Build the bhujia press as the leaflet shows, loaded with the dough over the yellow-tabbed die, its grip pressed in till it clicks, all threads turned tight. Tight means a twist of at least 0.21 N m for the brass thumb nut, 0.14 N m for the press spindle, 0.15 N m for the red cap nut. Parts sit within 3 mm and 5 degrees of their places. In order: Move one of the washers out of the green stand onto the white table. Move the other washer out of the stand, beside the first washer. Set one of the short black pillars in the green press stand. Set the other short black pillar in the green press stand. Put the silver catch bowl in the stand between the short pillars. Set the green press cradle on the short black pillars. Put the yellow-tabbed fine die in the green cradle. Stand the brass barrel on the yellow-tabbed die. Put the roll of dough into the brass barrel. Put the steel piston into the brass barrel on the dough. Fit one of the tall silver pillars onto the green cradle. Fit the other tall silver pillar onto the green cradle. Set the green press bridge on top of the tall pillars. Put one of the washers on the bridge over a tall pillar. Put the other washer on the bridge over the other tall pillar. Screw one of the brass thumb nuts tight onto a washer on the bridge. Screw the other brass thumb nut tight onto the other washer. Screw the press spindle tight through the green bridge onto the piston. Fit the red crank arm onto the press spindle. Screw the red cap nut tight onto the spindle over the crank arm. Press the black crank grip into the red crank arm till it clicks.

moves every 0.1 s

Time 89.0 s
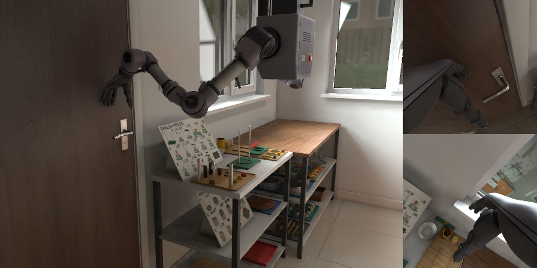C512 R544538774500600500415500552096t515488623i526605624m505606625r484606622l460602603e638527752 L410544617500600500585500448096t515512623i526395624m505394625r484394622l460398603e492541578

hold
B497501502
B488503507
B476505515
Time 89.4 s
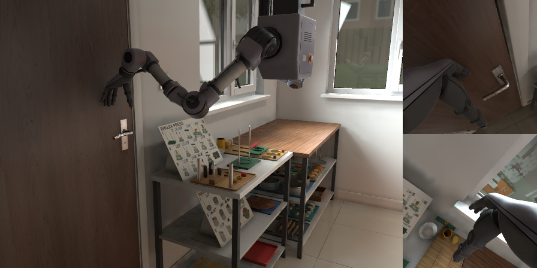C512 R544538772500600500414500551096t515488623i526605624m505606625r484606622l460602603e639527751 L412544613500600500586500449096t515512623i526395624m505394625r484394622l460398603e494541577

B464507523
B454509530
B445511536
B438513540
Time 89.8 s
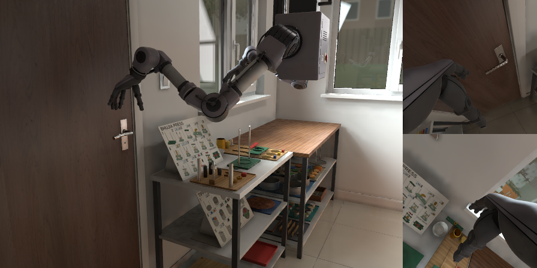C512 R546538757500600500410500544096t515488623i526605624m505606625r484606622l460602603e642527742 L426544588500600500589500455096t515512623i526395624m505394625r484394622l460398603e511541557

B433513543
B431513544
B432513543
B435512541
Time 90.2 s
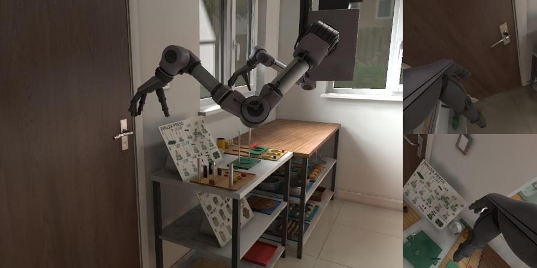C512 R553538732500600500406500533096t515488623i526605624m505606625r484606622l460602603e649527729 L454544549500600500594500467096t515512623i526395624m505394625r484394622l460398603e542541529

B439512539
B447510535
B456509529
B466507522
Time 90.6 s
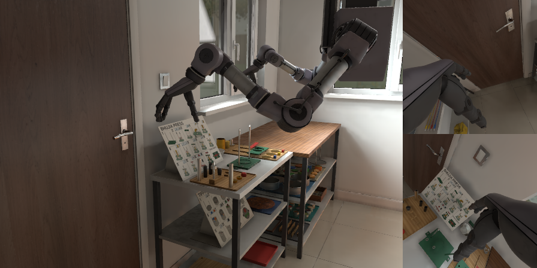C512 R561538711500600500403500523096t515488623i526605624m505606625r484606622l460602603e656527719 L482544519500600500597500477096t515512623i526395624m505394625r484394622l460398603e570541509

B477505515
B489502507
hold
hold
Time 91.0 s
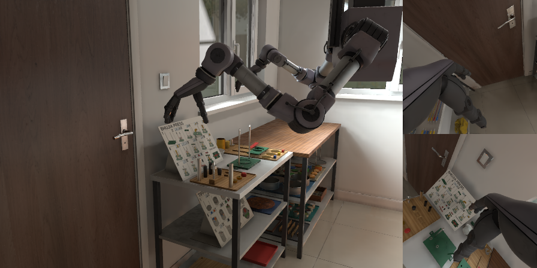C512 R562538707500600500402500521096t515488623i526605624m505606625r484606622l460602603e658527717 L488544514500600500598500479096t515512623i526395624m505394625r484394622l460398603e578541505

hold
hold
hold
hold
Rm500499500
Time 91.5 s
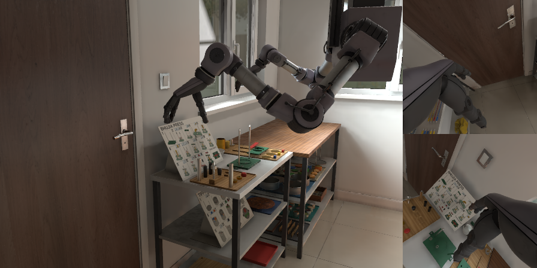C512 R562538707500600500402500521096t515488623i526605624m505606625r484606622l460602603e658527717 L487544514500600500598500479096t515512623i526395624m505394625r484394622l460398603e577541505

Rm500488501r501494501l500499500
Rm500457488r503467498l504482506
Rm500442464r505439474l510452499
Ri500499500m500456454r504445453l512439474
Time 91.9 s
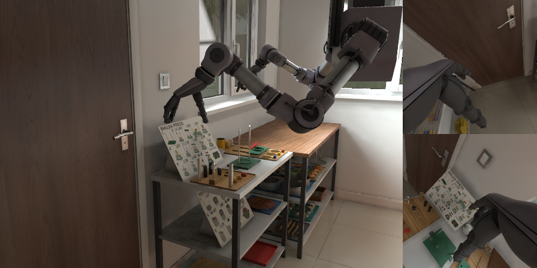C512 R562538707500600500402500521077t515488623i526605624m505554603r488557609l468568608e658527717 L487544514500600500598500479096t515512623i526395624m505394625r484394622l460398603e578541505

Rm500480465r502470450l508457454
Rr500493469l503483459
Rm500498493l500499479
Rm500499495r500499496
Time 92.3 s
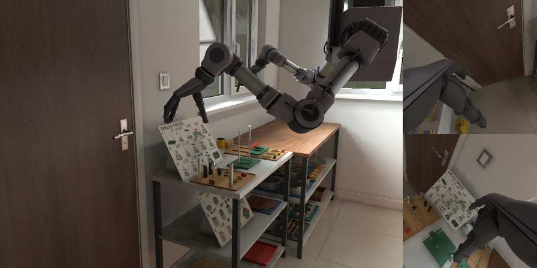C512 R562538707500600500402500521072t515488623i526604624m505544577r489540568l473537561e658527717 L487544514500600500598500479096t515512623i526395624m505394625r484394622l460398603e578541505

Rt500503501i499493501l500500498 L500495500
Rt500506501i499489501r500500499l500500499 L500485500
Rt500509501i499488501 L500477500
Rt500510501i499489497 L500475500
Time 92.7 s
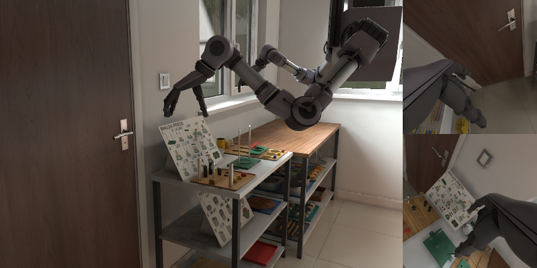C512 R562538707500600500402500521058t515495624i525592626m505543574r489540566l473537560e658527717 L487538514500600500598500479096t515512623i526395624m505394625r484394622l460398603e575539505

Rt500511499i499489492 L500481500
Rt500511494i499490488
Rt500511489i499491487
Rt500510486i499491492
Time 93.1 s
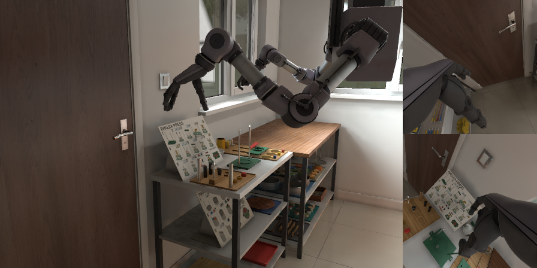C512 R562538707500600500402500521036t515510617i524578612m505543574r489540566l473537560e658527717 L487534514500600500598500479096t515512623i526395624m505394625r484394622l460398603e573537505

Rt500510489i499490496 L500500500
Rt500510494i499490499 L500500500
R500505500t500511498i499495500e500505500 L500505500e500505500
R500513500t500507499i499495500e500513500 L500513500e500513500
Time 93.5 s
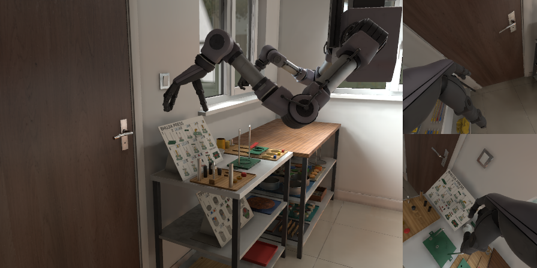C512 R562538707500600500402500521020t515521609i523568610m505543574r489540566l473537560e658528717 L487535514500600500598500479096t515512623i526395624m505394625r484394622l460398603e573537505

R500521500e500520500 L500520500e500520500
R500521500e500521500 L500521500e499522500
R500517500e500518501 L500517500e499518500
R500509500t500501500 L500509500
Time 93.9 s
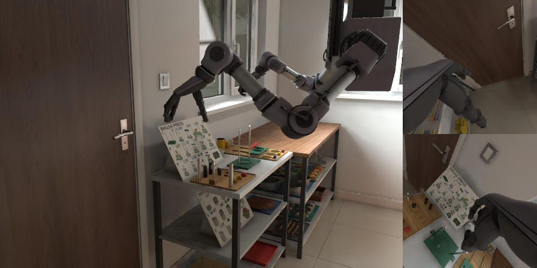C512 R562547707500600500402500521015t516525608i523565610m505543574r489540566l473537560e658536717 L487543514500600500598500479096t515512623i526395624m505394625r484394622l460398603e573546505

hold
Rt500501500
Rt500499500i500499499
Rt500504499i499495498m500500498r500500498l500500498
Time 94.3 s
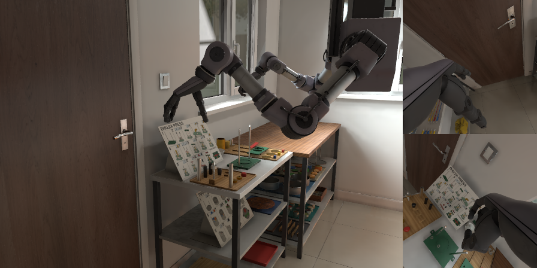C512 R562547707500600500402500521013t516526608i523565610m505543574r489540566l473537560e658536717 L487543514500600500598500479096t515512623i526395624m505394625r484394622l460398603e573546505

Rt500502500i500501500m500500501r500500499l500500499
R500505499500503500500t500504499i500498499m500500499
R500512498500508500500t500500501i500503501m500500501r500500501l500500501
R499522497500513500500
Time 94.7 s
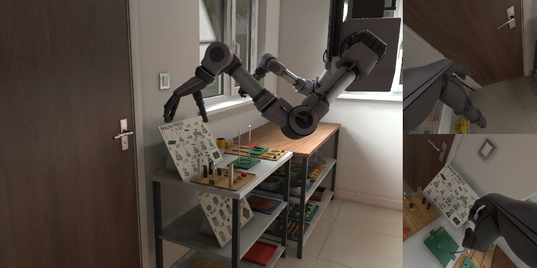C512 R562549707500600500403500525009t516529608i522563609m505543573r489540565l473537559e657542713 L487543514500600500598500479096t515512623i526395624m505394625r484394622l460398603e573546505

R499529497501517500500 L500500499
R500534497501519500500
R500535496501520500500
R501534497501521500500
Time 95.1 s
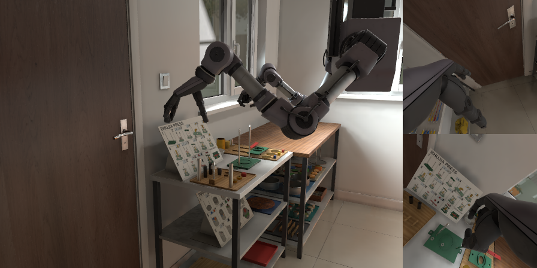C512 R562563706499600500414499552011t516528609i523565609m505543574r489540566l473537560e649563691 L487543514500600500598500479096t515512623i526395624m505394625r484394622l460398603e573546505

R501532496501521500500
R501530496501521500500
R500529497501521499500
R500528497501521499500
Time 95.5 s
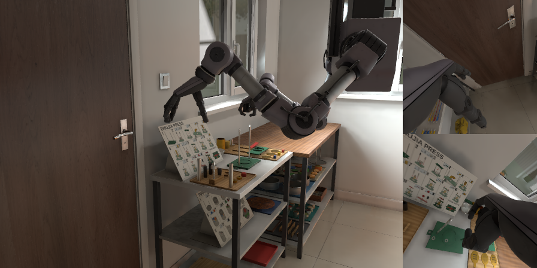C512 R562574704499600501430499572011t516528609i523565609m505543574r489540566l473537560e644572670 L487543514500600500598500479096t515512623i526395624m505394625r484394622l460398603e573546505

R499526497501521500500
R500525498502520500500
R500525498501520500500
R500525497501520500500
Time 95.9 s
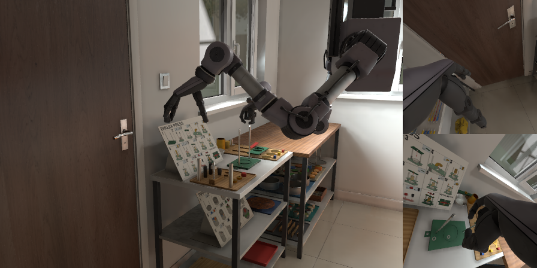C512 R562586703500600502457498590011t516528609i523565609m505543574r489540566l473537560e641575656 L487543514500600500598500479096t515512623i526395624m505394625r484394622l460398603e573546505

R499524497501520500500
R499524497501520500500
R499524497501520501500
R499526497501521500500
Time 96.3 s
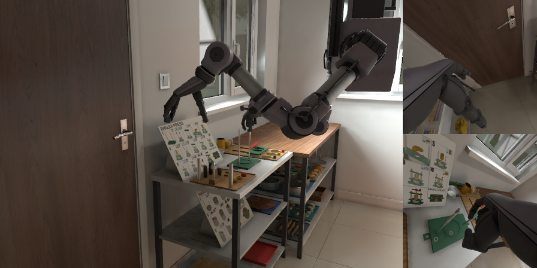C512 R561596702500600503484497599011t516528609i523565609m505543574r489540566l473537560e638575649 L487543514500600500598500479096t515512623i526395624m505394625r484394622l460398603e573546505

R499526497500521500500
R498526498500520500500
R498527498501520501500
R497529497501520500500
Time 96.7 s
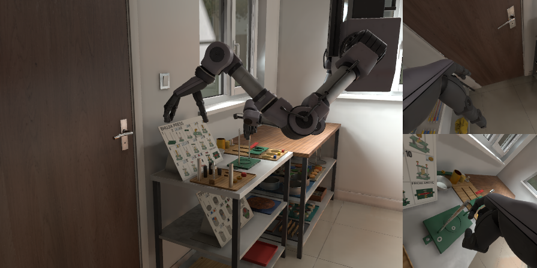C512 R561605701500600503510497599011t516528609i523565609m505543574r489540566l473537560e633574646 L487543514500600500598500479096t515512623i526395624m505394625r484394622l460398603e573546505

R496530497500520500500
R495532497500520500500
R495533497500520501500
R494536497500520501500
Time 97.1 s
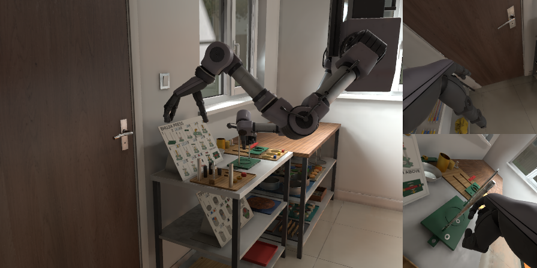C512 R559619700501600503538496593011t516528609i523565609m505543574r489540566l473537560e626572646 L487543514500600500598500479096t515512623i526395624m505394625r484394622l460398603e573546505

R493536497500519500500
R493535497501518500500
R494533497501517500500
R496526498500513500500
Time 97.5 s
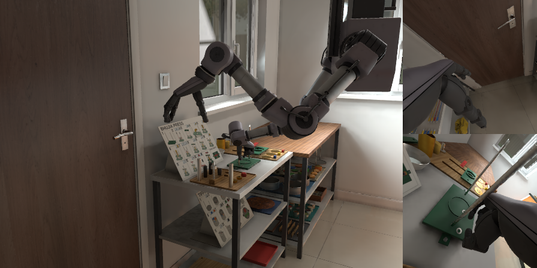C512 R556635698502600504563495578011t516528609i523565609m505543574r489540566l473537560e614566648 L487543514500600500598500479096t515512623i526395624m505394625r484394622l460398603e573546505

R497516499500509501500
R499508500
hold
hold
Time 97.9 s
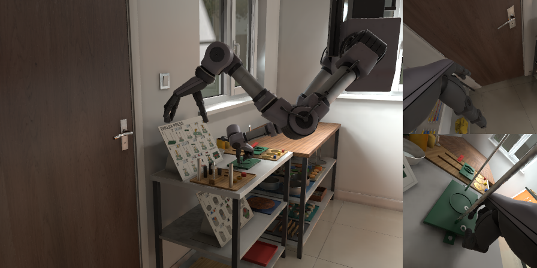C512 R556638698502600504567496574011t516528609i523565609m505543574r489540566l473537560e609563649 L487543514500600500598500479096t515512623i526395624m505394625r484394622l460398603e573546505

hold
R500500500
R500502499
R500504499
R500506499
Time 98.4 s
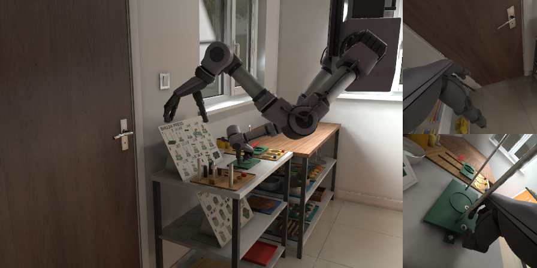C512 R556639698502600504567496574011t516528609i523565609m505543574r489540566l473537560e609563649 L487543514500600500598500479096t515512623i526395624m505394625r484394622l460398603e573546505

R500506500
R500506500
R500506500
R500506500
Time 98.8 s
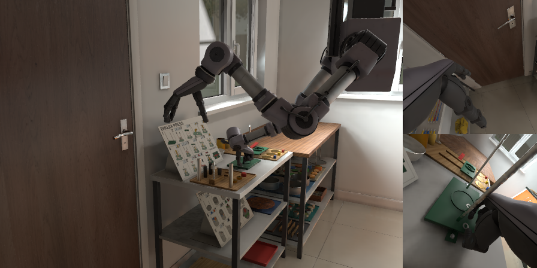C512 R556641698502600504567496574011t516528609i523565609m505543574r489540566l473537560e608562650 L487543514500600500598500479096t515512623i526395624m505394625r484394622l460398603e573546505

R500506500
R500506500
R500506500
R500506500
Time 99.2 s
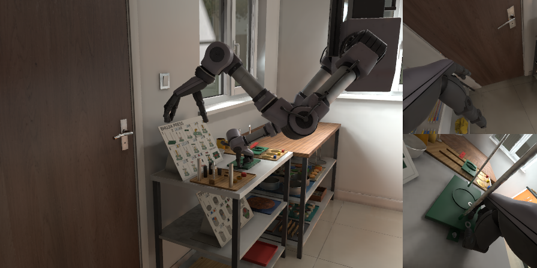C512 R555644698502600504567496574011t515528608i523565609m505543574r489540566l473537560e606561650 L487543514500600500598500479096t515512623i526395624m505394625r484394622l460398603e573546505

R500504500
R501499500
hold
Rt500498501
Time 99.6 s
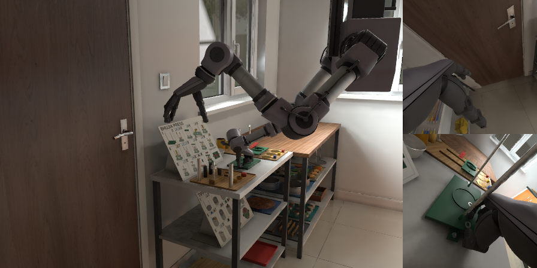C512 R556643698502600504567496574011t516528609i523565609m505543574r489540566l473537560e606561650 L487543514500600500598500479096t515512623i526395624m505394625r484394622l460398603e573546505

Rt500499500
hold
R500500500
Rt500504500i500497500
Rt500505500i500495500
hold
Rt500503500i500495500
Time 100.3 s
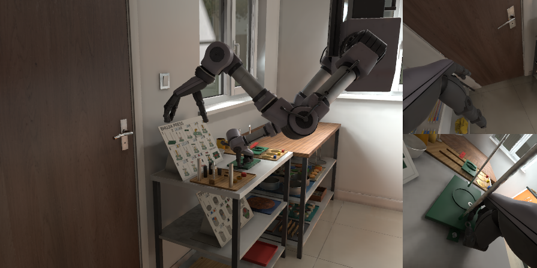C512 R556643698502600504567496574006t516532608i522561609m505543574r489540566l473537560e606561650 L487543514500600500598500479096t515512623i526395624m505394625r484394622l460398603e573546505

Ri500495500
Rt500502500i500495500
Rt500499500i500498500
Rt500501499i500498499m500500499r500500499l500500499
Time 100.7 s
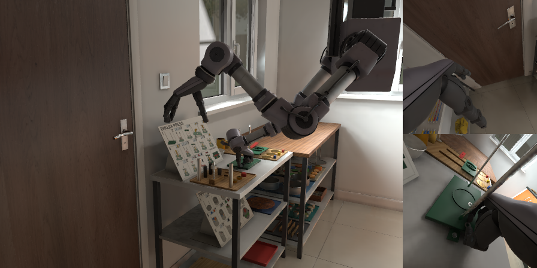C512 R556643698502600504567496574003t515532609i522557610m505543574r489540566l473537559e606561650 L487543514500600500598500479096t515512623i526395624m505394625r484394622l460398603e573546505

R500501500t501503498i500497498m500500497r500500497l500500498
Ri500497498l500500497
R500501500t501505498i500495498m500500497r500500497
Rm500500497r500500497l500500498
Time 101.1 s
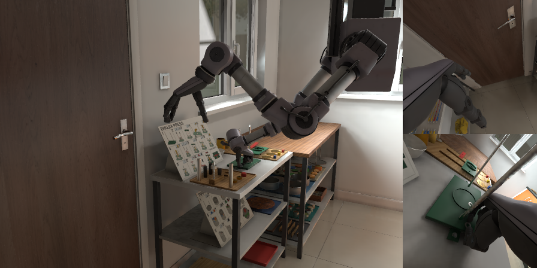C512 R555644698502600504567496574003t515532608i522557610m505543571r489540562l473537557e606561650 L487543514500600500598500479096t515512623i526395624m505394625r484394622l460398603e573546505

R500501500m500500497l500500498
Rm500500497r500500497l500500498
hold
Rm500500497r500501498l500501498
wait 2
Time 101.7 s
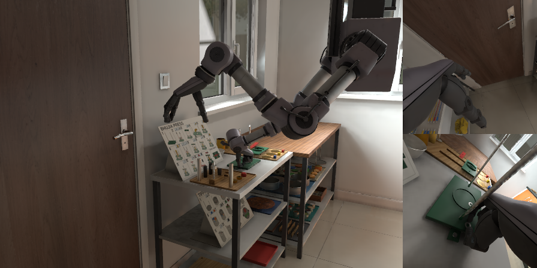C512 R555644698502600504567496574003t515532608i522557610m505543566r488541559l473538553e606560650 L487543514500600500598500479096t515512623i526395624m505394625r484394622l460398603e573546505

R500496500m500501499r500501499l500501499
R501490500
R503486498500495499500
R506486496500490499500
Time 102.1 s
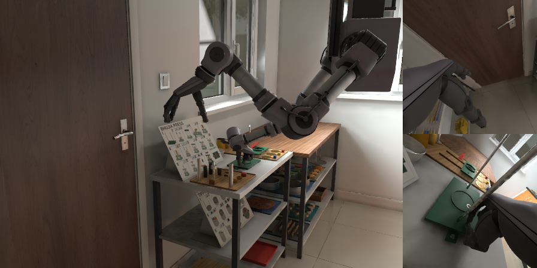C512 R556640698502600504565496576003t515532608i522557610m505544565r488542558l473539552e609563649 L487543514500600500598500479096t515512623i526395624m505394625r484394622l460398603e573546505

R509489494500485500500
R511492493500483500500
R512494493500481500500
R512495493500480500500
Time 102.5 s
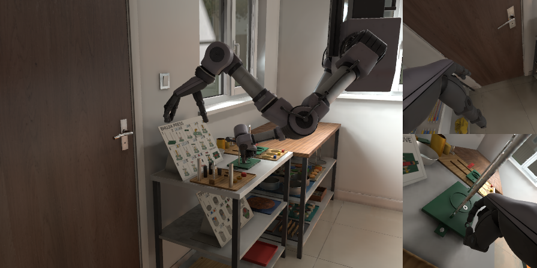C512 R560636695501600504546496589003t515532608i522557610m505544565r488542558l473539552e622570644 L487543514500600500598500479096t515512623i526395624m505394625r484394622l460398603e573546505

R513496493500480500500
R513498493500481500500
R512499494500480501500
R511499494500480501500
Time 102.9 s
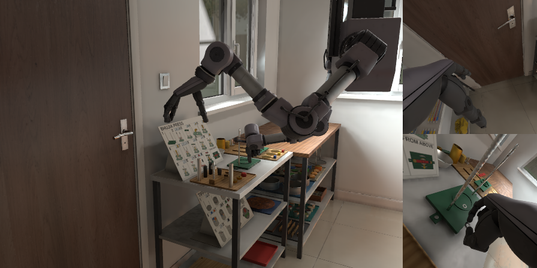C512 R565635693500600504519496598003t515532608i522557610m505544565r488542558l473539552e636575639 L487543514500600500598500479096t515512623i526395624m505394625r484394622l460398603e573546505

R512500494500481500500
R511502493500481500500
R511504494500481500500
R512505494500480500500
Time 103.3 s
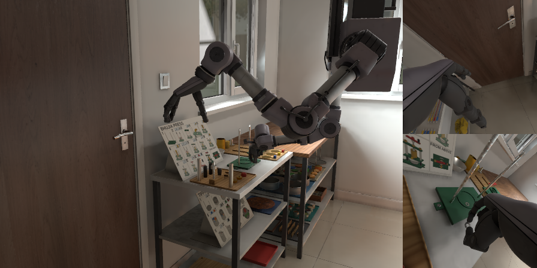C512 R569635690499600504491496600003t515532608i522557610m505544565r488542558l473539552e649577637 L487543514500600500598500479096t515512623i526395624m505394625r484394622l460398603e573546505

R512505494500480501500
R511506494500481501500
R511507494500481500500
R511507494500481500500
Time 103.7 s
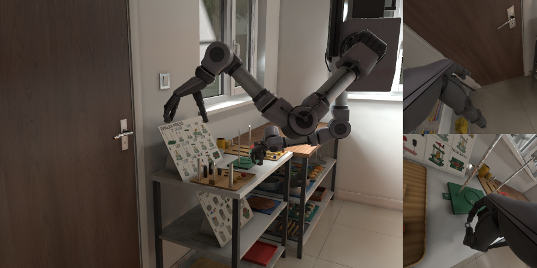C512 R573638688498600504468496594003t515532608i522557610m505544565r488542558l473539552e660577635 L487543514500600500598500479096t515512623i526395624m505394625r484394622l460398603e573546505

R511508494500481500500
R511510494499481501500
R508512495499485501500
R506513496500489500500
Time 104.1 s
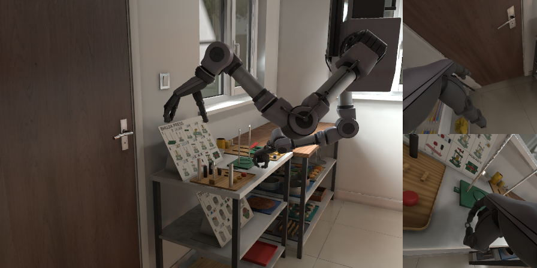C512 R578642685497600502442496581003t515532608i522557610m505544565r488542558l473539552e669576637 L487543514500600500598500479096t515512623i526395624m505394625r484394622l460398603e573546505

R503509498500495500500
hold
hold
hold
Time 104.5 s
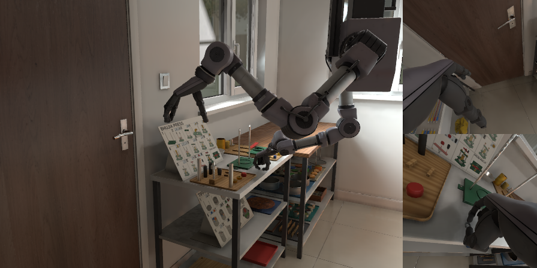C512 R579644684496600502438496578003t515532608i522557610m505544565r488542558l473539552e670576637 L487543514500600500598500479096t515512623i526395624m505394625r484394622l460398603e573546505

R499501500
R499503501
R499504502
R500505502
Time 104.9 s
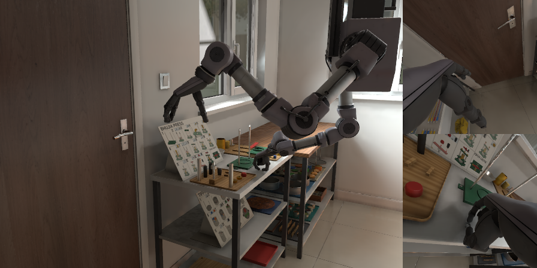C512 R578645685496600502438496579003t515532608i522557610m505544565r488542558l473539552e669576638 L487543514500600500598500479096t515512623i526395624m505394625r484394622l460398603e573546505

R500506501
R500506500
R500504500
R500500500t502505499i500495496
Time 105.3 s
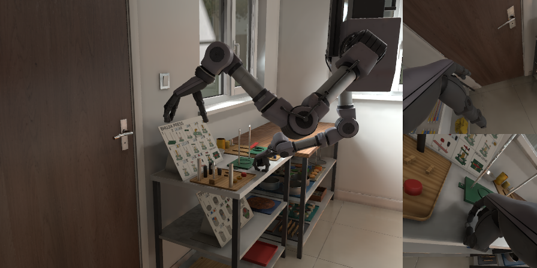C512 R578647685496600502438496578003t515532608i522556610m505544565r488542558l473539552e669576638 L487543514500600500598500479096t515512623i526395624m505394625r484394622l460398603e573546505

hold
hold
hold
hold
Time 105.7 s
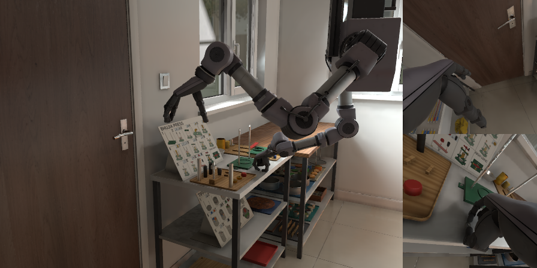C512 R578646685496600502438496579003t515532609i522556609m505544565r488542558l473539552e669576638 L487543514500600500598500479096t515512623i526395624m505394625r484394622l460398603e573546505

hold
R501500499t501504499i499496499
R501499499t501501500i500499500
Rt500499500i500501500
R500496500
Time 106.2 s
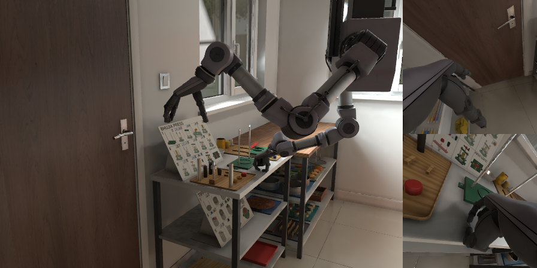C512 R579646685497600502438496579004t516532609i522556609m505544565r488542558l473539552e669576638 L487543514500600500598500479096t515512623i526395624m505394625r484394622l460398603e573546505

R499488500t500498500i500502500
R499479501500499500500t500497499i501505500m500499504r500499503l500499503
R497477509500493500500t500495499i501508500m500500506r500499505l500499504
R494478518500486500500t500497500m500500506r500499506l500499505
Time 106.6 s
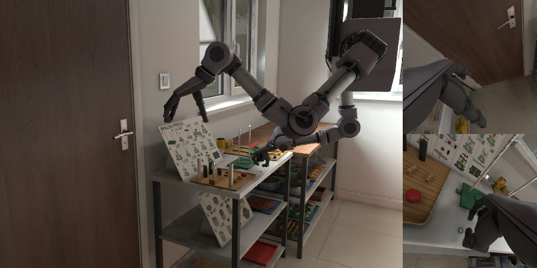C512 R578639686496600502436496576009t515529608i522561609m505544568r488541560l473538555e671576639 L487543514500600500598500479096t515512623i526395624m505394625r484394622l460398603e573546505

R492483525500482500500m500500505r500499505l500499504
R490488527500481500500m500499504
R489493528500480500500i500500501r500500502l500500502
R487495530500480500500r500500501
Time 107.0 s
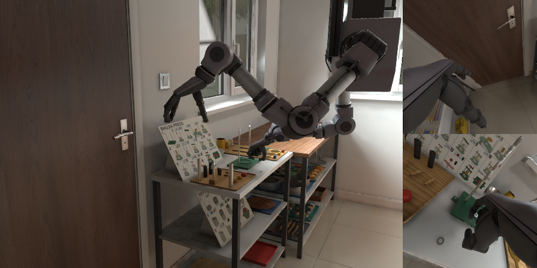C512 R574634696496600501418496557012t515527609i523565609m505543574r489540565l473537559e672575654 L487543514500600500598500479096t515512623i526395624m505394625r484394622l460398603e573546505

R485500531500480500500
R482504530500480500500
R484506524500480500500
R487505516500481501500
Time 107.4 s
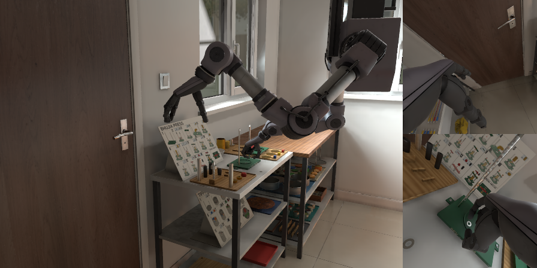C512 R567635709496600500404496528012t515527609i522565610m505543574r489540566l473538560e666572670 L487543514500600500598500479096t515512623i526395624m505394625r484394622l460398603e573546505

R491504510500481500500
R493503507500480500500
R493503505500480500500
R494502505500480500500
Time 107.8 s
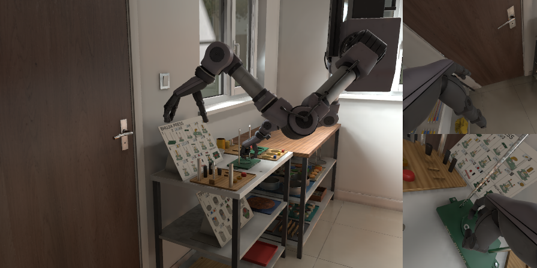C512 R565637712496600499400496504012t515527609i522565610m505543574r489540566l473538560e661569679 L487543514500600500598500479096t515512623i526395624m505394625r484394622l460398603e573546505

R495502504500480500500
R495502504500480500500
R496501503500484500500
R497500501499487500500
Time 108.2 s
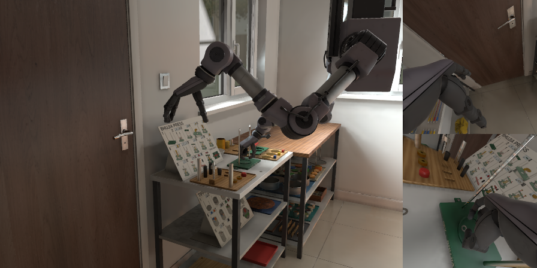C512 R562638713496600498403496478012t515527609i522565610m505543574r489540566l473538560e655567685 L487543514500600500598500479096t515512623i526395624m505394625r484394622l460398603e573546505

R499501501499491500500
R499501501500494500500
hold
hold
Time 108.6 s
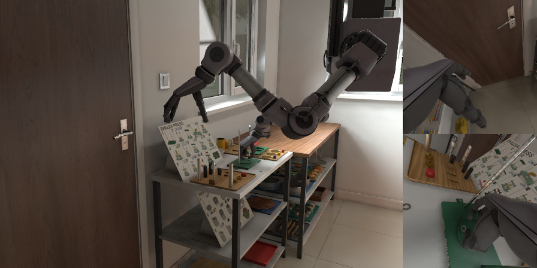C512 R562638713496600498405496468012t515527609i522565610m505543574r489540566l473538560e653566686 L487543514500600500598500479096t515512623i526395624m505394625r484394622l460398603e573546505

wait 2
R500501500
R500503500
R500505501
R500506501
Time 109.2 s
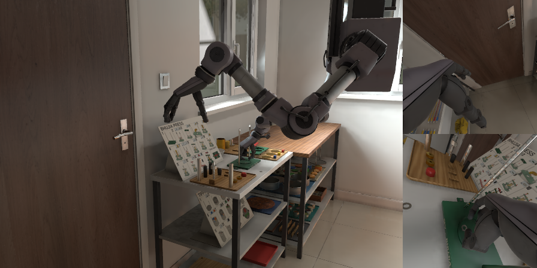C512 R562639713497600498405496468012t515527609i522565610m505543574r489540566l473538560e652566686 L487543514500600500598500479096t515512623i526395624m505394625r484394622l460398603e573546505

R500506501
R500506500
R500506500
R500506500
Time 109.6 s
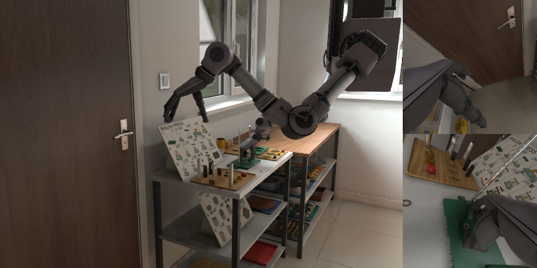C512 R562641714496600498405496468012t515527609i522565610m505543574r489540566l473538560e651566685 L487543514500600500598500479096t515512623i526395624m505394625r484394622l460398603e573546505

R500506500
R500506500
R500506500
R500500500
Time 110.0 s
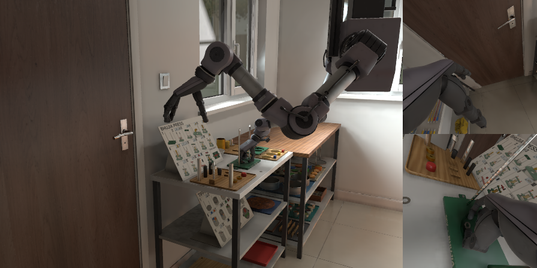C512 R562643714496600498405496468011t515528608i522565610m505543574r489540566l473538560e649566685 L487543514500600500598500479096t515512623i526395624m505394625r484394622l460398603e573546505

hold
hold
hold
hold
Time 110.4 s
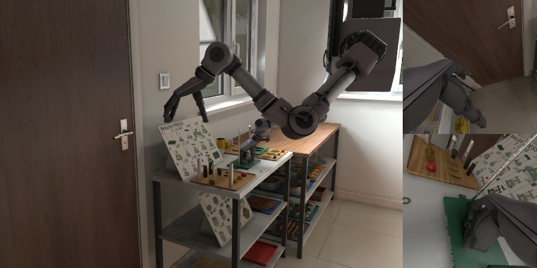C512 R562643714497600498405496468011t515528609i522565610m505543574r489540566l473538560e649566685 L487543514500600500598500479096t515512623i526395624m505394625r484394622l460398603e573546505

hold
R501500500t500501500i500498500
Rt500504500i500495500
Rt500505500i499495500
Ri499494500
Rt500503500i499494500
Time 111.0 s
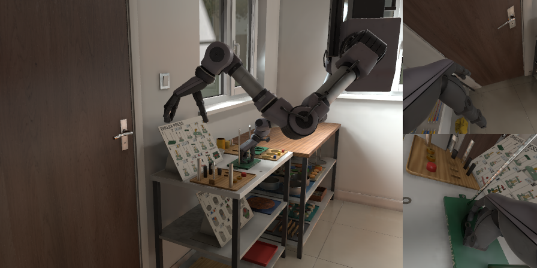C512 R562643714497600498405496468004t515532609i522559610m505543574r489540566l473538560e650566685 L487543514500600500598500479096t515512623i526395624m505394625r484394622l460398603e573546505

Ri499494500
Rt500503500i499494500
Rt500503500i500494500
Rt500504499i500496499
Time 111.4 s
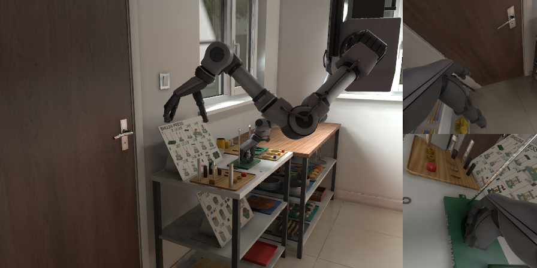C512 R562643714497600498405496468000t515535609i521552610m505543574r489540566l473538560e650566685 L487543514500600500598500479096t515512623i526395624m505394625r484394622l460398603e573546505

Rt500504499
R500501500t500505500
hold
R500501500t500504500
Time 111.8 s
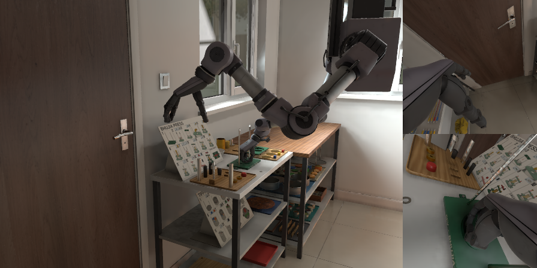C512 R562643714496600498405496468000t515540608i521550610m505543574r489540566l473538560e650566685 L487543514500600500598500479096t515512623i526395624m505394625r484394622l460398603e573546505

Rt500500499
Rt501502499i500496498m500500499r500500499l500500499
Rt501503498i500495497m500500497r500500497l500500497
R500501500
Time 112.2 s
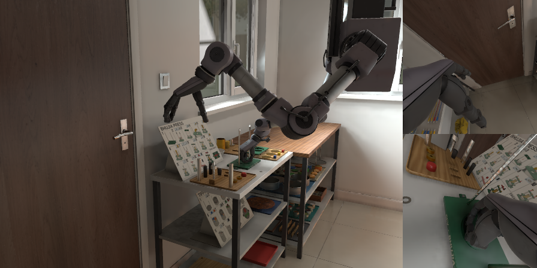C512 R562643714497600498405496468000t515540608i521550609m505543572r489540564l473538558e650566685 L487543514500600500598500479096t515512623i526395624m505394625r484394622l460398603e573546505

Rm500500497r500500497
Rt500501500i500499499m500500499r500500499
R500500499t500494500i501507500m500500502r500500502l500500501
R500499499t500489501i501514500m500500504r500500504l500500503
R500498500t500488502i501514501
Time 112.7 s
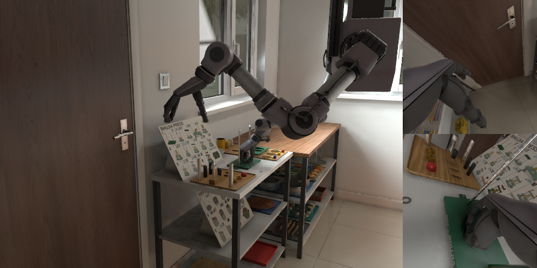C512 R562643714497600498405496468000t515535608i522556609m505543573r489540564l473538558e650566685 L487543514500600500598500479096t515512623i526395624m505394625r484394622l460398603e573546505

R500493500t500492501
R500489500t500497500
R500487500i500501500
R500488501
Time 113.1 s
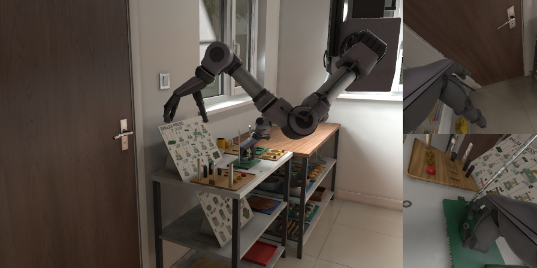C512 R562640713497600498405496468011t515528609i522565610m505543574r489540566l473538560e652566686 L487543514500600500598500479096t515512623i526395624m505394625r484394622l460398603e573546505

R499492501
R500497500
hold
hold
hold
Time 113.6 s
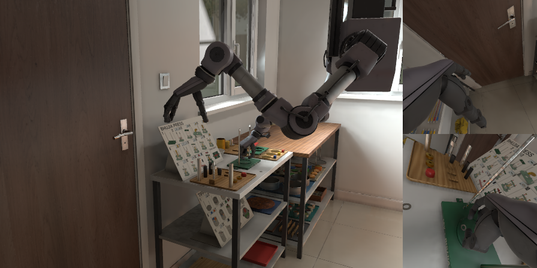C512 R562638714497600498405496468011t515528608i523565610m505543574r489540566l473538560e653566687 L487543514500600500598500479096t515512623i526395624m505394625r484394622l460398603e573546505

R500502500
R499504500
R499506499
R499506499
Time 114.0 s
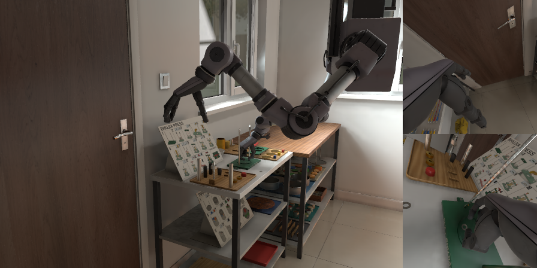C512 R562639713497600498405496468011t515528608i523565610m505543574r489540566l473538560e652566686 L487543514500600500598500479096t515512623i526395624m505394625r484394622l460398603e573546505

R500506500
R499506500
R499506500
R499506500
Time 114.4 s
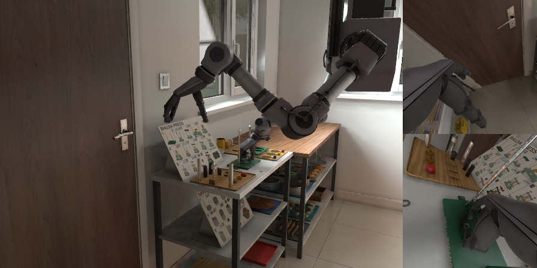C512 R562642713496600498405496468011t515528608i523565610m505543574r489540566l473538560e650566685 L487543514500600500598500479096t515512623i526395624m505394625r484394622l460398603e573546505

R501506500
R500506500
R500506500
R500500500
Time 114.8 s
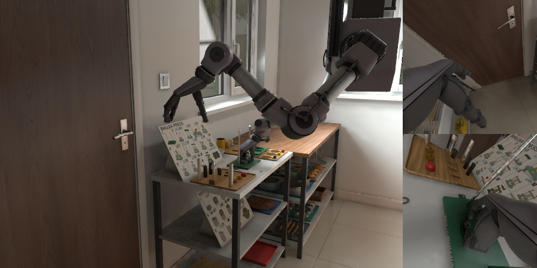C512 R561643714496600498405496468011t515528608i522565609m505543574r489540566l473538560e649566685 L487543514500600500598500479096t515512623i526395624m505394625r484394622l460398603e573546505

hold
hold
hold
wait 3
Rt500504500i500496500
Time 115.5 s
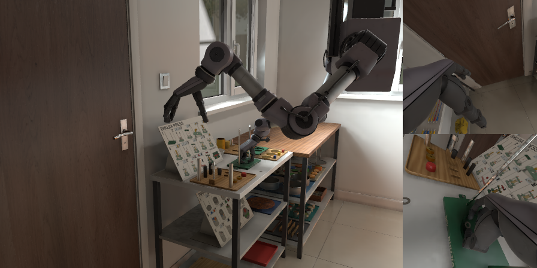C512 R562643714497600498405496468011t515528608i523565610m505543574r489540566l473538560e649566685 L487543514500600500598500479096t515512623i526395624m505394625r484394622l460398603e573546505

Rt500505500i499495500
R500501500i499495500
Rt500503500i499495500
Ri499495500
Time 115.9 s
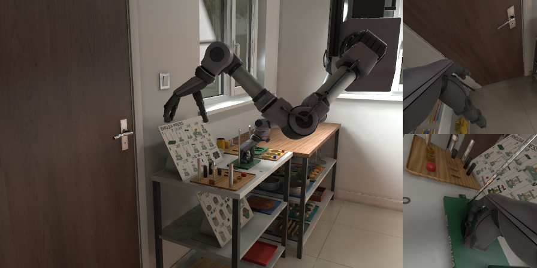C512 R562643714497600498405496468003t515533608i522559610m505543574r489540566l473538560e649566685 L487543514500600500598500479096t515512623i526395624m505394625r484394622l460398603e573546505

Rt500502500i499495500
Rt500498500i500499500
Rt501501499i500497498m500500499r500500499l500500499
R500501500t501503498i500496497m500500497r500500497l500500497
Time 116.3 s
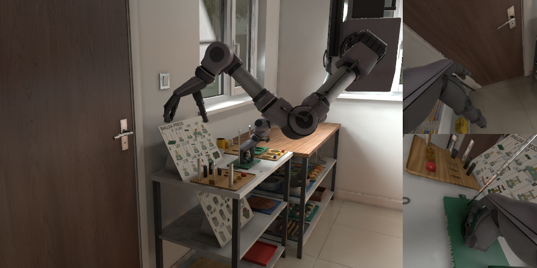C512 R562643714497600498405496468003t515532608i522556610m505543574r489540566l473538559e649566685 L487543514500600500598500479096t515512623i526395624m505394625r484394622l460398603e573546505

hold
R500501499t501505499i500495498m500500497r500500497
Rm500500497r500500497l500500498
Rm500500497l500500498
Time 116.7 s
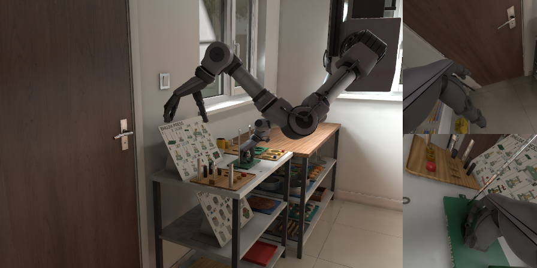C512 R562643714496600498405496468002t515532608i522556610m505543570r489540562l473538556e649566685 L487543514500600500598500479096t515512623i526395624m505394625r484394622l460398603e573546505

Rm500500497r500500497l500500498
R500502500m500500497r500501497l500500498
hold
Rt500505498m500501498r500501498l500501498
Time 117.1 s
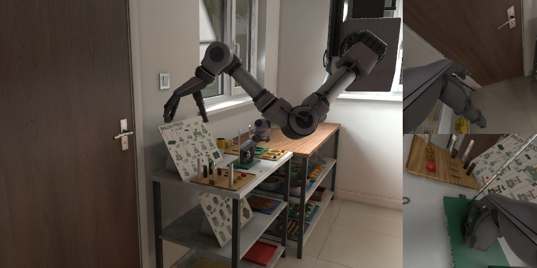C512 R562643714497600498405496468002t516532608i522556610m505543567r488541559l473538554e649566685 L487543514500600500598500479096t515512623i526395624m505394625r484394622l460398603e573546505

hold
hold
R501498499
R501493499
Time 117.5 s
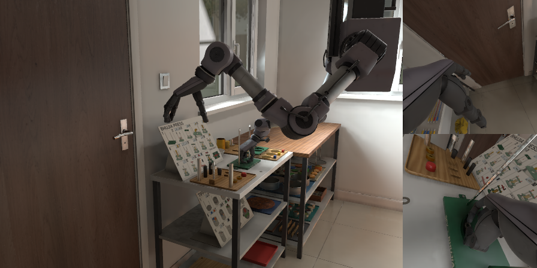C512 R562643713497600498405496468003t515532608i522556610m505544565r488541557l473539553e649566685 L487543514500600500598500479096t515512623i526395624m505394625r484394622l460398603e573546505

R506487499500501500500
R516483498500503500500
R529485491500507499500
R540490482500509500500
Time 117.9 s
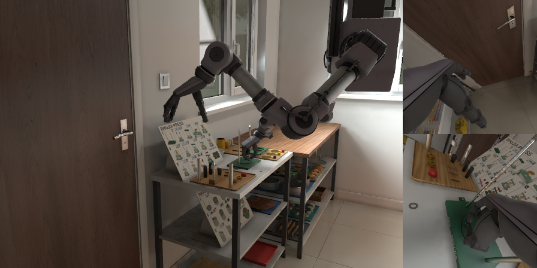C512 R567637712497600498404497473003t515532608i522556610m505544565r488541557l473539553e660566686 L487543514500600500598500479096t515512623i526395624m505394625r484394622l460398603e573546505

R542500474500510500500
R539511469500511500500
R530518470500510500500
R520521478500507500500
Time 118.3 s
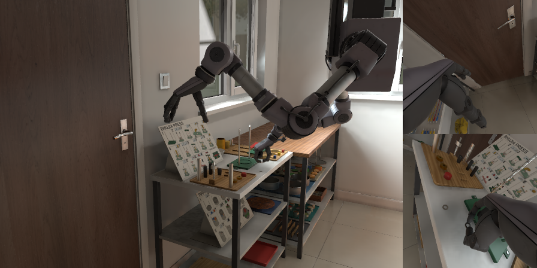C512 R583640700497600499401497487003t515532608i522556610m505544565r488541557l473539553e680566678 L487543514500600500598500479096t515512623i526395624m505394625r484394622l460398603e573546505

R510515490
R504508497500501500500
hold
hold
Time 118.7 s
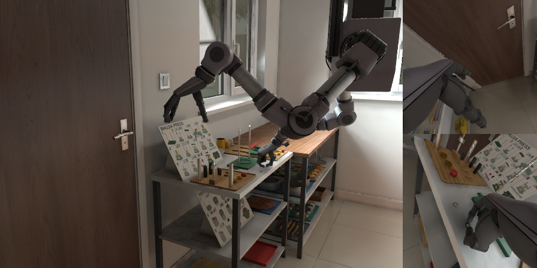C512 R586644698497600499401496490003t515532608i522556610m505544565r488541557l473539553e681568674 L487543514500600500598500479096t515512623i526395624m505394625r484394622l460398603e573546505

hold
R500501501
R499503500
R499505499
R499506499499500500500
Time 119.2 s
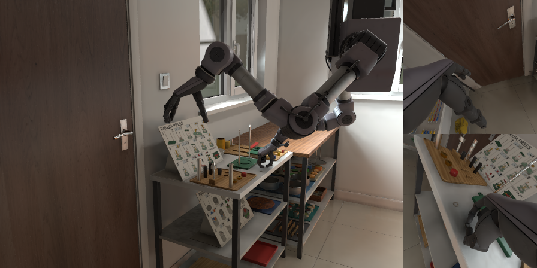C512 R585645698497600499401496490003t515532608i522556610m505544565r488541557l473539553e680568674 L487543514500600500598500479096t515512623i526395624m505394625r484394622l460398603e573546505

R500507500
R500506500
R500500500
hold
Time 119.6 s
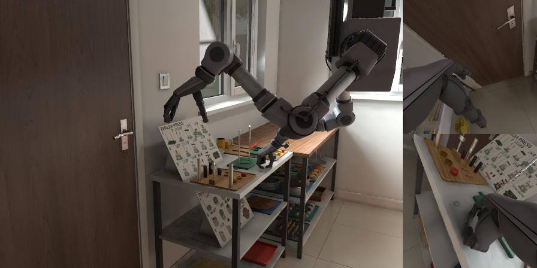C512 R585647698496600498401496490003t515532608i522556610m505544565r488541557l473539553e680568674 L487543514500600500598500479096t515512623i526395624m505394625r484394622l460398603e573546505

hold
hold
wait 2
R501499500t502504499i500496498m500500499r500501500l500501500
Rt501501500i500498499
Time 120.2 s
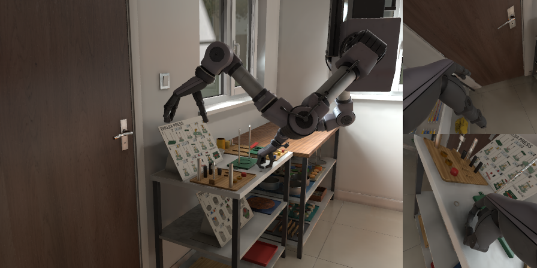C512 R585646697497600498401496490003t515532608i522556610m505544565r488542557l473539552e680568674 L487543514500600500598500479096t515512623i526395624m505394625r484394622l460398603e573546505

R500498500t500499500i500501500m500500501r500499500l500499500
R500496500m500500501r500499500l500499500
R500488500t499499500i500502500
R500480500t500497500i501505500m500500503r500500503l500500502
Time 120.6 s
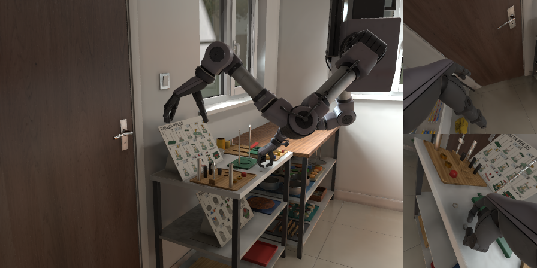C512 R585644697497600498401496490004t515532608i522557610m505544566r488541557l473538553e681568675 L487543514500600500598500479096t515512623i526395624m505394625r484394622l460398603e573546505

R500477500t500494500i501508500m500499505r500499505l500499504
R500479500m500500506r500499506l500499505
R500488500t500498500m500500505r500499505l500499504
Ri500501499l500500503
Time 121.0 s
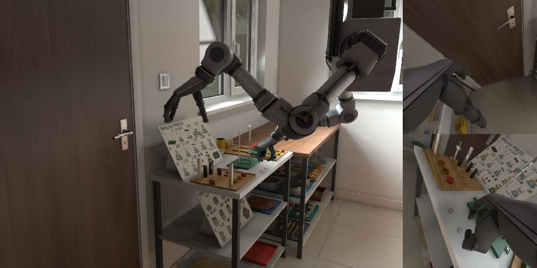C512 R585636698497600498401496490013t515527608i522565610m505544573r489540564l473537558e684565678 L487543514500600500598500479096t515512623i526395624m505394625r484394622l460398603e573546505

Rm500500502r500500502
R500500500
Ri500501500
Rt500498504i500505506
Rt500488512i501517514
Rt500472516i503530516
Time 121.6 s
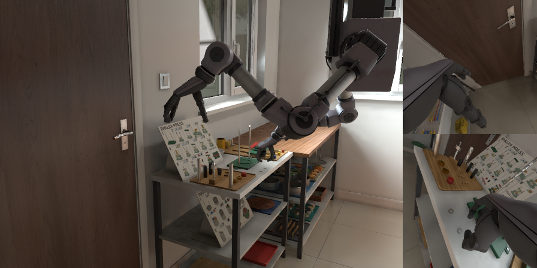C512 R585636697497600498401496490015t515526611i523568613m505544574r489540566l473538559e684565678 L487543514500600500598500479096t515512623i526395624m505394625r484394622l460398603e573546505

Rt500466510i502530509
Rt500474503i502522501
Rt500486498
hold
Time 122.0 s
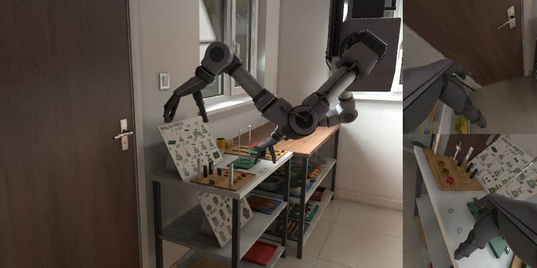C512 R585636697497600498401496490068t515491624i526603625m505544574r489540566l473538559e684565678 L487543514500600500598500479096t515512623i526395624m505394625r484394622l460398603e573546505

hold
hold
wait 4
R492497496500501500500t501507501i500499500
R483493491500502500500t500511501i499495500
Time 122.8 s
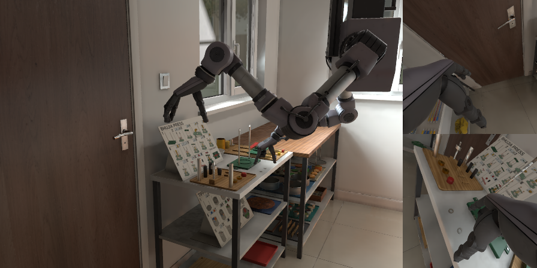C512 R585636697497600498401496490070t515488623i526603625m505544574r489540566l473538559e684565677 L487543514500600500598500479096t515512623i526395624m505394625r484394622l460398603e573546505

R470489484500503500500t500513501i499493500
R463488480500503500500t500512501i499493499
R457488476501504500500t500511500
R455488475501504500500t500511500i499495499
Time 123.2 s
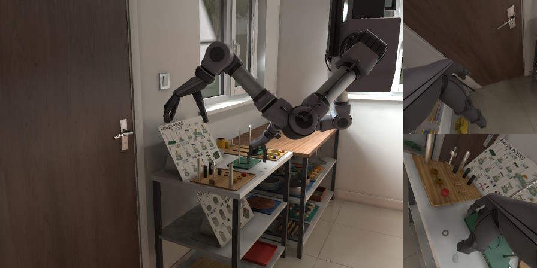C512 R573632691496600498400496494050t515503624i525592626m505544574r489540566l473538559e672573667 L487543514500600500598500479096t515512623i526395624m505394625r484394622l460398603e573546505

R453488476t500511500i499493500
R454489479500501500500t500511500i499490500
R452489482500502500500t500510500i499489500
R451490484500503500500t500507500i499489500
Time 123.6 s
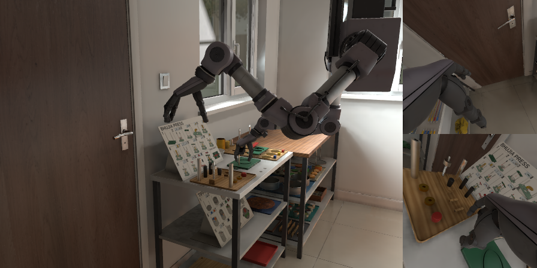C512 R551627681497600499400497498030t515518624i524581626m505544574r489540566l473538559e652576655 L487543514500600500598500479096t515512623i526395624m505394625r484394622l460398603e573546505

R449491487500504500500t500499500i499490500
R449492490501506500500t500499500i500495500
R448494491501507500500t500498500i500499500
R448495490500507501500t501504499i500496499m500500499
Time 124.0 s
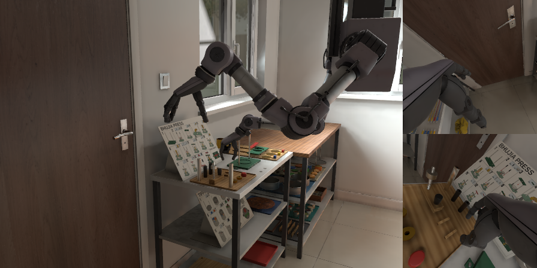C512 R530624677497600499400497506025t515519624i523573626m505544574r489540566l473538559e631573648 L487543514500600500598500479096t515512623i526395624m505394625r484394622l460398603e573546505

R452497491500507501500t500501500i500498500m500500501
R458499493501507500500i500499500
R469501495501505500500t500504500i500496500m500500499r500500499
R479501496500504501500t500501500i500501500m500499500r500500501
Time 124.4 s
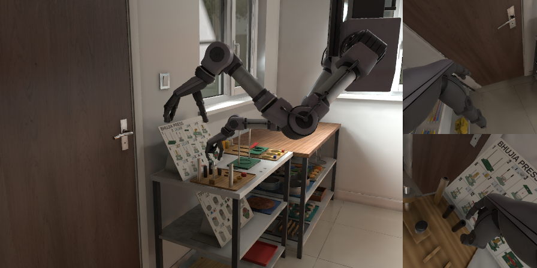C512 R513623674497600500401497515022t515521624i523570626m505544574r489540565l473538559e614566645 L487543514500600500598500479096t515512623i526395624m505394625r484394622l460398603e573546505

R490501498t500501500i500501500m500499500
Rm500500501r500500501
R500500500
hold
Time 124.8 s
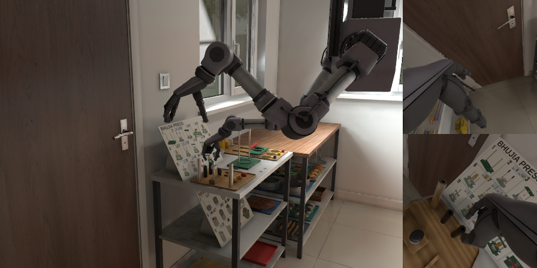C512 R510623673496600500401496517021t515522624i523571626m505543574r489540566l473538559e611565645 L487543514500600500598500479096t515512623i526395624m505394625r484394622l460398603e573546505

R500502501
R500509501
R500516501
R501518500
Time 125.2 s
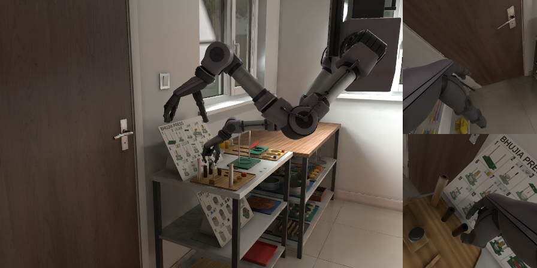C512 R510627673496600500401496517021t515522624i523571626m505543574r489540566l473538559e611564646 L487543514500600500598500479096t515512623i526395624m505394625r484394622l460398603e573546505

R500516500
R500510500
hold
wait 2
Rt500503500i500497500
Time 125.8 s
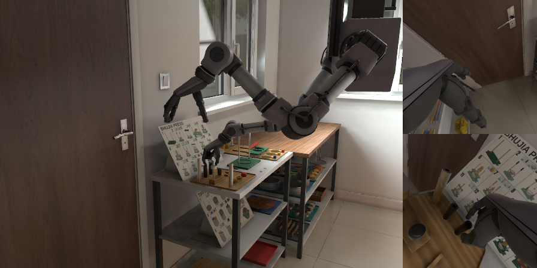C512 R510631673496600500401496517021t515522624i523571626m505543574r489540566l473538559e610564646 L487543514500600500598500479096t515512623i526395624m505394625r484394622l460398603e573546505

Rt500505500i500495500
hold
Rt500504500i500495500
Rt500504500i500495500
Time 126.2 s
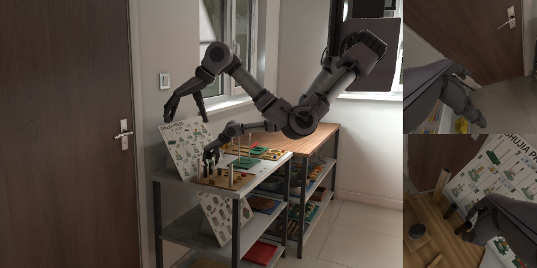C512 R510631673496600500401496517013t515527624i522566626m505543574r489540566l473538559e610564646 L487543514500600500598500479096t515512623i526395624m505394625r484394622l460398603e573546505

Ri500495500
Rt500504500i500495500
Rt500504500i500495500
Rt500504500i500495500
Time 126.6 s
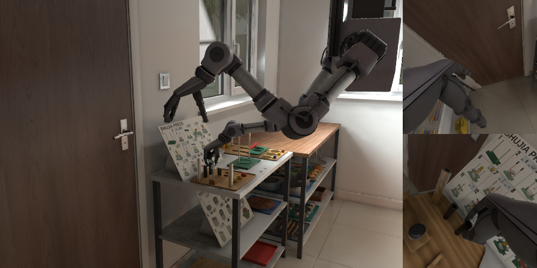C512 R510631673496600500401496517007t515530624i522561626m505543574r489540566l473538559e610564646 L487543514500600500598500479096t515512623i526395624m505394625r484394622l460398603e573546505

Rt500507498i499492497m500500499r500500499
Rt502515495i499485493m500500497r500500497l500500498
Rt503522492i498479490
Rt504522492m500500497r500500497l500500497
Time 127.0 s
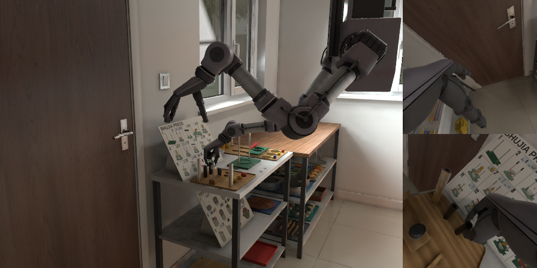C512 R510631673496600500401496517005t514531624i521559625m505544573r489540564l473538558e610564646 L487543514500600500598500479096t515512623i526395624m505394625r484394622l460398603e573546505

Rt505522492m500500497r500500497
Ri498480491m500500497r500500497l500500498
Rm500500497r500500497l500500498
hold
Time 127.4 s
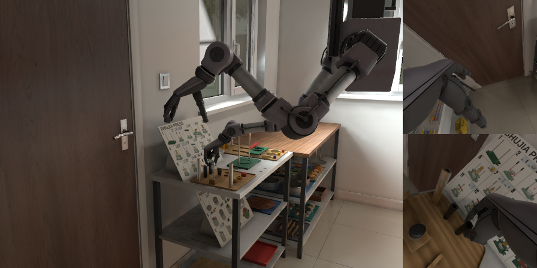C512 R510631673496600500401496517004t512533624i521559625m505544569r489540560l473538555e610564646 L487543514500600500598500479096t515512623i526395624m505394625r484394622l460398603e573546505

R500494500m500500497r500501497l500501498
R500483500
R503473504500502500500t507521492i498479491m500500497r500501498l500501498
R509466512500506500500
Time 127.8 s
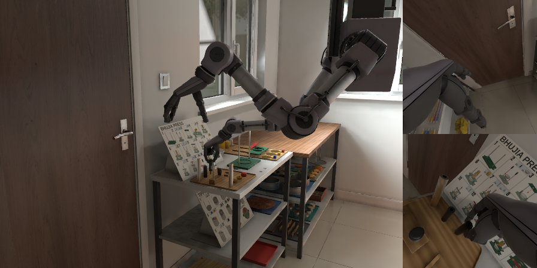C512 R510627674496600500401496517004t513533624i521559625m505544566r488541558l473538553e612565645 L487543514500600500598500479096t515512623i526395624m505394625r484394622l460398603e573546505

R517464522500510499500m500501498r500501499l500501498
R524464531500514499500
R528466536500517500500
R531466537500518500500i498478490m500501499r500501499l500501499
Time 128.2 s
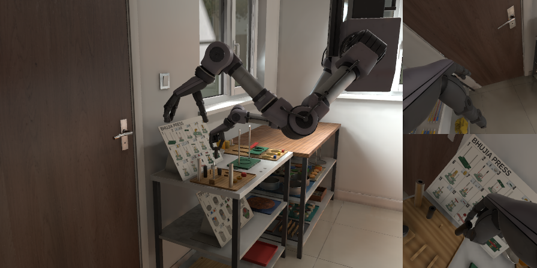C512 R518612683496600500405496532004t514533624i522559625m505545564r488542557l472539551e620569648 L487543514500600500598500479096t515512623i526395624m505394625r484394622l460398603e573546505

R531467536500516500500
R531466537500515499500
R532467536500514499500
R532467535500512500500
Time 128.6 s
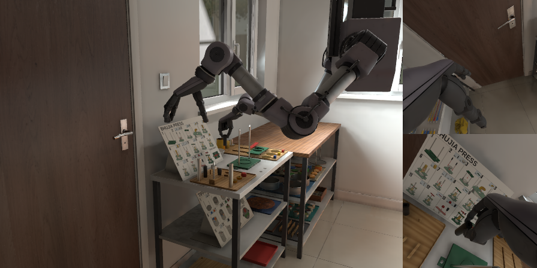C512 R532597699496600501416496554005t514533624i522559625m505545563r488543556l472540550e627571657 L487543514500600500598500479096t515512623i526395624m505394625r484394622l460398603e573546505

R534469535500511500500
R534470535500510499500
R536471535500509499500
R537473535500508499500
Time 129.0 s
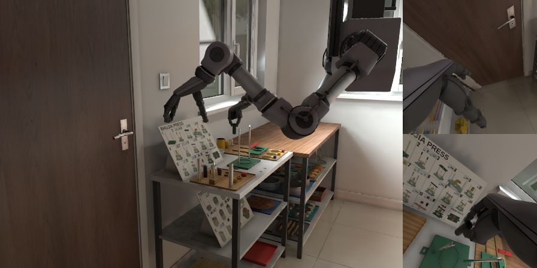C512 R545586712496600502424496565005t514533624i522559625m505545563r488543556l472540550e638570673 L487543514500600500598500479096t515512623i526395624m505394625r484394622l460398603e573546505

R539475537500507499500
R538476537500507500500
R537479535500507500500t507521493
R534484531500506500500
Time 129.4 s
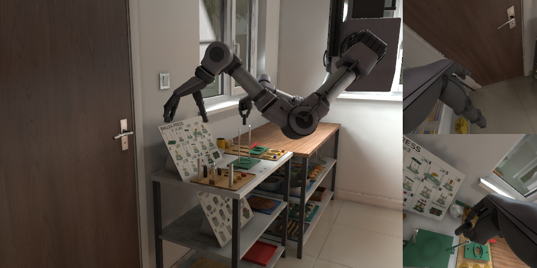C512 R562575728496600502432496573005t514533624i522559625m505545563r488543556l472540550e656559697 L487543514500600500598500479096t515512623i526395624m505394625r484394622l460398603e573546505

R526492523500504500500
R515498514500502500500
R506503505
R501505501
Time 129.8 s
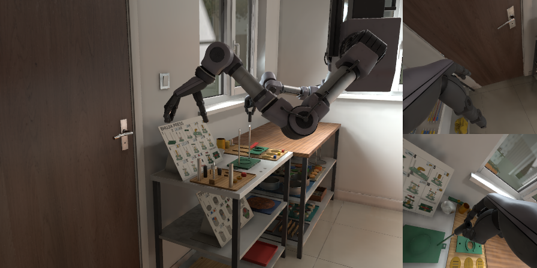C512 R570573734497600503435496576005t515532624i522559625m505545563r488543556l472540550e668545710 L487543514500600500598500479096t515512623i526395624m505394625r484394622l460398603e573546505

R500505500
R500504500
hold
R500501500
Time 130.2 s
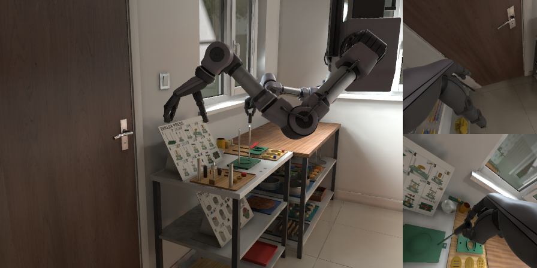C512 R570575734497600502435496576005t515532624i522559625m505545563r488543556l472540550e668546709 L487543514500600500598500479096t515512623i526395624m505394625r484394622l460398603e573546505

hold
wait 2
R500501500
R499503500500500499500
R499506500
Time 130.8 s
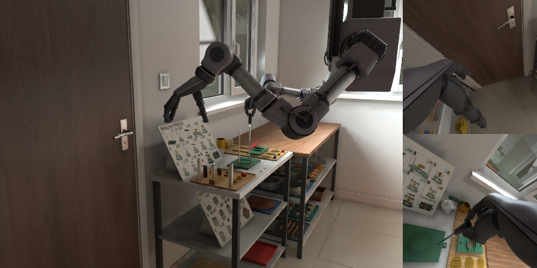C512 R570575734497600502435496576005t515532624i522559625m505545563r488543556l472540550e668547708 L487543514500600500598500479096t515512623i526395624m505394625r484394622l460398603e573546505

R499507499500500499500
R501507500
R501506500
R500505501
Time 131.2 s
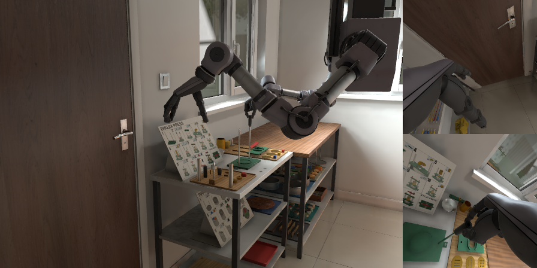C512 R570578734498600503435497576005t515532624i522559625m505545563r488543556l472540550e667549706 L487543514500600500598500479096t515512623i526395624m505394625r484394622l460398603e573546505

R500506500
R500506500
R500507500
R500506500
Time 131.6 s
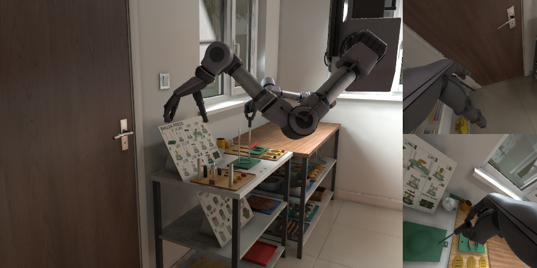C512 R570581734498600502435497576005t515532624i522559625m505545563r488543556l472540550e667551704 L487543514500600500598500479096t515512623i526395624m505394625r484394622l460398603e573546505

R500505500
R500503500
hold
hold
R500502500
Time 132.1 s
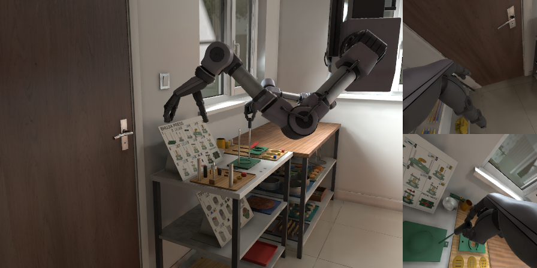C512 R570582734498600503435497576005t515532624i522559625m505545563r488543556l472540550e667552703 L487543514500600500598500479096t515512623i526395624m505394625r484394622l460398603e573546505

R501512501495500504500
R501523502489500508500
R503530504485500511500
R502531503484500512500
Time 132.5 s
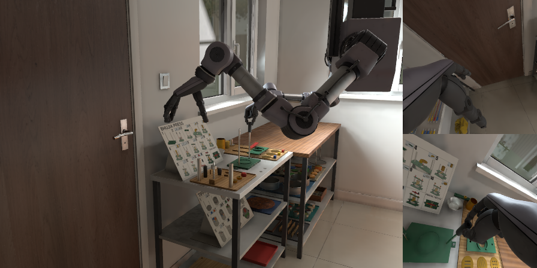C512 R570590735489599490435500576005t515532624i522559625m505545563r488543556l472540550e673547706 L487543514500600500598500479096t515512623i526395624m505394625r484394622l460398603e573546505

R502532502484500512500
R502534502485500512500
R502538502488500509500
R501540501492501506500
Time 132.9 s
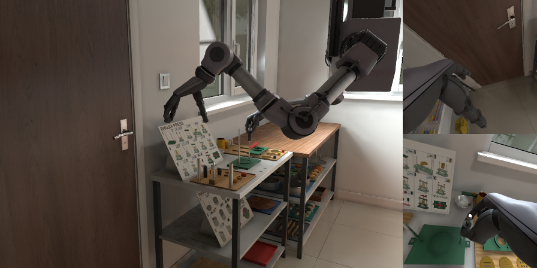C512 R570603735474592471434505575005t515532624i522559625m505545563r488543556l472540550e677547706 L487543514500600500598500479096t515512623i526395624m505394625r484394622l460398603e573546505

R500543500
R500543500
R500542500
R500538500
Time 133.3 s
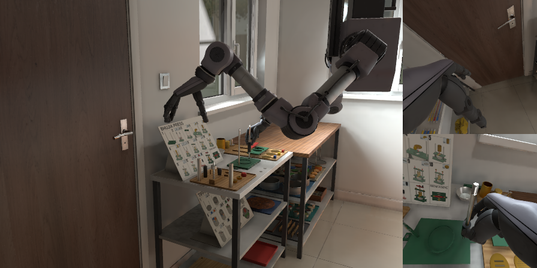C512 R570621735472590468435507575005t515532624i522559625m505545563r488543556l472540550e672557696 L487543514500600500598500479096t515512623i526395624m505394625r484394622l460398603e573546505

R500529500
R500520500
R500508500
R500503500500500500500
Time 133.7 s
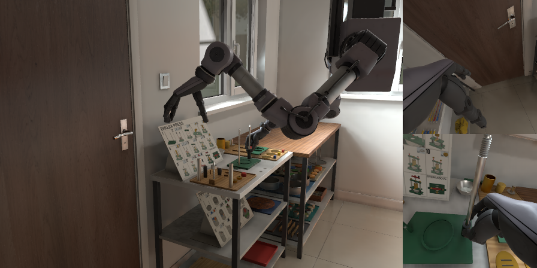C512 R570630735472590468435506576005t515532624i522559625m505545563r488543556l472540550e668561692 L487543514500600500598500479096t515512623i526395624m505394625r484394622l460398603e573546505

hold
hold
R500499500t503517494i498484493
Rt501506498i499494498
R500498500t500499500i500501500
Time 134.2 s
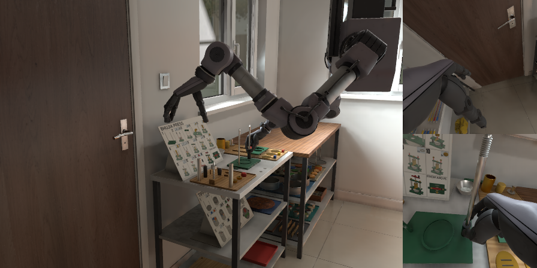C512 R570629735472591468435506575006t515532624i522559625m505545563r488543556l472540550e668561692 L487543514500600500598500479096t515512623i526395624m505394625r484394622l460398603e573546505

R500497500
R500497500t501499500
R501497501t501499500i500500499
R504493506t500497500i500502500
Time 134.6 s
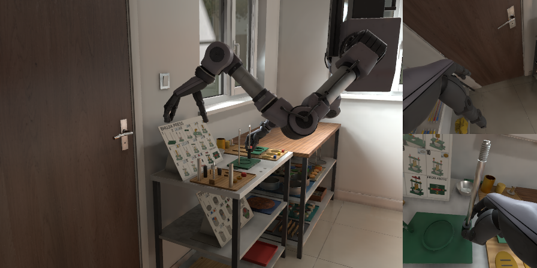C512 R570629735472591468435506575009t515530624i522561626m505545563r488543556l472540550e669561693 L487543514500600500598500479096t515512623i526395624m505394625r484394622l460398603e573546505

R508487513t500494500i501507500m500499503r500499503l500499503
R505474516501497500500t500492500i501510500m500498507r500499505l501498505
R498464515502494500500t500494500i501508500m500498507r500499505l501497506
R488457518504490500500t500497500m500499507r500499506l500499505
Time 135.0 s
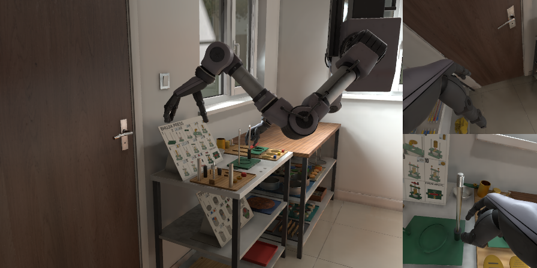C512 R572621740473591468433506574018t515523624i522569625m505544567r488542559l473539554e672554700 L487543514500600500598500479096t515512623i526395624m505394625r484394622l460398603e573546505

R481457522505486499500m500500505r500499505l500500504
R475460525506483499500r500499504
R472463525507482499500
R470468521507482500500m500500501
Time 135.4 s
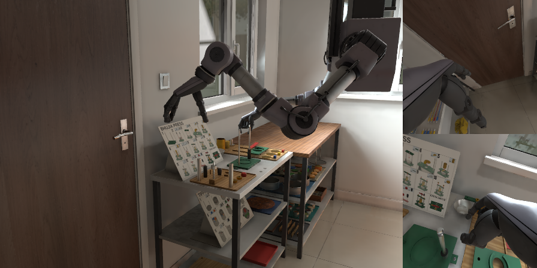C512 R563603750481594471418501557021t515522624i523571625m505543574r489540565l473538559e663546709 L487543514500600500598500479096t515512623i526395624m505394625r484394622l460398603e573546505

R468470518507482500500r500500501
R463473512507482499500
R459474504507483499500
R455479489506486500500
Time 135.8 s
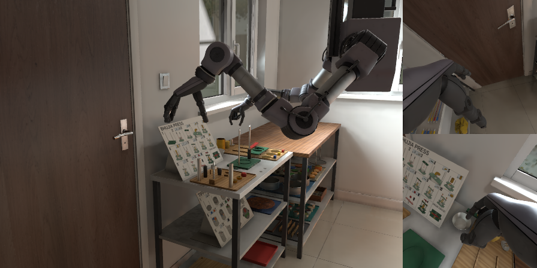C512 R551593755487596475407497537021t515522624i523571625m505543574r489540566l473538559e642545709 L487543514500600500598500479096t515512623i526395624m505394625r484394622l460398603e573546505

R456484475505490500500
R460492463
R465497457502498500500
R469502453501500500500
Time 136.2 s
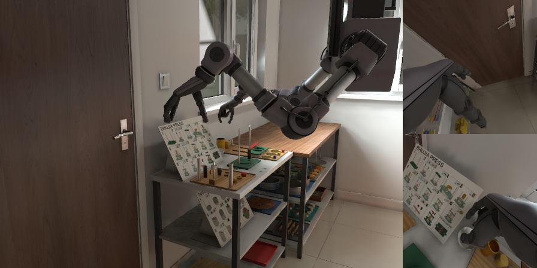C512 R534587745490597479403496526021t515522624i523571625m505543574r489540566l473538559e627548701 L487543514500600500598500479096t515512623i526395624m505394625r484394622l460398603e573546505

R473505453
R475507451500501500500
R476509451500501500500
R478512450
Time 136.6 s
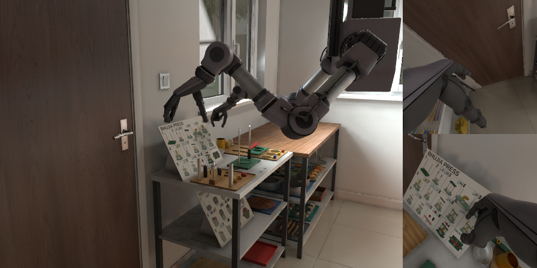C512 R521590723490597480404496527021t515522624i523571625m505543574r489540566l473538559e620555688 L487543514500600500598500479096t515512623i526395624m505394625r484394622l460398603e573546505

R480514450501499500500
R481516450502498500500
R482518450503496500500
R484521451503494500500
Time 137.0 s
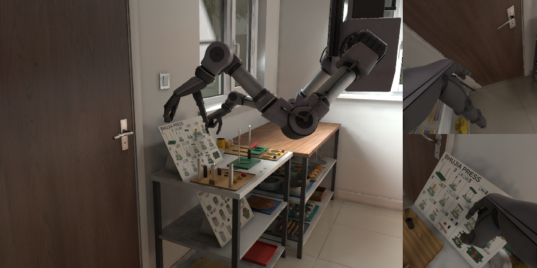C512 R513596703491598482403495524021t515522624i523571625m505543574r489540566l473538559e614560672 L487543514500600500598500479096t515512623i526395624m505394625r484394622l460398603e573546505

R485524451504493499500
R487526452505491499500
R488527453506489500500
R489530454506487500500
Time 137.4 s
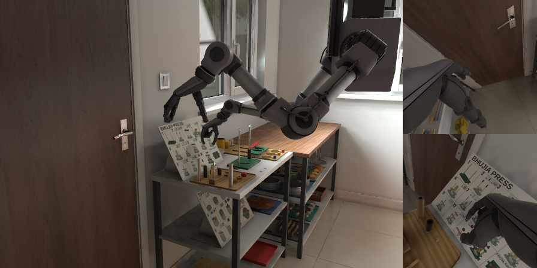C512 R508605686493599487401495513021t515522624i523571625m505543574r489540566l473538559e609562657 L487543514500600500598500479096t515512623i526395624m505394625r484394622l460398603e573546505

R490532456507487499500
R491532458507487499500
R492529462506488499500
R495524471505491500500
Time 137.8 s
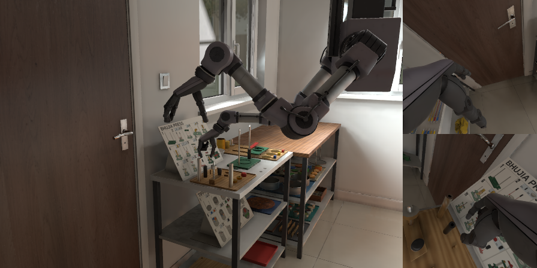C512 R504619666497600496400496493021t515522624i523571625m505543574r489540566l473538559e605560647 L487543514500600500598500479096t515512623i526395624m505394625r484394622l460398603e573546505

R496516481503494500500
R498508491502497500500
hold
hold
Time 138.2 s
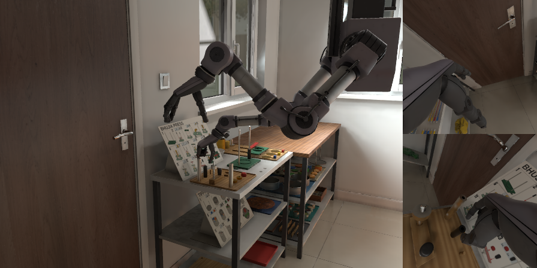C512 R503624662497600499401497487021t515522624i523571625m505543574r489540566l473538559e603559644 L487543514500600500598500479096t515512623i526395624m505394625r484394622l460398603e573546505

hold
R500508500
R500516500
R501519500
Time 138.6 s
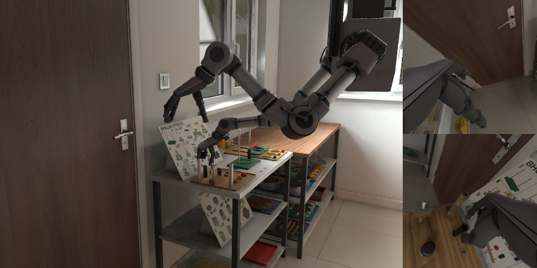C512 R503628661497600499401497487021t515522624i523571625m505543574r489540566l473538559e602558645 L487543514500600500598500479096t515512623i526395624m505394625r484394622l460398603e573546505

R500516501
R500509501
hold
hold
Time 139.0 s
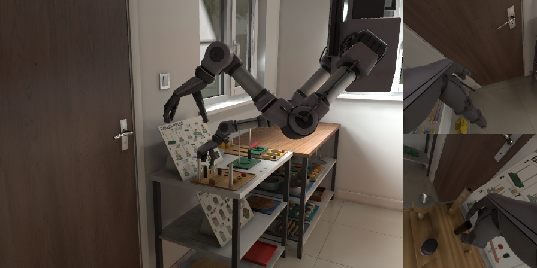C512 R503631662497600499401497487021t515522624i523571625m505543574r489540566l473538559e601557645 L487543514500600500598500479096t515512623i526395624m505394625r484394622l460398603e573546505

hold
Rt500502500i500499500
Rt500505500i500496500
hold
Rt500504500i500496500
Rt500504500i500496500
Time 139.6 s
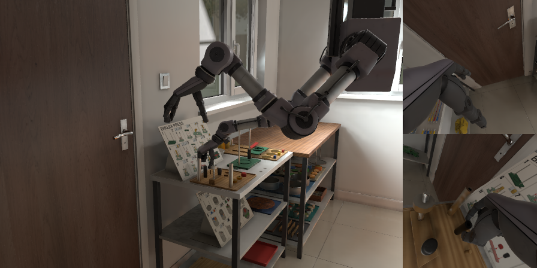C512 R503631662497600499401497487015t515526624i522568625m505543574r489540566l473538559e601557645 L487543514500600500598500479096t515512623i526395624m505394625r484394622l460398603e573546505

Rt500504500i500496500
Rt500504500i500496500
Rt500504500i500496500
Rt500504500i500496500
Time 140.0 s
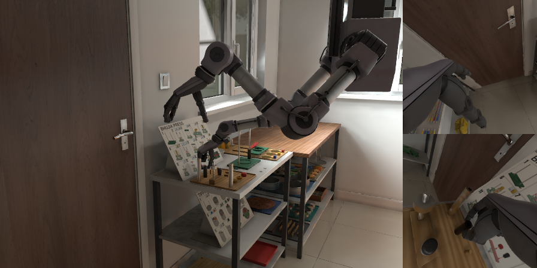C512 R503631662497600499401497487008t515530624i522563626m505543574r489540566l473538559e601557645 L487543514500600500598500479096t515512623i526395624m505394625r484394622l460398603e573546505

Rt500500499i500499500
Rt501508497i500492497m500500499r500500499
Rt502516495i499484494m500500497r500500497l500500498
Rt502522492i498479491
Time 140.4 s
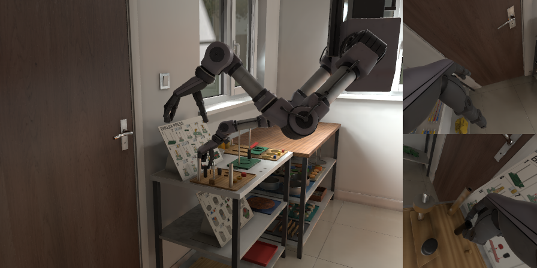C512 R503631662497600499401497487005t515532624i522561625m505543573r489540565l473538559e601557645 L487543514500600500598500479096t515512623i526395624m505394625r484394622l460398603e573546505

Rm500500497r500500497l500500498
Rm500500497r500500497l500500498
Rm500500497l500500498
Rt505519493m500500497r500500497l500500498
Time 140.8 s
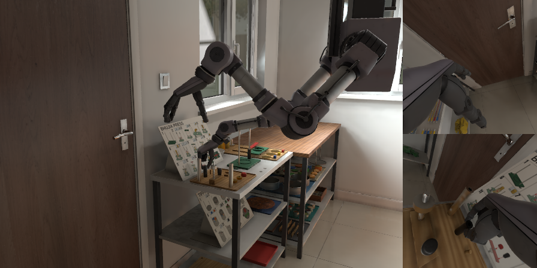C512 R503631662497600499401497487003t513534623i522560625m505543569r489540561l473538556e601557645 L487543514500600500598500479096t515512623i526395624m505394625r484394622l460398603e573546505

R500498500i498480491m500500497l500500498
R500490500m500500497r500501497l500501498
R501480501
R506469506499501500500t505520493m500500497r500501498l500501498
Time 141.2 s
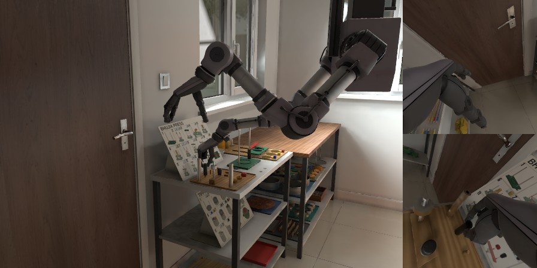C512 R503627662497600499401497487003t513534623i522560625m505543566r488541558l473539553e602558645 L487543514500600500598500479096t515512623i526395624m505394625r484394622l460398603e573546505

R512464513500503500500
R521463521500507500500m500501498r500501498l500501498
R527463525500509500500
R530463528500510499500
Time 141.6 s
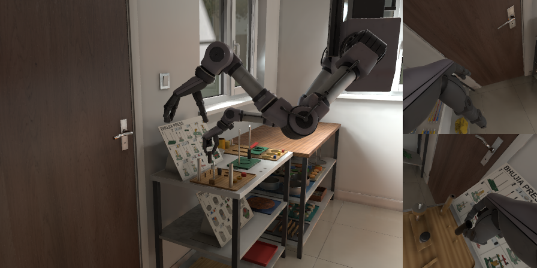C512 R510612669496600499400496495004t514533623i522560625m505544563r488542556l472540551e612565645 L487543514500600500598500479096t515512623i526395624m505394625r484394622l460398603e573546505

R531462530500511499500
R530462529500513499500
R531462528500514500500
R531461528500515500500
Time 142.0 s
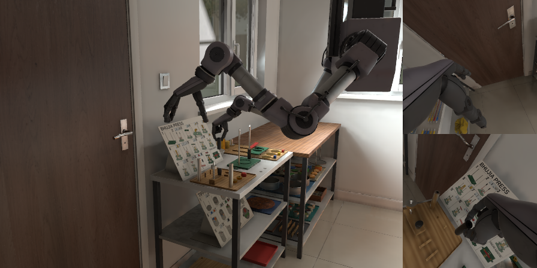C512 R523597680496600500401496512004t514533623i522560625m505544563r488542556l472540551e621570650 L487543514500600500598500479096t515512623i526395624m505394625r484394622l460398603e573546505

R531461528500516499500
R530463527500516499500t506520493m500501500r500501500
R531464527500517499500
R534465530500517499500
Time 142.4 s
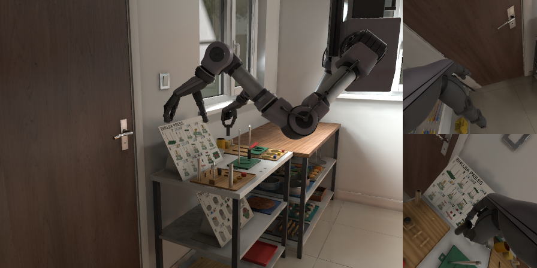C512 R536581691496600501406496535005t515533623i522560625m505545563r488543556l472540551e627571657 L487543514500600500598500479096t515512623i526395624m505394625r484394622l460398603e573546505

R534470530500516499500
R532479529500513499500
R526490524500510499500
R517499516500506500500
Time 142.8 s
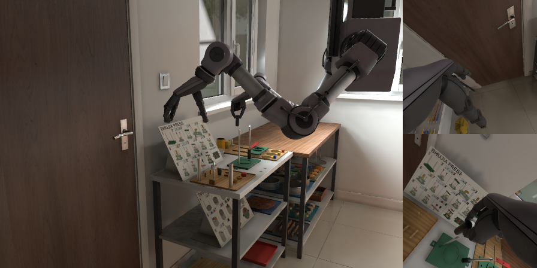C512 R549572702497600501414497552005t515533624i522560625m505545563r488543556l472540551e635570670 L487543514500600500598500479096t515512623i526395624m505394625r484394622l460398603e573546505

R507504507
R501505501
R499505500
R500504500
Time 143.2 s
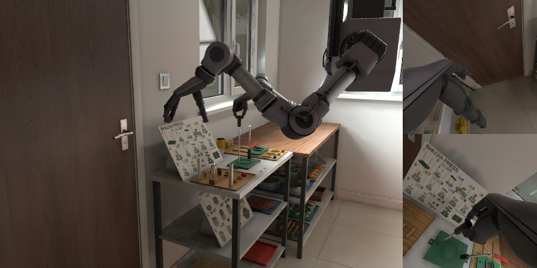C512 R551574704497600501415497553005t515533624i522560625m505545563r488543556l472540551e639570672 L487543514500600500598500479096t515512623i526395624m505394625r484394622l460398603e573546505

R500504500
hold
hold
R500500500
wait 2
R500502499
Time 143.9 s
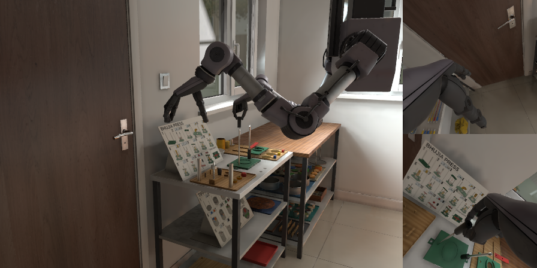C512 R551575704497600501415497553005t515533624i522560625m505545563r488543556l472540551e639571672 L487543514500600500598500479096t515512623i526395624m505394625r484394622l460398603e573546505

R500505499501500499500
R501507499
R500506499
R500506500
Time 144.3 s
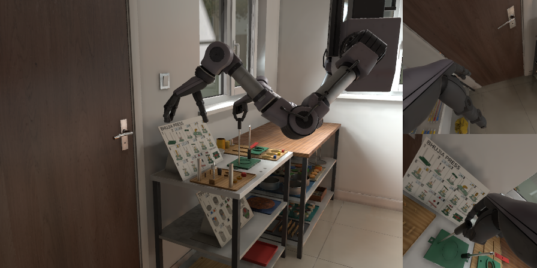C512 R551577704498600502415497553005t515533624i522560625m505545563r488543556l472540551e640571670 L487543514500600500598500479096t515512623i526395624m505394625r484394622l460398603e573546505

R500506500
R500506500
R500506500
R500506500
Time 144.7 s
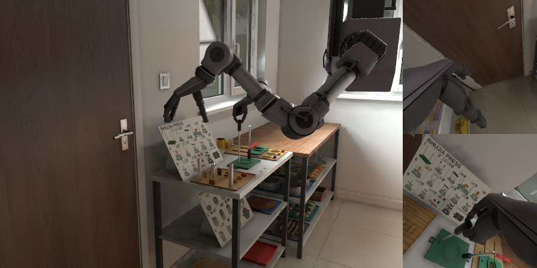C512 R551579704498600502415497553005t515533624i522560625m505545563r488543556l472540551e640572669 L487543514500600500598500479096t515512623i526395624m505394625r484394622l460398603e573546505

R500506500
R500506500
R500505500
hold
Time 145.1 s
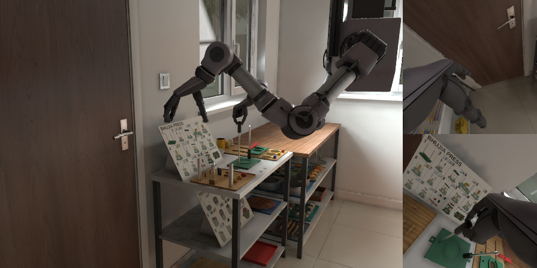C512 R551582704498600502415497553005t515533624i522560625m505545563r488543556l472540551e641572669 L487543514500600500598500479096t515512623i526395624m505394625r484394622l460398603e573546505

hold
hold
R500511501494500502500
R501524502487500504500
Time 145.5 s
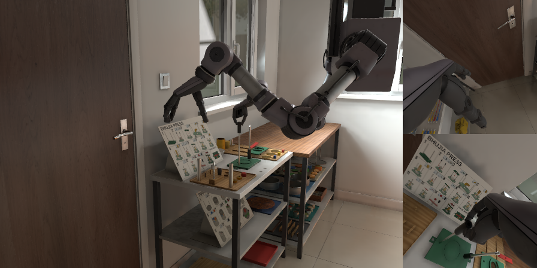C512 R551582704497600502415497553005t515533624i522560625m505545563r488543556l472540551e643572670 L487543514500600500598500479096t515512623i526395624m505394625r484394622l460398603e573546505

R503531504483500506500
R502532504481500507500
R501532503481500507500
R501535503481500507500
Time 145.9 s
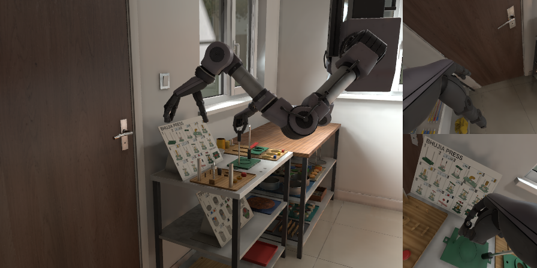C512 R551594704490597478415503553005t515533624i522560625m505545563r488543556l472540551e654569681 L487543514500600500598500479096t515512623i526395624m505394625r484394622l460398603e573546505

R501538502486501506500
R501540501491501504500
R500543500
R500542500
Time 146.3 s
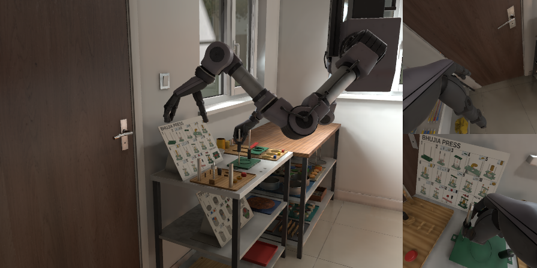C512 R551610704483591462415507553005t515533624i522560625m505545563r488543556l472540551e657568682 L487543514500600500598500479096t515512623i526395624m505394625r484394622l460398603e573546505

R500541500500500500500
R500538499
R500530500
R500519499
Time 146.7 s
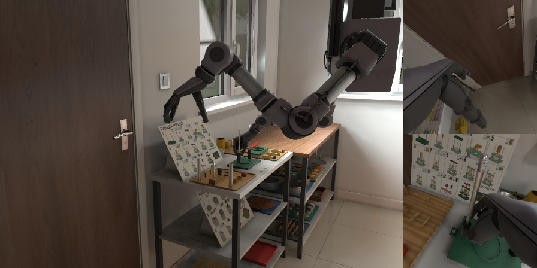C512 R551627704483591461415507553005t515533624i522560625m505545563r488543556l472540551e654571677 L487543514500600500598500479096t515512623i526395624m505394625r484394622l460398603e573546505

R500509500
hold
hold
hold
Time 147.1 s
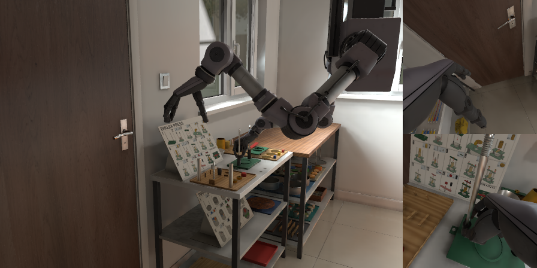C512 R551630704483591462415507553005t515533624i522560625m505545563r488543556l472540551e653571676 L487543514500600500598500479096t515512623i526395624m505394625r484394622l460398603e573546505

Rt502511497i499490497
R500499500t501500500i500499500
R500498500t500499500i500501500
R500497500
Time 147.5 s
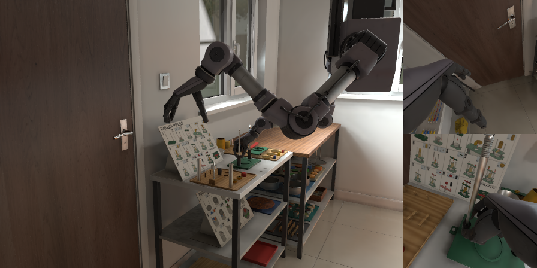C512 R551629704483591462415507553007t515531624i522562625m505545563r488543556l472540551e653571676 L487543514500600500598500479096t515512623i526395624m505394625r484394622l460398603e573546505

R500497500t500500499i500501500
R500497501t500499500i500501500
R501495505t500495500i500505500m500500501
R503492509t500494500i501506500m500499505r500498504l500499504
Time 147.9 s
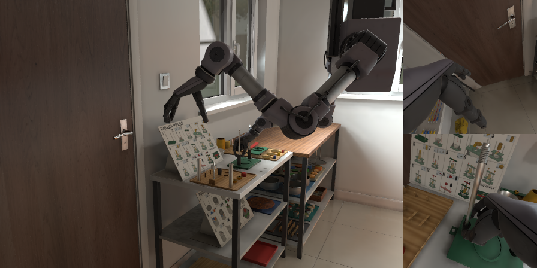C512 R551628705483591461415507553010t515530624i522564625m505545563r488543556l472540551e654570677 L487543514500600500598500479096t515512623i526395624m505394625r484394622l460398603e573546505

R504489512t500495500m500498507r500499505
R504486511i500502500m500498508r500499505l500499504
R502487507t500499501m500500506r500499505l500499504
R501490503m500500504r500499505l500499504
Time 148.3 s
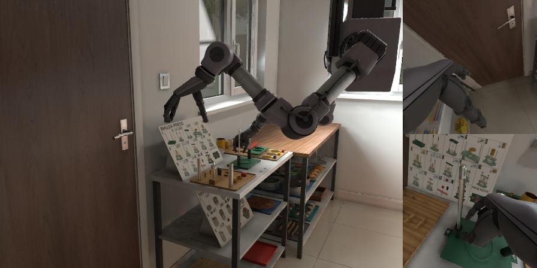C512 R553623709483591462415507553016t515525624i522568625m505543572r488542562l473539556e656568682 L487543514500600500598500479096t515512623i526395624m505394625r484394622l460398603e573546505

R500494500r500499504
Rm500500501
Rr500499501l500500501
hold
Ri500501501
Rt500493501i501511501m500501505r500500501
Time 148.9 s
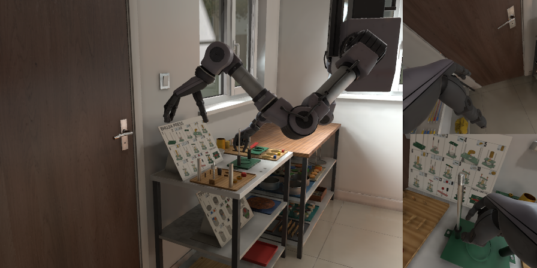C512 R553621709483591461415507553017t515524625i522568625m505543574r489540566l473538559e657568682 L487543514500600500598500479096t515512623i526395624m505394625r484394622l460398603e573546505

Rt499473501i503532497m500513525r500501513l500499507
Rt500454493i505547488m500548539r499525541l499507530
Rt501450484i505549481m500573530r494571543l492543544
Rt501463482m500571509r492588521l484579523
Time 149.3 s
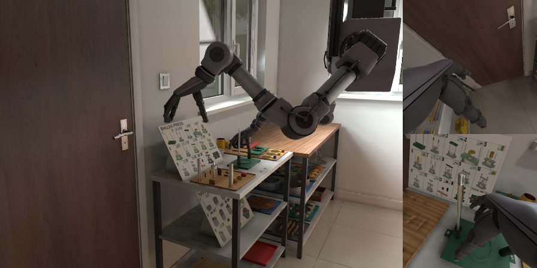C512 R553621709483591461415507553096t515482620i527615616m505585614r488563607l472545591e657568682 L487543514500600500598500479096t515512623i526395624m505394625r484394622l460398603e573546505

Rt501480486i502518488m500543494r494563499l484576495
Rt500492493m500522491r497531488
Rr499511493
R500499501t500500499i500497503m500501502r500502501l501498503
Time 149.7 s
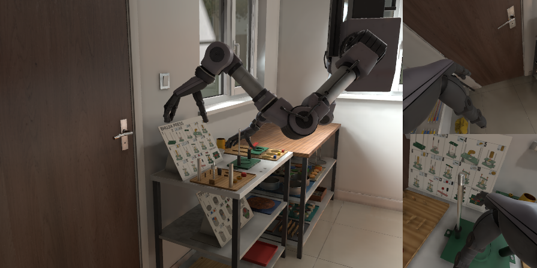C512 R553621709483591461415507553096t515463607i529632605m505630607r481629605l456620588e657568682 L487543514500600500598500479096t515512623i526395624m505394625r484394622l460398603e573546505

R495494507501500500500t500504503i499493507m500493507r501494506l502493508
R489487514502501499500t500507506i499490509m500489509r501490509l502492508
R481479524504501498500t500510509i499489509m500489509r501489509l501497503
R476474532506501497500t500511508i499493505m500495504r501495504l501497502
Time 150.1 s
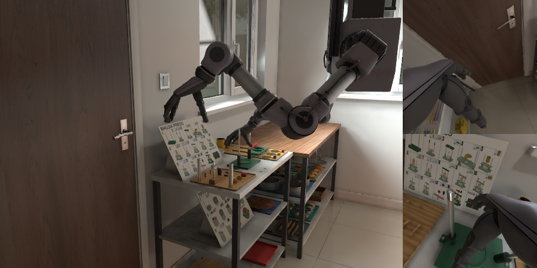C512 R550618713484592463416506554096t515467611i528624612m505624614r482624610l458613595e652567685 L487543514500600500598500479096t515512623i526395624m505394625r484394622l460398603e573546505

R473475539508501496500t500506504i499494504m500495503r501495503
R473478542508502496500
R479484546509503496500
R491490548510503495500t500501501r500499501
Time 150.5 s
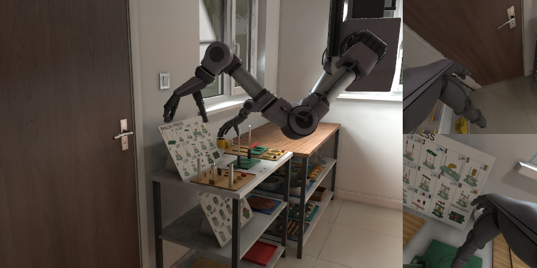C512 R539608732488596474418505556096t515475616i527617618m505617618r483617615l458611596e636561690 L487543514500600500598500479096t515512623i526395624m505394625r484394622l460398603e573546505

R510495546511503495500
R527497542511503495500
R539502536510502495500t499498499i500498501
R542508532510502496500t499506502i500495502m500497501
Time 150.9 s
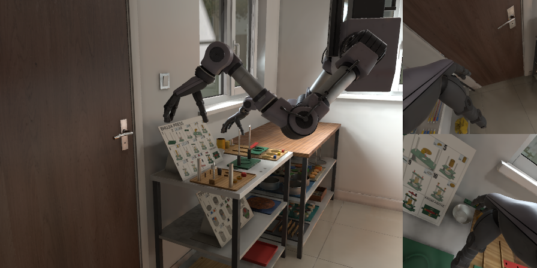C512 R548607750495599489420503560096t515476618i527616618m505617618r483617615l458611596e638557696 L487543514500600500598500479096t515512623i526395624m505394625r484394622l460398603e573546505

R539517527508501496500t500501500i500499500m500501500
R534525522507501497500t500506502i500497501m500499500
R523524515505501498500t500498499i500503499m500501500
R514517509
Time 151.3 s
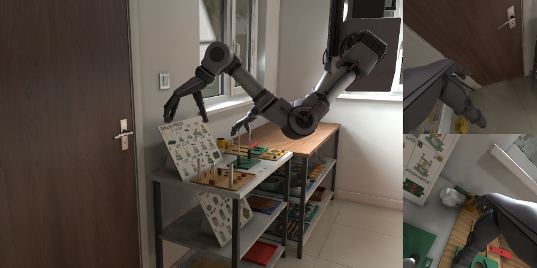C512 R562615759499600499421500561096t515480619i527614619m505616619r483617615l458611596e648557698 L487543514500600500598500479096t515512623i526395624m505394625r484394622l460398603e573546505

R506509505501500499500m500501500
R502503502
hold
hold
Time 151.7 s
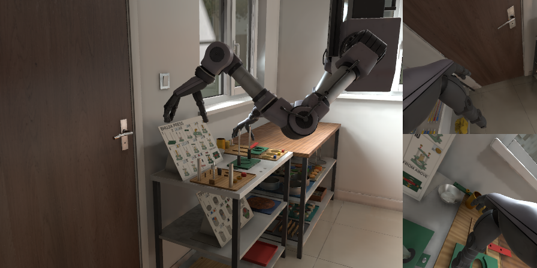C512 R563617760500600500421500561096t515477618i527616618m505617619r483617615l458611596e648557698 L487543514500600500598500479096t515512623i526395624m505394625r484394622l460398603e573546505

hold
B497496504
B493490511
B488481520
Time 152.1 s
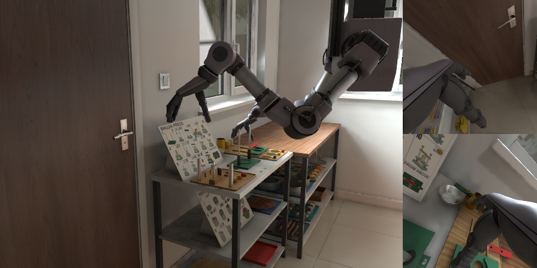C512 R562617760500600500420500560096t515477618i527616618m505617619r483617615l458611596e648557699 L491543513500600500598500481096t515512623i526395624m505394625r484394622l460398603e576546506

B483473529
B478465537
B474458544
B470453549
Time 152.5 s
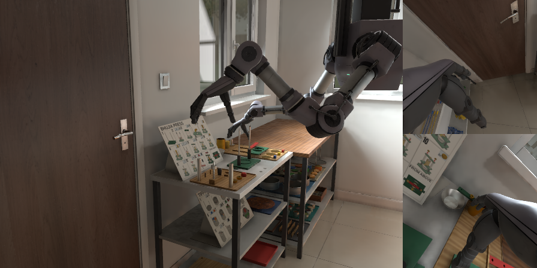C512 R556617762500600500414500551096t515477618i527616618m505617619r483617615l458611596e648557709 L512543508500600500600500492096t515512623i526395624m505394625r484394622l460398603e595546510

B468448555
B466444559
B464439564
B462436566
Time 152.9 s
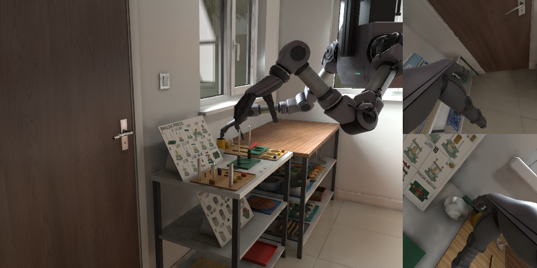C512 R545617763500600500406500535096t515477618i527616618m505617619r483617615l458611596e645557726 L546543505500600500600500509096t515512623i526395624m505394625r484394622l460398603e626546520

B462437565
B463437565
B464438564
B464439564
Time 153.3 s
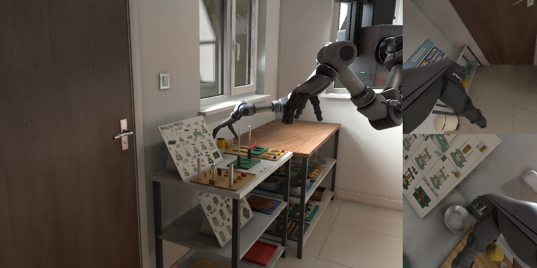C512 R534617763500600500402500517096t515477618i527616618m505617619r483617615l458611596e639557745 L582543509500600500596500527096t515512623i526395624m505394625r484394622l460398603e658546539

B465443560
R500500500 B468448555
B471453550
B475459544
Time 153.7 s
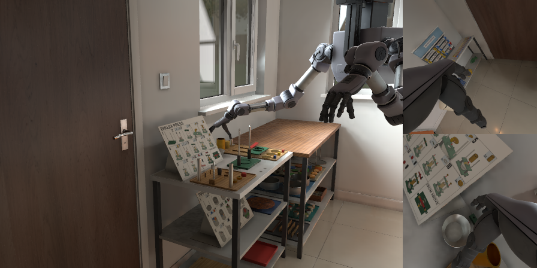C512 R525617761500600500400500502096t515477618i527616618m505617619r483617615l458611596e631557760 L611543518500600500591500541096t515512623i526395624m505394625r484394622l460398603e683546559

B478465537
B483473528
B488481520
B493489512
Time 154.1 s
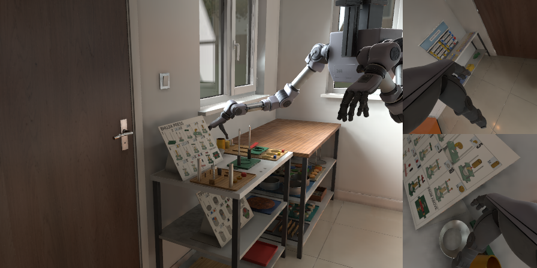C512 R520617759500600500400500494096t515477618i527616618m505617619r483617615l458611596e625557767 L625544524500600500588500548096t515512623i526395624m505394625r484394622l460398603e695546572

hold
hold
hold
hold
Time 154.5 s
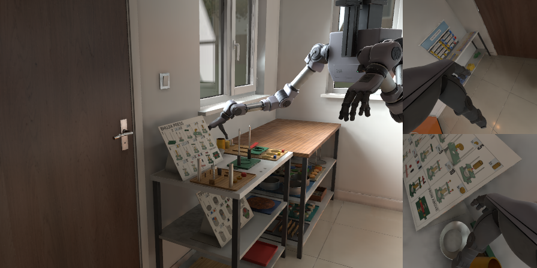C512 R520617759500600500400500494096t515477618i527616618m505617619r483617615l458611596e625557768 L625543523500600500587500548096t515512623i526395624m505394625r484394622l460398603e696546573

hold
R500507502
R500515504
R500523506
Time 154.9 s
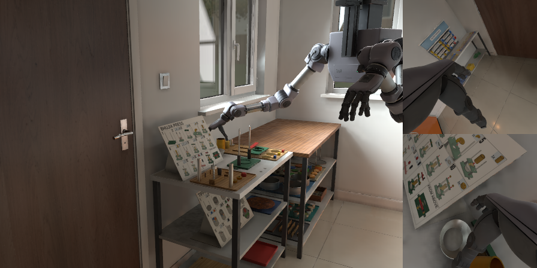C512 R520620760500600500400500494096t515477618i527616618m505617619r483617615l458611596e624558767 L625543523500600500587500548096t515512623i526395624m505394625r484394622l460398603e696546573

R500525508500501500500
R500523507
R500516505
R500508502
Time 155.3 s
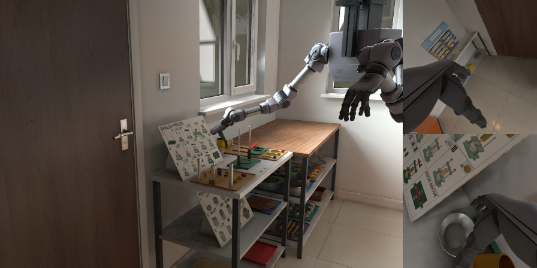C512 R520629763501600500400501495096t515477618i527616618m505617619r483617615l458611596e622558763 L625543524500600500587500548096t515512623i526395624m505394625r484394622l460398603e696546574

R500503500
hold
hold
R500507499
R500515499
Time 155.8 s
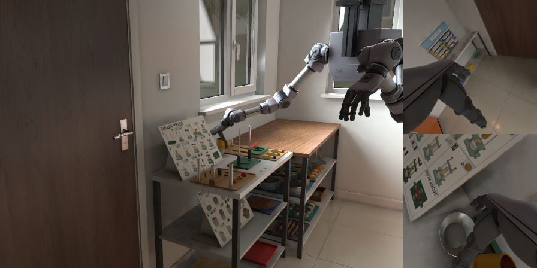C512 R520630763500600500400500495096t515477618i527616618m505617619r483617615l458611596e622558762 L625543524500600500587500548096t515512623i526395624m505394625r484394622l460398603e696546574

R501520498
R500518499
R500516500
R500513500
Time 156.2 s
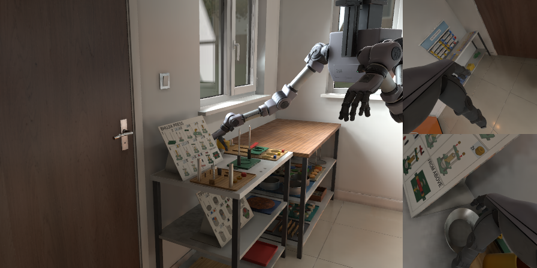C512 R520637762501600499400501495096t515477618i527616618m505617619r483617615l458611596e619558756 L625543524500600500587500549096t515512623i526395624m505394625r484394622l460398603e696546574

R500508500
hold
hold
hold
Rt500502500i500496502m500497502r500496502l501497503
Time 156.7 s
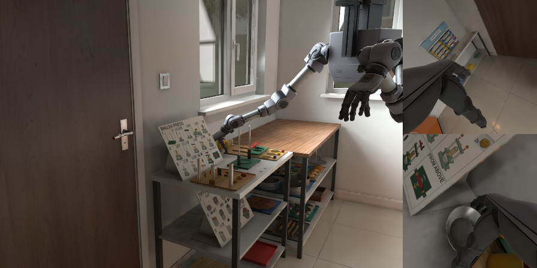C512 R520640762500600500400500495096t515477618i527616618m505617619r483617615l458611596e617558754 L625543524500600500587500548096t515512623i526395624m505394625r484394622l460398603e696546574

Rt500504501i499495503m500495503r501495503l501496504
Rt500504502i499495503m500495503l501496504
Rt500504503i500496503m500495503r500496503l501495503
Rt500503502i500496503m500496503r500496503l501494504
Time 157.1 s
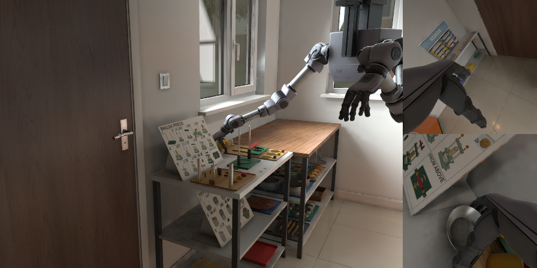C512 R520640762500600500400500495096t515481619i527611621m505612622r483612619l459606600e617558754 L625543524500600500587500548096t515512623i526395624m505394625r484394622l460398603e696546574

Rt500500499i499495503m500496503r500495503l501494504
Rt500497498i499493503m500495502r501494502
Rt500500499i499493502m500494501r501494501l501496502
Rt500504502m500494500r500495500l501497502
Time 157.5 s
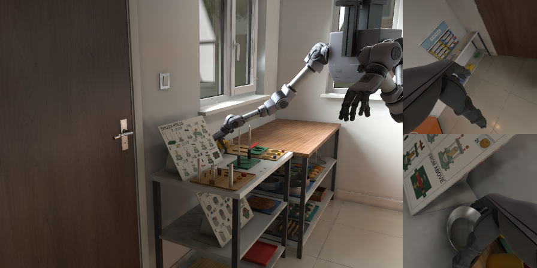C512 R520640762500600500400500495096t515480619i526605624m505607625r484606621l461601604e617558754 L625543524500600500587500548096t515512623i526395624m505394625r484394622l460398603e696546574

Ri500501500m500495501r500495500l500499501
Rt500499499i500503499m500494500r500495500
Rm500495500r501494500
Ri500501500m500496500r501494500l501498501
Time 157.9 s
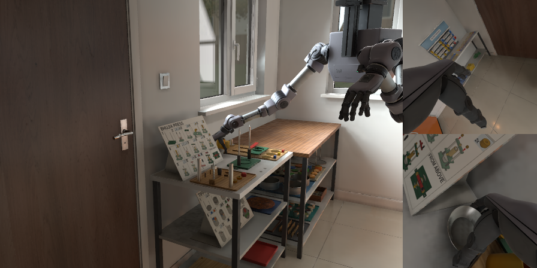C512 R520640762500600500400500495096t515482619i526605624m505598625r485598621l461598605e617558754 L625543524500600500587500549096t515512623i526395624m505394625r484394622l460398603e696546574

Rt500498499i500502499m500495500r501495500l501495502
Rm500495500r501494500
Rm500495500r501495500l501495502
Ri500501500m500495500r501495500l501496501
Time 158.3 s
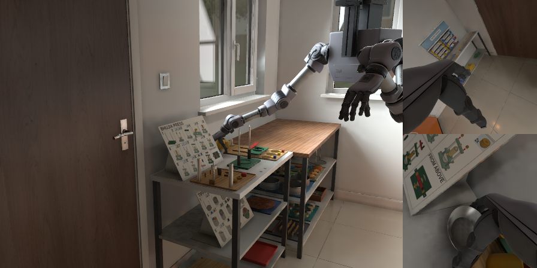C512 R520640762500600500400500495096t515480618i526607623m505593625r485591621l463590609e617558754 L625543524500600500587500548096t515512623i526395624m505394625r484394622l460398603e696546574

Ri500501500m500495500r500495500l501496501
Rm500495500r500495500l501496500
Rm500495500r500495500l500498499
Rm500495500r500495500
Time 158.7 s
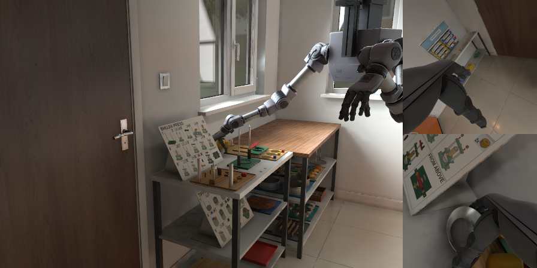C512 R520640762500600500400500495096t515480618i526608624m505588625r486586621l465582611e617558754 L625543524500600500587500548096t515512623i526395624m505394625r484394622l460398603e696546574

Ri500499501m500499500r499507500l499505498
Rt500505502i500496501l498509498
Rt500510504i500494502m500499500
Rt500511504i500495502m500498500r500502500
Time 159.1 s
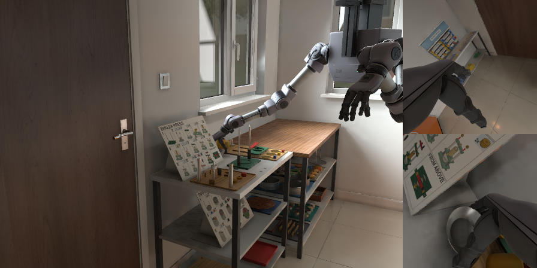C512 R520640762500600500400500495096t515481619i526604625m505587625r485591622l463589609e617558754 L625543524500600500587500548096t515512623i526395624m505394625r484394622l460398603e696546574

Rm500496500
Rt500506501m500494499
R500501500500500501500t499504500i500495501
hold
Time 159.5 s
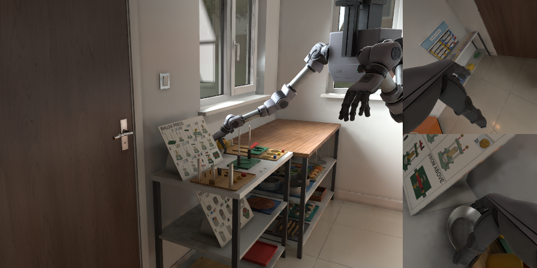C512 R520640762500600500400500495095t515485620i526603625m505589625r485592622l463591608e617558755 L625543524500600500587500548096t515512623i526395624m505394625r484394622l460398603e696546574

hold
hold
R501491500
R503480499500501500500
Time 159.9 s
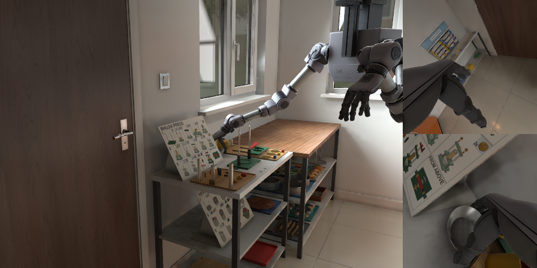C512 R520638762500600500400500495095t515486620i526602625m505589625r485592622l463591608e619558756 L625543523500600500587500548096t515512623i526395624m505394625r484394622l460398603e696546574

R508468496500502500500
R516461491500504500500
R525462484500505500500
R530467479500506500500t499502501i501499501
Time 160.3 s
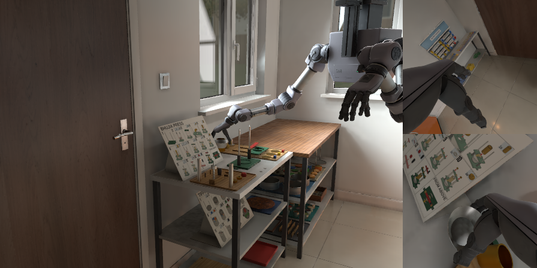C512 R528623758500600500400500501095t515486620i526602625m505589625r485592622l463591608e631561767 L625543524500600500587500548096t515512623i526395624m505394625r484394622l460398603e696546573

R532472471499506500500
R530476466499505500500
R526484458499504499500i500496501
R520491453
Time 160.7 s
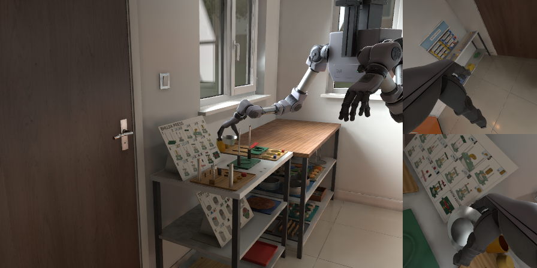C512 R540615743500600500400500508096t515484620i526603625m505588625r485592622l463591608e641564769 L625543524500600500587500548096t515512623i526395624m505394625r484394622l460398603e696546574

R518500450500502499500
R519507453500504500500
R527516459500507500500
R532522468500509500500
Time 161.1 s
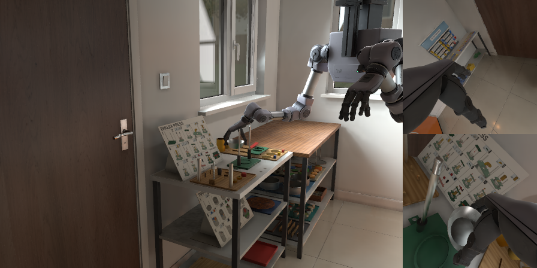C512 R548618725499600500401499515096t515484620i526602625m505588625r485592622l463591608e648573752 L625543523500600500587500549096t515512623i526395624m505394625r484394622l460398603e696546574

R532530477500509499500
R526535484500508499500
R515533492500505500500
R507527497
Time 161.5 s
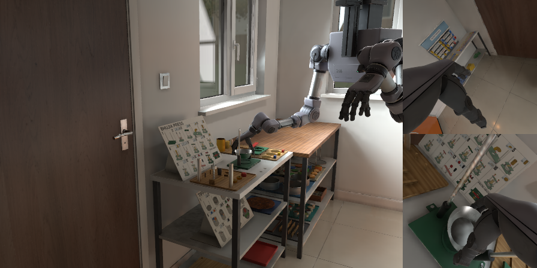C512 R557631719500600500403500525096t515484620i526602625m505588625r485592622l463591608e658576741 L625543523500600500587500549096t515512623i526395624m505394625r484394622l460398603e696546574

R502516500
hold
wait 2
R501500500
R501502500499500499500
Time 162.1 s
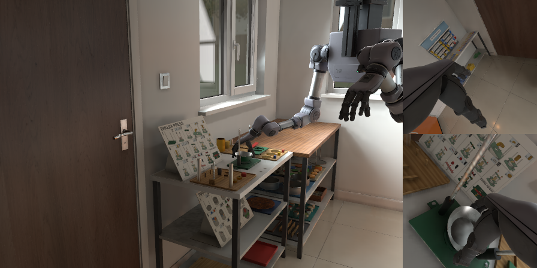C512 R558634719500600500403500524096t515484620i526602625m505588625r485592622l463591608e659576740 L625543524500600500587500548096t515512623i526395624m505394625r484394622l460398603e696546574

R502504499
R501505499498500500500
R501506499
R501506500
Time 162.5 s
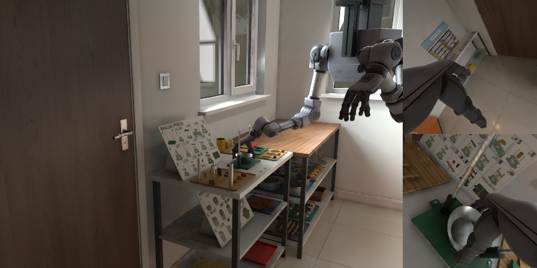C512 R558636719500600498403501524096t515484620i526602625m505588625r485592622l463591608e659576740 L625543523500600500587500549096t515512623i526395624m505394625r484394622l460398603e696546574

R500505500
R500504500
hold
R500499500
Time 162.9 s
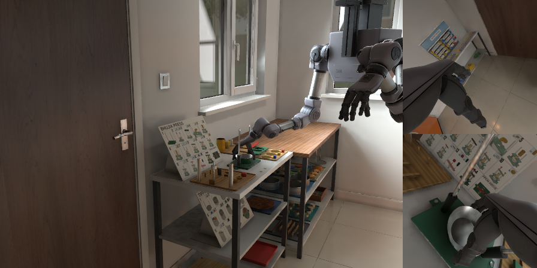C512 R558637719500600498403501524096t515484620i526602625m505588625r485592622l463591608e659576740 L625543524500600500587500549096t515512623i526395624m505394625r484394622l460398603e696546574

hold
hold
R500500500
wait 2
Rt500501500i500499500m500497500
R500499500t499500500i500499500m500499500
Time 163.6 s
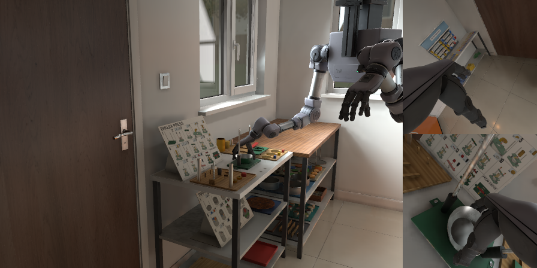C512 R558637719500600498403501524096t515484620i526602625m505588625r485592622l463591608e659576740 L625543524500600500587500548096t515512623i526395624m505394625r484394622l460398603e696546574

R500498500t500499500i500501500m500501500r500501500l500501500
R500497500t500499500
R500497500t500499499i500501500m500501500r500502500l500501500
R500495500t500499499i500501500m500501500r500502500l500501499
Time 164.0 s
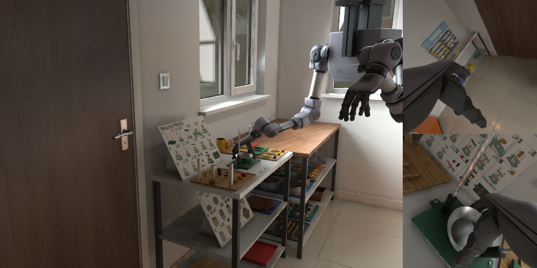C512 R558636719500600498403501524096t514482619i526604625m505590625r485593622l462592608e659576740 L625543524500600500587500548096t515512623i526395624m505394625r484394622l460398603e696546574

R500488500t500495498i500504498m500505500r499506500l499504498
R500480500t500489496i501509495m500514500r499510500l498508496
R500478501t501491497i501509495m500515500r499512499l498507497
R500481501500500499500i501508495m500513498r499514497l498509495
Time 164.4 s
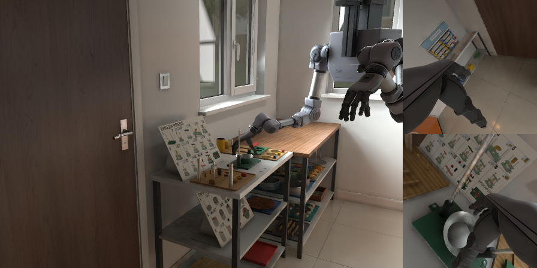C512 R558629719500600498403500524096t514473616i526608623m505602626r484603622l462596606e659576742 L625543524500600500587500548096t515512623i526395624m505394625r484394622l460398603e696546574

R500490500m500510496r499511496l498510494
R500496499t500501501m500508496l497512492
Rt500503501
Rt500503501l498508494
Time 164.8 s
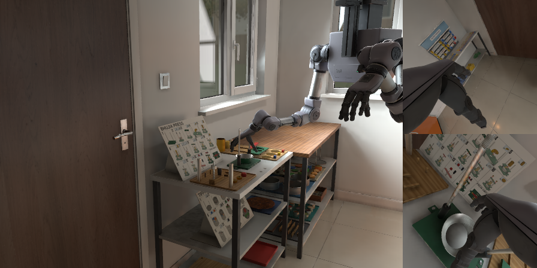C512 R558627719501600498403501525096t515473616i527613620m505613622r483613618l459606601e659576742 L625543523500600500587500549096t515512623i526395624m505394625r484394622l460398603e696546574

Rl499503498
Rt500503501i500500501l499503498
Rt500504502i500498502m500499500r501489502l500498501
Rt500508504i499495504m500496502r504455497l505476508
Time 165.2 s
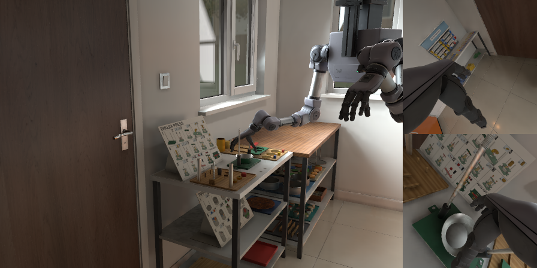C512 R559627719501600498403501525096t515476617i527614620m505614621r483613618l459609599e659576742 L625543524500600500587500548096t515512623i526395624m505394625r484394622l460398603e696546574

Rt500510505i499493504m500494503r506431471l512443499
Rt500509504i499494503m500494504r504443452l513434468
Rm500496502r502472454l508457455
Rl502485463
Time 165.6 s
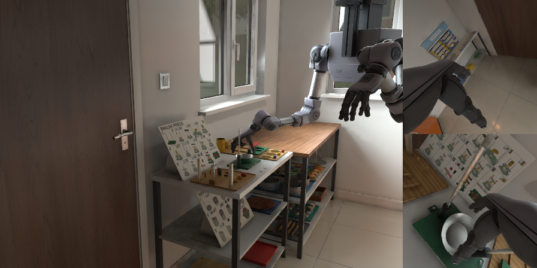C512 R559627719501600498403501525096t515486623i526606624m505607625r489541576l473538576e659576742 L625543524500600500587500548096t515512623i526395624m505394625r484394622l460398603e696546574

Rr500499491
Rt500505501m500499500r500500497l500500495
R497495502500501500500i500496501m500496500
R492487505t500507502i500498501m500498501r500500499
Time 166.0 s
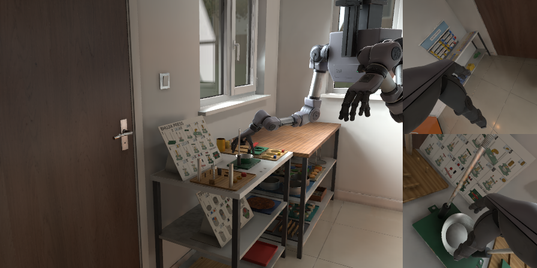C512 R559627719501600498403501525096t515490624i526606624m505606625r489540567l473537560e659576742 L625543524500600500587500548096t515512623i526395624m505394625r484394622l460398603e696546574

R482478511501503500500t500509502i500496501m500495500r500500498l500500498
R473473517501504500500t499500500m500498500r500500499l500500499
R470476528501506500500l500500501
R474487540501507501500t500495499r500500501l500500501
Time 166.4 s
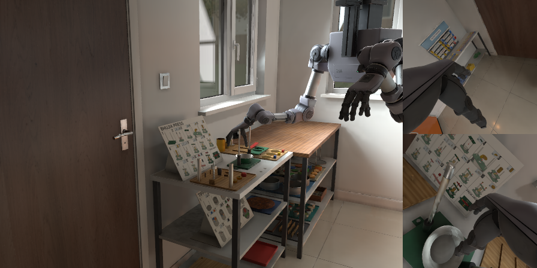C512 R551618724501600498404501529091t515496625i525601626m505601625r489540565l473537559e649574747 L625543523500600500587500549096t515512623i526395624m505394625r484394622l460398603e696546574

R488497549501508500500
R504500552500507500500
R518499551500506500500
R527497549500505500500
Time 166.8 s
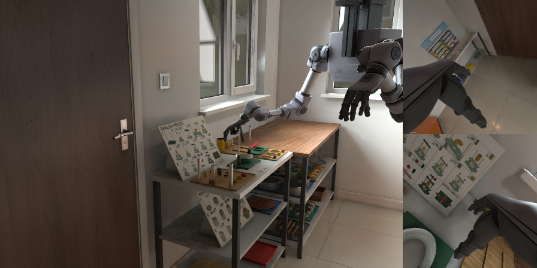C512 R549616746500600499408501539094t515492624i525601626m505601625r489540566l473537560e649568766 L625543524500600500587500548096t515512623i526395624m505394625r484394622l460398603e696546573

R533497545501505500500
R536497542501505500500
R540499538500504500500
R543502533500504500500
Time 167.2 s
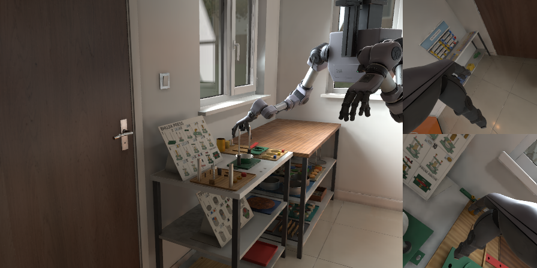C512 R564615763500600500411500545094t515492624i525601626m505601625r489540566l473537560e658553791 L625543523500600500587500548096t515512623i526395624m505394625r484394622l460398603e696546573

R544510528500504500500
R544519523500504500500
R540528518500504500500
R534533514500503499500
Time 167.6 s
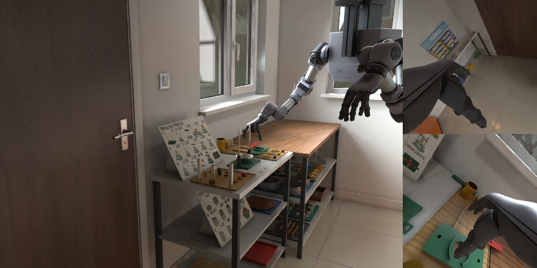C512 R581621773499600500414499550094t515492624i525601626m505601625r489540566l473537560e669543801 L625543524500600500587500548096t515512623i526395624m505394625r484394622l460398603e696546573

R525532510500502499500
R516524506500501500500
R509514503
hold
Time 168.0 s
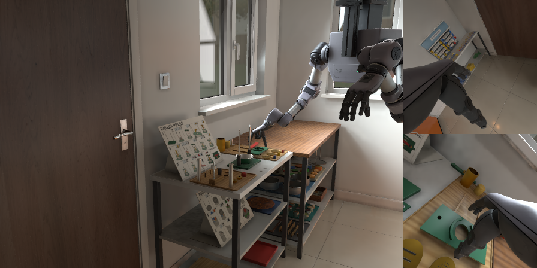C512 R589631776500600500415500552094t515492624i525601626m505601625r489540566l473537560e677548796 L625543523500600500587500548096t515512623i526395624m505394625r484394622l460398603e696546574

hold
hold
R500501500
R500510500500501500500
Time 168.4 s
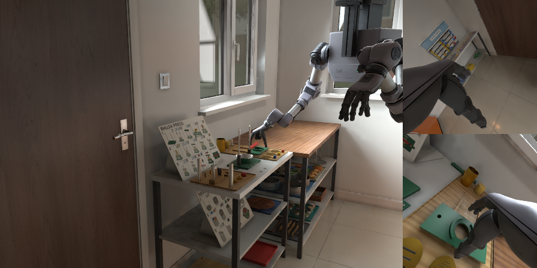C512 R589632776500600500415500552094t515492624i525601626m505601625r489540566l473537560e677548796 L625543524500600500587500548096t515512623i526395624m505394625r484394622l460398603e696546574

R501518500
R501521499
R501518500
R500511501
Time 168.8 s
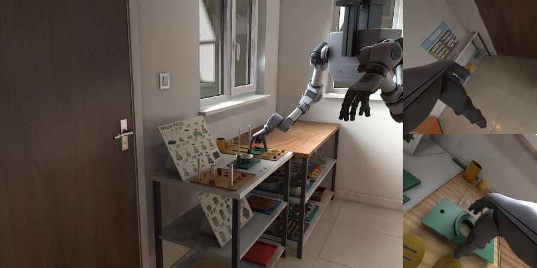C512 R589639776500600500415500553094t515492624i525601626m505601625r489540566l473537560e679554790 L625543523500600500587500549096t515512623i526395624m505394625r484394622l460398603e696546574

R500505500
hold
hold
Rt500502500i500499500m500498500
Rt500506500i500496500m500495500
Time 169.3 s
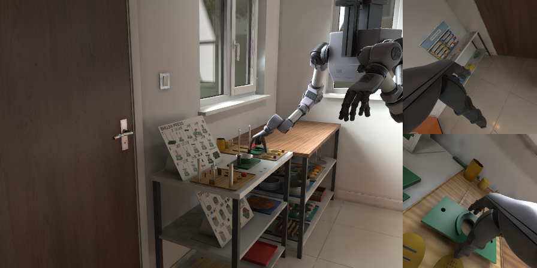C512 R589640776500600500415500553094t515492624i525600626m505601625r489540566l473537560e679555789 L625543524500600500587500548096t515512623i526395624m505394625r484394622l460398603e696546574

Rm500495500
Rt500505500i500496500m500495500
Rt500505500i500496500m500495500
Rt500505500m500495500
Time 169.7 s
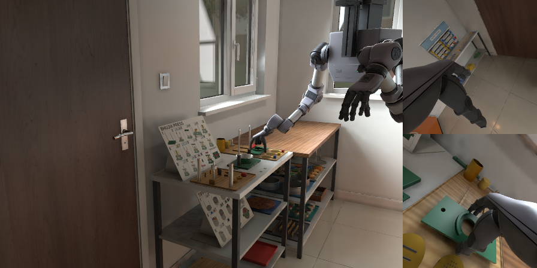C512 R589640776500600500415500553082t515499624i525596626m505596625r489540566l473537560e679555789 L625543524500600500587500548096t515512623i526395624m505394625r484394622l460398603e696546574

Rt500502500i500497500m500495500
Rt499500500i500497500m500499500
Ri500500499
Rt500514501i500497501m500495500r500500499l500500499
Rt501527499i499491501m500489499r500500497l500500497
Rt502536497i499484501m500484498
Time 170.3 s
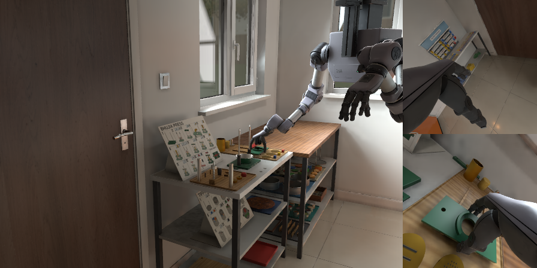C512 R589640776500600500415500553076t515502625i525593626m505593625r489540565l473537559e679555789 L625543523500600500587500549096t515512623i526395624m505394625r484394622l460398603e696546574

Rm500483498r500500497
Ri499483500m500482498r500500497l500500498
Rl500500498
Rt503533496r500500497l500500498
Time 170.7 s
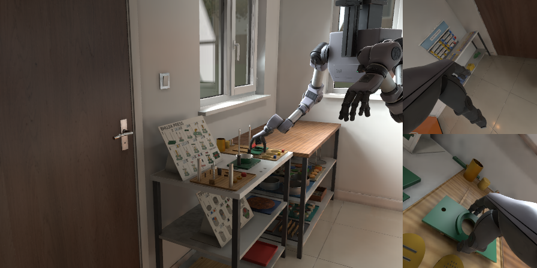C512 R589640776500600500415500553074t514503625i525592626m505592625r489540561l473537556e679555789 L625543524500600500587500548096t515512623i526395624m505394625r484394622l460398603e696546574

Rr500500497l500500498
R500498500
R499489500r500501497l500501498
R497477499
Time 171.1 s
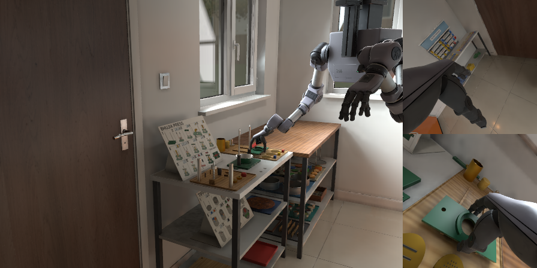C512 R590639776500600500415500553074t515503625i525592626m505592625r488541558l473538553e679554790 L625543523500600500587500548096t515512623i526395624m505394625r484394622l460398603e696546574

R491463496
R484453492r500501499l500501498
R477450487
R473452484
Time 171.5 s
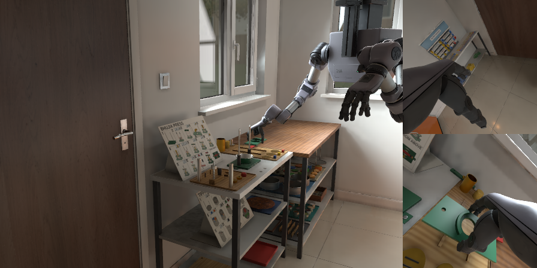C512 R584622773499600500415500553074t515503625i525592626m505592625r488542556l472539551e671544800 L625543524500600500587500548096t515512623i526395624m505394625r484394622l460398603e696546574

R470454481
R469456479
R469458477
R470457474
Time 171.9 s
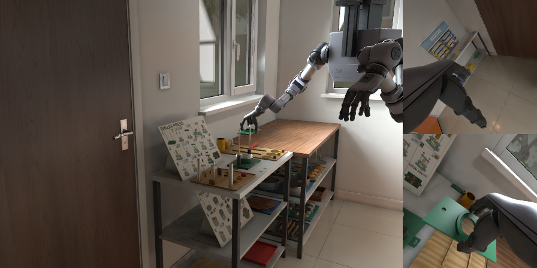C512 R572605765500600500415500553074t515503625i525592626m505592625r488542556l472539551e656539803 L625543524500600500587500549096t515512623i526395624m505394625r484394622l460398603e696546574

R473458470500501500500
R478461467
R482464460500501500500t504533496r500501500l500501500
R486469455
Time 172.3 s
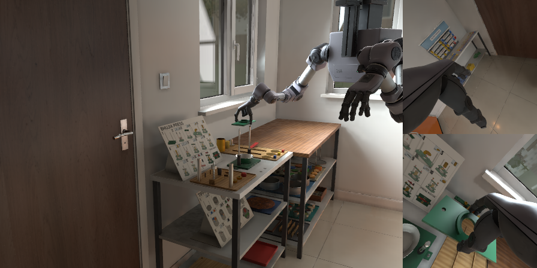C512 R562589752500600500416500554074t515503625i525592626m505592625r488542556l472539551e648553789 L625543524500600500587500549096t515512623i526395624m505394625r484394622l460398603e696546574

R491477449
R494486446
R497495444
R498502447
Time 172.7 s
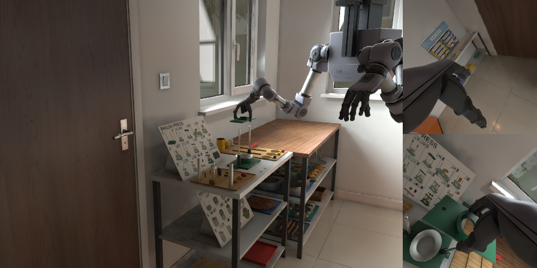C512 R559582731500600500416500554074t516503624i525592626m505592625r488543556l472540551e645573749 L625543523500600500587500549096t515512623i526395624m505394625r484394622l460398603e696546574

R500509459500499500500
R500513474
R500510489
hold
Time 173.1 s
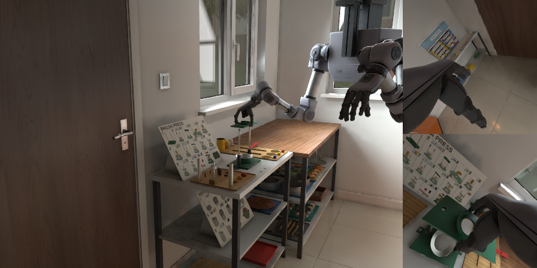C512 R559586718500600500415500553074t516503624i525592626m505592625r488543556l472540551e648575731 L625543523500600500587500549096t515512623i526395624m505394625r484394622l460398603e696546574

hold
hold
Rt501533496
R500501500
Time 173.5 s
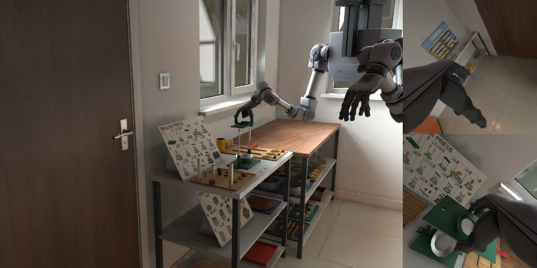C512 R559586718500600500415500553074t516503624i525592626m505592625r488543556l472540551e648575731 L625543524500600500587500549096t515512623i526395624m505394625r484394622l460398603e696546574

R501504500501499500500
R502505500501498500500
R502505499
R501505500
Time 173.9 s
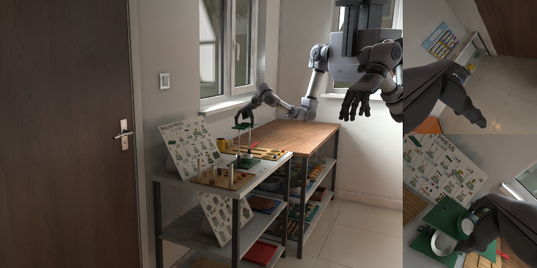C512 R560589718500600501414500552074t515503624i525592626m505592625r488543556l472540551e650575731 L625543524500600500587500549096t515512623i526395624m505394625r484394622l460398603e696546574

R500506500
R499506500
R499505500
R500505500
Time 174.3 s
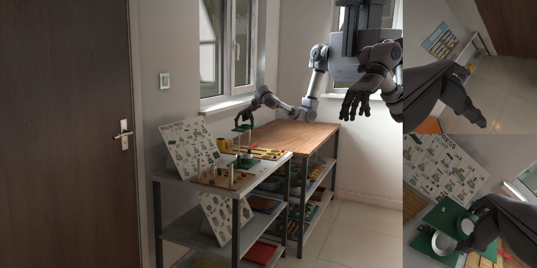C512 R560591718500600501414500552074t515503624i525592626m505592625r488543556l472540551e651576731 L625543523500600500587500549096t515512623i526395624m505394625r484394622l460398603e696546574

R500505500
R500505500
R500504500
hold
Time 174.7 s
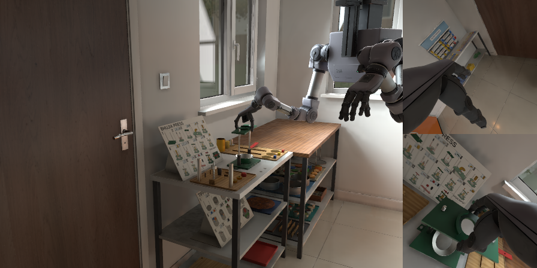C512 R560593718500600501414500552074t515503624i525592626m505592625r488543556l472540551e652576732 L625543523500600500587500548096t515512623i526395624m505394625r484394622l460398603e696546574

R500501501
hold
hold
R500509500
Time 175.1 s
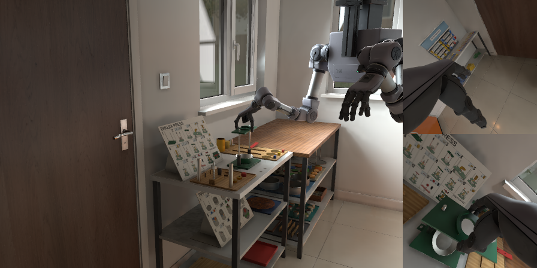C512 R560594718500600501414500552074t516503624i525592626m505592625r488543556l472540551e652576732 L625543523500600500587500548096t515512623i526395624m505394625r484394622l460398603e696546574

R500517500
R500526500
R499529500
R500532501
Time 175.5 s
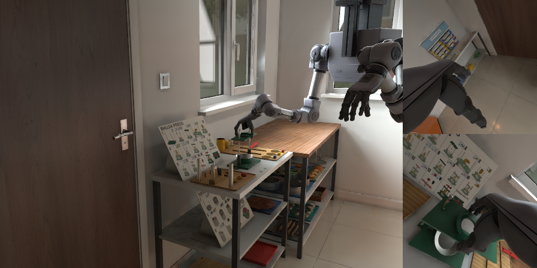C512 R560605718500600501414500552074t516503624i525592626m505592625r488543556l472540551e655576733 L625543524500600500587500548096t515512623i526395624m505394625r484394622l460398603e696546574

R500531501
R500531500
R500531500
R500529500
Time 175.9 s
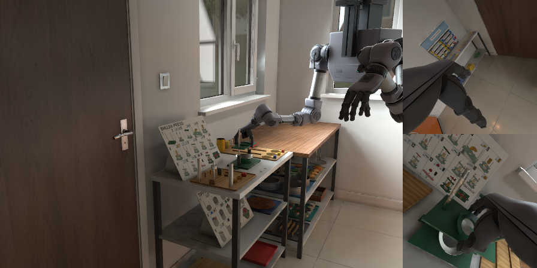C512 R560618718500600501414500552074t515503624i525592626m505592625r488543556l472540551e657577733 L625543523500600500587500549096t515512623i526395624m505394625r484394622l460398603e696546574

R500525501
R500519501
R500512500
R500505500
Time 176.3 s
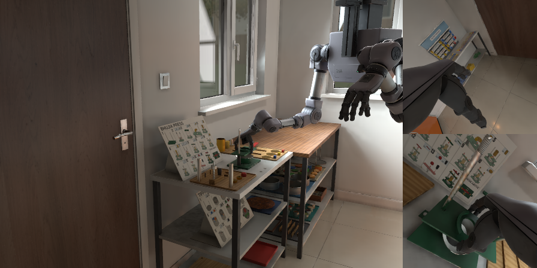C512 R560625718500600500414500552074t515503624i525592626m505592625r488543556l472540551e658577733 L625543523500600500587500548096t515512623i526395624m505394625r484394622l460398603e696546574

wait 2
R500500500t501525498i499488500m500487499
R500499500t500509500i500496500m500496500
R500498500t500499500i500501500m500501500
R500497500
R499496500i500501500m500501500
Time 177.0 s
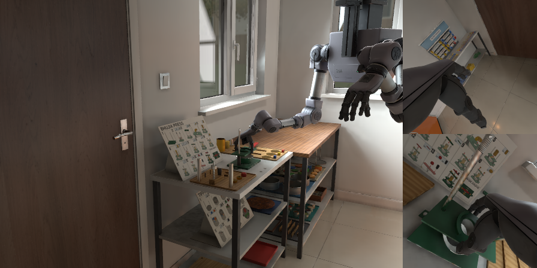C512 R560625718500600501414500552078t515500624i525594626m505594625r488543556l472540551e658577733 L625543524500600500587500548096t515512623i526395624m505394625r484394622l460398603e696546574

R499496500t501500500i500501500
R500494500t500498500i500503500m500503500
R500492500t500492500i501506500m500506500r500499503l500499502
R500491501i501506500m500506500r500499505l501498505
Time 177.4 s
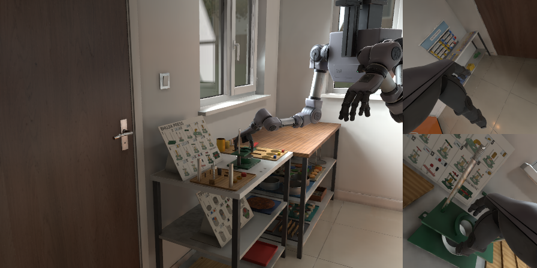C512 R560623718500600500414500552085t515498624i525597626m505597625r488543557l472540551e658577733 L625543524500600500587500548096t515512623i526395624m505394625r484394622l460398603e696546574

R500493501t500496500m500503500r500499505l501498506
R500496500i500501500r500499505l500499505
Rt500501500i500498500r500499505l500500504
Rt500501500r500498504
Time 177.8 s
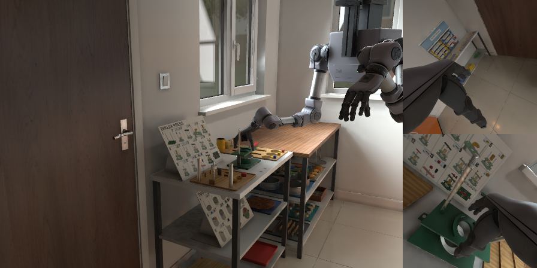C512 R560621718500600501414500552092t515494624i525600626m505600625r489541563l473538558e658577734 L625543524500600500587500549096t515512623i526395624m505394625r484394622l460398603e696546574

hold
R502499500t500502500i500499500m500499500
R509496497t500506500i500496500m500495500
R518492493t500509500i499493500m500492500
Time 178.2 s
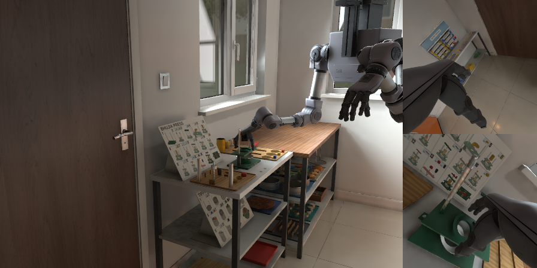C512 R561620718500600501414500552087t515496624i525598626m505598625r489540566l473538559e659577733 L625543524500600500587500548096t515512623i526395624m505394625r484394622l460398603e696546574

R532490489t500510500i499491500m500489500
R542490489t499510500i499490500m500489500
R550492496500501500500t499511500i499489500m500489500
R551496506t500512500i499489500m500489500
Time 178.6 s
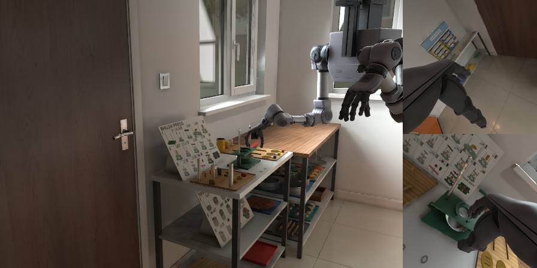C512 R577616714499600500415499552061t515509624i524585626m505585625r489540566l473538559e675577728 L625543523500600500587500548096t515512623i526395624m505394625r484394622l460398603e696546574

R548500519500501499500t500511500i499489500m500489500
R544504529t500510500i499489500m500489500
R538508537t500509500i499489500m500489500
R535512541500501500500t500509500i499494500m500495500
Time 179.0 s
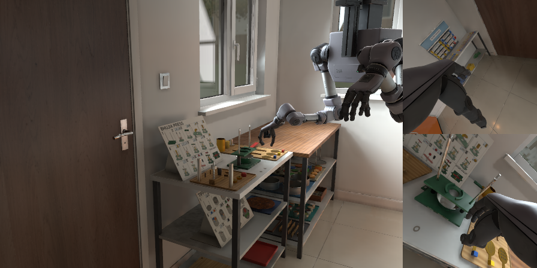C512 R593617722500600500415500553038t515520624i523573626m505573625r489540566l473538559e693573737 L625543523500600500587500548096t515512623i526395624m505394625r484394622l460398603e696546574

R532516542t500503500i499494500m500495500
R531518542500500500500t500503500m500497500
R529519542t500503499i500496499m500497499
R528520542t501513497i499493498m500493498r500501498l500500498
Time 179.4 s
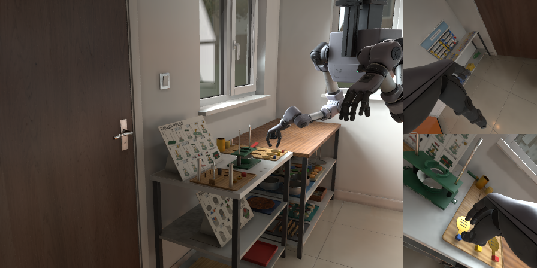C512 R606623739500600500415500553025t515526625i522566626m505567625r489540566l473538559e704565758 L625543523500600500587500548096t515512623i526395624m505394625r484394622l460398603e696546573

R526520540t500501500i500500499m500499500r500500501l500499500
R523518536i500502501r500500501
R518514528m500503501
R512509519500499500500l500500501
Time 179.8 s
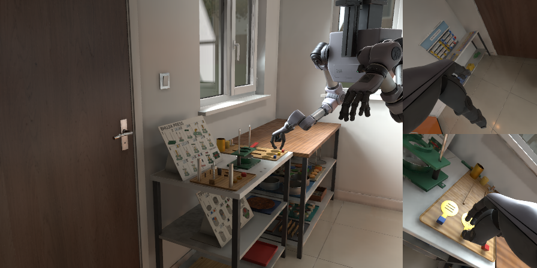C512 R617631756500600500415500553022t515529624i522565626m505565625r489540566l473537559e708554774 L625543524500600500587500548096t515512623i526395624m505394625r484394622l460398603e696546573

R506505509
R502502503500500500500
hold
hold
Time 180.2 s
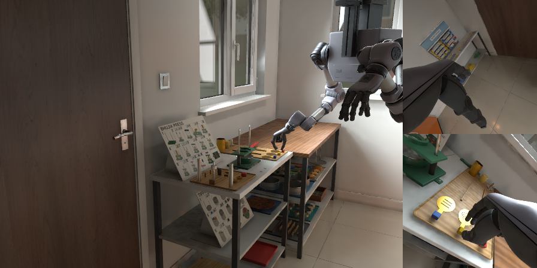C512 R619633758500600500415500553023t515528624i522566626m505566625r489540566l473537560e708552777 L625543523500600500587500549096t515512623i526395624m505394625r484394622l460398603e696546574

R499508500
R500516500500499500500
R500518500
R500515500
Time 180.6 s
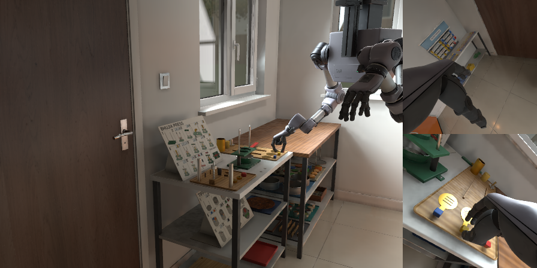C512 R619638758500600500415500552023t515528624i522566626m505566625r489540566l473537560e708554775 L625543523500600500587500548096t515512623i526395624m505394625r484394622l460398603e696546574

R500509500
hold
hold
hold
Rt500504500i500495500m500496500
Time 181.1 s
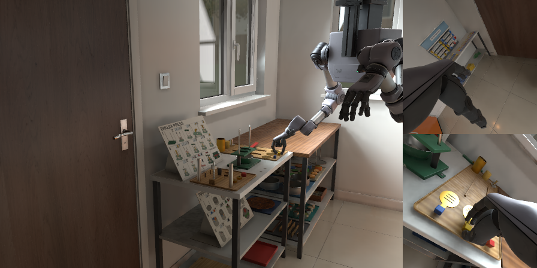C512 R619640758500600500415500552023t515528624i522566626m505566625r489540566l473537560e707555774 L625543524500600500587500548096t515512623i526395624m505394625r484394622l460398603e696546574

Rt500505500i499493500m500495500
Rt500505500i499493499m500495500
Rt500505500i499493499m500495500
Rt500502500i500497500m500495500
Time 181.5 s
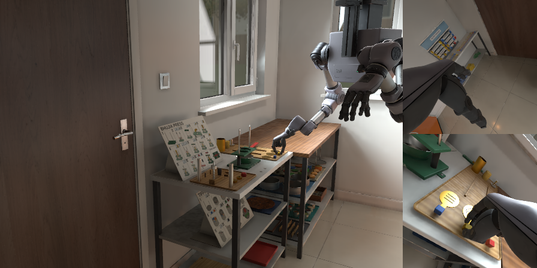C512 R619640758500600500415500552012t515532625i521559626m505560625r489540566l473537560e707555774 L625543524500600500587500548096t515512623i526395624m505394625r484394622l460398603e696546574

Rt500499500i500499500m500495500
Rt501506498i500497499m500498499
Rt502514495i499494497m500496497r500500498l500500498
Rt502522493i499491497m500494496r500500497
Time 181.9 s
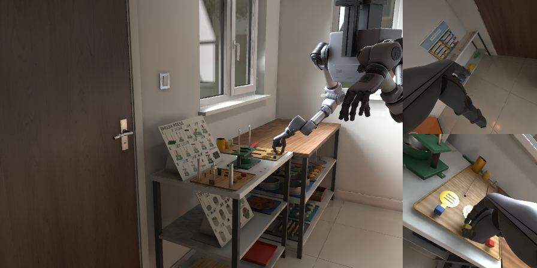C512 R619640758500600500415500552010t515533624i521558625m505558625r489540566l473537559e707555774 L625543524500600500587500548096t515512623i526395624m505394625r484394622l460398603e696546574

Rt502521493i499490496m500492496l500500497
Ri499489496r500500497
Rm500491496r500500497l500500498
Rl500500498
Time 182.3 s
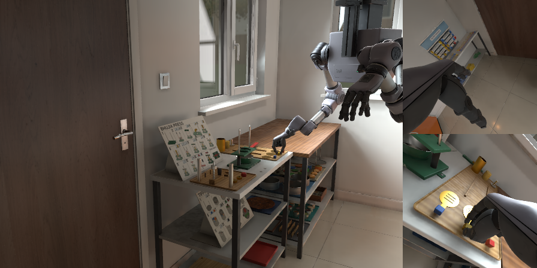C512 R619640758500600500415500552009t515534624i521558625m505558625r489540562l473537556e707555774 L625543524500600500587500548096t515512623i526395624m505394625r484394622l460398603e696546574

Rr500500497l500500498
hold
R499495498r500501497l500501498
R497485495
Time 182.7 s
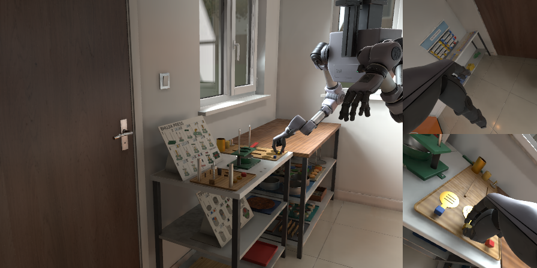C512 R619639758500600500415500552009t515534624i521558625m505558625r488541558l473538554e707555774 L625543524500600500587500548096t515512623i526395624m505394625r484394622l460398603e696546574

R492477486
R486474471r500501498l500501498
R480474458
R476474452
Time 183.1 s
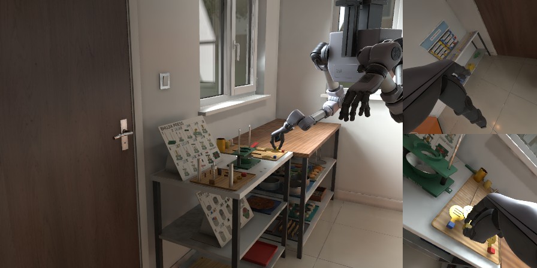C512 R612628745500600500415500552009t515534624i521558625m505558625r488542556l473539552e708560765 L625543523500600500587500549096t515512623i526395624m505394625r484394622l460398603e696546574

R475476453r500501499l500501499
R473476454
R470476455
R466476457
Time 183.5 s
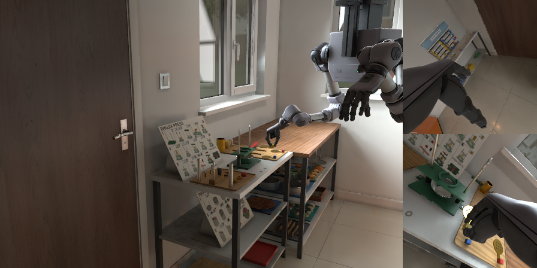C512 R601618727500600500415500552009t515534624i521558625m505558625r488543555l472540551e701570742 L625543523500600500587500549096t515512623i526395624m505394625r484394622l460398603e696546574

R462480464
R456485469
R450490475
R447496480
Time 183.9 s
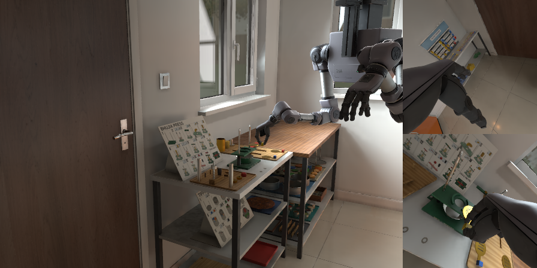C512 R585613716500600500415500552009t515534624i521558625m505558625r488543555l472540551e683576728 L625543523500600500587500549096t515512623i526395624m505394625r484394622l460398603e696546574

R454502487
R467509492
R482510496
R494506499
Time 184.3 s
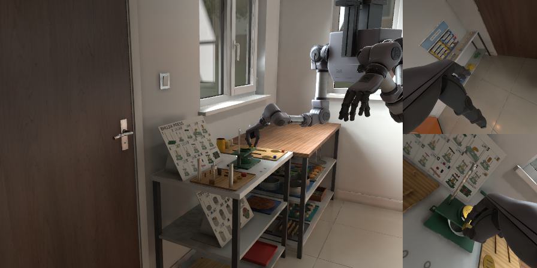C512 R570616712500600500415500552009t515534624i521558625m505558625r488543555l472540551e668577727 L625543524500600500587500548096t515512623i526395624m505394625r484394622l460398603e696546574

hold
hold
R500501500
R501503499500500502500
R502504499500500503500
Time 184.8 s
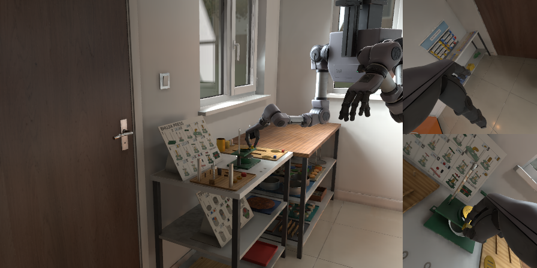C512 R570616712499600500415499552009t515534624i521558625m505558625r488543555l472540551e668577727 L625543524500600500587500549096t515512623i526395624m505394625r484394622l460398603e696546574

R503506498501499503500
R501506499
R500506499
R500505501
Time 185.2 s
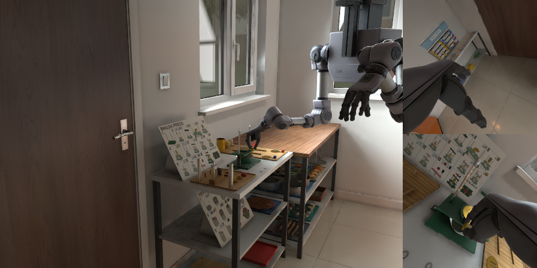C512 R571619711497600501414497551009t515534624i521558625m505558625r488543555l472540551e670577726 L625543523500600500587500549096t515512623i526395624m505394625r484394622l460398603e696546574

R500506501
R500506500
R500505500
R500503500
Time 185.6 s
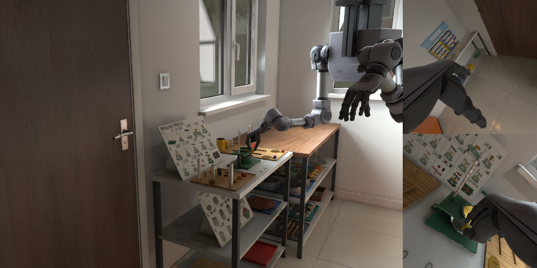C512 R571621711497600501414497551009t515534624i521558625m505558625r488543555l472540551e670577727 L625543524500600500587500548096t515512623i526395624m505394625r484394622l460398603e696546574

hold
R500501500
hold
Rt502514495i499491497m500494497
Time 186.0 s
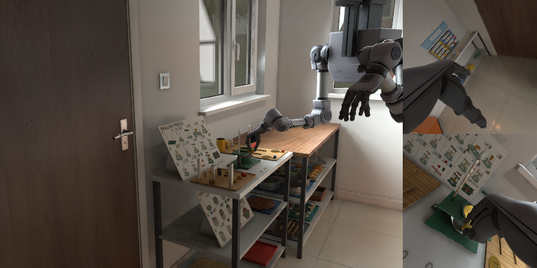C512 R571621711496600501414496551009t515534624i521558625m505558625r488543555l472540551e670577727 L625543524500600500587500548096t515512623i526395624m505394625r484394622l460398603e696546574

R500500500t500505499i500497499m500498499
R500499500t500499500i500501500m500501500
hold
R500498500i500501500m500501500
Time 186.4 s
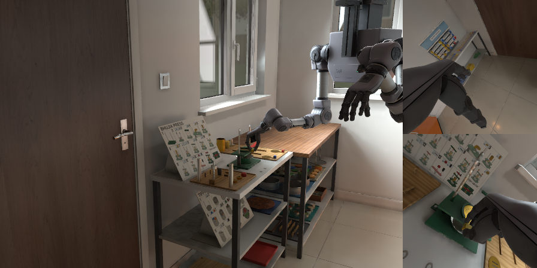C512 R571621711497600501414496551013t515532624i522559626m505560625r488543555l472540551e670577727 L625543524500600500587500548096t515512623i526395624m505394625r484394622l460398603e696546574

R500497500t500499500i500501500m500501500
R500495500t500497500i500503500m500503500
R500488500t500493500i501507500m500507500r500499503l500499502
R499478500t500491500i501510500m500510500r500498506l500499504
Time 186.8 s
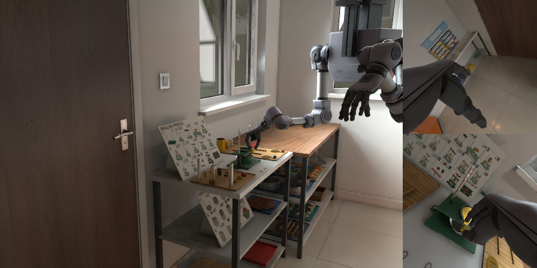C512 R571618711496600501414496551022t515528624i522564626m505564625r488542557l472539552e670577727 L625543524500600500587500548096t515512623i526395624m505394625r484394622l460398603e696546574

R496465503500501500500t500489500i501511500m500511500r500498508l500499505
R491456507t500489500i501511500m500511500l500499505
R481455515500502499500t500489500i501511500m500511500r500500505l500499504
R473463524500503498500t500489500i501511500m500511500r500500503l500499503
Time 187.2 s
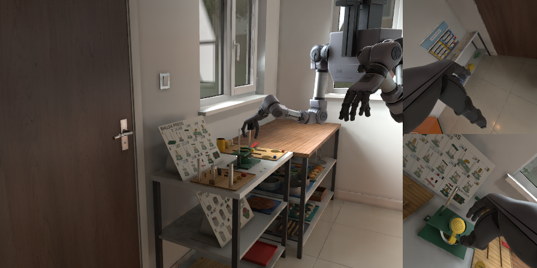C512 R566601715497600501415497553049t515515624i523578626m505578625r489540565l473538558e664577728 L625543523500600500587500549096t515512623i526395624m505394625r484394622l460398603e696546574

R468478534500504497500t500489500i501511500m500511500
R468495541499503498500t500488500i501511500m500511500l500500501
R472509545499502498500t500493500
R476517547
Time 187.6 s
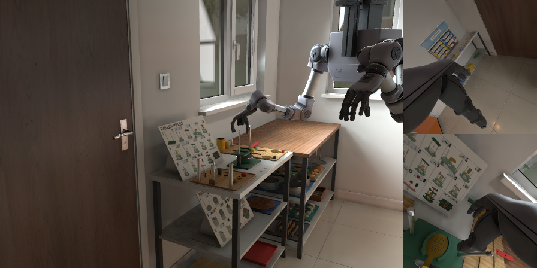C512 R555599730500600500417500556072t514503625i524590626m505590625r489540566l473538559e648574746 L625543523500600500587500548096t515512623i526395624m505394625r484394622l460398603e696546573

R479520547500501499500
R480520548
R480517549500499500500
R480513550
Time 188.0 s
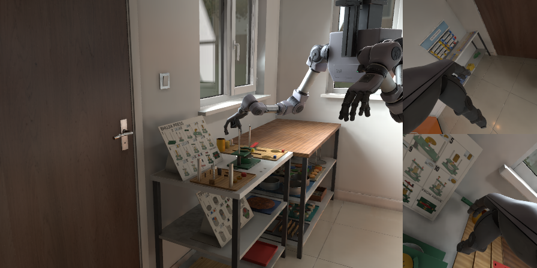C512 R545608752502600499417502556074t514503624i524591626m505591625r489540566l473538559e643567766 L625543523500600500587500548096t515512623i526395624m505394625r484394622l460398603e696546574

R480510551
R479508550501499501500
R479510550501498501500
R479512549500498501500
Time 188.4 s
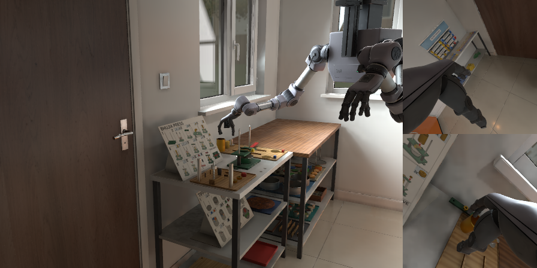C512 R537612773501600500416501554074t514503624i524591626m505591625r489540566l473538559e638557779 L625543523500600500587500548096t515512623i526395624m505394625r484394622l460398603e696546574

R480515547500498501500
R482516541
R487515530501499501500
R491511519501499501500
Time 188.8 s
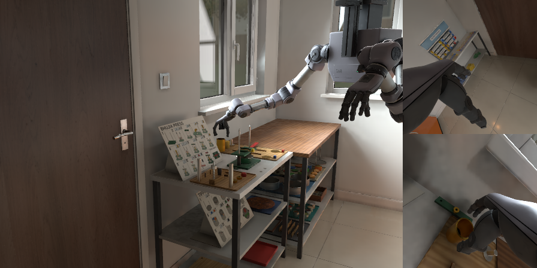C512 R531617788501600500415500553074t514503624i524591626m505591625r489540566l473538559e633553781 L625543524500600500587500549096t515512623i526395624m505394625r484394622l460398603e696546574

R496506509
hold
hold
hold
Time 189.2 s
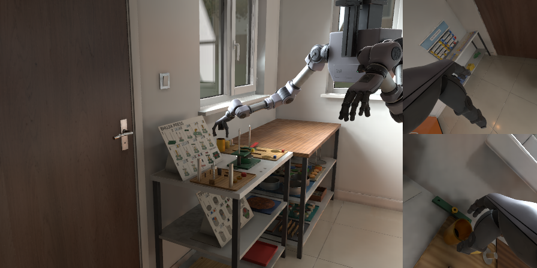C512 R530618790500600500415500553074t514503624i524591626m505591625r489540566l473538559e632553780 L625543524500600500587500548096t515512623i526395624m505394625r484394622l460398603e696546574

R500510499
R499518499
R500521498
R500516499
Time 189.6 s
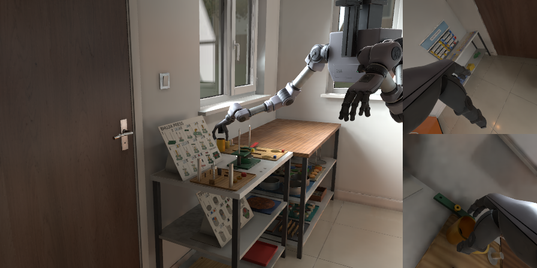C512 R530625789500600500415500553074t514503624i524591626m505591625r489540566l473538559e631556776 L625543523500600500587500549096t515512623i526395624m505394625r484394622l460398603e696546574

R500510500
hold
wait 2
Rt501501500m500498500
Rt501505500i500497500m500495500
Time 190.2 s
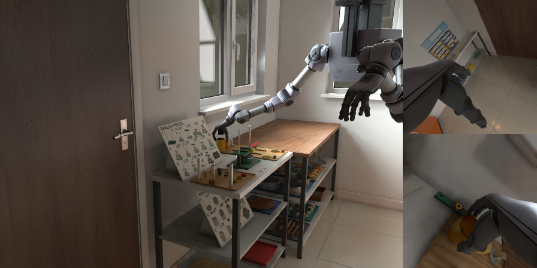C512 R530626789500600500415500553073t515503624i524591626m505591625r489540566l473538559e630557774 L625543524500600500587500548096t515512623i526395624m505394625r484394622l460398603e696546574

hold
Rt500505500i500496500m500495500
Rt500504500i500496500m500495500
Rt500504500m500495500
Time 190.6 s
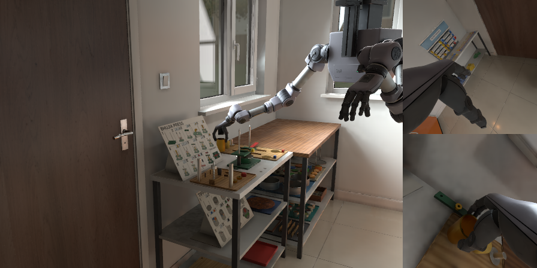C512 R530626789500600500415500553062t515508624i524587626m505584625r489540566l473538559e630557774 L625543524500600500587500548096t515512623i526395624m505394625r484394622l460398603e696546574

Rt500504500i500496500m500495500
Rt500504500i500496500m500495500
Rt500504500i500496500m500495500
Rt500499500i500496500m500500499
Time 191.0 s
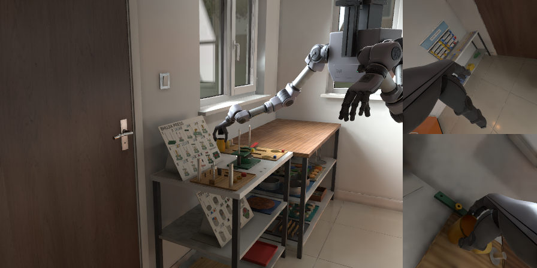C512 R530626789500600500415500553055t515511625i524582626m505580626r489540566l473538559e630557774 L625543524500600500587500549096t515512623i526395624m505394625r484394622l460398603e696546574

Ri500495500
Ri500495500
Rt500501500i500499500m500499500
Rt500509499i500496499m500496500r500500499l500500499
Rt501518498i499493499m500492499r500500497l500500497
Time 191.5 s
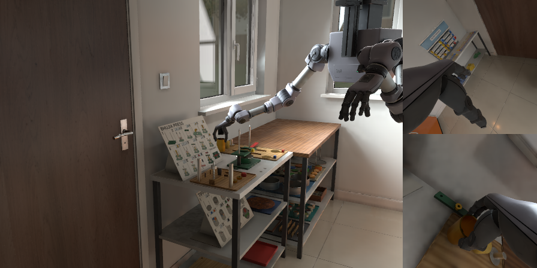C512 R530626789500600500415500553053t515511624i523578625m505579625r489540565l473538559e630557774 L625543524500600500587500548096t515512623i526395624m505394625r484394622l460398603e696546574

Rt501522497i499490498m500491498
Rt501520497m500491498r500500497
Rt501521497i499488498m500489498r500500497l500500498
Rl500500498
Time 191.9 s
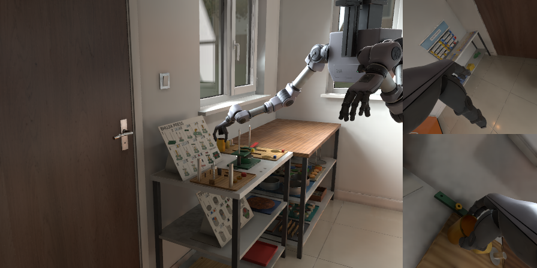C512 R530627789500600500415500553051t515513624i523578625m505579625r489540562l473538556e630557774 L625543523500600500587500548096t515512623i526395624m505394625r484394622l460398603e696546574

Rr500500497l500500498
Rr500501497l500501498
R500499500
R501491499r500501497l500501498
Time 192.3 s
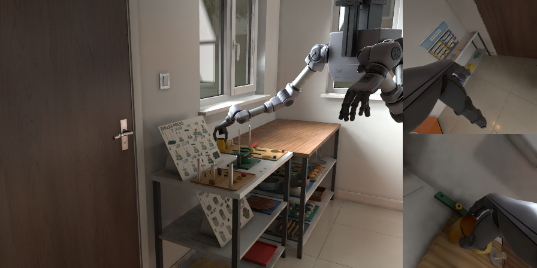C512 R530626789500600500415500553051t515512624i523578625m505578625r488541558l473539553e630557774 L625543523500600500587500548096t515512623i526395624m505394625r484394622l460398603e696546574

R503481494
R507473482
R512470469t502522497i499489499r500501499l500501499
R516472459
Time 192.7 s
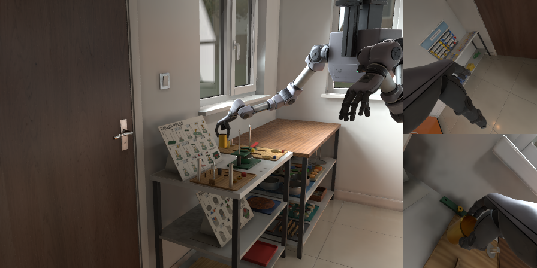C512 R534616780500600501415499553051t515512624i523578625m505578625r488542556l472539552e635555780 L625543524500600500587500548096t515512623i526395624m505394625r484394622l460398603e696546574

R518474454
R518478454
R518479452
R518481452
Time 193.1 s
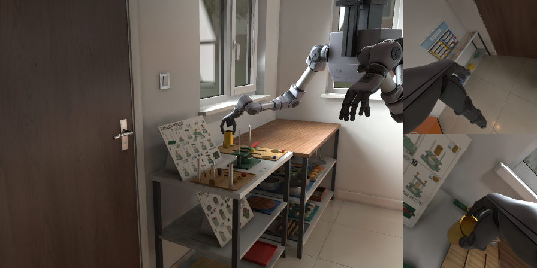C512 R540608764500600501415499553051t515513624i523578626m505579625r488542556l472540551e640559778 L625543523500600500587500549096t515512623i526395624m505394625r484394622l460398603e696546574

R519482450
R519485450
R519488450
R521490449
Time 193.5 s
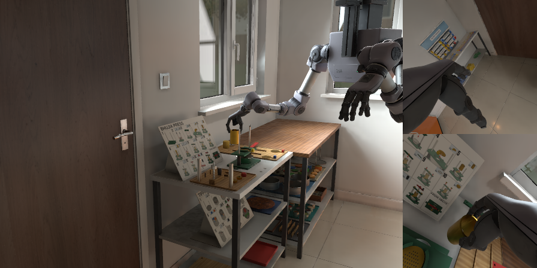C512 R549602741500600501415499553051t515513624i523578626m505579625r488542556l472540551e644568763 L625543524500600500587500549096t515512623i526395624m505394625r484394622l460398603e696546574

R521492450
R521495452
R520498455t503522497i499489498l500501499
R516503465
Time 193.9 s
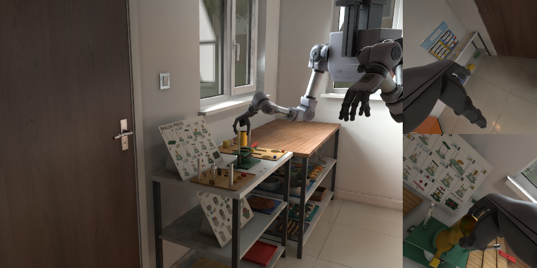C512 R557600722500600500415500553051t515513624i523578626m505578625r488542556l472540551e651575740 L625543524500600500587500549096t515512623i526395624m505394625r484394622l460398603e696546574

R510507477
R504506490
hold
hold
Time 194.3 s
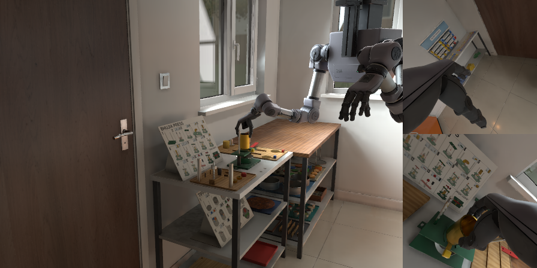C512 R559603718500600500415500553051t516512625i523578626m505578625r488542556l472541551e654576732 L625543524500600500587500548096t515512623i526395624m505394625r484394622l460398603e696546574

hold
hold
hold
R500501501
R500504501501500499500
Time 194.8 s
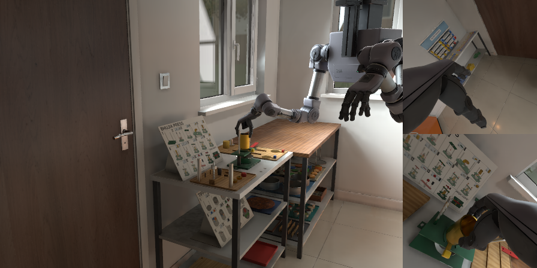C512 R559603718500600500415500553051t516512625i523578626m505578625r488542556l472541551e654576733 L625543523500600500587500548096t515512623i526395624m505394625r484394622l460398603e696546574

R500505500502500499500
R499505500
R499505500
R500505500
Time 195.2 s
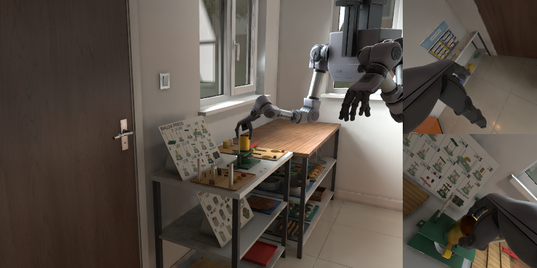C512 R559605718501600502415500552051t516512625i523578626m505578625r488542556l472541551e654576732 L625543523500600500587500549096t515512623i526395624m505394625r484394622l460398603e696546574

R500505500
hold
hold
R500501500
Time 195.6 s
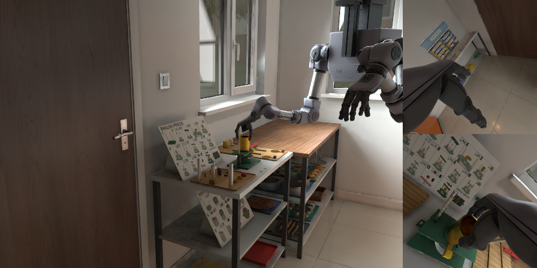C512 R559607718501600502415500553051t516512625i523577625m505578625r488542556l472541551e655576732 L625543524500600500587500548096t515512623i526395624m505394625r484394622l460398603e696546574

hold
R500502500t501519498i499491499m500491498
R501501500t500508499i500496499m500496499
R501500500t500499500i500501500m500501500
hold
R500499500i500501500m500501500
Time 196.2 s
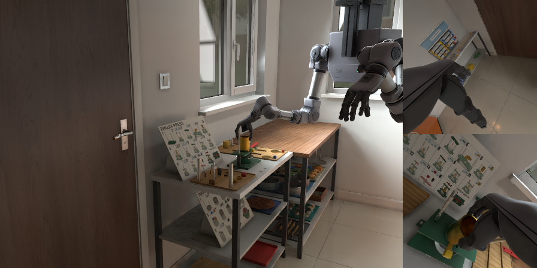C512 R559607718501600502415500553054t515510624i523579625m505580625r488542556l472541551e655576732 L625543524500600500587500548096t515512623i526395624m505394625r484394622l460398603e696546574

R500498500t501500500i500501500m500501500
R500496500t500498500i500502500m500502500
R500494500t500495500i501507500m500506500r500499502l500499502
R500491500t500493500i501508500m500508500r500499505l500499504
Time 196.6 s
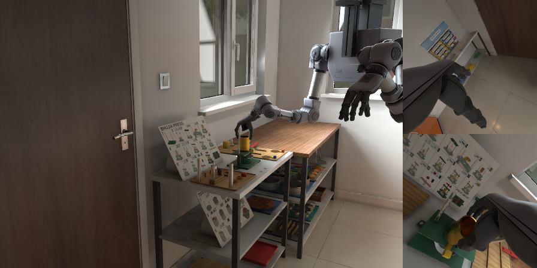C512 R559605718501600502415500553062t516507625i524584626m505584625r488542557l472540552e655576732 L625543524500600500587500548096t515512623i526395624m505394625r484394622l460398603e696546574

R500491500t500496500r500498507l500499504
R499492500m500503500r500498506l500499505
R499495500t499501500r500499505l500499504
Rl500499504
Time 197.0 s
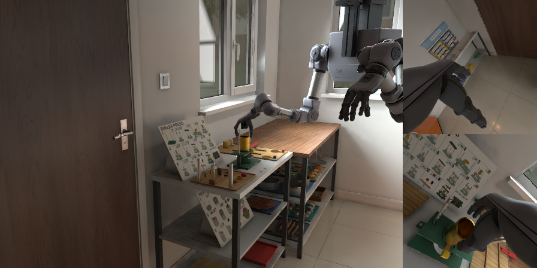C512 R559602718501600502415500552069t515505625i524588625m505588625r489540564l473539557e654576732 L625543524500600500587500548096t515512623i526395624m505394625r484394622l460398603e696546574

Rr500500502l500499503
hold
Ri500499500m500499500r500500501
R497496507t500504500i500496500m500496500
R494492516
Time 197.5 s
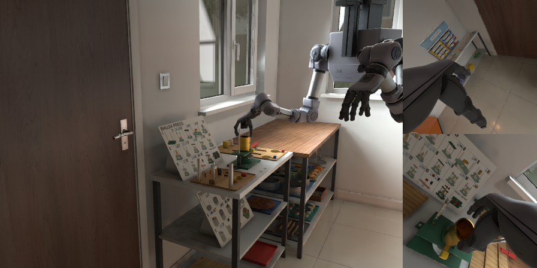C512 R558601720501600502415500553064t515507625i524586625m505586625r489540566l473538560e653576733 L625543523500600500587500549096t515512623i526395624m505394625r484394622l460398603e696546574

R488490530500501500500t501500500i500499500m500499500
R485491541t500506500i500497500m500497500r500500499l500500499
R483496548t500501500i500499500m500499500r500501500l500499500
R484503551t500505500i500497500m500497500r500500499
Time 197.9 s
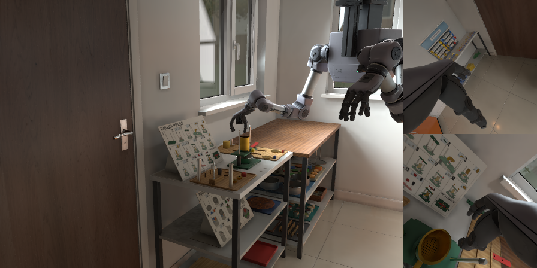C512 R552599737501600502415500553058t515510625i524583625m505584625r489540566l473537559e647573751 L625543524500600500587500548096t515512623i526395624m505394625r484394622l460398603e696546574

R486510551t500499500i500501500m500501500r500500501
R489514551499500500500m500501500
R491517551i500501500m500501500
R493520552
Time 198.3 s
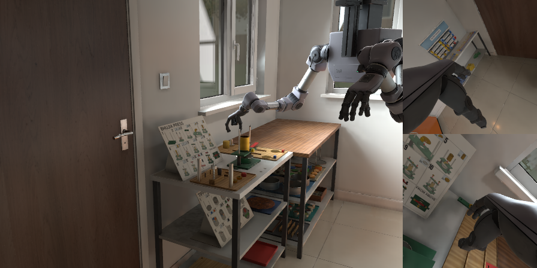C512 R548605758501600501415501553059t515510625i524584625m505584625r489540566l473537560e644562775 L625543524500600500587500548096t515512623i526395624m505394625r484394622l460398603e696546573

R493521550499499501500
R493522550
R492521550
R492522549
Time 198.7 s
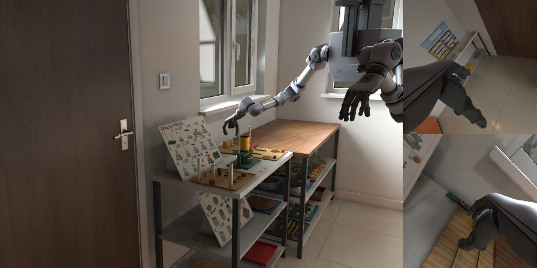C512 R545614778501600500415501552059t515510625i524584625m505584625r489540566l473537560e644551789 L625543524500600500587500548096t515512623i526395624m505394625r484394622l460398603e696546574

R492522550
R491522549
R491521547500500501500
R492520542
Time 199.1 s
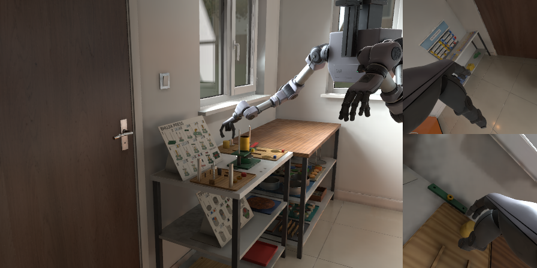C512 R542623798501600499415501552059t515510625i524584625m505584625r489540566l473537560e641548791 L625543524500600500587500548096t515512623i526395624m505394625r484394622l460398603e696546574

R494516533
R495512523
R497506511
hold
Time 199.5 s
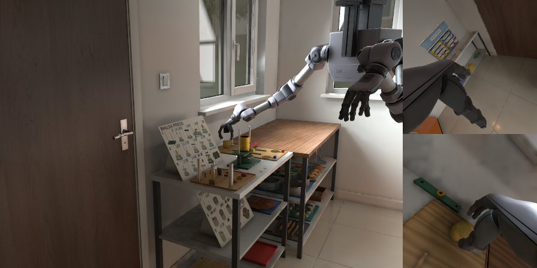C512 R540627806500600500415500552059t515510625i524584625m505584625r489540566l473537560e638549789 L625543524500600500587500548096t515512623i526395624m505394625r484394622l460398603e696546574

hold
hold
R500509500
R499518500
R500521499
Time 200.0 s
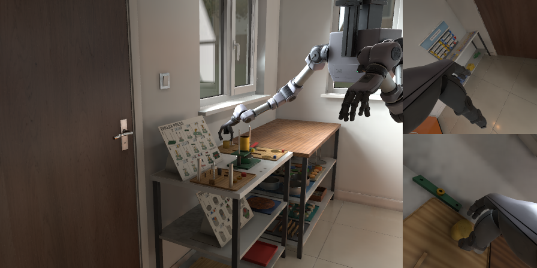C512 R540629807500600500415500552059t515510625i524584625m505584625r489540566l473537560e637552786 L625543524500600500587500548096t515512623i526395624m505394625r484394622l460398603e696546574

R500517499
R500510500
hold
hold
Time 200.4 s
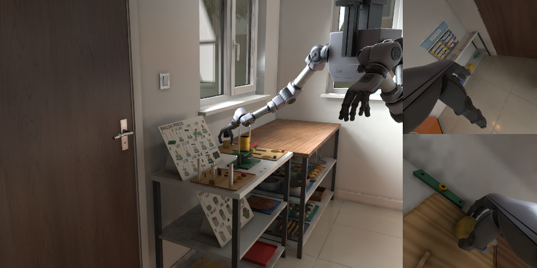C512 R540635806500600500415500552059t515510625i524584625m505584625r489540566l473537560e636554782 L625543524500600500587500548096t515512623i526395624m505394625r484394622l460398603e696546574

hold
Rt500502500i500498500m500498500
Rt500505500i500495500m500495500
Rm500495500
Rt500504500i500495500m500495500
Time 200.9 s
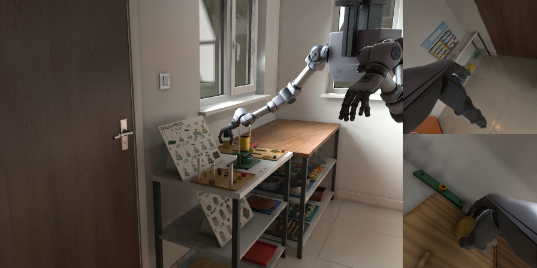C512 R540635806500600500415500552052t515513625i523580625m505580625r489540566l473537560e636554782 L625543524500600500587500548096t515512623i526395624m505394625r484394622l460398603e696546574

Rt500504500i500495500m500495500
Rt500504500i500495500m500495500
Rt500504500i500495500m500495500
Rt500504500i500495500m500495500
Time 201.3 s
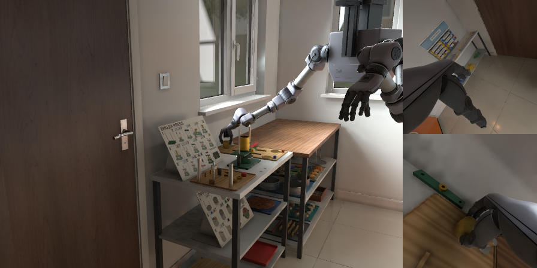C512 R540635806500600500415500552042t515517625i523574625m505574625r489540566l473537560e636554782 L625543524500600500587500548096t515512623i526395624m505394625r484394622l460398603e696546574

Rt500500499i499495500m500495500
Rt500504499i500499499m500499499r500500499
Rt501509499i500498499m500498499r500500497l500500498
Rt501511499l500500497
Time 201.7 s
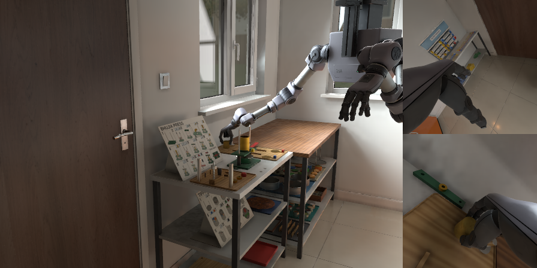C512 R540635806500600500415500552040t515517624i523572625m505572625r489540566l473537560e636554782 L625543524500600500587500549096t515512623i526395624m505394625r484394622l460398603e696546574

Ri500496500m500497499r500500497
Ri500495500m500495499r500500497l500500497
Ri500494499r500500497
Rt500508499m500495499r500500497l500500498
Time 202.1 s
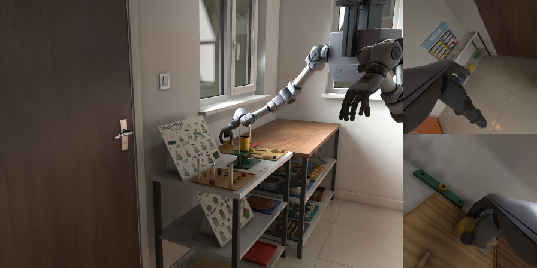C512 R540635806500600500415500552037t515520624i523572625m505572625r489540561l473537556e636554782 L625543524500600500587500548096t515512623i526395624m505394625r484394622l460398603e696546574

Rr500500497l500500498
R500498500
R500489498r500501497l500501498
R502479493
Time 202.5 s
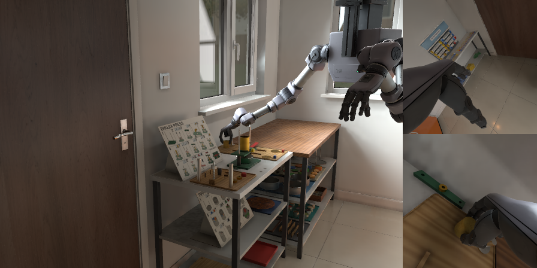C512 R540634806500600500415500552036t515521624i523571625m505571625r489540559l473537554e636554783 L625543523500600500587500548096t515512623i526395624m505394625r484394622l460398603e696546574

R507472479
R511470465t501509498i500495499m500496499r500501499l500501499
R514470455
R514470452
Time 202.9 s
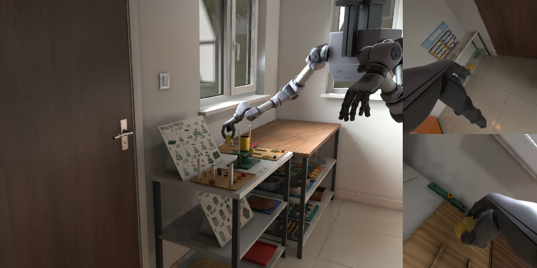C512 R544622793500600500415500552034t515522624i523571625m505570625r488542556l473539552e643548792 L625543523500600500587500548096t515512623i526395624m505394625r484394622l460398603e696546574

R513471452t501508499r500501499l500501499
R512471451
R511471451
R509470451
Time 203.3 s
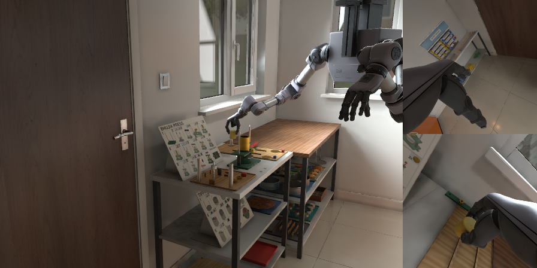C512 R549611776500600500415500552034t515522624i523570625m505570625r488543555l472540551e646549793 L625543524500600500587500549096t515512623i526395624m505394625r484394622l460398603e696546574

R508470450
R508471448
R509474447
R509477446
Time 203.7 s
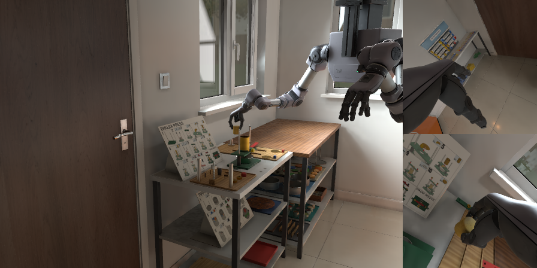C512 R552598753500600500415500552033t515522624i523570625m505570625r488543555l472540551e646560780 L625543524500600500587500549096t515512623i526395624m505394625r484394622l460398603e696546574

R510482445
R511486445
R512489445
R512493448
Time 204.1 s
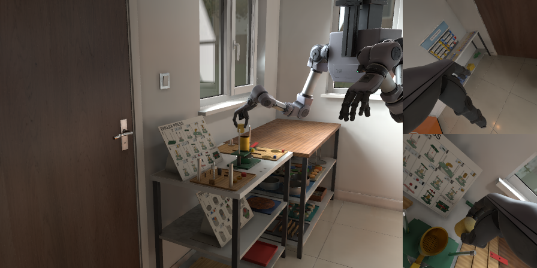C512 R556592734500600500415500552033t515522624i523570625m505570625r488543555l472540551e648573750 L625543524500600500587500549096t515512623i526395624m505394625r484394622l460398603e696546574

R509500459
R506506473
R503506488
hold
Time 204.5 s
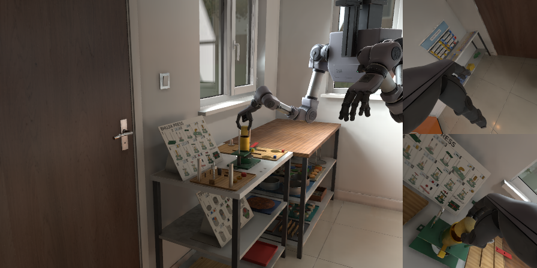C512 R559592718500600500415500552033t515522624i523570625m505570625r488543555l472540551e651576732 L625543523500600500587500549096t515512623i526395624m505394625r484394622l460398603e696546574

hold
hold
R500500500
hold
R499502501
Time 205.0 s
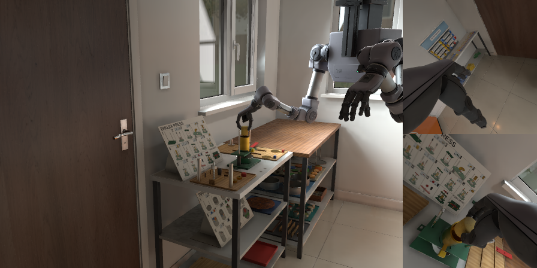C512 R560593718500600500415500552033t515522624i523570625m505570625r488543555l472540551e651576732 L625543524500600500587500548096t515512623i526395624m505394625r484394622l460398603e696546574

R499504502501500500500
R499506502
R499506501501500500500
R500506501
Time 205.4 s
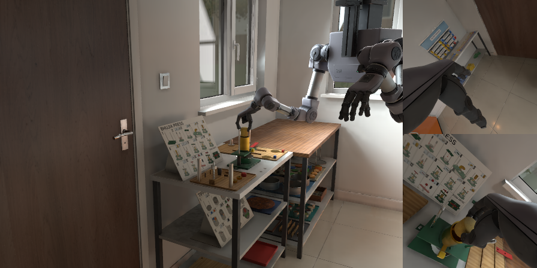C512 R559595719500600501415500552033t515522624i523570625m505570625r488543555l472540551e652576732 L625543523500600500587500549096t515512623i526395624m505394625r484394622l460398603e696546574

R500506501
R500506500
R500506500
R500506500
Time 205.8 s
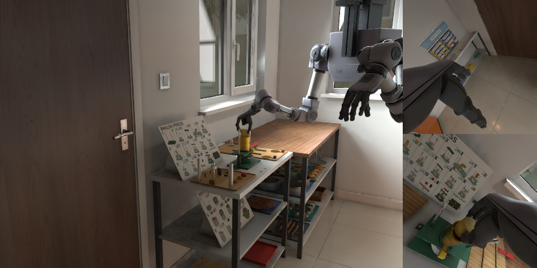C512 R559597719500600501415499552033t515522624i523570625m505570625r488543555l472540551e652576733 L625543524500600500587500549096t515512623i526395624m505394625r484394622l460398603e696546574

R500506500
R500505500
R500505500
R500506500
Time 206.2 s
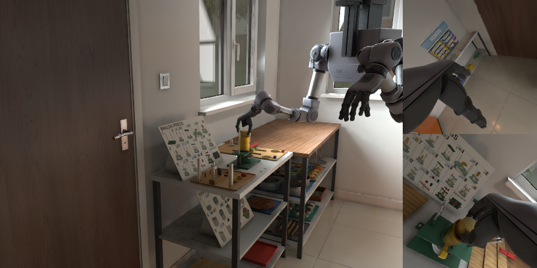C512 R559600719500600501415499552033t515522624i523570625m505570625r488543555l472540551e653576733 L625543524500600500587500548096t515512623i526395624m505394625r484394622l460398603e696546574

R500506500
R500506500
R500505500
R500503500
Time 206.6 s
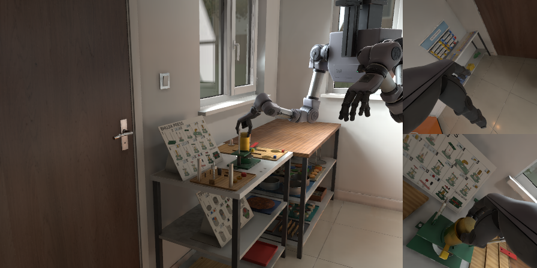C512 R559602719500600501415499552033t515522624i523570625m505570625r488543555l472540551e654576733 L625543524500600500587500548096t515512623i526395624m505394625r484394622l460398603e696546574

R500500500
hold
hold
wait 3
R500499500t500504499i500498500m500498500
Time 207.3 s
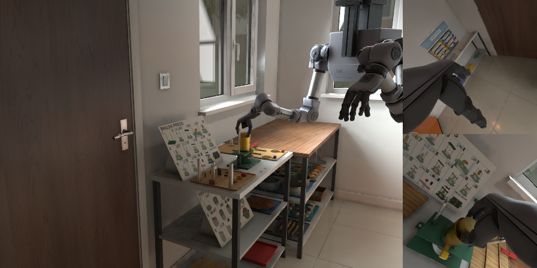C512 R559602719500600501415499552033t515522624i523570625m505570625r488543555l472540551e654576733 L625543524500600500587500548096t515512623i526395624m505394625r484394622l460398603e696546574

Rt500501500i500499500m500499500
R500498499t500499500i500501500m500501500
R500497500
R500497500t500499500i500501500m500501500
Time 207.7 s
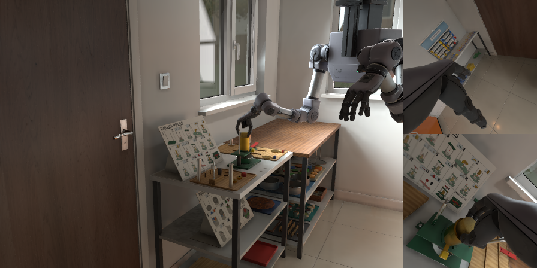C512 R559601719500600501415500552036t515521624i523571625m505571625r488543555l472540551e654576733 L625543524500600500587500548096t515512623i526395624m505394625r484394622l460398603e696546574

R500496500t500499500i500501500m500501500
R500494500t500496500i500505500m500505500r500499503l500499502
R500491500t500493500i501509500m500509500r500499505l500499504
R500491500t500493500m500508500r500499506l501498505
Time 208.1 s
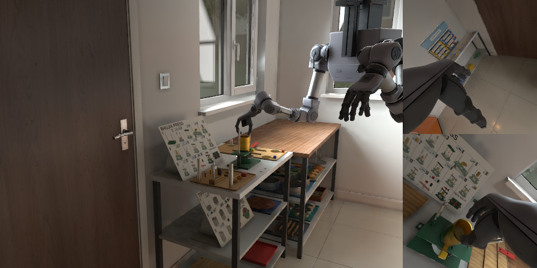C512 R559599719500600501415499552041t515519624i523574625m505574625r488542557l473539552e653576733 L625543523500600500587500548096t515512623i526395624m505394625r484394622l460398603e696546574

R500493500r500499505l500499505
R500496500m500502500r500499505l500499504
R500498500r500499504l500500503
Rr500499503
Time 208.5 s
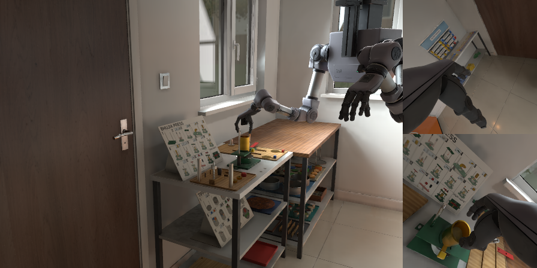C512 R559597719500600501415499552053t515513624i524580625m505581625r489541564l473537558e652576733 L625543524500600500587500548096t515512623i526395624m505394625r484394622l460398603e696546574

hold
R500501501t500502500i500498500m500498500
R497502510t500505500i500495500m500495500
R494503521
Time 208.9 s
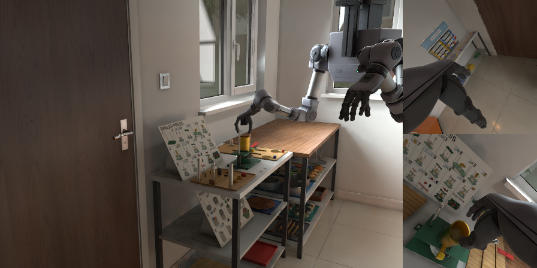C512 R559597720500600501415500552050t515514624i523579625m505579625r489540566l473538559e652576735 L625543523500600500587500548096t515512623i526395624m505394625r484394622l460398603e696546574

R491505535t500505500i500496500m500495500
R489508545t500504500i500496500m500495500
R488511551t500504500i500496500m500495500
R487512554t500504500i500496500
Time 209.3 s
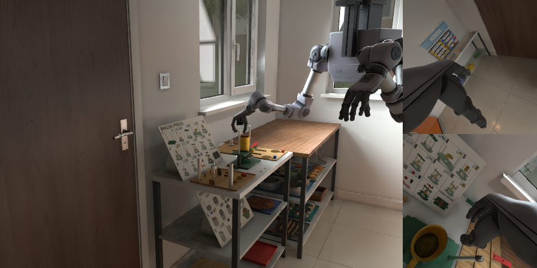C512 R554601739500600501415500552037t515520624i523573625m505572625r489540566l473538559e649572756 L625543524500600500587500548096t515512623i526395624m505394625r484394622l460398603e696546574

R489513553i500500501m500499500
R491514553499500500500t501507499i500498500m500497499r500500498l500500498
R494516553t501500500i500501500m500500501r500500501l500500501
R496516553t500499500i500499500m500500501r500500501l500500501
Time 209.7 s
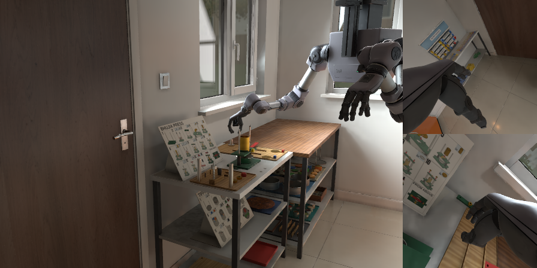C512 R551607761501600500415500552032t515524624i523572625m505570625r489540566l473537559e647560780 L625543524500600500587500548096t515512623i526395624m505394625r484394622l460398603e696546573

R498517554500499500500t500498500m500501500r500500501
R499516552i500499500
R499516554
R500516552
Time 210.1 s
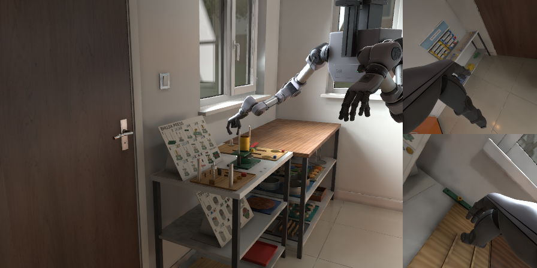C512 R551614783501600500414501551033t515523624i523571625m505570625r489540566l473538560e647545797 L625543524500600500587500548096t515512623i526395624m505394625r484394622l460398603e696546573

R500517552
R500517553
R499517554
R499516553500501501500
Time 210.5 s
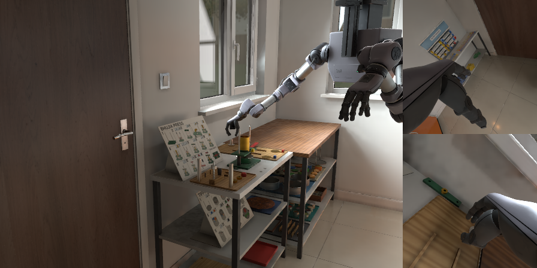C512 R550621804501600500414501551033t515523624i523571625m505571625r489540566l473538560e646537802 L625543524500600500587500548096t515512623i526395624m505394625r484394622l460398603e696546574

R500516550
R500514545
R499512535
R499508524
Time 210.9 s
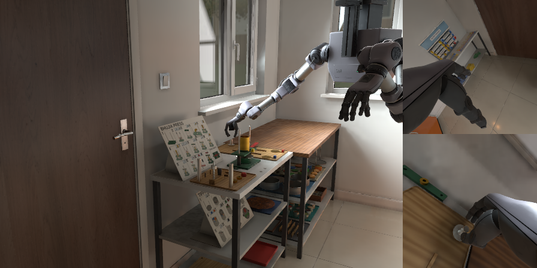C512 R551625820500600500415501552033t515523624i523571625m505571625r489540566l473538560e644539800 L625543524500600500587500548096t515512623i526395624m505394625r484394622l460398603e696546574

R500504511
R500501504
hold
hold
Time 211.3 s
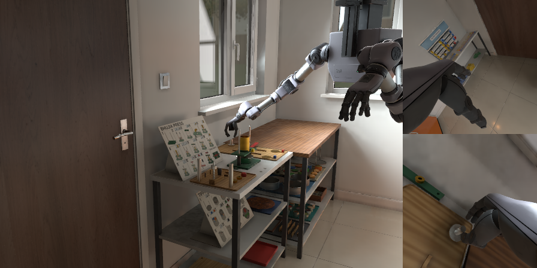C512 R550626823500600500415500552033t515523624i523571625m505571625r489540566l473538560e644540799 L625543524500600500587500548096t515512623i526395624m505394625r484394622l460398603e696546574

R499508500
R499516499
R500520498
R500516499
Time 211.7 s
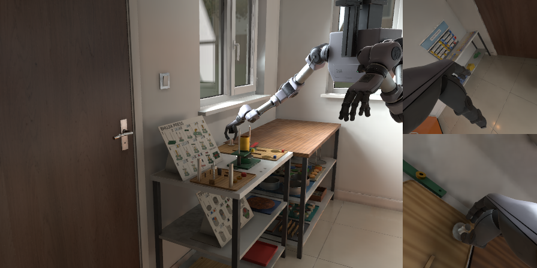C512 R550632823500600500415500552033t515523624i523571625m505571625r489540566l473538560e642545795 L625543523500600500587500549096t515512623i526395624m505394625r484394622l460398603e696546574

R500509501
R500504500
hold
R500500500
Ri500499500m500499500
Rt500504500i500495500m500496500
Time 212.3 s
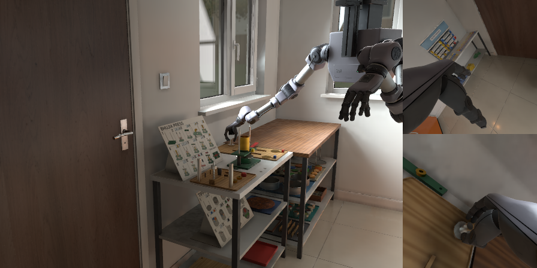C512 R550634823500600500415500552033t515523624i523571625m505571625r489540566l473538560e642547792 L625543524500600500587500548096t515512623i526395624m505394625r484394622l460398603e696546574

hold
Ri500495500m500496500
Rt500503500i500495500m500496500
Rt500503500i500495500m500496500
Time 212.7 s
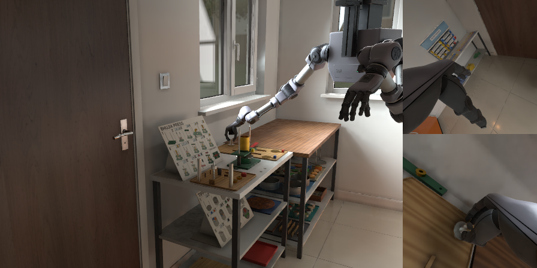C512 R550634823500600500415500552024t515527624i522565625m505566625r489540566l473538560e642547792 L625543524500600500587500548096t515512623i526395624m505394625r484394622l460398603e696546574

Rt500503500i500495500m500496500
Rt500503500i500495500m500496500
Rt500503500i500495500m500496500
Rt500503500i500495500m500496500
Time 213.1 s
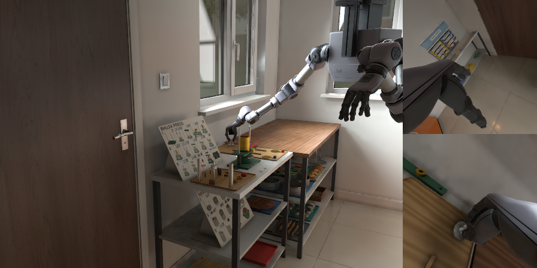C512 R550634823500600500415500552015t515530624i521559626m505560625r489540566l473538560e642547792 L625543524500600500587500549096t515512623i526395624m505394625r484394622l460398603e696546574

Rt500504500i500499500m500496500
Rt500499500m500496500
Rt500503499i500497499m500499499
Rt501509497i499493498m500497498r500500498l500500498
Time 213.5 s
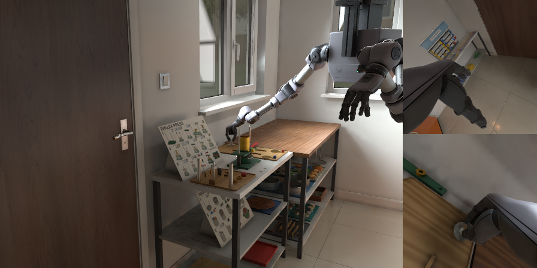C512 R550634823500600500415500552013t515530624i521558626m505558625r489540566l473538560e642547792 L625543524500600500587500548096t515512623i526395624m505394625r484394622l460398603e696546574

Rt501511497r500500497
Rt501512497m500496498r500500497l500500497
Rt501512497i499494498r500500497
Rt501512497i499493498m500495498r500500497l500500498
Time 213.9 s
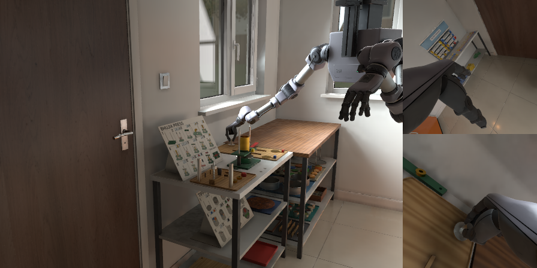C512 R550634823500600500415500552011t515532624i521557626m505558625r489540563l473538557e642547792 L625543524500600500587500548096t515512623i526395624m505394625r484394622l460398603e696546574

Rt501512497r500500497l500500498
R500498500t501513496i499492497r500500497l500500498
R500491498r500501497l500500498
R500481494m500494498l500501498
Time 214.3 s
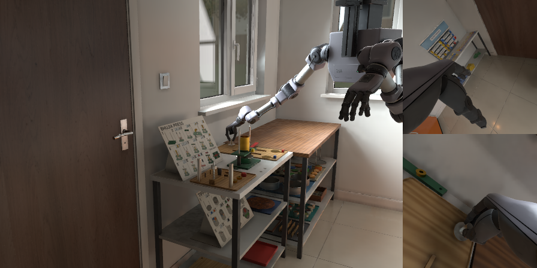C512 R550634823500600500415500552010t515532624i521556626m505558625r489540559l473538555e642546793 L625543523500600500587500548096t515512623i526395624m505394625r484394622l460398603e696546574

R501474481t502514496m500494497r500501498l500501498
R503472467t502515496i499492497r500501498l500501498
R505473456t502516495i499491497m500493497l500501498
R504474454m500493497r500501499
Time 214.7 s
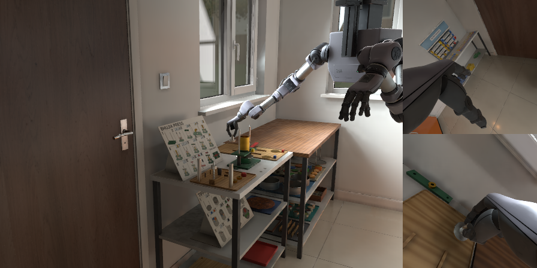C512 R551622811500600501415500552010t515532624i521556626m505558625r488542556l473539552e646537802 L625543523500600500587500548096t515512623i526395624m505394625r484394622l460398603e696546574

R504474452r500501499l500501499
R504475452l500501499
R504475451
R504475451
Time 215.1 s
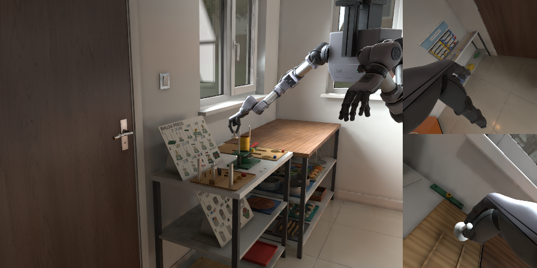C512 R553613794500600500415499552010t515532624i521556626m505558625r488543555l472540551e645531806 L625543524500600500587500548096t515512623i526395624m505394625r484394622l460398603e696546574

R503475452
R503476451
R504477451
R504479451
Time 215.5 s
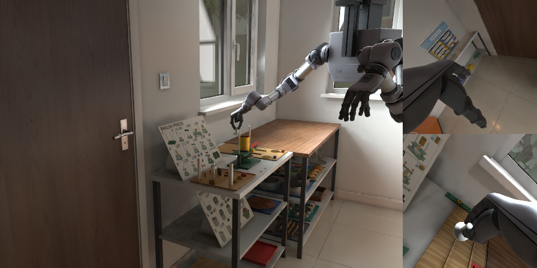C512 R554602771500600500415500552010t515532624i521556626m505558625r488543555l472540551e645538801 L625543524500600500587500549096t515512623i526395624m505394625r484394622l460398603e696546574

R504480450
R504482449
R505484448
R505486448
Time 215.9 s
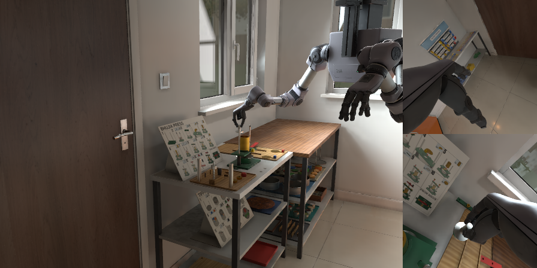C512 R556594751500600500415500552010t515532624i521556626m505558625r488543555l472540551e647560780 L625543524500600500587500549096t515512623i526395624m505394625r484394622l460398603e696546574

R506488447
R506491447
R506494448
R505497451
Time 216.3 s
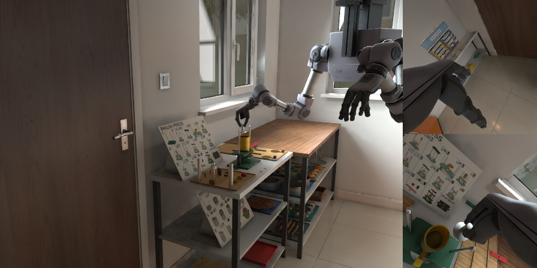C512 R558591732500600500415500552010t515532624i521556626m505558625r488543555l472540551e648574748 L625543524500600500587500549096t515512623i526395624m505394625r484394622l460398603e696546574

R504502462
R503507476
R502507490
hold
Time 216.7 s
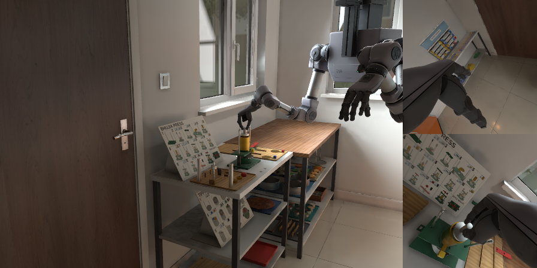C512 R559592718500600500415500552010t515532624i521556626m505558625r488543555l472540551e651576732 L625543523500600500587500549096t515512623i526395624m505394625r484394622l460398603e696546574

hold
R499500500
hold
R500502500t503516495i499490496
R500504500500500501500
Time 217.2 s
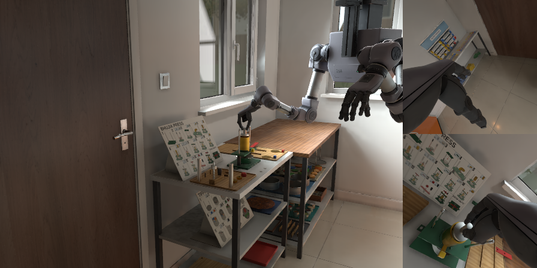C512 R559592718500600500415500552010t515532624i521556626m505558625r488543555l472540551e651576732 L625543523500600500587500549096t515512623i526395624m505394625r484394622l460398603e696546574

R500506500500500502500
R500506500
R500506500
R499506500
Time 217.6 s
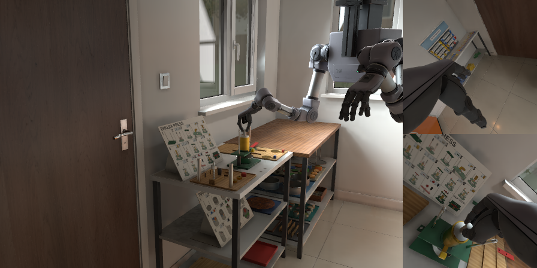C512 R559595718498600500415499552010t516532624i521556626m505557625r488543555l472540551e653576732 L625543524500600500587500549096t515512623i526395624m505394625r484394622l460398603e696546574

R500506500
R500506500
R500506500
R500505500
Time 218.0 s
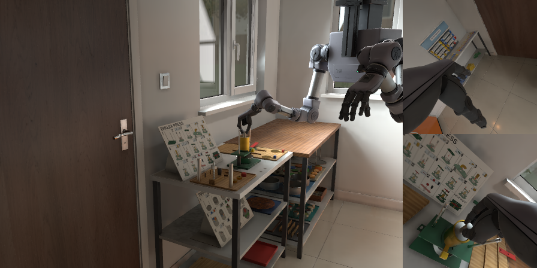C512 R559598718498600500415499552010t516532624i521556626m505557625r488543555l472540551e654576733 L625543524500600500587500549096t515512623i526395624m505394625r484394622l460398603e696546574

R500505500
R500505500
R500506500
R500506500
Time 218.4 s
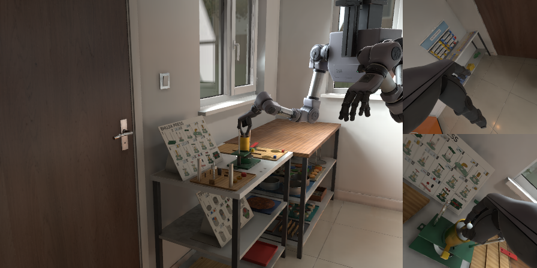C512 R559600718498600500415499552010t516532624i521556626m505557625r488543555l472540551e654576733 L625543524500600500587500548096t515512623i526395624m505394625r484394622l460398603e696546574

R500506501
R500505501
R500504500
R500502500
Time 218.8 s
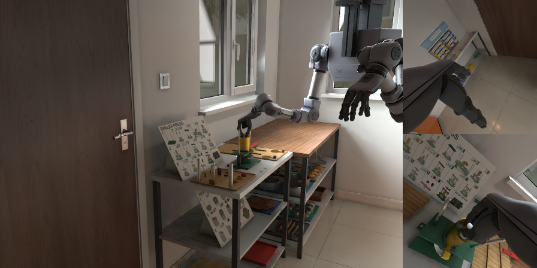C512 R559602718498600500415498552010t516532624i521556625m505557625r488543555l472540551e655576733 L625543524500600500587500548096t515512623i526395624m505394625r484394622l460398603e696546574

R500499500
hold
hold
hold
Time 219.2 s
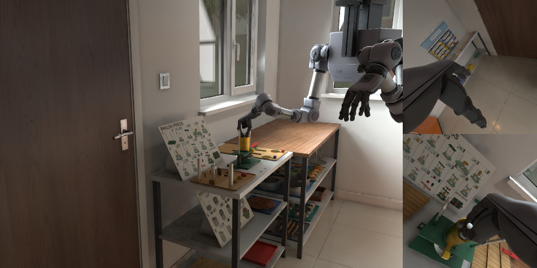C512 R559602718498600500415499552010t516532624i521556626m505557625r488543555l472540551e655576733 L625543524500600500587500548096t515512623i526395624m505394625r484394622l460398603e696546574

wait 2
Lm500501500
Lm500515500r501508501l500501501
Lm500547485r503538496l504520506
Li500501500m500555465r505563470l511551498
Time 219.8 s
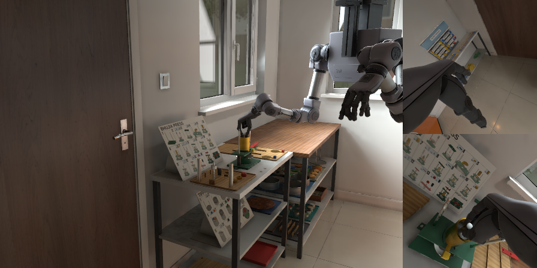C512 R559602718498600500415499552010t516532624i521556626m505557625r488543555l472540551e655576733 L625543524500600500587500548093t515512623i526395624m505414624r485407623l461403606e696546574

Lm500542453r504554450l512562470
Lm500518464r502528454l508541452
Lr500505473l502515462
Lm500502494
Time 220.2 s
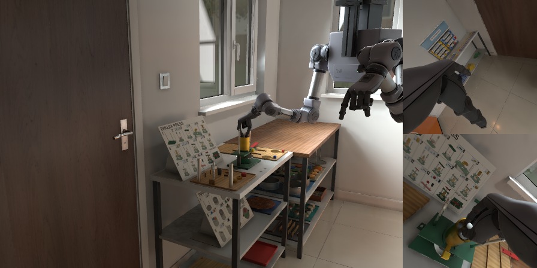C512 R559602718498600500415499552010t516532624i521556626m505557625r488543555l472540551e655576733 L625543524500600500587500549071t515512623i526396624m505456576r489461569l473463564e696546574

Lr500499495l500500495
Rt501508498i500495499m500497499 L504503500500501500500t500497501i499508501l500499497
Rt499500500i500499500m500499500 L510509499500502500500t500493501i499511501l500499497
R501499500t500499500i500501500m500501500 L520517497500504500500t500490501i499513501
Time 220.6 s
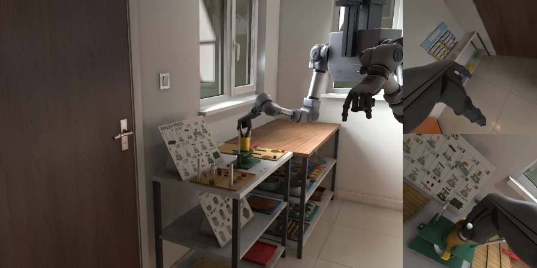C512 R559602718498600500415499552012t515531625i521557626m505558625r488543555l472540551e655576733 L628546523500600500588500547062t515507624i525405626m505457574r489460566l473462560e699547573

R501498500 L529525496500507500500t500489500i499511500
R501494500t500500499i500501500m500501500 L536531495500509501500t500490500i499511500
R500488500t500499500i500501500m500501500 L538534495500509501500t500490500i499510500
R500478500t500495500i500505500m500505500r500500501 L539535495500509501500t500489500i499510500
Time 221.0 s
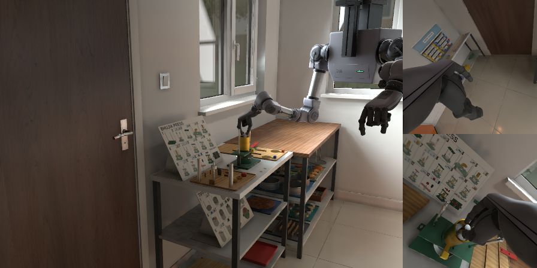C512 R559598718498600500415499552015t515529624i521558626m505560625r488543555l472540551e654576733 L642558521499600499593501536042t515495624i524418626m505457574r489460566l473462559e724546568

R500469499t500493500i501510499m500509499r500498505l500499504 L540535495501509501500t500489500i499511500
R500464499t500495500m500508500r500497506l501498506 L541535495501509501500t500489500i500505500
R499463499t500499500r500498507l501498506 L541535494501509501500t500490500i500505500
R499469500r500499506l500499504 L539534495500510501500t500496500i500501500
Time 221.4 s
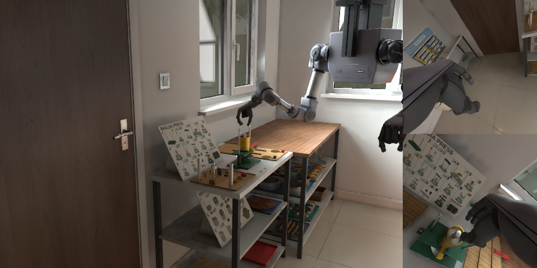C512 R559584718498600500415498552029t515524624i522568625m505568625r489540562l473538557e649575731 L658572519499600500597501524025t515482624i523426626m505457574r489460566l473462559e752530564

R499476500r500500504l500500503 L540535494500510501500t501491499i499515497m500500499r500500499l500500499
R500486500l500500502 L541535494500509501500t500502500i500501500m500499500r500501500l500500501
Rr500500501 L540535494500509501500t500499500i500499500r500501500l500500501
R500498500 L540535495500509501500t499500500r500500501l500500501
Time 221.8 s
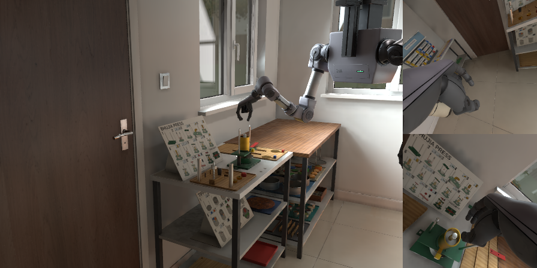C512 R559579718498600500415499552029t515525624i522568625m505568625r489540566l473538559e645574730 L675587517497600500599503510022t515480624i523430625m505456574r489461566l473462560e761508560

Rl500500501 L539534496501509501500
L538532496500509500500m500501500r500499500
L535530496500509500500
L529525497500507500500
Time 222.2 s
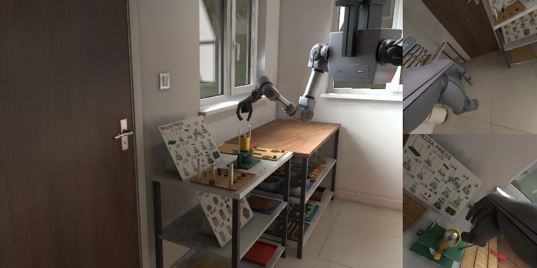C512 R559579718498600500415499552029t515525624i522568625m505568625r489540566l473538560e645574730 L690600514497600500600503499021t515478624i523429625m505457574r489460566l473462560e763509561

L519518498501505500500
L511510499500503500500
hold
hold
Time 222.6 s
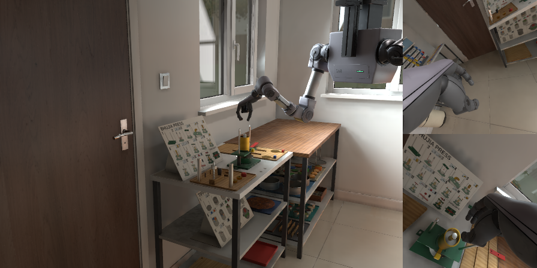C512 R559579718498600500415499552029t515525624i522568625m505568625r489540566l473538560e645574730 L694603514496600501600504495020t515478624i523429625m505457574r489460566l473462560e763513563

hold
L500500500
B500500498
B500502493
B499504486
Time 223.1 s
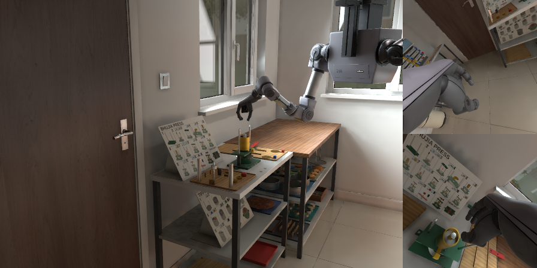C512 R560579720498600500415498553029t515525624i522568625m505568625r489540566l473538560e646574730 L692604514496600501600504494020t515478624i523429625m505457574r489460566l473462560e763513562

B499506477
B498507469
B498509461
B498511454
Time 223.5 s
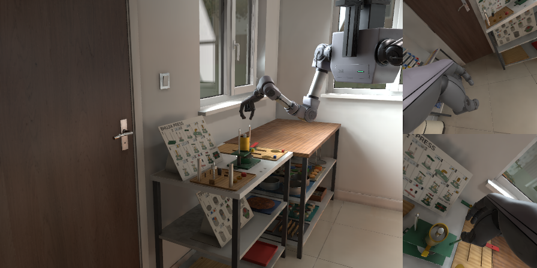C512 R565579730498600500421499561029t515525624i522568625m505568625r489540566l473538560e651574732 L678604513497600501599504485020t515478624i523429625m505457574r489460566l473462560e754513555

B498513448
B497514441
B497515436
B497517430
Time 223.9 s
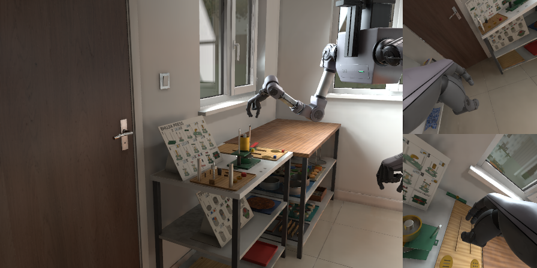C512 R578579749498600500432499573029t515525624i522568625m505568625r489540566l473538560e663574736 L652604516497600502595504468020t515478624i523429625m505457574r489460566l473462560e736513545

B497518424
B497519422
B497520417
B497521414
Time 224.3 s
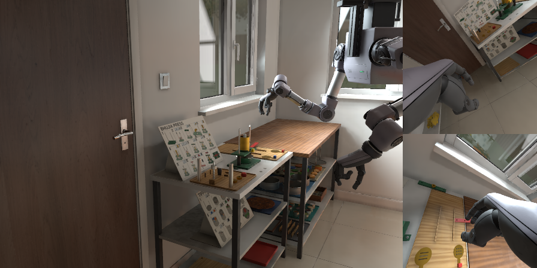C512 R600579769498600501450499587029t515525624i522568625m505568625r489540566l473538560e679574737 L619603525497600502585503447020t515478624i523429625m505457574r489460566l473462560e707513535

B497521413
B497522411
B497521412
B497521411
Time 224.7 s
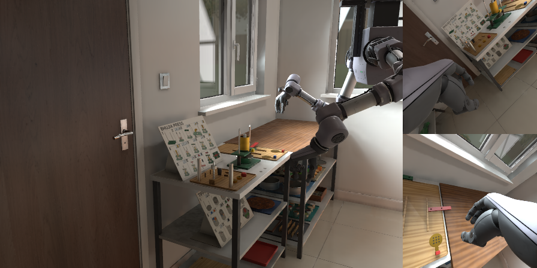C512 R628579785499600501474499597029t515525624i522568625m505568625r489540566l473538560e697574735 L585603544498600503569503428020t515478624i523429625m505457574r489460566l473462560e674513531

B497521413
B497521415
B497520416
B497519419
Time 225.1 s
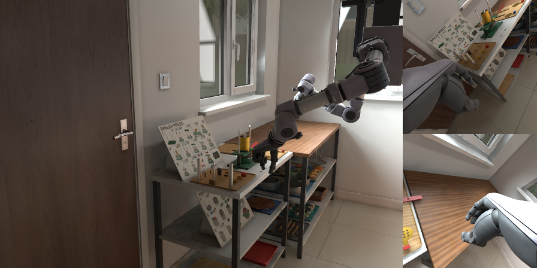C512 R659579793499600501498499600029t515525624i522568625m505568625r489540566l473538560e713574728 L559603570499600503549503413020t515478624i523429625m505457574r489460566l473462560e641513536

B497518423
B497517427
B497516433
B497515438
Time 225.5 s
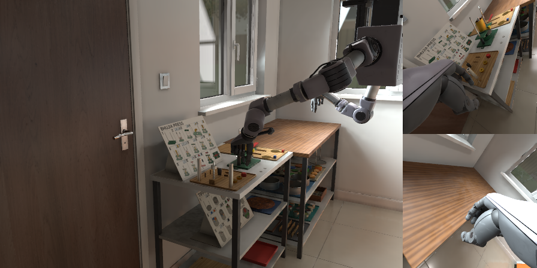C512 R685579794499600502518499598029t515525624i522568625m505568625r489540566l473538560e726574719 L542603596499600503531503405020t515478624i523429625m505457574r489460566l473462560e615513547

B497514445
B498512451
B498510457
B499508465
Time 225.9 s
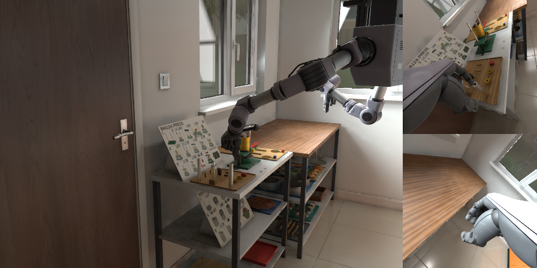C512 R703579792499600502532499595029t515525624i522568625m505568625r489540566l473538560e733574711 L534603615500600504518503402020t515478624i523429625m505457574r489460566l473462560e598513557

B499506473
B499505481
B499503489
hold
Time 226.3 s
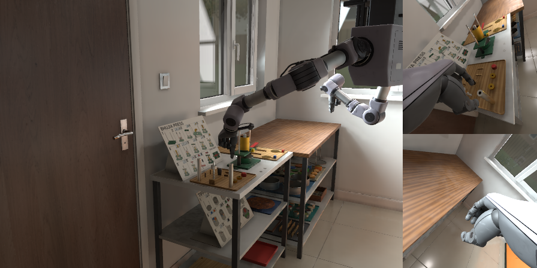C512 R709579791500600502536499593029t515525624i522568625m505568625r489540566l473538560e736574708 L532603622500600504513504401020t515478624i523429625m505457574r489460566l473462560e592513562

hold
hold
hold
L499507503
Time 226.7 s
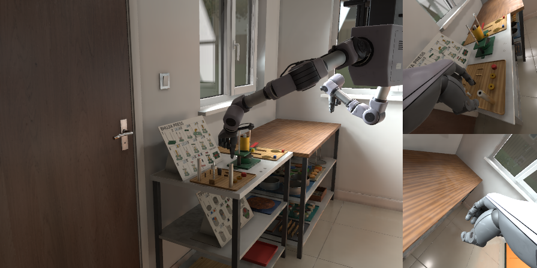C512 R709579791500600502536499593029t515525624i522568625m505568625r489540566l473538560e735574708 L532603622500600504513504401020t515478624i523429625m505457574r489460566l473462560e592513562

L499513507500501500500
L500516510
L499514509
L498509505
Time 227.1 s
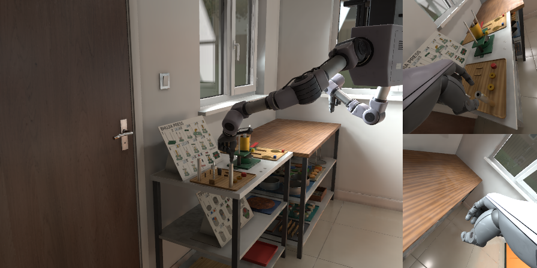C512 R709579791500600502536498593029t515525624i522568625m505568625r489540566l473538560e735574708 L532610625500600504512504401020t515478624i523429625m505457574r489460566l473462560e596526565

hold
hold
hold
hold
L501508500
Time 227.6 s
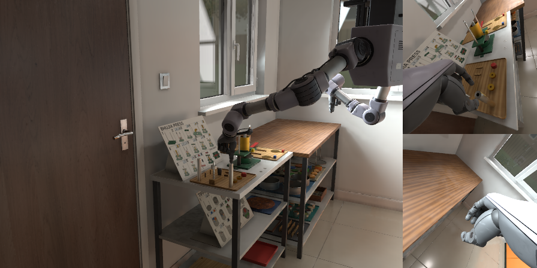C512 R709579791500600502536499593029t515525624i522568625m505568625r489540566l473538560e735574708 L531610626500600504512504401020t515478624i523429625m505457574r489460566l473462560e596527565

L501516499
L501520499
L500516500
L500509500
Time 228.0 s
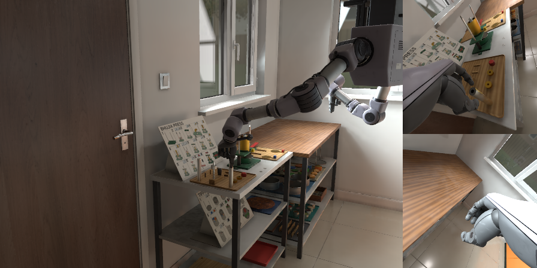C512 R709579791500600502536498593029t515525624i522568625m505568625r489540566l473538560e735574708 L532616625500600504512504401020t515478624i523429625m505457574r489460566l473462560e598535569

hold
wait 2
Li500501500
Lt500496500i500504500
hold
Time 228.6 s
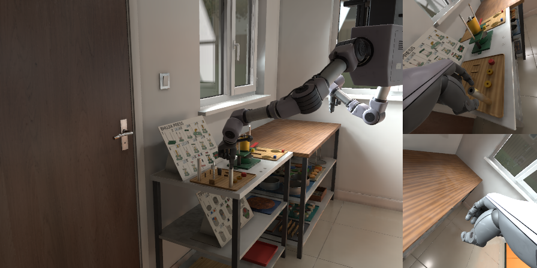C512 R709579791500600502536499593029t515525624i522568625m505568625r489540566l473538560e735574708 L532617625500600504512504401020t515478624i523429625m505457574r489460566l473462560e598535569

Li500504500
Lt500497500i500504500
Lt500497500i500504500
Li500504500
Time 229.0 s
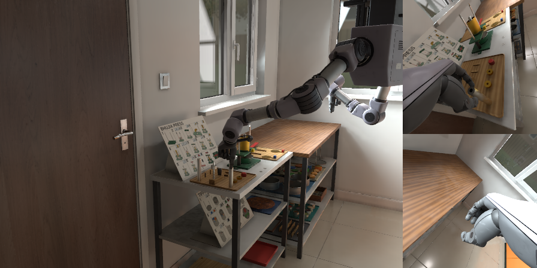C512 R709579791500600502536499593029t515525624i522568625m505568625r489540566l473538560e735574708 L532617625500600504512504401012t515473624i522435625m505457574r489460566l473462560e598535569

Lt500497500i500504500
Lt500497500i500504500
Lt500497500i500504500
Lt500497500i500504500
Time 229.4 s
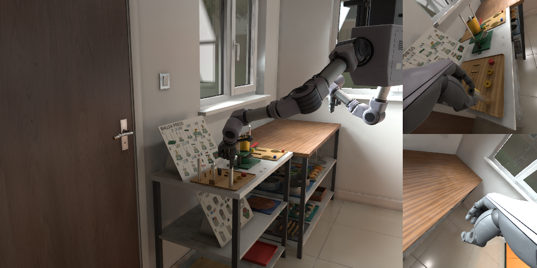C512 R709579791500600502536499593029t515525624i522568625m505568625r489540566l473538560e735574708 L532617625500600504512504401007t515470624i522439626m505457574r489460566l473462560e598535569

Lt501496499i500504498l500500499
Lt502485495i499515493m500500497r500500498l500500498
Lt503474490i498525488r500500497l500500497
Lt503471488i498527486m500500497
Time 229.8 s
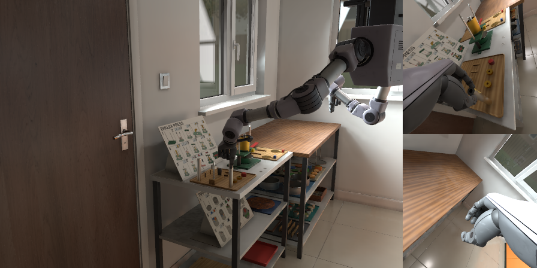C512 R709579791500600502536499593029t515525624i522568625m505568625r489540566l473538560e735574708 L532617625500600504512504401005t515469624i522441624m505457573r489460565l473462559e598535569

Lm500500497r500500497l500500498
Lt507472489i498526487m500500497r500500497l500500498
Lm500500497l500500498
Lt510473489m500500497r500500497l500500498
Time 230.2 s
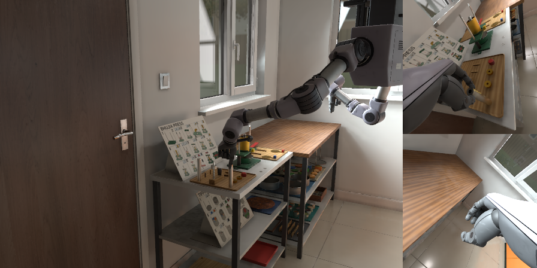C512 R709579791500600502536499593029t515525624i522568625m505568625r489540566l473538560e735574708 L532617625500600504512504401003t511467623i521442624m505457569r489460561l473462555e598535569

L499498500
L499489500m500500497r500499497l500499498
L500478502
L503470511500499500500
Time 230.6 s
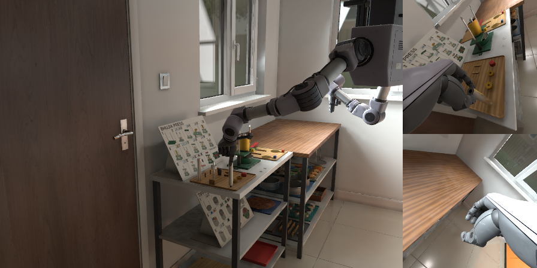C512 R709579791500600502536499593029t515525624i522568625m505568625r489540566l473538560e735574708 L532613626500600504512504401003t512467623i521442625m505457565r488459558l473462553e597531566

L508468523500498500500i498527486m500499498r500499498l500499498
L513469537500497500500
L516471545500496500500
L516473550501496500500
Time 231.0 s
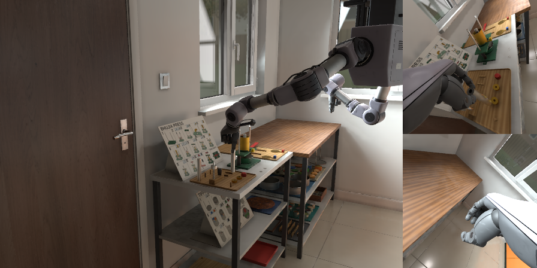C512 R709579790500600502536499593029t515525624i522568625m505568625r489540566l473538560e735574708 L536601638500600503516503401004t512467623i521442625m505456563r488458556l472461551e595523563

L517474551501496500500
L516474551500496500500t509472488m500499499r500499500l500499499
L516474550500496500500
L516474551500496500500
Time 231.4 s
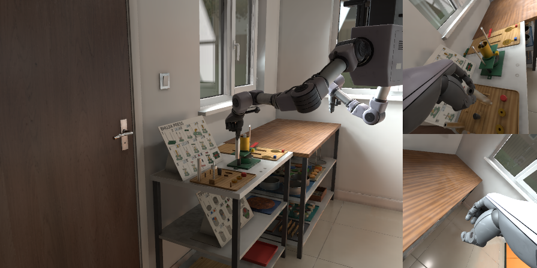C512 R709579790500600502536498593029t515525624i522568625m505568625r489540566l473538560e735574708 L543590659499600503521503402004t513467623i521442625m505455563r488457556l472460551e598537571

L516475550500496500500
L516475550500497500500
L516474550500497500500
L516475550500498500500
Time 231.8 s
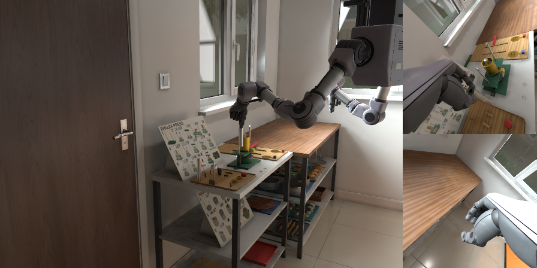C512 R709579791500600502536498593029t515525624i522568625m505568625r489540566l473538560e735574708 L550579679499600503526503403004t513467624i521442625m505455562r488457556l472460550e603555593

L517475551500498500500
L517476551500498500500
L517477551500498500500
L517478552500498500500
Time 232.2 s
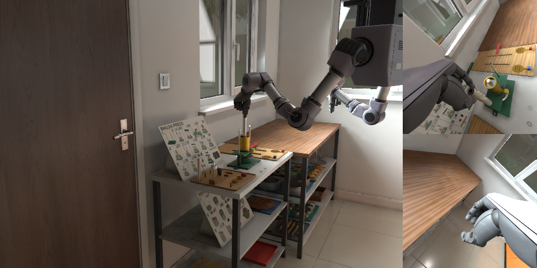C512 R709579790500600502536498593029t515525624i522568625m505568625r489540566l473538560e735574708 L557570700499600504529504404004t514467624i521442625m505455562r488457556l472460550e610564625

L517479552500498500500
L518479553500498500500
L517481551500498500500t509472488
L516484547500498501500
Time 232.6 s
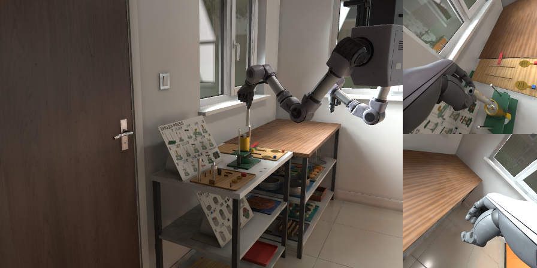C512 R709579791500600502536498593029t515525624i522568625m505568625r489540566l473538560e735574708 L564561721500600504532504405004t514468624i521442625m505455562r488457556l472460550e620560654

L514489541500498501500
L509496527
L505502514
L501505504
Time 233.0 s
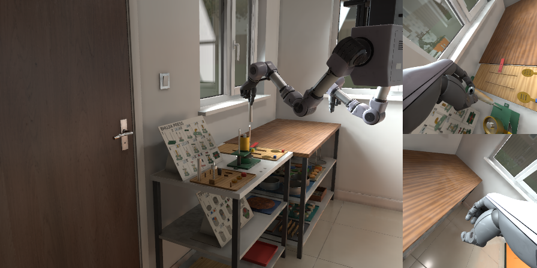C512 R709579791500600502536498593029t515525624i522568625m505568625r489540566l473538560e735574708 L569559733499600504533504406005t517468624i521441625m505455562r488457556l472460550e627555666

L500505501
L500504500
L500503500
hold
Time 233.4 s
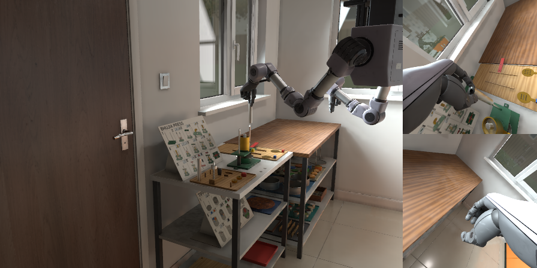C512 R709579791500600502536499593029t515525624i522568625m505568625r489540566l473538560e735574708 L569561734499600504533504406005t517468624i521441625m505455562r488457556l472460550e627556665

L499501500
Lt505472488
hold
hold
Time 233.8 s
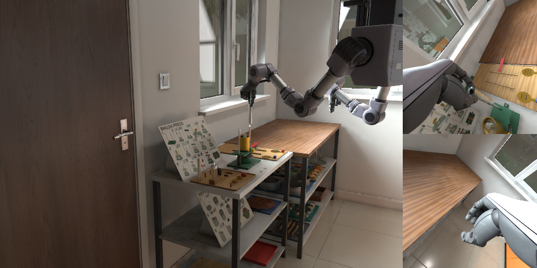C512 R709579791500600502536499593029t515525624i522568625m505568625r489540566l473538560e735574708 L568561734499600504533504406005t516468624i521442625m505455562r488457556l472460550e627556665

L500502500499500501500
L500504500
L501506501498500502500
L501506501
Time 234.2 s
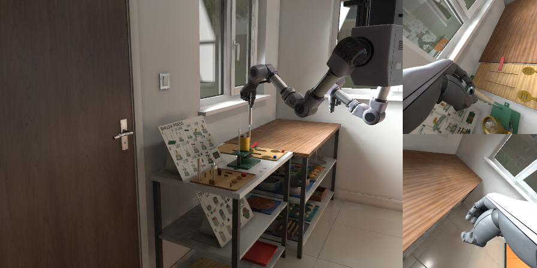C512 R709579790500600502536499593029t515525624i522568625m505568625r489540566l473538560e735574708 L568562734497600502533503406005t516468624i521442625m505455562r488457556l472460550e628556665

L501506501
L500506500
L500500500
hold
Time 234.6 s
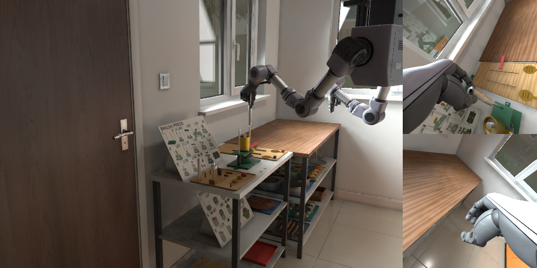C512 R709579791500600502536499593029t515525624i522568625m505568625r489540566l473538560e735574708 L568563734496600502533503406005t516468624i521441625m505455562r488457556l472460550e629556666

hold
hold
Lt505472488i498527486
hold
hold
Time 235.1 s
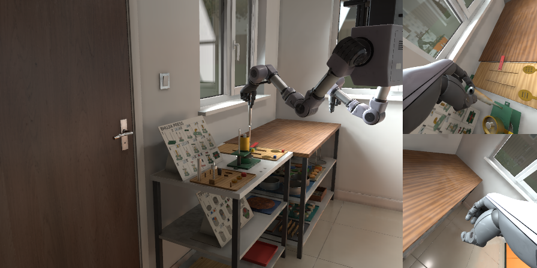C512 R709579791500600502536499593029t515525624i522568625m505568625r489540566l473538560e735574708 L568563734497600502533503406005t515468624i521441625m505455562r488457556l472460550e629556666

L501502499
L501504499501500499500
L501507499
L501509499
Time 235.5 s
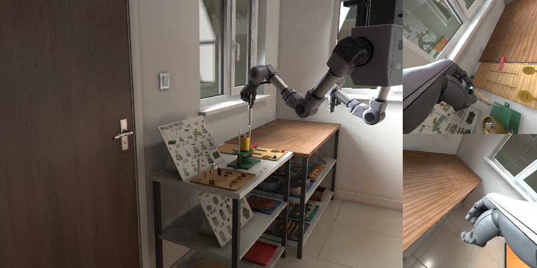C512 R709579791500600502536498593029t515525624i522568625m505568625r489540566l473538560e735574708 L569563734497600503533504406004t514467624i521441625m505455562r488457556l472460550e629557665

L501500500500500500500
hold
L501500499
hold
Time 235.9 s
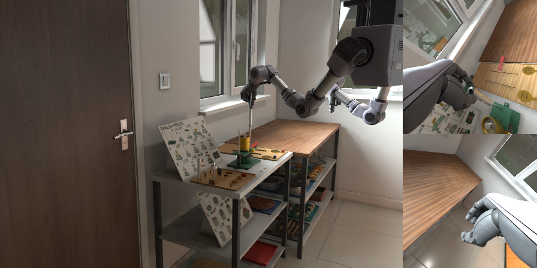C512 R709579790500600502536499593029t515525624i522568625m505568625r489540566l473538560e735575708 L569563734497600503533504406004t514467623i521441625m505455562r488457556l472460550e629557665

hold
hold
hold
L498500501499500498500
L495501503497500496500
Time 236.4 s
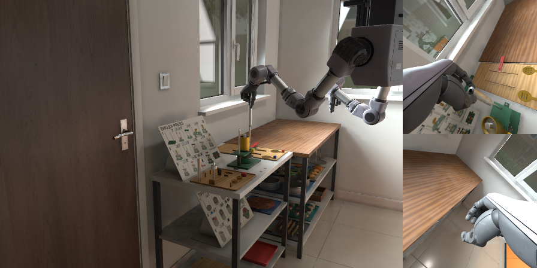C512 R709579790500600502536499593029t515525624i522568625m505568625r489540566l473538560e735574708 L569563734498600503533503406004t514467623i521441625m505455562r488457556l472460550e628556665

L494501501499500496500
L497500497502500498500
L500500494505500500500
L504500495505500502500
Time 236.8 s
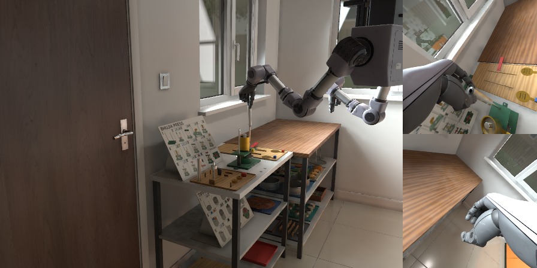C512 R709579790500600502536499593029t515525624i522568625m505568625r489540566l473538560e735574708 L567564733501600504533503406004t514467623i521441625m505455562r488457556l472460550e626556664

L505500496504500504500
L506501498501500505500
L506500501499500505500
L506500504497500504500
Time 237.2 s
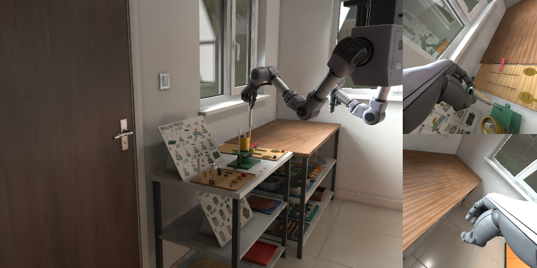C512 R709579790500600502536499593029t515525624i522568625m505568625r489540566l473538560e735574708 L569564733495600507533508406004t514467623i521441625m505455562r488457556l472460550e630559663

L503500506495500502500
L500500506494500501500
L497499506495500499500
L496499505496500497500
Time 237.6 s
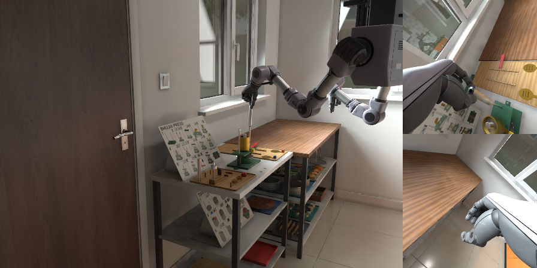C512 R709579791500600502536498593029t515525624i522568625m505568625r489540566l473538560e735574708 L570564735494600500533502406004t514467623i521441625m505455562r488457556l472460550e632556667

L496501502498500496500
L497502498502500498500
L499504494504500499500
L500503494504500500500
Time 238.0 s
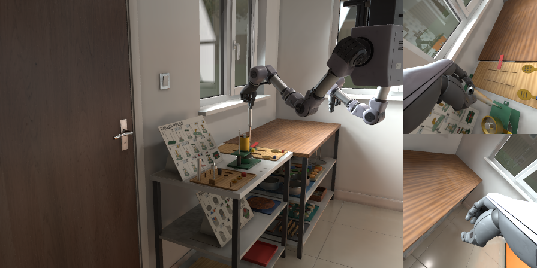C512 R709579791500600502536499593029t515525624i522568625m505568625r489540566l473538560e735574708 L569564735497600500533501406004t514467623i521441625m505455562r488457556l472460550e629556666

hold
hold
hold
L500502500t508472488
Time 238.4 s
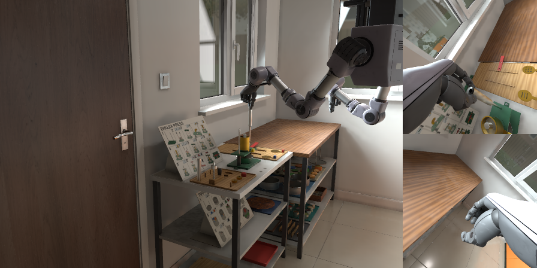C512 R709579791500600502536499593029t515525624i522568625m505568625r489540566l473538560e735574708 L569565734497600503533504406004t514467623i521441625m505455562r488457556l472460550e629557664

L501504500
L501505500
L501505500501500500500
L500506500
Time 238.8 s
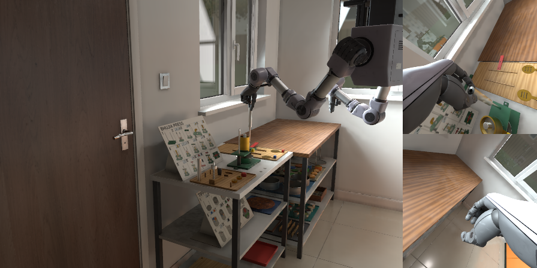C512 R709579791500600502536498593029t515525624i522568625m505568625r489540566l473538560e735574708 L569567734497600503533504406005t515468624i521441625m505455562r488457556l472460550e630558664

L500506500
L500500500
hold
hold
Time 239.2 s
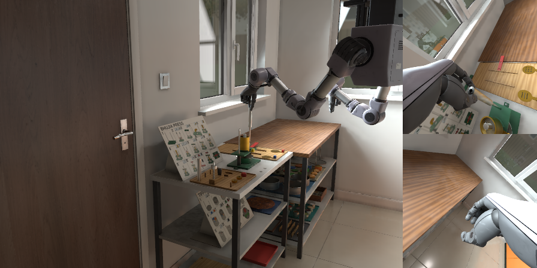C512 R709579791500600502536498593029t515525624i522568625m505568625r489540566l473538560e735574708 L569566734497600504533504406005t515468624i521441625m505455562r488457556l472460550e630558664

hold
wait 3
L499501501499500499500
L497501502498500497500
L495502502498500496500
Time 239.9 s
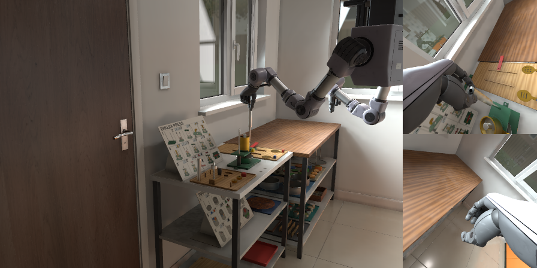C512 R709579791500600502536498593029t515525624i522568625m505568625r489540566l473538560e735574708 L568567734499600503533503406005t516468624i521441625m505455562r488457556l472460550e628557664

L496502499500500497500
L498502495503500499500
L502502493505500501500
L505502494504500503500
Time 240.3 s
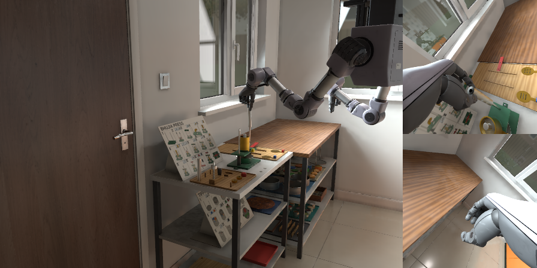C512 R709579791500600502536499593029t515525624i522568625m505568625r489540566l473538560e735574708 L567567733501600505533505406005t516468624i521441625m505455562r488457556l472460550e627558662

L506502496503500504500
L507502499501500504500
L507502501499500505500t505472488
L506502504497500504500
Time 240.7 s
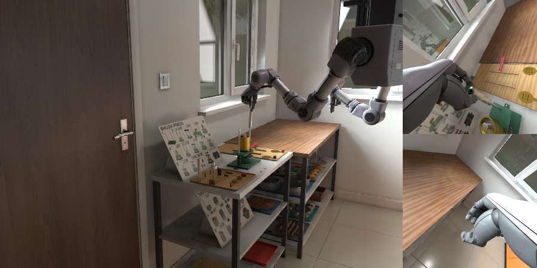C512 R709579790500600502536499593029t515525624i522568625m505568625r489540566l473538560e735574708 L570567733495600507533508406005t515468624i521441625m505455562r488457556l472460550e632560661

L503500506496500502500
L500499506495500501500
L498499506495500499500
L496499505496500497500
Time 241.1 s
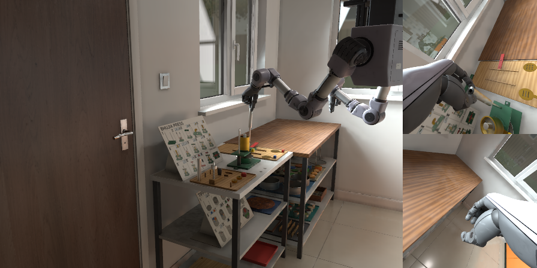C512 R709579791500600502536498593029t515525624i522568625m505568625r489540566l473538560e735574708 L570567734493600502533504406004t514467623i521441625m505455562r488457556l472460550e633558666

L494500502498500496500
L496501498501500497500
L499503495504500499500
L500503495504500500500
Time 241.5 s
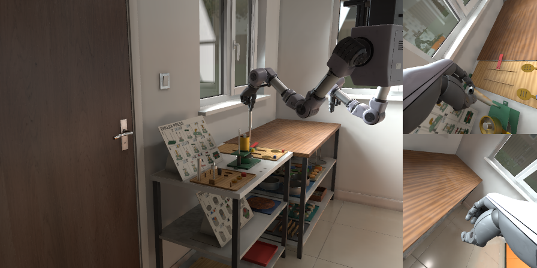C512 R709579791500600502536499593029t515525624i522568625m505568625r489540566l473538560e735574708 L569568735497600501533502406004t514467623i521441625m505455562r488457556l472460550e630557665

L500502497
hold
hold
hold
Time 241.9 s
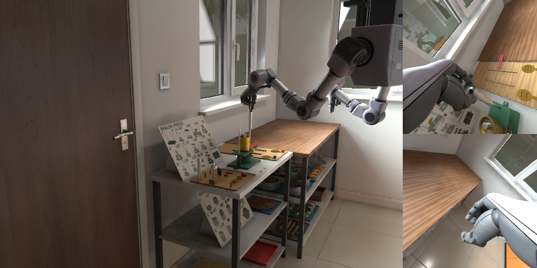C512 R709579791500600502536499593029t515525624i522568625m505568625r489540566l473538560e735574708 L569568734497600503533504406004t514467623i521441625m505455562r488457556l472460550e630558663

L500510500
L500522500501500499500
L500534500501500497500
L500538500501500496500
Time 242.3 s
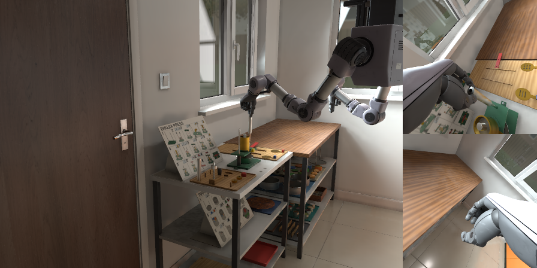C512 R709579790500600502536499593029t515525624i522568625m505568625r489540566l473538560e735574708 L569578734500600504533504406004t514467623i521441625m505455562r488457556l472460550e631561660

L499538500501500494500
L498536500501500491500
L497534499502500488500t508472488
L497532499502500487500
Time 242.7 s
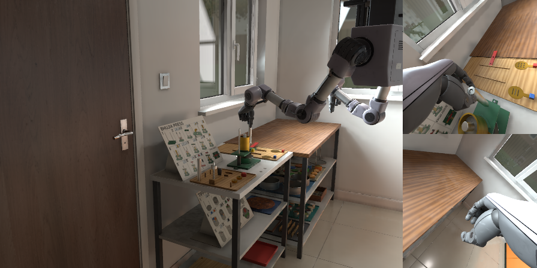C512 R709579791500600502536499593029t515525624i522568625m505568625r489540566l473538560e735574708 L569593734514599506533501406004t514467623i521441625m505455562r488457556l472460550e627562656

L499524500502500491500
L500516501
L500508500
hold
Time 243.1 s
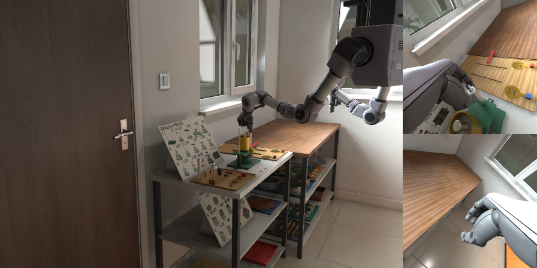C512 R709579790500600502536499593029t515525624i522568625m505568625r489540566l473538560e735574708 L569599734519598507533500406004t515467624i521441625m505455562r488457556l472460550e625562654

hold
L501500500t505478492i498521491
L501499500t502492498i500507498
Lt500501500i500499500
L500498501
L500497501t500501500
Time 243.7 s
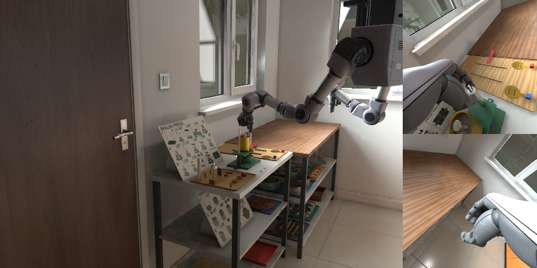C512 R709579791500600502536499593029t515525624i522568625m505568625r489540566l473538560e735574708 L569598734519598507533500406007t514469624i522439625m505455562r488457556l472460550e625562654

L499496500i500500499
L492492499t500502500i500498500
L483489496499499500500t501506500i501493500m500501503r500501503l500501503
L473487488499496501500t501509500i501490500m500502507r500501505l500501504
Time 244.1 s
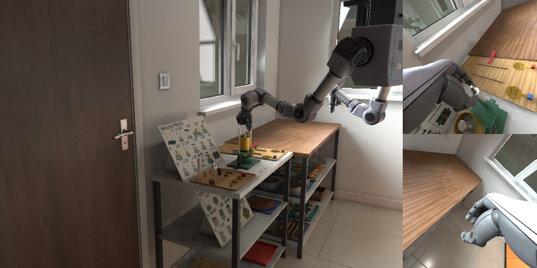C512 R709579790500600502536499593029t515525624i522568625m505568625r489540566l473538560e735574708 L566595734519598507533500406011t514472624i522437625m505455563r488457556l472460551e622561654

L468489479498492503500t501507500i501492500m500502508r500501505l500501504
L464494470498488504500t500503500m500501507r500501505l500501505
L462498466498486504500m500500505r500501505l500501504
L460502463498485504500r500502504l500501504
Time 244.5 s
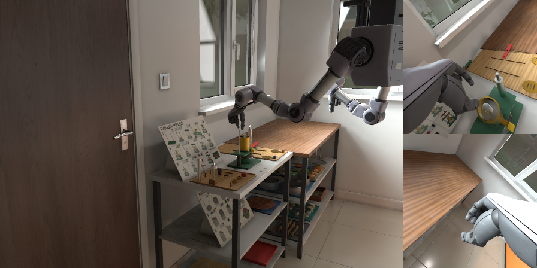C512 R709579791500600502536499593029t515525624i522568625m505568625r489540566l473538560e736574708 L551593723514599507547499412020t515478624i523429625m505457572r489459563l473462557e615561647

L459504462498485504500
L461506461498486504500m500500501r500501501
L463508460498487504500
L466511459498488504500
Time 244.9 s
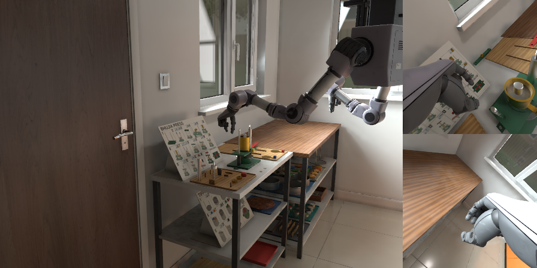C512 R709579791500600502536499593029t515525624i522568625m505568625r489540566l473538560e736574708 L534595707507600506564500423020t515478624i523429625m505457574r489460566l473462559e609561637

L468512458498489504500
L472514455499492503500
L474514454499494502500
L475515451499495502500
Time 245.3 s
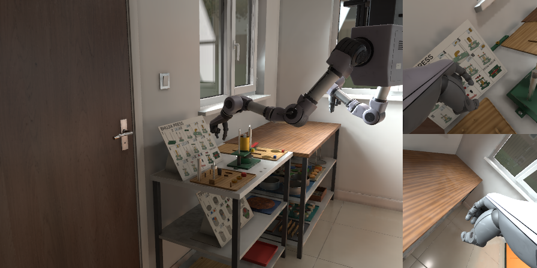C512 R709579791500600502536499593029t515525624i522568625m505568625r489540566l473538560e736574708 L522600689503600505573501431020t515478624i523429625m505457574r489460566l473462559e605560624

L474512452499495502500
L472510453499496502500
L471509454499496502500
L469509454499496502500
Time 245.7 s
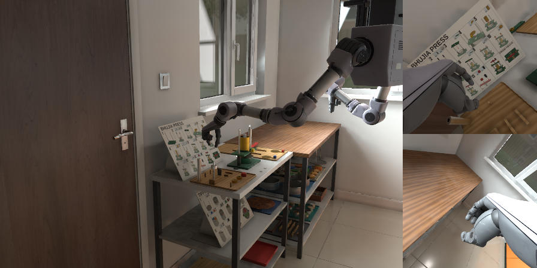C512 R709579791500600502536499593029t515525624i522568625m505568625r489540566l473538560e736574708 L512604672500600504576502436020t515478624i523429625m505457574r489460566l473462559e599556612

L470509456499496501500
L471509459500497501500
L473509462500497501500
L480508470499497501500
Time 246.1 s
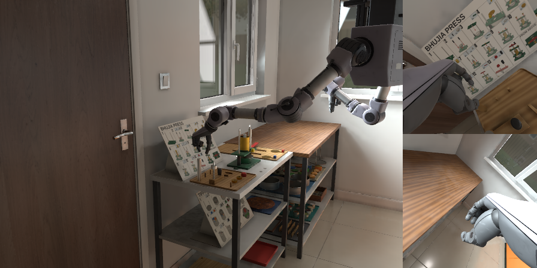C512 R709579791500600502536499593029t515525624i522568625m505568625r489540566l473538560e736574708 L500608655499600504579503439020t515478624i523429625m505457574r489460566l473462559e593550608

L488505482
L494503491
hold
hold
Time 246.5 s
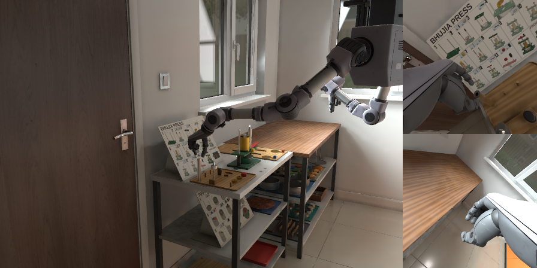C512 R709579791500600502536499593029t515525624i522568625m505568625r489540566l473538560e735574708 L495610647498600503581503441020t515478624i523429625m505457574r489460566l473462559e591548609

hold
hold
hold
L500509500
L501517500
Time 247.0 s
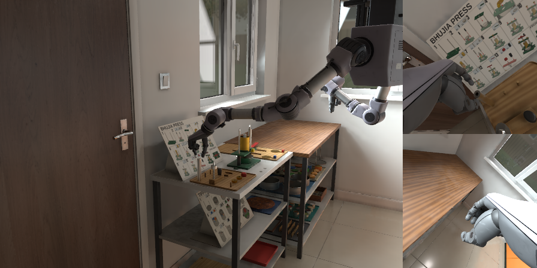C512 R709579790500600502536499593029t515525624i522568625m505568625r489540566l473538560e735574708 L495611647498600502581503441020t515478624i523429625m505457574r489460566l473462559e591548610

L501519501
L500515501
L499510500
hold
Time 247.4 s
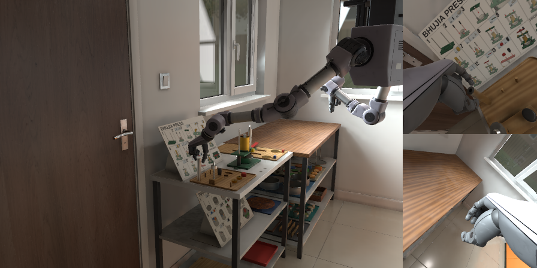C512 R709579791500600502536498593029t515525624i522568625m505568625r489540566l473538560e735574708 L495618648498600503581503441020t515478624i523429625m505457574r489460566l473462559e590548614

hold
hold
Lt500497500i500502500
Lt500496500i500503500
hold
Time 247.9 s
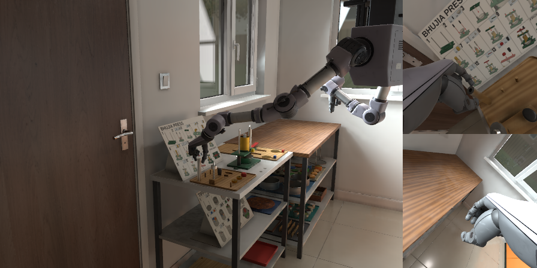C512 R709579791500600502536499593029t515525624i522568625m505568625r489540566l473538560e735574708 L495618648498600502581503441017t515476624i523430625m505457574r489460566l473462559e590548614

Lt500497500i500503500
Lt500497500i500503500
Lt500497500i500503500
Lt500497500i500503500
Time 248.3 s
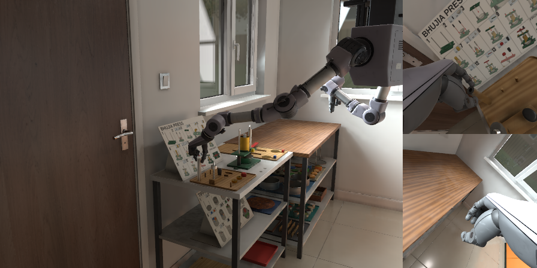C512 R709579791500600502536499593029t515525624i522568625m505568625r489540566l473538560e735574708 L495618648498600502581503441011t515472624i522434625m505457574r489460566l473462559e590548614

Lt500497500i500503500
Lt500497500i500503500
Lt500497500i500503500
Lt500497500i500503500
Lt500497500i500504500
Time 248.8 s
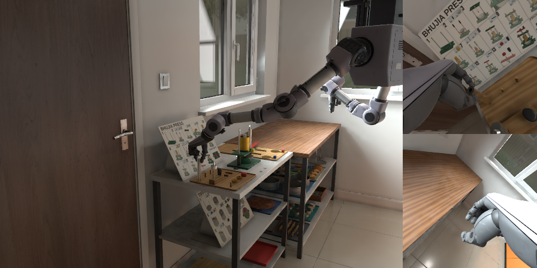C512 R709579791500600502536499593029t515525624i522568625m505568625r489540566l473538560e735574708 L495618648498600502581503441007t515469624i522438625m505457574r489460566l473462559e590548614

Lt500495499i499505499
Lt502484495i499515494m500500498r500499498l500500498
Lt503473489i498525488m500500497r500500497
Lt504471487i498527486m500500497l500500497
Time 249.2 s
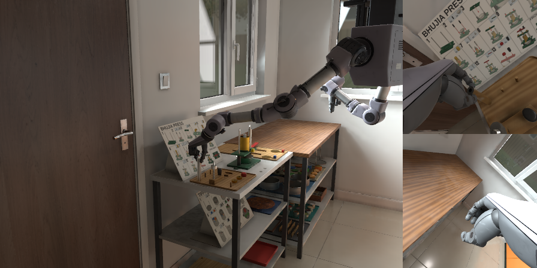C512 R709579791500600502536499593029t515525624i522568625m505568625r489540566l473538560e735574708 L495618647498600502581503441003t514467624i522440625m505457572r489460564l473462558e590548614

Lt505471487i498527486m500500497r500500497
Lt507472488m500500497r500500497l500500498
Lm500500497l500500498
Lt509473488i498527486m500500497r500500497l500500498
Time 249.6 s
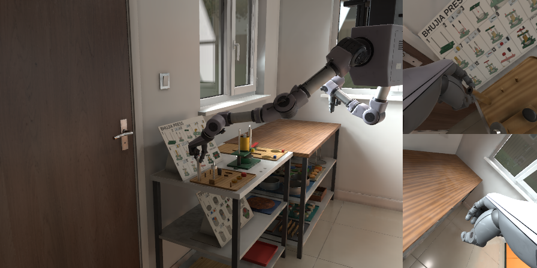C512 R709579791500600502536499593029t515525624i522568625m505568625r489540566l473538560e735574708 L495618648498600502581503441002t511465623i522440625m505457569r489460561l473462555e590548614

hold
L500494500t510472488m500500497r500499497l500499498
L500484500
L503474503500499500500
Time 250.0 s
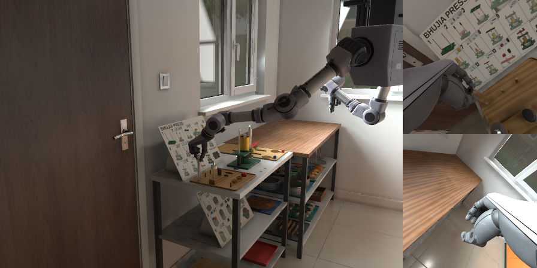C512 R709579791500600502536499593029t515525624i522568625m505568625r489540566l473538560e735574708 L495615648498600502581503441002t512466623i522440625m505457565r488459557l473461553e591548612

L508467509m500499498r500499499l500499498
L516465519501498500500
L523464527501497500500
L528465532500496500500m500499499r500499499l500499499
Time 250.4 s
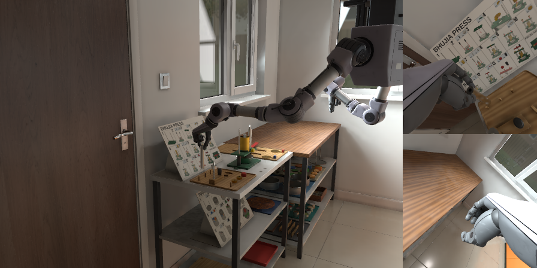C512 R709579790500600502536499593029t515525624i522568625m505568625r489540566l473538560e735574708 L501601654497600503582504444003t513466623i522440625m505456563r488458556l472460551e595551604

L530467533500496500500
L530466534500496500500
L530466534500496499500
L530466533500496499500
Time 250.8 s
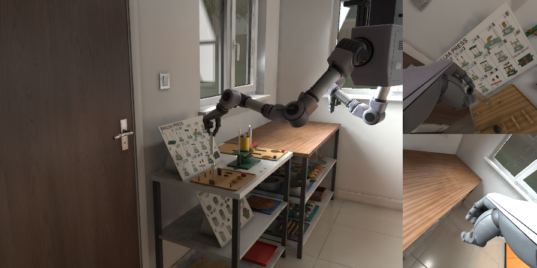C512 R709579790500600502536499593029t515525624i522568625m505568625r489540566l473538560e735574708 L512589666497600502585504448003t513466624i522440625m505455563r488457556l472460550e600556606

L530467532500497499500
L531467533500497499500
L532467533500497499500t510472487i498528486
L533469534500497500500
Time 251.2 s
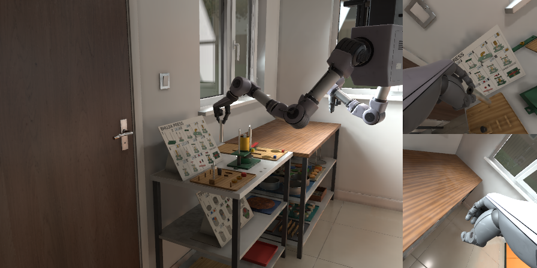C512 R709579790500600502536498593029t515525624i522568625m505568625r489540566l473538560e735574708 L524576679497600502588504453003t513466624i522440625m505455563r488457556l472460550e604560617

L534472533500497500500
L536473535500497499500
L536476535500498499500
L535479534t505472487
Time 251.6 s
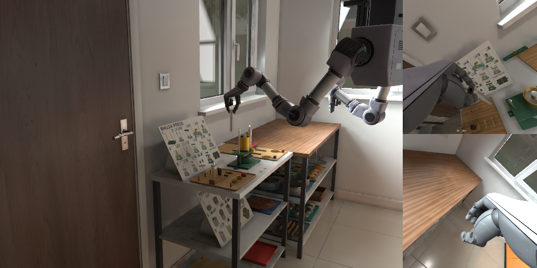C512 R709579791500600502536498593029t515525624i522568625m505568625r489540566l473538560e735574708 L538564691497600503590504457004t517466624i522440625m505455563r488457556l472460550e613563637

L532485530499499499500
L522493521
L512500512500499500500
L504504505
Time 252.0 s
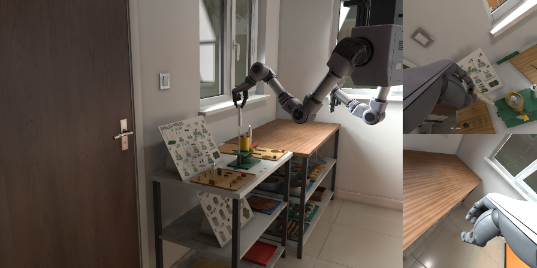C512 R709579791500600502536498593029t515525624i522568625m505568625r489540566l473538560e735574708 L550559702497600502591503459004t516466624i522440625m505455563r488457556l472460550e622562651

L501505501
L500504500
L500504500
L500503500
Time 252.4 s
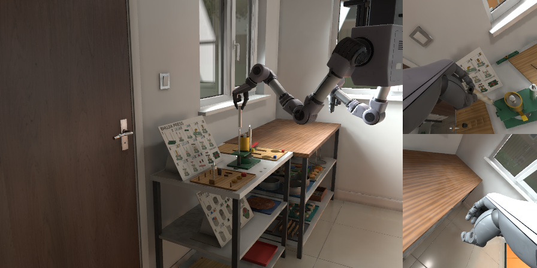C512 R709579791500600502536499593029t515525624i522568625m505568625r489540566l473538560e735574708 L550561703497600502591504459004t516466624i522440625m505455563r488457556l472460550e623563651

hold
hold
hold
L500501500t505472488
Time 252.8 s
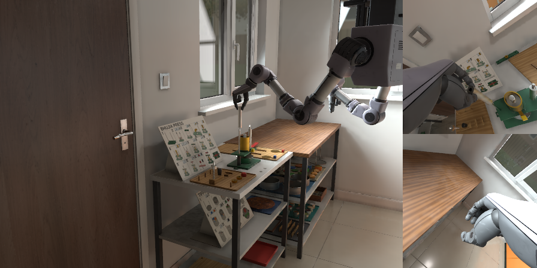C512 R709579791500600502536499593029t515525624i522568625m505568625r489540566l473538560e735574708 L550561703497600502591503459004t516466624i522440625m505455563r488457556l472460550e623563650

L500503500499500501500
L501505499498500502500
L501506499499500502500
L500506500
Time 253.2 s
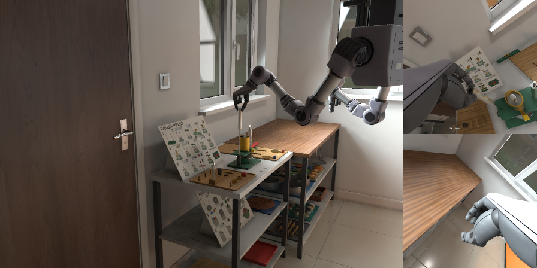C512 R709579791500600502536498593029t515525624i522568625m505568625r489540566l473538560e735574708 L551563702495600501591505459004t515466624i522440625m505455563r488457556l472460550e625564650

L500506500
L500506500
L500506500
L500506500
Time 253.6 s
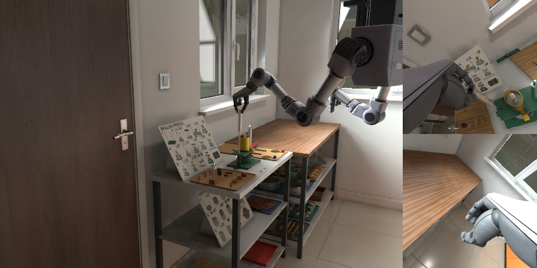C512 R709579791500600502536499593029t515525624i522568625m505568625r489540566l473538560e735574708 L551566702495600501591505459004t515466624i522440625m505455563r488457556l472460550e626565649

L500506500
L500506500
L500506500
hold
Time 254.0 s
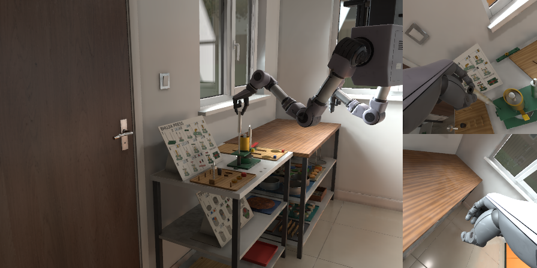C512 R709579791500600502536499593029t515525624i522568625m505568625r489540566l473538560e735574708 L551569702495600501591505459004t515466624i522440625m505455563r488457556l472460550e627566648

hold
hold
L499510500
L499522500501500499500
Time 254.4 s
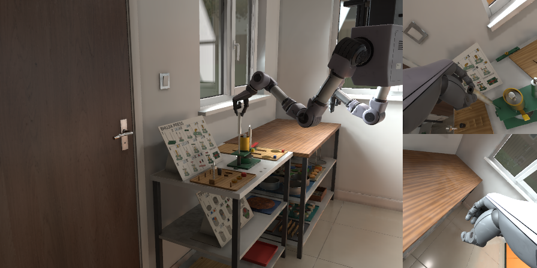C512 R709579791500600502536499593029t515525624i522568625m505568625r489540566l473538560e735574708 L550570703495600501591505459004t515466624i522440625m505455563r488457556l472460550e627566648

L500533499502500499500
L500537499503500498500
L500538499505500496500
L499536499508500495500
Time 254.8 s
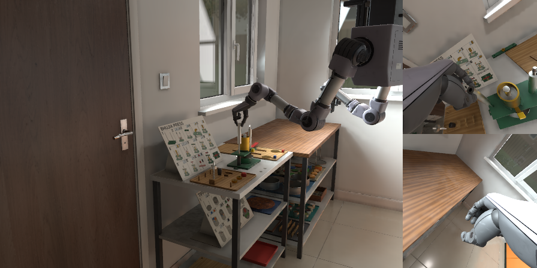C512 R709579791500600502536499593029t515525624i522568625m505568625r489540566l473538560e735574708 L551586702500600506591503459004t515466624i522440625m505455563r488457556l472460550e629569641

L498535498510500493500
L499532497511500493500
L499524498508500495500
L500517499
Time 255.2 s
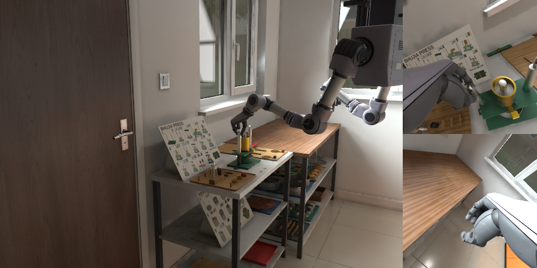C512 R709579790500600502536499593029t515525624i522568625m505568625r489540566l473538560e735574708 L550598702508598518591500459004t515466624i522440625m505455563r488457556l472460550e628571632

L500508500501500499500
hold
L500500500
hold
Lt504479492i498522490
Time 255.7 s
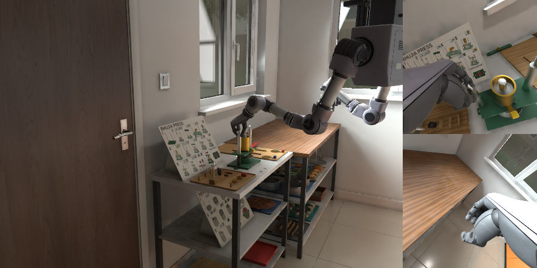C512 R709579791500600502536499593029t515525624i522568625m505568625r489540566l473538560e735574708 L550599702508598519591500459004t515466624i522440625m505455563r488457556l472460550e628572631

Lt501493498i499508497
L500499500t500501500i500499500
hold
L500498500t501500500i500499500
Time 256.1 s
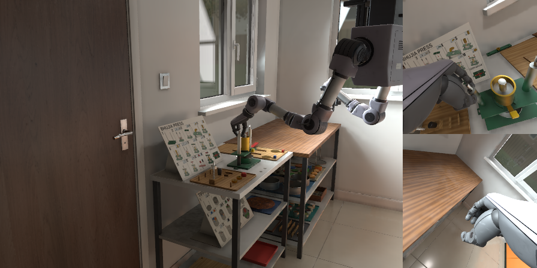C512 R709579791500600502536499593029t515525624i522568625m505568625r489540566l473538560e735574708 L550599702508598519591500459007t514468624i522437625m505455563r488457556l472460550e628571631

L500497500t501500500
L499495499t500502500i500498500
L495492493t500508500i501493500m500501503r500501503l500501503
L490488486500499500500t500511500i501490500m500501506r500502506l501502505
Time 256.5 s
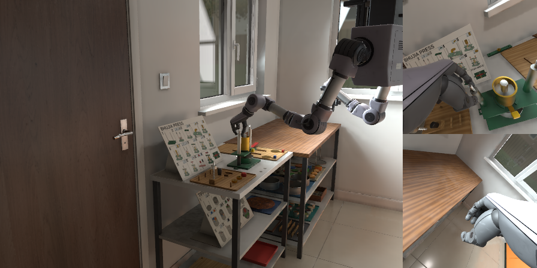C512 R709579791500600502536498593029t515525624i522568625m505568625r489540566l473538560e735574708 L549596701508598519591500459013t515473624i522433625m505456564r488458557l472460552e627571630

L489484480502494500500t500508500i500493500r500502508l501503506
L491482479505489499500i500498500m500500506l500502505
L493485477507484499500m500500506r500501504l500500504
L493489474507482499500r500500503l500500503
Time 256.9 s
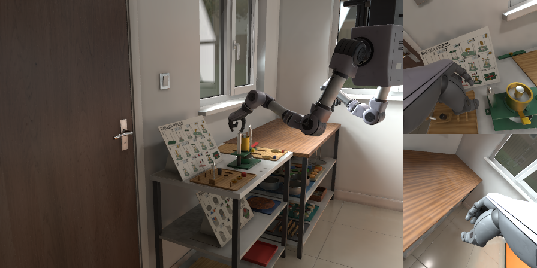C512 R709579791500600502536499593029t515525624i522568625m505568625r489540566l473538560e736574708 L545590692505596527597502475021t515478624i523429625m505456572r489460564l473462558e624571622

L493491471508481499500
L494493471508482499500m500500501
L493494468508481499500
L492495465508481499500
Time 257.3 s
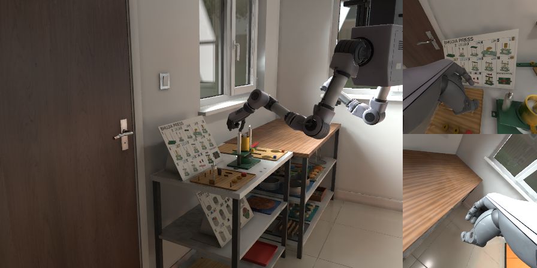C512 R709579791500600502536499593029t515525624i522568625m505568625r489540566l473538560e736574708 L542587680498592538600501502021t515479624i523429625m505456574r489460566l473463559e623571609

L492496460509481499500
L492497457509482498500
L493497456509482498500
L493496457509482499500
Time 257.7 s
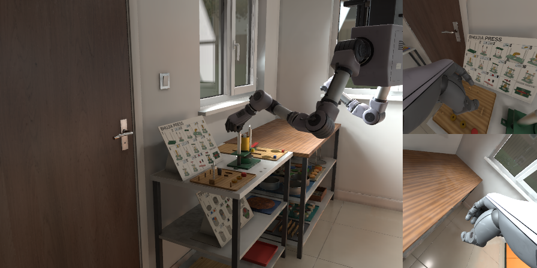C512 R709579791500600502536499593029t515525624i522568625m505568625r489540566l473538560e736574708 L539585663489587548596497527021t515479624i523429625m505456574r489460566l473463559e619564587

L494496461508483499500
L495498467507485499500
L496499476505489499500
L498500485503493499500
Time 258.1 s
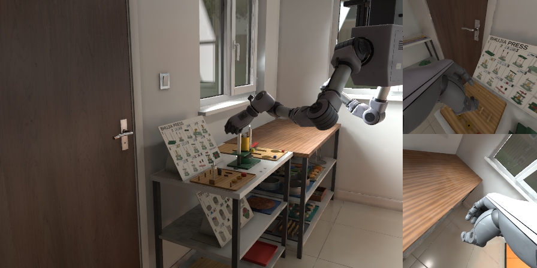C512 R709579790500600502536499593029t515525624i522568625m505568625r489540566l473538560e736574708 L536584652481583552590493543021t515479624i523429625m505456574r489460566l473463559e615551569

L499500493
L500500498501499500500
hold
hold
hold
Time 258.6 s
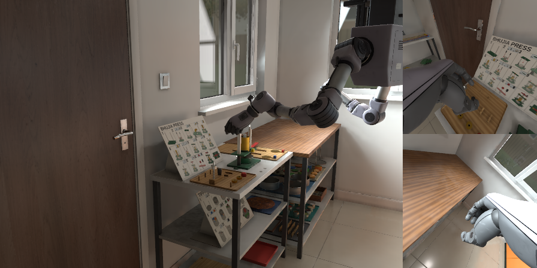C512 R709579791500600502536499593029t515525624i522568625m505568625r489540566l473538560e735574708 L536584650480582553589492545021t515479624i523429625m505456574r489460566l473463559e614548567

B504498500
B511494500
B520489499
B528484499
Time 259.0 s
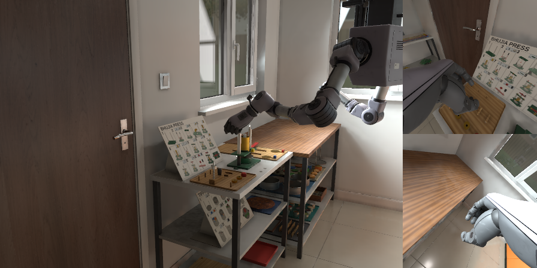C512 R708579793500600502536499593029t515525624i522568625m505568625r489540566l473538560e735574712 L536584652480582553589492545021t515479624i523429625m505456574r489460566l473463559e613548571

B535480499
B542475499
B549472499
B553470499
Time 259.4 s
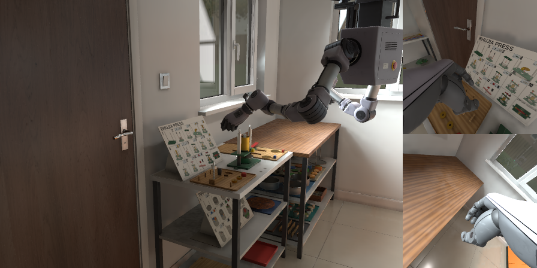C512 R706579813500600502537498593029t515525624i522568625m505568625r489540566l473538560e732574730 L532584673480582553589492545021t515479624i523429625m505456574r489460566l473463559e609548590

B558467498
B561465498
B563464498
B565463498
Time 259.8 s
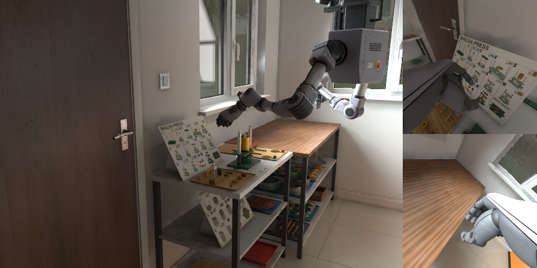C512 R702579841500600502537499593029t515525624i522568625m505568625r489540566l473538560e728574758 L528584702481582553589492545021t515479624i523429625m505456574r489460566l473463559e604548618

B565463498
B564464498
B561465499
B559466499
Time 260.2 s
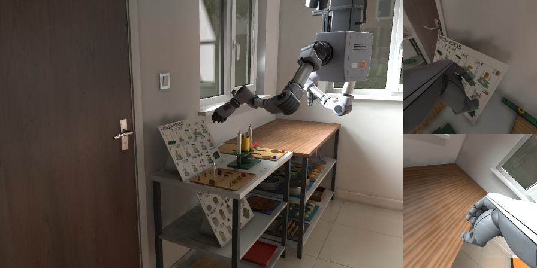C512 R698579871500600502537499593029t515525624i522568625m505568625r489540566l473538560e723574788 L523584733481582553589492544021t515479624i523429625m505456574r489460566l473463559e599548649

B554469499
B548473498
B543476498
B536479499
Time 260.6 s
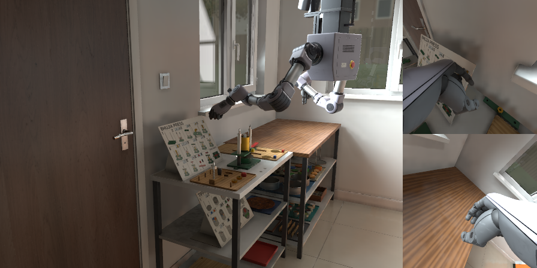C512 R694579895500600502538498593029t515525624i522568625m505568625r489540566l473538560e720574811 L519584757481582554590492544021t515479624i523429625m505456574r489460566l473463559e595548672

B529483500
B521488500
B514493499
hold
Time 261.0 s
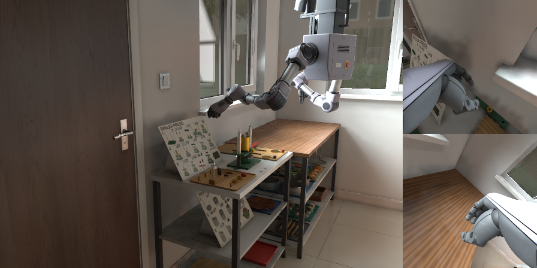C512 R693579905500600502538498593029t515525624i522568625m505568625r489540566l473538560e718574822 L518584768481582554590492544021t515479624i523429625m505456574r489460566l473463559e594548684

hold
hold
hold
hold
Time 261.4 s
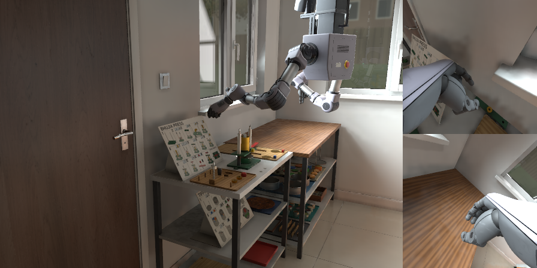C512 R693579905500600502538499592029t515525624i522568625m505568625r489540566l473538560e718574822 L518584768481582553590492544021t515479624i523429625m505456574r489460566l473463559e593548684

L498509504
L495520507
L493534514
L491542518
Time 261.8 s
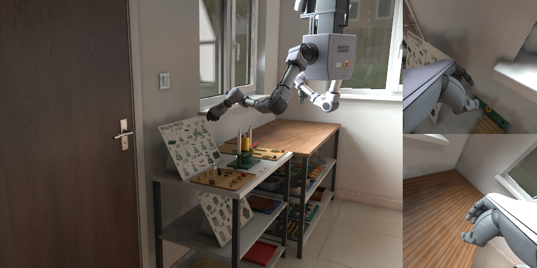C512 R693579905500600502538498592029t515525624i522568625m505568625r489540566l473538560e718574822 L516591771481582554590492543021t515479624i523429625m505456574r489460566l473463559e599557692

L490548520500499500500
L489550521
L489550521
L489551520
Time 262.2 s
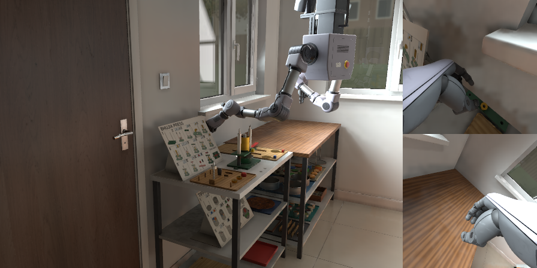C512 R693579905500600502538498592029t515525624i522568625m505568625r489540566l473538560e718574822 L512609779482582554589492544021t515479624i523429625m505456574r489460566l473463559e606569711

L490547519
L490544517
L492533513
L495523508
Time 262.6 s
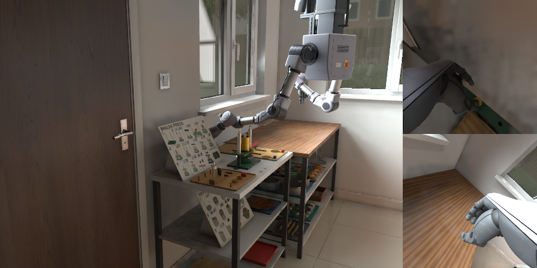C512 R693579906500600502538498592029t515525624i522568625m505568625r489540566l473538560e718574822 L508629787481582554589492544021t515479624i523429625m505456574r489460566l473463559e606571727

L497511503
hold
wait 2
L500500500
L501501501
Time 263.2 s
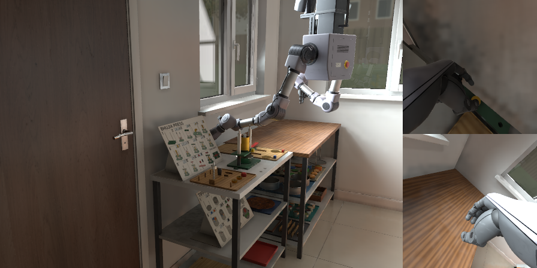C512 R693579905500600502538499592029t515525624i522568625m505568625r489540566l473538560e718574822 L507631788481582553589492544021t515479624i523429625m505456574r489460566l473463559e605571729

L503504505
L505509509
L505514508
L503518504
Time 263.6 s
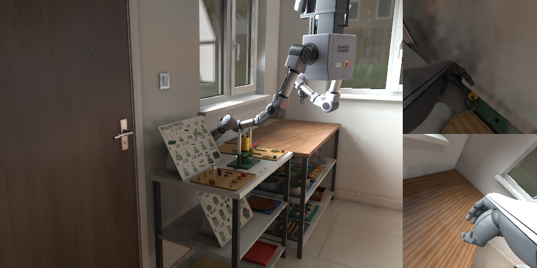C512 R693579906500600502538498592029t515525624i522568625m505568625r489540566l473538560e718574822 L509635790481582554589492544021t515479624i523429625m505456574r489460566l473463559e606572732

L501518500
L499514500
L499508500
hold
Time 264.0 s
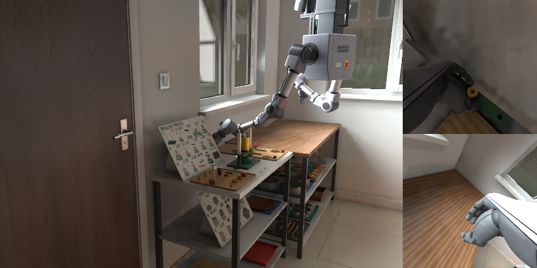C512 R693579905500600502538498592029t515525624i522568625m505568625r489540566l473538560e718574822 L509640791481582553589492544021t515479624i523429625m505456574r489460566l473463559e605571735

hold
hold
Lt500497500i500503500
Lt500496500i500504500
Li500504500
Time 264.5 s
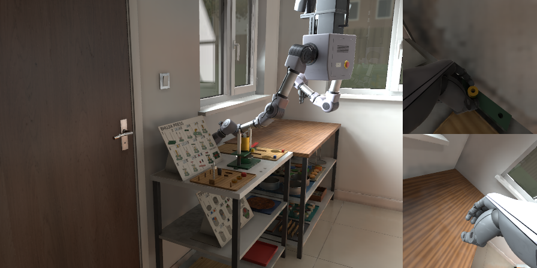C512 R693579905500600502538499592029t515525624i522568625m505568625r489540566l473538560e718574822 L509641791481582553589492544019t515477624i522431626m505456574r489460566l473463559e605571736

Lt500496500i500499500
Lt500496500
Lt500496500
Lt500495500
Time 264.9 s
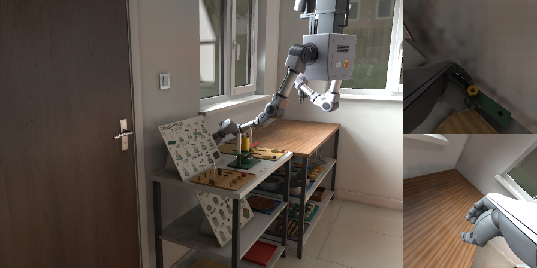C512 R693579905500600502538499592029t515525624i522568625m505568625r489540566l473538560e718574822 L509641791481582554589492544017t515475624i523430626m505456574r489460566l473463559e605571735

hold
Lt500495500
Lt500495500
Lt500495500i500501500
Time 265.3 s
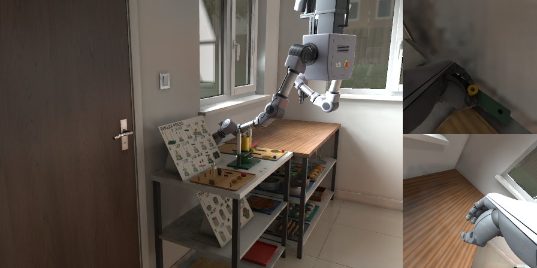C512 R693579905500600502538499592029t515525624i522568625m505568625r489540566l473538560e718574822 L509640791481582554589492544015t516472625i523429626m505456574r489460566l473463559e605571735

Lt500494500
Lt499493499
Lt499493499
Lt500492499
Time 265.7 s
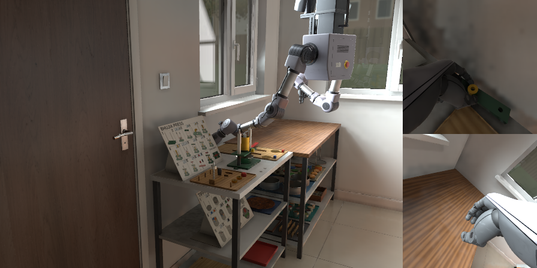C512 R693579905500600502538499592029t515525624i522568625m505568625r489540566l473538560e718574822 L509640791481582554589492544012t515469625i523427626m505456574r489460566l473463559e605571735

Lt500493499
Lt500493499
Lt500493499
Li500503499
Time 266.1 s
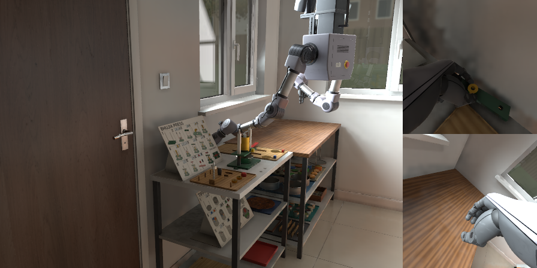C512 R693579905500600502538499592029t515525624i522568625m505568625r489540566l473538560e718574822 L509640791481582554589492544009t515465625i523426626m505456574r489460566l473463559e605571735

L501501500t500493499
Lt500493499i500503499
Li500502500
Lt500493497i499508498
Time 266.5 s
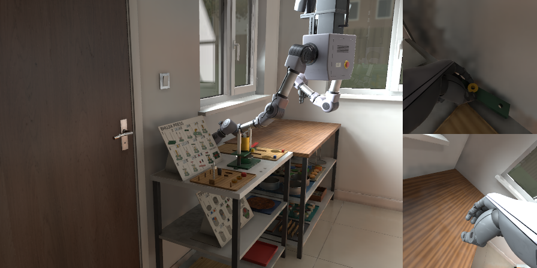C512 R693579905500600502538499592029t515525624i522568625m505568625r489540566l473538560e718574822 L509640791481582554589492544007t516462625i523424626m505456574r489460566l473463559e605571735

Lt501482492i498520495m500500498r500500497l500500498
Lt503472486i497530490m500500497
Lt504470485i497532489m500500497r500500497l500500497
Lm500500497r500500497
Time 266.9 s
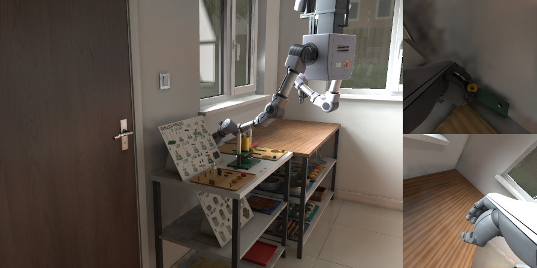C512 R693579906500600502538498592029t515525624i522568625m505568625r489540566l473538560e718574822 L509640791481582554589492544003t513459623i523426626m505456571r489460563l473463557e605571735

Lt506473487i497532489m500500497l500500498
Lm500500497r500500497l500500498
Lm500500497r500500497l500500498
hold
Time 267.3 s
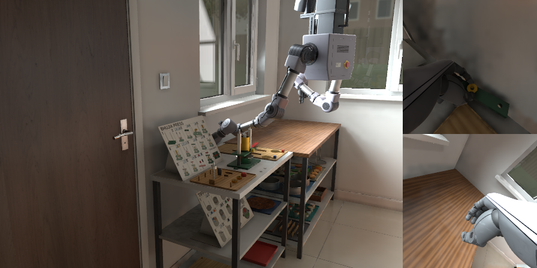C512 R693579906500600502538499592029t515525624i522568625m505568625r489540566l473538560e718574822 L508640791481582554589492544003t513459623i523427626m505456567r489460559l473463555e605571735

L503501498m500500497r500499497l500499498
L506497497
L510493497t507472487m500500497l500499498
L513488497t508475488i498527490m500499498r500499499l500499498
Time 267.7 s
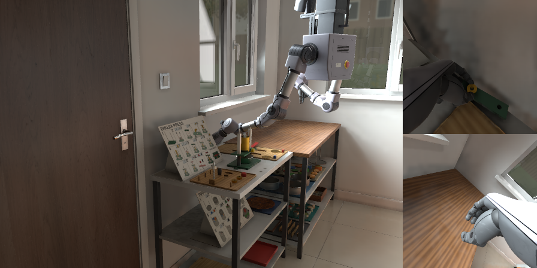C512 R693579905500600502538499592029t515525624i522568625m505568625r489540566l473538560e718574822 L512639790481583553589492544002t511459623i523428626m505456564r488459557l473462552e607572733

L515484498t509476489i498525491m500499498
L518483497t510475488i498526491r500499499l500499499
L518484497t510472486i498529489r500499499l500499499
L515487497
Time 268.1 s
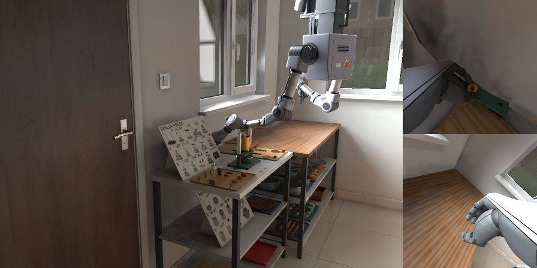C512 R693579905500600502538499592029t515525624i522568625m505568625r489540566l473538560e718574822 L519632788481583553589492544003t513459624i523428625m505455563r488457556l472460551e613574726

L510491498
L505495499
L501498500
hold
hold
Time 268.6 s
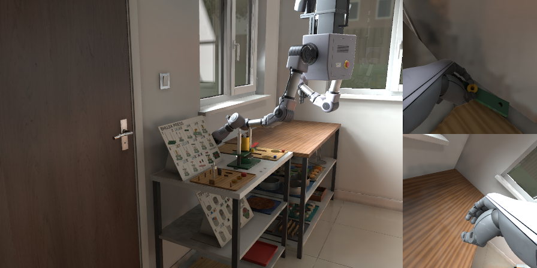C512 R693579905500600502538499592029t515525624i522568625m505568625r489540566l473538560e718574822 L521630788481582553589492544003t513459624i523428625m505455563r488457555l472460551e615574724

hold
L509500501500502500500
L519500503500504500500
L533502504500507500500
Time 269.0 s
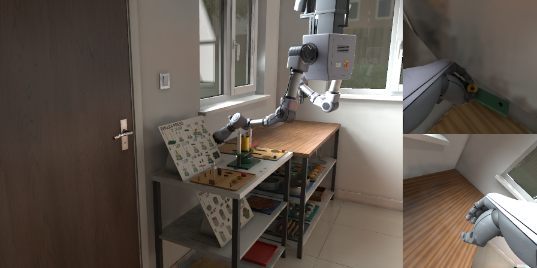C512 R693579905500600502538499592029t515525624i522568625m505568625r489540566l473538560e718574822 L526631789483583554591492541003t513459624i523428625m505455563r488457555l472460551e618575723

L542502505500510500500
L548500506501511499500
L550498507501510499500
L551497508500507499500
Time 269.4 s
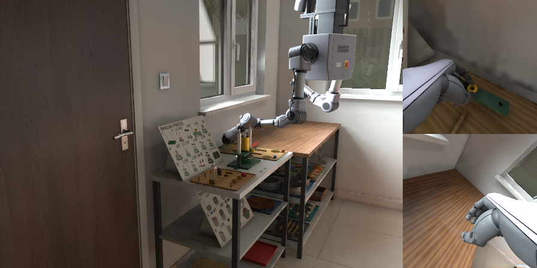C512 R693579905500600502538499592029t515525624i522568625m505568625r489540566l473538560e718574822 L543631791490582556595491529003t513459624i523428625m505455563r488457555l472460550e632576718

L551498508500505500500
L544501507501503500500
L534504505501502500500
L519505503
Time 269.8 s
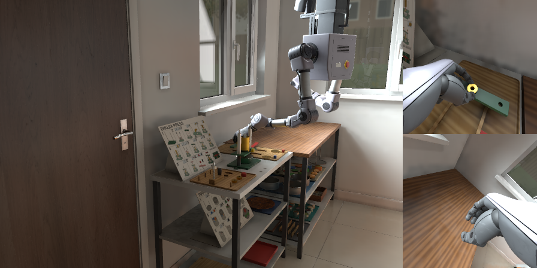C512 R693579905500600502538498592029t515525624i522568625m505568625r489540566l473538560e718574822 L562631793493582557597491524003t513459624i523428625m505455563r488457555l472460550e648575718

L508505501
L502505500
L500504500500501499500
L500503500
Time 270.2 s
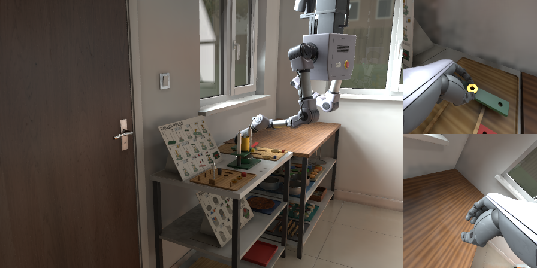C512 R693579905500600502538499592029t515525624i522568625m505568625r489540566l473538560e718574822 L563633794494582557597490524003t513459624i523428625m505455563r488457555l472460550e650575719

L499502500
hold
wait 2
L499501499
L499503499
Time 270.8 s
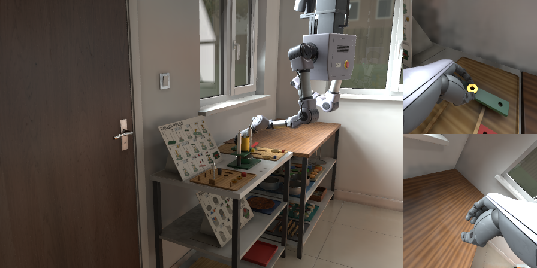C512 R693579905500600502538499592029t515525624i522568625m505568625r489540566l473538560e718574822 L563634794495582557597490524003t513459624i523428625m505455563r488457555l472460550e649575719

L499505499501500500500
L500505499t509471485
L500505499
L500505499
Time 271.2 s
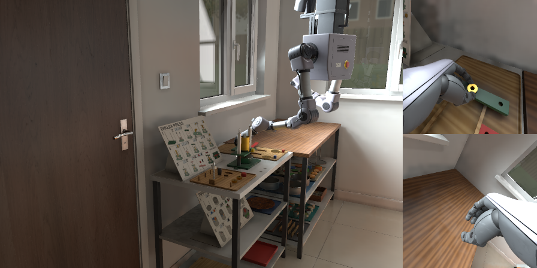C512 R693579905500600502538499592029t515525624i522568625m505568625r489540566l473538560e718574822 L563636793495582557597490523003t514460624i523428625m505455563r488457555l472460550e648575718

L500504500
L500499500
hold
hold
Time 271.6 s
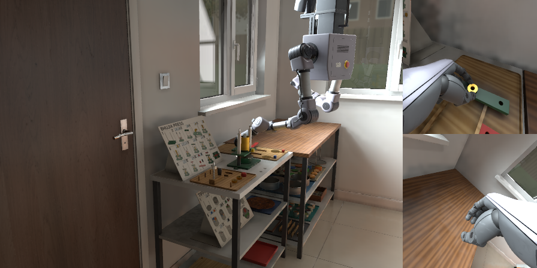C512 R693579905500600502538499592029t515525624i522568625m505568625r489540566l473538560e718574822 L563637793495582557597490523003t515460624i523428625m505455563r488457555l472460550e648575718

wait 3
Lt506477490i498522493
Lt502492497i499508498
L500498500t500501500i500499500
L500497500
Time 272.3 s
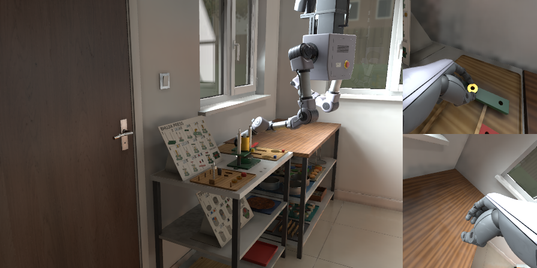C512 R693579905500600502538499592029t515525624i522568625m505568625r489540566l473538560e718574822 L563636793495582557597490523005t514461624i523427625m505455563r488457555l472460550e648575718

L500496500t500501500
L500496499i500499500
L500490499t500503500i500497500
L500484499t501509500i501494500m500501503r500501503l500501503
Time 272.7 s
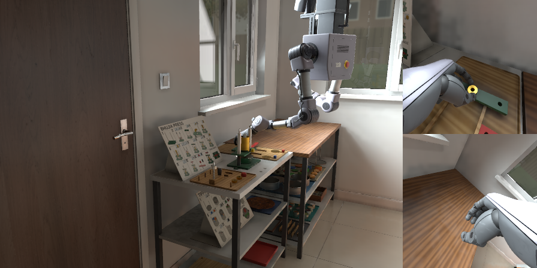C512 R693579905500600502538499592029t515525624i522568625m505568625r489540566l473538560e718574822 L563634793495582557597490524007t514463624i523426625m505455563r488457555l472460550e649575718

L500482500500501500500t500512500i500496500m500501506r500502506l501502505
L500485501t500513500r500503507l501502506
L500491500t500509500i500501500m500500506r500502506l500501505
Li500502500m500500506r500501505l500500504
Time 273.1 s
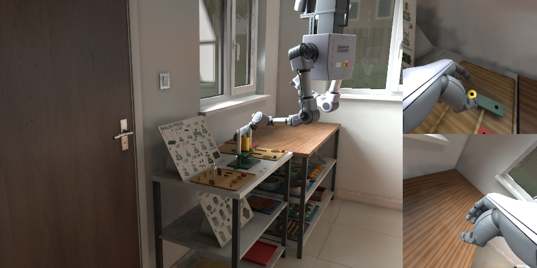C512 R693579905500600502538499592029t515525624i522568625m505568625r489540566l473538560e718574822 L563628793495582557597490523022t514476624i523422625m505456569r489460563l473462557e650575717

Li500503500
Li500503500m500500503
hold
Lt500504501i500497501m500500505
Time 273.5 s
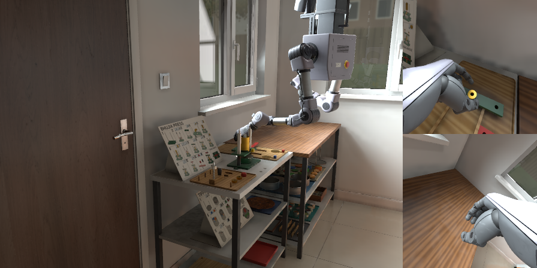C512 R693579905500600502538499592029t515525624i522568625m505568625r489540566l473538560e718574822 L563628793495582557597490523022t515478624i523425625m505456574r489460566l473462559e650575717

Lt500514502i501486502m500496523
Lt500525501i502479501m500472544
Lt500529498i502475498m500448544
Lt500521497i502483497m500444527
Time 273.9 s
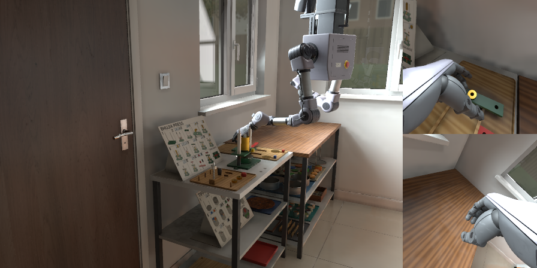C512 R693579905500600502538499592029t515525624i522568625m505568625r489540566l473538560e718574822 L563628793495582557597490523068t515501626i525404627m505433618r489460566l473462559e650575717

Lm500462507
Li500497499m500483500
hold
Lt501499500i500502500m500503500
L500500501498502500500t500495501i499506501m500507500
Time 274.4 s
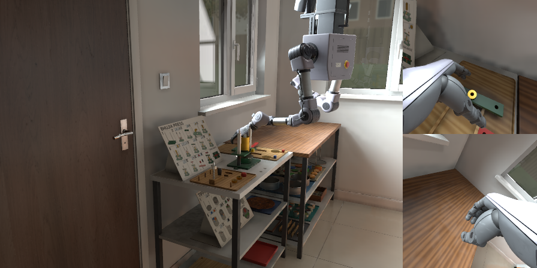C512 R693579905500600502538499592029t515525624i522568625m505568625r489540566l473538560e718574822 L563628793495582557597490523096t515511623i526395625m505395625r489460566l473462559e650575717

L499500501496504501500t500492501i499509501m500510500
L498500502494507502500t500490501i499510500m500511500
L498501502492510503500t500489500i499510500m500511500
L498501502489513503500t500489500i499510500m500511500
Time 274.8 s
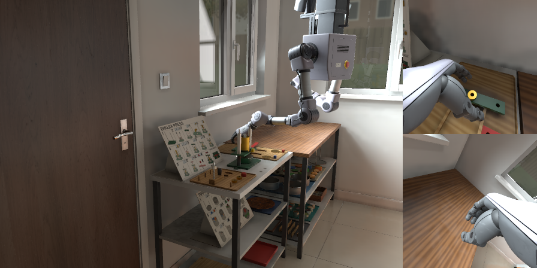C512 R693579905500600502538499592029t515525624i522568625m505568625r489540566l473538560e718574822 L563628794498586551599494514077t515500624i525408625m505408625r489460566l473462559e649575718

L498501502488515503500t500489500i499510500m500511500
L498500503487515503500t500489500i499511500m500511500
L498501503487515503500t500490500i500505500m500505500
L498502504487515504500t500496500i500504500m500505500
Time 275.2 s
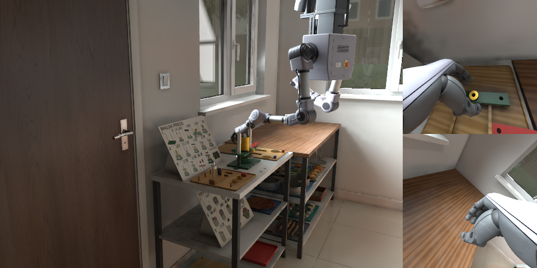C512 R693579905500600502538499592029t515525624i522568625m505568625r489540566l473538560e718574822 L562629794502593537600499497054t515489624i524419626m505420625r489460566l473462559e646576720

L498502503487516504500t500497500i500503500
L499501503488515503500
L499501503488515503500t501487498i499507499m500506498r500500498l500500499
L498501503488515504500t500498500i500501500m500499500r500500501l500500501
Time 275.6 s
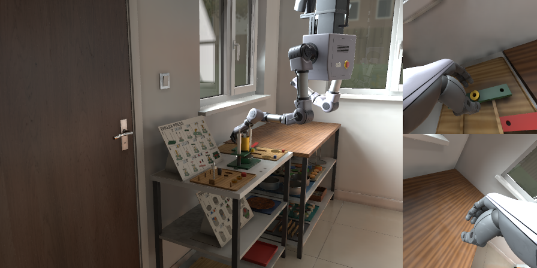C512 R693579905500600502538498592029t515525624i522568625m505568625r489540566l473538560e718574822 L561630795503598517596502472043t515482624i523424625m505424625r489460565l473462559e643577724

L498502503488514503500t500501500m500499500r500500501
L499501502490512503500m500497501l500500501
L499501502493509502500
L500501501495506501500
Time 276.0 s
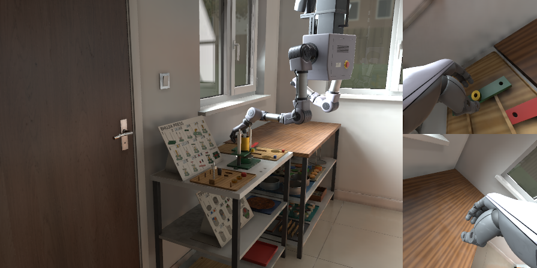C512 R693579906500600502538498592029t515525624i522568625m505568625r489540566l473538560e718574822 L561630795501600503590501456045t515483624i523424626m505423625r489460566l473462560e642577727

L500501501497503501500
hold
hold
hold
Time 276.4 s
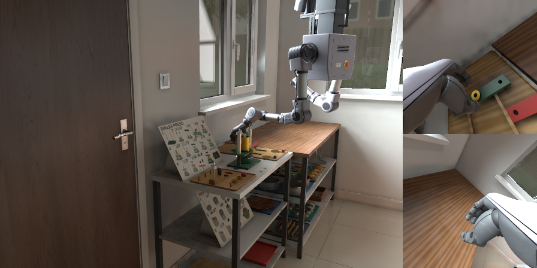C512 R693579905500600502538499592029t515525624i522568625m505568625r489540566l473538560e718574822 L561631795500600500588500453045t515483624i523424626m505423625r489460566l473462560e642577728

hold
L499506500500501500500
L499513500
L499518499
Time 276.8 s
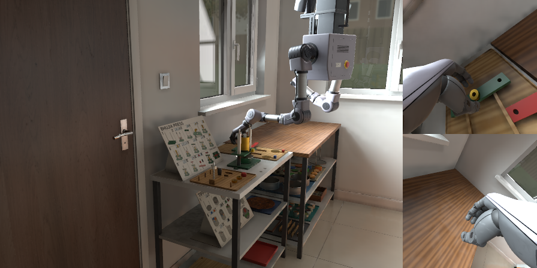C512 R693579905500600502538499592029t515525624i522568625m505568625r489540566l473538560e718574822 L561634795500600500588500453045t515483624i523424626m505423625r489460566l473462560e641577728

L500517499
L500515500
L500511500
L500507500
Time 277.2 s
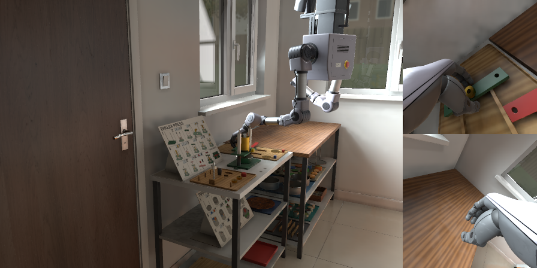C512 R693579906500600502538498592029t515525624i522568625m505568625r489540566l473538560e718574822 L561640795500600500588500453045t515483624i523424626m505423625r489460566l473462560e640577729

hold
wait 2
Lt500496500i500504500m500503500
Lt500494500i499506500m500505500
Lm500505500
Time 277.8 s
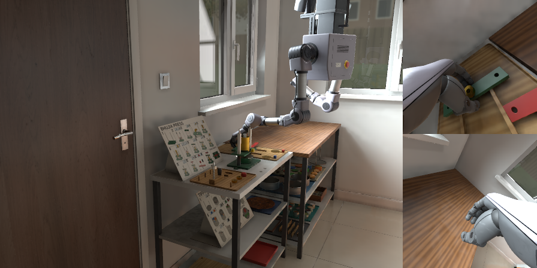C512 R693579905500600502538499592029t515525624i522568625m505568625r489540566l473538560e718574822 L561640795500600500588500453039t515480624i523427626m505426625r489460566l473462560e640577728

Lt500496500i499506500m500505500
Lt500497500i499506500m500505500
Lt500497500i499506500m500505500
Lt500497500i499506500m500505500
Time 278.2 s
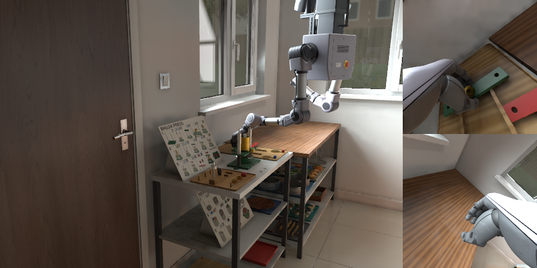C512 R693579905500600502538499592029t515525624i522568625m505568625r489540566l473538560e718574822 L561640795500600500588500453029t515476624i522433626m505432625r489460566l473462560e640577728

Lt500496500i500501499m500505500
Lt500499500i500503499m500501500
Lt501492498i500506498m500502498r500500499l500500499
Lt501484496i499510498m500506497r500500497l500500497
Lt502479494i499512497m500509496
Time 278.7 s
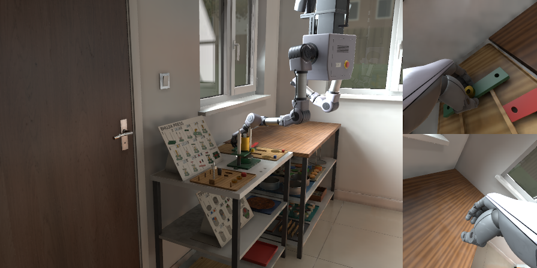C512 R693579905500600502538499592029t515525624i522568625m505568625r489540566l473538560e718574822 L561640795500600500588500453026t515475624i522435625m505434625r489460565l473462559e640577728

Lr500500497
Lr500500497l500500498
Lr500500497l500500498
Lr500500497l500500498
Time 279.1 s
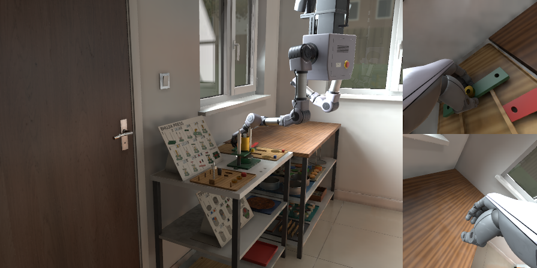C512 R693579905500600502538499592029t515525624i522568625m505568625r489540566l473538560e718574822 L561640795500600500588500453025t515475624i522435626m505435625r489460562l473462556e640577728

Lr500500497l500500498
L500493500
L500481500m500508497r500499498l500499498
L499465501
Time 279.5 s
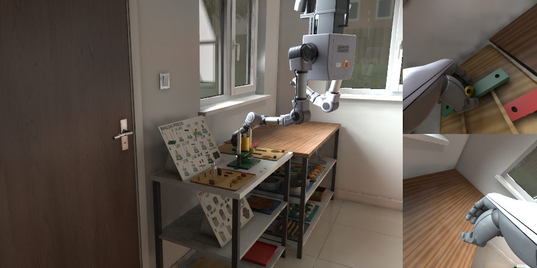C512 R693579905500600502538499592029t515525624i522568625m505568625r489540566l473538560e718574822 L561637795500600500588500453025t515475624i522435626m505435625r489460558l473462554e641577728

L499452501
L499445501i499512496r500499499l500499498
L500442500
L499444500
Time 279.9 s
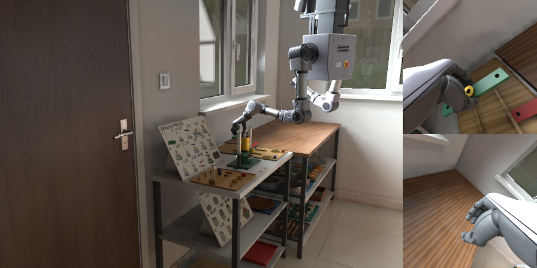C512 R693579905500600502538499592029t515525624i522568625m505568625r489540566l473538560e718574822 L561616795500600500588501453025t515475624i522435626m505435625r488458557l472461551e642577728

L499444501r500499499l500499499
L499443501
L500443501
L500446501499500499500
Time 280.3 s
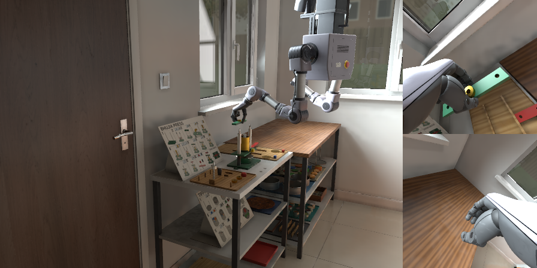C512 R693579905500600502538498592029t515525624i522568625m505568625r489540566l473538560e718574822 L561594795500600500588501453025t515475624i522435625m505435625r488458556l472460550e638577734

L499448501
L499456501
L499467500
L500481500
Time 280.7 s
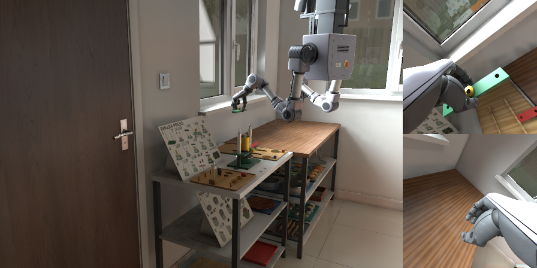C512 R693579905500600502538498592029t515525624i522568625m505568625r489540566l473538560e718574822 L561576795500600500588500453025t515475624i522435625m505435625r488458556l472460550e632576743

L500492500
hold
hold
hold
B498501500
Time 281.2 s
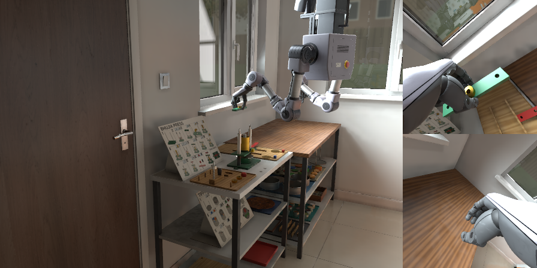C512 R693579905500600502538499592029t515525624i522568625m505568625r489540566l473538560e718574822 L561574795500600500588500453025t515475624i522435625m505435625r488458556l472460550e631576744

B493502499
B485505497
B476508495
B467512493
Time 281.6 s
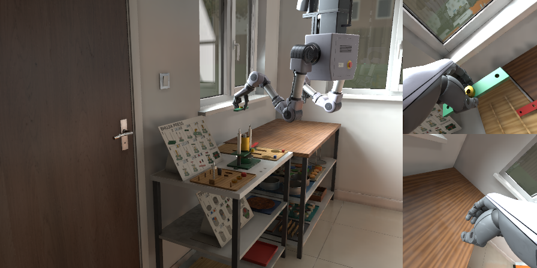C512 R697579899500600502539499592029t515525624i522568625m505568625r489540566l473538560e720574816 L563574789500600500588500452025t515475624i522435625m505435625r488458556l472460550e632576739

B460514492
B453517491
B447519490
B441521489
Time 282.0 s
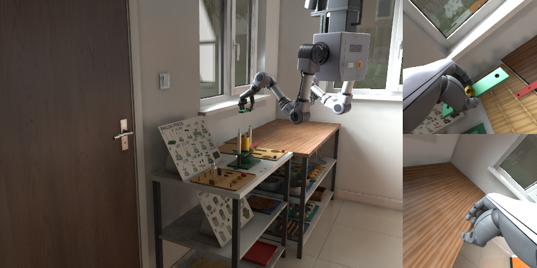C512 R707579878500600502541499591029t515525624i522568625m505568625r489540566l473538560e728574797 L571574773500600500586500449025t515475624i522435625m505435625r488458556l472460550e638576722

B437522488
B434523487
B431524486
B429525486
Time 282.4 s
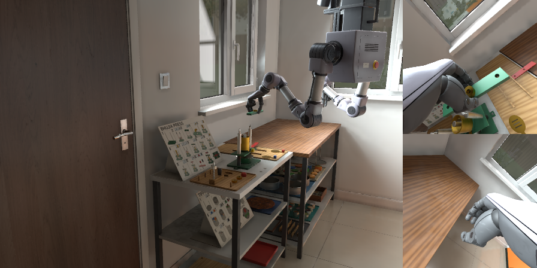C512 R721579850500600502545499589029t515525624i522568625m505568625r489540566l473538560e738574769 L581574749500600499584499446025t515475624i522435625m505435625r488458556l472460550e646576697

B430525487
B429525487
B431525487
B434524487
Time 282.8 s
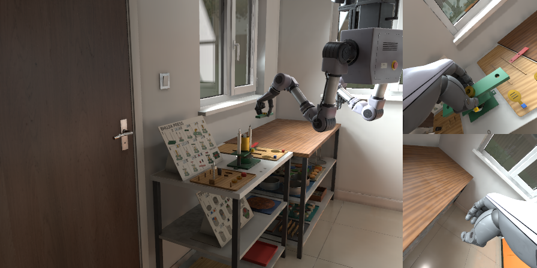C512 R732579823500600502548499588029t515525624i522568625m505568625r489540566l473538560e748574738 L589574727500600499583499444025t515475624i522435625m505435625r488458556l472460550e653576670

B438522488
B442520488
B448518490
B454516491
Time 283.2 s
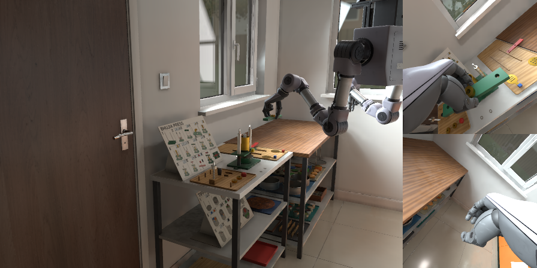C512 R743579797500600502551499586029t515525624i522568625m505568625r489540566l473538560e756574711 L596575706500600499581499441025t515475624i522435625m505435625r488458556l472460550e658576647

B462514493
B470511494
Lt503479494m500508498 B477508495
B486505497
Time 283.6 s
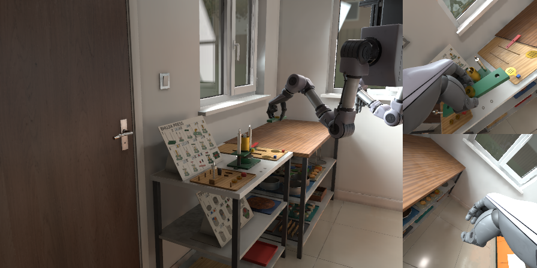C512 R748579782500600502552499585029t515525624i522568625m505568625r489540566l473538560e759574697 L600574694500600500579500439025t515475624i522435625m505435625r488458556l472460550e661576634

B494502499
hold
hold
L500499501
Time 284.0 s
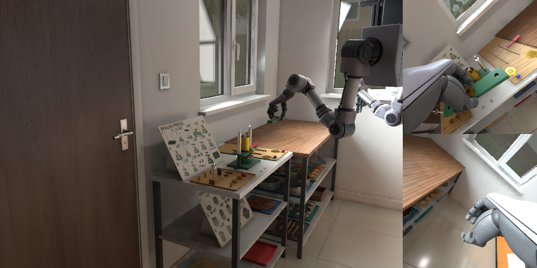C512 R748579782500600502552498585029t515525624i522568625m505568625r489540566l473538560e760574695 L600574694500600500579500439025t515475624i522435625m505435625r488458556l472460550e661576632

hold
hold
hold
L492501505500499500500
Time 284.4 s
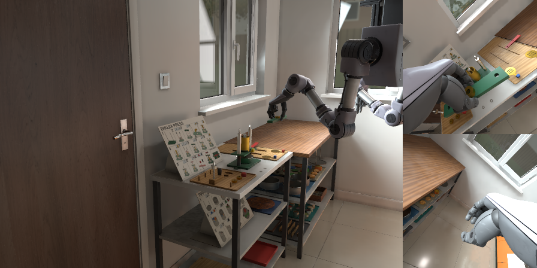C512 R748579782500600502552499585029t515525624i522568625m505568625r489540566l473538560e760574695 L600574694500600500579500439025t515475624i522435625m505435625r488458556l472460550e661576633

L484504511500497500500
L473507518500496501500
L465510522501496501500
L460511525501497501500
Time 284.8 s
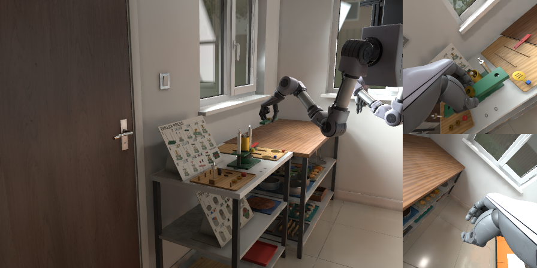C512 R748579782500600502552498585029t515525624i522568625m505568625r489540566l473538560e760574695 L588578701500600500582500443025t515475624i522435625m505435625r488458556l472460550e651575634

L458510526
L456508527501499501500
L456506527501498501500
L457505526
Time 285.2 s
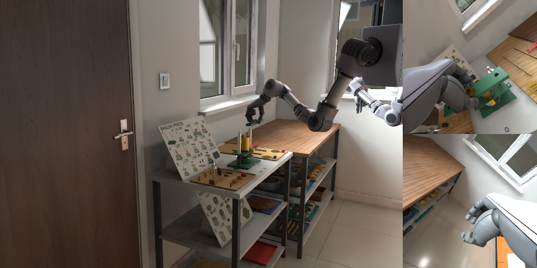C512 R748579781500600502552499585029t515525624i522568625m505568625r489540566l473538560e760574695 L571582712500600500584501445025t515475624i522435625m505435625r488458556l472460550e637570640

L460506525500498500500
L469509518500498500500
L480511512501498501500
L492508505
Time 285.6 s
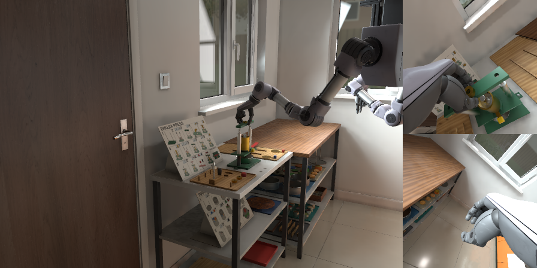C512 R748579781500600502552498585029t515525624i522568625m505568625r489540566l473538560e760574695 L560586719500600501585501447025t515475624i522435625m505435625r488458556l472460550e630565647

L498503502
hold
hold
hold
L500501500499500501500
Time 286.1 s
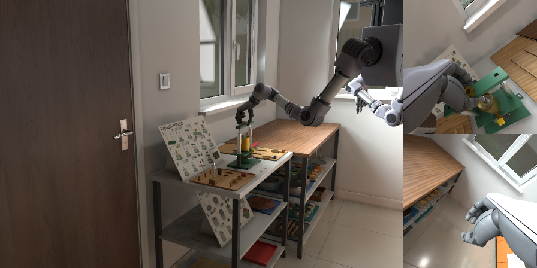C512 R748579781500600502552499585029t515525624i522568625m505568625r489540566l473538560e760574695 L560586719499600501585501447025t515475624i522435625m505435625r488458556l472460550e630565647

L501504500498500501500
L501505500498500501500
L501506500
L500506500
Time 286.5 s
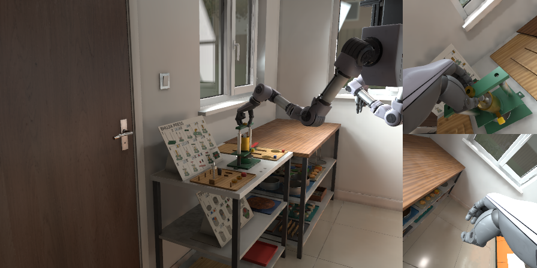C512 R748579781500600502552498585029t515525624i522568625m505568625r489540566l473538560e760574695 L560588719498600499585501447025t515475624i522435625m505435625r488458556l472460550e631565647

L500506500
L500505500
L499504500
L499504500
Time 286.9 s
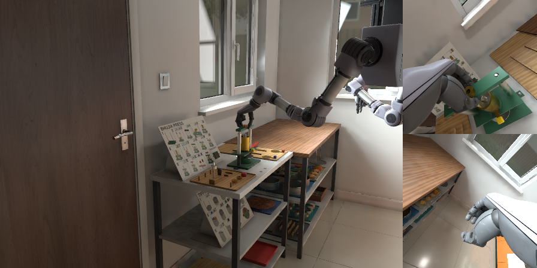C512 R748579781500600502552499585029t515525624i522568625m505568625r489540566l473538560e760574695 L560591719498600499585501447025t515475624i522435625m505435625r488458556l472460550e632566647

L500505500
L500506500
L500506501
L499505501
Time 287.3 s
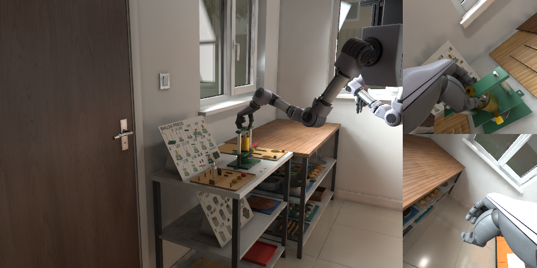C512 R748579781500600502552499585029t515525624i522568625m505568625r489540566l473538560e760574695 L560594719498600499585501447025t515475624i522435625m505435625r488458556l472460550e632566646

L500504500
L500503500
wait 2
Lt502481495i499510498
Lt501492498i500504499m500503499
L501500499t500501500i500500499m500499500
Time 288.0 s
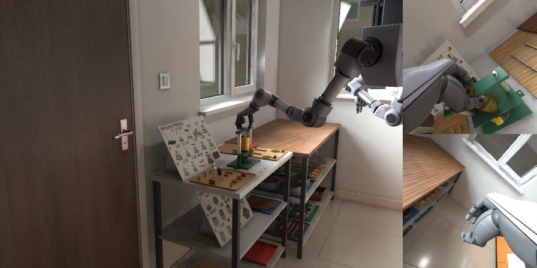C512 R748579781500600502552499585029t515525624i522568625m505568625r489540566l473538560e760574695 L560594719498600499585501447025t515475624i522435626m505435625r488458556l472460550e632566646

Li500499500
L500498500m500499500
L500496500t500501500i500499500m500499500
L499491500t500502500i500498500m500498500
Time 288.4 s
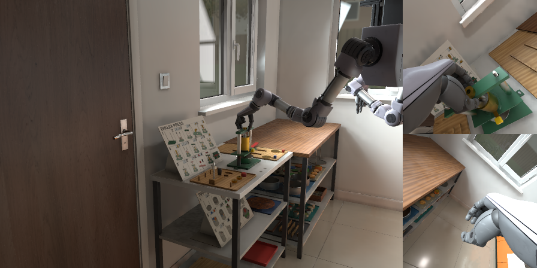C512 R748579781500600502552499585029t515525624i522568625m505568625r489540566l473538560e760574695 L560594719498600499585501447029t515477624i522433626m505433626r488458556l472460550e632566646

L500486500t500505500i501494500m500494500r500501502l500501501
L500480500t500505500i501493500m500493500r500501505l500501504
L500477500t500503500r500502506l500501504
L499480500t499500500r500502506l500501505
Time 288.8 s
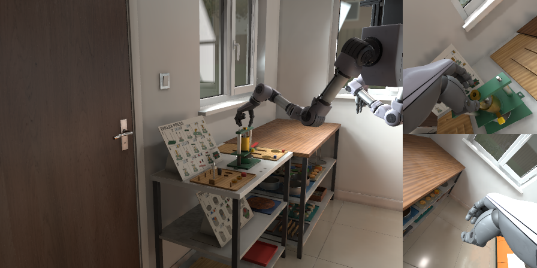C512 R748579781500600502552499585029t515525624i522568625m505568625r489540566l473538560e760574695 L560586719498600499585501447040t515482624i523427626m505426626r488459560l472461554e631565648

L500486500t500499500r500501505l500501504
L500492500l500501504
Lr500500502l500501503
hold
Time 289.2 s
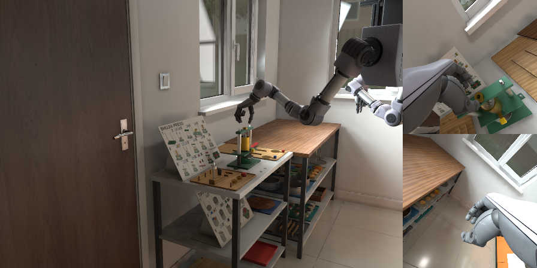C512 R748579781500600502552499585029t515525624i522568625m505568625r489540566l473538560e760574695 L560582719498600499585501447040t515481624i523426626m505426626r489460565l473462559e630564648

hold
Lt500501500i500498500m500501499
Lt500507501i501491501m500510495
Lt500518501i502480501m500522480
Lt500526499i502474499m500528461
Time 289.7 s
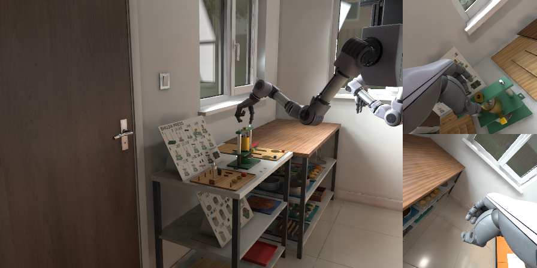C512 R748579781500600502552499585029t515525624i522568625m505568625r489540566l473538560e760574695 L560583719498600499585501447050t515492626i524411627m505443612r489460566l473462559e630564648

Lt500524498i502479498m500520456
Lm500507472
hold
Lm500500496
hold
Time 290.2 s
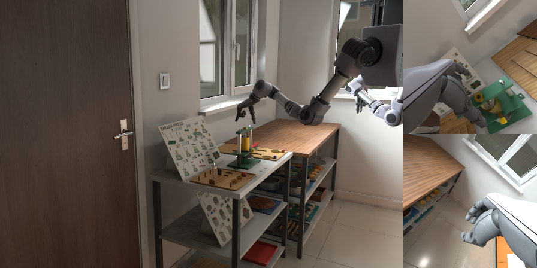C512 R748579781500600502552499585029t515525624i522568625m505568625r489540566l473538560e760574695 L560583719498600499585501447071t515512623i526395625m505456576r489460566l473462559e630564648

L505500498t500497501i499503501
L514501494500501500500t500494501i499507501
L526504489t500491501i499510501
L536507484t500490500i499510500
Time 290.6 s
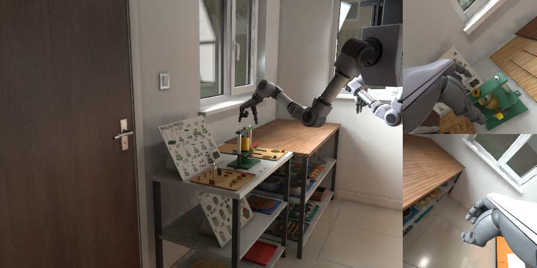C512 R748579782500600502552499585029t515525624i522568625m505568625r489540566l473538560e760574695 L565583717498600499585501447061t515506624i525403626m505456574r489460566l473462559e634567646

L541512480500497500500t500490499i499509498
L541519476501492500500t500489493i499510493
L532528474501490500500t500489489i499510489
L519537471501490500500t500489485i499510486
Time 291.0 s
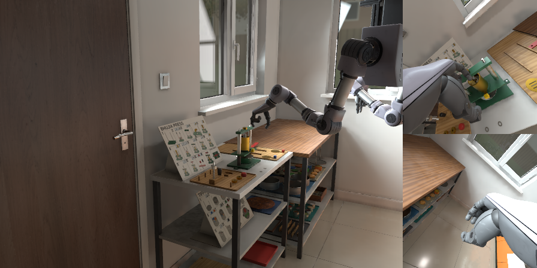C512 R748579782500600502552498585029t515525624i522568625m505568625r489540566l473538560e760574695 L580590708497600500589502454040t515491619i524417619m505456574r489460566l473462559e649574637

L506543470501491500500t500490489i499509490
L498545472501493500500t500490495i499509495
L496546474501495500500t500490499i499510499
L495547477501496500500t500494500i499505500
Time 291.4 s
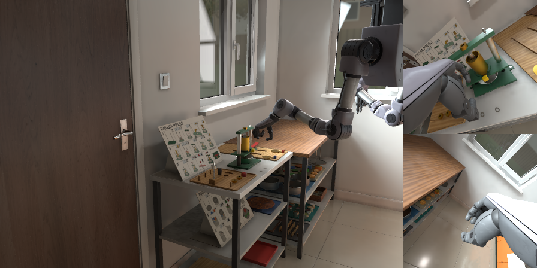C512 R748579781500600502552499585029t515525624i522568625m505568625r489540566l473538560e760574695 L581608696497600501593503464021t515479609i523429610m505456574r489460566l473462559e654577623

L494549478501496500500i499505500
L494549479500496501500i499504500
L494548481500497501500
L496546483501498500500t500498500
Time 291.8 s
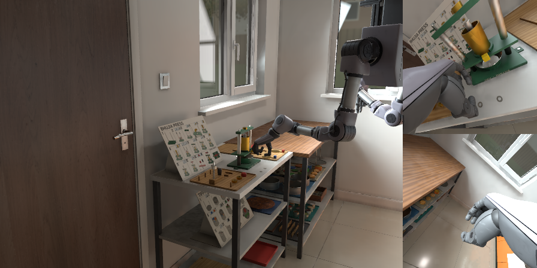C512 R748579781500600502552499585029t515525624i522568625m505568625r489540566l473538560e760574695 L579628688497600501595503469015t515476609i523435610m505456574r489460566l473462559e654577615

L496537487501498500500t500497500
L497527491t501498499i500503499
L498516495t500500499i500499500
Lt500500499i500500499
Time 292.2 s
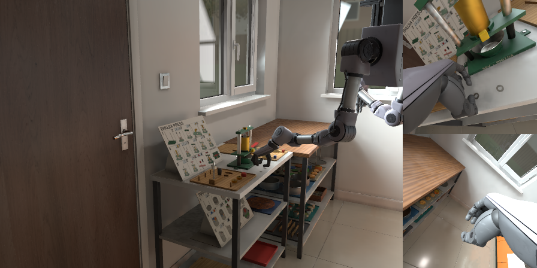C512 R748579782500600502552498585029t515525624i522568625m505568625r489540566l473538560e760574695 L577640684497600502595504470012t516473608i522437609m505456574r489460566l473462559e653576613

Lt500499500i500498500
hold
Lt500499501
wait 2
L500502500
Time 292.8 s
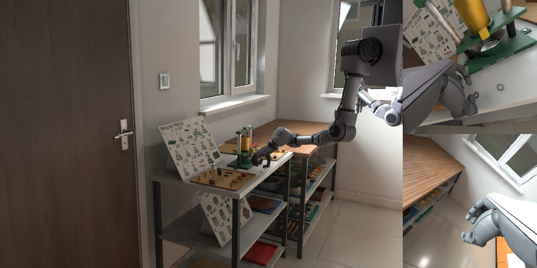C512 R748579781500600502552499585029t515525624i522568625m505568625r489540566l473538560e760574695 L577641683497600502595504470012t516472609i523435609m505456574r489460566l473462559e653576613

L501505499
L501506498
L501506498
L500506498500499500500
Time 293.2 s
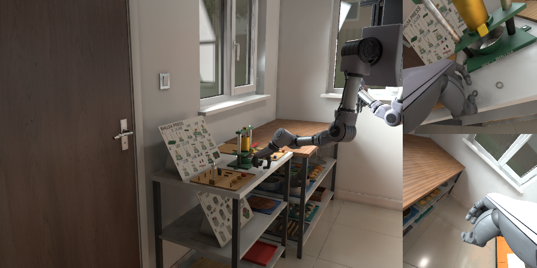C512 R748579781500600502552499585029t515525624i522568625m505568625r489540566l473538560e760574695 L578643683497600502595504470012t516472609i523435609m505456574r489460566l473462559e653576613

L500506499
L500506500
L500506500
L500506500
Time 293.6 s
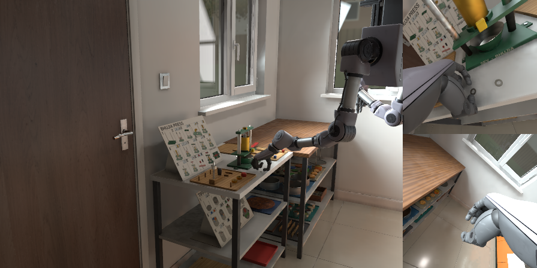C512 R748579781500600502552499585029t515525624i522568625m505568625r489540566l473538560e760574695 L578645682497600502596504471012t516472609i523435609m505456574r489460566l473462559e653576614

L500506500
L500506500
L500500500
hold
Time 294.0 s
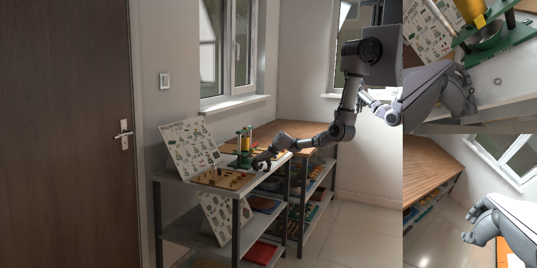C512 R748579781500600502552499585029t515525624i522568625m505568625r489540566l473538560e760574695 L578647683497600502596504471012t515472608i523435609m505456574r489460566l473462559e653576614

hold
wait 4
L500500501t500497500i500503500
Lt500496500i500504500
Lt500496500i500505500
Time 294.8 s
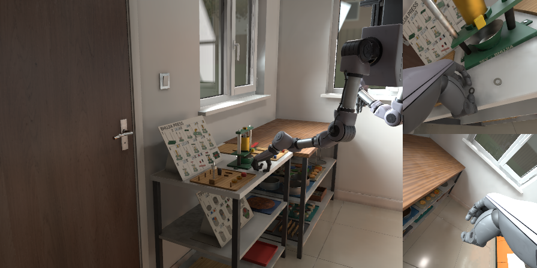C512 R748579781500600502552499585029t515525624i522568625m505568625r489540566l473538560e760574695 L578647683497600502596504471009t516470608i522437609m505456574r489460566l473462559e653576614

Lt500497500i500505500
Lt500498500i500505500
Lt500498500i500505500
Lt500497500i500505500
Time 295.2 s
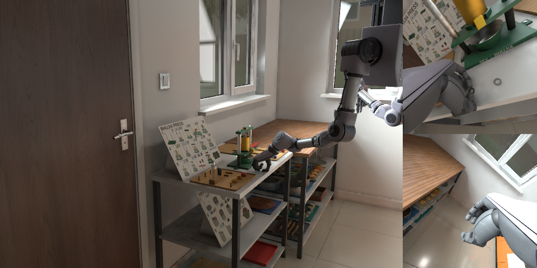C512 R748579781500600502552499585029t515525624i522568625m505568625r489540566l473538560e760574695 L578647683497600502596504471003t516467609i522442610m505456574r489460566l473462559e653576614

Lt500500499i500501499
Lt501497498i500503498m500500498r500499498l500500498
L500502499i500503497m500500497r500500497
Lt501495498i500505498m500500497l500500497
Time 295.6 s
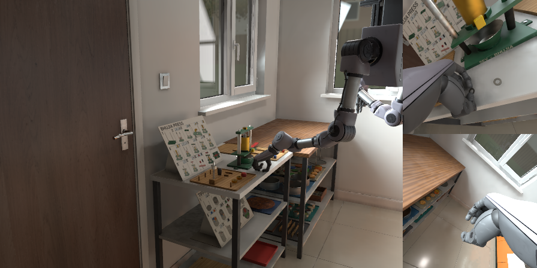C512 R748579781500600502552499585029t515525624i522568625m505568625r489540566l473538560e760574695 L578647683497600502596504471003t515468608i522443610m505456573r489460565l473462558e653576614

Lm500500497r500500497
L500501500m500500497r500500497l500500498
Lm500500497l500500498
Lm500500497r500500497l500500498
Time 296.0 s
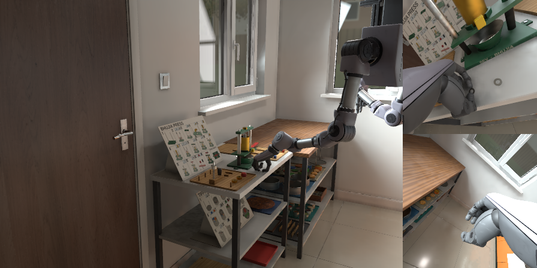C512 R748579781500600502552499585029t515525624i522568625m505568625r489540566l473538560e760574695 L578647683497600502596504471003t516468608i522443610m505456569r489460560l473462555e653576614

hold
Lm500500497r500499498l500499498
hold
hold
L500498500m500499499r500499499l500499499
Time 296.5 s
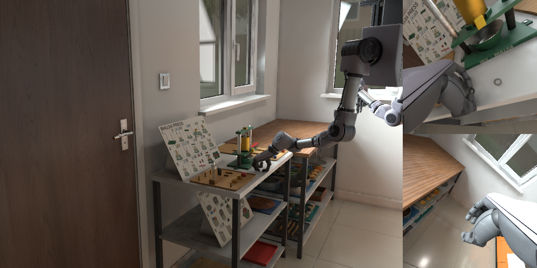C512 R748579781500600502552499585029t515525624i522568625m505568625r489540566l473538560e760574695 L578647683497600502596504471003t516468608i522443610m505456565r488459558l473461553e653576614

L500492500
L498482501
L494472502500499500500
L489462503500498500500
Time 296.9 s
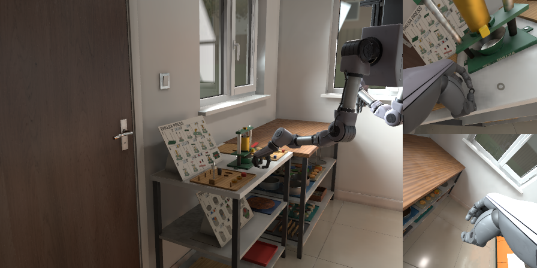C512 R748579781500600502552499585029t515525624i522568625m505568625r489540566l473538560e760574695 L577640683497600502596504472004t516468608i522443610m505455564r488458557l472461552e653576613

L484452505500496500500
L481447506500495500500
L480446507500495500500
L480445508500495500500
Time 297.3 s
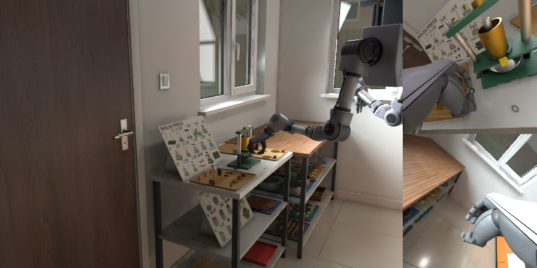C512 R748579782500600502552499585029t515525624i522568625m505568625r489540566l473538560e760574695 L570620685496600502597504477004t516468608i522443610m505455564r488458557l472461552e646575614

L480446509499494500500
L480447512499493500500
L479448517500492500500
L476455524500493500500
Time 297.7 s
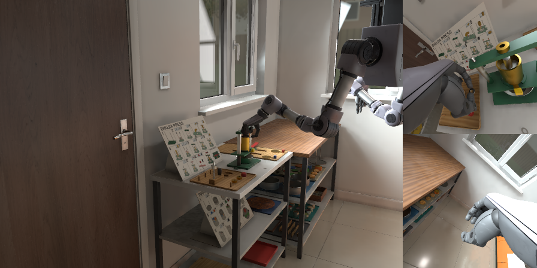C512 R748579781500600502552498585029t515525624i522568625m505568625r489540566l473538560e760574695 L561598690496600502599504487004t516468608i522443610m505455564r488458557l472461552e635572623

L472465530
L473481529499498500500
L479497522
L489506512500500500500
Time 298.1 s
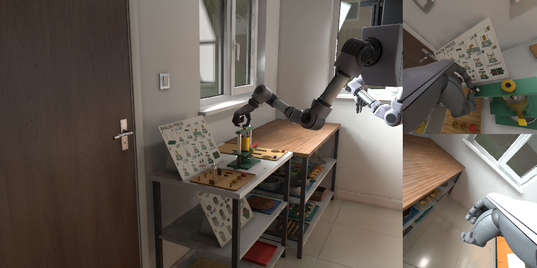C512 R748579782500600502552498585029t515525624i522568625m505568625r489540566l473538560e760574695 L551589701496600501600504491004t516468608i522443610m505455564r488458557l472461552e628567638

L496505505
hold
hold
hold
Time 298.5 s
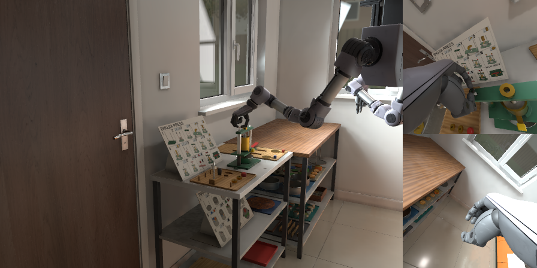C512 R748579781500600502552499585029t515525624i522568625m505568625r489540566l473538560e760574695 L550590702496600501599504490004t516468608i522443610m505455564r488458557l472461552e627566639

L500502500
L500504500500500501500
L500506500500500502500
L500506500
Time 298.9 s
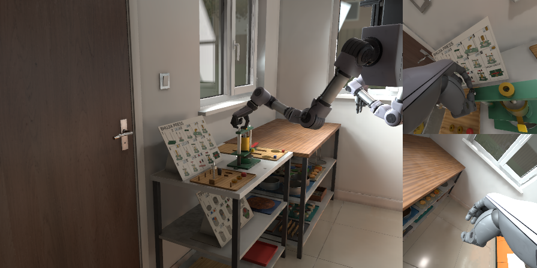C512 R748579782500600502552499585029t515525624i522568625m505568625r489540566l473538560e760574695 L550592702495600501599505490004t515468608i522443610m505455564r488458557l472461552e628567639

L500506500
L499506500
L500506500
L500506500
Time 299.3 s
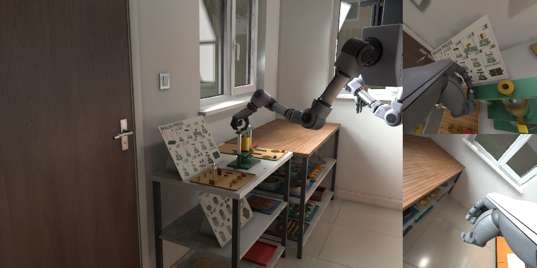C512 R748579781500600502552499585029t515525624i522568625m505568625r489540566l473538560e760574695 L550594702495600501599506490004t515468608i522443610m505455564r488458557l472461552e629567639

L500505500
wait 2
L500500500t501497499i500504498
Lt500499500i500501499
L500499500t500501500i500499500
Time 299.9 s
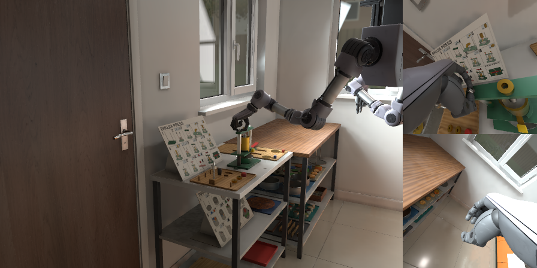C512 R748579781500600502552499585029t515525624i522568625m505568625r489540566l473538560e760574695 L550595702495600501599505490004t516468608i522443610m505455564r488458557l472461552e629567639

L500496500
L500488500t500502500i500499500
L503480500t500504500i500495500m500501504r500501503l500501503
L517483496500497500500t500505500i501492500m500500506r500501505l500501505
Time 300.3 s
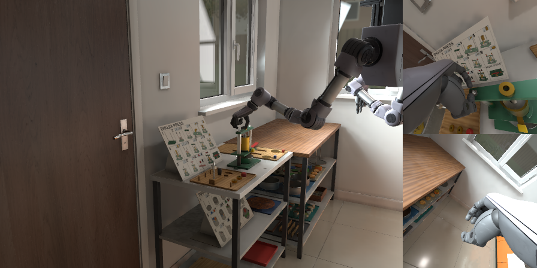C512 R748579781500600502552499585029t515525624i522568625m505568625r489540566l473538560e760574695 L550590702494600501599506490007t515470608i522441610m505456565r488458558l473461552e628567639

L534495492500495500500t500503500m500500506r500502506l500502505
L545514490500494499500t500501500i500497500m500500505r500501505l500501504
L544528490500494499500m500501504r500500504
L536541491500496499500l500500502
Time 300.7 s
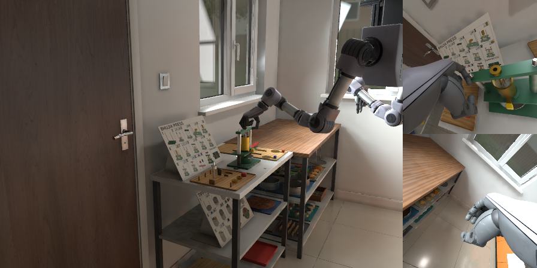C512 R748579781500600502552498585029t515525624i522568625m505568625r489540566l473538560e760574695 L563592699495600501600505497012t515473608i523435610m505456572r489460564l473463558e641572636

L529548494500498499500m500500502
L523552496500499499500r500500501
L522553498500498499500
L521553498500497500500
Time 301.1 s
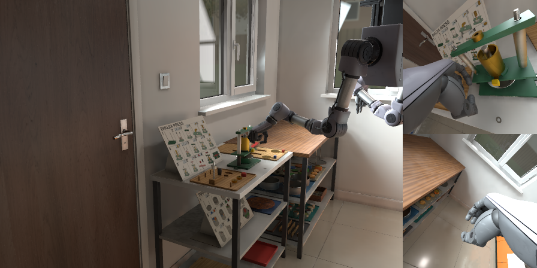C512 R748579781500600502552498585029t515525624i522568625m505568625r489540566l473538560e760574695 L576614697496600501600504501012t515473608i522435610m505456574r489460566l473463559e653576632

L521551498500496500500
L520551498500496500500
L516546499500497500500
L511536500500498500500
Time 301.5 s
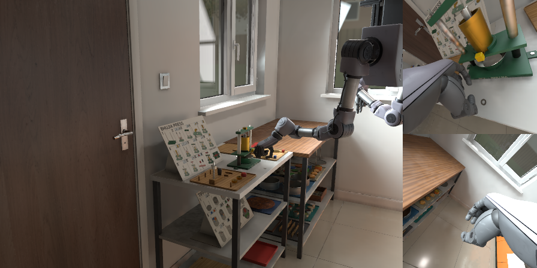C512 R748579781500600502552498585029t515525624i522568625m505568625r489540566l473538560e760574695 L583632696496600501600504506012t515473608i522435610m505456574r489460566l473463559e659576632

L507524500501498500500
L503512500
hold
hold
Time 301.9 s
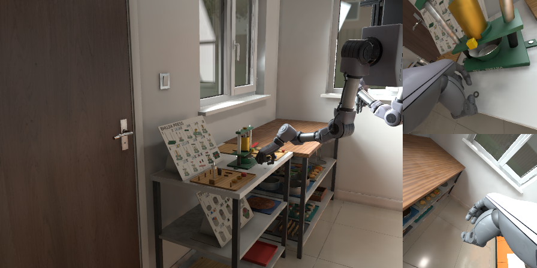C512 R748579781500600502552499585029t515525624i522568625m505568625r489540566l473538560e760574695 L586641696496600501600504508012t515473608i522435610m505456574r489460566l473463559e660576633

L500499500
hold
L501502500
L500505500
L500506500
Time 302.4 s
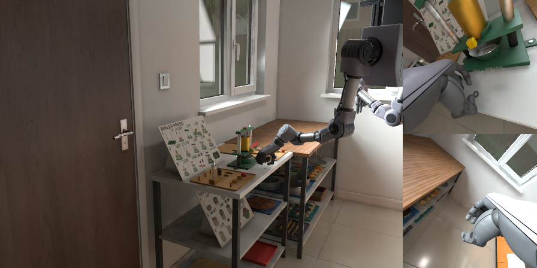C512 R748579781500600502552499585029t515525624i522568625m505568625r489540566l473538560e760574695 L586641696496600501600504508012t515473608i522435610m505456574r489460566l473463559e660576633

L500506500
L500506500
L500506500
L500506500
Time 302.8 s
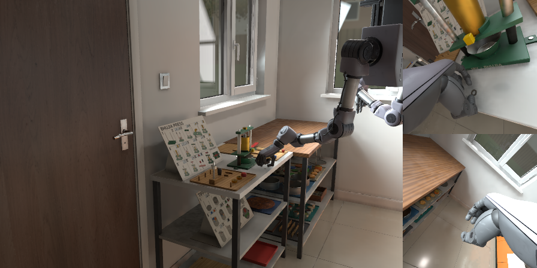C512 R748579781500600502552498585029t515525624i522568625m505568625r489540566l473538560e760574695 L586644696496600501600504508012t515473608i522435610m505456574r489460566l473463559e660576633

L500506500
L500506500
L500506499499500500500
L500506500
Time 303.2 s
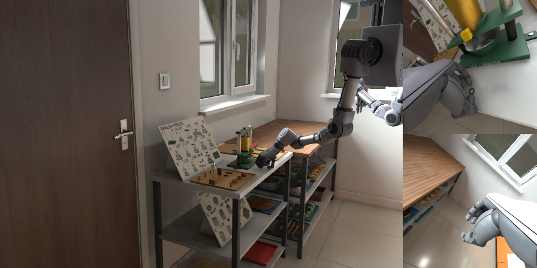C512 R748579781500600502552499585029t515525624i522568625m505568625r489540566l473538560e760574695 L586647696496600501600504508012t515473608i522435610m505456574r489460566l473463559e659576634

L500500500500500500500
Lt500499501
hold
hold
hold
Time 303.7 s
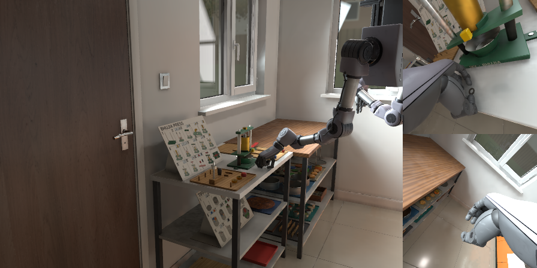C512 R748579781500600502552499585029t515525624i522568625m505568625r489540566l473538560e760574695 L586647696496600501600504508011t515472608i522435610m505456574r489460566l473463559e659576634

hold
Lt501499500i500502500
Lt500496500i499505500
hold
Lt500496500i500505500
Li499505500
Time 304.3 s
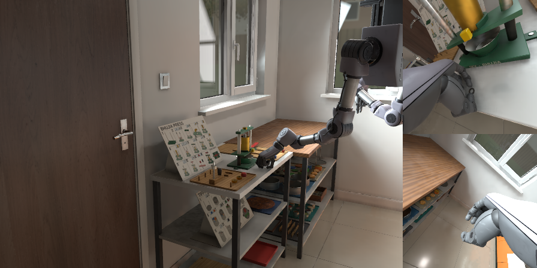C512 R748579782500600502552499585029t515525624i522568625m505568625r489540566l473538560e760574695 L586647696496600501600504508005t515468608i522440610m505456574r489460566l473463559e659576634

Lt500498500i499505500
Lt500497500i500505500
Lt500500499i500502498
Lt501497498i500504497m500500497r500500497l500500498
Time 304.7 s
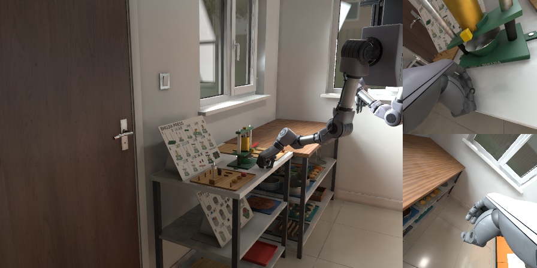C512 R748579782500600502552499585029t515525624i522568625m505568625r489540566l473538560e760574695 L586646696496600501600504508002t515467609i522444611m505456574r489460566l473463559e659576634

L501501499
L500501500t501495498i500505498m500500497r500500497l500500497
L500501500m500500497r500500497
L500502500m500500497r500500497l500500498
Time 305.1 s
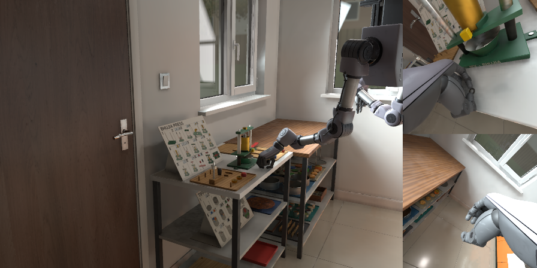C512 R748579781500600502552499585029t515525624i522568625m505568625r489540566l473538560e760574695 L586647696496600501600504508003t515468608i522444610m505456571r489460563l473463557e659576634

Lt501495499m500500497r500500497l500500498
L500501500
Lm500500497r500499498l500499498
hold
hold
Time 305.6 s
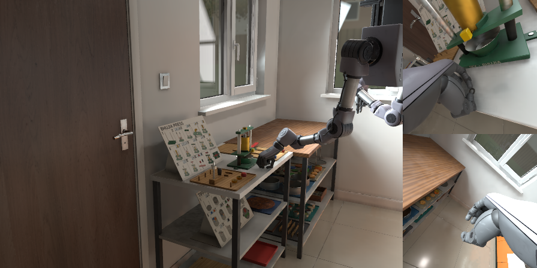C512 R748579781500600502552499585029t515525624i522568625m505568625r489540566l473538560e760574695 L586647696496600501600504508003t515468608i522444610m505456566r488459559l473462554e659576634

L500496500m500499498r500499498l500499499
L501490500
L500481502
L499474505
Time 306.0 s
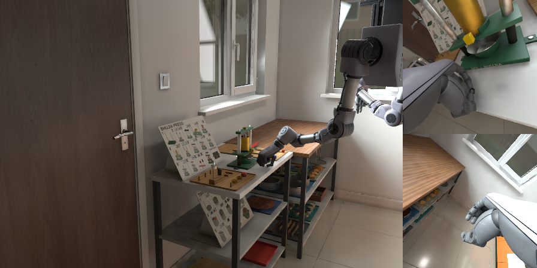C512 R748579781500600502552499585029t515525624i522568625m505568625r489540566l473538560e760574695 L586644696496600501600504508003t515468609i522444610m505455564r488458557l473461553e660576633

L497464513500499500500
L496457520500498500500
L495455526500497500500
L495455527499497500500
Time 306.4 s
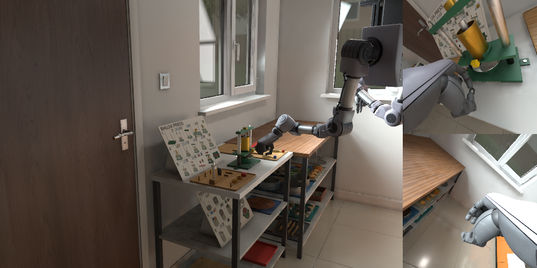C512 R748579781500600502552498585029t515525624i522568625m505568625r489540566l473538560e760574695 L585627703496600501599504510003t515468609i522444610m505455564r488458557l472461553e660575639

L495455528499495500500
L495454528500494500500
L494455527500492500500
L493454527500491500500
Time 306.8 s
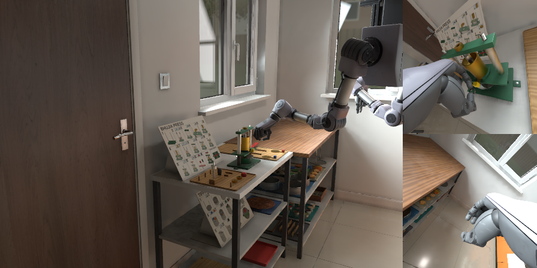C512 R748579781500600502552498585029t515525624i522568625m505568625r489540566l473538560e760574695 L583608714496600500598504518003t515468609i522444610m505455564r488458557l472461553e657570652

L488456528500491500500
L484459529500492500500
L477467530500494500500
L473475530
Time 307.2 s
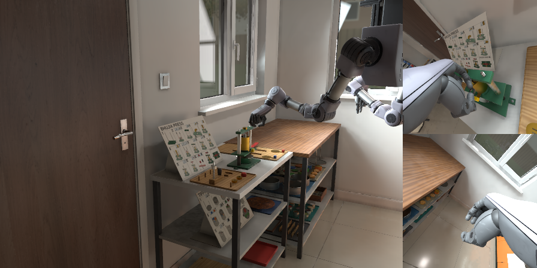C512 R748579781500600502552498585029t515525624i522568625m505568625r489540566l473538560e760574695 L577592726495600500596504529003t515468609i522444610m505455564r488458557l472461553e649561667

L476489523
L484501514
L493506506
hold
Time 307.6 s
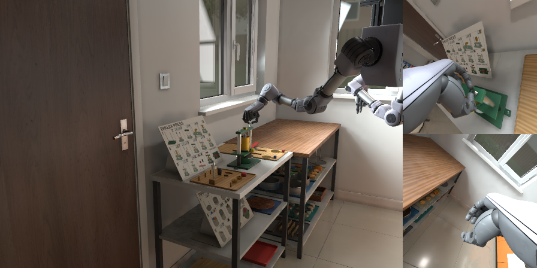C512 R748579781500600502552498585029t515525624i522568625m505568625r489540566l473538560e760574695 L569590733496600500595504530003t515468609i522444610m505455564r488458557l472461553e642554674

hold
hold
hold
L499502500500500498500
L499504499500500495500
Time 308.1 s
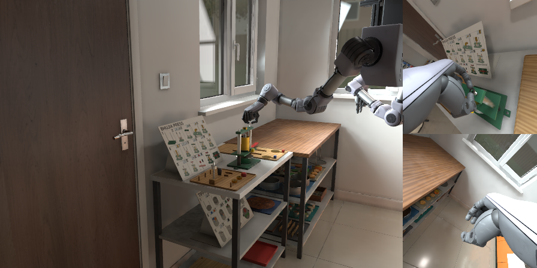C512 R748579781500600502552499585029t515525624i522568625m505568625r489540566l473538560e760574695 L569590733496600500595503530003t515468609i522444610m505455564r488458557l472461553e642554674

L498505499500500495500
L499506499500500497500
L500507500
L500507500
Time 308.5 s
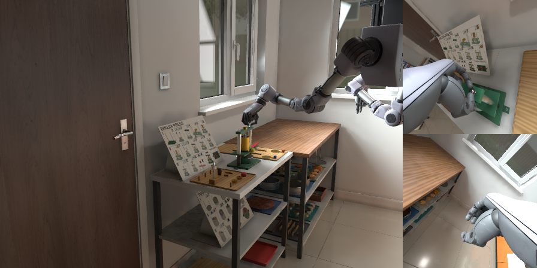C512 R748579781500600502552498585029t515525624i522568625m505568625r489540566l473538560e760574695 L569593733501600500595499530003t515468609i522444610m505455564r488458557l472461553e640553674

L500506500
L500505500
L500504500
hold
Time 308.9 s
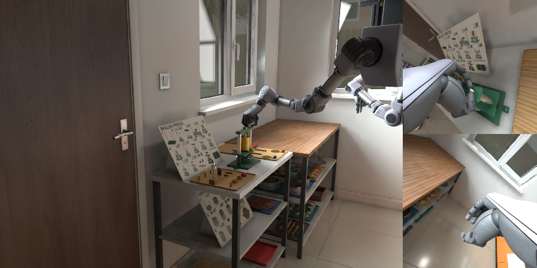C512 R748579781500600502552499585029t515525624i522568625m505568625r489540566l473538560e760574695 L569595733501600500595499530003t515468609i522444610m505455564r488458557l472461553e640553674

hold
L500500500t501496498i500503498
Lt500498499i500501499
L500499500t500501500i500499500
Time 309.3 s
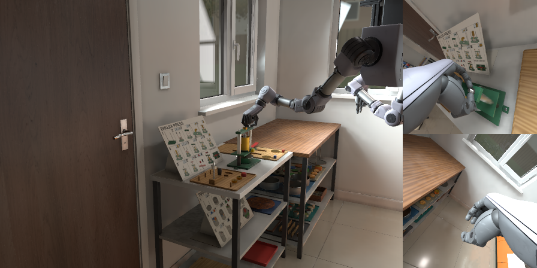C512 R748579781500600502552499585029t515525624i522568625m505568625r489540566l473538560e760574695 L569595733501600500595499530003t515468609i522444610m505455564r488458557l472461553e640553674

L500496500
L500487500t500502500i500499500
L500479500t500503500i500495500m500501503r500501503l500501502
L500477501t500506500i501492500m500501506r500501505l500501504
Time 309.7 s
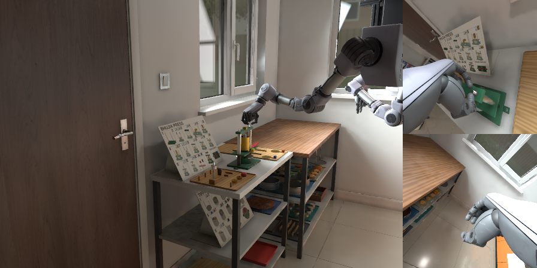C512 R748579781500600502552499585029t515525624i522568625m505568625r489540566l473538560e760574695 L569590733501600500595499530006t515469609i522442610m505455565r488458557l473461553e640553674

L500481500t501504500m500500506r500501505l500501505
L501488500t500502500m500500506r500501505l500501504
Lt500499500m500500504r500501504
Lm500501503r500501503l500500502
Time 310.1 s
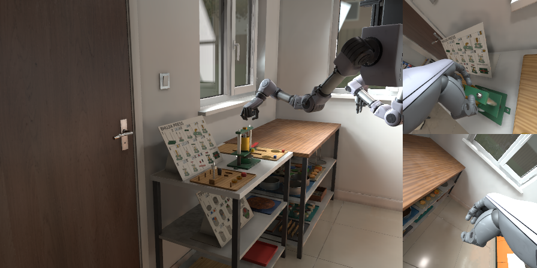C512 R748579781500600502552499585029t515525624i522568625m505568625r489540566l473538560e760574695 L569585733501600500595499530012t515473609i522435610m505456572r489460564l473463558e640552675

Lr500500502
L499500500i500499500
Lt500503504i500495506m500500505
Lt500513512i501483514m500496522
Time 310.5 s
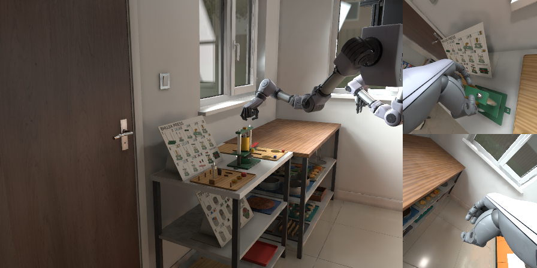C512 R748579781500600502552499585029t515525624i522568625m505568625r489540566l473538560e760574695 L569585733501600500595499530012t515473609i523434611m505457575r489460566l473462560e640552675

Lt500528516i502469515m500473544
Lt500535510i503469508m500448545
Li502477500m500444528
Lt500514498m500463507
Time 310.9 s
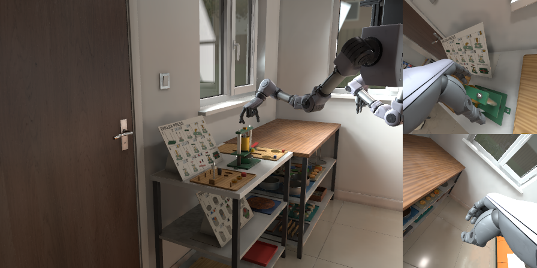C512 R748579781500600502552499585029t515525624i522568625m505568625r489540566l473538560e760574695 L569585733501600500595499530088t515507624i526398625m505411626r489460566l473462560e640552675

Lm500482500
Lm500493499
L500500498t500499501i500502501m500503500
L498499491500501500500t500495501i499505501m500508500
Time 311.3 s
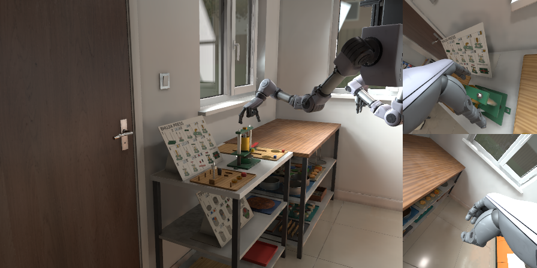C512 R748579782500600502552499585029t515525624i522568625m505568625r489540566l473538560e760574695 L569585732501600500596499530096t515512623i526395625m505397625r489460566l473462560e640552675

L496497480500502500500t500491501i499508501m500511500
L492496466500503500500t500489501i499509500m500511500
L490496457500503500500t500489501i499510500m500511500
L488498450500504500500i499510500m500511500
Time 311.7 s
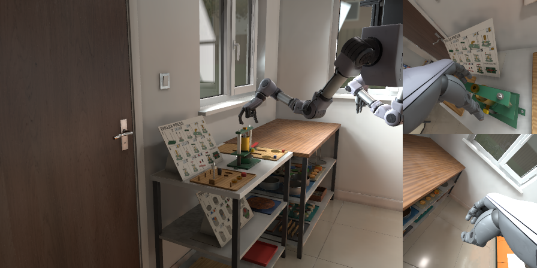C512 R748579781500600502552499585029t515525624i522568625m505568625r489540566l473538560e760574695 L565583718501600500597499526074t515498627i525408625m505411625r489460566l473462560e638559666

L488500449500504499500t500496499i499510500m500511500
L488506449500504499500t500498498i499511500m500511500
L488512449500504500500t500495499i499511500m500511500
L488520452499504500500t500492500i499511500m500505500
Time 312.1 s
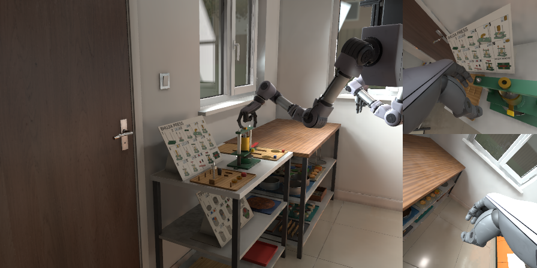C512 R748579781500600502552499585029t515525624i522568625m505568625r489540566l473538560e760574695 L560587697501600501598498520055t515493624i523421626m505425625r489460566l473462560e633567646

L488526456499504500500t500490500i500505500m500504500
L488531460500503501500t500489500i500504500
L488535461500502501500t500500499
L489537463500502500500t500497499i500505499m500504499r500500498l500500499
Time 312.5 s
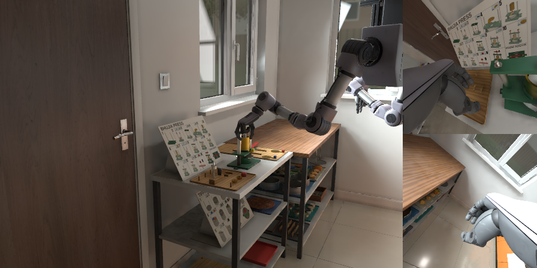C512 R748579781500600502552499585029t515525624i522568625m505568625r489540566l473538560e760574695 L555600680501600500599499516043t515485624i523427625m505427625r489460566l473462560e630570624

L488538464500502500500t500499500i500501500m500501500r500500501l500501500
L488538464t500495500r500500501
L489539465500501501500t500495500m500498500r500500501
L489539466i500501500m500501500r500500499
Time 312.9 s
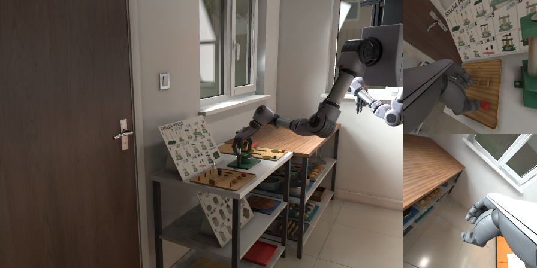C512 R748579781500600502552499585029t515525624i522568625m505568625r489540566l473538560e760574695 L551614668501600500599499514039t515481624i523427625m505428625r489460566l473463560e628568608

L489540467t500499500i500499500m500499500r500500499l500499500
L490537469t500499500
L491535473500501501500i500499500r500500501
L494527480
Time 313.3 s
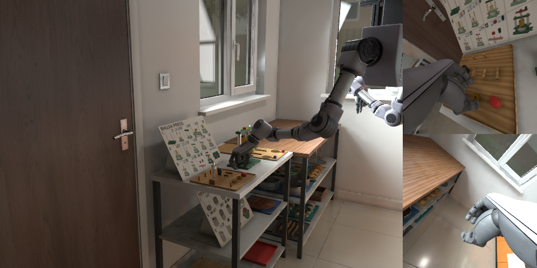C512 R748579781500600502552499585029t515525624i522568625m505568625r489540566l473538560e760574695 L547629655500600500599500513038t515479624i523427625m505427625r489460566l473462560e628567600

L496519487
L498509494
hold
hold
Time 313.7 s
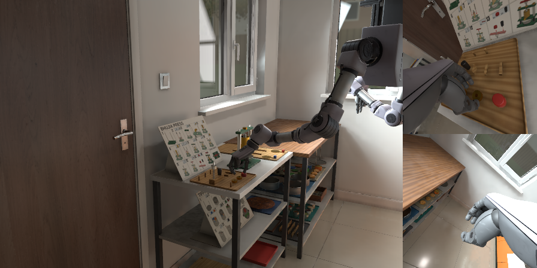C512 R748579781500600502552499585029t515525624i522568625m505568625r489540566l473538560e760574695 L545634652500600500599500513037t515479624i523427625m505427625r489460566l473462560e628567599

L500508500
L500516500
L501519500
L501516500
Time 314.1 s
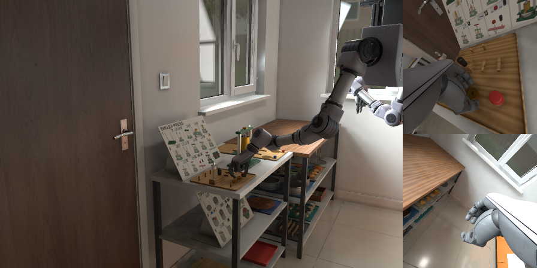C512 R748579782500600502552498585029t515525624i522568625m505568625r489540566l473538560e760574695 L545639651500600500599500513037t515479624i523427625m505427625r489460566l473462560e629568602

L500510500
hold
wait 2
Lt500498500i500503500m500503500
Lt500496500i500505500m500505500
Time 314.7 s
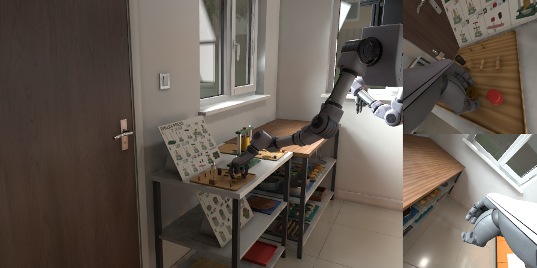C512 R748579781500600502552499585029t515525624i522568625m505568625r489540566l473538560e760574695 L545642652500600500599500513035t515478624i523428625m505428625r489460566l473462560e630568603

Lm500505500
Lt500496500i500505500m500505500
Li500505500m500505500
Lt500497500i500505500m500505500
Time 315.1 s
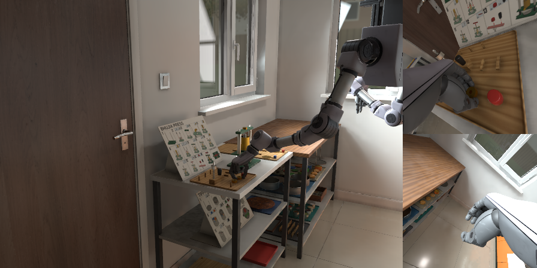C512 R748579781500600502552499585029t515525624i522568625m505568625r489540566l473538560e760574695 L545642652500600500599500513025t515475624i522434626m505435625r489460566l473462560e630568603

Lt500497500i499506500m500505500
Lt500497500i499506500m500505500
Lt500501501i499506500m500500499
Lt500496499i500502499m500502499r500500499
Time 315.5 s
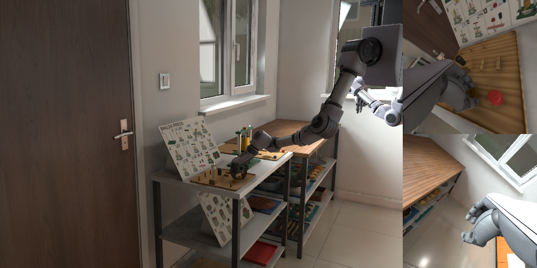C512 R748579781500600502552499585029t515525624i522568625m505568625r489540566l473538560e760574695 L545641652500600500599500513023t515476625i522438626m505437625r489460566l473462560e630568603

Lt501489497i500504498m500504498r500500497l500500498
Lt501484496i500506498m500507498
Li499507497r500500497l500500497
Li499508497m500507497r500500497
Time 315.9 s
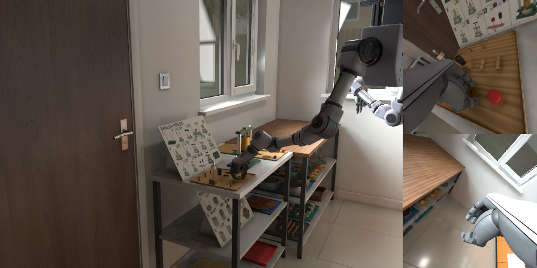C512 R748579781500600502552499585029t515525624i522568625m505568625r489540566l473538560e760574695 L545641652500600500599500513020t515473624i522437626m505438625r489460563l473462557e630568603

Lr500500497l500500498
Lt501486496i499508498r500500497l500500498
hold
L501495501r500499497l500500498
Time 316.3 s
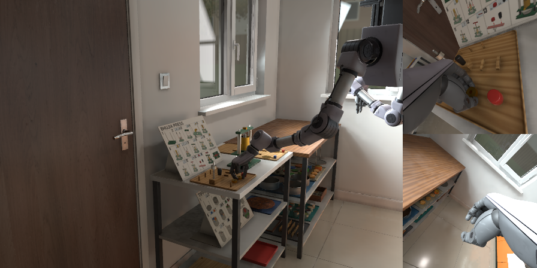C512 R748579781500600502552499585029t515525624i522568625m505568625r489540566l473538560e760574695 L545641651500600500599500513020t515473624i522437625m505439625r489460560l473462555e630568603

L502487503
L504476511501501500500t501488497i499507498m500506498r500499497l500499498
L508467522t501490498i500506499m500505499r500499498l500499498
L512462532500502500500
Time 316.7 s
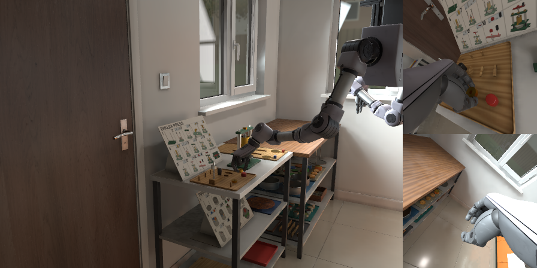C512 R748579781500600502552499585029t515525624i522568625m505568625r489540566l473538560e760574695 L547633655500600500599500512020t515473624i522437626m505438625r488458557l473461553e629568601

L515462538t501489498i499507498m500506498r500499499l500499498
L516463538500502499500t501487497m500506497
L516463538500502499500t501485496i499508497m500507497l500499499
L517462538
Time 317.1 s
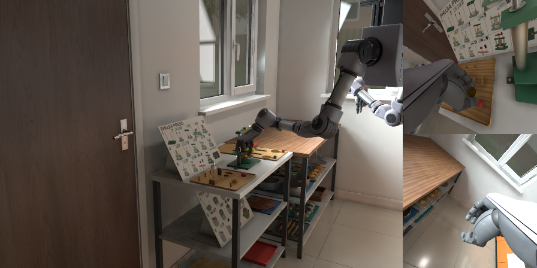C512 R748579781500600502552498585029t515525624i522568625m505568625r489540566l473538560e760574695 L555616673500600500600500509020t515473624i522438625m505439625r488457556l472460551e632570609

L518463539500501500500
L519464538500501500500
L519465538
L519465540500501500500
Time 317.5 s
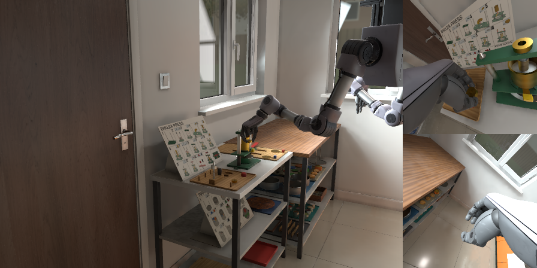C512 R748579781500600502552498585029t515525624i522568625m505568625r489540566l473538560e759574695 L563601688500600500600500508020t515473624i522438625m505439625r488457556l472460551e636572625

L517467541500502499500
L515469543500502499500
L513472546500502500500
L510477549500503500500
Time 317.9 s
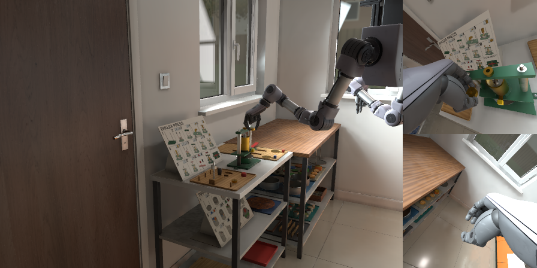C512 R748579782500600502552498585029t515525624i522568625m505568625r489540566l473538560e759574695 L569589706500600500600500505020t515473624i522438625m505439625r488457556l472460551e641570645

L506481552500504500500
L502486553500505500500
L500491553500506500500
L499497545500505500500
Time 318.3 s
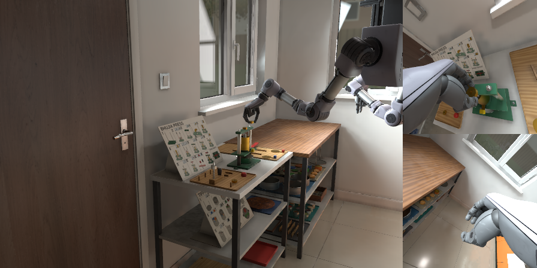C512 R748579782500600502552498585029t515525624i522568625m505568625r489540566l473538560e759574695 L570583727500600500600500498020t515473624i522438625m505439625r488457556l472460551e642561664

L498504532501504500500
L499508518
L499506506
L500502501
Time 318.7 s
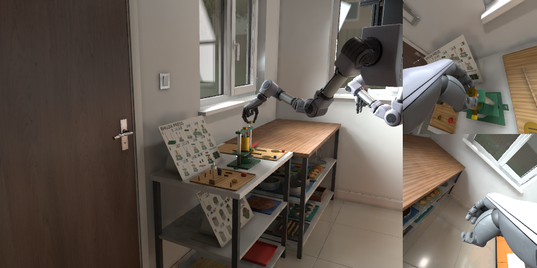C512 R748579781500600502552498585029t515525624i522568625m505568625r489540566l473538560e760574695 L570585734501600500600499495020t515473624i522438625m505439625r488457556l472460551e642557670

hold
hold
L500501500499500500500
L499503500498500500500
L498505501497500500500
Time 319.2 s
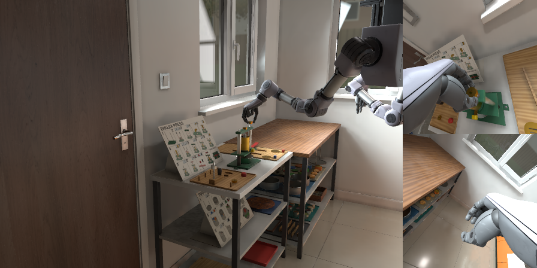C512 R748579781500600502552499585029t515525624i522568625m505568625r489540566l473538560e760574695 L570586734500600499600500495020t515473624i522438625m505439625r488457556l472460551e642557670

L498506500
L499506500
L500506500
L500506500
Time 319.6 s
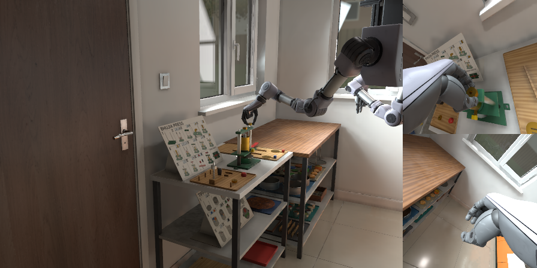C512 R748579781500600502552499585029t515525624i522568625m505568625r489540566l473538560e760574695 L569588734500600497600499495020t515473624i522438625m505439625r488457556l472460551e641557670

L500504500
hold
L500500500t502486496i500506498
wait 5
Lt501491498i500504499m500504498
L498500500t500498500i500501500m500501500
L497500500t500501500i500499500m500499500
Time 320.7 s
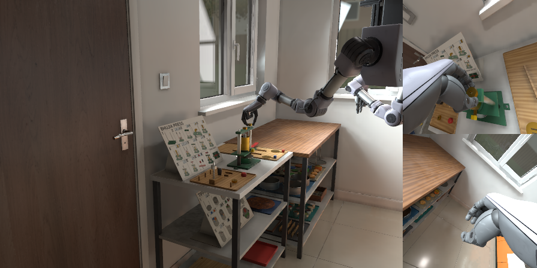C512 R748579781500600502552499585029t515525624i522568625m505568625r489540566l473538560e760574695 L569589734500600497600499495021t515474624i522437625m505439625r488457556l472460551e641557670

L495500499500500501500
L489499493501500504500t500500499i500498500m500498500
L483499486503500506500i500498500m500498500
L480499488503500505500t500498499i500496500m500496500
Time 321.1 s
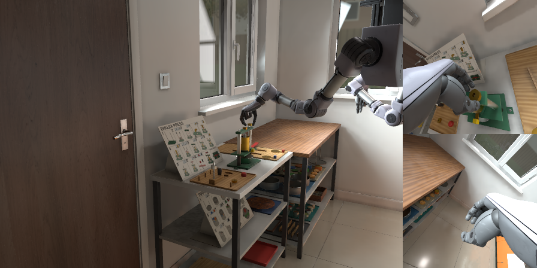C512 R749579782500600502552498585029t515525624i522568625m505568625r489540566l473538560e760574695 L567589733498600498600502495030t515482625i522436625m505438625r488457556l472460551e640558667

L480499496t500495499i501493500m500492500r500501504l500501503
L481498510t502494499r500502506l501502505
L486498519m500495500r500502508l501502507
L497499523t506494500l500501505
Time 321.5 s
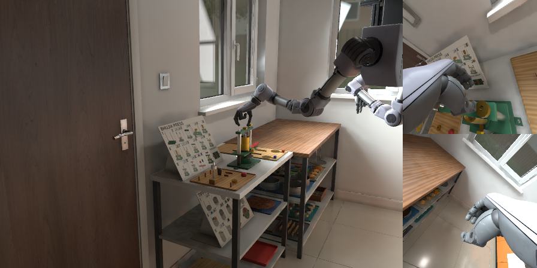C512 R748579781500600502552499585029t515525624i522568625m505568625r489540566l473538560e760574695 L558589733494600500600506495034t510478623i523429625m505430625r489459561l473462556e635556668

L512500523t507498501r500500504l500500503
L524501511t505501501r500500502l500500502
L526501497t502503501
L516501486t499502500r500500501
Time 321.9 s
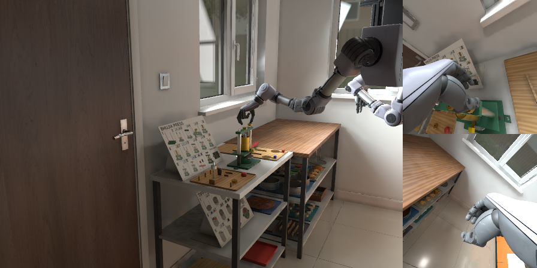C512 R748579782500600502552498585029t515525624i522568625m505568625r489540566l473538560e760574695 L565589738494600501600506495033t518477624i523429625m505429625r489460565l473462559e640555671

L504500481t497502500
L494500481t495502500
L487501483t494499500
L483501491
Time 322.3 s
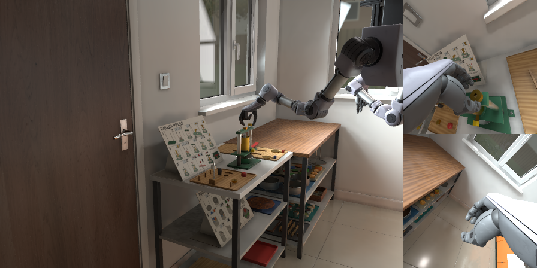C512 R749579781500600502552499585029t515525624i522568625m505568625r489540566l473538560e760574695 L565589731495600501600505495041t515485625i523429625m505429625r489460566l473462559e641559666

L481500499t497492499
L481498509t500491499
L485498517t502491499
L496498523t505492500
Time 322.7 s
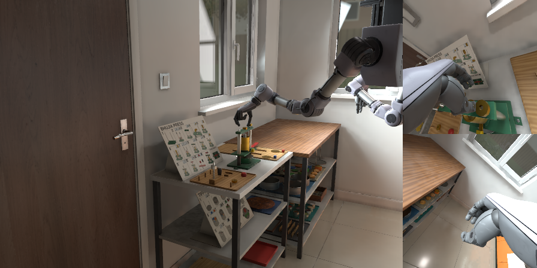C512 R748579781500600502552499585029t515525624i522568625m505568625r489540566l473538560e760574695 L558589733494600500600506495034t509478624i523429625m505429625r489460566l473462559e636556668

L511499524t506496500
L523501512t505500500
L525502496t503503501
L516502485t500506501
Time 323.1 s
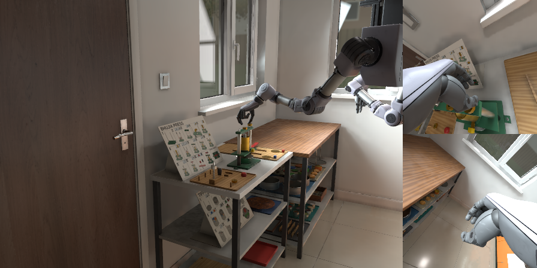C512 R748579782500600502552498585029t515525624i522568625m505568625r489540566l473538560e760574695 L565589738494600501600506495027t518471623i523429625m505429625r489460566l473462559e640555671

L505502480t497508501
L494501480t495507501
L486501482t494502500
L482500490t495497500
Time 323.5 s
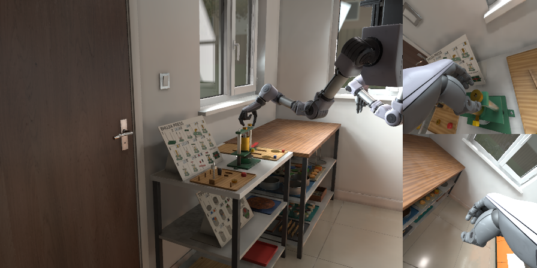C512 R749579781500600502552499585029t515525624i522568625m505568625r489540566l473538560e760574695 L565589731495600501600505495042t516486625i523429625m505429625r489460566l473462559e641559666

L481499499t497493499
L482498510t500492499
L485499517t502490499
L496498523t505491500
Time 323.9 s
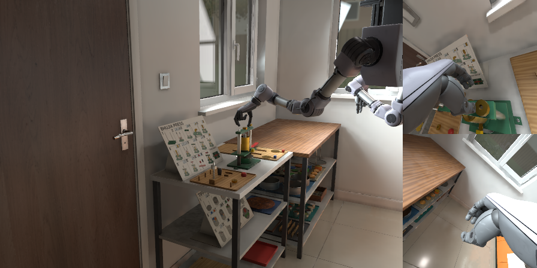C512 R748579781500600502552499585029t515525624i522568625m505568625r489540566l473538560e760574695 L559590733494600500600505495036t508480624i523429625m505429625r489460566l473462559e636556668

L510499523t508494500
L523500513t507499500
L526502498t505502500
L516502485t502504501
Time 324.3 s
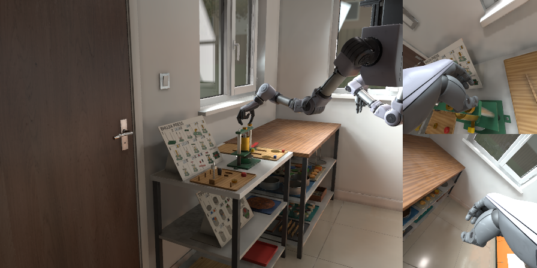C512 R748579782500600502552498585029t515525624i522568625m505568625r489540566l473538560e760574695 L565589738494600501600506495028t518472623i523429625m505429625r489460566l473462559e640555671

L504501480t499506501
L494500480t496506501
L487501482t494502500
L483500489t493497500
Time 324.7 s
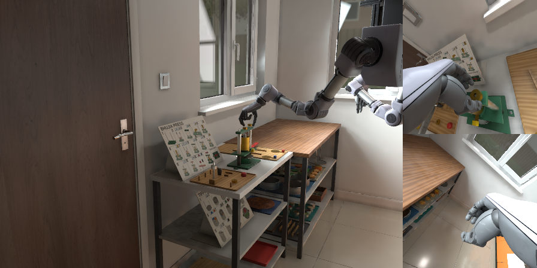C512 R749579782500600502552498585029t515525624i522568625m505568625r489540566l473538560e760574695 L566589732495600501600505495040t519484625i523429625m505429625r489460566l473462559e641559666

L483499496t495493499
L488498494t498491499
L496499489t501491499
L513500491t502494500
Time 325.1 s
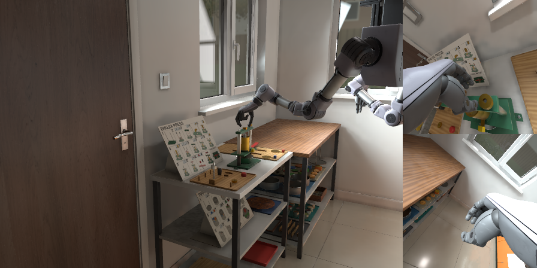C512 R748579782500600502552499585029t515525624i522568625m505568625r489540566l473538560e760574695 L561589729494600501600506495035t512479624i523429625m505429625r489460566l473462559e638560664

L526500501t502499500
L524500515t502501500
L512500523
L502499518
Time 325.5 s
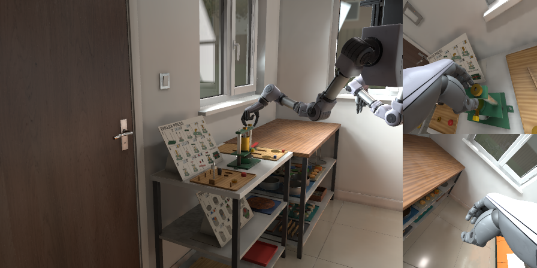C512 R748579781500600502552498585029t515525624i522568625m505568625r489540566l473538560e760574695 L569590732494600501600506495033t515477624i523429625m505429625r489460566l473462559e644560666

hold
hold
hold
L489500493
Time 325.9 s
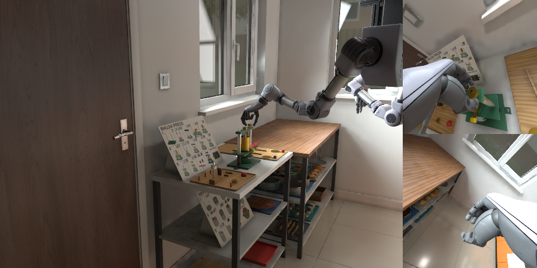C512 R748579781500600502552499585029t515525624i522568625m505568625r489540566l473538560e760574695 L569589734494600500600506495033t515477624i523429625m505429625r489460566l473462559e644559668

L479500487
L476500489
L479500498
L482499510t502493500
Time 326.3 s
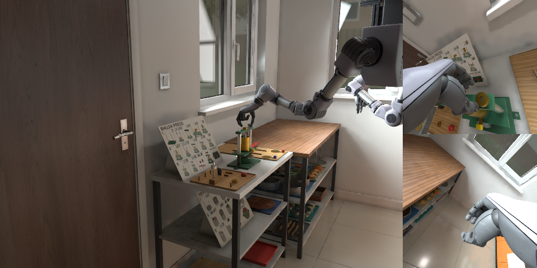C512 R748579781500600502552499585029t515525624i522568625m505568625r489540566l473538560e760574695 L563590730495600500600505495039t513483624i523429625m505429625r489460566l473462559e638559666

L486499518t504492500
L497498523t506493500
L511499523t506497500
L523501511t502500500
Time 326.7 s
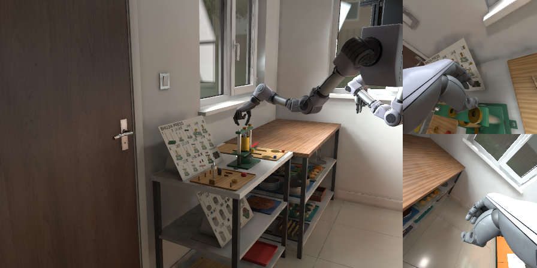C512 R748579782500600502552498585029t515525624i522568625m505568625r489540566l473538560e760574695 L560589738495600501600506495030t516474624i523429625m505429625r489460566l473462559e636554672

L525502497t500502500
L517501486t498504500
L506501480t496507501
L495501479t495506501
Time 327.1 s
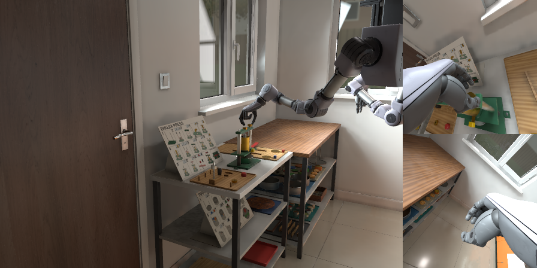C512 R748579782500600502552498585029t515525624i522568625m505568625r489540566l473538560e760574695 L567589735495600501600506495034t519478624i523429625m505429625r489460566l473462559e642558668

L486501482t494502500
L482500491t495497499
L481499500t497493499
L482499509t500492499
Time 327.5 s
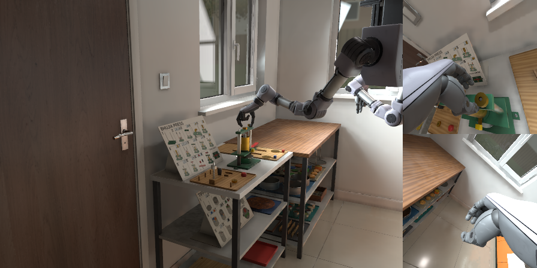C512 R748579781500600502552499585029t515525624i522568625m505568625r489540566l473538560e760574695 L562590731495600500600505495041t510485624i523429625m505429625r489460566l473462559e638559666

L485499516t503491499
L497498522t506491500
L511498523t507495500
L523501512t506499501
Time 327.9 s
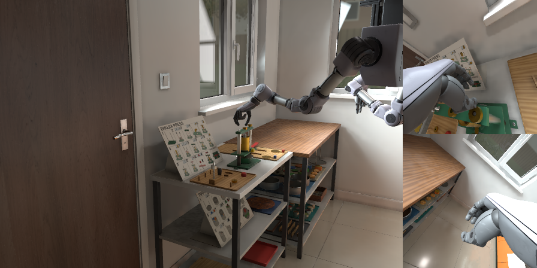C512 R748579781500600502552499585029t515525624i522568625m505568625r489540566l473538560e759574695 L559589737494600500600506495030t513474623i523429625m505429625r489460566l473462559e637554672

L526502497t503502501
L520502487t500505501
L513501484t497508501
L506501488t495508501
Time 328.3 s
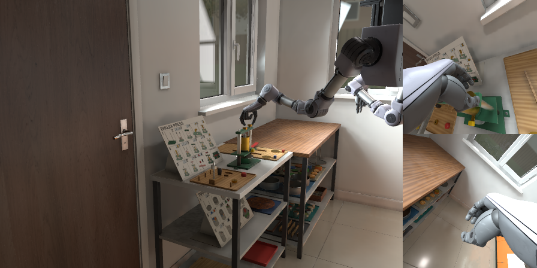C512 R748579782500600502552498585029t515525624i522568625m505568625r489540566l473538560e760574695 L568590735494600501600506495032t519475624i523429625m505429625r489460566l473462559e643558669

Lt495505500
Lt498502500
Lt500499500
L498500498
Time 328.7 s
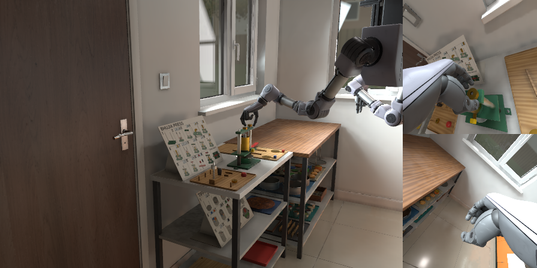C512 R748579782500600502552498585029t515525624i522568625m505568625r489540566l473538560e760574695 L569590734494600501600506495035t514479624i523429625m505429625r489460566l473462559e643559668

L490500492
L482500488
L479500491
L480500498t500493499
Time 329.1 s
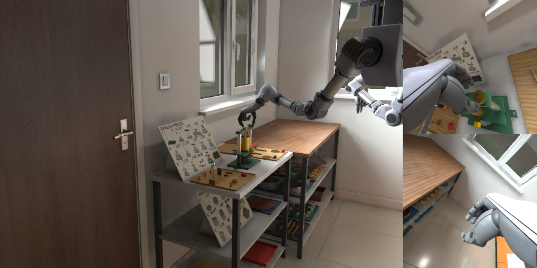C512 R748579781500600502552499585029t515525624i522568625m505568625r489540566l473538560e760574695 L564590730495600500600505495041t513485625i523429625m505429625r489460566l473462559e640559666

L481499509500500501500t502491499
L485498518t504488499
L495497523t508481499
L506497525t513475499
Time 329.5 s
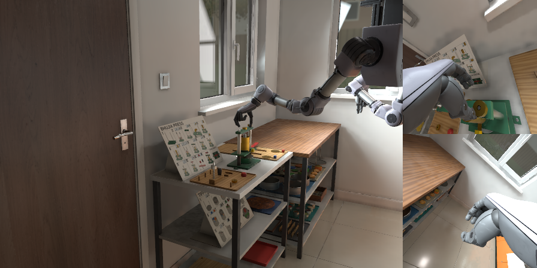C512 R748579781500600501552499585029t515525624i522568625m505568625r489540566l473538560e760574695 L560591733495600499600505494051t501494623i523429625m505429625r489460566l473462559e636555669

L517496519t519471499
L523496510t526471498
L521496503t529475498
L513496498t528478497
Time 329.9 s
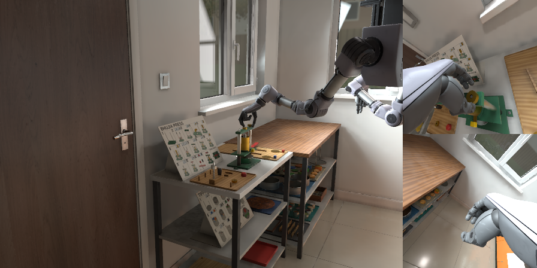C512 R749579781500600501552499585029t515525624i522568625m505568625r489540566l473538560e760574695 L568591735495600500600505494035t513478624i523429625m505429625r489460566l473462559e642558669

L502497495t516480495
L499499495
Lt502495498
Lt498499500
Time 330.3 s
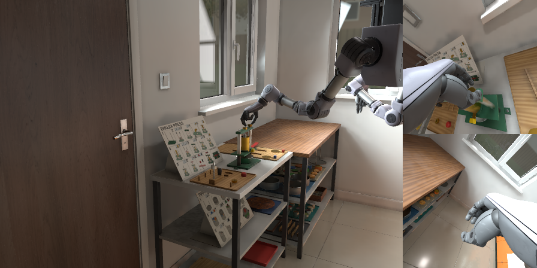C512 R749579782500600502552498585029t515525624i522568625m505568625r489540566l473538560e760574695 L569590734494600501600506495021t530464621i523429625m505429625r489460566l473462559e644559668

L498498499t496502501
L499492499t494504502
L501488500t492505502
L502493499t491506502
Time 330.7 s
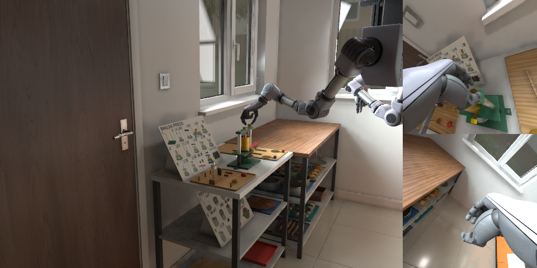C512 R748579782500600502552498585029t515525624i522568625m505568625r489540566l473538560e760574695 L569587734494600500600506495025t525469623i523429625m505429625r489460566l473462559e643559668

L502503498t489506501
L500509498t493506501
L497508500t495505500
L497505500
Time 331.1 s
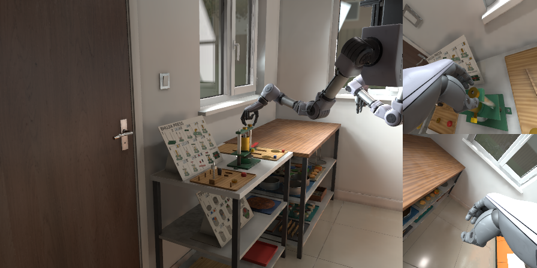C512 R748579781500600502552499585029t515525624i522568625m505568625r489540566l473538560e760574695 L569590734494600500600506495033t515477624i523429625m505429625r489460566l473462559e644559668

hold
hold
hold
L490500493
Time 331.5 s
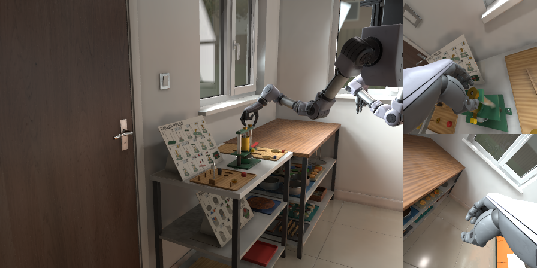C512 R748579781500600502552499585029t515525624i522568625m505568625r489540566l473538560e760574695 L569590734494600500600506495034t515478624i523429625m505429625r489460566l473462559e643559667

L482500488
L479499489
L483499496t501494500
L489499494t502493500
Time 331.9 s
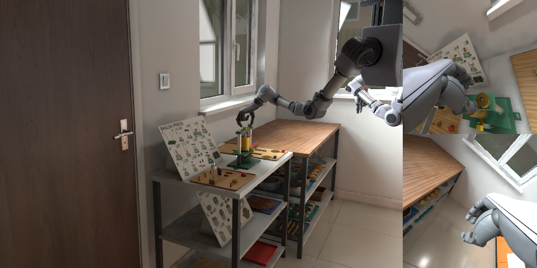C512 R748579781500600502552499585029t515525624i522568625m505568625r489540566l473538560e760574695 L561590730494600500600506495038t513482625i523429625m505429625r489460566l473462559e639559665

L498499489t503492500
L514500492
L526500501t501500500
L524501515t500502500
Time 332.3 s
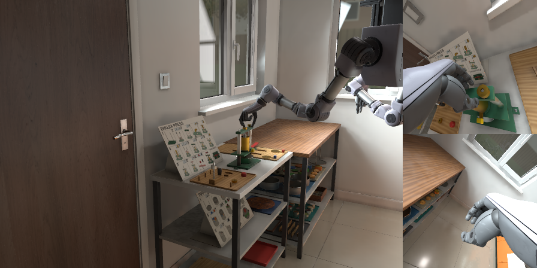C512 R748579781500600502552499585029t515525624i522568625m505568625r489540566l473538560e760574695 L568590728494600500600506495032t516476625i523429625m505429625r489460566l473462559e642562663

L512500522
L502499517
L500499507
hold
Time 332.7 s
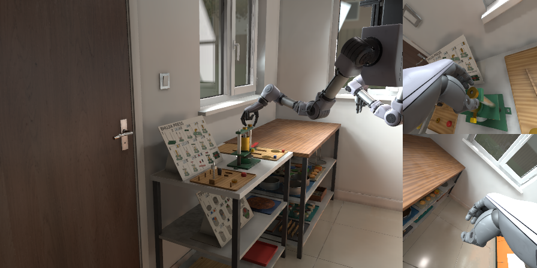C512 R748579782500600502552498585029t515525624i522568625m505568625r489540566l473538560e760574695 L569590734494600500600506495034t515478625i523429625m505429625r489460566l473462559e644559668

hold
L489500493
L479500487
L477500489
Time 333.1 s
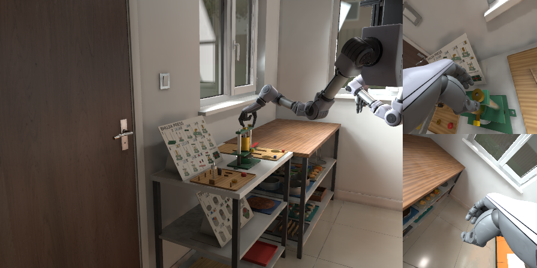C512 R748579781500600502552499585029t515525624i522568625m505568625r489540566l473538560e760574695 L565590730494600500600506495039t514483625i523429625m505429625r489460566l473462559e641560666

L482499496t500495499
L489499495t501493499
L497499489t502490499
L512499491t503487499
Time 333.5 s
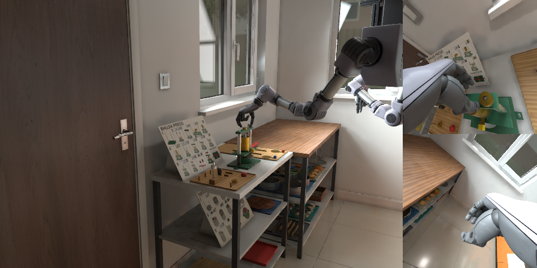C512 R748579781500600502552499585029t515525624i522568625m505568625r489540566l473538560e760574695 L562590727494600500600506495036t514480625i523429625m505429625r489460566l473462559e638560664

L524499501t503489498
L524500515t501498500
L513500522t500503500
L503499517t499504501
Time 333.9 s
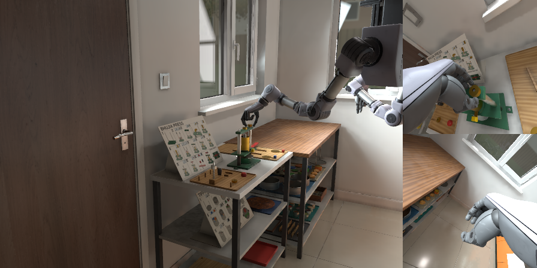C512 R748579782500600502552498585029t515525624i522568625m505568625r489540566l473538560e760574695 L569590733494600500600506495032t515476624i523429625m505429625r489460566l473462559e644560666

hold
L500501500
hold
L498500499
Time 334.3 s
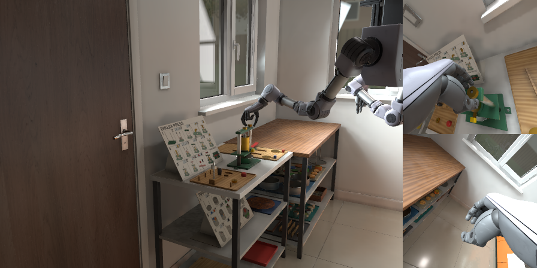C512 R748579781500600502552499585029t515525624i522568625m505568625r489540566l473538560e760574695 L569590734494600500600506495034t515477624i523429625m505429625r489460566l473462559e644560667

L489500493
L480500487
L478500490
L482499496
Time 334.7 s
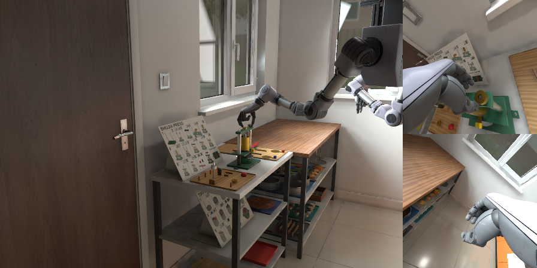C512 R748579781500600502552499585029t515525624i522568625m505568625r489540566l473538560e760574695 L563590730494600500600506495039t513483625i523429625m505429625r489460566l473462559e640560665

L489498494t502494499
L497498489t503491499
L512499491t503488499
L526501501t501497500
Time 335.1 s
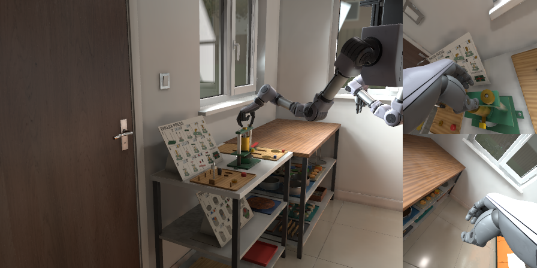C512 R748579781500600502552499585029t515525624i522568625m505568625r489540566l473538560e760574695 L563590727494600500600506495033t515477624i523429625m505429625r489460566l473462559e640561663

L525501515t500501500
L513500523
L502499517
L500500507
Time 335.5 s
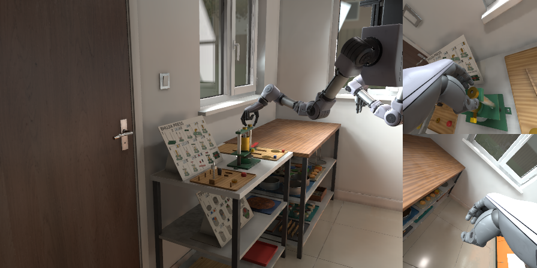C512 R748579782500600502552498585029t515525624i522568625m505568625r489540566l473538560e760574695 L569590734494600500600506495033t515477624i523429625m505429625r489460566l473462559e644560667

hold
hold
L499500501500500496500
L499500501500497494500
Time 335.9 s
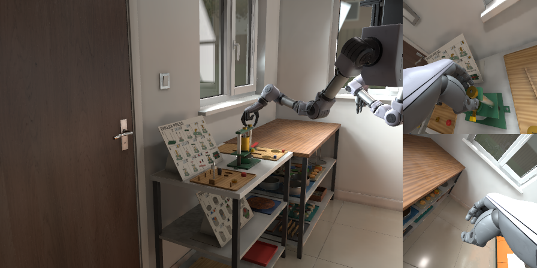C512 R748579781500600502552498585029t515525624i522568625m505568625r489540566l473538560e760574695 L570590734497600500600503496034t515477624i523429625m505429625r489460566l473462559e644559668

L498500501500482495500
L499501500500465498500
L500500501500455500500
L500499500500453500500
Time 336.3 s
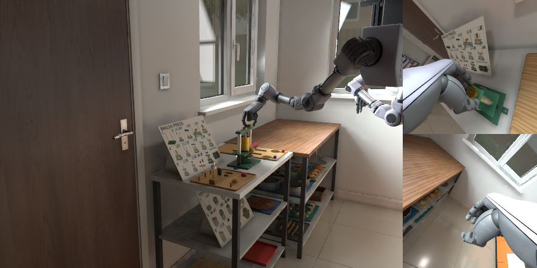C512 R748579782500600502552498585029t515525624i522568625m505568625r489540566l473538560e760574695 L569591734500600500590500543034t515477624i523429625m505429625r489460566l473462559e640551676

L499499500500458500500
L499499500500463500500
L500499499499470500500
L500499499499482500500
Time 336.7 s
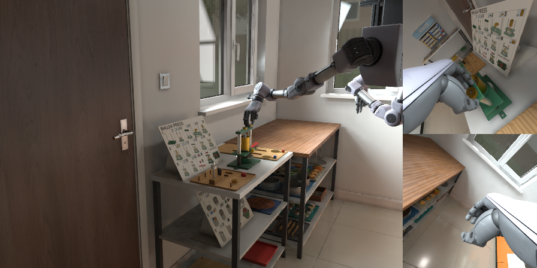C512 R748579782500600502552498585029t515525624i522568625m505568625r489540566l473538560e760574695 L569590734500600500560500580034t515477624i523429625m505429625r489460566l473462559e633532688

L500500499
hold
hold
L500500500500500500500
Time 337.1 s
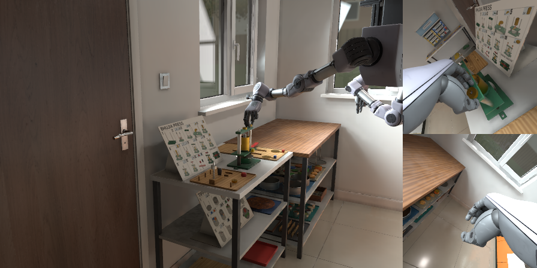C512 R748579781500600502552499585029t515525624i522568625m505568625r489540566l473538560e760574695 L569590734500600500558500581034t515477624i523429625m505429625r489460566l473462559e632528690

hold
Lt500497500i500503500m500504500
Lt500496500i500505500m500505500
L501500501t500496500
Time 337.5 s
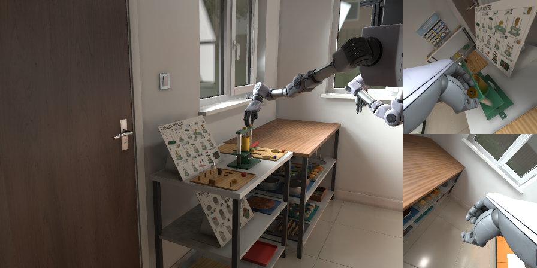C512 R748579781500600502552499585029t515525624i522568625m505568625r489540566l473538560e760574695 L569590734500600500558500581027t515475624i522432625m505433625r489460566l473462559e632528690

Lt500496500i500505500m500505500
Lt500496500i500505500m500505500
Lt500496500i500505500m500505500
Lt500491498i500505499m500504498
Lt502472490i499513495m500512494r500500497l500500498
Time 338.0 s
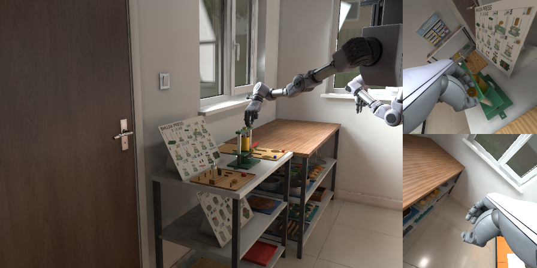C512 R748579781500600502552499585029t515525624i522568625m505568625r489540566l473538560e760574695 L569590734500600500558500581021t515472624i522436626m505437625r489460566l473462559e632528690

Lt505457478i498521491m500520489
Lt506455475i498523490m500522488r500500497l500500497
Lt506455475i498524490m500523488r500500497
Ll500500498
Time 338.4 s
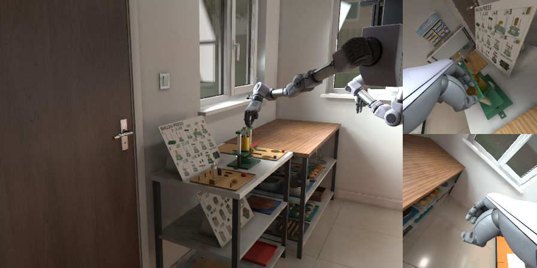C512 R748579782500600502552498585029t515525624i522568625m505568625r489540566l473538560e760574695 L569590734500600500558500581018t515470624i522437625m505437625r489460562l473462556e632528690

Lr500500497l500500498
Lr500500497l500500498
hold
L500500499500507500500r500499497l500499498
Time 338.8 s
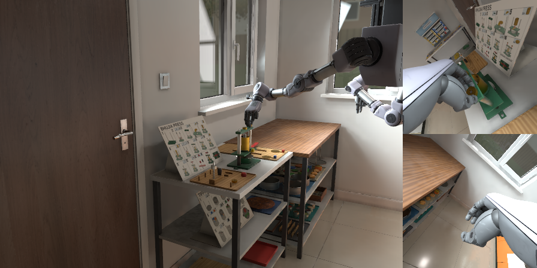C512 R748579782500600502552498585029t515525624i522568625m505568625r489540566l473538560e760574695 L569590734500600500559500581018t515470624i522437625m505437625r488460558l473462554e632528690

L500500500500518500500
L500500500500532500500
L500501500500544500500r500499499l500499498
L500501499500552500500
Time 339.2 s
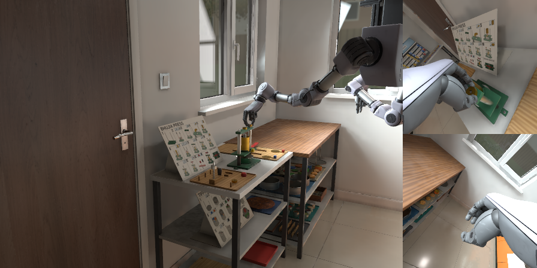C512 R748579782500600502552499585029t515525624i522568625m505568625r489540566l473538560e760574695 L569590734500600500590500544017t515469624i522437625m505437625r488458556l473461552e638545681

L500500499500554500500
L500501500500554500500
L500501500501555500500
L500500500501548500500
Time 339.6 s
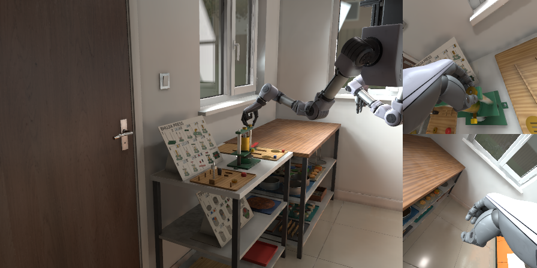C512 R748579781500600502552499585029t515525624i522568625m505568625r489540566l473538560e760574695 L570590734500600499598500480017t516469624i522437625m505437625r488458556l472461551e642560666

L500500500501539500500
L500500501500531499500
L500500501500529499500
L501500501500529499500
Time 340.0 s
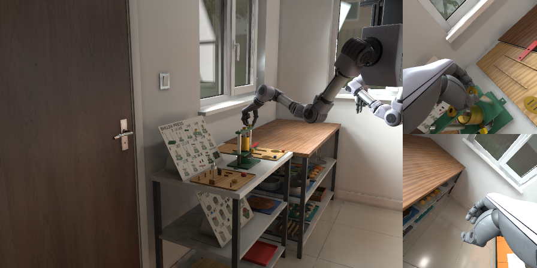C512 R748579781500600502552499585029t515525624i522568625m505568625r489540566l473538560e760574695 L570590734500600499574500433017t519469624i522437625m505438624r488458556l472461551e638563658

L501500501501529500500
L501500501501529500500t500457476i498525489r500499500l500499500
L501500501500529499500
L501500501500524499500
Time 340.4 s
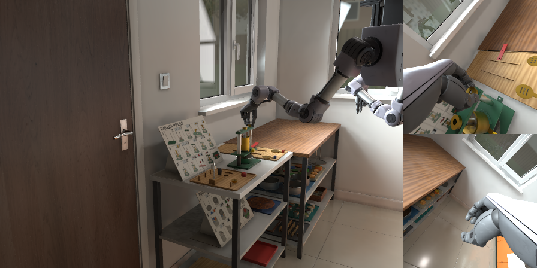C512 R748579781500600502552499585029t515525624i522568625m505568625r489540566l473538560e760574695 L570590734500600500543500409016t520469624i522437625m505439624r488457556l472460551e630563653

L501500500500517499500
L501500500500512500500
L501500501500510500500t497457476m500521489
L501500500500497500500
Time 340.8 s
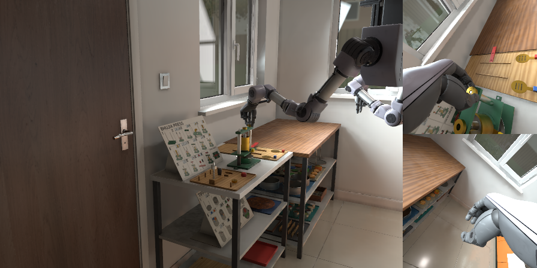C512 R748579781500600502552499585029t515525624i522568625m505568625r489540566l473538560e760574695 L570590734500600500528500404016t521469624i522437625m505439624r488457556l472460551e627561652

hold
hold
hold
hold
Lt497472489i499515495m500514494
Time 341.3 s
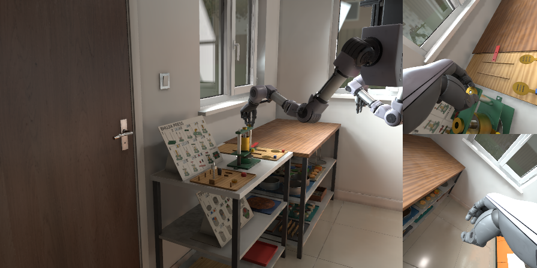C512 R748579781500600502552499585029t515525624i522568625m505568625r489540566l473538560e760574695 L570590734500600500535500406017t519469624i522437625m505438625r488457556l472460551e628562652

L500499500t499495499i500503499m500503499
L500498500t500501500i500499500m500499500
L500496500
L500488498t499500500i500499500
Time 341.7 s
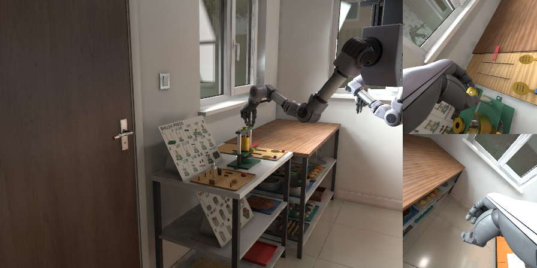C512 R748579781500600502552499585029t515525624i522568625m505568625r489540566l473538560e760574695 L570590734500600500535500406021t520472624i522435625m505436625r488457556l472460551e628562652

L500481494500499500500t499500499m500500499
L499483477500494500500t500503499i500497499m500497499
L498492459500488500500t498507500i501493500m500493500r500502504l500501503
L497501446500484500500t497508501i501492500m500492501r500503506l501502505
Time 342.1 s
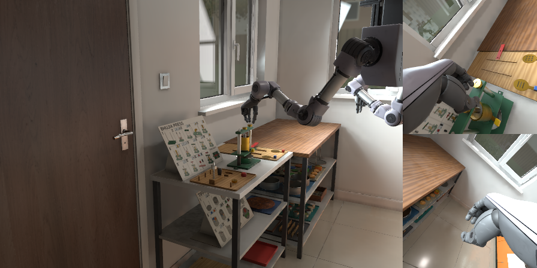C512 R748579782500600502552499585029t515525624i522568625m505568625r489540566l473538560e760574695 L569584726499600500542500409027t519474623i522432625m505433625r488457557l472460552e626564645

L496506445500484499500i500495501r500503507l501502506
L494509446500484499500i500498500r500501505l500501505
L491513446500485500500t499501500r500500504l500501503
L488518448499486500500t499500500l500500502
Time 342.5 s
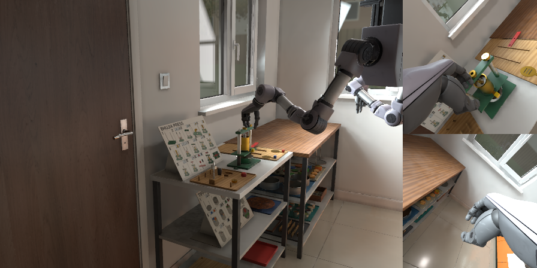C512 R748579782500600502552499585029t515525624i522568625m505568625r489540566l473538560e760574695 L566588701500600500563501423037t516479624i523427625m505428625r489460565l473462559e624567620

L485521450499487500500
L482524453500488500500l500500501
L480527456500489500500
L478531458500490500500
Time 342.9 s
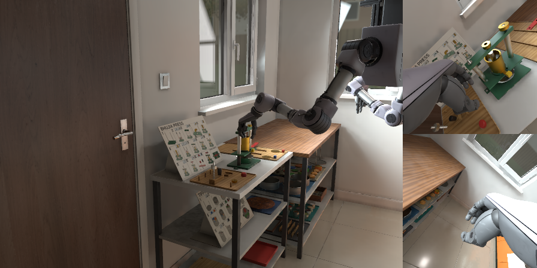C512 R748579781500600502552499585029t515525624i522568625m505568625r489540566l473538560e760574695 L559598682500600500575500434037t515479624i523427625m505428625r489460566l473462560e619561598

L477532460500491500500
L477533461500491500500
L477534461500491500500
L478534461500490500500
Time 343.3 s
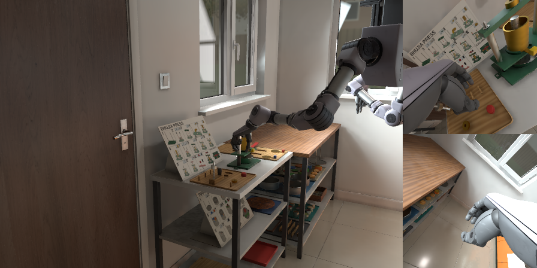C512 R748579781500600502552499585029t515525624i522568625m505568625r489540566l473538560e760574695 L549612666501600500583500444037t515479624i523427625m505428626r489460566l473462560e617555587

L480533461500489501500
L482534459500489501500
L483534459500489501500
L484532461500489500500
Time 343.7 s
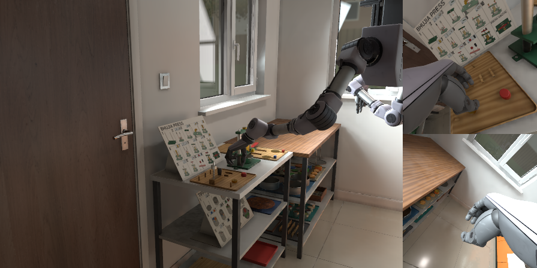C512 R748579781500600502552499585029t515525624i522568625m505568625r489540566l473538560e760574695 L541626649500600500591500458037t515479624i523427625m505428626r489460566l473462560e618554582

L487528467500490500500
L491522475499492500500
L494515483499495501500
L497507493
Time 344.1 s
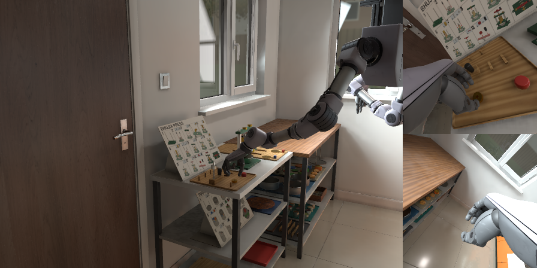C512 R748579781500600502552499585029t515525624i522568625m505568625r489540566l473538560e760574695 L538634640500600500594500467037t515479624i523427625m505428626r489460566l473462560e620555583

L499502498500499500500
hold
hold
hold
hold
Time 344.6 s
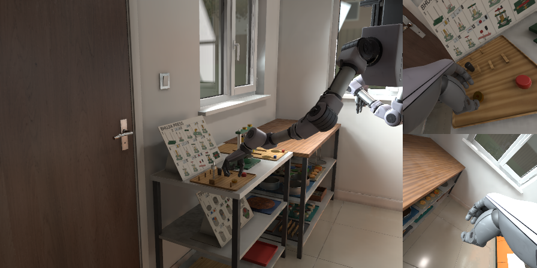C512 R748579781500600502552499585029t515525624i522568625m505568625r489540566l473538560e760574695 L538634640500600500595500468037t515479624i523427625m505428626r489460566l473462560e620556583

L501509500
L503517500
L503520500500499500500
L502517500
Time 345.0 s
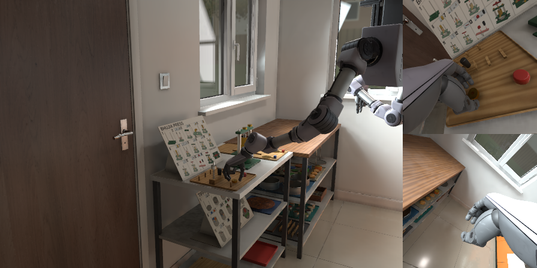C512 R748579782500600502552498585029t515525624i522568625m505568625r489540566l473538560e760574695 L538640640500600500595500468037t515479624i523427625m505428626r489460566l473462560e622559587

L500509500
hold
L499500500
hold
hold
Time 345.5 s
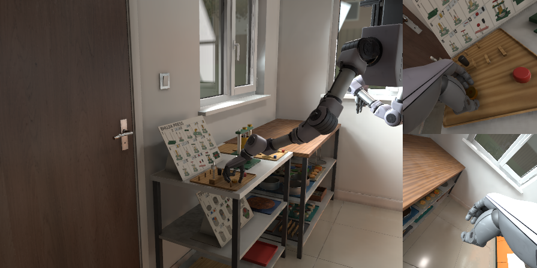C512 R748579781500600502552499585029t515525624i522568625m505568625r489540566l473538560e760574695 L538641640500600500595500468037t515479624i523427625m505428625r489460566l473462560e622560589

Lt500498500i500501500m500502500
Lt500495500i500505500m500505500
Lm500505500
Lt500496500i500505500m500505500
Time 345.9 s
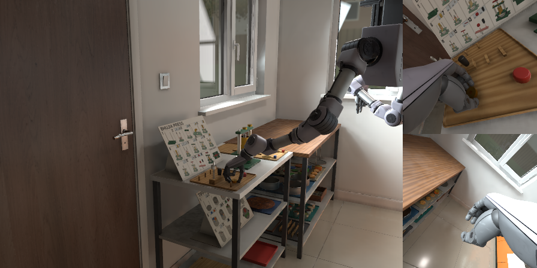C512 R748579781500600502552499585029t515525624i522568625m505568625r489540566l473538560e760574695 L538641640500600500595500468030t515476624i522431625m505432626r489460566l473462560e622560589

Lt500496500i500505500m500505500
Lt500496500i500505500m500505500
Lt500496500i500505500m500506500
Lt500501500i500505500m500501500
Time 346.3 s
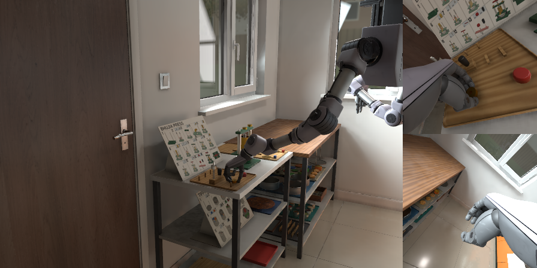C512 R748579781500600502552499585029t515525624i522568625m505568625r489540566l473538560e760574695 L538641640500600500595500468022t515473625i522436625m505436626r489460566l473462560e622560589

Lt500499500i500501500m500502499
Lt500492498i500502499m500503498l500500499
Lt501486497i500503499m500506498r500500497l500500497
Lt501485496i500505498m500506498
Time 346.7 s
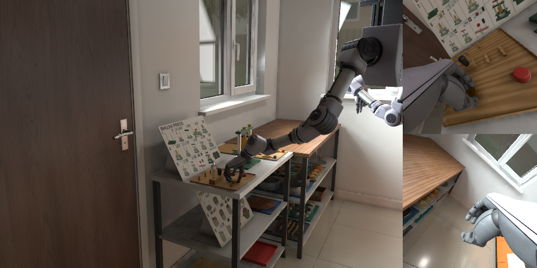C512 R748579781500600502552499585029t515525624i522568625m505568625r489540566l473538560e760574695 L538641640500600500595500468021t515473624i522437625m505437625r489460565l473462559e622560589

Lm500507497r500500497
Li500506498m500508497r500500497l500500498
Ll500500498
Lr500500497l500500498
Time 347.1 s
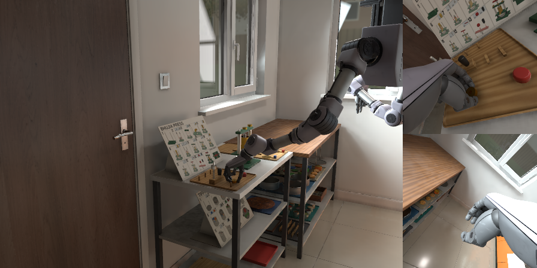C512 R748579781500600502552499585029t515525624i522568625m505568625r489540566l473538560e760574695 L538641640500600500595500468020t515472624i522437625m505437626r489460561l473462555e622560589

Lr500499497l500500498
L500498500
L501490502500499500500r500499497l500499498
L501480506500497501500
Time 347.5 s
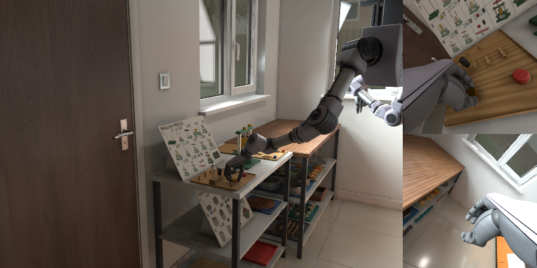C512 R748579782500600502552499585029t515525624i522568625m505568625r489540566l473538560e760574695 L538640640500600500595500469020t515472624i522437625m505437626r488459558l473462553e622559588

L502469516500492501500
L504463528500487500500r500499499l500499498
L506459537501483499500t501486496i499507498m500509497r500498499
L507459539501482500500l500499499
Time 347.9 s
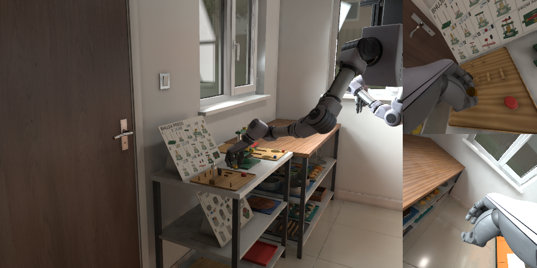C512 R748579782500600502552498585029t515525624i522568625m505568625r489540566l473538560e760574695 L540624652500600501599500488019t515471624i522437625m505437626r488457556l472461551e621559589

L507459539500481500500l500499499
L507459539499481500500t501485496
L507458540500481499500
L507459539500482499500
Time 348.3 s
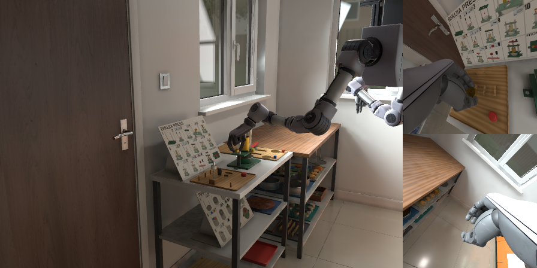C512 R748579782500600502552498585029t515525624i522568625m505568625r489540566l473538560e759574695 L543607667500600501599500514019t515472624i522437625m505437626r488457555l472460550e621564605

L508459540500482500500
L508460542499482500500
L509464545499482499500
L509467547500481499500
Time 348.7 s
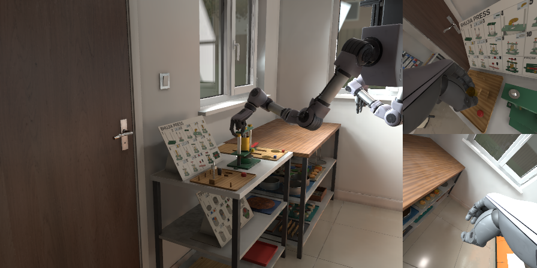C512 R748579781500600502552498585029t515525624i522568625m505568625r489540566l473538560e759574695 L547592684500600500592500539019t515472624i522437625m505437626r488457555l472460550e623565631

L509473548500482500500
L508478547499483500500
L507490538499486500500
L504499525500491500500
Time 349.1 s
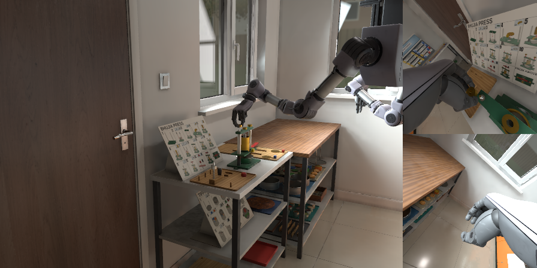C512 R748579782500600502552498585029t515525624i522568625m505568625r489540566l473538560e759574695 L550584701500600500581500559019t515472624i522437625m505437626r488457555l472460550e625558657

L502504511500496500500
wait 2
L500500500
hold
L500503501499500500500
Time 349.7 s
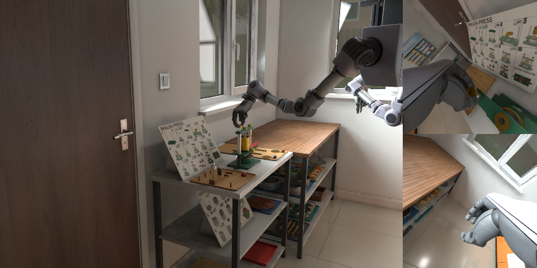C512 R748579781500600502552499585029t515525624i522568625m505568625r489540566l473538560e760574695 L551585703500600500580500560019t515472624i522438625m505437626r488457555l472460550e625556660

L499505502497500499500
L499506502
L499505501
L500506500
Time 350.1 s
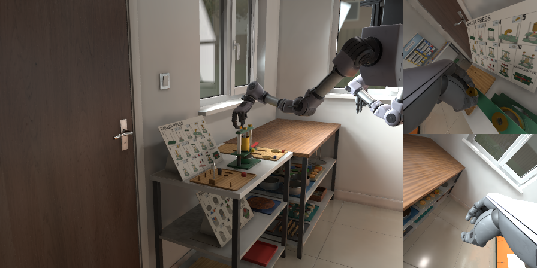C512 R748579782500600502552498585029t515525624i522568625m505568625r489540566l473538560e760574695 L550587704501600497580501560019t515472624i522438625m505437626r488457555l472460550e625555662

L500507500
L500506500
L500504500
L500500500
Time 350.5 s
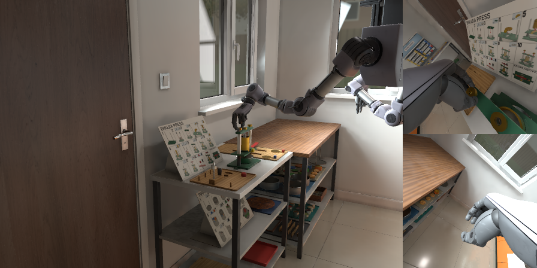C512 R748579781500600502552499585029t515525624i522568625m505568625r489540566l473538560e760574695 L550589703501600497580501560019t515472624i522438625m505437626r488457555l472460550e625555661

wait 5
L499500500t501488497i500504499m500507497
L499500499t500495499i500502500m500503499
L498500498t500501500i500499500m500499500
L497500496
L496500486499500503500i500499500
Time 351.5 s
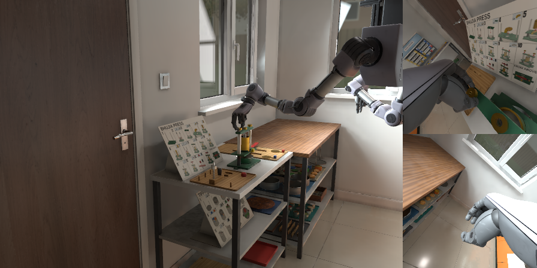C512 R748579782500600502552498585029t515525624i522568625m505568625r489540566l473538560e760574695 L550589703501600497580501560023t515475625i522437625m505437626r488457555l472460550e625555661

L496499477499500506500t500499500i500498500m500498500
L492500475499500506500t499498499i500497500m500497500
L486500482t500496499i501493500m500492500r500501502l500501502
L478499495t502495498r500503506l501502505
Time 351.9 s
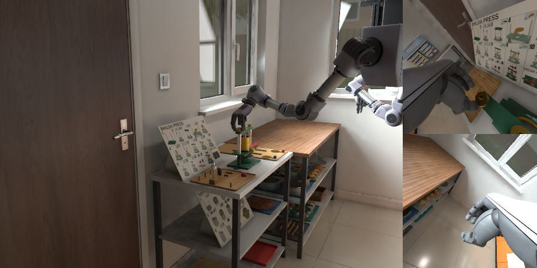C512 R749579781500600502552499585029t515525624i522568625m505568625r489540566l473538560e760574695 L547589695495600497580506560033t512482625i522434625m505433626r488457556l472460551e625559654

L476498505t503495499r500503507l501503506
L483498516t506495499i500498500r500502507l500502505
L495499525t506499500r500500505l500500504
L511501523t502501500r500500503
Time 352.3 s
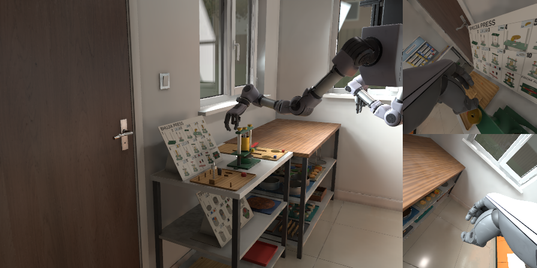C512 R748579782500600502552498585029t515525624i522568625m505568625r489540566l473538560e760574695 L540589700495600497580506560032t516476623i523429625m505428626r489460564l473463557e621553660

L522501514t500502501l500500502
L522501499t498502501r500500501
L517501488l500500501
L508501480
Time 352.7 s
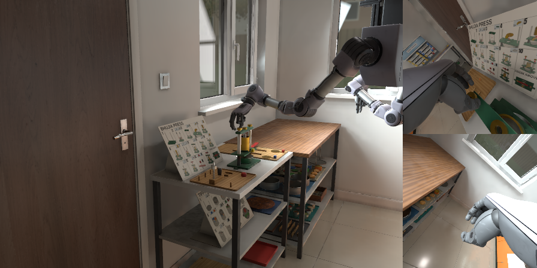C512 R748579782500600502552498585029t515525624i522568625m505568625r489540566l473538560e760574695 L548589703494600497580506560036t518480625i523429625m505428626r489460566l473463559e626557660

L501501478t496498500
L492501481t496495499
L485500487t498492499
L479499496t500491499
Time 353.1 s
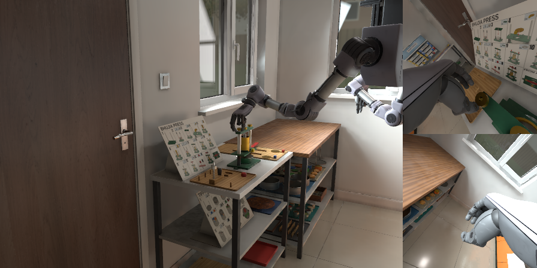C512 R748579781500600502552499585029t515525624i522568625m505568625r489540566l473538560e760574695 L548589696495600497580506560040t512483625i523429625m505428626r489460566l473462560e625559654

L476498504t503491499
L482498516t505493500
L494499524t506497500
L511501522t502502500
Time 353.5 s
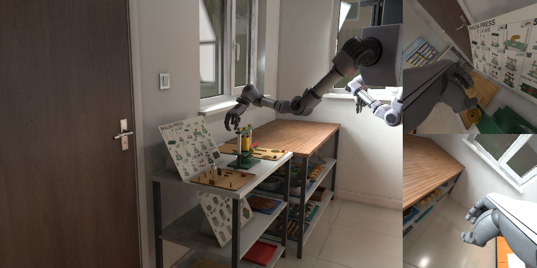C512 R748579782500600502552498585029t515525624i522568625m505568625r489540566l473538560e760574695 L541589701495600497580506560030t515474624i523429625m505428626r489460566l473462560e621553660

L522501513t501504500
L523501499
L517501488t498506501
L508502480t496504501
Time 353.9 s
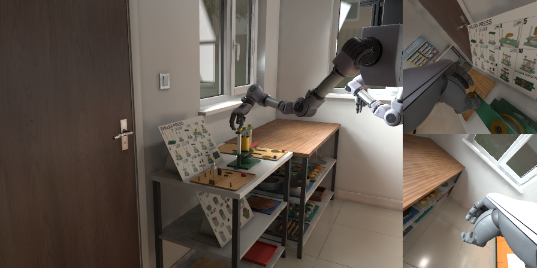C512 R748579782500600502552498585029t515525624i522568625m505568625r489540566l473538560e760574695 L548589703494600497580506560036t519479624i523429625m505428626r489460566l473462560e626557660

L500502478t495500500
L492501481t495496500
L485500487t497493499
L479499495t500491499
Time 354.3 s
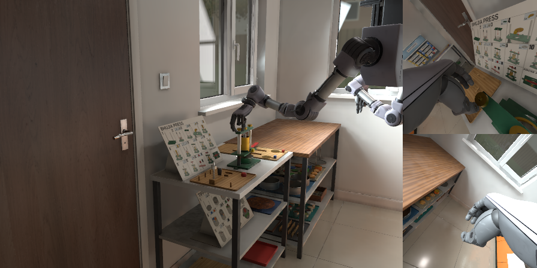C512 R748579781500600502552499585029t515525624i522568625m505568625r489540566l473538560e760574695 L547590696495600497580506560041t511484625i523429625m505428626r489460566l473462560e625559654

L476498503t503491499
L483498515t506491500
L494499524t507496500
L511501523t504500500
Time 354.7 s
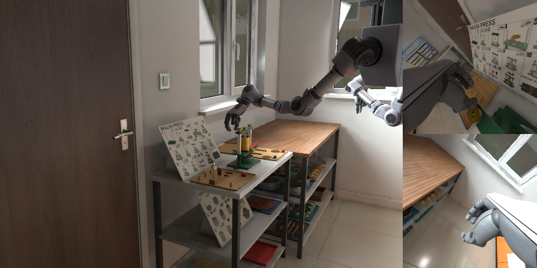C512 R748579781500600502552499585029t515525624i522568625m505568625r489540566l473538560e760574695 L540589699495600497580506560030t513474624i523429625m505428626r489460566l473462560e621554660

L521501514t502503500
L522501499t499505501
L517501487t498506501
L508501480t496505501
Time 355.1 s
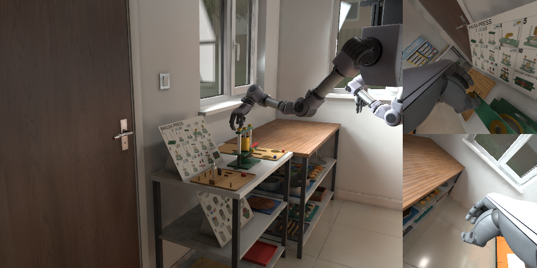C512 R748579782500600502552498585029t515525624i522568625m505568625r489540566l473538560e760574695 L548589703494600497580506560035t519479625i523429625m505428626r489460566l473462560e626557660

L501502477t495501500
L493501481t495496499
L490500487t497493499
L495499488t500491499
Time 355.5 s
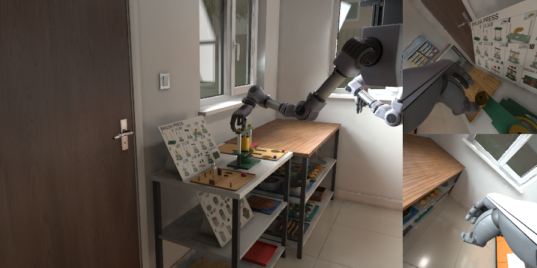C512 R748579781500600502552499585029t515525624i522568625m505568625r489540566l473538560e760574695 L548590696495600497580506560040t511483625i523429625m505428626r489460566l473462560e625559654

L504499489t502491499
L515500501t503495500
L520501518t502500500
L509500527
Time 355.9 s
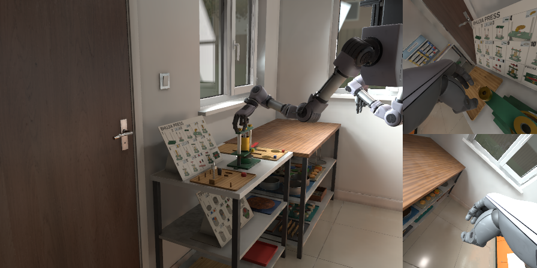C512 R748579781500600502552499585029t515525624i522568625m505568625r489540566l473538560e760574695 L552590696495600497580506560032t514476624i523429625m505428626r489460566l473462560e628561654

L495499525t501502500
L491499514
hold
L500500500
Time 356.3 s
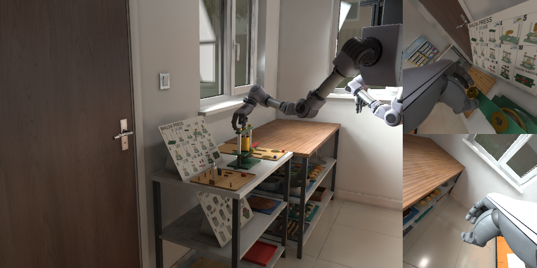C512 R748579782500600502552498585029t515525624i522568625m505568625r489540566l473538560e760574695 L551589703495600496580506560034t515477624i523429625m505428626r489460566l473462560e628557660

hold
L499499498
L496500487
L493501477
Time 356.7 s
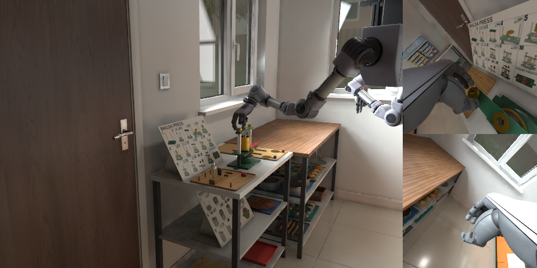C512 R748579782500600502552498585029t515525624i522568625m505568625r489540566l473538560e760574695 L550589701495600497580506560035t515478624i523429625m505428626r489460566l473462560e627558659

L489501478
L484500485
L479499495t501493500
L477499504t503492500
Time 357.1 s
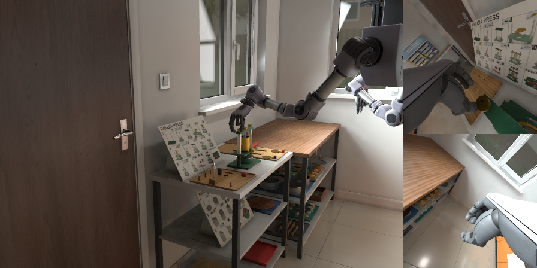C512 R748579781500600502552499585029t515525624i522568625m505568625r489540566l473538560e760574695 L545590695495600496580506560038t511482624i523429625m505428626r489460566l473462560e623558654

L483499517t505492500
L495499526t506497500
L511500523t502501500
L522501513t500503500
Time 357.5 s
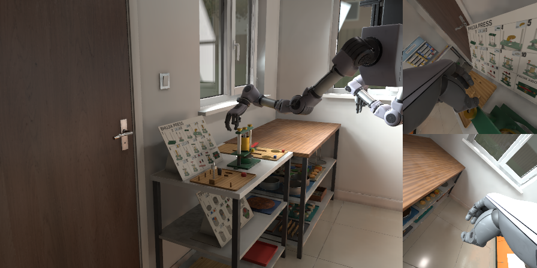C512 R748579782500600502552498585029t515525624i522568625m505568625r489540566l473538560e760574695 L542589703495600497580506560030t517474624i523429625m505428626r489460566l473462560e622553661

L522501499t498504500
L517501488t497504500
L509502480t495503500
L501502477
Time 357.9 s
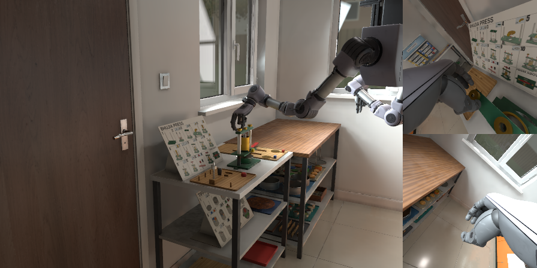C512 R748579782500600502552498585029t515525624i522568625m505568625r489540566l473538560e760574695 L549589701494600497580506560039t517483625i523429625m505428626r489460566l473462560e627558658

L492501481t496496499
L485499488t498493499
L479499496t500493499
L478499504t502494500
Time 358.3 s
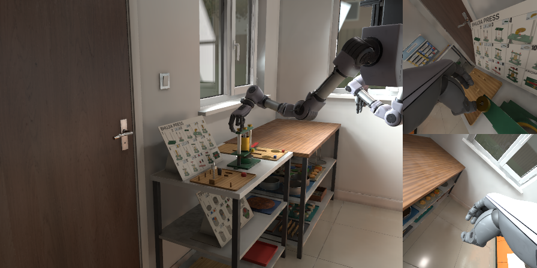C512 R748579781500600502552499585029t515525624i522568625m505568625r489540566l473538560e760574695 L545590695495600496580506560037t510480624i523429625m505428626r489460566l473462560e624558654

L484499516t505495500
L495499525
L511500523t504500501
L522502514t503502501
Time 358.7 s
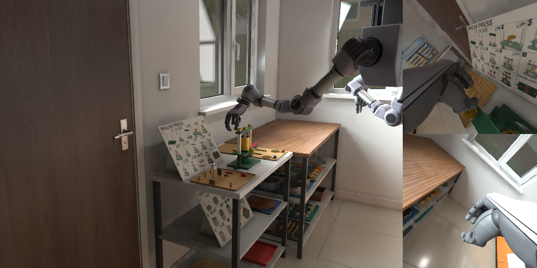C512 R748579782500600502552498585029t515525624i522568625m505568625r489540566l473538560e760574695 L542589703495600497580506560029t516472624i523429625m505428626r489460566l473462560e622553661

L523502500t500505501
L518502488t498507501
L510502480t495507501
L502502477t493503500
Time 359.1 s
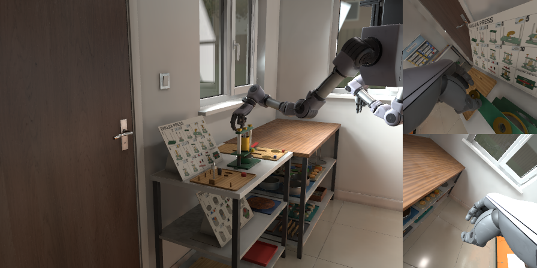C512 R748579782500600502552498585029t515525624i522568625m505568625r489540566l473538560e760574695 L549590701494600497580506560039t519482625i523429625m505428626r489460566l473462560e627558658

L494501481t494497499
L490500486t496494499
L495500488t499492499
L505499489t501492499
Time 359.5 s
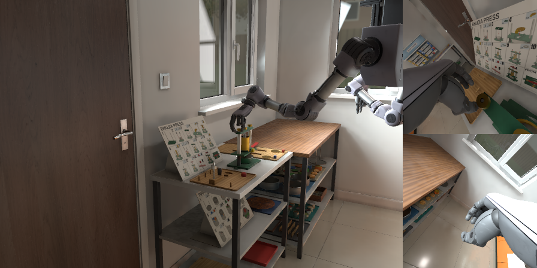C512 R748579781500600502552499585029t515525624i522568625m505568625r489540566l473538560e760574695 L547590695495600497580506560039t511482625i523429625m505428626r489460566l473462560e625560653

L516500502t502496500
L520501518t503499500
L509500527t502501500
L495499525
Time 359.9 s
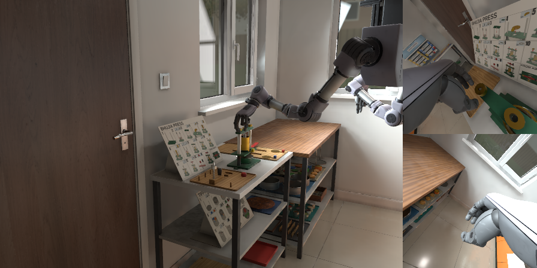C512 R748579782500600502552498585029t515525624i522568625m505568625r489540566l473538560e760574695 L553590699495600497580506560033t515477624i523429625m505428626r489460566l473462560e629560656

L491499514
L496500505
hold
hold
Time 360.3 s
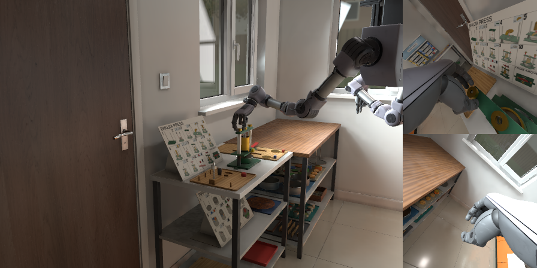C512 R748579781500600502552499585029t515525624i522568625m505568625r489540566l473538560e760574695 L551590703495600496580506560034t515478624i523429625m505428626r489460566l473462560e628557660

L496499488
L492500477
L489501476
L489500484t501495500
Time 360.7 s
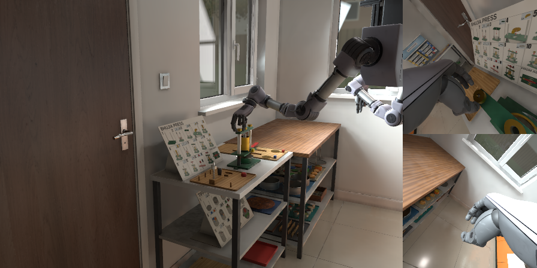C512 R748579781500600502552499585029t515525624i522568625m505568625r489540566l473538560e760574695 L549590697495600497580506560040t513483624i523429625m505428626r489460566l473462560e626560655

L496499489t502493500
L505499490t503493500
L516500502t503494500
L520501518t500499500
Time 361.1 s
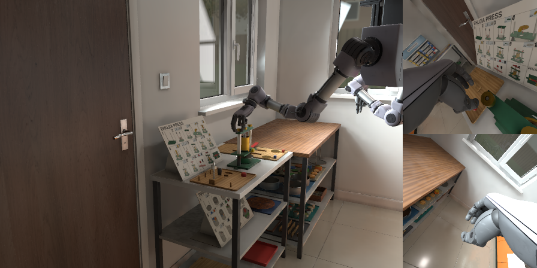C512 R748579781500600502552499585029t515525624i522568625m505568625r489540566l473538560e760574695 L550590693494600497580506560033t516476624i523429625m505428626r489460566l473462560e627562651

L510500528t500502500
L495500525
L491499514
hold
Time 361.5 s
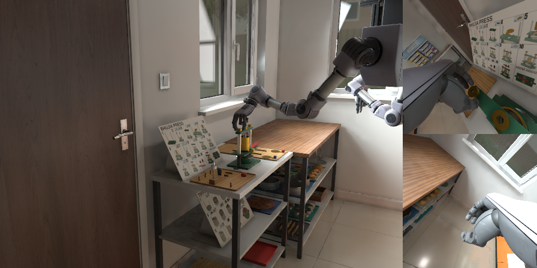C512 R748579782500600502552498585029t515525624i522568625m505568625r489540566l473538560e760574695 L551590703495600496580507560034t515478624i523429625m505428626r489460566l473462560e628558660

hold
L500501500
L499500501
hold
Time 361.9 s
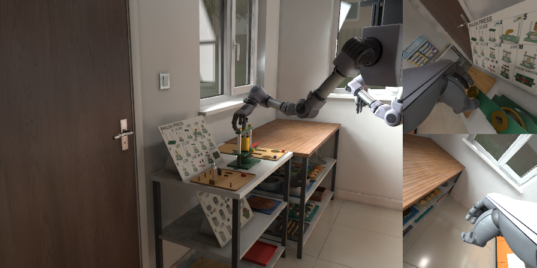C512 R748579781500600502552499585029t515525624i522568625m505568625r489540566l473538560e760574695 L551590703495600497580506560034t515478624i523429625m505428626r489460566l473462560e628558660

L500500498
L497500487
L492500477
L489500478
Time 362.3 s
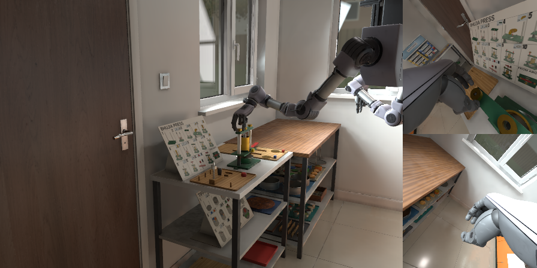C512 R748579782500600502552498585029t515525624i522568625m505568625r489540566l473538560e760574695 L550590699495600497580506560039t515482625i523429625m505428626r489460566l473462560e627559656

L489500486t500495499
L496499489t501492499
L505499490t502492499
L515500502
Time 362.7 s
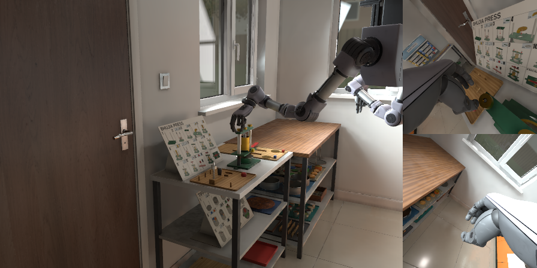C512 R748579782500600502552499585029t515525624i522568625m505568625r489540566l473538560e760574695 L548590693494600497580506560034t515477624i523429625m505428626r489460566l473462560e626561651

L520501518t501500500
L509500527
L495500525
L491499515t500501500
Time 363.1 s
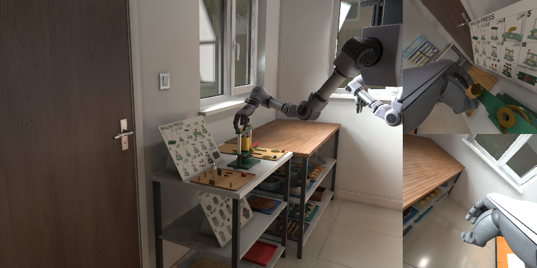C512 R748579782500600502552498585029t515525624i522568625m505568625r489540566l473538560e760574695 L552590702495600496580506560033t515477624i523429625m505428626r489460566l473462560e629559659

hold
hold
hold
L496500488
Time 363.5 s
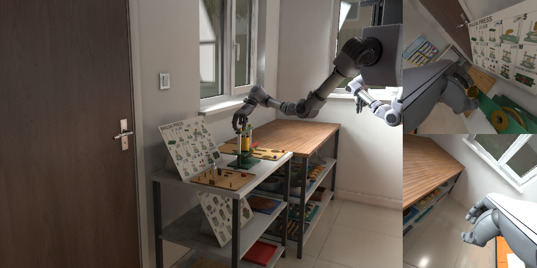C512 R748579781500600502552499585029t515525624i522568625m505568625r489540566l473538560e760574695 L551590703495600496580506560034t515477624i523429625m505428626r489460566l473462560e628558660

L492500477
L489501476
L489500484t500496500
L495499489t501494500
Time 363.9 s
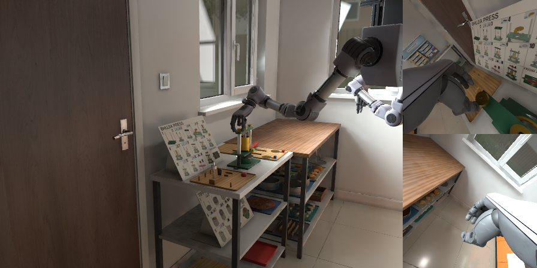C512 R748579781500600502552499585029t515525624i522568625m505568625r489540566l473538560e760574695 L548590695495600497580506560039t513482624i523429625m505428626r489460566l473462560e625560654

L505499490t502493500
L516500502t502494500
L520501518t501499500
L509500527t500501500
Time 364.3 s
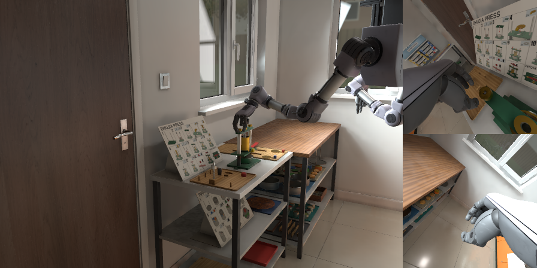C512 R748579781500600502552499585029t515525624i522568625m505568625r489540566l473538560e760574695 L552590696495600497580506560032t515475624i523429625m505428626r489460566l473462560e629561654

L495500525t500502500
L491499514
L496499505t500501500
hold
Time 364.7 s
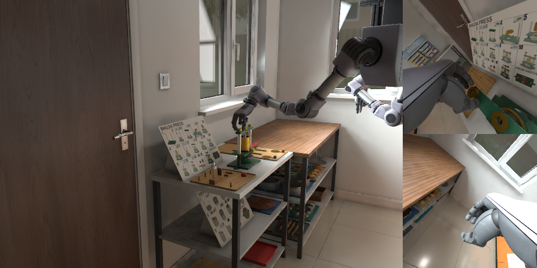C512 R748579782500600502552498585029t515525624i522568625m505568625r489540566l473538560e760574695 L551590703495600496580506560034t515477624i523429625m505428626r489460566l473462560e628558660

hold
L499501501503500497500t500498500m500503499
L498501501504500495500t500495500i500504500m500506499
L498500500503500496500t500495500
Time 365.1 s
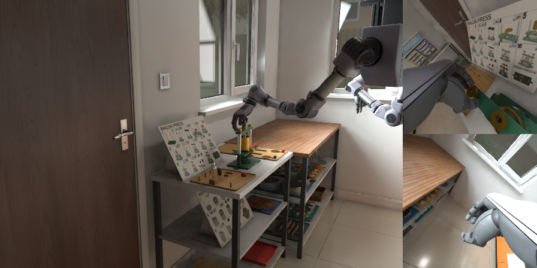C512 R748579781500600502552499585029t515525624i522568625m505568625r489540566l473538560e760574695 L551590703498600499580502560031t515476624i523430625m505431625r489460566l473462560e627557660

Lt500495500m500505500
Lt500501500i500504500m500504500
Lt500501500m500504501
L500500500500502500500i500504500m500499500
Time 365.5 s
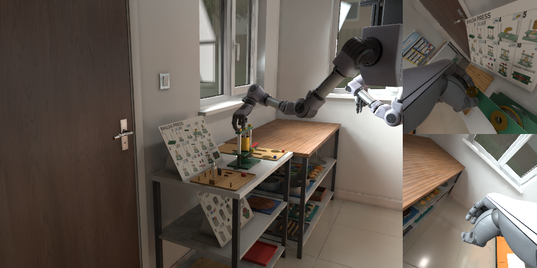C512 R748579781500600502552499585029t515525624i522568625m505568625r489540566l473538560e760574695 L551590703500600500580500560024t515474625i522435625m505436626r489460566l473462560e626557659

L500500500500511500500i500504500m500499500
L501500501500523500500i500502500
L501501500500537500500t501481495i499508498m500511497r500500499l500500499
L501501500500547500500t503466486i499515494m500518492r500500497l500500497
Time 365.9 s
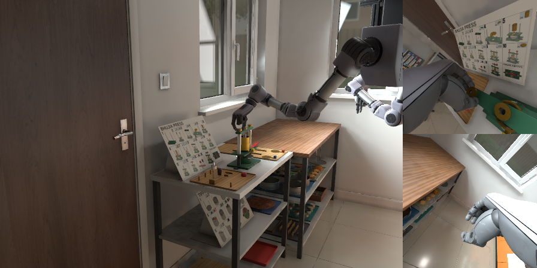C512 R748579782500600502552499585029t515525624i522568625m505568625r489540566l473538560e760574695 L551590703500600500594500534022t515473624i522436625m505436625r489460566l473462560e628562652

L501501500500552500500t506454475i498523489m500524487
L500500500500554500500i498523490m500523488r500500497
L500500500500555500500i498524490m500523488r500500497l500500498
L501500501501553500500t506459479i498523491m500521490l500500498
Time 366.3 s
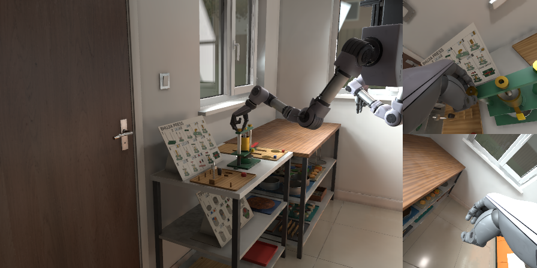C512 R748579781500600502552499585029t515525624i522568625m505568625r489540566l473538560e760574695 L551590703500600499592500461017t515470624i522436625m505438624r489460562l473462556e624566634

L501500501501544500500t506458478r500500497l500500498
L501500501501536500500t506459478r500499497l500500498
L501500502500530499500t505465484i498520492m500517492l500499498
L501500502500528499500t505466485i498519493r500499497l500499498
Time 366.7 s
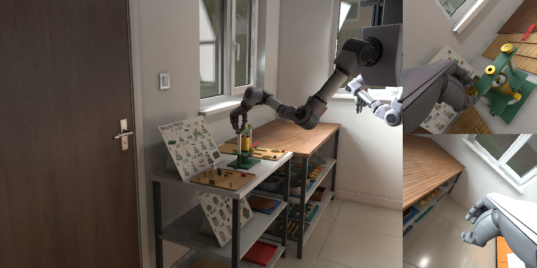C512 R748579781500600502552499585029t515525624i522568625m505568625r489540566l473538560e760574695 L551590703499600500559500419017t515470624i522436625m505439625r488459558l473462554e615561622

L502500502501528499500t505462481i498522491m500519490l500499498
L502500501501529499500t505458477i498524490m500520489r500499498l500499498
L502500501500528499500t505456475i498525489m500521488
L503500501500529500500r500499499l500499499
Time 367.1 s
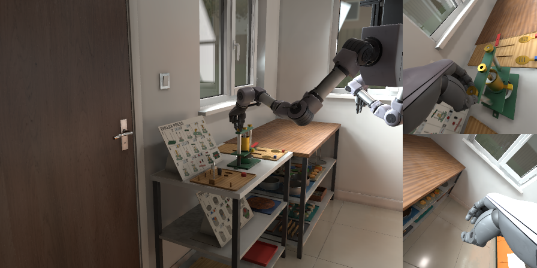C512 R748579781500600502552499585029t515525624i522568625m505568625r489540566l473538560e760574695 L551590703499600500523500403017t516470624i522436625m505439625r488458556l472461551e608556619

L503500501500529500500t505456476m500521489l500499499
L503500501500529499500
L503500501500529499500
L504500501500528499500
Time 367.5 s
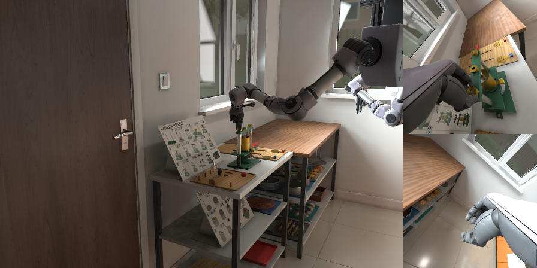C512 R748579781500600502552499585029t515525624i522568625m505568625r489540566l473538560e760574695 L550590703499600501484501401017t518470624i522436625m505441624r488457555l472460551e603551624

L504500500499522499500
L505500500499516499500
L505500500499512499500t500456476i498526489m500518490
L505500500499511499500
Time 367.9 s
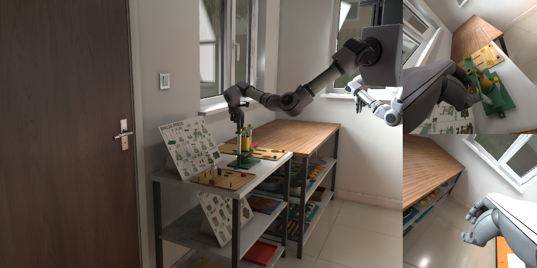C512 R748579782500600502552499585029t515525624i522568625m505568625r489540566l473538560e760574695 L550590703498600501461500408016t521470624i522436625m505441624r488457555l472460550e601548630

L502501500500500500500
hold
Lt498456475m500517490
hold
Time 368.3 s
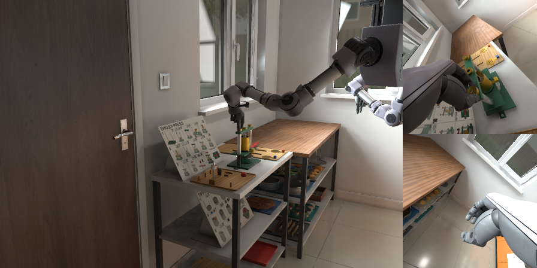C512 R748579781500600502552499585029t515525624i522568625m505568625r489540566l473538560e760574695 L550590703498600502462501408016t520470624i522436625m505442624r488457555l472460550e601548630

hold
Lt499458477i498525489m500517490
L502500500t498478492i499513496m500509496
L502499500t501500500i500501500m500501500
Lt500501500i500499500m500499500
L502497499
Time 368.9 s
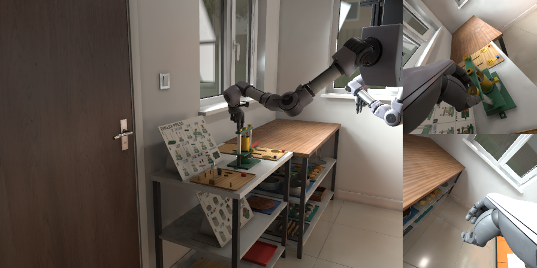C512 R748579782500600502552499585029t515525624i522568625m505568625r489540566l473538560e760574695 L550590704498600502461501408021t521473624i522434626m505440625r488457555l472460550e601548630

L501488498t499499499m500499499
L498480493499498499500t499500499i500499500m500499499
L489482479499491500500t499504500i500495500m500496499r500500501l500500501
L480491464500484500500t498508500i501491500m500490500r500501505l500501504
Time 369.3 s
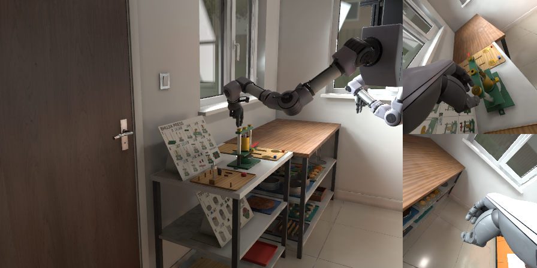C512 R748579782500600502552499585029t515525624i522568625m505568625r489540566l473538560e760574695 L548583698498600501469500405026t519474624i522431625m505436624r488457556l472460551e598546625

L475501455500480499500t497507501m500490501r500501506l500501505
L474507454500480499500t497504501i500496500r500501505
L474515455501480500500t497501500i500501500r500501505l500501504
L475520457501480500500m500499500r500501504l500501504
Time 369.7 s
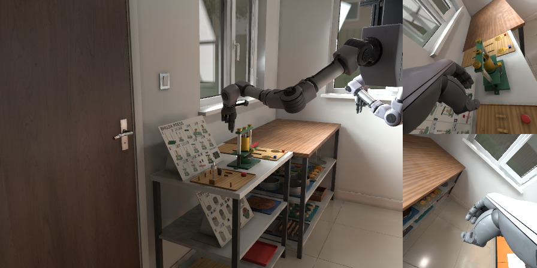C512 R748579781500600502552499585029t515525624i522568625m505568625r489540566l473538560e760574695 L537587680498600501497501400037t516479624i523426625m505428625r489459563l473461557e595540604

L476526458500480500500t499500500r500501504l500501503
L475529459500479500500l500501502
L475531458500479500500
L476530458501480500500
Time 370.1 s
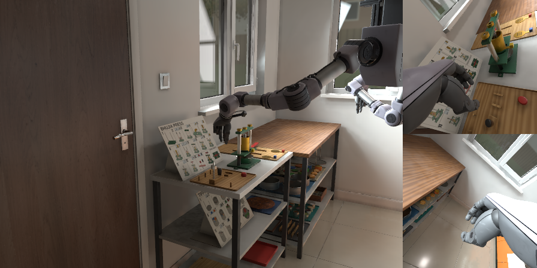C512 R748579781500600502552499585029t515525624i522568625m505568625r489540566l473538560e760574695 L527599663499600501526501403037t515480624i523427625m505428625r489460566l473463559e596536593

L476527458500480500500
L475525457500480500500
L475522459500481501500
L479520464500483501500
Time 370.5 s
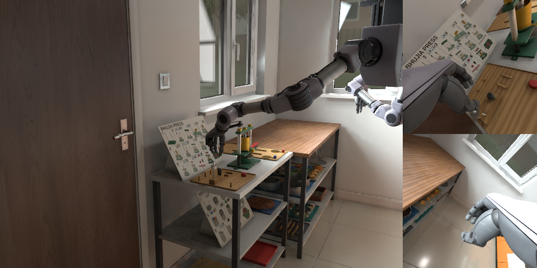C512 R748579781500600502552499585029t515525624i522568625m505568625r489540566l473538560e760574695 L516609646499600502551502414037t515480624i523427625m505427625r489460566l473463559e597535589

L484516472500486500500
L489512482500491500500
L494506492
hold
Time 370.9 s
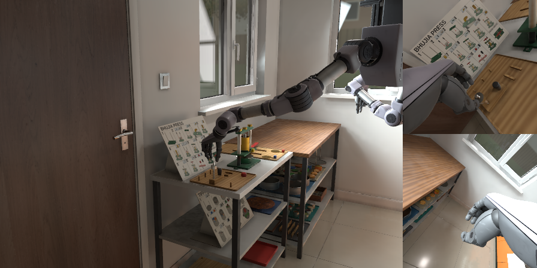C512 R748579782500600502552498585029t515525624i522568625m505568625r489540566l473538560e760574695 L512613639499600502560502420037t515480624i523427625m505427625r489460566l473463559e597537591

hold
hold
L501508499499499499500
L502515499498499499500
L502519499
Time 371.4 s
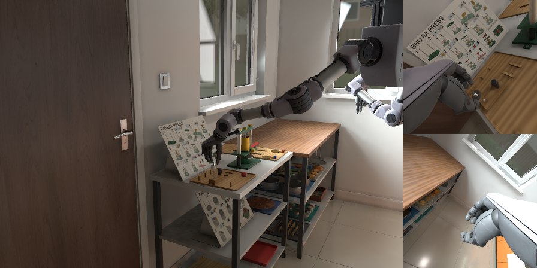C512 R748579781500600502552498585029t515525624i522568625m505568625r489540566l473538560e760574695 L513617639500600500561500420037t515480624i523427625m505427625r489460566l473463559e598539593

L501518500
L500516499
L500513500
L500507500
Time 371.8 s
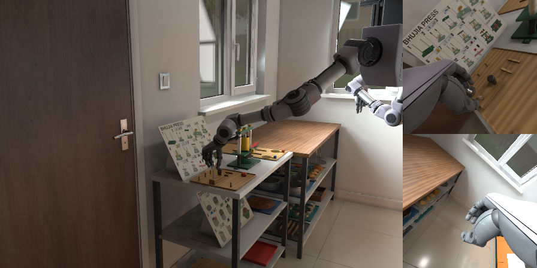C512 R748579782500600502552498585029t515525624i522568625m505568625r489540566l473538560e760574695 L513622639500600500560500420037t515480624i523427625m505427625r489460566l473463559e598542599

hold
hold
Lt500498500i500502500m500502500
Lt500495500i500505500m500505500
Lt500495500
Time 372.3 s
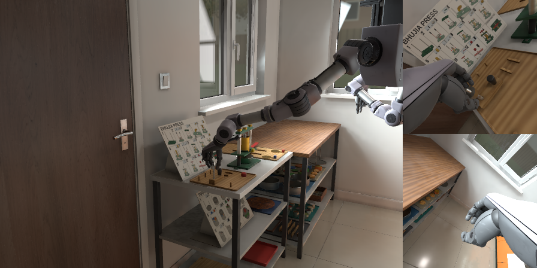C512 R748579781500600502552499585029t515525624i522568625m505568625r489540566l473538560e760574695 L513623639499600500560500420031t515477624i523430625m505431625r489460566l473463559e598543599

Lt500495500i500505500m500505500
Lt500495500i500505500m500505500
Lt500496500i500505500m500505500
Lt499500500i500505500m500505500
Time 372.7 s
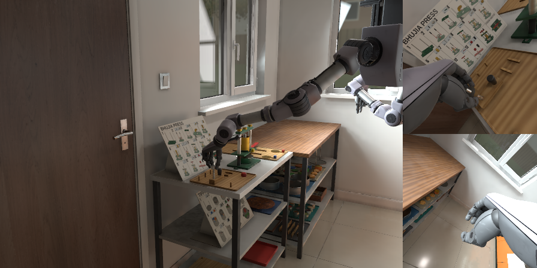C512 R748579781500600502552499585029t515525624i522568625m505568625r489540566l473538560e760574695 L513623639499600500560500420024t515473625i522435626m505435626r489460566l473463559e598543599

Lt500495499i500502499m500501499
Lt501488497i500504499m500503498r500500498l500500498
Lt502480494i500506498m500506497r500500497
Li499507498l500500497
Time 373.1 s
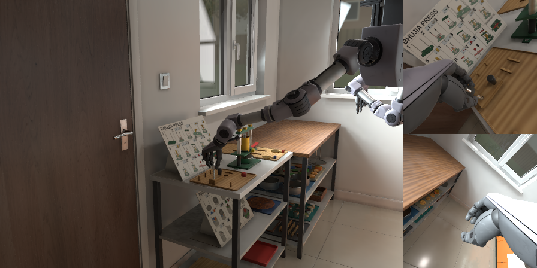C512 R748579781500600502552499585029t515525624i522568625m505568625r489540566l473538560e760574695 L513623639499600500560500420021t515471624i522435626m505435625r489460564l473463558e598543599

Li499510497m500509497r500500497
Lr500500497l500500498
Ll500500498
L500500500r500500497l500500498
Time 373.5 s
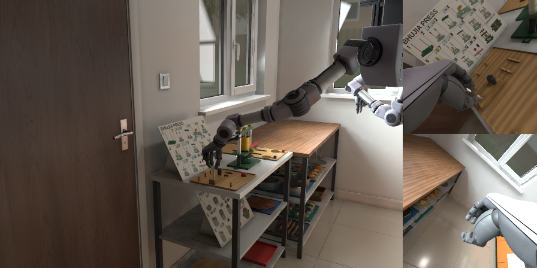C512 R748579781500600502552499585029t515525624i522568625m505568625r489540566l473538560e760574695 L513623639499600500560500420021t515471624i522435625m505436625r489460561l473463555e598543599

L500498500
L500490500r500499497l500499498
L499479500500499500500
L500469505500496500500
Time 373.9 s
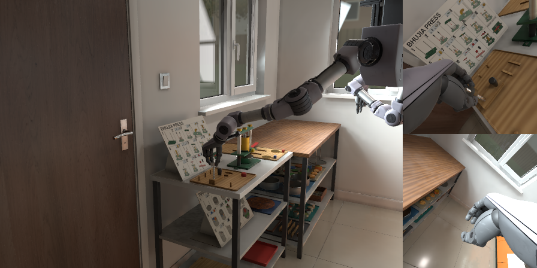C512 R748579781500600502552499585029t515525624i522568625m505568625r489540566l473538560e760574695 L513618639499600499561500421021t515471624i522435625m505436625r488459557l473462553e598541595

L503463513500492499500r500499498l500499498
L507461523500487500500
L508462529500483500500
L510464532501480500500
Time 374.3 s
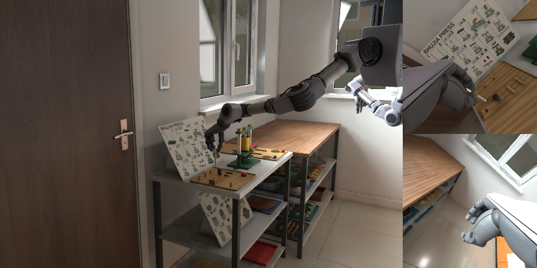C512 R748579781500600502552499585029t515525624i522568625m505568625r489540566l473538560e760574695 L516602648500600499575499434021t515471624i522435625m505436625r488458556l472461551e598536586

L509466532501480500500
L510466534501480500500
L510468534500480500500
L512468534500480500500
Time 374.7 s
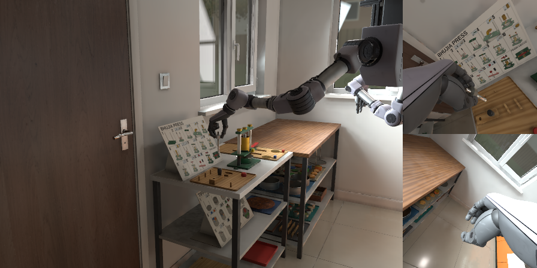C512 R748579781500600502552498585029t515525624i522568625m505568625r489540566l473538560e760574695 L520590660500600499589500455021t515471624i522435625m505436625r488458556l472461551e599539590

L513469535500481500500
L515469536500481500500
L516471538500481500500
L519473539500481500500
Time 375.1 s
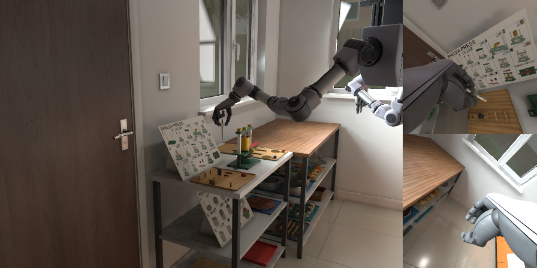C512 R748579781500600502552498585029t515525624i522568625m505568625r489540566l473538560e759574695 L527576677499600500599501484021t515471624i522435625m505436625r488458556l472461551e602550609

L522475541500481499500
L524479541499481499500
L527481543499481499500
L530486543499481500500
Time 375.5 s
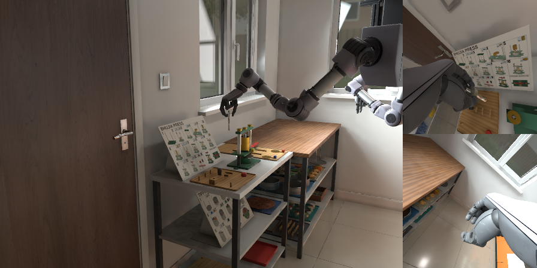C512 R748579782500600502552498585029t515525624i522568625m505568625r489540566l473538560e759574695 L535568691500600500600500508021t515471624i522435625m505436625r488458556l472461551e610555638

L532489542499481500500
L533493542499481500500
L533496540499482500500
L533500538500482500500
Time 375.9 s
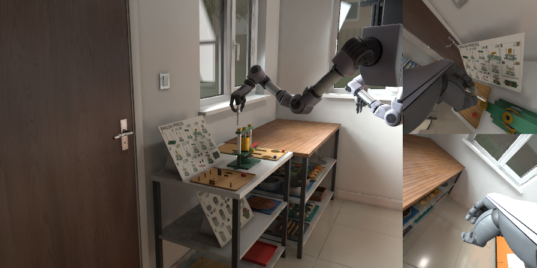C512 R748579781500600502552498585029t515525624i522568625m505568625r489540566l473538560e759574695 L550564709500600499593501537021t515471624i522435625m505436625r488458556l472461551e622552662

L532503536500483500500
L524508526500487499500
L515511516500492499500
L506508507500496500500
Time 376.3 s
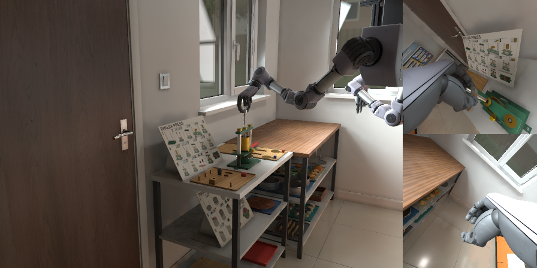C512 R748579781500600502552498585029t515525624i522568625m505568625r489540566l473538560e760574695 L559568719500600499585500552021t515471624i522435625m505436625r488458556l472461551e630548673

hold
hold
hold
L500501499
L501503500499500501500
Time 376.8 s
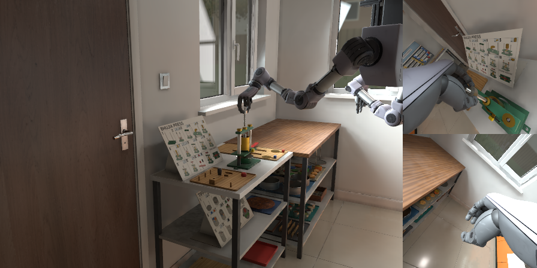C512 R748579781500600502552499585029t515525624i522568625m505568625r489540566l473538560e760574695 L559568719500600499585500553021t515471624i522435625m505436625r488458556l472461551e630548674

L501504501
L502505502499500502500
L501506501499500502500
L501506500
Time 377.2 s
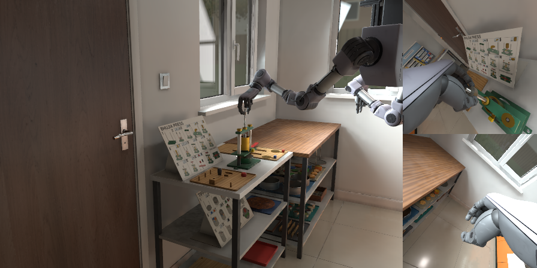C512 R748579781500600502552498585029t515525624i522568625m505568625r489540566l473538560e760574695 L560570719498600498585503553021t515471624i522435625m505436625r488458556l472461551e632549674

L500506500
hold
L500499500
hold
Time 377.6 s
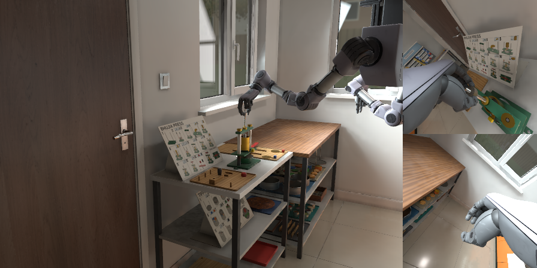C512 R748579781500600502552499585029t515525624i522568625m505568625r489540566l473538560e760574695 L560571719497600498585504553021t515471624i522436625m505436625r488458556l472461551e632549674

hold
Lt503484495m500509496r500499500l500499500
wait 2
L499500500t502486497i499508498m500508497
L498500500t501494499i500503499m500503499
L497500499t500500499i500499500m500499500
L496500497t500500499
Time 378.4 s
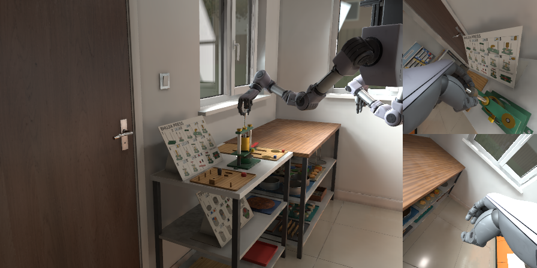C512 R748579781500600502552498585029t515525624i522568625m505568625r489540566l473538560e760574695 L560571719498600498585503553023t515473624i522436625m505436625r488457556l472460551e631549673

L494500487499500502500i500498500m500498500
L492500478499500503500t500499500i500498500
L488501477t500497500i500497500m500497500
L483501484t500494499i501495500m500495500r500501502l500501502
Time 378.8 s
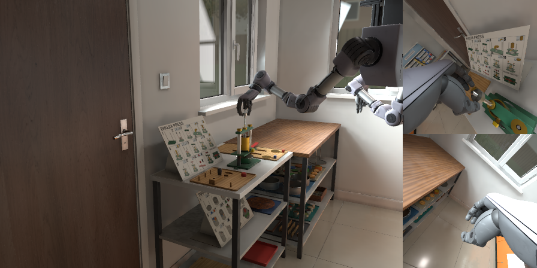C512 R749579782500600502552498585029t515525624i522568625m505568625r489540566l473538560e760574695 L557571713496600497585505552036t513484625i522433625m505434625r488457556l472460551e630552669

L477500496t503491499m500495500r500502506l500501504
L476500506t505491499r500503507l501502505
L484500518r500502506l500502505
L497501525t506499500r500501504l500501504
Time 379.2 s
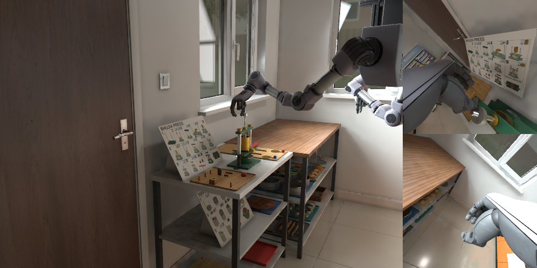C512 R748579781500600502552499585029t515525624i522568625m505568625r489540566l473538560e760574695 L549572714495600497585506552031t515474624i523429625m505429625r489460563l473462556e625548670

L513501521t502501500r500500503l500500503
L523502511t500502501
L522502498t498503501
L516502487
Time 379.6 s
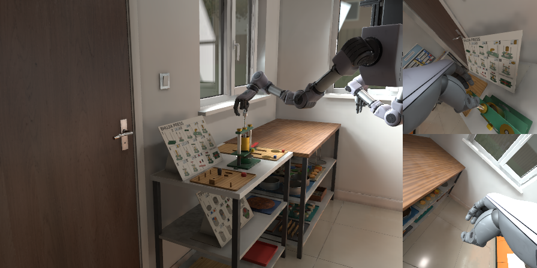C512 R748579782500600502552498585029t515525624i522568625m505568625r489540566l473538560e760574695 L556572720495600497585506553032t519476624i523429625m505429625r489460566l473462559e630548674

L507502479t496503500
L499502478t495499499
L490501482t495494499
L483501488t497491499
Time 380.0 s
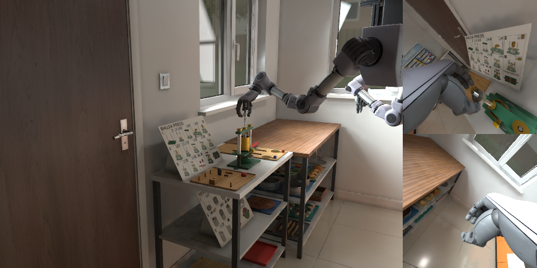C512 R749579781500600502552499585029t515525624i522568625m505568625r489540566l473538560e760574695 L557573713495600497585505553042t513486625i523429625m505429625r489460566l473462559e630553668

L478500497t500489499
L477499506t504489499
L484499517t507491499
L496500525t508496500
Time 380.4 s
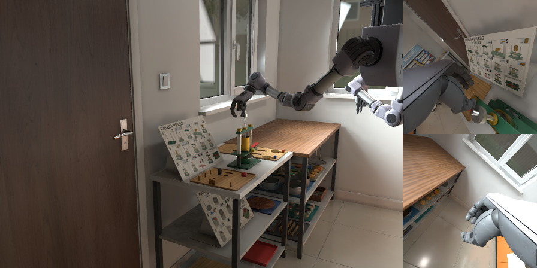C512 R748579781500600502552499585029t515525624i522568625m505568625r489540566l473538560e760574695 L550573713495600497585506552030t510474623i523429625m505429625r489460566l473462559e625549670

L513502522t505500501
L523502512t503502501
L522502497t500505501
L515502486t498506501
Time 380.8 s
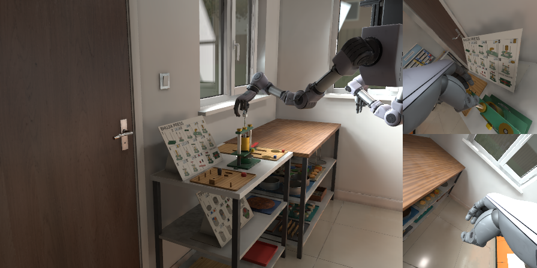C512 R748579782500600502552498585029t515525624i522568625m505568625r489540566l473538560e760574695 L556573720495600497585506553029t520473624i523429625m505429625r489460566l473462559e630549674

L506502479t495506501
L499503477t493502500
L490502481t494496499
L483501488t496492499
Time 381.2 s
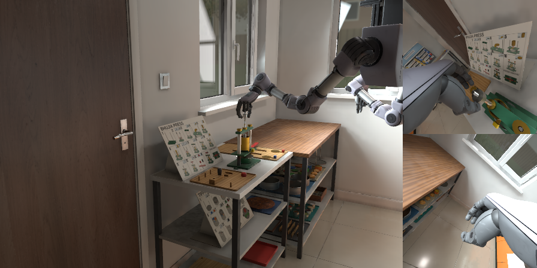C512 R749579782500600502552499585029t515525624i522568625m505568625r489540566l473538560e760574695 L558574713495600497585505553042t514485625i523429625m505429625r489460566l473462559e630553668

L478499498t500491499
L477499506t503491499
L483499517t507491499
L495500526t510496500
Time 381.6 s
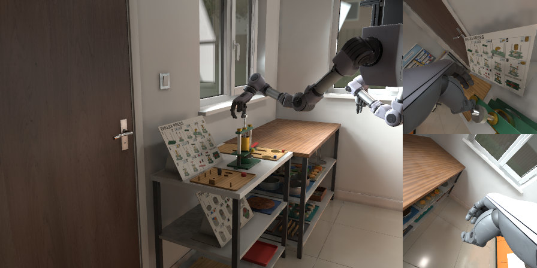C512 R748579781500600502552499585029t515525624i522568625m505568625r489540566l473538560e760574695 L549574713495600497585506552029t510473623i523429625m505429625r489460566l473462559e626549670

L513502524t508501501
L524502513t504502501
L523501500t500504501
L518500494t498504501
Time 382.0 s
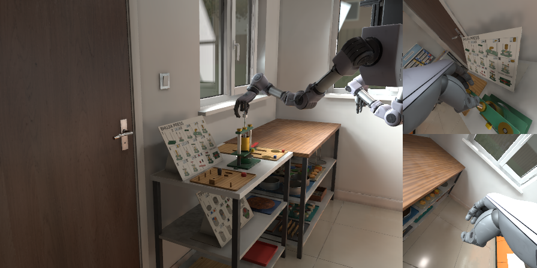C512 R748579782500600502552498585029t515525624i522568625m505568625r489540566l473538560e760574695 L556574720495600497585506553030t519474624i523429625m505429625r489460566l473462559e631549674

L510501493t496504500
Lt496502500
Lt497501500
hold
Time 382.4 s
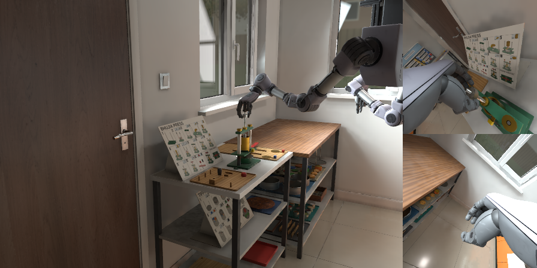C512 R748579781500600502552499585029t515525624i522568625m505568625r489540566l473538560e760574695 L559575718495600497585506553035t514479624i523429625m505429625r489460566l473462559e632551672

hold
Lt501499500
L498499494
L495497484
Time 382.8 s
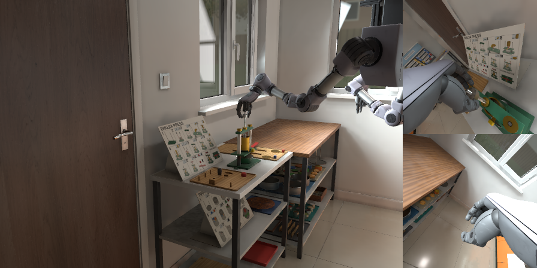C512 R748579782500600502552498585029t515525624i522568625m505568625r489540566l473538560e760574695 L559574718495600497585506553036t514480625i523429625m505429625r489460566l473462559e632551672

L491497479t501498500
L487499482t500494499
L481499491t501490499
L476499501500499501500t503489499
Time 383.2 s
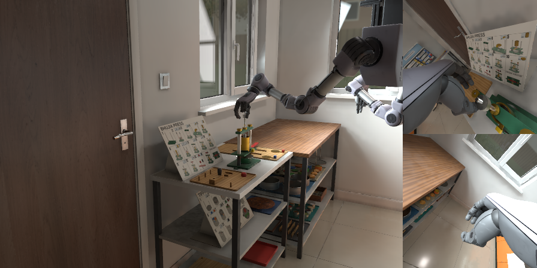C512 R748579781500600502552499585029t515525624i522568625m505568625r489540566l473538560e760574695 L553574711495600497585506552038t510482624i523429625m505429625r489460566l473462559e629553667

L479499512t506489499
L490500523t507493499
L506501524500500500500
L520502518t500503500
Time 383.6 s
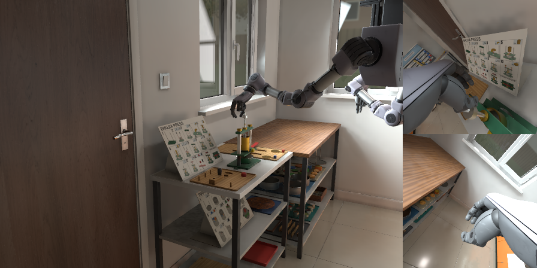C512 R748579782500600502552498585029t515525624i522568625m505568625r489540566l473538560e760574695 L551574719495600497585506553028t517472623i523429625m505429625r489460566l473462559e627547673

L523502505t499505501
L520502492t497507501
L511502482t495507501
L503502477t494504501
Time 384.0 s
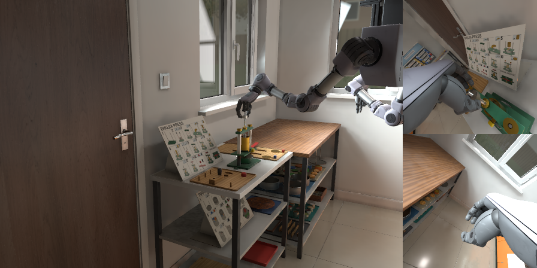C512 R748579782500600502552498585029t515525624i522568625m505568625r489540566l473538560e760574695 L558575716495600497585506553039t517483625i523429625m505429625r489460566l473462559e632551671

L494502479t494499500
L487501485t497495500
L482500494t500493499
L478500501t502493499
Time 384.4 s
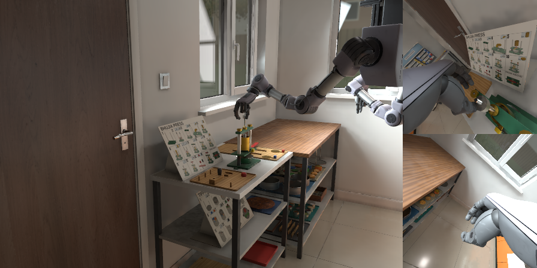C512 R748579781500600502552499585029t515525624i522568625m505568625r489540566l473538560e760574695 L553575711495600497585506553038t508482624i523429625m505429625r489460566l473462559e629553667

L480499511t505493499
L489499523t508494500
L505501526t507499501
L520503519t505501501
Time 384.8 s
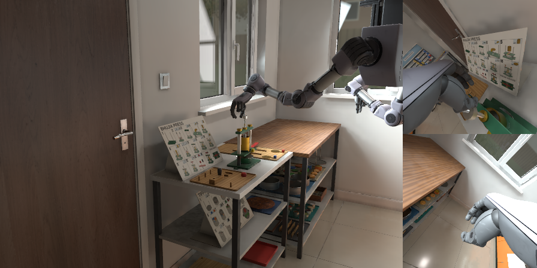C512 R748579782500600502552498585029t515525624i522568625m505568625r489540566l473538560e760574695 L551575719495600497585506553029t516473624i523429625m505429625r489460566l473462559e627547673

L524502504t502503501
L519501491t500504500
L510502483t497504500
L503502478t494502500
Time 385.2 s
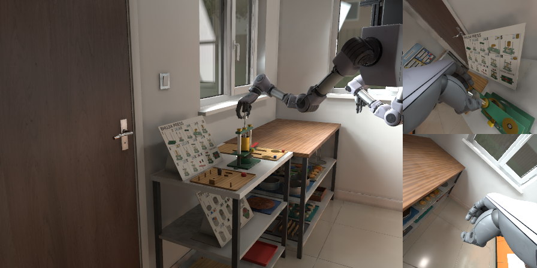C512 R748579782500600502552498585029t515525624i522568625m505568625r489540566l473538560e760574695 L558576718495600497585506553037t521481625i523429625m505429625r489460566l473462559e632552671

L494502479t494497500
L487501484t495493499
L481500493t498490499
L476499501t501489499
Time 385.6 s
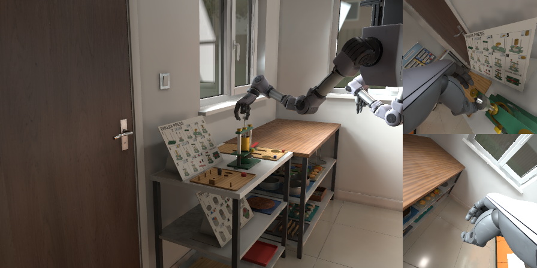C512 R748579781500600502552499585029t515525624i522568625m505568625r489540566l473538560e760574695 L555577711495600497585506553040t510484624i523429625m505429625r489460566l473462559e629554667

L479499511t504489499
L489499523t508492500
L505501525t506498500
L519502517t504501500
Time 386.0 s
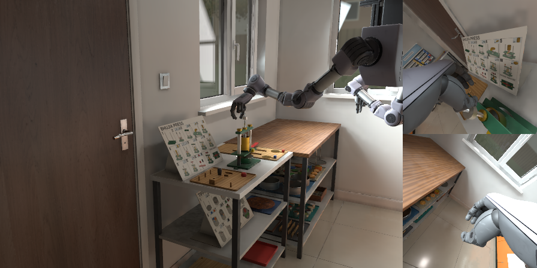C512 R748579782500600502552498585029t515525624i522568625m505568625r489540566l473538560e760574695 L551576719495600497585506553027t516471623i523429625m505429625r489460566l473462559e627547672

L523502504t501504501
L520502492t499506501
L511502483t496508501
L503502477t493505500
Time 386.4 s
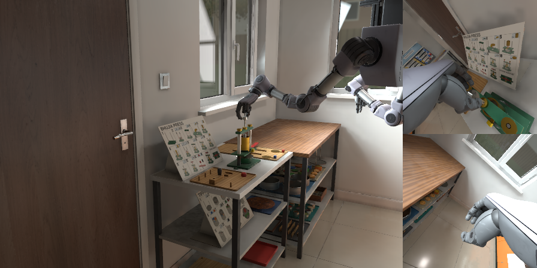C512 R748579782500600502552498585029t515525624i522568625m505568625r489540566l473538560e760574695 L558577717495600498585506553039t520482625i523429625m505429625r489460566l473462559e632552671

L495502478t493500500
L489501485t494494499
L490500489t498492499
L498499488t501492499
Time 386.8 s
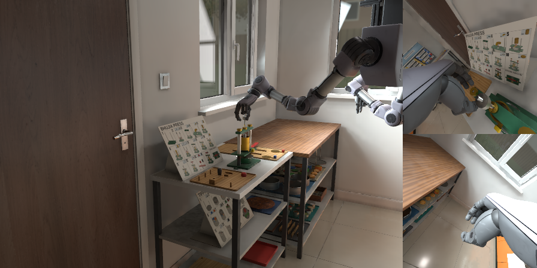C512 R748579782500600502552499585029t515525624i522568625m505568625r489540566l473538560e760574695 L555577710495600497585506553036t512479624i523429625m505429625r489460566l473462559e630555666

L510499494t502494500
L521501508t502499500
L518500522t502501500
L504500528t502502500
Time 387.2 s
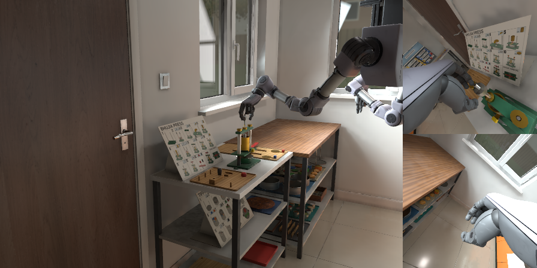C512 R748579782500600502552498585029t515525624i522568625m505568625r489540566l473538560e760574695 L562577715495600497585506553033t514477624i523429625m505429625r489460566l473462559e634556668

L493499520
L494499510
hold
hold
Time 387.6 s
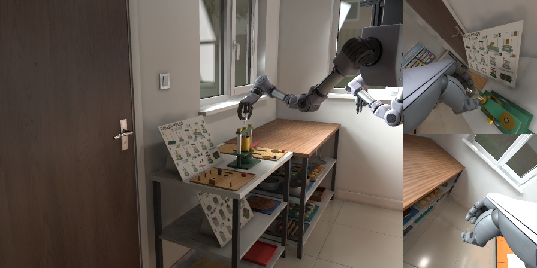C512 R748579781500600502552498585029t515525624i522568625m505568625r489540566l473538560e760574695 L560577719495600497585506553034t515478624i523429625m505429625r489460566l473462559e633552672

hold
L495500488
L490500478
L486501477
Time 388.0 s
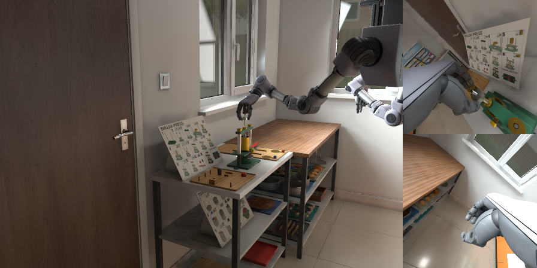C512 R748579782500600502552499585029t515525624i522568625m505568625r489540566l473538560e760574695 L558577713495600497585506553040t514484625i523429625m505429625r489460566l473462559e632554669

L483500487t501494500
L479499498t502491500
L477499507t504491500
L484499518t506492500
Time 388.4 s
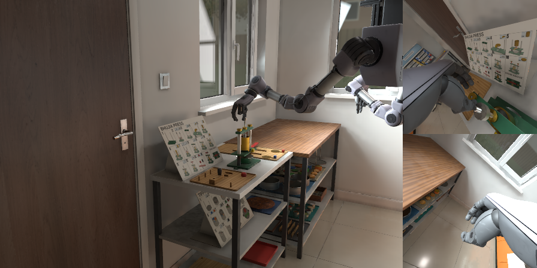C512 R748579781500600502552499585029t515525624i522568625m505568625r489540566l473538560e760574695 L550578712495600497585506553031t513475624i523429625m505429625r489460566l473462559e627552667

L496500526t507497500
L513501523t504500500
L523501512t501502500
L522501498t498504500
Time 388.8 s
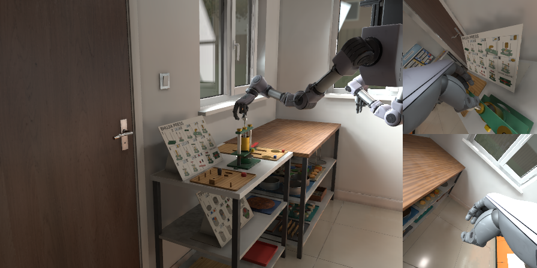C512 R748579782500600502552498585029t515525624i522568625m505568625r489540566l473538560e760574695 L555578720495600497585506553030t519473624i523429625m505429625r489460566l473462559e629548673

L516502487
L507502480t494504500
L500502477t494500500
L491501482t494496499
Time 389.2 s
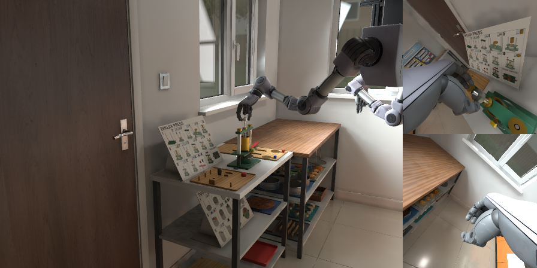C512 R748579781500600502552499585029t515525624i522568625m505568625r489540566l473538560e760574695 L558578713495600497585506553040t513483625i523429625m505429625r489460566l473462559e632554668

L488500488t498493499
L494499490t500493499
L505500490t502495500
L517501501
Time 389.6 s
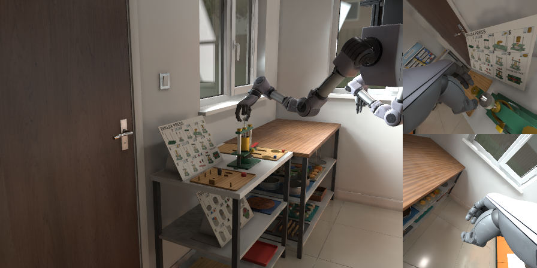C512 R748579781500600502552499585029t515525624i522568625m505568625r489540566l473538560e760574695 L557578709495600497585506553033t513476624i523429625m505429625r489460566l473462559e631556665

L522501516t502500500
L511500525t502502500
L497500525
L492499515
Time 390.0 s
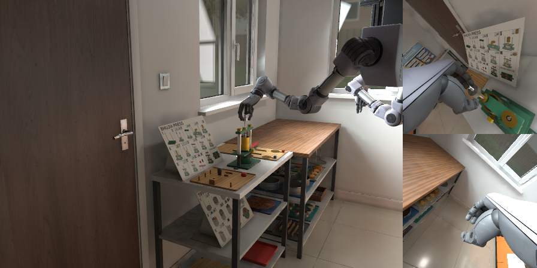C512 R748579782500600502552498585029t515525624i522568625m505568625r489540566l473538560e760574695 L560578718495600497585506553034t515478624i523429625m505429625r489460566l473462559e634553671

hold
hold
hold
L499501500502500497500t500499500i500501500m500502500
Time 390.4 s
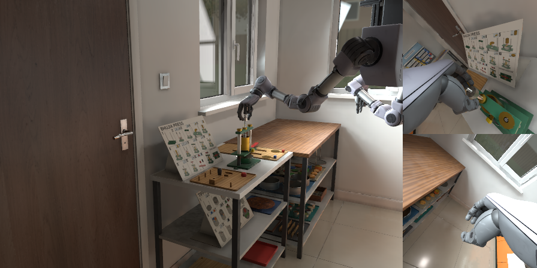C512 R748579781500600502552499585029t515525624i522568625m505568625r489540566l473538560e760574695 L560578718495600497585506553034t515478624i523429625m505429625r489460566l473462559e633552672

L498501501503500495500t500496500i500505500m500505500
hold
L499499500501500499500t500496500i500505500m500505500
Lt500497500i500505500m500505500
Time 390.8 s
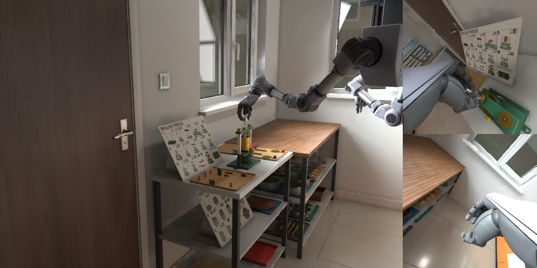C512 R748579782500600502552498585029t515525624i522568625m505568625r489540566l473538560e760574695 L560578719499600500585501553025t515474624i522434625m505434625r489460566l473462559e632551672

L500500500t500502500i500505500m500505500
L500500500500502500500i500501500m500502500
L501500500500511500500t502482495i499508497m500507496r500500499l500500499
L501501501500523499500t504464486i499517493m500516492r500500497l500500497
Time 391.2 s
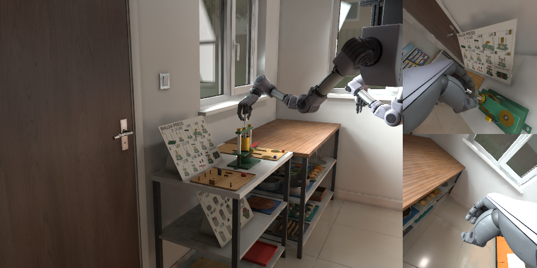C512 R748579782500600502552499585029t515525624i522568625m505568625r489540566l473538560e760574695 L560578719499600500590501544021t516473624i522436625m505437625r489460565l473462559e632553670

L501501501500537499500t506453477i498524490m500522488
L500501500500548500500t505456477r500500497
L500501500500553500500i498525489m500523488r500500497l500500498
L500501500500554500500t506456477l500500498
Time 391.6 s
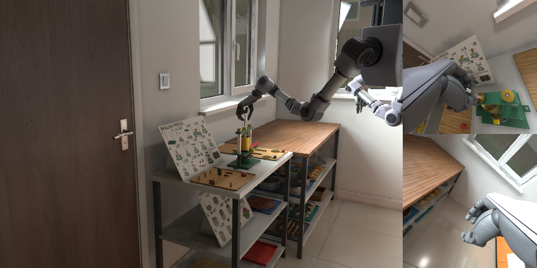C512 R748579781500600502552499585029t515525624i522568625m505568625r489540566l473538560e760574695 L560579719500600499598500480019t515471624i522437625m505437625r489460561l473462556e633561658

L500501500500554500500r500500497l500500498
L500501500500554500500r500499497l500499498
L500501500500554499500
L500501500500552499500t506456476r500499498l500499498
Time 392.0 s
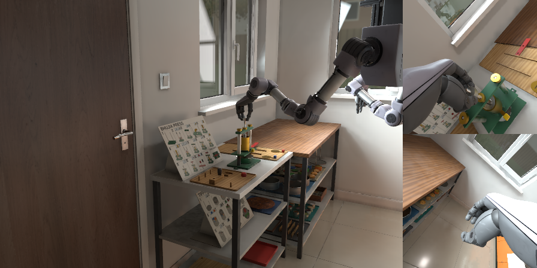C512 R748579781500600502552499585029t515525624i522568625m505568625r489540566l473538560e760574695 L560579719499600499557500417019t515471624i522437625m505437625r488459558l473461553e623563643

L500501500500543499500
L500501500501534499500
L500501500501530499500r500499499l500499498
L500501500500529499500
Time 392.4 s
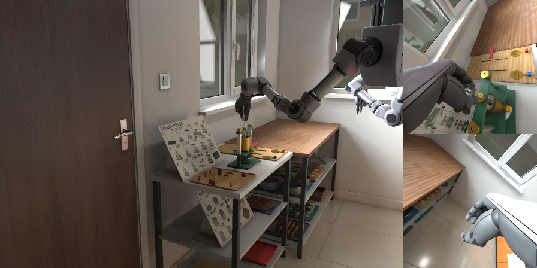C512 R748579781500600502552499585029t515525624i522568625m505568625r489540566l473538560e760574695 L560579719499600500511500401019t517471624i522437625m505438625r488458557l472460551e612557637

L501501500500529499500
L501500500500527500500
L501500500500521500500
L502500500500515500500
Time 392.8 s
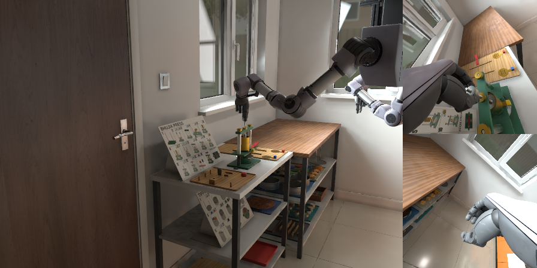C512 R748579782500600502552499585029t515525624i522568625m505568625r489540566l473538560e760574695 L560579719499600500479500402018t521471624i522437625m505439625r488458556l472460551e607552640

L502500500500511499500t499457477m500521489r500499499
L502500500500511499500
L501501500500497500500
hold
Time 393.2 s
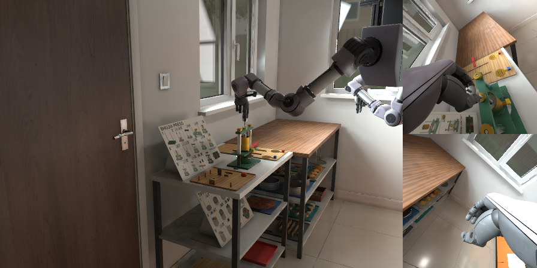C512 R748579782500600502552499585029t515525624i522568625m505568625r489540566l473538560e760574695 L560579719500600500473500404018t521471624i522436625m505440625r488457555l472460551e606550641

Lt496456477m500519489
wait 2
L501500500t497474490i499515495m500512494
L501499500t500497500i500502500m500502500
Lt501500500i500499500m500499500
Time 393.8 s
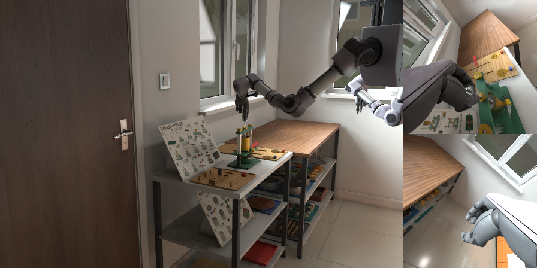C512 R748579781500600502552499585029t515525624i522568625m505568625r489540566l473538560e760574695 L560579719499600500477500403019t520471624i522436625m505439625r488457555l472460551e606551640

L501497500t500500499
L501491499t500500499i500499499
L500484499m500500499
L499477500t500503500i500496500m500497499
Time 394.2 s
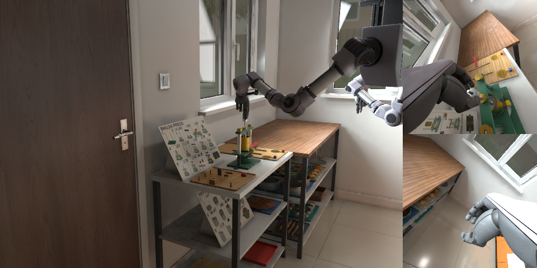C512 R748579781500600502552499585029t515525624i522568625m505568625r489540566l473538560e760574695 L560577719499600500476500403023t521474624i522435625m505436626r488457555l472460551e606550640

L500475500t497506501i501492501m500491500r500502504l500501504
L501476500t496506501r500503506l501502505
L500480500t496503500i500497500r500502508l501502506
L500488500t497501500l500501505
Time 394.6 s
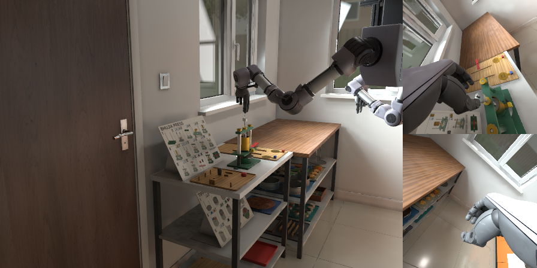C512 R748579782500600502552499585029t515525624i522568625m505568625r489540566l473538560e760574695 L560567719499600500476500403036t518479624i523427626m505429625r489459560l473462555e603548641

Lt498500500r500500504
L500500500r500500503l500500502
Ll500500501
Ll500500501
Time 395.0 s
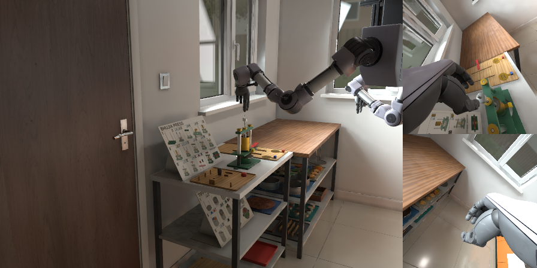C512 R748579781500600502552499585029t515525624i522568625m505568625r489540566l473538560e760574695 L560565719499600500476500403036t515479624i523428625m505428625r489460566l473462559e603547642

hold
B502501497
B509502489
B518504477
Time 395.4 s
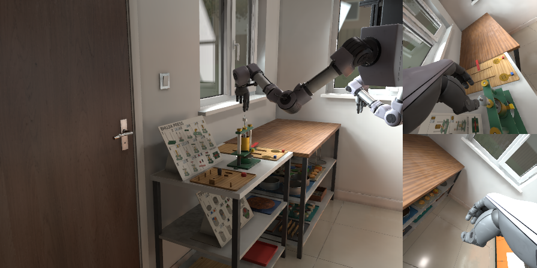C512 R750579782500600502554499584029t515525624i522568625m505568625r489540566l473538560e759574696 L560565723499600500475500403036t515479624i523428625m505428625r489459566l473462559e602547644

B529505464
B539507451
B547508440
B553509433
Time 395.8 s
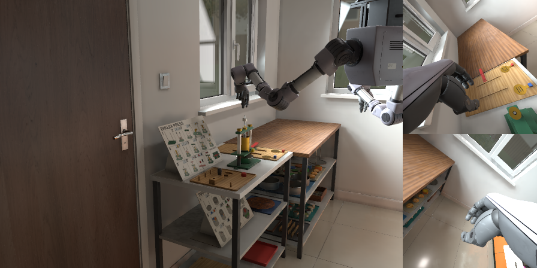C512 R758579788500600502563499577029t515525624i522568625m505568625r489540566l473538560e757574701 L563565752499600500463500407036t515479624i523428625m505428625r489459566l473462559e595547670

B559510426
B562510422
B563510420
B565509417
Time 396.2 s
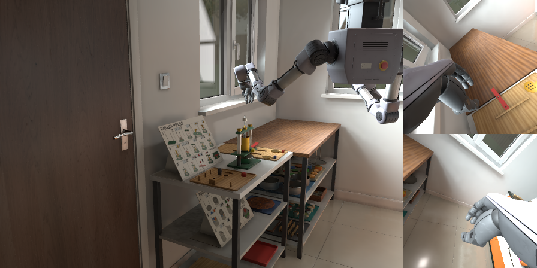C512 R777579797500600502581499559029t515525624i522568625m505568625r489540566l473538560e756574712 L580565811499600500441500419036t515479624i523428625m505428625r489459566l473462559e590547717

B563509420
B560509424
B555509430
B549509437
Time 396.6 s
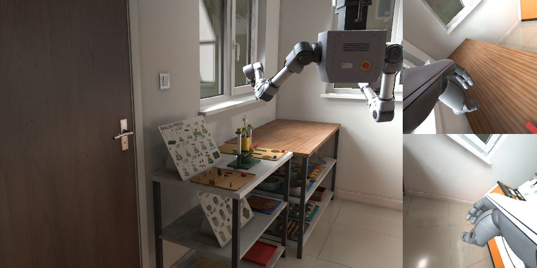C512 R796579801501600502591499541029t515525624i522568625m505568625r489540566l473538560e756574722 L605565855499600500426500433036t515479624i523428625m505428625r489459566l473462559e596547763

B542508446
B533506457
B524504470
B513503483
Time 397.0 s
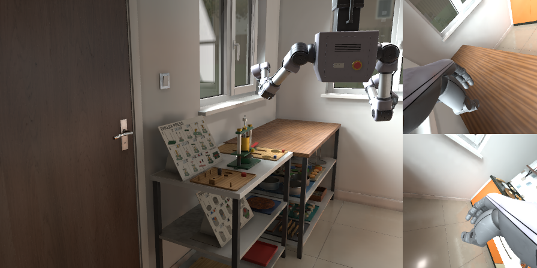C512 R806579801501600501595499530029t515525624i522568625m505568625r489540566l473538560e758574728 L623565877499600500419500442036t515479624i523428625m505428625r489459566l473462559e604547789

hold
hold
hold
hold
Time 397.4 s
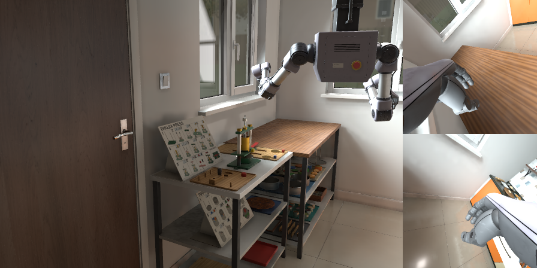C512 R806579801501600501595499530029t515525624i522568625m505568625r489540566l473538560e758574728 L623565877499600500418500442036t515479624i523428625m505428625r489459566l473462559e604547791

hold
hold
hold
L497506494500503500500
L493514486500507500500
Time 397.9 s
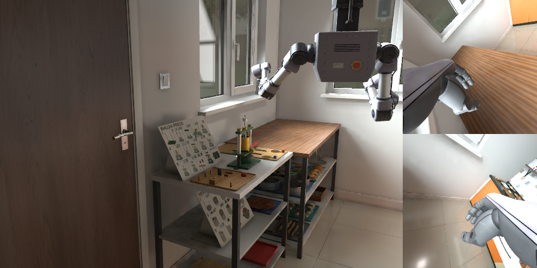C512 R806579801501600501595498530029t515525624i522568625m505568625r489540566l473538560e758574728 L623566877499600501418500443036t515479624i523428625m505428625r489459566l473462559e604547790

L487523476500511500500
L484529470500513500500
L482534466500516500500
L482535465499517500500
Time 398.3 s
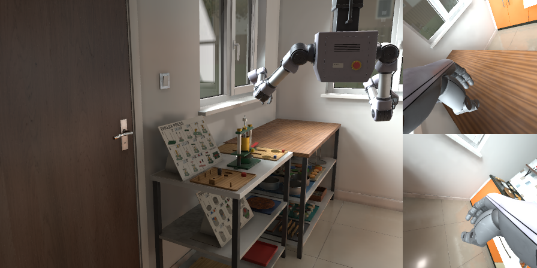C512 R806579801501600501595499530029t515525624i522568625m505568625r489540566l473538560e758574728 L617575867499600501410500456036t515479624i523428625m505428625r489459566l473462559e593550780

L482535464499517500500
L482535464499517500500
L481536463500517499500
L480536464500517499500
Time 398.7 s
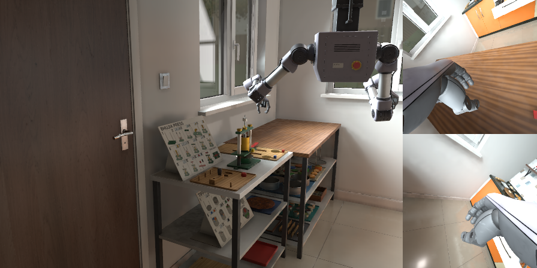C512 R806579801501600501595499530029t515525624i522568625m505568625r489540566l473538560e758574728 L609592851499600501402500482036t515479624i523428625m505428625r489459566l473462559e584550769

L481535465499516500500
L481535465499517500500
L482535464499517500500
L481535463500517500500
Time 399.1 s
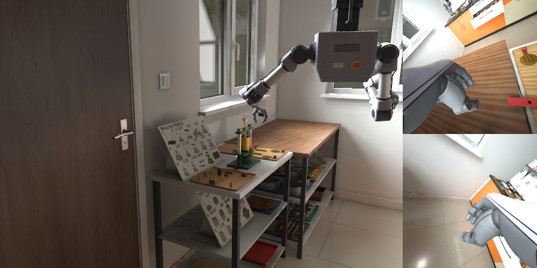C512 R806579801501600501595499530029t515525624i522568625m505568625r489540566l473538560e758574728 L601606836500600500400500506036t515479624i523428625m505428625r489459566l473462559e579550761

L481536464500517500500
L481536464500517500500
L481535464499517501500
L482534465499517501500
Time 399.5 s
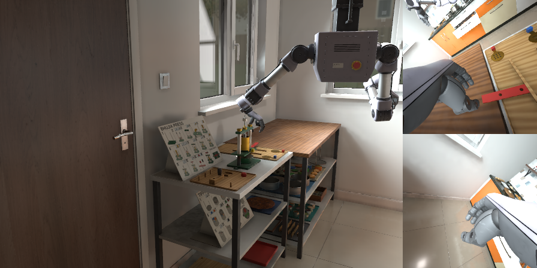C512 R806579801501600501595499530029t515525624i522568625m505568625r489540566l473538560e758574728 L593620822500600501404500529036t515479624i523428625m505428625r489459566l473462559e578551755

L483533466500516500500
L485530470500514500500
L487522477500511500500
L492515485499507501500
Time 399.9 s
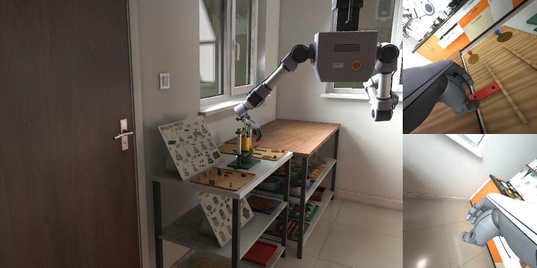C512 R806579801501600501595499530029t515525624i522568625m505568625r489540566l473538560e758574728 L587632810500600501411500546036t515479624i523428625m505428625r489459566l473462559e580554751

L496506494500503501500
L499502498
hold
hold
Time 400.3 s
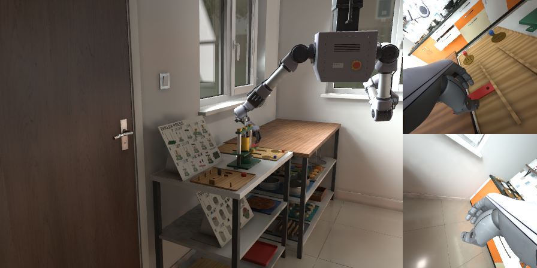C512 R806579801501600501595499530029t515525624i522568625m505568625r489540566l473538560e758574728 L586634808500600501413499550036t515479624i523428625m505428625r489459566l473462559e581555751

L501508500
L501516500
L502519500
L501516501
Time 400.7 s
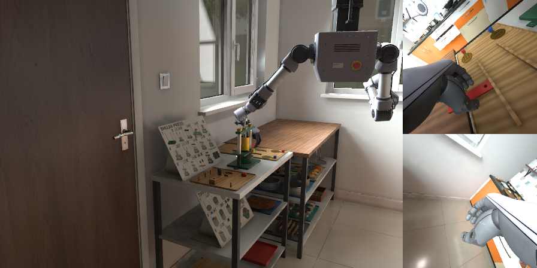C512 R806579801501600501595498530029t515525624i522568625m505568625r489540566l473538560e758574728 L586638808500600500413500550036t515479624i523428625m505428625r489459566l473462559e584557753

L500509501
hold
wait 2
Lt500497500i500503500m500504500
Lt500495500i500504500m500505500
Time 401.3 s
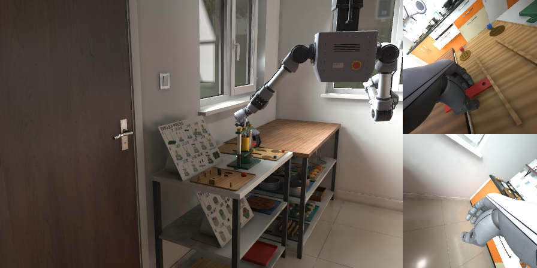C512 R806579801501600501595499530029t515525624i522568625m505568625r489540566l473538560e758574728 L586641808499600501413499550035t515479624i523429625m505428625r489459566l473462559e586558754

Li500504500m500505500
Lt500496500i500504500m500505500
Lt499496500i500504500m500505500
Lt499496500i500504500m500505500
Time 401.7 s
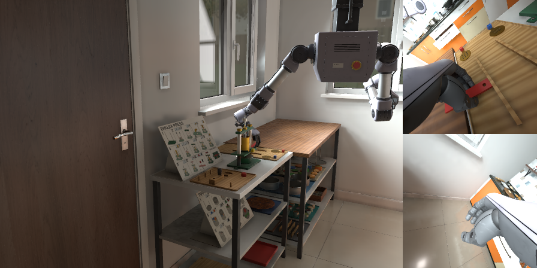C512 R806579801501600501595499530029t515525624i522568625m505568625r489540566l473538560e758574728 L586641808499600501413499550024t515473624i522434625m505435625r489459566l473462559e586558754

Lt500496500i500504500m500505500
Lt500501500i500505500m500500499
Lt500498499i500501500m500502499
Lt501490497i500503499m500505498r500500499l500500499
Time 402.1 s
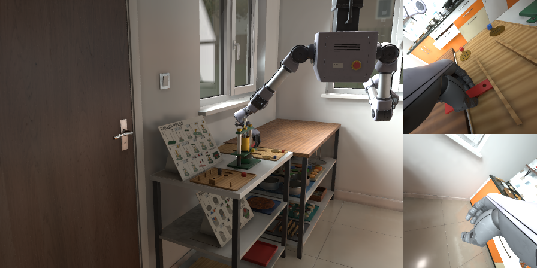C512 R806579801501600501595499530029t515525624i522568625m505568625r489540566l473538560e758574728 L586641808499600501413499550022t515474625i522437626m505436625r489459566l473462559e586558754

Lt502481495i500505498m500508497r500500497l500500497
Lt502478493i499509497m500510496
Lt502480494r500500497
Lr500500497l500500498
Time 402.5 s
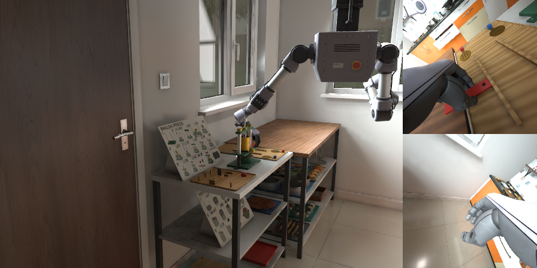C512 R806579801501600501595499530029t515525624i522568625m505568625r489540566l473538560e758574728 L586641808499600501413499550019t515471624i522437625m505437625r489459563l473462557e586558754

Ll500500498
Lr500500497l500500498
Ll500500498
L500495500r500499497l500499498
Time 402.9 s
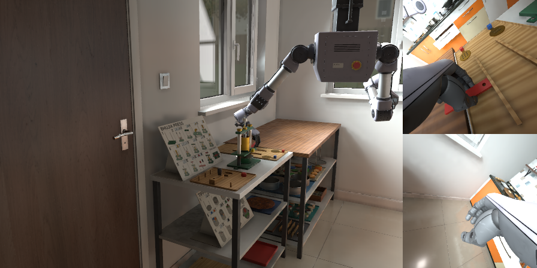C512 R806579801501600501595499530029t515525624i522568625m505568625r489540566l473538560e758574728 L586641808499600501413499550019t515471624i522437625m505437625r489459560l473462554e586558754

L500486500
L499480500
L499479500t501481494r500499498l500499498
L500484500
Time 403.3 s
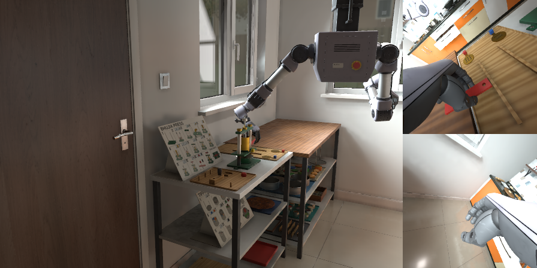C512 R806579801501600501595499530029t515525624i522568625m505568625r489540566l473538560e758574728 L586634808499600501413499550019t515471624i522437625m505437625r488458557l472461552e581555751

hold
L500498500
hold
hold
L500490501499498500500
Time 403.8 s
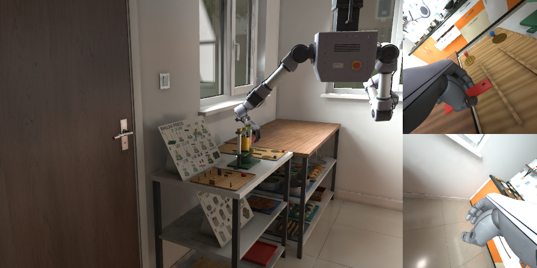C512 R806579801501600501595499530029t515525624i522568625m505568625r489540566l473538560e758574728 L586633808499600501413499550019t514471624i522437625m505437625r488458556l472461551e580554750

L501482503499495499500
L501479506500489499500
L502483508500484499500
L504486509499481499500
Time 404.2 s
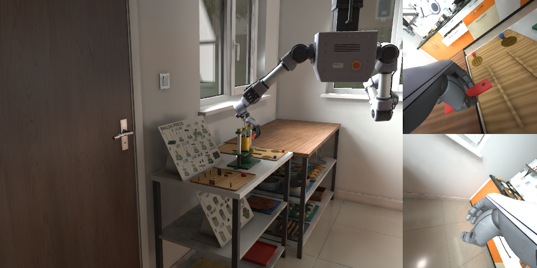C512 R806579801501600501595499530029t515525624i522568625m505568625r489540566l473538560e758574728 L587626810500600500407500537019t514471624i522437625m505437625r488458556l472461551e574549748

L504487509499480499500
L504487510500480499500
L503487510500481499500
L504488511500481499500
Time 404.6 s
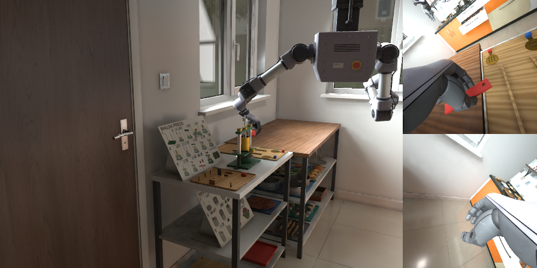C512 R806579801501600501595499530029t515525624i522568625m505568625r489540566l473538560e758574728 L588621813501600499401501513019t514471624i522437625m505437625r488458556l472461551e567542746

L505488511500481500500
L505488512500480500500
L505488512500480499500
L505488512500481499500
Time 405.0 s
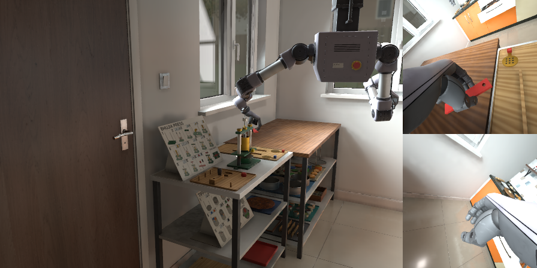C512 R806579801501600501595499530029t515525624i522568625m505568625r489540566l473538560e758574728 L590615819502600499402502482019t514471624i522437625m505437625r488458556l472461551e562535744

L505487513500481499500
L506487515500480500500
L507487516500480500500
L508486516500481499500
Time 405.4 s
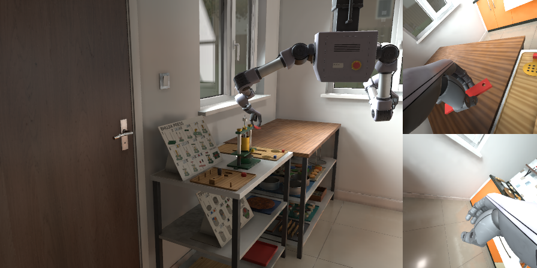C512 R806579801501600501595499530029t515525624i522568625m505568625r489540566l473538560e758574728 L593610824503600499410502456019t514471624i522437625m505437625r488458556l472461551e559528744

L509485518500481499500
L510484520500480499500
L512483523500480499500t503481494i499510497r500499500l500499500
L513481527500480499500
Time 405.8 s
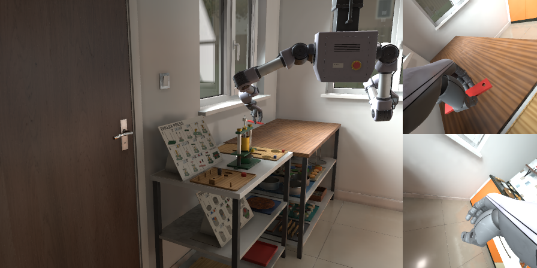C512 R806579801501600501595499530029t515525624i522568625m505568625r489540566l473538560e758574728 L596604831504600499424502436019t514471624i522437625m505437625r488458556l472461551e559528744

L514480529500480500500
L516478532500480500500
L518476535500480500500
L519474538500481500500
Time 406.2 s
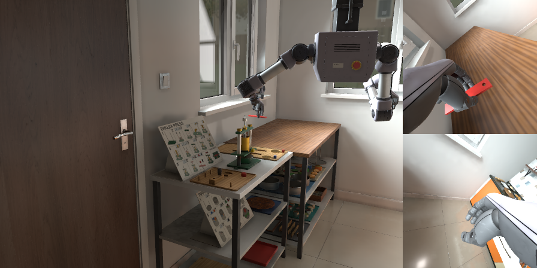C512 R806579801501600501595498530029t515525624i522568625m505568625r489540566l473538560e758574728 L603594845505600500447502415019t515471624i522437625m505437625r488457556l472460551e568542747

L520473539500481500500
L519473538500480500500
L517474537500480500500
L516474536499480500500
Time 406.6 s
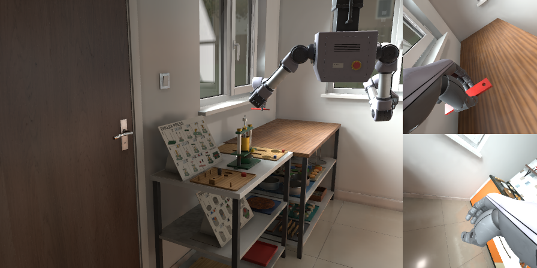C512 R806579801501600501595498530029t515525624i522568625m505568625r489540566l473538560e758574728 L611583861506600501473502404019t515471624i522437625m505437625r488457556l472460551e587557760

L515475534499481500500
L516476533500480500500
L515477532500480500500
L515478532499480500500
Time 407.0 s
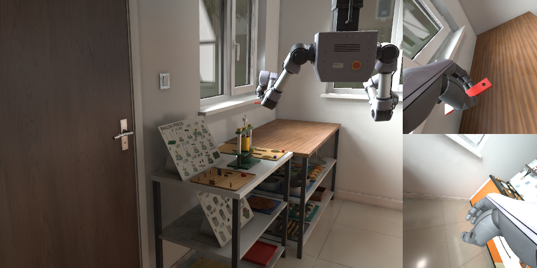C512 R806579801501600501595498530029t515525624i522568625m505568625r489540566l473538560e758574728 L617575873506600502497502400019t515471624i522437625m505437625r488457556l472460551e608561776

L514479531499481500500
L512482528500483501500
L511485524500485501500
L508489518500489501500
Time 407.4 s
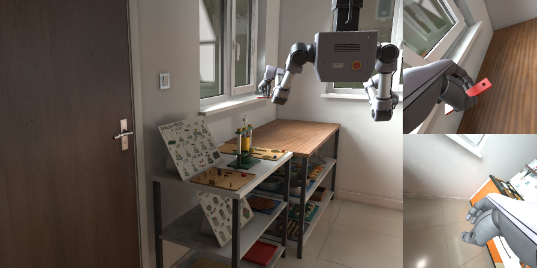C512 R806579801501600501595498530029t515525624i522568625m505568625r489540566l473538560e758574728 L623565886506600503525501403019t515471624i522437625m505437625r488457556l472460551e626556789

L505493512500492500500
L502497505
hold
hold
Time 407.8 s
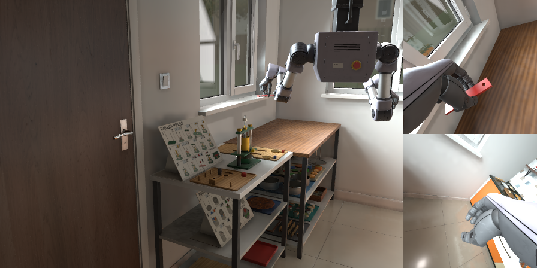C512 R806579801501600501595498530029t515525624i522568625m505568625r489540566l473538560e758574728 L624563889506600503532501405019t515471624i522437625m505437625r488457556l472460551e630554793

hold
hold
L499501500
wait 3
B497499503
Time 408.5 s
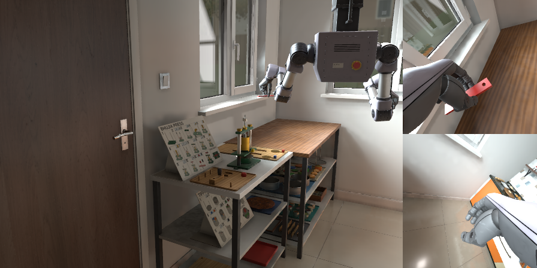C512 R806579801501600501595499530029t515525624i522568625m505568625r489540566l473538560e758574728 L624564889506600503532501405019t515471624i522437625m505437625r488457556l472460551e629554792

B490497511
B480494523
B470490536
Lt501481494 B459485549
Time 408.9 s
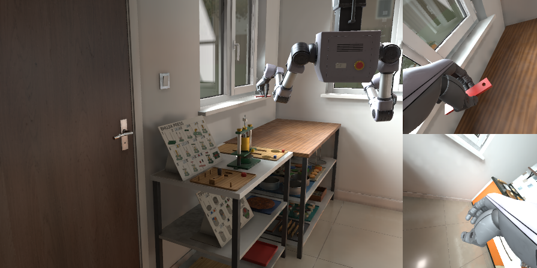C512 R801579801501600501594498535029t515525624i522568625m505568625r489540566l473538560e757574725 L615563878506600503537501407019t515471624i522437625m505437625r488457556l472460551e626554782

B451482558
B444479567
B440477573
B436475578
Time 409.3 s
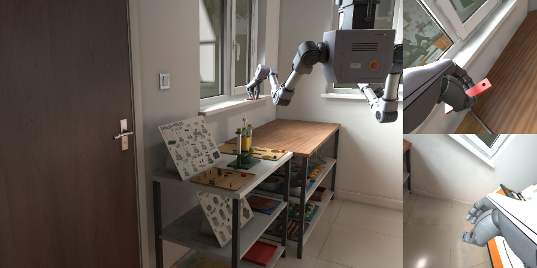C512 R789579797501600501587499549029t515525624i522568625m505568625r489540566l473538560e758574715 L593564845505600504551501414019t514471624i522437625m505437625r488457556l472460551e618554746

B434474579
B434474579
B435474579
B439476575
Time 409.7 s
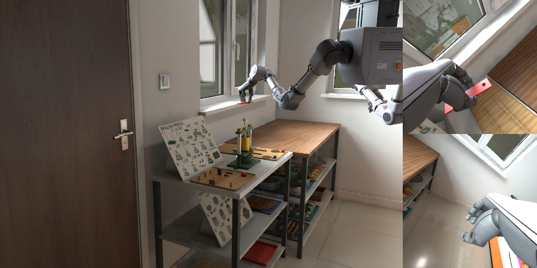C512 R772579788501600501572499570029t515525624i522568625m505568625r489540566l473538560e761574702 L570564784504600506571501430019t514471624i522437625m505437625r488457556l472460551e618554700

B443478568
B449481561
B458485551
B467488541
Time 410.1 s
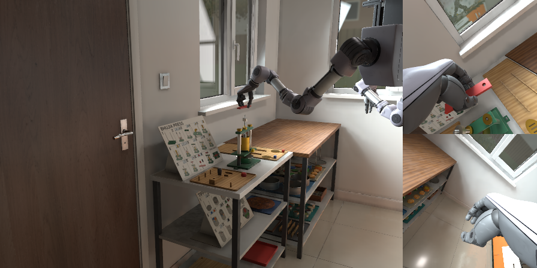C512 R761579779501600501558499581029t515525624i522568625m505568625r489540566l473538560e766574693 L563564739503600506582501443019t514471624i522437625m505437625r488457556l472460551e625554666

B476492528
B487496515
hold
hold
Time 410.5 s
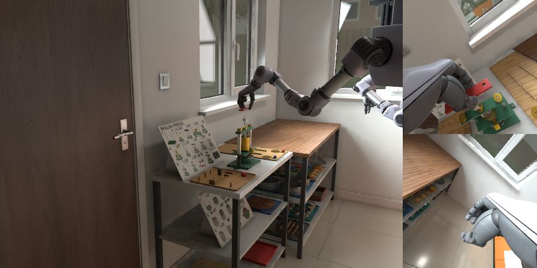C512 R758579776500600502553499584029t515525624i522568625m505568625r489540566l473538560e768574690 L563564725503600506585501448019t514471624i522437625m505437625r488457556l472460551e629554655

L499499501499500500500
hold
hold
hold
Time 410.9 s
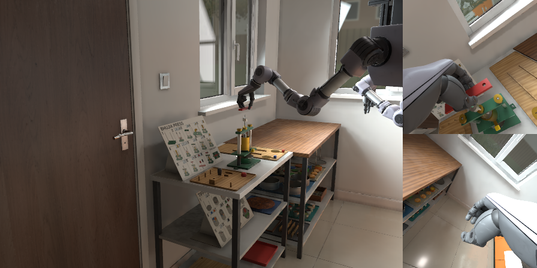C512 R758579777500600502554499584029t515525624i522568625m505568625r489540566l473538560e768574690 L562564726503600505585500448019t514471624i522437625m505437625r488457556l472460551e629554656

L500505496
L501511492
L501516492501499500500
L501515496
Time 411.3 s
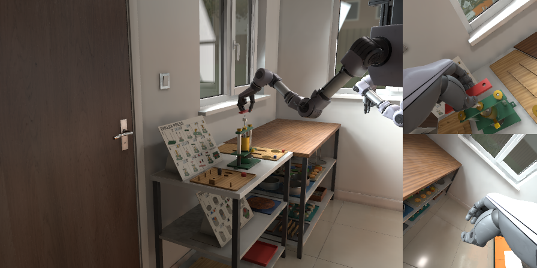C512 R758579776500600502554499584029t515525624i522568625m505568625r489540566l473538560e768574690 L563568724503600506586501449019t514471624i522437625m505437625r488457556l472460551e629556653

L500509499
hold
L499500501
hold
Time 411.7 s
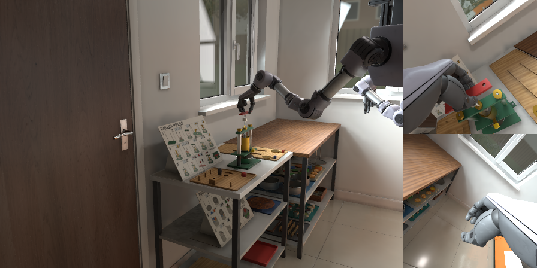C512 R758579776500600502554499584029t515525624i522568625m505568625r489540566l473538560e768574690 L563570724503600507586501449019t514471624i522437625m505437625r488457556l472460551e630557652

hold
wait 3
L500499501t503481494i499511496m500509497
hold
hold
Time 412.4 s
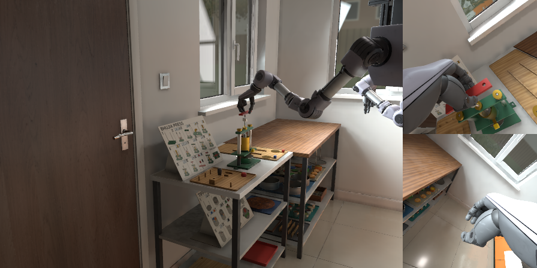C512 R758579777500600502554499584029t515525624i522568625m505568625r489540566l473538560e768574690 L563570724503600507586501449019t515471624i522437625m505437626r488457556l472460551e630557652

hold
L500501500
L500504499499500501500
L500506499499500502500
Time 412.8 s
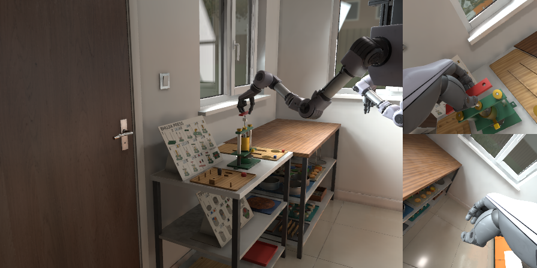C512 R758579776500600502554499584029t515525624i522568625m505568625r489540566l473538560e768574690 L562571724502600506586501449019t515471624i522437625m505437626r488457556l472460551e630557652

L500506499
L500506500
L500506500
L500506500
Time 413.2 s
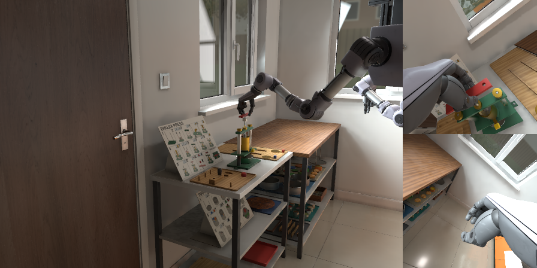C512 R758579776500600502554499584029t515525624i522568625m505568625r489540566l473538560e768574690 L562573724501600506586502449019t515471624i522437625m505437626r488457556l472460551e631558652

L500506500
L500506500
L500506500
L500506500
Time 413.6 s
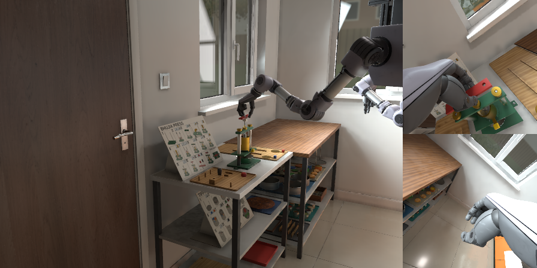C512 R758579776500600502554499584029t515525624i522568625m505568625r489540566l473538560e768574690 L562576724501600506586502449019t515471624i522437625m505437626r488457556l472460551e632559651

L500505500
hold
hold
L500500500
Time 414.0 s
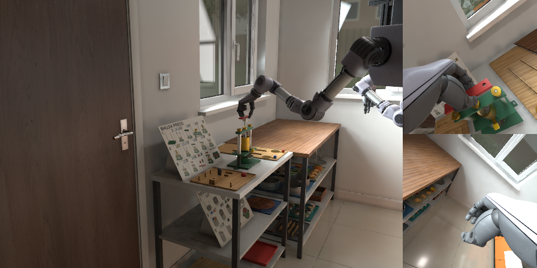C512 R758579777500600502554499584029t515525624i522568625m505568625r489540566l473538560e768574690 L562576724501600506586502449019t515471624i522437625m505437625r488457556l472460551e632559651

hold
hold
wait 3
L500500500t501488497i500506498m500505498
L500499500t500498500i500501500m500501500
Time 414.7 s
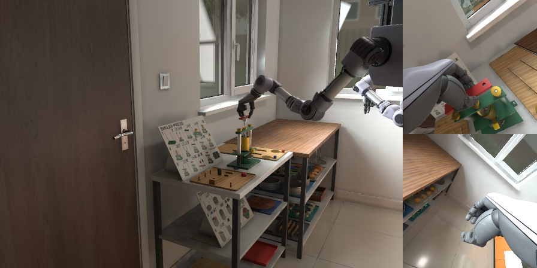C512 R758579776500600502554499584029t515525624i522568625m505568625r489540566l473538560e768574690 L562576724501600506586502449019t515471624i522437625m505437625r488457556l472460551e632559651

L500498500t500501500i500499500m500499500
L500498500
L500497500t500500499i500499500m500499500
L500495500t500501500i500499500m500499500
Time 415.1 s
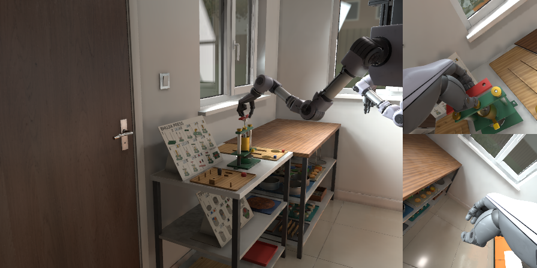C512 R758579776500600502554499584029t515525624i522568625m505568625r489540566l473538560e768574690 L562575724501600506586502449023t515473624i522436625m505436626r488457556l472460551e632559651

L500488499t500504500i500496500m500496500
L499482495500498500500t500508500i501492500m500491499r500502504l500501503
L496480481499494500500t500505500m500492499r500501505l501502505
L493485465499489500500m500495500r500501505l501502506
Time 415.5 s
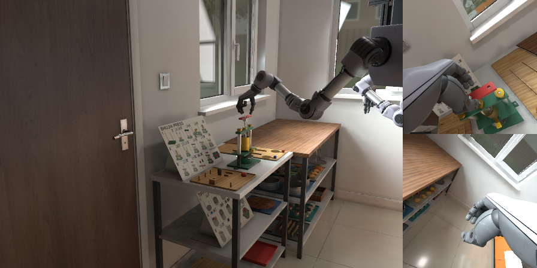C512 R758579777500600502554499584029t515525624i522568625m505568625r489540566l473538560e768574690 L562570722501600506587502450034t515478624i523430625m505430625r488458558l472460553e630558650

L491494452498486500500m500499500r500501505l500501505
L491503449498485499500r500501504l500501503
L493514452498485499500r500501504
L494524454498486499500l500500501
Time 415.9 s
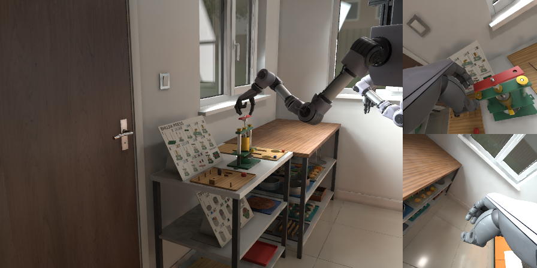C512 R758579776500600502554499584029t515525624i522568625m505568625r489540566l473538560e768574690 L558568704500600504595501468037t515479624i523427625m505427625r489459564l473462559e625561635

L496534459498487500500l500500501
L497539464499489500500
L498544469499490500500
L497545472499491500500
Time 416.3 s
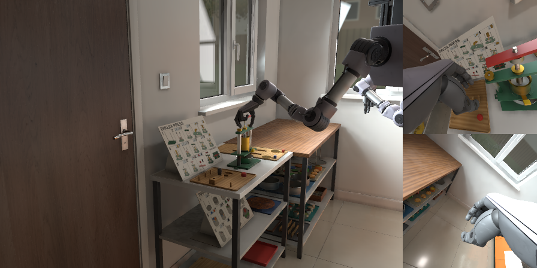C512 R758579777500600502554499584029t515525624i522568625m505568625r489540566l473538560e768574690 L557583688500600502599500485037t515479624i523427625m505427625r489459566l473462560e627564619

L496546474499491500500
L496547475499491500500
L496548476499492500500
L496549477500493500500
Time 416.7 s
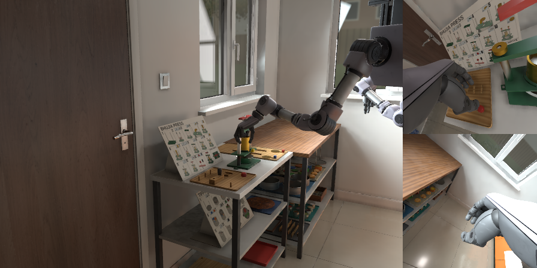C512 R758579776500600502554499584029t515525624i522568625m505568625r489540566l473538560e768574690 L555604676500600501600500499037t515479624i523427625m505427625r489459566l473462560e631567611

L496548479500493500500
L495548480500493500500
L496546482500494500500
L497542484500495501500
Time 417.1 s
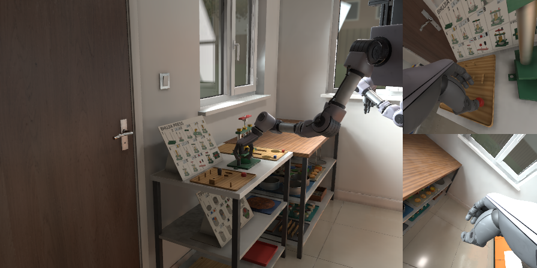C512 R758579777500600502554498584029t515525624i522568625m505568625r489540566l473538560e768574690 L553624667501600501600499508037t515479624i523427625m505427625r489459566l473462560e634568610

L498532488500496501500
L498521492
L498509497500499500500
hold
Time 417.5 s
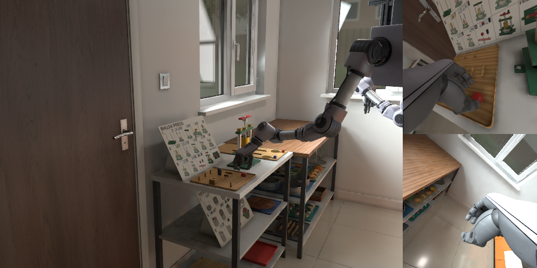C512 R758579776500600502554499584029t515525624i522568625m505568625r489540566l473538560e768574690 L552634664500600501599500512037t515479624i523427625m505427625r489459566l473462560e635569611

hold
hold
L501509500
L502518500
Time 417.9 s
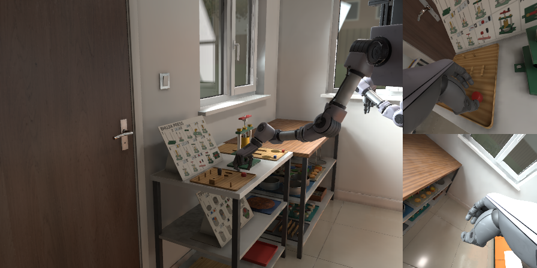C512 R758579776500600502554499584029t515525624i522568625m505568625r489540566l473538560e768574690 L552636664500600500599499512037t515479624i523427625m505427625r489459566l473462560e635569611

L502522500499499500500
L501517500
L500509500
hold
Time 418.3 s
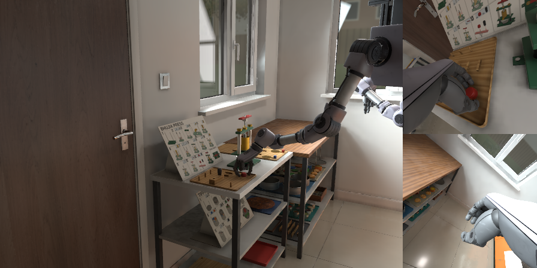C512 R758579777500600502554498584029t515525624i522568625m505568625r489540566l473538560e768574690 L553642664500600500599500513037t515479624i523427625m505427625r489459566l473462560e637570615

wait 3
Lt500497500i500503500m500503500
Lt500495500i500504500m500505500
Li500504500
Lt500496500i500504500m500505500
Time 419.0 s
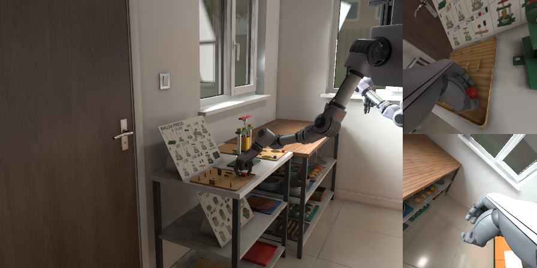C512 R758579776500600502554499584029t515525624i522568625m505568625r489540566l473538560e768574690 L553641664500600500599500513030t515476624i522431625m505431625r489459566l473462560e637570615

Lt500496500i500504500m500505500
Lt500496500i500504500m500505500
Lt500496500i500504500m500505500
L500501500t500501500i500504500m500499500
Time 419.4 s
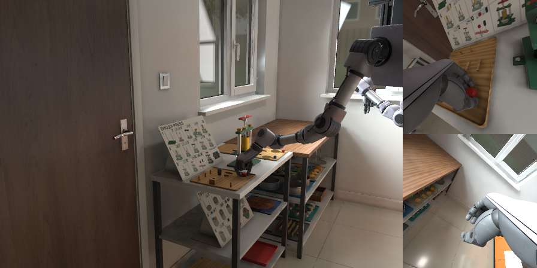C512 R758579776500600502554499584029t515525624i522568625m505568625r489540566l473538560e768574690 L553641664500600500599500513023t515473625i522435625m505435626r489459566l473462560e637570615

Li500505500m500499500
L500501500t500495499i500501500m500503499
Lt501489498i500502499m500506498r500500498l500500498
Lt502483496i500504498m500508497r500500497
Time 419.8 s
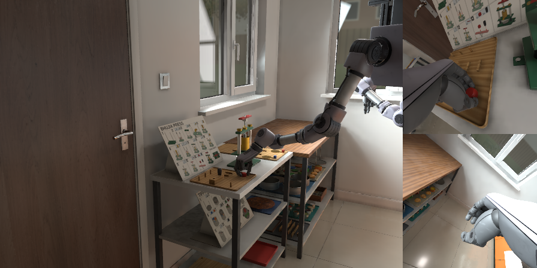C512 R758579776500600502554499584029t515525624i522568625m505568625r489540566l473538560e768574690 L552641664500600500599500513022t514473625i522437625m505436625r489459565l473462559e637570615

Lt502483496i500506498l500500497
Lm500508497r500500497
Lr500500497l500500498
Ll500500498
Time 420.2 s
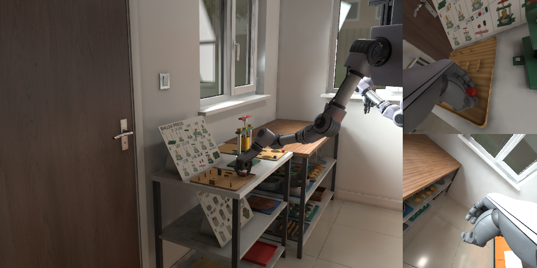C512 R758579776500600502554499584029t515525624i522568625m505568625r489540566l473538560e768574690 L553641664500600500599500513020t515472624i522437625m505436625r489459561l473462556e637570615

Lr500500497l500500498
L500495500
L500486501r500499497l500499498
L501473507500498501500
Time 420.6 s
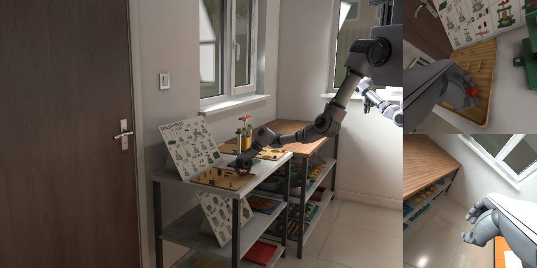C512 R758579776500600502554499584029t515525624i522568625m505568625r489540566l473538560e768574690 L553639664500600500599500513020t515472625i522437625m505436625r488459558l473462554e636570614

L504462515500496500500
L507455524500493500500r500499498l500499498
L508453528500492500500
L510452530500491500500
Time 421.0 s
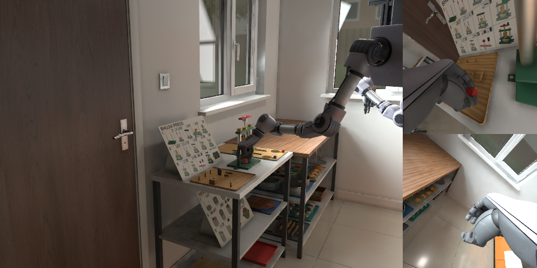C512 R758579776500600502554499584029t515525624i522568625m505568625r489540566l473538560e768574690 L555625670500600500598500520020t515472625i522437625m505436625r488458556l473461552e636570617

L511452529500490499500
L512452530500489499500
L512452529500489500500
L513453528500489500500
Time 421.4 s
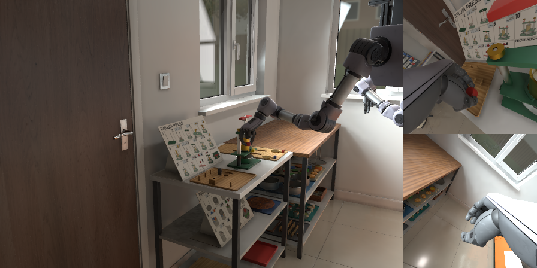C512 R758579777500600502554498584029t515525624i522568625m505568625r489540566l473538560e768574690 L560603684500600501594500535020t515472625i522437625m505436625r488458555l472461551e637568631

L513453527500489499500
L512453528500489499500
L509453530499489500500
L505456533499490500500
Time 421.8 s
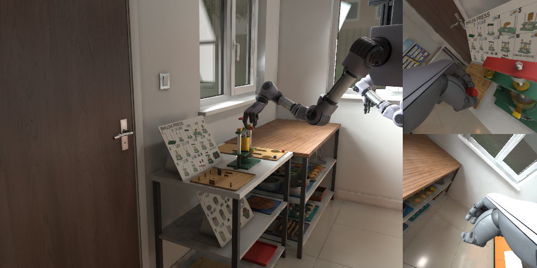C512 R758579776500600502554498584029t515525624i522568625m505568625r489540566l473538560e768574690 L564586693500600501588499548020t515472625i522437625m505436625r488458555l472461551e637563648

L500458538500491499500
L493464542500492499500
L487472543500494500500
L485484538500496500500
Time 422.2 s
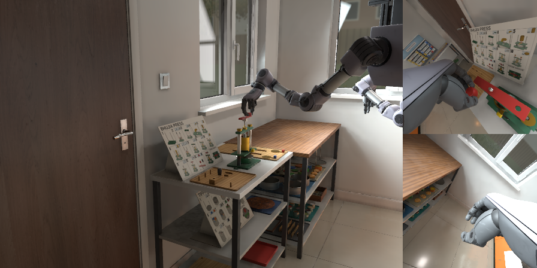C512 R758579777500600502554498584029t515525624i522568625m505568625r489540566l473538560e768574690 L563569711501600500581499559020t515472624i522437625m505436625r488458555l472461551e634548668

L488497527500498500500
L492505516
hold
hold
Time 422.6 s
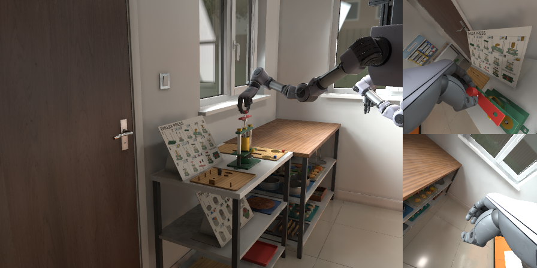C512 R758579776500600502554498584029t515525624i522568625m505568625r489540566l473538560e768574690 L559569719501600500579499561020t515472625i522437625m505436625r488458555l472461551e632539675

hold
hold
hold
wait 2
L500502500
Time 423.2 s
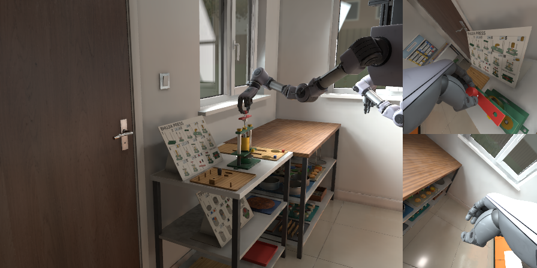C512 R758579776500600502554499584029t515525624i522568625m505568625r489540566l473538560e768574690 L559569719501600500580499560020t515472625i522437625m505436625r488458555l472461551e632539674

L500504500501500499500
L501506500501500498500
L500506500
L500506500
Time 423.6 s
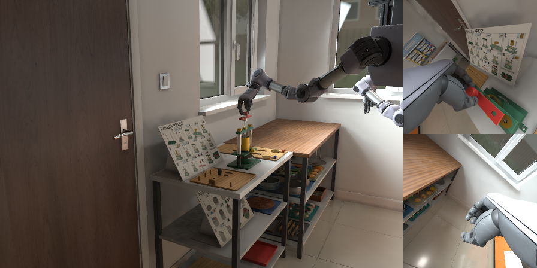C512 R758579776500600502554499584029t515525624i522568625m505568625r489540566l473538560e768574690 L559571719503600501580497560020t515472624i522437625m505436625r488458555l472461551e632540674

L500505500
L500506500
L500504500
L500500500
hold
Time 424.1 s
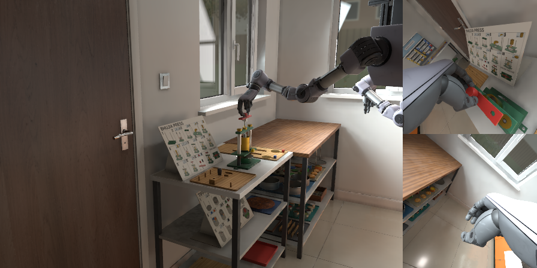C512 R758579777500600502554498584029t515525624i522568625m505568625r489540566l473538560e768574690 L560572719502600501580497560020t515472625i522437625m505437625r488458555l472461551e632540674

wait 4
L499500499t501487496m500506498l500499499
L499500498t500495498i500502499m500503499l500499500
L498500497t500501500i500499500m500499500l500501500
L497500495500500501500l500501501
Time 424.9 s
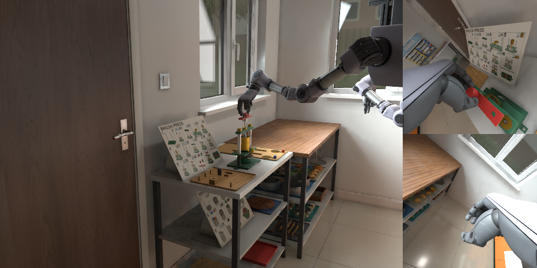C512 R758579777500600502554498584029t515525624i522568625m505568625r489540566l473538560e768574690 L559572719502600501580497560023t515475625i522437625m505437625r488458555l472461551e632540674

L497497486497500504500i500498500m500498500
L496495477495500507500t500498500m500498500
L492498476496500506500t500497499i500497500m500497500
L485500484498500503500t500496498i501494500m500494500r500501502l500500501
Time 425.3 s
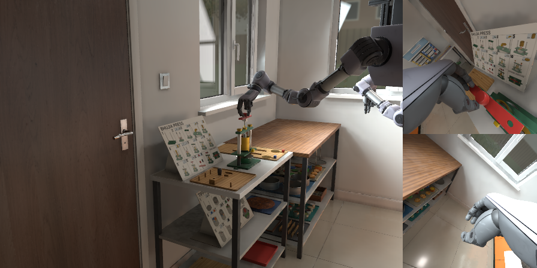C512 R759579776500600502554498584029t515525624i522568625m505568625r489540566l473538560e768574690 L558571712496600497580505560032t513481625i522435625m505434625r488458555l472461552e632545669

L478500495t502495498r500501505l500501504
L477500505r500503506l500501505
L485500516t503499500r500502506l500501505
L496500523r500501505l500501504
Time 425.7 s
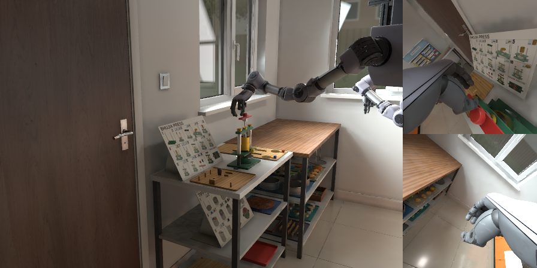C512 R758579776500600502554499584029t515525624i522568625m505568625r489540566l473538560e768574690 L550572713496600496580506560032t515476623i523429625m505429625r489460562l473462557e628539671

L511500522t500501501i500499501r500500504
L522500514t500502501
L523500499t499503501
L518499487t497504501
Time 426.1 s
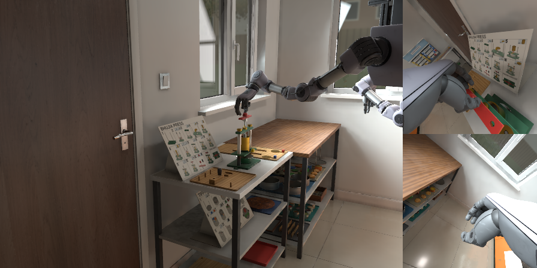C512 R758579777500600502554498584029t515525624i522568625m505568625r489540566l473538560e768574690 L556571719495600497580506560033t519476624i523428626m505429625r489460565l473463559e632539675

L509500480t495503500
L501501477t494499499
L492502482t496495499
L485502488t498492499
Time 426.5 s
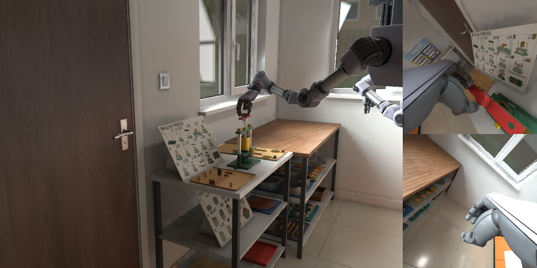C512 R758579776500600502554499584029t515525624i522568625m505568625r489540566l473538560e768574690 L557572711495600497580506560039t511483624i523428626m505429625r489460566l473463559e632545669

L480501496t501493499
L478500503t503493499
L484499515t504496500
L495500523t504499500
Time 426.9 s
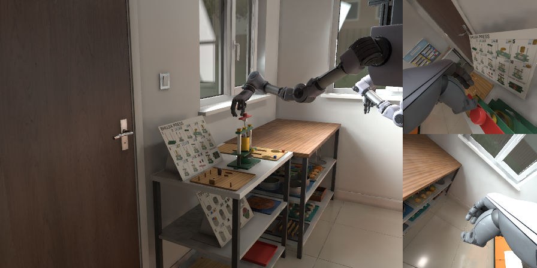C512 R758579776500600502554499584029t515525624i522568625m505568625r489540566l473538560e768574690 L550572714495600496580506560031t514475624i523428626m505429625r489460566l473463559e628540671

L511500522t502501501
L522501514t501503501
L523500500t499505501
L519500487t497507501
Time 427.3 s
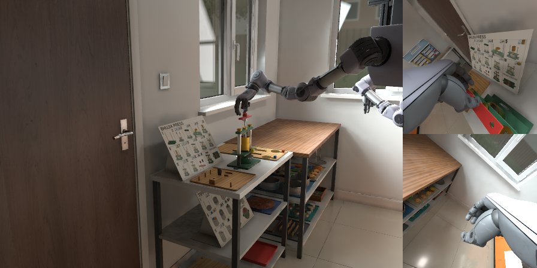C512 R758579777500600502554498584029t515525624i522568625m505568625r489540566l473538560e768574690 L557571719495600497580506560033t520477625i523428626m505429625r489460566l473463559e631539675

L510500479t494506500
L501501477t494501500
L492502481t495496499
L486503487t498493499
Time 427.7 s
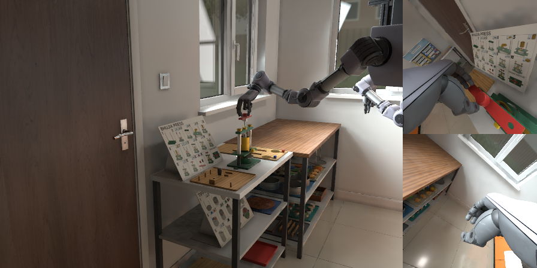C512 R758579776500600502554499584029t515525624i522568625m505568625r489540566l473538560e768574690 L557572711495600497580506560040t511483624i523428626m505429625r489460566l473463559e632545669

L480502495t501492499
L478500504t503493500
L484499516t504495500
L495500523t504498500
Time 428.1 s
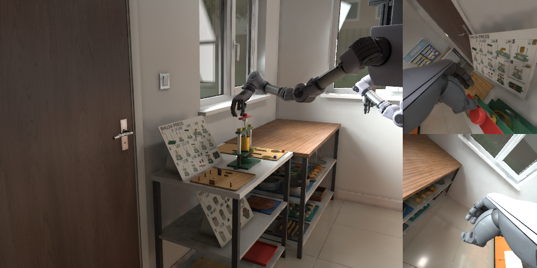C512 R758579776500600502554499584029t515525624i522568625m505568625r489540566l473538560e768574690 L550572714495600496580506560031t514475624i523428626m505429625r489460566l473463559e628540671

L512501521t502501500
L522500514
L523500500t499505501
L519499487t497507501
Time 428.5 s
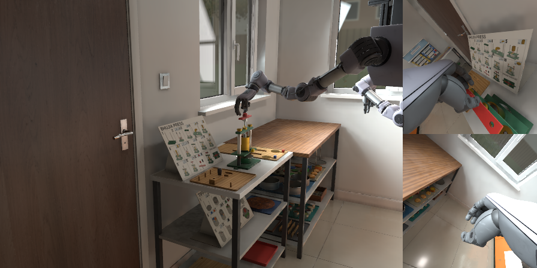C512 R758579777500600502554498584029t515525624i522568625m505568625r489540566l473538560e768574690 L557571719495600497580506560033t520476624i523428626m505429625r489460566l473463559e631539675

L510500479t495506501
L502502477t494501500
L493503482t495496500
L490503487t498493499
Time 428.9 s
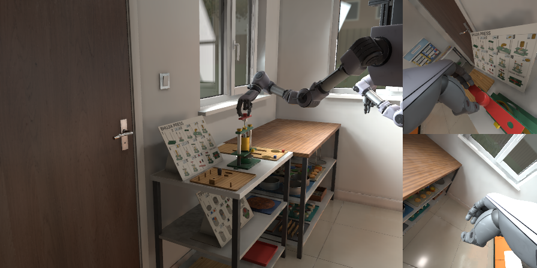C512 R758579776500600502554499584029t515525624i522568625m505568625r489540566l473538560e768574690 L558572712495600497580506560040t512484625i523428626m505429625r489460566l473463559e632545669

L496501488t500492499
L506501489t502493499
L517501502t503497500
L520501518t503500500
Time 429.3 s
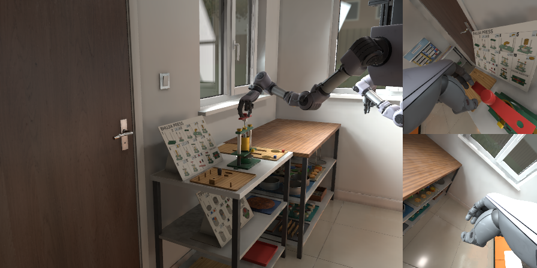C512 R758579776500600502554499584029t515525624i522568625m505568625r489540566l473538560e768574690 L559572709495600496580506560033t513476624i523428626m505429625r489460566l473463559e633548667

L509499527
L495500524t501501500
L491499514
L496500505
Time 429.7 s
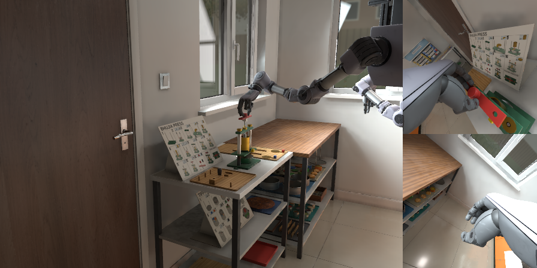C512 R758579777500600502554498584029t515525624i522568625m505568625r489540566l473538560e768574690 L560572718495600496580506560033t515477624i523428626m505429625r489460566l473463559e634542674

hold
hold
L496498488
L492497477
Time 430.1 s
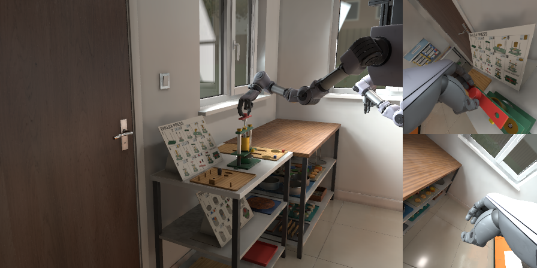C512 R758579777500600502554498584029t515525624i522568625m505568625r489540566l473538560e768574690 L559572716495600497580506560037t515481624i523428626m505429625r489460566l473463559e634543673

L488499476
L484501485
L479501496t502492500
L477500504t503492500
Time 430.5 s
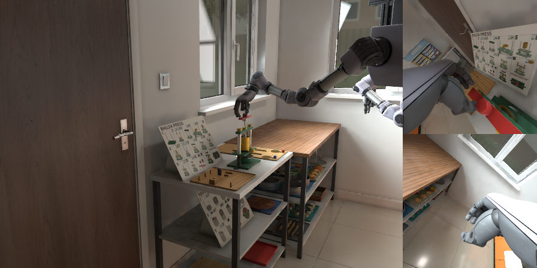C512 R758579776500600502554499584029t515525624i522568625m505568625r489540566l473538560e768574690 L553572710495600496580506560034t512477624i523428626m505429625r489460566l473463559e630544669

L483499516t506494500
L495500524
L511500523t501501500
L522501515t499503500
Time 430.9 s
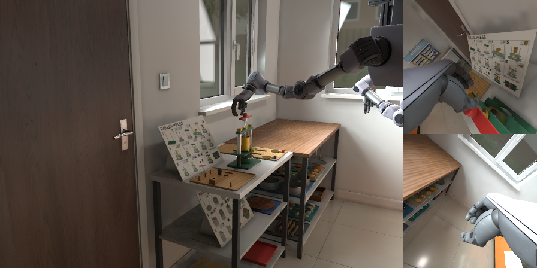C512 R758579777500600502554498584029t515525624i522568625m505568625r489540566l473538560e768574690 L552572719495600496580506560030t517474624i523428626m505429625r489460566l473463559e629536675

L524501504
L520502495t497505500
L512501493t496504500
hold
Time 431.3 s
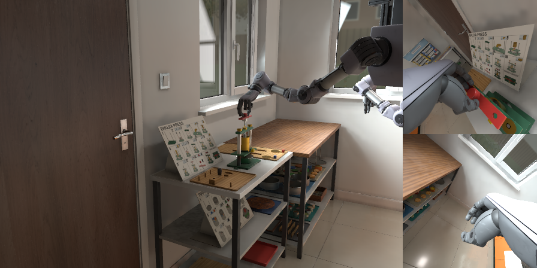C512 R758579776500600502554499584029t515525624i522568625m505568625r489540566l473538560e768574690 L559572718495600496580506560035t515479624i523428626m505429625r489460566l473463559e633542674

Lt499500500
Lt501499500
L500500498
L497498488
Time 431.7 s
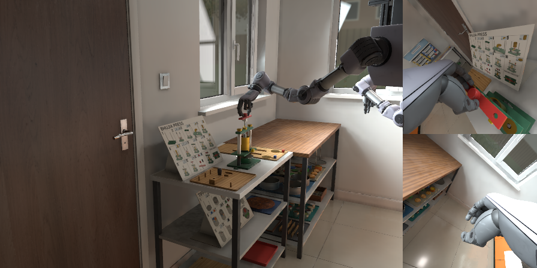C512 R758579777500600502554499584029t515525624i522568625m505568625r489540566l473538560e768574690 L559572717495600496580506560035t515479624i523428626m505429625r489460566l473463559e634542674

L494497479
L489498479t500497500
L485501486t500493499
L479501496t502491499
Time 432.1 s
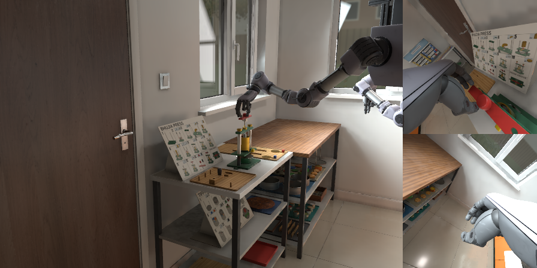C512 R758579776500600502554499584029t515525624i522568625m505568625r489540566l473538560e768574690 L556572711496600496580506560040t512483624i523428626m505429625r489460566l473463559e631545669

L477500504t504490499
L483499516t505493500
L495500524t503498500
L511500522t500502501
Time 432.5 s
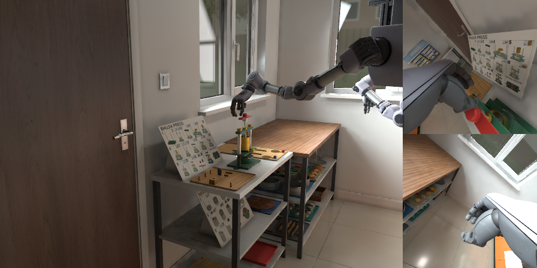C512 R758579777500600502554498584029t515525624i522568625m505568625r489540566l473538560e768574690 L550572716496600496580506560030t516474624i523428626m505429625r489460566l473463559e628537674

L521500515t499504500
L524501504
L521502496t497506501
L513502493t496506501
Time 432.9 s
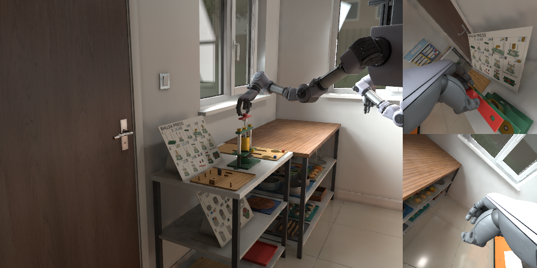C512 R758579777500600502554498584029t515525624i522568625m505568625r489540566l473538560e768574690 L559572719495600497580506560035t516478624i523428626m505429625r489460566l473463559e633540675

Lt497503500
Lt499500500
L500500500t500498500
L500500498
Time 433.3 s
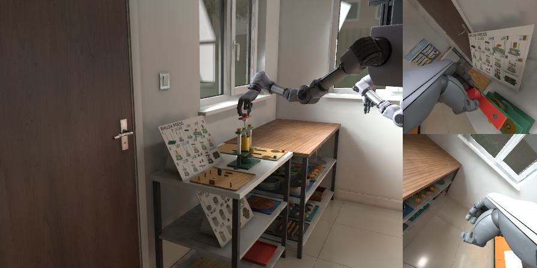C512 R758579777500600502554498584029t515525624i522568625m505568625r489540566l473538560e768574690 L559572718495600496580506560035t514479624i523428626m505429625r489460566l473463559e633542674

L498499488
L494497479t501499500
L489499479
L485501486t501493499
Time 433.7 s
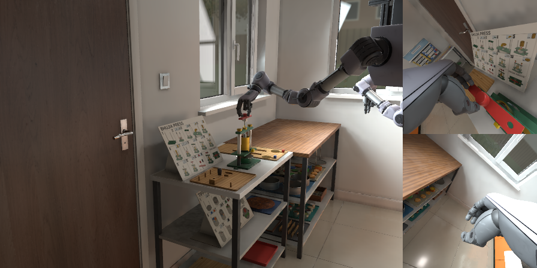C512 R759579776500600502554499584029t515525624i522568625m505568625r489540566l473538560e768574690 L557572711496600496580506560040t512484625i523428626m505429625r489460566l473463559e632545670

L479501495t502491499
L477500504t504491499
L483499516t505494499
L495499524t503498500
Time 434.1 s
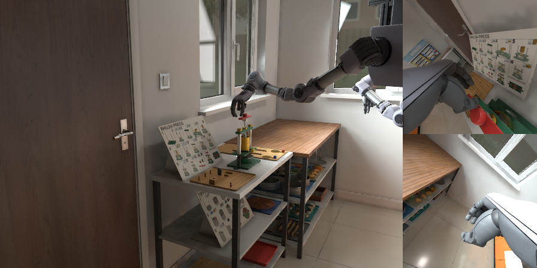C512 R758579776500600502554499584029t515525624i522568625m505568625r489540566l473538560e768574690 L550572714495600496580506560031t516474624i523428626m505429625r489460566l473463559e628540671

L511500523t500502500
L522500515t499503501
L524501503
L520502495t497504501
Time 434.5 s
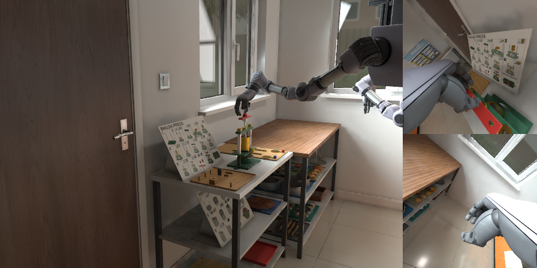C512 R758579777500600502554498584029t515525624i522568625m505568625r489540566l473538560e768574690 L557572719495600497580506560033t518476624i523428626m505429625r489460566l473463559e632538675

L512502493t496504500
hold
L500499499t498501500
hold
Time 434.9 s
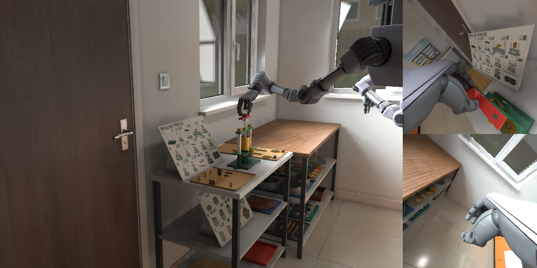C512 R758579777500600502554499584029t515525624i522568625m505568625r489540566l473538560e768574690 L559572718495600497580506560036t514480624i523428626m505429625r489460566l473463559e633542674

Lt500499500
Lt501498500
L501500502502500497500
L502500503504497495500
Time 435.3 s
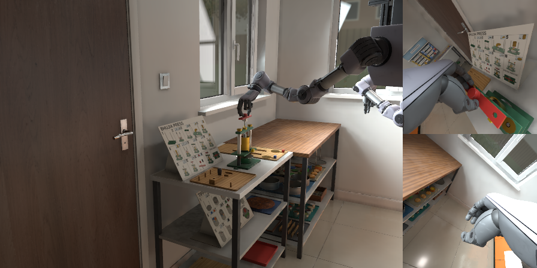C512 R758579776500600502554499584029t515525624i522568625m505568625r489540566l473538560e768574690 L560572718498600498580503560035t514478625i523428626m505429625r489460566l473463559e633542674

L501500502504486496500t501499500
L500500500502474499500
L499499501500468500500
L499500501500468500500
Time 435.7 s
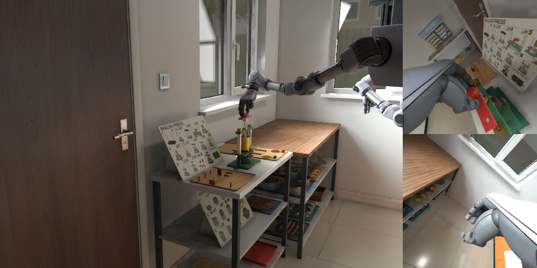C512 R758579776500600502554498584029t515525624i522568625m505568625r489540566l473538560e768574690 L560572719500600500553500585034t515478625i523428626m505429625r489460566l473463559e630531679

L500499499500478500500
hold
L501501499
hold
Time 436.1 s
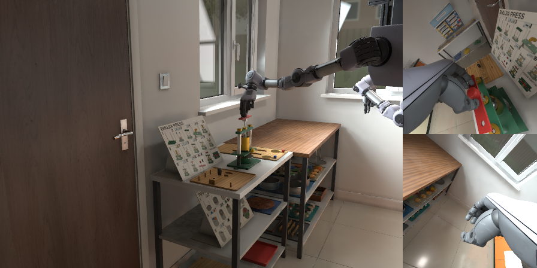C512 R758579776500600502554499584029t515525624i522568625m505568625r489540566l473538560e768574690 L560572718500600500541500591034t515478625i523428626m505429625r489460566l473463559e627521683

hold
Lt500499500i500503500m500501500
Lt500495500i499506500m500504501
Li499507499m500505500
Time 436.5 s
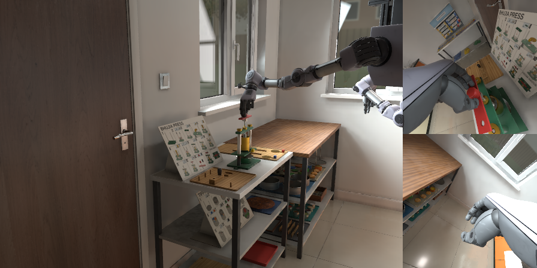C512 R758579776500600502554499584029t515525624i522568625m505568625r489540566l473538560e768574690 L560572718500600501541500591029t515475625i522432626m505431626r489460566l473463559e627521683

L500500501t500495500i499507500m500505500
Lt500500499i499506500m500506500
Lt500501500i500501500m500505500
Li500500499m500503500
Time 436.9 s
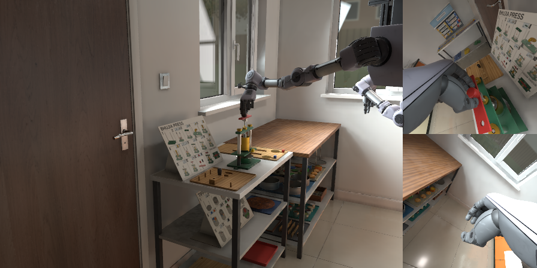C512 R758579776500600502554499584029t515525624i522568625m505568625r489540566l473538560e768574690 L560572719500600500541500591024t515475624i522436626m505436626r489460566l473463559e627520683

Lt502483496i499510497m500506497
Lt504466487i498519493m500514492r500500498l500500498
Lt504464486i498520493m500516492r500500497
Li498520492l500500497
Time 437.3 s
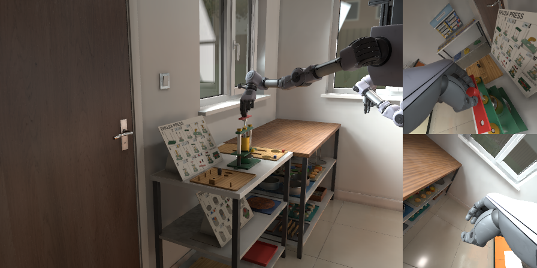C512 R758579776500600502554499584029t515525624i522568625m505568625r489540566l473538560e768574690 L560573719500600500541500591019t515472624i522438625m505438625r489460563l473463557e627520683

Lt504466485m500516492r500500497
Lt504465484i498520492r500500497l500500498
Lt504464484i498521492m500517492l500500498
Lr500500497l500500498
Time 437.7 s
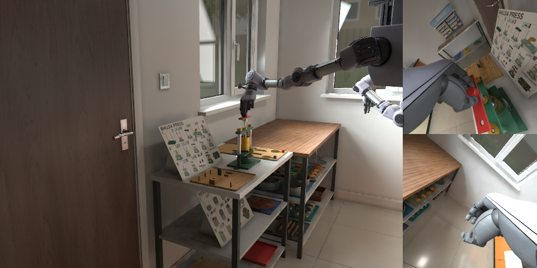C512 R758579776500600502554499584029t515525624i522568625m505568625r489540566l473538560e768574690 L560573719500600501541500591019t515471624i522438625m505438625r489460560l473463555e627520683

Lt505462482i498522491m500518491l500499498
L499499500500509500500i498523491r500499497l500499498
L499499501500520500500t505461481i498523490m500519491l500499498
L500499500500534500500t505460480i498524490m500519490
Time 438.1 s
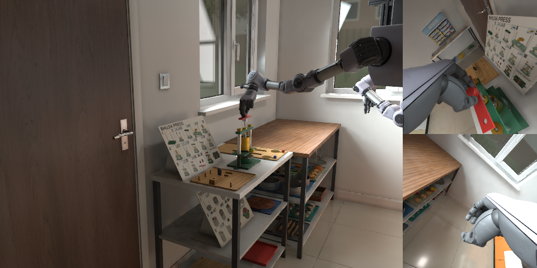C512 R758579776500600502554499584029t515525624i522568625m505568625r489540566l473538560e768574690 L560573719500600500557500582018t515471624i522438625m505438625r488459557l473462552e629528681

L500499501500544500500t506459479m500520490r500499499l500499499
L500499500500551500500t506457478i498525489m500521489r500498499
L500499500500553500500t507455476i498526488m500522488l500499499
L500499500500554500500l500499499
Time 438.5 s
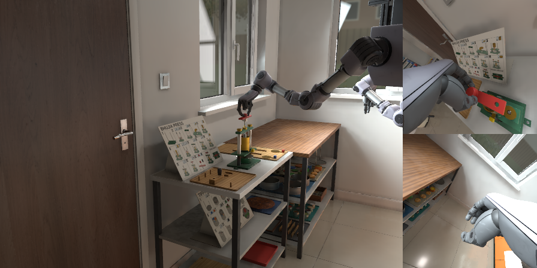C512 R758579777500600502554499584029t515525624i522568625m505568625r489540566l473538560e768574690 L560573719500600500597500525018t514471624i522438625m505438625r488458556l472461551e634548668

L500499500500553500500
L500499500501554500500
L500499500501554500500
L500499500500547500500
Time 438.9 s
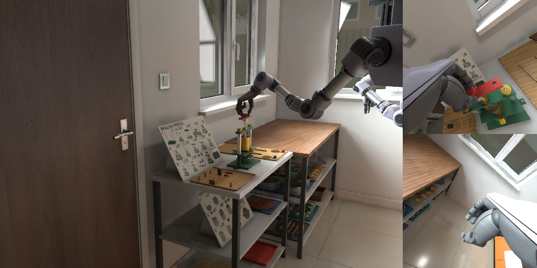C512 R758579776500600502554499584029t515525624i522568625m505568625r489540566l473538560e768574690 L560573719499600500588500452018t514471624i522438625m505438625r488458556l472460551e631557653

L500500500500537499500
L500500501501531499500
L500500500501529499500
L500501500500528499500
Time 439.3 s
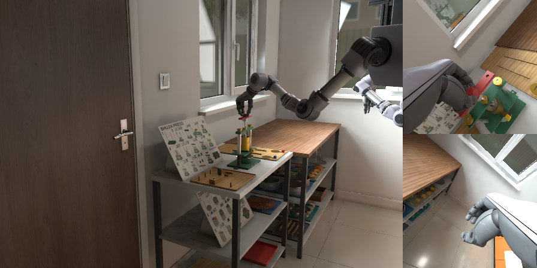C512 R758579776500600502554499584029t515525624i522568625m505568625r489540566l473538560e768574690 L560573719499600500559501419018t514471624i522438625m505438625r488458556l472460551e624557643

L500500500500528499500
L500500500500528499500
L500500500500529499500
L500500500500529499500
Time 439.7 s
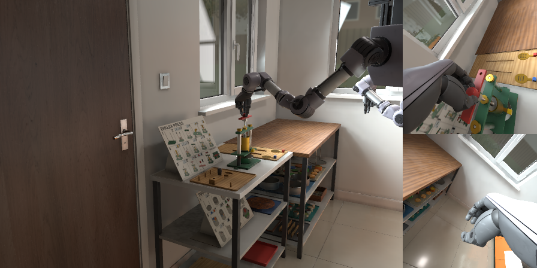C512 R758579776500600502554499584029t515525624i522568625m505568625r489540566l473538560e768574690 L560573719500600500523500403018t515471624i522438625m505438625r488458556l472460551e617552640

L500500500500528499500t506455475i498526488m500521489
L500500500501523500500
L501500500501516500500
L501500500500511500500
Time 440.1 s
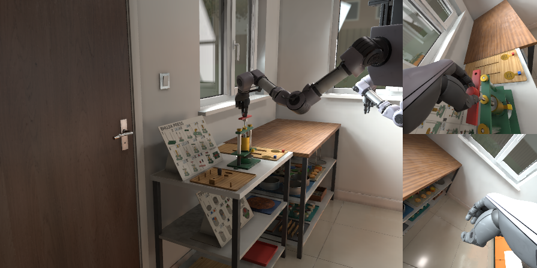C512 R758579776500600502554499584029t515525624i522568625m505568625r489540566l473538560e768574690 L560573719500600501494501400017t517471624i522438625m505439625r488458556l472460551e612548640

L501500501500510500500
L501500501500510500500
L501500500500510500500
L500500500500499500500t501456476i498527488m500519490
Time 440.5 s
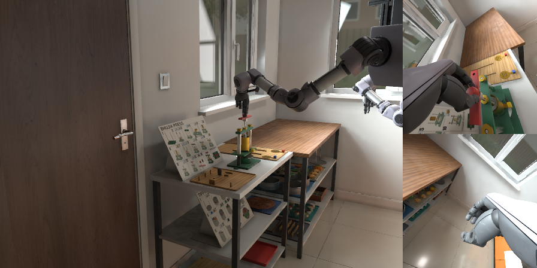C512 R758579776500600502554499584029t515525624i522568625m505568625r489540566l473538560e768574690 L560573719500600501483500402017t519471624i522438625m505439625r488458556l472460551e610545642

hold
L501500500
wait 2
Lt500463483i498523491m500516492
L500499500t499485495i499509497m500506497
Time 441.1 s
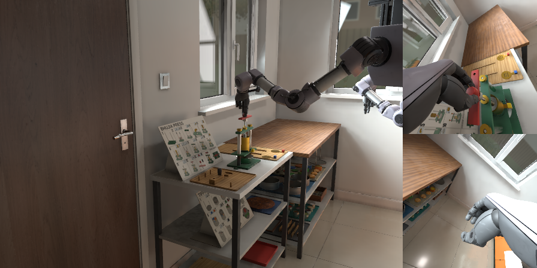C512 R758579776500600502554499584029t515525624i522568625m505568625r489540566l473538560e768574690 L560573719500600501488501401018t518471624i522437626m505439625r488458556l472460551e611546641

L500498500t500501500i500499500m500499500
L500496500
L500488500500500500500
L498480496500499500500t500500499i500500499m500500499
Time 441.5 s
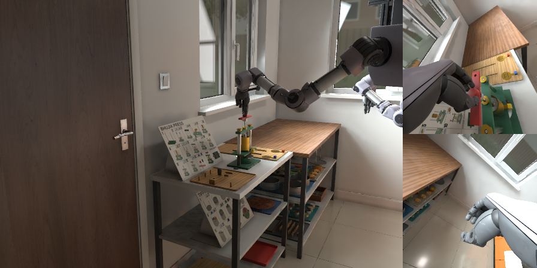C512 R758579776500600502554499584029t515525624i522568625m505568625r489540566l473538560e768574690 L560570719500600501488501401021t518473624i522436626m505437625r488458556l472460551e610545642

L488483482500493500500t500502500i500498500m500498500
L479492467500487500500t499505500i501494500m500494500r500502504l500501504
L474503457500483500500t498505500i501494500m500493500r500503506l501502505
L473511456500481500500t498503500m500495500r500502508l501502507
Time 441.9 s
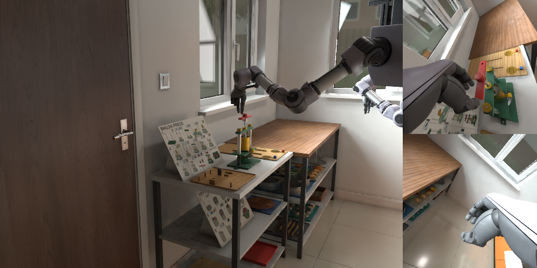C512 R758579776500600502554499584029t515525624i522568625m505568625r489540566l473538560e768574690 L552567705500600501506501400031t516477624i522430625m505431625r489460560l473462555e606544629

L475520459500481500500
L476527460500482500500r500500504l500500503
L478533462500483500500l500500502
L479536466500484500500
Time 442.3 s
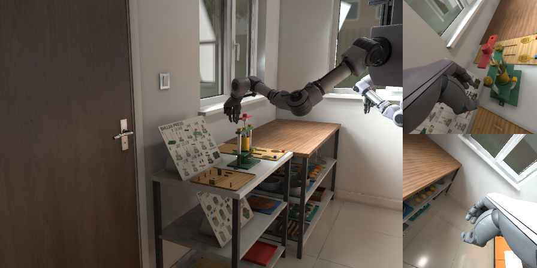C512 R758579776500600502554499584029t515525624i522568625m505568625r489540566l473538560e768574690 L542579690500600500531500405033t516478624i523429625m505430625r489460565l473462559e604544611

L481538468500484500500
L482539468500484500500
L482540467500484500500
L482540468500485501500
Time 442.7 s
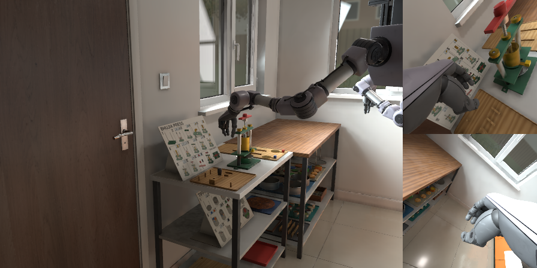C512 R758579776500600502554499584029t515525624i522568625m505568625r489540566l473538560e768574690 L534595677501600501552500414033t516478624i523429625m505430625r489460566l473462559e606545602

L481540467500484501500
L482540467500484500500
L481539466500483500500
L482538468500484501500
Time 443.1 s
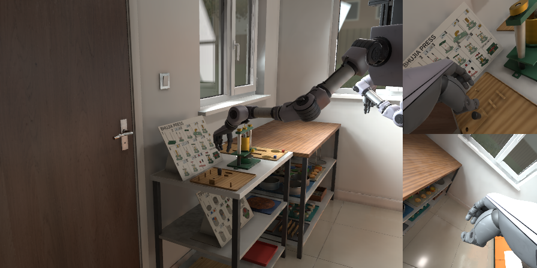C512 R758579776500600502554499584029t515525624i522568625m505568625r489540566l473538560e768574690 L527609665501600501568500426033t516478624i523429625m505430625r489460566l473462559e609548601

L484537471500486501500
L485535474500488500500
L489526482500491500500
L493518489500494501500
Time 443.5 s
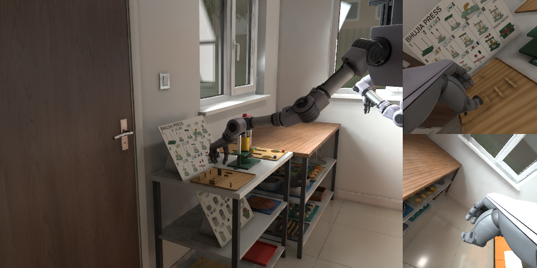C512 R758579777500600502554498584029t515525624i522568625m505568625r489540566l473538560e768574690 L521623654500600501580501440033t516478624i523429625m505430625r489460566l473462559e610550606

L497510495499497501500
hold
hold
hold
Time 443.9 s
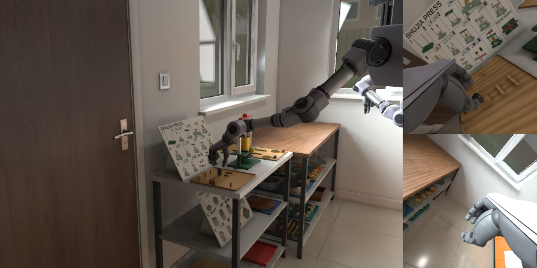C512 R758579777500600502554499584029t515525624i522568625m505568625r489540566l473538560e768574690 L520625653500600501581501441033t516478624i523429625m505430625r489460566l473462559e610551607

L501508498
L502515496499499500500
L502518497
L500515499
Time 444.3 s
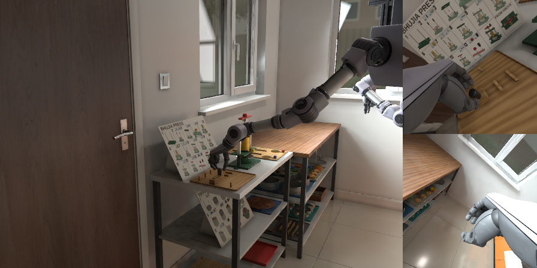C512 R758579776500600502554498584029t515525624i522568625m505568625r489540566l473538560e768574690 L521630652500600500581500442033t516478624i523429625m505430625r489460566l473462559e611552610

L500509500
hold
L500501500
hold
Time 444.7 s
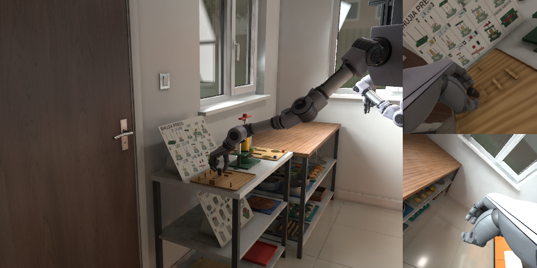C512 R758579776500600502554499584029t515525624i522568625m505568625r489540566l473538560e768574690 L521632652500600500581500442033t516478624i523429625m505430625r489460566l473462559e611552613

hold
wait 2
Lt499498500i500503500m500503500
Lt499496500i500505500m500504500
Lm500504500
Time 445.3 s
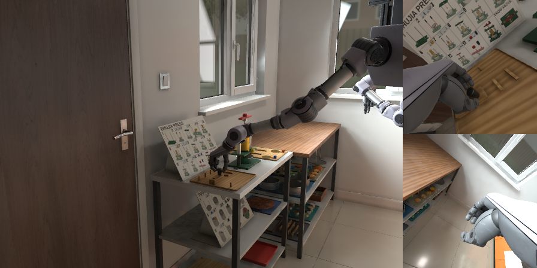C512 R758579776500600502554499584029t515525624i522568625m505568625r489540566l473538560e768574690 L521632652500600500581500442029t515476624i522432625m505432625r489460566l473462559e611552613

Lt500497500i500505500m500504500
Lt500497500i500505500m500504500
Lt500497500i500505500m500504500
Lt500497500i500505500m500504500
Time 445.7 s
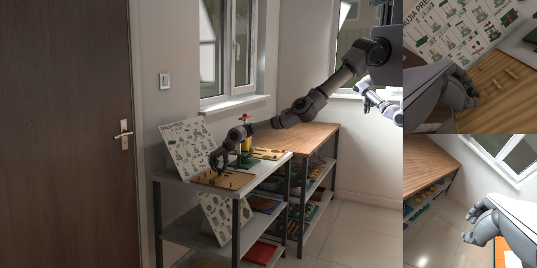C512 R758579776500600502554499584029t515525624i522568625m505568625r489540566l473538560e768574690 L521632652500600500581500442020t515472624i522438625m505437625r489460566l473462559e611552613

Lt500497500i500505500m500504500
Lt500501500i500501500m500504500
Li500500499m500504500
Lm500505500
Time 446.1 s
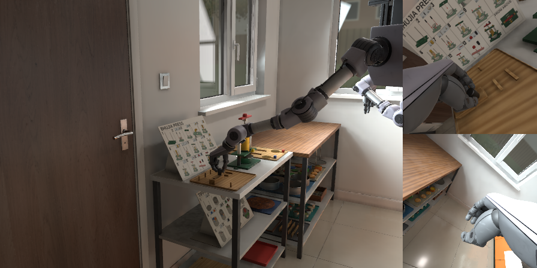C512 R758579777500600502554499584029t515525624i522568625m505568625r489540566l473538560e768574690 L521632652500600500581500442018t515473624i522439626m505440625r489460566l473462559e611552613

Lt501494499i500504499m500501499
Lt501487497i499507498m500502498r500499498l500500498
Lt501486497m500502498r500500497
Lt501486497i499508498m500505498l500500497
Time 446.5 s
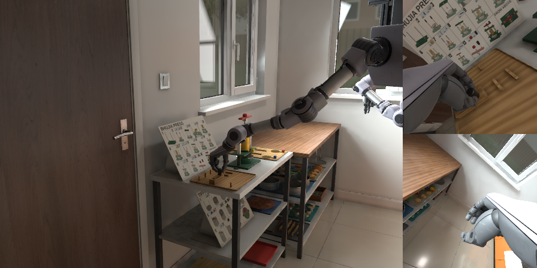C512 R758579776500600502554499584029t515525624i522568625m505568625r489540566l473538560e768574690 L521632652500600500581500442015t515471624i522440625m505441625r489460564l473462558e611552613

Lr500500497
Lr500500497l500500498
Li499509497m500506497l500500498
Lt502487496r500500497l500500498
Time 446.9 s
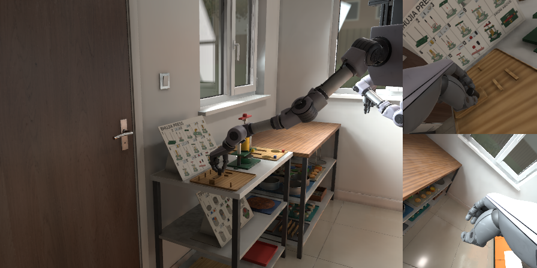C512 R758579776500600502554499584029t515525624i522568625m505568625r489540566l473538560e768574690 L521632652500600500581500442015t514470624i522440626m505441625r489460560l473462555e611552613

L501494501
L503484503r500499497l500499498
L508473508
L518466516
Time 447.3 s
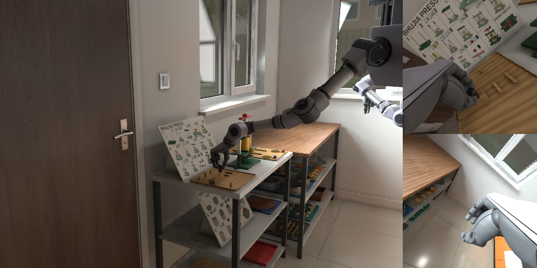C512 R758579777500600502554499584029t515525624i522568625m505568625r489540566l473538560e768574690 L522628653500600500581500442015t515471624i522440625m505442625r488459558l473462553e612552607

L526463525t502485496i499510497r500499499l500499498
L529462529t502483495i499511496m500507497
L530461531501501499500t502481494i499512496r500499499
L529462530r500499499l500499499
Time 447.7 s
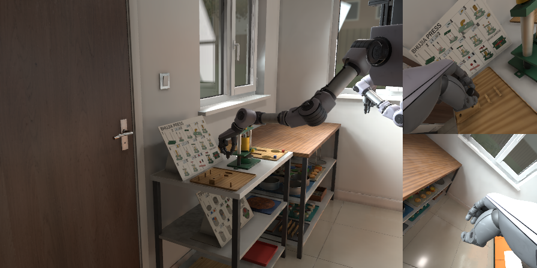C512 R758579777500600502554499584029t515525624i522568625m505568625r489540566l473538560e768574690 L533611664500600500581500442014t515470624i522441625m505442625r488458556l472461551e615552596

L530461531
L530462532
L529462533
L528462533
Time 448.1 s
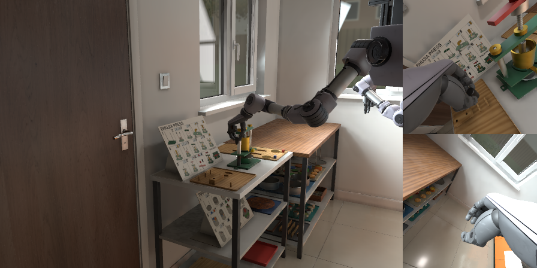C512 R758579776500600502554498584029t515525624i522568625m505568625r489540566l473538560e768574690 L546595677500600500581500441014t514470624i522441626m505442625r488457556l472460551e616554597

L527462534
L526463534500501500500
L526463536
L524465537
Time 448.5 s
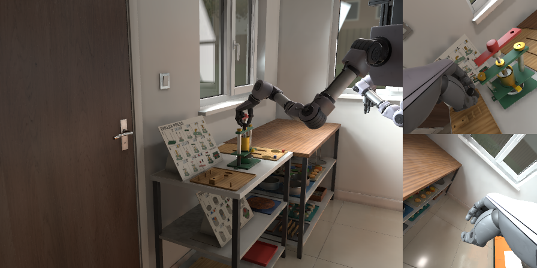C512 R758579776500600502554498584029t515525624i522568625m505568625r489540566l473538560e768574690 L557580690499600500581501441014t514470624i522441626m505442625r488457556l472460551e619559611

L521466541
L518467543t502487497i499509497m500504499
L515470546
L512474549499501500500m500504498
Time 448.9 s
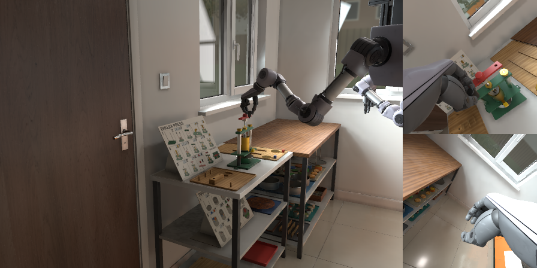C512 R758579776500600502554498584029t515525624i522568625m505568625r489540566l473538560e768574690 L564567705500600501581501441015t514471624i522441626m505442625r488457556l472460551e625560637

L508481551
L504489553500501500500
L501502544t502487496
L500514528t502486496m500505498
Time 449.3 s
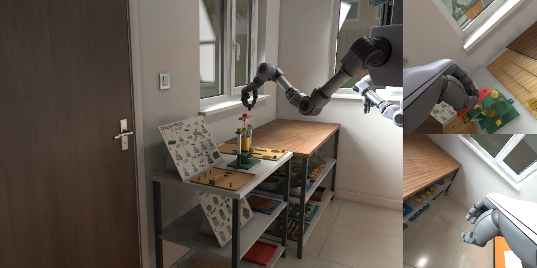C512 R758579777500600502554498584029t515525624i522568625m505568625r489540566l473538560e768574690 L567561726500600500580500440015t514471624i522441626m505442625r488457556l472460551e632553660

L500517512t502484495i499511496m500506498
L500511503t502482494i499512495m500507497
Lt502487496i499509496m500504498
hold
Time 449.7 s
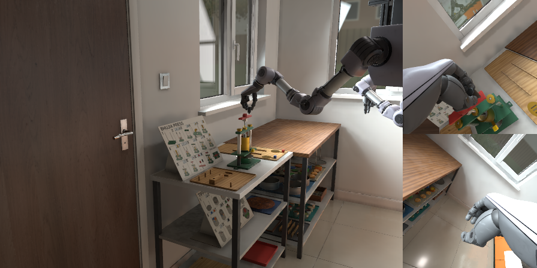C512 R758579776500600502554498584029t515525624i522568625m505568625r489540566l473538560e768574690 L567566731500600500580500440014t514471624i522441625m505442625r488457556l472460551e633553661

Li499509497
L500502499
L500504500501500499500
L499505500502500499500
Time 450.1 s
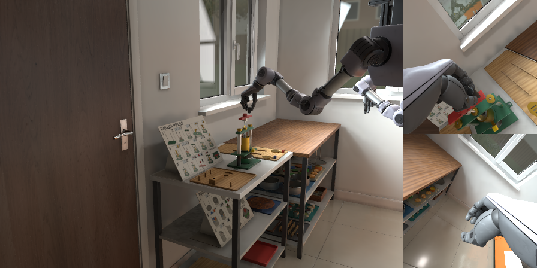C512 R758579776500600502554499584029t515525624i522568625m505568625r489540566l473538560e768574690 L567566731500600500580500440015t515471624i522440625m505442625r488457556l472460551e633554660

L499505500502500499500
L500506500
L500506500
L500506500
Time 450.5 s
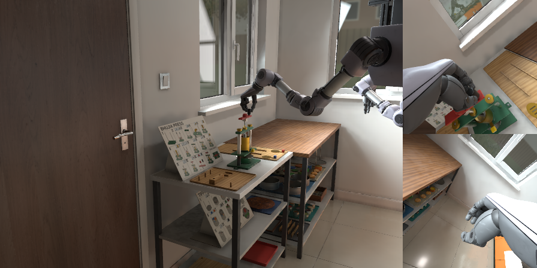C512 R758579777500600502554498584029t515525624i522568625m505568625r489540566l473538560e768574690 L567569731501600502580500440015t515471624i522440625m505442625r488457556l472460551e633555659

L500504500
hold
Lt502485496i499511496m500505498
Lt502483495i499512496
Lt503478493i499514495m500508497
L501503500t504467486i498520491m500513493r500500501l500500501
L501504499t505464483i498521490m500515492
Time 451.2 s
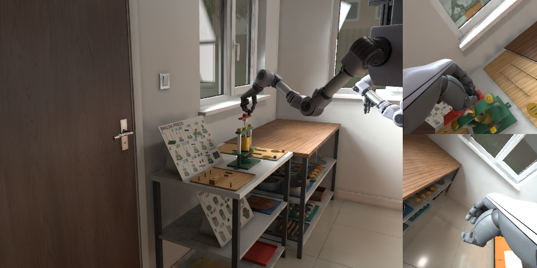C512 R758579777500600502554499584029t515525624i522568625m505568625r489540566l473538560e768574690 L567569731501600502580501440013t514470624i521441625m505443624r488457556l472460551e633555659

L501505499t505463483i498523490m500515492
L501506499m500515493
L501507499r500500499l500500499
L502508499
L502510498
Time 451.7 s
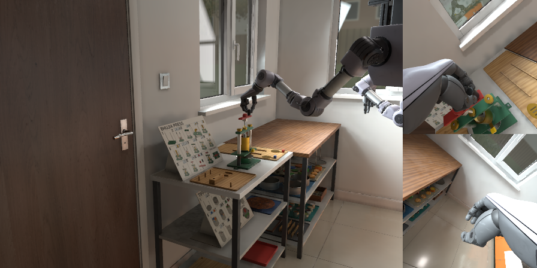C512 R758579777500600502554499584029t515525624i522568625m505568625r489540566l473538560e768574690 L567569731501600503580501440013t514470624i521441625m505443625r488457556l472460551e634555659

L502511498
hold
Li498520491m500516491
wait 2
L502510498
L502509499
L502510498
L502511498
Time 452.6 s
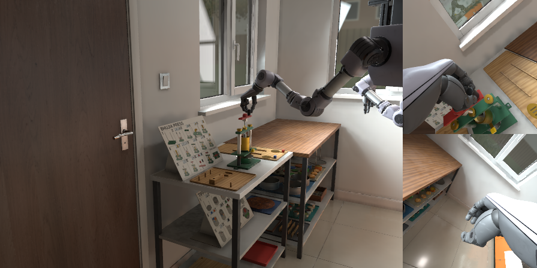C512 R758579777500600502554499584029t515525624i522568625m505568625r489540566l473538560e768574690 L567570731501600503580501440013t514470624i521441625m505443624r488457555l472460551e634555659

L502512498
L503514498
L503515498
L503516497
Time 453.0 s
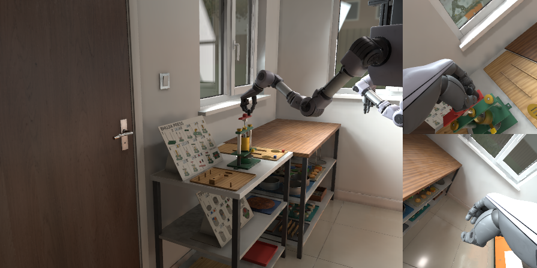C512 R758579777500600502554499584029t515525624i522568625m505568625r489540566l473538560e768574690 L567570732500600503580502440013t514470624i521442625m505443624r488457555l472460551e634555658

hold
hold
L503515498t508454474i498525488m500521488
L503514498t508452472i498527487m500522487
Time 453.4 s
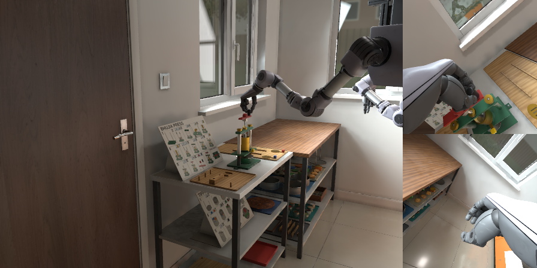C512 R758579777500600502554499584029t515525624i522568625m505568625r489540566l473538560e768574690 L567570732500600503580502440012t514470624i521442625m505443624r488457555l472460551e634556658

L503515498
L504516497
L504518497
L504518497
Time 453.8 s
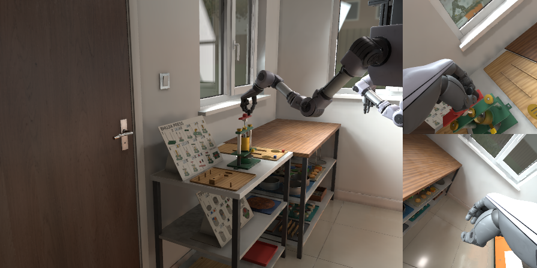C512 R758579777500600502554499584029t515525624i522568625m505568625r489540566l473538560e768574690 L567570732500600504580502440012t514469624i521442625m505443624r488457555l472460551e634556658

L504520497
L504521497
hold
hold
L503510498
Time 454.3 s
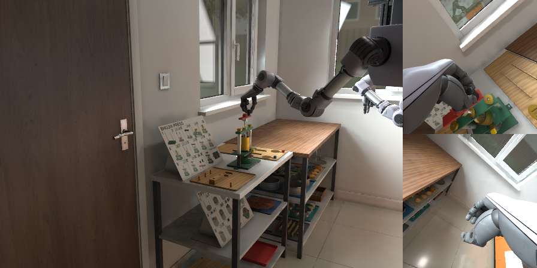C512 R758579777500600502554499584029t515525624i522568625m505568625r489540566l473538560e768574690 L567570732500600504580503440012t513469624i521442625m505443624r488457555l472460551e634556658

L502501499
L501499499
hold
hold
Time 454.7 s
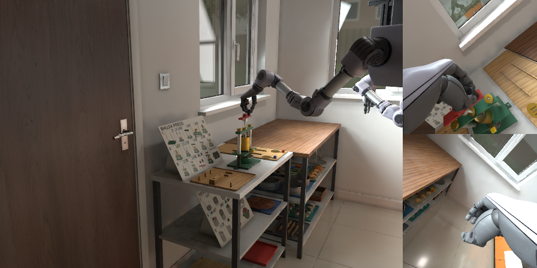C512 R758579777500600502554499584029t515525624i522568625m505568625r489540566l473538560e768575690 L567570731501600503580501440012t513469624i521441626m505442625r488457555l472460551e633555659

L501500500
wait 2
L501499500t504473490i499515495m500513494
L501498500t501500500i500501500m500501500
Lt500501500i500499500m500499500
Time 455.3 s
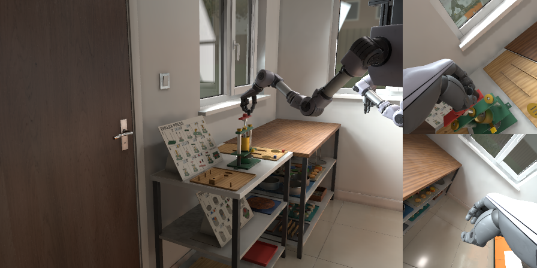C512 R758579777500600502554499584029t515525624i522568625m505568625r489540566l473538560e768574690 L567569731501600502580501440015t514471624i522440626m505441626r488457555l472460551e634555659

L501497500
L501497500t500500499i500500499m500500499
L500495500i500500499m500500499
L500489500t500504500i500496499m500496499r500500501
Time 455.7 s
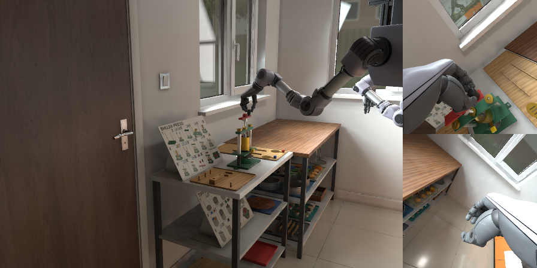C512 R758579776500600502554499584029t515525624i522568625m505568625r489540566l473538560e768574690 L567568731501600502580500440018t513471623i522438626m505439626r488457555l472460551e633554659

L499482498t501506500i501492499m500491499r500502505l500501504
L493477488t501508500i501488499m500487499r500501505l501503505
L486476476t501509501i501489500m500488500r500501505l501502506
L481480465t501510501i501490501m500490501r500501506l500501505
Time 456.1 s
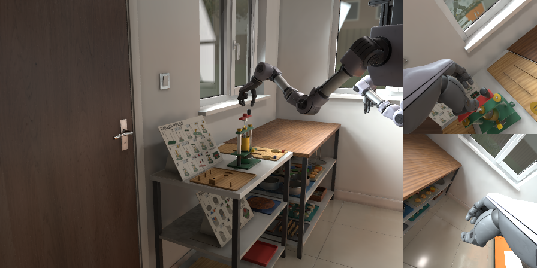C512 R758579777500600502554499584029t515525624i522568625m505568625r489540566l473538560e768574690 L564560727501600502580501440038t514479624i523427625m505427624r488459560l473463555e629553658

L479484461t501506501
L479485458i500497500l500500502
L480485459r500500502l500500501
L481484462r500500501
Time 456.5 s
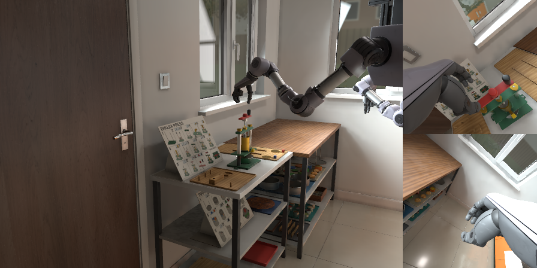C512 R758579776500600502554499584029t515525624i522568625m505568625r489540566l473538560e768574690 L555552708501600502580501440049t515485625i523421625m505421625r489460566l473462559e617552643

L483487468
L488490477
L492493485
L496497493
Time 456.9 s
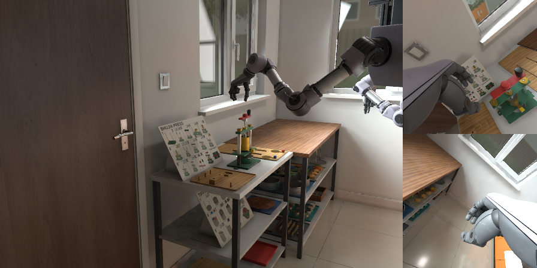C512 R758579776500600502554499584029t515525624i522568625m505568625r489540566l473538560e768574690 L550548700501600502580500440049t515485625i523421625m505421625r489460566l473462559e609548631

hold
hold
L500500500
hold
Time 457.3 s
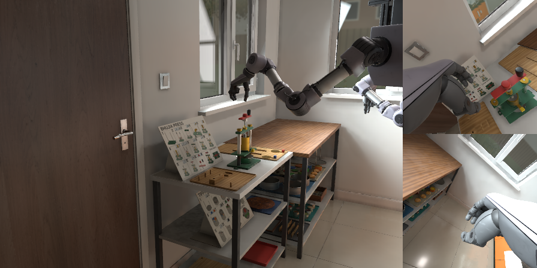C512 R758579776500600502554499584029t515525624i522568625m505568625r489540566l473538560e768574690 L550549700501600502580500440049t515485625i523421625m505421625r489460566l473462559e608547630

hold
hold
hold
hold
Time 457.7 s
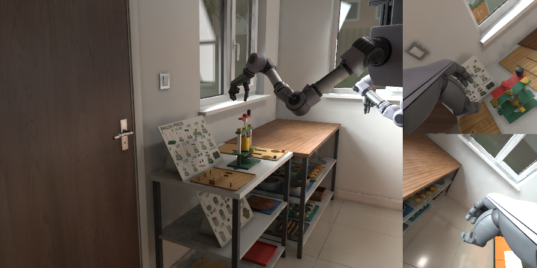C512 R758579776500600502554499584029t515525624i522568625m505568625r489540566l473538560e768574690 L550549700501600502580500440049t515485625i523421625m505421625r489460566l473462559e608547630

done
